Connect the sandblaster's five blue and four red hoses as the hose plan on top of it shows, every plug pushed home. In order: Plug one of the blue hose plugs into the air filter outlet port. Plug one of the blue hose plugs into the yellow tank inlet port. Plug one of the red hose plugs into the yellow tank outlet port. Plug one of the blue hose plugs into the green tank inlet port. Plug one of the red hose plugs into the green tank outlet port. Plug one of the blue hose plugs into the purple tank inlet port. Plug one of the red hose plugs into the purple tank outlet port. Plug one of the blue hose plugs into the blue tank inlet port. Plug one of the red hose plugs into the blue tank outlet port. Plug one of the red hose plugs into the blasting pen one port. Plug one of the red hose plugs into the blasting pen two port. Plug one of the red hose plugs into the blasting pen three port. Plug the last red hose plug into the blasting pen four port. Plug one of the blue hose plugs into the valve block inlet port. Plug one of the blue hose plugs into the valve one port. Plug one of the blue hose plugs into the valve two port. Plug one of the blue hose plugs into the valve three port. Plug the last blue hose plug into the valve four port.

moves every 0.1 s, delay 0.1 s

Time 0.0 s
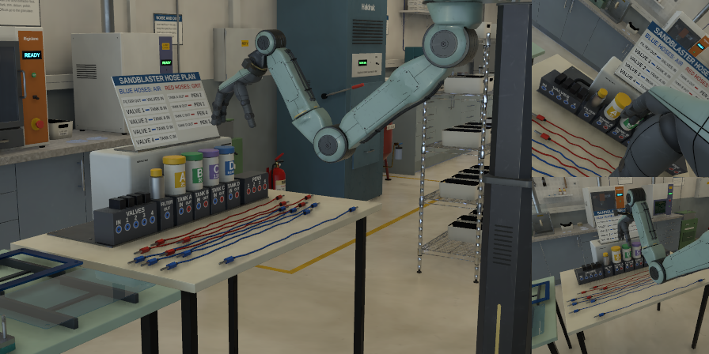C510 R478548789500600500419500559115t519487648i527625649m505626650r484626645e550560751

hold
Rm500498500
Ri497500500m500477498r500488501
Ri495500500m501448482r500451492
Ri493500499m502436455r502430465
Rm502455450r503442438
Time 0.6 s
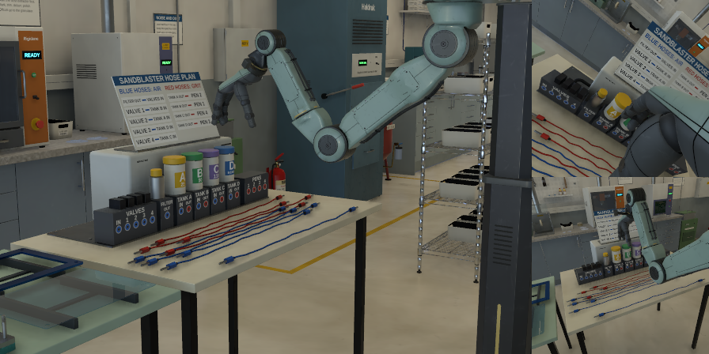C510 R478548789500600500419500559105t519487648i524625649m505598646r484606646e550560751

Rm502481465r503474446
Rm501496487r501495471
Rm500498492
Rm500500494
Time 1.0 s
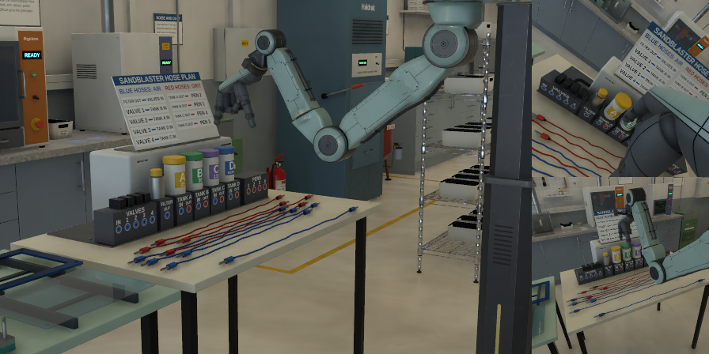C510 R478548789500600500419500559081t520487647i520621650m508553595r486548581e550560751

R500498500m500500496r500500499
R500492500e500492500
R500485500e501484500
R500478500e500479500
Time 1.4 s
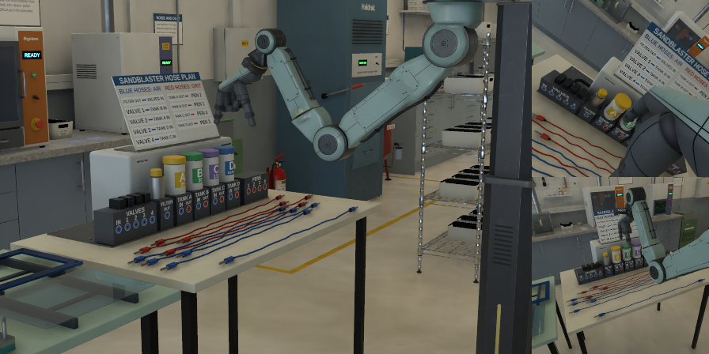C510 R478546789500600500419500559081t520487647i520621650m508553590r487548580e550556751

R501474500e498477501
R500475500e498477501
R500477500e499478501
R500480500e500480500
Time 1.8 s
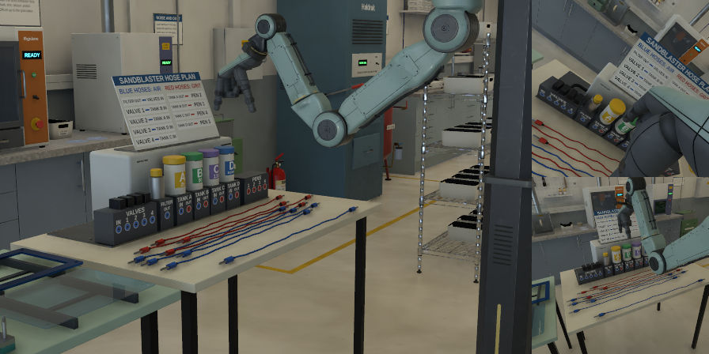C510 R478535789500600500419500559081t520487647i520621650m508553590r487548580e549546751

R500481500e501481500
R500481500e501481500
R500480500e500480500
R500480500e500480500
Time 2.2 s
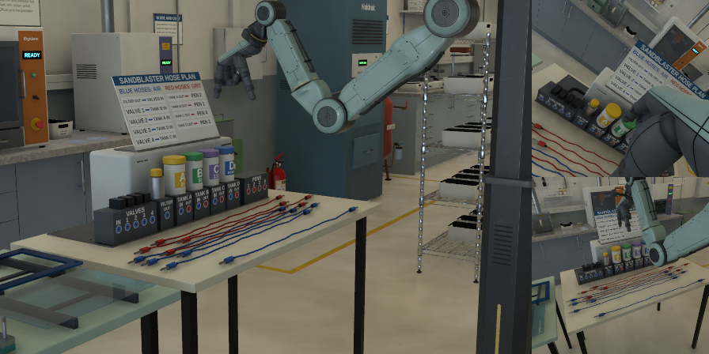C510 R478526789500600500419500559081t520487647i520621650m508553590r487548580e549537751

R500483500e501482499
R500488500e503486498
Re503493498
hold
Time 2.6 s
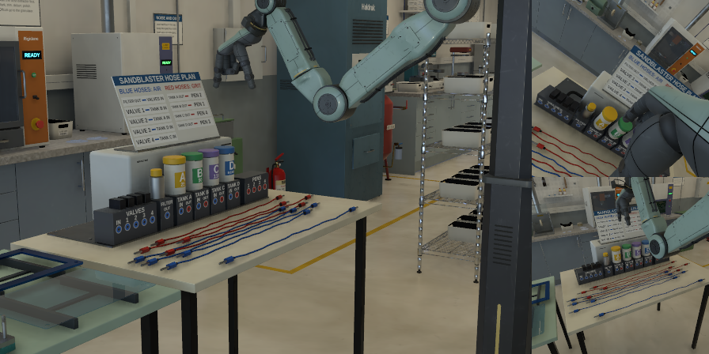C510 R478520789500600500419500559081t520487647i520621650m508553590r487548580e550531751

hold
R500499500
hold
R501500500t500502500i500499500
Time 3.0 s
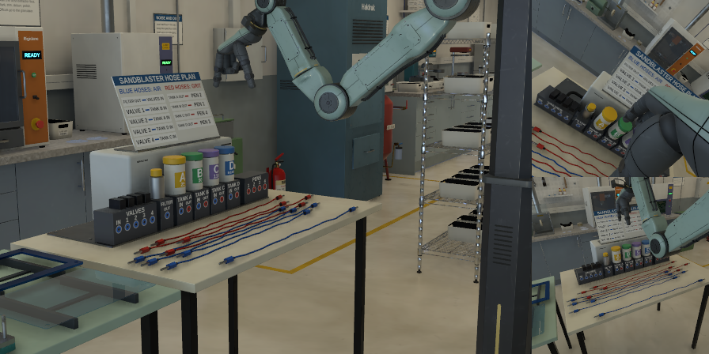C510 R478520789500600500419500559081t520487647i520621650m508553590r487548580e550531751

R505507504499504500500t500505501i500496500
R511515509498508501500t500508501i500493500
R519528516496514502500t500509501i500494499
R526538521494519502500t500510500
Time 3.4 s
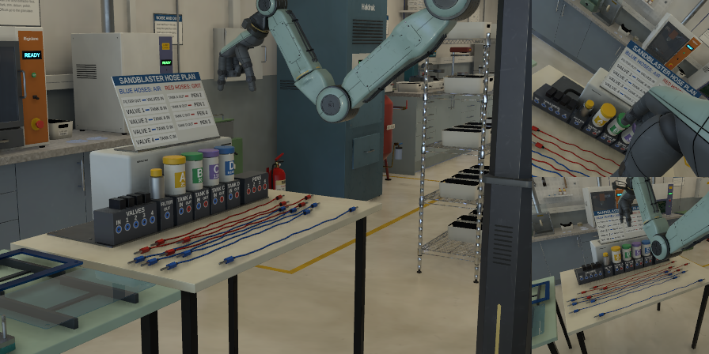C510 R480523791499600498423501564072t520492648i520614652m508553590r487548580e553533751

R533544524494523503500t500510500i500495499
R537545524495524503500t500511500i500493500
R539545522495524503500t500509498i500491495
R541544519496525503500t500510493i500490490
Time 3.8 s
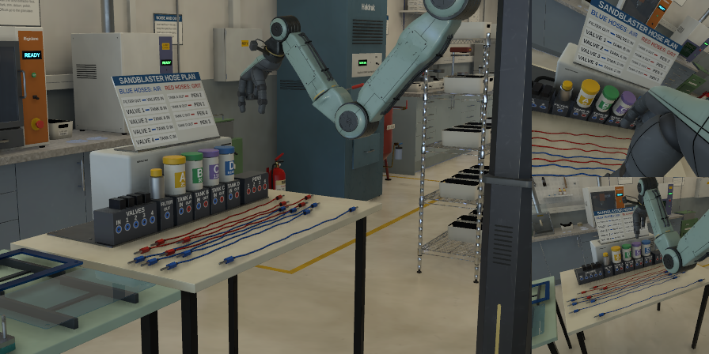C510 R495544803492599490452505587052t520507649i520604650m508553590r487548580e571548748

R544544517496525503500t501511485i501490485
R546542515497524503500t502510482i502491485
R547540513498524503500t502508487i502491490
R549539510498525503500t501508494i502491496
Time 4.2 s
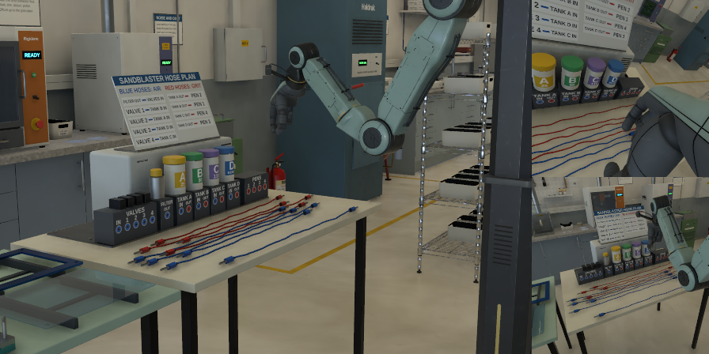C510 R512561809484598488483509598032t521520634i521591634m508553590r487548580e583555743

R551538507498525504500t500508499i501494500
R552536504499524504500t500508500i500495500
R553534501500524503500t500498500i500498499m500500499
R555533498501524503500t501507497i502488496m500500497r500500497
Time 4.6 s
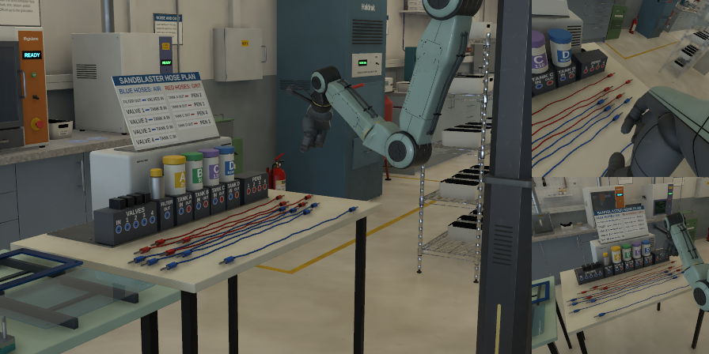C510 R537580814472596494524513596017t522531629i523581630m508553590r487548580e603564730

R555531495501524503500t500499500i500499500m500500501r501500500
R555528492501523503500t500502500m500500501r500500501
R554525490502522502500t500500501
R549522488502521502500
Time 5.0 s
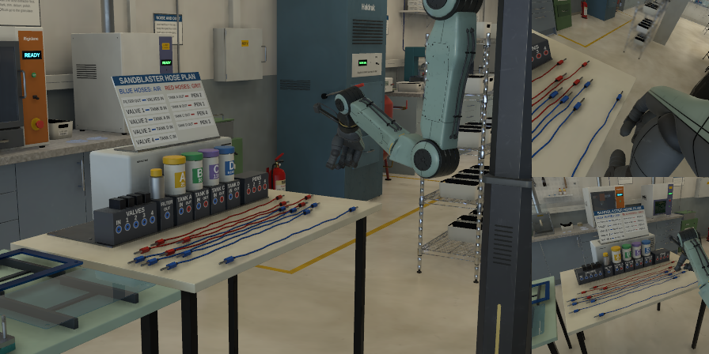C510 R562593812467594506556514582015t522531628i523579630m508552589r487548580e617566715

R537516490502516501500
R523510494502510500500
R510505497
R502502499500501500500
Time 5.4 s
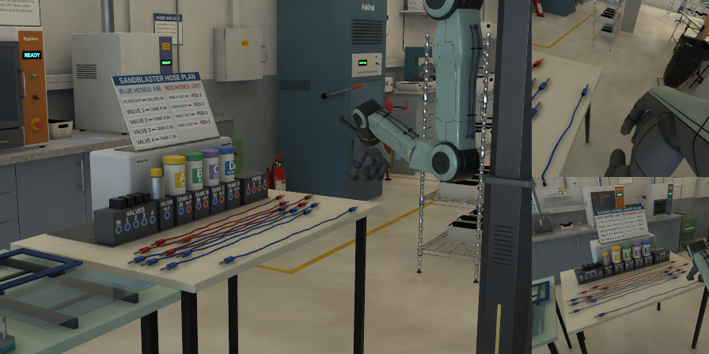C510 R576599809467593516571514569014t523533629i523580630m508553589r487548580e622566707

hold
hold
B501500499
B506500493
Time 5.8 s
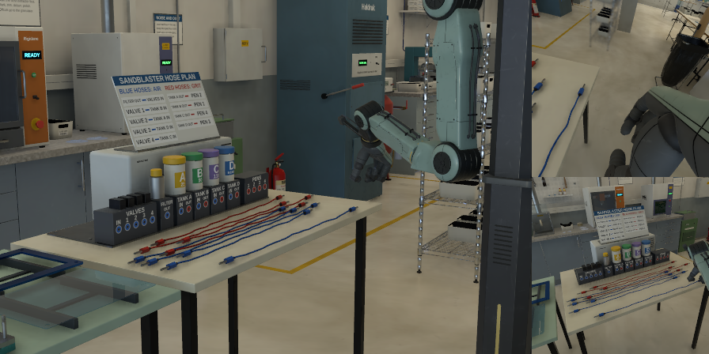C510 R576599809467593516571514569014t523533629i523580630m508553589r487548580e622566707

B515500482
B526499469
R498502503 B536499457
B543498450
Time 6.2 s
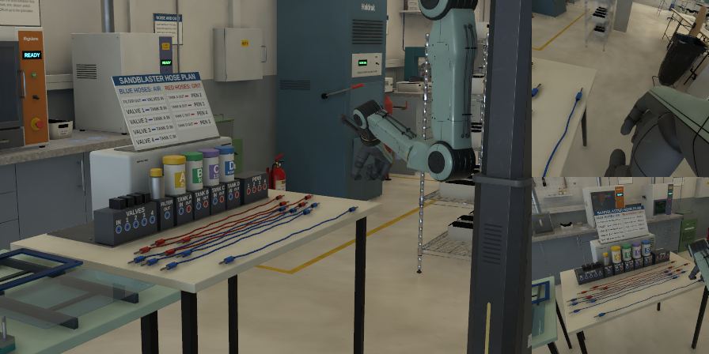C510 R578599817468593518576514563014t523533629i523580630m508553589r487548580e614566714

R500501502 B547498444
B548497443
B547498445
B543498450
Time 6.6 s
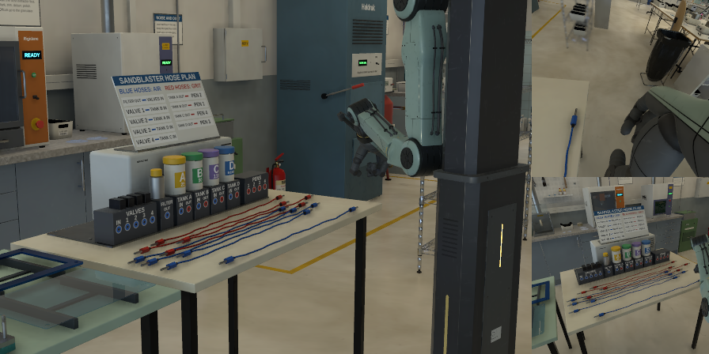C510 R582599837471593523585514551014t523533629i523580630m508553589r487548580e604566727

B537498456
B529499466
R500499499 B518499481
B508500493
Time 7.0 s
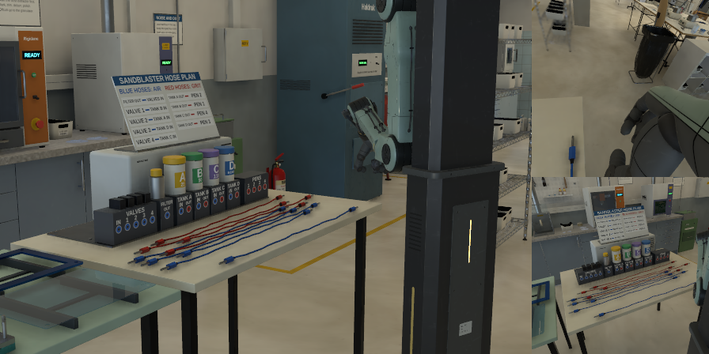C510 R588599855475593526591514539014t523533629i523580630m508553589r487548580e594566743

B505500505
B511500517
B521500529
R496502504 B529501540
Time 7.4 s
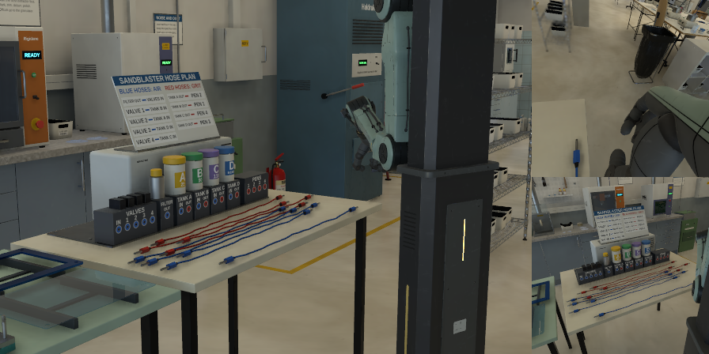C510 R583598856473593526590514541014t523533629i523580630m508553589r487548580e591566747

B535501550
B539502555
R500499498 B542502559
B543502560
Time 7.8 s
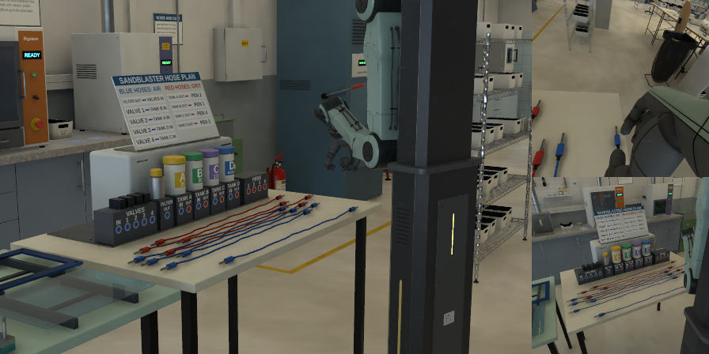C510 R553599866470593521582514555014t523533629i523580630m508553589r487548580e579566758

B542502558
B539502554
B534502547
B528501538
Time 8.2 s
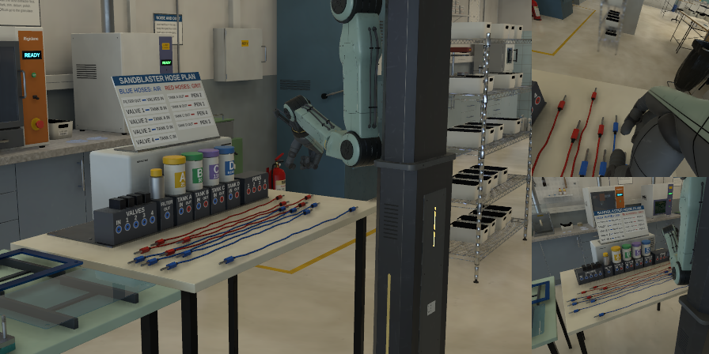C510 R524599869467593516573514567014t523533629i523580630m508553589r487548580e568566766

B520501527
B512500516
R503499500
hold
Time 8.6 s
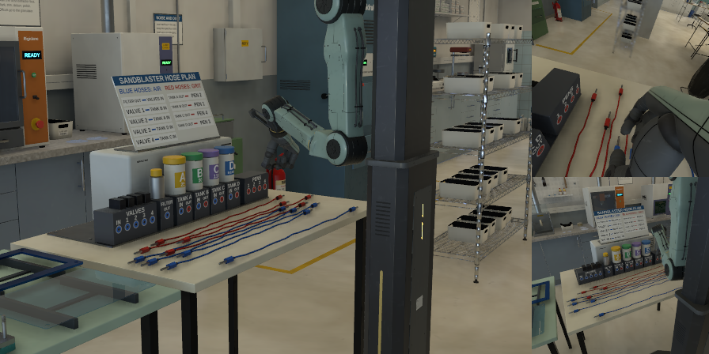C510 R506599869466593514567514573014t523533629i523580630m508553589r487548580e560566770

hold
hold
hold
hold
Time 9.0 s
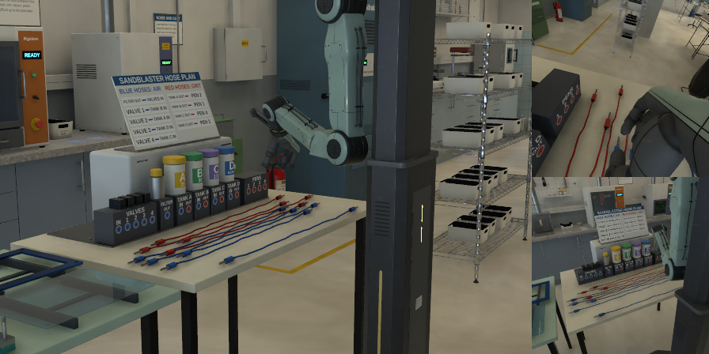C510 R507599869466593514567514573014t523533629i523580630m508553589r487548580e560566770

hold
hold
R501503507
R501507516501498499500
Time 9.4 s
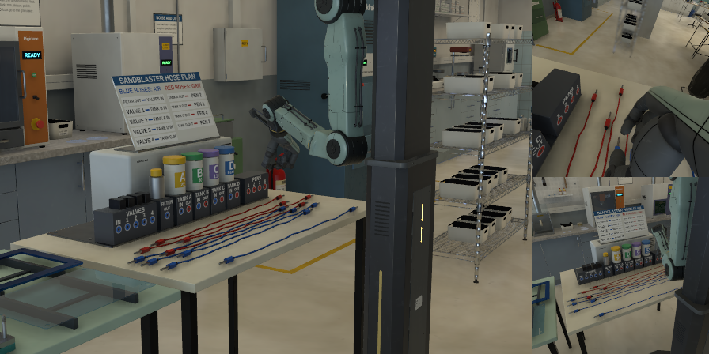C510 R507599870466593514567514573014t523533629i523580630m508553589r487548580e559566771

R502513528501497498500
R503519538502497497500
R505522548503496497500
R508524553503495496500
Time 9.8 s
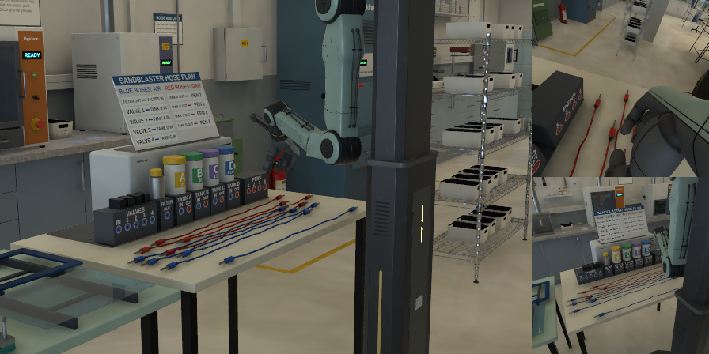C510 R508606884468594514564511576014t523533629i523580630m508553589r487548580e553566779

R509524554503495496500
R507523553504495496500
R505522548504496497500
R502520541504497497500
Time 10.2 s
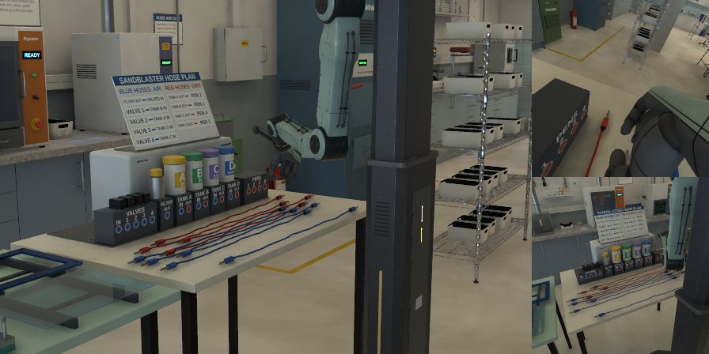C510 R511617907472595514557504582014t523533629i523580630m508553589r487548580e547564795

R499515530503498498500
R498510519502499499500
R499504508
hold
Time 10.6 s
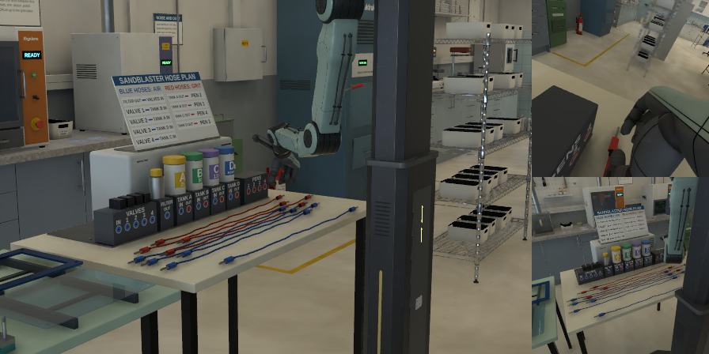C510 R511623919474595516555501584014t523533629i523580630m508553589r487548580e544562802

R500500500
R500500500
R499501501
R496506502
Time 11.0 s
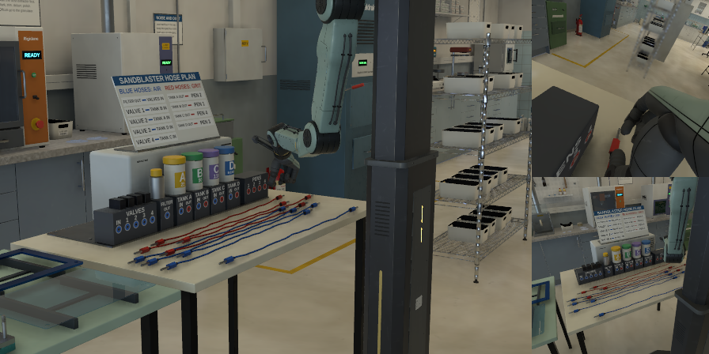C510 R511623919474595517555501584014t523533629i523580630m508553589r487548580e544562803

R493512504
R491519506500499499500
R489523507
R492520505
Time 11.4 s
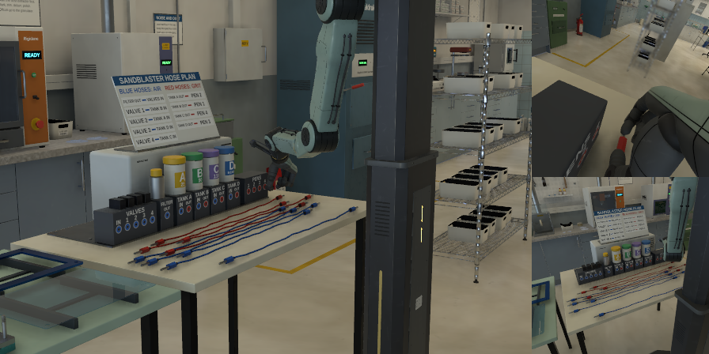C510 R508628921474595516554500584014t523533629i523580630m508553589r487548580e542561806

R496514501
R499506499
R500501499
hold
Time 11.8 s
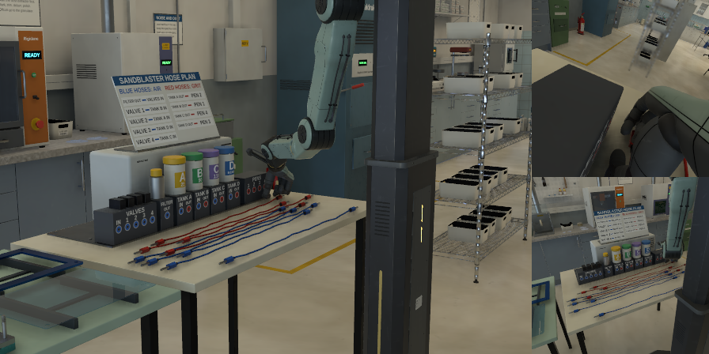C510 R506635922474595517554500584014t523533629i523580630m508553589r487548580e541560809

hold
R500501500
R500503500
R500504500
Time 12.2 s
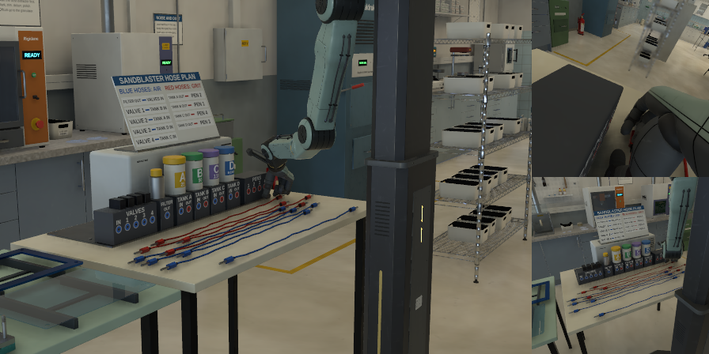C510 R506635922474595517554500584014t523533629i523580630m508553589r487548580e541560809

R500505500
R500506500
R500506500
R500505500
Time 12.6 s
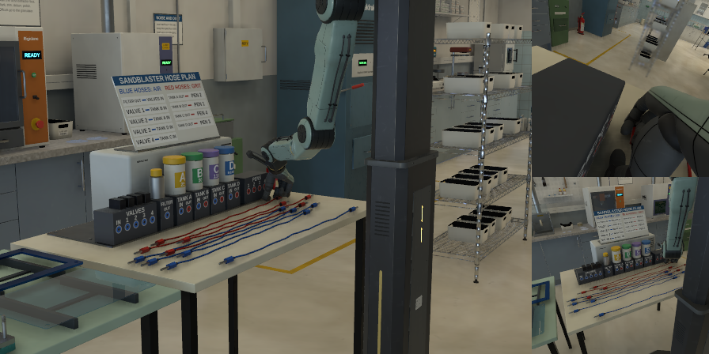C510 R506637923474595517554500584014t523533629i523580630m508552589r487548580e540559810

R500500500m500500501
hold
hold
hold
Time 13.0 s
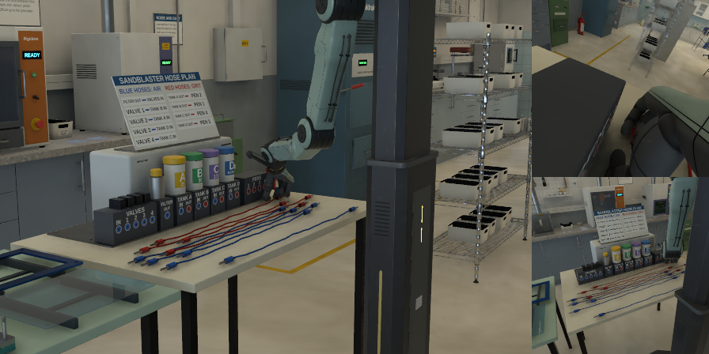C510 R505637923475595517554500584014t523533629i523580630m508552589r487548580e540560810

hold
hold
hold
R502500498500500501500t500499500i500501500
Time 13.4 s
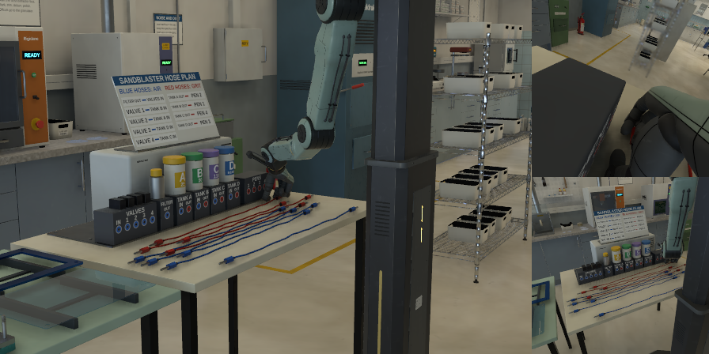C510 R506637923474595517554500584014t523533629i523580630m508552590r487548580e540559810

R504500496
R508500493
R511500491
R514500490
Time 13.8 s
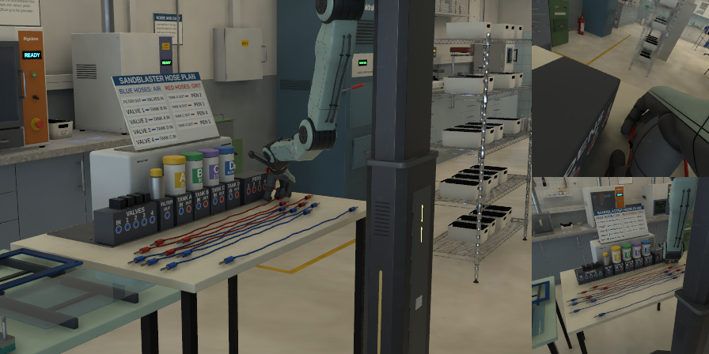C510 R508637920474595517554500584016t523532628i523581630m508552590r487548580e543561806

R516500490
R514498491
R511494492
R507487494500501500500
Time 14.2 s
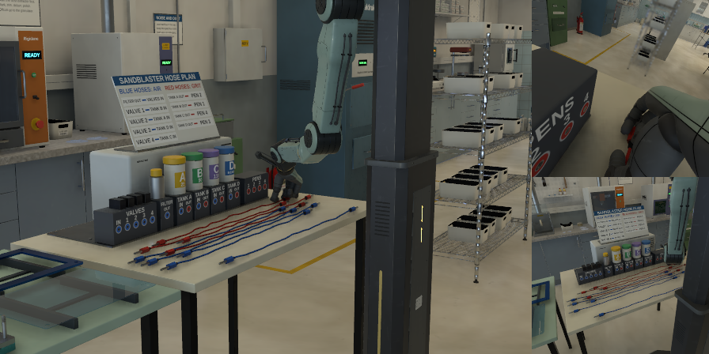C510 R514636916473595517554500584016t523532629i523581630m508552590r487548580e546563800

R504482495500504500500
R503477495500509500500
R504474492500514500500
R507472488500519500500
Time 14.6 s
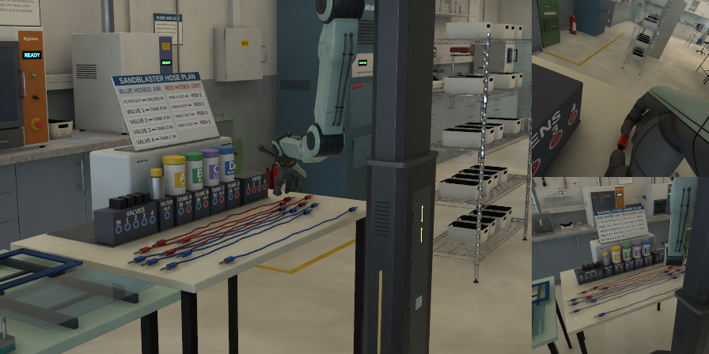C510 R517627914475595520562500578016t523532629i523581630m508552590r487548580e547564796

R510472484499523500500
R511476481499525500500
R513481479499526499500
R515488476499526499500
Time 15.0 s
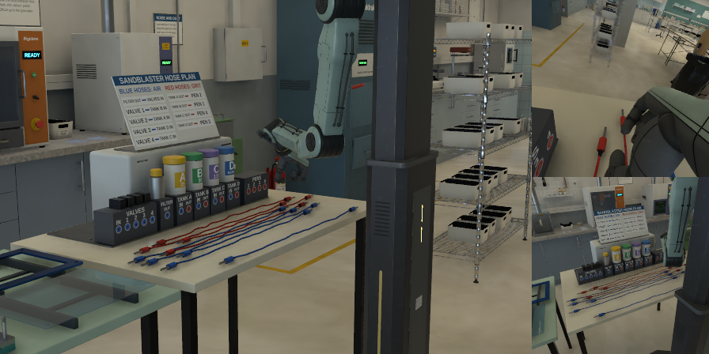C510 R522616907483595527586501552016t523532629i523581630m508552590r487548580e546564794

R517494474499526500500
R518500473499526500500
R518505473499526499500
R517511473499526499500
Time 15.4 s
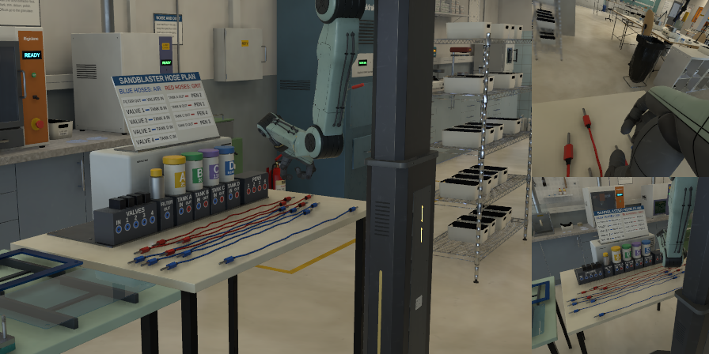C510 R530614895494595532599501515016t523532629i523581630m508552590r487548580e545564793

R516515475499526500500
R514516478498524500500
R513516481498521499500
R509513487499515500500
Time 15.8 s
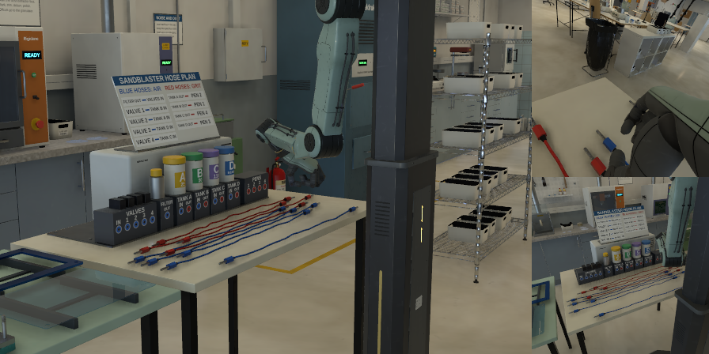C510 R538620885506595531597501477016t523532629i523581630m508552590r487548580e544564795

R505508492499510500500
R503504496
hold
R500500500500500500500
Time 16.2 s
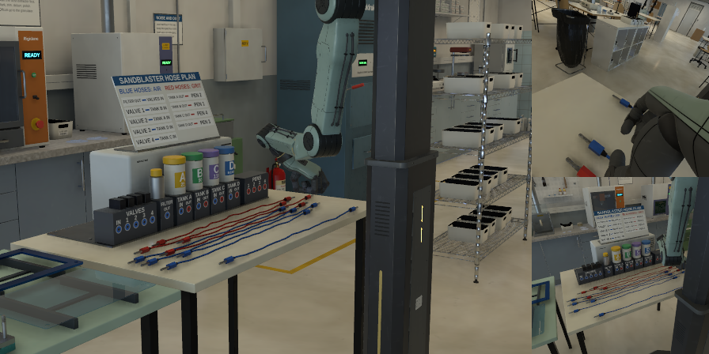C510 R540623882510595529594501465016t523532629i523581630m508552590r487548580e544564796

hold
R500502500
R500510500500499500500
R501518500500498500500
R501525500500498500500
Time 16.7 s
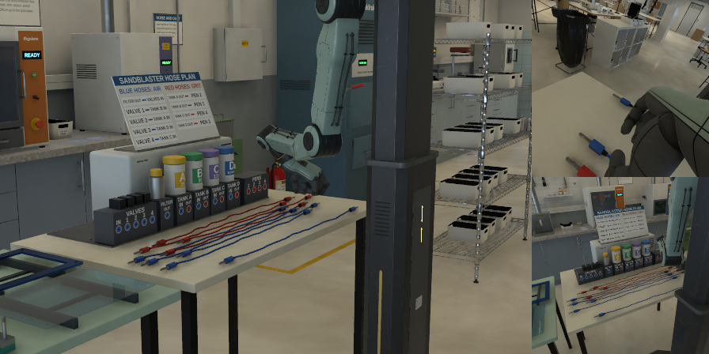C510 R540626882510595529594501466016t523532629i523581630m508552590r487548580e544564796

R502527502500498500500
R505519507
R508510511
R508505512
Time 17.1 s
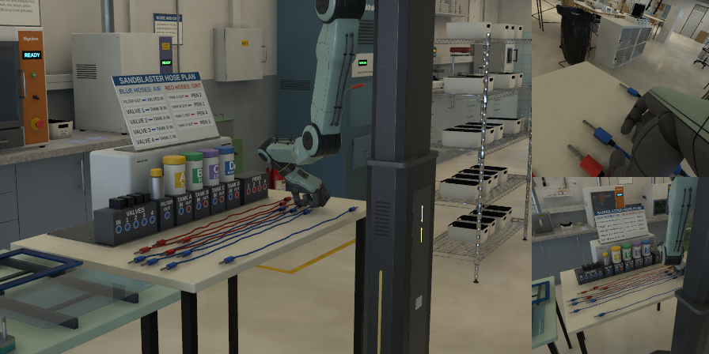C510 R542636884510595529595500468016t522532629i523581630m508552590r487548580e543563799

R507504511
R505505506
R502506502
hold
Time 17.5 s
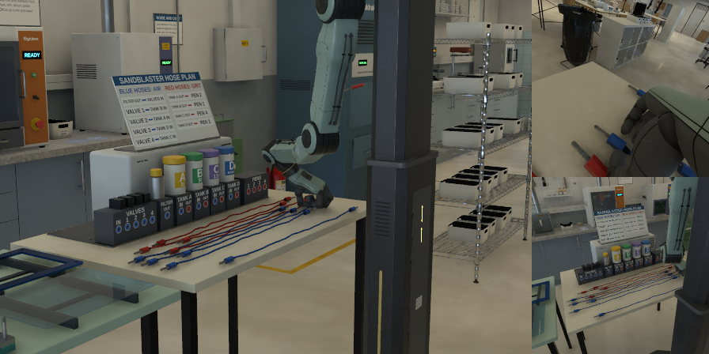C510 R544637888509595530595501468016t522532628i523581630m508552590r487548580e543562801

Rt500500501i500500501
hold
hold
Rt500503501i500497501
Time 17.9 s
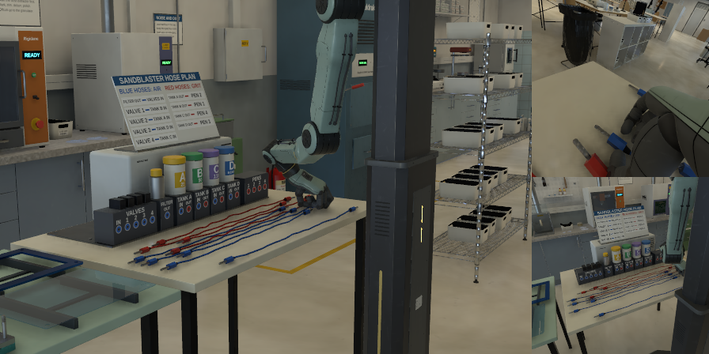C510 R544637888509595530595501468015t522532628i523581630m508552590r487548580e543562801

Rt500505500i500496500
Ri500495500
Ri501495500
hold
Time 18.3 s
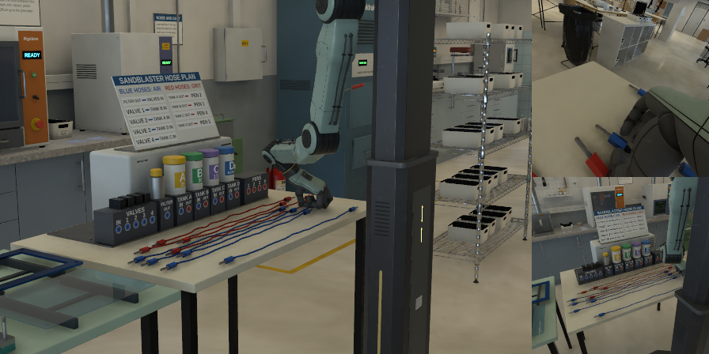C510 R544637888509595530595501469010t522535628i524576630m508552590r487548580e543562801

Rt500502500i501496500
Rt500503501i500496501
Ri500496501
Rt500501500i499500500
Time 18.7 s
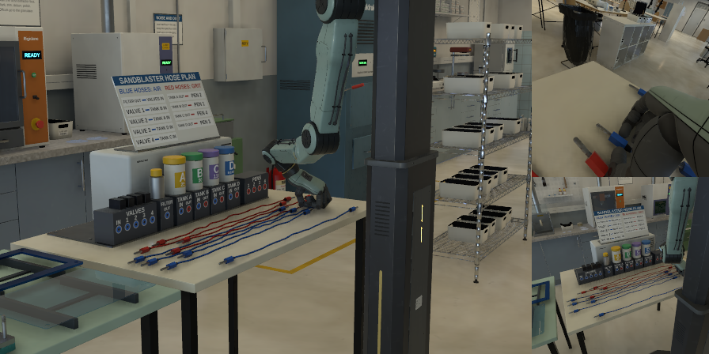C510 R544637888509595530595501468006t523537628i524572631m508552590r487548580e543562801

Rt500509497i501491496m500500498r500500498
Rt502518491i504483490m500499496r500500496
Rt503525487i505477486
R500501500t503525487m500500496r500500496
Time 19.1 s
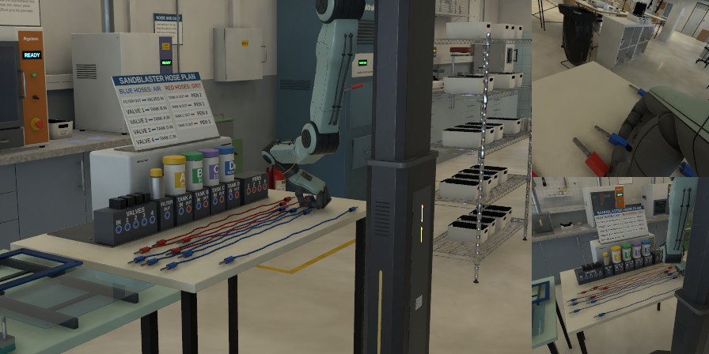C510 R544638888509595530595501468002t522539627i525568629m508552587r487548577e543562801

R500497500t503523489m500500496r500500497
R498489498500499500500t503521490i504482489m500500496r500500497
R494479495501497500500i504481488m500500496r500501497
R487472489501493501500t503518491i504483490m500500496r500501497
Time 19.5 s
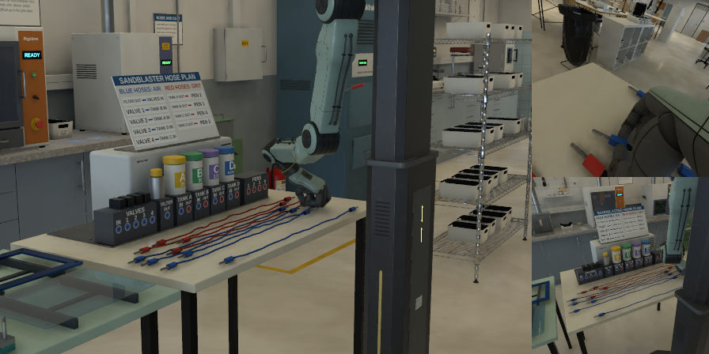C510 R544634888508595530595501470000t522541628i525568630m508552582r487549573e544563798

R480468483502488502500t503521489i504480488m500500496r500501497
R474465478502485502500t504523487i505478485m500501497r500501497
R468464474502482503500t504525487i505477485m500501498
R462466472502480504500t504525486i505476484m500502498r500501498
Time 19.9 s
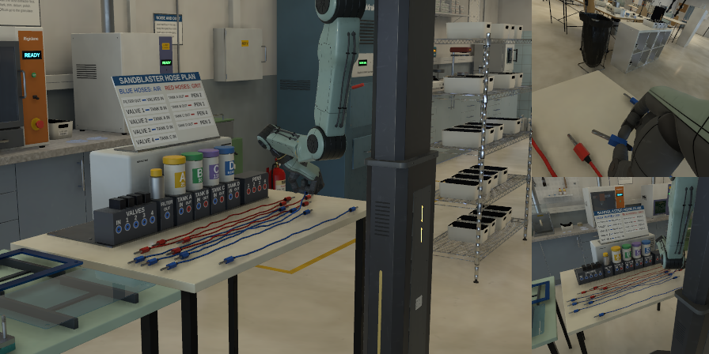C510 R534619879500594533599505488000t522541628i525568630m508553577r487550569e549565785

R459471469502480504500r500502499
R456476467502480504500
R454480465501481505500
R452483465500481505500
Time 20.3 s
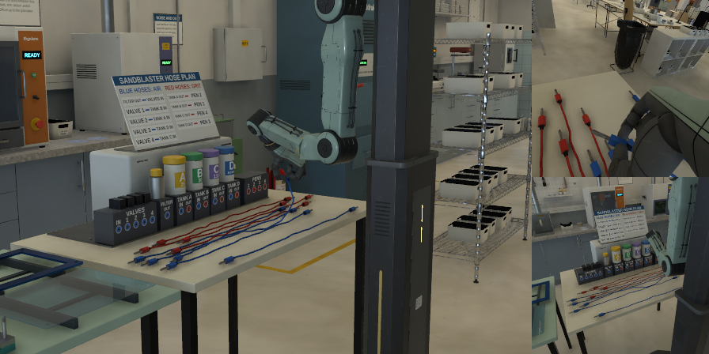C510 R517608867486593534598509515000t521542628i525568631m508554576r487552568e554566777

R451484465499481505500
R452487465499481504500
R453492464499482504500
R453497462498483504500
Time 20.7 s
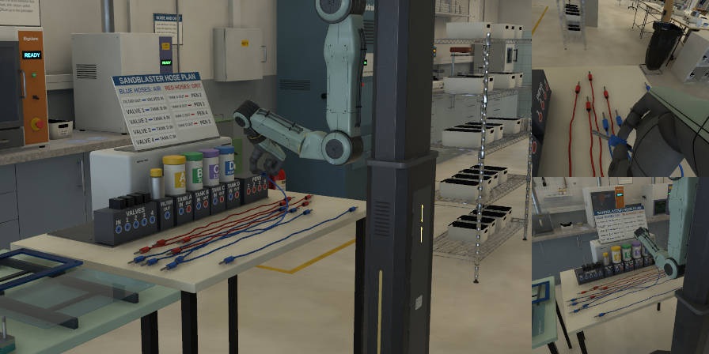C510 R493600849471591528588515545000t521542628i525568631m508554576r487552568e558566775

R453504461497484503500
R453510460497485503500
R453513460497485503500
R454514460496486502500
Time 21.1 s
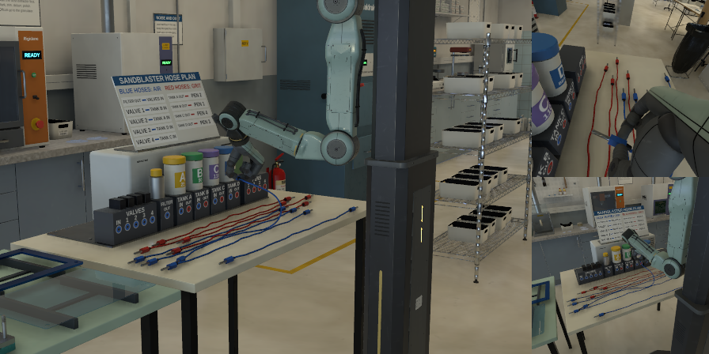C510 R473603831462591518575519563000t521542628i525568631m508554576r487552568e554566777

R455516460496486502500
R456519461496487502500
R458525463496489501500
R462529467496490500500
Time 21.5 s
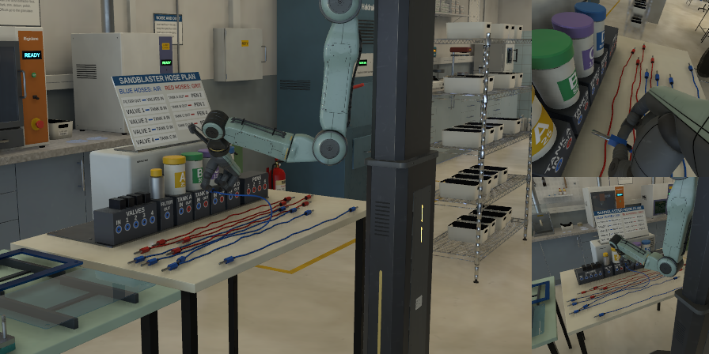C510 R453610813458591506562523575000t521542628i525568631m508554576r487552568e544565777

R466532471496491499500
R473529476497494499500
R481521483497496500500
R489512490498497500500
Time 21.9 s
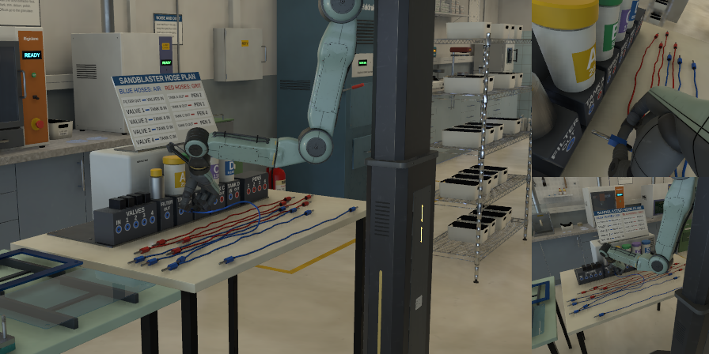C510 R440623801460592498554525581000t521542628i525568631m508554576r487552568e535564776

R496505496
Rt504524486r500500499
Rt504520489i504480487m500500499
Rt503516492i503483490m500501497r500501498
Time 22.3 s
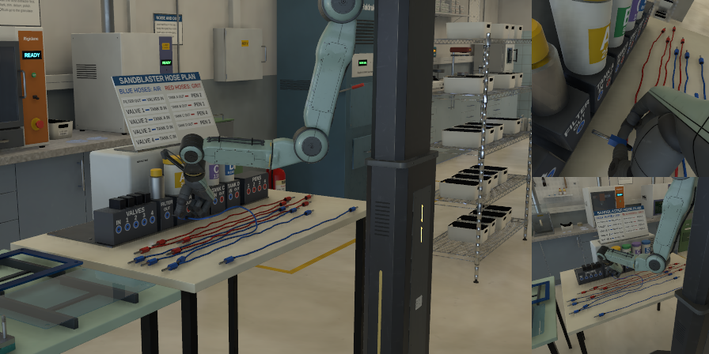C510 R438626799460592497552526581000t521542628i525568631m508554576r487552568e534564776

Rt502512495i502487493m500501498
Rt503511494i502488493
Rt503512494m500499501r500499500
hold
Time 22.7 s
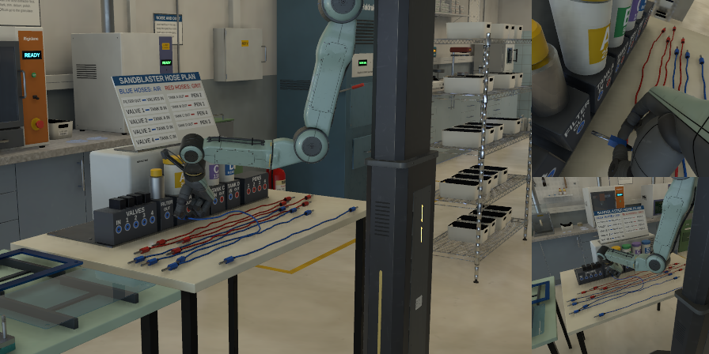C510 R438626799460592496552526581001t522541629i525568631m508555574r487553566e534564776

hold
hold
R496501503498501498500
R492501505497502497500
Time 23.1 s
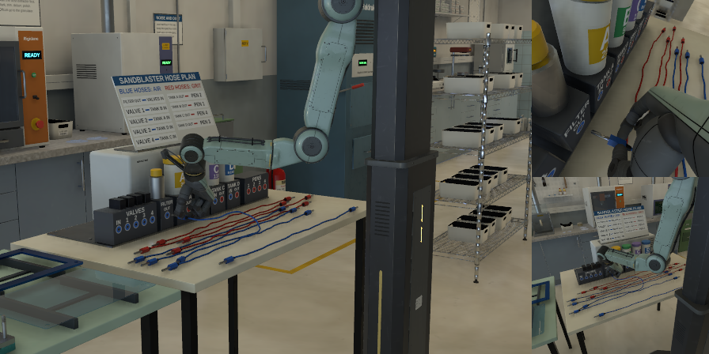C510 R438626799460592496552526581001t522541629i525568631m508554574r487552566e533564776

R492500505t502513493i502487492m500500501r500500501
R494500504500500499500t502512494i501488493
R495500503
R495499503i502488493
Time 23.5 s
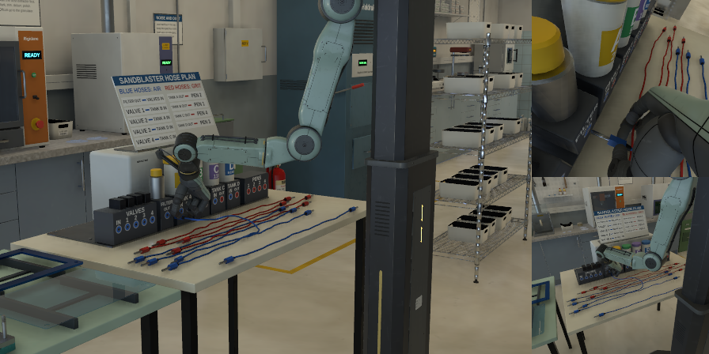C510 R435626801463593495554526580001t522541629i524568631m508554575r487552567e528562777

R494499505
R492499505
R495499504
hold
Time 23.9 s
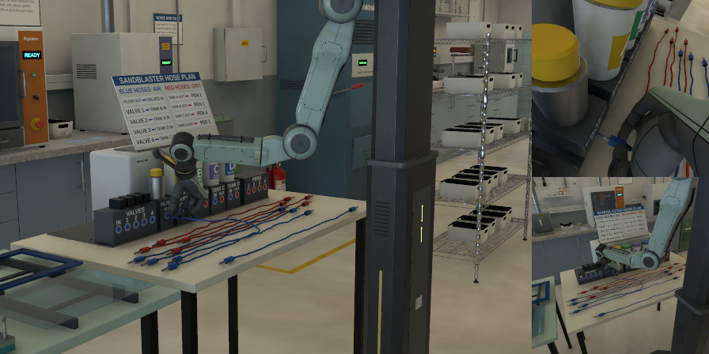C510 R432626803463593495554526580001t521541629i524568631m508554575r487552567e526562777

Rt503515493i503486492
Rt504517491i504483490
R499500500t503516492i503484490
R497500501t503515492i503486491
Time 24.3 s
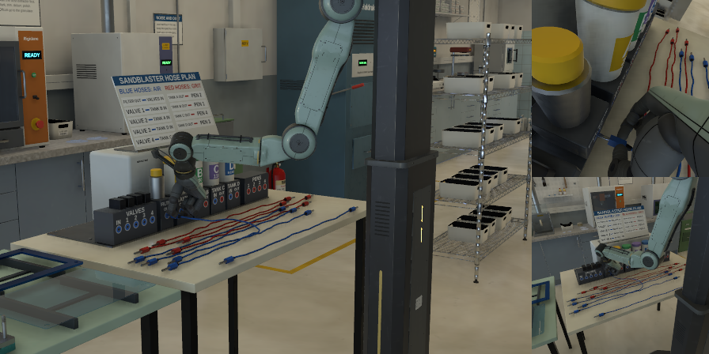C510 R432626803463593495554526580001t521541629i524568631m508554575r487552567e526562777

R496500502t503517491i503483489
R492498503t503519489i502481487
R489498505t504522488i502478485
R489498505t505524486i503477483
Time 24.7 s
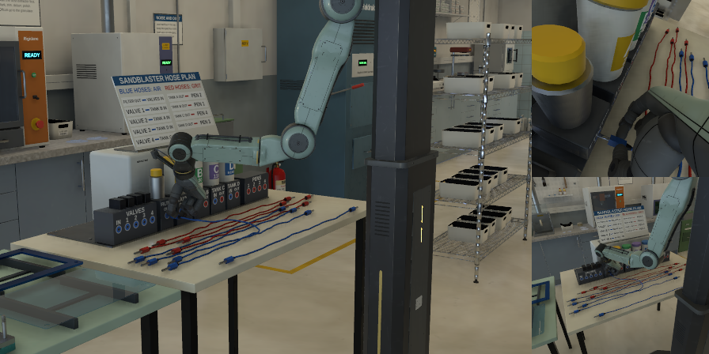C510 R431626804463593495555526580001t521541629i526568631m508554575r487552567e525561778

R492498504t506525485i505476482
hold
hold
R491499505
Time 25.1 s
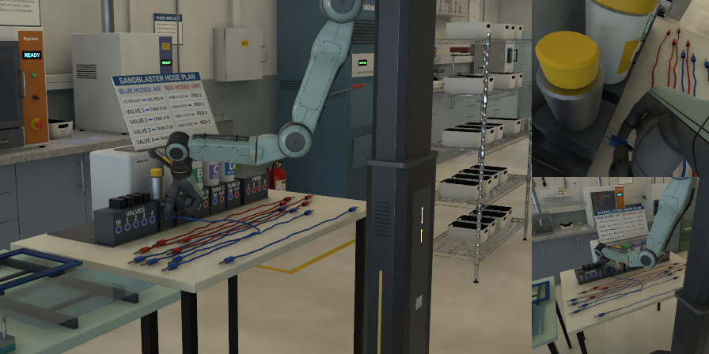C510 R430626804463593495554526580000t520542628i524568631m508554575r487552567e523561778

R488499507
R486498508
R488498507
hold
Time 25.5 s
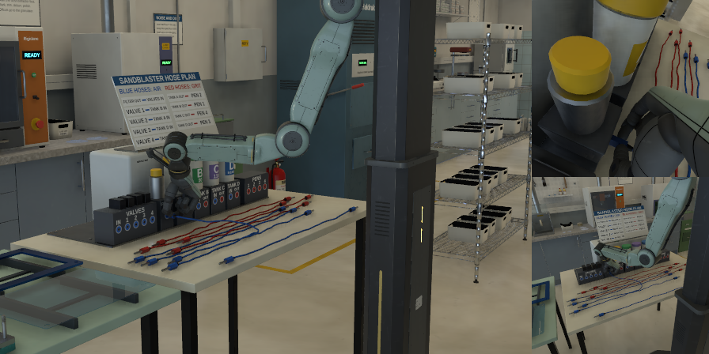C510 R427626806464593495555526580000t520542628i524568631m508554575r487552567e520560778

hold
R492498504t504519490i504481488
R493498503t501507497i501493497
R496498501t500499500i500499500
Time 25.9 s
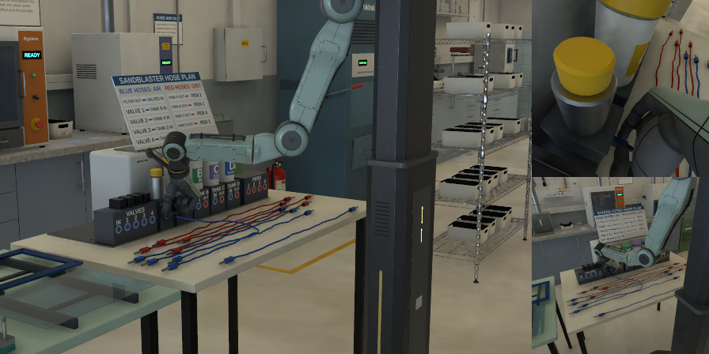C510 R427626806463593495555526580000t519542628i524568632m508554575r487552567e520560778

R499499499i500501500
R504497497t501498500
R508494494i500501499
R511487493t501497500i500503499
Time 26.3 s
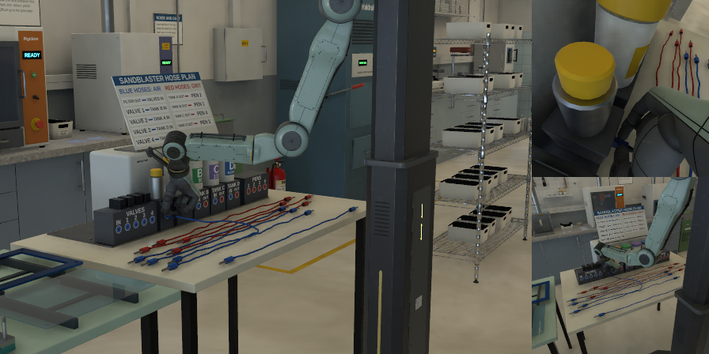C510 R428625806463593495554526580003t519540628i524571633m508554575r487552567e522561778

R515481495500501500500t501494500i499507498m500499504r500498504
R522479504501504500500t502491502i499510499m500498508r500497507
R528479514501506500500t502494500m500499510r500497508
R536482525501508501500t502498500i500503500m500500508r500499507
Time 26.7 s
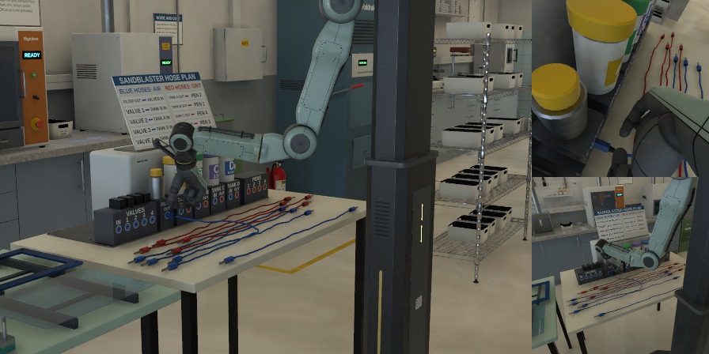C510 R436616806462593497557526578014t521533629i523579630m508552581r487549572e530563778

R542486534502510501500m500500506r500500505
R546489538503512501500
R548490538504514500500m500500502r500500502
R549493536504515500500
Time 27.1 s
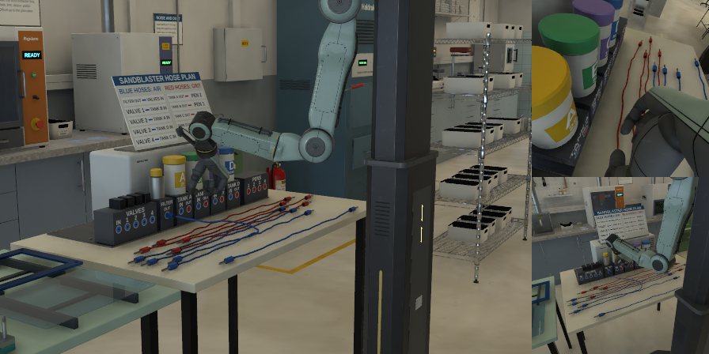C510 R454610821460592506568525569015t522532629i523580630m508552589r487549579e544565779

R550495535503516499500
R552497534503517498500
R553498533503517498500
R554500532503517497500
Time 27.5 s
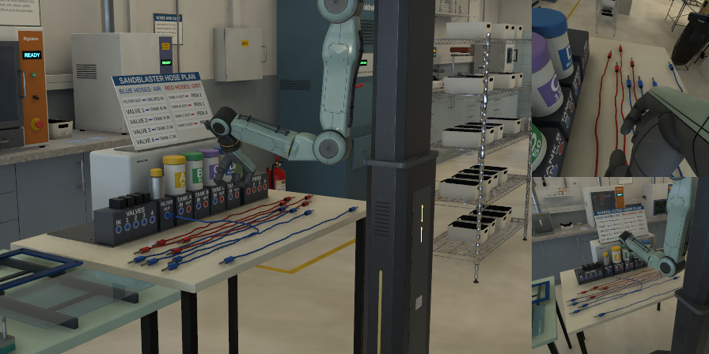C510 R476607837464591518583522552015t522532629i523580630m508552589r487549579e554566777

R554503530503518497500
R554506529502519497500
R554507529502519496500
R555508528502519496500
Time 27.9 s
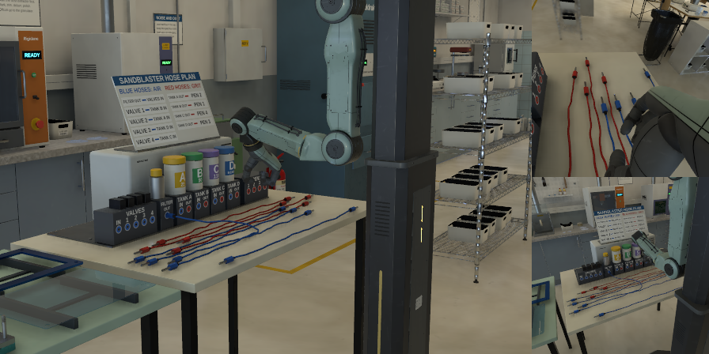C510 R500609851473592529594519528015t522532629i523580630m508552589r487549579e558566775

R555508527501518496500
R556510523500519495500
R557511517500520495500
R558512510500521495500
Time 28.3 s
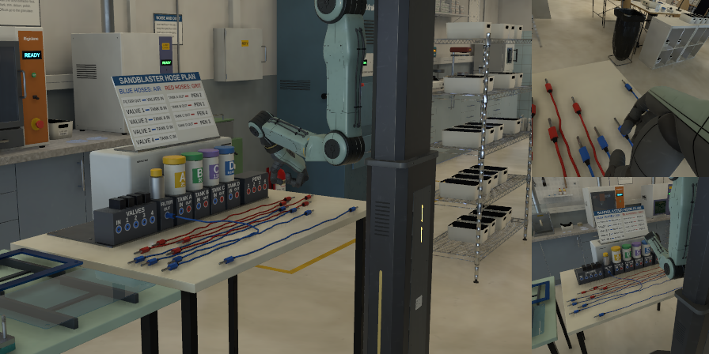C510 R522612862485593534599514505015t522532629i523580630m508552589r487549579e558566774

R559513504499522495500
R560514500497522495500
R559514500497522495500
R555513500497521495500
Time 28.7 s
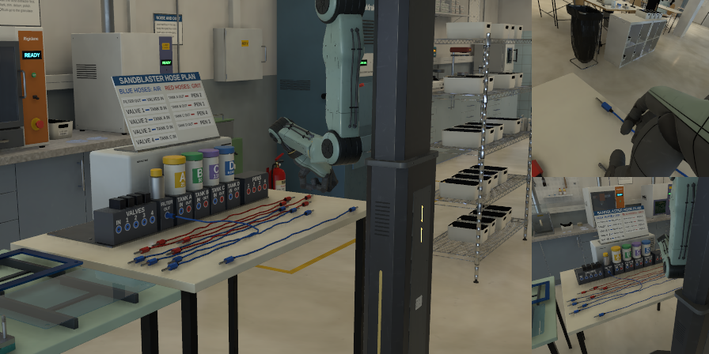C510 R552619865503594533595507470015t522532629i523580630m508552589r487549579e556566774

R548511499497519495500
R535508499498514497500
R523506499498509498500
R511503499
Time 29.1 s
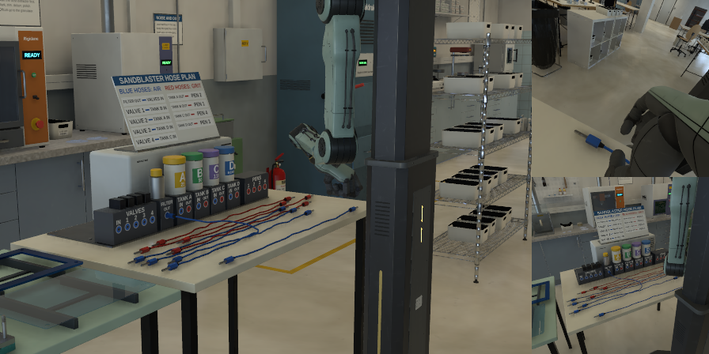C510 R569623865514595527586503449015t522532629i523580630m508552589r487549579e554566778

R503500500
hold
hold
R502507504
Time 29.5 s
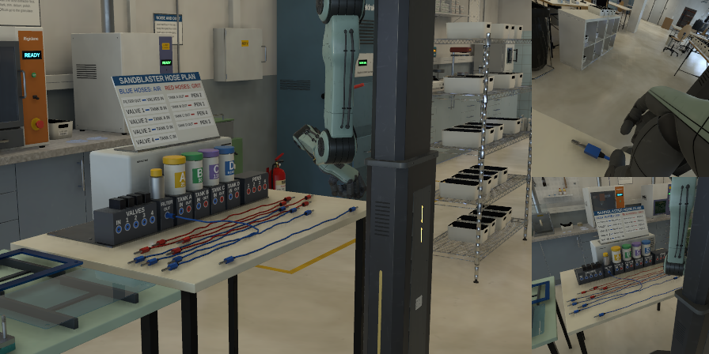C510 R572623865516595526584501446015t522532629i523580630m508552589r487549579e554566779

R505514509
R508521512500499500500
R508525514
R506523511
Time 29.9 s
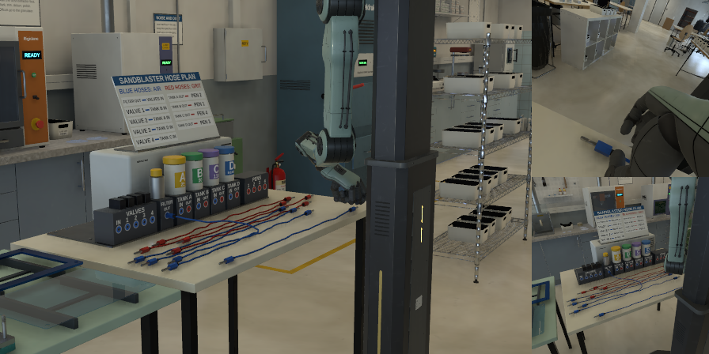C510 R575632870516595526584501446015t522532629i523580630m508552589r487549579e553566784

R503518506
R502512502
R501508500
R500505499
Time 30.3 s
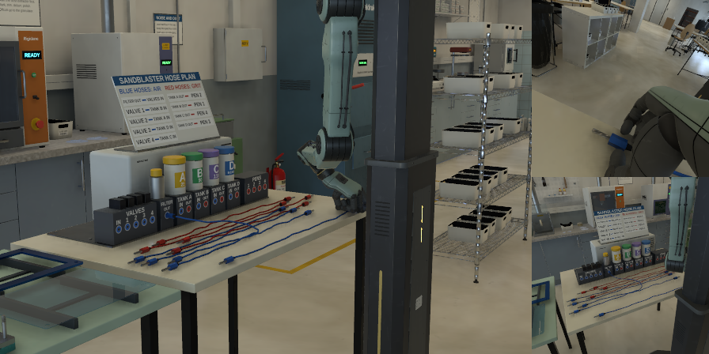C510 R576637872516595526584501446015t523533628i523580630m508552589r487549579e553565787

hold
Rt499500501i499500501
hold
Rt499501501i499499501
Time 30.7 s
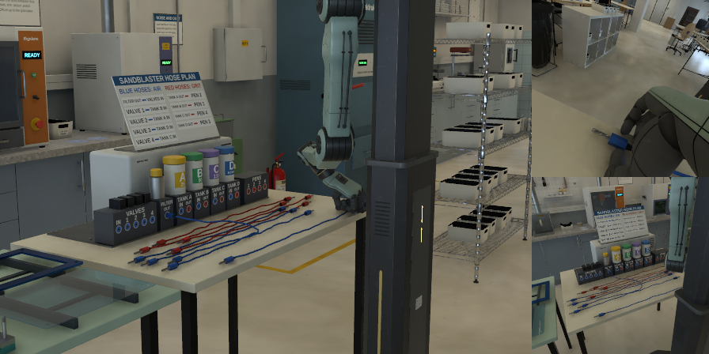C510 R576638872516595527585501447014t523533628i523580630m508552589r487549579e553565787

Rt499504501i500496501
hold
Ri500496501
Rt499503501i500496501
Ri501496500
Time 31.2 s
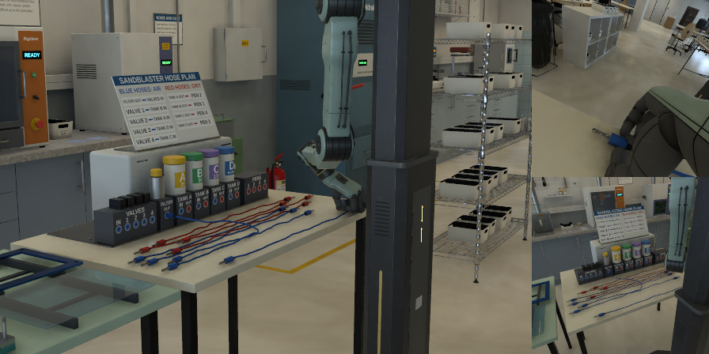C510 R576637872516595527585501447009t523536628i524575630m508552589r487549579e553565787

Rt500502500i501496500
Rt499502500i500496500
Rt499502501i500496501
Rt499503501i500496501
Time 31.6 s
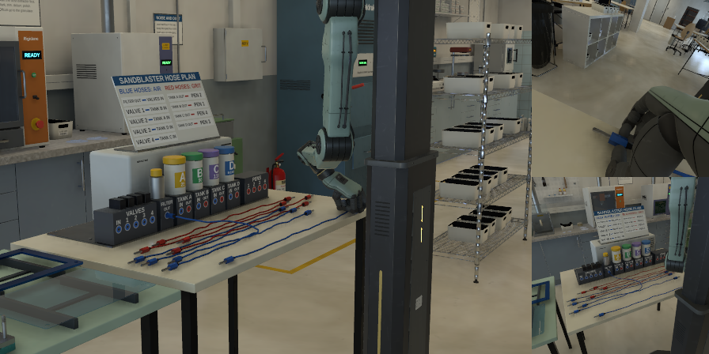C510 R576638872516595526584501447004t523539628i524570630m508552589r487549579e553565787

Rt500503499i501497499
Rt501512494i502489493m500500497r500500497
Rt502521489i504481488m500500496
Rt502522488i504480487r500500496
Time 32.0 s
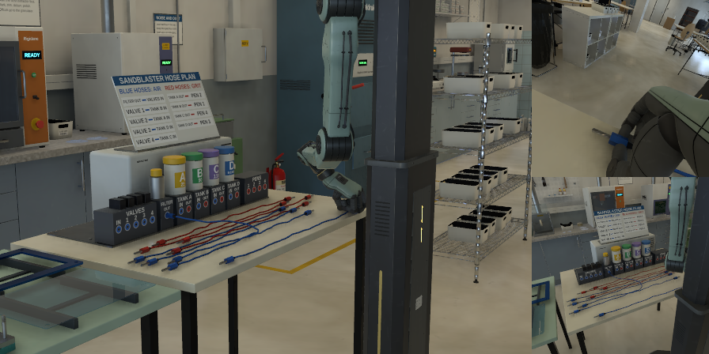C510 R576638872516595526585501447001t523541627i525569629m508552588r487549578e553565787

Rt503523489i505479488m500500496r500500497
R500499499m500500496r500500497
R500493499500499500500m500500496r500500497
R495484499500497500500t503521489i504480488m500500496r500501497
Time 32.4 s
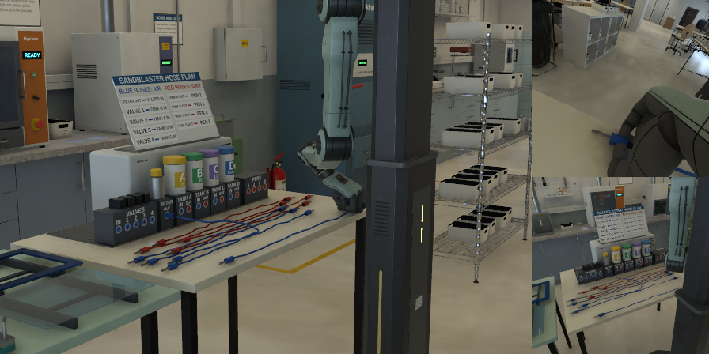C510 R576637871515595526585501447000t522542627i525568629m508553582r487549574e553565787

R488476496500495500500t503517492i504484491m500500496r500501497
R477469493501492501500t502513494i502487493m500500496r500501497
R466466491501488502500m500500497r500501497
R457466488501484502500t503515492i503485491m500501497r500501497
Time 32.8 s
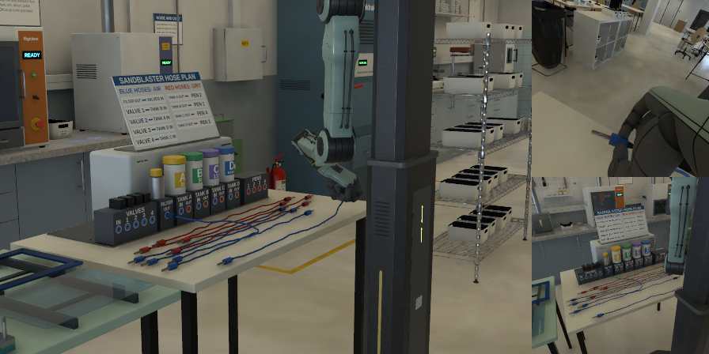C510 R568626869512595528590502455000t522541627i524568630m508553577r487550570e553566781

R452467486501482503500t504518491i504483490r500501498
R449471485501481503500t504520489i504481488m500501499r500501499
R447476484501481504500t504522488i504479486
R445481482501480505500
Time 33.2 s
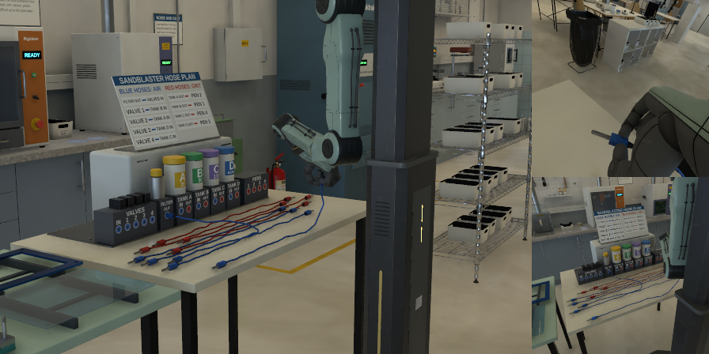C510 R543611862499595532599507485000t522542627i525568629m508554575r487551567e558566771

R444485480501479505500
R443487479501479505500
R443487479501479505500
R444490478500479505500
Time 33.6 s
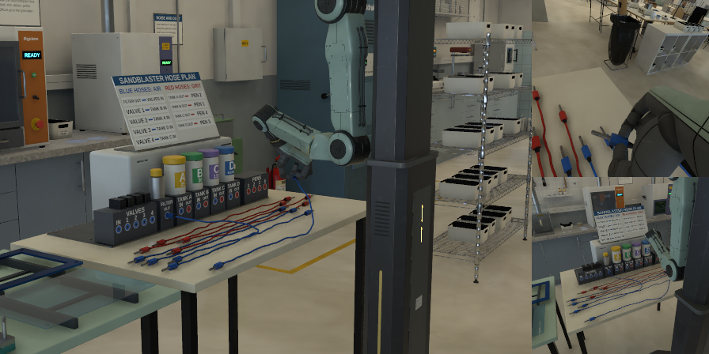C510 R521605854485594532599512512000t522542627i525568629m508554575r487551567e561565770

R444494477499479505500
R445500474498480505500
R446505471498481505500
R447508469498482504500
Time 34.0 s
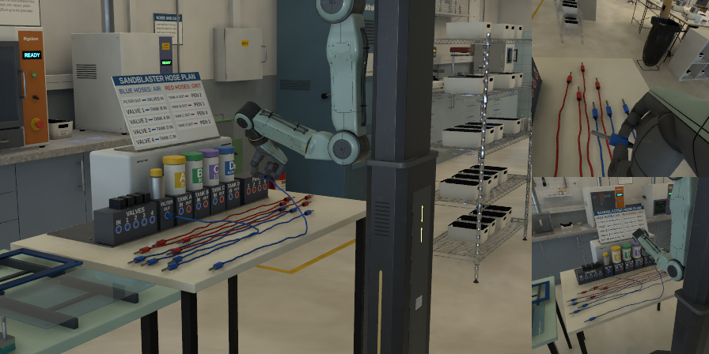C510 R497603842471593525590517541000t522542627i525568629m508554575r487551567e562566773

R447510468497482503500
R448513468497482503500
R449516470497482503500
R450522472497483502500
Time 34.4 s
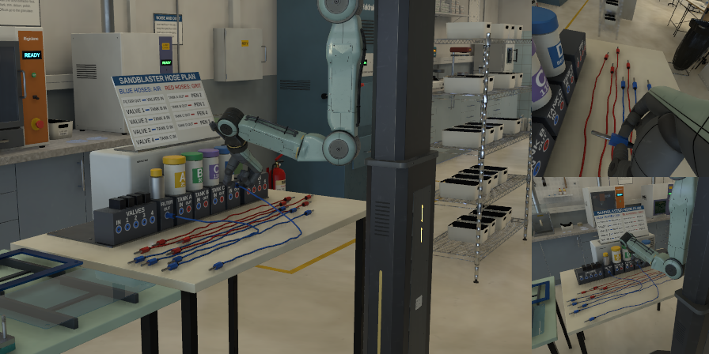C510 R474608827463592514575521562000t522542627i525568629m508554575r487551567e557566776

R452526475497484502500
R457529480497485502500
R463529484497487501500
R473522489497491501500
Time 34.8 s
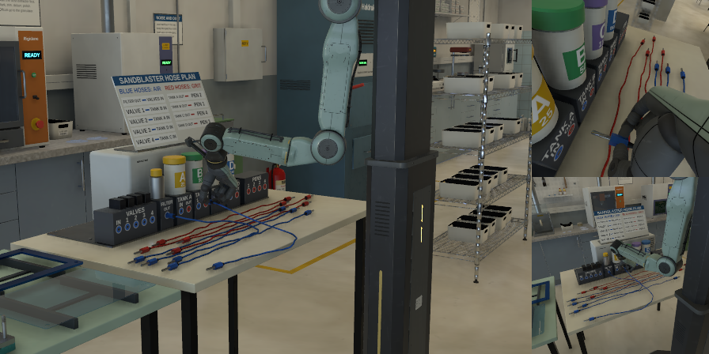C510 R454620817461592502559524577000t522542627i525568629m508554575r487551567e548566778

R483514493498494501500
R492507496
hold
R500500500t505521489i504480488
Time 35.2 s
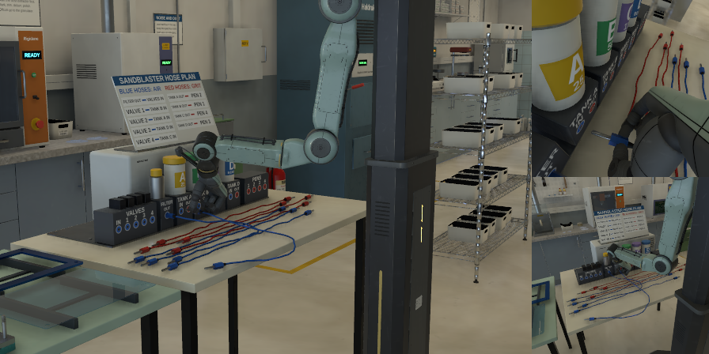C510 R447626813460592497553526581000t522542627i525568629m508554575r487551567e542565778

Rt504517492i503484491m500501499r500501499
R499501501t504513494i503488493m500501498r500501498
R495503503499505499500t503509496i501491495m500501499
R491506505498509497500i500490495r499500500
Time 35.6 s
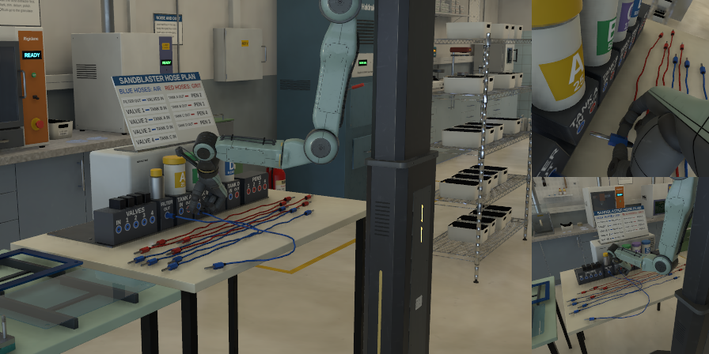C510 R447626814460592497556526579001t523541627i527568630m508555574r486552566e540565779

R491505504499507497500t503511496i500489494m500500501r500500501
R494502504t503511495i501489494
R495500503500500500500m500499501
R495499503t503510496i501491495
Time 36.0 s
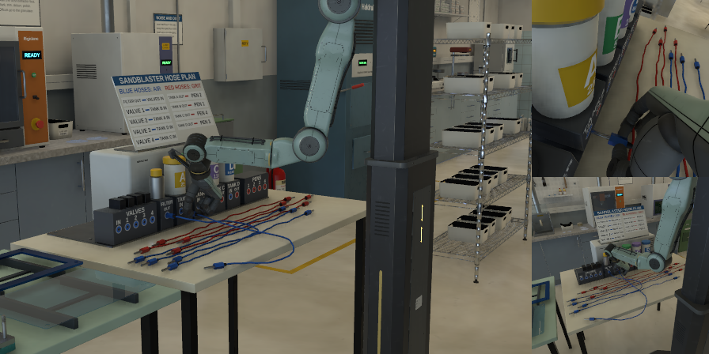C510 R443628816463593499561526575002t523541628i525568630m508555575r486552567e534564780

R494498505t502510496
R490497506t502513495i502488494m500500501
R490498505t504515493i503486492r500499501
R494500503t504517492i503484490
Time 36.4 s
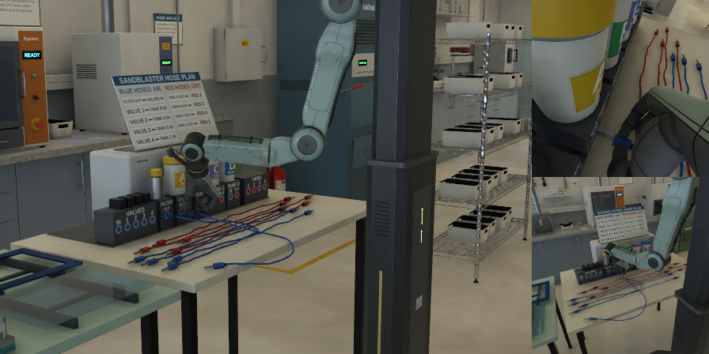C510 R441627817463593499561526575001t523541627i525569630m508554576r486552567e532563780

Rt504519490i503481488
Rt504521489i501478486
Rt505522488i502478486
Rt505518491i503482489m500500499r500501499
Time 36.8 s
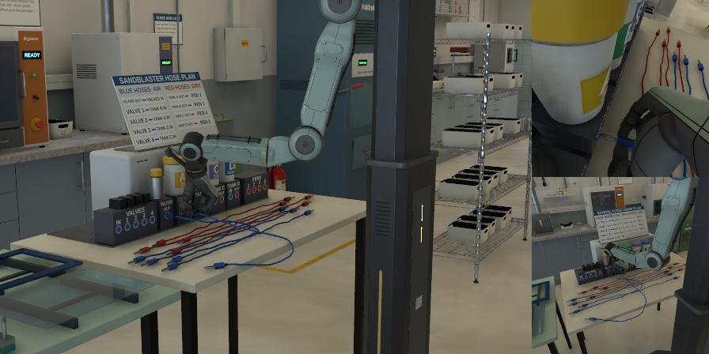C510 R441627817462593499561526575000t522542627i525568629m508554576r486551567e531563780

Rt505514493i503486492m500501498r500501498
Rt504512495i502489494
R499500501t505515493i503486492r499500500
R496500502501501501500t505518491i504484490m500499501r500500501
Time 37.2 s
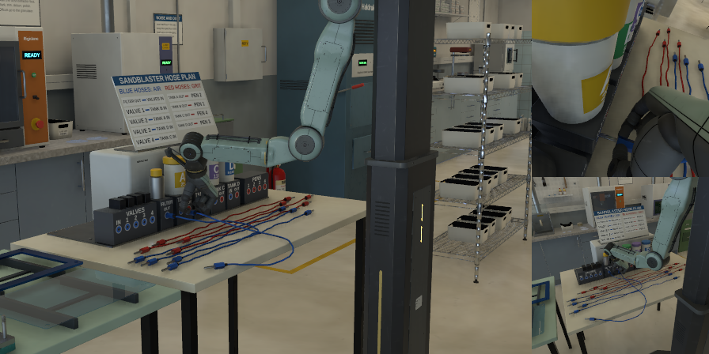C510 R440627817462593499561526575002t522541627i525568630m508555574r486552566e531563780

R493500504502501503500t505520490i504482489
R490500506502501503500t506523488i505480487
R489499507502501502500
R488499508
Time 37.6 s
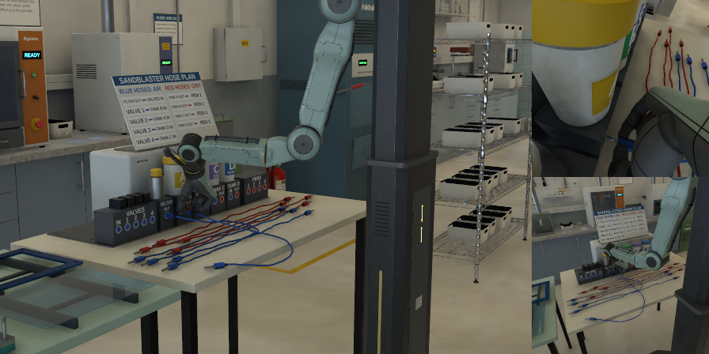C510 R437627819459591502561526575000t522542627i525568630m508554575r486552567e529563780

R490500507501501501500
R491498505
R492498504500500501500
R492499504
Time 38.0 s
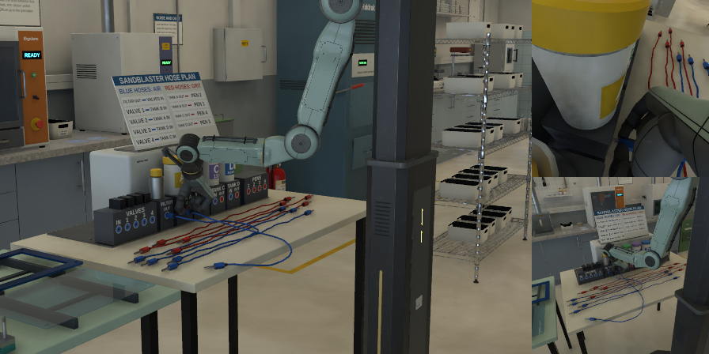C510 R436627820459591503561525575000t521542627i525568629m508554575r486552567e528562781

hold
Rt505522488i505479486
hold
hold
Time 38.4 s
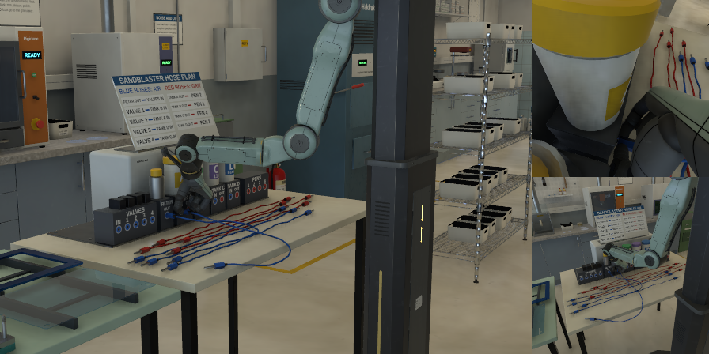C510 R435627821458591503561526575000t521542627i525568629m508554575r486552567e528562781

R500500500
hold
hold
hold
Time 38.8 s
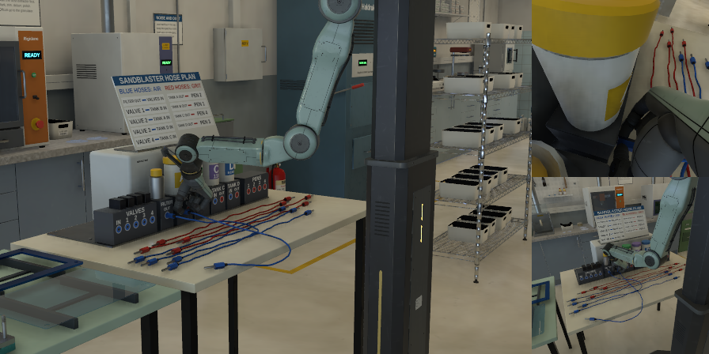C510 R435627821458591503561526575000t521542627i525568629m508554575r486552567e528562781

R500500500
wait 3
Rt504519490i504482489
Rt502508496i502492496
Rt500499500i500499500
Ri500501500
hold
Rt501500500
Rt501498500i500501500
Rt501494501i499507500m500499503r500499502
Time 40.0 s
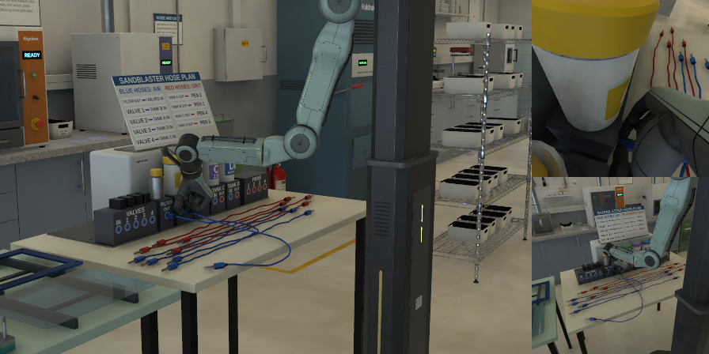C510 R435627821458591503561526575004t521539627i525571630m508554575r486552567e528562781

Rt501491503i498510500m500498508r500498506
Rt501495501i499508500m500499510r500499507
Rt501500500i500502500m500499508r500499506
Rm500500506r500499506
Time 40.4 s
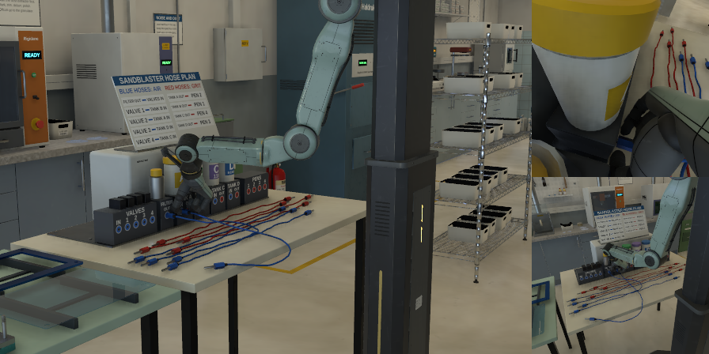C510 R435627821458591503561526575014t522532629i523580630m508552585r486551574e528562781

Rm500500504r500498505
R501500499r500498504
R502500499m499501503r500499502
R506500497500498500500m499501503
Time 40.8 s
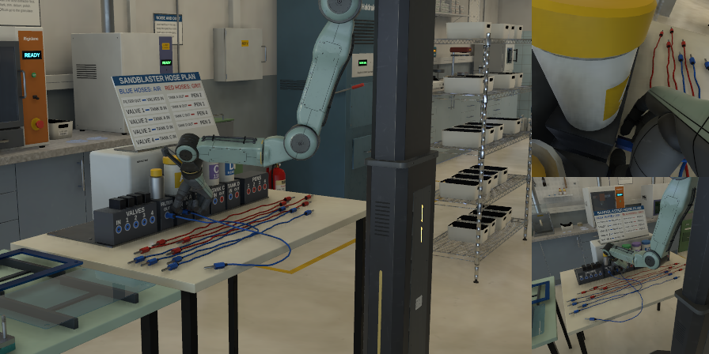C510 R436627820458591503561526575012t522534629i524579630m508552589r487548579e528562781

R510500494500496499500
R512499492499494499500m501500500
R512498492499492499500
R512499493499492499500m500500499
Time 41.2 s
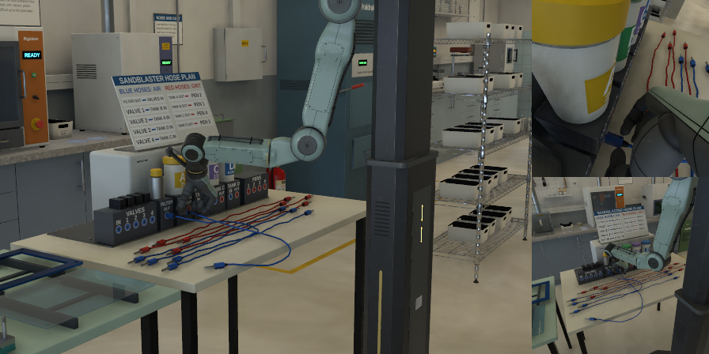C510 R440627818459591499556526579013t522534629i524579630m508553590r487548579e533564780

R509499494499494499500
R506500496499496499500
hold
hold
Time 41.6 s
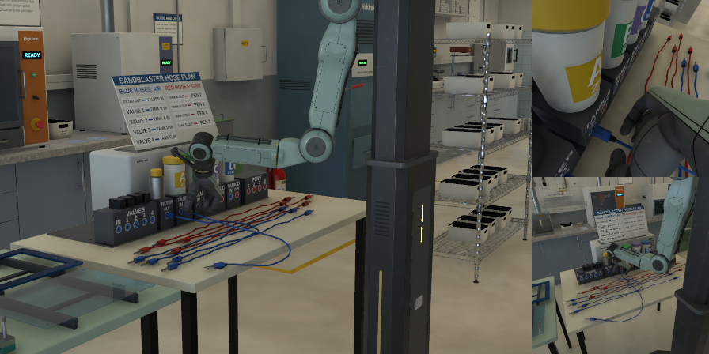C510 R443627815461592495549526583013t522534629i524579630m508553590r487548579e539565779

hold
Rt500503500i500498500
Rt500505500i500496500
Ri500496500
Ri501496500
Ri501496500
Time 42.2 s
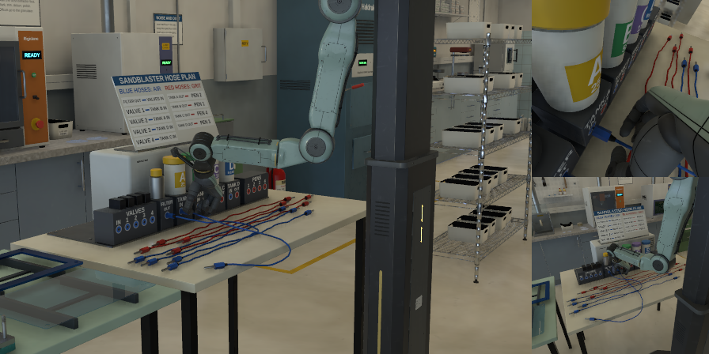C510 R443627815461592495550526583006t522538629i524575630m508553590r487548579e539565779

Rt500501500i501496500
Rt500502500i500496500
Rt500503500i500496500
Rt500504500i500496500
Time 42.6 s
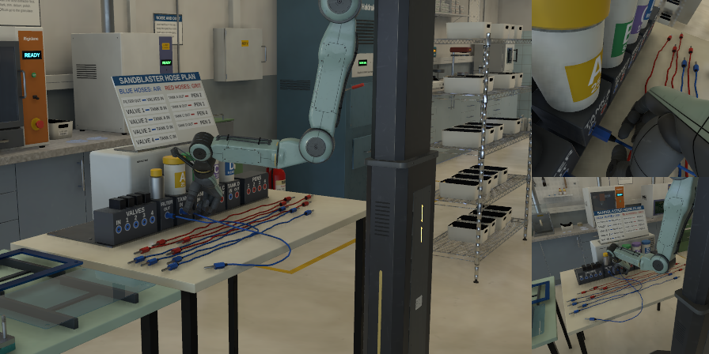C510 R443627815461592495550526583003t523540629i525571630m508553590r487548579e539565779

Rt499504500i500495500
Rt499504500i500495500
Rt500504500i501495500
Rt501504500i501495500
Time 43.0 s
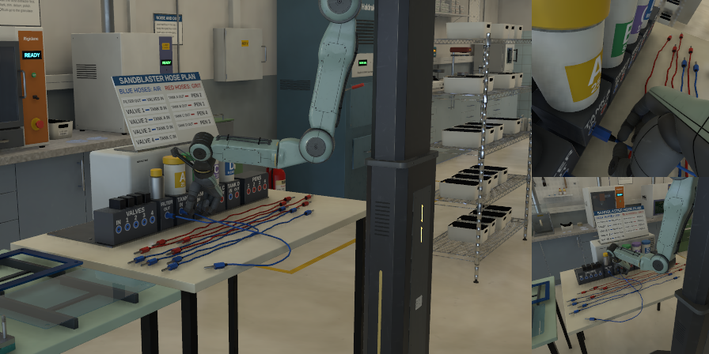C510 R443627815461592495550526583000t522544629i525566631m508552589r487548579e539565779

Rt500505500i501495499
Rt500501499i500499499
Rt501510494i501491494m500500499r500500499
Rt503519488i504482488m500500496r500500497
Rt505527482i506475482r500500496
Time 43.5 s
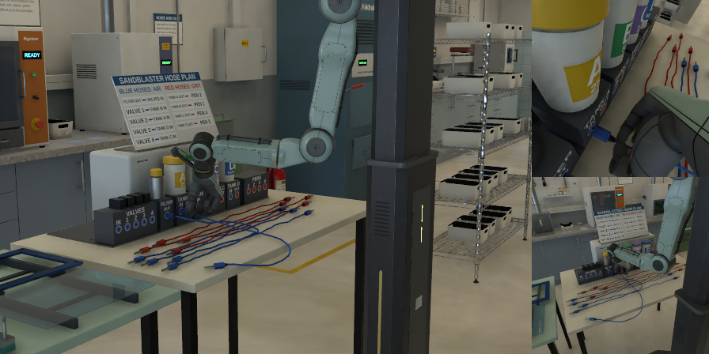C510 R443627815461592495550526583000t522547629i525563631m508552588r487548578e539565779

R498499501m500500496
R496499502m500500496r500500497
R492500505m500500496r500500497
R488500507t504523484i505477483m500500496r500500497
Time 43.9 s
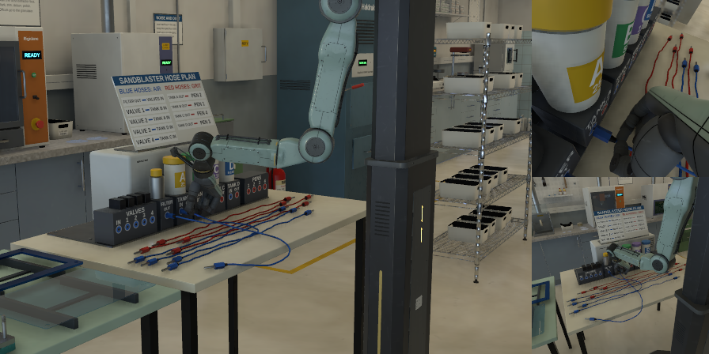C510 R443627816461592495550526583000t522548629i525563631m508553582r487548574e538565779

R485499509t504521486i505479485m500500496r500501497
R485498509t503519488i504481487r500501497
R484498509t504520488i505480486m500501498
R484498509r500501498
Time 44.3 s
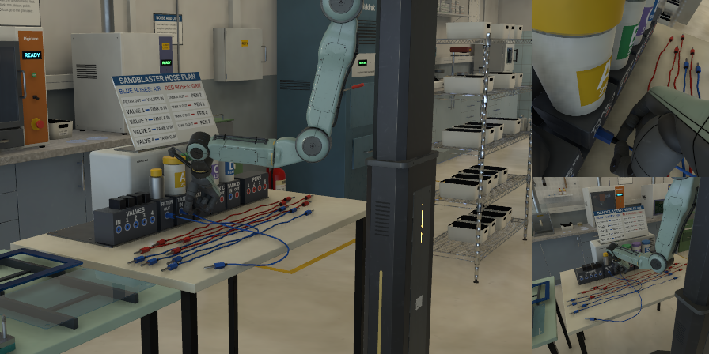C510 R442627817461592495550526583000t521547629i525564632m508553579r487549570e536564780

Rt505521487i505479485r500502499
Ri505478485
Rt505522486i505478484
R485498508t505520487i505479485
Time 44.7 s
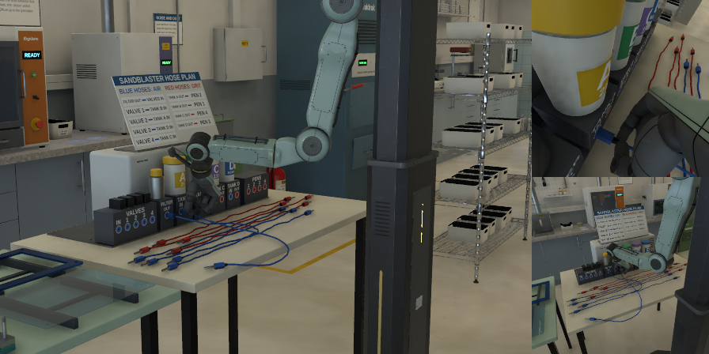C510 R442627817461592495550525583000t521547629i525564632m508554578r487551569e536564780

R486498507t503509494i502491492m500500502r500498503
R488498506t501494500i499508498m500499508r500497508
R492499503t502485501i498516499m500499505r500497508
R499497499t504483502i497518501m500499508r500499507
R507495496t502488501i498516502m500499504
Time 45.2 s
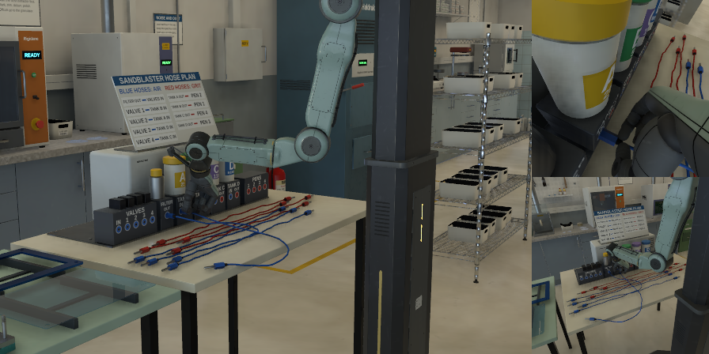C510 R440626817460592495549526583006t521538629i524574629m508553584r487548577e536564780

R512492493t501497500i499505501m500500505
R513484491500499500500i500499500
R513481488500496499500i500497500
R509482485501491498500
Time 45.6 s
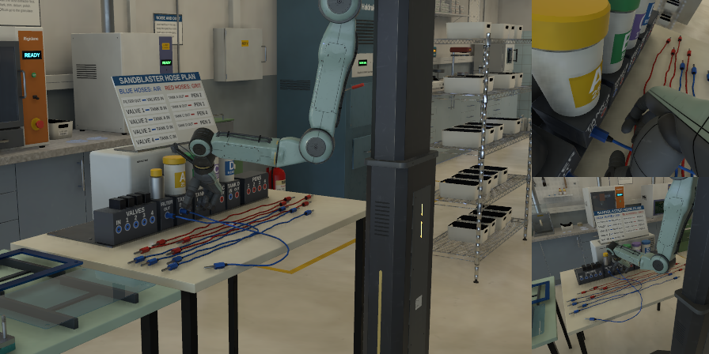C510 R445621814461592495548526584017t522532629i523582631m508552590r487548580e542565778

R505486483502486497500
R502491480503481497500i500499500
R501494478504477497500
R500495477504476497500
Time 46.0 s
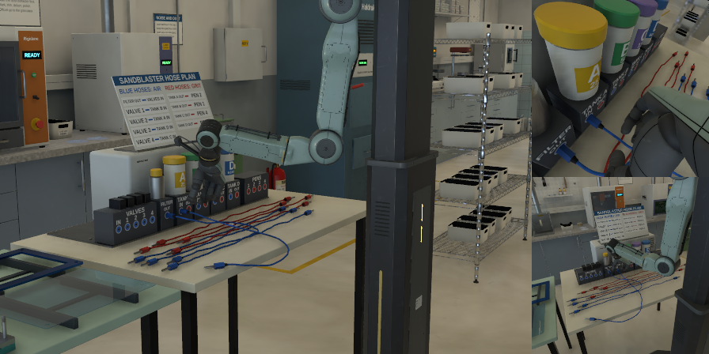C510 R447616806467594489528520594016t522532629i523581631m508552590r487548580e548566777

R500496477504475497500
R499499478504475497500
R499502478505475498500
R499505477505475499500
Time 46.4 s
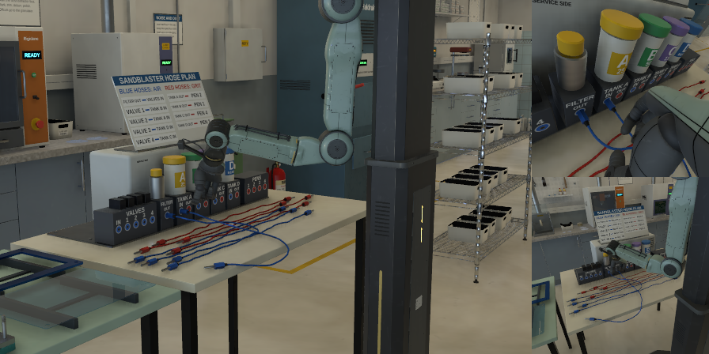C510 R448614795476596485491513599016t522532629i523581631m508552590r487548580e555566777

R500508477505475499500
R500510479505475500500
R500512481504476500500
R499512483504478501500
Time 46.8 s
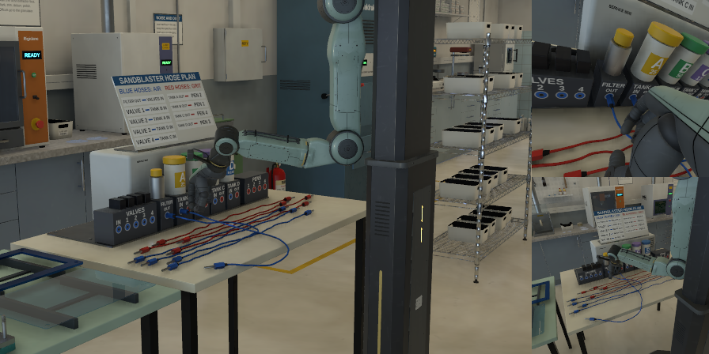C510 R448618785484598486454505589016t522532629i523581631m508552590r487548580e561566778

R499512486504482501500
R500509490502488501500
R500505494501492501500
hold
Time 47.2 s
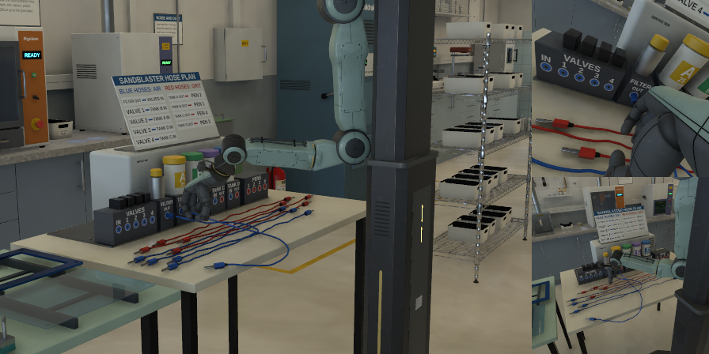C510 R448623780486598488434500575016t522532629i523581631m508552590r487548580e565565778

hold
R500500500
hold
R499502499
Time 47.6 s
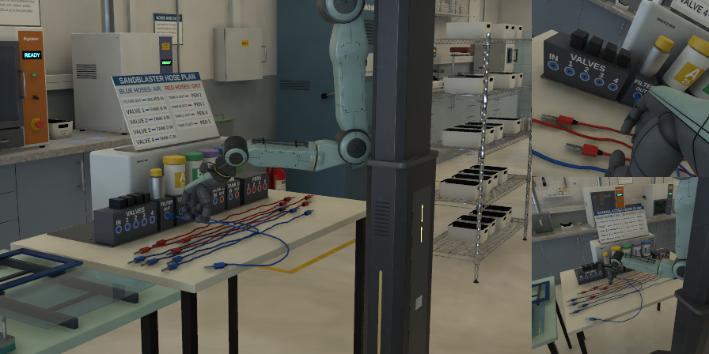C510 R448623780486598488433500574016t522532629i523581631m508552590r487548580e565565778

R496508496
R493516492
R491523488
R491525488
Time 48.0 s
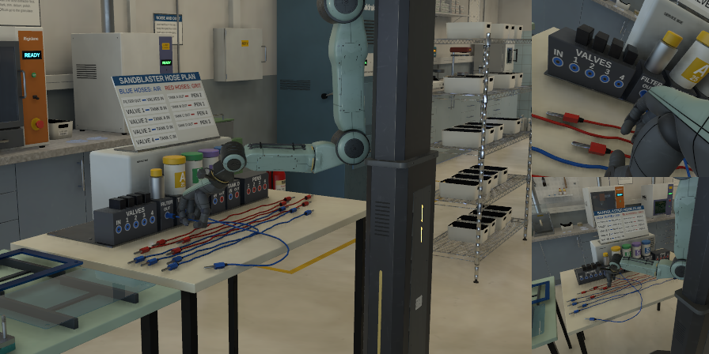C510 R445630776486598488433500574016t522532629i523581631m508552590r487548580e561566778

R494521492
R497517496
R499511498
R500507499
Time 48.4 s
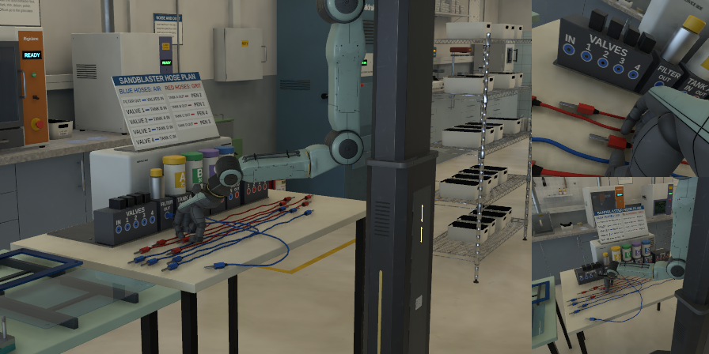C510 R443637774486598488433500574016t522532628i523580630m508552590r487548580e558566778

hold
hold
hold
hold
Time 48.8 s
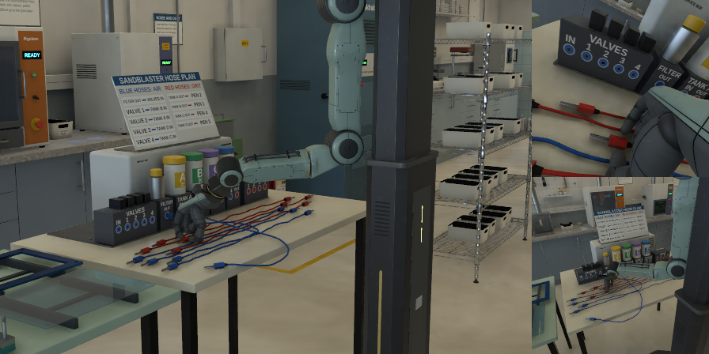C510 R443637774485598488433499574016t522532628i523581630m508552590r487548580e558566778

hold
Rt500502501i500498501
Rt500504501i500496501
Rt500501501
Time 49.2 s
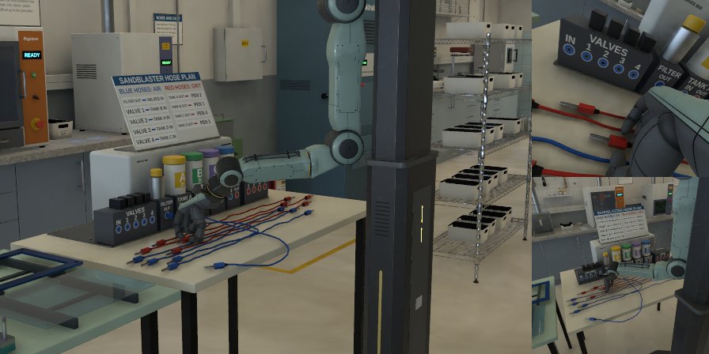C510 R443637774485598487433499574015t522532628i523580630m508552590r487548580e558566778

Rt500499500i500499500
Rt501504499i501495498m500500499r500500499
Rt500499501i500499500m500500499r500501500
Rt501503501i500501501m500501500
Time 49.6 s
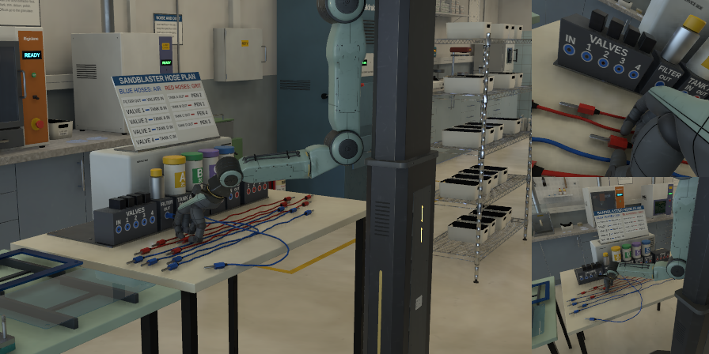C510 R443637774485598488433499574012t522534627i524577629m508552589r487548579e558566778

Rt501507499i501493498m500500499r500500499
Rt502517494i503484493m500500496r500500496
Rt500497501i500499501m500500501r500499500
Rt499496502i499502502m500500502r500500502
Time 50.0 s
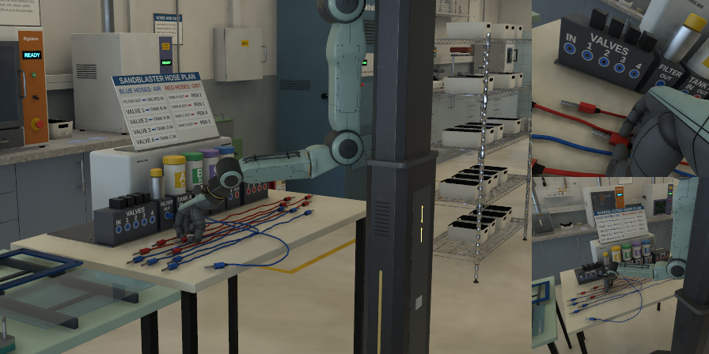C510 R443637774486598488433500574003t523540626i525571627m508552587r487549577e558566778

Rt500506499i501494499m499500500r500500501
Rt502517494i503485493m500500496r500500496
Rt503522490i504480489r500500496
R501503500t503522489i504479488m500500496r500500496
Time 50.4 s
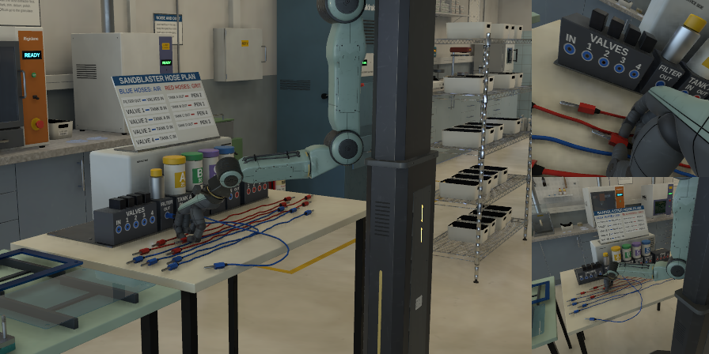C510 R443637774485598488433499574002t523541627i525570628m508552586r487548576e558566778

R500499500m500500496r500500497
R501492501499501499500t502523488i504478487m500500496r500500497
R502483504499503499500t502524487i505477487m500500496r500501497
R504476509498508499500i505477486m500500496r500501497
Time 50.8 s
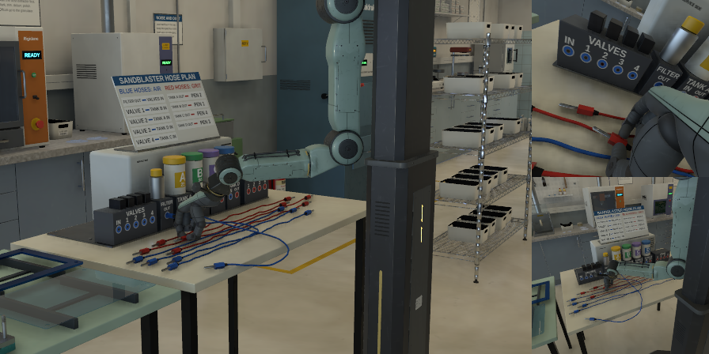C510 R444633774486598487434501575001t524541628i524570630m508553581r487549572e559566778

R506472515495514498500
R507472520494518497500m500501497r500501497
R507474525493522497500
R506477528492524498500
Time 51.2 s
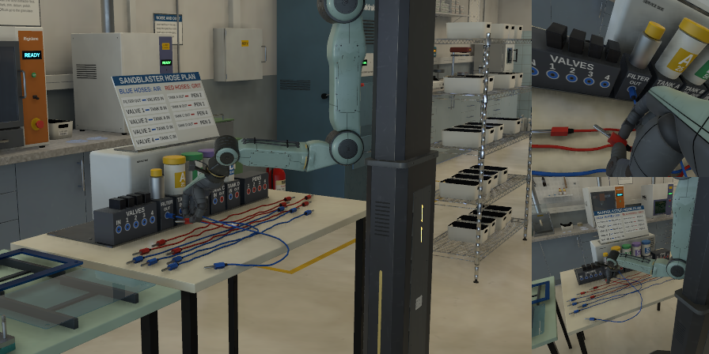C510 R447621783485597482457510590000t524542628i524569630m508553577r487550568e558566777

R505479531492524498500m500501499r500502499
R505483532491525498500
R506489533491525499500
R507497533492525500500
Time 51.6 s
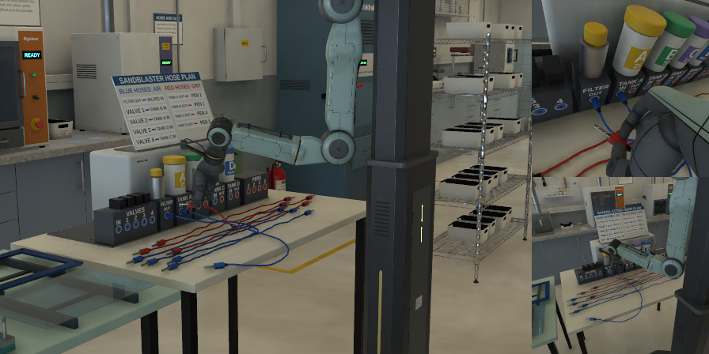C510 R449614796478594475493524597001t524542628i524569630m508554576r487552567e553566777

R507505533493524501500
R508511533493524502500
R508516532493525503500
R507519530493524503500
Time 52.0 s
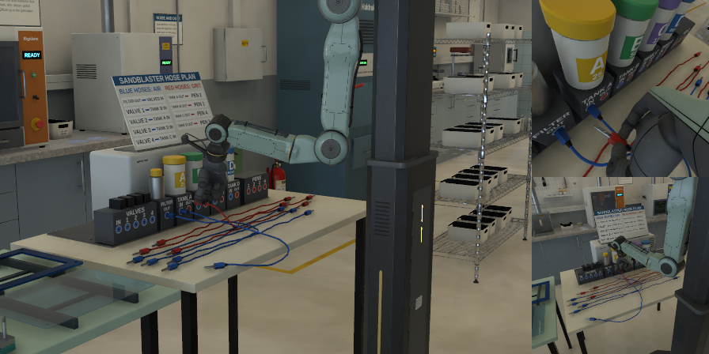C510 R451618811466590474527536589001t524542628i524569630m508554576r487552567e550566778

R505519526494522504500
R504517521496518504500
R503513514497513502500
R502508508498508501500
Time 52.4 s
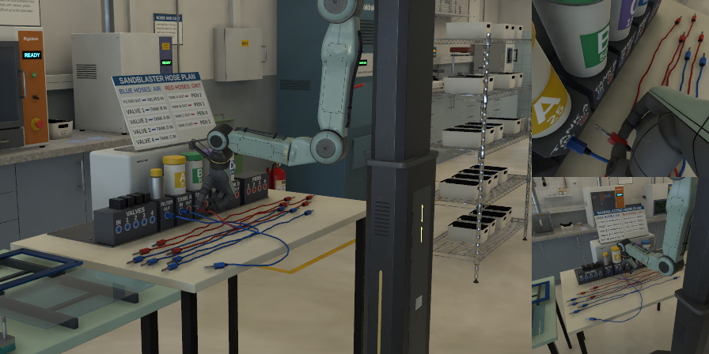C510 R452625820454586478548545575001t524542628i524569630m508554576r487552567e548566779

hold
hold
R500500500501500500500
hold
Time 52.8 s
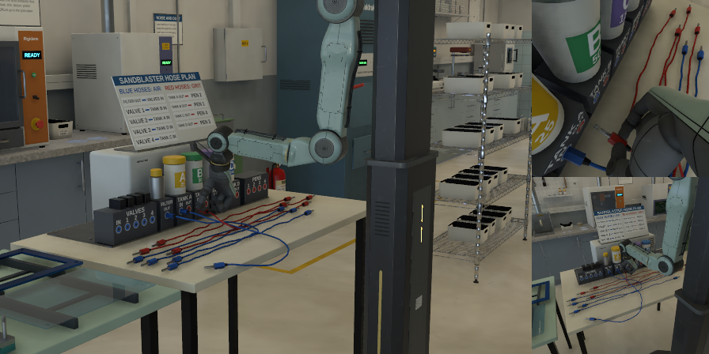C510 R452626821453586479550545574001t524542628i524569630m508554576r487552567e548566779

hold
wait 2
R498500501499496498500
R496500503498491497500
R495500504497490496500
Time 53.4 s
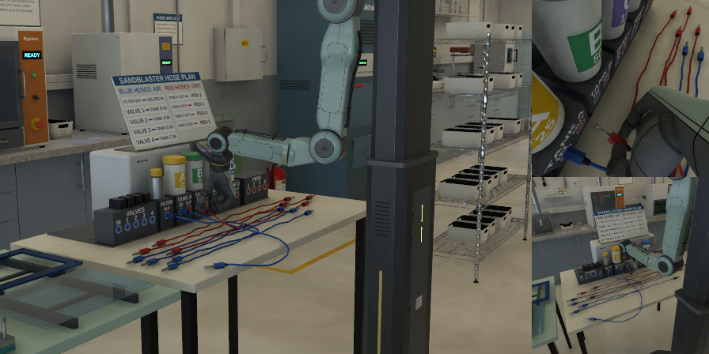C510 R452626821456586476548545575001t524542628i524569630m508554576r487552567e546565780

R496501503497491496500
R496500503499494498500
R495500503
R495500503
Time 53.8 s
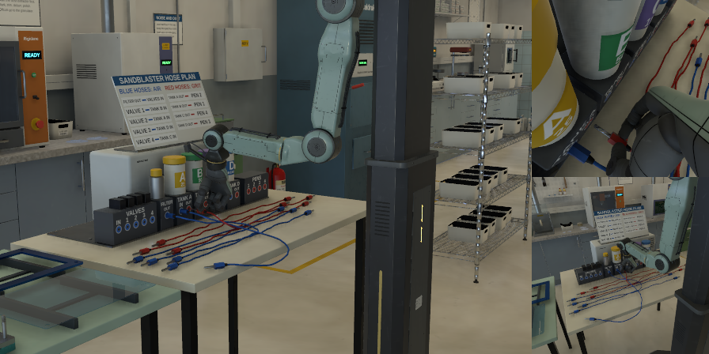C510 R450627823463587469541545579001t524542628i524569630m508554576r487552567e542565782

R495499504
R493499505502502503500
R492499504503504506500
R496498503
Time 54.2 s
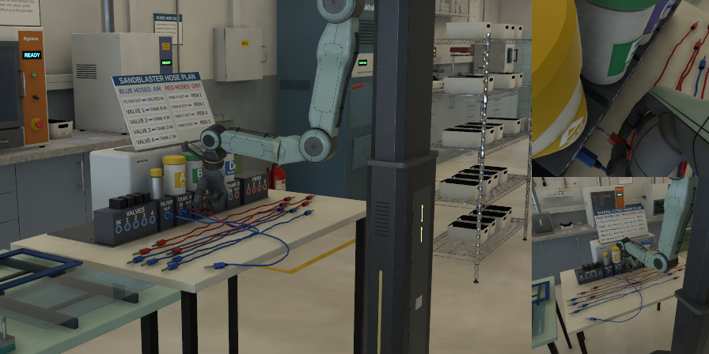C510 R447627824459587471541545579001t524542628i524569630m508554576r487552567e541565782

hold
hold
hold
R495498502502501503500
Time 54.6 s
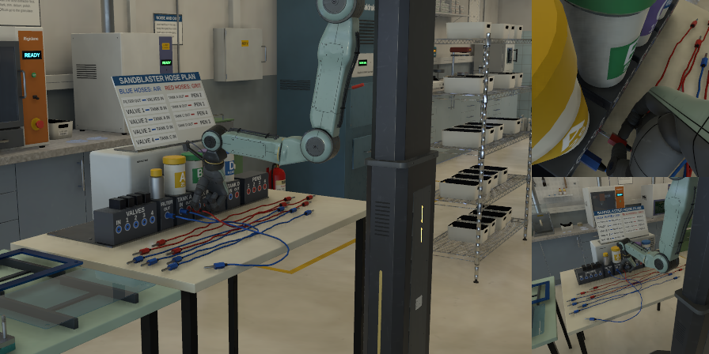C510 R447626825457586473541546579001t524542629i524569630m508554576r487552567e542565782

R492498504503502504500
R490497505503503505500
R490498505502502504500
R492497505501501503500
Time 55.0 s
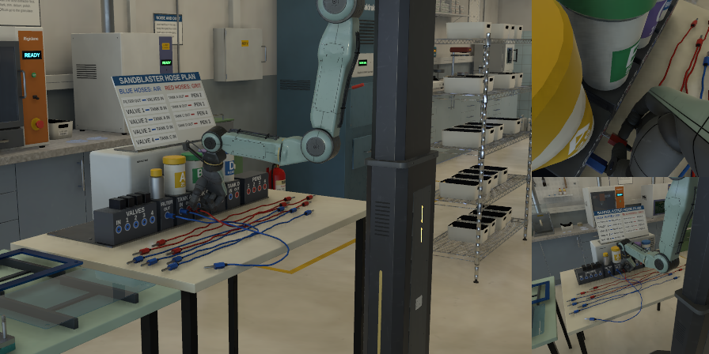C510 R444626826452585477542545579001t523542629i524569630m508554576r487552567e542565782

hold
hold
hold
Rt505524485
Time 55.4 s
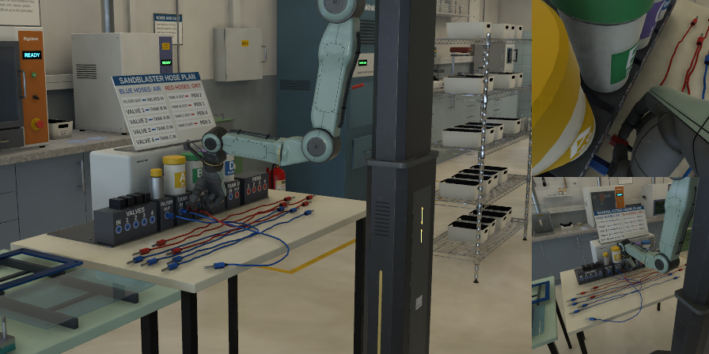C510 R444626826451584477542545579001t521542629i524569630m508554576r487552567e542565782

hold
hold
hold
hold
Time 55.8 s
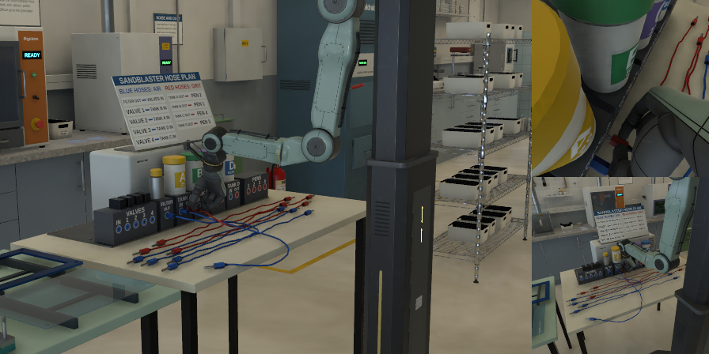C510 R444626826451584477542545579001t521542629i524569630m508554576r487552567e542565782

hold
hold
hold
hold
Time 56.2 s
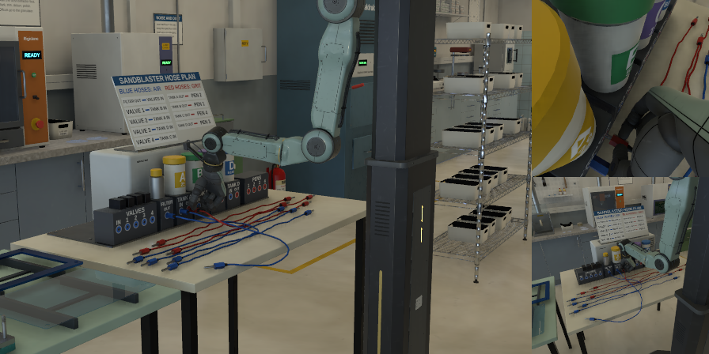C510 R444626826451584477542545579001t521542629i524569630m508554576r487552567e542565782

R492498505501500501500
R488498507
R486498508
R486499508500500501500
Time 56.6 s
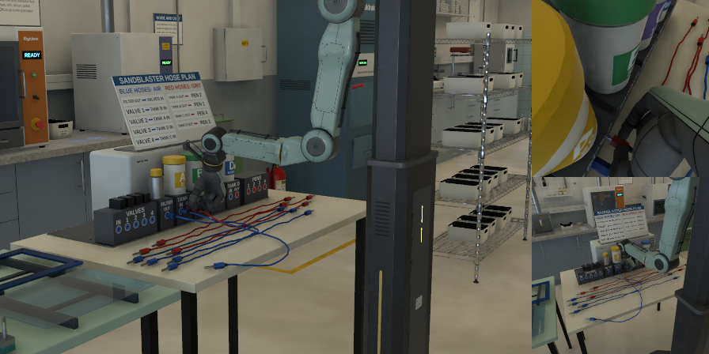C510 R442626827451584478542545579001t520542629i524569631m508554576r487552567e540565783

hold
R492499504
hold
hold
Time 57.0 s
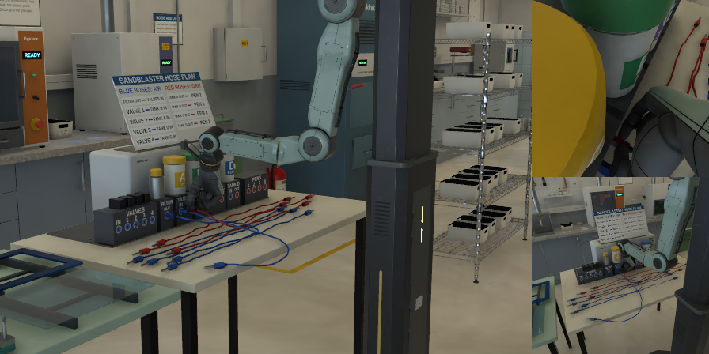C510 R441626828450584478542545579001t520542629i524569630m508554576r487552567e539565783

R493499503t503512493i503488493
R494499502t500501500i500499500
R496499501t500499500i499500500
R499499499i499501500
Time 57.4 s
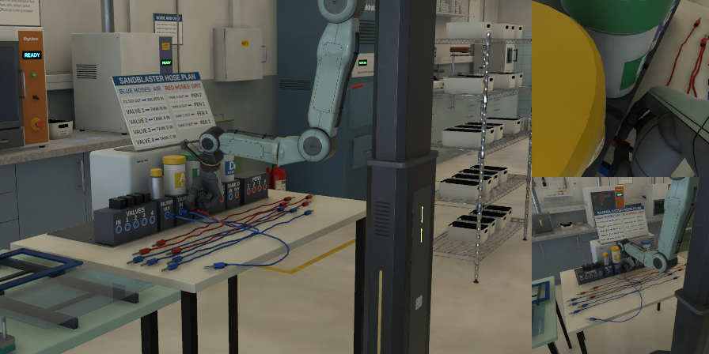C510 R440626829450584478542545579002t519542629i525570631m508554576r487552567e539565783

R504498496t501499500
R508495494t500498500i500501500
R511488493t500495500i499505499m500500501r500500501
R514481494501502500500t501492501i499508499m500499506r500498505
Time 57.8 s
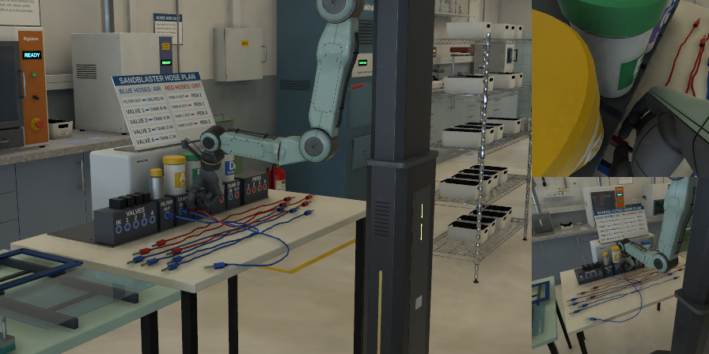C510 R442625827450584478541545579004t520541629i524572632m508554576r487552567e542565782

R520478498502506499500t502490501i499510499m500499507r500499506
R527477504503510498500t502493501m500500507r500499506
R535479512504515497500t501497499i500503500m500500507r500499506
R541481518505519497500m500499506r500498505
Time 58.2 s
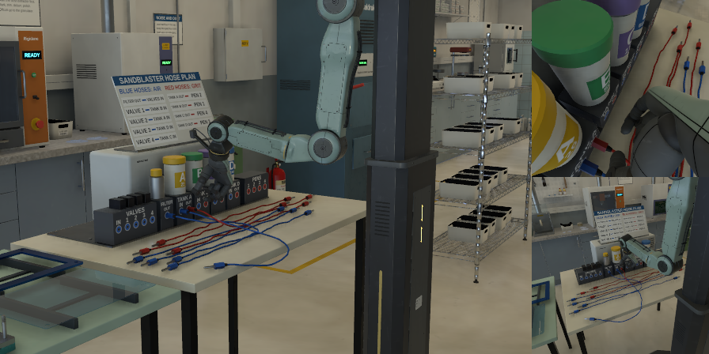C510 R453614828449585487551542575019t522530629i523583630m508554584r487550574e550566779

R546485521506522496500m500499504r500498504
R549489522506524494500
R550493522506524493500m500500501
R551497522506524493500r500500501
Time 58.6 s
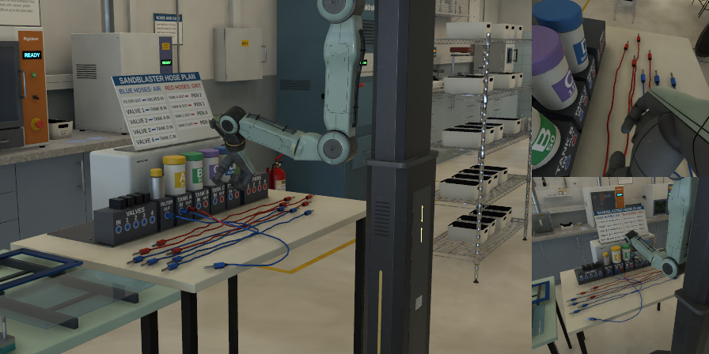C510 R473608839454588511576532557019t522530628i523583630m508552589r487548579e556566776

R552502523505524493500
R553506524504524493500
R553511522504523492500
R553515519504523491500
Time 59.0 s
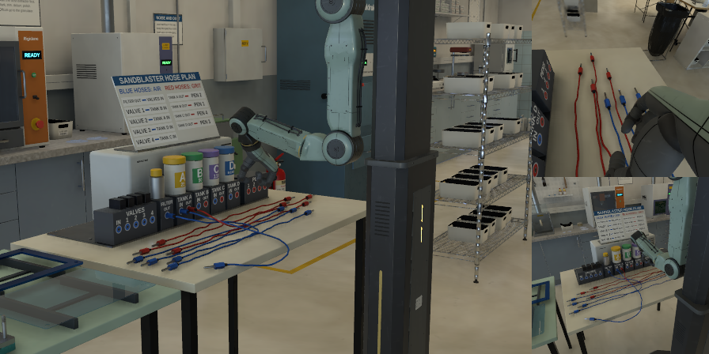C510 R497609850470590531593521529019t522530628i523583630m508552589r487548580e558566775

R554519515502524490500
R553521510500524490500
R548521506499521491500
R543519503499519492500
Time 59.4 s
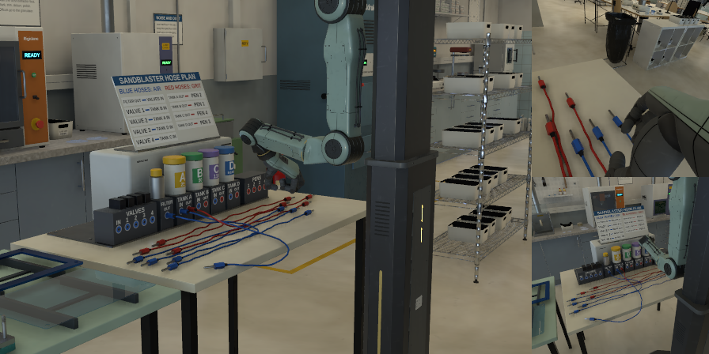C510 R518616856491592538600510499019t522530628i523583630m508552589r487548580e557566775

R532514502499514494500
R520509501499509496500
R510504500499505497500
hold
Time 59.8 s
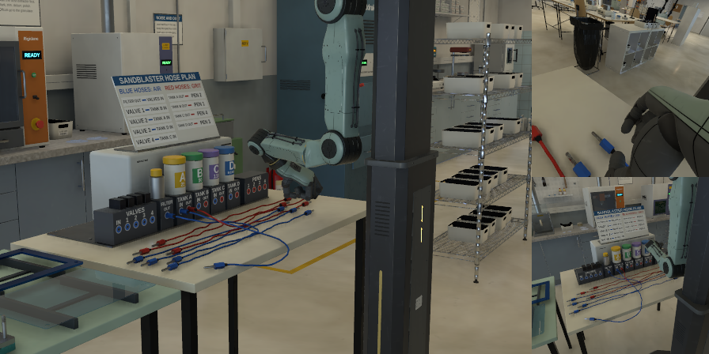C510 R533623857507593537597501478019t522530628i523583630m508552589r487548580e555566776

R500500500
hold
R500501501
R502507502
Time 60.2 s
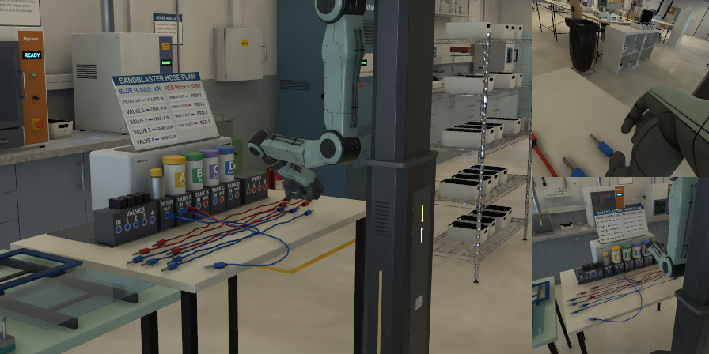C510 R533623857509593537597500477019t522530628i523583630m508552589r487548580e555566776

R504514504
R506521507
R507525508
R506523505
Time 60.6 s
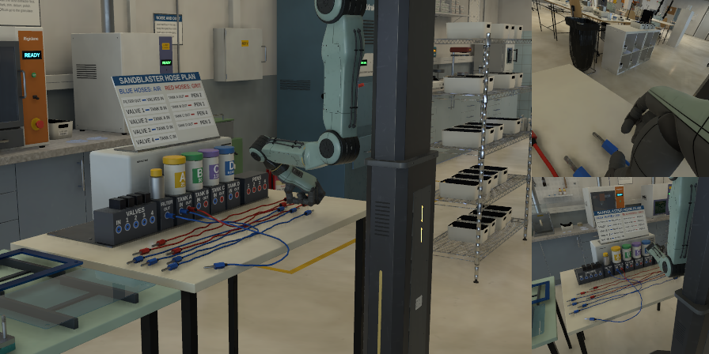C510 R535629859509593537597500477019t522530628i523583630m508552589r487548580e554566777

R503518503
R501512502
R501508501
hold
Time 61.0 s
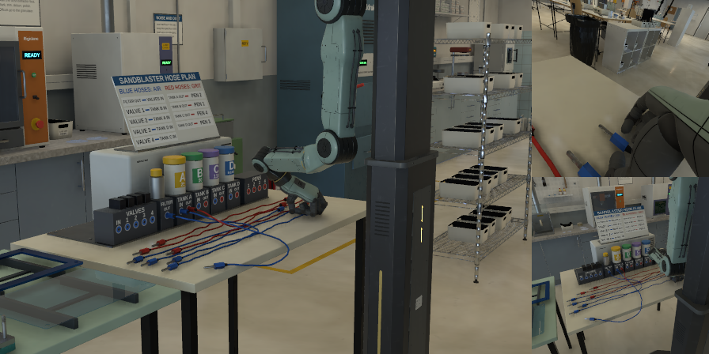C510 R537637861509593537597500477018t522530628i523583630m508552589r487548580e553566779

Rt500500501
Ri499500501
hold
Rt500499501
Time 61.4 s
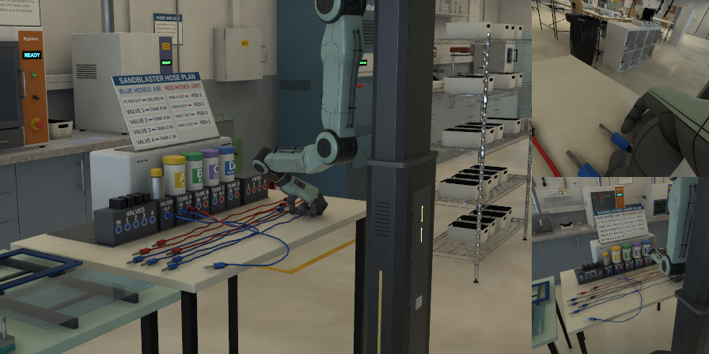C510 R537637861508593537597500477018t522531628i523582630m508552589r487548580e553566778

Rt500499502
Rt500501501i500499501
Rt500504501i501496501
R500504500
Rt499504500i500496500
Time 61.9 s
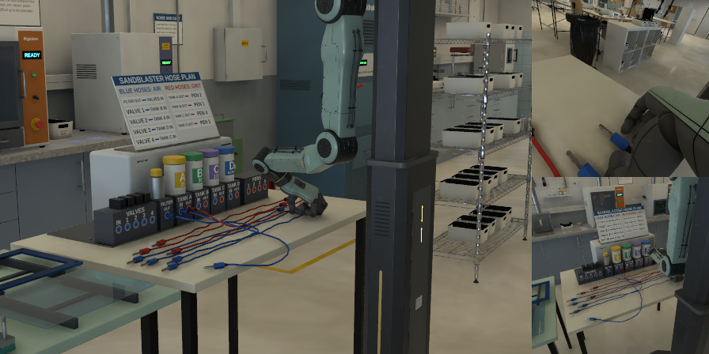C510 R537637861508593537597500477017t523531628i523581630m508552589r487548580e553566778

Ri500495500
Rt499503500
Ri500496501
Rt499503501i500496501
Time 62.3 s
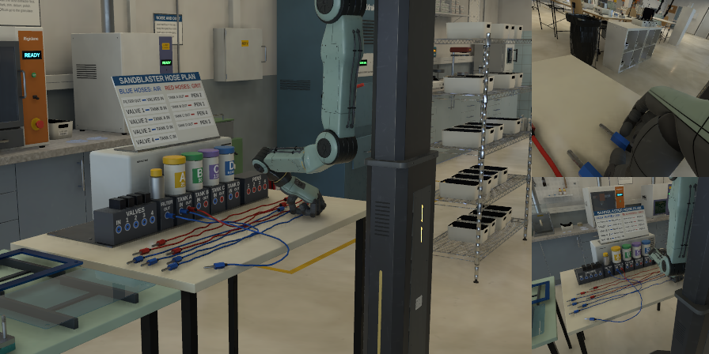C510 R537637861508593537597500477009t523535628i524574630m508552589r487548580e553566779

Rt499503501i500496501
Rt499504501i500496501
Rt500503499i501497498
Rt501512494i503488493m500500497r500500497
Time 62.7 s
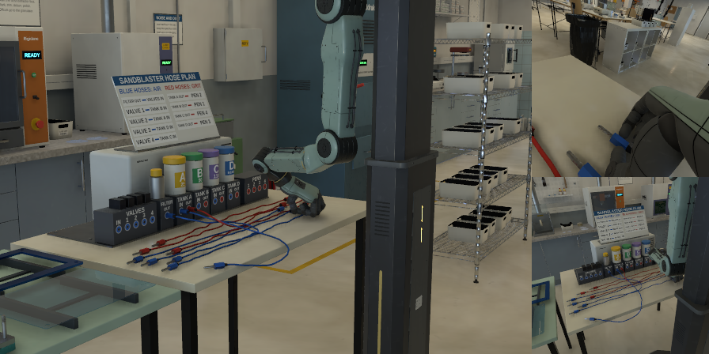C510 R537637861509593537597500477006t523537628i524571631m508552589r487548580e553566779

Rt502521489i504480487m500500496r500500496
Rt502522489i504480488
Rt502520491i503481490m500500496r500500496
R501498499t502517493i503484492m500500496
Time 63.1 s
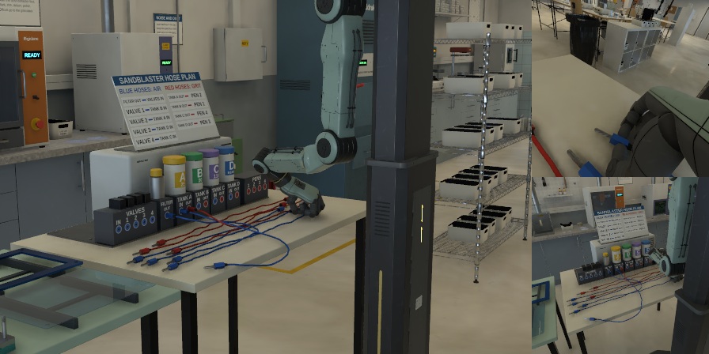C510 R537638861509593537597500477002t523540626i525569629m508553586r487548576e553566779

R500493499m500500496r500500497
R495485499500498501500m500500496r500501497
R489476497500495501500t502517491i504484490m500500496r500501497
R481469493500490502500t502516492r500501497
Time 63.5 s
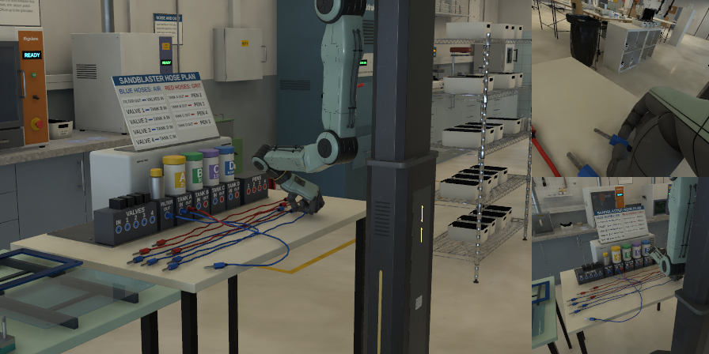C510 R535633861507593537598501479000t523541628i524568630m508553580r487549572e555566777

R472464490500486503500t502518490i504483489m500501497r500501497
R462464488500482505500t502521489i504480488r500501498
R455467487499479506500r500502499
R451471486499478506500t503522488i505479487
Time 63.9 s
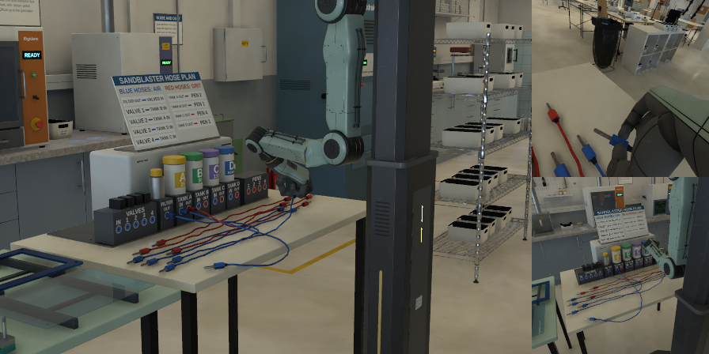C510 R523619857495593537600506498001t523541628i525568630m508554577r487550569e558566774

R448475485499478506500i504478486
R446483484498477507500t503523487i505478485
R446491483497476507500
R446501481496476506500
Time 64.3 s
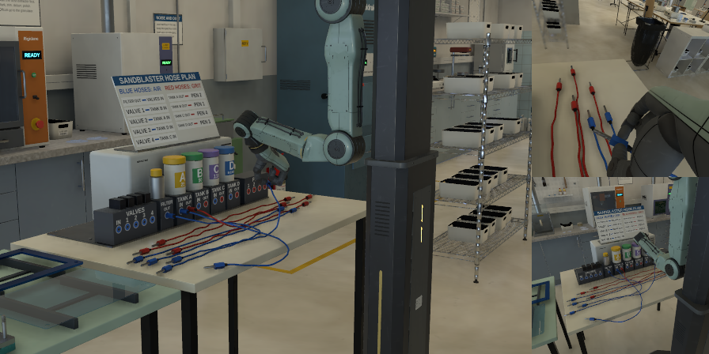C510 R497608849474592529592515535000t523541628i524568631m508554576r487552568e558566775

R447511480496476506500t503524486i505477484r500500499
R449520480495476506500
R452525481495476506500
R458529483495478505500
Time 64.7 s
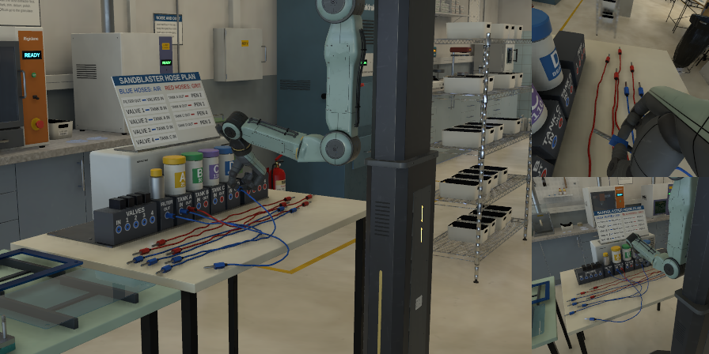C510 R476613840461591513576523561000t523541628i525568631m508554576r487552568e556566776

R466529487495481504500
R476523491497486503500
R486516495498491503500
R494508498499495502500
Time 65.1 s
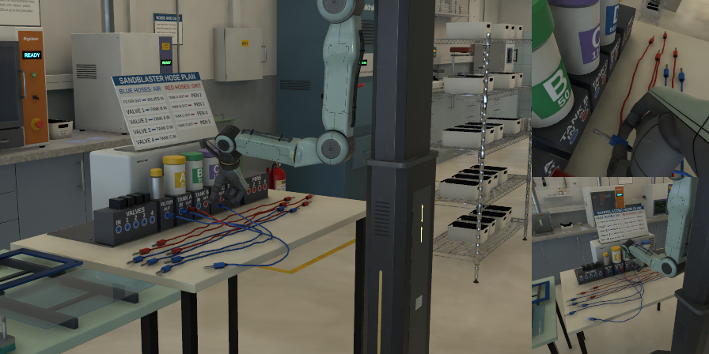C510 R461624833456590496556531577000t523541628i525568631m508554576r487552567e553566778

hold
R500500500t504523487i505478485m500501499
Rt503519490i504482488m500501498r500501499
Rt502514493i503485491m500501497r499501498
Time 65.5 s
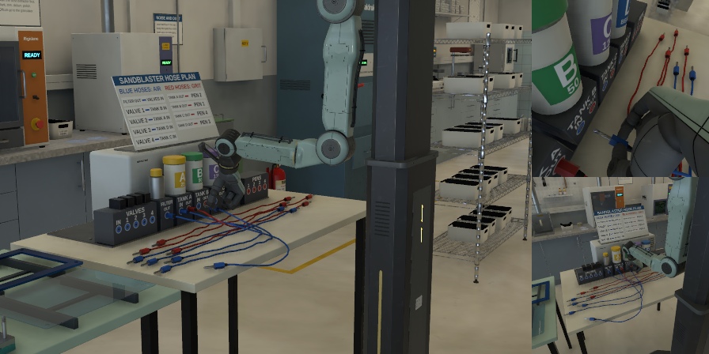C510 R459626833455589493552532579001t523541628i524568631m508554576r487552567e553566778

Rt502511495i502489494m500500498
R498499502498498498500m500499500
R493498505496494494500r500500501
R491498507496493493500
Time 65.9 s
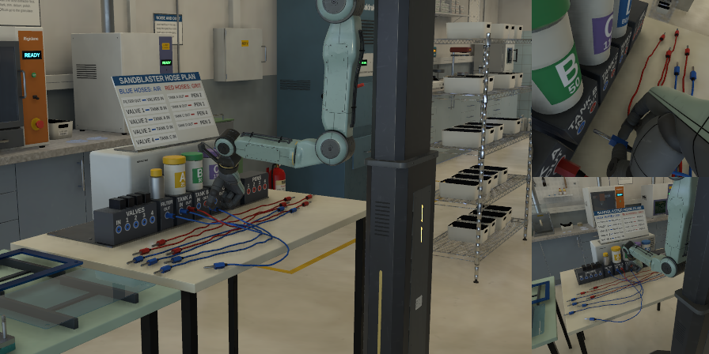C510 R459626833457590491550533580001t523541628i524568631m508554574r486552566e549566779

R492499506
R495500504499499499500
R496499503m500500501
R495499503
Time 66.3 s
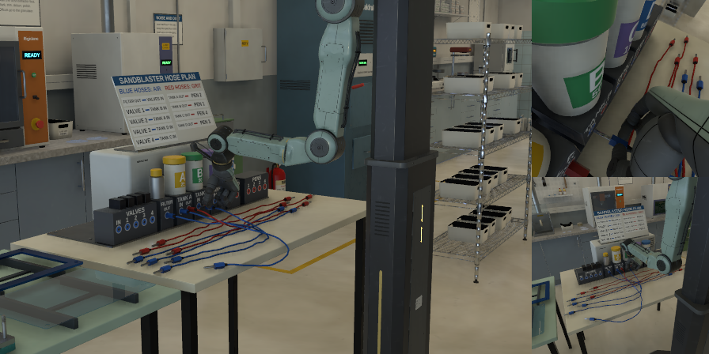C510 R456626835462591486548532582001t523541628i524568631m508554574r486553567e545565781

R492500504
R492500505
hold
Rt502513494i502488493r500499501
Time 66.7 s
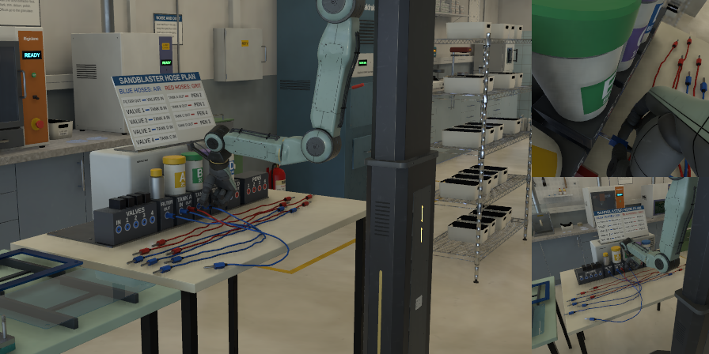C510 R453626837462591486548533582001t523541628i524568631m508554575r486553567e542565782

Rt503515492i503485491
Rt503518491i504483490
R497500501501500501500t503513493i503487492m500501500r500501499
R494500502502501503500t502515493i502485491
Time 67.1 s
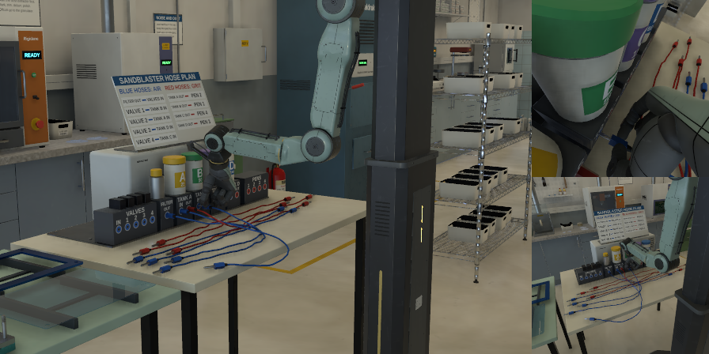C510 R453626837462591486548533582001t523541628i524568631m508554575r486552568e542565782

R491499504502502504500t503517491i503483489
R487498507502502504500t502520489i501480485r500499500
R485498508503501504500t503522488i501477483
R484498509503500504500t505524486i504476483m500499501
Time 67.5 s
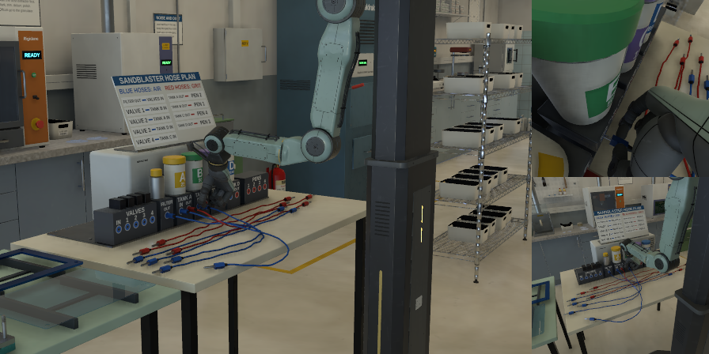C510 R451626838458590489549533581001t520542628i525568631m508555575r486552567e542565783

R485498509
R486498508
Rt507524486
hold
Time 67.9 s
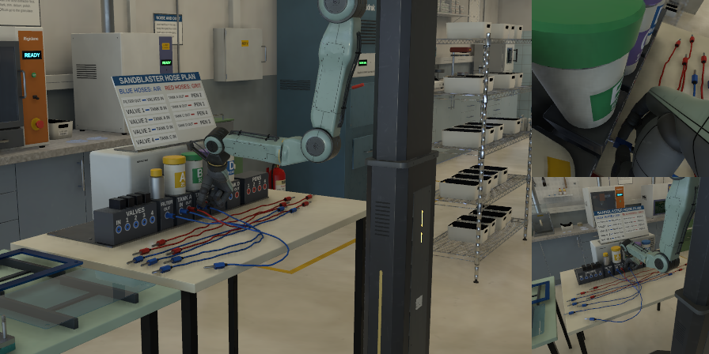C510 R449626839456589491548532581000t517542628i524568631m508554576r486552567e541565783

hold
R498502501500500500500
hold
hold
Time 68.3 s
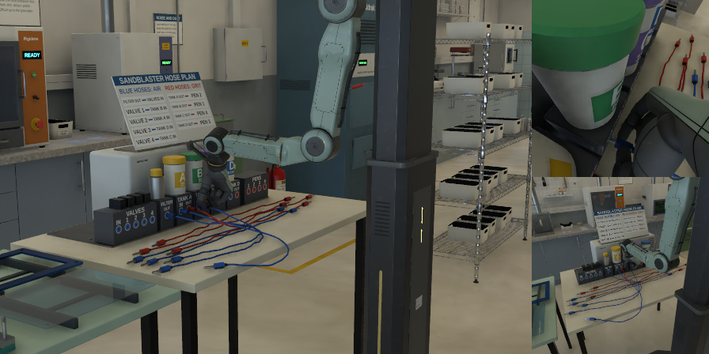C510 R449626839455589491549532581000t517542628i524568631m508554576r486552567e542565782

hold
R500500500500500500500
hold
R499501501
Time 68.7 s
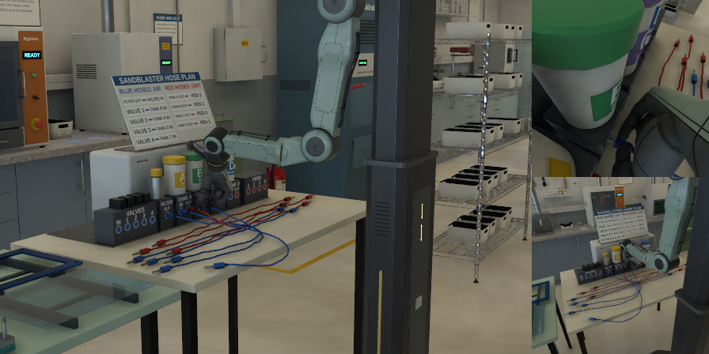C510 R450626839455589492549532581000t518542628i524568632m508554576r486552567e542565782

hold
hold
R500500500500500500500
hold
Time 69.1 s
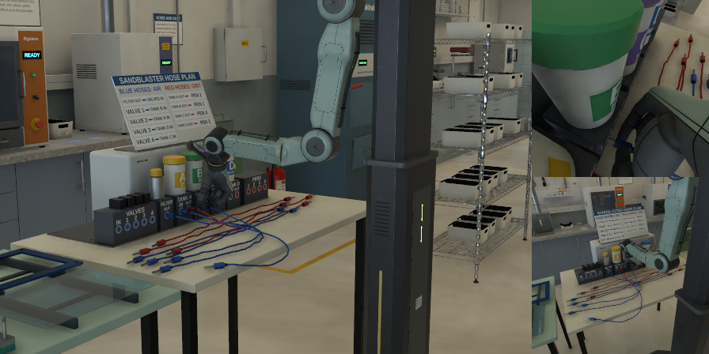C510 R450626839456589492549532581000t518542628i524568632m508554576r486552567e542565782

hold
hold
Rt504515493i503485491
Rt501503499i501497499
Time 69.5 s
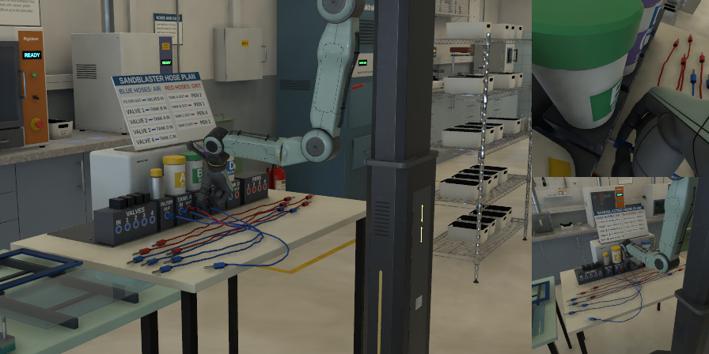C510 R450626839456589492549532581000t518542628i524568632m508554576r486552567e542565782

Rt499499500i499500500
Rt499499500i498501500
Rt500499500
Rt501499500i500501500
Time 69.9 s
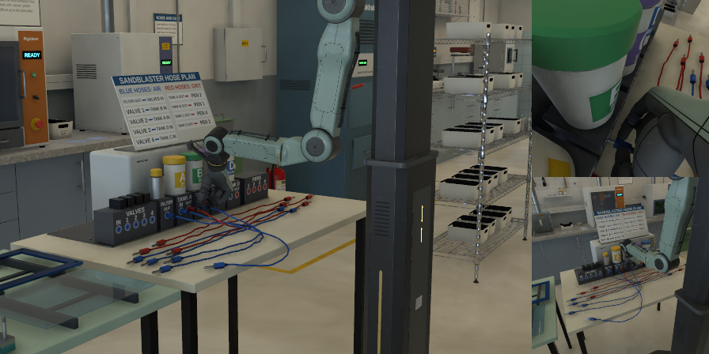C510 R450626839456589492549532581003t517540628i524569632m508554576r486552567e542565782

Rt500496500i499505500
Rt502491501i499511498m500499505r500498505
Rt504491500m500500507r500499506
Rt504496500i500505499m500500507r500500508
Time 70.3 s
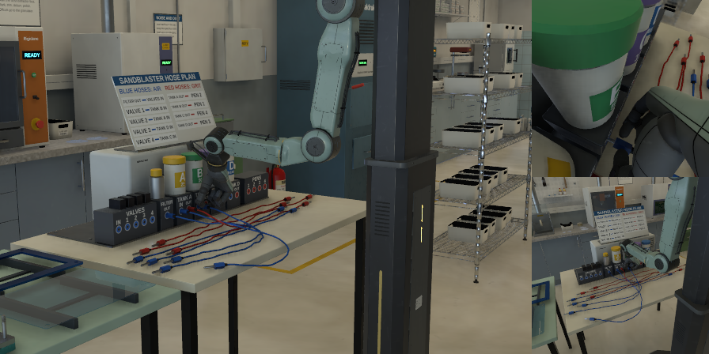C510 R450626839456589492549532581015t519532629i523579630m508553580r486550571e542565782

Rt503501500i500500501m500500507r501499507
Rt501503500i500499500m500499506
R499500501i500499500m500499505r500498504
R495500503500499500500r500499502
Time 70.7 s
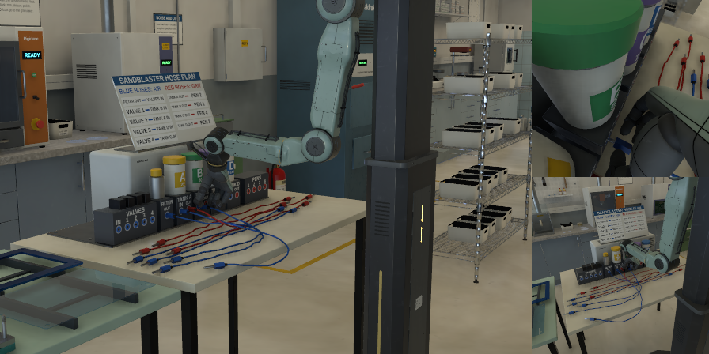C510 R449626839456589492549532581013t522533628i523579630m508552588r487549578e542565782

R494499503500499501500m500500501
R500500500
R506501497500500500500
R509500494500500499500
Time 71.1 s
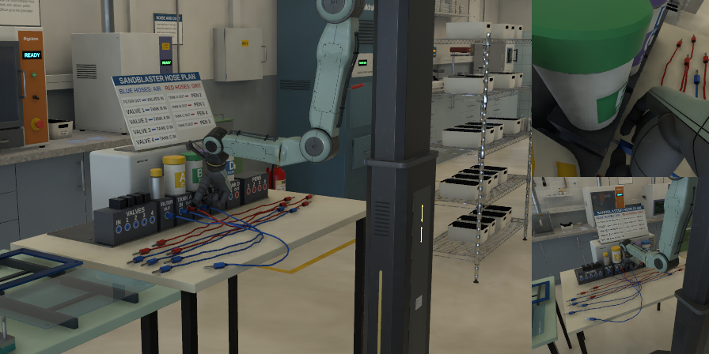C510 R449626839455589491548532581013t522534628i523579631m508552589r487548579e542565783

R510500493499500499500
R510501492499500499500
R509501492499500499500
R507501493
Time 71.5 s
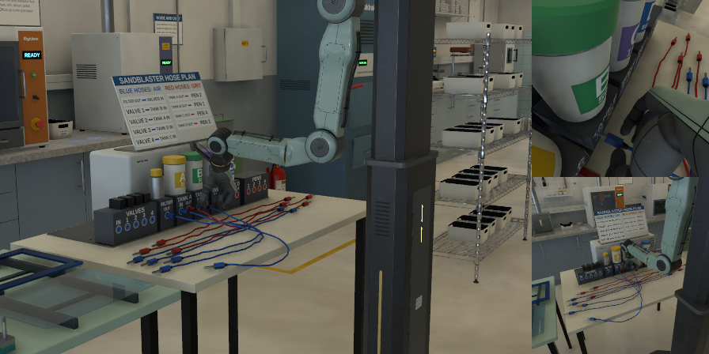C510 R453626836457590490549532581013t522534628i523579631m508552589r487548579e545565781

R506501495499500499500
hold
hold
hold
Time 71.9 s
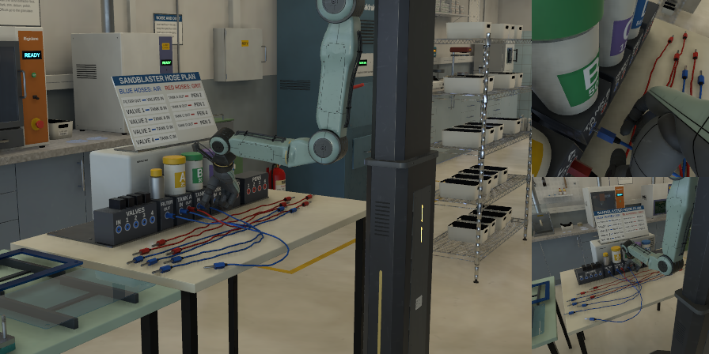C510 R455627834457590489549533581013t522534628i523579631m508552589r487548579e547566780

hold
Ri500499500
Rt500504500i500495500
hold
Rt500504500i501495500
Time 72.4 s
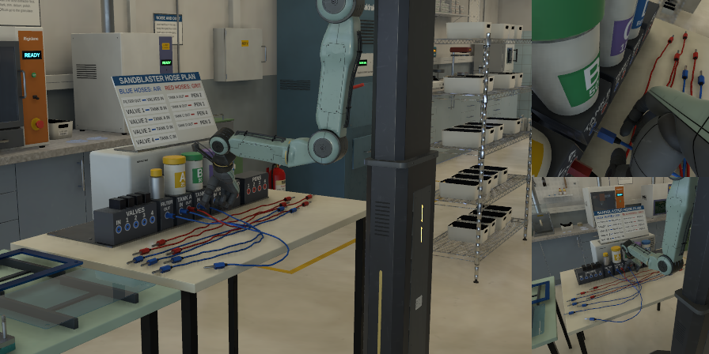C510 R455627834457590489549533581008t522536628i524575631m508552589r487548579e547566780

Ri501495500
Rt500502500i501495500
Rt500502500i500495500
Rt500502500i500495500
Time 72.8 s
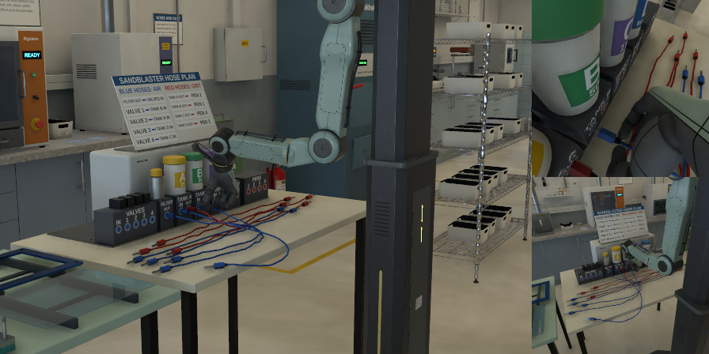C510 R455627834457590489549533581003t522539628i525570631m508552589r487548579e547566780

Rt500503500i500495500
Rt500504500i501495500
Rt500504500i500500499
Rt500504500i500501499
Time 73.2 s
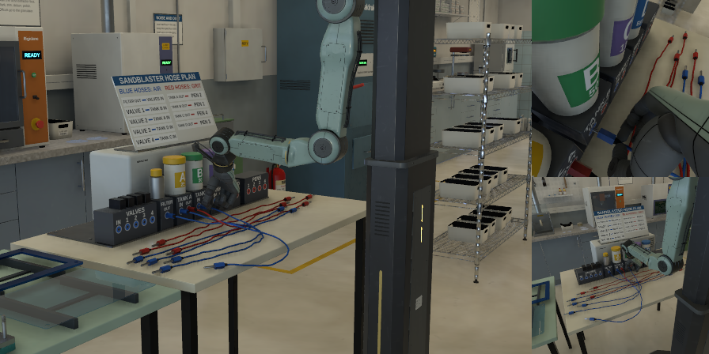C510 R455627834457590489549533581000t522543629i525566631m508552589r487548579e547566780

Rt500499500i500499499
Rt501506496i502491496m500500499r500500499
Rt502513493i503485492m500500496r500500496
Rt501511495i502488494
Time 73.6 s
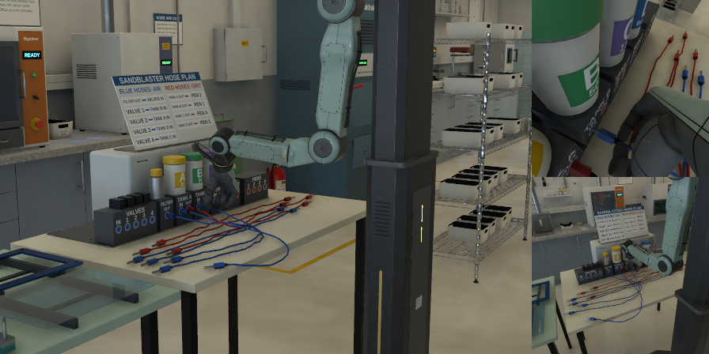C510 R455627834457590489549533581000t522544628i525565630m508552589r487548579e547566780

Rt501513494i502487493m500500496r500500496
R497499501t502513493i503487492m500500496r500500497
R494499504t502515492i503485491m500500496r500500497
R489499507t502517490i503483489m500500496r500501497
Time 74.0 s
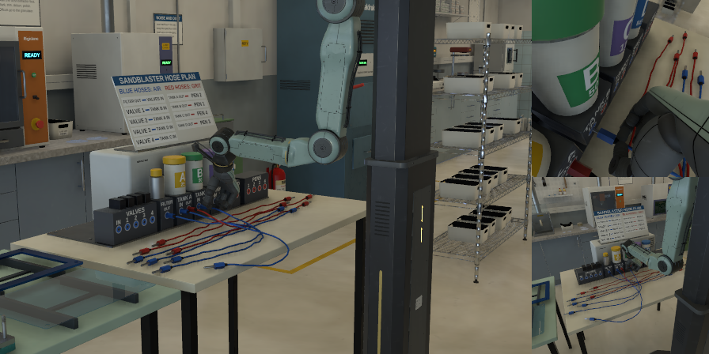C510 R455627835458590489549533581000t522545628i525564630m508552582r487548573e547566780

R485499509t503519489i504481487m500500496r500501497
R483498510t505521487i505478485m500500496r500501497
R484499509t505524485i505476483m500500497r500501497
Rm500501498
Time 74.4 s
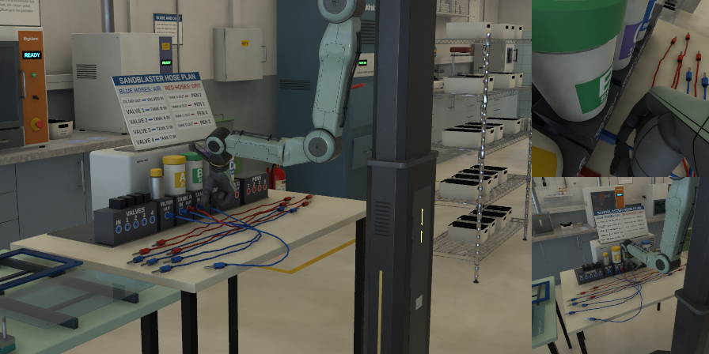C510 R452627836458590489550533580000t521545628i525564630m508552578r487549570e543565782

R488498506m500501498r500502498
Rm500501499
hold
hold
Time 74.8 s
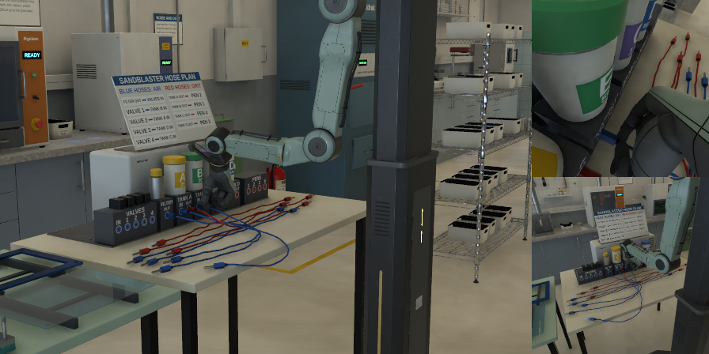C510 R452627836458590489550533580000t520546628i525564631m508554576r487552567e543565782

Rt505518489i504482487m500500502r500499502
R490499505t503503499i501498496m500499507r500498506
R493499503t502490502i499513500m500497509r500497511
R496498501t502486503i498516500m500499509r500498510
R501496499t502484503i498516501
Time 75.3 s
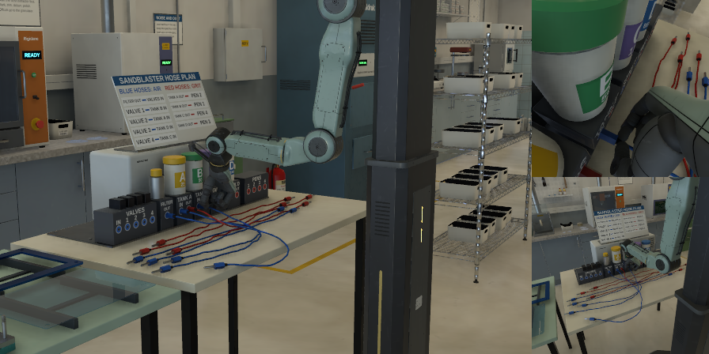C510 R452626836457590489549533581000t522541628i525570629m508551584r487549576e544565782

R508493496t500494499i498511501m500501504
R512486490500499500500i500502500
R511479486501497500500i500498501
R505477479501492498500t500501500
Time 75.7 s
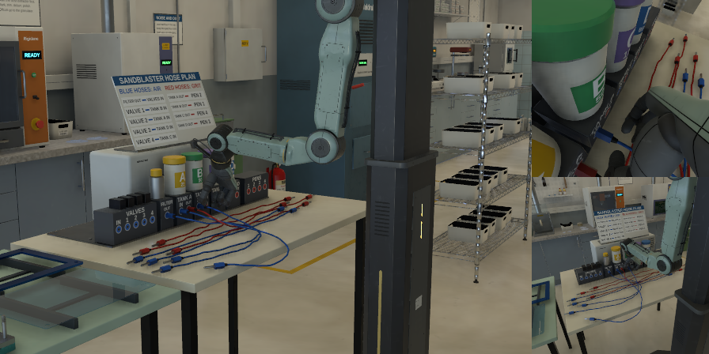C510 R454623834457590489549533581017t522532629i523583630m508552589r487548580e547566780

R498477472502487497500i500498500
R489479464503481498500
R483483458504477498500
R480486455504474497500
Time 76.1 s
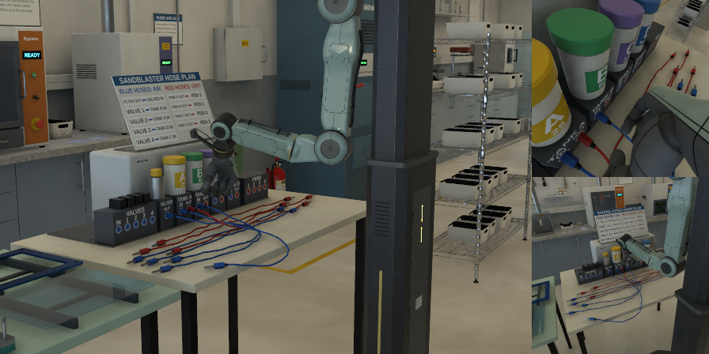C510 R454613822462591485533528590015t522533629i523580631m508552589r487548580e552566778

R477488453504473498500
R474492453505474499500
R473496454505474499500
R473499454504474500500
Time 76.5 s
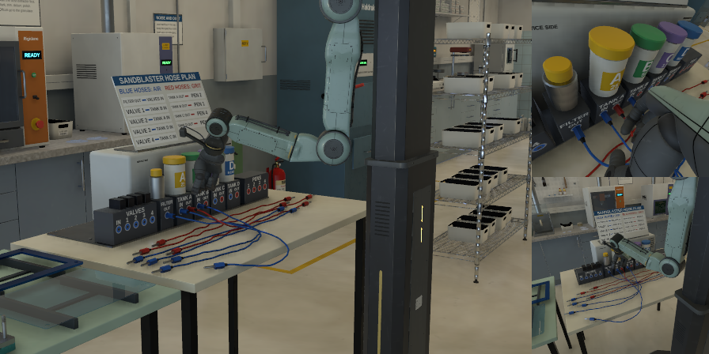C510 R445607801472594480497519598014t522533629i523580630m508552589r487548580e551566777

R474503453504473500500
R475507452505473501500
R476510452505474502500
R477515454504474502500
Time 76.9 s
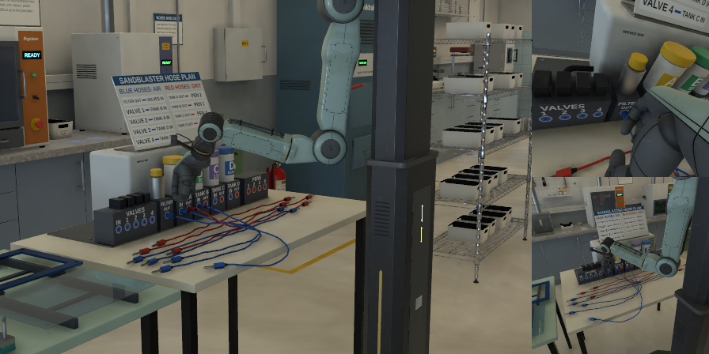C510 R435609781481596479459511590014t522533629i523580630m508552589r487548580e546566776

R478520456504474503500
R480523460503475503500
R482523464503477503500
R486519473502483503500
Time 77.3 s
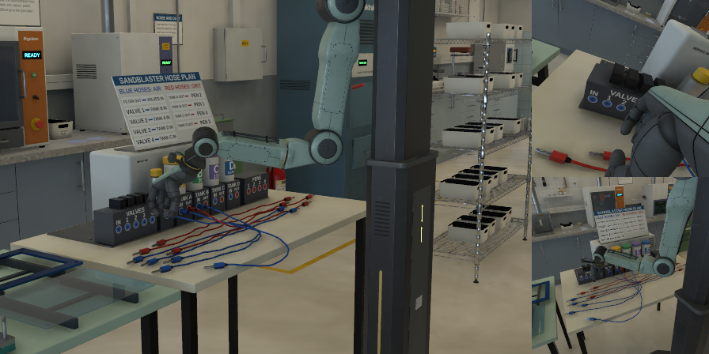C510 R425618759487597480424503565014t522533629i523580630m508552589r487548580e541565774

R491513483501489503500
R496507491500494502500
R499503497499498501500
hold
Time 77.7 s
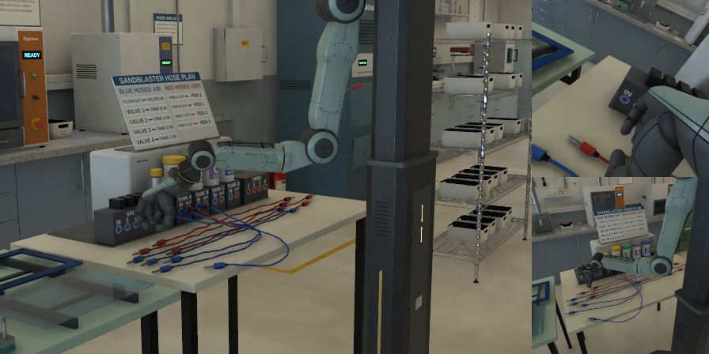C510 R421623753487597480415500553014t522533629i523580630m508552589r487548580e540565773

hold
R498506495500502500500
R496513489500504500500
R495520484500505500500
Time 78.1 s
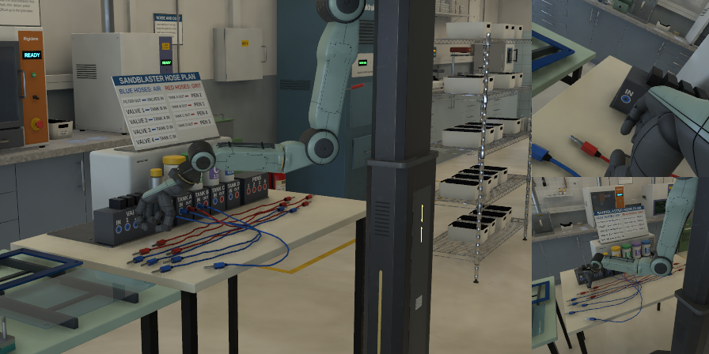C510 R421624752487597480416500554014t522533629i523580630m508552589r487548580e539565773

R494525483500505500500
R495523488500504500500
R497519493
R499513497
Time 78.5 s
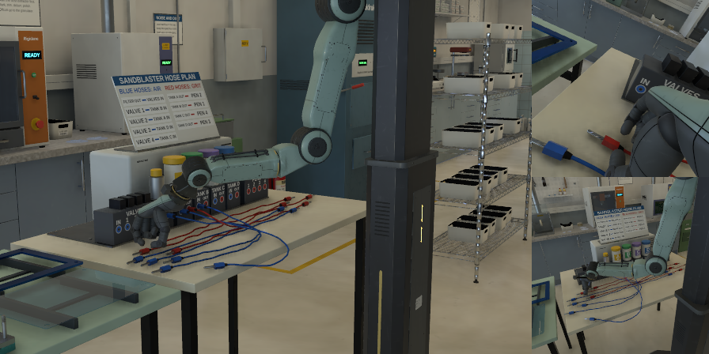C510 R419634745486597481420500560014t522533629i523580630m508552589r487548580e534563770

R500508499
R500504500
hold
R500503500
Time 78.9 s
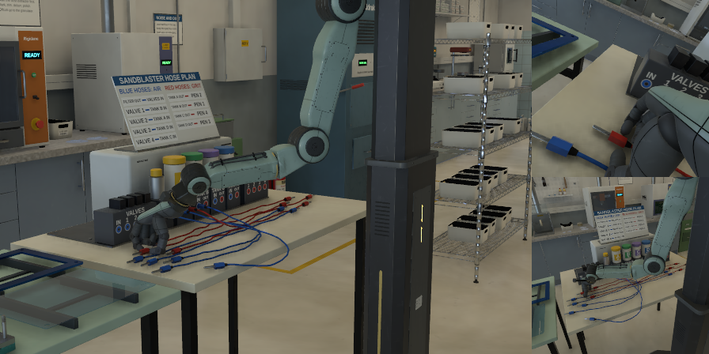C510 R419637744486597481420500560014t522533628i523580630m508552589r487548580e532563769

hold
Ri500499500
Rt500504500i500496500
hold
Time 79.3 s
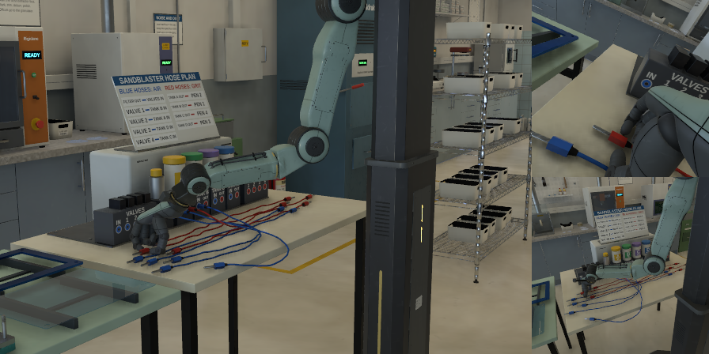C510 R418637744486597481420500560013t522533628i523578630m508552589r487548580e532563769

R500503500i501496501
Rt500503501i501496501
Ri500495501
Rt500503500i500495500
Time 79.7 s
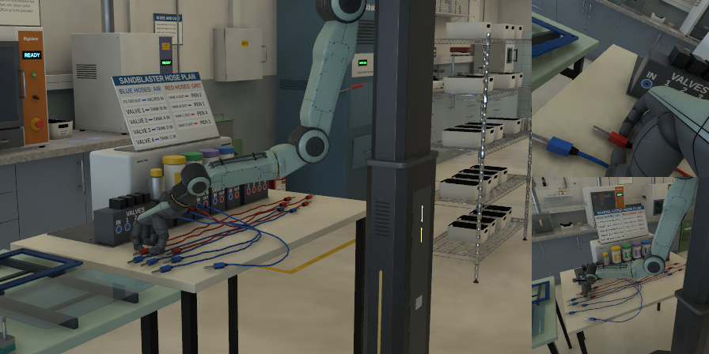C510 R418637744486597481420500560007t522536628i524573631m508552589r487548580e532563769

Rt500503500i500495500
Rt500503500i500498500
Rt501508497i502492496m500500499r500500499
Rt502517492i504483490m500500496r500500496
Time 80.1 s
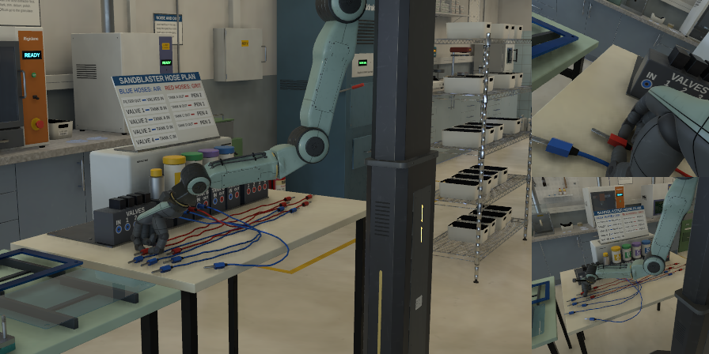C510 R418637744485597481420500560003t523539628i524570631m508552589r487548579e532563769

Rt503525486i505476484
Rt503524487i505477485m500500496r500500496
R500498500m500500496r500500497
R501493501500501500500t502521490i504480488m500500496r500500497
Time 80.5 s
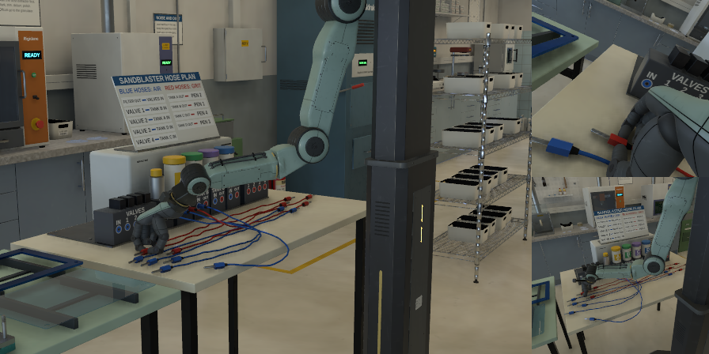C510 R418638744486597481420500560001t523540627i525568630m508552584r487548575e532563769

R503484505500503500500i504481489m500500496r500501497
R505473509499505499500t502519491m500500496r500501497
R511465518498509498500t502514493i503485491m500500496r500501497
R515461527497514497500t502517491i504483489r500501497
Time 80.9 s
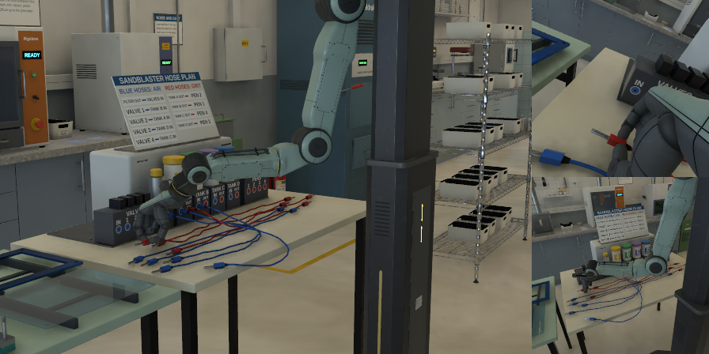C510 R420629747485597480424502565000t522541628i524568631m508552579r487549571e535564770

R519461535495518496500t502519490i504481488m500501498
R522463541494520495500t503522488i505479486r500501498
R524467546494521496500t503523487i505478485m500502499r500502499
R524472549495522496500t503524486i505476483
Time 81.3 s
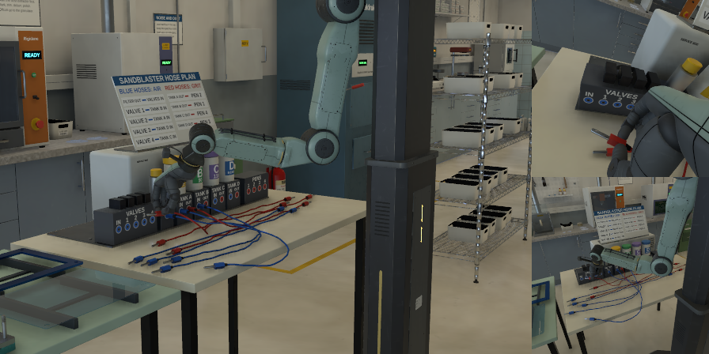C510 R430610766484596476449512585000t522541628i524568631m508554576r487551568e542565774

R525477552495522496500t503525486
R526481553494521497500i505475483
R527488554494521498500
R528495554494522498500
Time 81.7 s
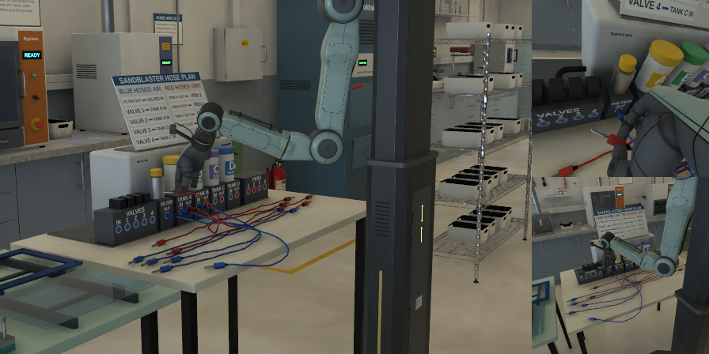C510 R441602789479594473479523595000t523542628i525568632m508554576r487552568e546566777

R529504553494522499500
R529511553494521499500
R530517553494521500500
R529520551494522501500
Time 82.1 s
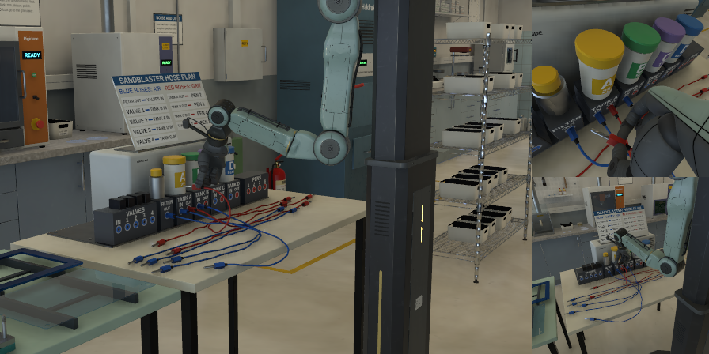C510 R451604810472591471506532595000t523542628i525568632m508554576r487552568e550566778

R527526549495522501500
R523531546495522501500
R519534540495520502500
R514533533497518502500
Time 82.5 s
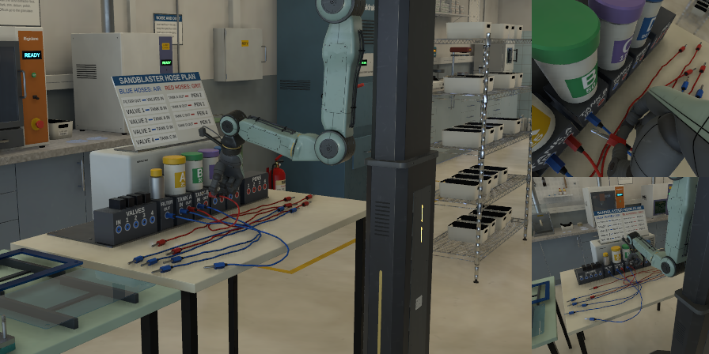C510 R461616831460588473535542584000t523542628i525568632m508554576r487552568e552566778

R510526524498513502500
R506517515499508501500
R504508507500505500500
Rt503523487i505476483r500500499
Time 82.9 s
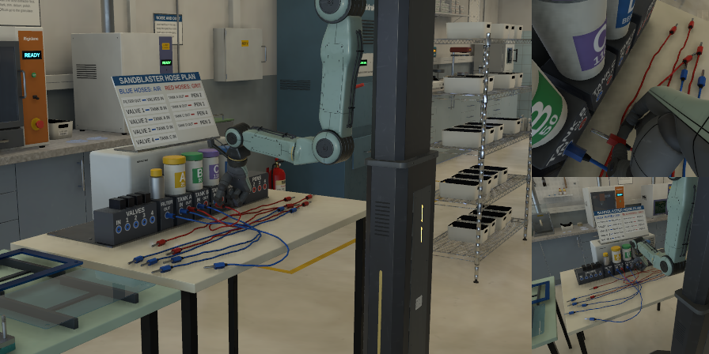C510 R465626840454586477547546575000t523542628i525568632m508554576r487552568e551566779

R500500500t502521489i504478485m500500499
Rt502517491i504482488m500500498r499500498
Rt502512494i503485491
Rt502511495i503487492
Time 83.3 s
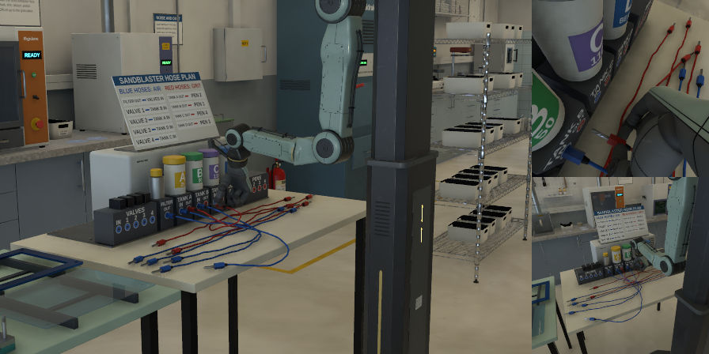C510 R465626840454586477548546575001t522541628i524568632m508555574r486552566e551566779

R498500502500500499500m500500501r500500501
R494500504498500496500
R492499505497500495500
R493499504t501513493i501486491
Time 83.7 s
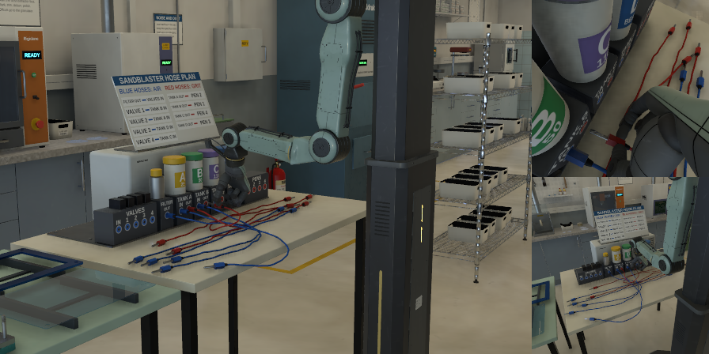C510 R463626841458587476550545574001t523541629i527567631m508555575r486552567e546565782

R495500503t501512494i501487492
R496500503i501487492
R495499504501501502500
R492498506502502504500t502514493i499486491
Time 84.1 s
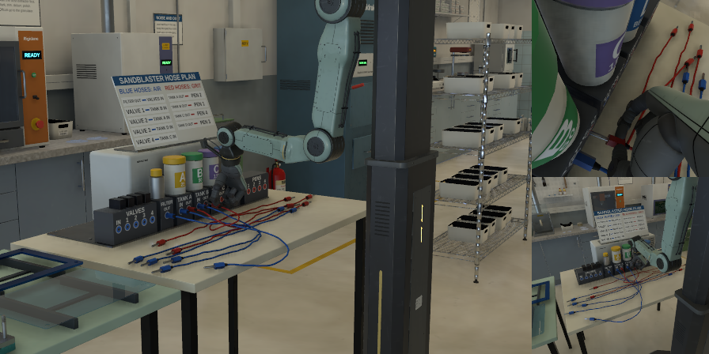C510 R461626843457587476550545574001t520541629i526567631m508555575r486552567e544565784

R491499505502502504500t504516492i502484490
Rt507519491i504481488
R494498504501501501500t508521489i505479486
Rt508523487i504477483
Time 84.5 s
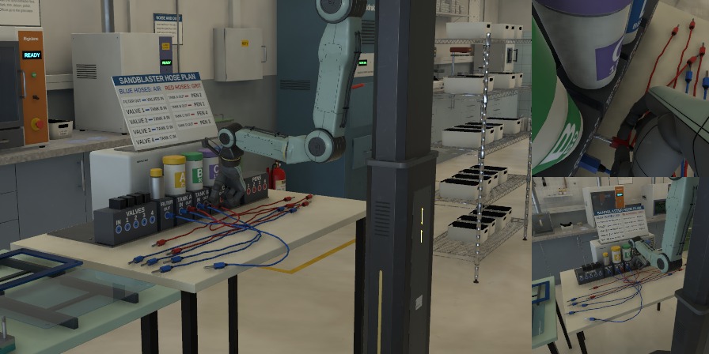C510 R459626843454586478550546574001t518541628i525568632m508555575r486552567e545565783

Rt509525485i506475481
hold
hold
R498499502501501501500i506475482
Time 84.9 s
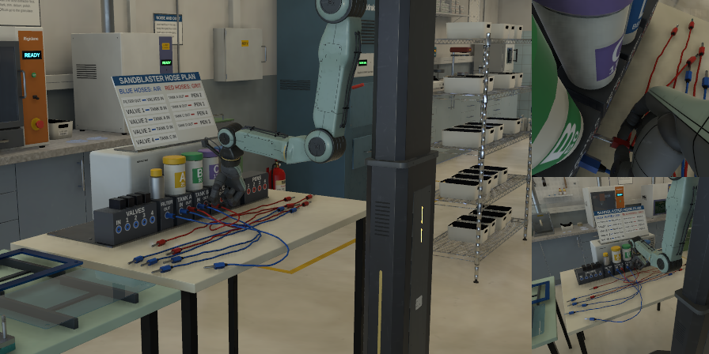C510 R459626843454586478550545574001t519541628i525567632m508555575r486552567e545565783

R502499500502501502500
R507499497502502503500
R511500493502503503500
R511501493502502503500t506522488i505479484
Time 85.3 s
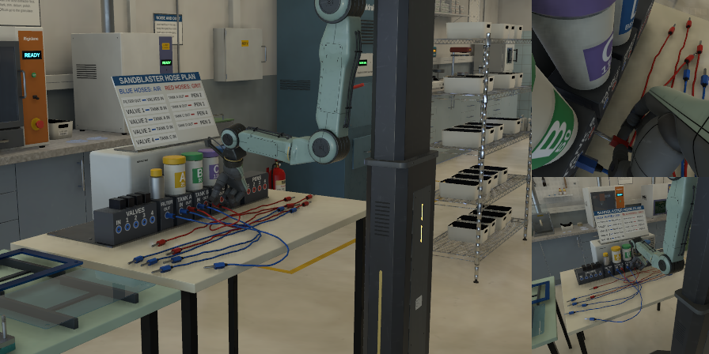C510 R462626842450585482551545574001t521541628i524567632m508555575r486552567e550566780

R508500494502501503500t505518491i504482488m500500498r500501499
R504500497t504514494i503486491r500501498
Rt504512495i503488492m500500499r500500499
Rm500500501
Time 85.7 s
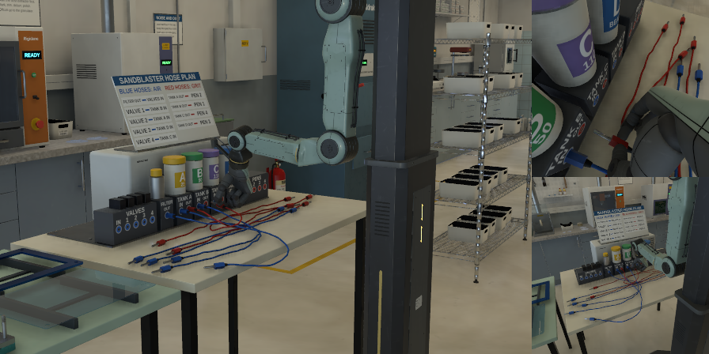C510 R464626841448584484550545574001t523541629i526567632m508555573r486553566e554566777

hold
Ri500487492r500500501
hold
hold
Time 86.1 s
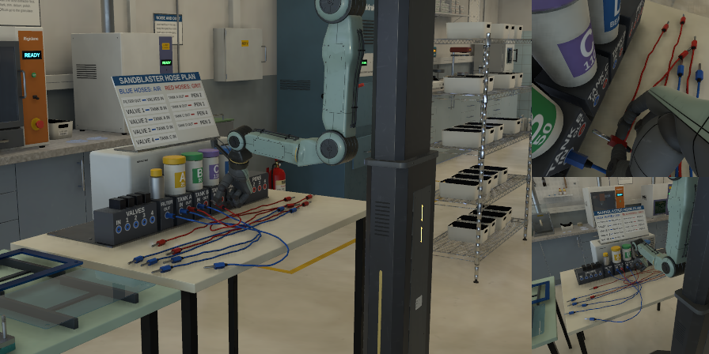C510 R464626841448584484550545574001t523540629i528567632m508555575r486552566e554566777

R500500500
hold
hold
hold
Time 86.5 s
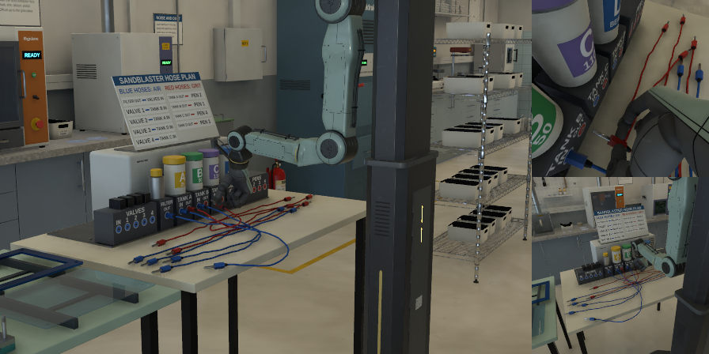C510 R464626841448584484550545574001t523540629i528567632m508555575r486552567e554566777

hold
hold
hold
hold
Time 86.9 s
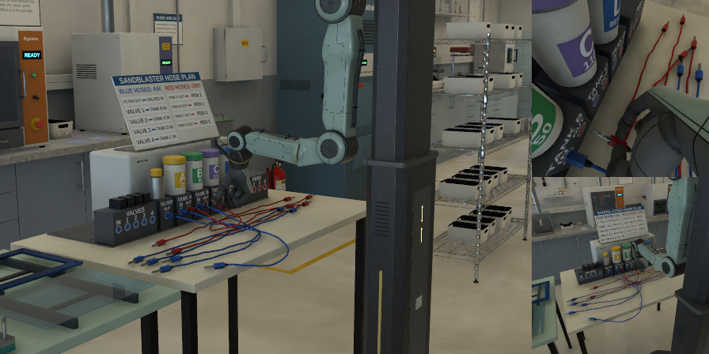C510 R464626841448584484550545574001t523540629i528567632m508555575r486552567e554566777

hold
hold
Rt503513494m500500501r500499501
hold
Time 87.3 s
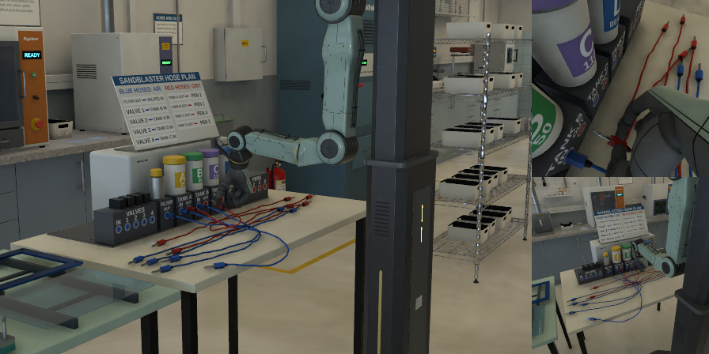C510 R464626841448584484550545574001t523540629i528567632m508555575r486552567e554566777

hold
R498500502498497497500
R496501503496494494500
R495500504495494492500t504515493i499486491
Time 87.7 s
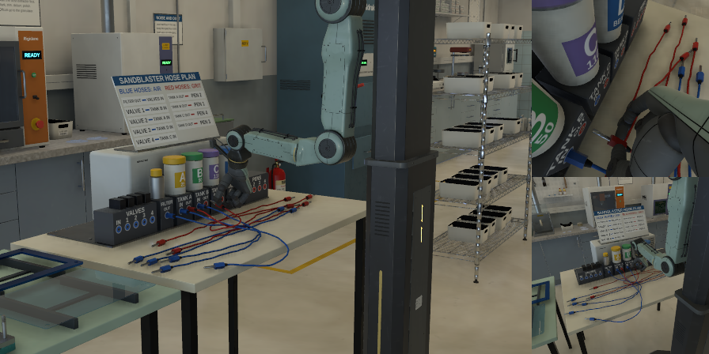C510 R463626841452585480549545575001t523540629i528567632m508555575r486551567e551566780

R496501504495494492500t504513494i499487492
R497500503t504515493i498486491
R499500501499499499500t504513493i498487491
Rt503514493i502489493
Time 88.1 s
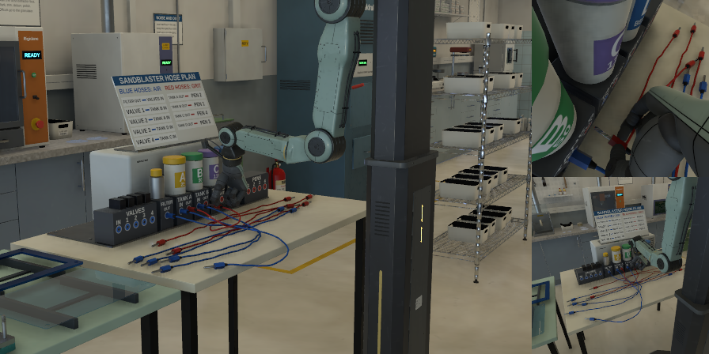C510 R462627842460588473548545575002t525540629i525567631m508555575r486551567e545565783

Ri502489494
R500499500500499500500
R500500501500493500500
R499500502500488500500
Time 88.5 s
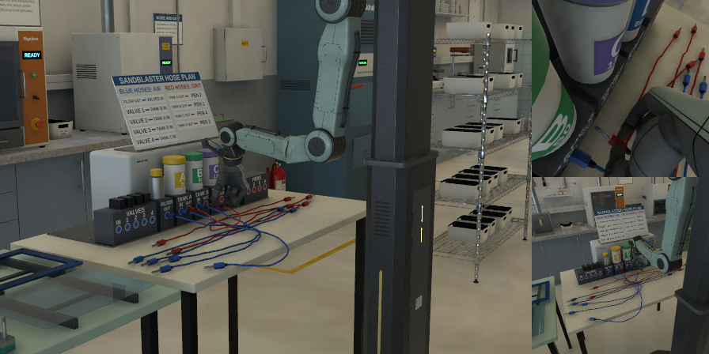C510 R462626842460587472546545576002t525540629i525567631m508555575r486551567e545565783

R498500502500491500500
R496500503
R495500503
R494500504
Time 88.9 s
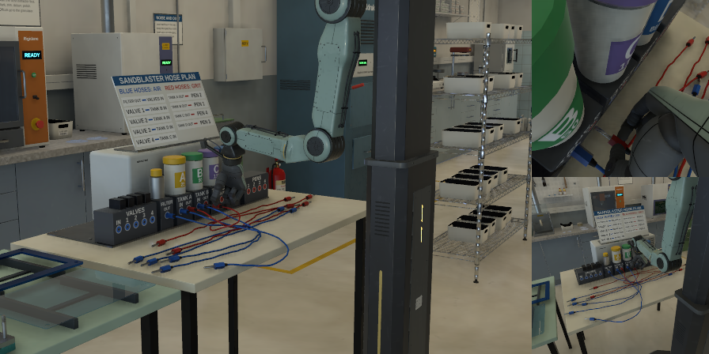C510 R461626843463587468538545581002t525540629i525567631m508555575r486551567e544565784

R493499504501502503500
R492497505503503505500
R496498503502503504500t501514493
R498499501501501502500t502515492i503488493
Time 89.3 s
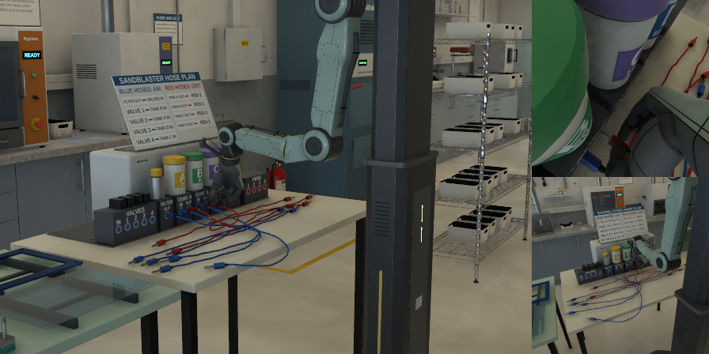C510 R458626845459587471538545581002t525540629i524567631m508555575r486551567e544565785

Rt502517491i503485491
Rt502520489i503482489
Rt502521487i503479485
Rt503525485i504476483
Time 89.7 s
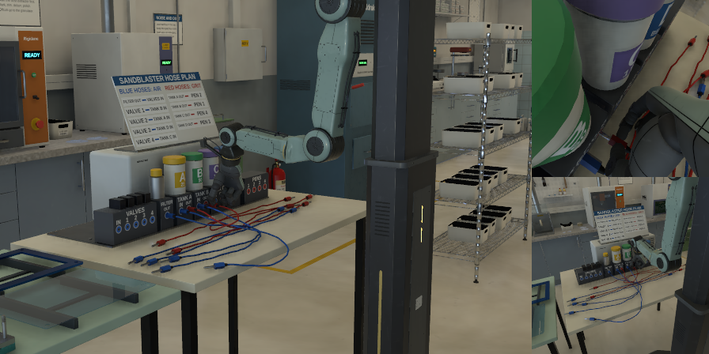C510 R458626845458586472539545580001t525541629i526568632m508555575r486551567e544565784

R495498501501501502500t503526483i505476482
R492498503502502504500i506476483
R490497505503502505500
R489497505502502504500
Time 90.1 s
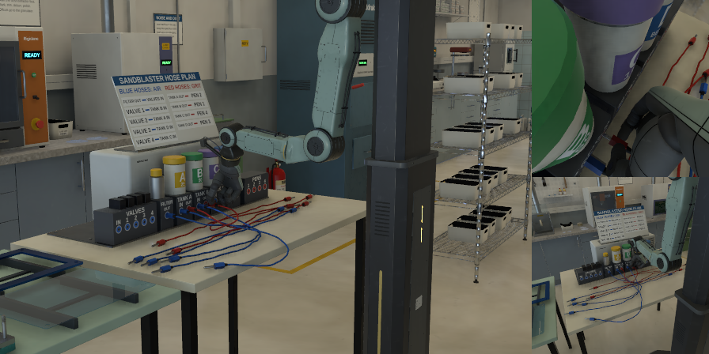C510 R457626845455585474539545580001t524541629i524568632m508555575r486551567e544565784

hold
Rt503525484i506475482
R492497504501499502500
hold
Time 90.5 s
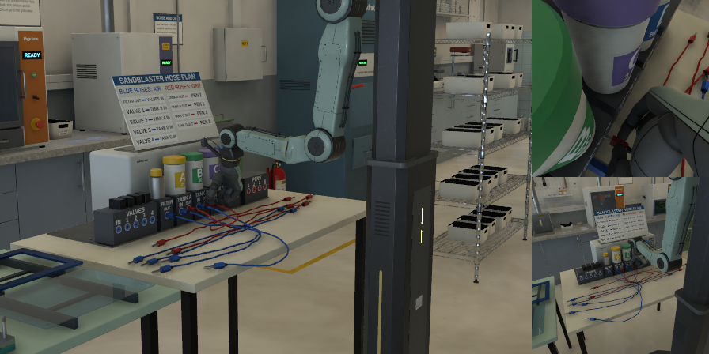C510 R456626846453585475540545580001t523541629i524568632m508555575r486551567e545565784

R492497503
hold
R489497505
R486497507
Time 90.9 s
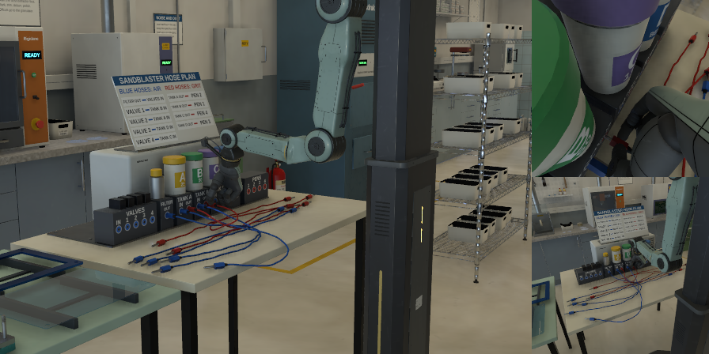C510 R456626846452584475539546580001t522541629i524568632m508555575r486551567e545565784

R484497509
R482497510502499502500
hold
hold
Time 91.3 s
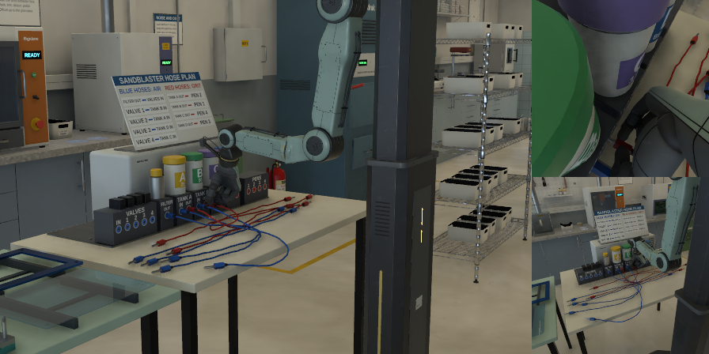C510 R455626847452584476539545580001t517541629i524568632m508555575r486551567e543565785

hold
hold
R498502501500500500500
hold
hold
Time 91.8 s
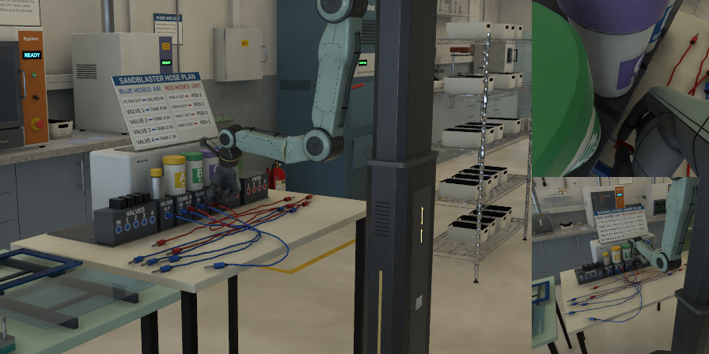C510 R455626847451584477540545580001t518540629i524567632m508555575r486551567e544565784

hold
R500500500500500500500
hold
hold
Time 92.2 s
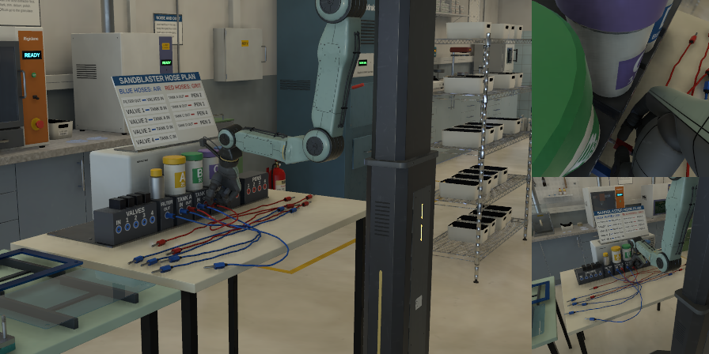C510 R455626847451584477541545579002t518540629i524567632m508555575r486551567e544565784

hold
hold
R500500500500500500500
hold
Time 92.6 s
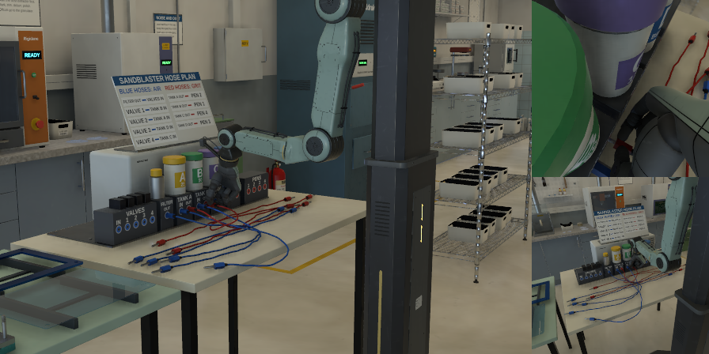C510 R455626847452584477541545579002t518540629i524567632m508555575r486551567e544565784

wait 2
Rt504517492i503484491
Rt501503499i501497499
Rt500499500i499500500
Ri499501500
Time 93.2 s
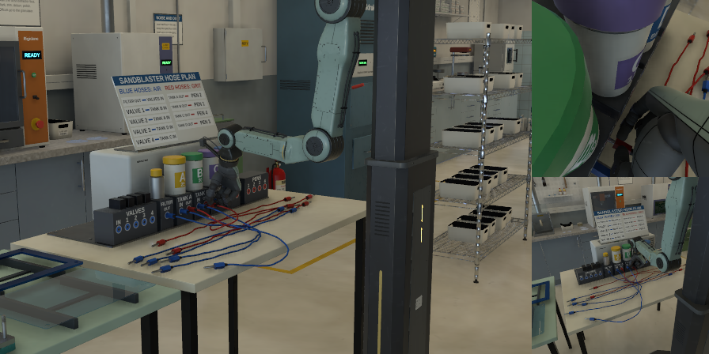C510 R455626847452584477541545579002t518540629i525567632m508555575r486551567e544565784

Rt500499499i499501499
Rt500499500i500502500
Rt500496500i499505500
Rt502493501i499509499m500499506r500498505
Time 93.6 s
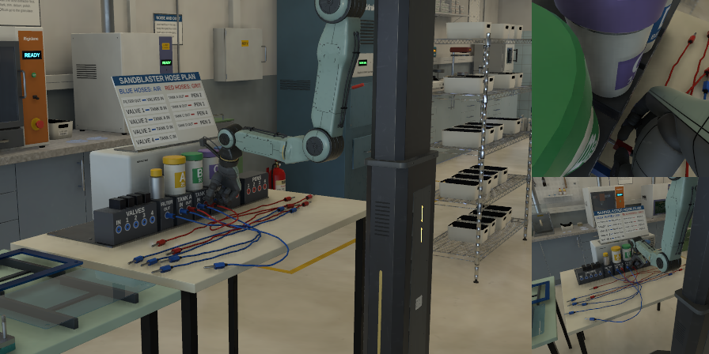C510 R455626847452584477541545579005t518538629i524569632m508555575r486551567e544565784

Rt504491500i499509499m500497509r501497507
Rt503497500m500498509r501497508
Rt502502500m499500507r500499507
Rt501504500m499501505r500500505
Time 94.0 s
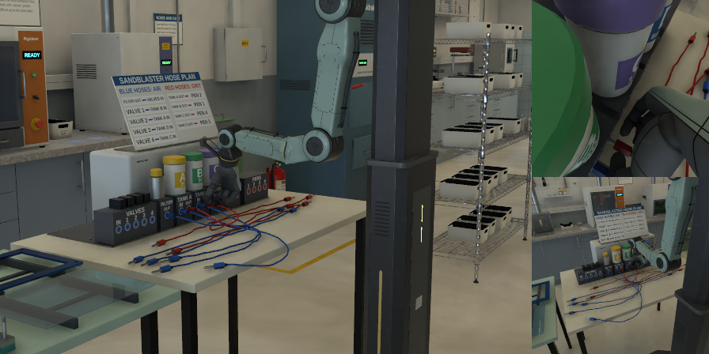C510 R455626847452584477541545579016t521530629i523579631m508552585r487548575e544565784

hold
Rm500500502
R498499501
R494499503500498501500
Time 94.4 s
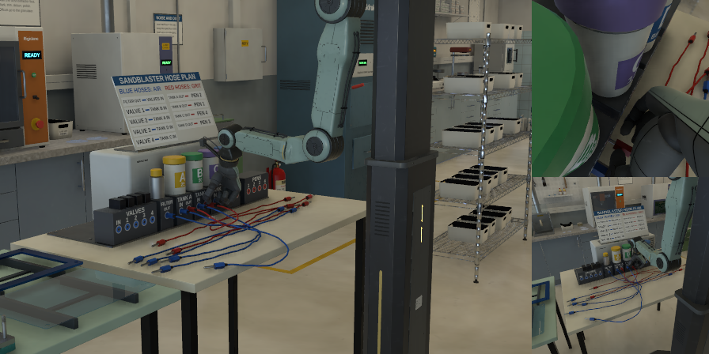C510 R455626847452584477541545579014t522533629i523579631m508553589r487548579e544565784

R493499503
R499500500501499500500
R505500497
R509500493500502500500
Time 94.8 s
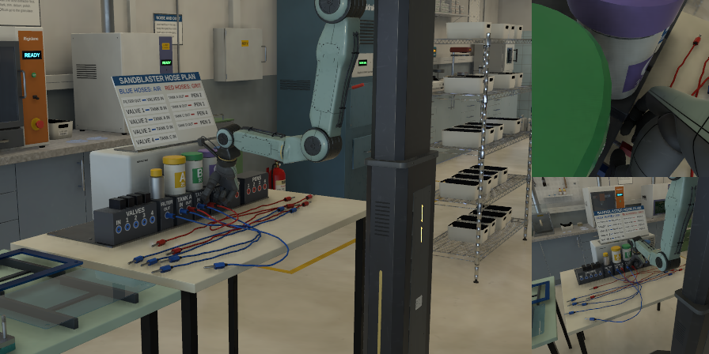C510 R454626847452584477539545580013t522534629i523579631m508552589r487548579e544565784

R510501491499504499500
R510501491499504499500
R509501492499504499500
R508502492499503499500
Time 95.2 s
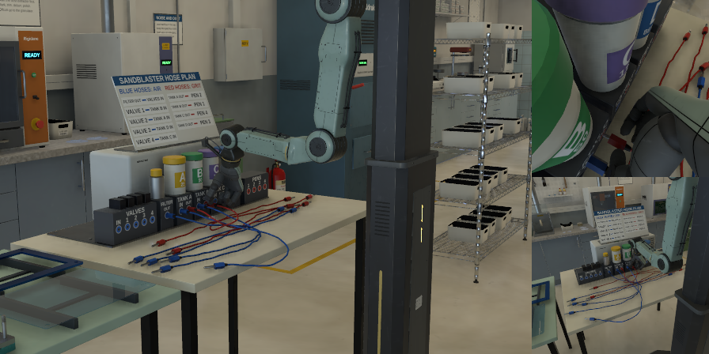C510 R458626844451585478544545578013t522534629i523579631m508552589r487548579e547566782

R505501494500502500500
R503500497
hold
hold
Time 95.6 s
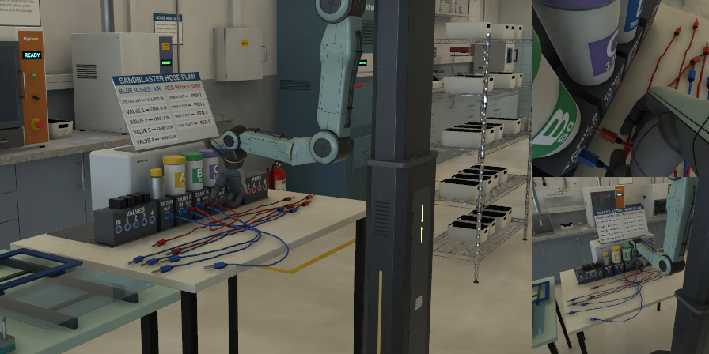C510 R460626842451585480546545577013t522534629i523579631m508552589r487548579e549566780

Ri500498500
Rt500504500i501495500
Ri501494500
Rt500504500i501494500
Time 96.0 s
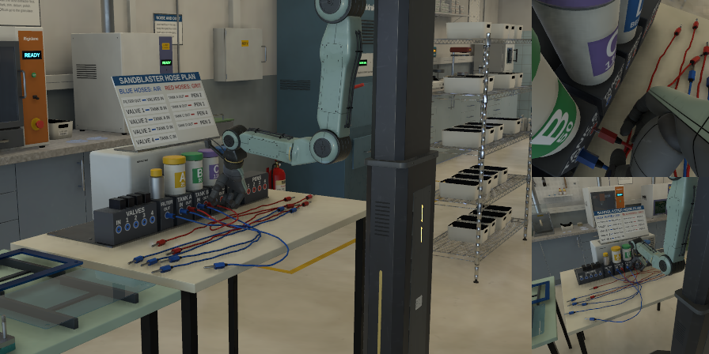C510 R460626842451585480546545577012t522534629i523577631m508552589r487548579e549566780

Ri500494500
Rt500502500i500494500
Rt500502500i501494500
Rt500503499i501494499
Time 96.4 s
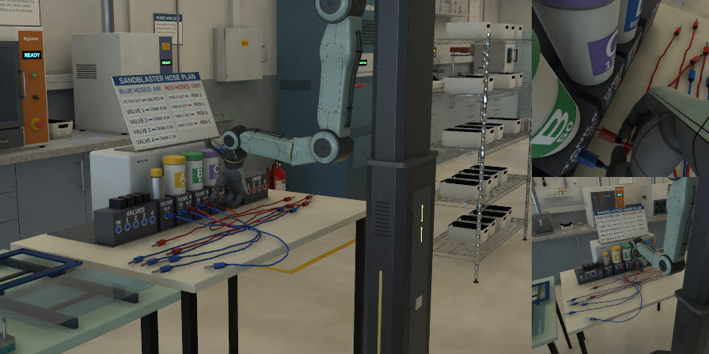C510 R460626842451585479546545577003t522539629i524569631m508552589r487548579e549566780

Rt500504499i501494499
Rt500505500i500500499
Rt500504500
Rt500499500i500499499
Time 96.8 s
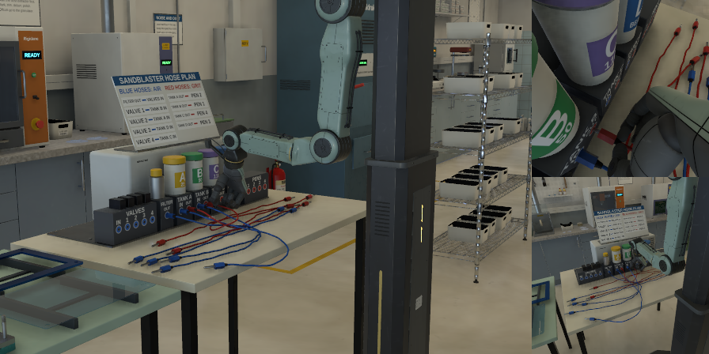C510 R460626842451585479546545576000t522543629i525566631m508552589r487548579e549566780

Rt501506497i502490496m500500499r500500499
Rt502515491i503482490m500500496r500500497
Rt504524485i505476483r500500496
R496499501t504524485i505477483m500500496
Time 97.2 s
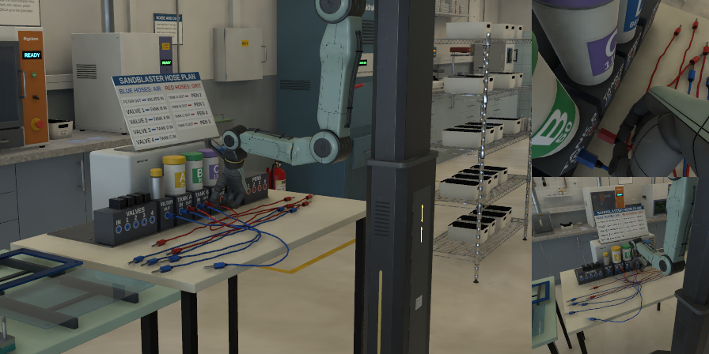C510 R460627842451585479546545576000t522544628i526564630m508553588r487548578e549566780

R493499503m500500496r500500497
R489499506500500500500t504523486i505477484m500500496r500500497
R484498509m500500496r500500497
R482497511m500500496r500501497
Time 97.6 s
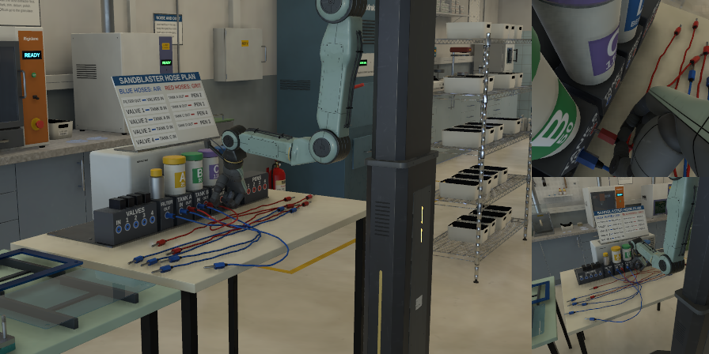C510 R460627842452585479547545576000t521546627i525564630m508553582r487548573e547565782

R481498511
R486499507i506476483m500500497r500501497
hold
Rm500501498r500501498
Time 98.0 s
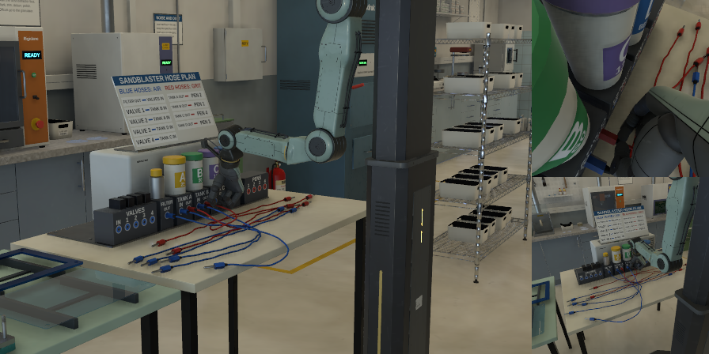C510 R457627844452585479547545576000t521546628i525564630m508553578r487549570e545565783

hold
Rt505523486m500501499r500501499
R488498506t504517490i504483488m500500501r500500501
R489498505t503502497i501500496m500498505r500499506
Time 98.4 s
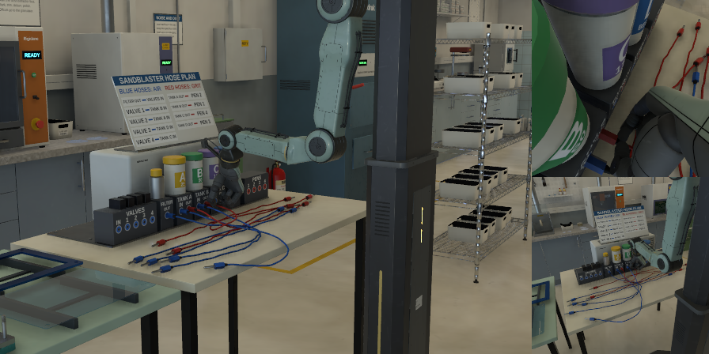C510 R457627844452585479547545576000t521546628i525564630m508554576r487551568e545565783

R491498504t502488502i498515500m500499510r500498510
R494498502t502485503i498518501m500499507r500498510
R499495500t500483504i497519502
R506495497t500493500i499511501m500500503r500500502
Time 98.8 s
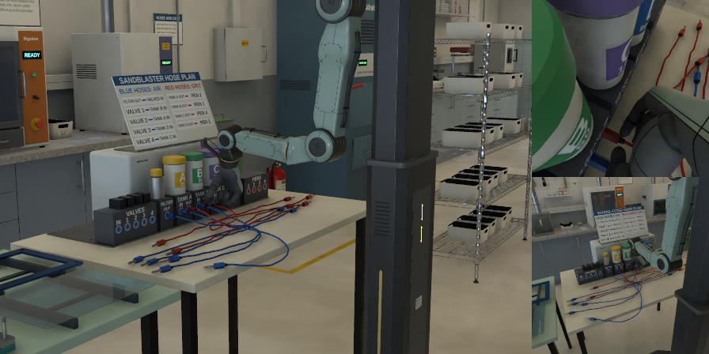C510 R456626844451585480546545576017t523532630i523582630m508552585r487548580e546565783

R512490493i500501500m500500505
R515483492500501500500t500501499
R519478495502505499500i500497500
R524478499503509498500
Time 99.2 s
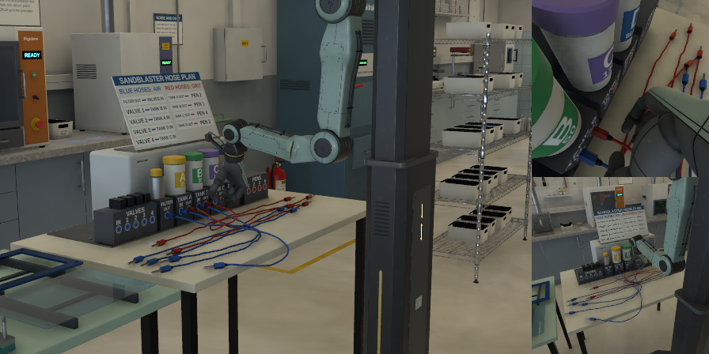C510 R463619841451585482549544575019t522530629i523583630m508552590r487548580e551566779

R529481504504513497500
R535485509506518496500
R539488512507521494500
R541491513507523493500
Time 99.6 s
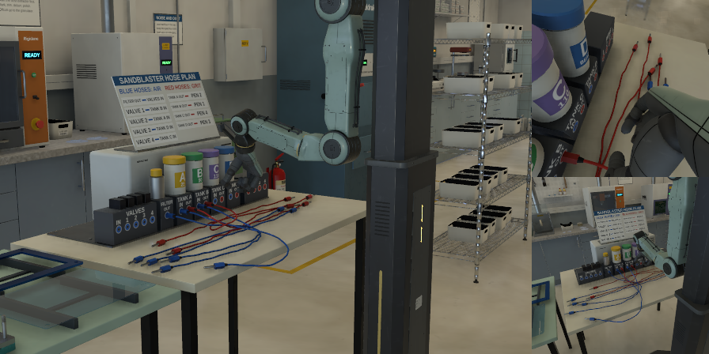C510 R478612846454589502569535563018t522530629i523583630m508552590r487548580e557566775

R541495514507523493500
R540499514506523492500
R540503515505524491500
R540507515505524491500
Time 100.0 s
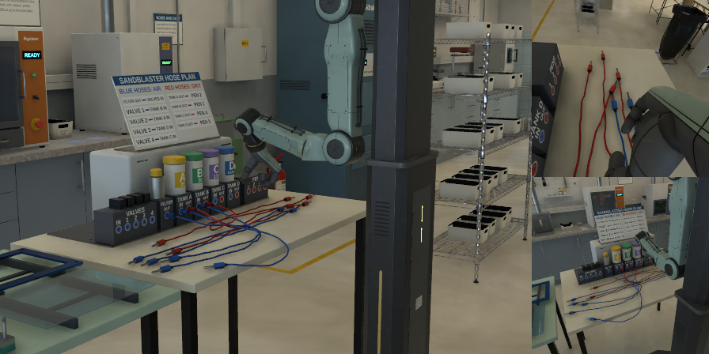C510 R494610852466591522588523542018t522530629i523582630m508552590r487548580e558566774

R540512514504524490500
R538517514503523490500
R533519513503522490500
R528520511502519491500
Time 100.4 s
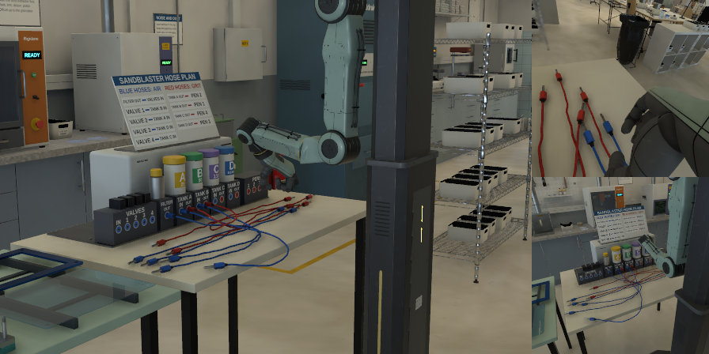C510 R512616859488593535599509509018t522530629i523582630m508552590r487548580e555566777

R521517508501515493500
R514511506501510495500
R507505503500505497500
hold
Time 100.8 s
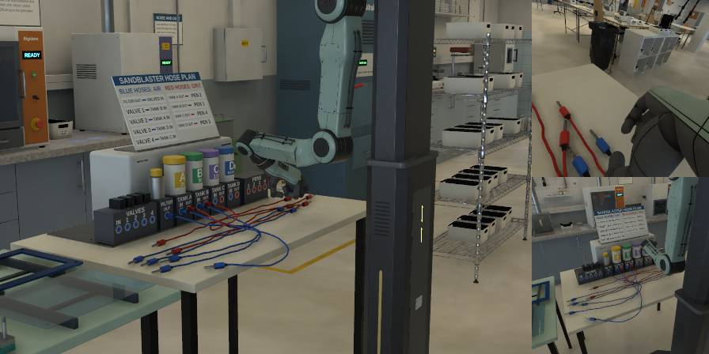C510 R521623863504593537599500490018t522530629i523582630m508552590r487548580e550566782

hold
hold
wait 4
R502507504
R504514508500501500500
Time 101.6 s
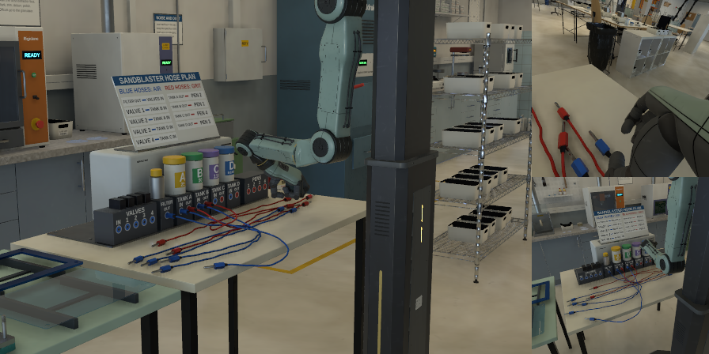C510 R521623863504593537599500489018t522530629i523582630m508552590r487548580e549566782

R506521511
R508525513500501500500
R506523510
R504518505501501501500
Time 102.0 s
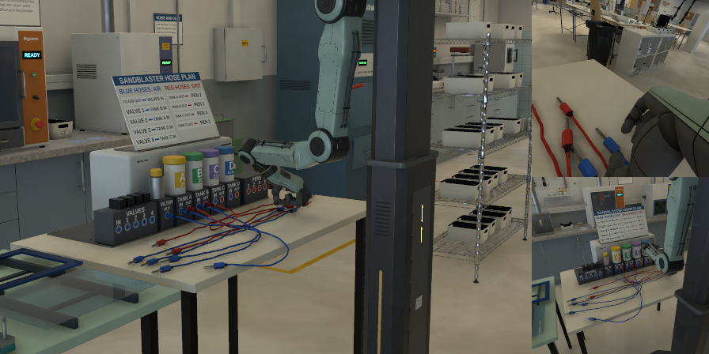C510 R524633868505593537599499488018t522530629i523582630m508552590r487548580e547565785

R502512502
R501508501500500500500
hold
hold
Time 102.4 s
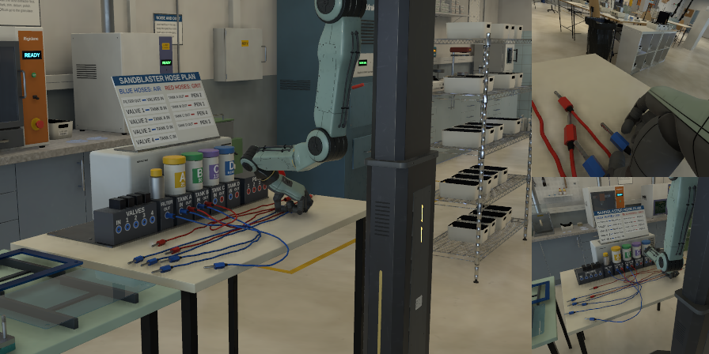C510 R524637869504592538599501487018t523530628i523582630m508552590r487548580e547565786

Rt499500501
hold
Ri500499500
Rt500503501i501495500
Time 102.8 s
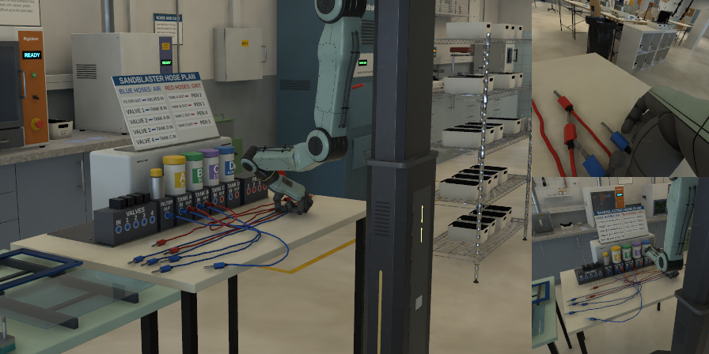C510 R524637869504593538599501488018t523530628i523582630m508552590r487548580e547565785

Rt500504501
Ri501495500
Rt499499500i500495500
Ri500495500
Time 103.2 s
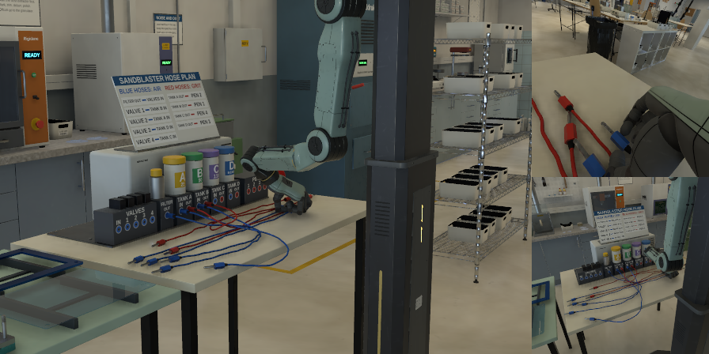C510 R524637869504593538599501488014t523532628i524577630m508552590r487548580e547565785

Ri500495500
Rt500499501i501495500
Rt500499501i501495500
Ri501495500
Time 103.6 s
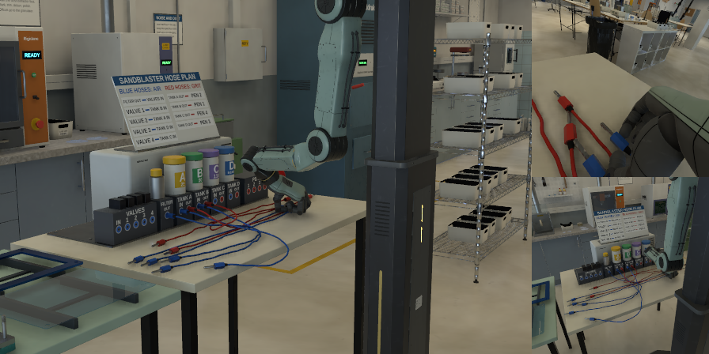C510 R524637869504593538599501488012t523530628i524571630m508552590r487548580e547565785

Ri500495500
Ri500495500
Rt500503500i501497498m500500499
Rt500504500i501497498m500500498r500500498
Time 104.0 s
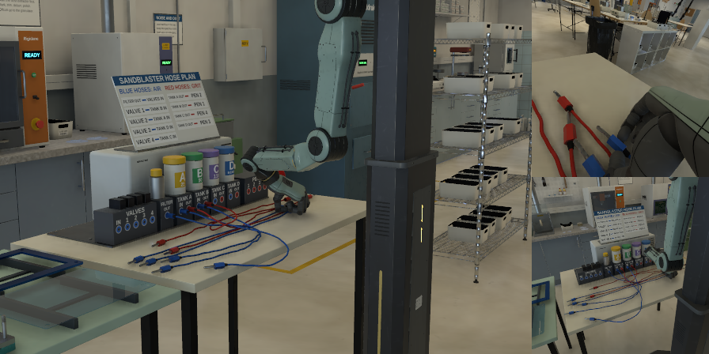C510 R524637869504593538599501487010t523530628i525566631m508552590r487548580e547565785

Rt500504500m500500497
R501499500r500500498
R501494500t499503500i500497499m500500498r500500498
R498485499500498500500i500497499
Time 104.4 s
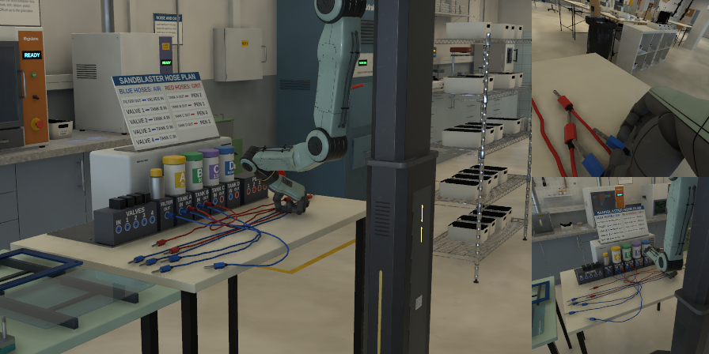C510 R524637869504593538599501487006t523533628i525565630m508552587r487548578e547565785

R494476496500494501500t500503499i501496499m500500499r500501499
R487470492500489503500t500504499i501495499m500500498r500501498
R479467489500484504500t500504499i501494498
R472468488499480506500t500505498i501493496m500500498
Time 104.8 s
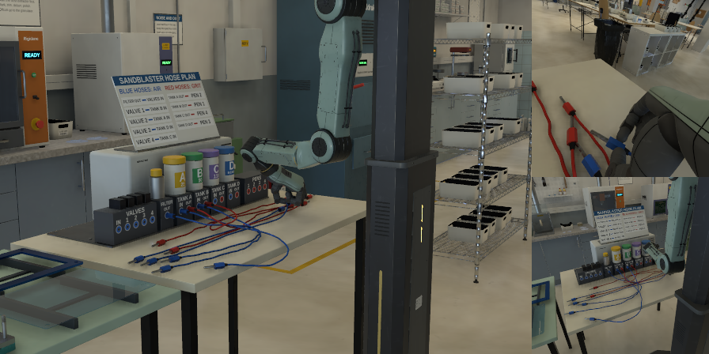C510 R521627867498593537600503497004t523536628i526564631m508552586r487549576e550566781

R465471489498477507500t500506497i501491495r500500499
R461477490498475507500i501490495
R458484491497475507500t501507496i502489494
R456493491497476506500
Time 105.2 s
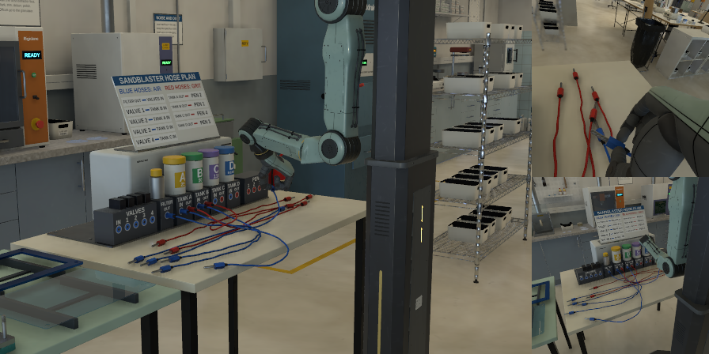C510 R503614861476592530593514534002t522537629i525564632m508552584r487549574e556566776

R456502491496476506500t501508496i503488493
R457512490495475507500
R459519489495475506500
R464523489495478505500t501509495i503487492m500501499r500500499
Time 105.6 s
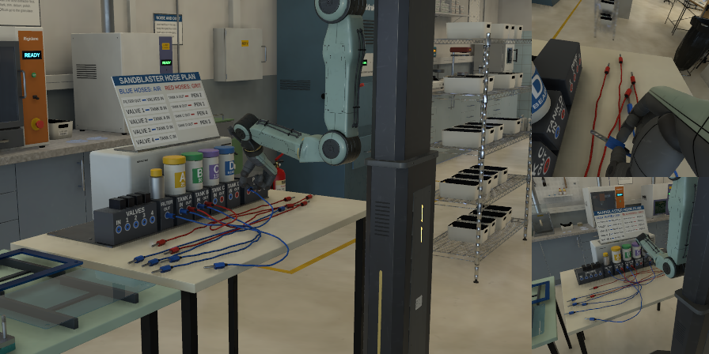C510 R484617856460591511573524564002t523537629i525564632m508552583r487549574e555566776

R470523492495481505500
R479518495497485504500t500511494i503486490m500500499
R488512497498491502500
R495506498499496501500
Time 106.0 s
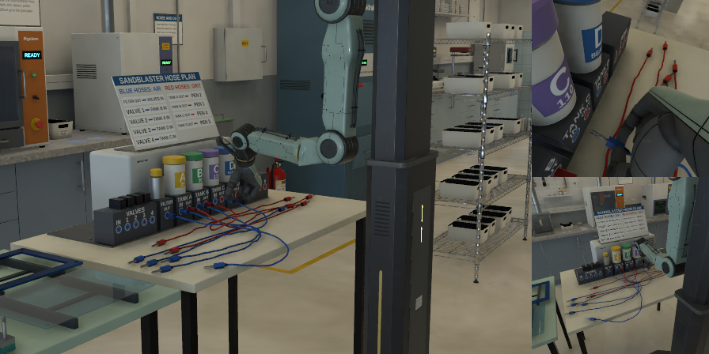C510 R472625852455589495554531578002t523537629i525564632m508553582r487549573e554566778

Rt501512493i503484489m500500499r500501499
Rt501513493m500500498r500501498
Rt501511494i503485490m500500497r500501497
R500500500499499500500i503486491m500500496r500501497
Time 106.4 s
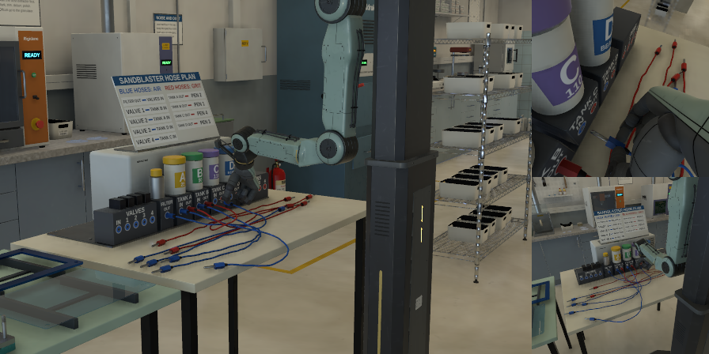C510 R471626852455589494552532579002t523537629i525564632m508553581r487550572e554566778

R499500502497498497500r500501497
R498499504495496494500m500501497
R497499505495495492500i503485490
R498500505495495492500t500510494i503486490r500500499
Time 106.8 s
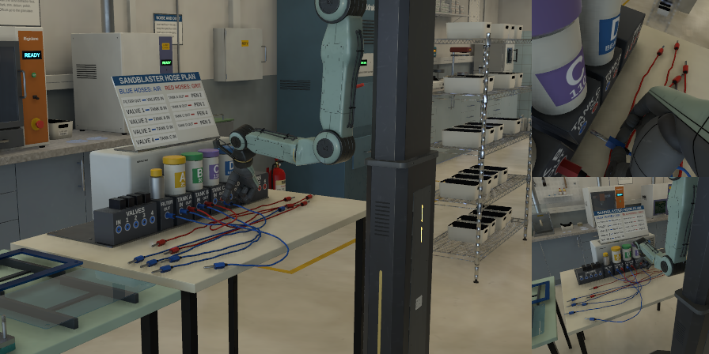C510 R471626852461591487550533580002t523537629i525564632m508553577r487551568e549566781

R499499503t500512494i503485490
R500499501t500510494i502486490
hold
Ri502486490
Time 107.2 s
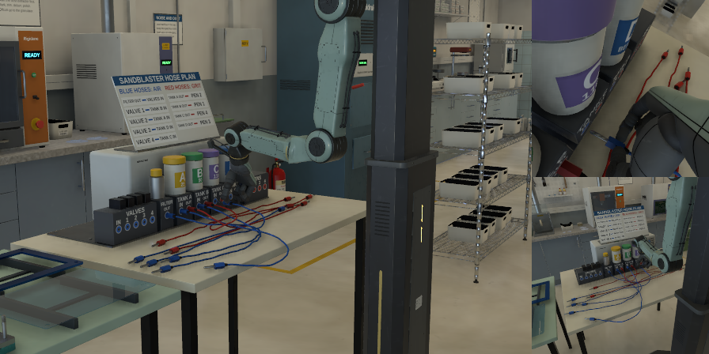C510 R471626853466593483549533581003t523537629i526564632m508554576r487551568e546565783

Rt500510495
hold
R499500500499500499500
hold
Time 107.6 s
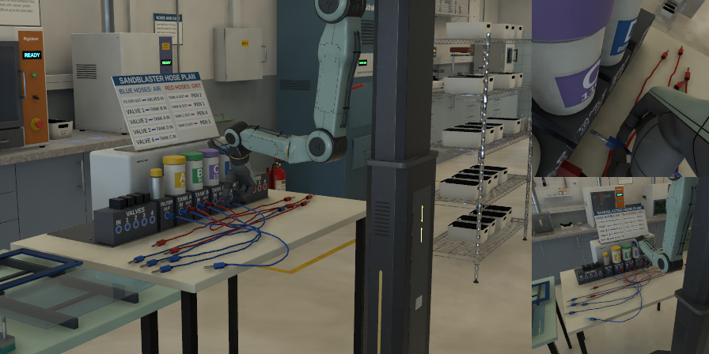C510 R471626853466593483549533581003t522537629i525564632m508554576r487551568e546565783

R500500500500500500500
R499501500
R497500501
R496500503
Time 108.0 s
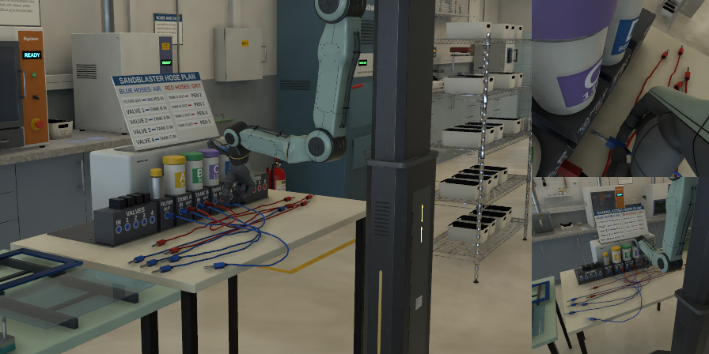C510 R470626853467593482549533580003t522537629i525564632m508554576r487551568e545565784

R495500504
R495500504
R494499504502501503500
R493499504504502506500
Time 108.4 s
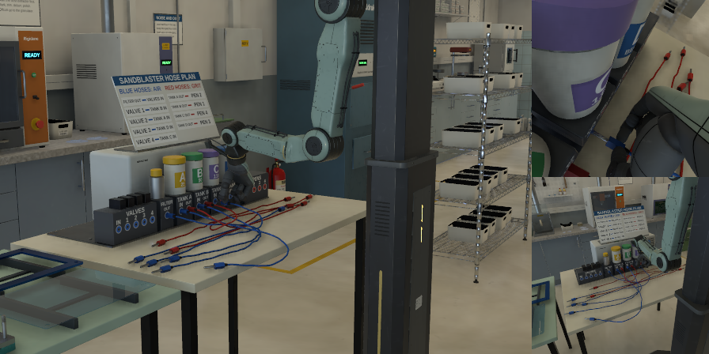C510 R468626855467593482549533580003t522537629i525564632m508554576r487551568e544565785

R495499502
R498499501501501502500
Rt501513493i504483488
Rt501515492i504481486
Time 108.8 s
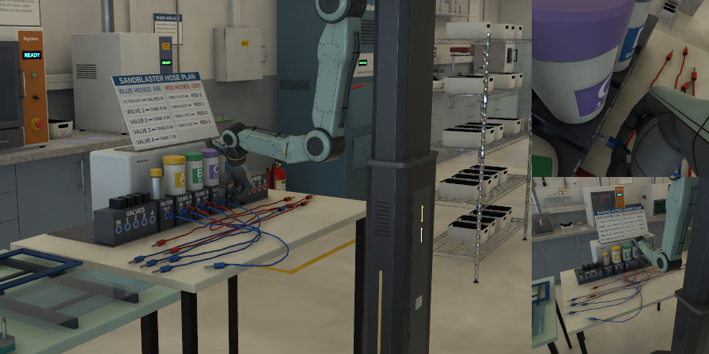C510 R466626856461591486549533580003t522537629i525564632m508554576r487551568e545565784

R499499501t502518490i505479484
Rt503521488i506476481
R496498503502501502500t503524486i506474479
R493498505503501504500
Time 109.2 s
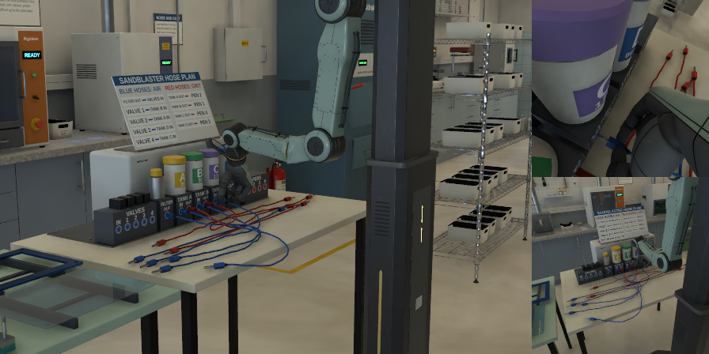C510 R466626856460591487549533580002t522537629i525564632m508554576r487551568e545565784

R490498506503501504500
R490498506502502504500
R492497505
hold
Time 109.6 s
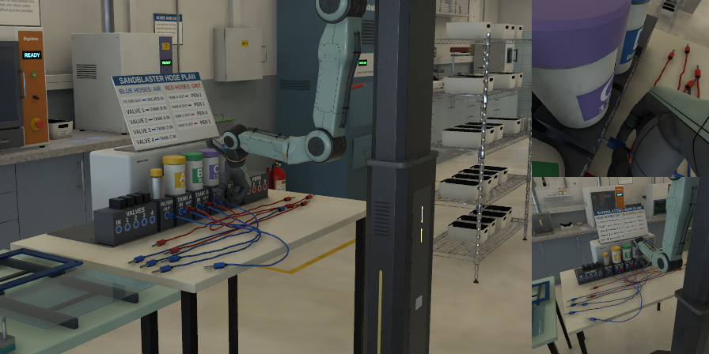C510 R464626857456589490550533580002t521538629i525564632m508554576r487551568e545565784

hold
R490497506502500502500
R488498508
R486498509i506474480
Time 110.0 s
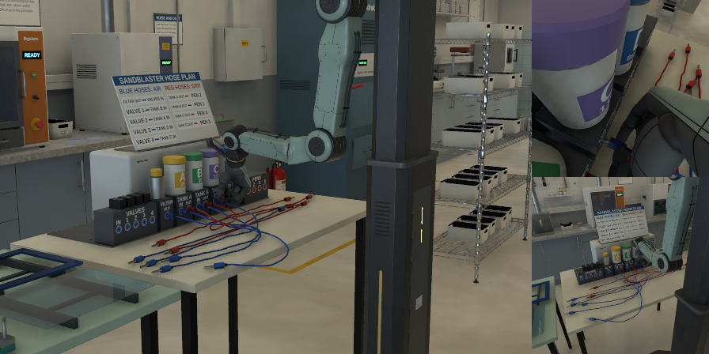C510 R464626857455589491549533581002t519538629i525564633m508554576r487551568e545565784

R485498510
R487499508
hold
hold
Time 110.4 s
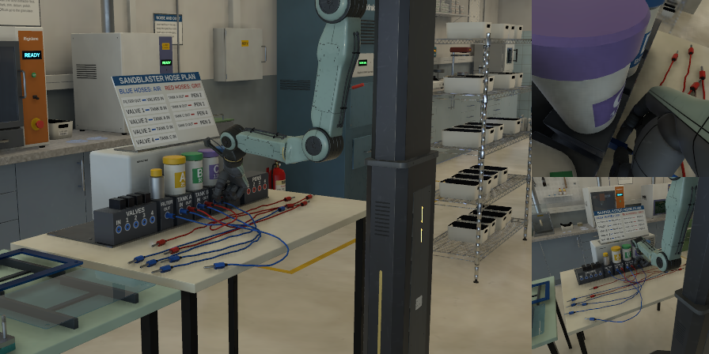C510 R461626859455589491549533581002t519538629i525564633m508554576r487551568e544565785

hold
hold
hold
hold
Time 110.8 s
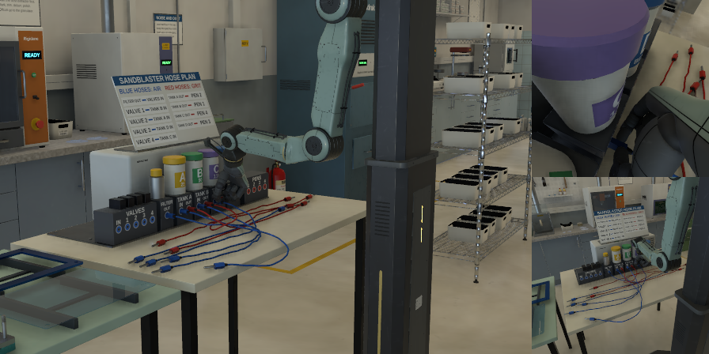C510 R461626859455589491549533581002t519538629i525564633m508554576r487551568e543565785

hold
hold
hold
hold
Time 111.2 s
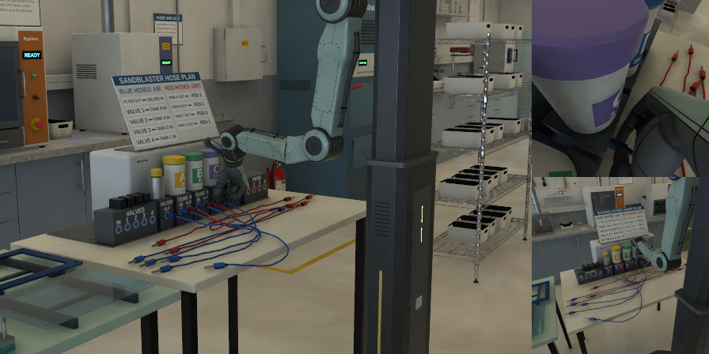C510 R461626859455589491549533581002t519538629i525564633m508554576r487551568e543565785

hold
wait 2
R493499504t505519491i505478484
R494499503t502508497i502491495
R496499502t500499500i500500501
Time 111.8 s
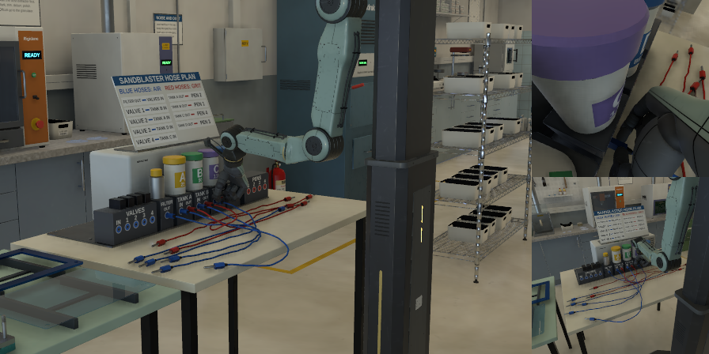C510 R461626859455589491549533581002t519538629i525564633m508554576r487551568e543565785

R499498501i500501500
R502497498t501499500
R507494494t501499499i500501499
R510487491t500497500i500502499
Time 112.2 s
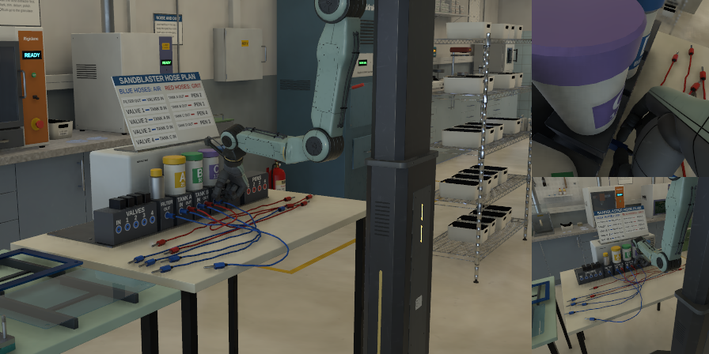C510 R462625859455589492549533581004t519537629i524567634m508554576r487551568e545565784

R510480488500498500500t500495500i499506498m500499503r500499503
R505478480500494499500t502493500i499513497m500500507r500499506
R499478471501489497500t503493500i499512498m500500507r500499506
R491480461501483496500t502497500i499507499m500500507r500499507
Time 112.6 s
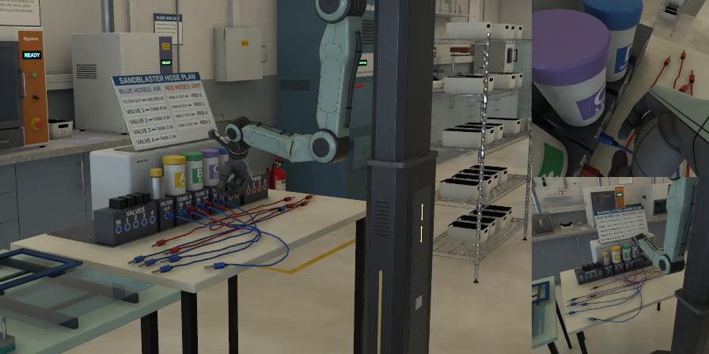C510 R465616851456589489544532584015t520531629i524576631m508553581r487550572e551566780

R485483453501478496500t501501500m500499506r500499506
R483485449502476496500m500499505r500499505
R482487447503475496500t501503500i500499500
R481491445503474496500
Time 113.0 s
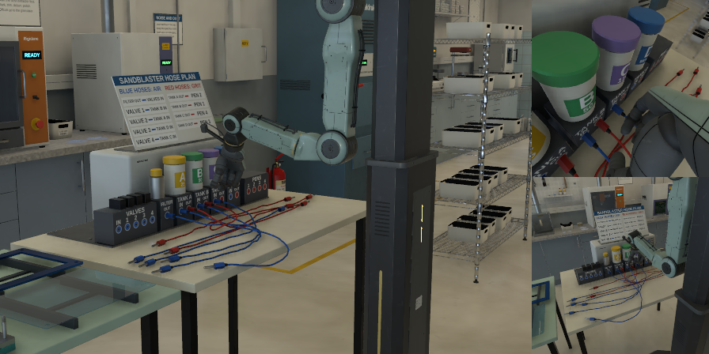C510 R460609833465592482521527594017t522530629i523581631m508552588r487549579e554566777

R481494445503474497500t500502500
R482497444504474498500
R482500443504475499500t500501500
R483504443504475499500
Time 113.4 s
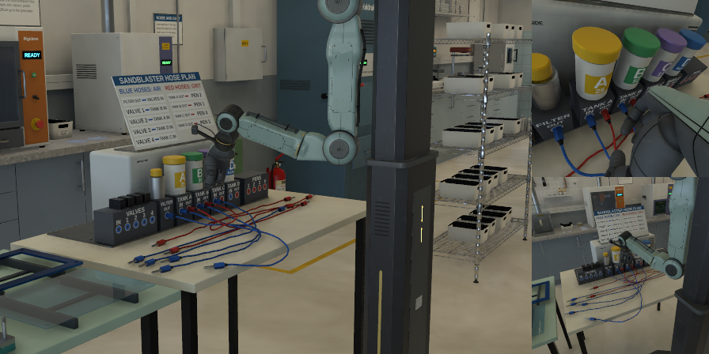C510 R453606806480595478481518596015t522532629i523580630m508552589r487549580e557566777

R484507443504474500500
R485510444504475501500
R487513445503475502500
R490518446503475504500
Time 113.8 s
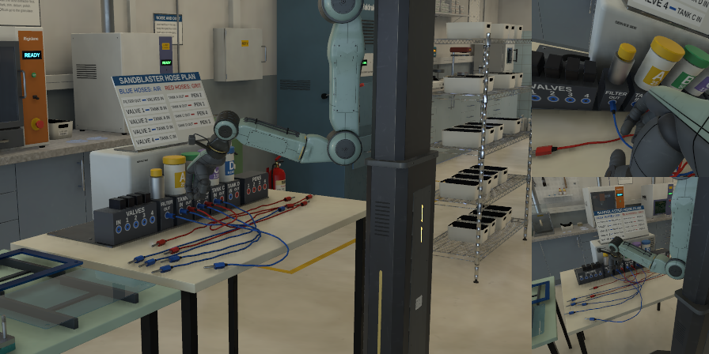C510 R447609784487597479451512586014t522533629i523580630m508552589r487549580e558566777

R493522448503475505500
R496522452502477505500
R498521459501480505500
R499517470500485505500
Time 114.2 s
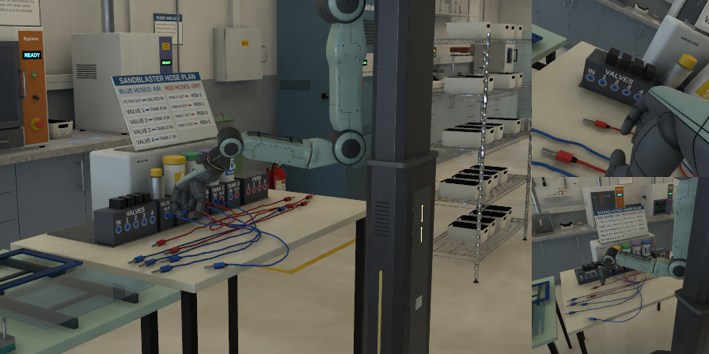C510 R444617761489598481422504563014t522533629i523580630m508552589r487549580e560566778

R499511481499490503500
R500506491m500501501
R500502497
hold
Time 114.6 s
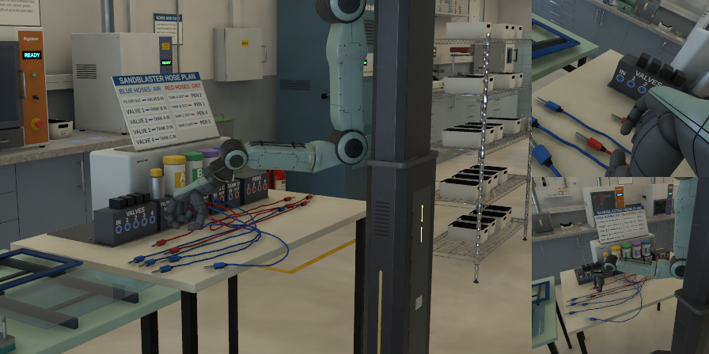C510 R444623752488597479413500550014t522533629i523580630m508552589r487549580e561566779

hold
R497506497
R493514494500501500500
R490521491500502500500
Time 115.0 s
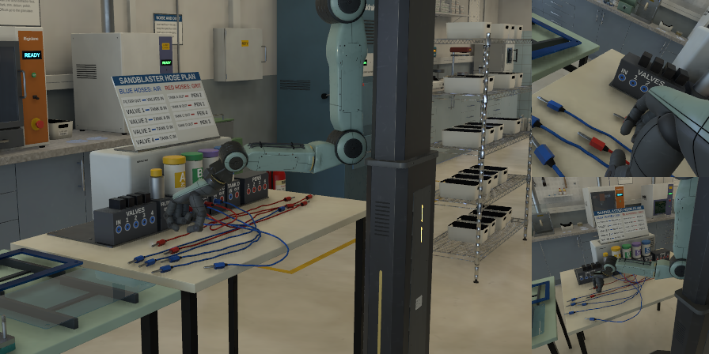C510 R443625751488597479414500550014t522533629i523580631m508553590r487549580e560566779

R488525489500503501500
R491523491
R495518495500501500500
R499513498
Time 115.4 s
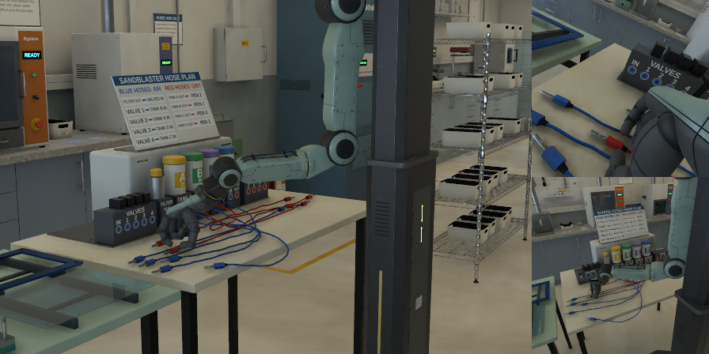C510 R439635747487597479415500553014t522533629i523580631m508553590r487549580e554566777

R500508499
hold
Rt500499501
R499504500
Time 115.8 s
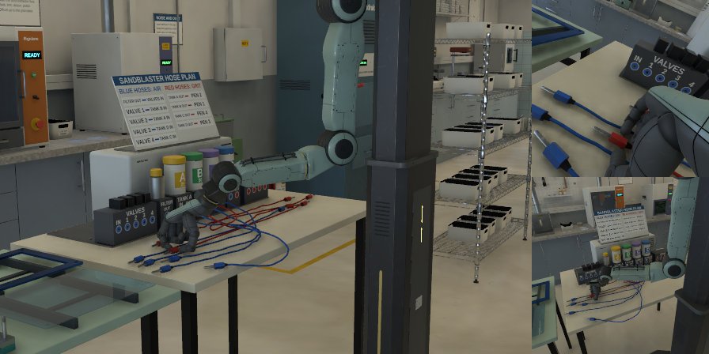C510 R439637746487597479415500553014t522533628i523580630m508553590r487549580e553566776

Rt500499502
Rt500499502i500501500
Ri500499500
Rt500499501i501495500
hold
Ri500495500
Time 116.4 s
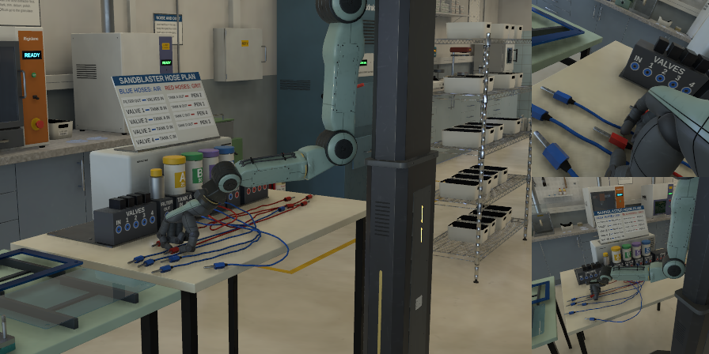C510 R438637746487597479415500553013t522533628i524577630m508553590r487549580e553566776

Ri500495500
hold
Ri500495500
Ri500495500
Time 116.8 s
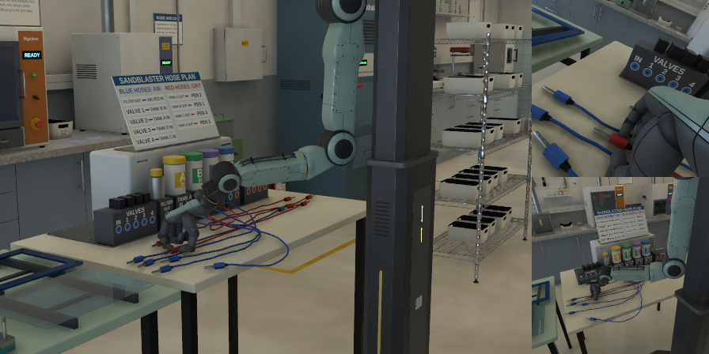C510 R438637746487597479415500553011t522533628i524572630m508553590r487549580e553566776

hold
Ri500495500
Ri500495500
hold
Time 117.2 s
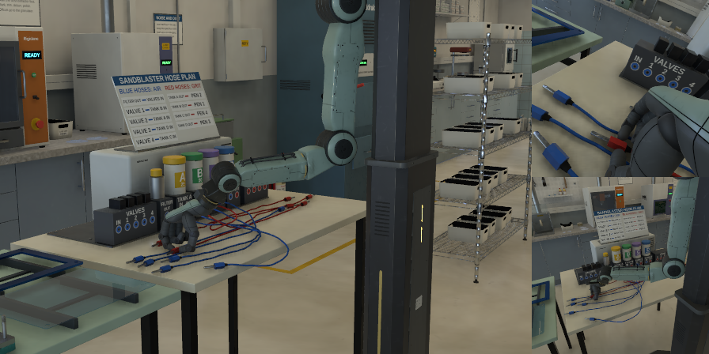C510 R438637746487597479415500553008t522533628i525567631m508553590r487549580e553566776

Ri500495500
hold
Rt501503500i501497498m500500499
Rt501505500i501496498m500500498r500500498
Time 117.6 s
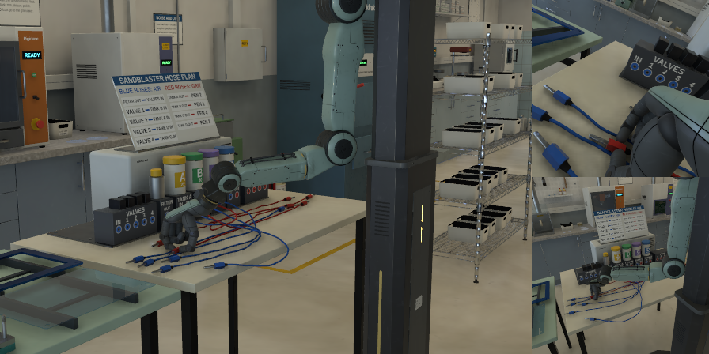C510 R438637747487597479415500553006t522533628i525563631m508553590r487549580e553566776

Ri501496497m500500497r500500497
R500500500t500504499i501495498m500500497r500500497
R500495501t500505498i501493496m500500497r500500498
R501485505500502499500t500506498i501492496r500500498
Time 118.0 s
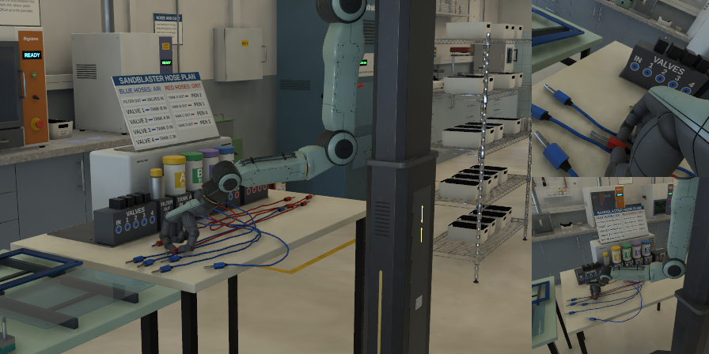C510 R439636746487597479415500553003t523536629i525564631m508553586r487549577e553566776

R503474511499505499500
R507466520499510498500t500506497i502490495m500500499
R510462529498514496500
R512461537497517494500t500507496i502489494m500500498r500501499
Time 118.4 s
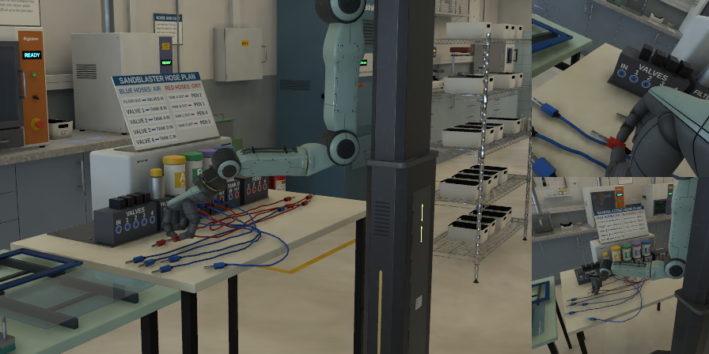C510 R440626752487597479420502560003t523537629i525564632m508553585r487549575e555566777

R513463544496520494500
R515467548496521495500t500509495i502488492
R517472551496521495500
R519477554495521496500
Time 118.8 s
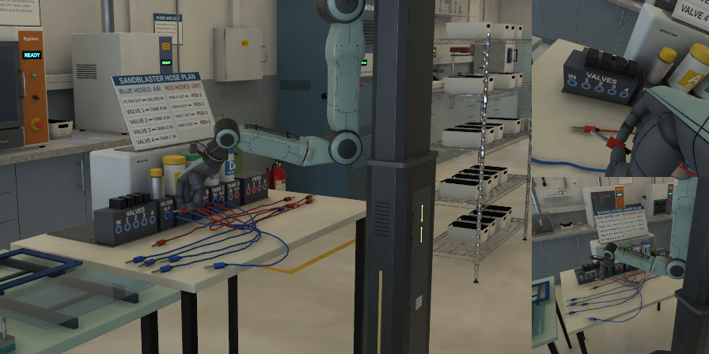C510 R446608773487596476444513582002t523537629i530563632m508553583r487550574e558566777

R520481556495520497500t502511494i496488492m500500499r500500499
R520484557495520497500
R520488556495521497500t503512493i497487491m500500499r500500498
R520495556495521498500
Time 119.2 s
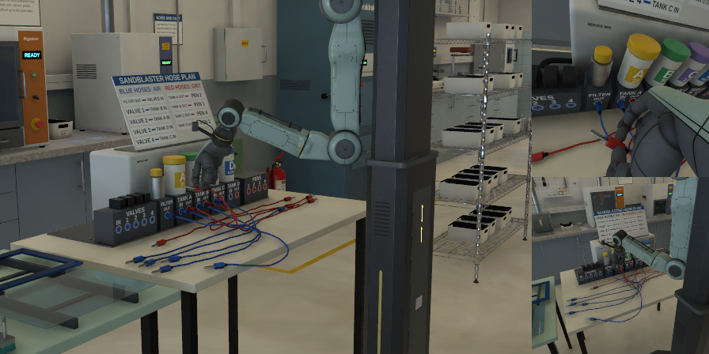C510 R454600797483594471472523593002t523537629i525564632m508553582r487550573e558566776

R520503556495521499500
R521511557495521500500t502513493i503484490m500500499
R522516557495521500500
R522518556496521500500t501514493i503483489m500500499r500500499
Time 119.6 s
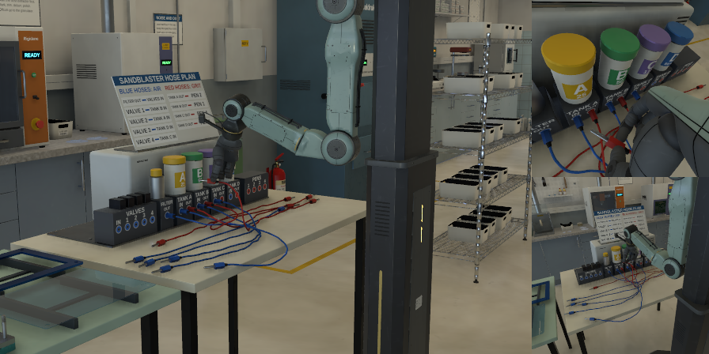C510 R463602822474591469503533594002t524537629i525564632m508553581r487550572e555566777

R521520554496521501500t501515492i504483488m500500499
R520527550496521502500
R519532547497521502500t502516491i504482487m500500499
R517534540497519502500
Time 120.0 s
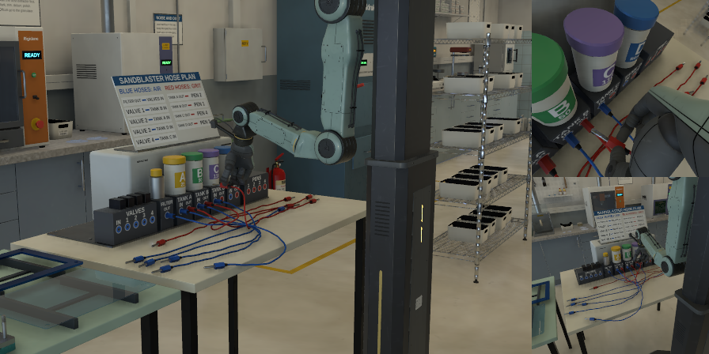C510 R470611842464588470527540587002t524537629i525564632m508553580r487550571e552566779

R515534532498517502500t501517490i504481486m500500499r500501499
R511526522499513502500
R507517514500508501500t501518490i504480486m500500499
R503508507t502519489i504480485
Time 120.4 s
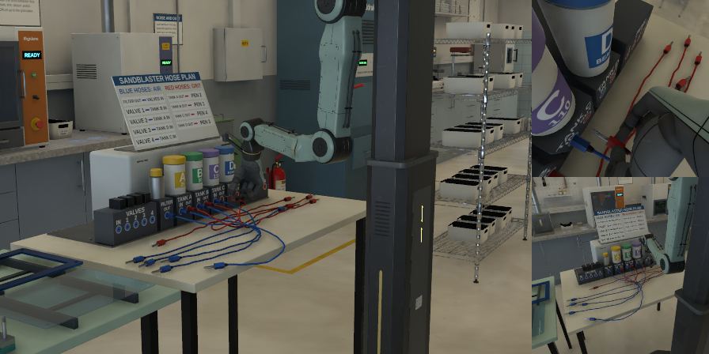C510 R475624857454586476546546576002t524537629i525564632m509553579r487551570e550566782

R501503502i505479485m500500499r499500499
Rt502518490i504480486m500501498r499501498
R500500500500501500500t501515492i503483488m500501497r500501497
Rt501511494i503487491m500501497
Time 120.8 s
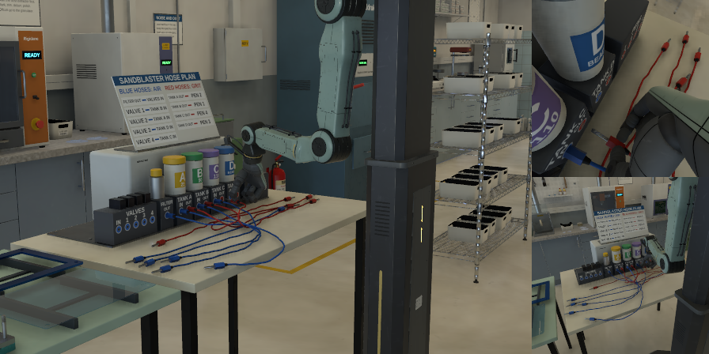C510 R476626859454586477548546575002t524537629i525564632m509553578r486551569e549566783

R500500500
R500500500500499499500
R499500502499497498500
R497499505498495497500
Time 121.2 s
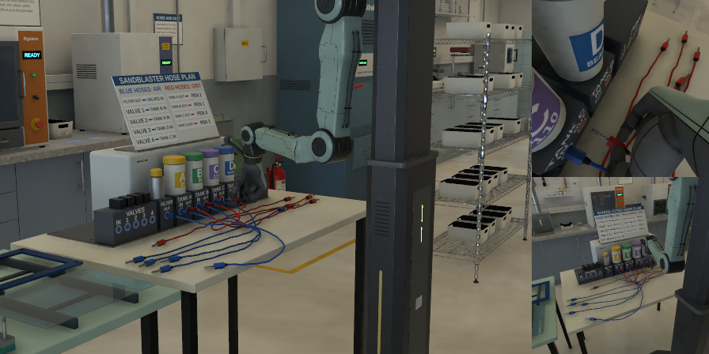C510 R476626859454586477548546575003t524537629i525564632m509554575r487552567e549566784

R497499506497494496500
R498500506498494496500
R499500504499496498500
hold
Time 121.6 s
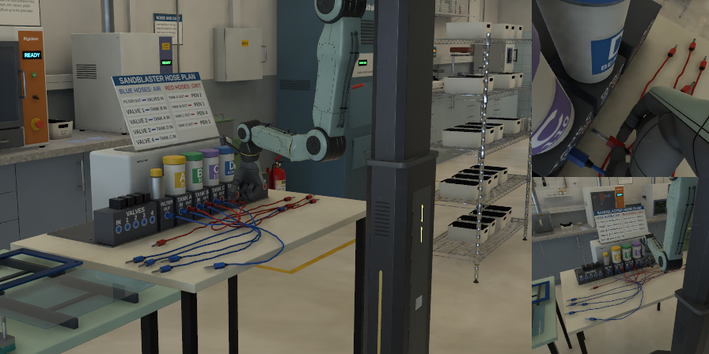C510 R475626861461587471544545578003t524537629i525564632m509554575r487552567e545565788

hold
hold
R499499500500499500500
R499499500500498500500
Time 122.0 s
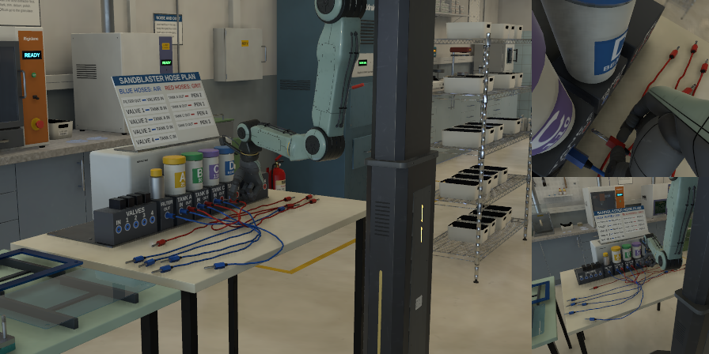C510 R475626861461587470543546578003t524537629i525564632m509554575r487552567e545565788

R498499501
R496500502
R495500503
R495500504
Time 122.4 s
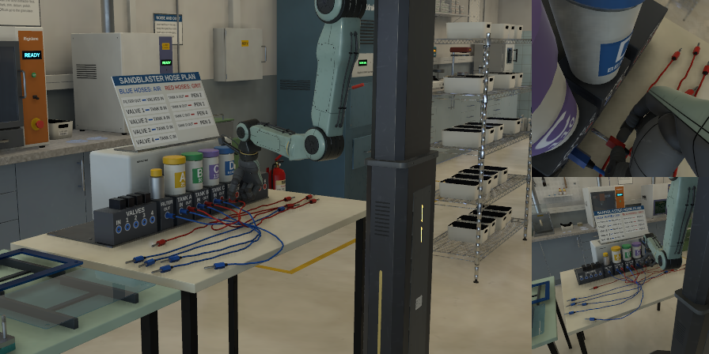C510 R474626862462587470542546578003t524537629i525564632m509554575r487552567e544565789

R494500505502502503500
R493500505503503506500
R495500503502502504500t501513493i504484489
hold
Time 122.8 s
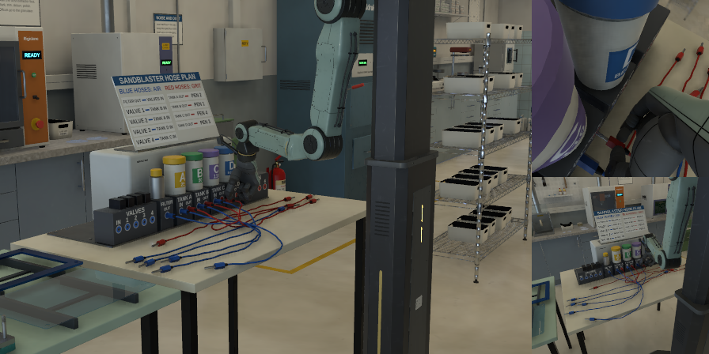C510 R471626863458586472542546578003t524537629i525564632m509554575r487552567e544565789

Rt501516491i504482487
Rt501518490i504480485
R498499501501500501500t502522487i506477482
R496499502502501503500t502524486i506475480
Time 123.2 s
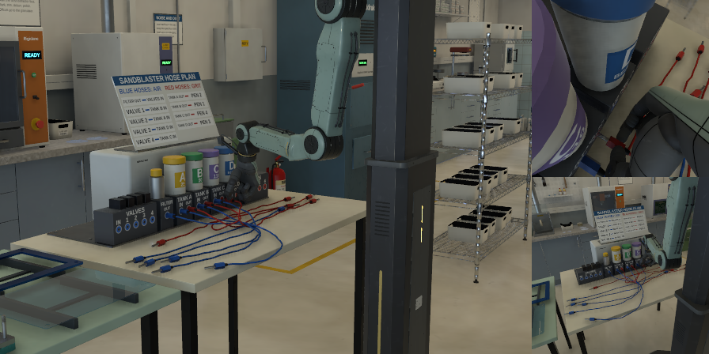C510 R471626864457586473542546578003t523537629i525564632m509554575r487552567e544565788

R493498504502502504500
R490497506502502504500
R489497506502502504500
R491497505
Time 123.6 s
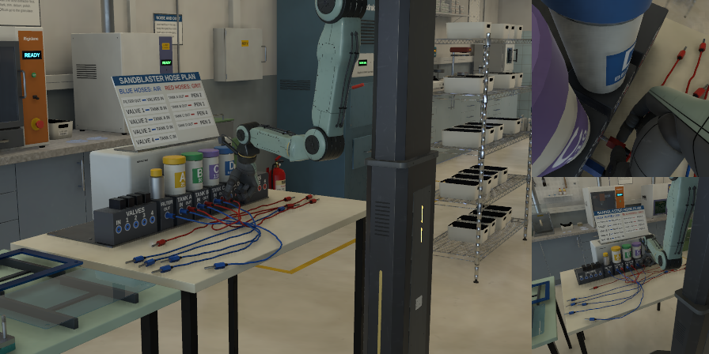C510 R469626865452585476542546578002t522538629i525564632m509554575r487552567e545565788

hold
hold
R490497506
R487497508502500502500
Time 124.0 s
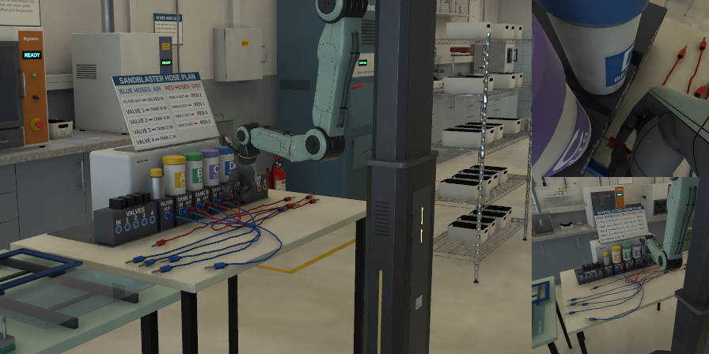C510 R469626865451584477543546578002t522538629i525564632m509554575r487552567e544565788

R485497510
R484498510
R484498509501500501500
hold
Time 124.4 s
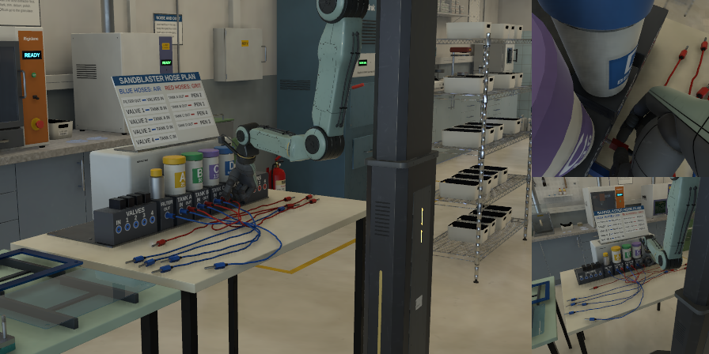C510 R468626866450584478543546578002t518538629i525564632m509554575r487552567e544565789

R487499508
hold
hold
hold
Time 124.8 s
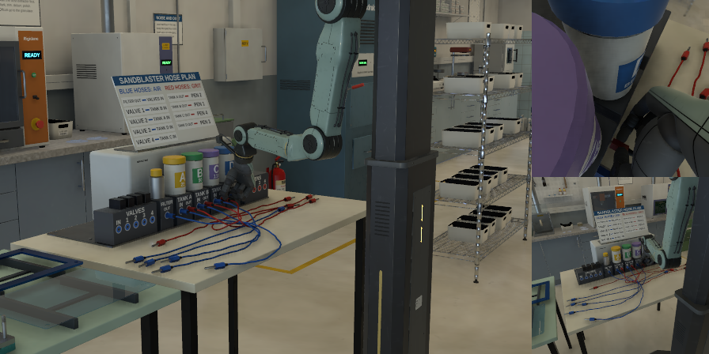C510 R466626867450584478543546578002t518538629i525564633m509554575r487552567e543564790

hold
R490499506
R488499507
hold
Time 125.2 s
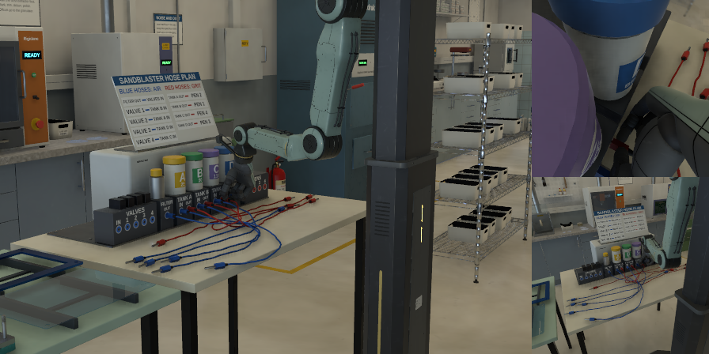C510 R466626867450584478543546578002t518538629i525564633m509554575r487552567e542564790

hold
hold
hold
R491499505t503513494i503486491
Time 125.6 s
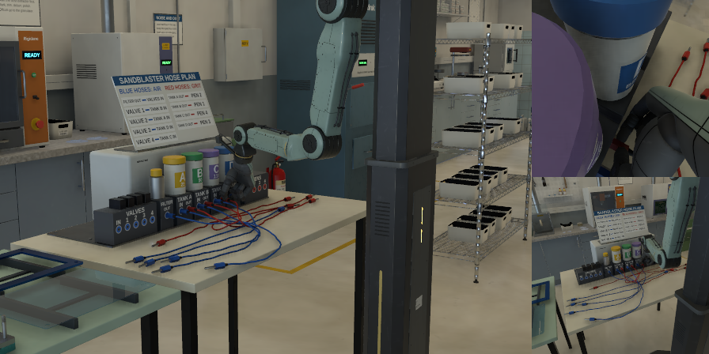C510 R466626867450584478543546578002t518538629i525564633m509554575r487552567e542564790

R492499504t500499500i500499500
R494499503i500501500
R498499500t501499500
R504497496t501499500i500501500
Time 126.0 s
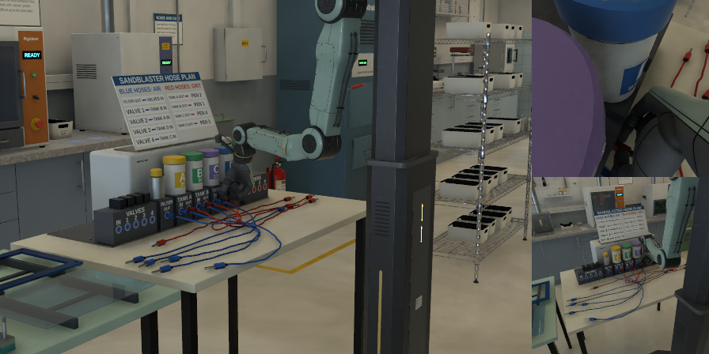C510 R465626867449584479543546578004t518537629i524566633m509554575r487552567e543564790

R508493494t500498500i500501500
R512486492500500500500t500495500i499504499m500500501r500500501
R515480491501502500500t502494500i499510497m500499506r500498506
R518481492502507499500t503493500i499514498m500499507r500497508
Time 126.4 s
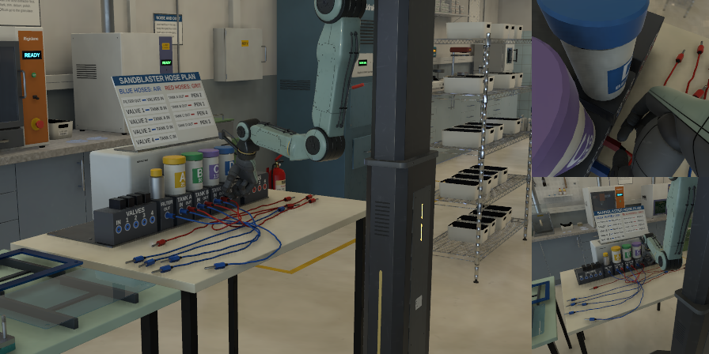C510 R469621865449584479543545578009t518533629i524569632m509554576r487552568e545565787

R521485493503512497500t503494500m499500507r500497508
R523489495505517496500t502498500m499500507r500499506
R525494497506521495500t501501500m500499506r500500504
R526496500506523494500t501503500m500499505
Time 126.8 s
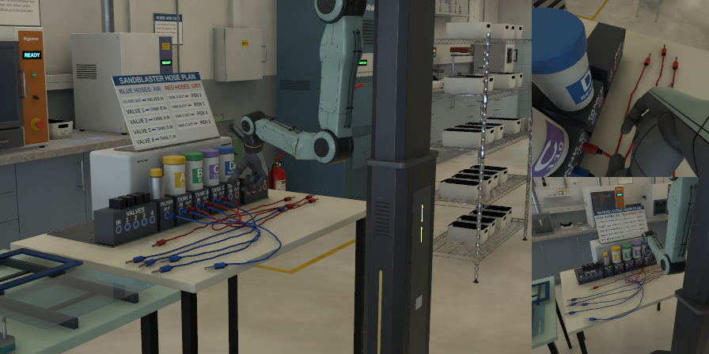C510 R480615863451587499564537568021t522528629i523582631m508553587r487548578e552566780

R525496502506524493500
R525499503506525492500t500502500r500500501
R524501504505525491500
R524504504504524491500
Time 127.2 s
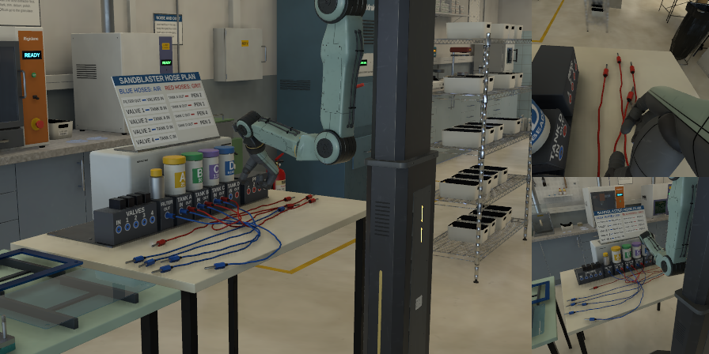C510 R492614866465591523588524542018t522530629i523582631m508552589r487548579e551566780

R524507503503524491500
R524510503502524490500
R522513502502524490500
R519514502501523491500
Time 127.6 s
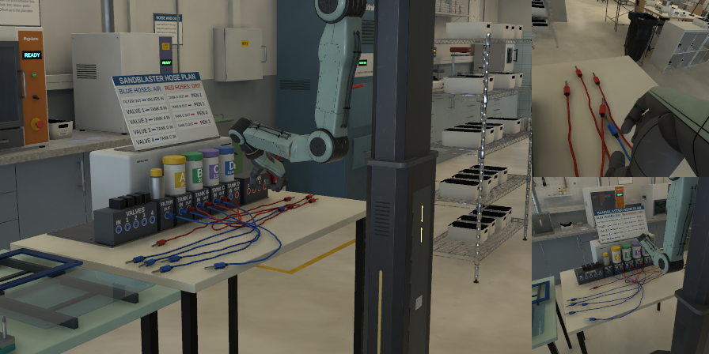C510 R504618868488593536599510508018t522531629i523582631m508552589r487548580e545565785

R516513502500520492500
R512510502500514494500
R508507501499509496500
R504503500499505498500
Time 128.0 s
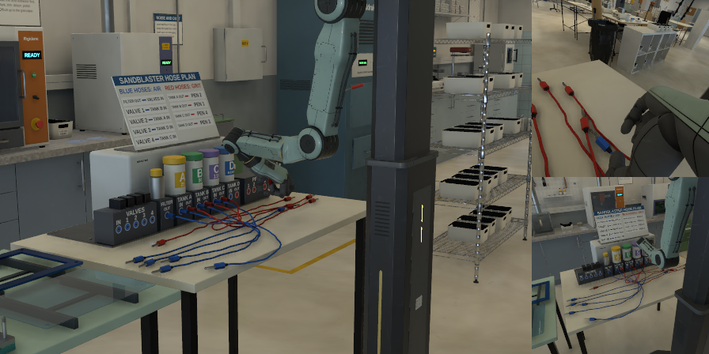C510 R510623869505593537599501485018t522531629i523582631m508552589r487548580e540564790

hold
hold
hold
R502507504500499500500
R505514508500498500500
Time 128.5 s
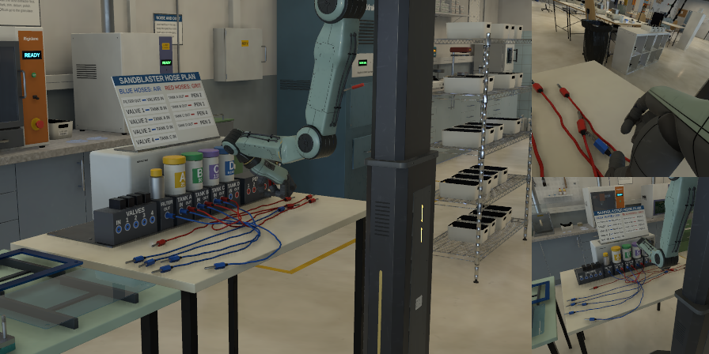C510 R510623868506593537599500484018t522531629i523582631m508552589r487548580e539564791

R508521511500497500500
R508525513500497500500
R506523510
R504518505
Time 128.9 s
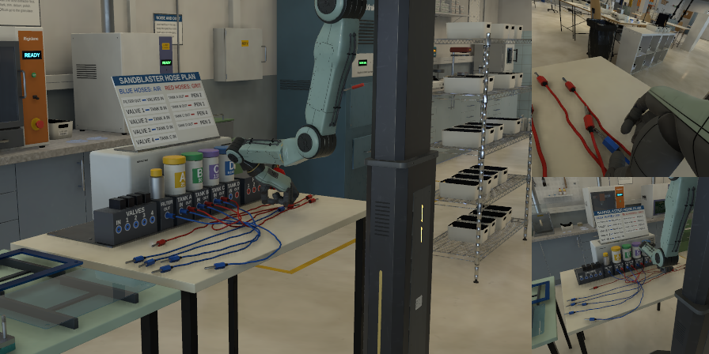C510 R513633874505593536599500488018t522531629i523582631m508552589r487548580e538563793

R502513502
R501508501
R501507500
hold
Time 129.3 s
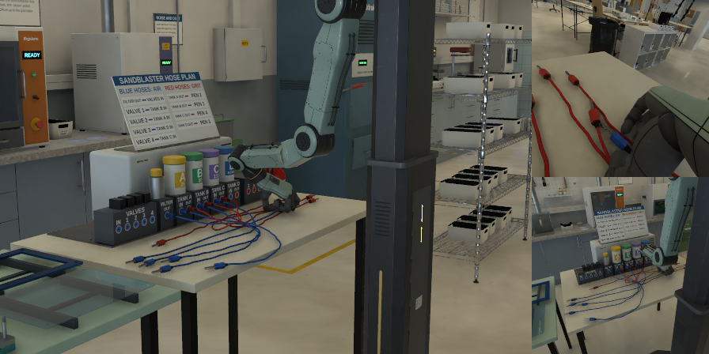C510 R514637875504593537599501488017t522531628i523582631m508552589r487548580e538563794

hold
Rt499500502i500499500
hold
hold
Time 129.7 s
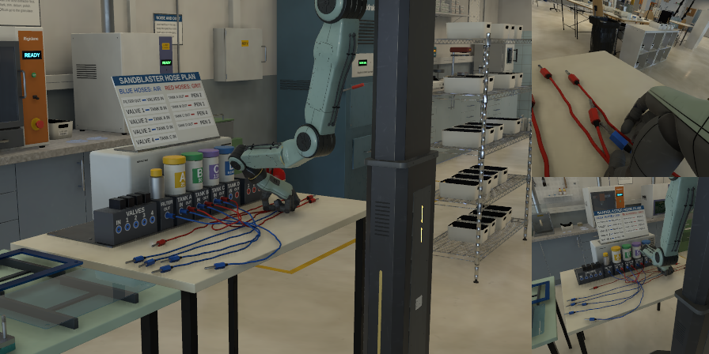C510 R513637875503593538599501488017t523531628i523582631m508552589r487548580e538563794

Rt499500502i500498500
Rt499504501i500495500
Ri500495500
Rt500499501i501495500
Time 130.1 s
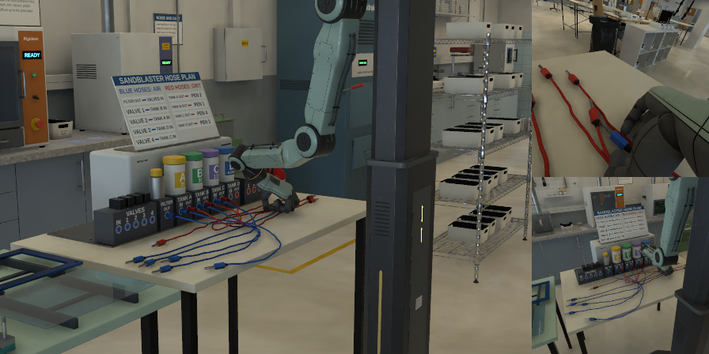C510 R513637875503593538599502488015t523532628i523579631m508552589r487548580e538563793

Ri501495500
Ri501494500
Rt499499501i500494499
Ri500494499
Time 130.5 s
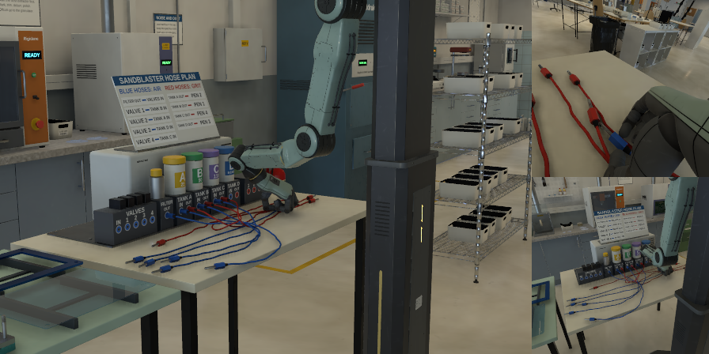C510 R513637875503593538599502488011t523532627i524572631m508552589r487548580e538563793

Ri500495500
Ri500495500
Ri501495500
Rt500503501i501496498
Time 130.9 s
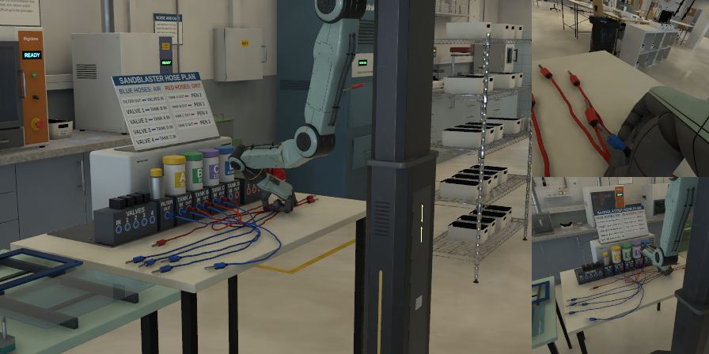C510 R513637875503593538599501488009t523531627i524567631m508552589r487548580e538563794

Rt501513497i503487492m500500497r500500497
Rt501523492i504480485m500500496r500500496
Rt501523490i505477484
R503501500t501520492i504478486m500500496r500500497
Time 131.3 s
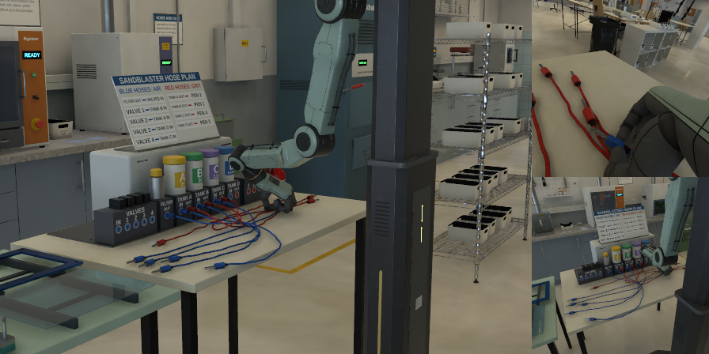C510 R513637875503593537599501488003t524537627i526565631m508552587r487549577e538563794

R503496499t501520491i505477485m500500496r500500497
R500488499500497500500t501521490i505476483m500500496r500500497
R497480498500494501500t502523488i506474480m500500496r500501497
R493476495500489503500t502524488m500500496r500501497
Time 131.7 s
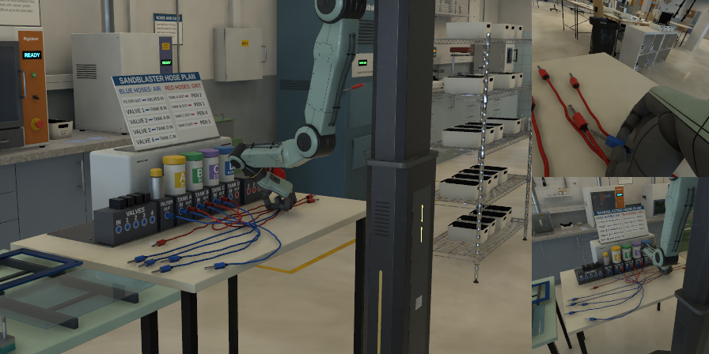C510 R514635875503593537599501490002t523538628i525565633m508553582r487549573e539564793

R489476493500484505500t502524487i506473479m500500497r500501497
R486477494499480506500t503525486m500501497r500501497
R483479497499477507500i506473478
R480482501498476507500t503524487i506473479m500501498r500501498
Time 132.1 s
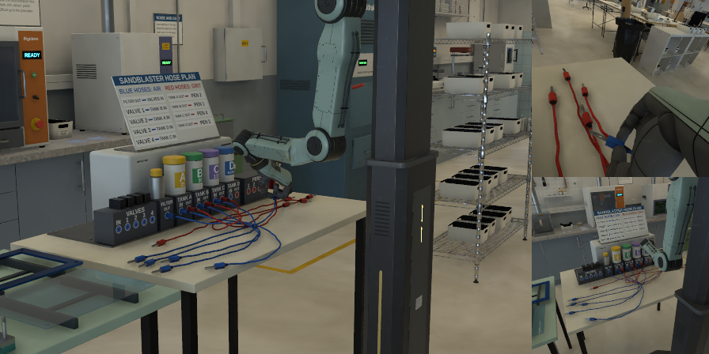C510 R507623872486593534598509517002t522538628i525565633m508553577r487550569e549566783

R479486503498476506500r500502499
R477493503497476507500
R477500501496476507500t503525486i506474479
R476507500496476506500t503526485i506473478
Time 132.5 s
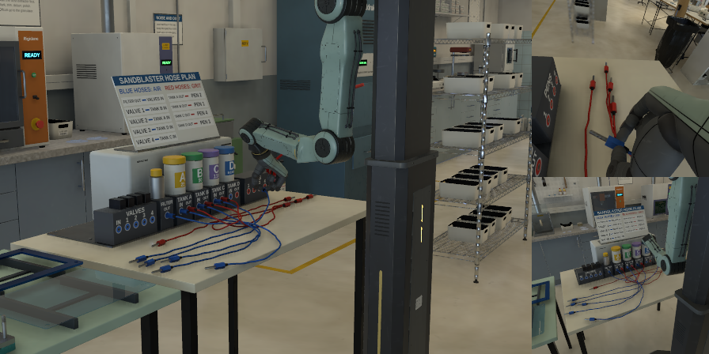C510 R498618872468592523587518546002t522538629i525564633m508554576r487552568e552566780

R477513499496477505500
R479516499496478505500
R482515499496481505500
R487512499496486503500
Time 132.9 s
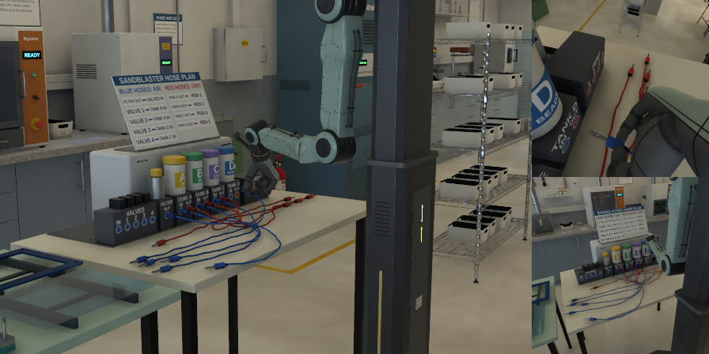C510 R487623871457590503564528572002t522538629i525564633m508554576r487552568e552566780

R492508500498491502500
hold
Rt503524486i506474479
R500500499500500500500t502520489i505478483m500501499r500500499
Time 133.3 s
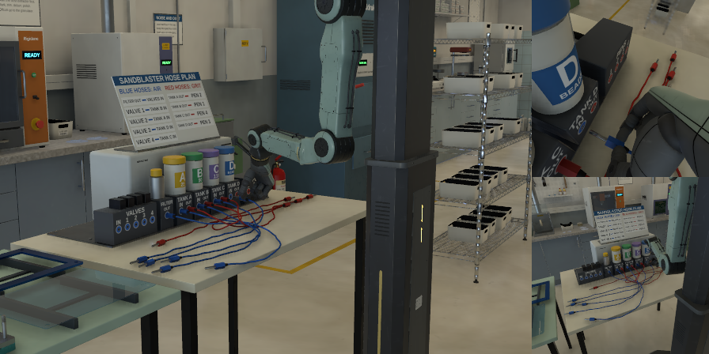C510 R483626870454589493551533579002t522538629i525564633m508554576r487552568e551566781

Rt502516492i504481487m500501498r499501498
Rt501512494i503485490
hold
R499500503498498498500m500500501r500499500
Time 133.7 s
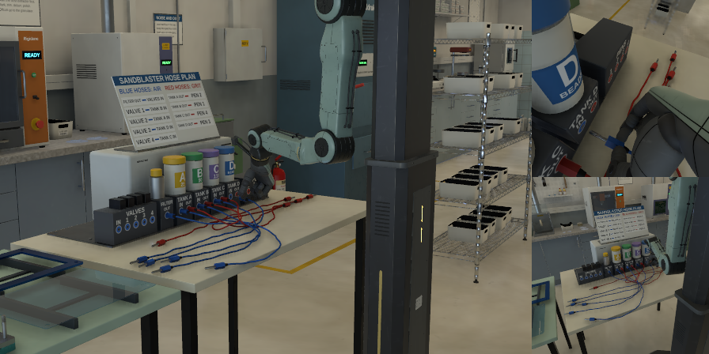C510 R483626870454589493551533579003t522538629i525564633m508555574r486553566e551566781

R497499506495495493500
R496498508495495493500t502514493i503483489r500499501
R495499506m500499501
R495500504i503484489
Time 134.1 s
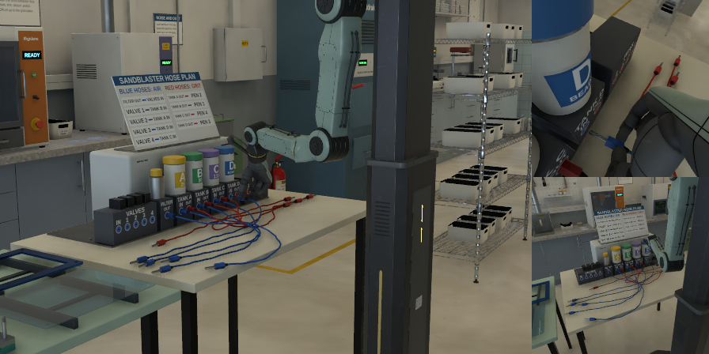C510 R482626872461591486549533581003t522538629i525564633m508555575r486552566e547565786

R495499503500500499500t502513494i503485490
R495499503
R492500505501500501500
R493500505
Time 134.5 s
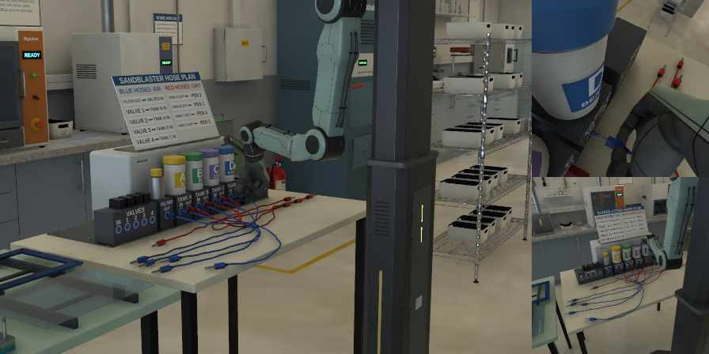C510 R480626873462592486549533581002t522538629i525564633m508554575r486552567e545565788

R497500502
Rt502516492i504482488
Rt502518491i504480486
Rt503521489i505478484
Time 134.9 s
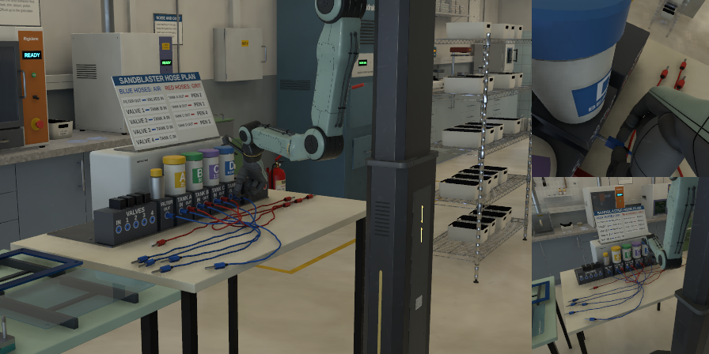C510 R479626874461591486549533581002t522538629i525564633m508554575r486552567e544565789

R497499502501501501500t503524486i506475480
R494499504502501503500t503527484i506473478
R491499505503501504500
R491499506503502504500
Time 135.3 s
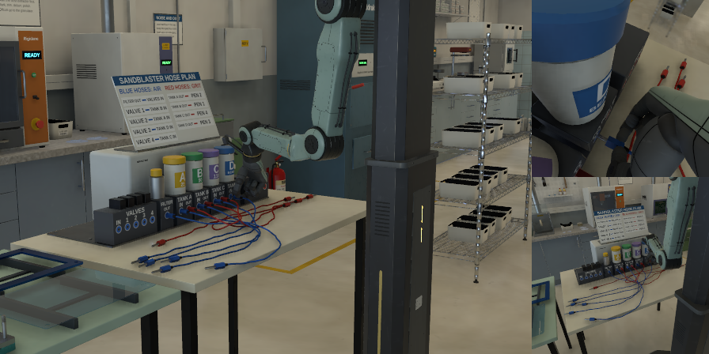C510 R477626875459590488549533581002t522538629i525564633m508554575r486552567e544565789

R491498505502502504500t504526485
R492498505
hold
hold
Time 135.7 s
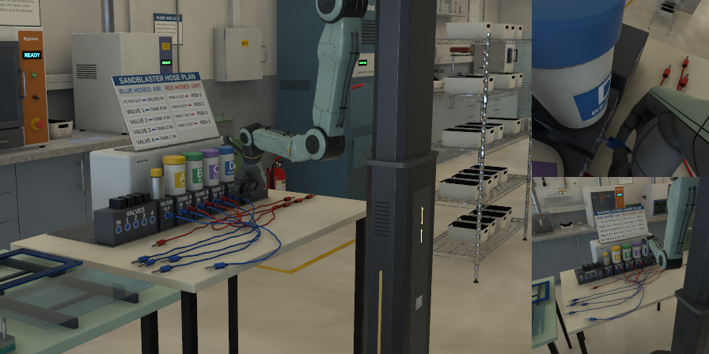C510 R477626876456589490550533580002t520538629i525564633m508554575r486552567e545565789

R489498506
R485498509
R483498510
R483499510501499501500
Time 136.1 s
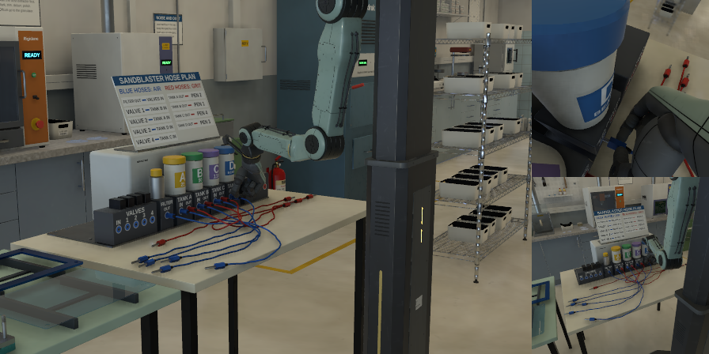C510 R475626877455589491550533580001t519539629i525564633m508554575r486552567e543564791

R488499507
hold
R489499507501500501500
hold
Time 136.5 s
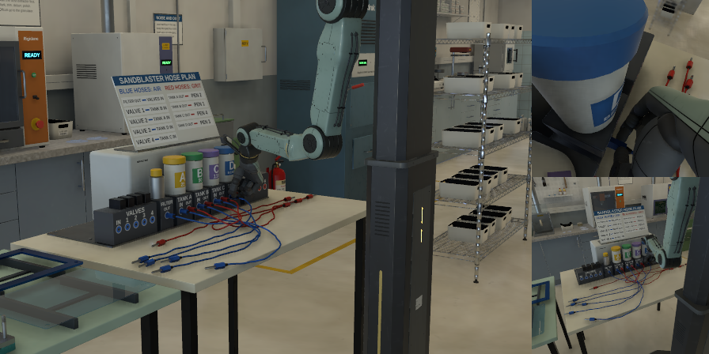C510 R474626878455589491550533580001t519539629i525564633m508554575r486552567e543564791

hold
R490499506t505520490i505478484
R492499505t502507497i502492495
R494499503t500499500i500500501
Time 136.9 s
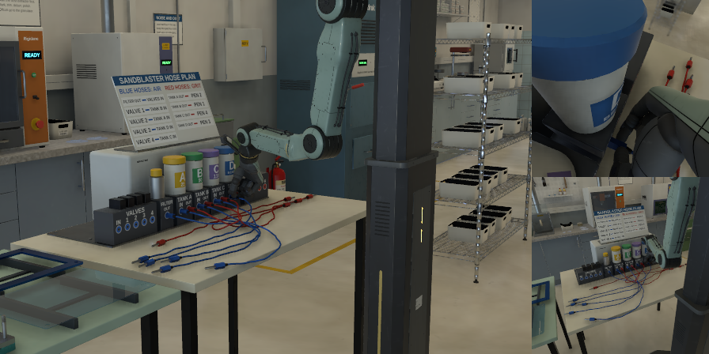C510 R474626878455589491550533580002t518539629i525565633m508554575r486552567e543564791

R497499501
R502497497t501499500i499500500
R508494493t501499500i500501499
R511487490500499500500t500497500i500503499
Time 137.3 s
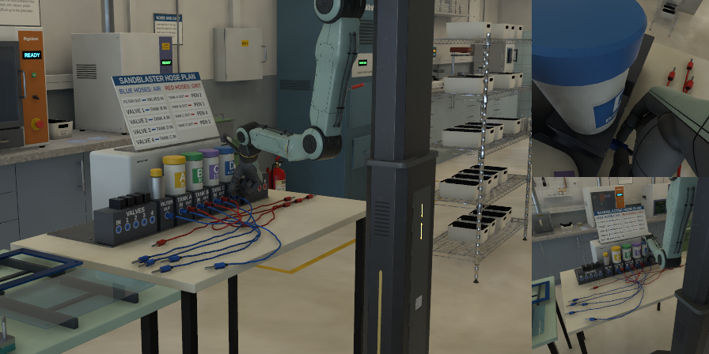C510 R474624877455589491549533581005t519537629i524568635m508554575r486552567e544565789

R511480487500498500500t501494500i500506497m500499504r500499504
R505477479501494499500t502492501i499512497m500499507r500499506
R499478469501488498500t503493501i499511498m500501508r501499506
R492481459501482497500t502497500m500500507r501499507
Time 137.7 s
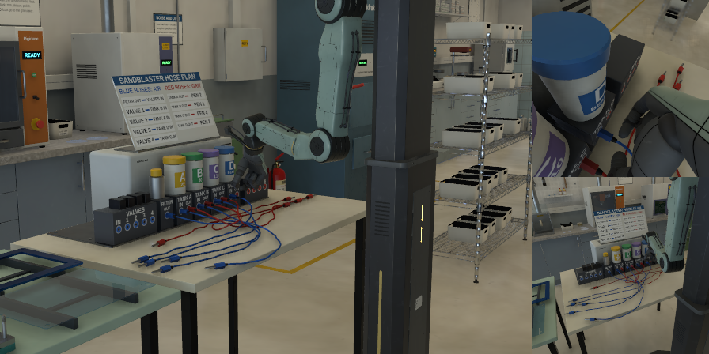C510 R477615868457589489541531586018t521529629i523578631m508553582r486550572e550566782

R486483451502478496500t502501499m500500506r500499506
R480485446503476496500i500500499m500499505r500499505
R476488446503475497500t501503500r500499503
R471491447503474498500t500503500
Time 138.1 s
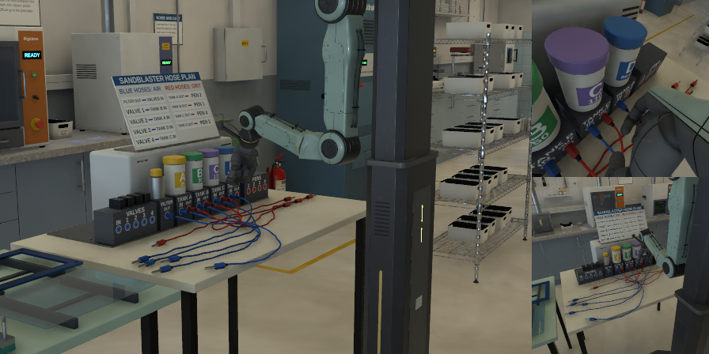C510 R470608844468593480511524596017t523530629i523580630m508553589r486549579e557566775

R468493448503474498500
R467495448504475499500
R467498448504475500500
R467502446504475500500
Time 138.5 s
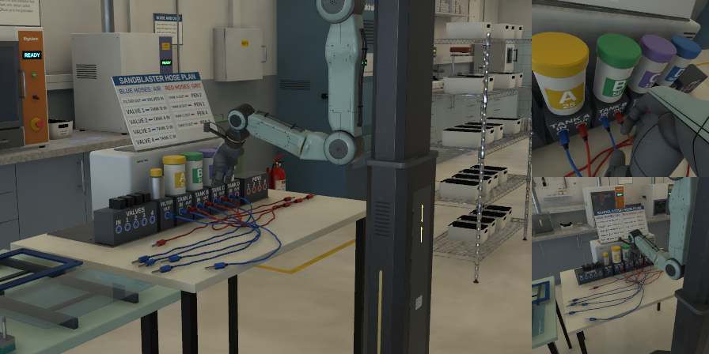C510 R458606824478595478480518596015t522532629i523580630m508553589r487548580e559566775

R468505446504474501500
R470508446504474502500
R470512447504475503500
R470517448504476503500
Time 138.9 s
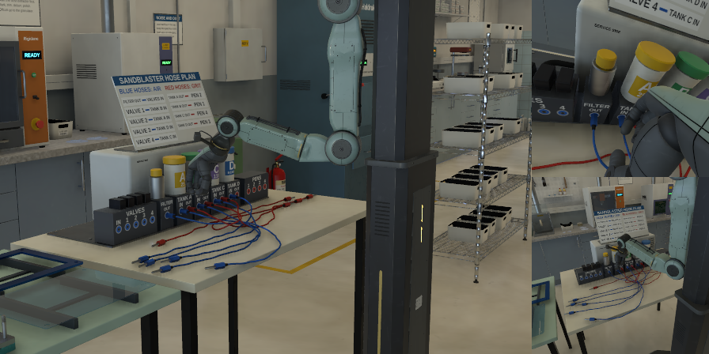C510 R446609800486597478445510583015t522532629i523580630m508553589r487548580e558566776

R471521450503476504500
R473524455502478505500
R476524463502481505500
R483518473501486504500
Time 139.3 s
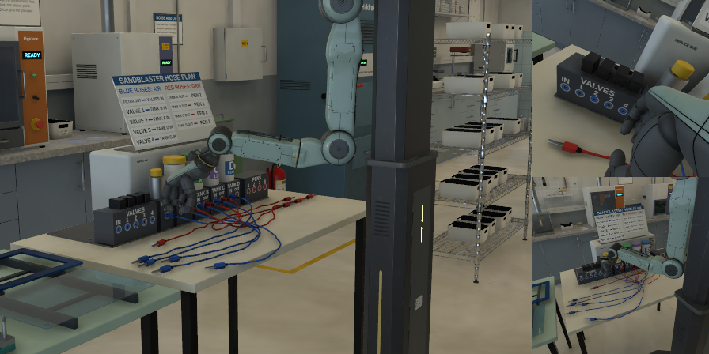C510 R433620778488597480418502557015t522532629i523580630m508553589r487548580e553566777

R489512482500491503500
R495506491
hold
R500500500
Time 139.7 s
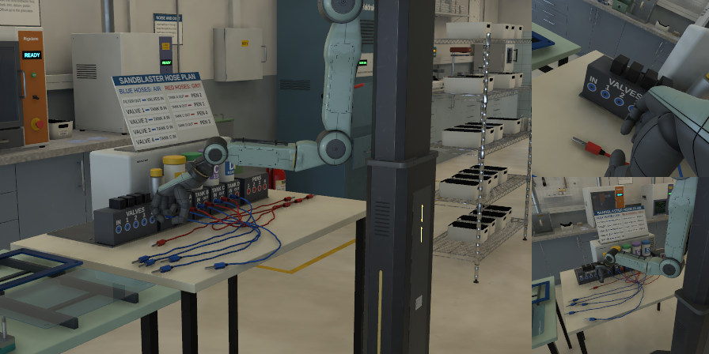C510 R430623773488597479414500550015t522532629i523580630m508553589r487548580e551566777

R500500501500499500500
hold
hold
R498507496
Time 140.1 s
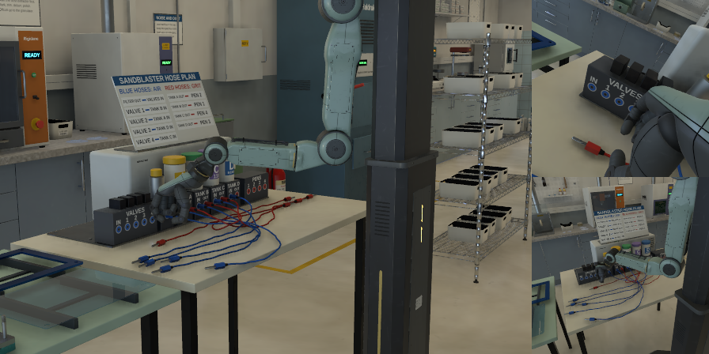C510 R430623773488597479413500549015t522532629i523580630m508553589r487548580e551566777

R495514491
R493520488
R492525487
R494523490
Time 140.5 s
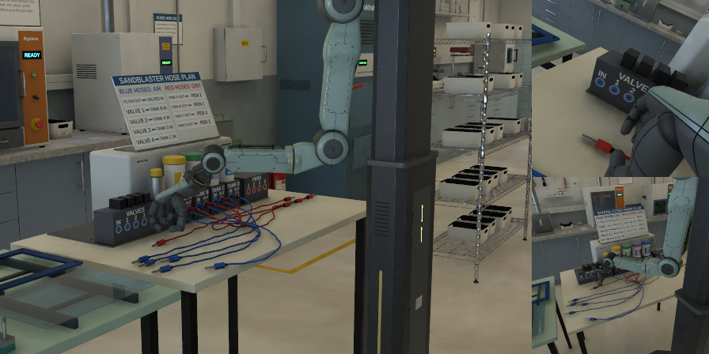C510 R428630769488597479413500549015t522532629i523580630m508553589r487548580e549566777

R497518494
R498512497
R499508499
R500504500
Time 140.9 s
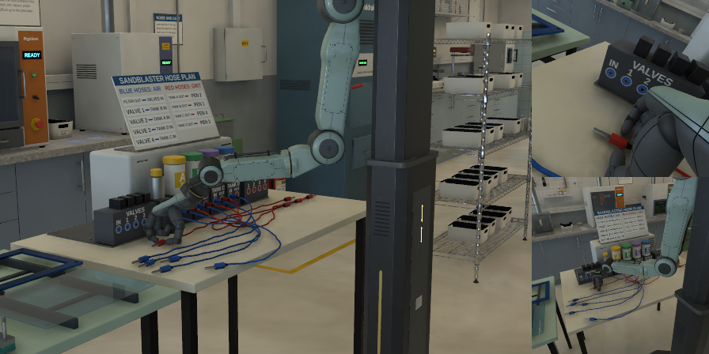C510 R426637767488597479413500549015t522532629i523580630m508553589r487548580e545565776

hold
R501502500500499500500t500501500i500498500r500500499
Rt500504499i500495499m500500497r500500497
Rt500507498i501492497m500500496r500500496
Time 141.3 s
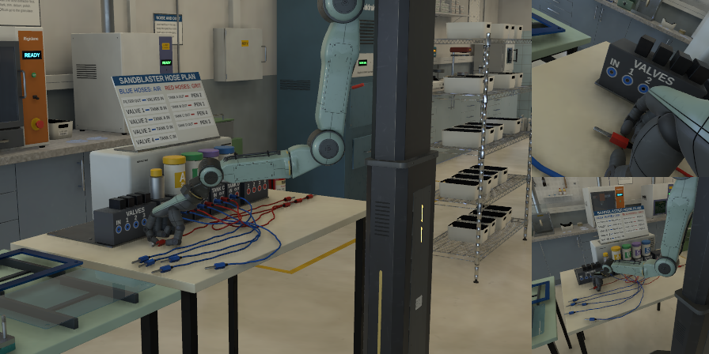C510 R426638767488597479413500549012t523534628i523578630m508553588r487548579e545565776

Rt500509498i501492497
Rt501515495i502486494m500500496r500500497
Rt503520491i504482491m500500496r500500497
Rt502518491m500500496r500500497
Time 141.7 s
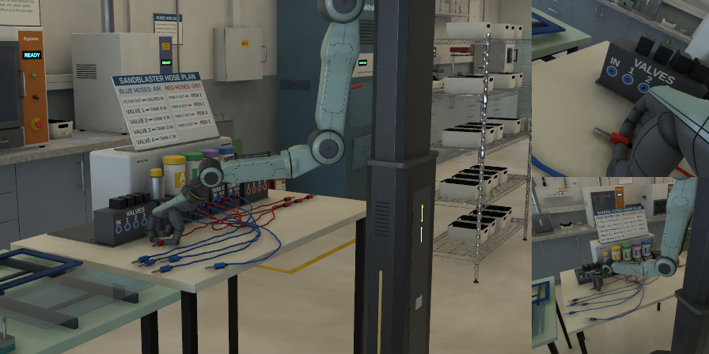C510 R426638767488597479413500549001t523542626i524571627m508553583r487549574e545565776

R500500500t502518491i503483491m500500496r500501497
R500497500t502519490i504481490m500500496r500501497
R500492501500501500500t502520490i504479489r500501497
R503482505499503499500t501517491i501482491m500501497r500501497
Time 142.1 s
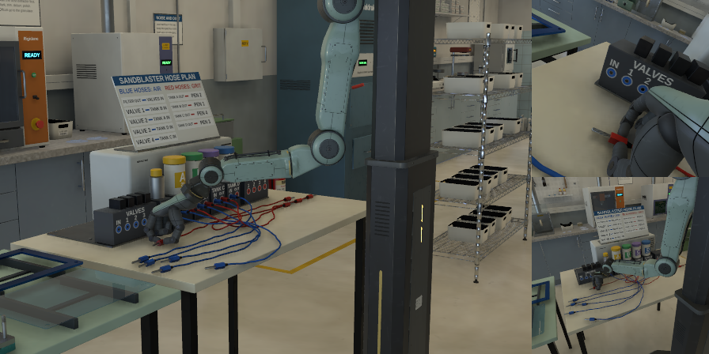C510 R426636767488597479413500549000t523543627i525571629m508553578r487550570e546566776

R507472511499506499500t501513493i502486492m500501497r500501497
R513464520498510498500t501509495i502489494m500501497r500501497
R519461529497514496500t501512494i502487492r500501498
R524461537496518496500t502515492i503485491m500501500r500501499
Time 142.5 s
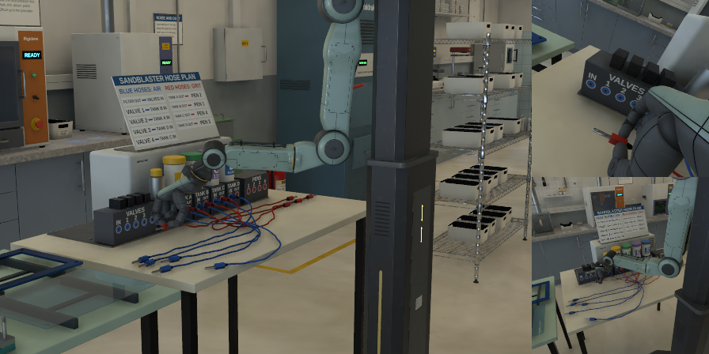C510 R430623773487597478419503559000t523542627i524570630m508554575r487551567e550566777

R527463542496520495500t503517491i504483489r500501500
R529468547496521495500t503519489i505481487m500500501
R531474550495521496500t503521488i505479486
R532479552495521496500
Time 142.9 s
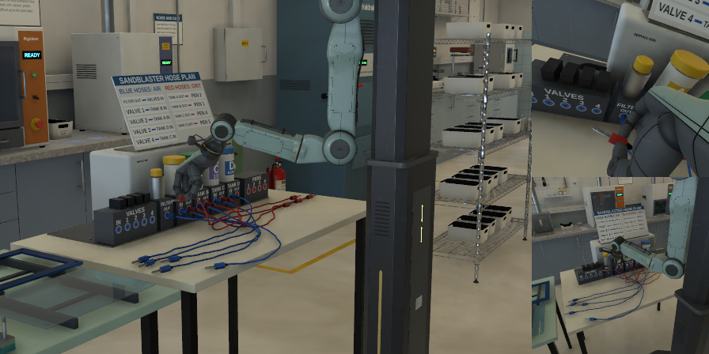C510 R444607795485595474444513582000t523543627i524570630m508554575r486552567e557566777

R533481553495521496500t502523487i505477485
R533484554495521496500
R533489554495521497500
R533496554495521498500
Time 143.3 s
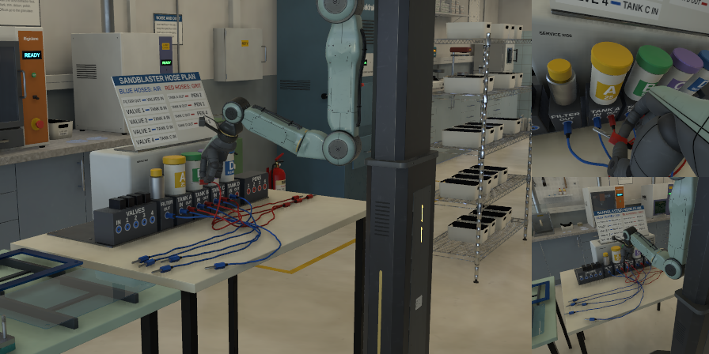C510 R458600819480594471473523594000t523544627i524571631m508554575r486552567e557566776

R533504554495521498500
R534510554495521498500
R534514554495521499500i505476483
R533518554495521500500
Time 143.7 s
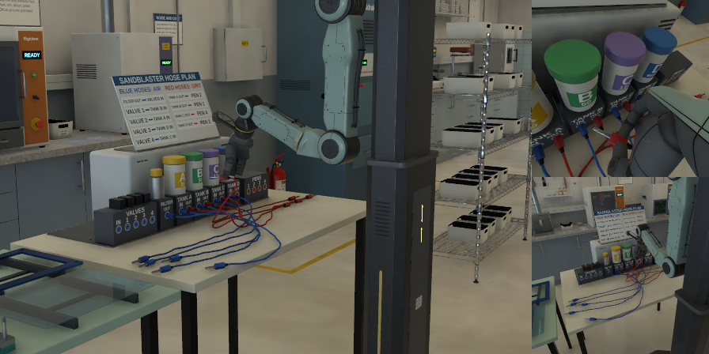C510 R472603842472591469504533594000t523544627i524571631m508554575r486552567e554566777

R533520553495521500500
R530525551496521500500
R526531549496521501500
R521534544496520501500
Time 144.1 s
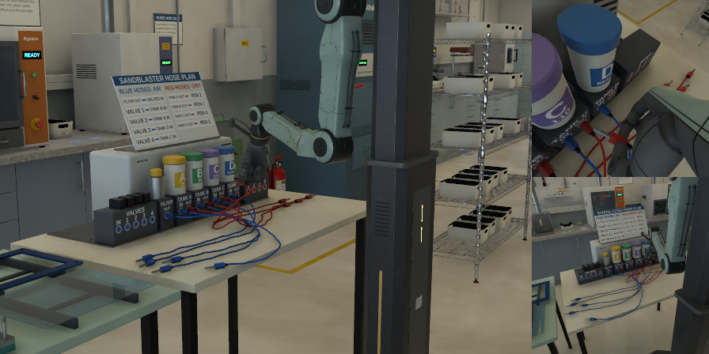C510 R483614865461587472531542585000t523544627i525571631m508554575r486552567e550566784

R517534537497518501500
R512526526498513501500
R508517517500508500500t502522488
R504508509501504499500
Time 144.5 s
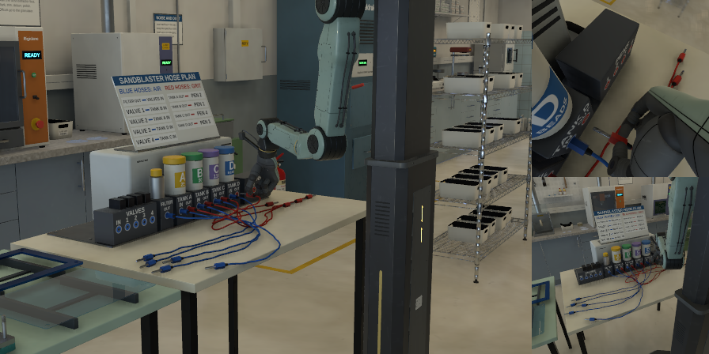C510 R488626878454585476546546576000t523544627i525571631m508554575r486552567e547565791

hold
R500500500501501500500t502520489i505477484
Rt502516492i504480487m500501499
Rt501512495i503484490m500501498r500501498
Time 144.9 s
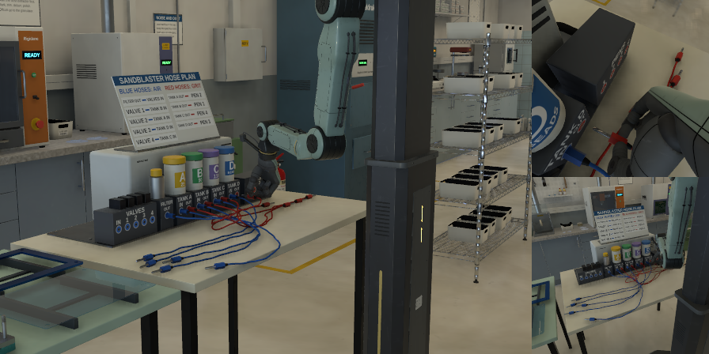C510 R489626878454586477548546575000t523543628i524570631m508554575r486552567e547565791

R499500500t500508497i502487492r500501499
R495499501499499499500i503487492m500499500
R492498503499498498500r500500501
R492499504499498498500
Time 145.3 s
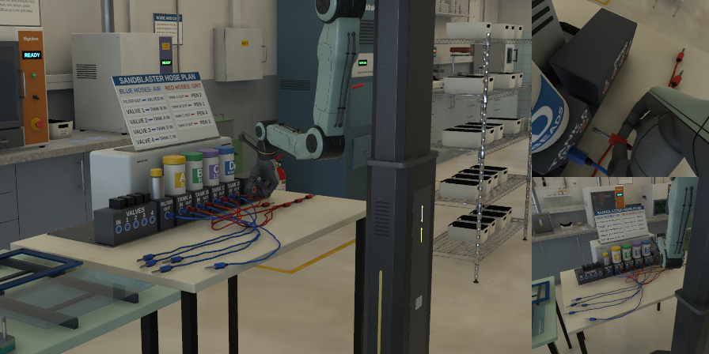C510 R487626879455586476547546575000t523542628i525570630m508554574r487553566e545564793

R494500504
R495500504
R495499504
R493499505501500501500
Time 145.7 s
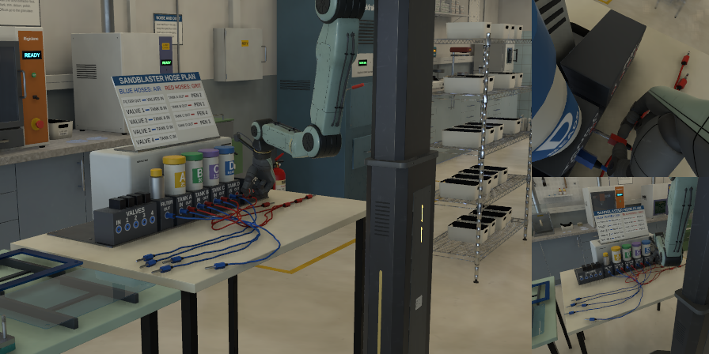C510 R484626880456586475547546575000t523542629i525570630m508554574r486553566e543564795

R492499505501500502500t501511495i502487492m500500501r500499501
R494499503t501514493i502485490
Rt501516492i502482488
Rt502519490i503480486
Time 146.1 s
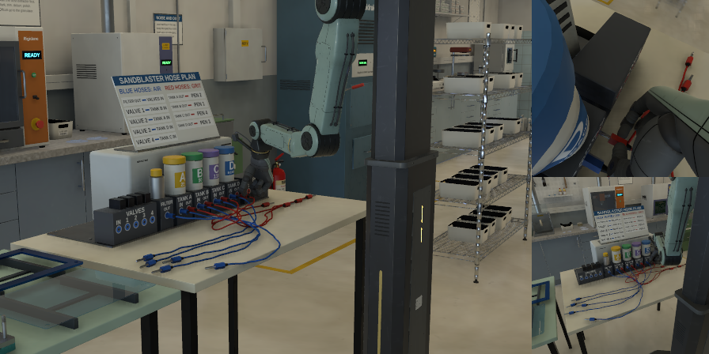C510 R482626881455586476547546575000t523543628i525570631m508554575r487552567e542563796

Rt503521488i504478484
R498499501t503523486i504476482
R496500503502501502500t504523487
R493500505503502504500
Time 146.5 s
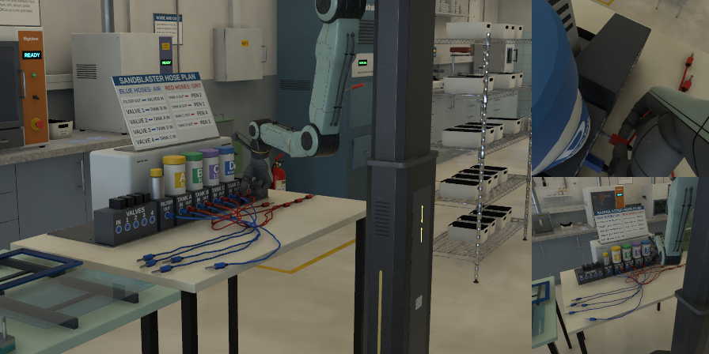C510 R482626882454586477547546576000t522543628i525570631m508554575r487552567e543563796

R490499506503502504500
R491498506502502503500
R491498506502502503500
R492498505
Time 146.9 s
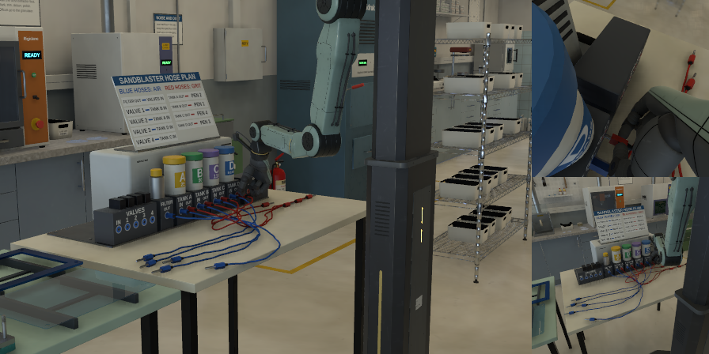C510 R480626883449584481547546575000t521543628i524570631m508554575r487552567e543564796

hold
hold
R490498507
R486498509
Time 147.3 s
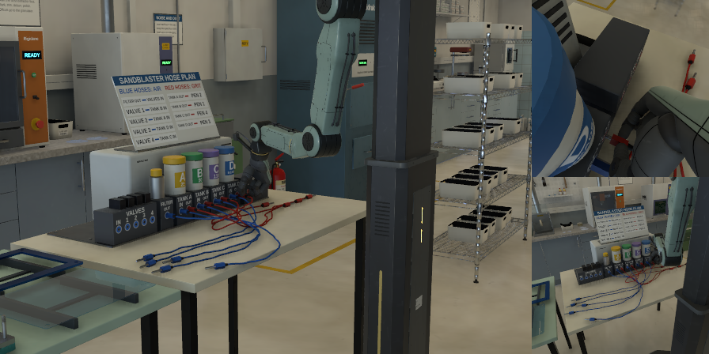C510 R480626883449584481548546575000t521543628i524570631m508554575r487552567e543564795

R484498511t506523486i505477485
R485499510
hold
hold
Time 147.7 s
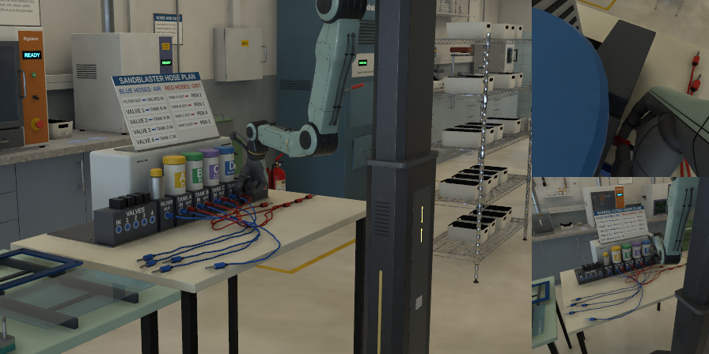C510 R477626885449584481548546575000t518543628i524570631m508554575r487552567e541563798

R490499506
R490499506501499501500
hold
Rt506518491i504482489
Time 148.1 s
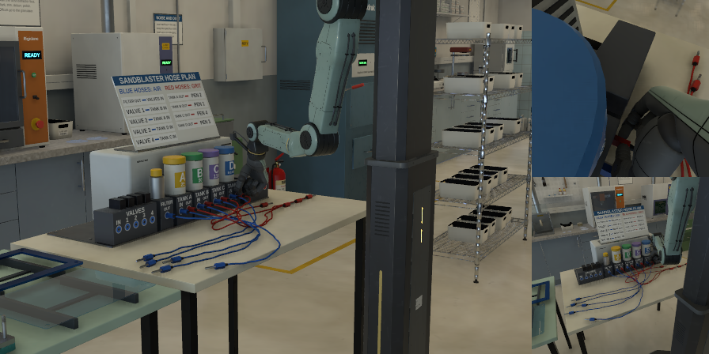C510 R477626885449584481548546575000t518543628i524570631m508554575r487552567e541563798

R491499506t502506497i501493497
R492499505t500499500i500499500
R495500502i500501500
R501500498t500499500
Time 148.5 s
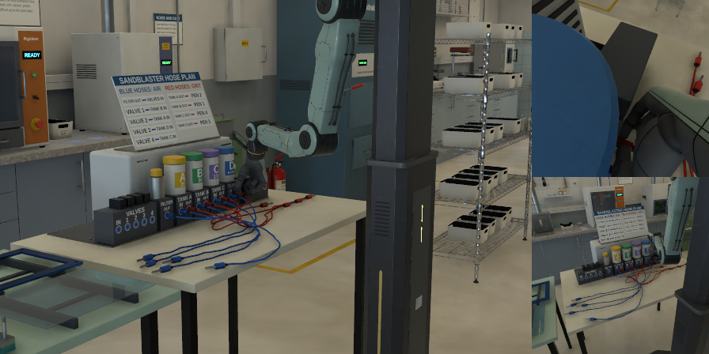C510 R476626885448584482547546575001t518543627i524571631m508554575r487552567e541563798

R505497496t500499500i500501500
R508493493t500496500i500503500
R511487492500501500500t501493501i499507499m500499504r500499503
R514482491501503500500t503489503i499510498m500498508r500499506
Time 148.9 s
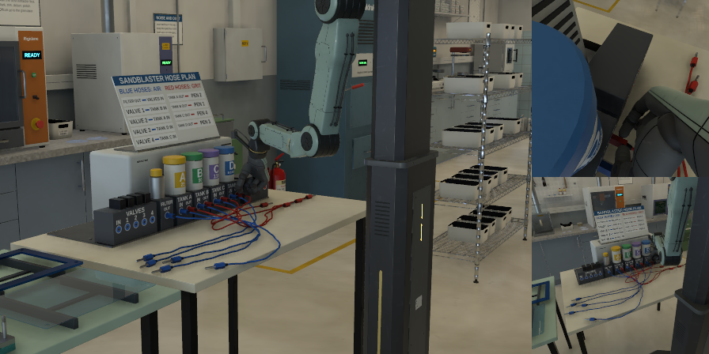C510 R479622883448584482547545576007t518539628i524576631m508554576r487551568e543564795

R517483491503506499500t503488502i498511499m500498509r500499506
R519487491504511498500i499507500m500500507r500499507
R521494492506516497500t502496499m500501506r500499506
R521499494508520496500r500498505
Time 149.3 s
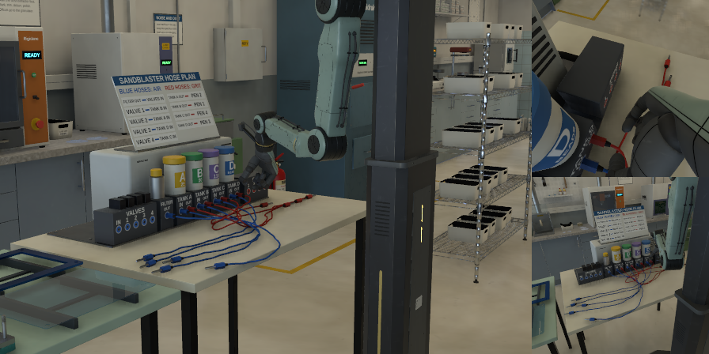C510 R488617880449586497560539569023t521527629i522586631m508552587r487550577e549565786

R520501499509523495500m500500503
R517503504509523494500
R514506509509523493500
R512510511508523493500
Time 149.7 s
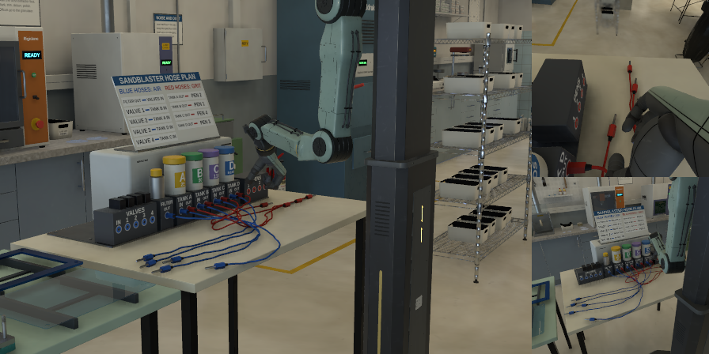C510 R497618883460588525584525548023t522527629i522586631m508552589r487548580e549566783

R511513510507521493500
R510514507506519493500
R507511503504514494500
R505508501502509496500
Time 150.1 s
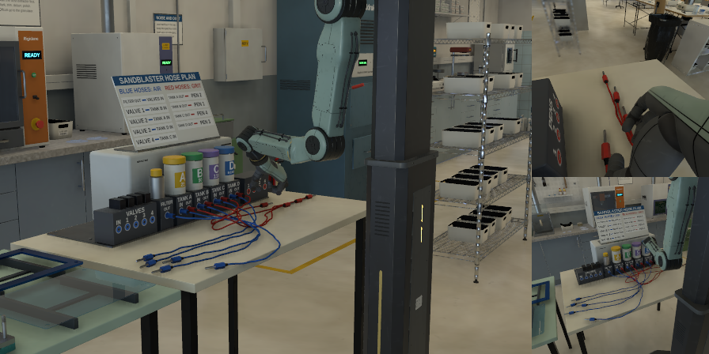C510 R501623887476588541595514526023t522527629i522586631m508552589r487548580e545565787

R502504501501504498500
R501501500
hold
hold
R500502501499503501500t500502500i500498500
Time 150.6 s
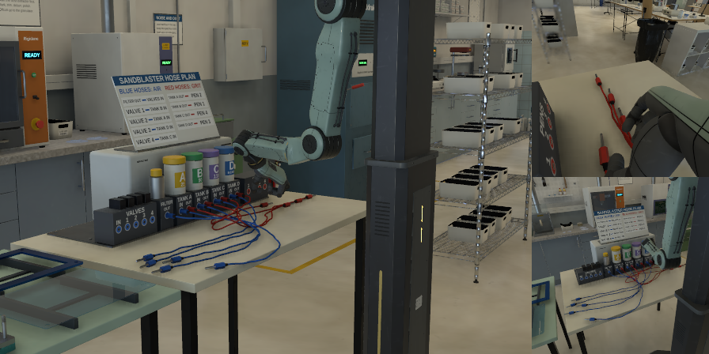C510 R502624887481588544597511521023t522527629i522586631m508552589r487548580e543564789

R499503503497508502500i500498499
R498505506496512503500t500507499i501493498m500500497r500501497
R498507508496515504500t500501500i500498500m499500500r500501500
R497508508496516505500t501504499i501495499m500500498r500500498
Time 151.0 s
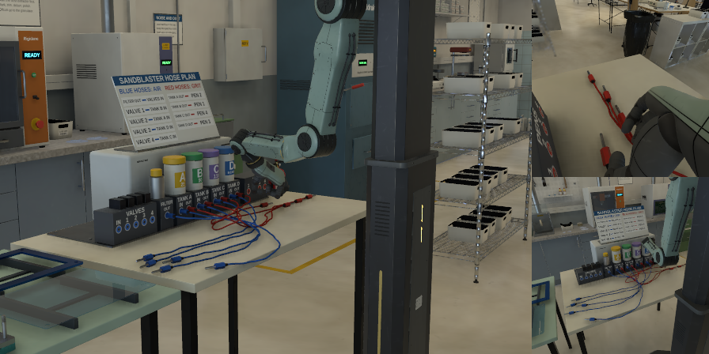C510 R502627889484589543599516504016t522532628i523581629m508552588r487549578e537563796

R496509507496515505500t500497500i500503501m500500502r500500502
R495512506497512503500
R494515504498509502500r500500502
R495516502499506501500
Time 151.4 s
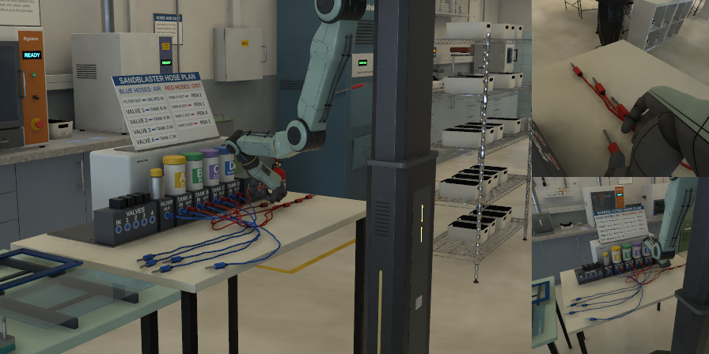C510 R500632892487590542596521484020t523529628i523584630m508552590r487549580e531559805

R497515501
R499511500
R499509500i499500500
R500509500
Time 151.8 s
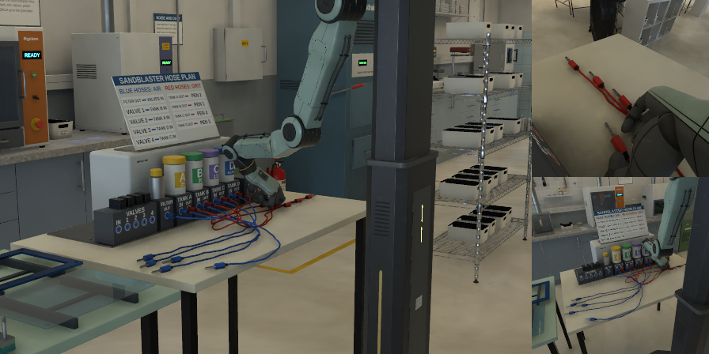C510 R499636892489590542596520482020t522529628i523584630m508552590r487549580e528557808

hold
R500508500i499500501
hold
hold
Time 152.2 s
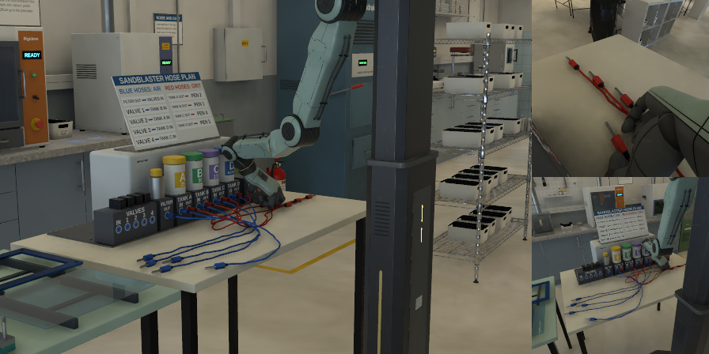C510 R499636892490591541596519482020t522529628i523583630m508552590r487549580e528557808

hold
Rt500501501i499499501
Rt500504500i500496500
Rt500505500i500495500
Ri500495500
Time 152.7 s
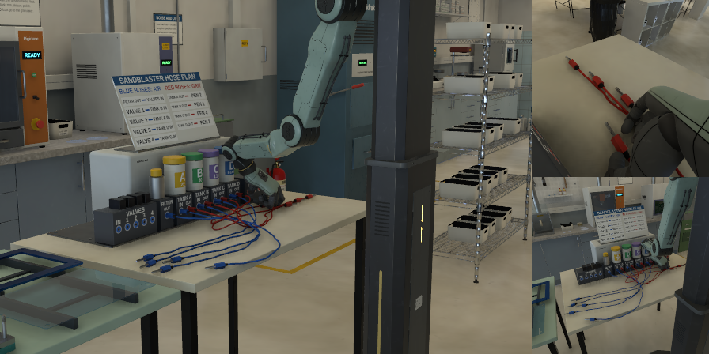C510 R499636892490591541596519481018t522530629i523582630m508552590r487549580e528557808

Ri500495500
Rt500502500i501495500
Rt500502500i501495500
Rt500503500i501496500
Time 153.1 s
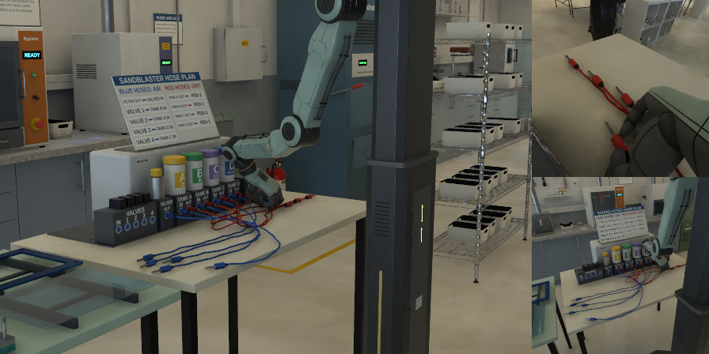C510 R499636892490591541596519481010t522535629i524575630m508552590r486548580e528557808

Rt500503500i500495500
Rt500499500i500495500
Ri500495500
Rt501509496i502492496m500500498r500500498
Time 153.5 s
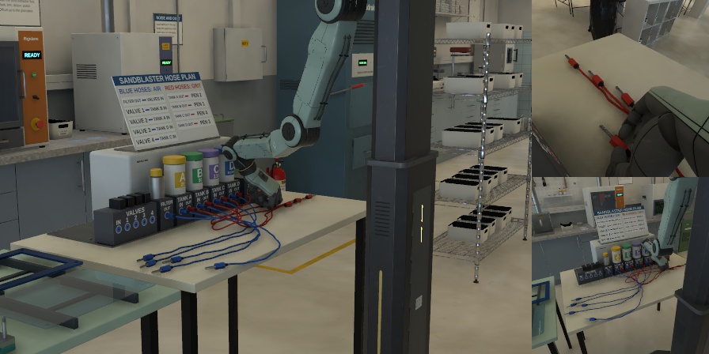C510 R499636892489591540596520481006t522536629i524569631m508552590r486548580e528557808

Rt500509497i501494497m500500497r500500497
Rt500509497i501495497m500500496r500500496
Rt501509497i501494497m500500497
Rt501510496i502493496m500501497r500501497
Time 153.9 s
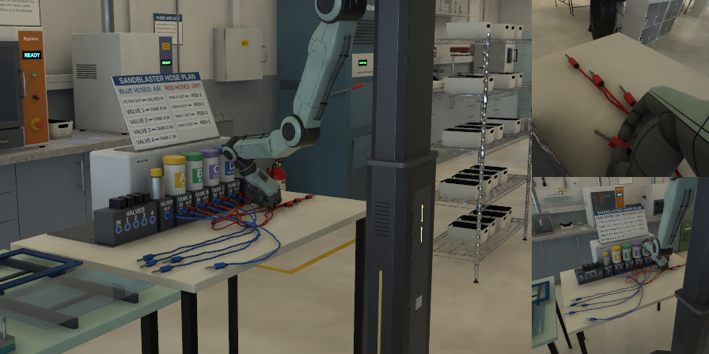C510 R499637892489591541596520482002t522538628i525567630m508552586r486548576e528558808

Rt501511496i502492496
R503503502i501491496m500500498r500501498
R506501505t501512495m500500499
R512499511500499500500t501513495i501490495m500500499
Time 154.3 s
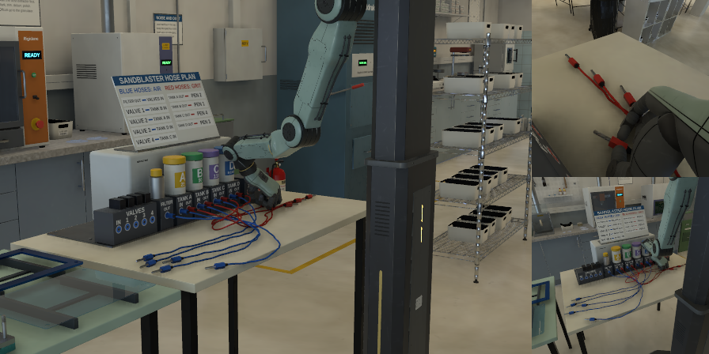C510 R499637893488590541596521482002t522539629i525567630m508552583r486550574e529558808

R517496516499498499500
R521495522498498498500t501514494i502488494m500500499r500500499
R523495526498499497500t502515493i503487493
R523496526497499496500
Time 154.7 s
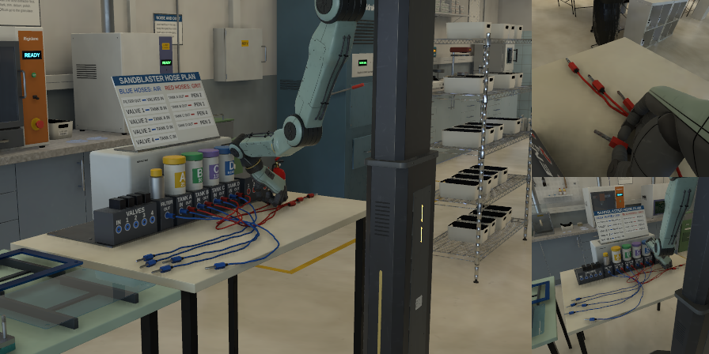C510 R506635899489591539597519483001t522540629i525567631m508553582r486550573e530557811

R521498524497499496500t502516492i502486491m500500499r500500499
R517501521497500496500
R513503519497501496500
R511504517498501496500t505518491i494489494m500500499
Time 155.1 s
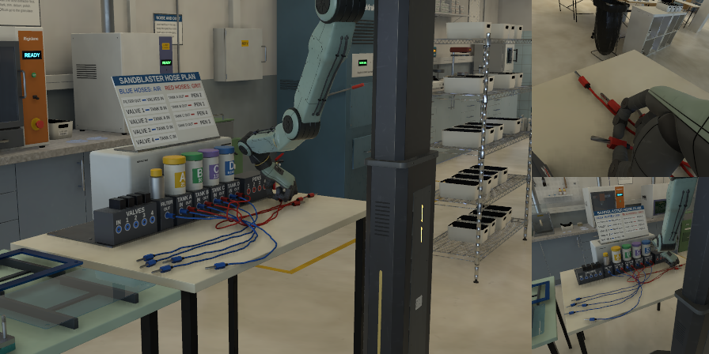C510 R516635911495594534598512483000t520540629i534564629m508553581r486550572e528551824

R509504515498501496500
R507503510498500497500t506519489i494488493r500501499
R505503506499500498500
R503502503t507520489i497485491m500501499
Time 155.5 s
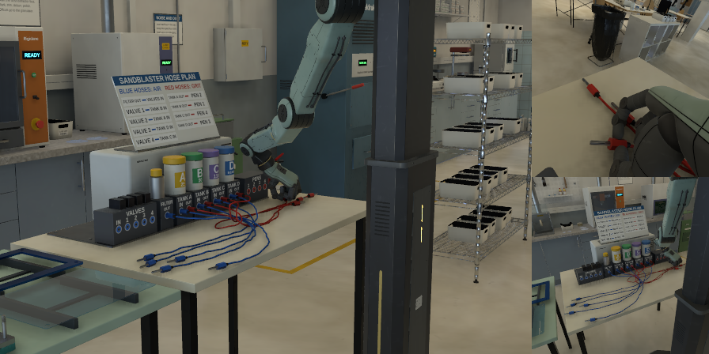C510 R519636916500595531598506482000t519541629i531565630m508553580r486550571e525545831

Rt505520489i503482489r500500499
hold
Rt504520489i504481487m500500499
Rt503516492i503485491
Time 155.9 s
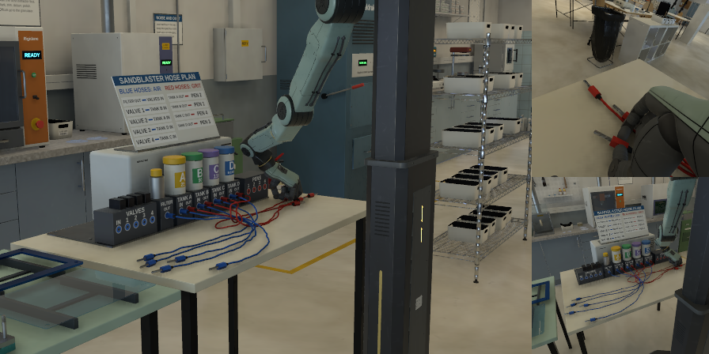C510 R520636917501595531598505481001t521541629i524567631m508554579r486551570e525544833

Rt501506497i501494497
Rt500499500i499500500m500500501
Ri499501500
Rt500499500
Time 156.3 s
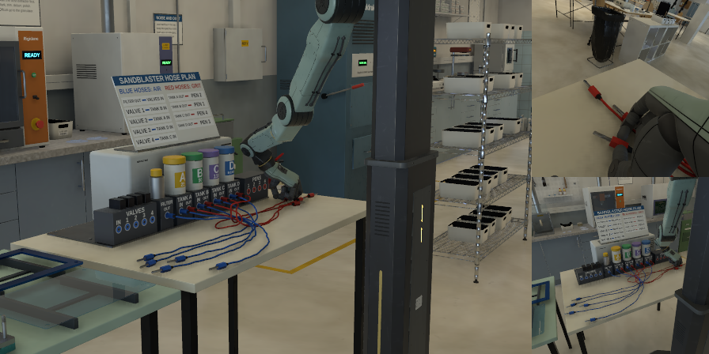C510 R520636917501595531598506481002t521539629i525568631m508553579r486550570e525544833

Ri499502500
Rt500497500i499504500
Rt501493501i499510500m500500502r500499503
R500501499t501490500i498513499r500499506
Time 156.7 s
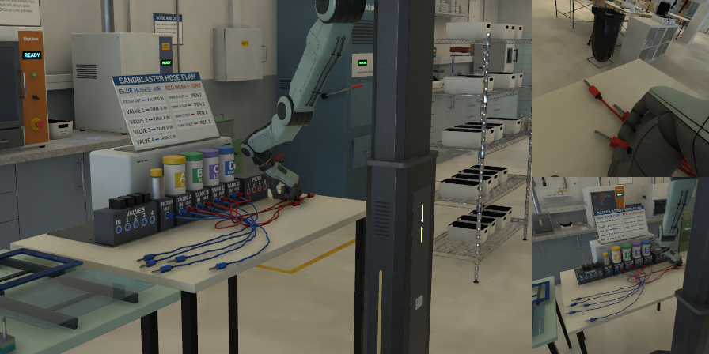C510 R520637917501595531598506481006t521537629i524571631m508554580r486550570e525544833

Rt501492501i498513499m500500507r500499506
Rt500498499i499505499m500500507r500499506
Rt500502499m500499506
Ri500498500m500499503
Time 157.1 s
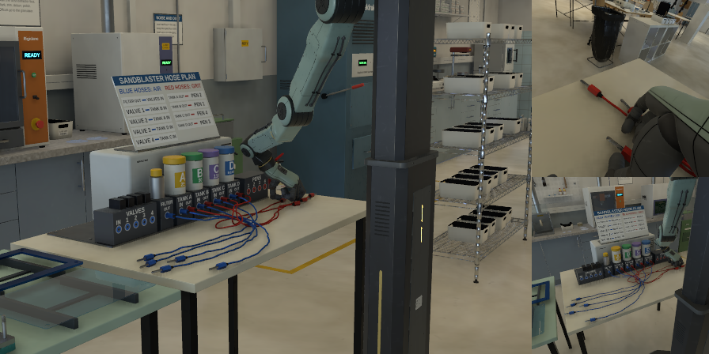C510 R520637917500595531598506482021t522529630i523584630m508553586r486549577e525544832

Rr500500501
Rm500500501
hold
hold
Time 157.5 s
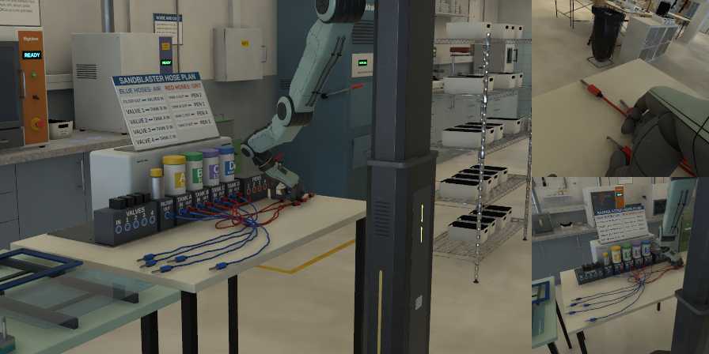C510 R520637917500595531598506482017t522531628i523582630m508552589r486548579e525544832

R500498500
R500496499
R500492498
R499489496
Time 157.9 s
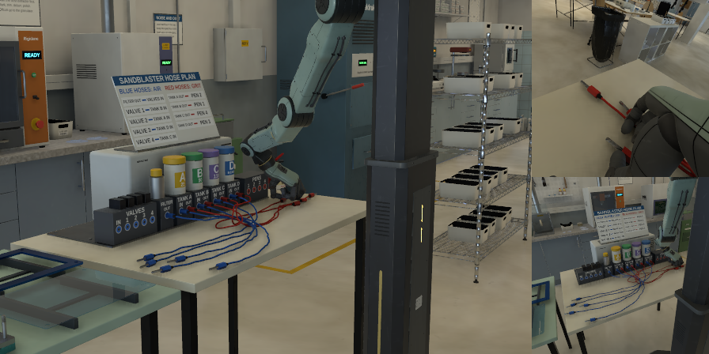C510 R520636916500595531598506481017t522531628i523582630m508552589r486549579e525545832

R498484493499500500500
R498481488497500500500
R496479481497502500500
R495481474497505500500
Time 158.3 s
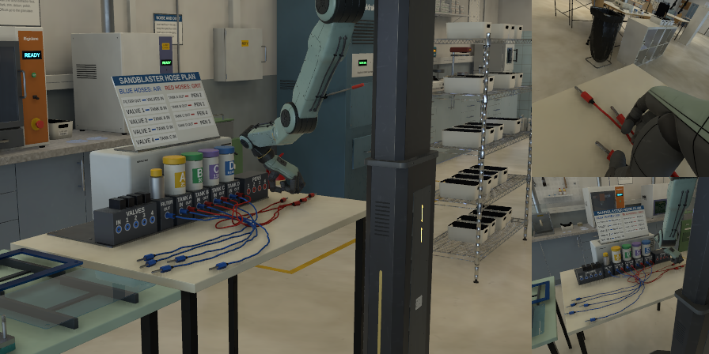C510 R519628912500596529598505481017t522531628i523582630m508552589r486549579e528549826

R494488469497510499500
R494495465497515498500
R494498464497517498500
R494500466497516498500
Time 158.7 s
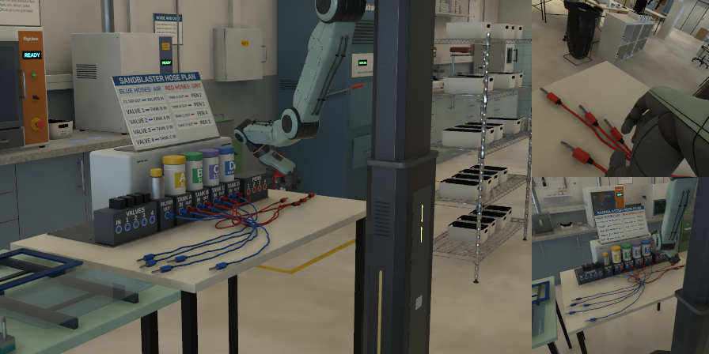C510 R517623898506597525593503464017t522531628i523582630m508552589r486549579e528553819

R496501474498512498500
R498501483498508499500
R499500492498505500500
R499500498499502500500
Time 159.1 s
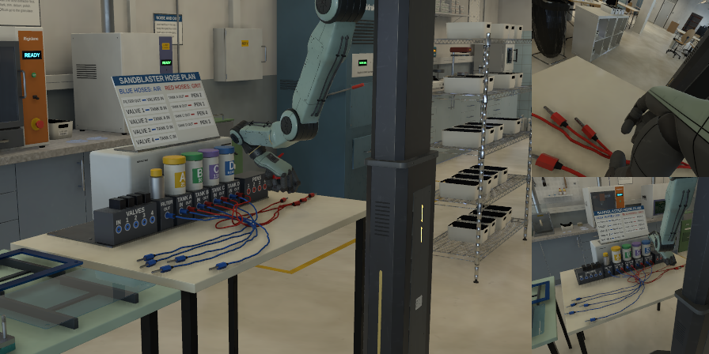C510 R516623887512597521586500449017t522531628i523582630m508552589r486549579e527554817

hold
hold
R507505504501500499500
R515510508503500498500
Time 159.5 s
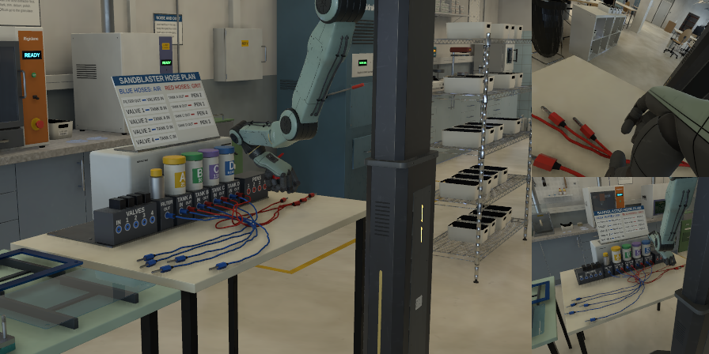C510 R517624888513597521586500449017t522531628i523582630m508552589r486549579e527553818

R522515512504500498500
R525517514505500497500
R522517512505500497500
R517516509504500498500
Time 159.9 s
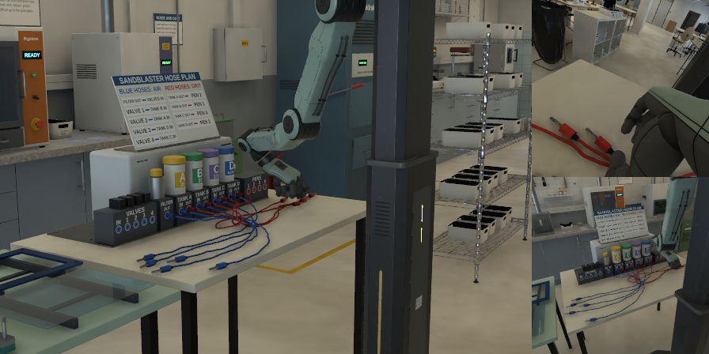C510 R527631894516595527586500449017t522531628i523582630m508552589r486549579e530553819

R511514505
R506511501
R505509499
R504507499
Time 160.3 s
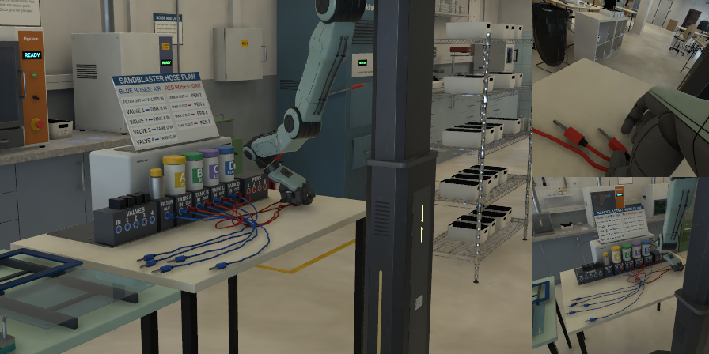C510 R530636895517594529586500449017t522531628i523582630m508552589r486549579e530553821

R503506498
R503508498t501500501
hold
R503507498499500499500t500500502
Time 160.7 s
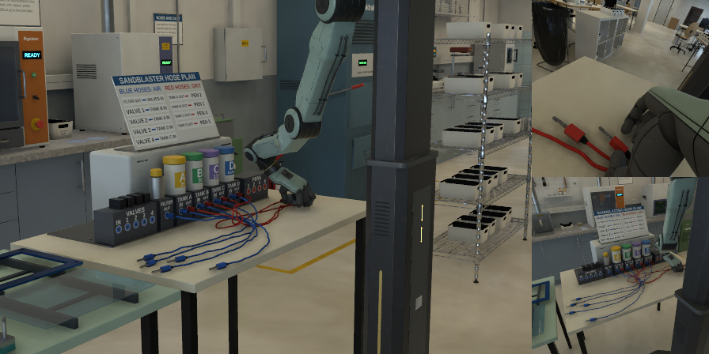C510 R530637895516594530586501449017t522531627i523582630m508552589r486549579e531553821

hold
R504506498t500500503
hold
hold
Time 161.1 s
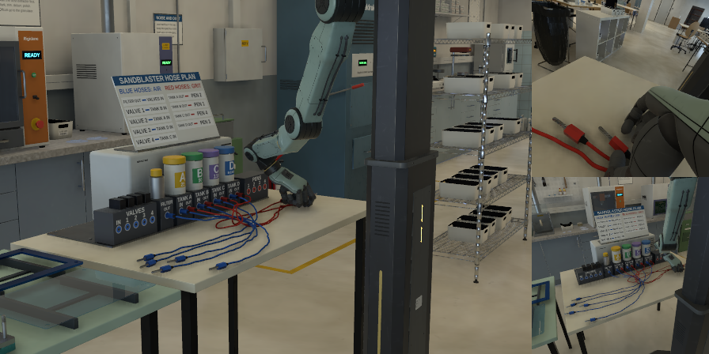C510 R530637895516594530586502449017t523531628i523582630m508552589r486549579e531553820

Rt499500503
Rt499500502i500499501
Rt500500501i501495501
Ri501495500
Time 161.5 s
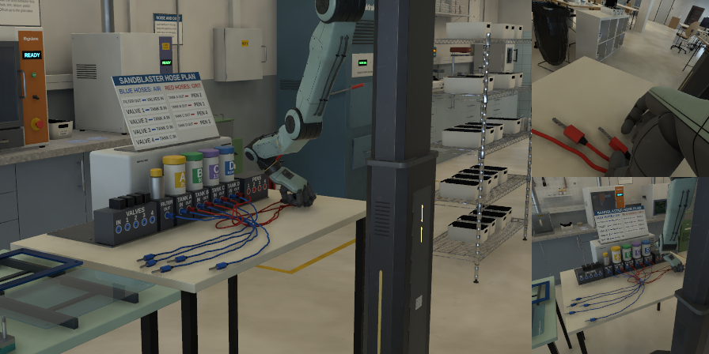C510 R531637895516594530586502449018t522530628i523581631m508552589r486549579e531553820

Ri501494499
Rt500500501i501494500
Ri500495500
Ri500495500
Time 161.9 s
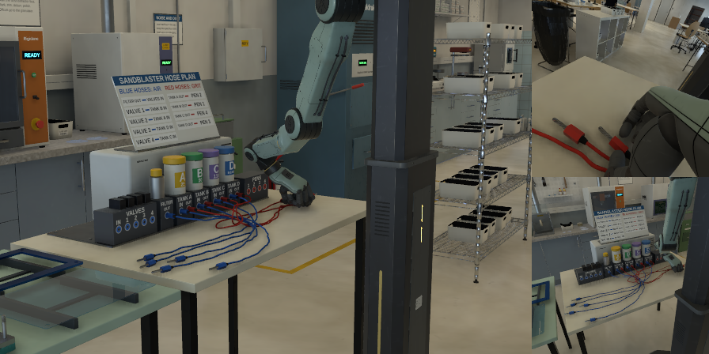C510 R531637895516594530586502449013t523531628i524573631m508552589r486549579e531553820

Ri500495500
Ri500495500
Ri500495500
Ri501495500
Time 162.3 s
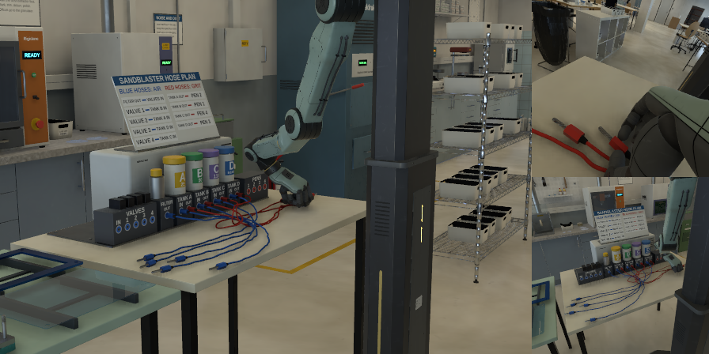C510 R531637895516594530586502449010t523531628i524568631m508552589r486549579e531553820

Ri501495500
Rt500504500i501496498
Rm500500498r500500499
R503506499t499504500i500497498r500500498
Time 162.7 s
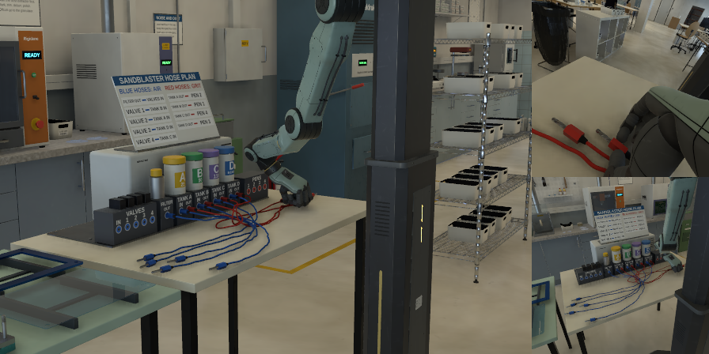C510 R531637895516594530586502449007t523533627i525564631m508552589r486549579e531553820

R503502498t499503500m500500497
R503497498r500500498
R501490498499497500500i501496498
R497482498500494500500t500503499i501495498
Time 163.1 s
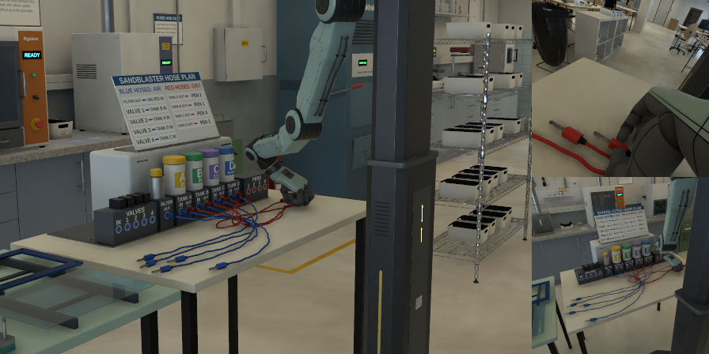C510 R531636895516594529586501449004t523535628i525564631m508553586r486549577e531554819

R493478497501489501500
R490479495501483502500t500504498i501494497m500500499r500500499
R488481495502479503500
R486482496502476504500t500505498i501492496m500500498r500501498
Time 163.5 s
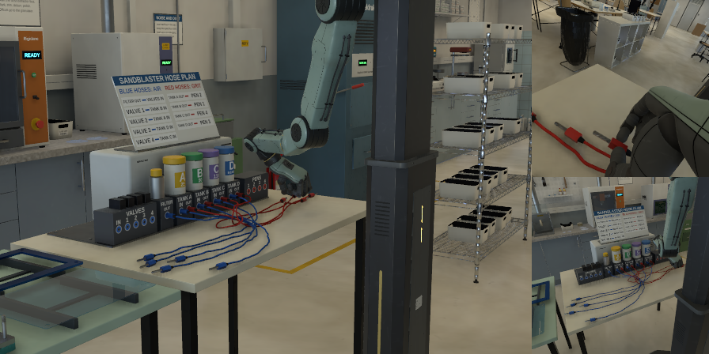C510 R528627893507594533595504468003t523536629i525564631m508553586r486549576e535559810

R486483499501475504500
R485485501501475504500t500506497i502491495
R483487503501475504500
R483489504500475504500t500507496i502490494m500500499
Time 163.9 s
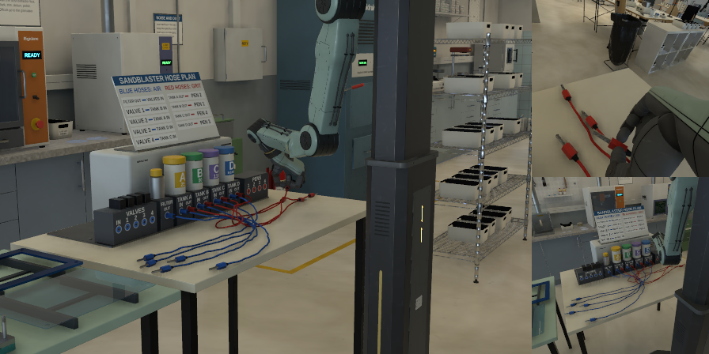C510 R519619893486594532599511510002t523537629i525564632m508553584r486550574e543564795

R483493504499476505500
R482498503499476505500t500508495i502489493m500500499r500500499
R481505502499475504500
R481510502499475504500t501509495i503487492m500500499r500500499
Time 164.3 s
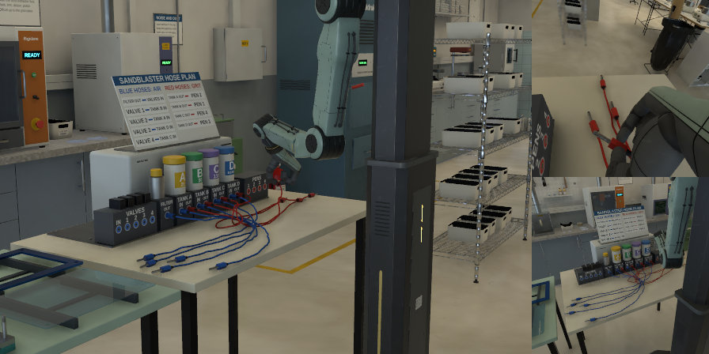C510 R511617894472593523589517542002t523537629i525564632m508553583r486550574e546565791

R481512501498476505500
R481513501498476504500t501510494m500500499r500500499
R484513501498478503500t501511494i503486491m500500499
R487512501498481503500
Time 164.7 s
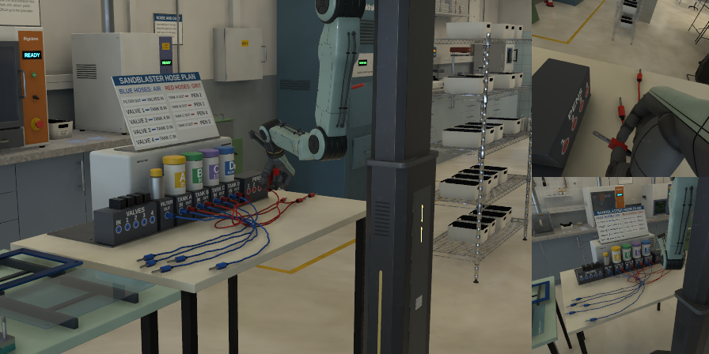C510 R502624894461592506564523573002t523537629i525564632m508553582r486550573e548565789

R490509501498486503500t501512493i503485490m500500499r500500499
R494506500499491502500
R497503500t501513493i503484490m500500499
R500501500500499500500i503483489r500501499
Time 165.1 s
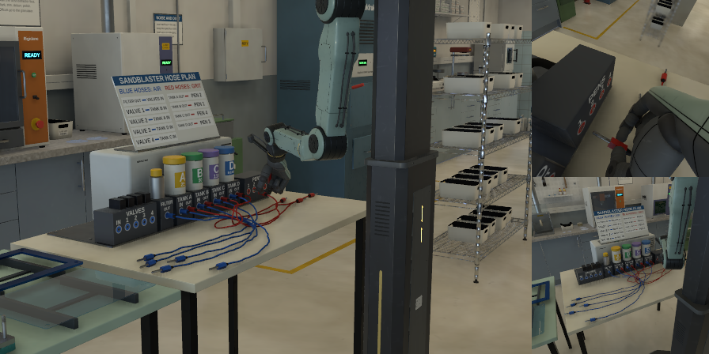C510 R498626894458591498552526582002t523537629i525564632m508553581r486550572e548565790

Rt501512493i503485490m500501497r500501498
R500500500t501509495i503487492r500501497
Rm500500497r500501497
R498499502498498497500m500500498
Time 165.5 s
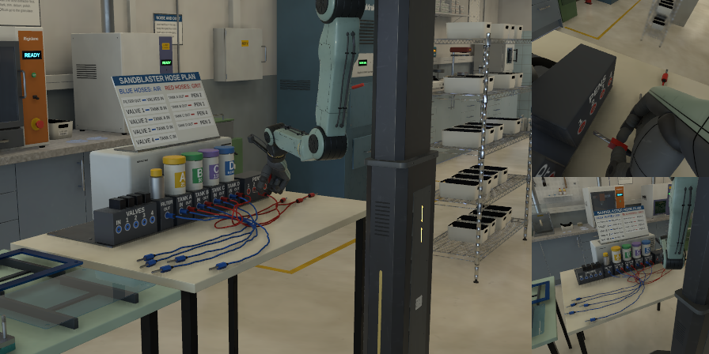C510 R498626894458591498551526582003t523537629i525564632m508554578r486551569e548565791

R497498505496496494500m500501498
R496498507495495492500t501511494i503486491
R495498506495495492500t501509494i503487491r500500499
R497499503497497495500
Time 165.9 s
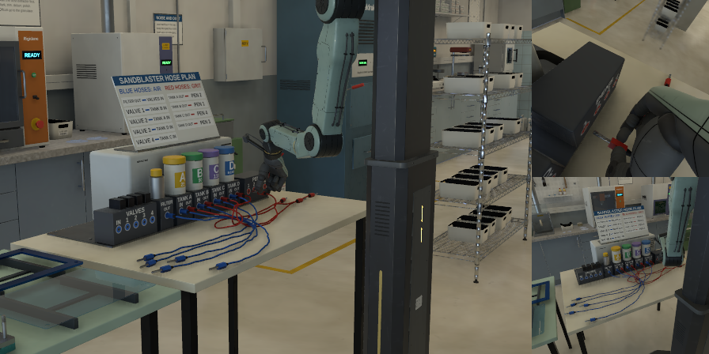C510 R497626896467594490549526583003t523537629i525564632m508554576r486551568e545564796

Ri503487492
hold
hold
R500499501499499500500
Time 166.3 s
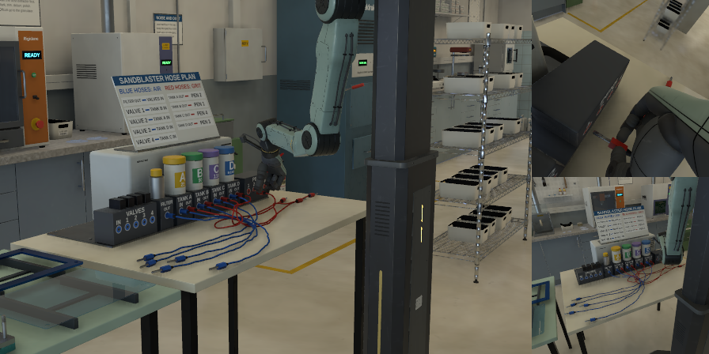C510 R497626896470595488548526584003t523537629i525564632m508554576r486551567e543563799

R499499503
R497500504500499500500
R496500503
R495499502
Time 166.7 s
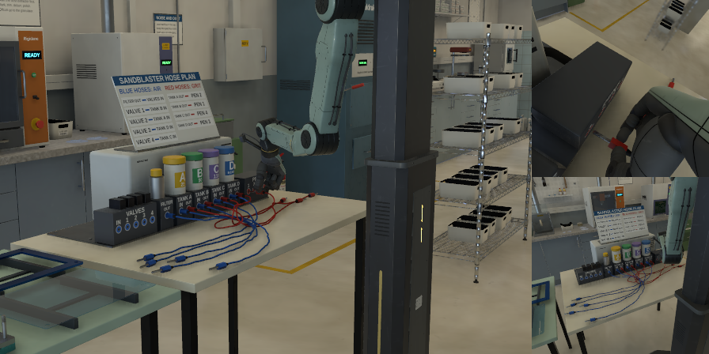C510 R496626897470595487547527584003t523537629i525564632m508554576r486551567e543563800

R494500503
R493500505
R492500506
R495500503
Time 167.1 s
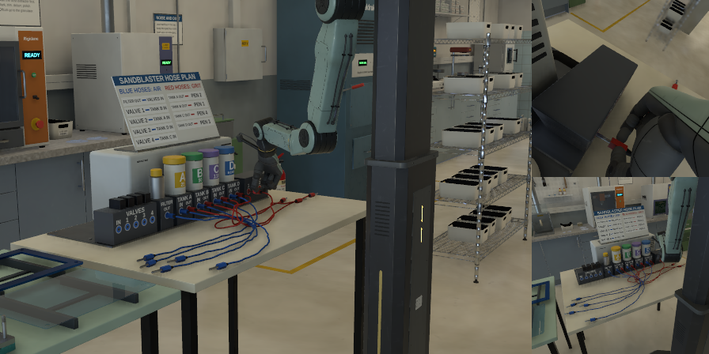C510 R493625899470595487547526584003t523537629i525564632m508554576r486551567e541562802

Rt501511494i503486491
Rt502513493i504483489
Rt501516491i504481487
R498499501t502520489i505478484
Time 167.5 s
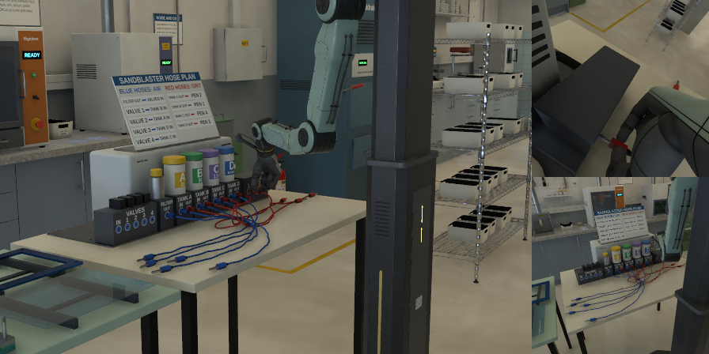C510 R493626899470595487547526584003t523537629i525564632m508554576r486551567e540562803

R495499502501501501500t503522487i506476482
R492499504502501503500t503523486i506476480
R490499505502501504500
R490499505
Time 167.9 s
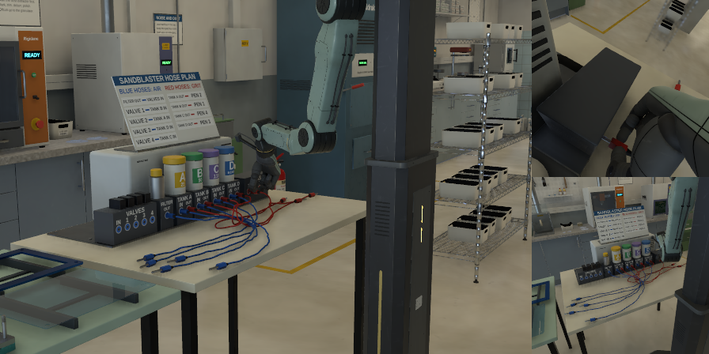C510 R491626900467594489548527584003t522538629i525564632m508554576r486551567e540562803

R491498505501500502500
hold
R492498503
hold
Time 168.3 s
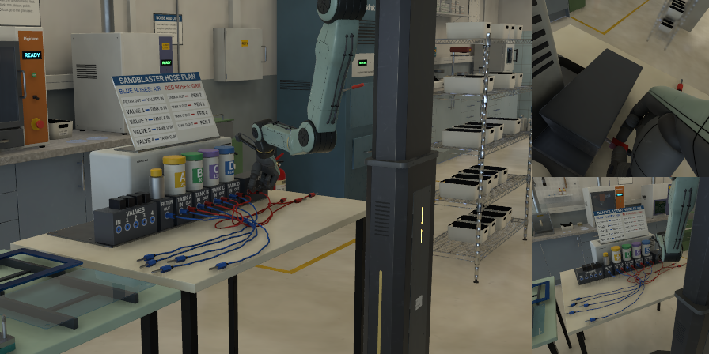C510 R491626900466593489548527584002t522538629i525564632m508554576r486551567e540561803

R492498504
R490498506
R486497508
R486498508
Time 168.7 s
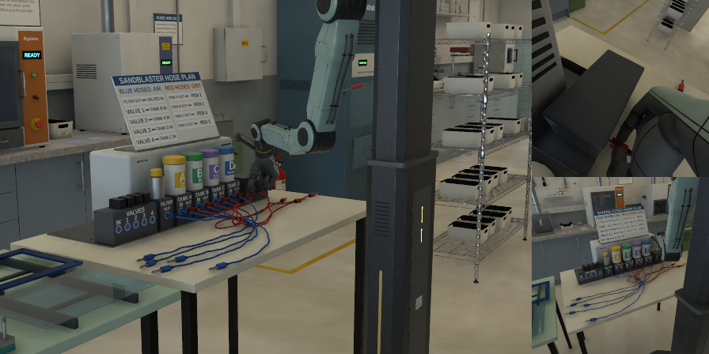C510 R489626901466593490548527584002t522538629i525564632m508554576r486551567e539561804

R488498508
R489497508502500501500
hold
hold
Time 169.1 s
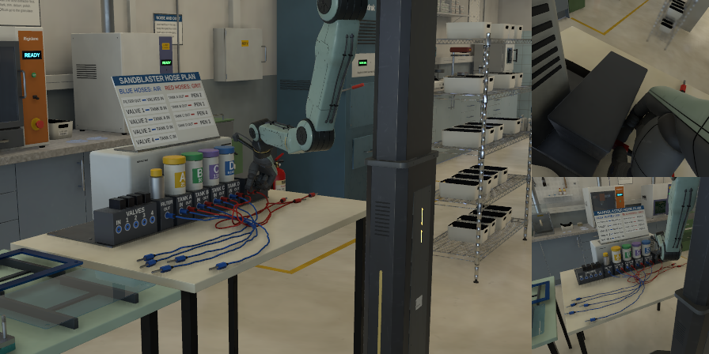C510 R488626902466593490548527584002t521538629i525564632m508554576r486551567e539561805

R491498506t503518490i504480486
R493498505t502506497i502493496
R496498503t501500500i500499500
R499497500500499500500t501499500i499501500
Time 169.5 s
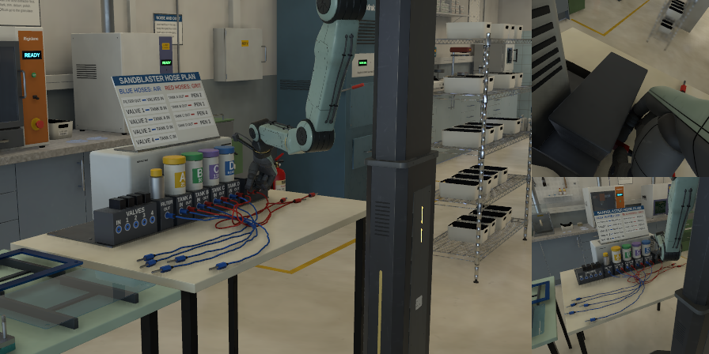C510 R488626902465593491548526584003t520538629i525565633m508554576r486551567e539561805

R505495497t501499500
R510491493t500498500i500501499
R515483490t500496499i500502498
R519478487t500495500i499507499m500499504r500499504
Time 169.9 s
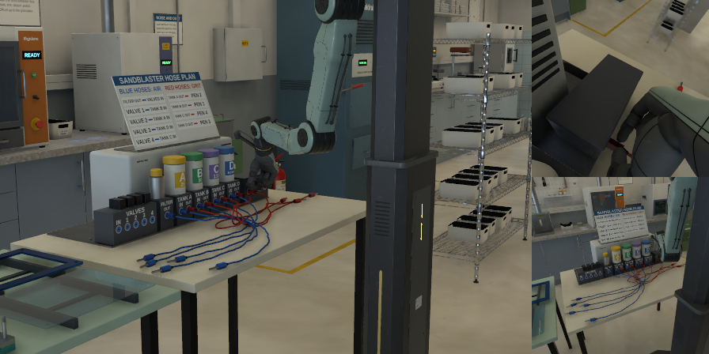C510 R490622900465593490547526584006t521536629i524566632m508554576r486551567e540562803

R525482482t501494500i499512499m500498508r500497507
R533489478t501495500i499511499m500498509r500497508
R538495475t501498499m500500507r500499507
R539498474m500500505r500500505
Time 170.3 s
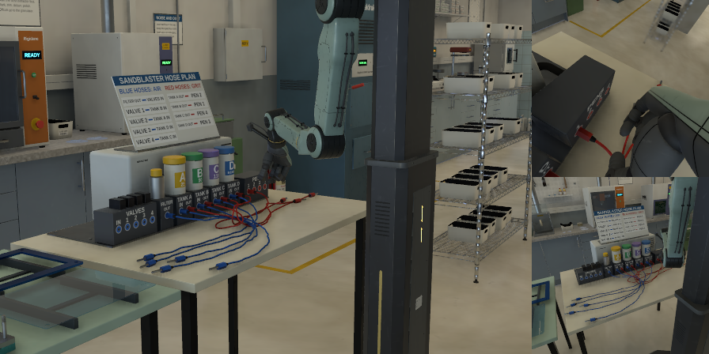C510 R505615891465593491547526584018t522529629i523580631m508552586r487548576e549565790

R531500479t500502500m499500504
R520501486t500503500r500500502
R509501494m500500501
hold
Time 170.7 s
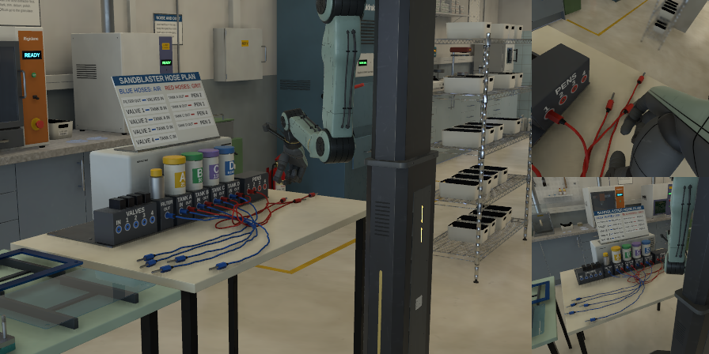C510 R515615884465593491547526584016t522531628i523580631m508552589r486548579e553566781

hold
hold
B501500500
B509500500
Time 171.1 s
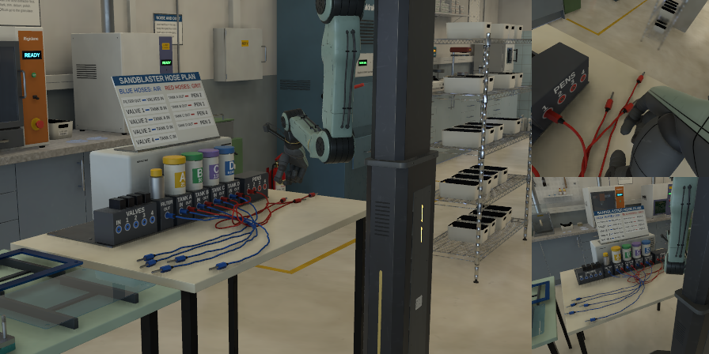C510 R515615884465593490547526584015t522532628i523580631m508552589r486548580e553566781

B520500500
B526500502
B522500504
B511500504
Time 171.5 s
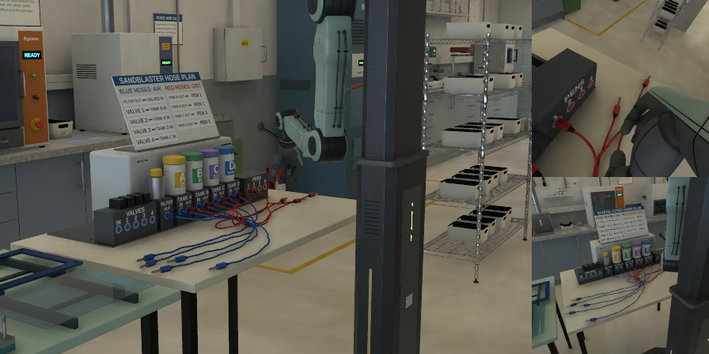C510 R509615889465593491548526584015t522532628i523580631m508552589r486548580e547566785

hold
hold
hold
hold
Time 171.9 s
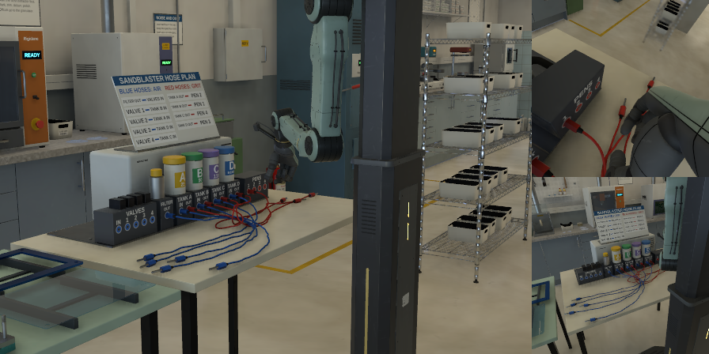C510 R507615889465593490547526584015t522532628i523580631m508552589r486548580e545566787

hold
hold
hold
hold
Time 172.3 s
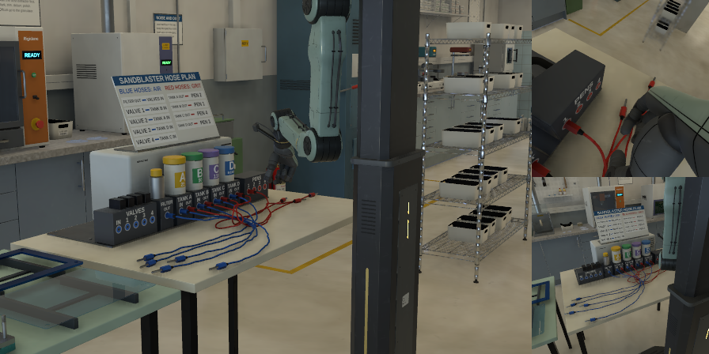C510 R507615890465593490547526584015t522532628i523580631m508552589r486548580e544566787

hold
R502500504501503500500t500498500i499502500
R505499508501507500500
R511497512502511499500i500502500
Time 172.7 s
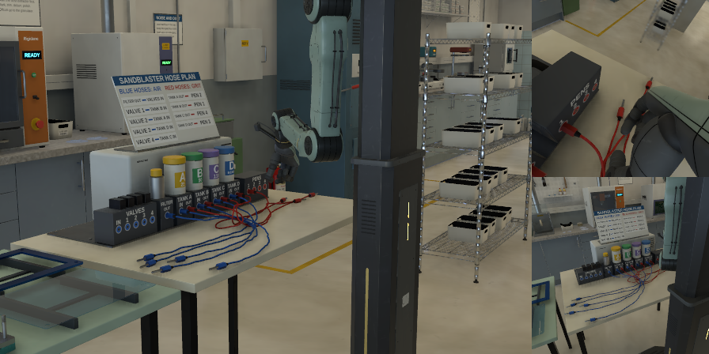C510 R508615891465593493552526582017t522531628i523582631m508552589r486548580e544566787

R516495516504516499500
R519494520505520499500
R521495523505523498500
R521495525504524497500
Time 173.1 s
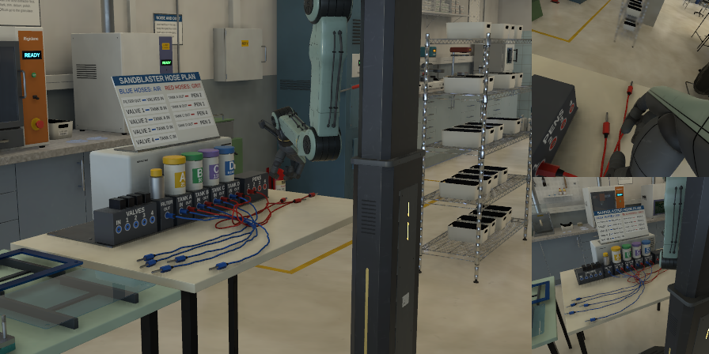C510 R516613901466594509574520565018t522530628i523583631m508552589r486548580e543565792

R521496525504523496500
R522498526505523496500
R522502525504524496500
R521506525504524495500
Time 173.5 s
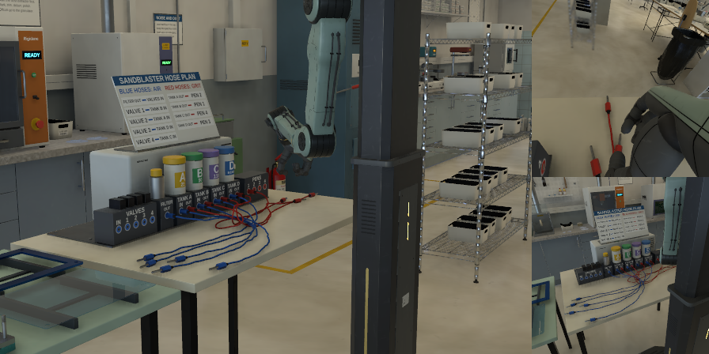C510 R525612912475594524591514540018t522530628i523583631m508552589r486548580e540564799

R519509525504524495500
R518512524503523495500
R518515522502523495500
R515515519502520495500
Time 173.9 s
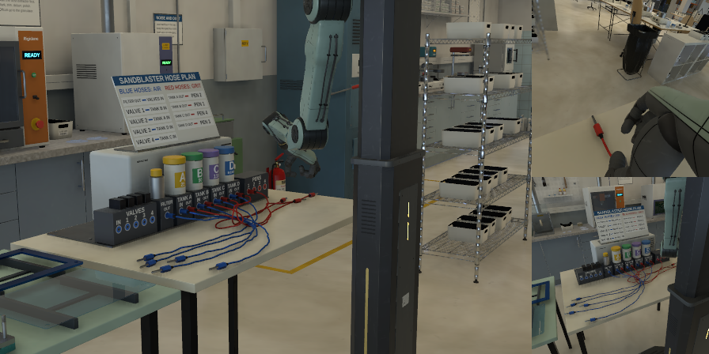C510 R535618924495593535600505501018t522530628i523583631m508552589r486548580e534559818

R512514516501517495500
R509512512501514497500
R506507508501509498500
R503504503500505499500
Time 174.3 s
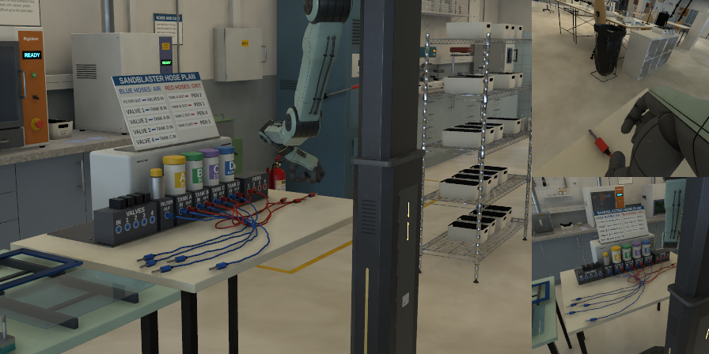C510 R540623930506593537598501481018t522530628i523583631m508552589r486548580e531553829

R501501501
hold
hold
R502506503
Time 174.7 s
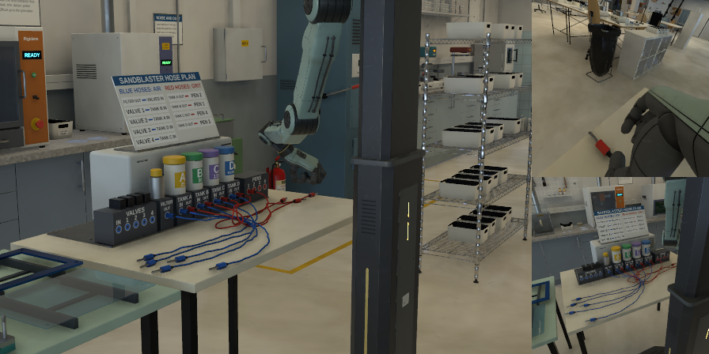C510 R540623930508593537598500478018t522530628i523583631m508552589r486548580e530551833

R505513506
R507518509500499500500
R507522511
R506521509
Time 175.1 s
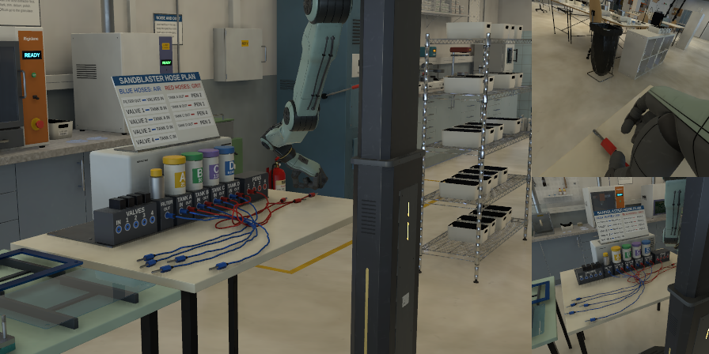C510 R543631934508593537598500479018t522530628i523583631m508552589r486548580e529547840

R504519505
R502515503
R501509502
R501505500
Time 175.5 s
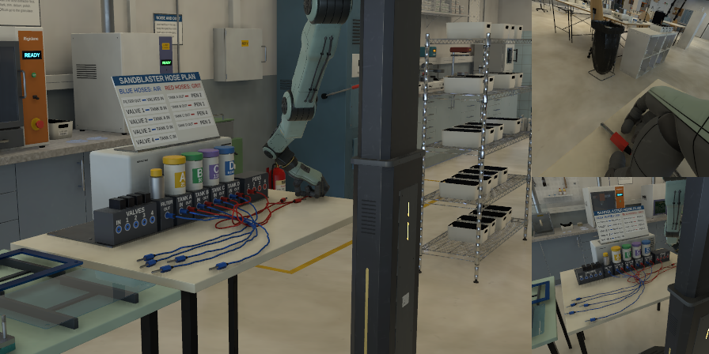C510 R544637936508593537598500479018t522530628i523582630m508552589r486548580e528541846

Rt500500501
hold
hold
Rt500501501i500499501
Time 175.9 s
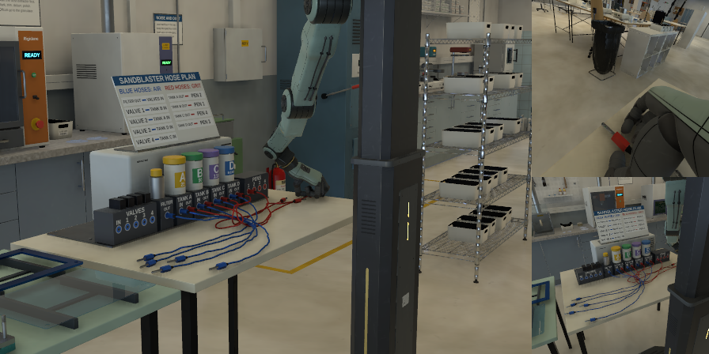C510 R544637936507593537598500479018t522531628i523582630m508552589r486548580e528540848

Rt500504501i500496501
hold
Rt500504500i500495500
Ri500495500
hold
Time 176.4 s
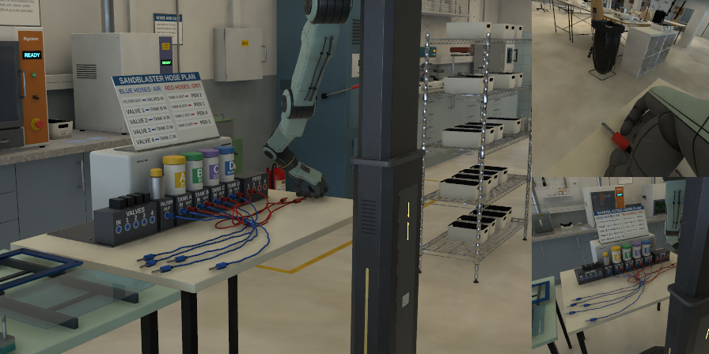C510 R544637936507593537598501479012t523534628i523577630m508552589r486548580e528540848

Rt499502501i500496501
Rt499503501i500496501
Rt499503501i500496501
Rt499501500i500500501
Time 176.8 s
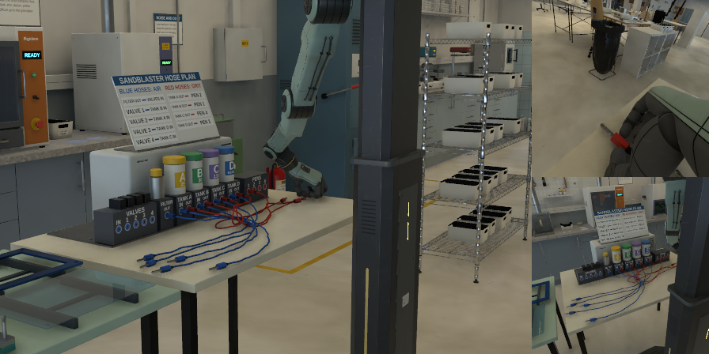C510 R544637936507593537598501479008t523536628i524573630m508552589r486548580e528540848

Rt500509497i502492496m500500498r500500498
Rt501518492i503483490m500500496r500500496
R500502499t502523488i504478486
R500498499t502520490i504481489m500500496r500500496
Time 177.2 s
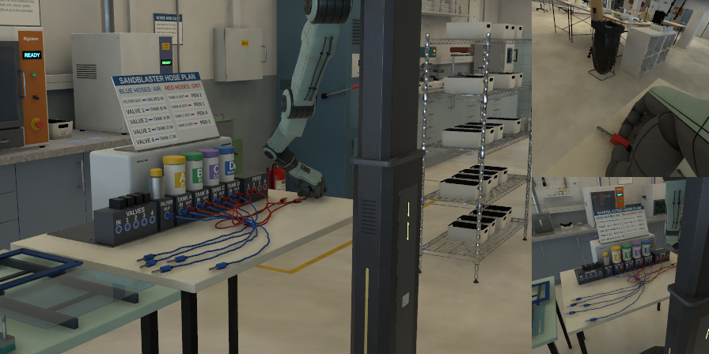C510 R544638936508593537598500479003t523539627i524569629m508552587r486548578e528540848

R500494498t503520491m500500496r500500497
R499489498500498500500t503521490i503481489m500500496r500500497
R497485497500496501500t503517492i503485491m500500496r500501497
R496484495500495502500t503513494i502487493m500500496r500501497
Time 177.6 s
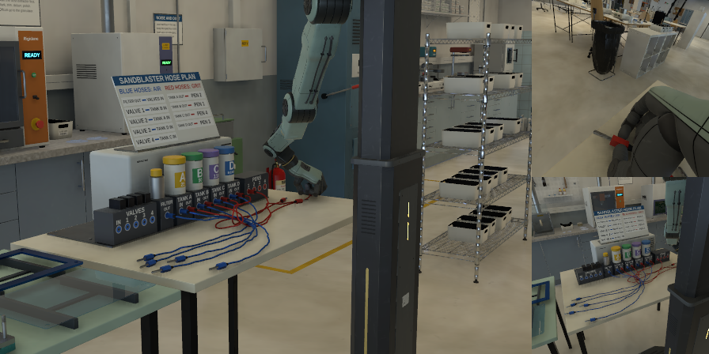C510 R544634936507593537598500481000t522541628i525568630m508552582r487549573e530546841

R494483494501494502500t503516492i502485491m500500496r500501497
R493483492501492503500t503518490i504483489r500501497
R492483491500490504500t503521488i502481487m500501498
R490483489500488505500t504522487i501480486r500501498
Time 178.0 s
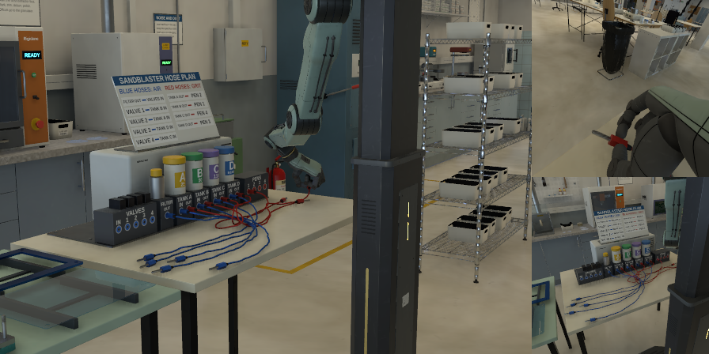C510 R541627933499593537600505491000t522541628i527568630m508552577r486550569e533554828

R486482487500485506500m500501499r500502499
R483481485499483506500m500501499
R479480482499481507500
R476481480498478508500
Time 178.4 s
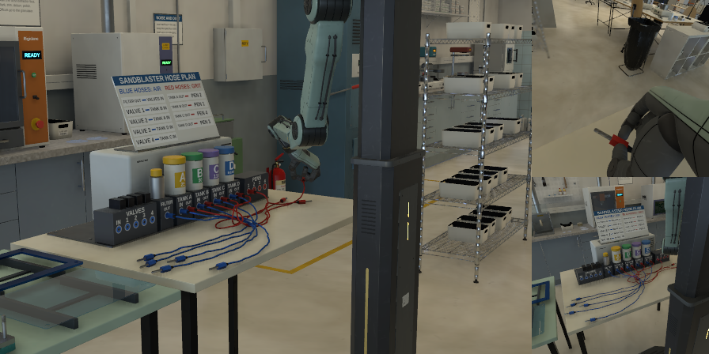C510 R535619928485593535599512511001t523541628i525568630m508554576r486552567e536559818

R474486479497477509500
R473493478496477509500
R473503477496477508500
R474510477495477508500
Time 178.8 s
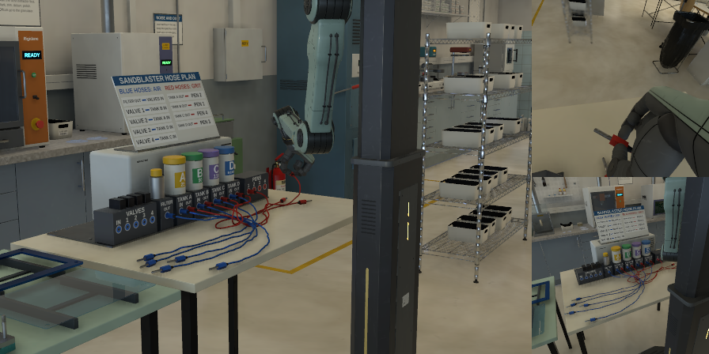C510 R521613916462590519585526546001t523541628i525568630m508554575r486552567e541564803

R474516477494477508500
R474519479494477507500
R477521483494479506500
R480519488494482505500
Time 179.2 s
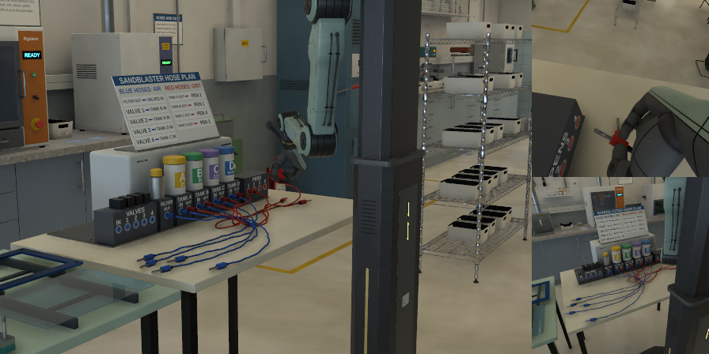C510 R509620905450587496562538569001t523541628i525568630m508554575r486552567e542564800

R486515492495487503500
R491511495497492502500
R496505497t504520488i504481487
R499501499t503516491i503484490m500500499r500500499
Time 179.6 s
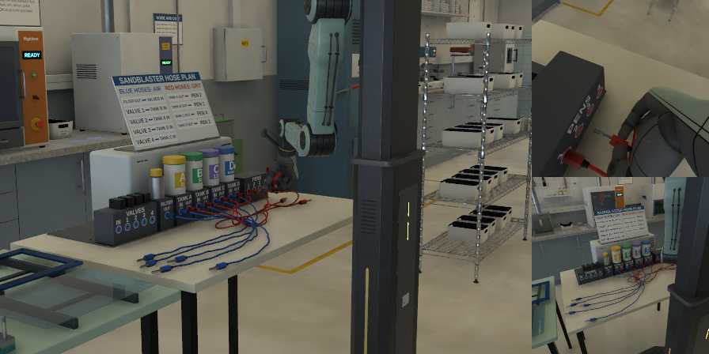C510 R504626902449584482548545575001t523541628i524568630m508554575r486552567e541564802

Rt503512494i503488493m500501498r500501498
Rt502508496i501491495
Ri499491494m500500499
Rm500499501r500499501
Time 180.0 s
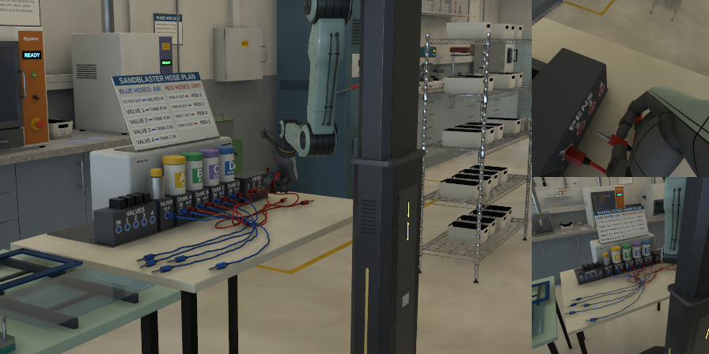C510 R504626901449584482547545576002t523541628i526568630m508555574r486553566e541564802

hold
hold
R499500500499499500500
R495500503497495496500
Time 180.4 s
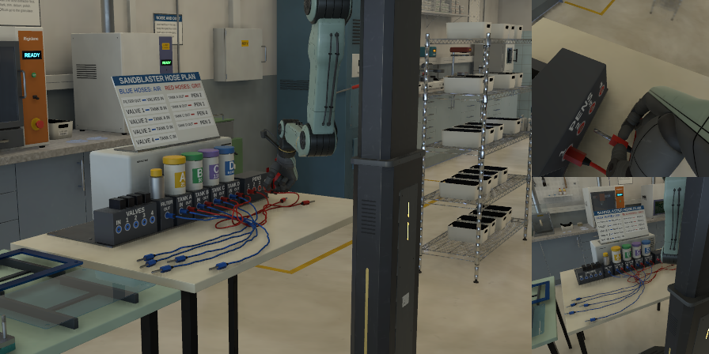C510 R504626901449584482547545576002t523540628i525568630m508554575r486552567e541564802

R490499507496491492500
R490499507497493494500t502510495m500500501
R493499504t502509496
R495499502
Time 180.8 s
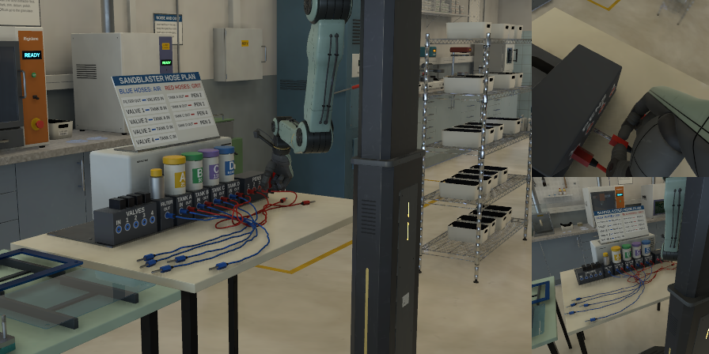C510 R500626903457587474544545578002t523540628i525568630m508554575r486552567e538562809

R495499503
R493500504
R492501505
R495501504
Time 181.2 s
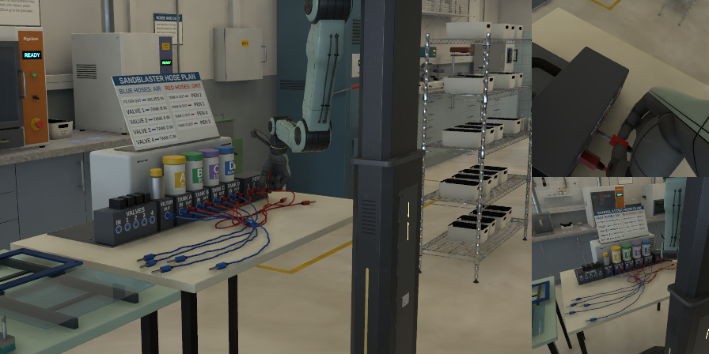C510 R498626905457587474544545578002t523540628i525568630m508554576r486552567e537561812

hold
Rt503512495i502489494
Rt503514493i503487492
Rt503517492i503485491
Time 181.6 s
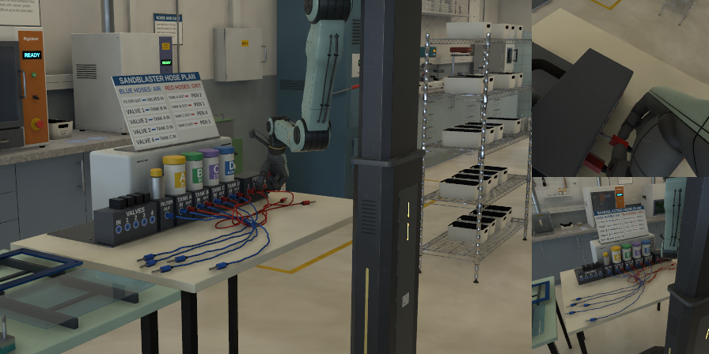C510 R497626905457587474544545578002t523540628i525568630m508554576r486552567e537561812

R498500501t504520489i504482488
R495498503t503522488i503479485
R492498504500501501500
R490499506t505525487i506477485
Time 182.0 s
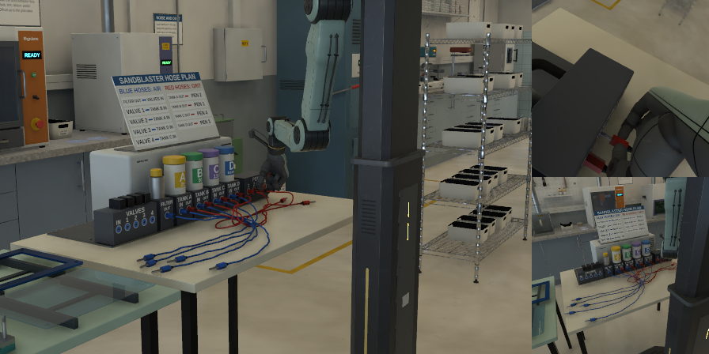C510 R496626905457586474544545578001t523541628i524568630m508554576r486552567e537561813

R490499506
R492498505501500501500
hold
hold
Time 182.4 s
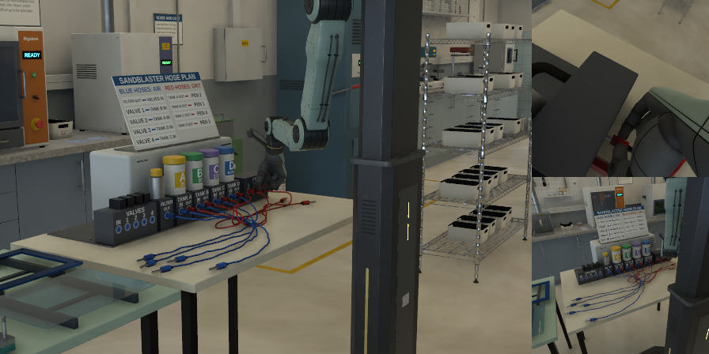C510 R495626906456586474544546577001t522542628i524569631m508554576r486552567e536561813

R490499507
R486498509
R485499510t504524485i506476483
R487499509
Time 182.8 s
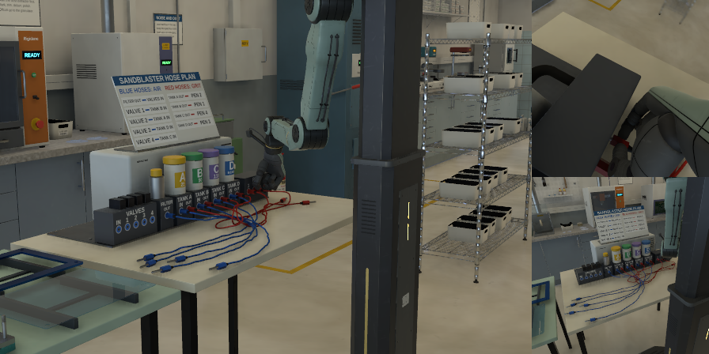C510 R493626908456586474544546577000t522542628i524569631m508554576r486552567e535560815

hold
hold
R491499506t504518490i504481488
R492499505t501507497i501493497
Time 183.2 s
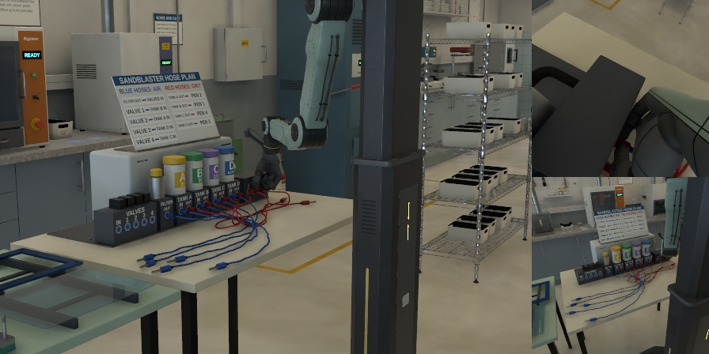C510 R492626908456586474545546577000t520542628i524569631m508554576r486552567e535560816

R495499503t501500500i500500501
R499499501t501499500i500501500
R503497497
R507493494t501499500i500501499
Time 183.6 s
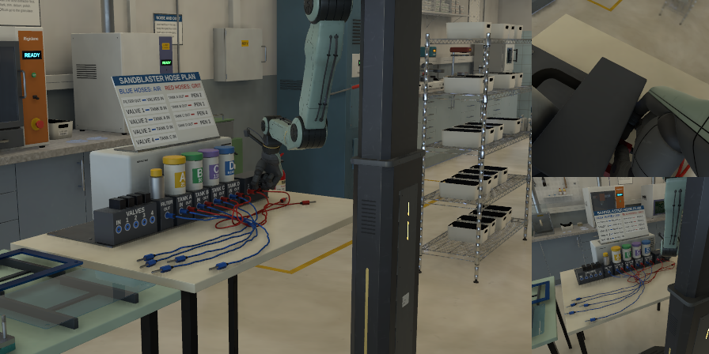C510 R492625908456586475544545577002t519541628i524570632m508554576r486552567e535560815

R511487492500500499500t501497500i500503499
R513480491501502499500t501493500i499506498m500499504r500499504
R514481490502507499500t501491501i499509499m500498508r500497507
R513486491502512498500t501494500m500498509r500497509
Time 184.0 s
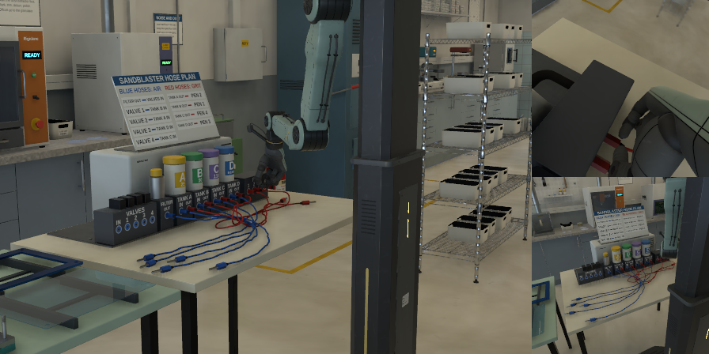C510 R497619905456587477547544577010t520536628i523576631m508553578r487551569e538562809

R512493492503517496500t502498500i500502500m500500507r500498507
R511499493504521494500m500500506r500500505
R511502493504523493500r500500503
R510502493504524493500r500500502
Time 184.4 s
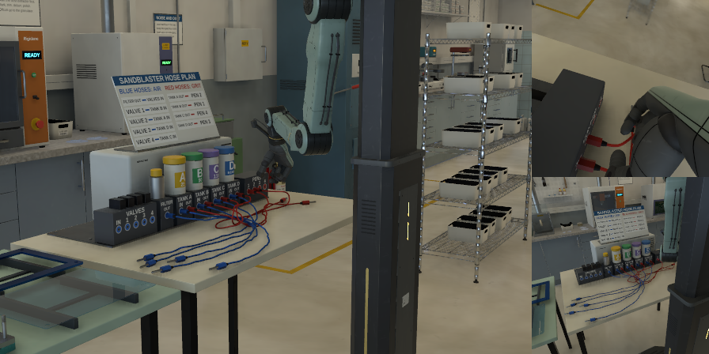C510 R502616903458590495569536563015t522532628i523580631m508552588r487548578e538564803

R510502494503524492500
R509501496502524492500
R507500500502525492500
R506501502501525492500
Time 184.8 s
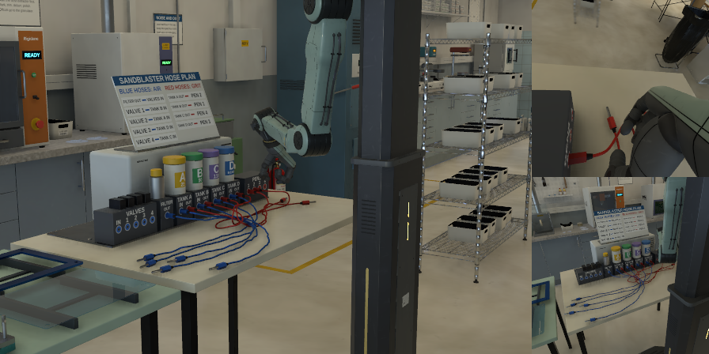C510 R507617901470594513591524534014t522532628i523580631m508552589r487548579e535563803

R504503504499524492500
R503505506498524491500
R503508506498524491500
R503509504498524492500
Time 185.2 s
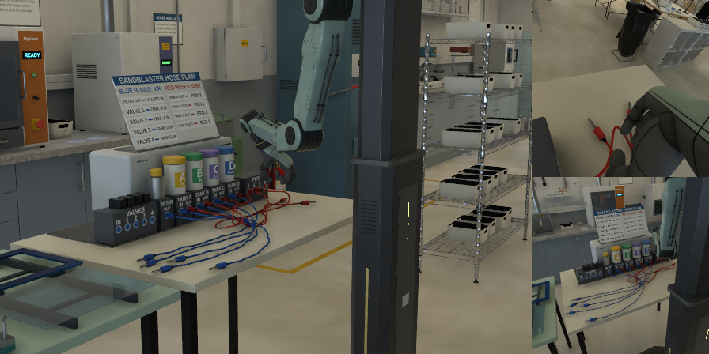C510 R510619904489597521599512497014t522532628i523580631m508552589r487548579e527559815

R504508502497522493500
R504507501497519494500
R503505500497514496500
R502503500498509498500
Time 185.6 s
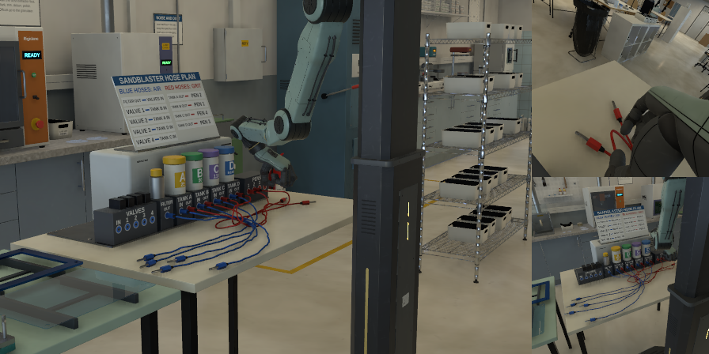C510 R512622904505598519594502466014t522532628i523580631m508552589r487548579e520552827

R502501500499504499500
hold
R500500500
hold
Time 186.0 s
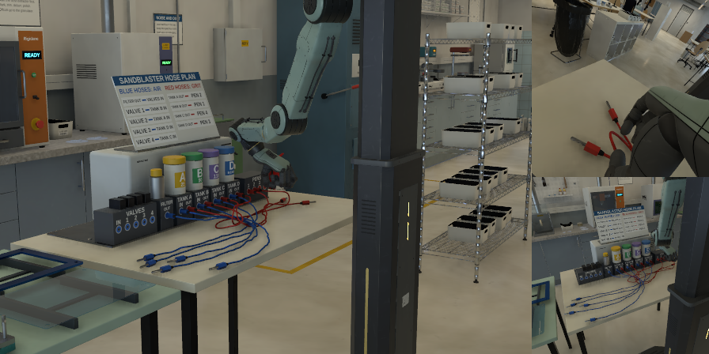C510 R513623904508598518592500461014t522532628i523580631m508552589r487548579e520551829

R500501501
R502503505
R505506510500499500500
R507511513500498500500
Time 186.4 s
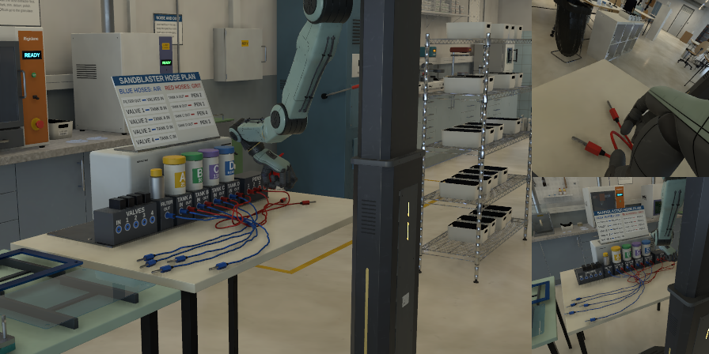C510 R513624905508598518592500461014t522532628i523580631m508552589r487548579e520550830

R507516514
R504519510
R502520503
R500518499500499500500
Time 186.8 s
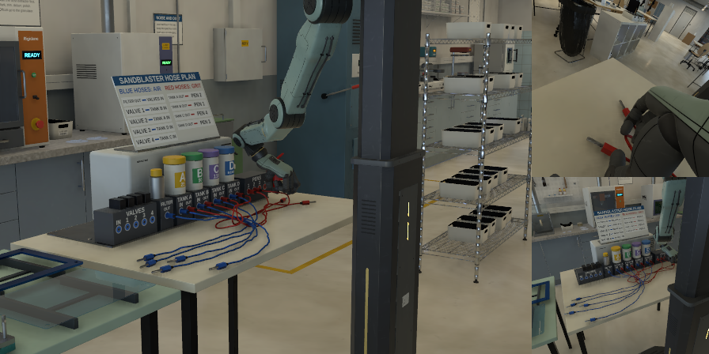C510 R516632911508598517593499462014t522532628i523580631m508552589r487548579e518545838

R499515499
R499511498
R499507499
Rm500501501
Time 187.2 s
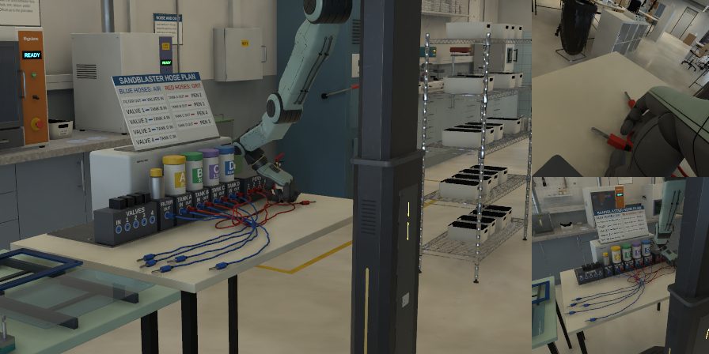C510 R516637910508598518593499463014t522533628i523580630m508552589r487548579e516542840

hold
hold
Rt500503501i500497501
Rt500504501i500496501
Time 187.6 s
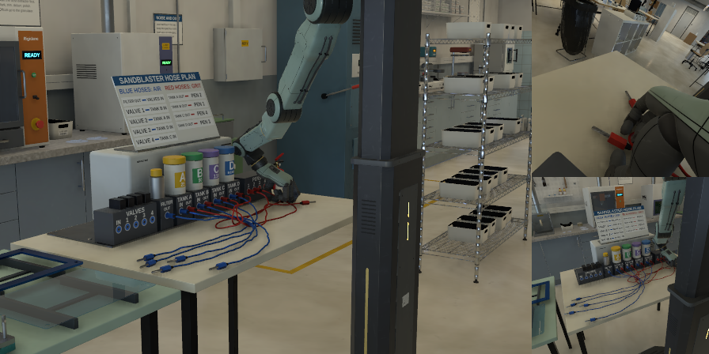C510 R516638910507598518593500463014t522533628i523579630m508553590r487548579e516542840

Ri500496501
Rt500503500i501495500
Ri501495500
Rt499502500i500495500
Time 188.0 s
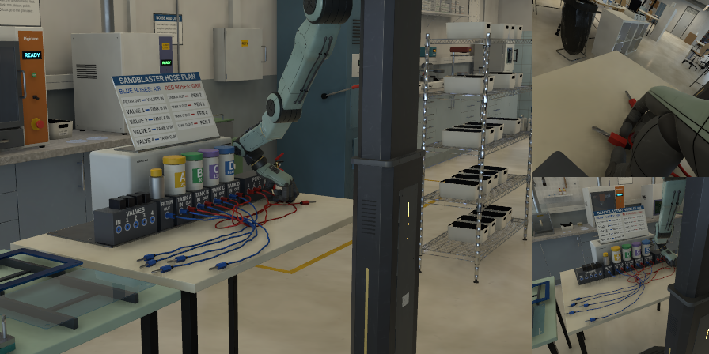C510 R516638910507598518593500463006t523537628i524573630m508553590r487548579e516542840

Rt499502501i500496501
Rt500498501i500500501
Rt501508497i502492496m500500498r500500499
Rt502518492i504483490m500499496r500500496
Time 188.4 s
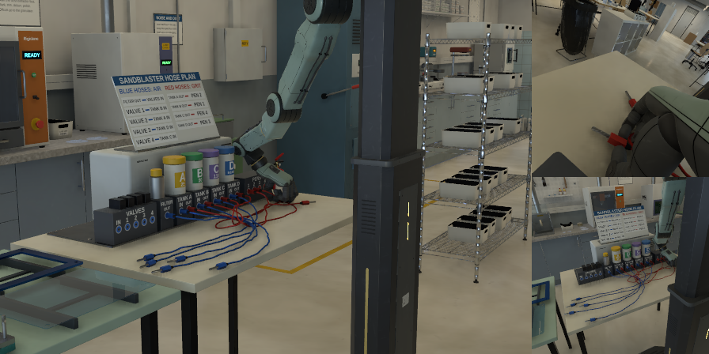C510 R516638910507598518593500463004t523538628i525570630m508553589r487548579e516542840

Rt503525487i505477485
Rm500500496r500500496
R501500499i505478487m500500496r500500497
R501496499t503524488m500500496r500500497
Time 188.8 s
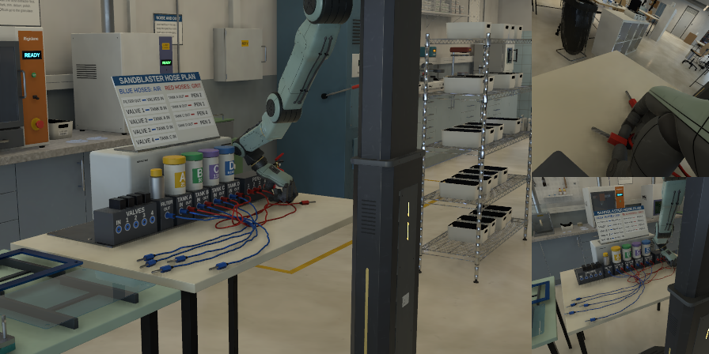C510 R516638910507598518593500463001t523540627i525568629m508553585r487548575e516542840

R502490500500499501500t502522489i504480488m500500496r500501497
R502485501501496501500
R503482501501493502500t502519491i504481489m500500496r500501497
R503484500502489503500t502521489i504479487r500501497
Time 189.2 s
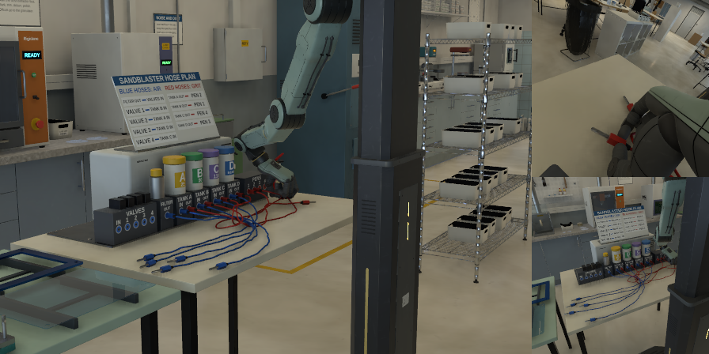C510 R516632911504598519595502469000t523542628i525568631m508553580r487549571e520549833

R503487500503485504500t503523487i505477485m500500497
R502490500502482506500m500501498r500501498
R502490500502478507500t503524486i505476484r500502499
R501490499502476508500i505476483m500501499
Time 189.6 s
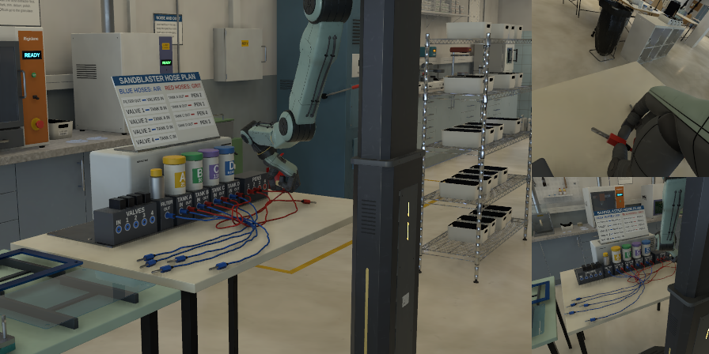C510 R517627911490597520599511496000t522542628i524568631m508553577r486551568e528557819

R500491499502476508500
R498492499501476508500
R497494498500475509500t503523487i504477485r500500499
R495498498499475509500t503524486i504477484
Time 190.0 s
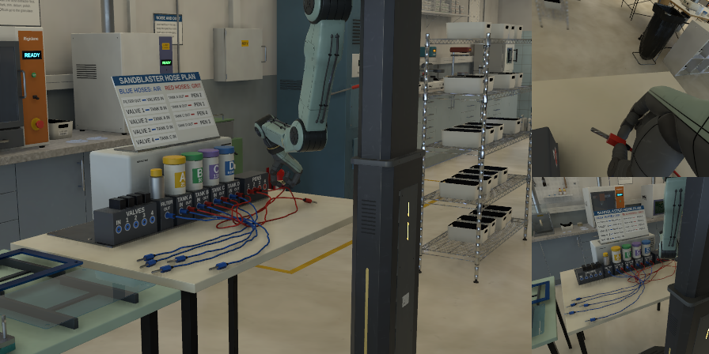C510 R515623910473595515593522528000t522542628i525568631m508554576r487552568e534561810

R494501498498475508500t504525485i505476483
R493503499497475508500
R493505500496476508500
R493506501496477507500
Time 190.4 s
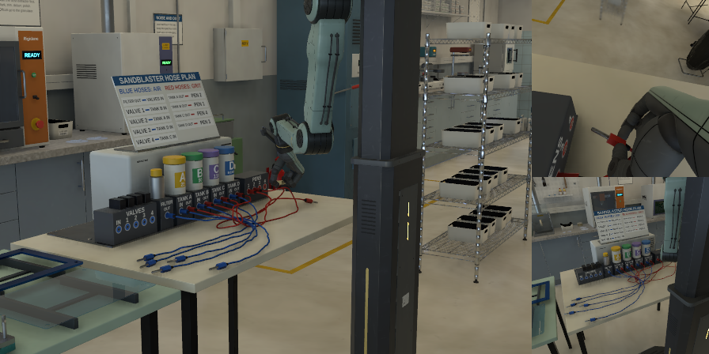C510 R512624909459591497573535559000t522542628i524568631m508554576r487552567e539563806

R493505503496478507500
R494504502496483505500
R496502502497489503500
R498501501498494502500
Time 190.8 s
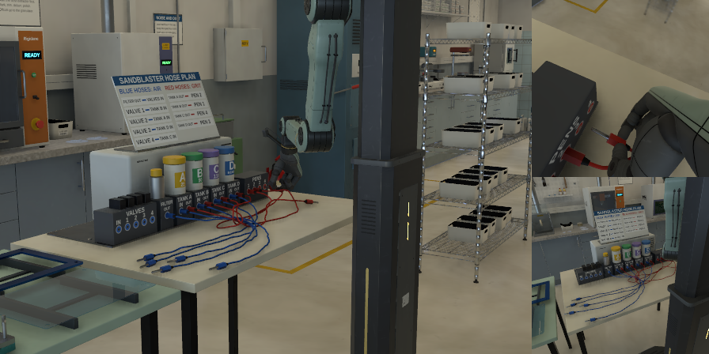C510 R509626909455587479549544575000t522542628i524568631m508554576r487552567e540562810

R500500500t503523487i505477485m500500499
Rt502519490i504481488m500501498r500501499
Rt502515492i503484490m500501497r500501498
R500500500t501511494i502488492m500501499r500500499
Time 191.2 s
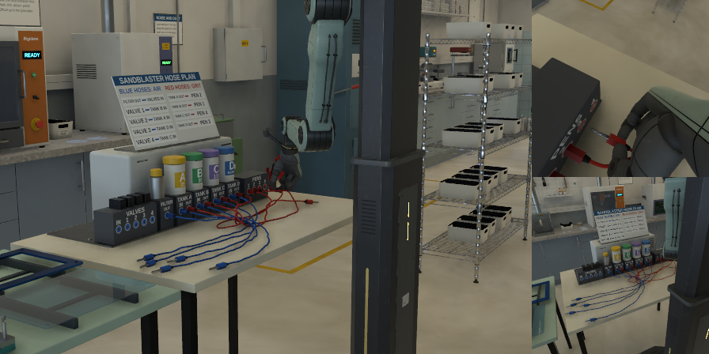C510 R509626909454586476546546576001t522542629i526568632m508555574r487553566e540561812

hold
Ri501488493m500499501r500500501
Rt502513494i503487493m500499501
R500500500500499498500t502512494i503488493
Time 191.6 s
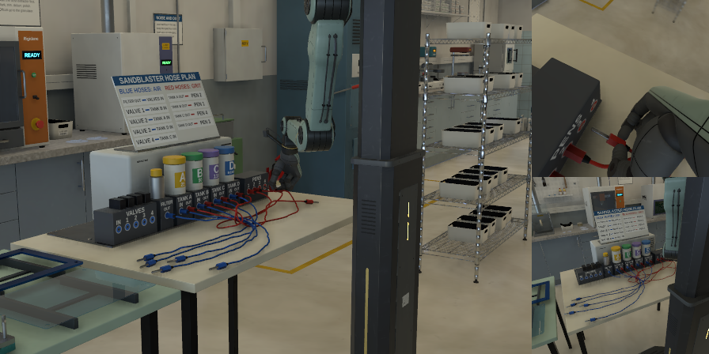C510 R508626909454586476546546576001t522541629i525568631m508554574r487552566e540561812

R498500501498499495500m500500501r500499501
R497499502495499494500
R496499503495498493500t501513493i500487492
R497499503496498493500t501514493
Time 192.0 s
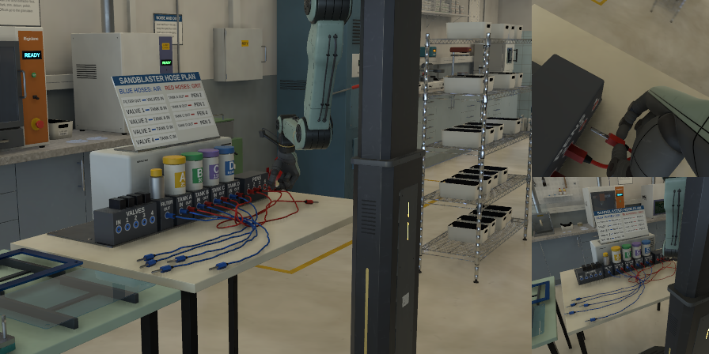C510 R508626909462588471549545575001t523541629i526568631m508554575r487552567e538560817

Rt502515493i502486492
Rt503518491i504484490
Ri501483489
R500500499t502514492i496488492r500501499
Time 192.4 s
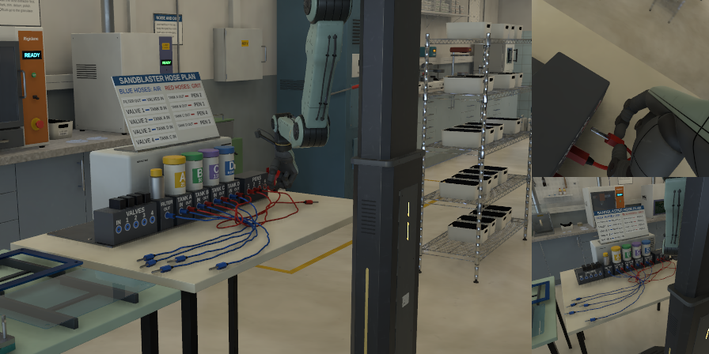C510 R508626909465589469550545574001t522541629i524568631m508554575r487552567e537559818

Rt503513493i503488493
hold
Rr500500501
R500499501499497499500
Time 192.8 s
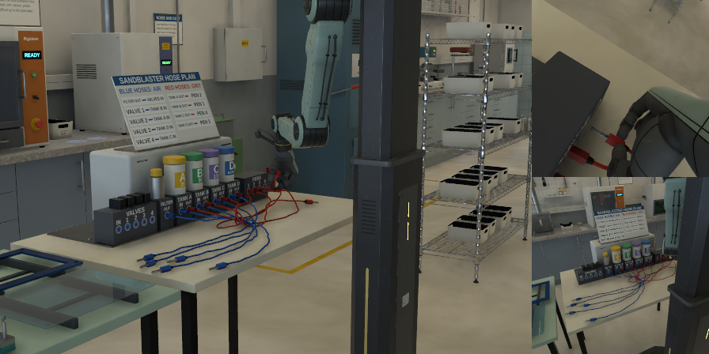C510 R507626909465589469550545574001t523541629i526568631m508554575r487552566e537559818

R499499502499495499500
R497499503499496499500
R496500503
R495499503500499500500
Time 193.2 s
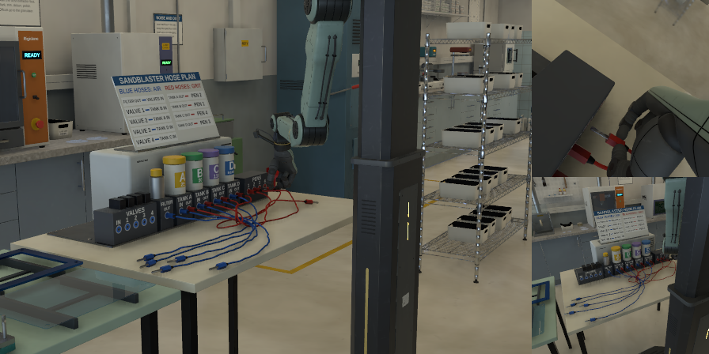C510 R507626910468589466546545576001t523541629i527567631m508554575r487552567e536558820

R495499503
R494500504501501501500
R491500506502502503500t503515492i501486492
R491499506502501503500t504518490i501484490
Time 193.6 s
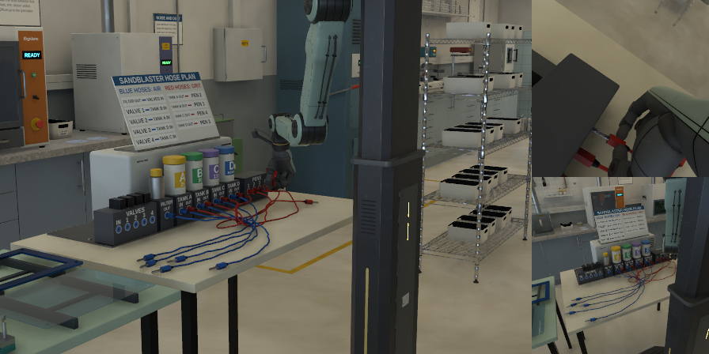C510 R505626911466588467546546576001t521541629i529568632m508554575r487552567e536558822

Rt506520488i500481487
R494497503t507522487i498479484
Rt508524485i503477483
Rt506522487i504480487
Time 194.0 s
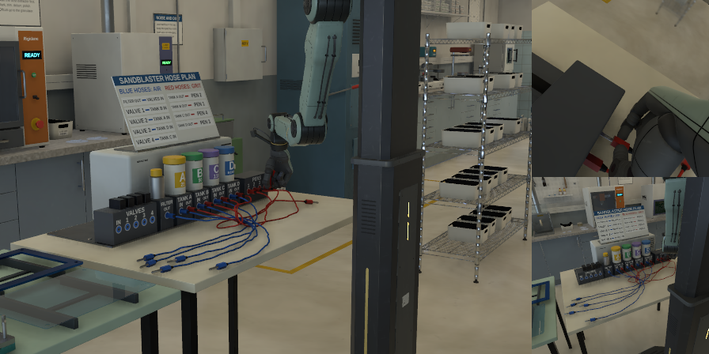C510 R502625913465588468546545576001t521541629i525568632m508554575r487552567e535557822

Rt506518490i504484490m500501498r500500498
R502501500t505514493i502488493
R502501499t505513493i502489493m500500499r500500499
Rm500499501r500500501
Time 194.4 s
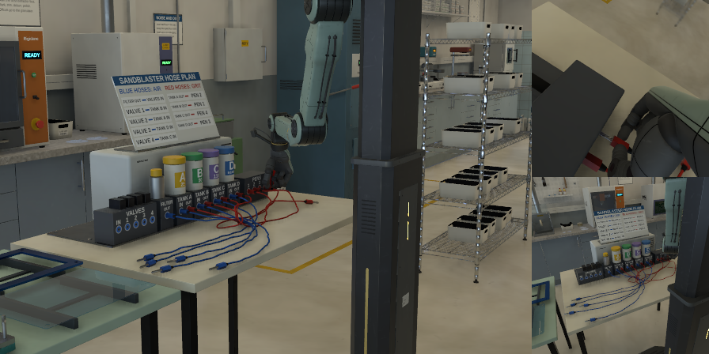C510 R503626912465588468546545576002t522541629i524568632m508555574r487552566e535557822

Rt504515492i503487492
R501500500t503514493i502488494
Rm500500501
Rt503513493i502489494
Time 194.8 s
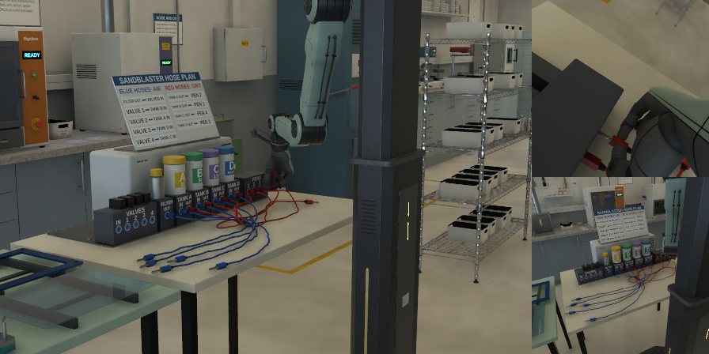C510 R503626912465588468546545576001t523541629i524568632m508554575r487552567e536557822

Rt503514492i502488493
R500500501t504517491i503486491
R497500502501501501500t503514493i502489493
R495499503502502502500t503516491i503486492
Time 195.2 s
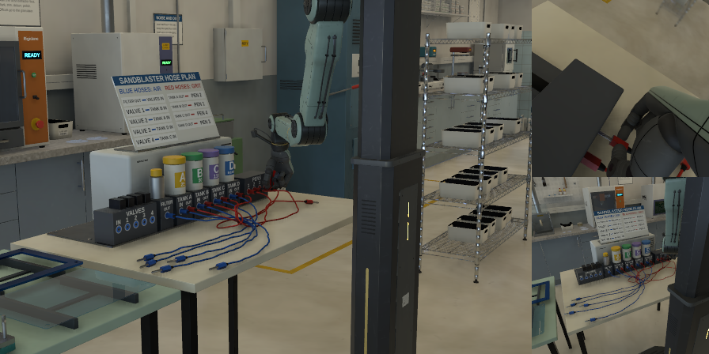C510 R503626912464588469546545576001t523541629i525568631m508554575r487552567e536557822

R494499503502502503500t503518490i503485491
R494499504502502503500t503515493i502488493
R493498504502502503500t503516491i501486491
R492497504502501503500t504519490i503483490
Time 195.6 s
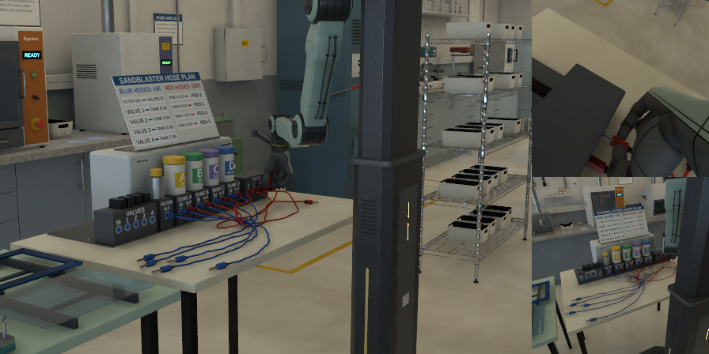C510 R501625913460587473546545576001t522541629i524568632m508554575r487552567e536558821

R493498504502501503500t504521488i504481488
R494498505502502503500t505524486i505479486
R494497504501501502500t505526484i505477484
hold
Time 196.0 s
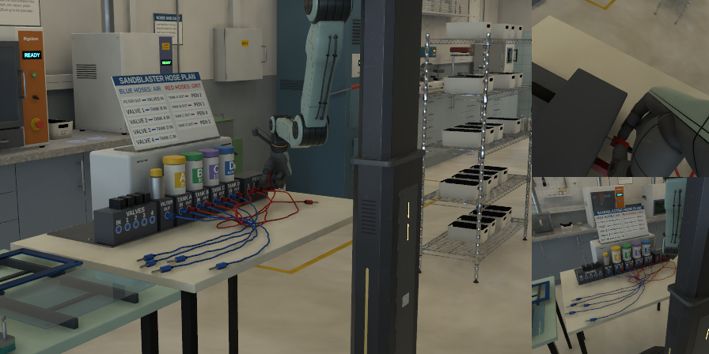C510 R500626914456586475547546576001t522541629i524568632m508554575r487552567e536558820

Ri506476483
hold
hold
R492498506
R488498508501500501500
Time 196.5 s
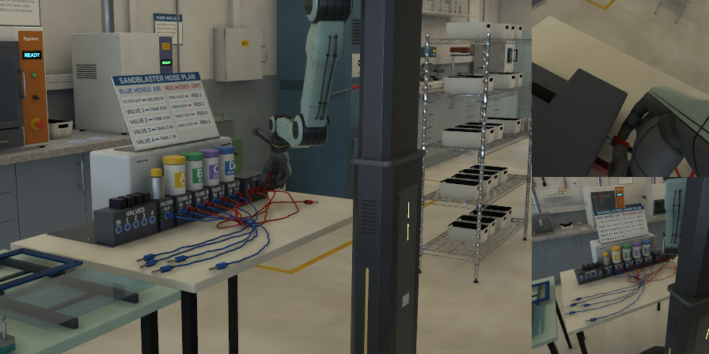C510 R500626914456586475547546576000t522542629i524568632m508554575r487552567e536558820

R486498510
R486498510t504525484i506475482
R490498507
hold
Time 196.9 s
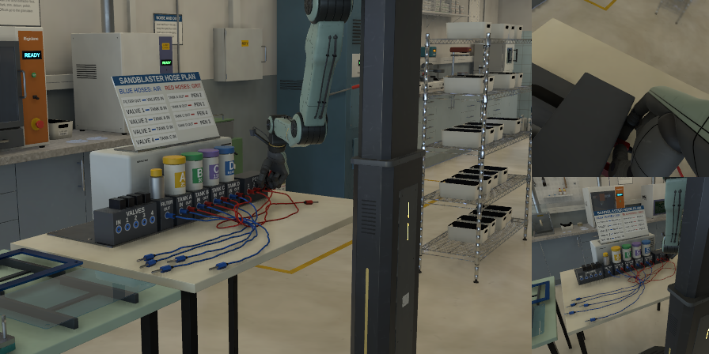C510 R497626916456586475547546576000t520542629i524568632m508554575r487552567e535557822

hold
R493498505t503513493i503486492
R494498504t501500500i500499500
R497498503t500499500i500501500
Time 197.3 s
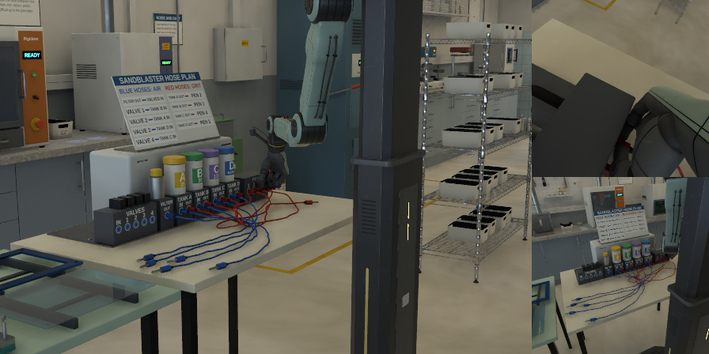C510 R497626916456586475547546576001t520542629i525568632m508554575r487552567e535557822

R500498499
R505496495t500499500i500501500
R509493493500500500500t500498500i500501500
R511486492t500495500i499504499m500500501r500500501
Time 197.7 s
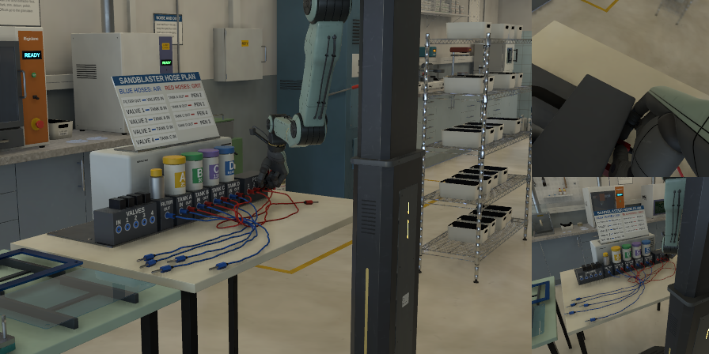C510 R497625916456586476546545576003t520540629i524571633m508554575r487552567e535558821

R513480491501502500500t501493500i499508497m500499506r500498505
R514482490502507499500t502491502i499511498m500499507r500496508
R515486491502513499500t501494500i499507499m500500507r500497508
R515492491503518498500t501498499m500500507r500499506
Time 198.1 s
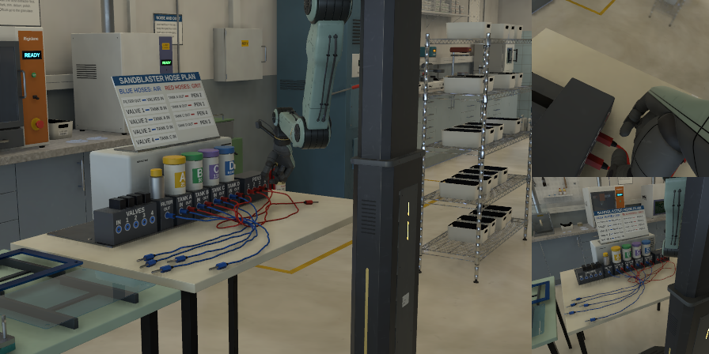C510 R504617912454587482553543573016t521532630i523581631m508553582r487549573e539561813

R515497491505522497500m500499506r500500505
R515499491505524496500m500499505
R515500491504525496500
R514499492504525495500
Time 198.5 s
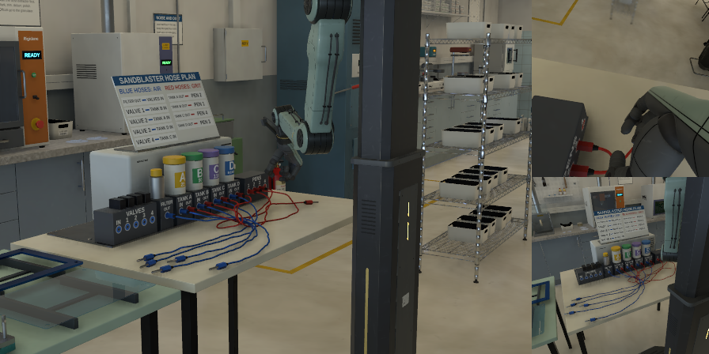C510 R511615909456590504576536554017t522531629i523582631m508552589r487549579e540563804

R514498493504525495500
R514498493504524495500
R514498494503524494500
R513500494502525493500
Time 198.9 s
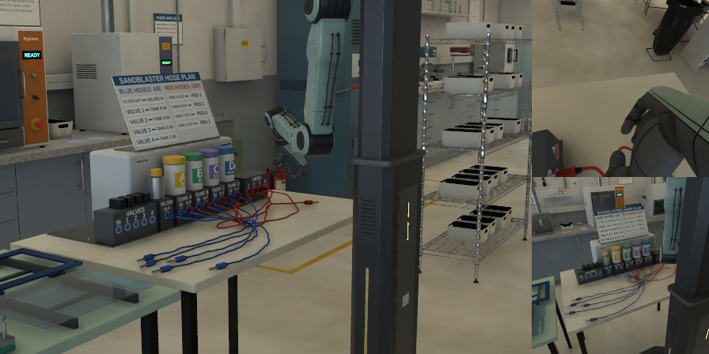C510 R518614906468591524593527523017t522531629i523582631m508552590r487549579e539564801

R513503494501525493500
R513505494501525493500
R513506494500525493500
R512507495500525493500
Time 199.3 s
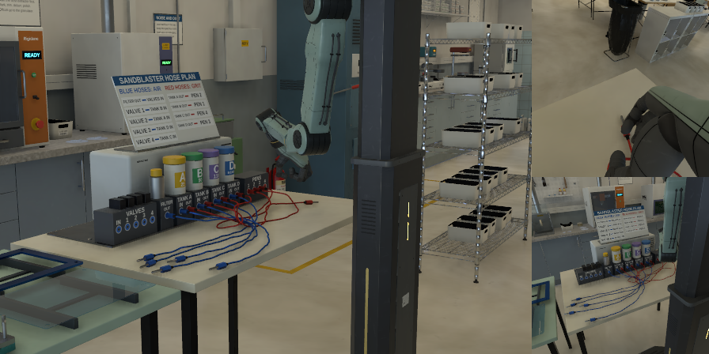C510 R525616904489593536598517486017t522531629i523582631m508552590r487549579e535562806

R512508495499525493500
R511509495498525494500
R511510496498524494500
R510510497497522494500
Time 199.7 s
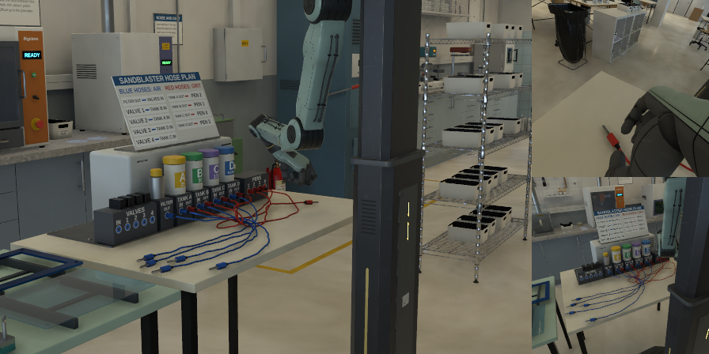C510 R532619902512593535586508450017t522531629i523582631m508552590r487549579e531559817

R509509498497520495500
R507506498498515497500
R504504498498509499500
R502502499499505499500
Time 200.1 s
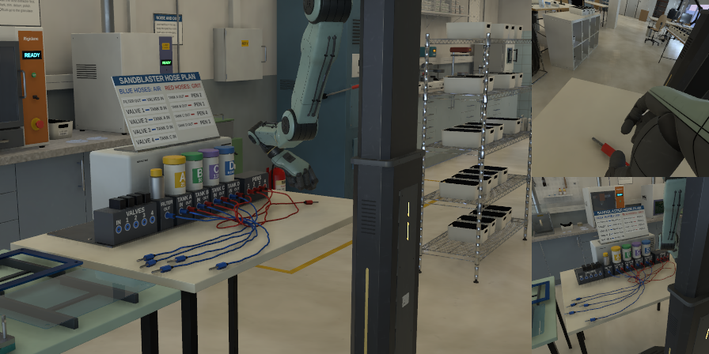C510 R536623901527593527570501429017t522531629i523582631m508552590r487549579e528554827

hold
hold
hold
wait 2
R499500500
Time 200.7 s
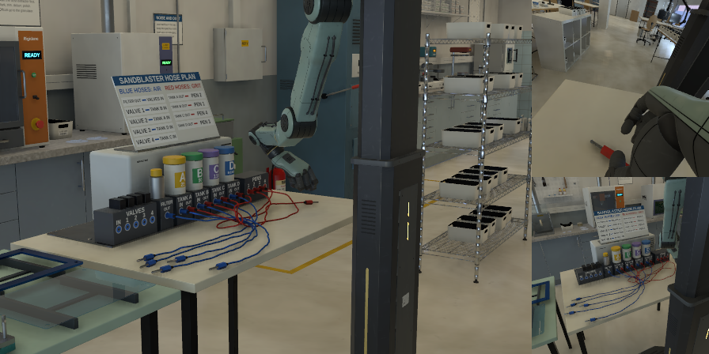C510 R536623901528592526568500427017t522531629i523582631m508552590r487549579e527553828

R498500500
hold
hold
hold
R503506500500497501500
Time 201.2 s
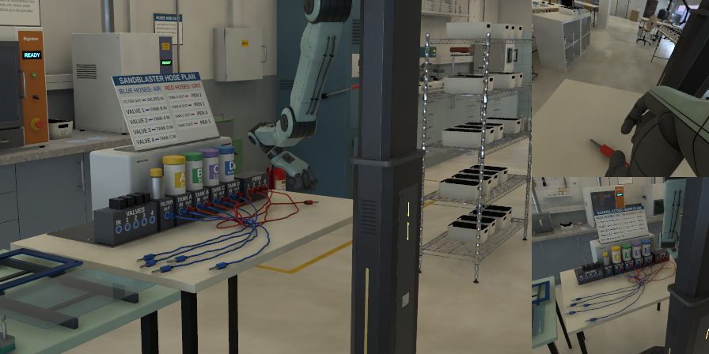C510 R536623901528592526568500427017t522531629i523582631m508552590r487549579e527553828

R506513501500494500500
R508520501500492500500
R508524502500491500500
R506523500500494500500
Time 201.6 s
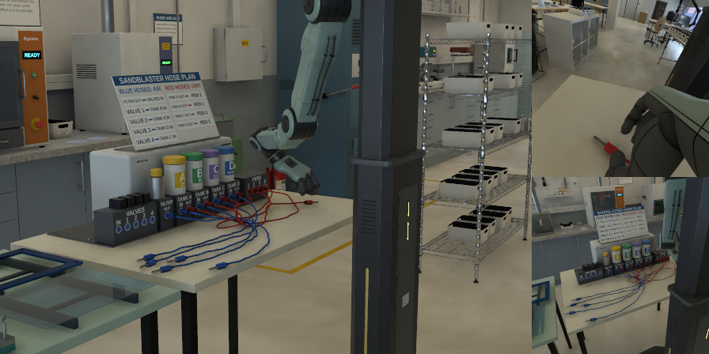C510 R538629901525593528574500433017t522531629i523582631m508552590r487549579e528554826

R503519500500497500500
R501513500
R500508500
hold
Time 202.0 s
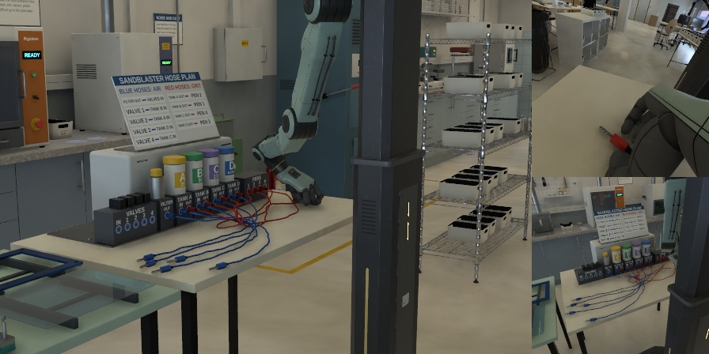C510 R540637902524593529578499437016t522532628i523582630m508552590r487549579e528554827

R500504500
Rt500499501
hold
Rt500500501i500499501
Rt500504501i501496501
hold
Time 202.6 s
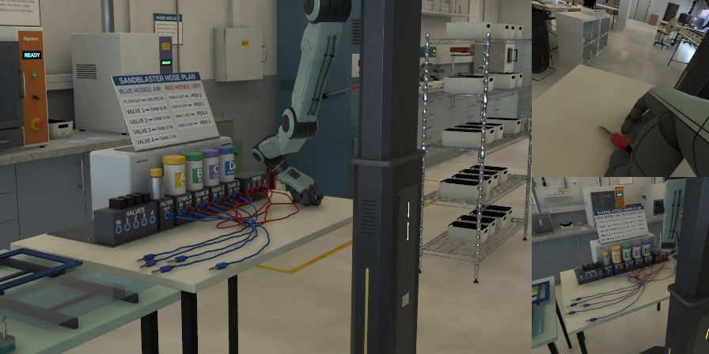C510 R540637902524593529578500437016t522532628i523581630m508552590r487549579e528554827

Ri500496501
Ri500495500
Rt499502501
Rt499502501i500495501
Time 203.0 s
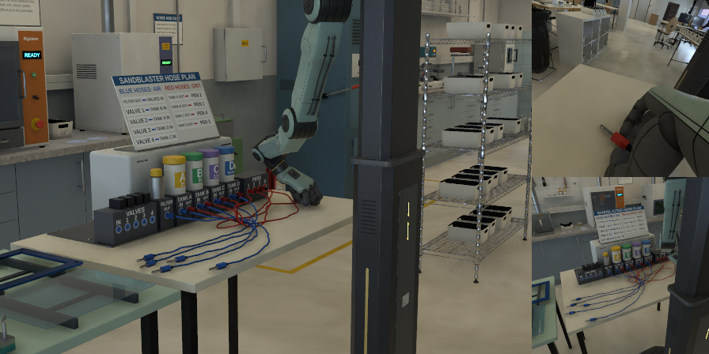C510 R539637902524593529578500437009t523535628i524575630m508552590r487549579e528554827

Rt499503501i500496501
Rt499501500i500500501
Rt500508497i501493496m500500498r500500499
Rt501517492i503484490m500499496r500500496
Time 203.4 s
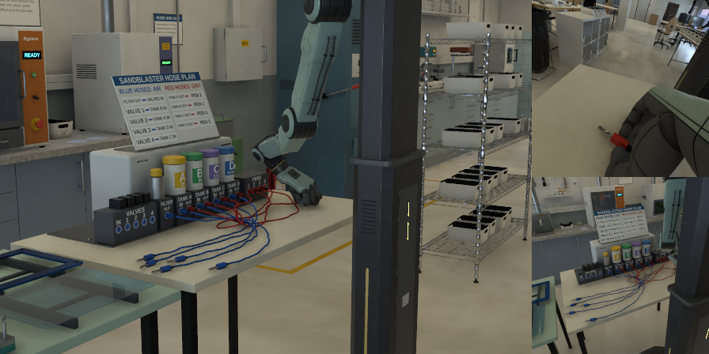C510 R539637902524593529578500437006t523537628i524572631m508552590r487549579e528554828

Rt503523488i505478486
R500502498t502521490i504481489m500500496r500500496
R501498498t503522489i504480489m500500496r500500497
R500493499500499500500m500500496r500500497
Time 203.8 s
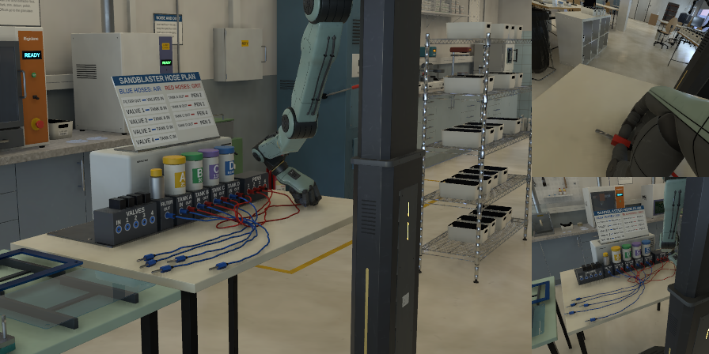C510 R539638902524593529578500437000t523540627i525568628m508552584r487549575e528554827

R499486500501497501500t503521490i503482490m500500496r500501497
R497481500501494501500t503517492i503485492m500500496r500501497
R495480499501489502500t503513494i501489494m500500496r500501497
R492480499502484504500m500500496r500501497
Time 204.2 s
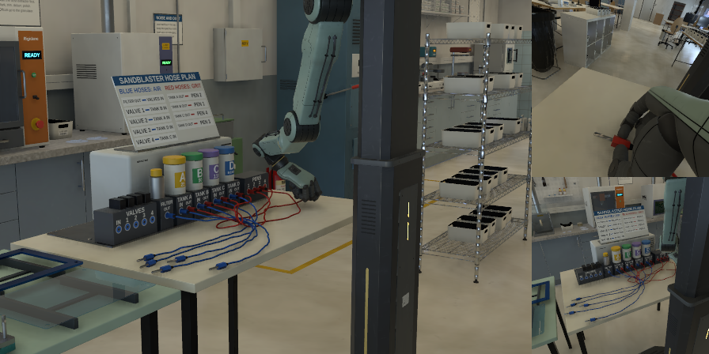C510 R538631902520593531582502443000t521540628i525568629m508552579r487550571e531558819

R491483500503480505500t504516492i503486493m500501497r500501497
R490485501503477506500t504518490i503484491r500501498
R490486504502475506500t504521489i503482489m500502499r500501499
R490487507502475506500t505523487i501480487
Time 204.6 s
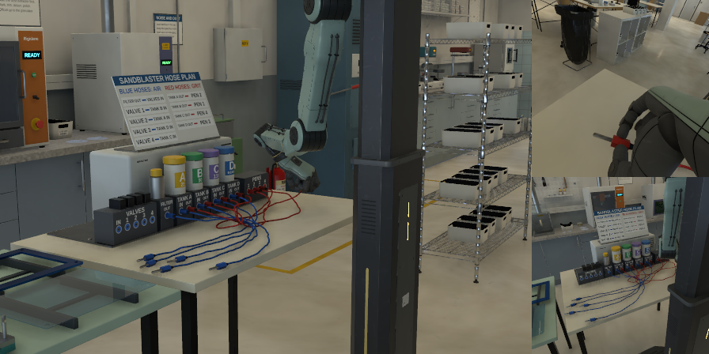C510 R534624902504593537594510467000t521541628i528568629m508553576r487551568e535562808

R491488510501476507500t506523487
R492488512500476507500t507525486i504478487
R492490513500476507500i504478487
R491494512500476507500
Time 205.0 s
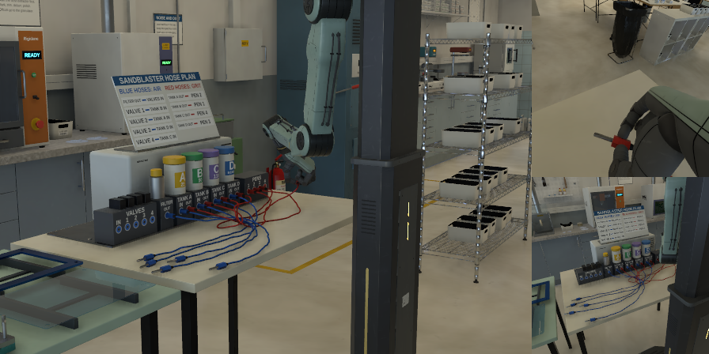C510 R528618907477592533597521508001t521541628i525568630m508554575r487552567e540564800

R490499512499476507500
R489503512498476506500
R488506511497476506500
R487509511497476506500
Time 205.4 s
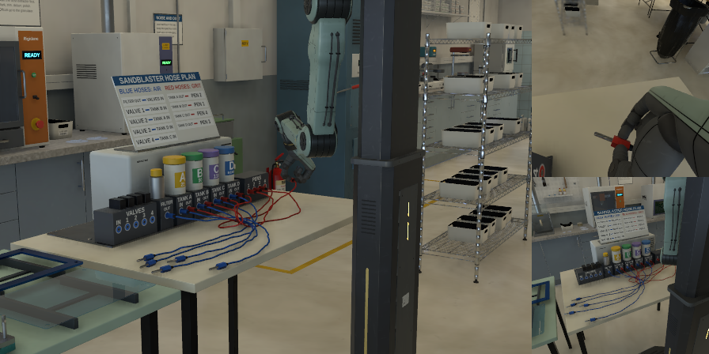C510 R523618911461590521588530538001t521541628i525568630m508554575r487552567e542564800

R487512511496476506500
R487512510495477505500
R489511509496478504500
R491510508496481504500
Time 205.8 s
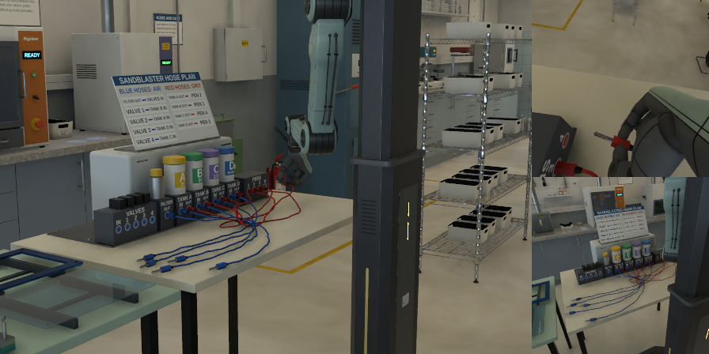C510 R516623915449586495562540567001t521541628i525568630m508554575r487552567e542562810

R493507506497486503500
R496504504498492502500
R498502501499496501500t506524486i504480488
Rt506521489i503483491m500501499r500501499
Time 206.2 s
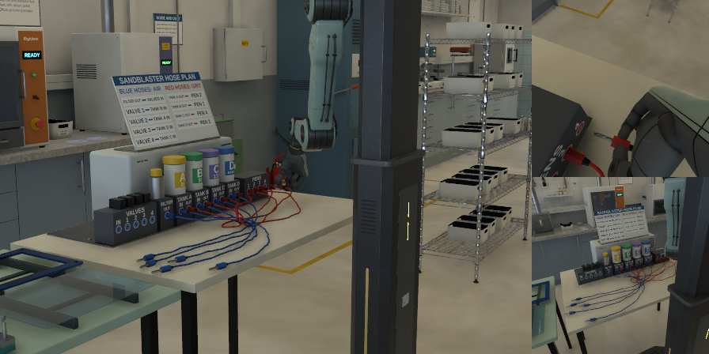C510 R514626916448584483548545575001t521541628i525568630m508554575r487552567e542560815

Rt505517492i502487494m500501498r500501498
Rt505513494i501490495
Rm500499500r499500500
Rm500499501r500500501
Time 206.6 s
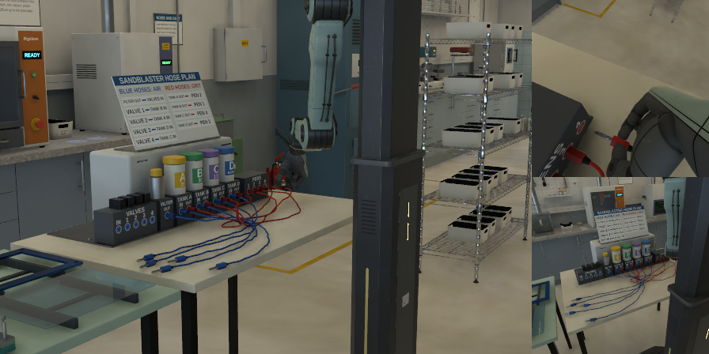C510 R513626916448584482547545576002t524540628i524569631m508555573r486552566e542560815

hold
R499500501
R494500504500495499500t501512495m500500501
R490500506499491499500
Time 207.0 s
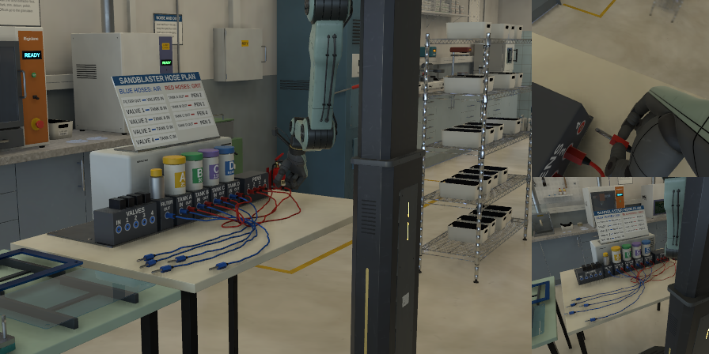C510 R513626917449584481546545576001t525541628i524569631m508554574r486552567e542560817

R491501506499493499500
R494500505
R495500503
R495499503
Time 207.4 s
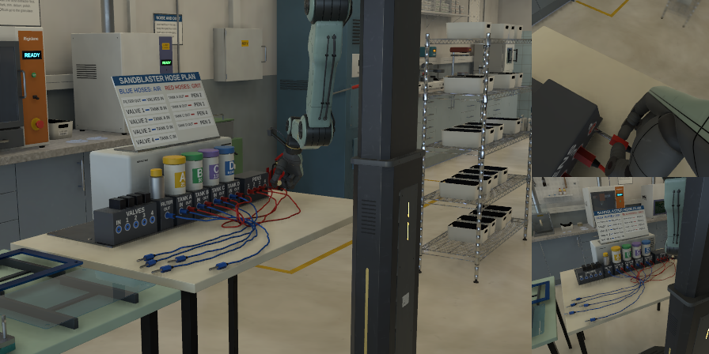C510 R510626919451584476540545579001t525541628i524568631m508554575r486552567e541558820

R493500504
R492501505
R495501504
Rt501513493i502488493r500499501
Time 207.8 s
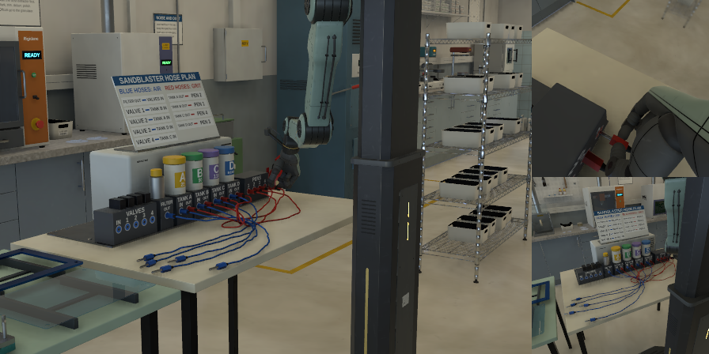C510 R507626920452584477540545579001t524541628i524568631m508554575r486552567e539557823

Rt502515492i503486492
Rt502518490i503484490
Rt502521488i504480487
R497499502t502524486i503477484
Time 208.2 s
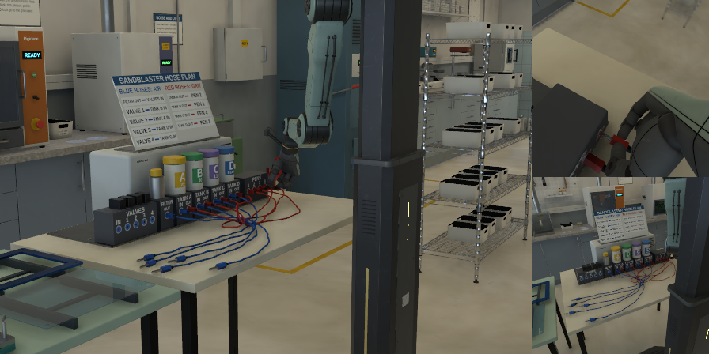C510 R507627920452584477541545579001t525541628i527569631m508554575r486552567e540557823

R494498503i503476483
R492498504t504524485
R490498506i505477484
R489498506
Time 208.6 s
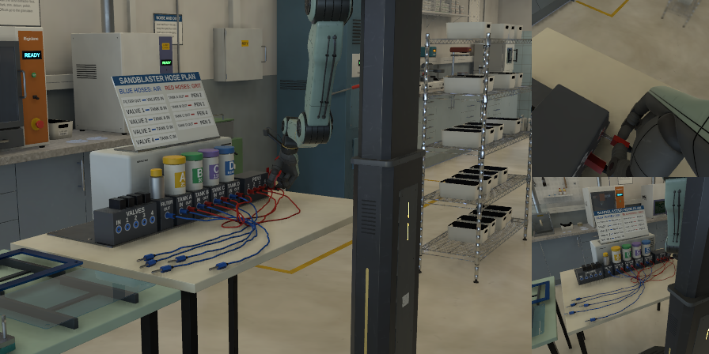C510 R506626921452584477541546579000t523542628i524568631m508554575r486552568e539557823

R491498505
R491498505t502524485
hold
R491498504
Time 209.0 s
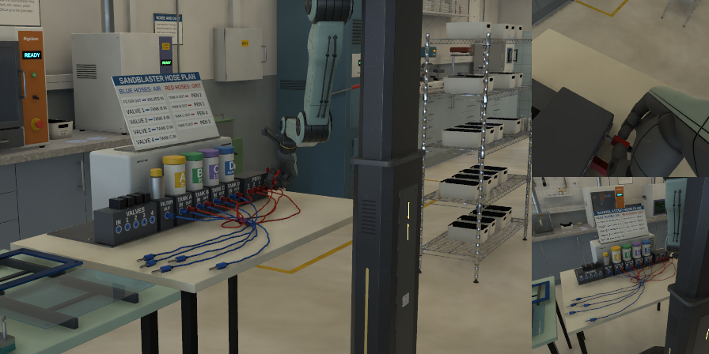C510 R505626922451584477541546579000t523542628i524568631m508554575r486552568e538556825

hold
R492499504
R490499506
R486499508
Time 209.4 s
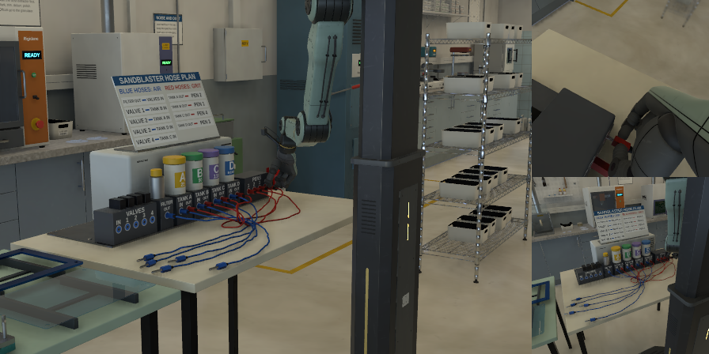C510 R504626922451584477541546579000t521542628i524568631m508554575r486552568e538556825

R483499510
R482499511
R484499510
hold
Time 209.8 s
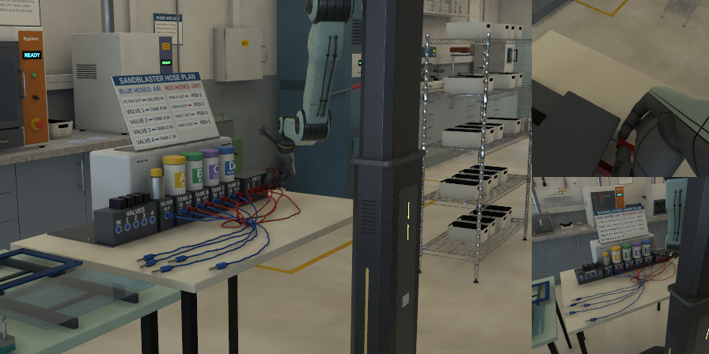C510 R502626923451584477541546579001t517541628i524568631m508554575r486552568e537555827

hold
hold
R499501501500500500500
hold
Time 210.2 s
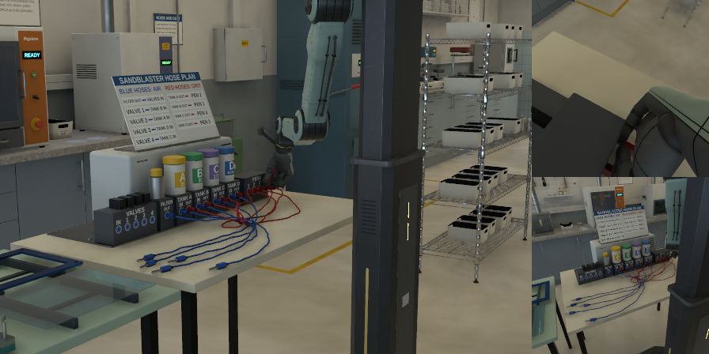C510 R501626924451584477541546579000t518542628i525565629m508554575r486552568e537555827

hold
hold
R500500500500500500500
hold
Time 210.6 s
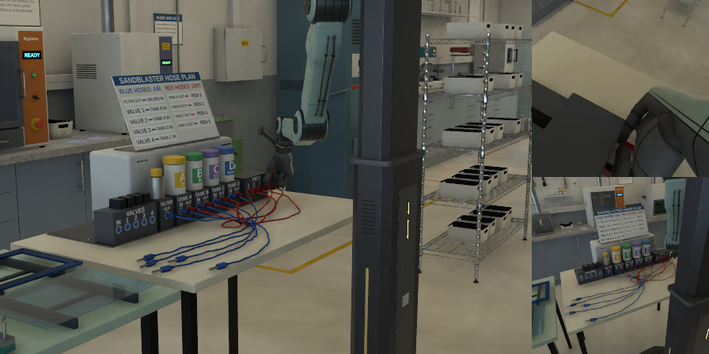C510 R501626924451584477542546578000t518542628i525565629m508554575r486552568e537555827

hold
hold
R500500500500500500500
hold
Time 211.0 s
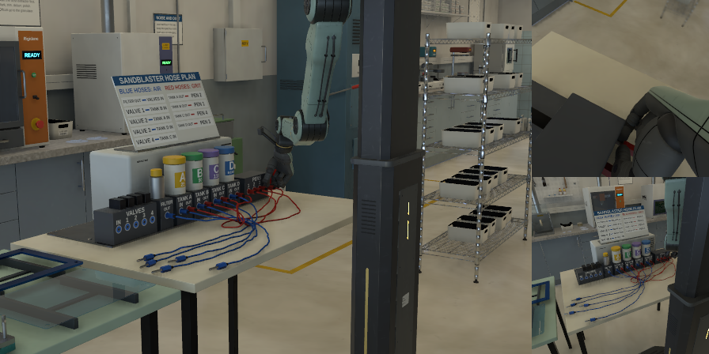C510 R501626924451584477543546578000t518542628i525565630m508554575r486552568e537555827

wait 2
Rt506519489i504484489
Rt502508496i501493496
Rt500499500i501500500
Ri500501500
Rt500499500
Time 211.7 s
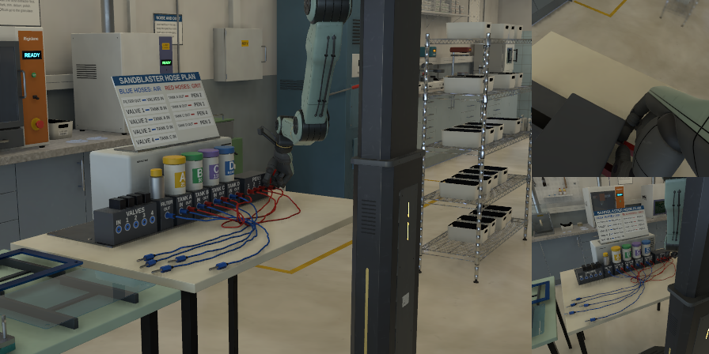C510 R501626924451584477543546578000t518541628i525565630m508554575r486552568e537555827

Rt500499500i499502500
Rt500498500i499503500
Rt502494500i499510500m500499503r500499503
Rt504490502i498514500m500499507r500499506
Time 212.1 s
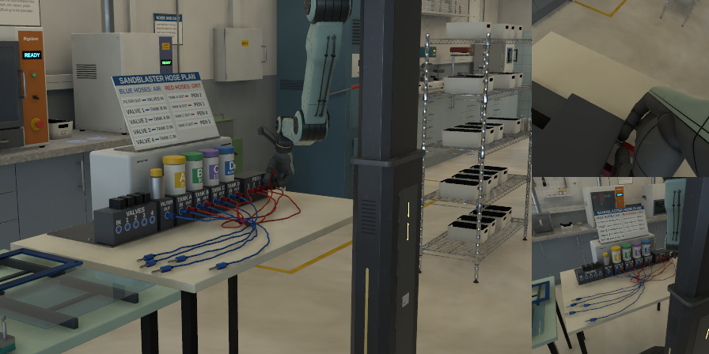C510 R501626924451584477543546578003t518539628i525568629m508554575r486551568e537555827

Rt504493501i498513501m500500507r500499506
Rt502499500i499504501m500500507r500499507
Rt501503500m499500507r500499506
R499500500i500497500m499499506r500499505
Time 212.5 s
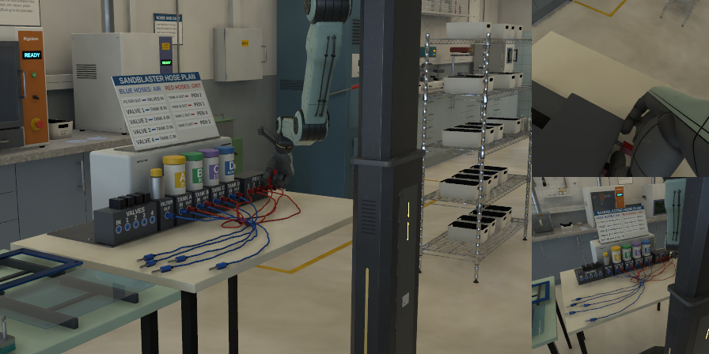C510 R501626924451584477542546578015t521532629i523580630m508553586r487549577e537555827

R497500501500499500500
R496500502500498500500i500499500r500499501
R501500500
R504500497500500500500
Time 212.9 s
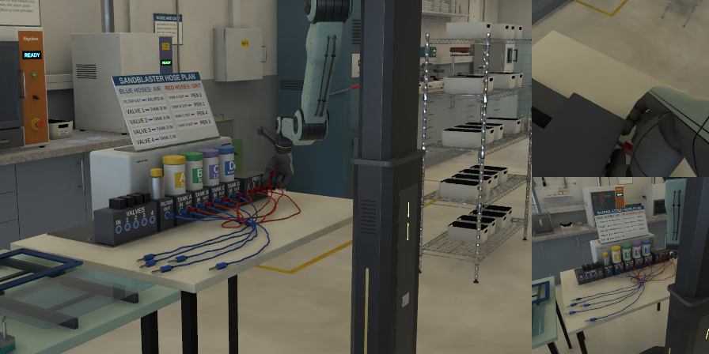C510 R501626924452584476541546579013t522534629i523579630m508552589r487549580e537555827

R507500493500502500500
R510500491500502500500
R512500491500502499500
R512501491500503499500
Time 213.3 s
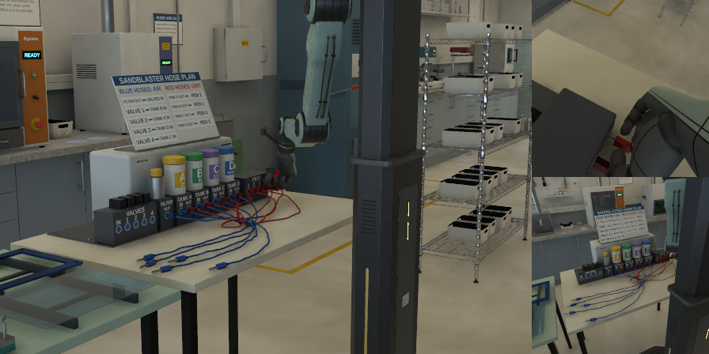C510 R505626921451585478544545578013t522534629i523579631m508552589r487548580e539557823

R510501492
R508501494499501500500
R504500497500501500500
hold
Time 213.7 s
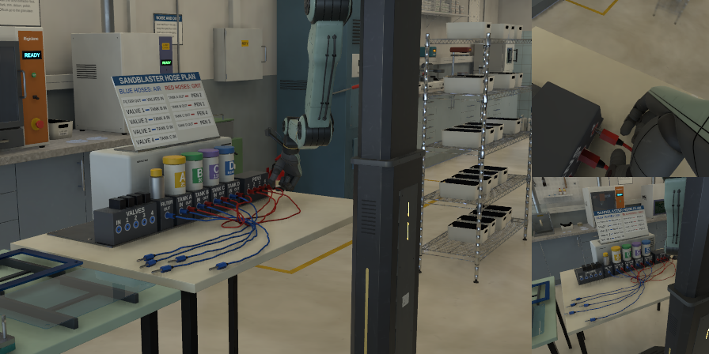C510 R509626918451585479546545576013t522534629i523579631m508552589r487548580e540559819

hold
R500500500
Rt500501500i500499500
Rt500504500i500495500
hold
Rt501504500i501495500
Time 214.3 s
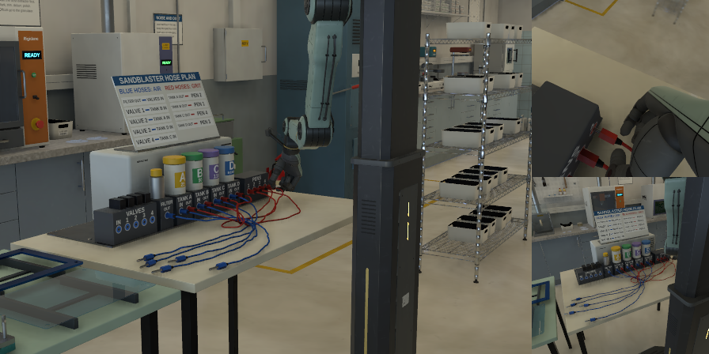C510 R509626918451585479546545576009t522536629i523576631m508552589r487548580e540559819

Ri501495500
Rt500502500i501495500
Ri501495500
Rt499502500i500495500
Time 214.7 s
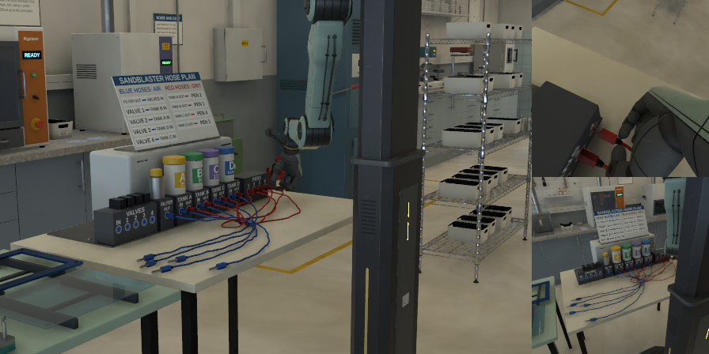C510 R509626918451585479546545576003t523539629i525570631m508552589r487548580e540559819

Rt500504500i500495500
Rt500504500i500495500
Rt500505499i500499499
Rt500501499i500500499
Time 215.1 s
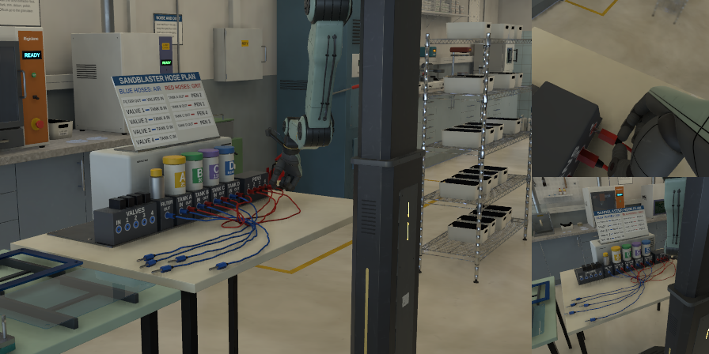C510 R509626918451585479546545576000t522543629i525566632m508552589r487548580e540559819

Rt501508495i502491495m500500499r500500499
Rt503517490i504482489m500500496r500500496
Rt504524484i506476483
R497500502t504524485i505477484m500500496r500500496
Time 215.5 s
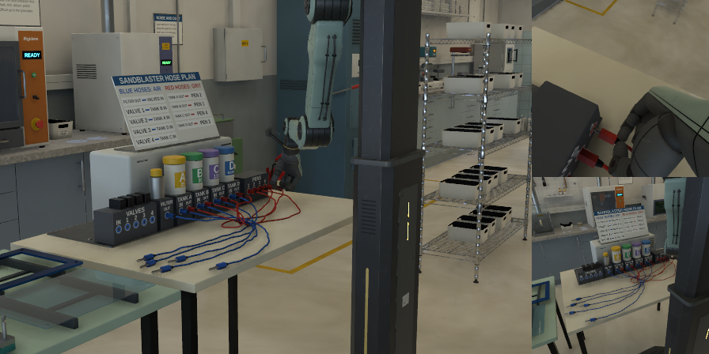C510 R509627918451585479546545576000t522545628i525564630m508552586r487548576e540559819

R494499504m500500496r500500497
R489498507500500500500r500500497
R485498509i505477484m501500496r500501497
R483498510m501500496r500501497
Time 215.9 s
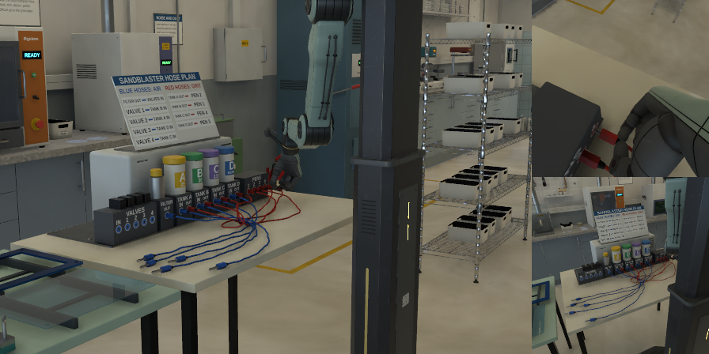C510 R507627919451585479547546576000t522545628i525564630m508552581r487549572e539558821

R484499509
R488498507t504524485m500501497r500501497
hold
R488498507
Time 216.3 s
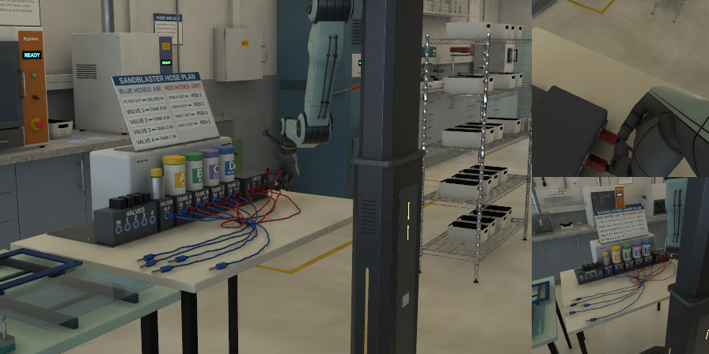C510 R506627920451585479547546575000t522546628i525565630m509553577r487550569e538557823

Rm500501499r500502498
hold
R488498506t503517490i504484489m500500502r500500501
R490498505t501501497i500500497m499499508r500497507
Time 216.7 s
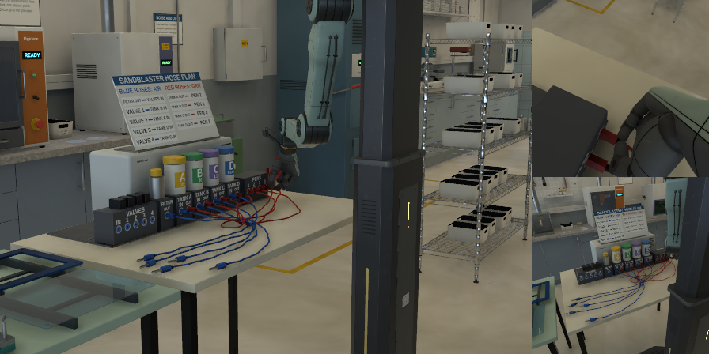C510 R506627920451585479547546575000t522546628i525565630m509554576r487552567e538557822

R492498504t500489502i498513500m499499508r500499509
R496498502t500486501i498515500r500500508
R501496500t500486502i498515502m500500503r500499506
R506494497t500494500m500500503
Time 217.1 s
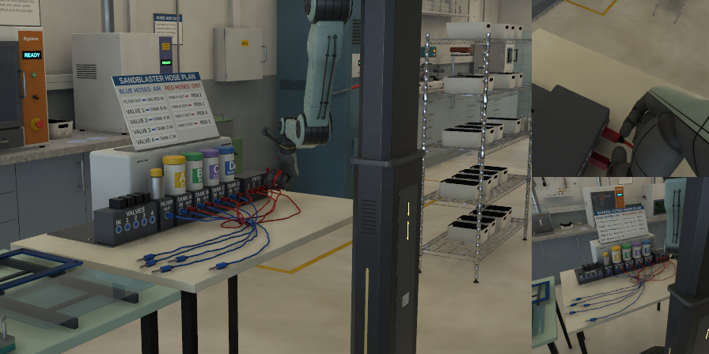C510 R505626920451585480546545576011t522535629i523577630m508553584r487550577e539558821

R511488492t501499500i500501501m500500505
R511481488500499500500t500501500i500498500
R504479480500497499500
R493478473499494497500
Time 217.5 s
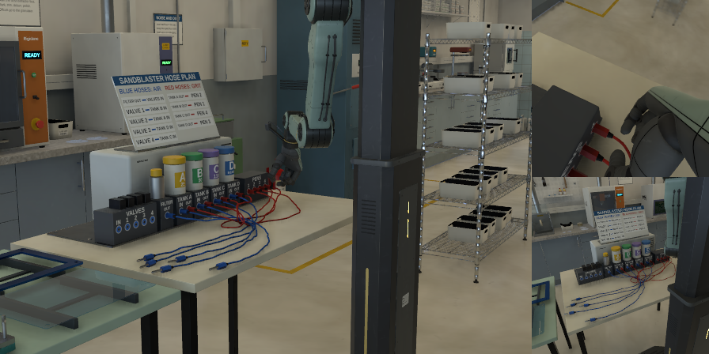C510 R509618914452585479545544577015t522532629i523581631m508553589r487548579e540560815

R481482463498491496500
R472485455498489495500
R468487450499488495500
R467487448499487495500
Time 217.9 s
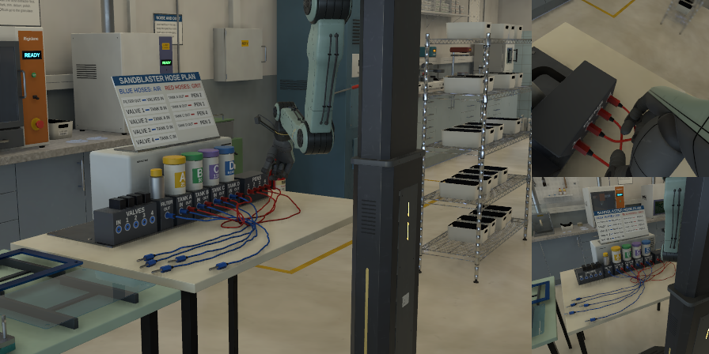C510 R499611895462588472537542583015t522532629i523581630m508553590r487548579e540564803

R467488448499487495500
R467490448499487495500
R468492446499487496500
R469493445500487497500
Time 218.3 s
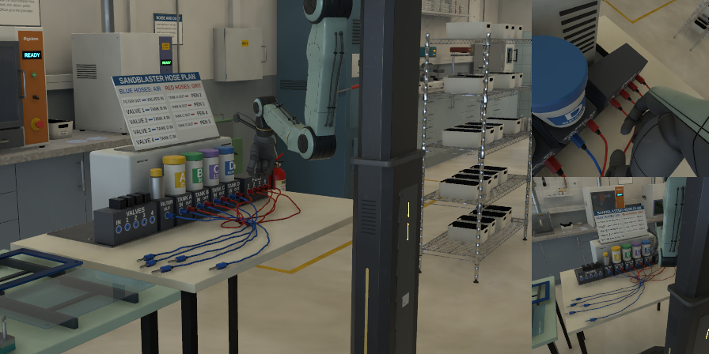C510 R486606871476591467524539589015t522532629i523581630m508553590r487548579e541565791

R470494444501487497500
R470495444501487497500
R472496446501488497500
R473497448501488497500
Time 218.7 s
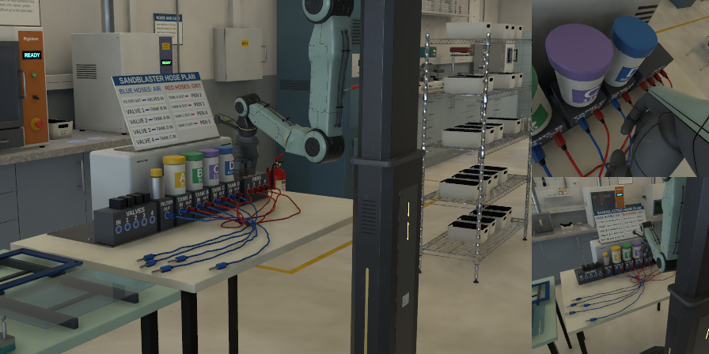C510 R474604847487594467509534594015t522532629i523581630m508553590r487548579e545566783

R475499449501489498500
R477500449501489499500
R478501449502489499500
R480503449502489500500
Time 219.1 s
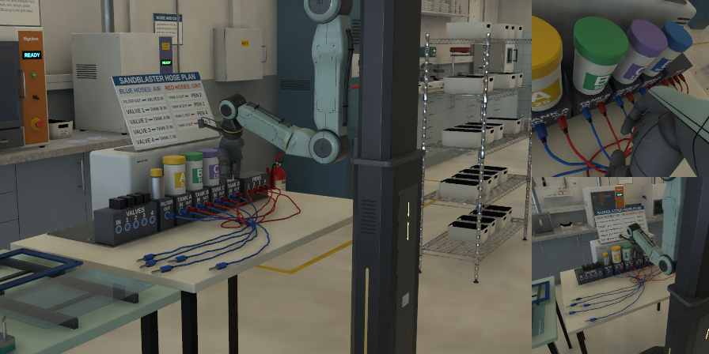C510 R465604825496595470494530595015t522532629i523581630m508553590r487548579e549566781

R481505448502489500500
R480505448502489500500
R480504449502489500500
R481505448503489501500
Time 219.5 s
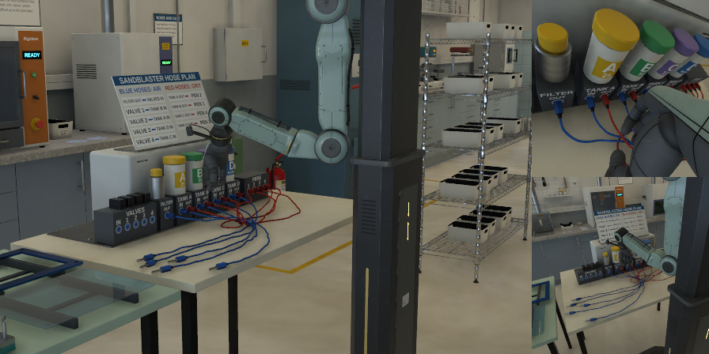C510 R457606802501597475479525595015t522532629i523581630m508553590r487548579e550566782

R481506446503489501500
R483507444502488502500
R487510444502488503500
R493513443503488506500
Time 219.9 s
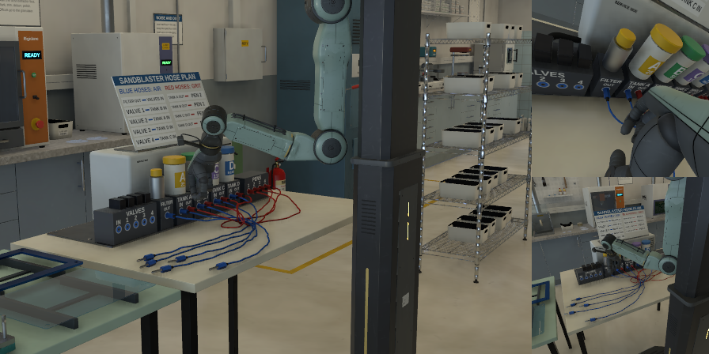C510 R451608781502598480464519591015t522532629i523581630m508553590r487548579e547566783

R498515442502487508500
R502518442501487509500
R503519441501487510500
R503519443501487510500
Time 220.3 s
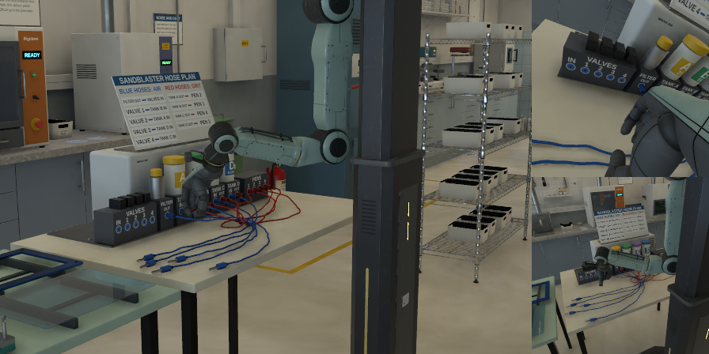C510 R450615756494599485446509584015t522532629i523581630m508553590r487548579e548566783

R503518447500487509500
R503515456499489507500
R502510470499493505500
R501506483498496503500
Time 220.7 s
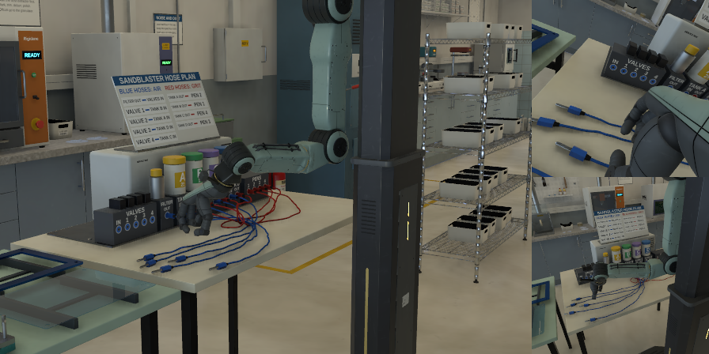C510 R452622734484597485432500573015t522532629i523580630m508553590r487548579e547566783

R500502493
R500501498499499500500
R500500499
hold
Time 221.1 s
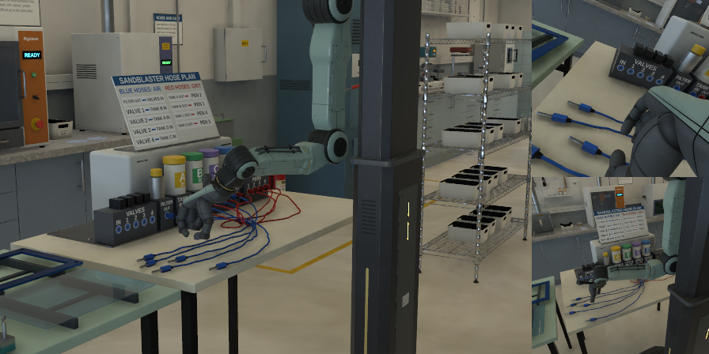C510 R452623732483597483430500572015t522532629i523580630m508553590r487548579e547566783

hold
R497506497
R493514493500499500500
R489521489500498500500
R487525487
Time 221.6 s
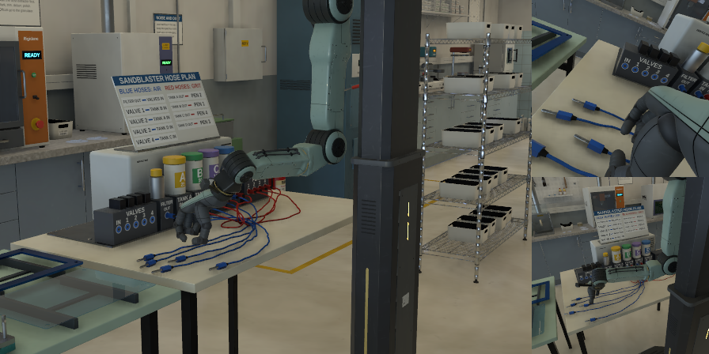C510 R449629729483597483429500571015t522532629i523580630m508553590r487548579e544566780

R491523490500499500500
R496518494
R498513498
R499508499
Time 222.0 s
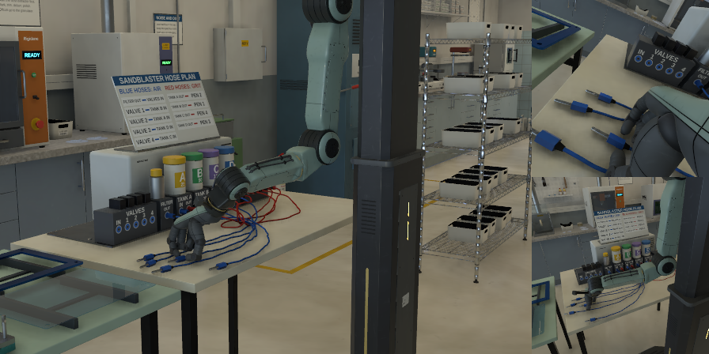C510 R446637726484597483429500570015t522532629i523580630m508553590r487548579e540566777

R500504500
hold
Rt501503499i501496499m500500498r500500499
Rt501506498i501493498m500500496r500500496
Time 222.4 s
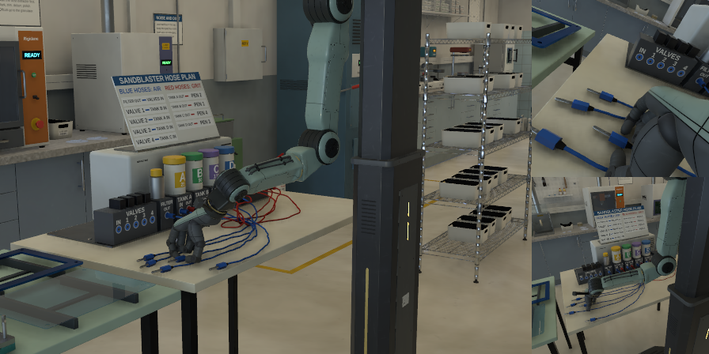C510 R446637726483597482429501570015t522533628i523580630m508553590r487548579e540566777

Rt502511497i502490496
Rt502518494i503484493m500500496r500500496
Rt502522491i503481491m500500496r500500497
R500498501i503484493m500500496r500500497
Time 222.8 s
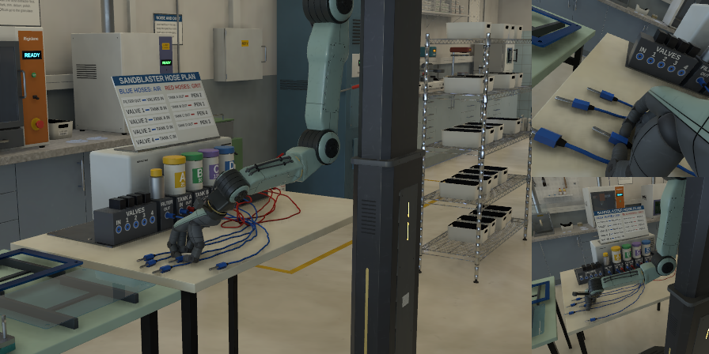C510 R446638726483597482429501570001t524541626i528571627m508553584r487548574e540566777

R500493501t501519491i500483492m500500496r500501497
R499486502500502500500t503521489i497483491m500500496r500501497
R498477505499506500500t502517490i498484492r500501497
R496473509498511499500t502513493i500486493m500500497r500501497
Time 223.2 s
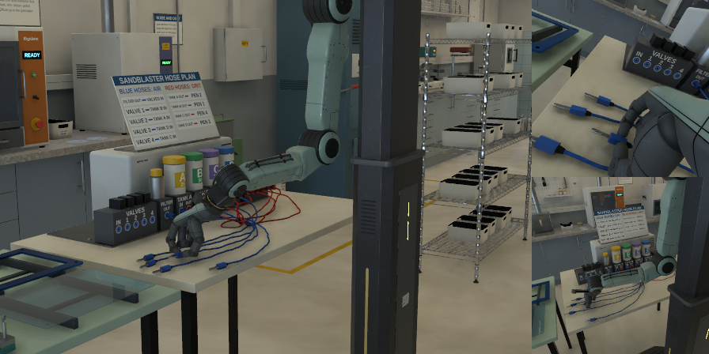C510 R445632727483597483432501573000t522544627i524571630m508553579r487550570e541566777

R494471513498516498500t502513493i503485492m500501497r500501497
R488472516497521498500t503516491i504483490r500501498
R482476517496524498500t503518489i504481488r500502499
R476480517496525498500t503521487i505479486
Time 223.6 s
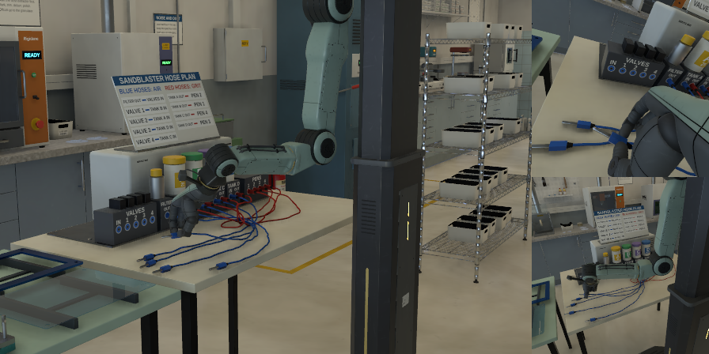C510 R440620734480596483456507590000t523544627i524571630m508554576r487551567e535565773

R473483517496525498500
R471487517496525499500t503523487i505476485
R471493518496524499500
R472501519496524500500
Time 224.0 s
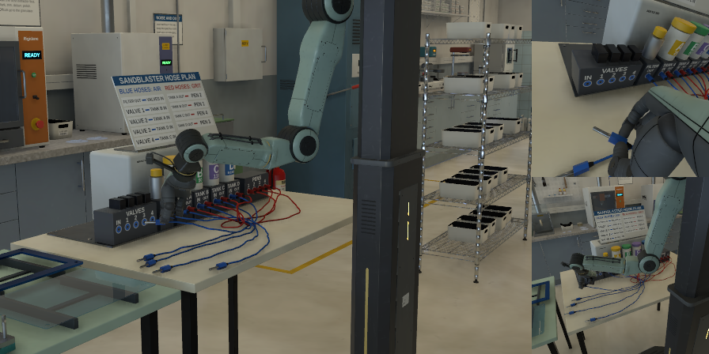C510 R429614740476596484488514598000t523544627i524571631m508554576r487552567e524562767

R473508520496525501500
R474513521496525501500
R476516520496524501500
R479517517496522502500
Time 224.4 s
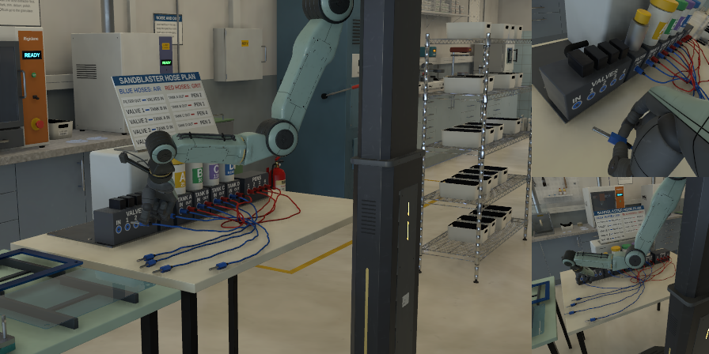C510 R416620750469594488530521593000t523544628i525571631m508554576r487552567e506556763

R483516514497519502500
R488513510498514501500
R493508506498508501500
R497504503499504501500
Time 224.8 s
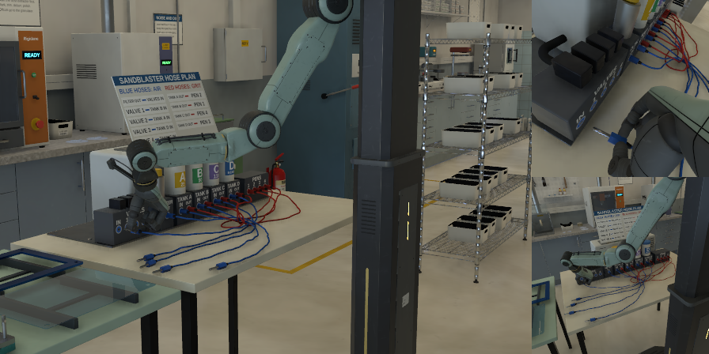C510 R410625754465593492548525584000t523544628i525571631m508554576r487552567e498551762

Rt503521487i505478485
Rt502517490i503481488m500501499r500500499
Rt502513493i503485491m500501497r499501498
R499500500t501509495i502488493m500501498
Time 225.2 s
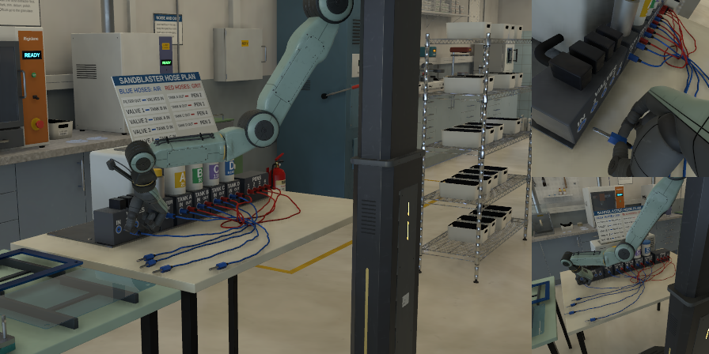C510 R409626755464593492550526583000t523544628i526571631m508555574r486552566e497551762

R495500501500501499500m501500500
R492500502499503498500r500499501
R492500502t502511495i502487493m500499502
R494500503t502510496i502489494
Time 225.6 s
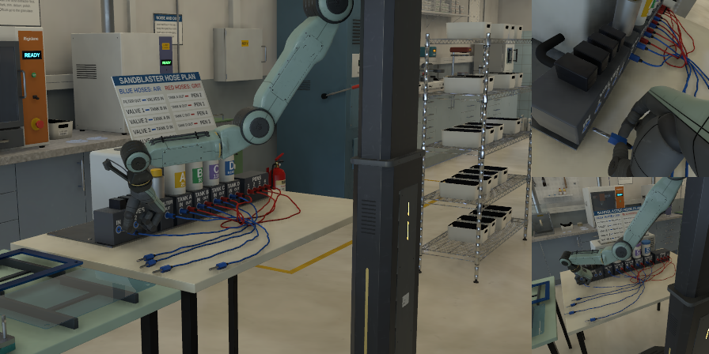C510 R407626755466594492552526581000t522543628i524571631m509555574r486552566e493549762

R495499503t502510495
R495499504
R493499505
R492499505
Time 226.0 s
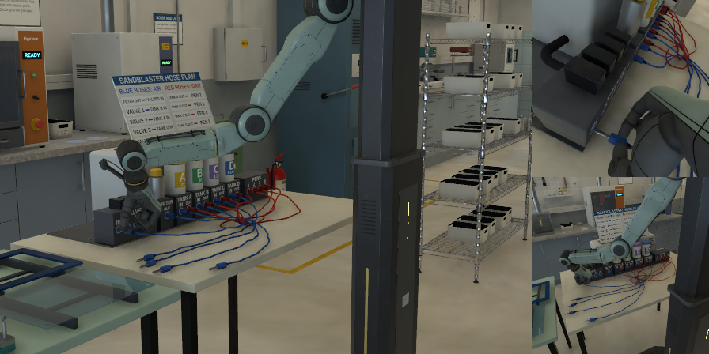C510 R404626757466594492552526581000t522543628i525570631m508554576r486552567e490546762

R495500503
Rt502512495i502488493
Rt502514493i502485491
Rt502516492i503483490
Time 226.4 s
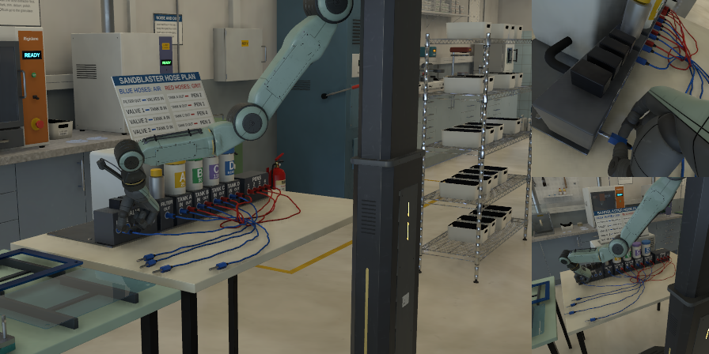C510 R403626758466594492552526581000t522543628i524571631m508554576r486552567e489546762

Rt503519490i504481488
Rt504521488i505479486
R498499500t503523486i503476484
Rt504523486
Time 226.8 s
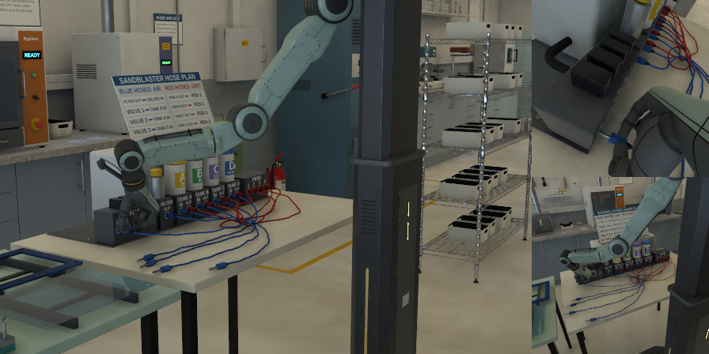C510 R403626758466594492552526581000t522544628i524571631m508554576r486552567e489546762

hold
hold
R497500502
R493499503
R490498505500501501500
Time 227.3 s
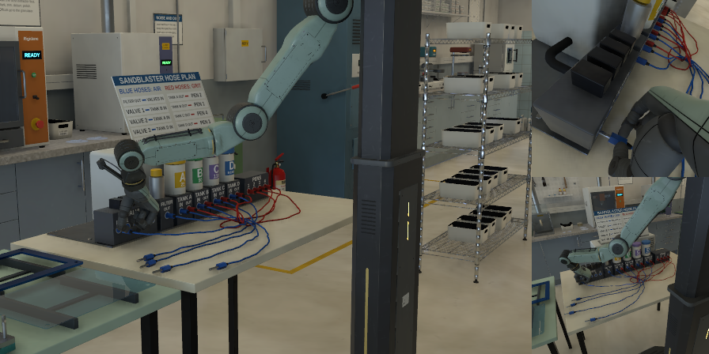C510 R403626758466594492552526581000t522544628i525571631m508554576r486552567e488545762

R489499506
R491499505
hold
hold
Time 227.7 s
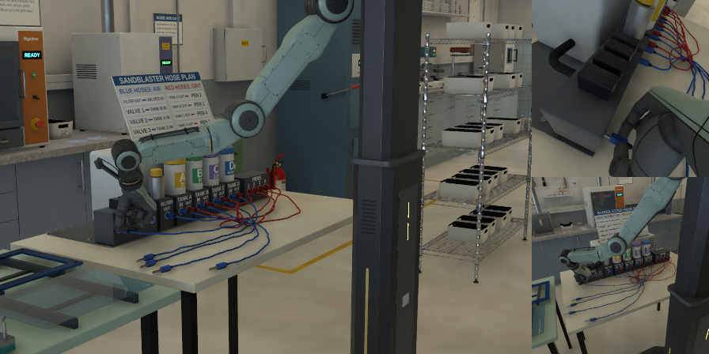C510 R401626759466594493553526581000t521544628i524571631m508554576r486552567e486544762

R490499505
R487499507
R485499509
R487499508
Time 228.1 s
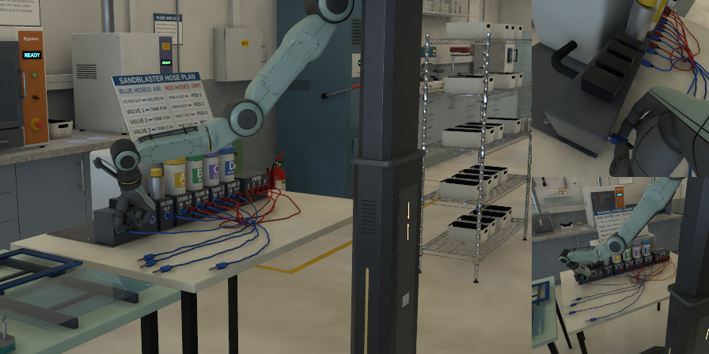C510 R399626760465593493553526581000t521544628i524571631m508554576r486552567e484543762

R489499506501499501500
hold
hold
hold
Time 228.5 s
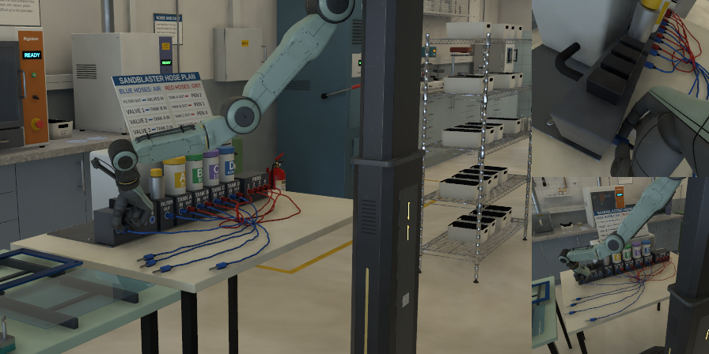C510 R398626761465594494553525581000t519544627i524571631m508554576r486552567e483541762

R491499505t505517491i504481489
R493499504t502506497i501493497
R495499502t501500500i501500500
R498499500t501499500i500501500
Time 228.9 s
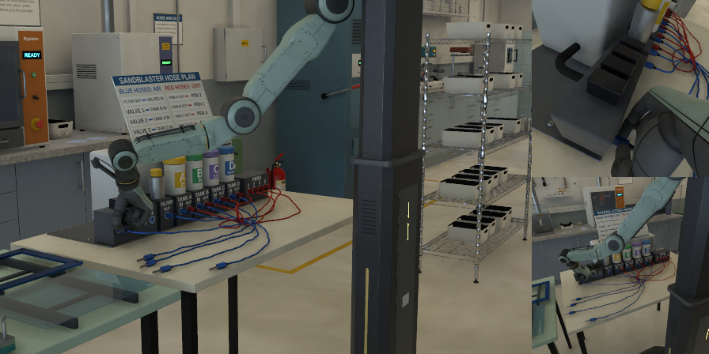C510 R398626761465593494553525581000t519544627i524571631m508554576r486552567e483542762

R504497497
R509494492t500498500i500501500
R513487489500499500500t500497500i500503500
R514480488500498500500t501493500i500506498m500499504r500499504
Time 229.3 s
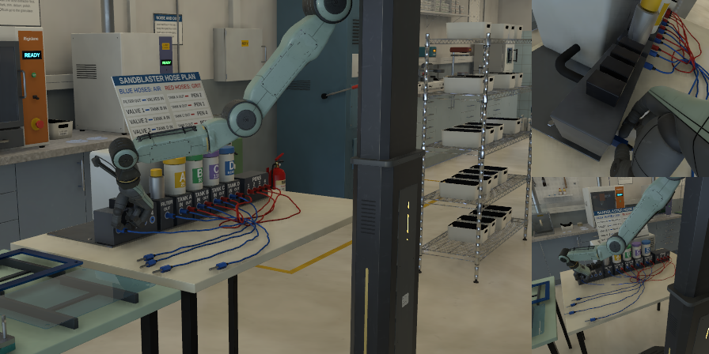C510 R399624760465593493552526581002t519543628i524574632m508554576r486552567e486544762

R518479485501494499500t502491501i499508498m500499507r501497507
R521480480502488498500t502493501i499505499m500500507r501497508
R524484474503483498500i499501500m500500507r500498507
R526487469504479498500t501499500m500500507r500500505
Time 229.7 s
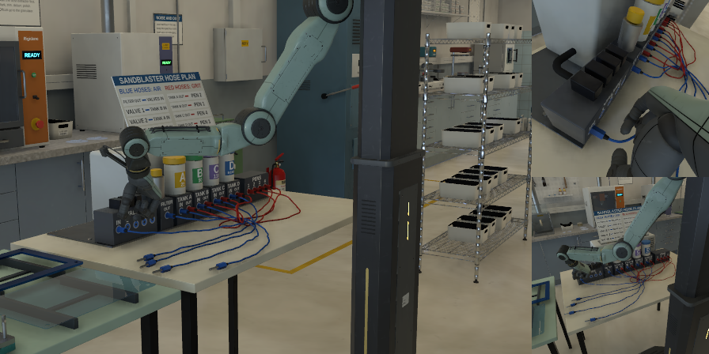C510 R407615753467594491544524587014t521534628i523581630m508553582r487549574e496550761

R528490467505476498500r500500504
R529493467505475498500m500500503
R528497467505475499500
R528500466505475499500
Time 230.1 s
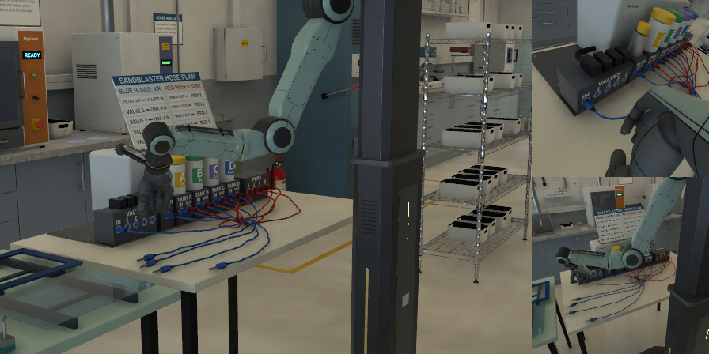C510 R421610737474596487507516598015t522533628i523580630m508553589r487548579e512557760

R528504466505475500500
R528509465505475501500
R527514467505475501500
R525518469504475501500
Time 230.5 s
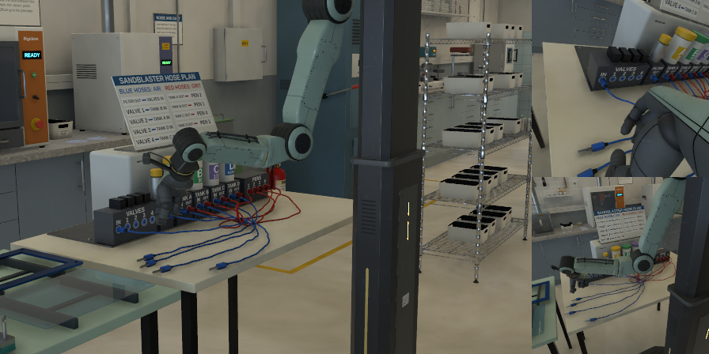C510 R434613722479597486469507595014t522533628i523580630m508553589r487548580e524561761

R522520473503478501500
R518519477503480502500
R513516484502485502500
R509511490501491501500
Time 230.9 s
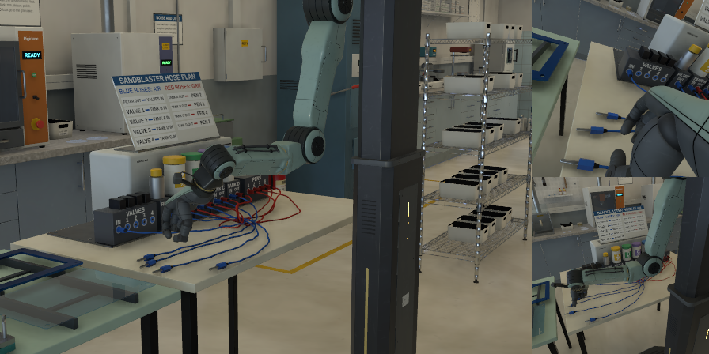C510 R442620711481597485442501582014t522533628i523580630m508553589r487548580e530563763

R504505496500496500500
R501501499
hold
hold
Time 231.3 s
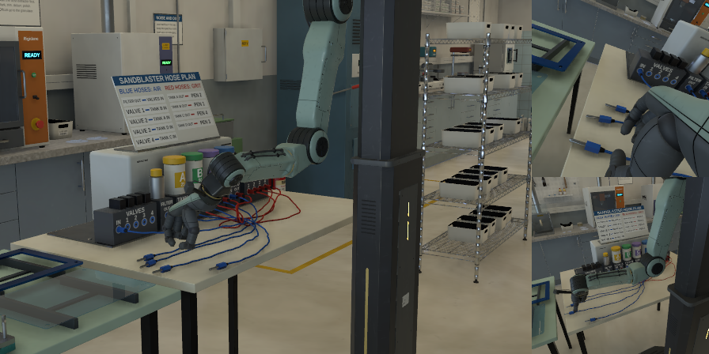C510 R445623709482597485436500577014t522533628i523580630m508553589r487548580e532563764

R496506497
R492513495500499500500
R488521492500498500500
R487525491500498500500
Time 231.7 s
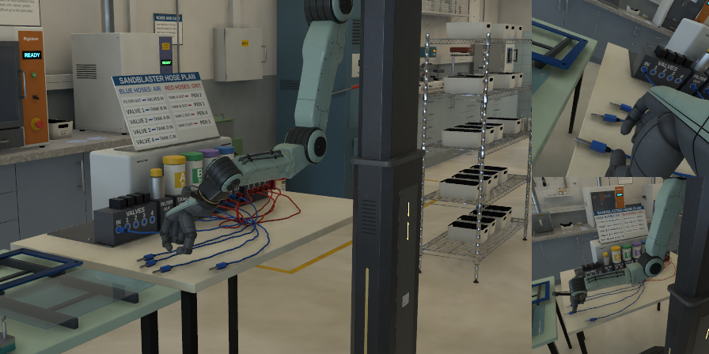C510 R442629706482597485435500576014t522533628i523580630m508553589r487548580e529562761

R490523493
R495518497
R498512499
R500508499
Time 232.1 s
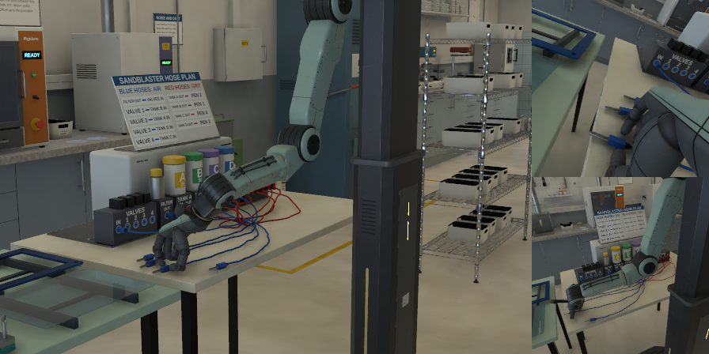C510 R439637704482597485434500575014t522533628i523580630m508553589r487548580e525560757

R500504499
Rt500499501
hold
hold
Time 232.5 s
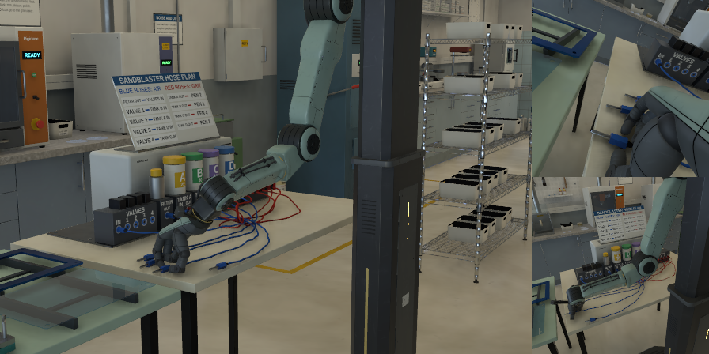C510 R439638704482597484434500575014t522534628i523580630m508553589r487548580e525560757

Rt500502501i500497501
Rt500504501i500496501
Ri500496501
Ri500495500
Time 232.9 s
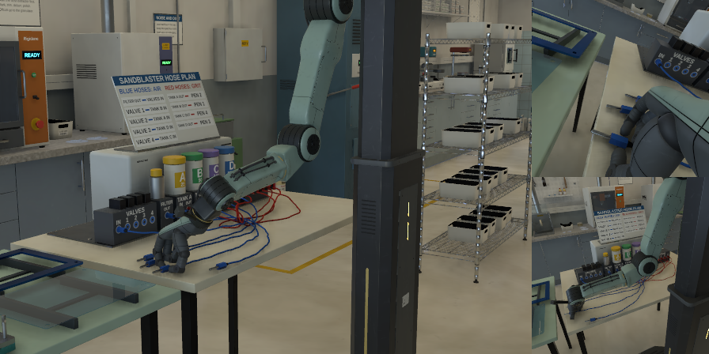C510 R439637704482597484434500575009t522536628i523577630m508553589r487548580e525560757

Ri500495500
Rt500502500i500495500
Rt500502501i500495501
Rt500503501i500495501
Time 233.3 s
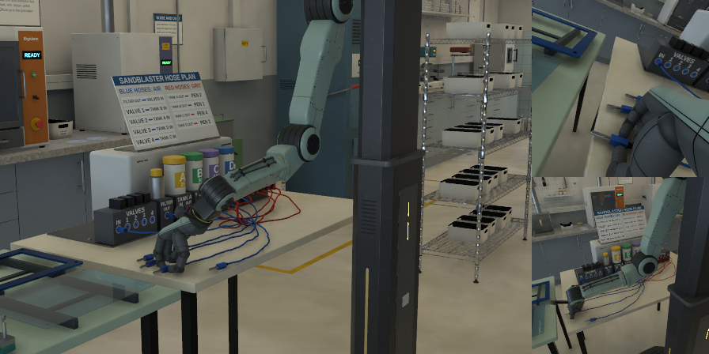C510 R439638704482597484434500575005t522538628i524572630m508553589r487548580e525560757

Rt501502499i501496498
Rt502512494i503488492m500500497r500500497
Rt503521489i505481487m500500496r500500496
Rt503523488i504480487
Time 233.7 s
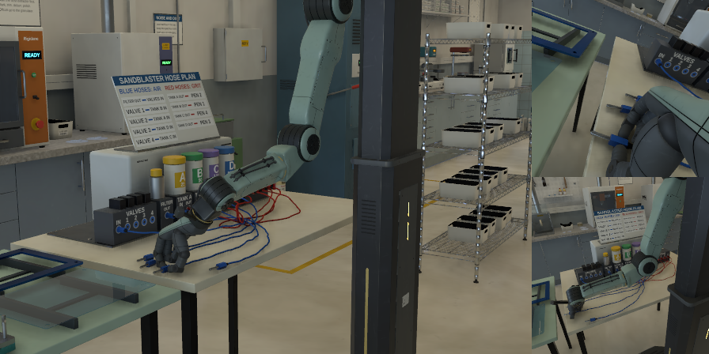C510 R439638704482597484434500575002t523540627i525568629m508553587r487548577e525560757

R500500501t503524488i504479488m500500496r500500496
R500496501m500500496
R500489503499501500500t503522489i504481489m500500496r500500497
R500480505499503499500t503518491i503484491m500500496r500501497
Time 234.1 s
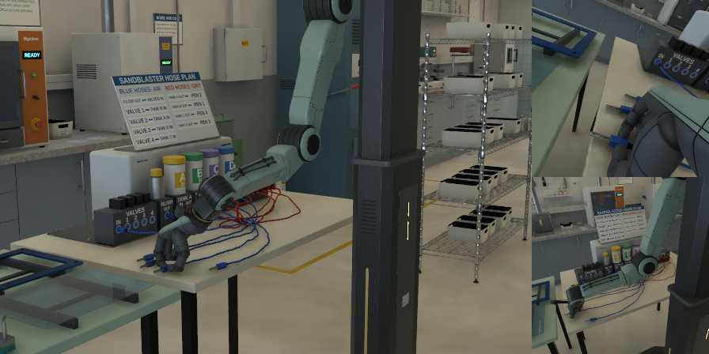C510 R439637704482597484434500575001t522540628i525568629m508553582r487548573e525560757

R499472511498508498500t502514493i502488494m500500496r500501497
R498467519496513498500t502512494i502490495r500501497
R496468526494518497500t502515493i502488494m500500497r500501497
R491470532493521496500t503517491i503485492m500501497
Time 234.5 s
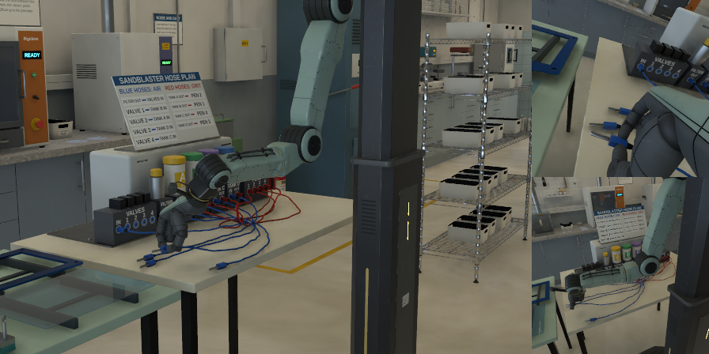C510 R438622712482596481450508586002t522540628i525568630m508553578r487550569e526562761

R486473536493523497500t503520489i504483490r500501498
R482477538492524497500t503522487i504481488r500502499
R480483538492524498500t504524486i505479487
R479489540492524499500
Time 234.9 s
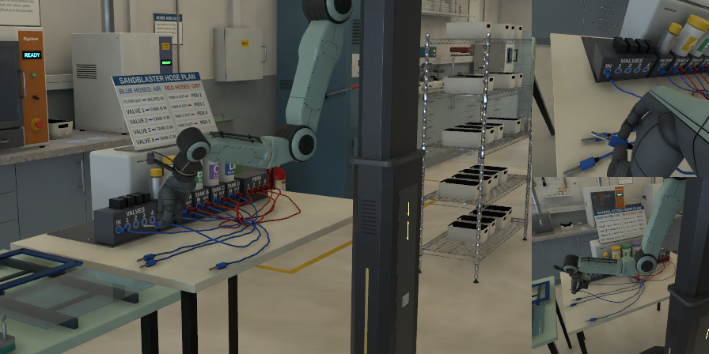C510 R431613726479595476479520596002t522540628i525568629m508554575r487551567e522561763

R480498541492523500500
R482506542492523501500
R483514541492524501500
R484519540493524502500
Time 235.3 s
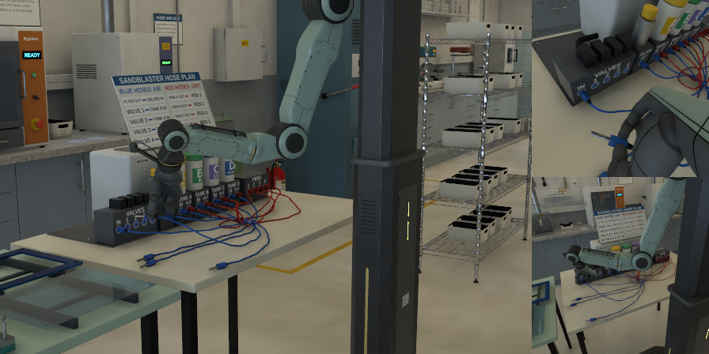C510 R421614746469591473518534592001t522540628i525568630m508554575r487552567e515560768

R486522537493522503500
R489523531494520503500
R492520524496516503500
R495515515497511502500
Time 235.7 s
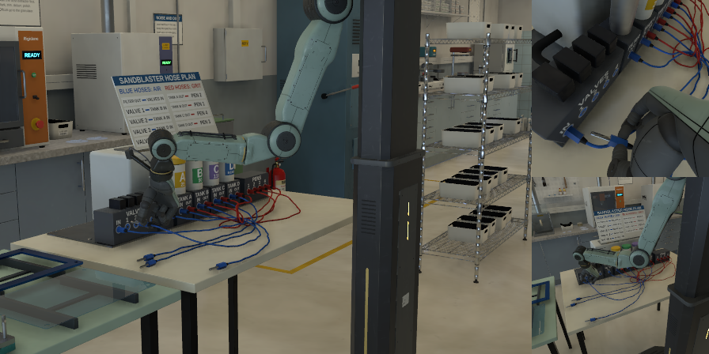C510 R415624760457587475543544579001t522540628i525568630m508554575r487552567e512559772

R498508508498506502500
R499502503500502501500
Rt504522487i504481488
R500500499t503519490i503485491m500501499r500500499
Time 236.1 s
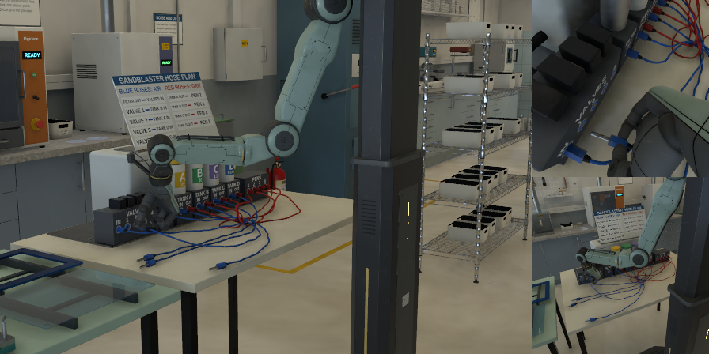C510 R414626762455586477546545576001t522540628i525568630m508554575r487552567e512559772

Rt502515492i502488494m500501498r499501498
R499501501500502500500t502511495i501492496
R497502502499506499500m500499500r499500500
R495503502499509498500m500500501r500500501
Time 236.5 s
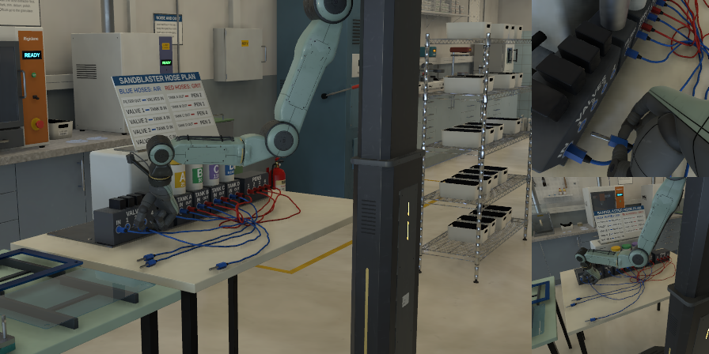C510 R413626762454586478550545574003t522540628i525569630m508555574r486552566e510559772

R495503502499510498500
R495502502499507499500
R496501503
R496500504500501500500
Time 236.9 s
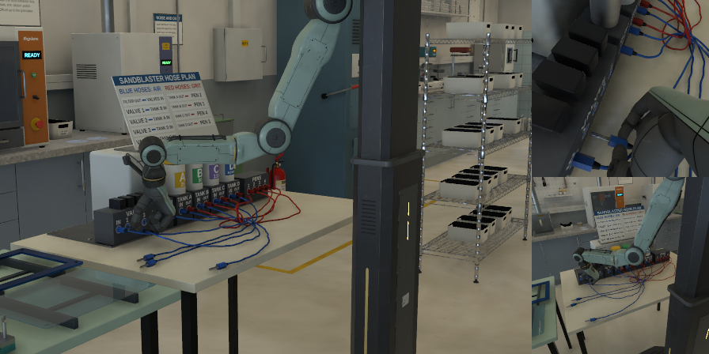C510 R411628763454587482558545568003t522540628i525569630m508555575r486553567e506557771

R495499504
R493499504
R492498505
R494497504
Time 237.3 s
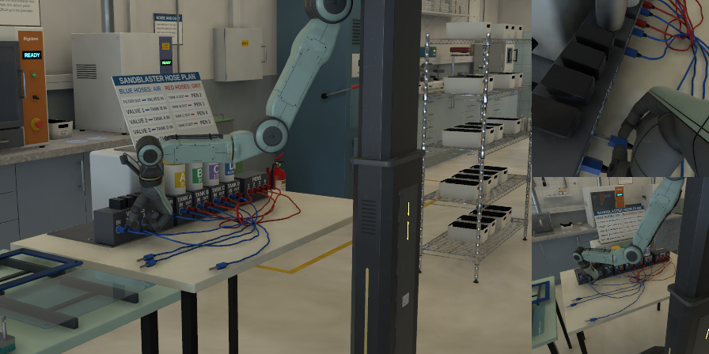C510 R408627765454587482558545568003t522540628i525569630m508555575r486553567e503556772

R497498502
Rt503512494i502490495m500499501r500499501
R499499501t503515492i502487493
Rt503517491i503485492
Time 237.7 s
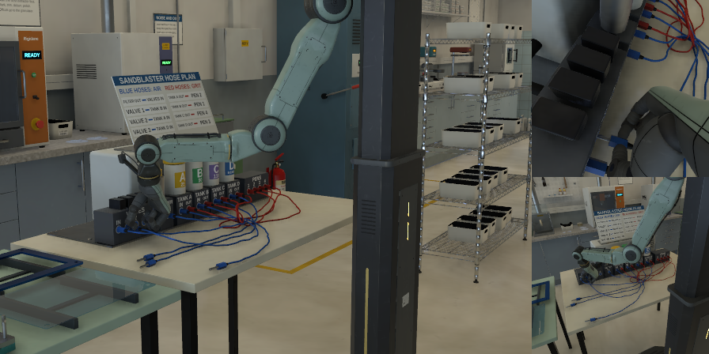C510 R408627766454587482558545568002t522540628i524569630m508554575r486552567e502555772

R498499501t504521488i504482489
R496499502t504523486i504480488
R494499503t504524486i504479487
R492498504501501501500t505525485i505477487
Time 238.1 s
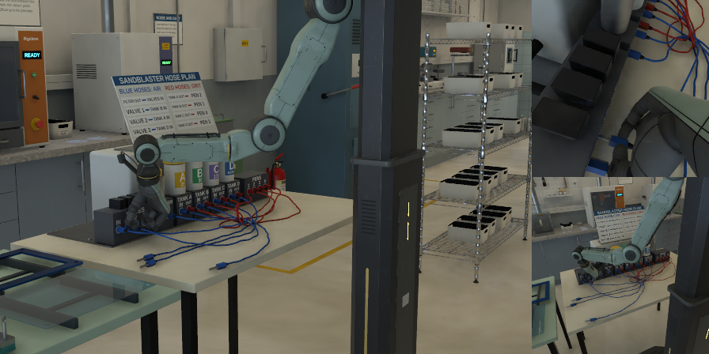C510 R407627766454587482558545568001t522541628i525569630m508554575r486552568e501555772

R490498505
R492499505
R492498504500500502500
hold
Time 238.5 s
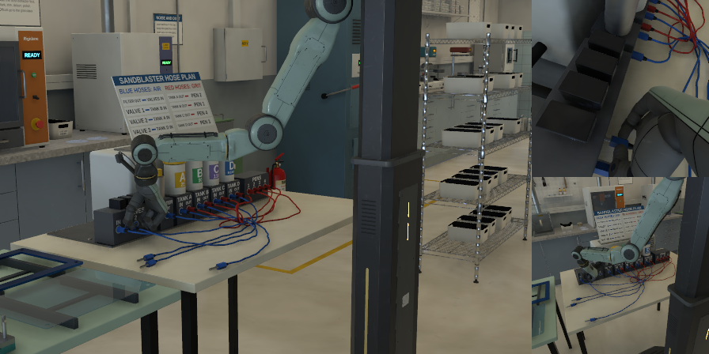C510 R405627767453587483558545568001t521541628i524569630m508554575r486552568e500554772

hold
R490498506
R486498508
R485498509t506524486i505477485
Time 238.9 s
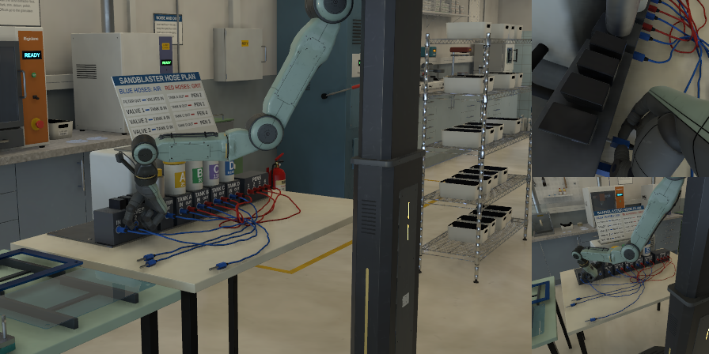C510 R403626768452586483558545568000t519542628i524568631m508554576r486552568e499554772

R487500508
hold
hold
R492500504t506518490i504481488
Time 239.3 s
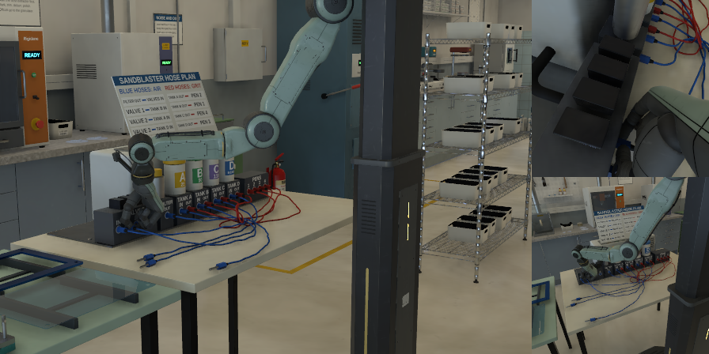C510 R402626769452586483558545568000t517542628i524569631m508554576r486552568e497553772

R493500503t502506498i501493497
R495500501t500499500i500500501
R498500499i500501500
R503499497500500500500t501499500
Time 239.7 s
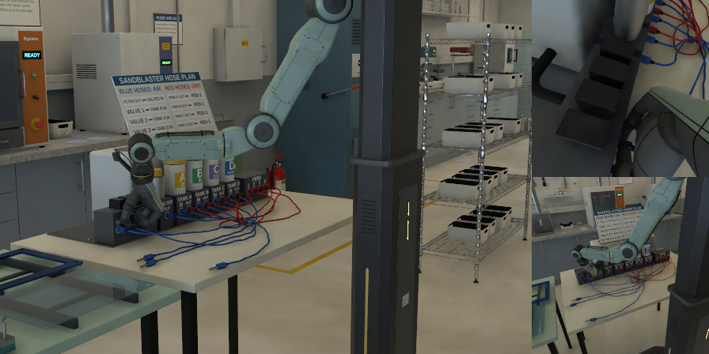C510 R402626769452586483558546568001t516541628i524569632m508554576r486552568e498553772

R508495493t501499500i500501499
R512487490500499500500t500496500i500503500
R514480489501498500500t501493501i499507499m500499504r500499503
R519476487502494499500t503491501i499509498m500499507r500499506
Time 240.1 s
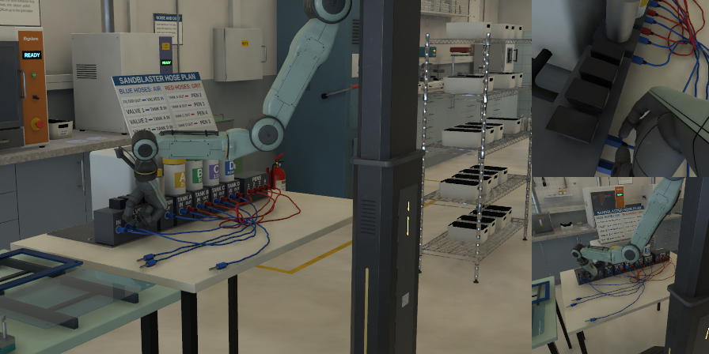C510 R406620766452586483557545569007t517537628i524574631m508553576r486551568e503556772

R524478483502489498500t504495501i499507499m500501508r500499506
R530480480504484498500m500500507r500499506
R535483477506479498500t502500500i500499500m500500506r501499505
R538486474506477497500m500499505r501498505
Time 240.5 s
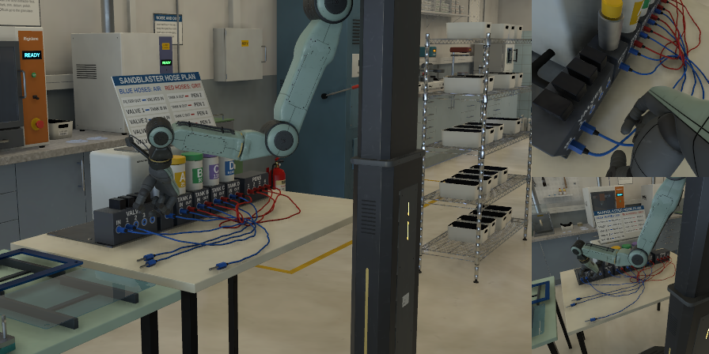C510 R420611757459588478540539583016t521532629i523581630m508553586r486550576e515560771

R540488473507476497500
R542491471507476498500
R543495470507476499500
R544499470508476499500
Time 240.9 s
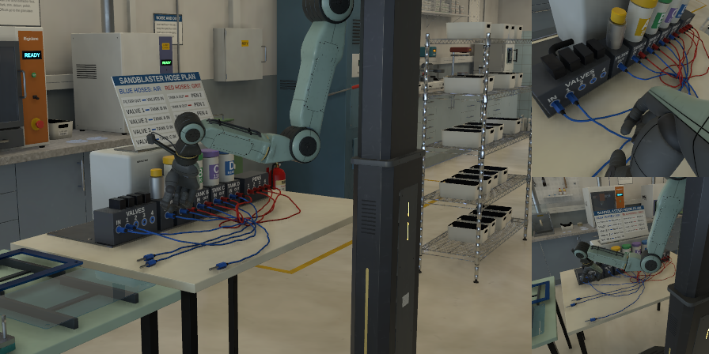C510 R438607745470592475508529595015t522532629i523580630m508552589r487548579e530564772

R544502469508476499500
R545507468508476500500
R545511468508476500500
R544516468508476501500
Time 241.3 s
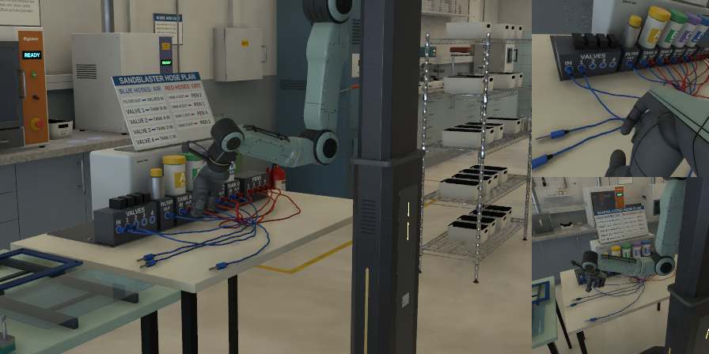C510 R459610731478595478473515595015t522532629i523580630m508552589r487548579e542566777

R543521469508476501500
R540524472508478501500
R534524476507481502500
R525520483504486501500
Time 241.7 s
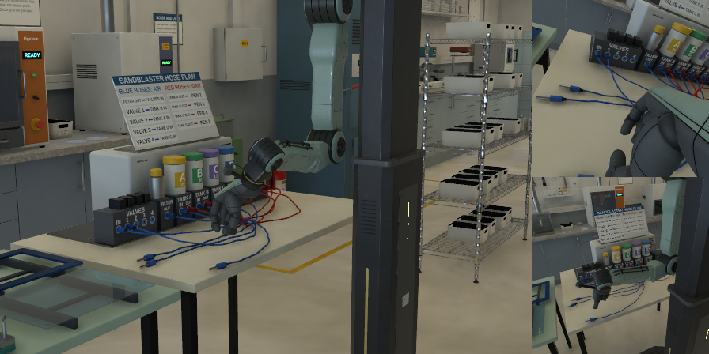C510 R476619719480597484444502583015t522532629i523580630m508552589r487548579e546566782

R516514490502491500500
R508507495501495500500
hold
R500500500
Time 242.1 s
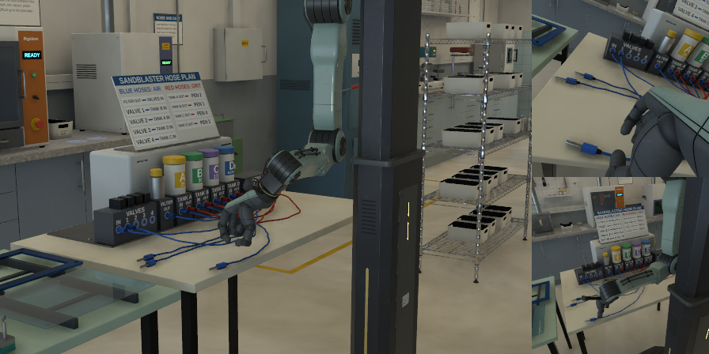C510 R481623717481597485437499578015t522532629i523580630m508552589r487548579e547566783

hold
R499501499
R496506496500499500500
R492513493
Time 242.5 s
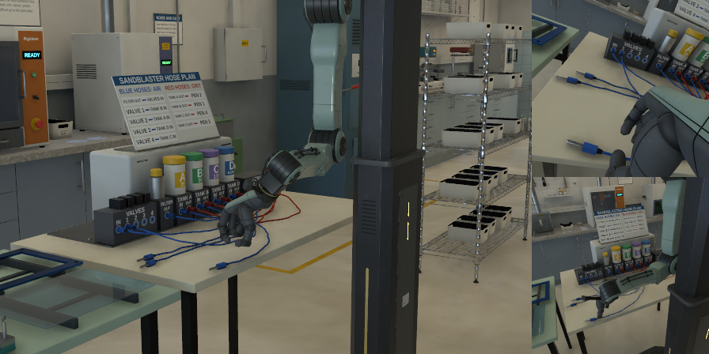C510 R480624716481597485436500577015t522532629i523580630m508552589r487548579e546566783

R489520490500498500500
R487524488500497500500
R490523491
R495519495
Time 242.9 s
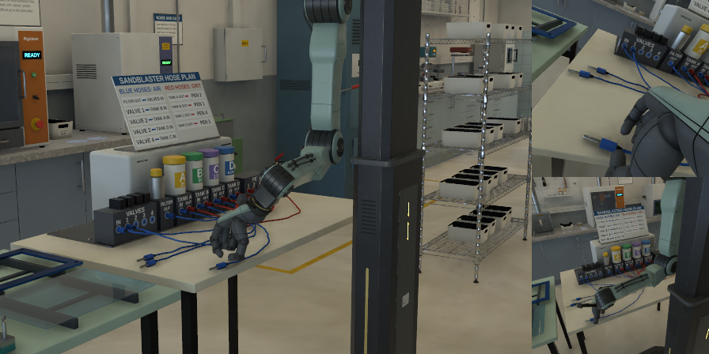C510 R475634711482597485434500575015t522532629i523580630m508552589r487548579e544566777

R498513498
R499508499
R499504500
hold
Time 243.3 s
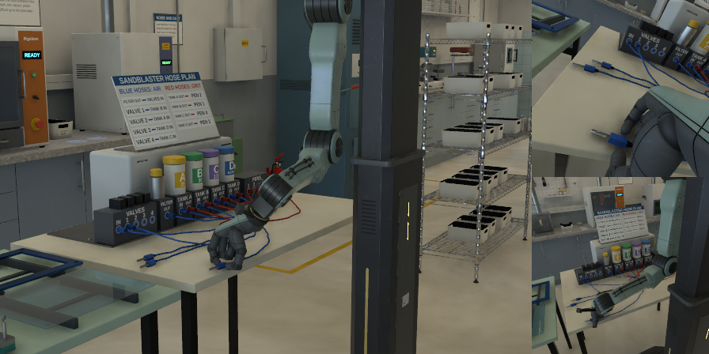C510 R474638710482597484434500575014t522533628i523580630m508552589r487548579e543566776

hold
Rt500502501i500497501
R500503500t500504501i500496501
hold
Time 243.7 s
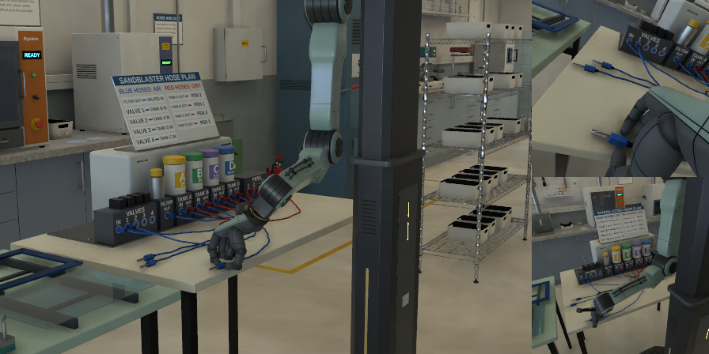C510 R474638710482597484434500575012t522534628i523577630m508552589r487548579e543566776

Rt500503501i500496501
Rt500502501i500496501
Rt500502501i500496501
Rt500502500i501495500
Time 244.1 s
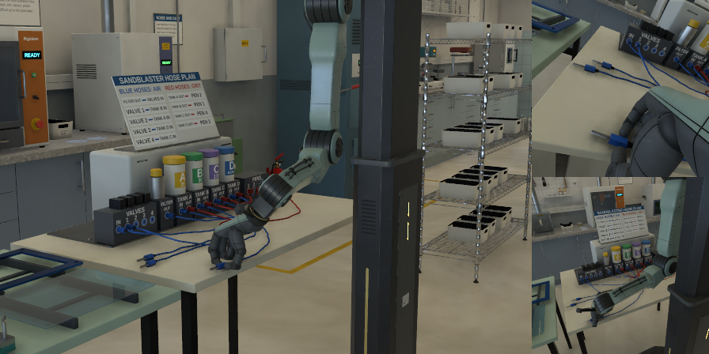C510 R474637710482597484434500575006t522537628i524572630m508552589r487548579e543566776

Rt500503500i501495500
Rt500502499i500497498
Rt501512495i502489494m500500497r500501497
Rt503521490i504481488m500500496r500500496
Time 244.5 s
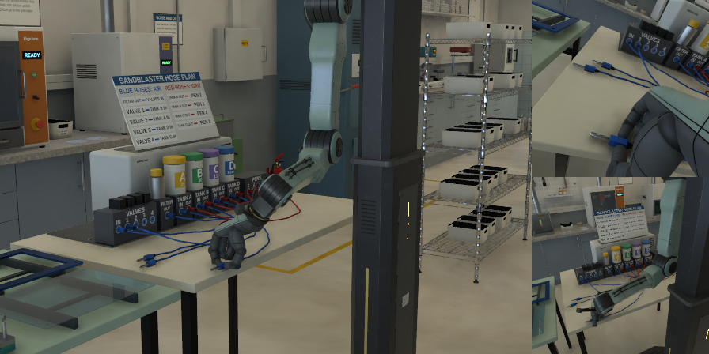C510 R474638710482597484434500575003t522539627i524570629m508552589r487548579e543566776

Rt503523488i505479487
R500500501t503524488i504478487m500500496r500500497
R500496501m500500496r500500497
R499488503500501500500m500500496r500500497
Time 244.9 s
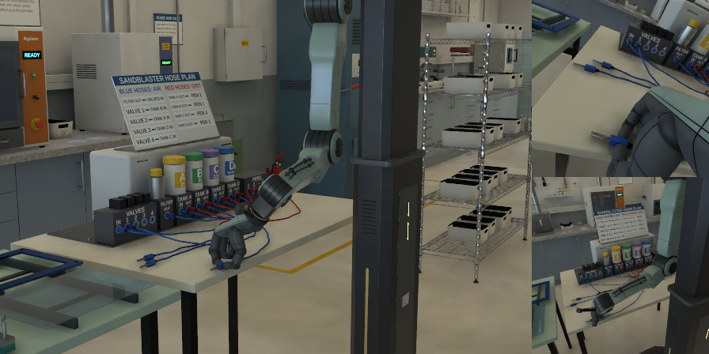C510 R474637710482597484434500575001t522540627i525568629m508553584r487548575e543566776

R497477506499504499500t503520490i503482489m500500496r500501497
R493468514497508498500t502516492i502485491m500500496r500501497
R489462522495513498500t502511494i501489494m500500496r500501497
R482461529493517498500t502514493i502487492m500500497r500501497
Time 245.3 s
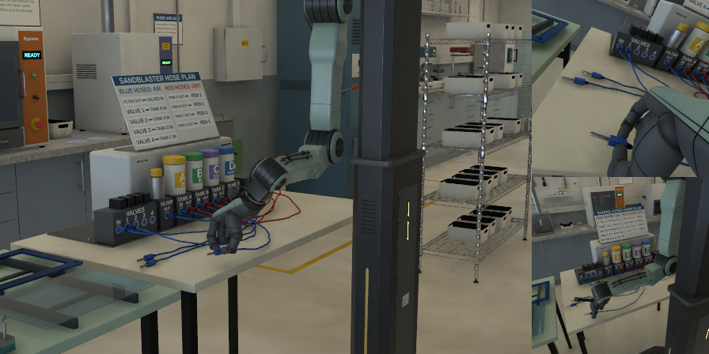C510 R471624716482597482444505583001t522541628i525568630m508553578r487549570e544566779

R473464535493520497500t503516491i503485490m500501498
R467470537493522497500t503518490i504483489r499501498
R462475537492523498500t503521488i504480487m500501499r499502499
R459482538492523499500t503523487i505478485
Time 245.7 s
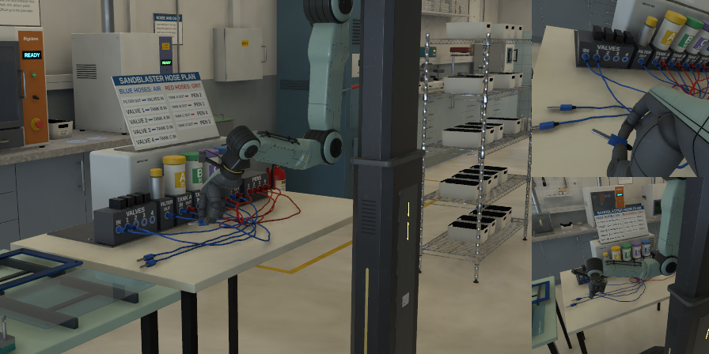C510 R460611729480595476469517593001t523541628i524568630m508553576r486551568e543566778

R458490540493524499500t503525486i505476484
R458498541493524500500
R459508543493525501500
R461516543493525502500
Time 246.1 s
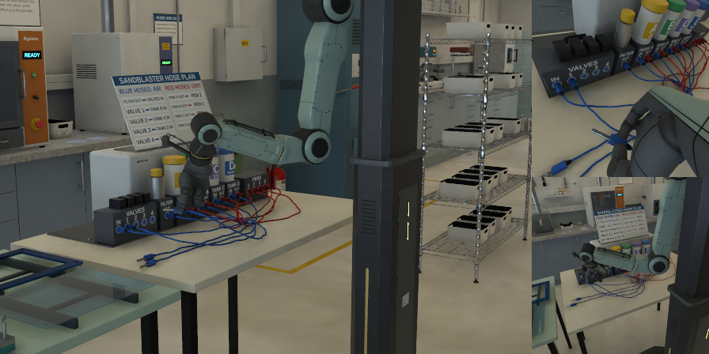C510 R438609749471592472508531595000t523542628i525568631m508554575r486552567e531564774

R463523541493525503500
R468527537493524503500
R473529531494522503500
R479527524495518503500
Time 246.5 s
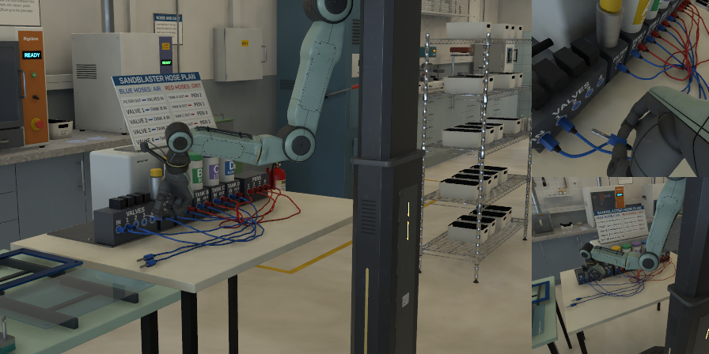C510 R423620765459588475539542582000t523542628i525568631m508554575r486552567e521562775

R487520515497512502500
R493512508499507502500
R498505503500503501500
R500501501t503523487i505477484
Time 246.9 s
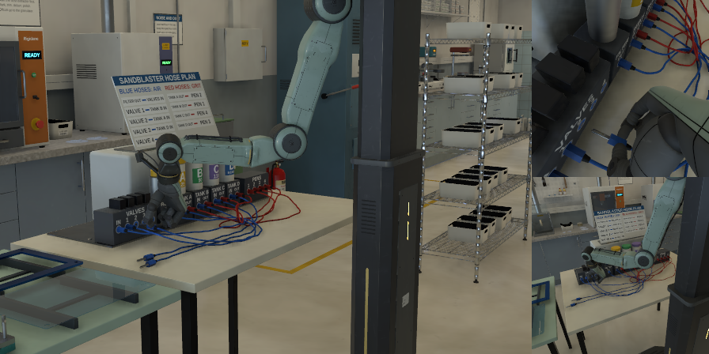C510 R419626769454586477548545575000t523542628i525568631m508554575r486552567e518562776

Rt502519489i504480487m500501499r500500499
Rt502515492i503484490m500501498r500501498
R498500501499501499500t501511495i502488493
R494500503498502497500m500499500
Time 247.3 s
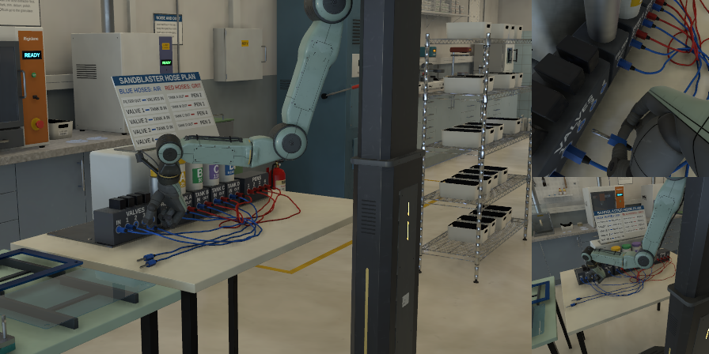C510 R419626770455586477548545575001t523541628i524568631m508555574r486553566e517561776

R491499504497503496500r500500501
R492500504
R494500504
R496500503
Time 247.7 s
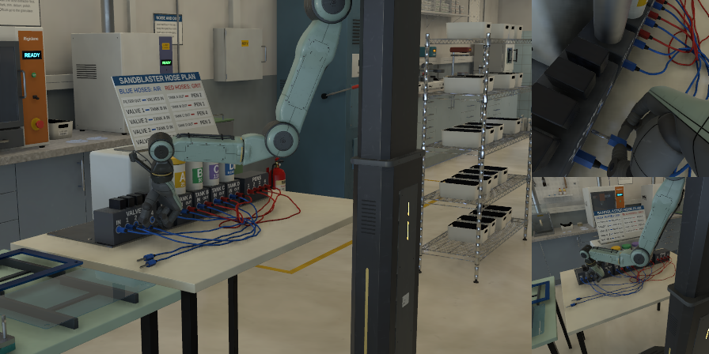C510 R415627771457587476552545572001t522541629i524568631m508554574r486553567e512560776

R495499504
R493498505
R493498504
R496499502
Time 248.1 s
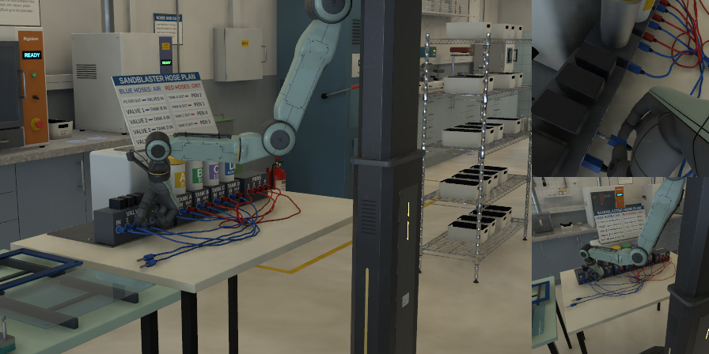C510 R413626773457587476552545572001t522541629i524568631m508554574r486553567e510559776

Rt502513494i503487492m500500501r500499500
Rt502515492i503484490
Rt503518491i504482489
R497500501t503521488i503479486
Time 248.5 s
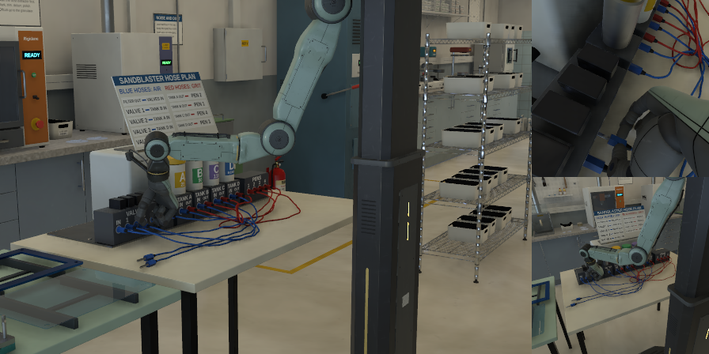C510 R413626773457587476552545572001t523541629i527568631m508554575r486552567e509559776

R496499502501500501500t504523486i503477483
R495499504t505524486i505476483
R493499506501501502500
R491499507501501502500
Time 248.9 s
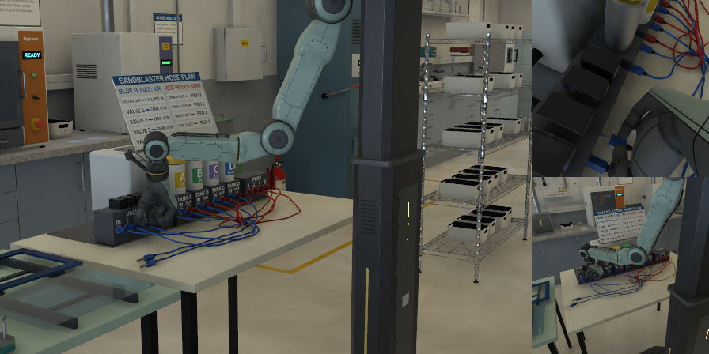C510 R411626774456587477552545573000t522542628i524568631m508554575r486552567e509559776

R492499506501501502500
R492499506
R493499505501501501500
hold
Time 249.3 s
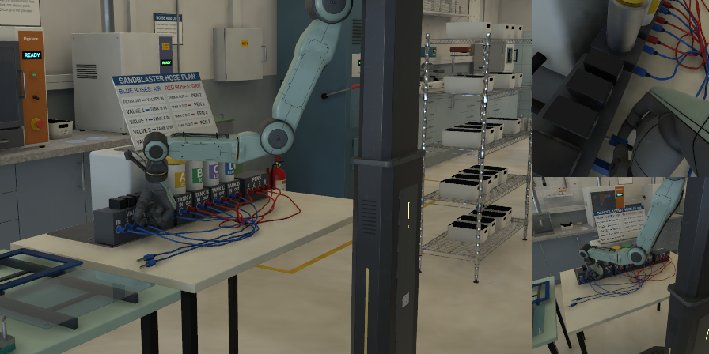C510 R410626774454586478551545573000t521542628i524568632m508554575r486552567e508558776

hold
R490498507
R487499509
R487499509
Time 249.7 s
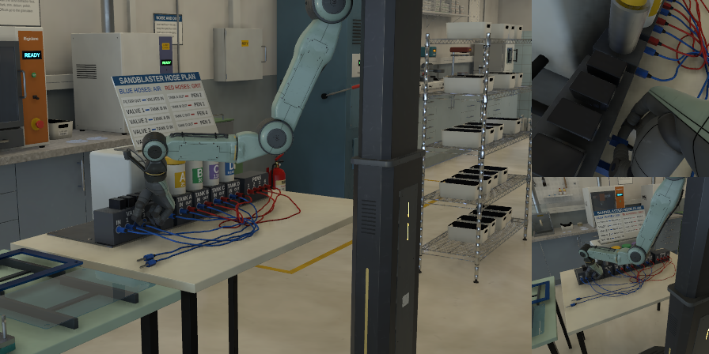C510 R408626776454586479551545573000t521542628i524568632m508554575r486552567e506558776

R489499508
R489499508
hold
Rt507524486
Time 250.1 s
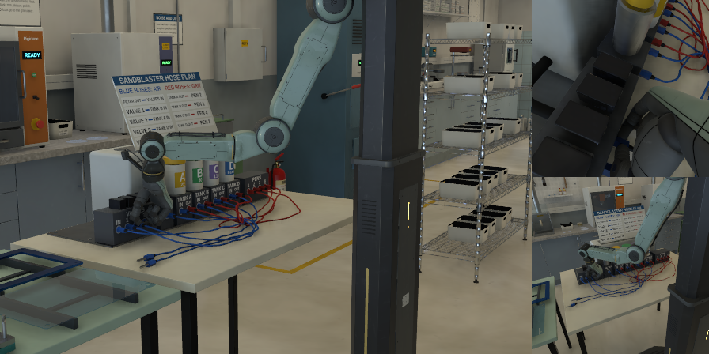C510 R408626776454586479552545573000t519542628i524569632m508554575r486552567e505557776

hold
Rt505518490i504481487
R492499506t502506497i501493496
R493499505t501500500i499500500
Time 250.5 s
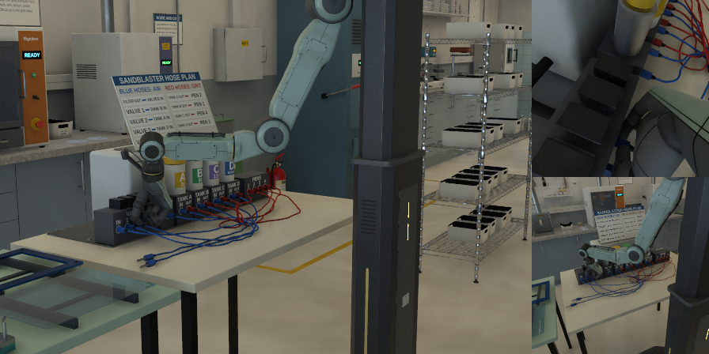C510 R407626776454586479552545573000t517542628i524569632m508554575r486552567e505557776

R496499503t502499500i500501500
R502499499t501499500
R505497496t501499500i500501500
R508494493t500497500i499503500
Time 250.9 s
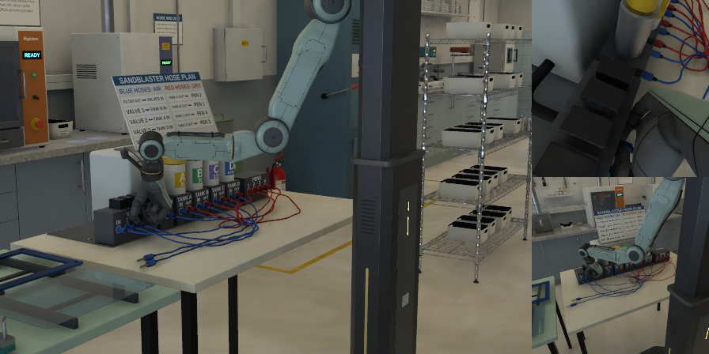C510 R407625777454586479552545573002t518541628i524570632m508554575r486552567e505557776

R511488491500499500500t501493500i499508498m500499504r500499504
R512482490500498500500t502491501i499511497m500499507r501497507
R512482489501494499500t503494501i499508498m500500507r501497508
R512484487503490498500i500502500m500500507r500498507
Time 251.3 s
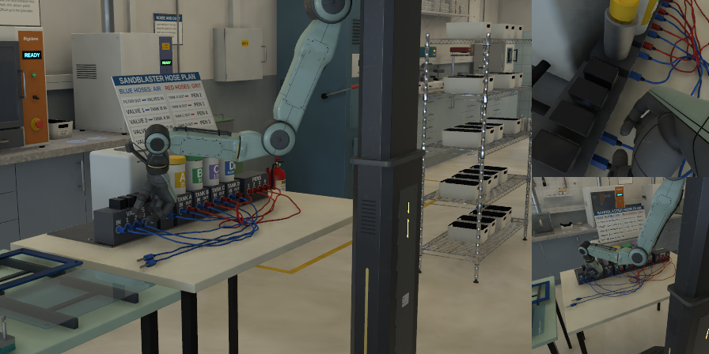C510 R412619773454586478550545574015t520533628i523581630m508553580r487549572e510559776

R510489484504485498500t501500500m500500507r500500505
R509494482505480497500t501501500r500500504
R508496481506477497500m500500503
R507496481507477498500
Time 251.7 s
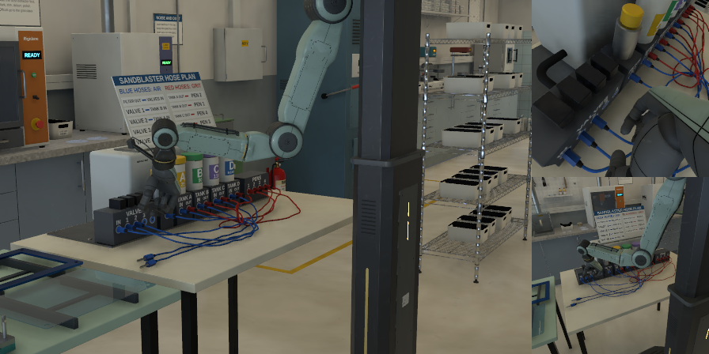C510 R417614764465590473526536589015t522533628i523581631m508553588r487548579e515561774

R507497481507477498500m500500501
R506497480507476499500
R504498480507476500500
R505500479507477500500
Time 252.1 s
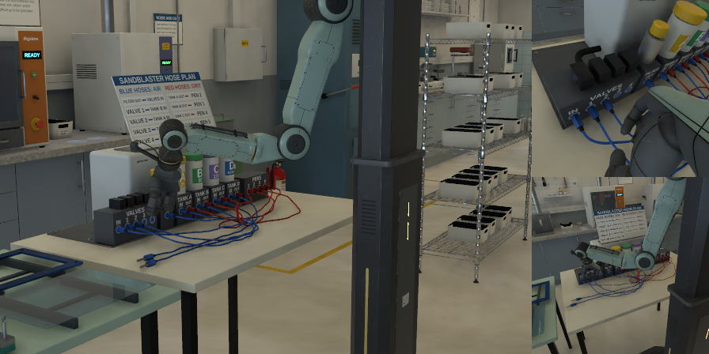C510 R421613756477594474492525596015t522533628i523580631m508553589r487548580e520562772

R506502479506477501500
R506505480506476502500
R506508481506476502500
R506508481506477503500
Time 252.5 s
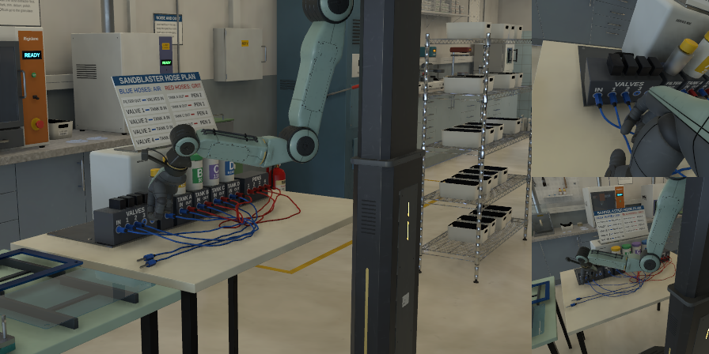C510 R423615748484596476461516591015t522533628i523580631m508553589r487548580e525563772

R506510482506477504500
R505511483505477505500
R505512485504479504500
R505511487503481504500
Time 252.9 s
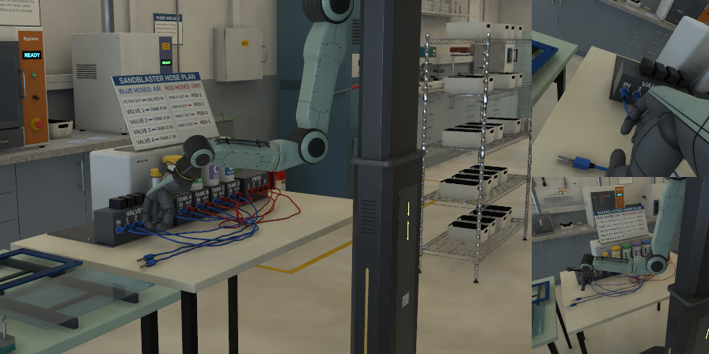C510 R426620739487597480429504570015t522533628i523580631m508553589r487548580e533565775

R504509491502486504500
R502505494501492503500
R501502497500496501500
hold
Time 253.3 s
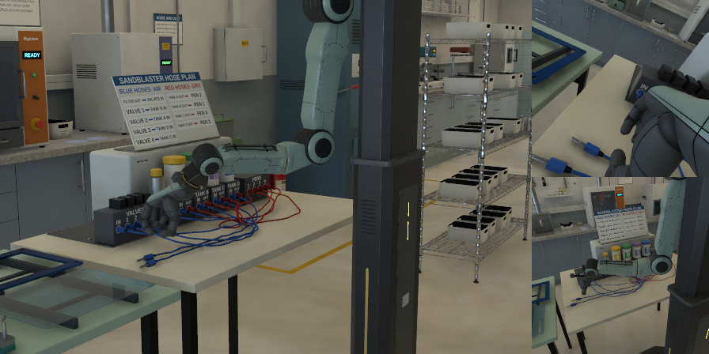C510 R427623736486597481419500558015t522533628i523580631m508553589r487548580e536565777

hold
R497507497500501500500
R495514492500502500500
R492521488500503500500
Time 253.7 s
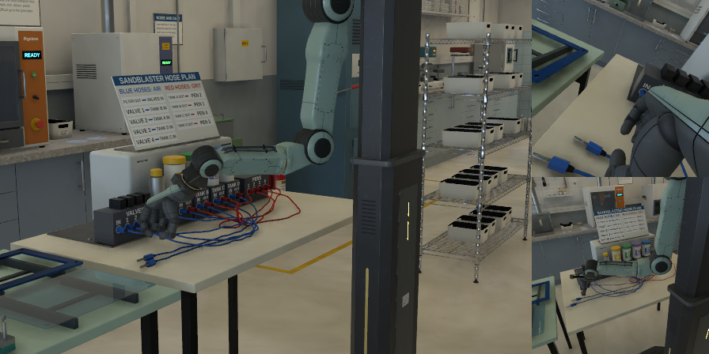C510 R426626734486597481419500559015t522533628i523580631m508553589r487548580e535565775

R491525487500503500500
R493523490
R497518495500501500500
R499512498
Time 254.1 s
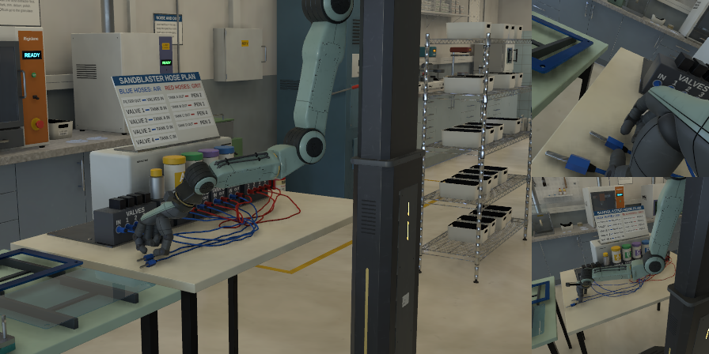C510 R423636730486597481421500562015t522533628i523580631m508553589r487548580e529564771

R500508499
hold
R500503500
Rt500499501
hold
Rt500501501i500499501
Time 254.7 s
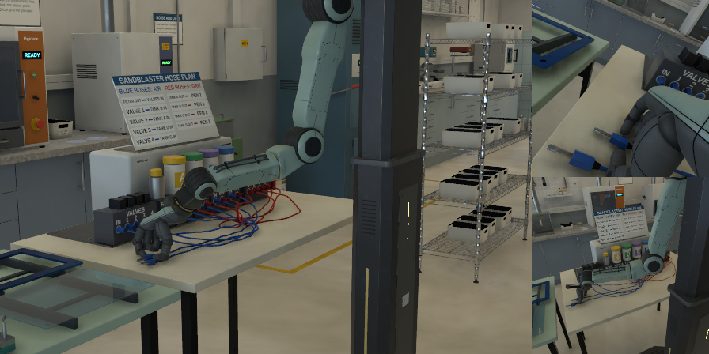C510 R423637730485597481421500562014t522533628i523580630m508553589r487548580e528564771

Rt500504501i500496501
Ri500495500
Rt500504500i500495500
Ri500495500
Ri500495500
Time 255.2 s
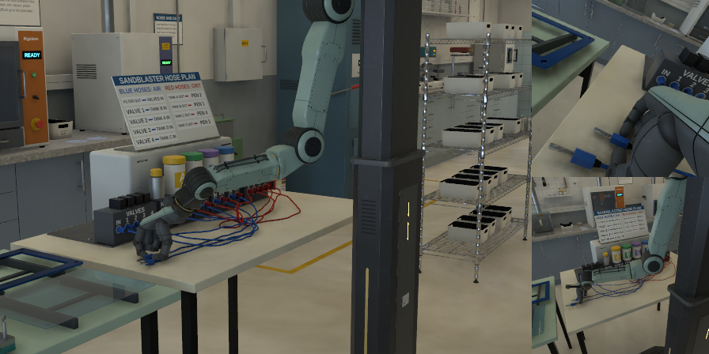C510 R423637729485597481421500562009t522536628i524575630m508553589r487548580e528564771

Rt500502500i501495500
Rt500503500i501495500
Rt501503499i501496498
Rt501513495i502487493m500500497r500500497
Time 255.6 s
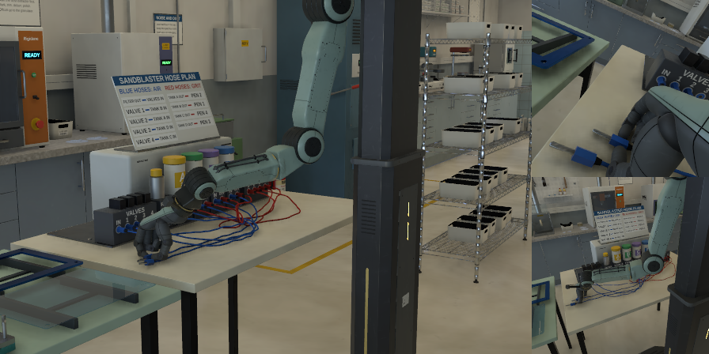C510 R423637730485597481421500562004t522538628i524570631m508553589r487548580e528564771

Rt503522489i504479487m500499496r500500496
Rt503525487i505478485
Ri505478486m500500496r500500497
R501498501t503524488m500500496r500500497
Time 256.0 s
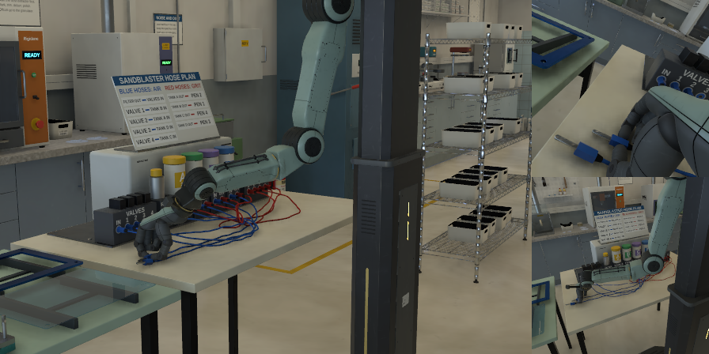C510 R423638730485597481421500562001t522540627i525568629m508552586r487548576e528564771

R501493501500501500500t503521490i504481489m500500496r500500497
R500486503499503500500t503519491i504482490m500500496r500501497
R501479506499505499500t503519490m500500496r500501497
R503475511498511497500t502516492i503485491m500500496r500501497
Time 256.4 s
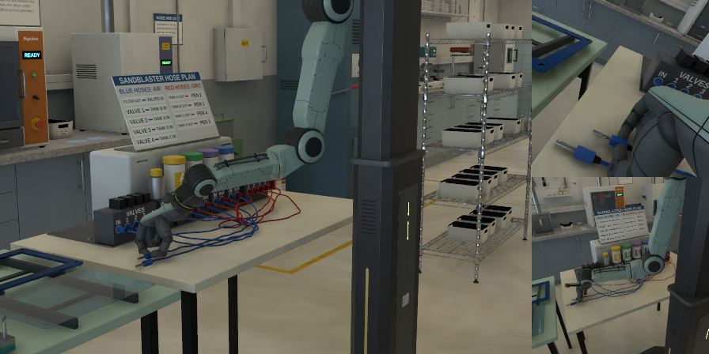C510 R423633731485597481423501564000t522541628i524568631m508552580r487549572e529564772

R505475515496516496500t502513494i503487493m500500497r500501497
R504476520495520496500t502516493i503485491m500501498
R503478523494523496500t502518491i501482489m500502499r500501498
R501480525494524496500t503521489i502480487r500502499
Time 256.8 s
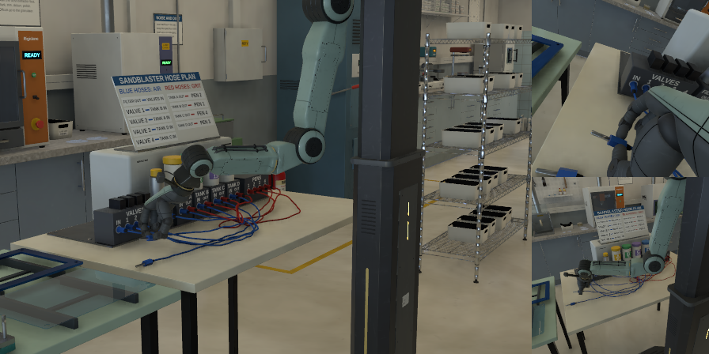C510 R425622738484596478443509581000t522541629i525568631m508553576r487550568e529564772

R500482527493524496500t503523487i504478485
R499484528493524497500t504523486i504477484
R498488528493524498500t504524486
R498494529493524498500i505476483
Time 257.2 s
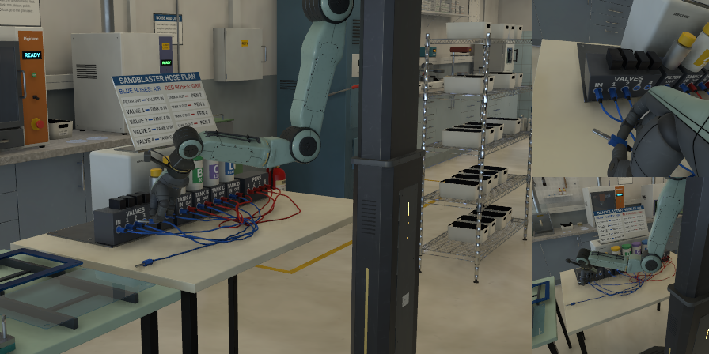C510 R425615748481595474472520594000t522541628i525568631m508554576r487552568e526563772

R499501529493524499500
R500507530493524500500
R501512530493524501500
R502515528493524501500
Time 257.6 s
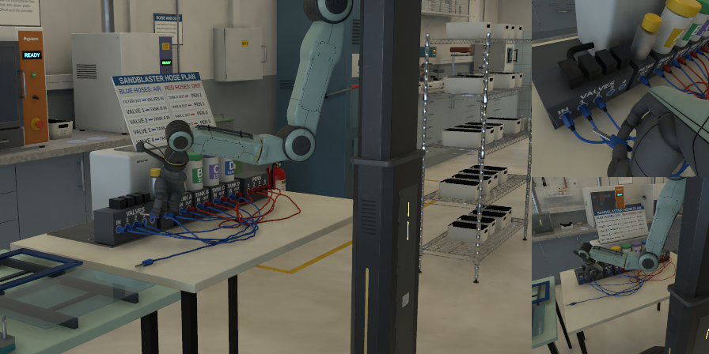C510 R423616762470591472512533594000t522541628i525568631m508554576r487552568e523563775

R502517526494523502500
R501517523495521503500
R501516519495519503500
R501512513497514502500
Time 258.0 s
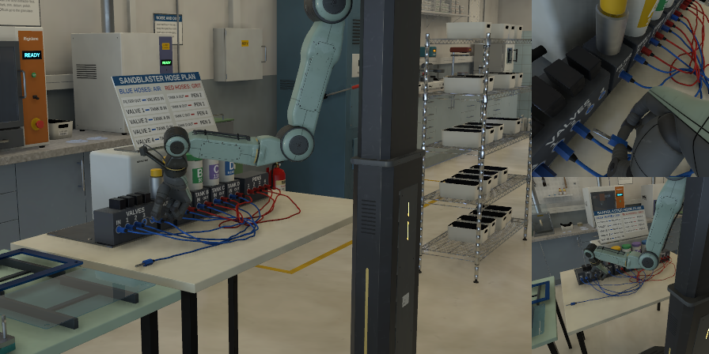C510 R423623774458587475541542581000t522541628i525568631m508554576r487552568e523563778

R501508508498508501500
R501504504499504501500t503523487i505477484m500500499
Rt503519490i504481487m500500498r499500499
Rt502515492i503484490m500501497r499501498
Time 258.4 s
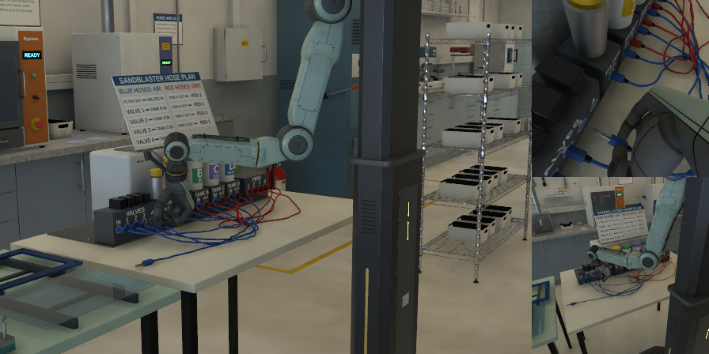C510 R423626777453586478549546574001t522541628i525568631m508554576r487552568e523563778

Rt502511495i503488493m500501499
Ri502488493
Rm500499501r500499501
hold
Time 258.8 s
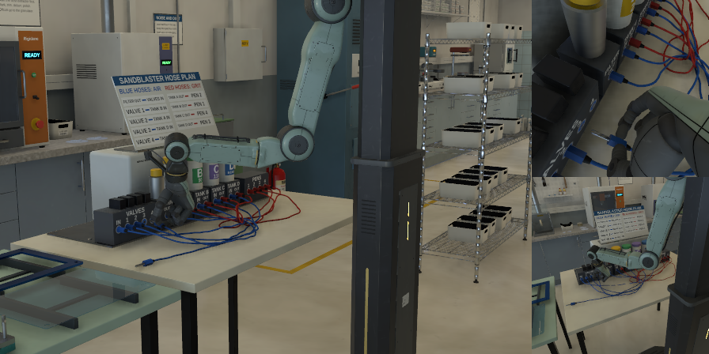C510 R423626777453586478549546574002t523541629i528567631m508555574r486553566e523563778

hold
R498499501497500495500
R496500503494500491500
R496500504493500490500t502513493i501487492m500500501
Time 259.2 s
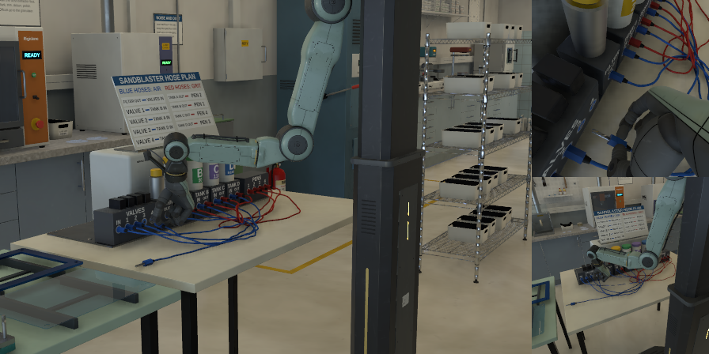C510 R423626777457587476551545573001t522541629i527567631m508554574r486552567e519562779

R497500503493499491500t502512494i501488493
R498500502495499495500i500488493
R500500501499500498500
hold
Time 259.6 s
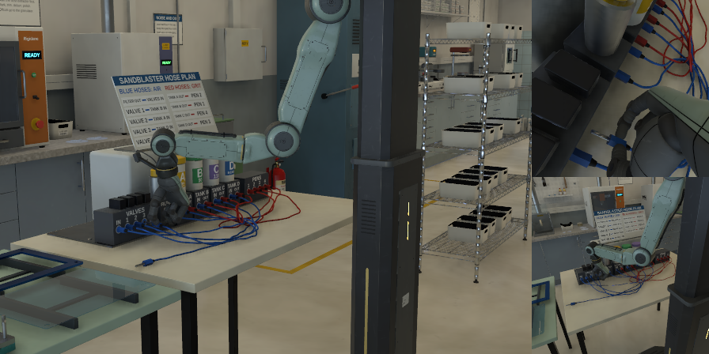C510 R422626778467589468555546570001t523541629i528567631m508554575r486552567e513560779

R500499499500500500500
hold
hold
R499500501500499500500
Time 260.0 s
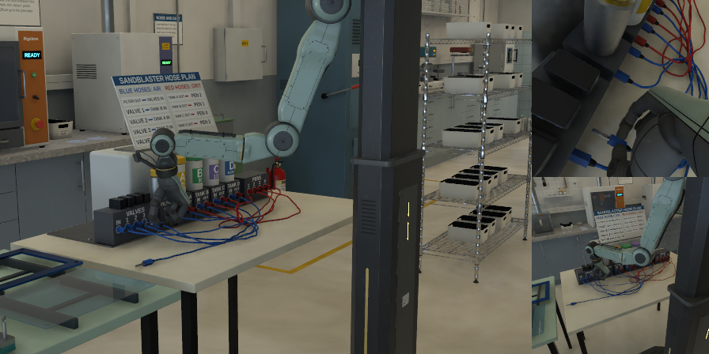C510 R422626778467589468556545570001t523541629i526567631m508554575r486552567e513560779

R498500502500498500500
R497500502
R496500503
R495500504
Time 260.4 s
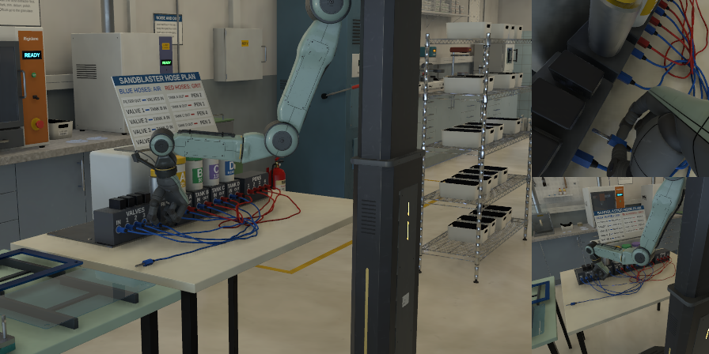C510 R421626778468589468554545571001t523541629i526567631m508554575r486552567e512560780

R495499504501501501500
R494498504503502503500
R493498504504503505500
R495499503503502504500t503512494
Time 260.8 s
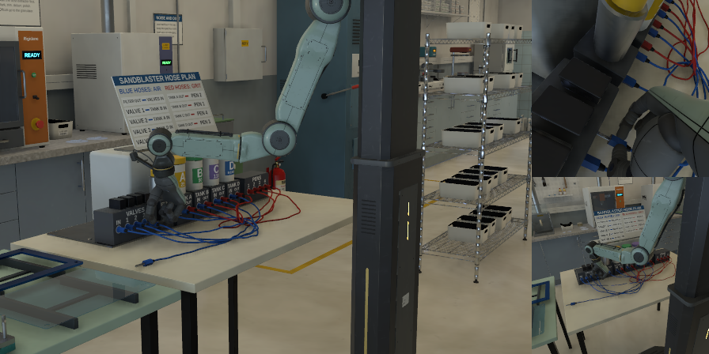C510 R418626780464589471554545571001t523541629i526567631m508554575r486552567e511560779

hold
Rt503515492i501486491
Rt504517491i502484489
R499499501500501501500t504521489i503480487
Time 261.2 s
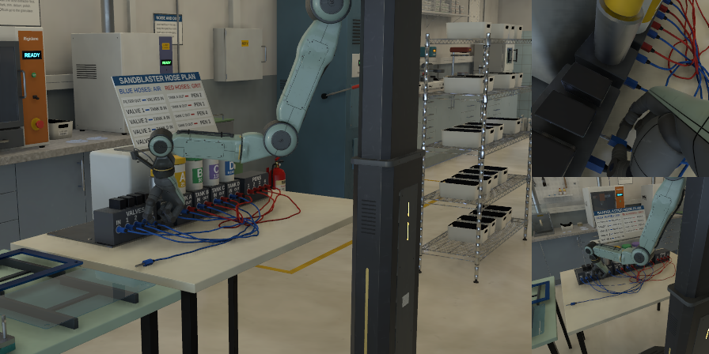C510 R418626781462588473554545571001t523541629i527567631m508554575r486552567e512560779

R498499502501501502500t504523487i503478485
R497500503502502502500t505525485i505477483
R494499504503503503500
R491498506503503504500i505476483
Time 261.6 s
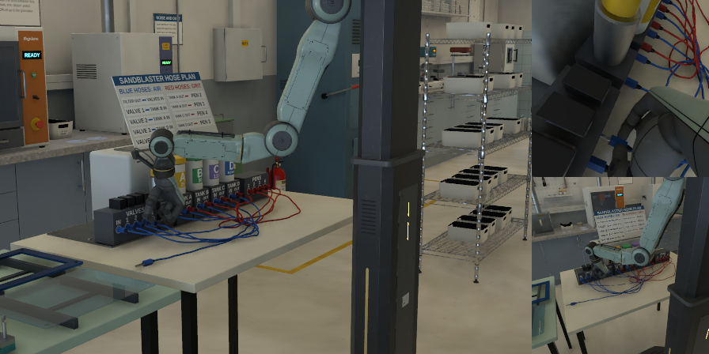C510 R417626781459588475554545571001t522541629i525568632m508554575r486552567e512560779

R492499506503503504500
R492498505502502504500
R493498505
hold
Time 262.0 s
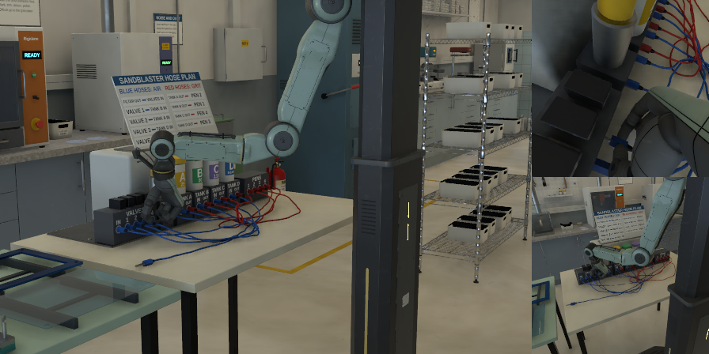C510 R415626782454587479554545571000t521542629i524568632m508554575r486552567e513560779

R493498504501501501500
hold
hold
R491498506
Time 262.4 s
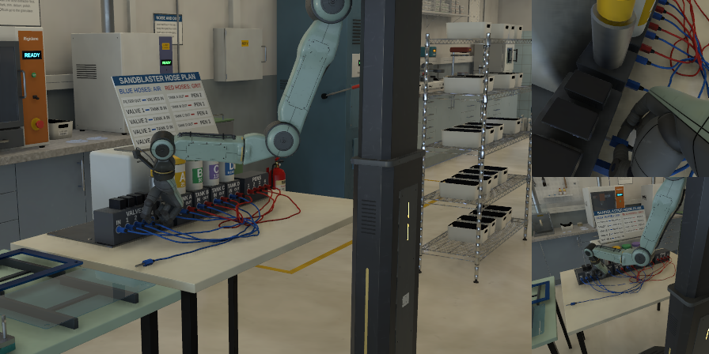C510 R415626782454587480554545571000t521542629i524568632m508554575r486552567e513560778

R487498509500501501500
R484498511t506524485i506476482
R486499509
R489499507
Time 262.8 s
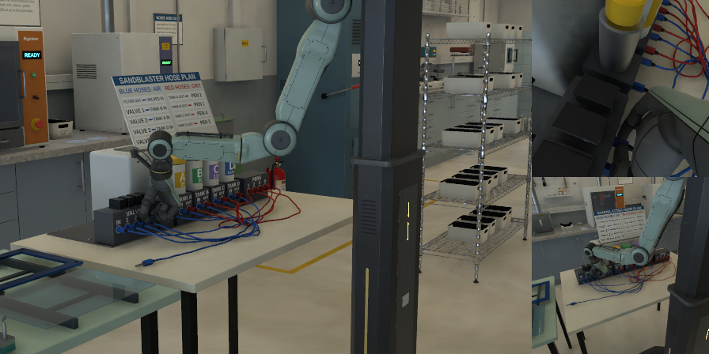C510 R412626784454587480554545571000t519542628i524568632m508554575r486552567e510559779

hold
hold
R491499506t504513494i503486492
R493499505t501500500i500499500
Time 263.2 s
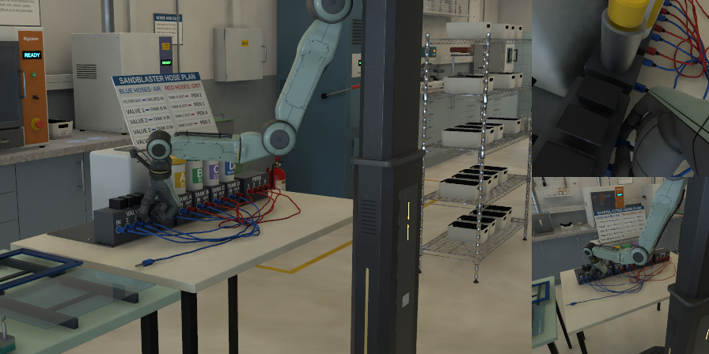C510 R412626784454586481554545571000t518542628i524568632m508554575r486552567e510559779

R495499503t501499500i500501500
R500499499
R505496495t501499500i500501500
R509492492t500498500i500501500
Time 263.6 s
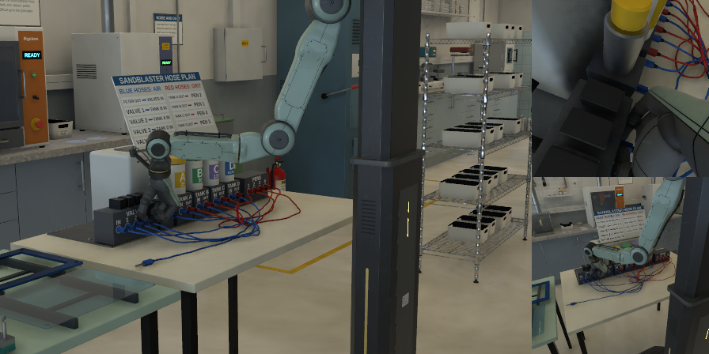C510 R411625785453586481554545571002t518541628i524570632m508554575r486552567e510559779

R512485490500499500500t500495500i499504499m500500501r500500501
R512479487501497500500t501492501i499508496m500499506r500498506
R511479483502492499500t503492501i499510497m500499507
R510482480503486497500i499506499m500500507r501499506
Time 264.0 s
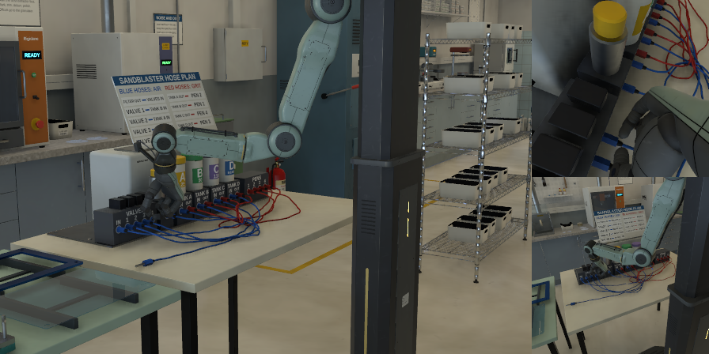C510 R417618779454586480552545573012t519535628i523578631m508553579r486550571e516561778

R507486476504481497500t502499500i500501500m499500507r501499506
R505490472505477497500t501501500m499499506r500499506
R506493471506475497500i500499500m500499505r500499504
R506494470507475498500i500499500
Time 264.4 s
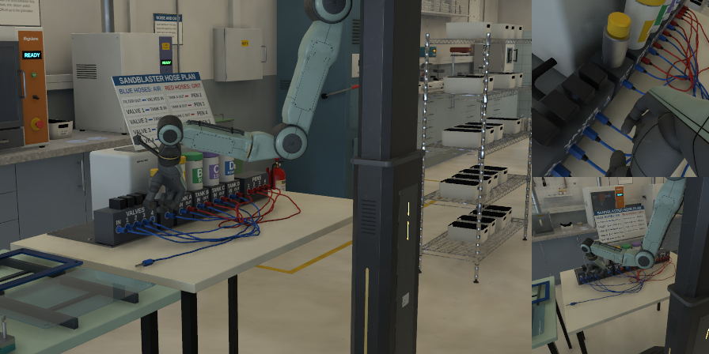C510 R421612768465590474528537589015t522532629i523581630m508552588r486549578e519562775

R505495470507475499500r500500501
R505495470506475499500
R505498470506475500500
R505500469506475501500
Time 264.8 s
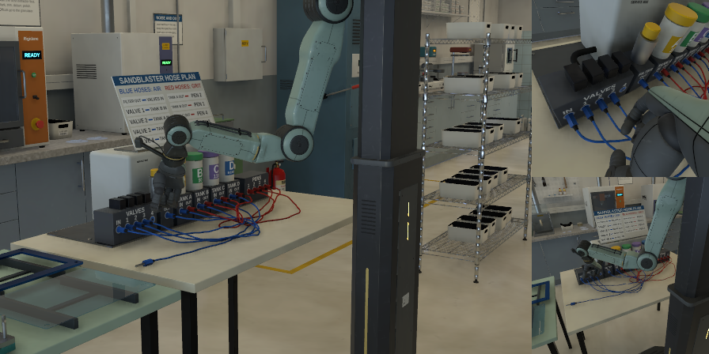C510 R424610756476593473497528596014t522533629i523580630m508552589r486549579e522563773

R505503469506475501500
R505506470506475502500
R505509470506475503500
R505510471506475504500
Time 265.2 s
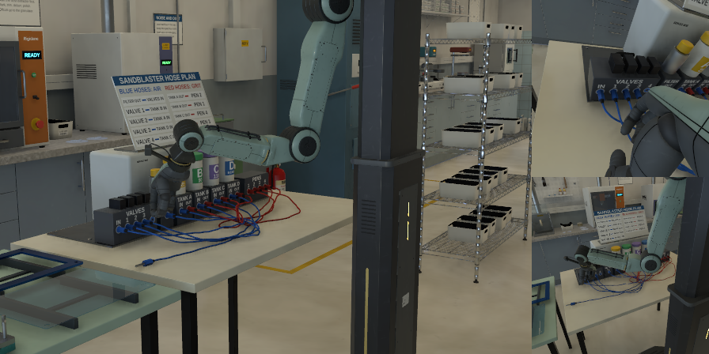C510 R426612742485596475460517590014t522533629i523580630m508552589r486549580e526563772

R505512472505475504500
R505515474504475504500
R504517477503477505500
R503516480502480505500
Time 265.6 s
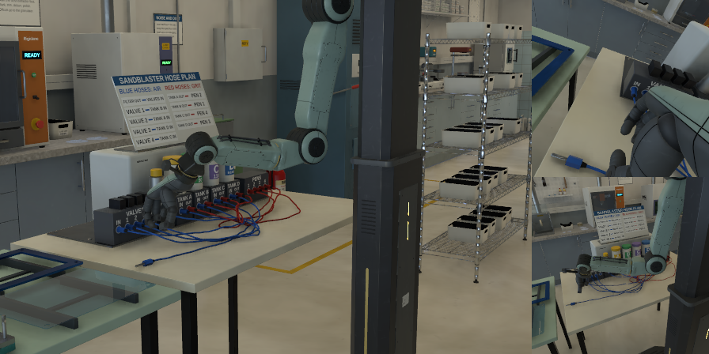C510 R429618729489597479425506565014t522533629i523580630m508552589r486549580e533565773

R503512485502485504500
R502507491501491502500
R501503496499496501500
R500501499
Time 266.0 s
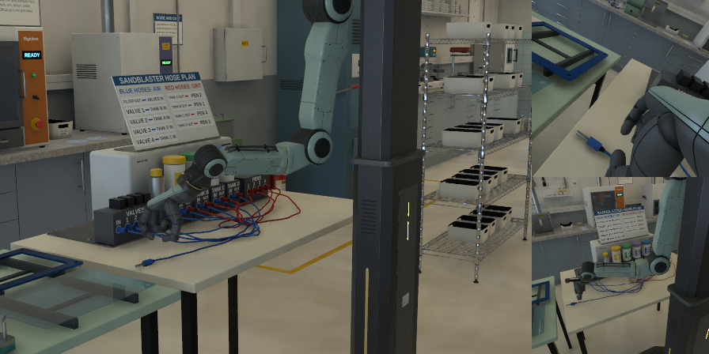C510 R430623723488597480413500549014t522533629i523580630m508552589r486549580e535565774

hold
R500500500500500500500
R499501500
R496506497500501500500
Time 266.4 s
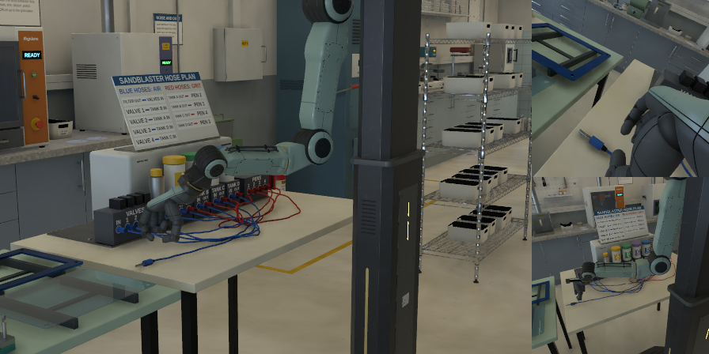C510 R430623723488597479413500549014t522533629i523580630m508552589r486549580e535565774

R492513494
R489520491500502500500
R487525490500502500500
R490523492
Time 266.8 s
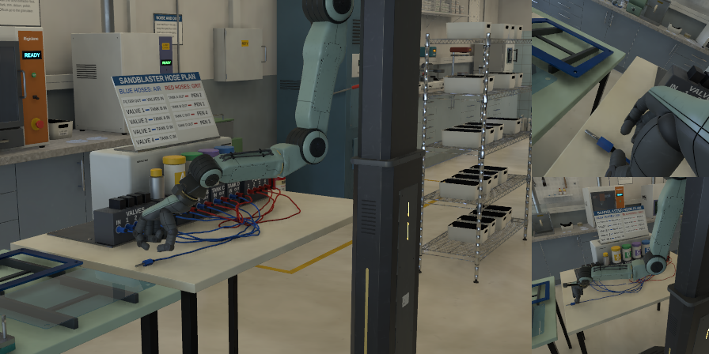C510 R426632719488597479414500551014t522533629i523580630m508552590r486549580e529564770

R495518496500501500500
R499513499
R499508499
hold
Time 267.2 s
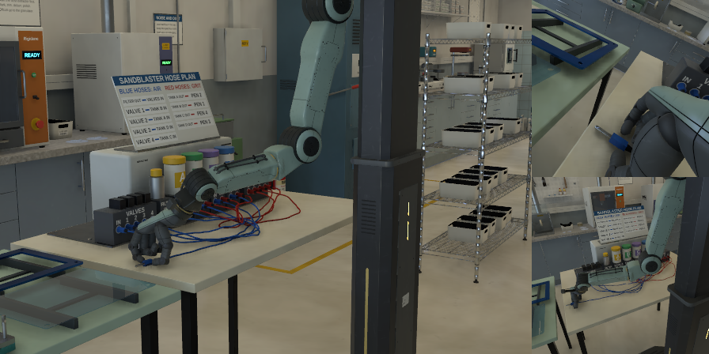C510 R424637718488597479414500552014t522533628i523580630m508552590r486549580e526563767

hold
Rt500501500i500499500
Rt501504500i501495500
hold
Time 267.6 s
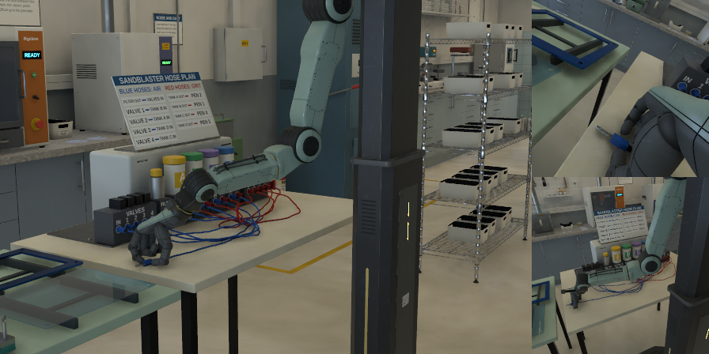C510 R424637718488597479414500552013t522533628i523579630m508552590r486549580e526563767

Ri500496501
Rt500502501i500496501
Ri500496501
Rt500502500i501495500
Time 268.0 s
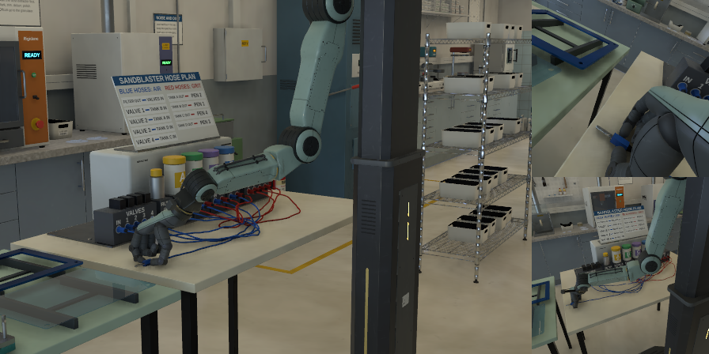C510 R424637717488597479414500552006t523538628i524573631m508552590r486549580e526563767

R501503501t500503500i501495500
R501503501500500500500t500503499i501496498m500500499
Rt501512494i502488493m500500497r500500497
Rt502521489i504480487m500500496r500500496
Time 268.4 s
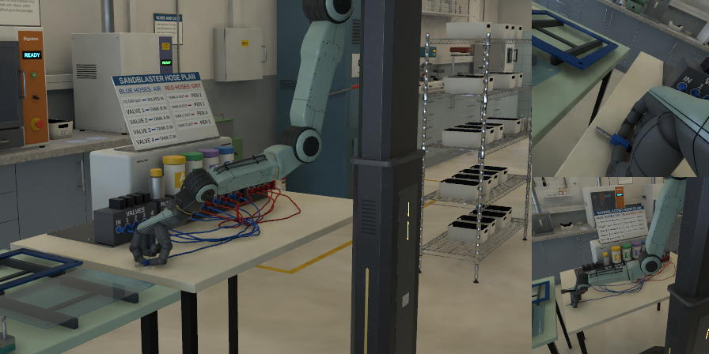C510 R424638718487597479414500552003t523539628i525570630m508552588r486549579e526563767

Rt503523488i505479486m500500496
R501501500t503524488i505478487m500500496r500500497
R501497501m500500496r500500497
R501492501m500500496r500500497
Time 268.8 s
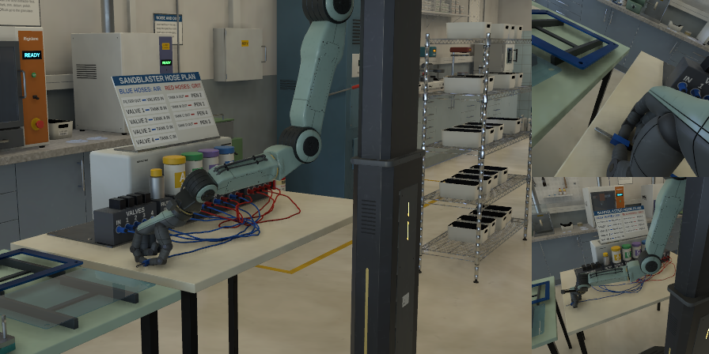C510 R424637717487597479414500552000t522541627i525568630m508552583r486549574e526563768

R502484504500503500500i505478486m500500496r500501497
R502475508499507499500t503519490i504481488m500500496r500501497
R504471515498513498500t502515492i503485490m500500496r500501497
R506469522498519498500r500501497
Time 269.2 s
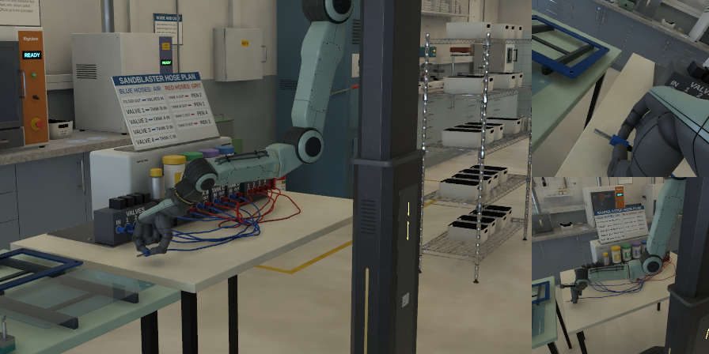C510 R425627721486597479421502561000t523541628i526568631m508552578r486550570e528563769

R506470529498523497500t503518490i503482488m500501498r500501497
R505472533497525497500t503521488i501480487m500502499r500501498
R503476536497526497500t503523486i502478485r500501499
R502479539497526497500
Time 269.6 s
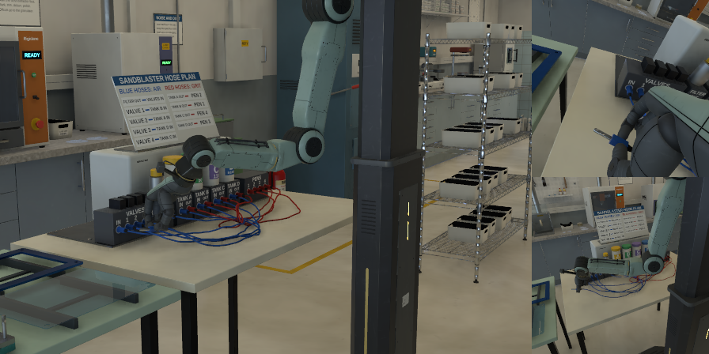C510 R427616733483596480444507582000t522542628i525568631m508554576r486551568e529564770

R501483540497526498500t504522487
R501487541497526499500
R501495541497526499500
R502503541497526499500
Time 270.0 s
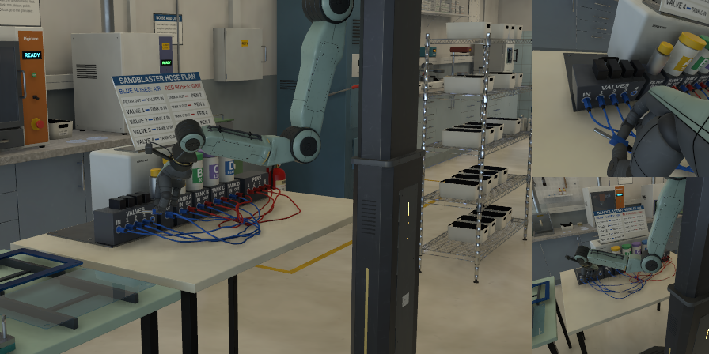C510 R427609753476595482485515598000t523542628i525568631m508554576r486551567e525563772

R503510541496526500500
R504514541496526500500
R504518540497526500500
R503520537497526501500
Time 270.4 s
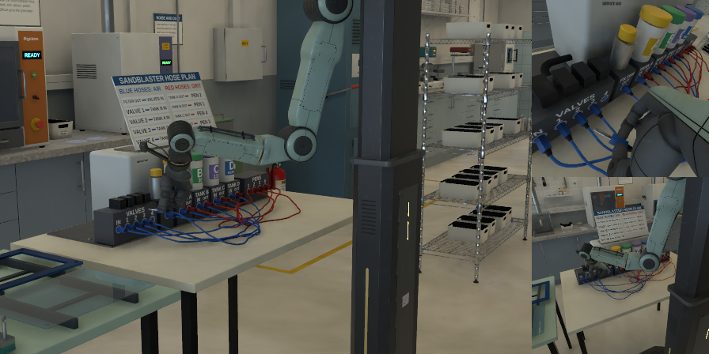C510 R428614769471595486519521596000t523542628i525568631m508554576r486551567e524563774

R503523531497524502500
R502523526498521502500
R502518518499515501500
R502511511500510500500
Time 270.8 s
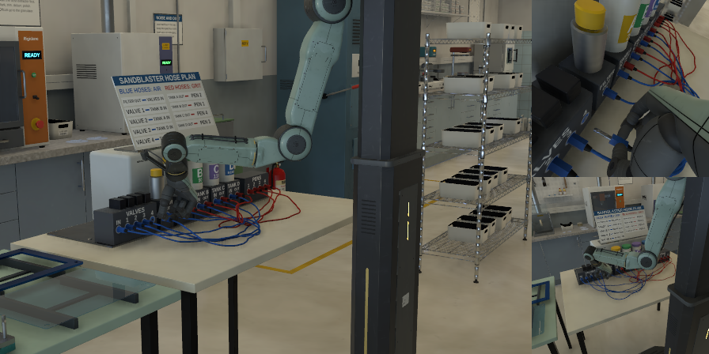C510 R428624783464593493550526583000t523542628i525568631m508554576r486551567e521563777

R501505505500505500500
Rt503519489i504481487m500500499r500501499
R500500500t503515492i503485490m500501498r500501498
Rt502510495i502488493r500501498
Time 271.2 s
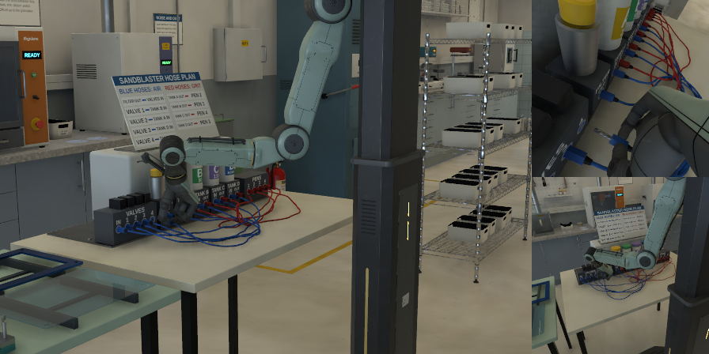C510 R428626785464593495555526579001t523542628i524568631m508554575r486552567e520562777

Rt502509496i502490494m500500499
R499500501500499500500m500499501r500500501
R495499504498495498500
R492498506497492496500
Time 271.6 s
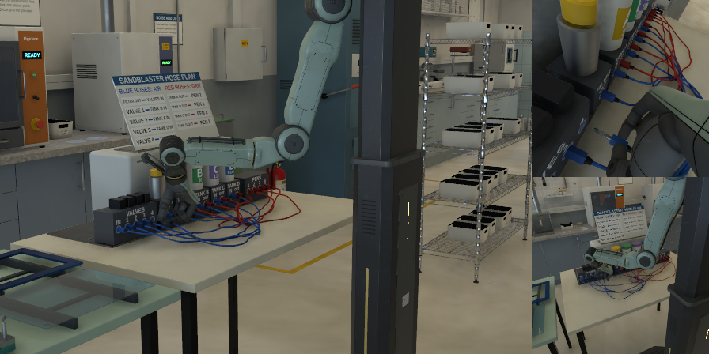C510 R427626785465593493553526581001t523541628i524568631m508554575r486552566e519562777

R492499505498495497500
R494500504
R495499504
R495499504
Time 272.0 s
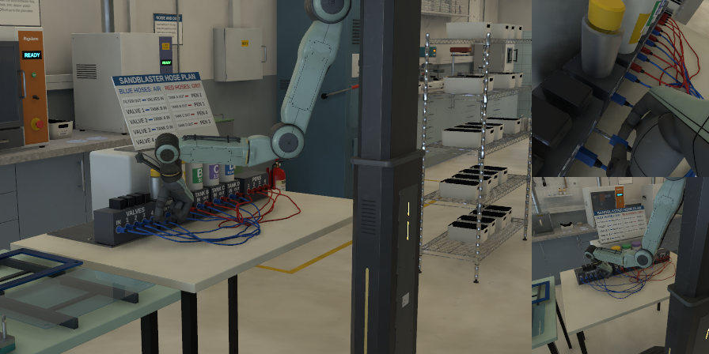C510 R424626787468594489550526583001t523541628i524568631m508554575r486552567e516561778

R493500504
R492500505
R495500504
Rt501511495i502489493m500500501r500499501
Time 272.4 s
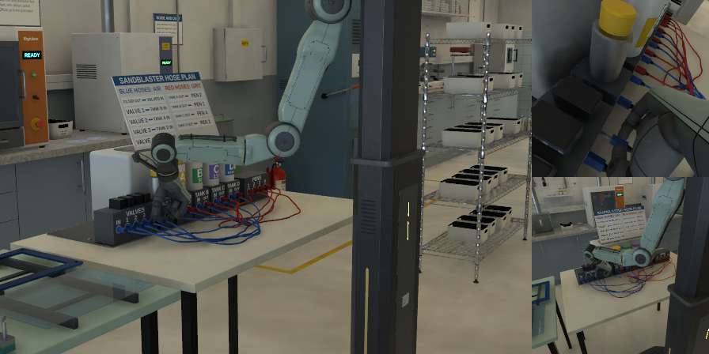C510 R422626789468594489550526583001t523541628i524568631m508554575r486552567e514560778

Rt502513494i503487492
Rt502516492i503484490
R498499501t503519489i504481487
R494498502501500501500t503521488i503479485
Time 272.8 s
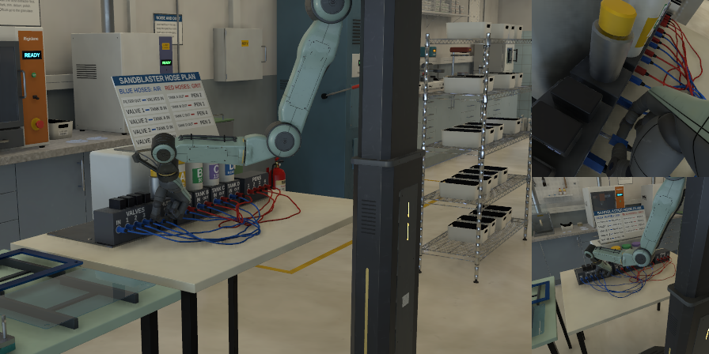C510 R422626789468594490550526583001t523541628i527568631m508554576r486552567e514560778

R491498504501500502500t503522487i503478484
R490498505501500503500
R490499505501500502500
hold
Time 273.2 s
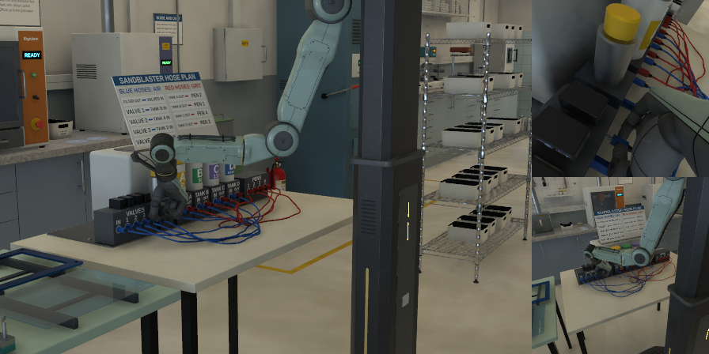C510 R420626790466594491550526583000t522542628i524568631m508554576r486552567e512560778

R492498504
R493499503500500501500
hold
R492498503
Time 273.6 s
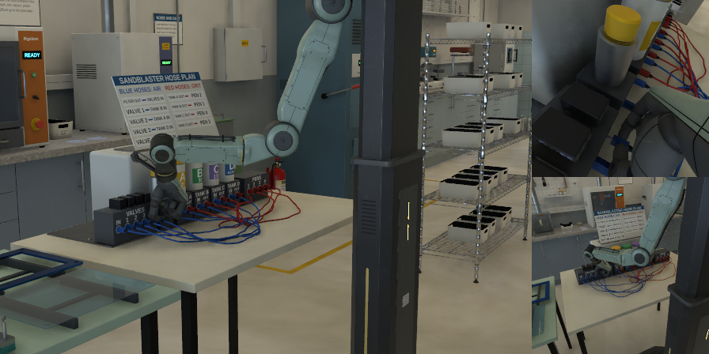C510 R420626790466593492550526583000t522542628i524568631m508554576r486552567e512560778

R491499505
R489499506
R488498507
R488498507501500501500
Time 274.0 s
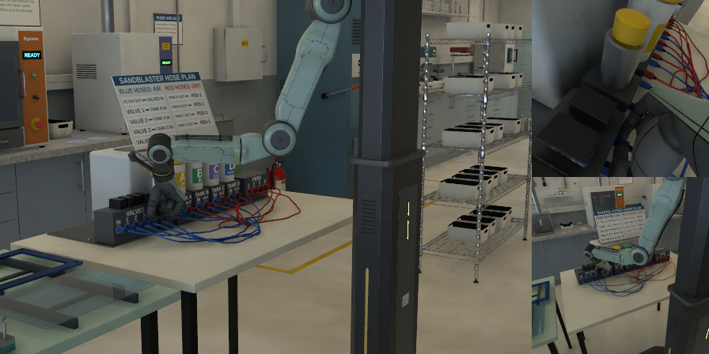C510 R418626792466594491550526583001t521542628i524568631m508554576r486552568e510559778

R487498507
hold
hold
hold
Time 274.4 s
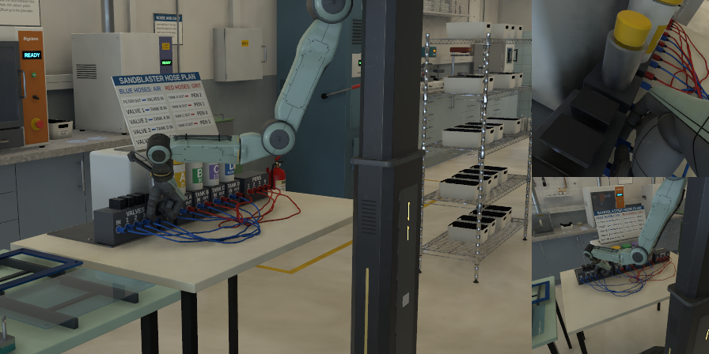C510 R417626792466594492550525583001t519542628i524569631m508554576r486552567e509559778

R490498504t505517491i504482489
R492498504t502506498i501493497
R494499502t500499500i500500499
R497499500i500501500
R503496496t500499500
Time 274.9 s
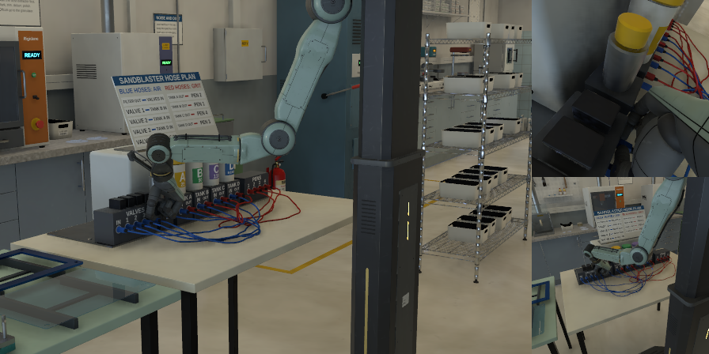C510 R416626792465593492550525583002t519541628i524569631m508554576r486552567e510559778

R507492494t500499500i500501500
R512485491t500497500i500502499
R516478490500498500500t501493500i499507498m500499504r500499503
R523473490501496500500t503491500i499510499m500499507r500499506
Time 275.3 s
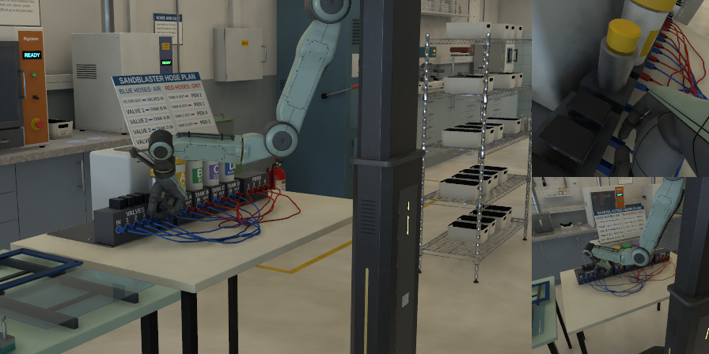C510 R420621789465593492549526583005t519539628i524572631m508554576r486551568e515561778

R529469489502494501500t503490501i499511500m500500507r500499506
R535467489503492502500t502494501m500500507r500499507
R538468489503490502500t501498501m500499506r500499506
R537471490503490502500m500499505r500498505
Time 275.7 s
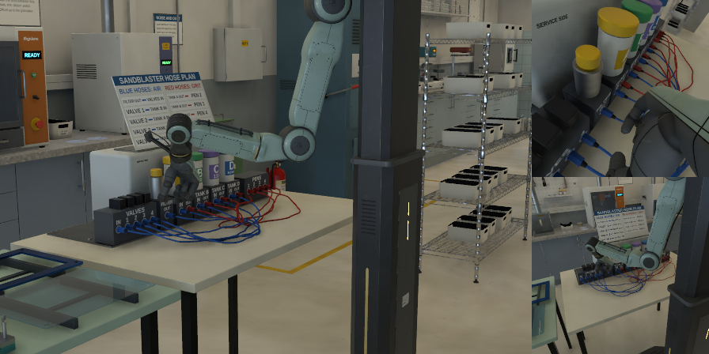C510 R432608785463593492541524588021t522529628i523583630m508553584r486550575e526564778

R532475491503491502500
R523483493502493501500
R514490496502496500500
R506495499501498500500
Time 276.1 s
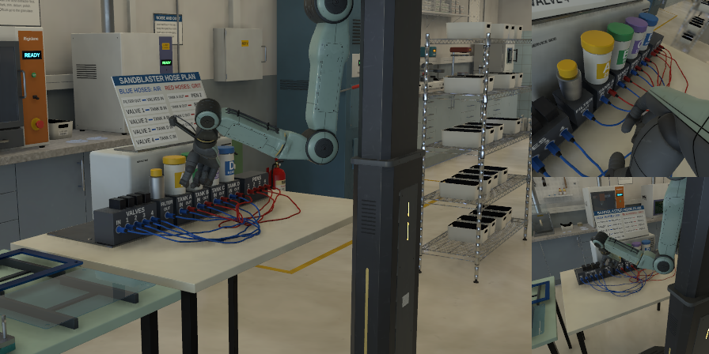C510 R446597782462592491528521594020t522529629i523584631m508552589r486548580e542566781

hold
hold
hold
hold
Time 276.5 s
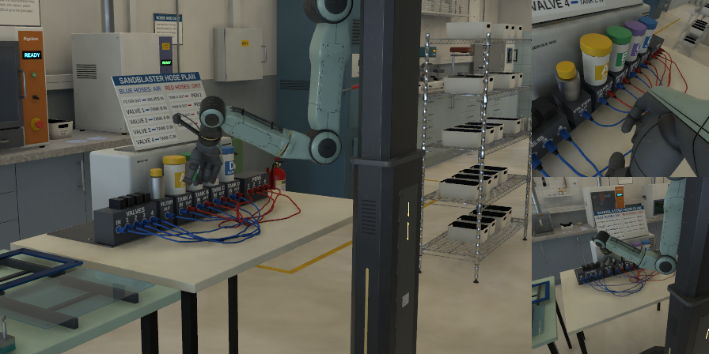C510 R447596781462592491527521594020t522529629i523584631m508552589r486548580e542566781

hold
hold
hold
hold
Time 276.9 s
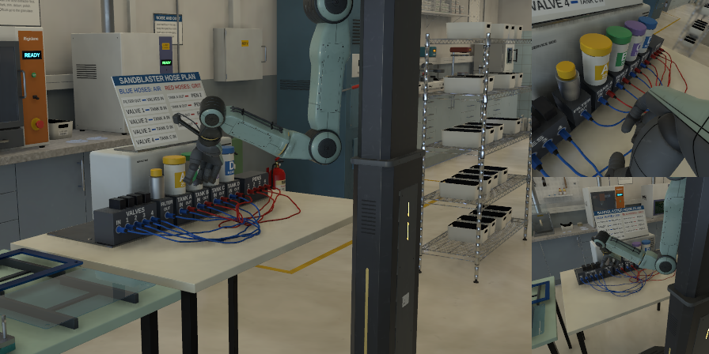C510 R447596781462592491527521594020t522529629i523584631m508552589r486548580e542566781

hold
hold
hold
hold
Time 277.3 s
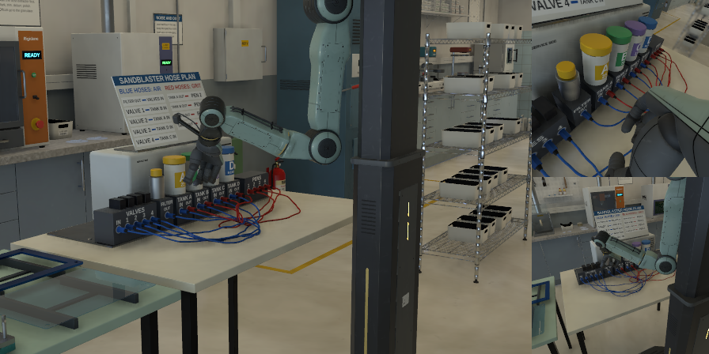C510 R447596781462592491527521594020t522529629i523584631m508552589r486548580e542566781

done
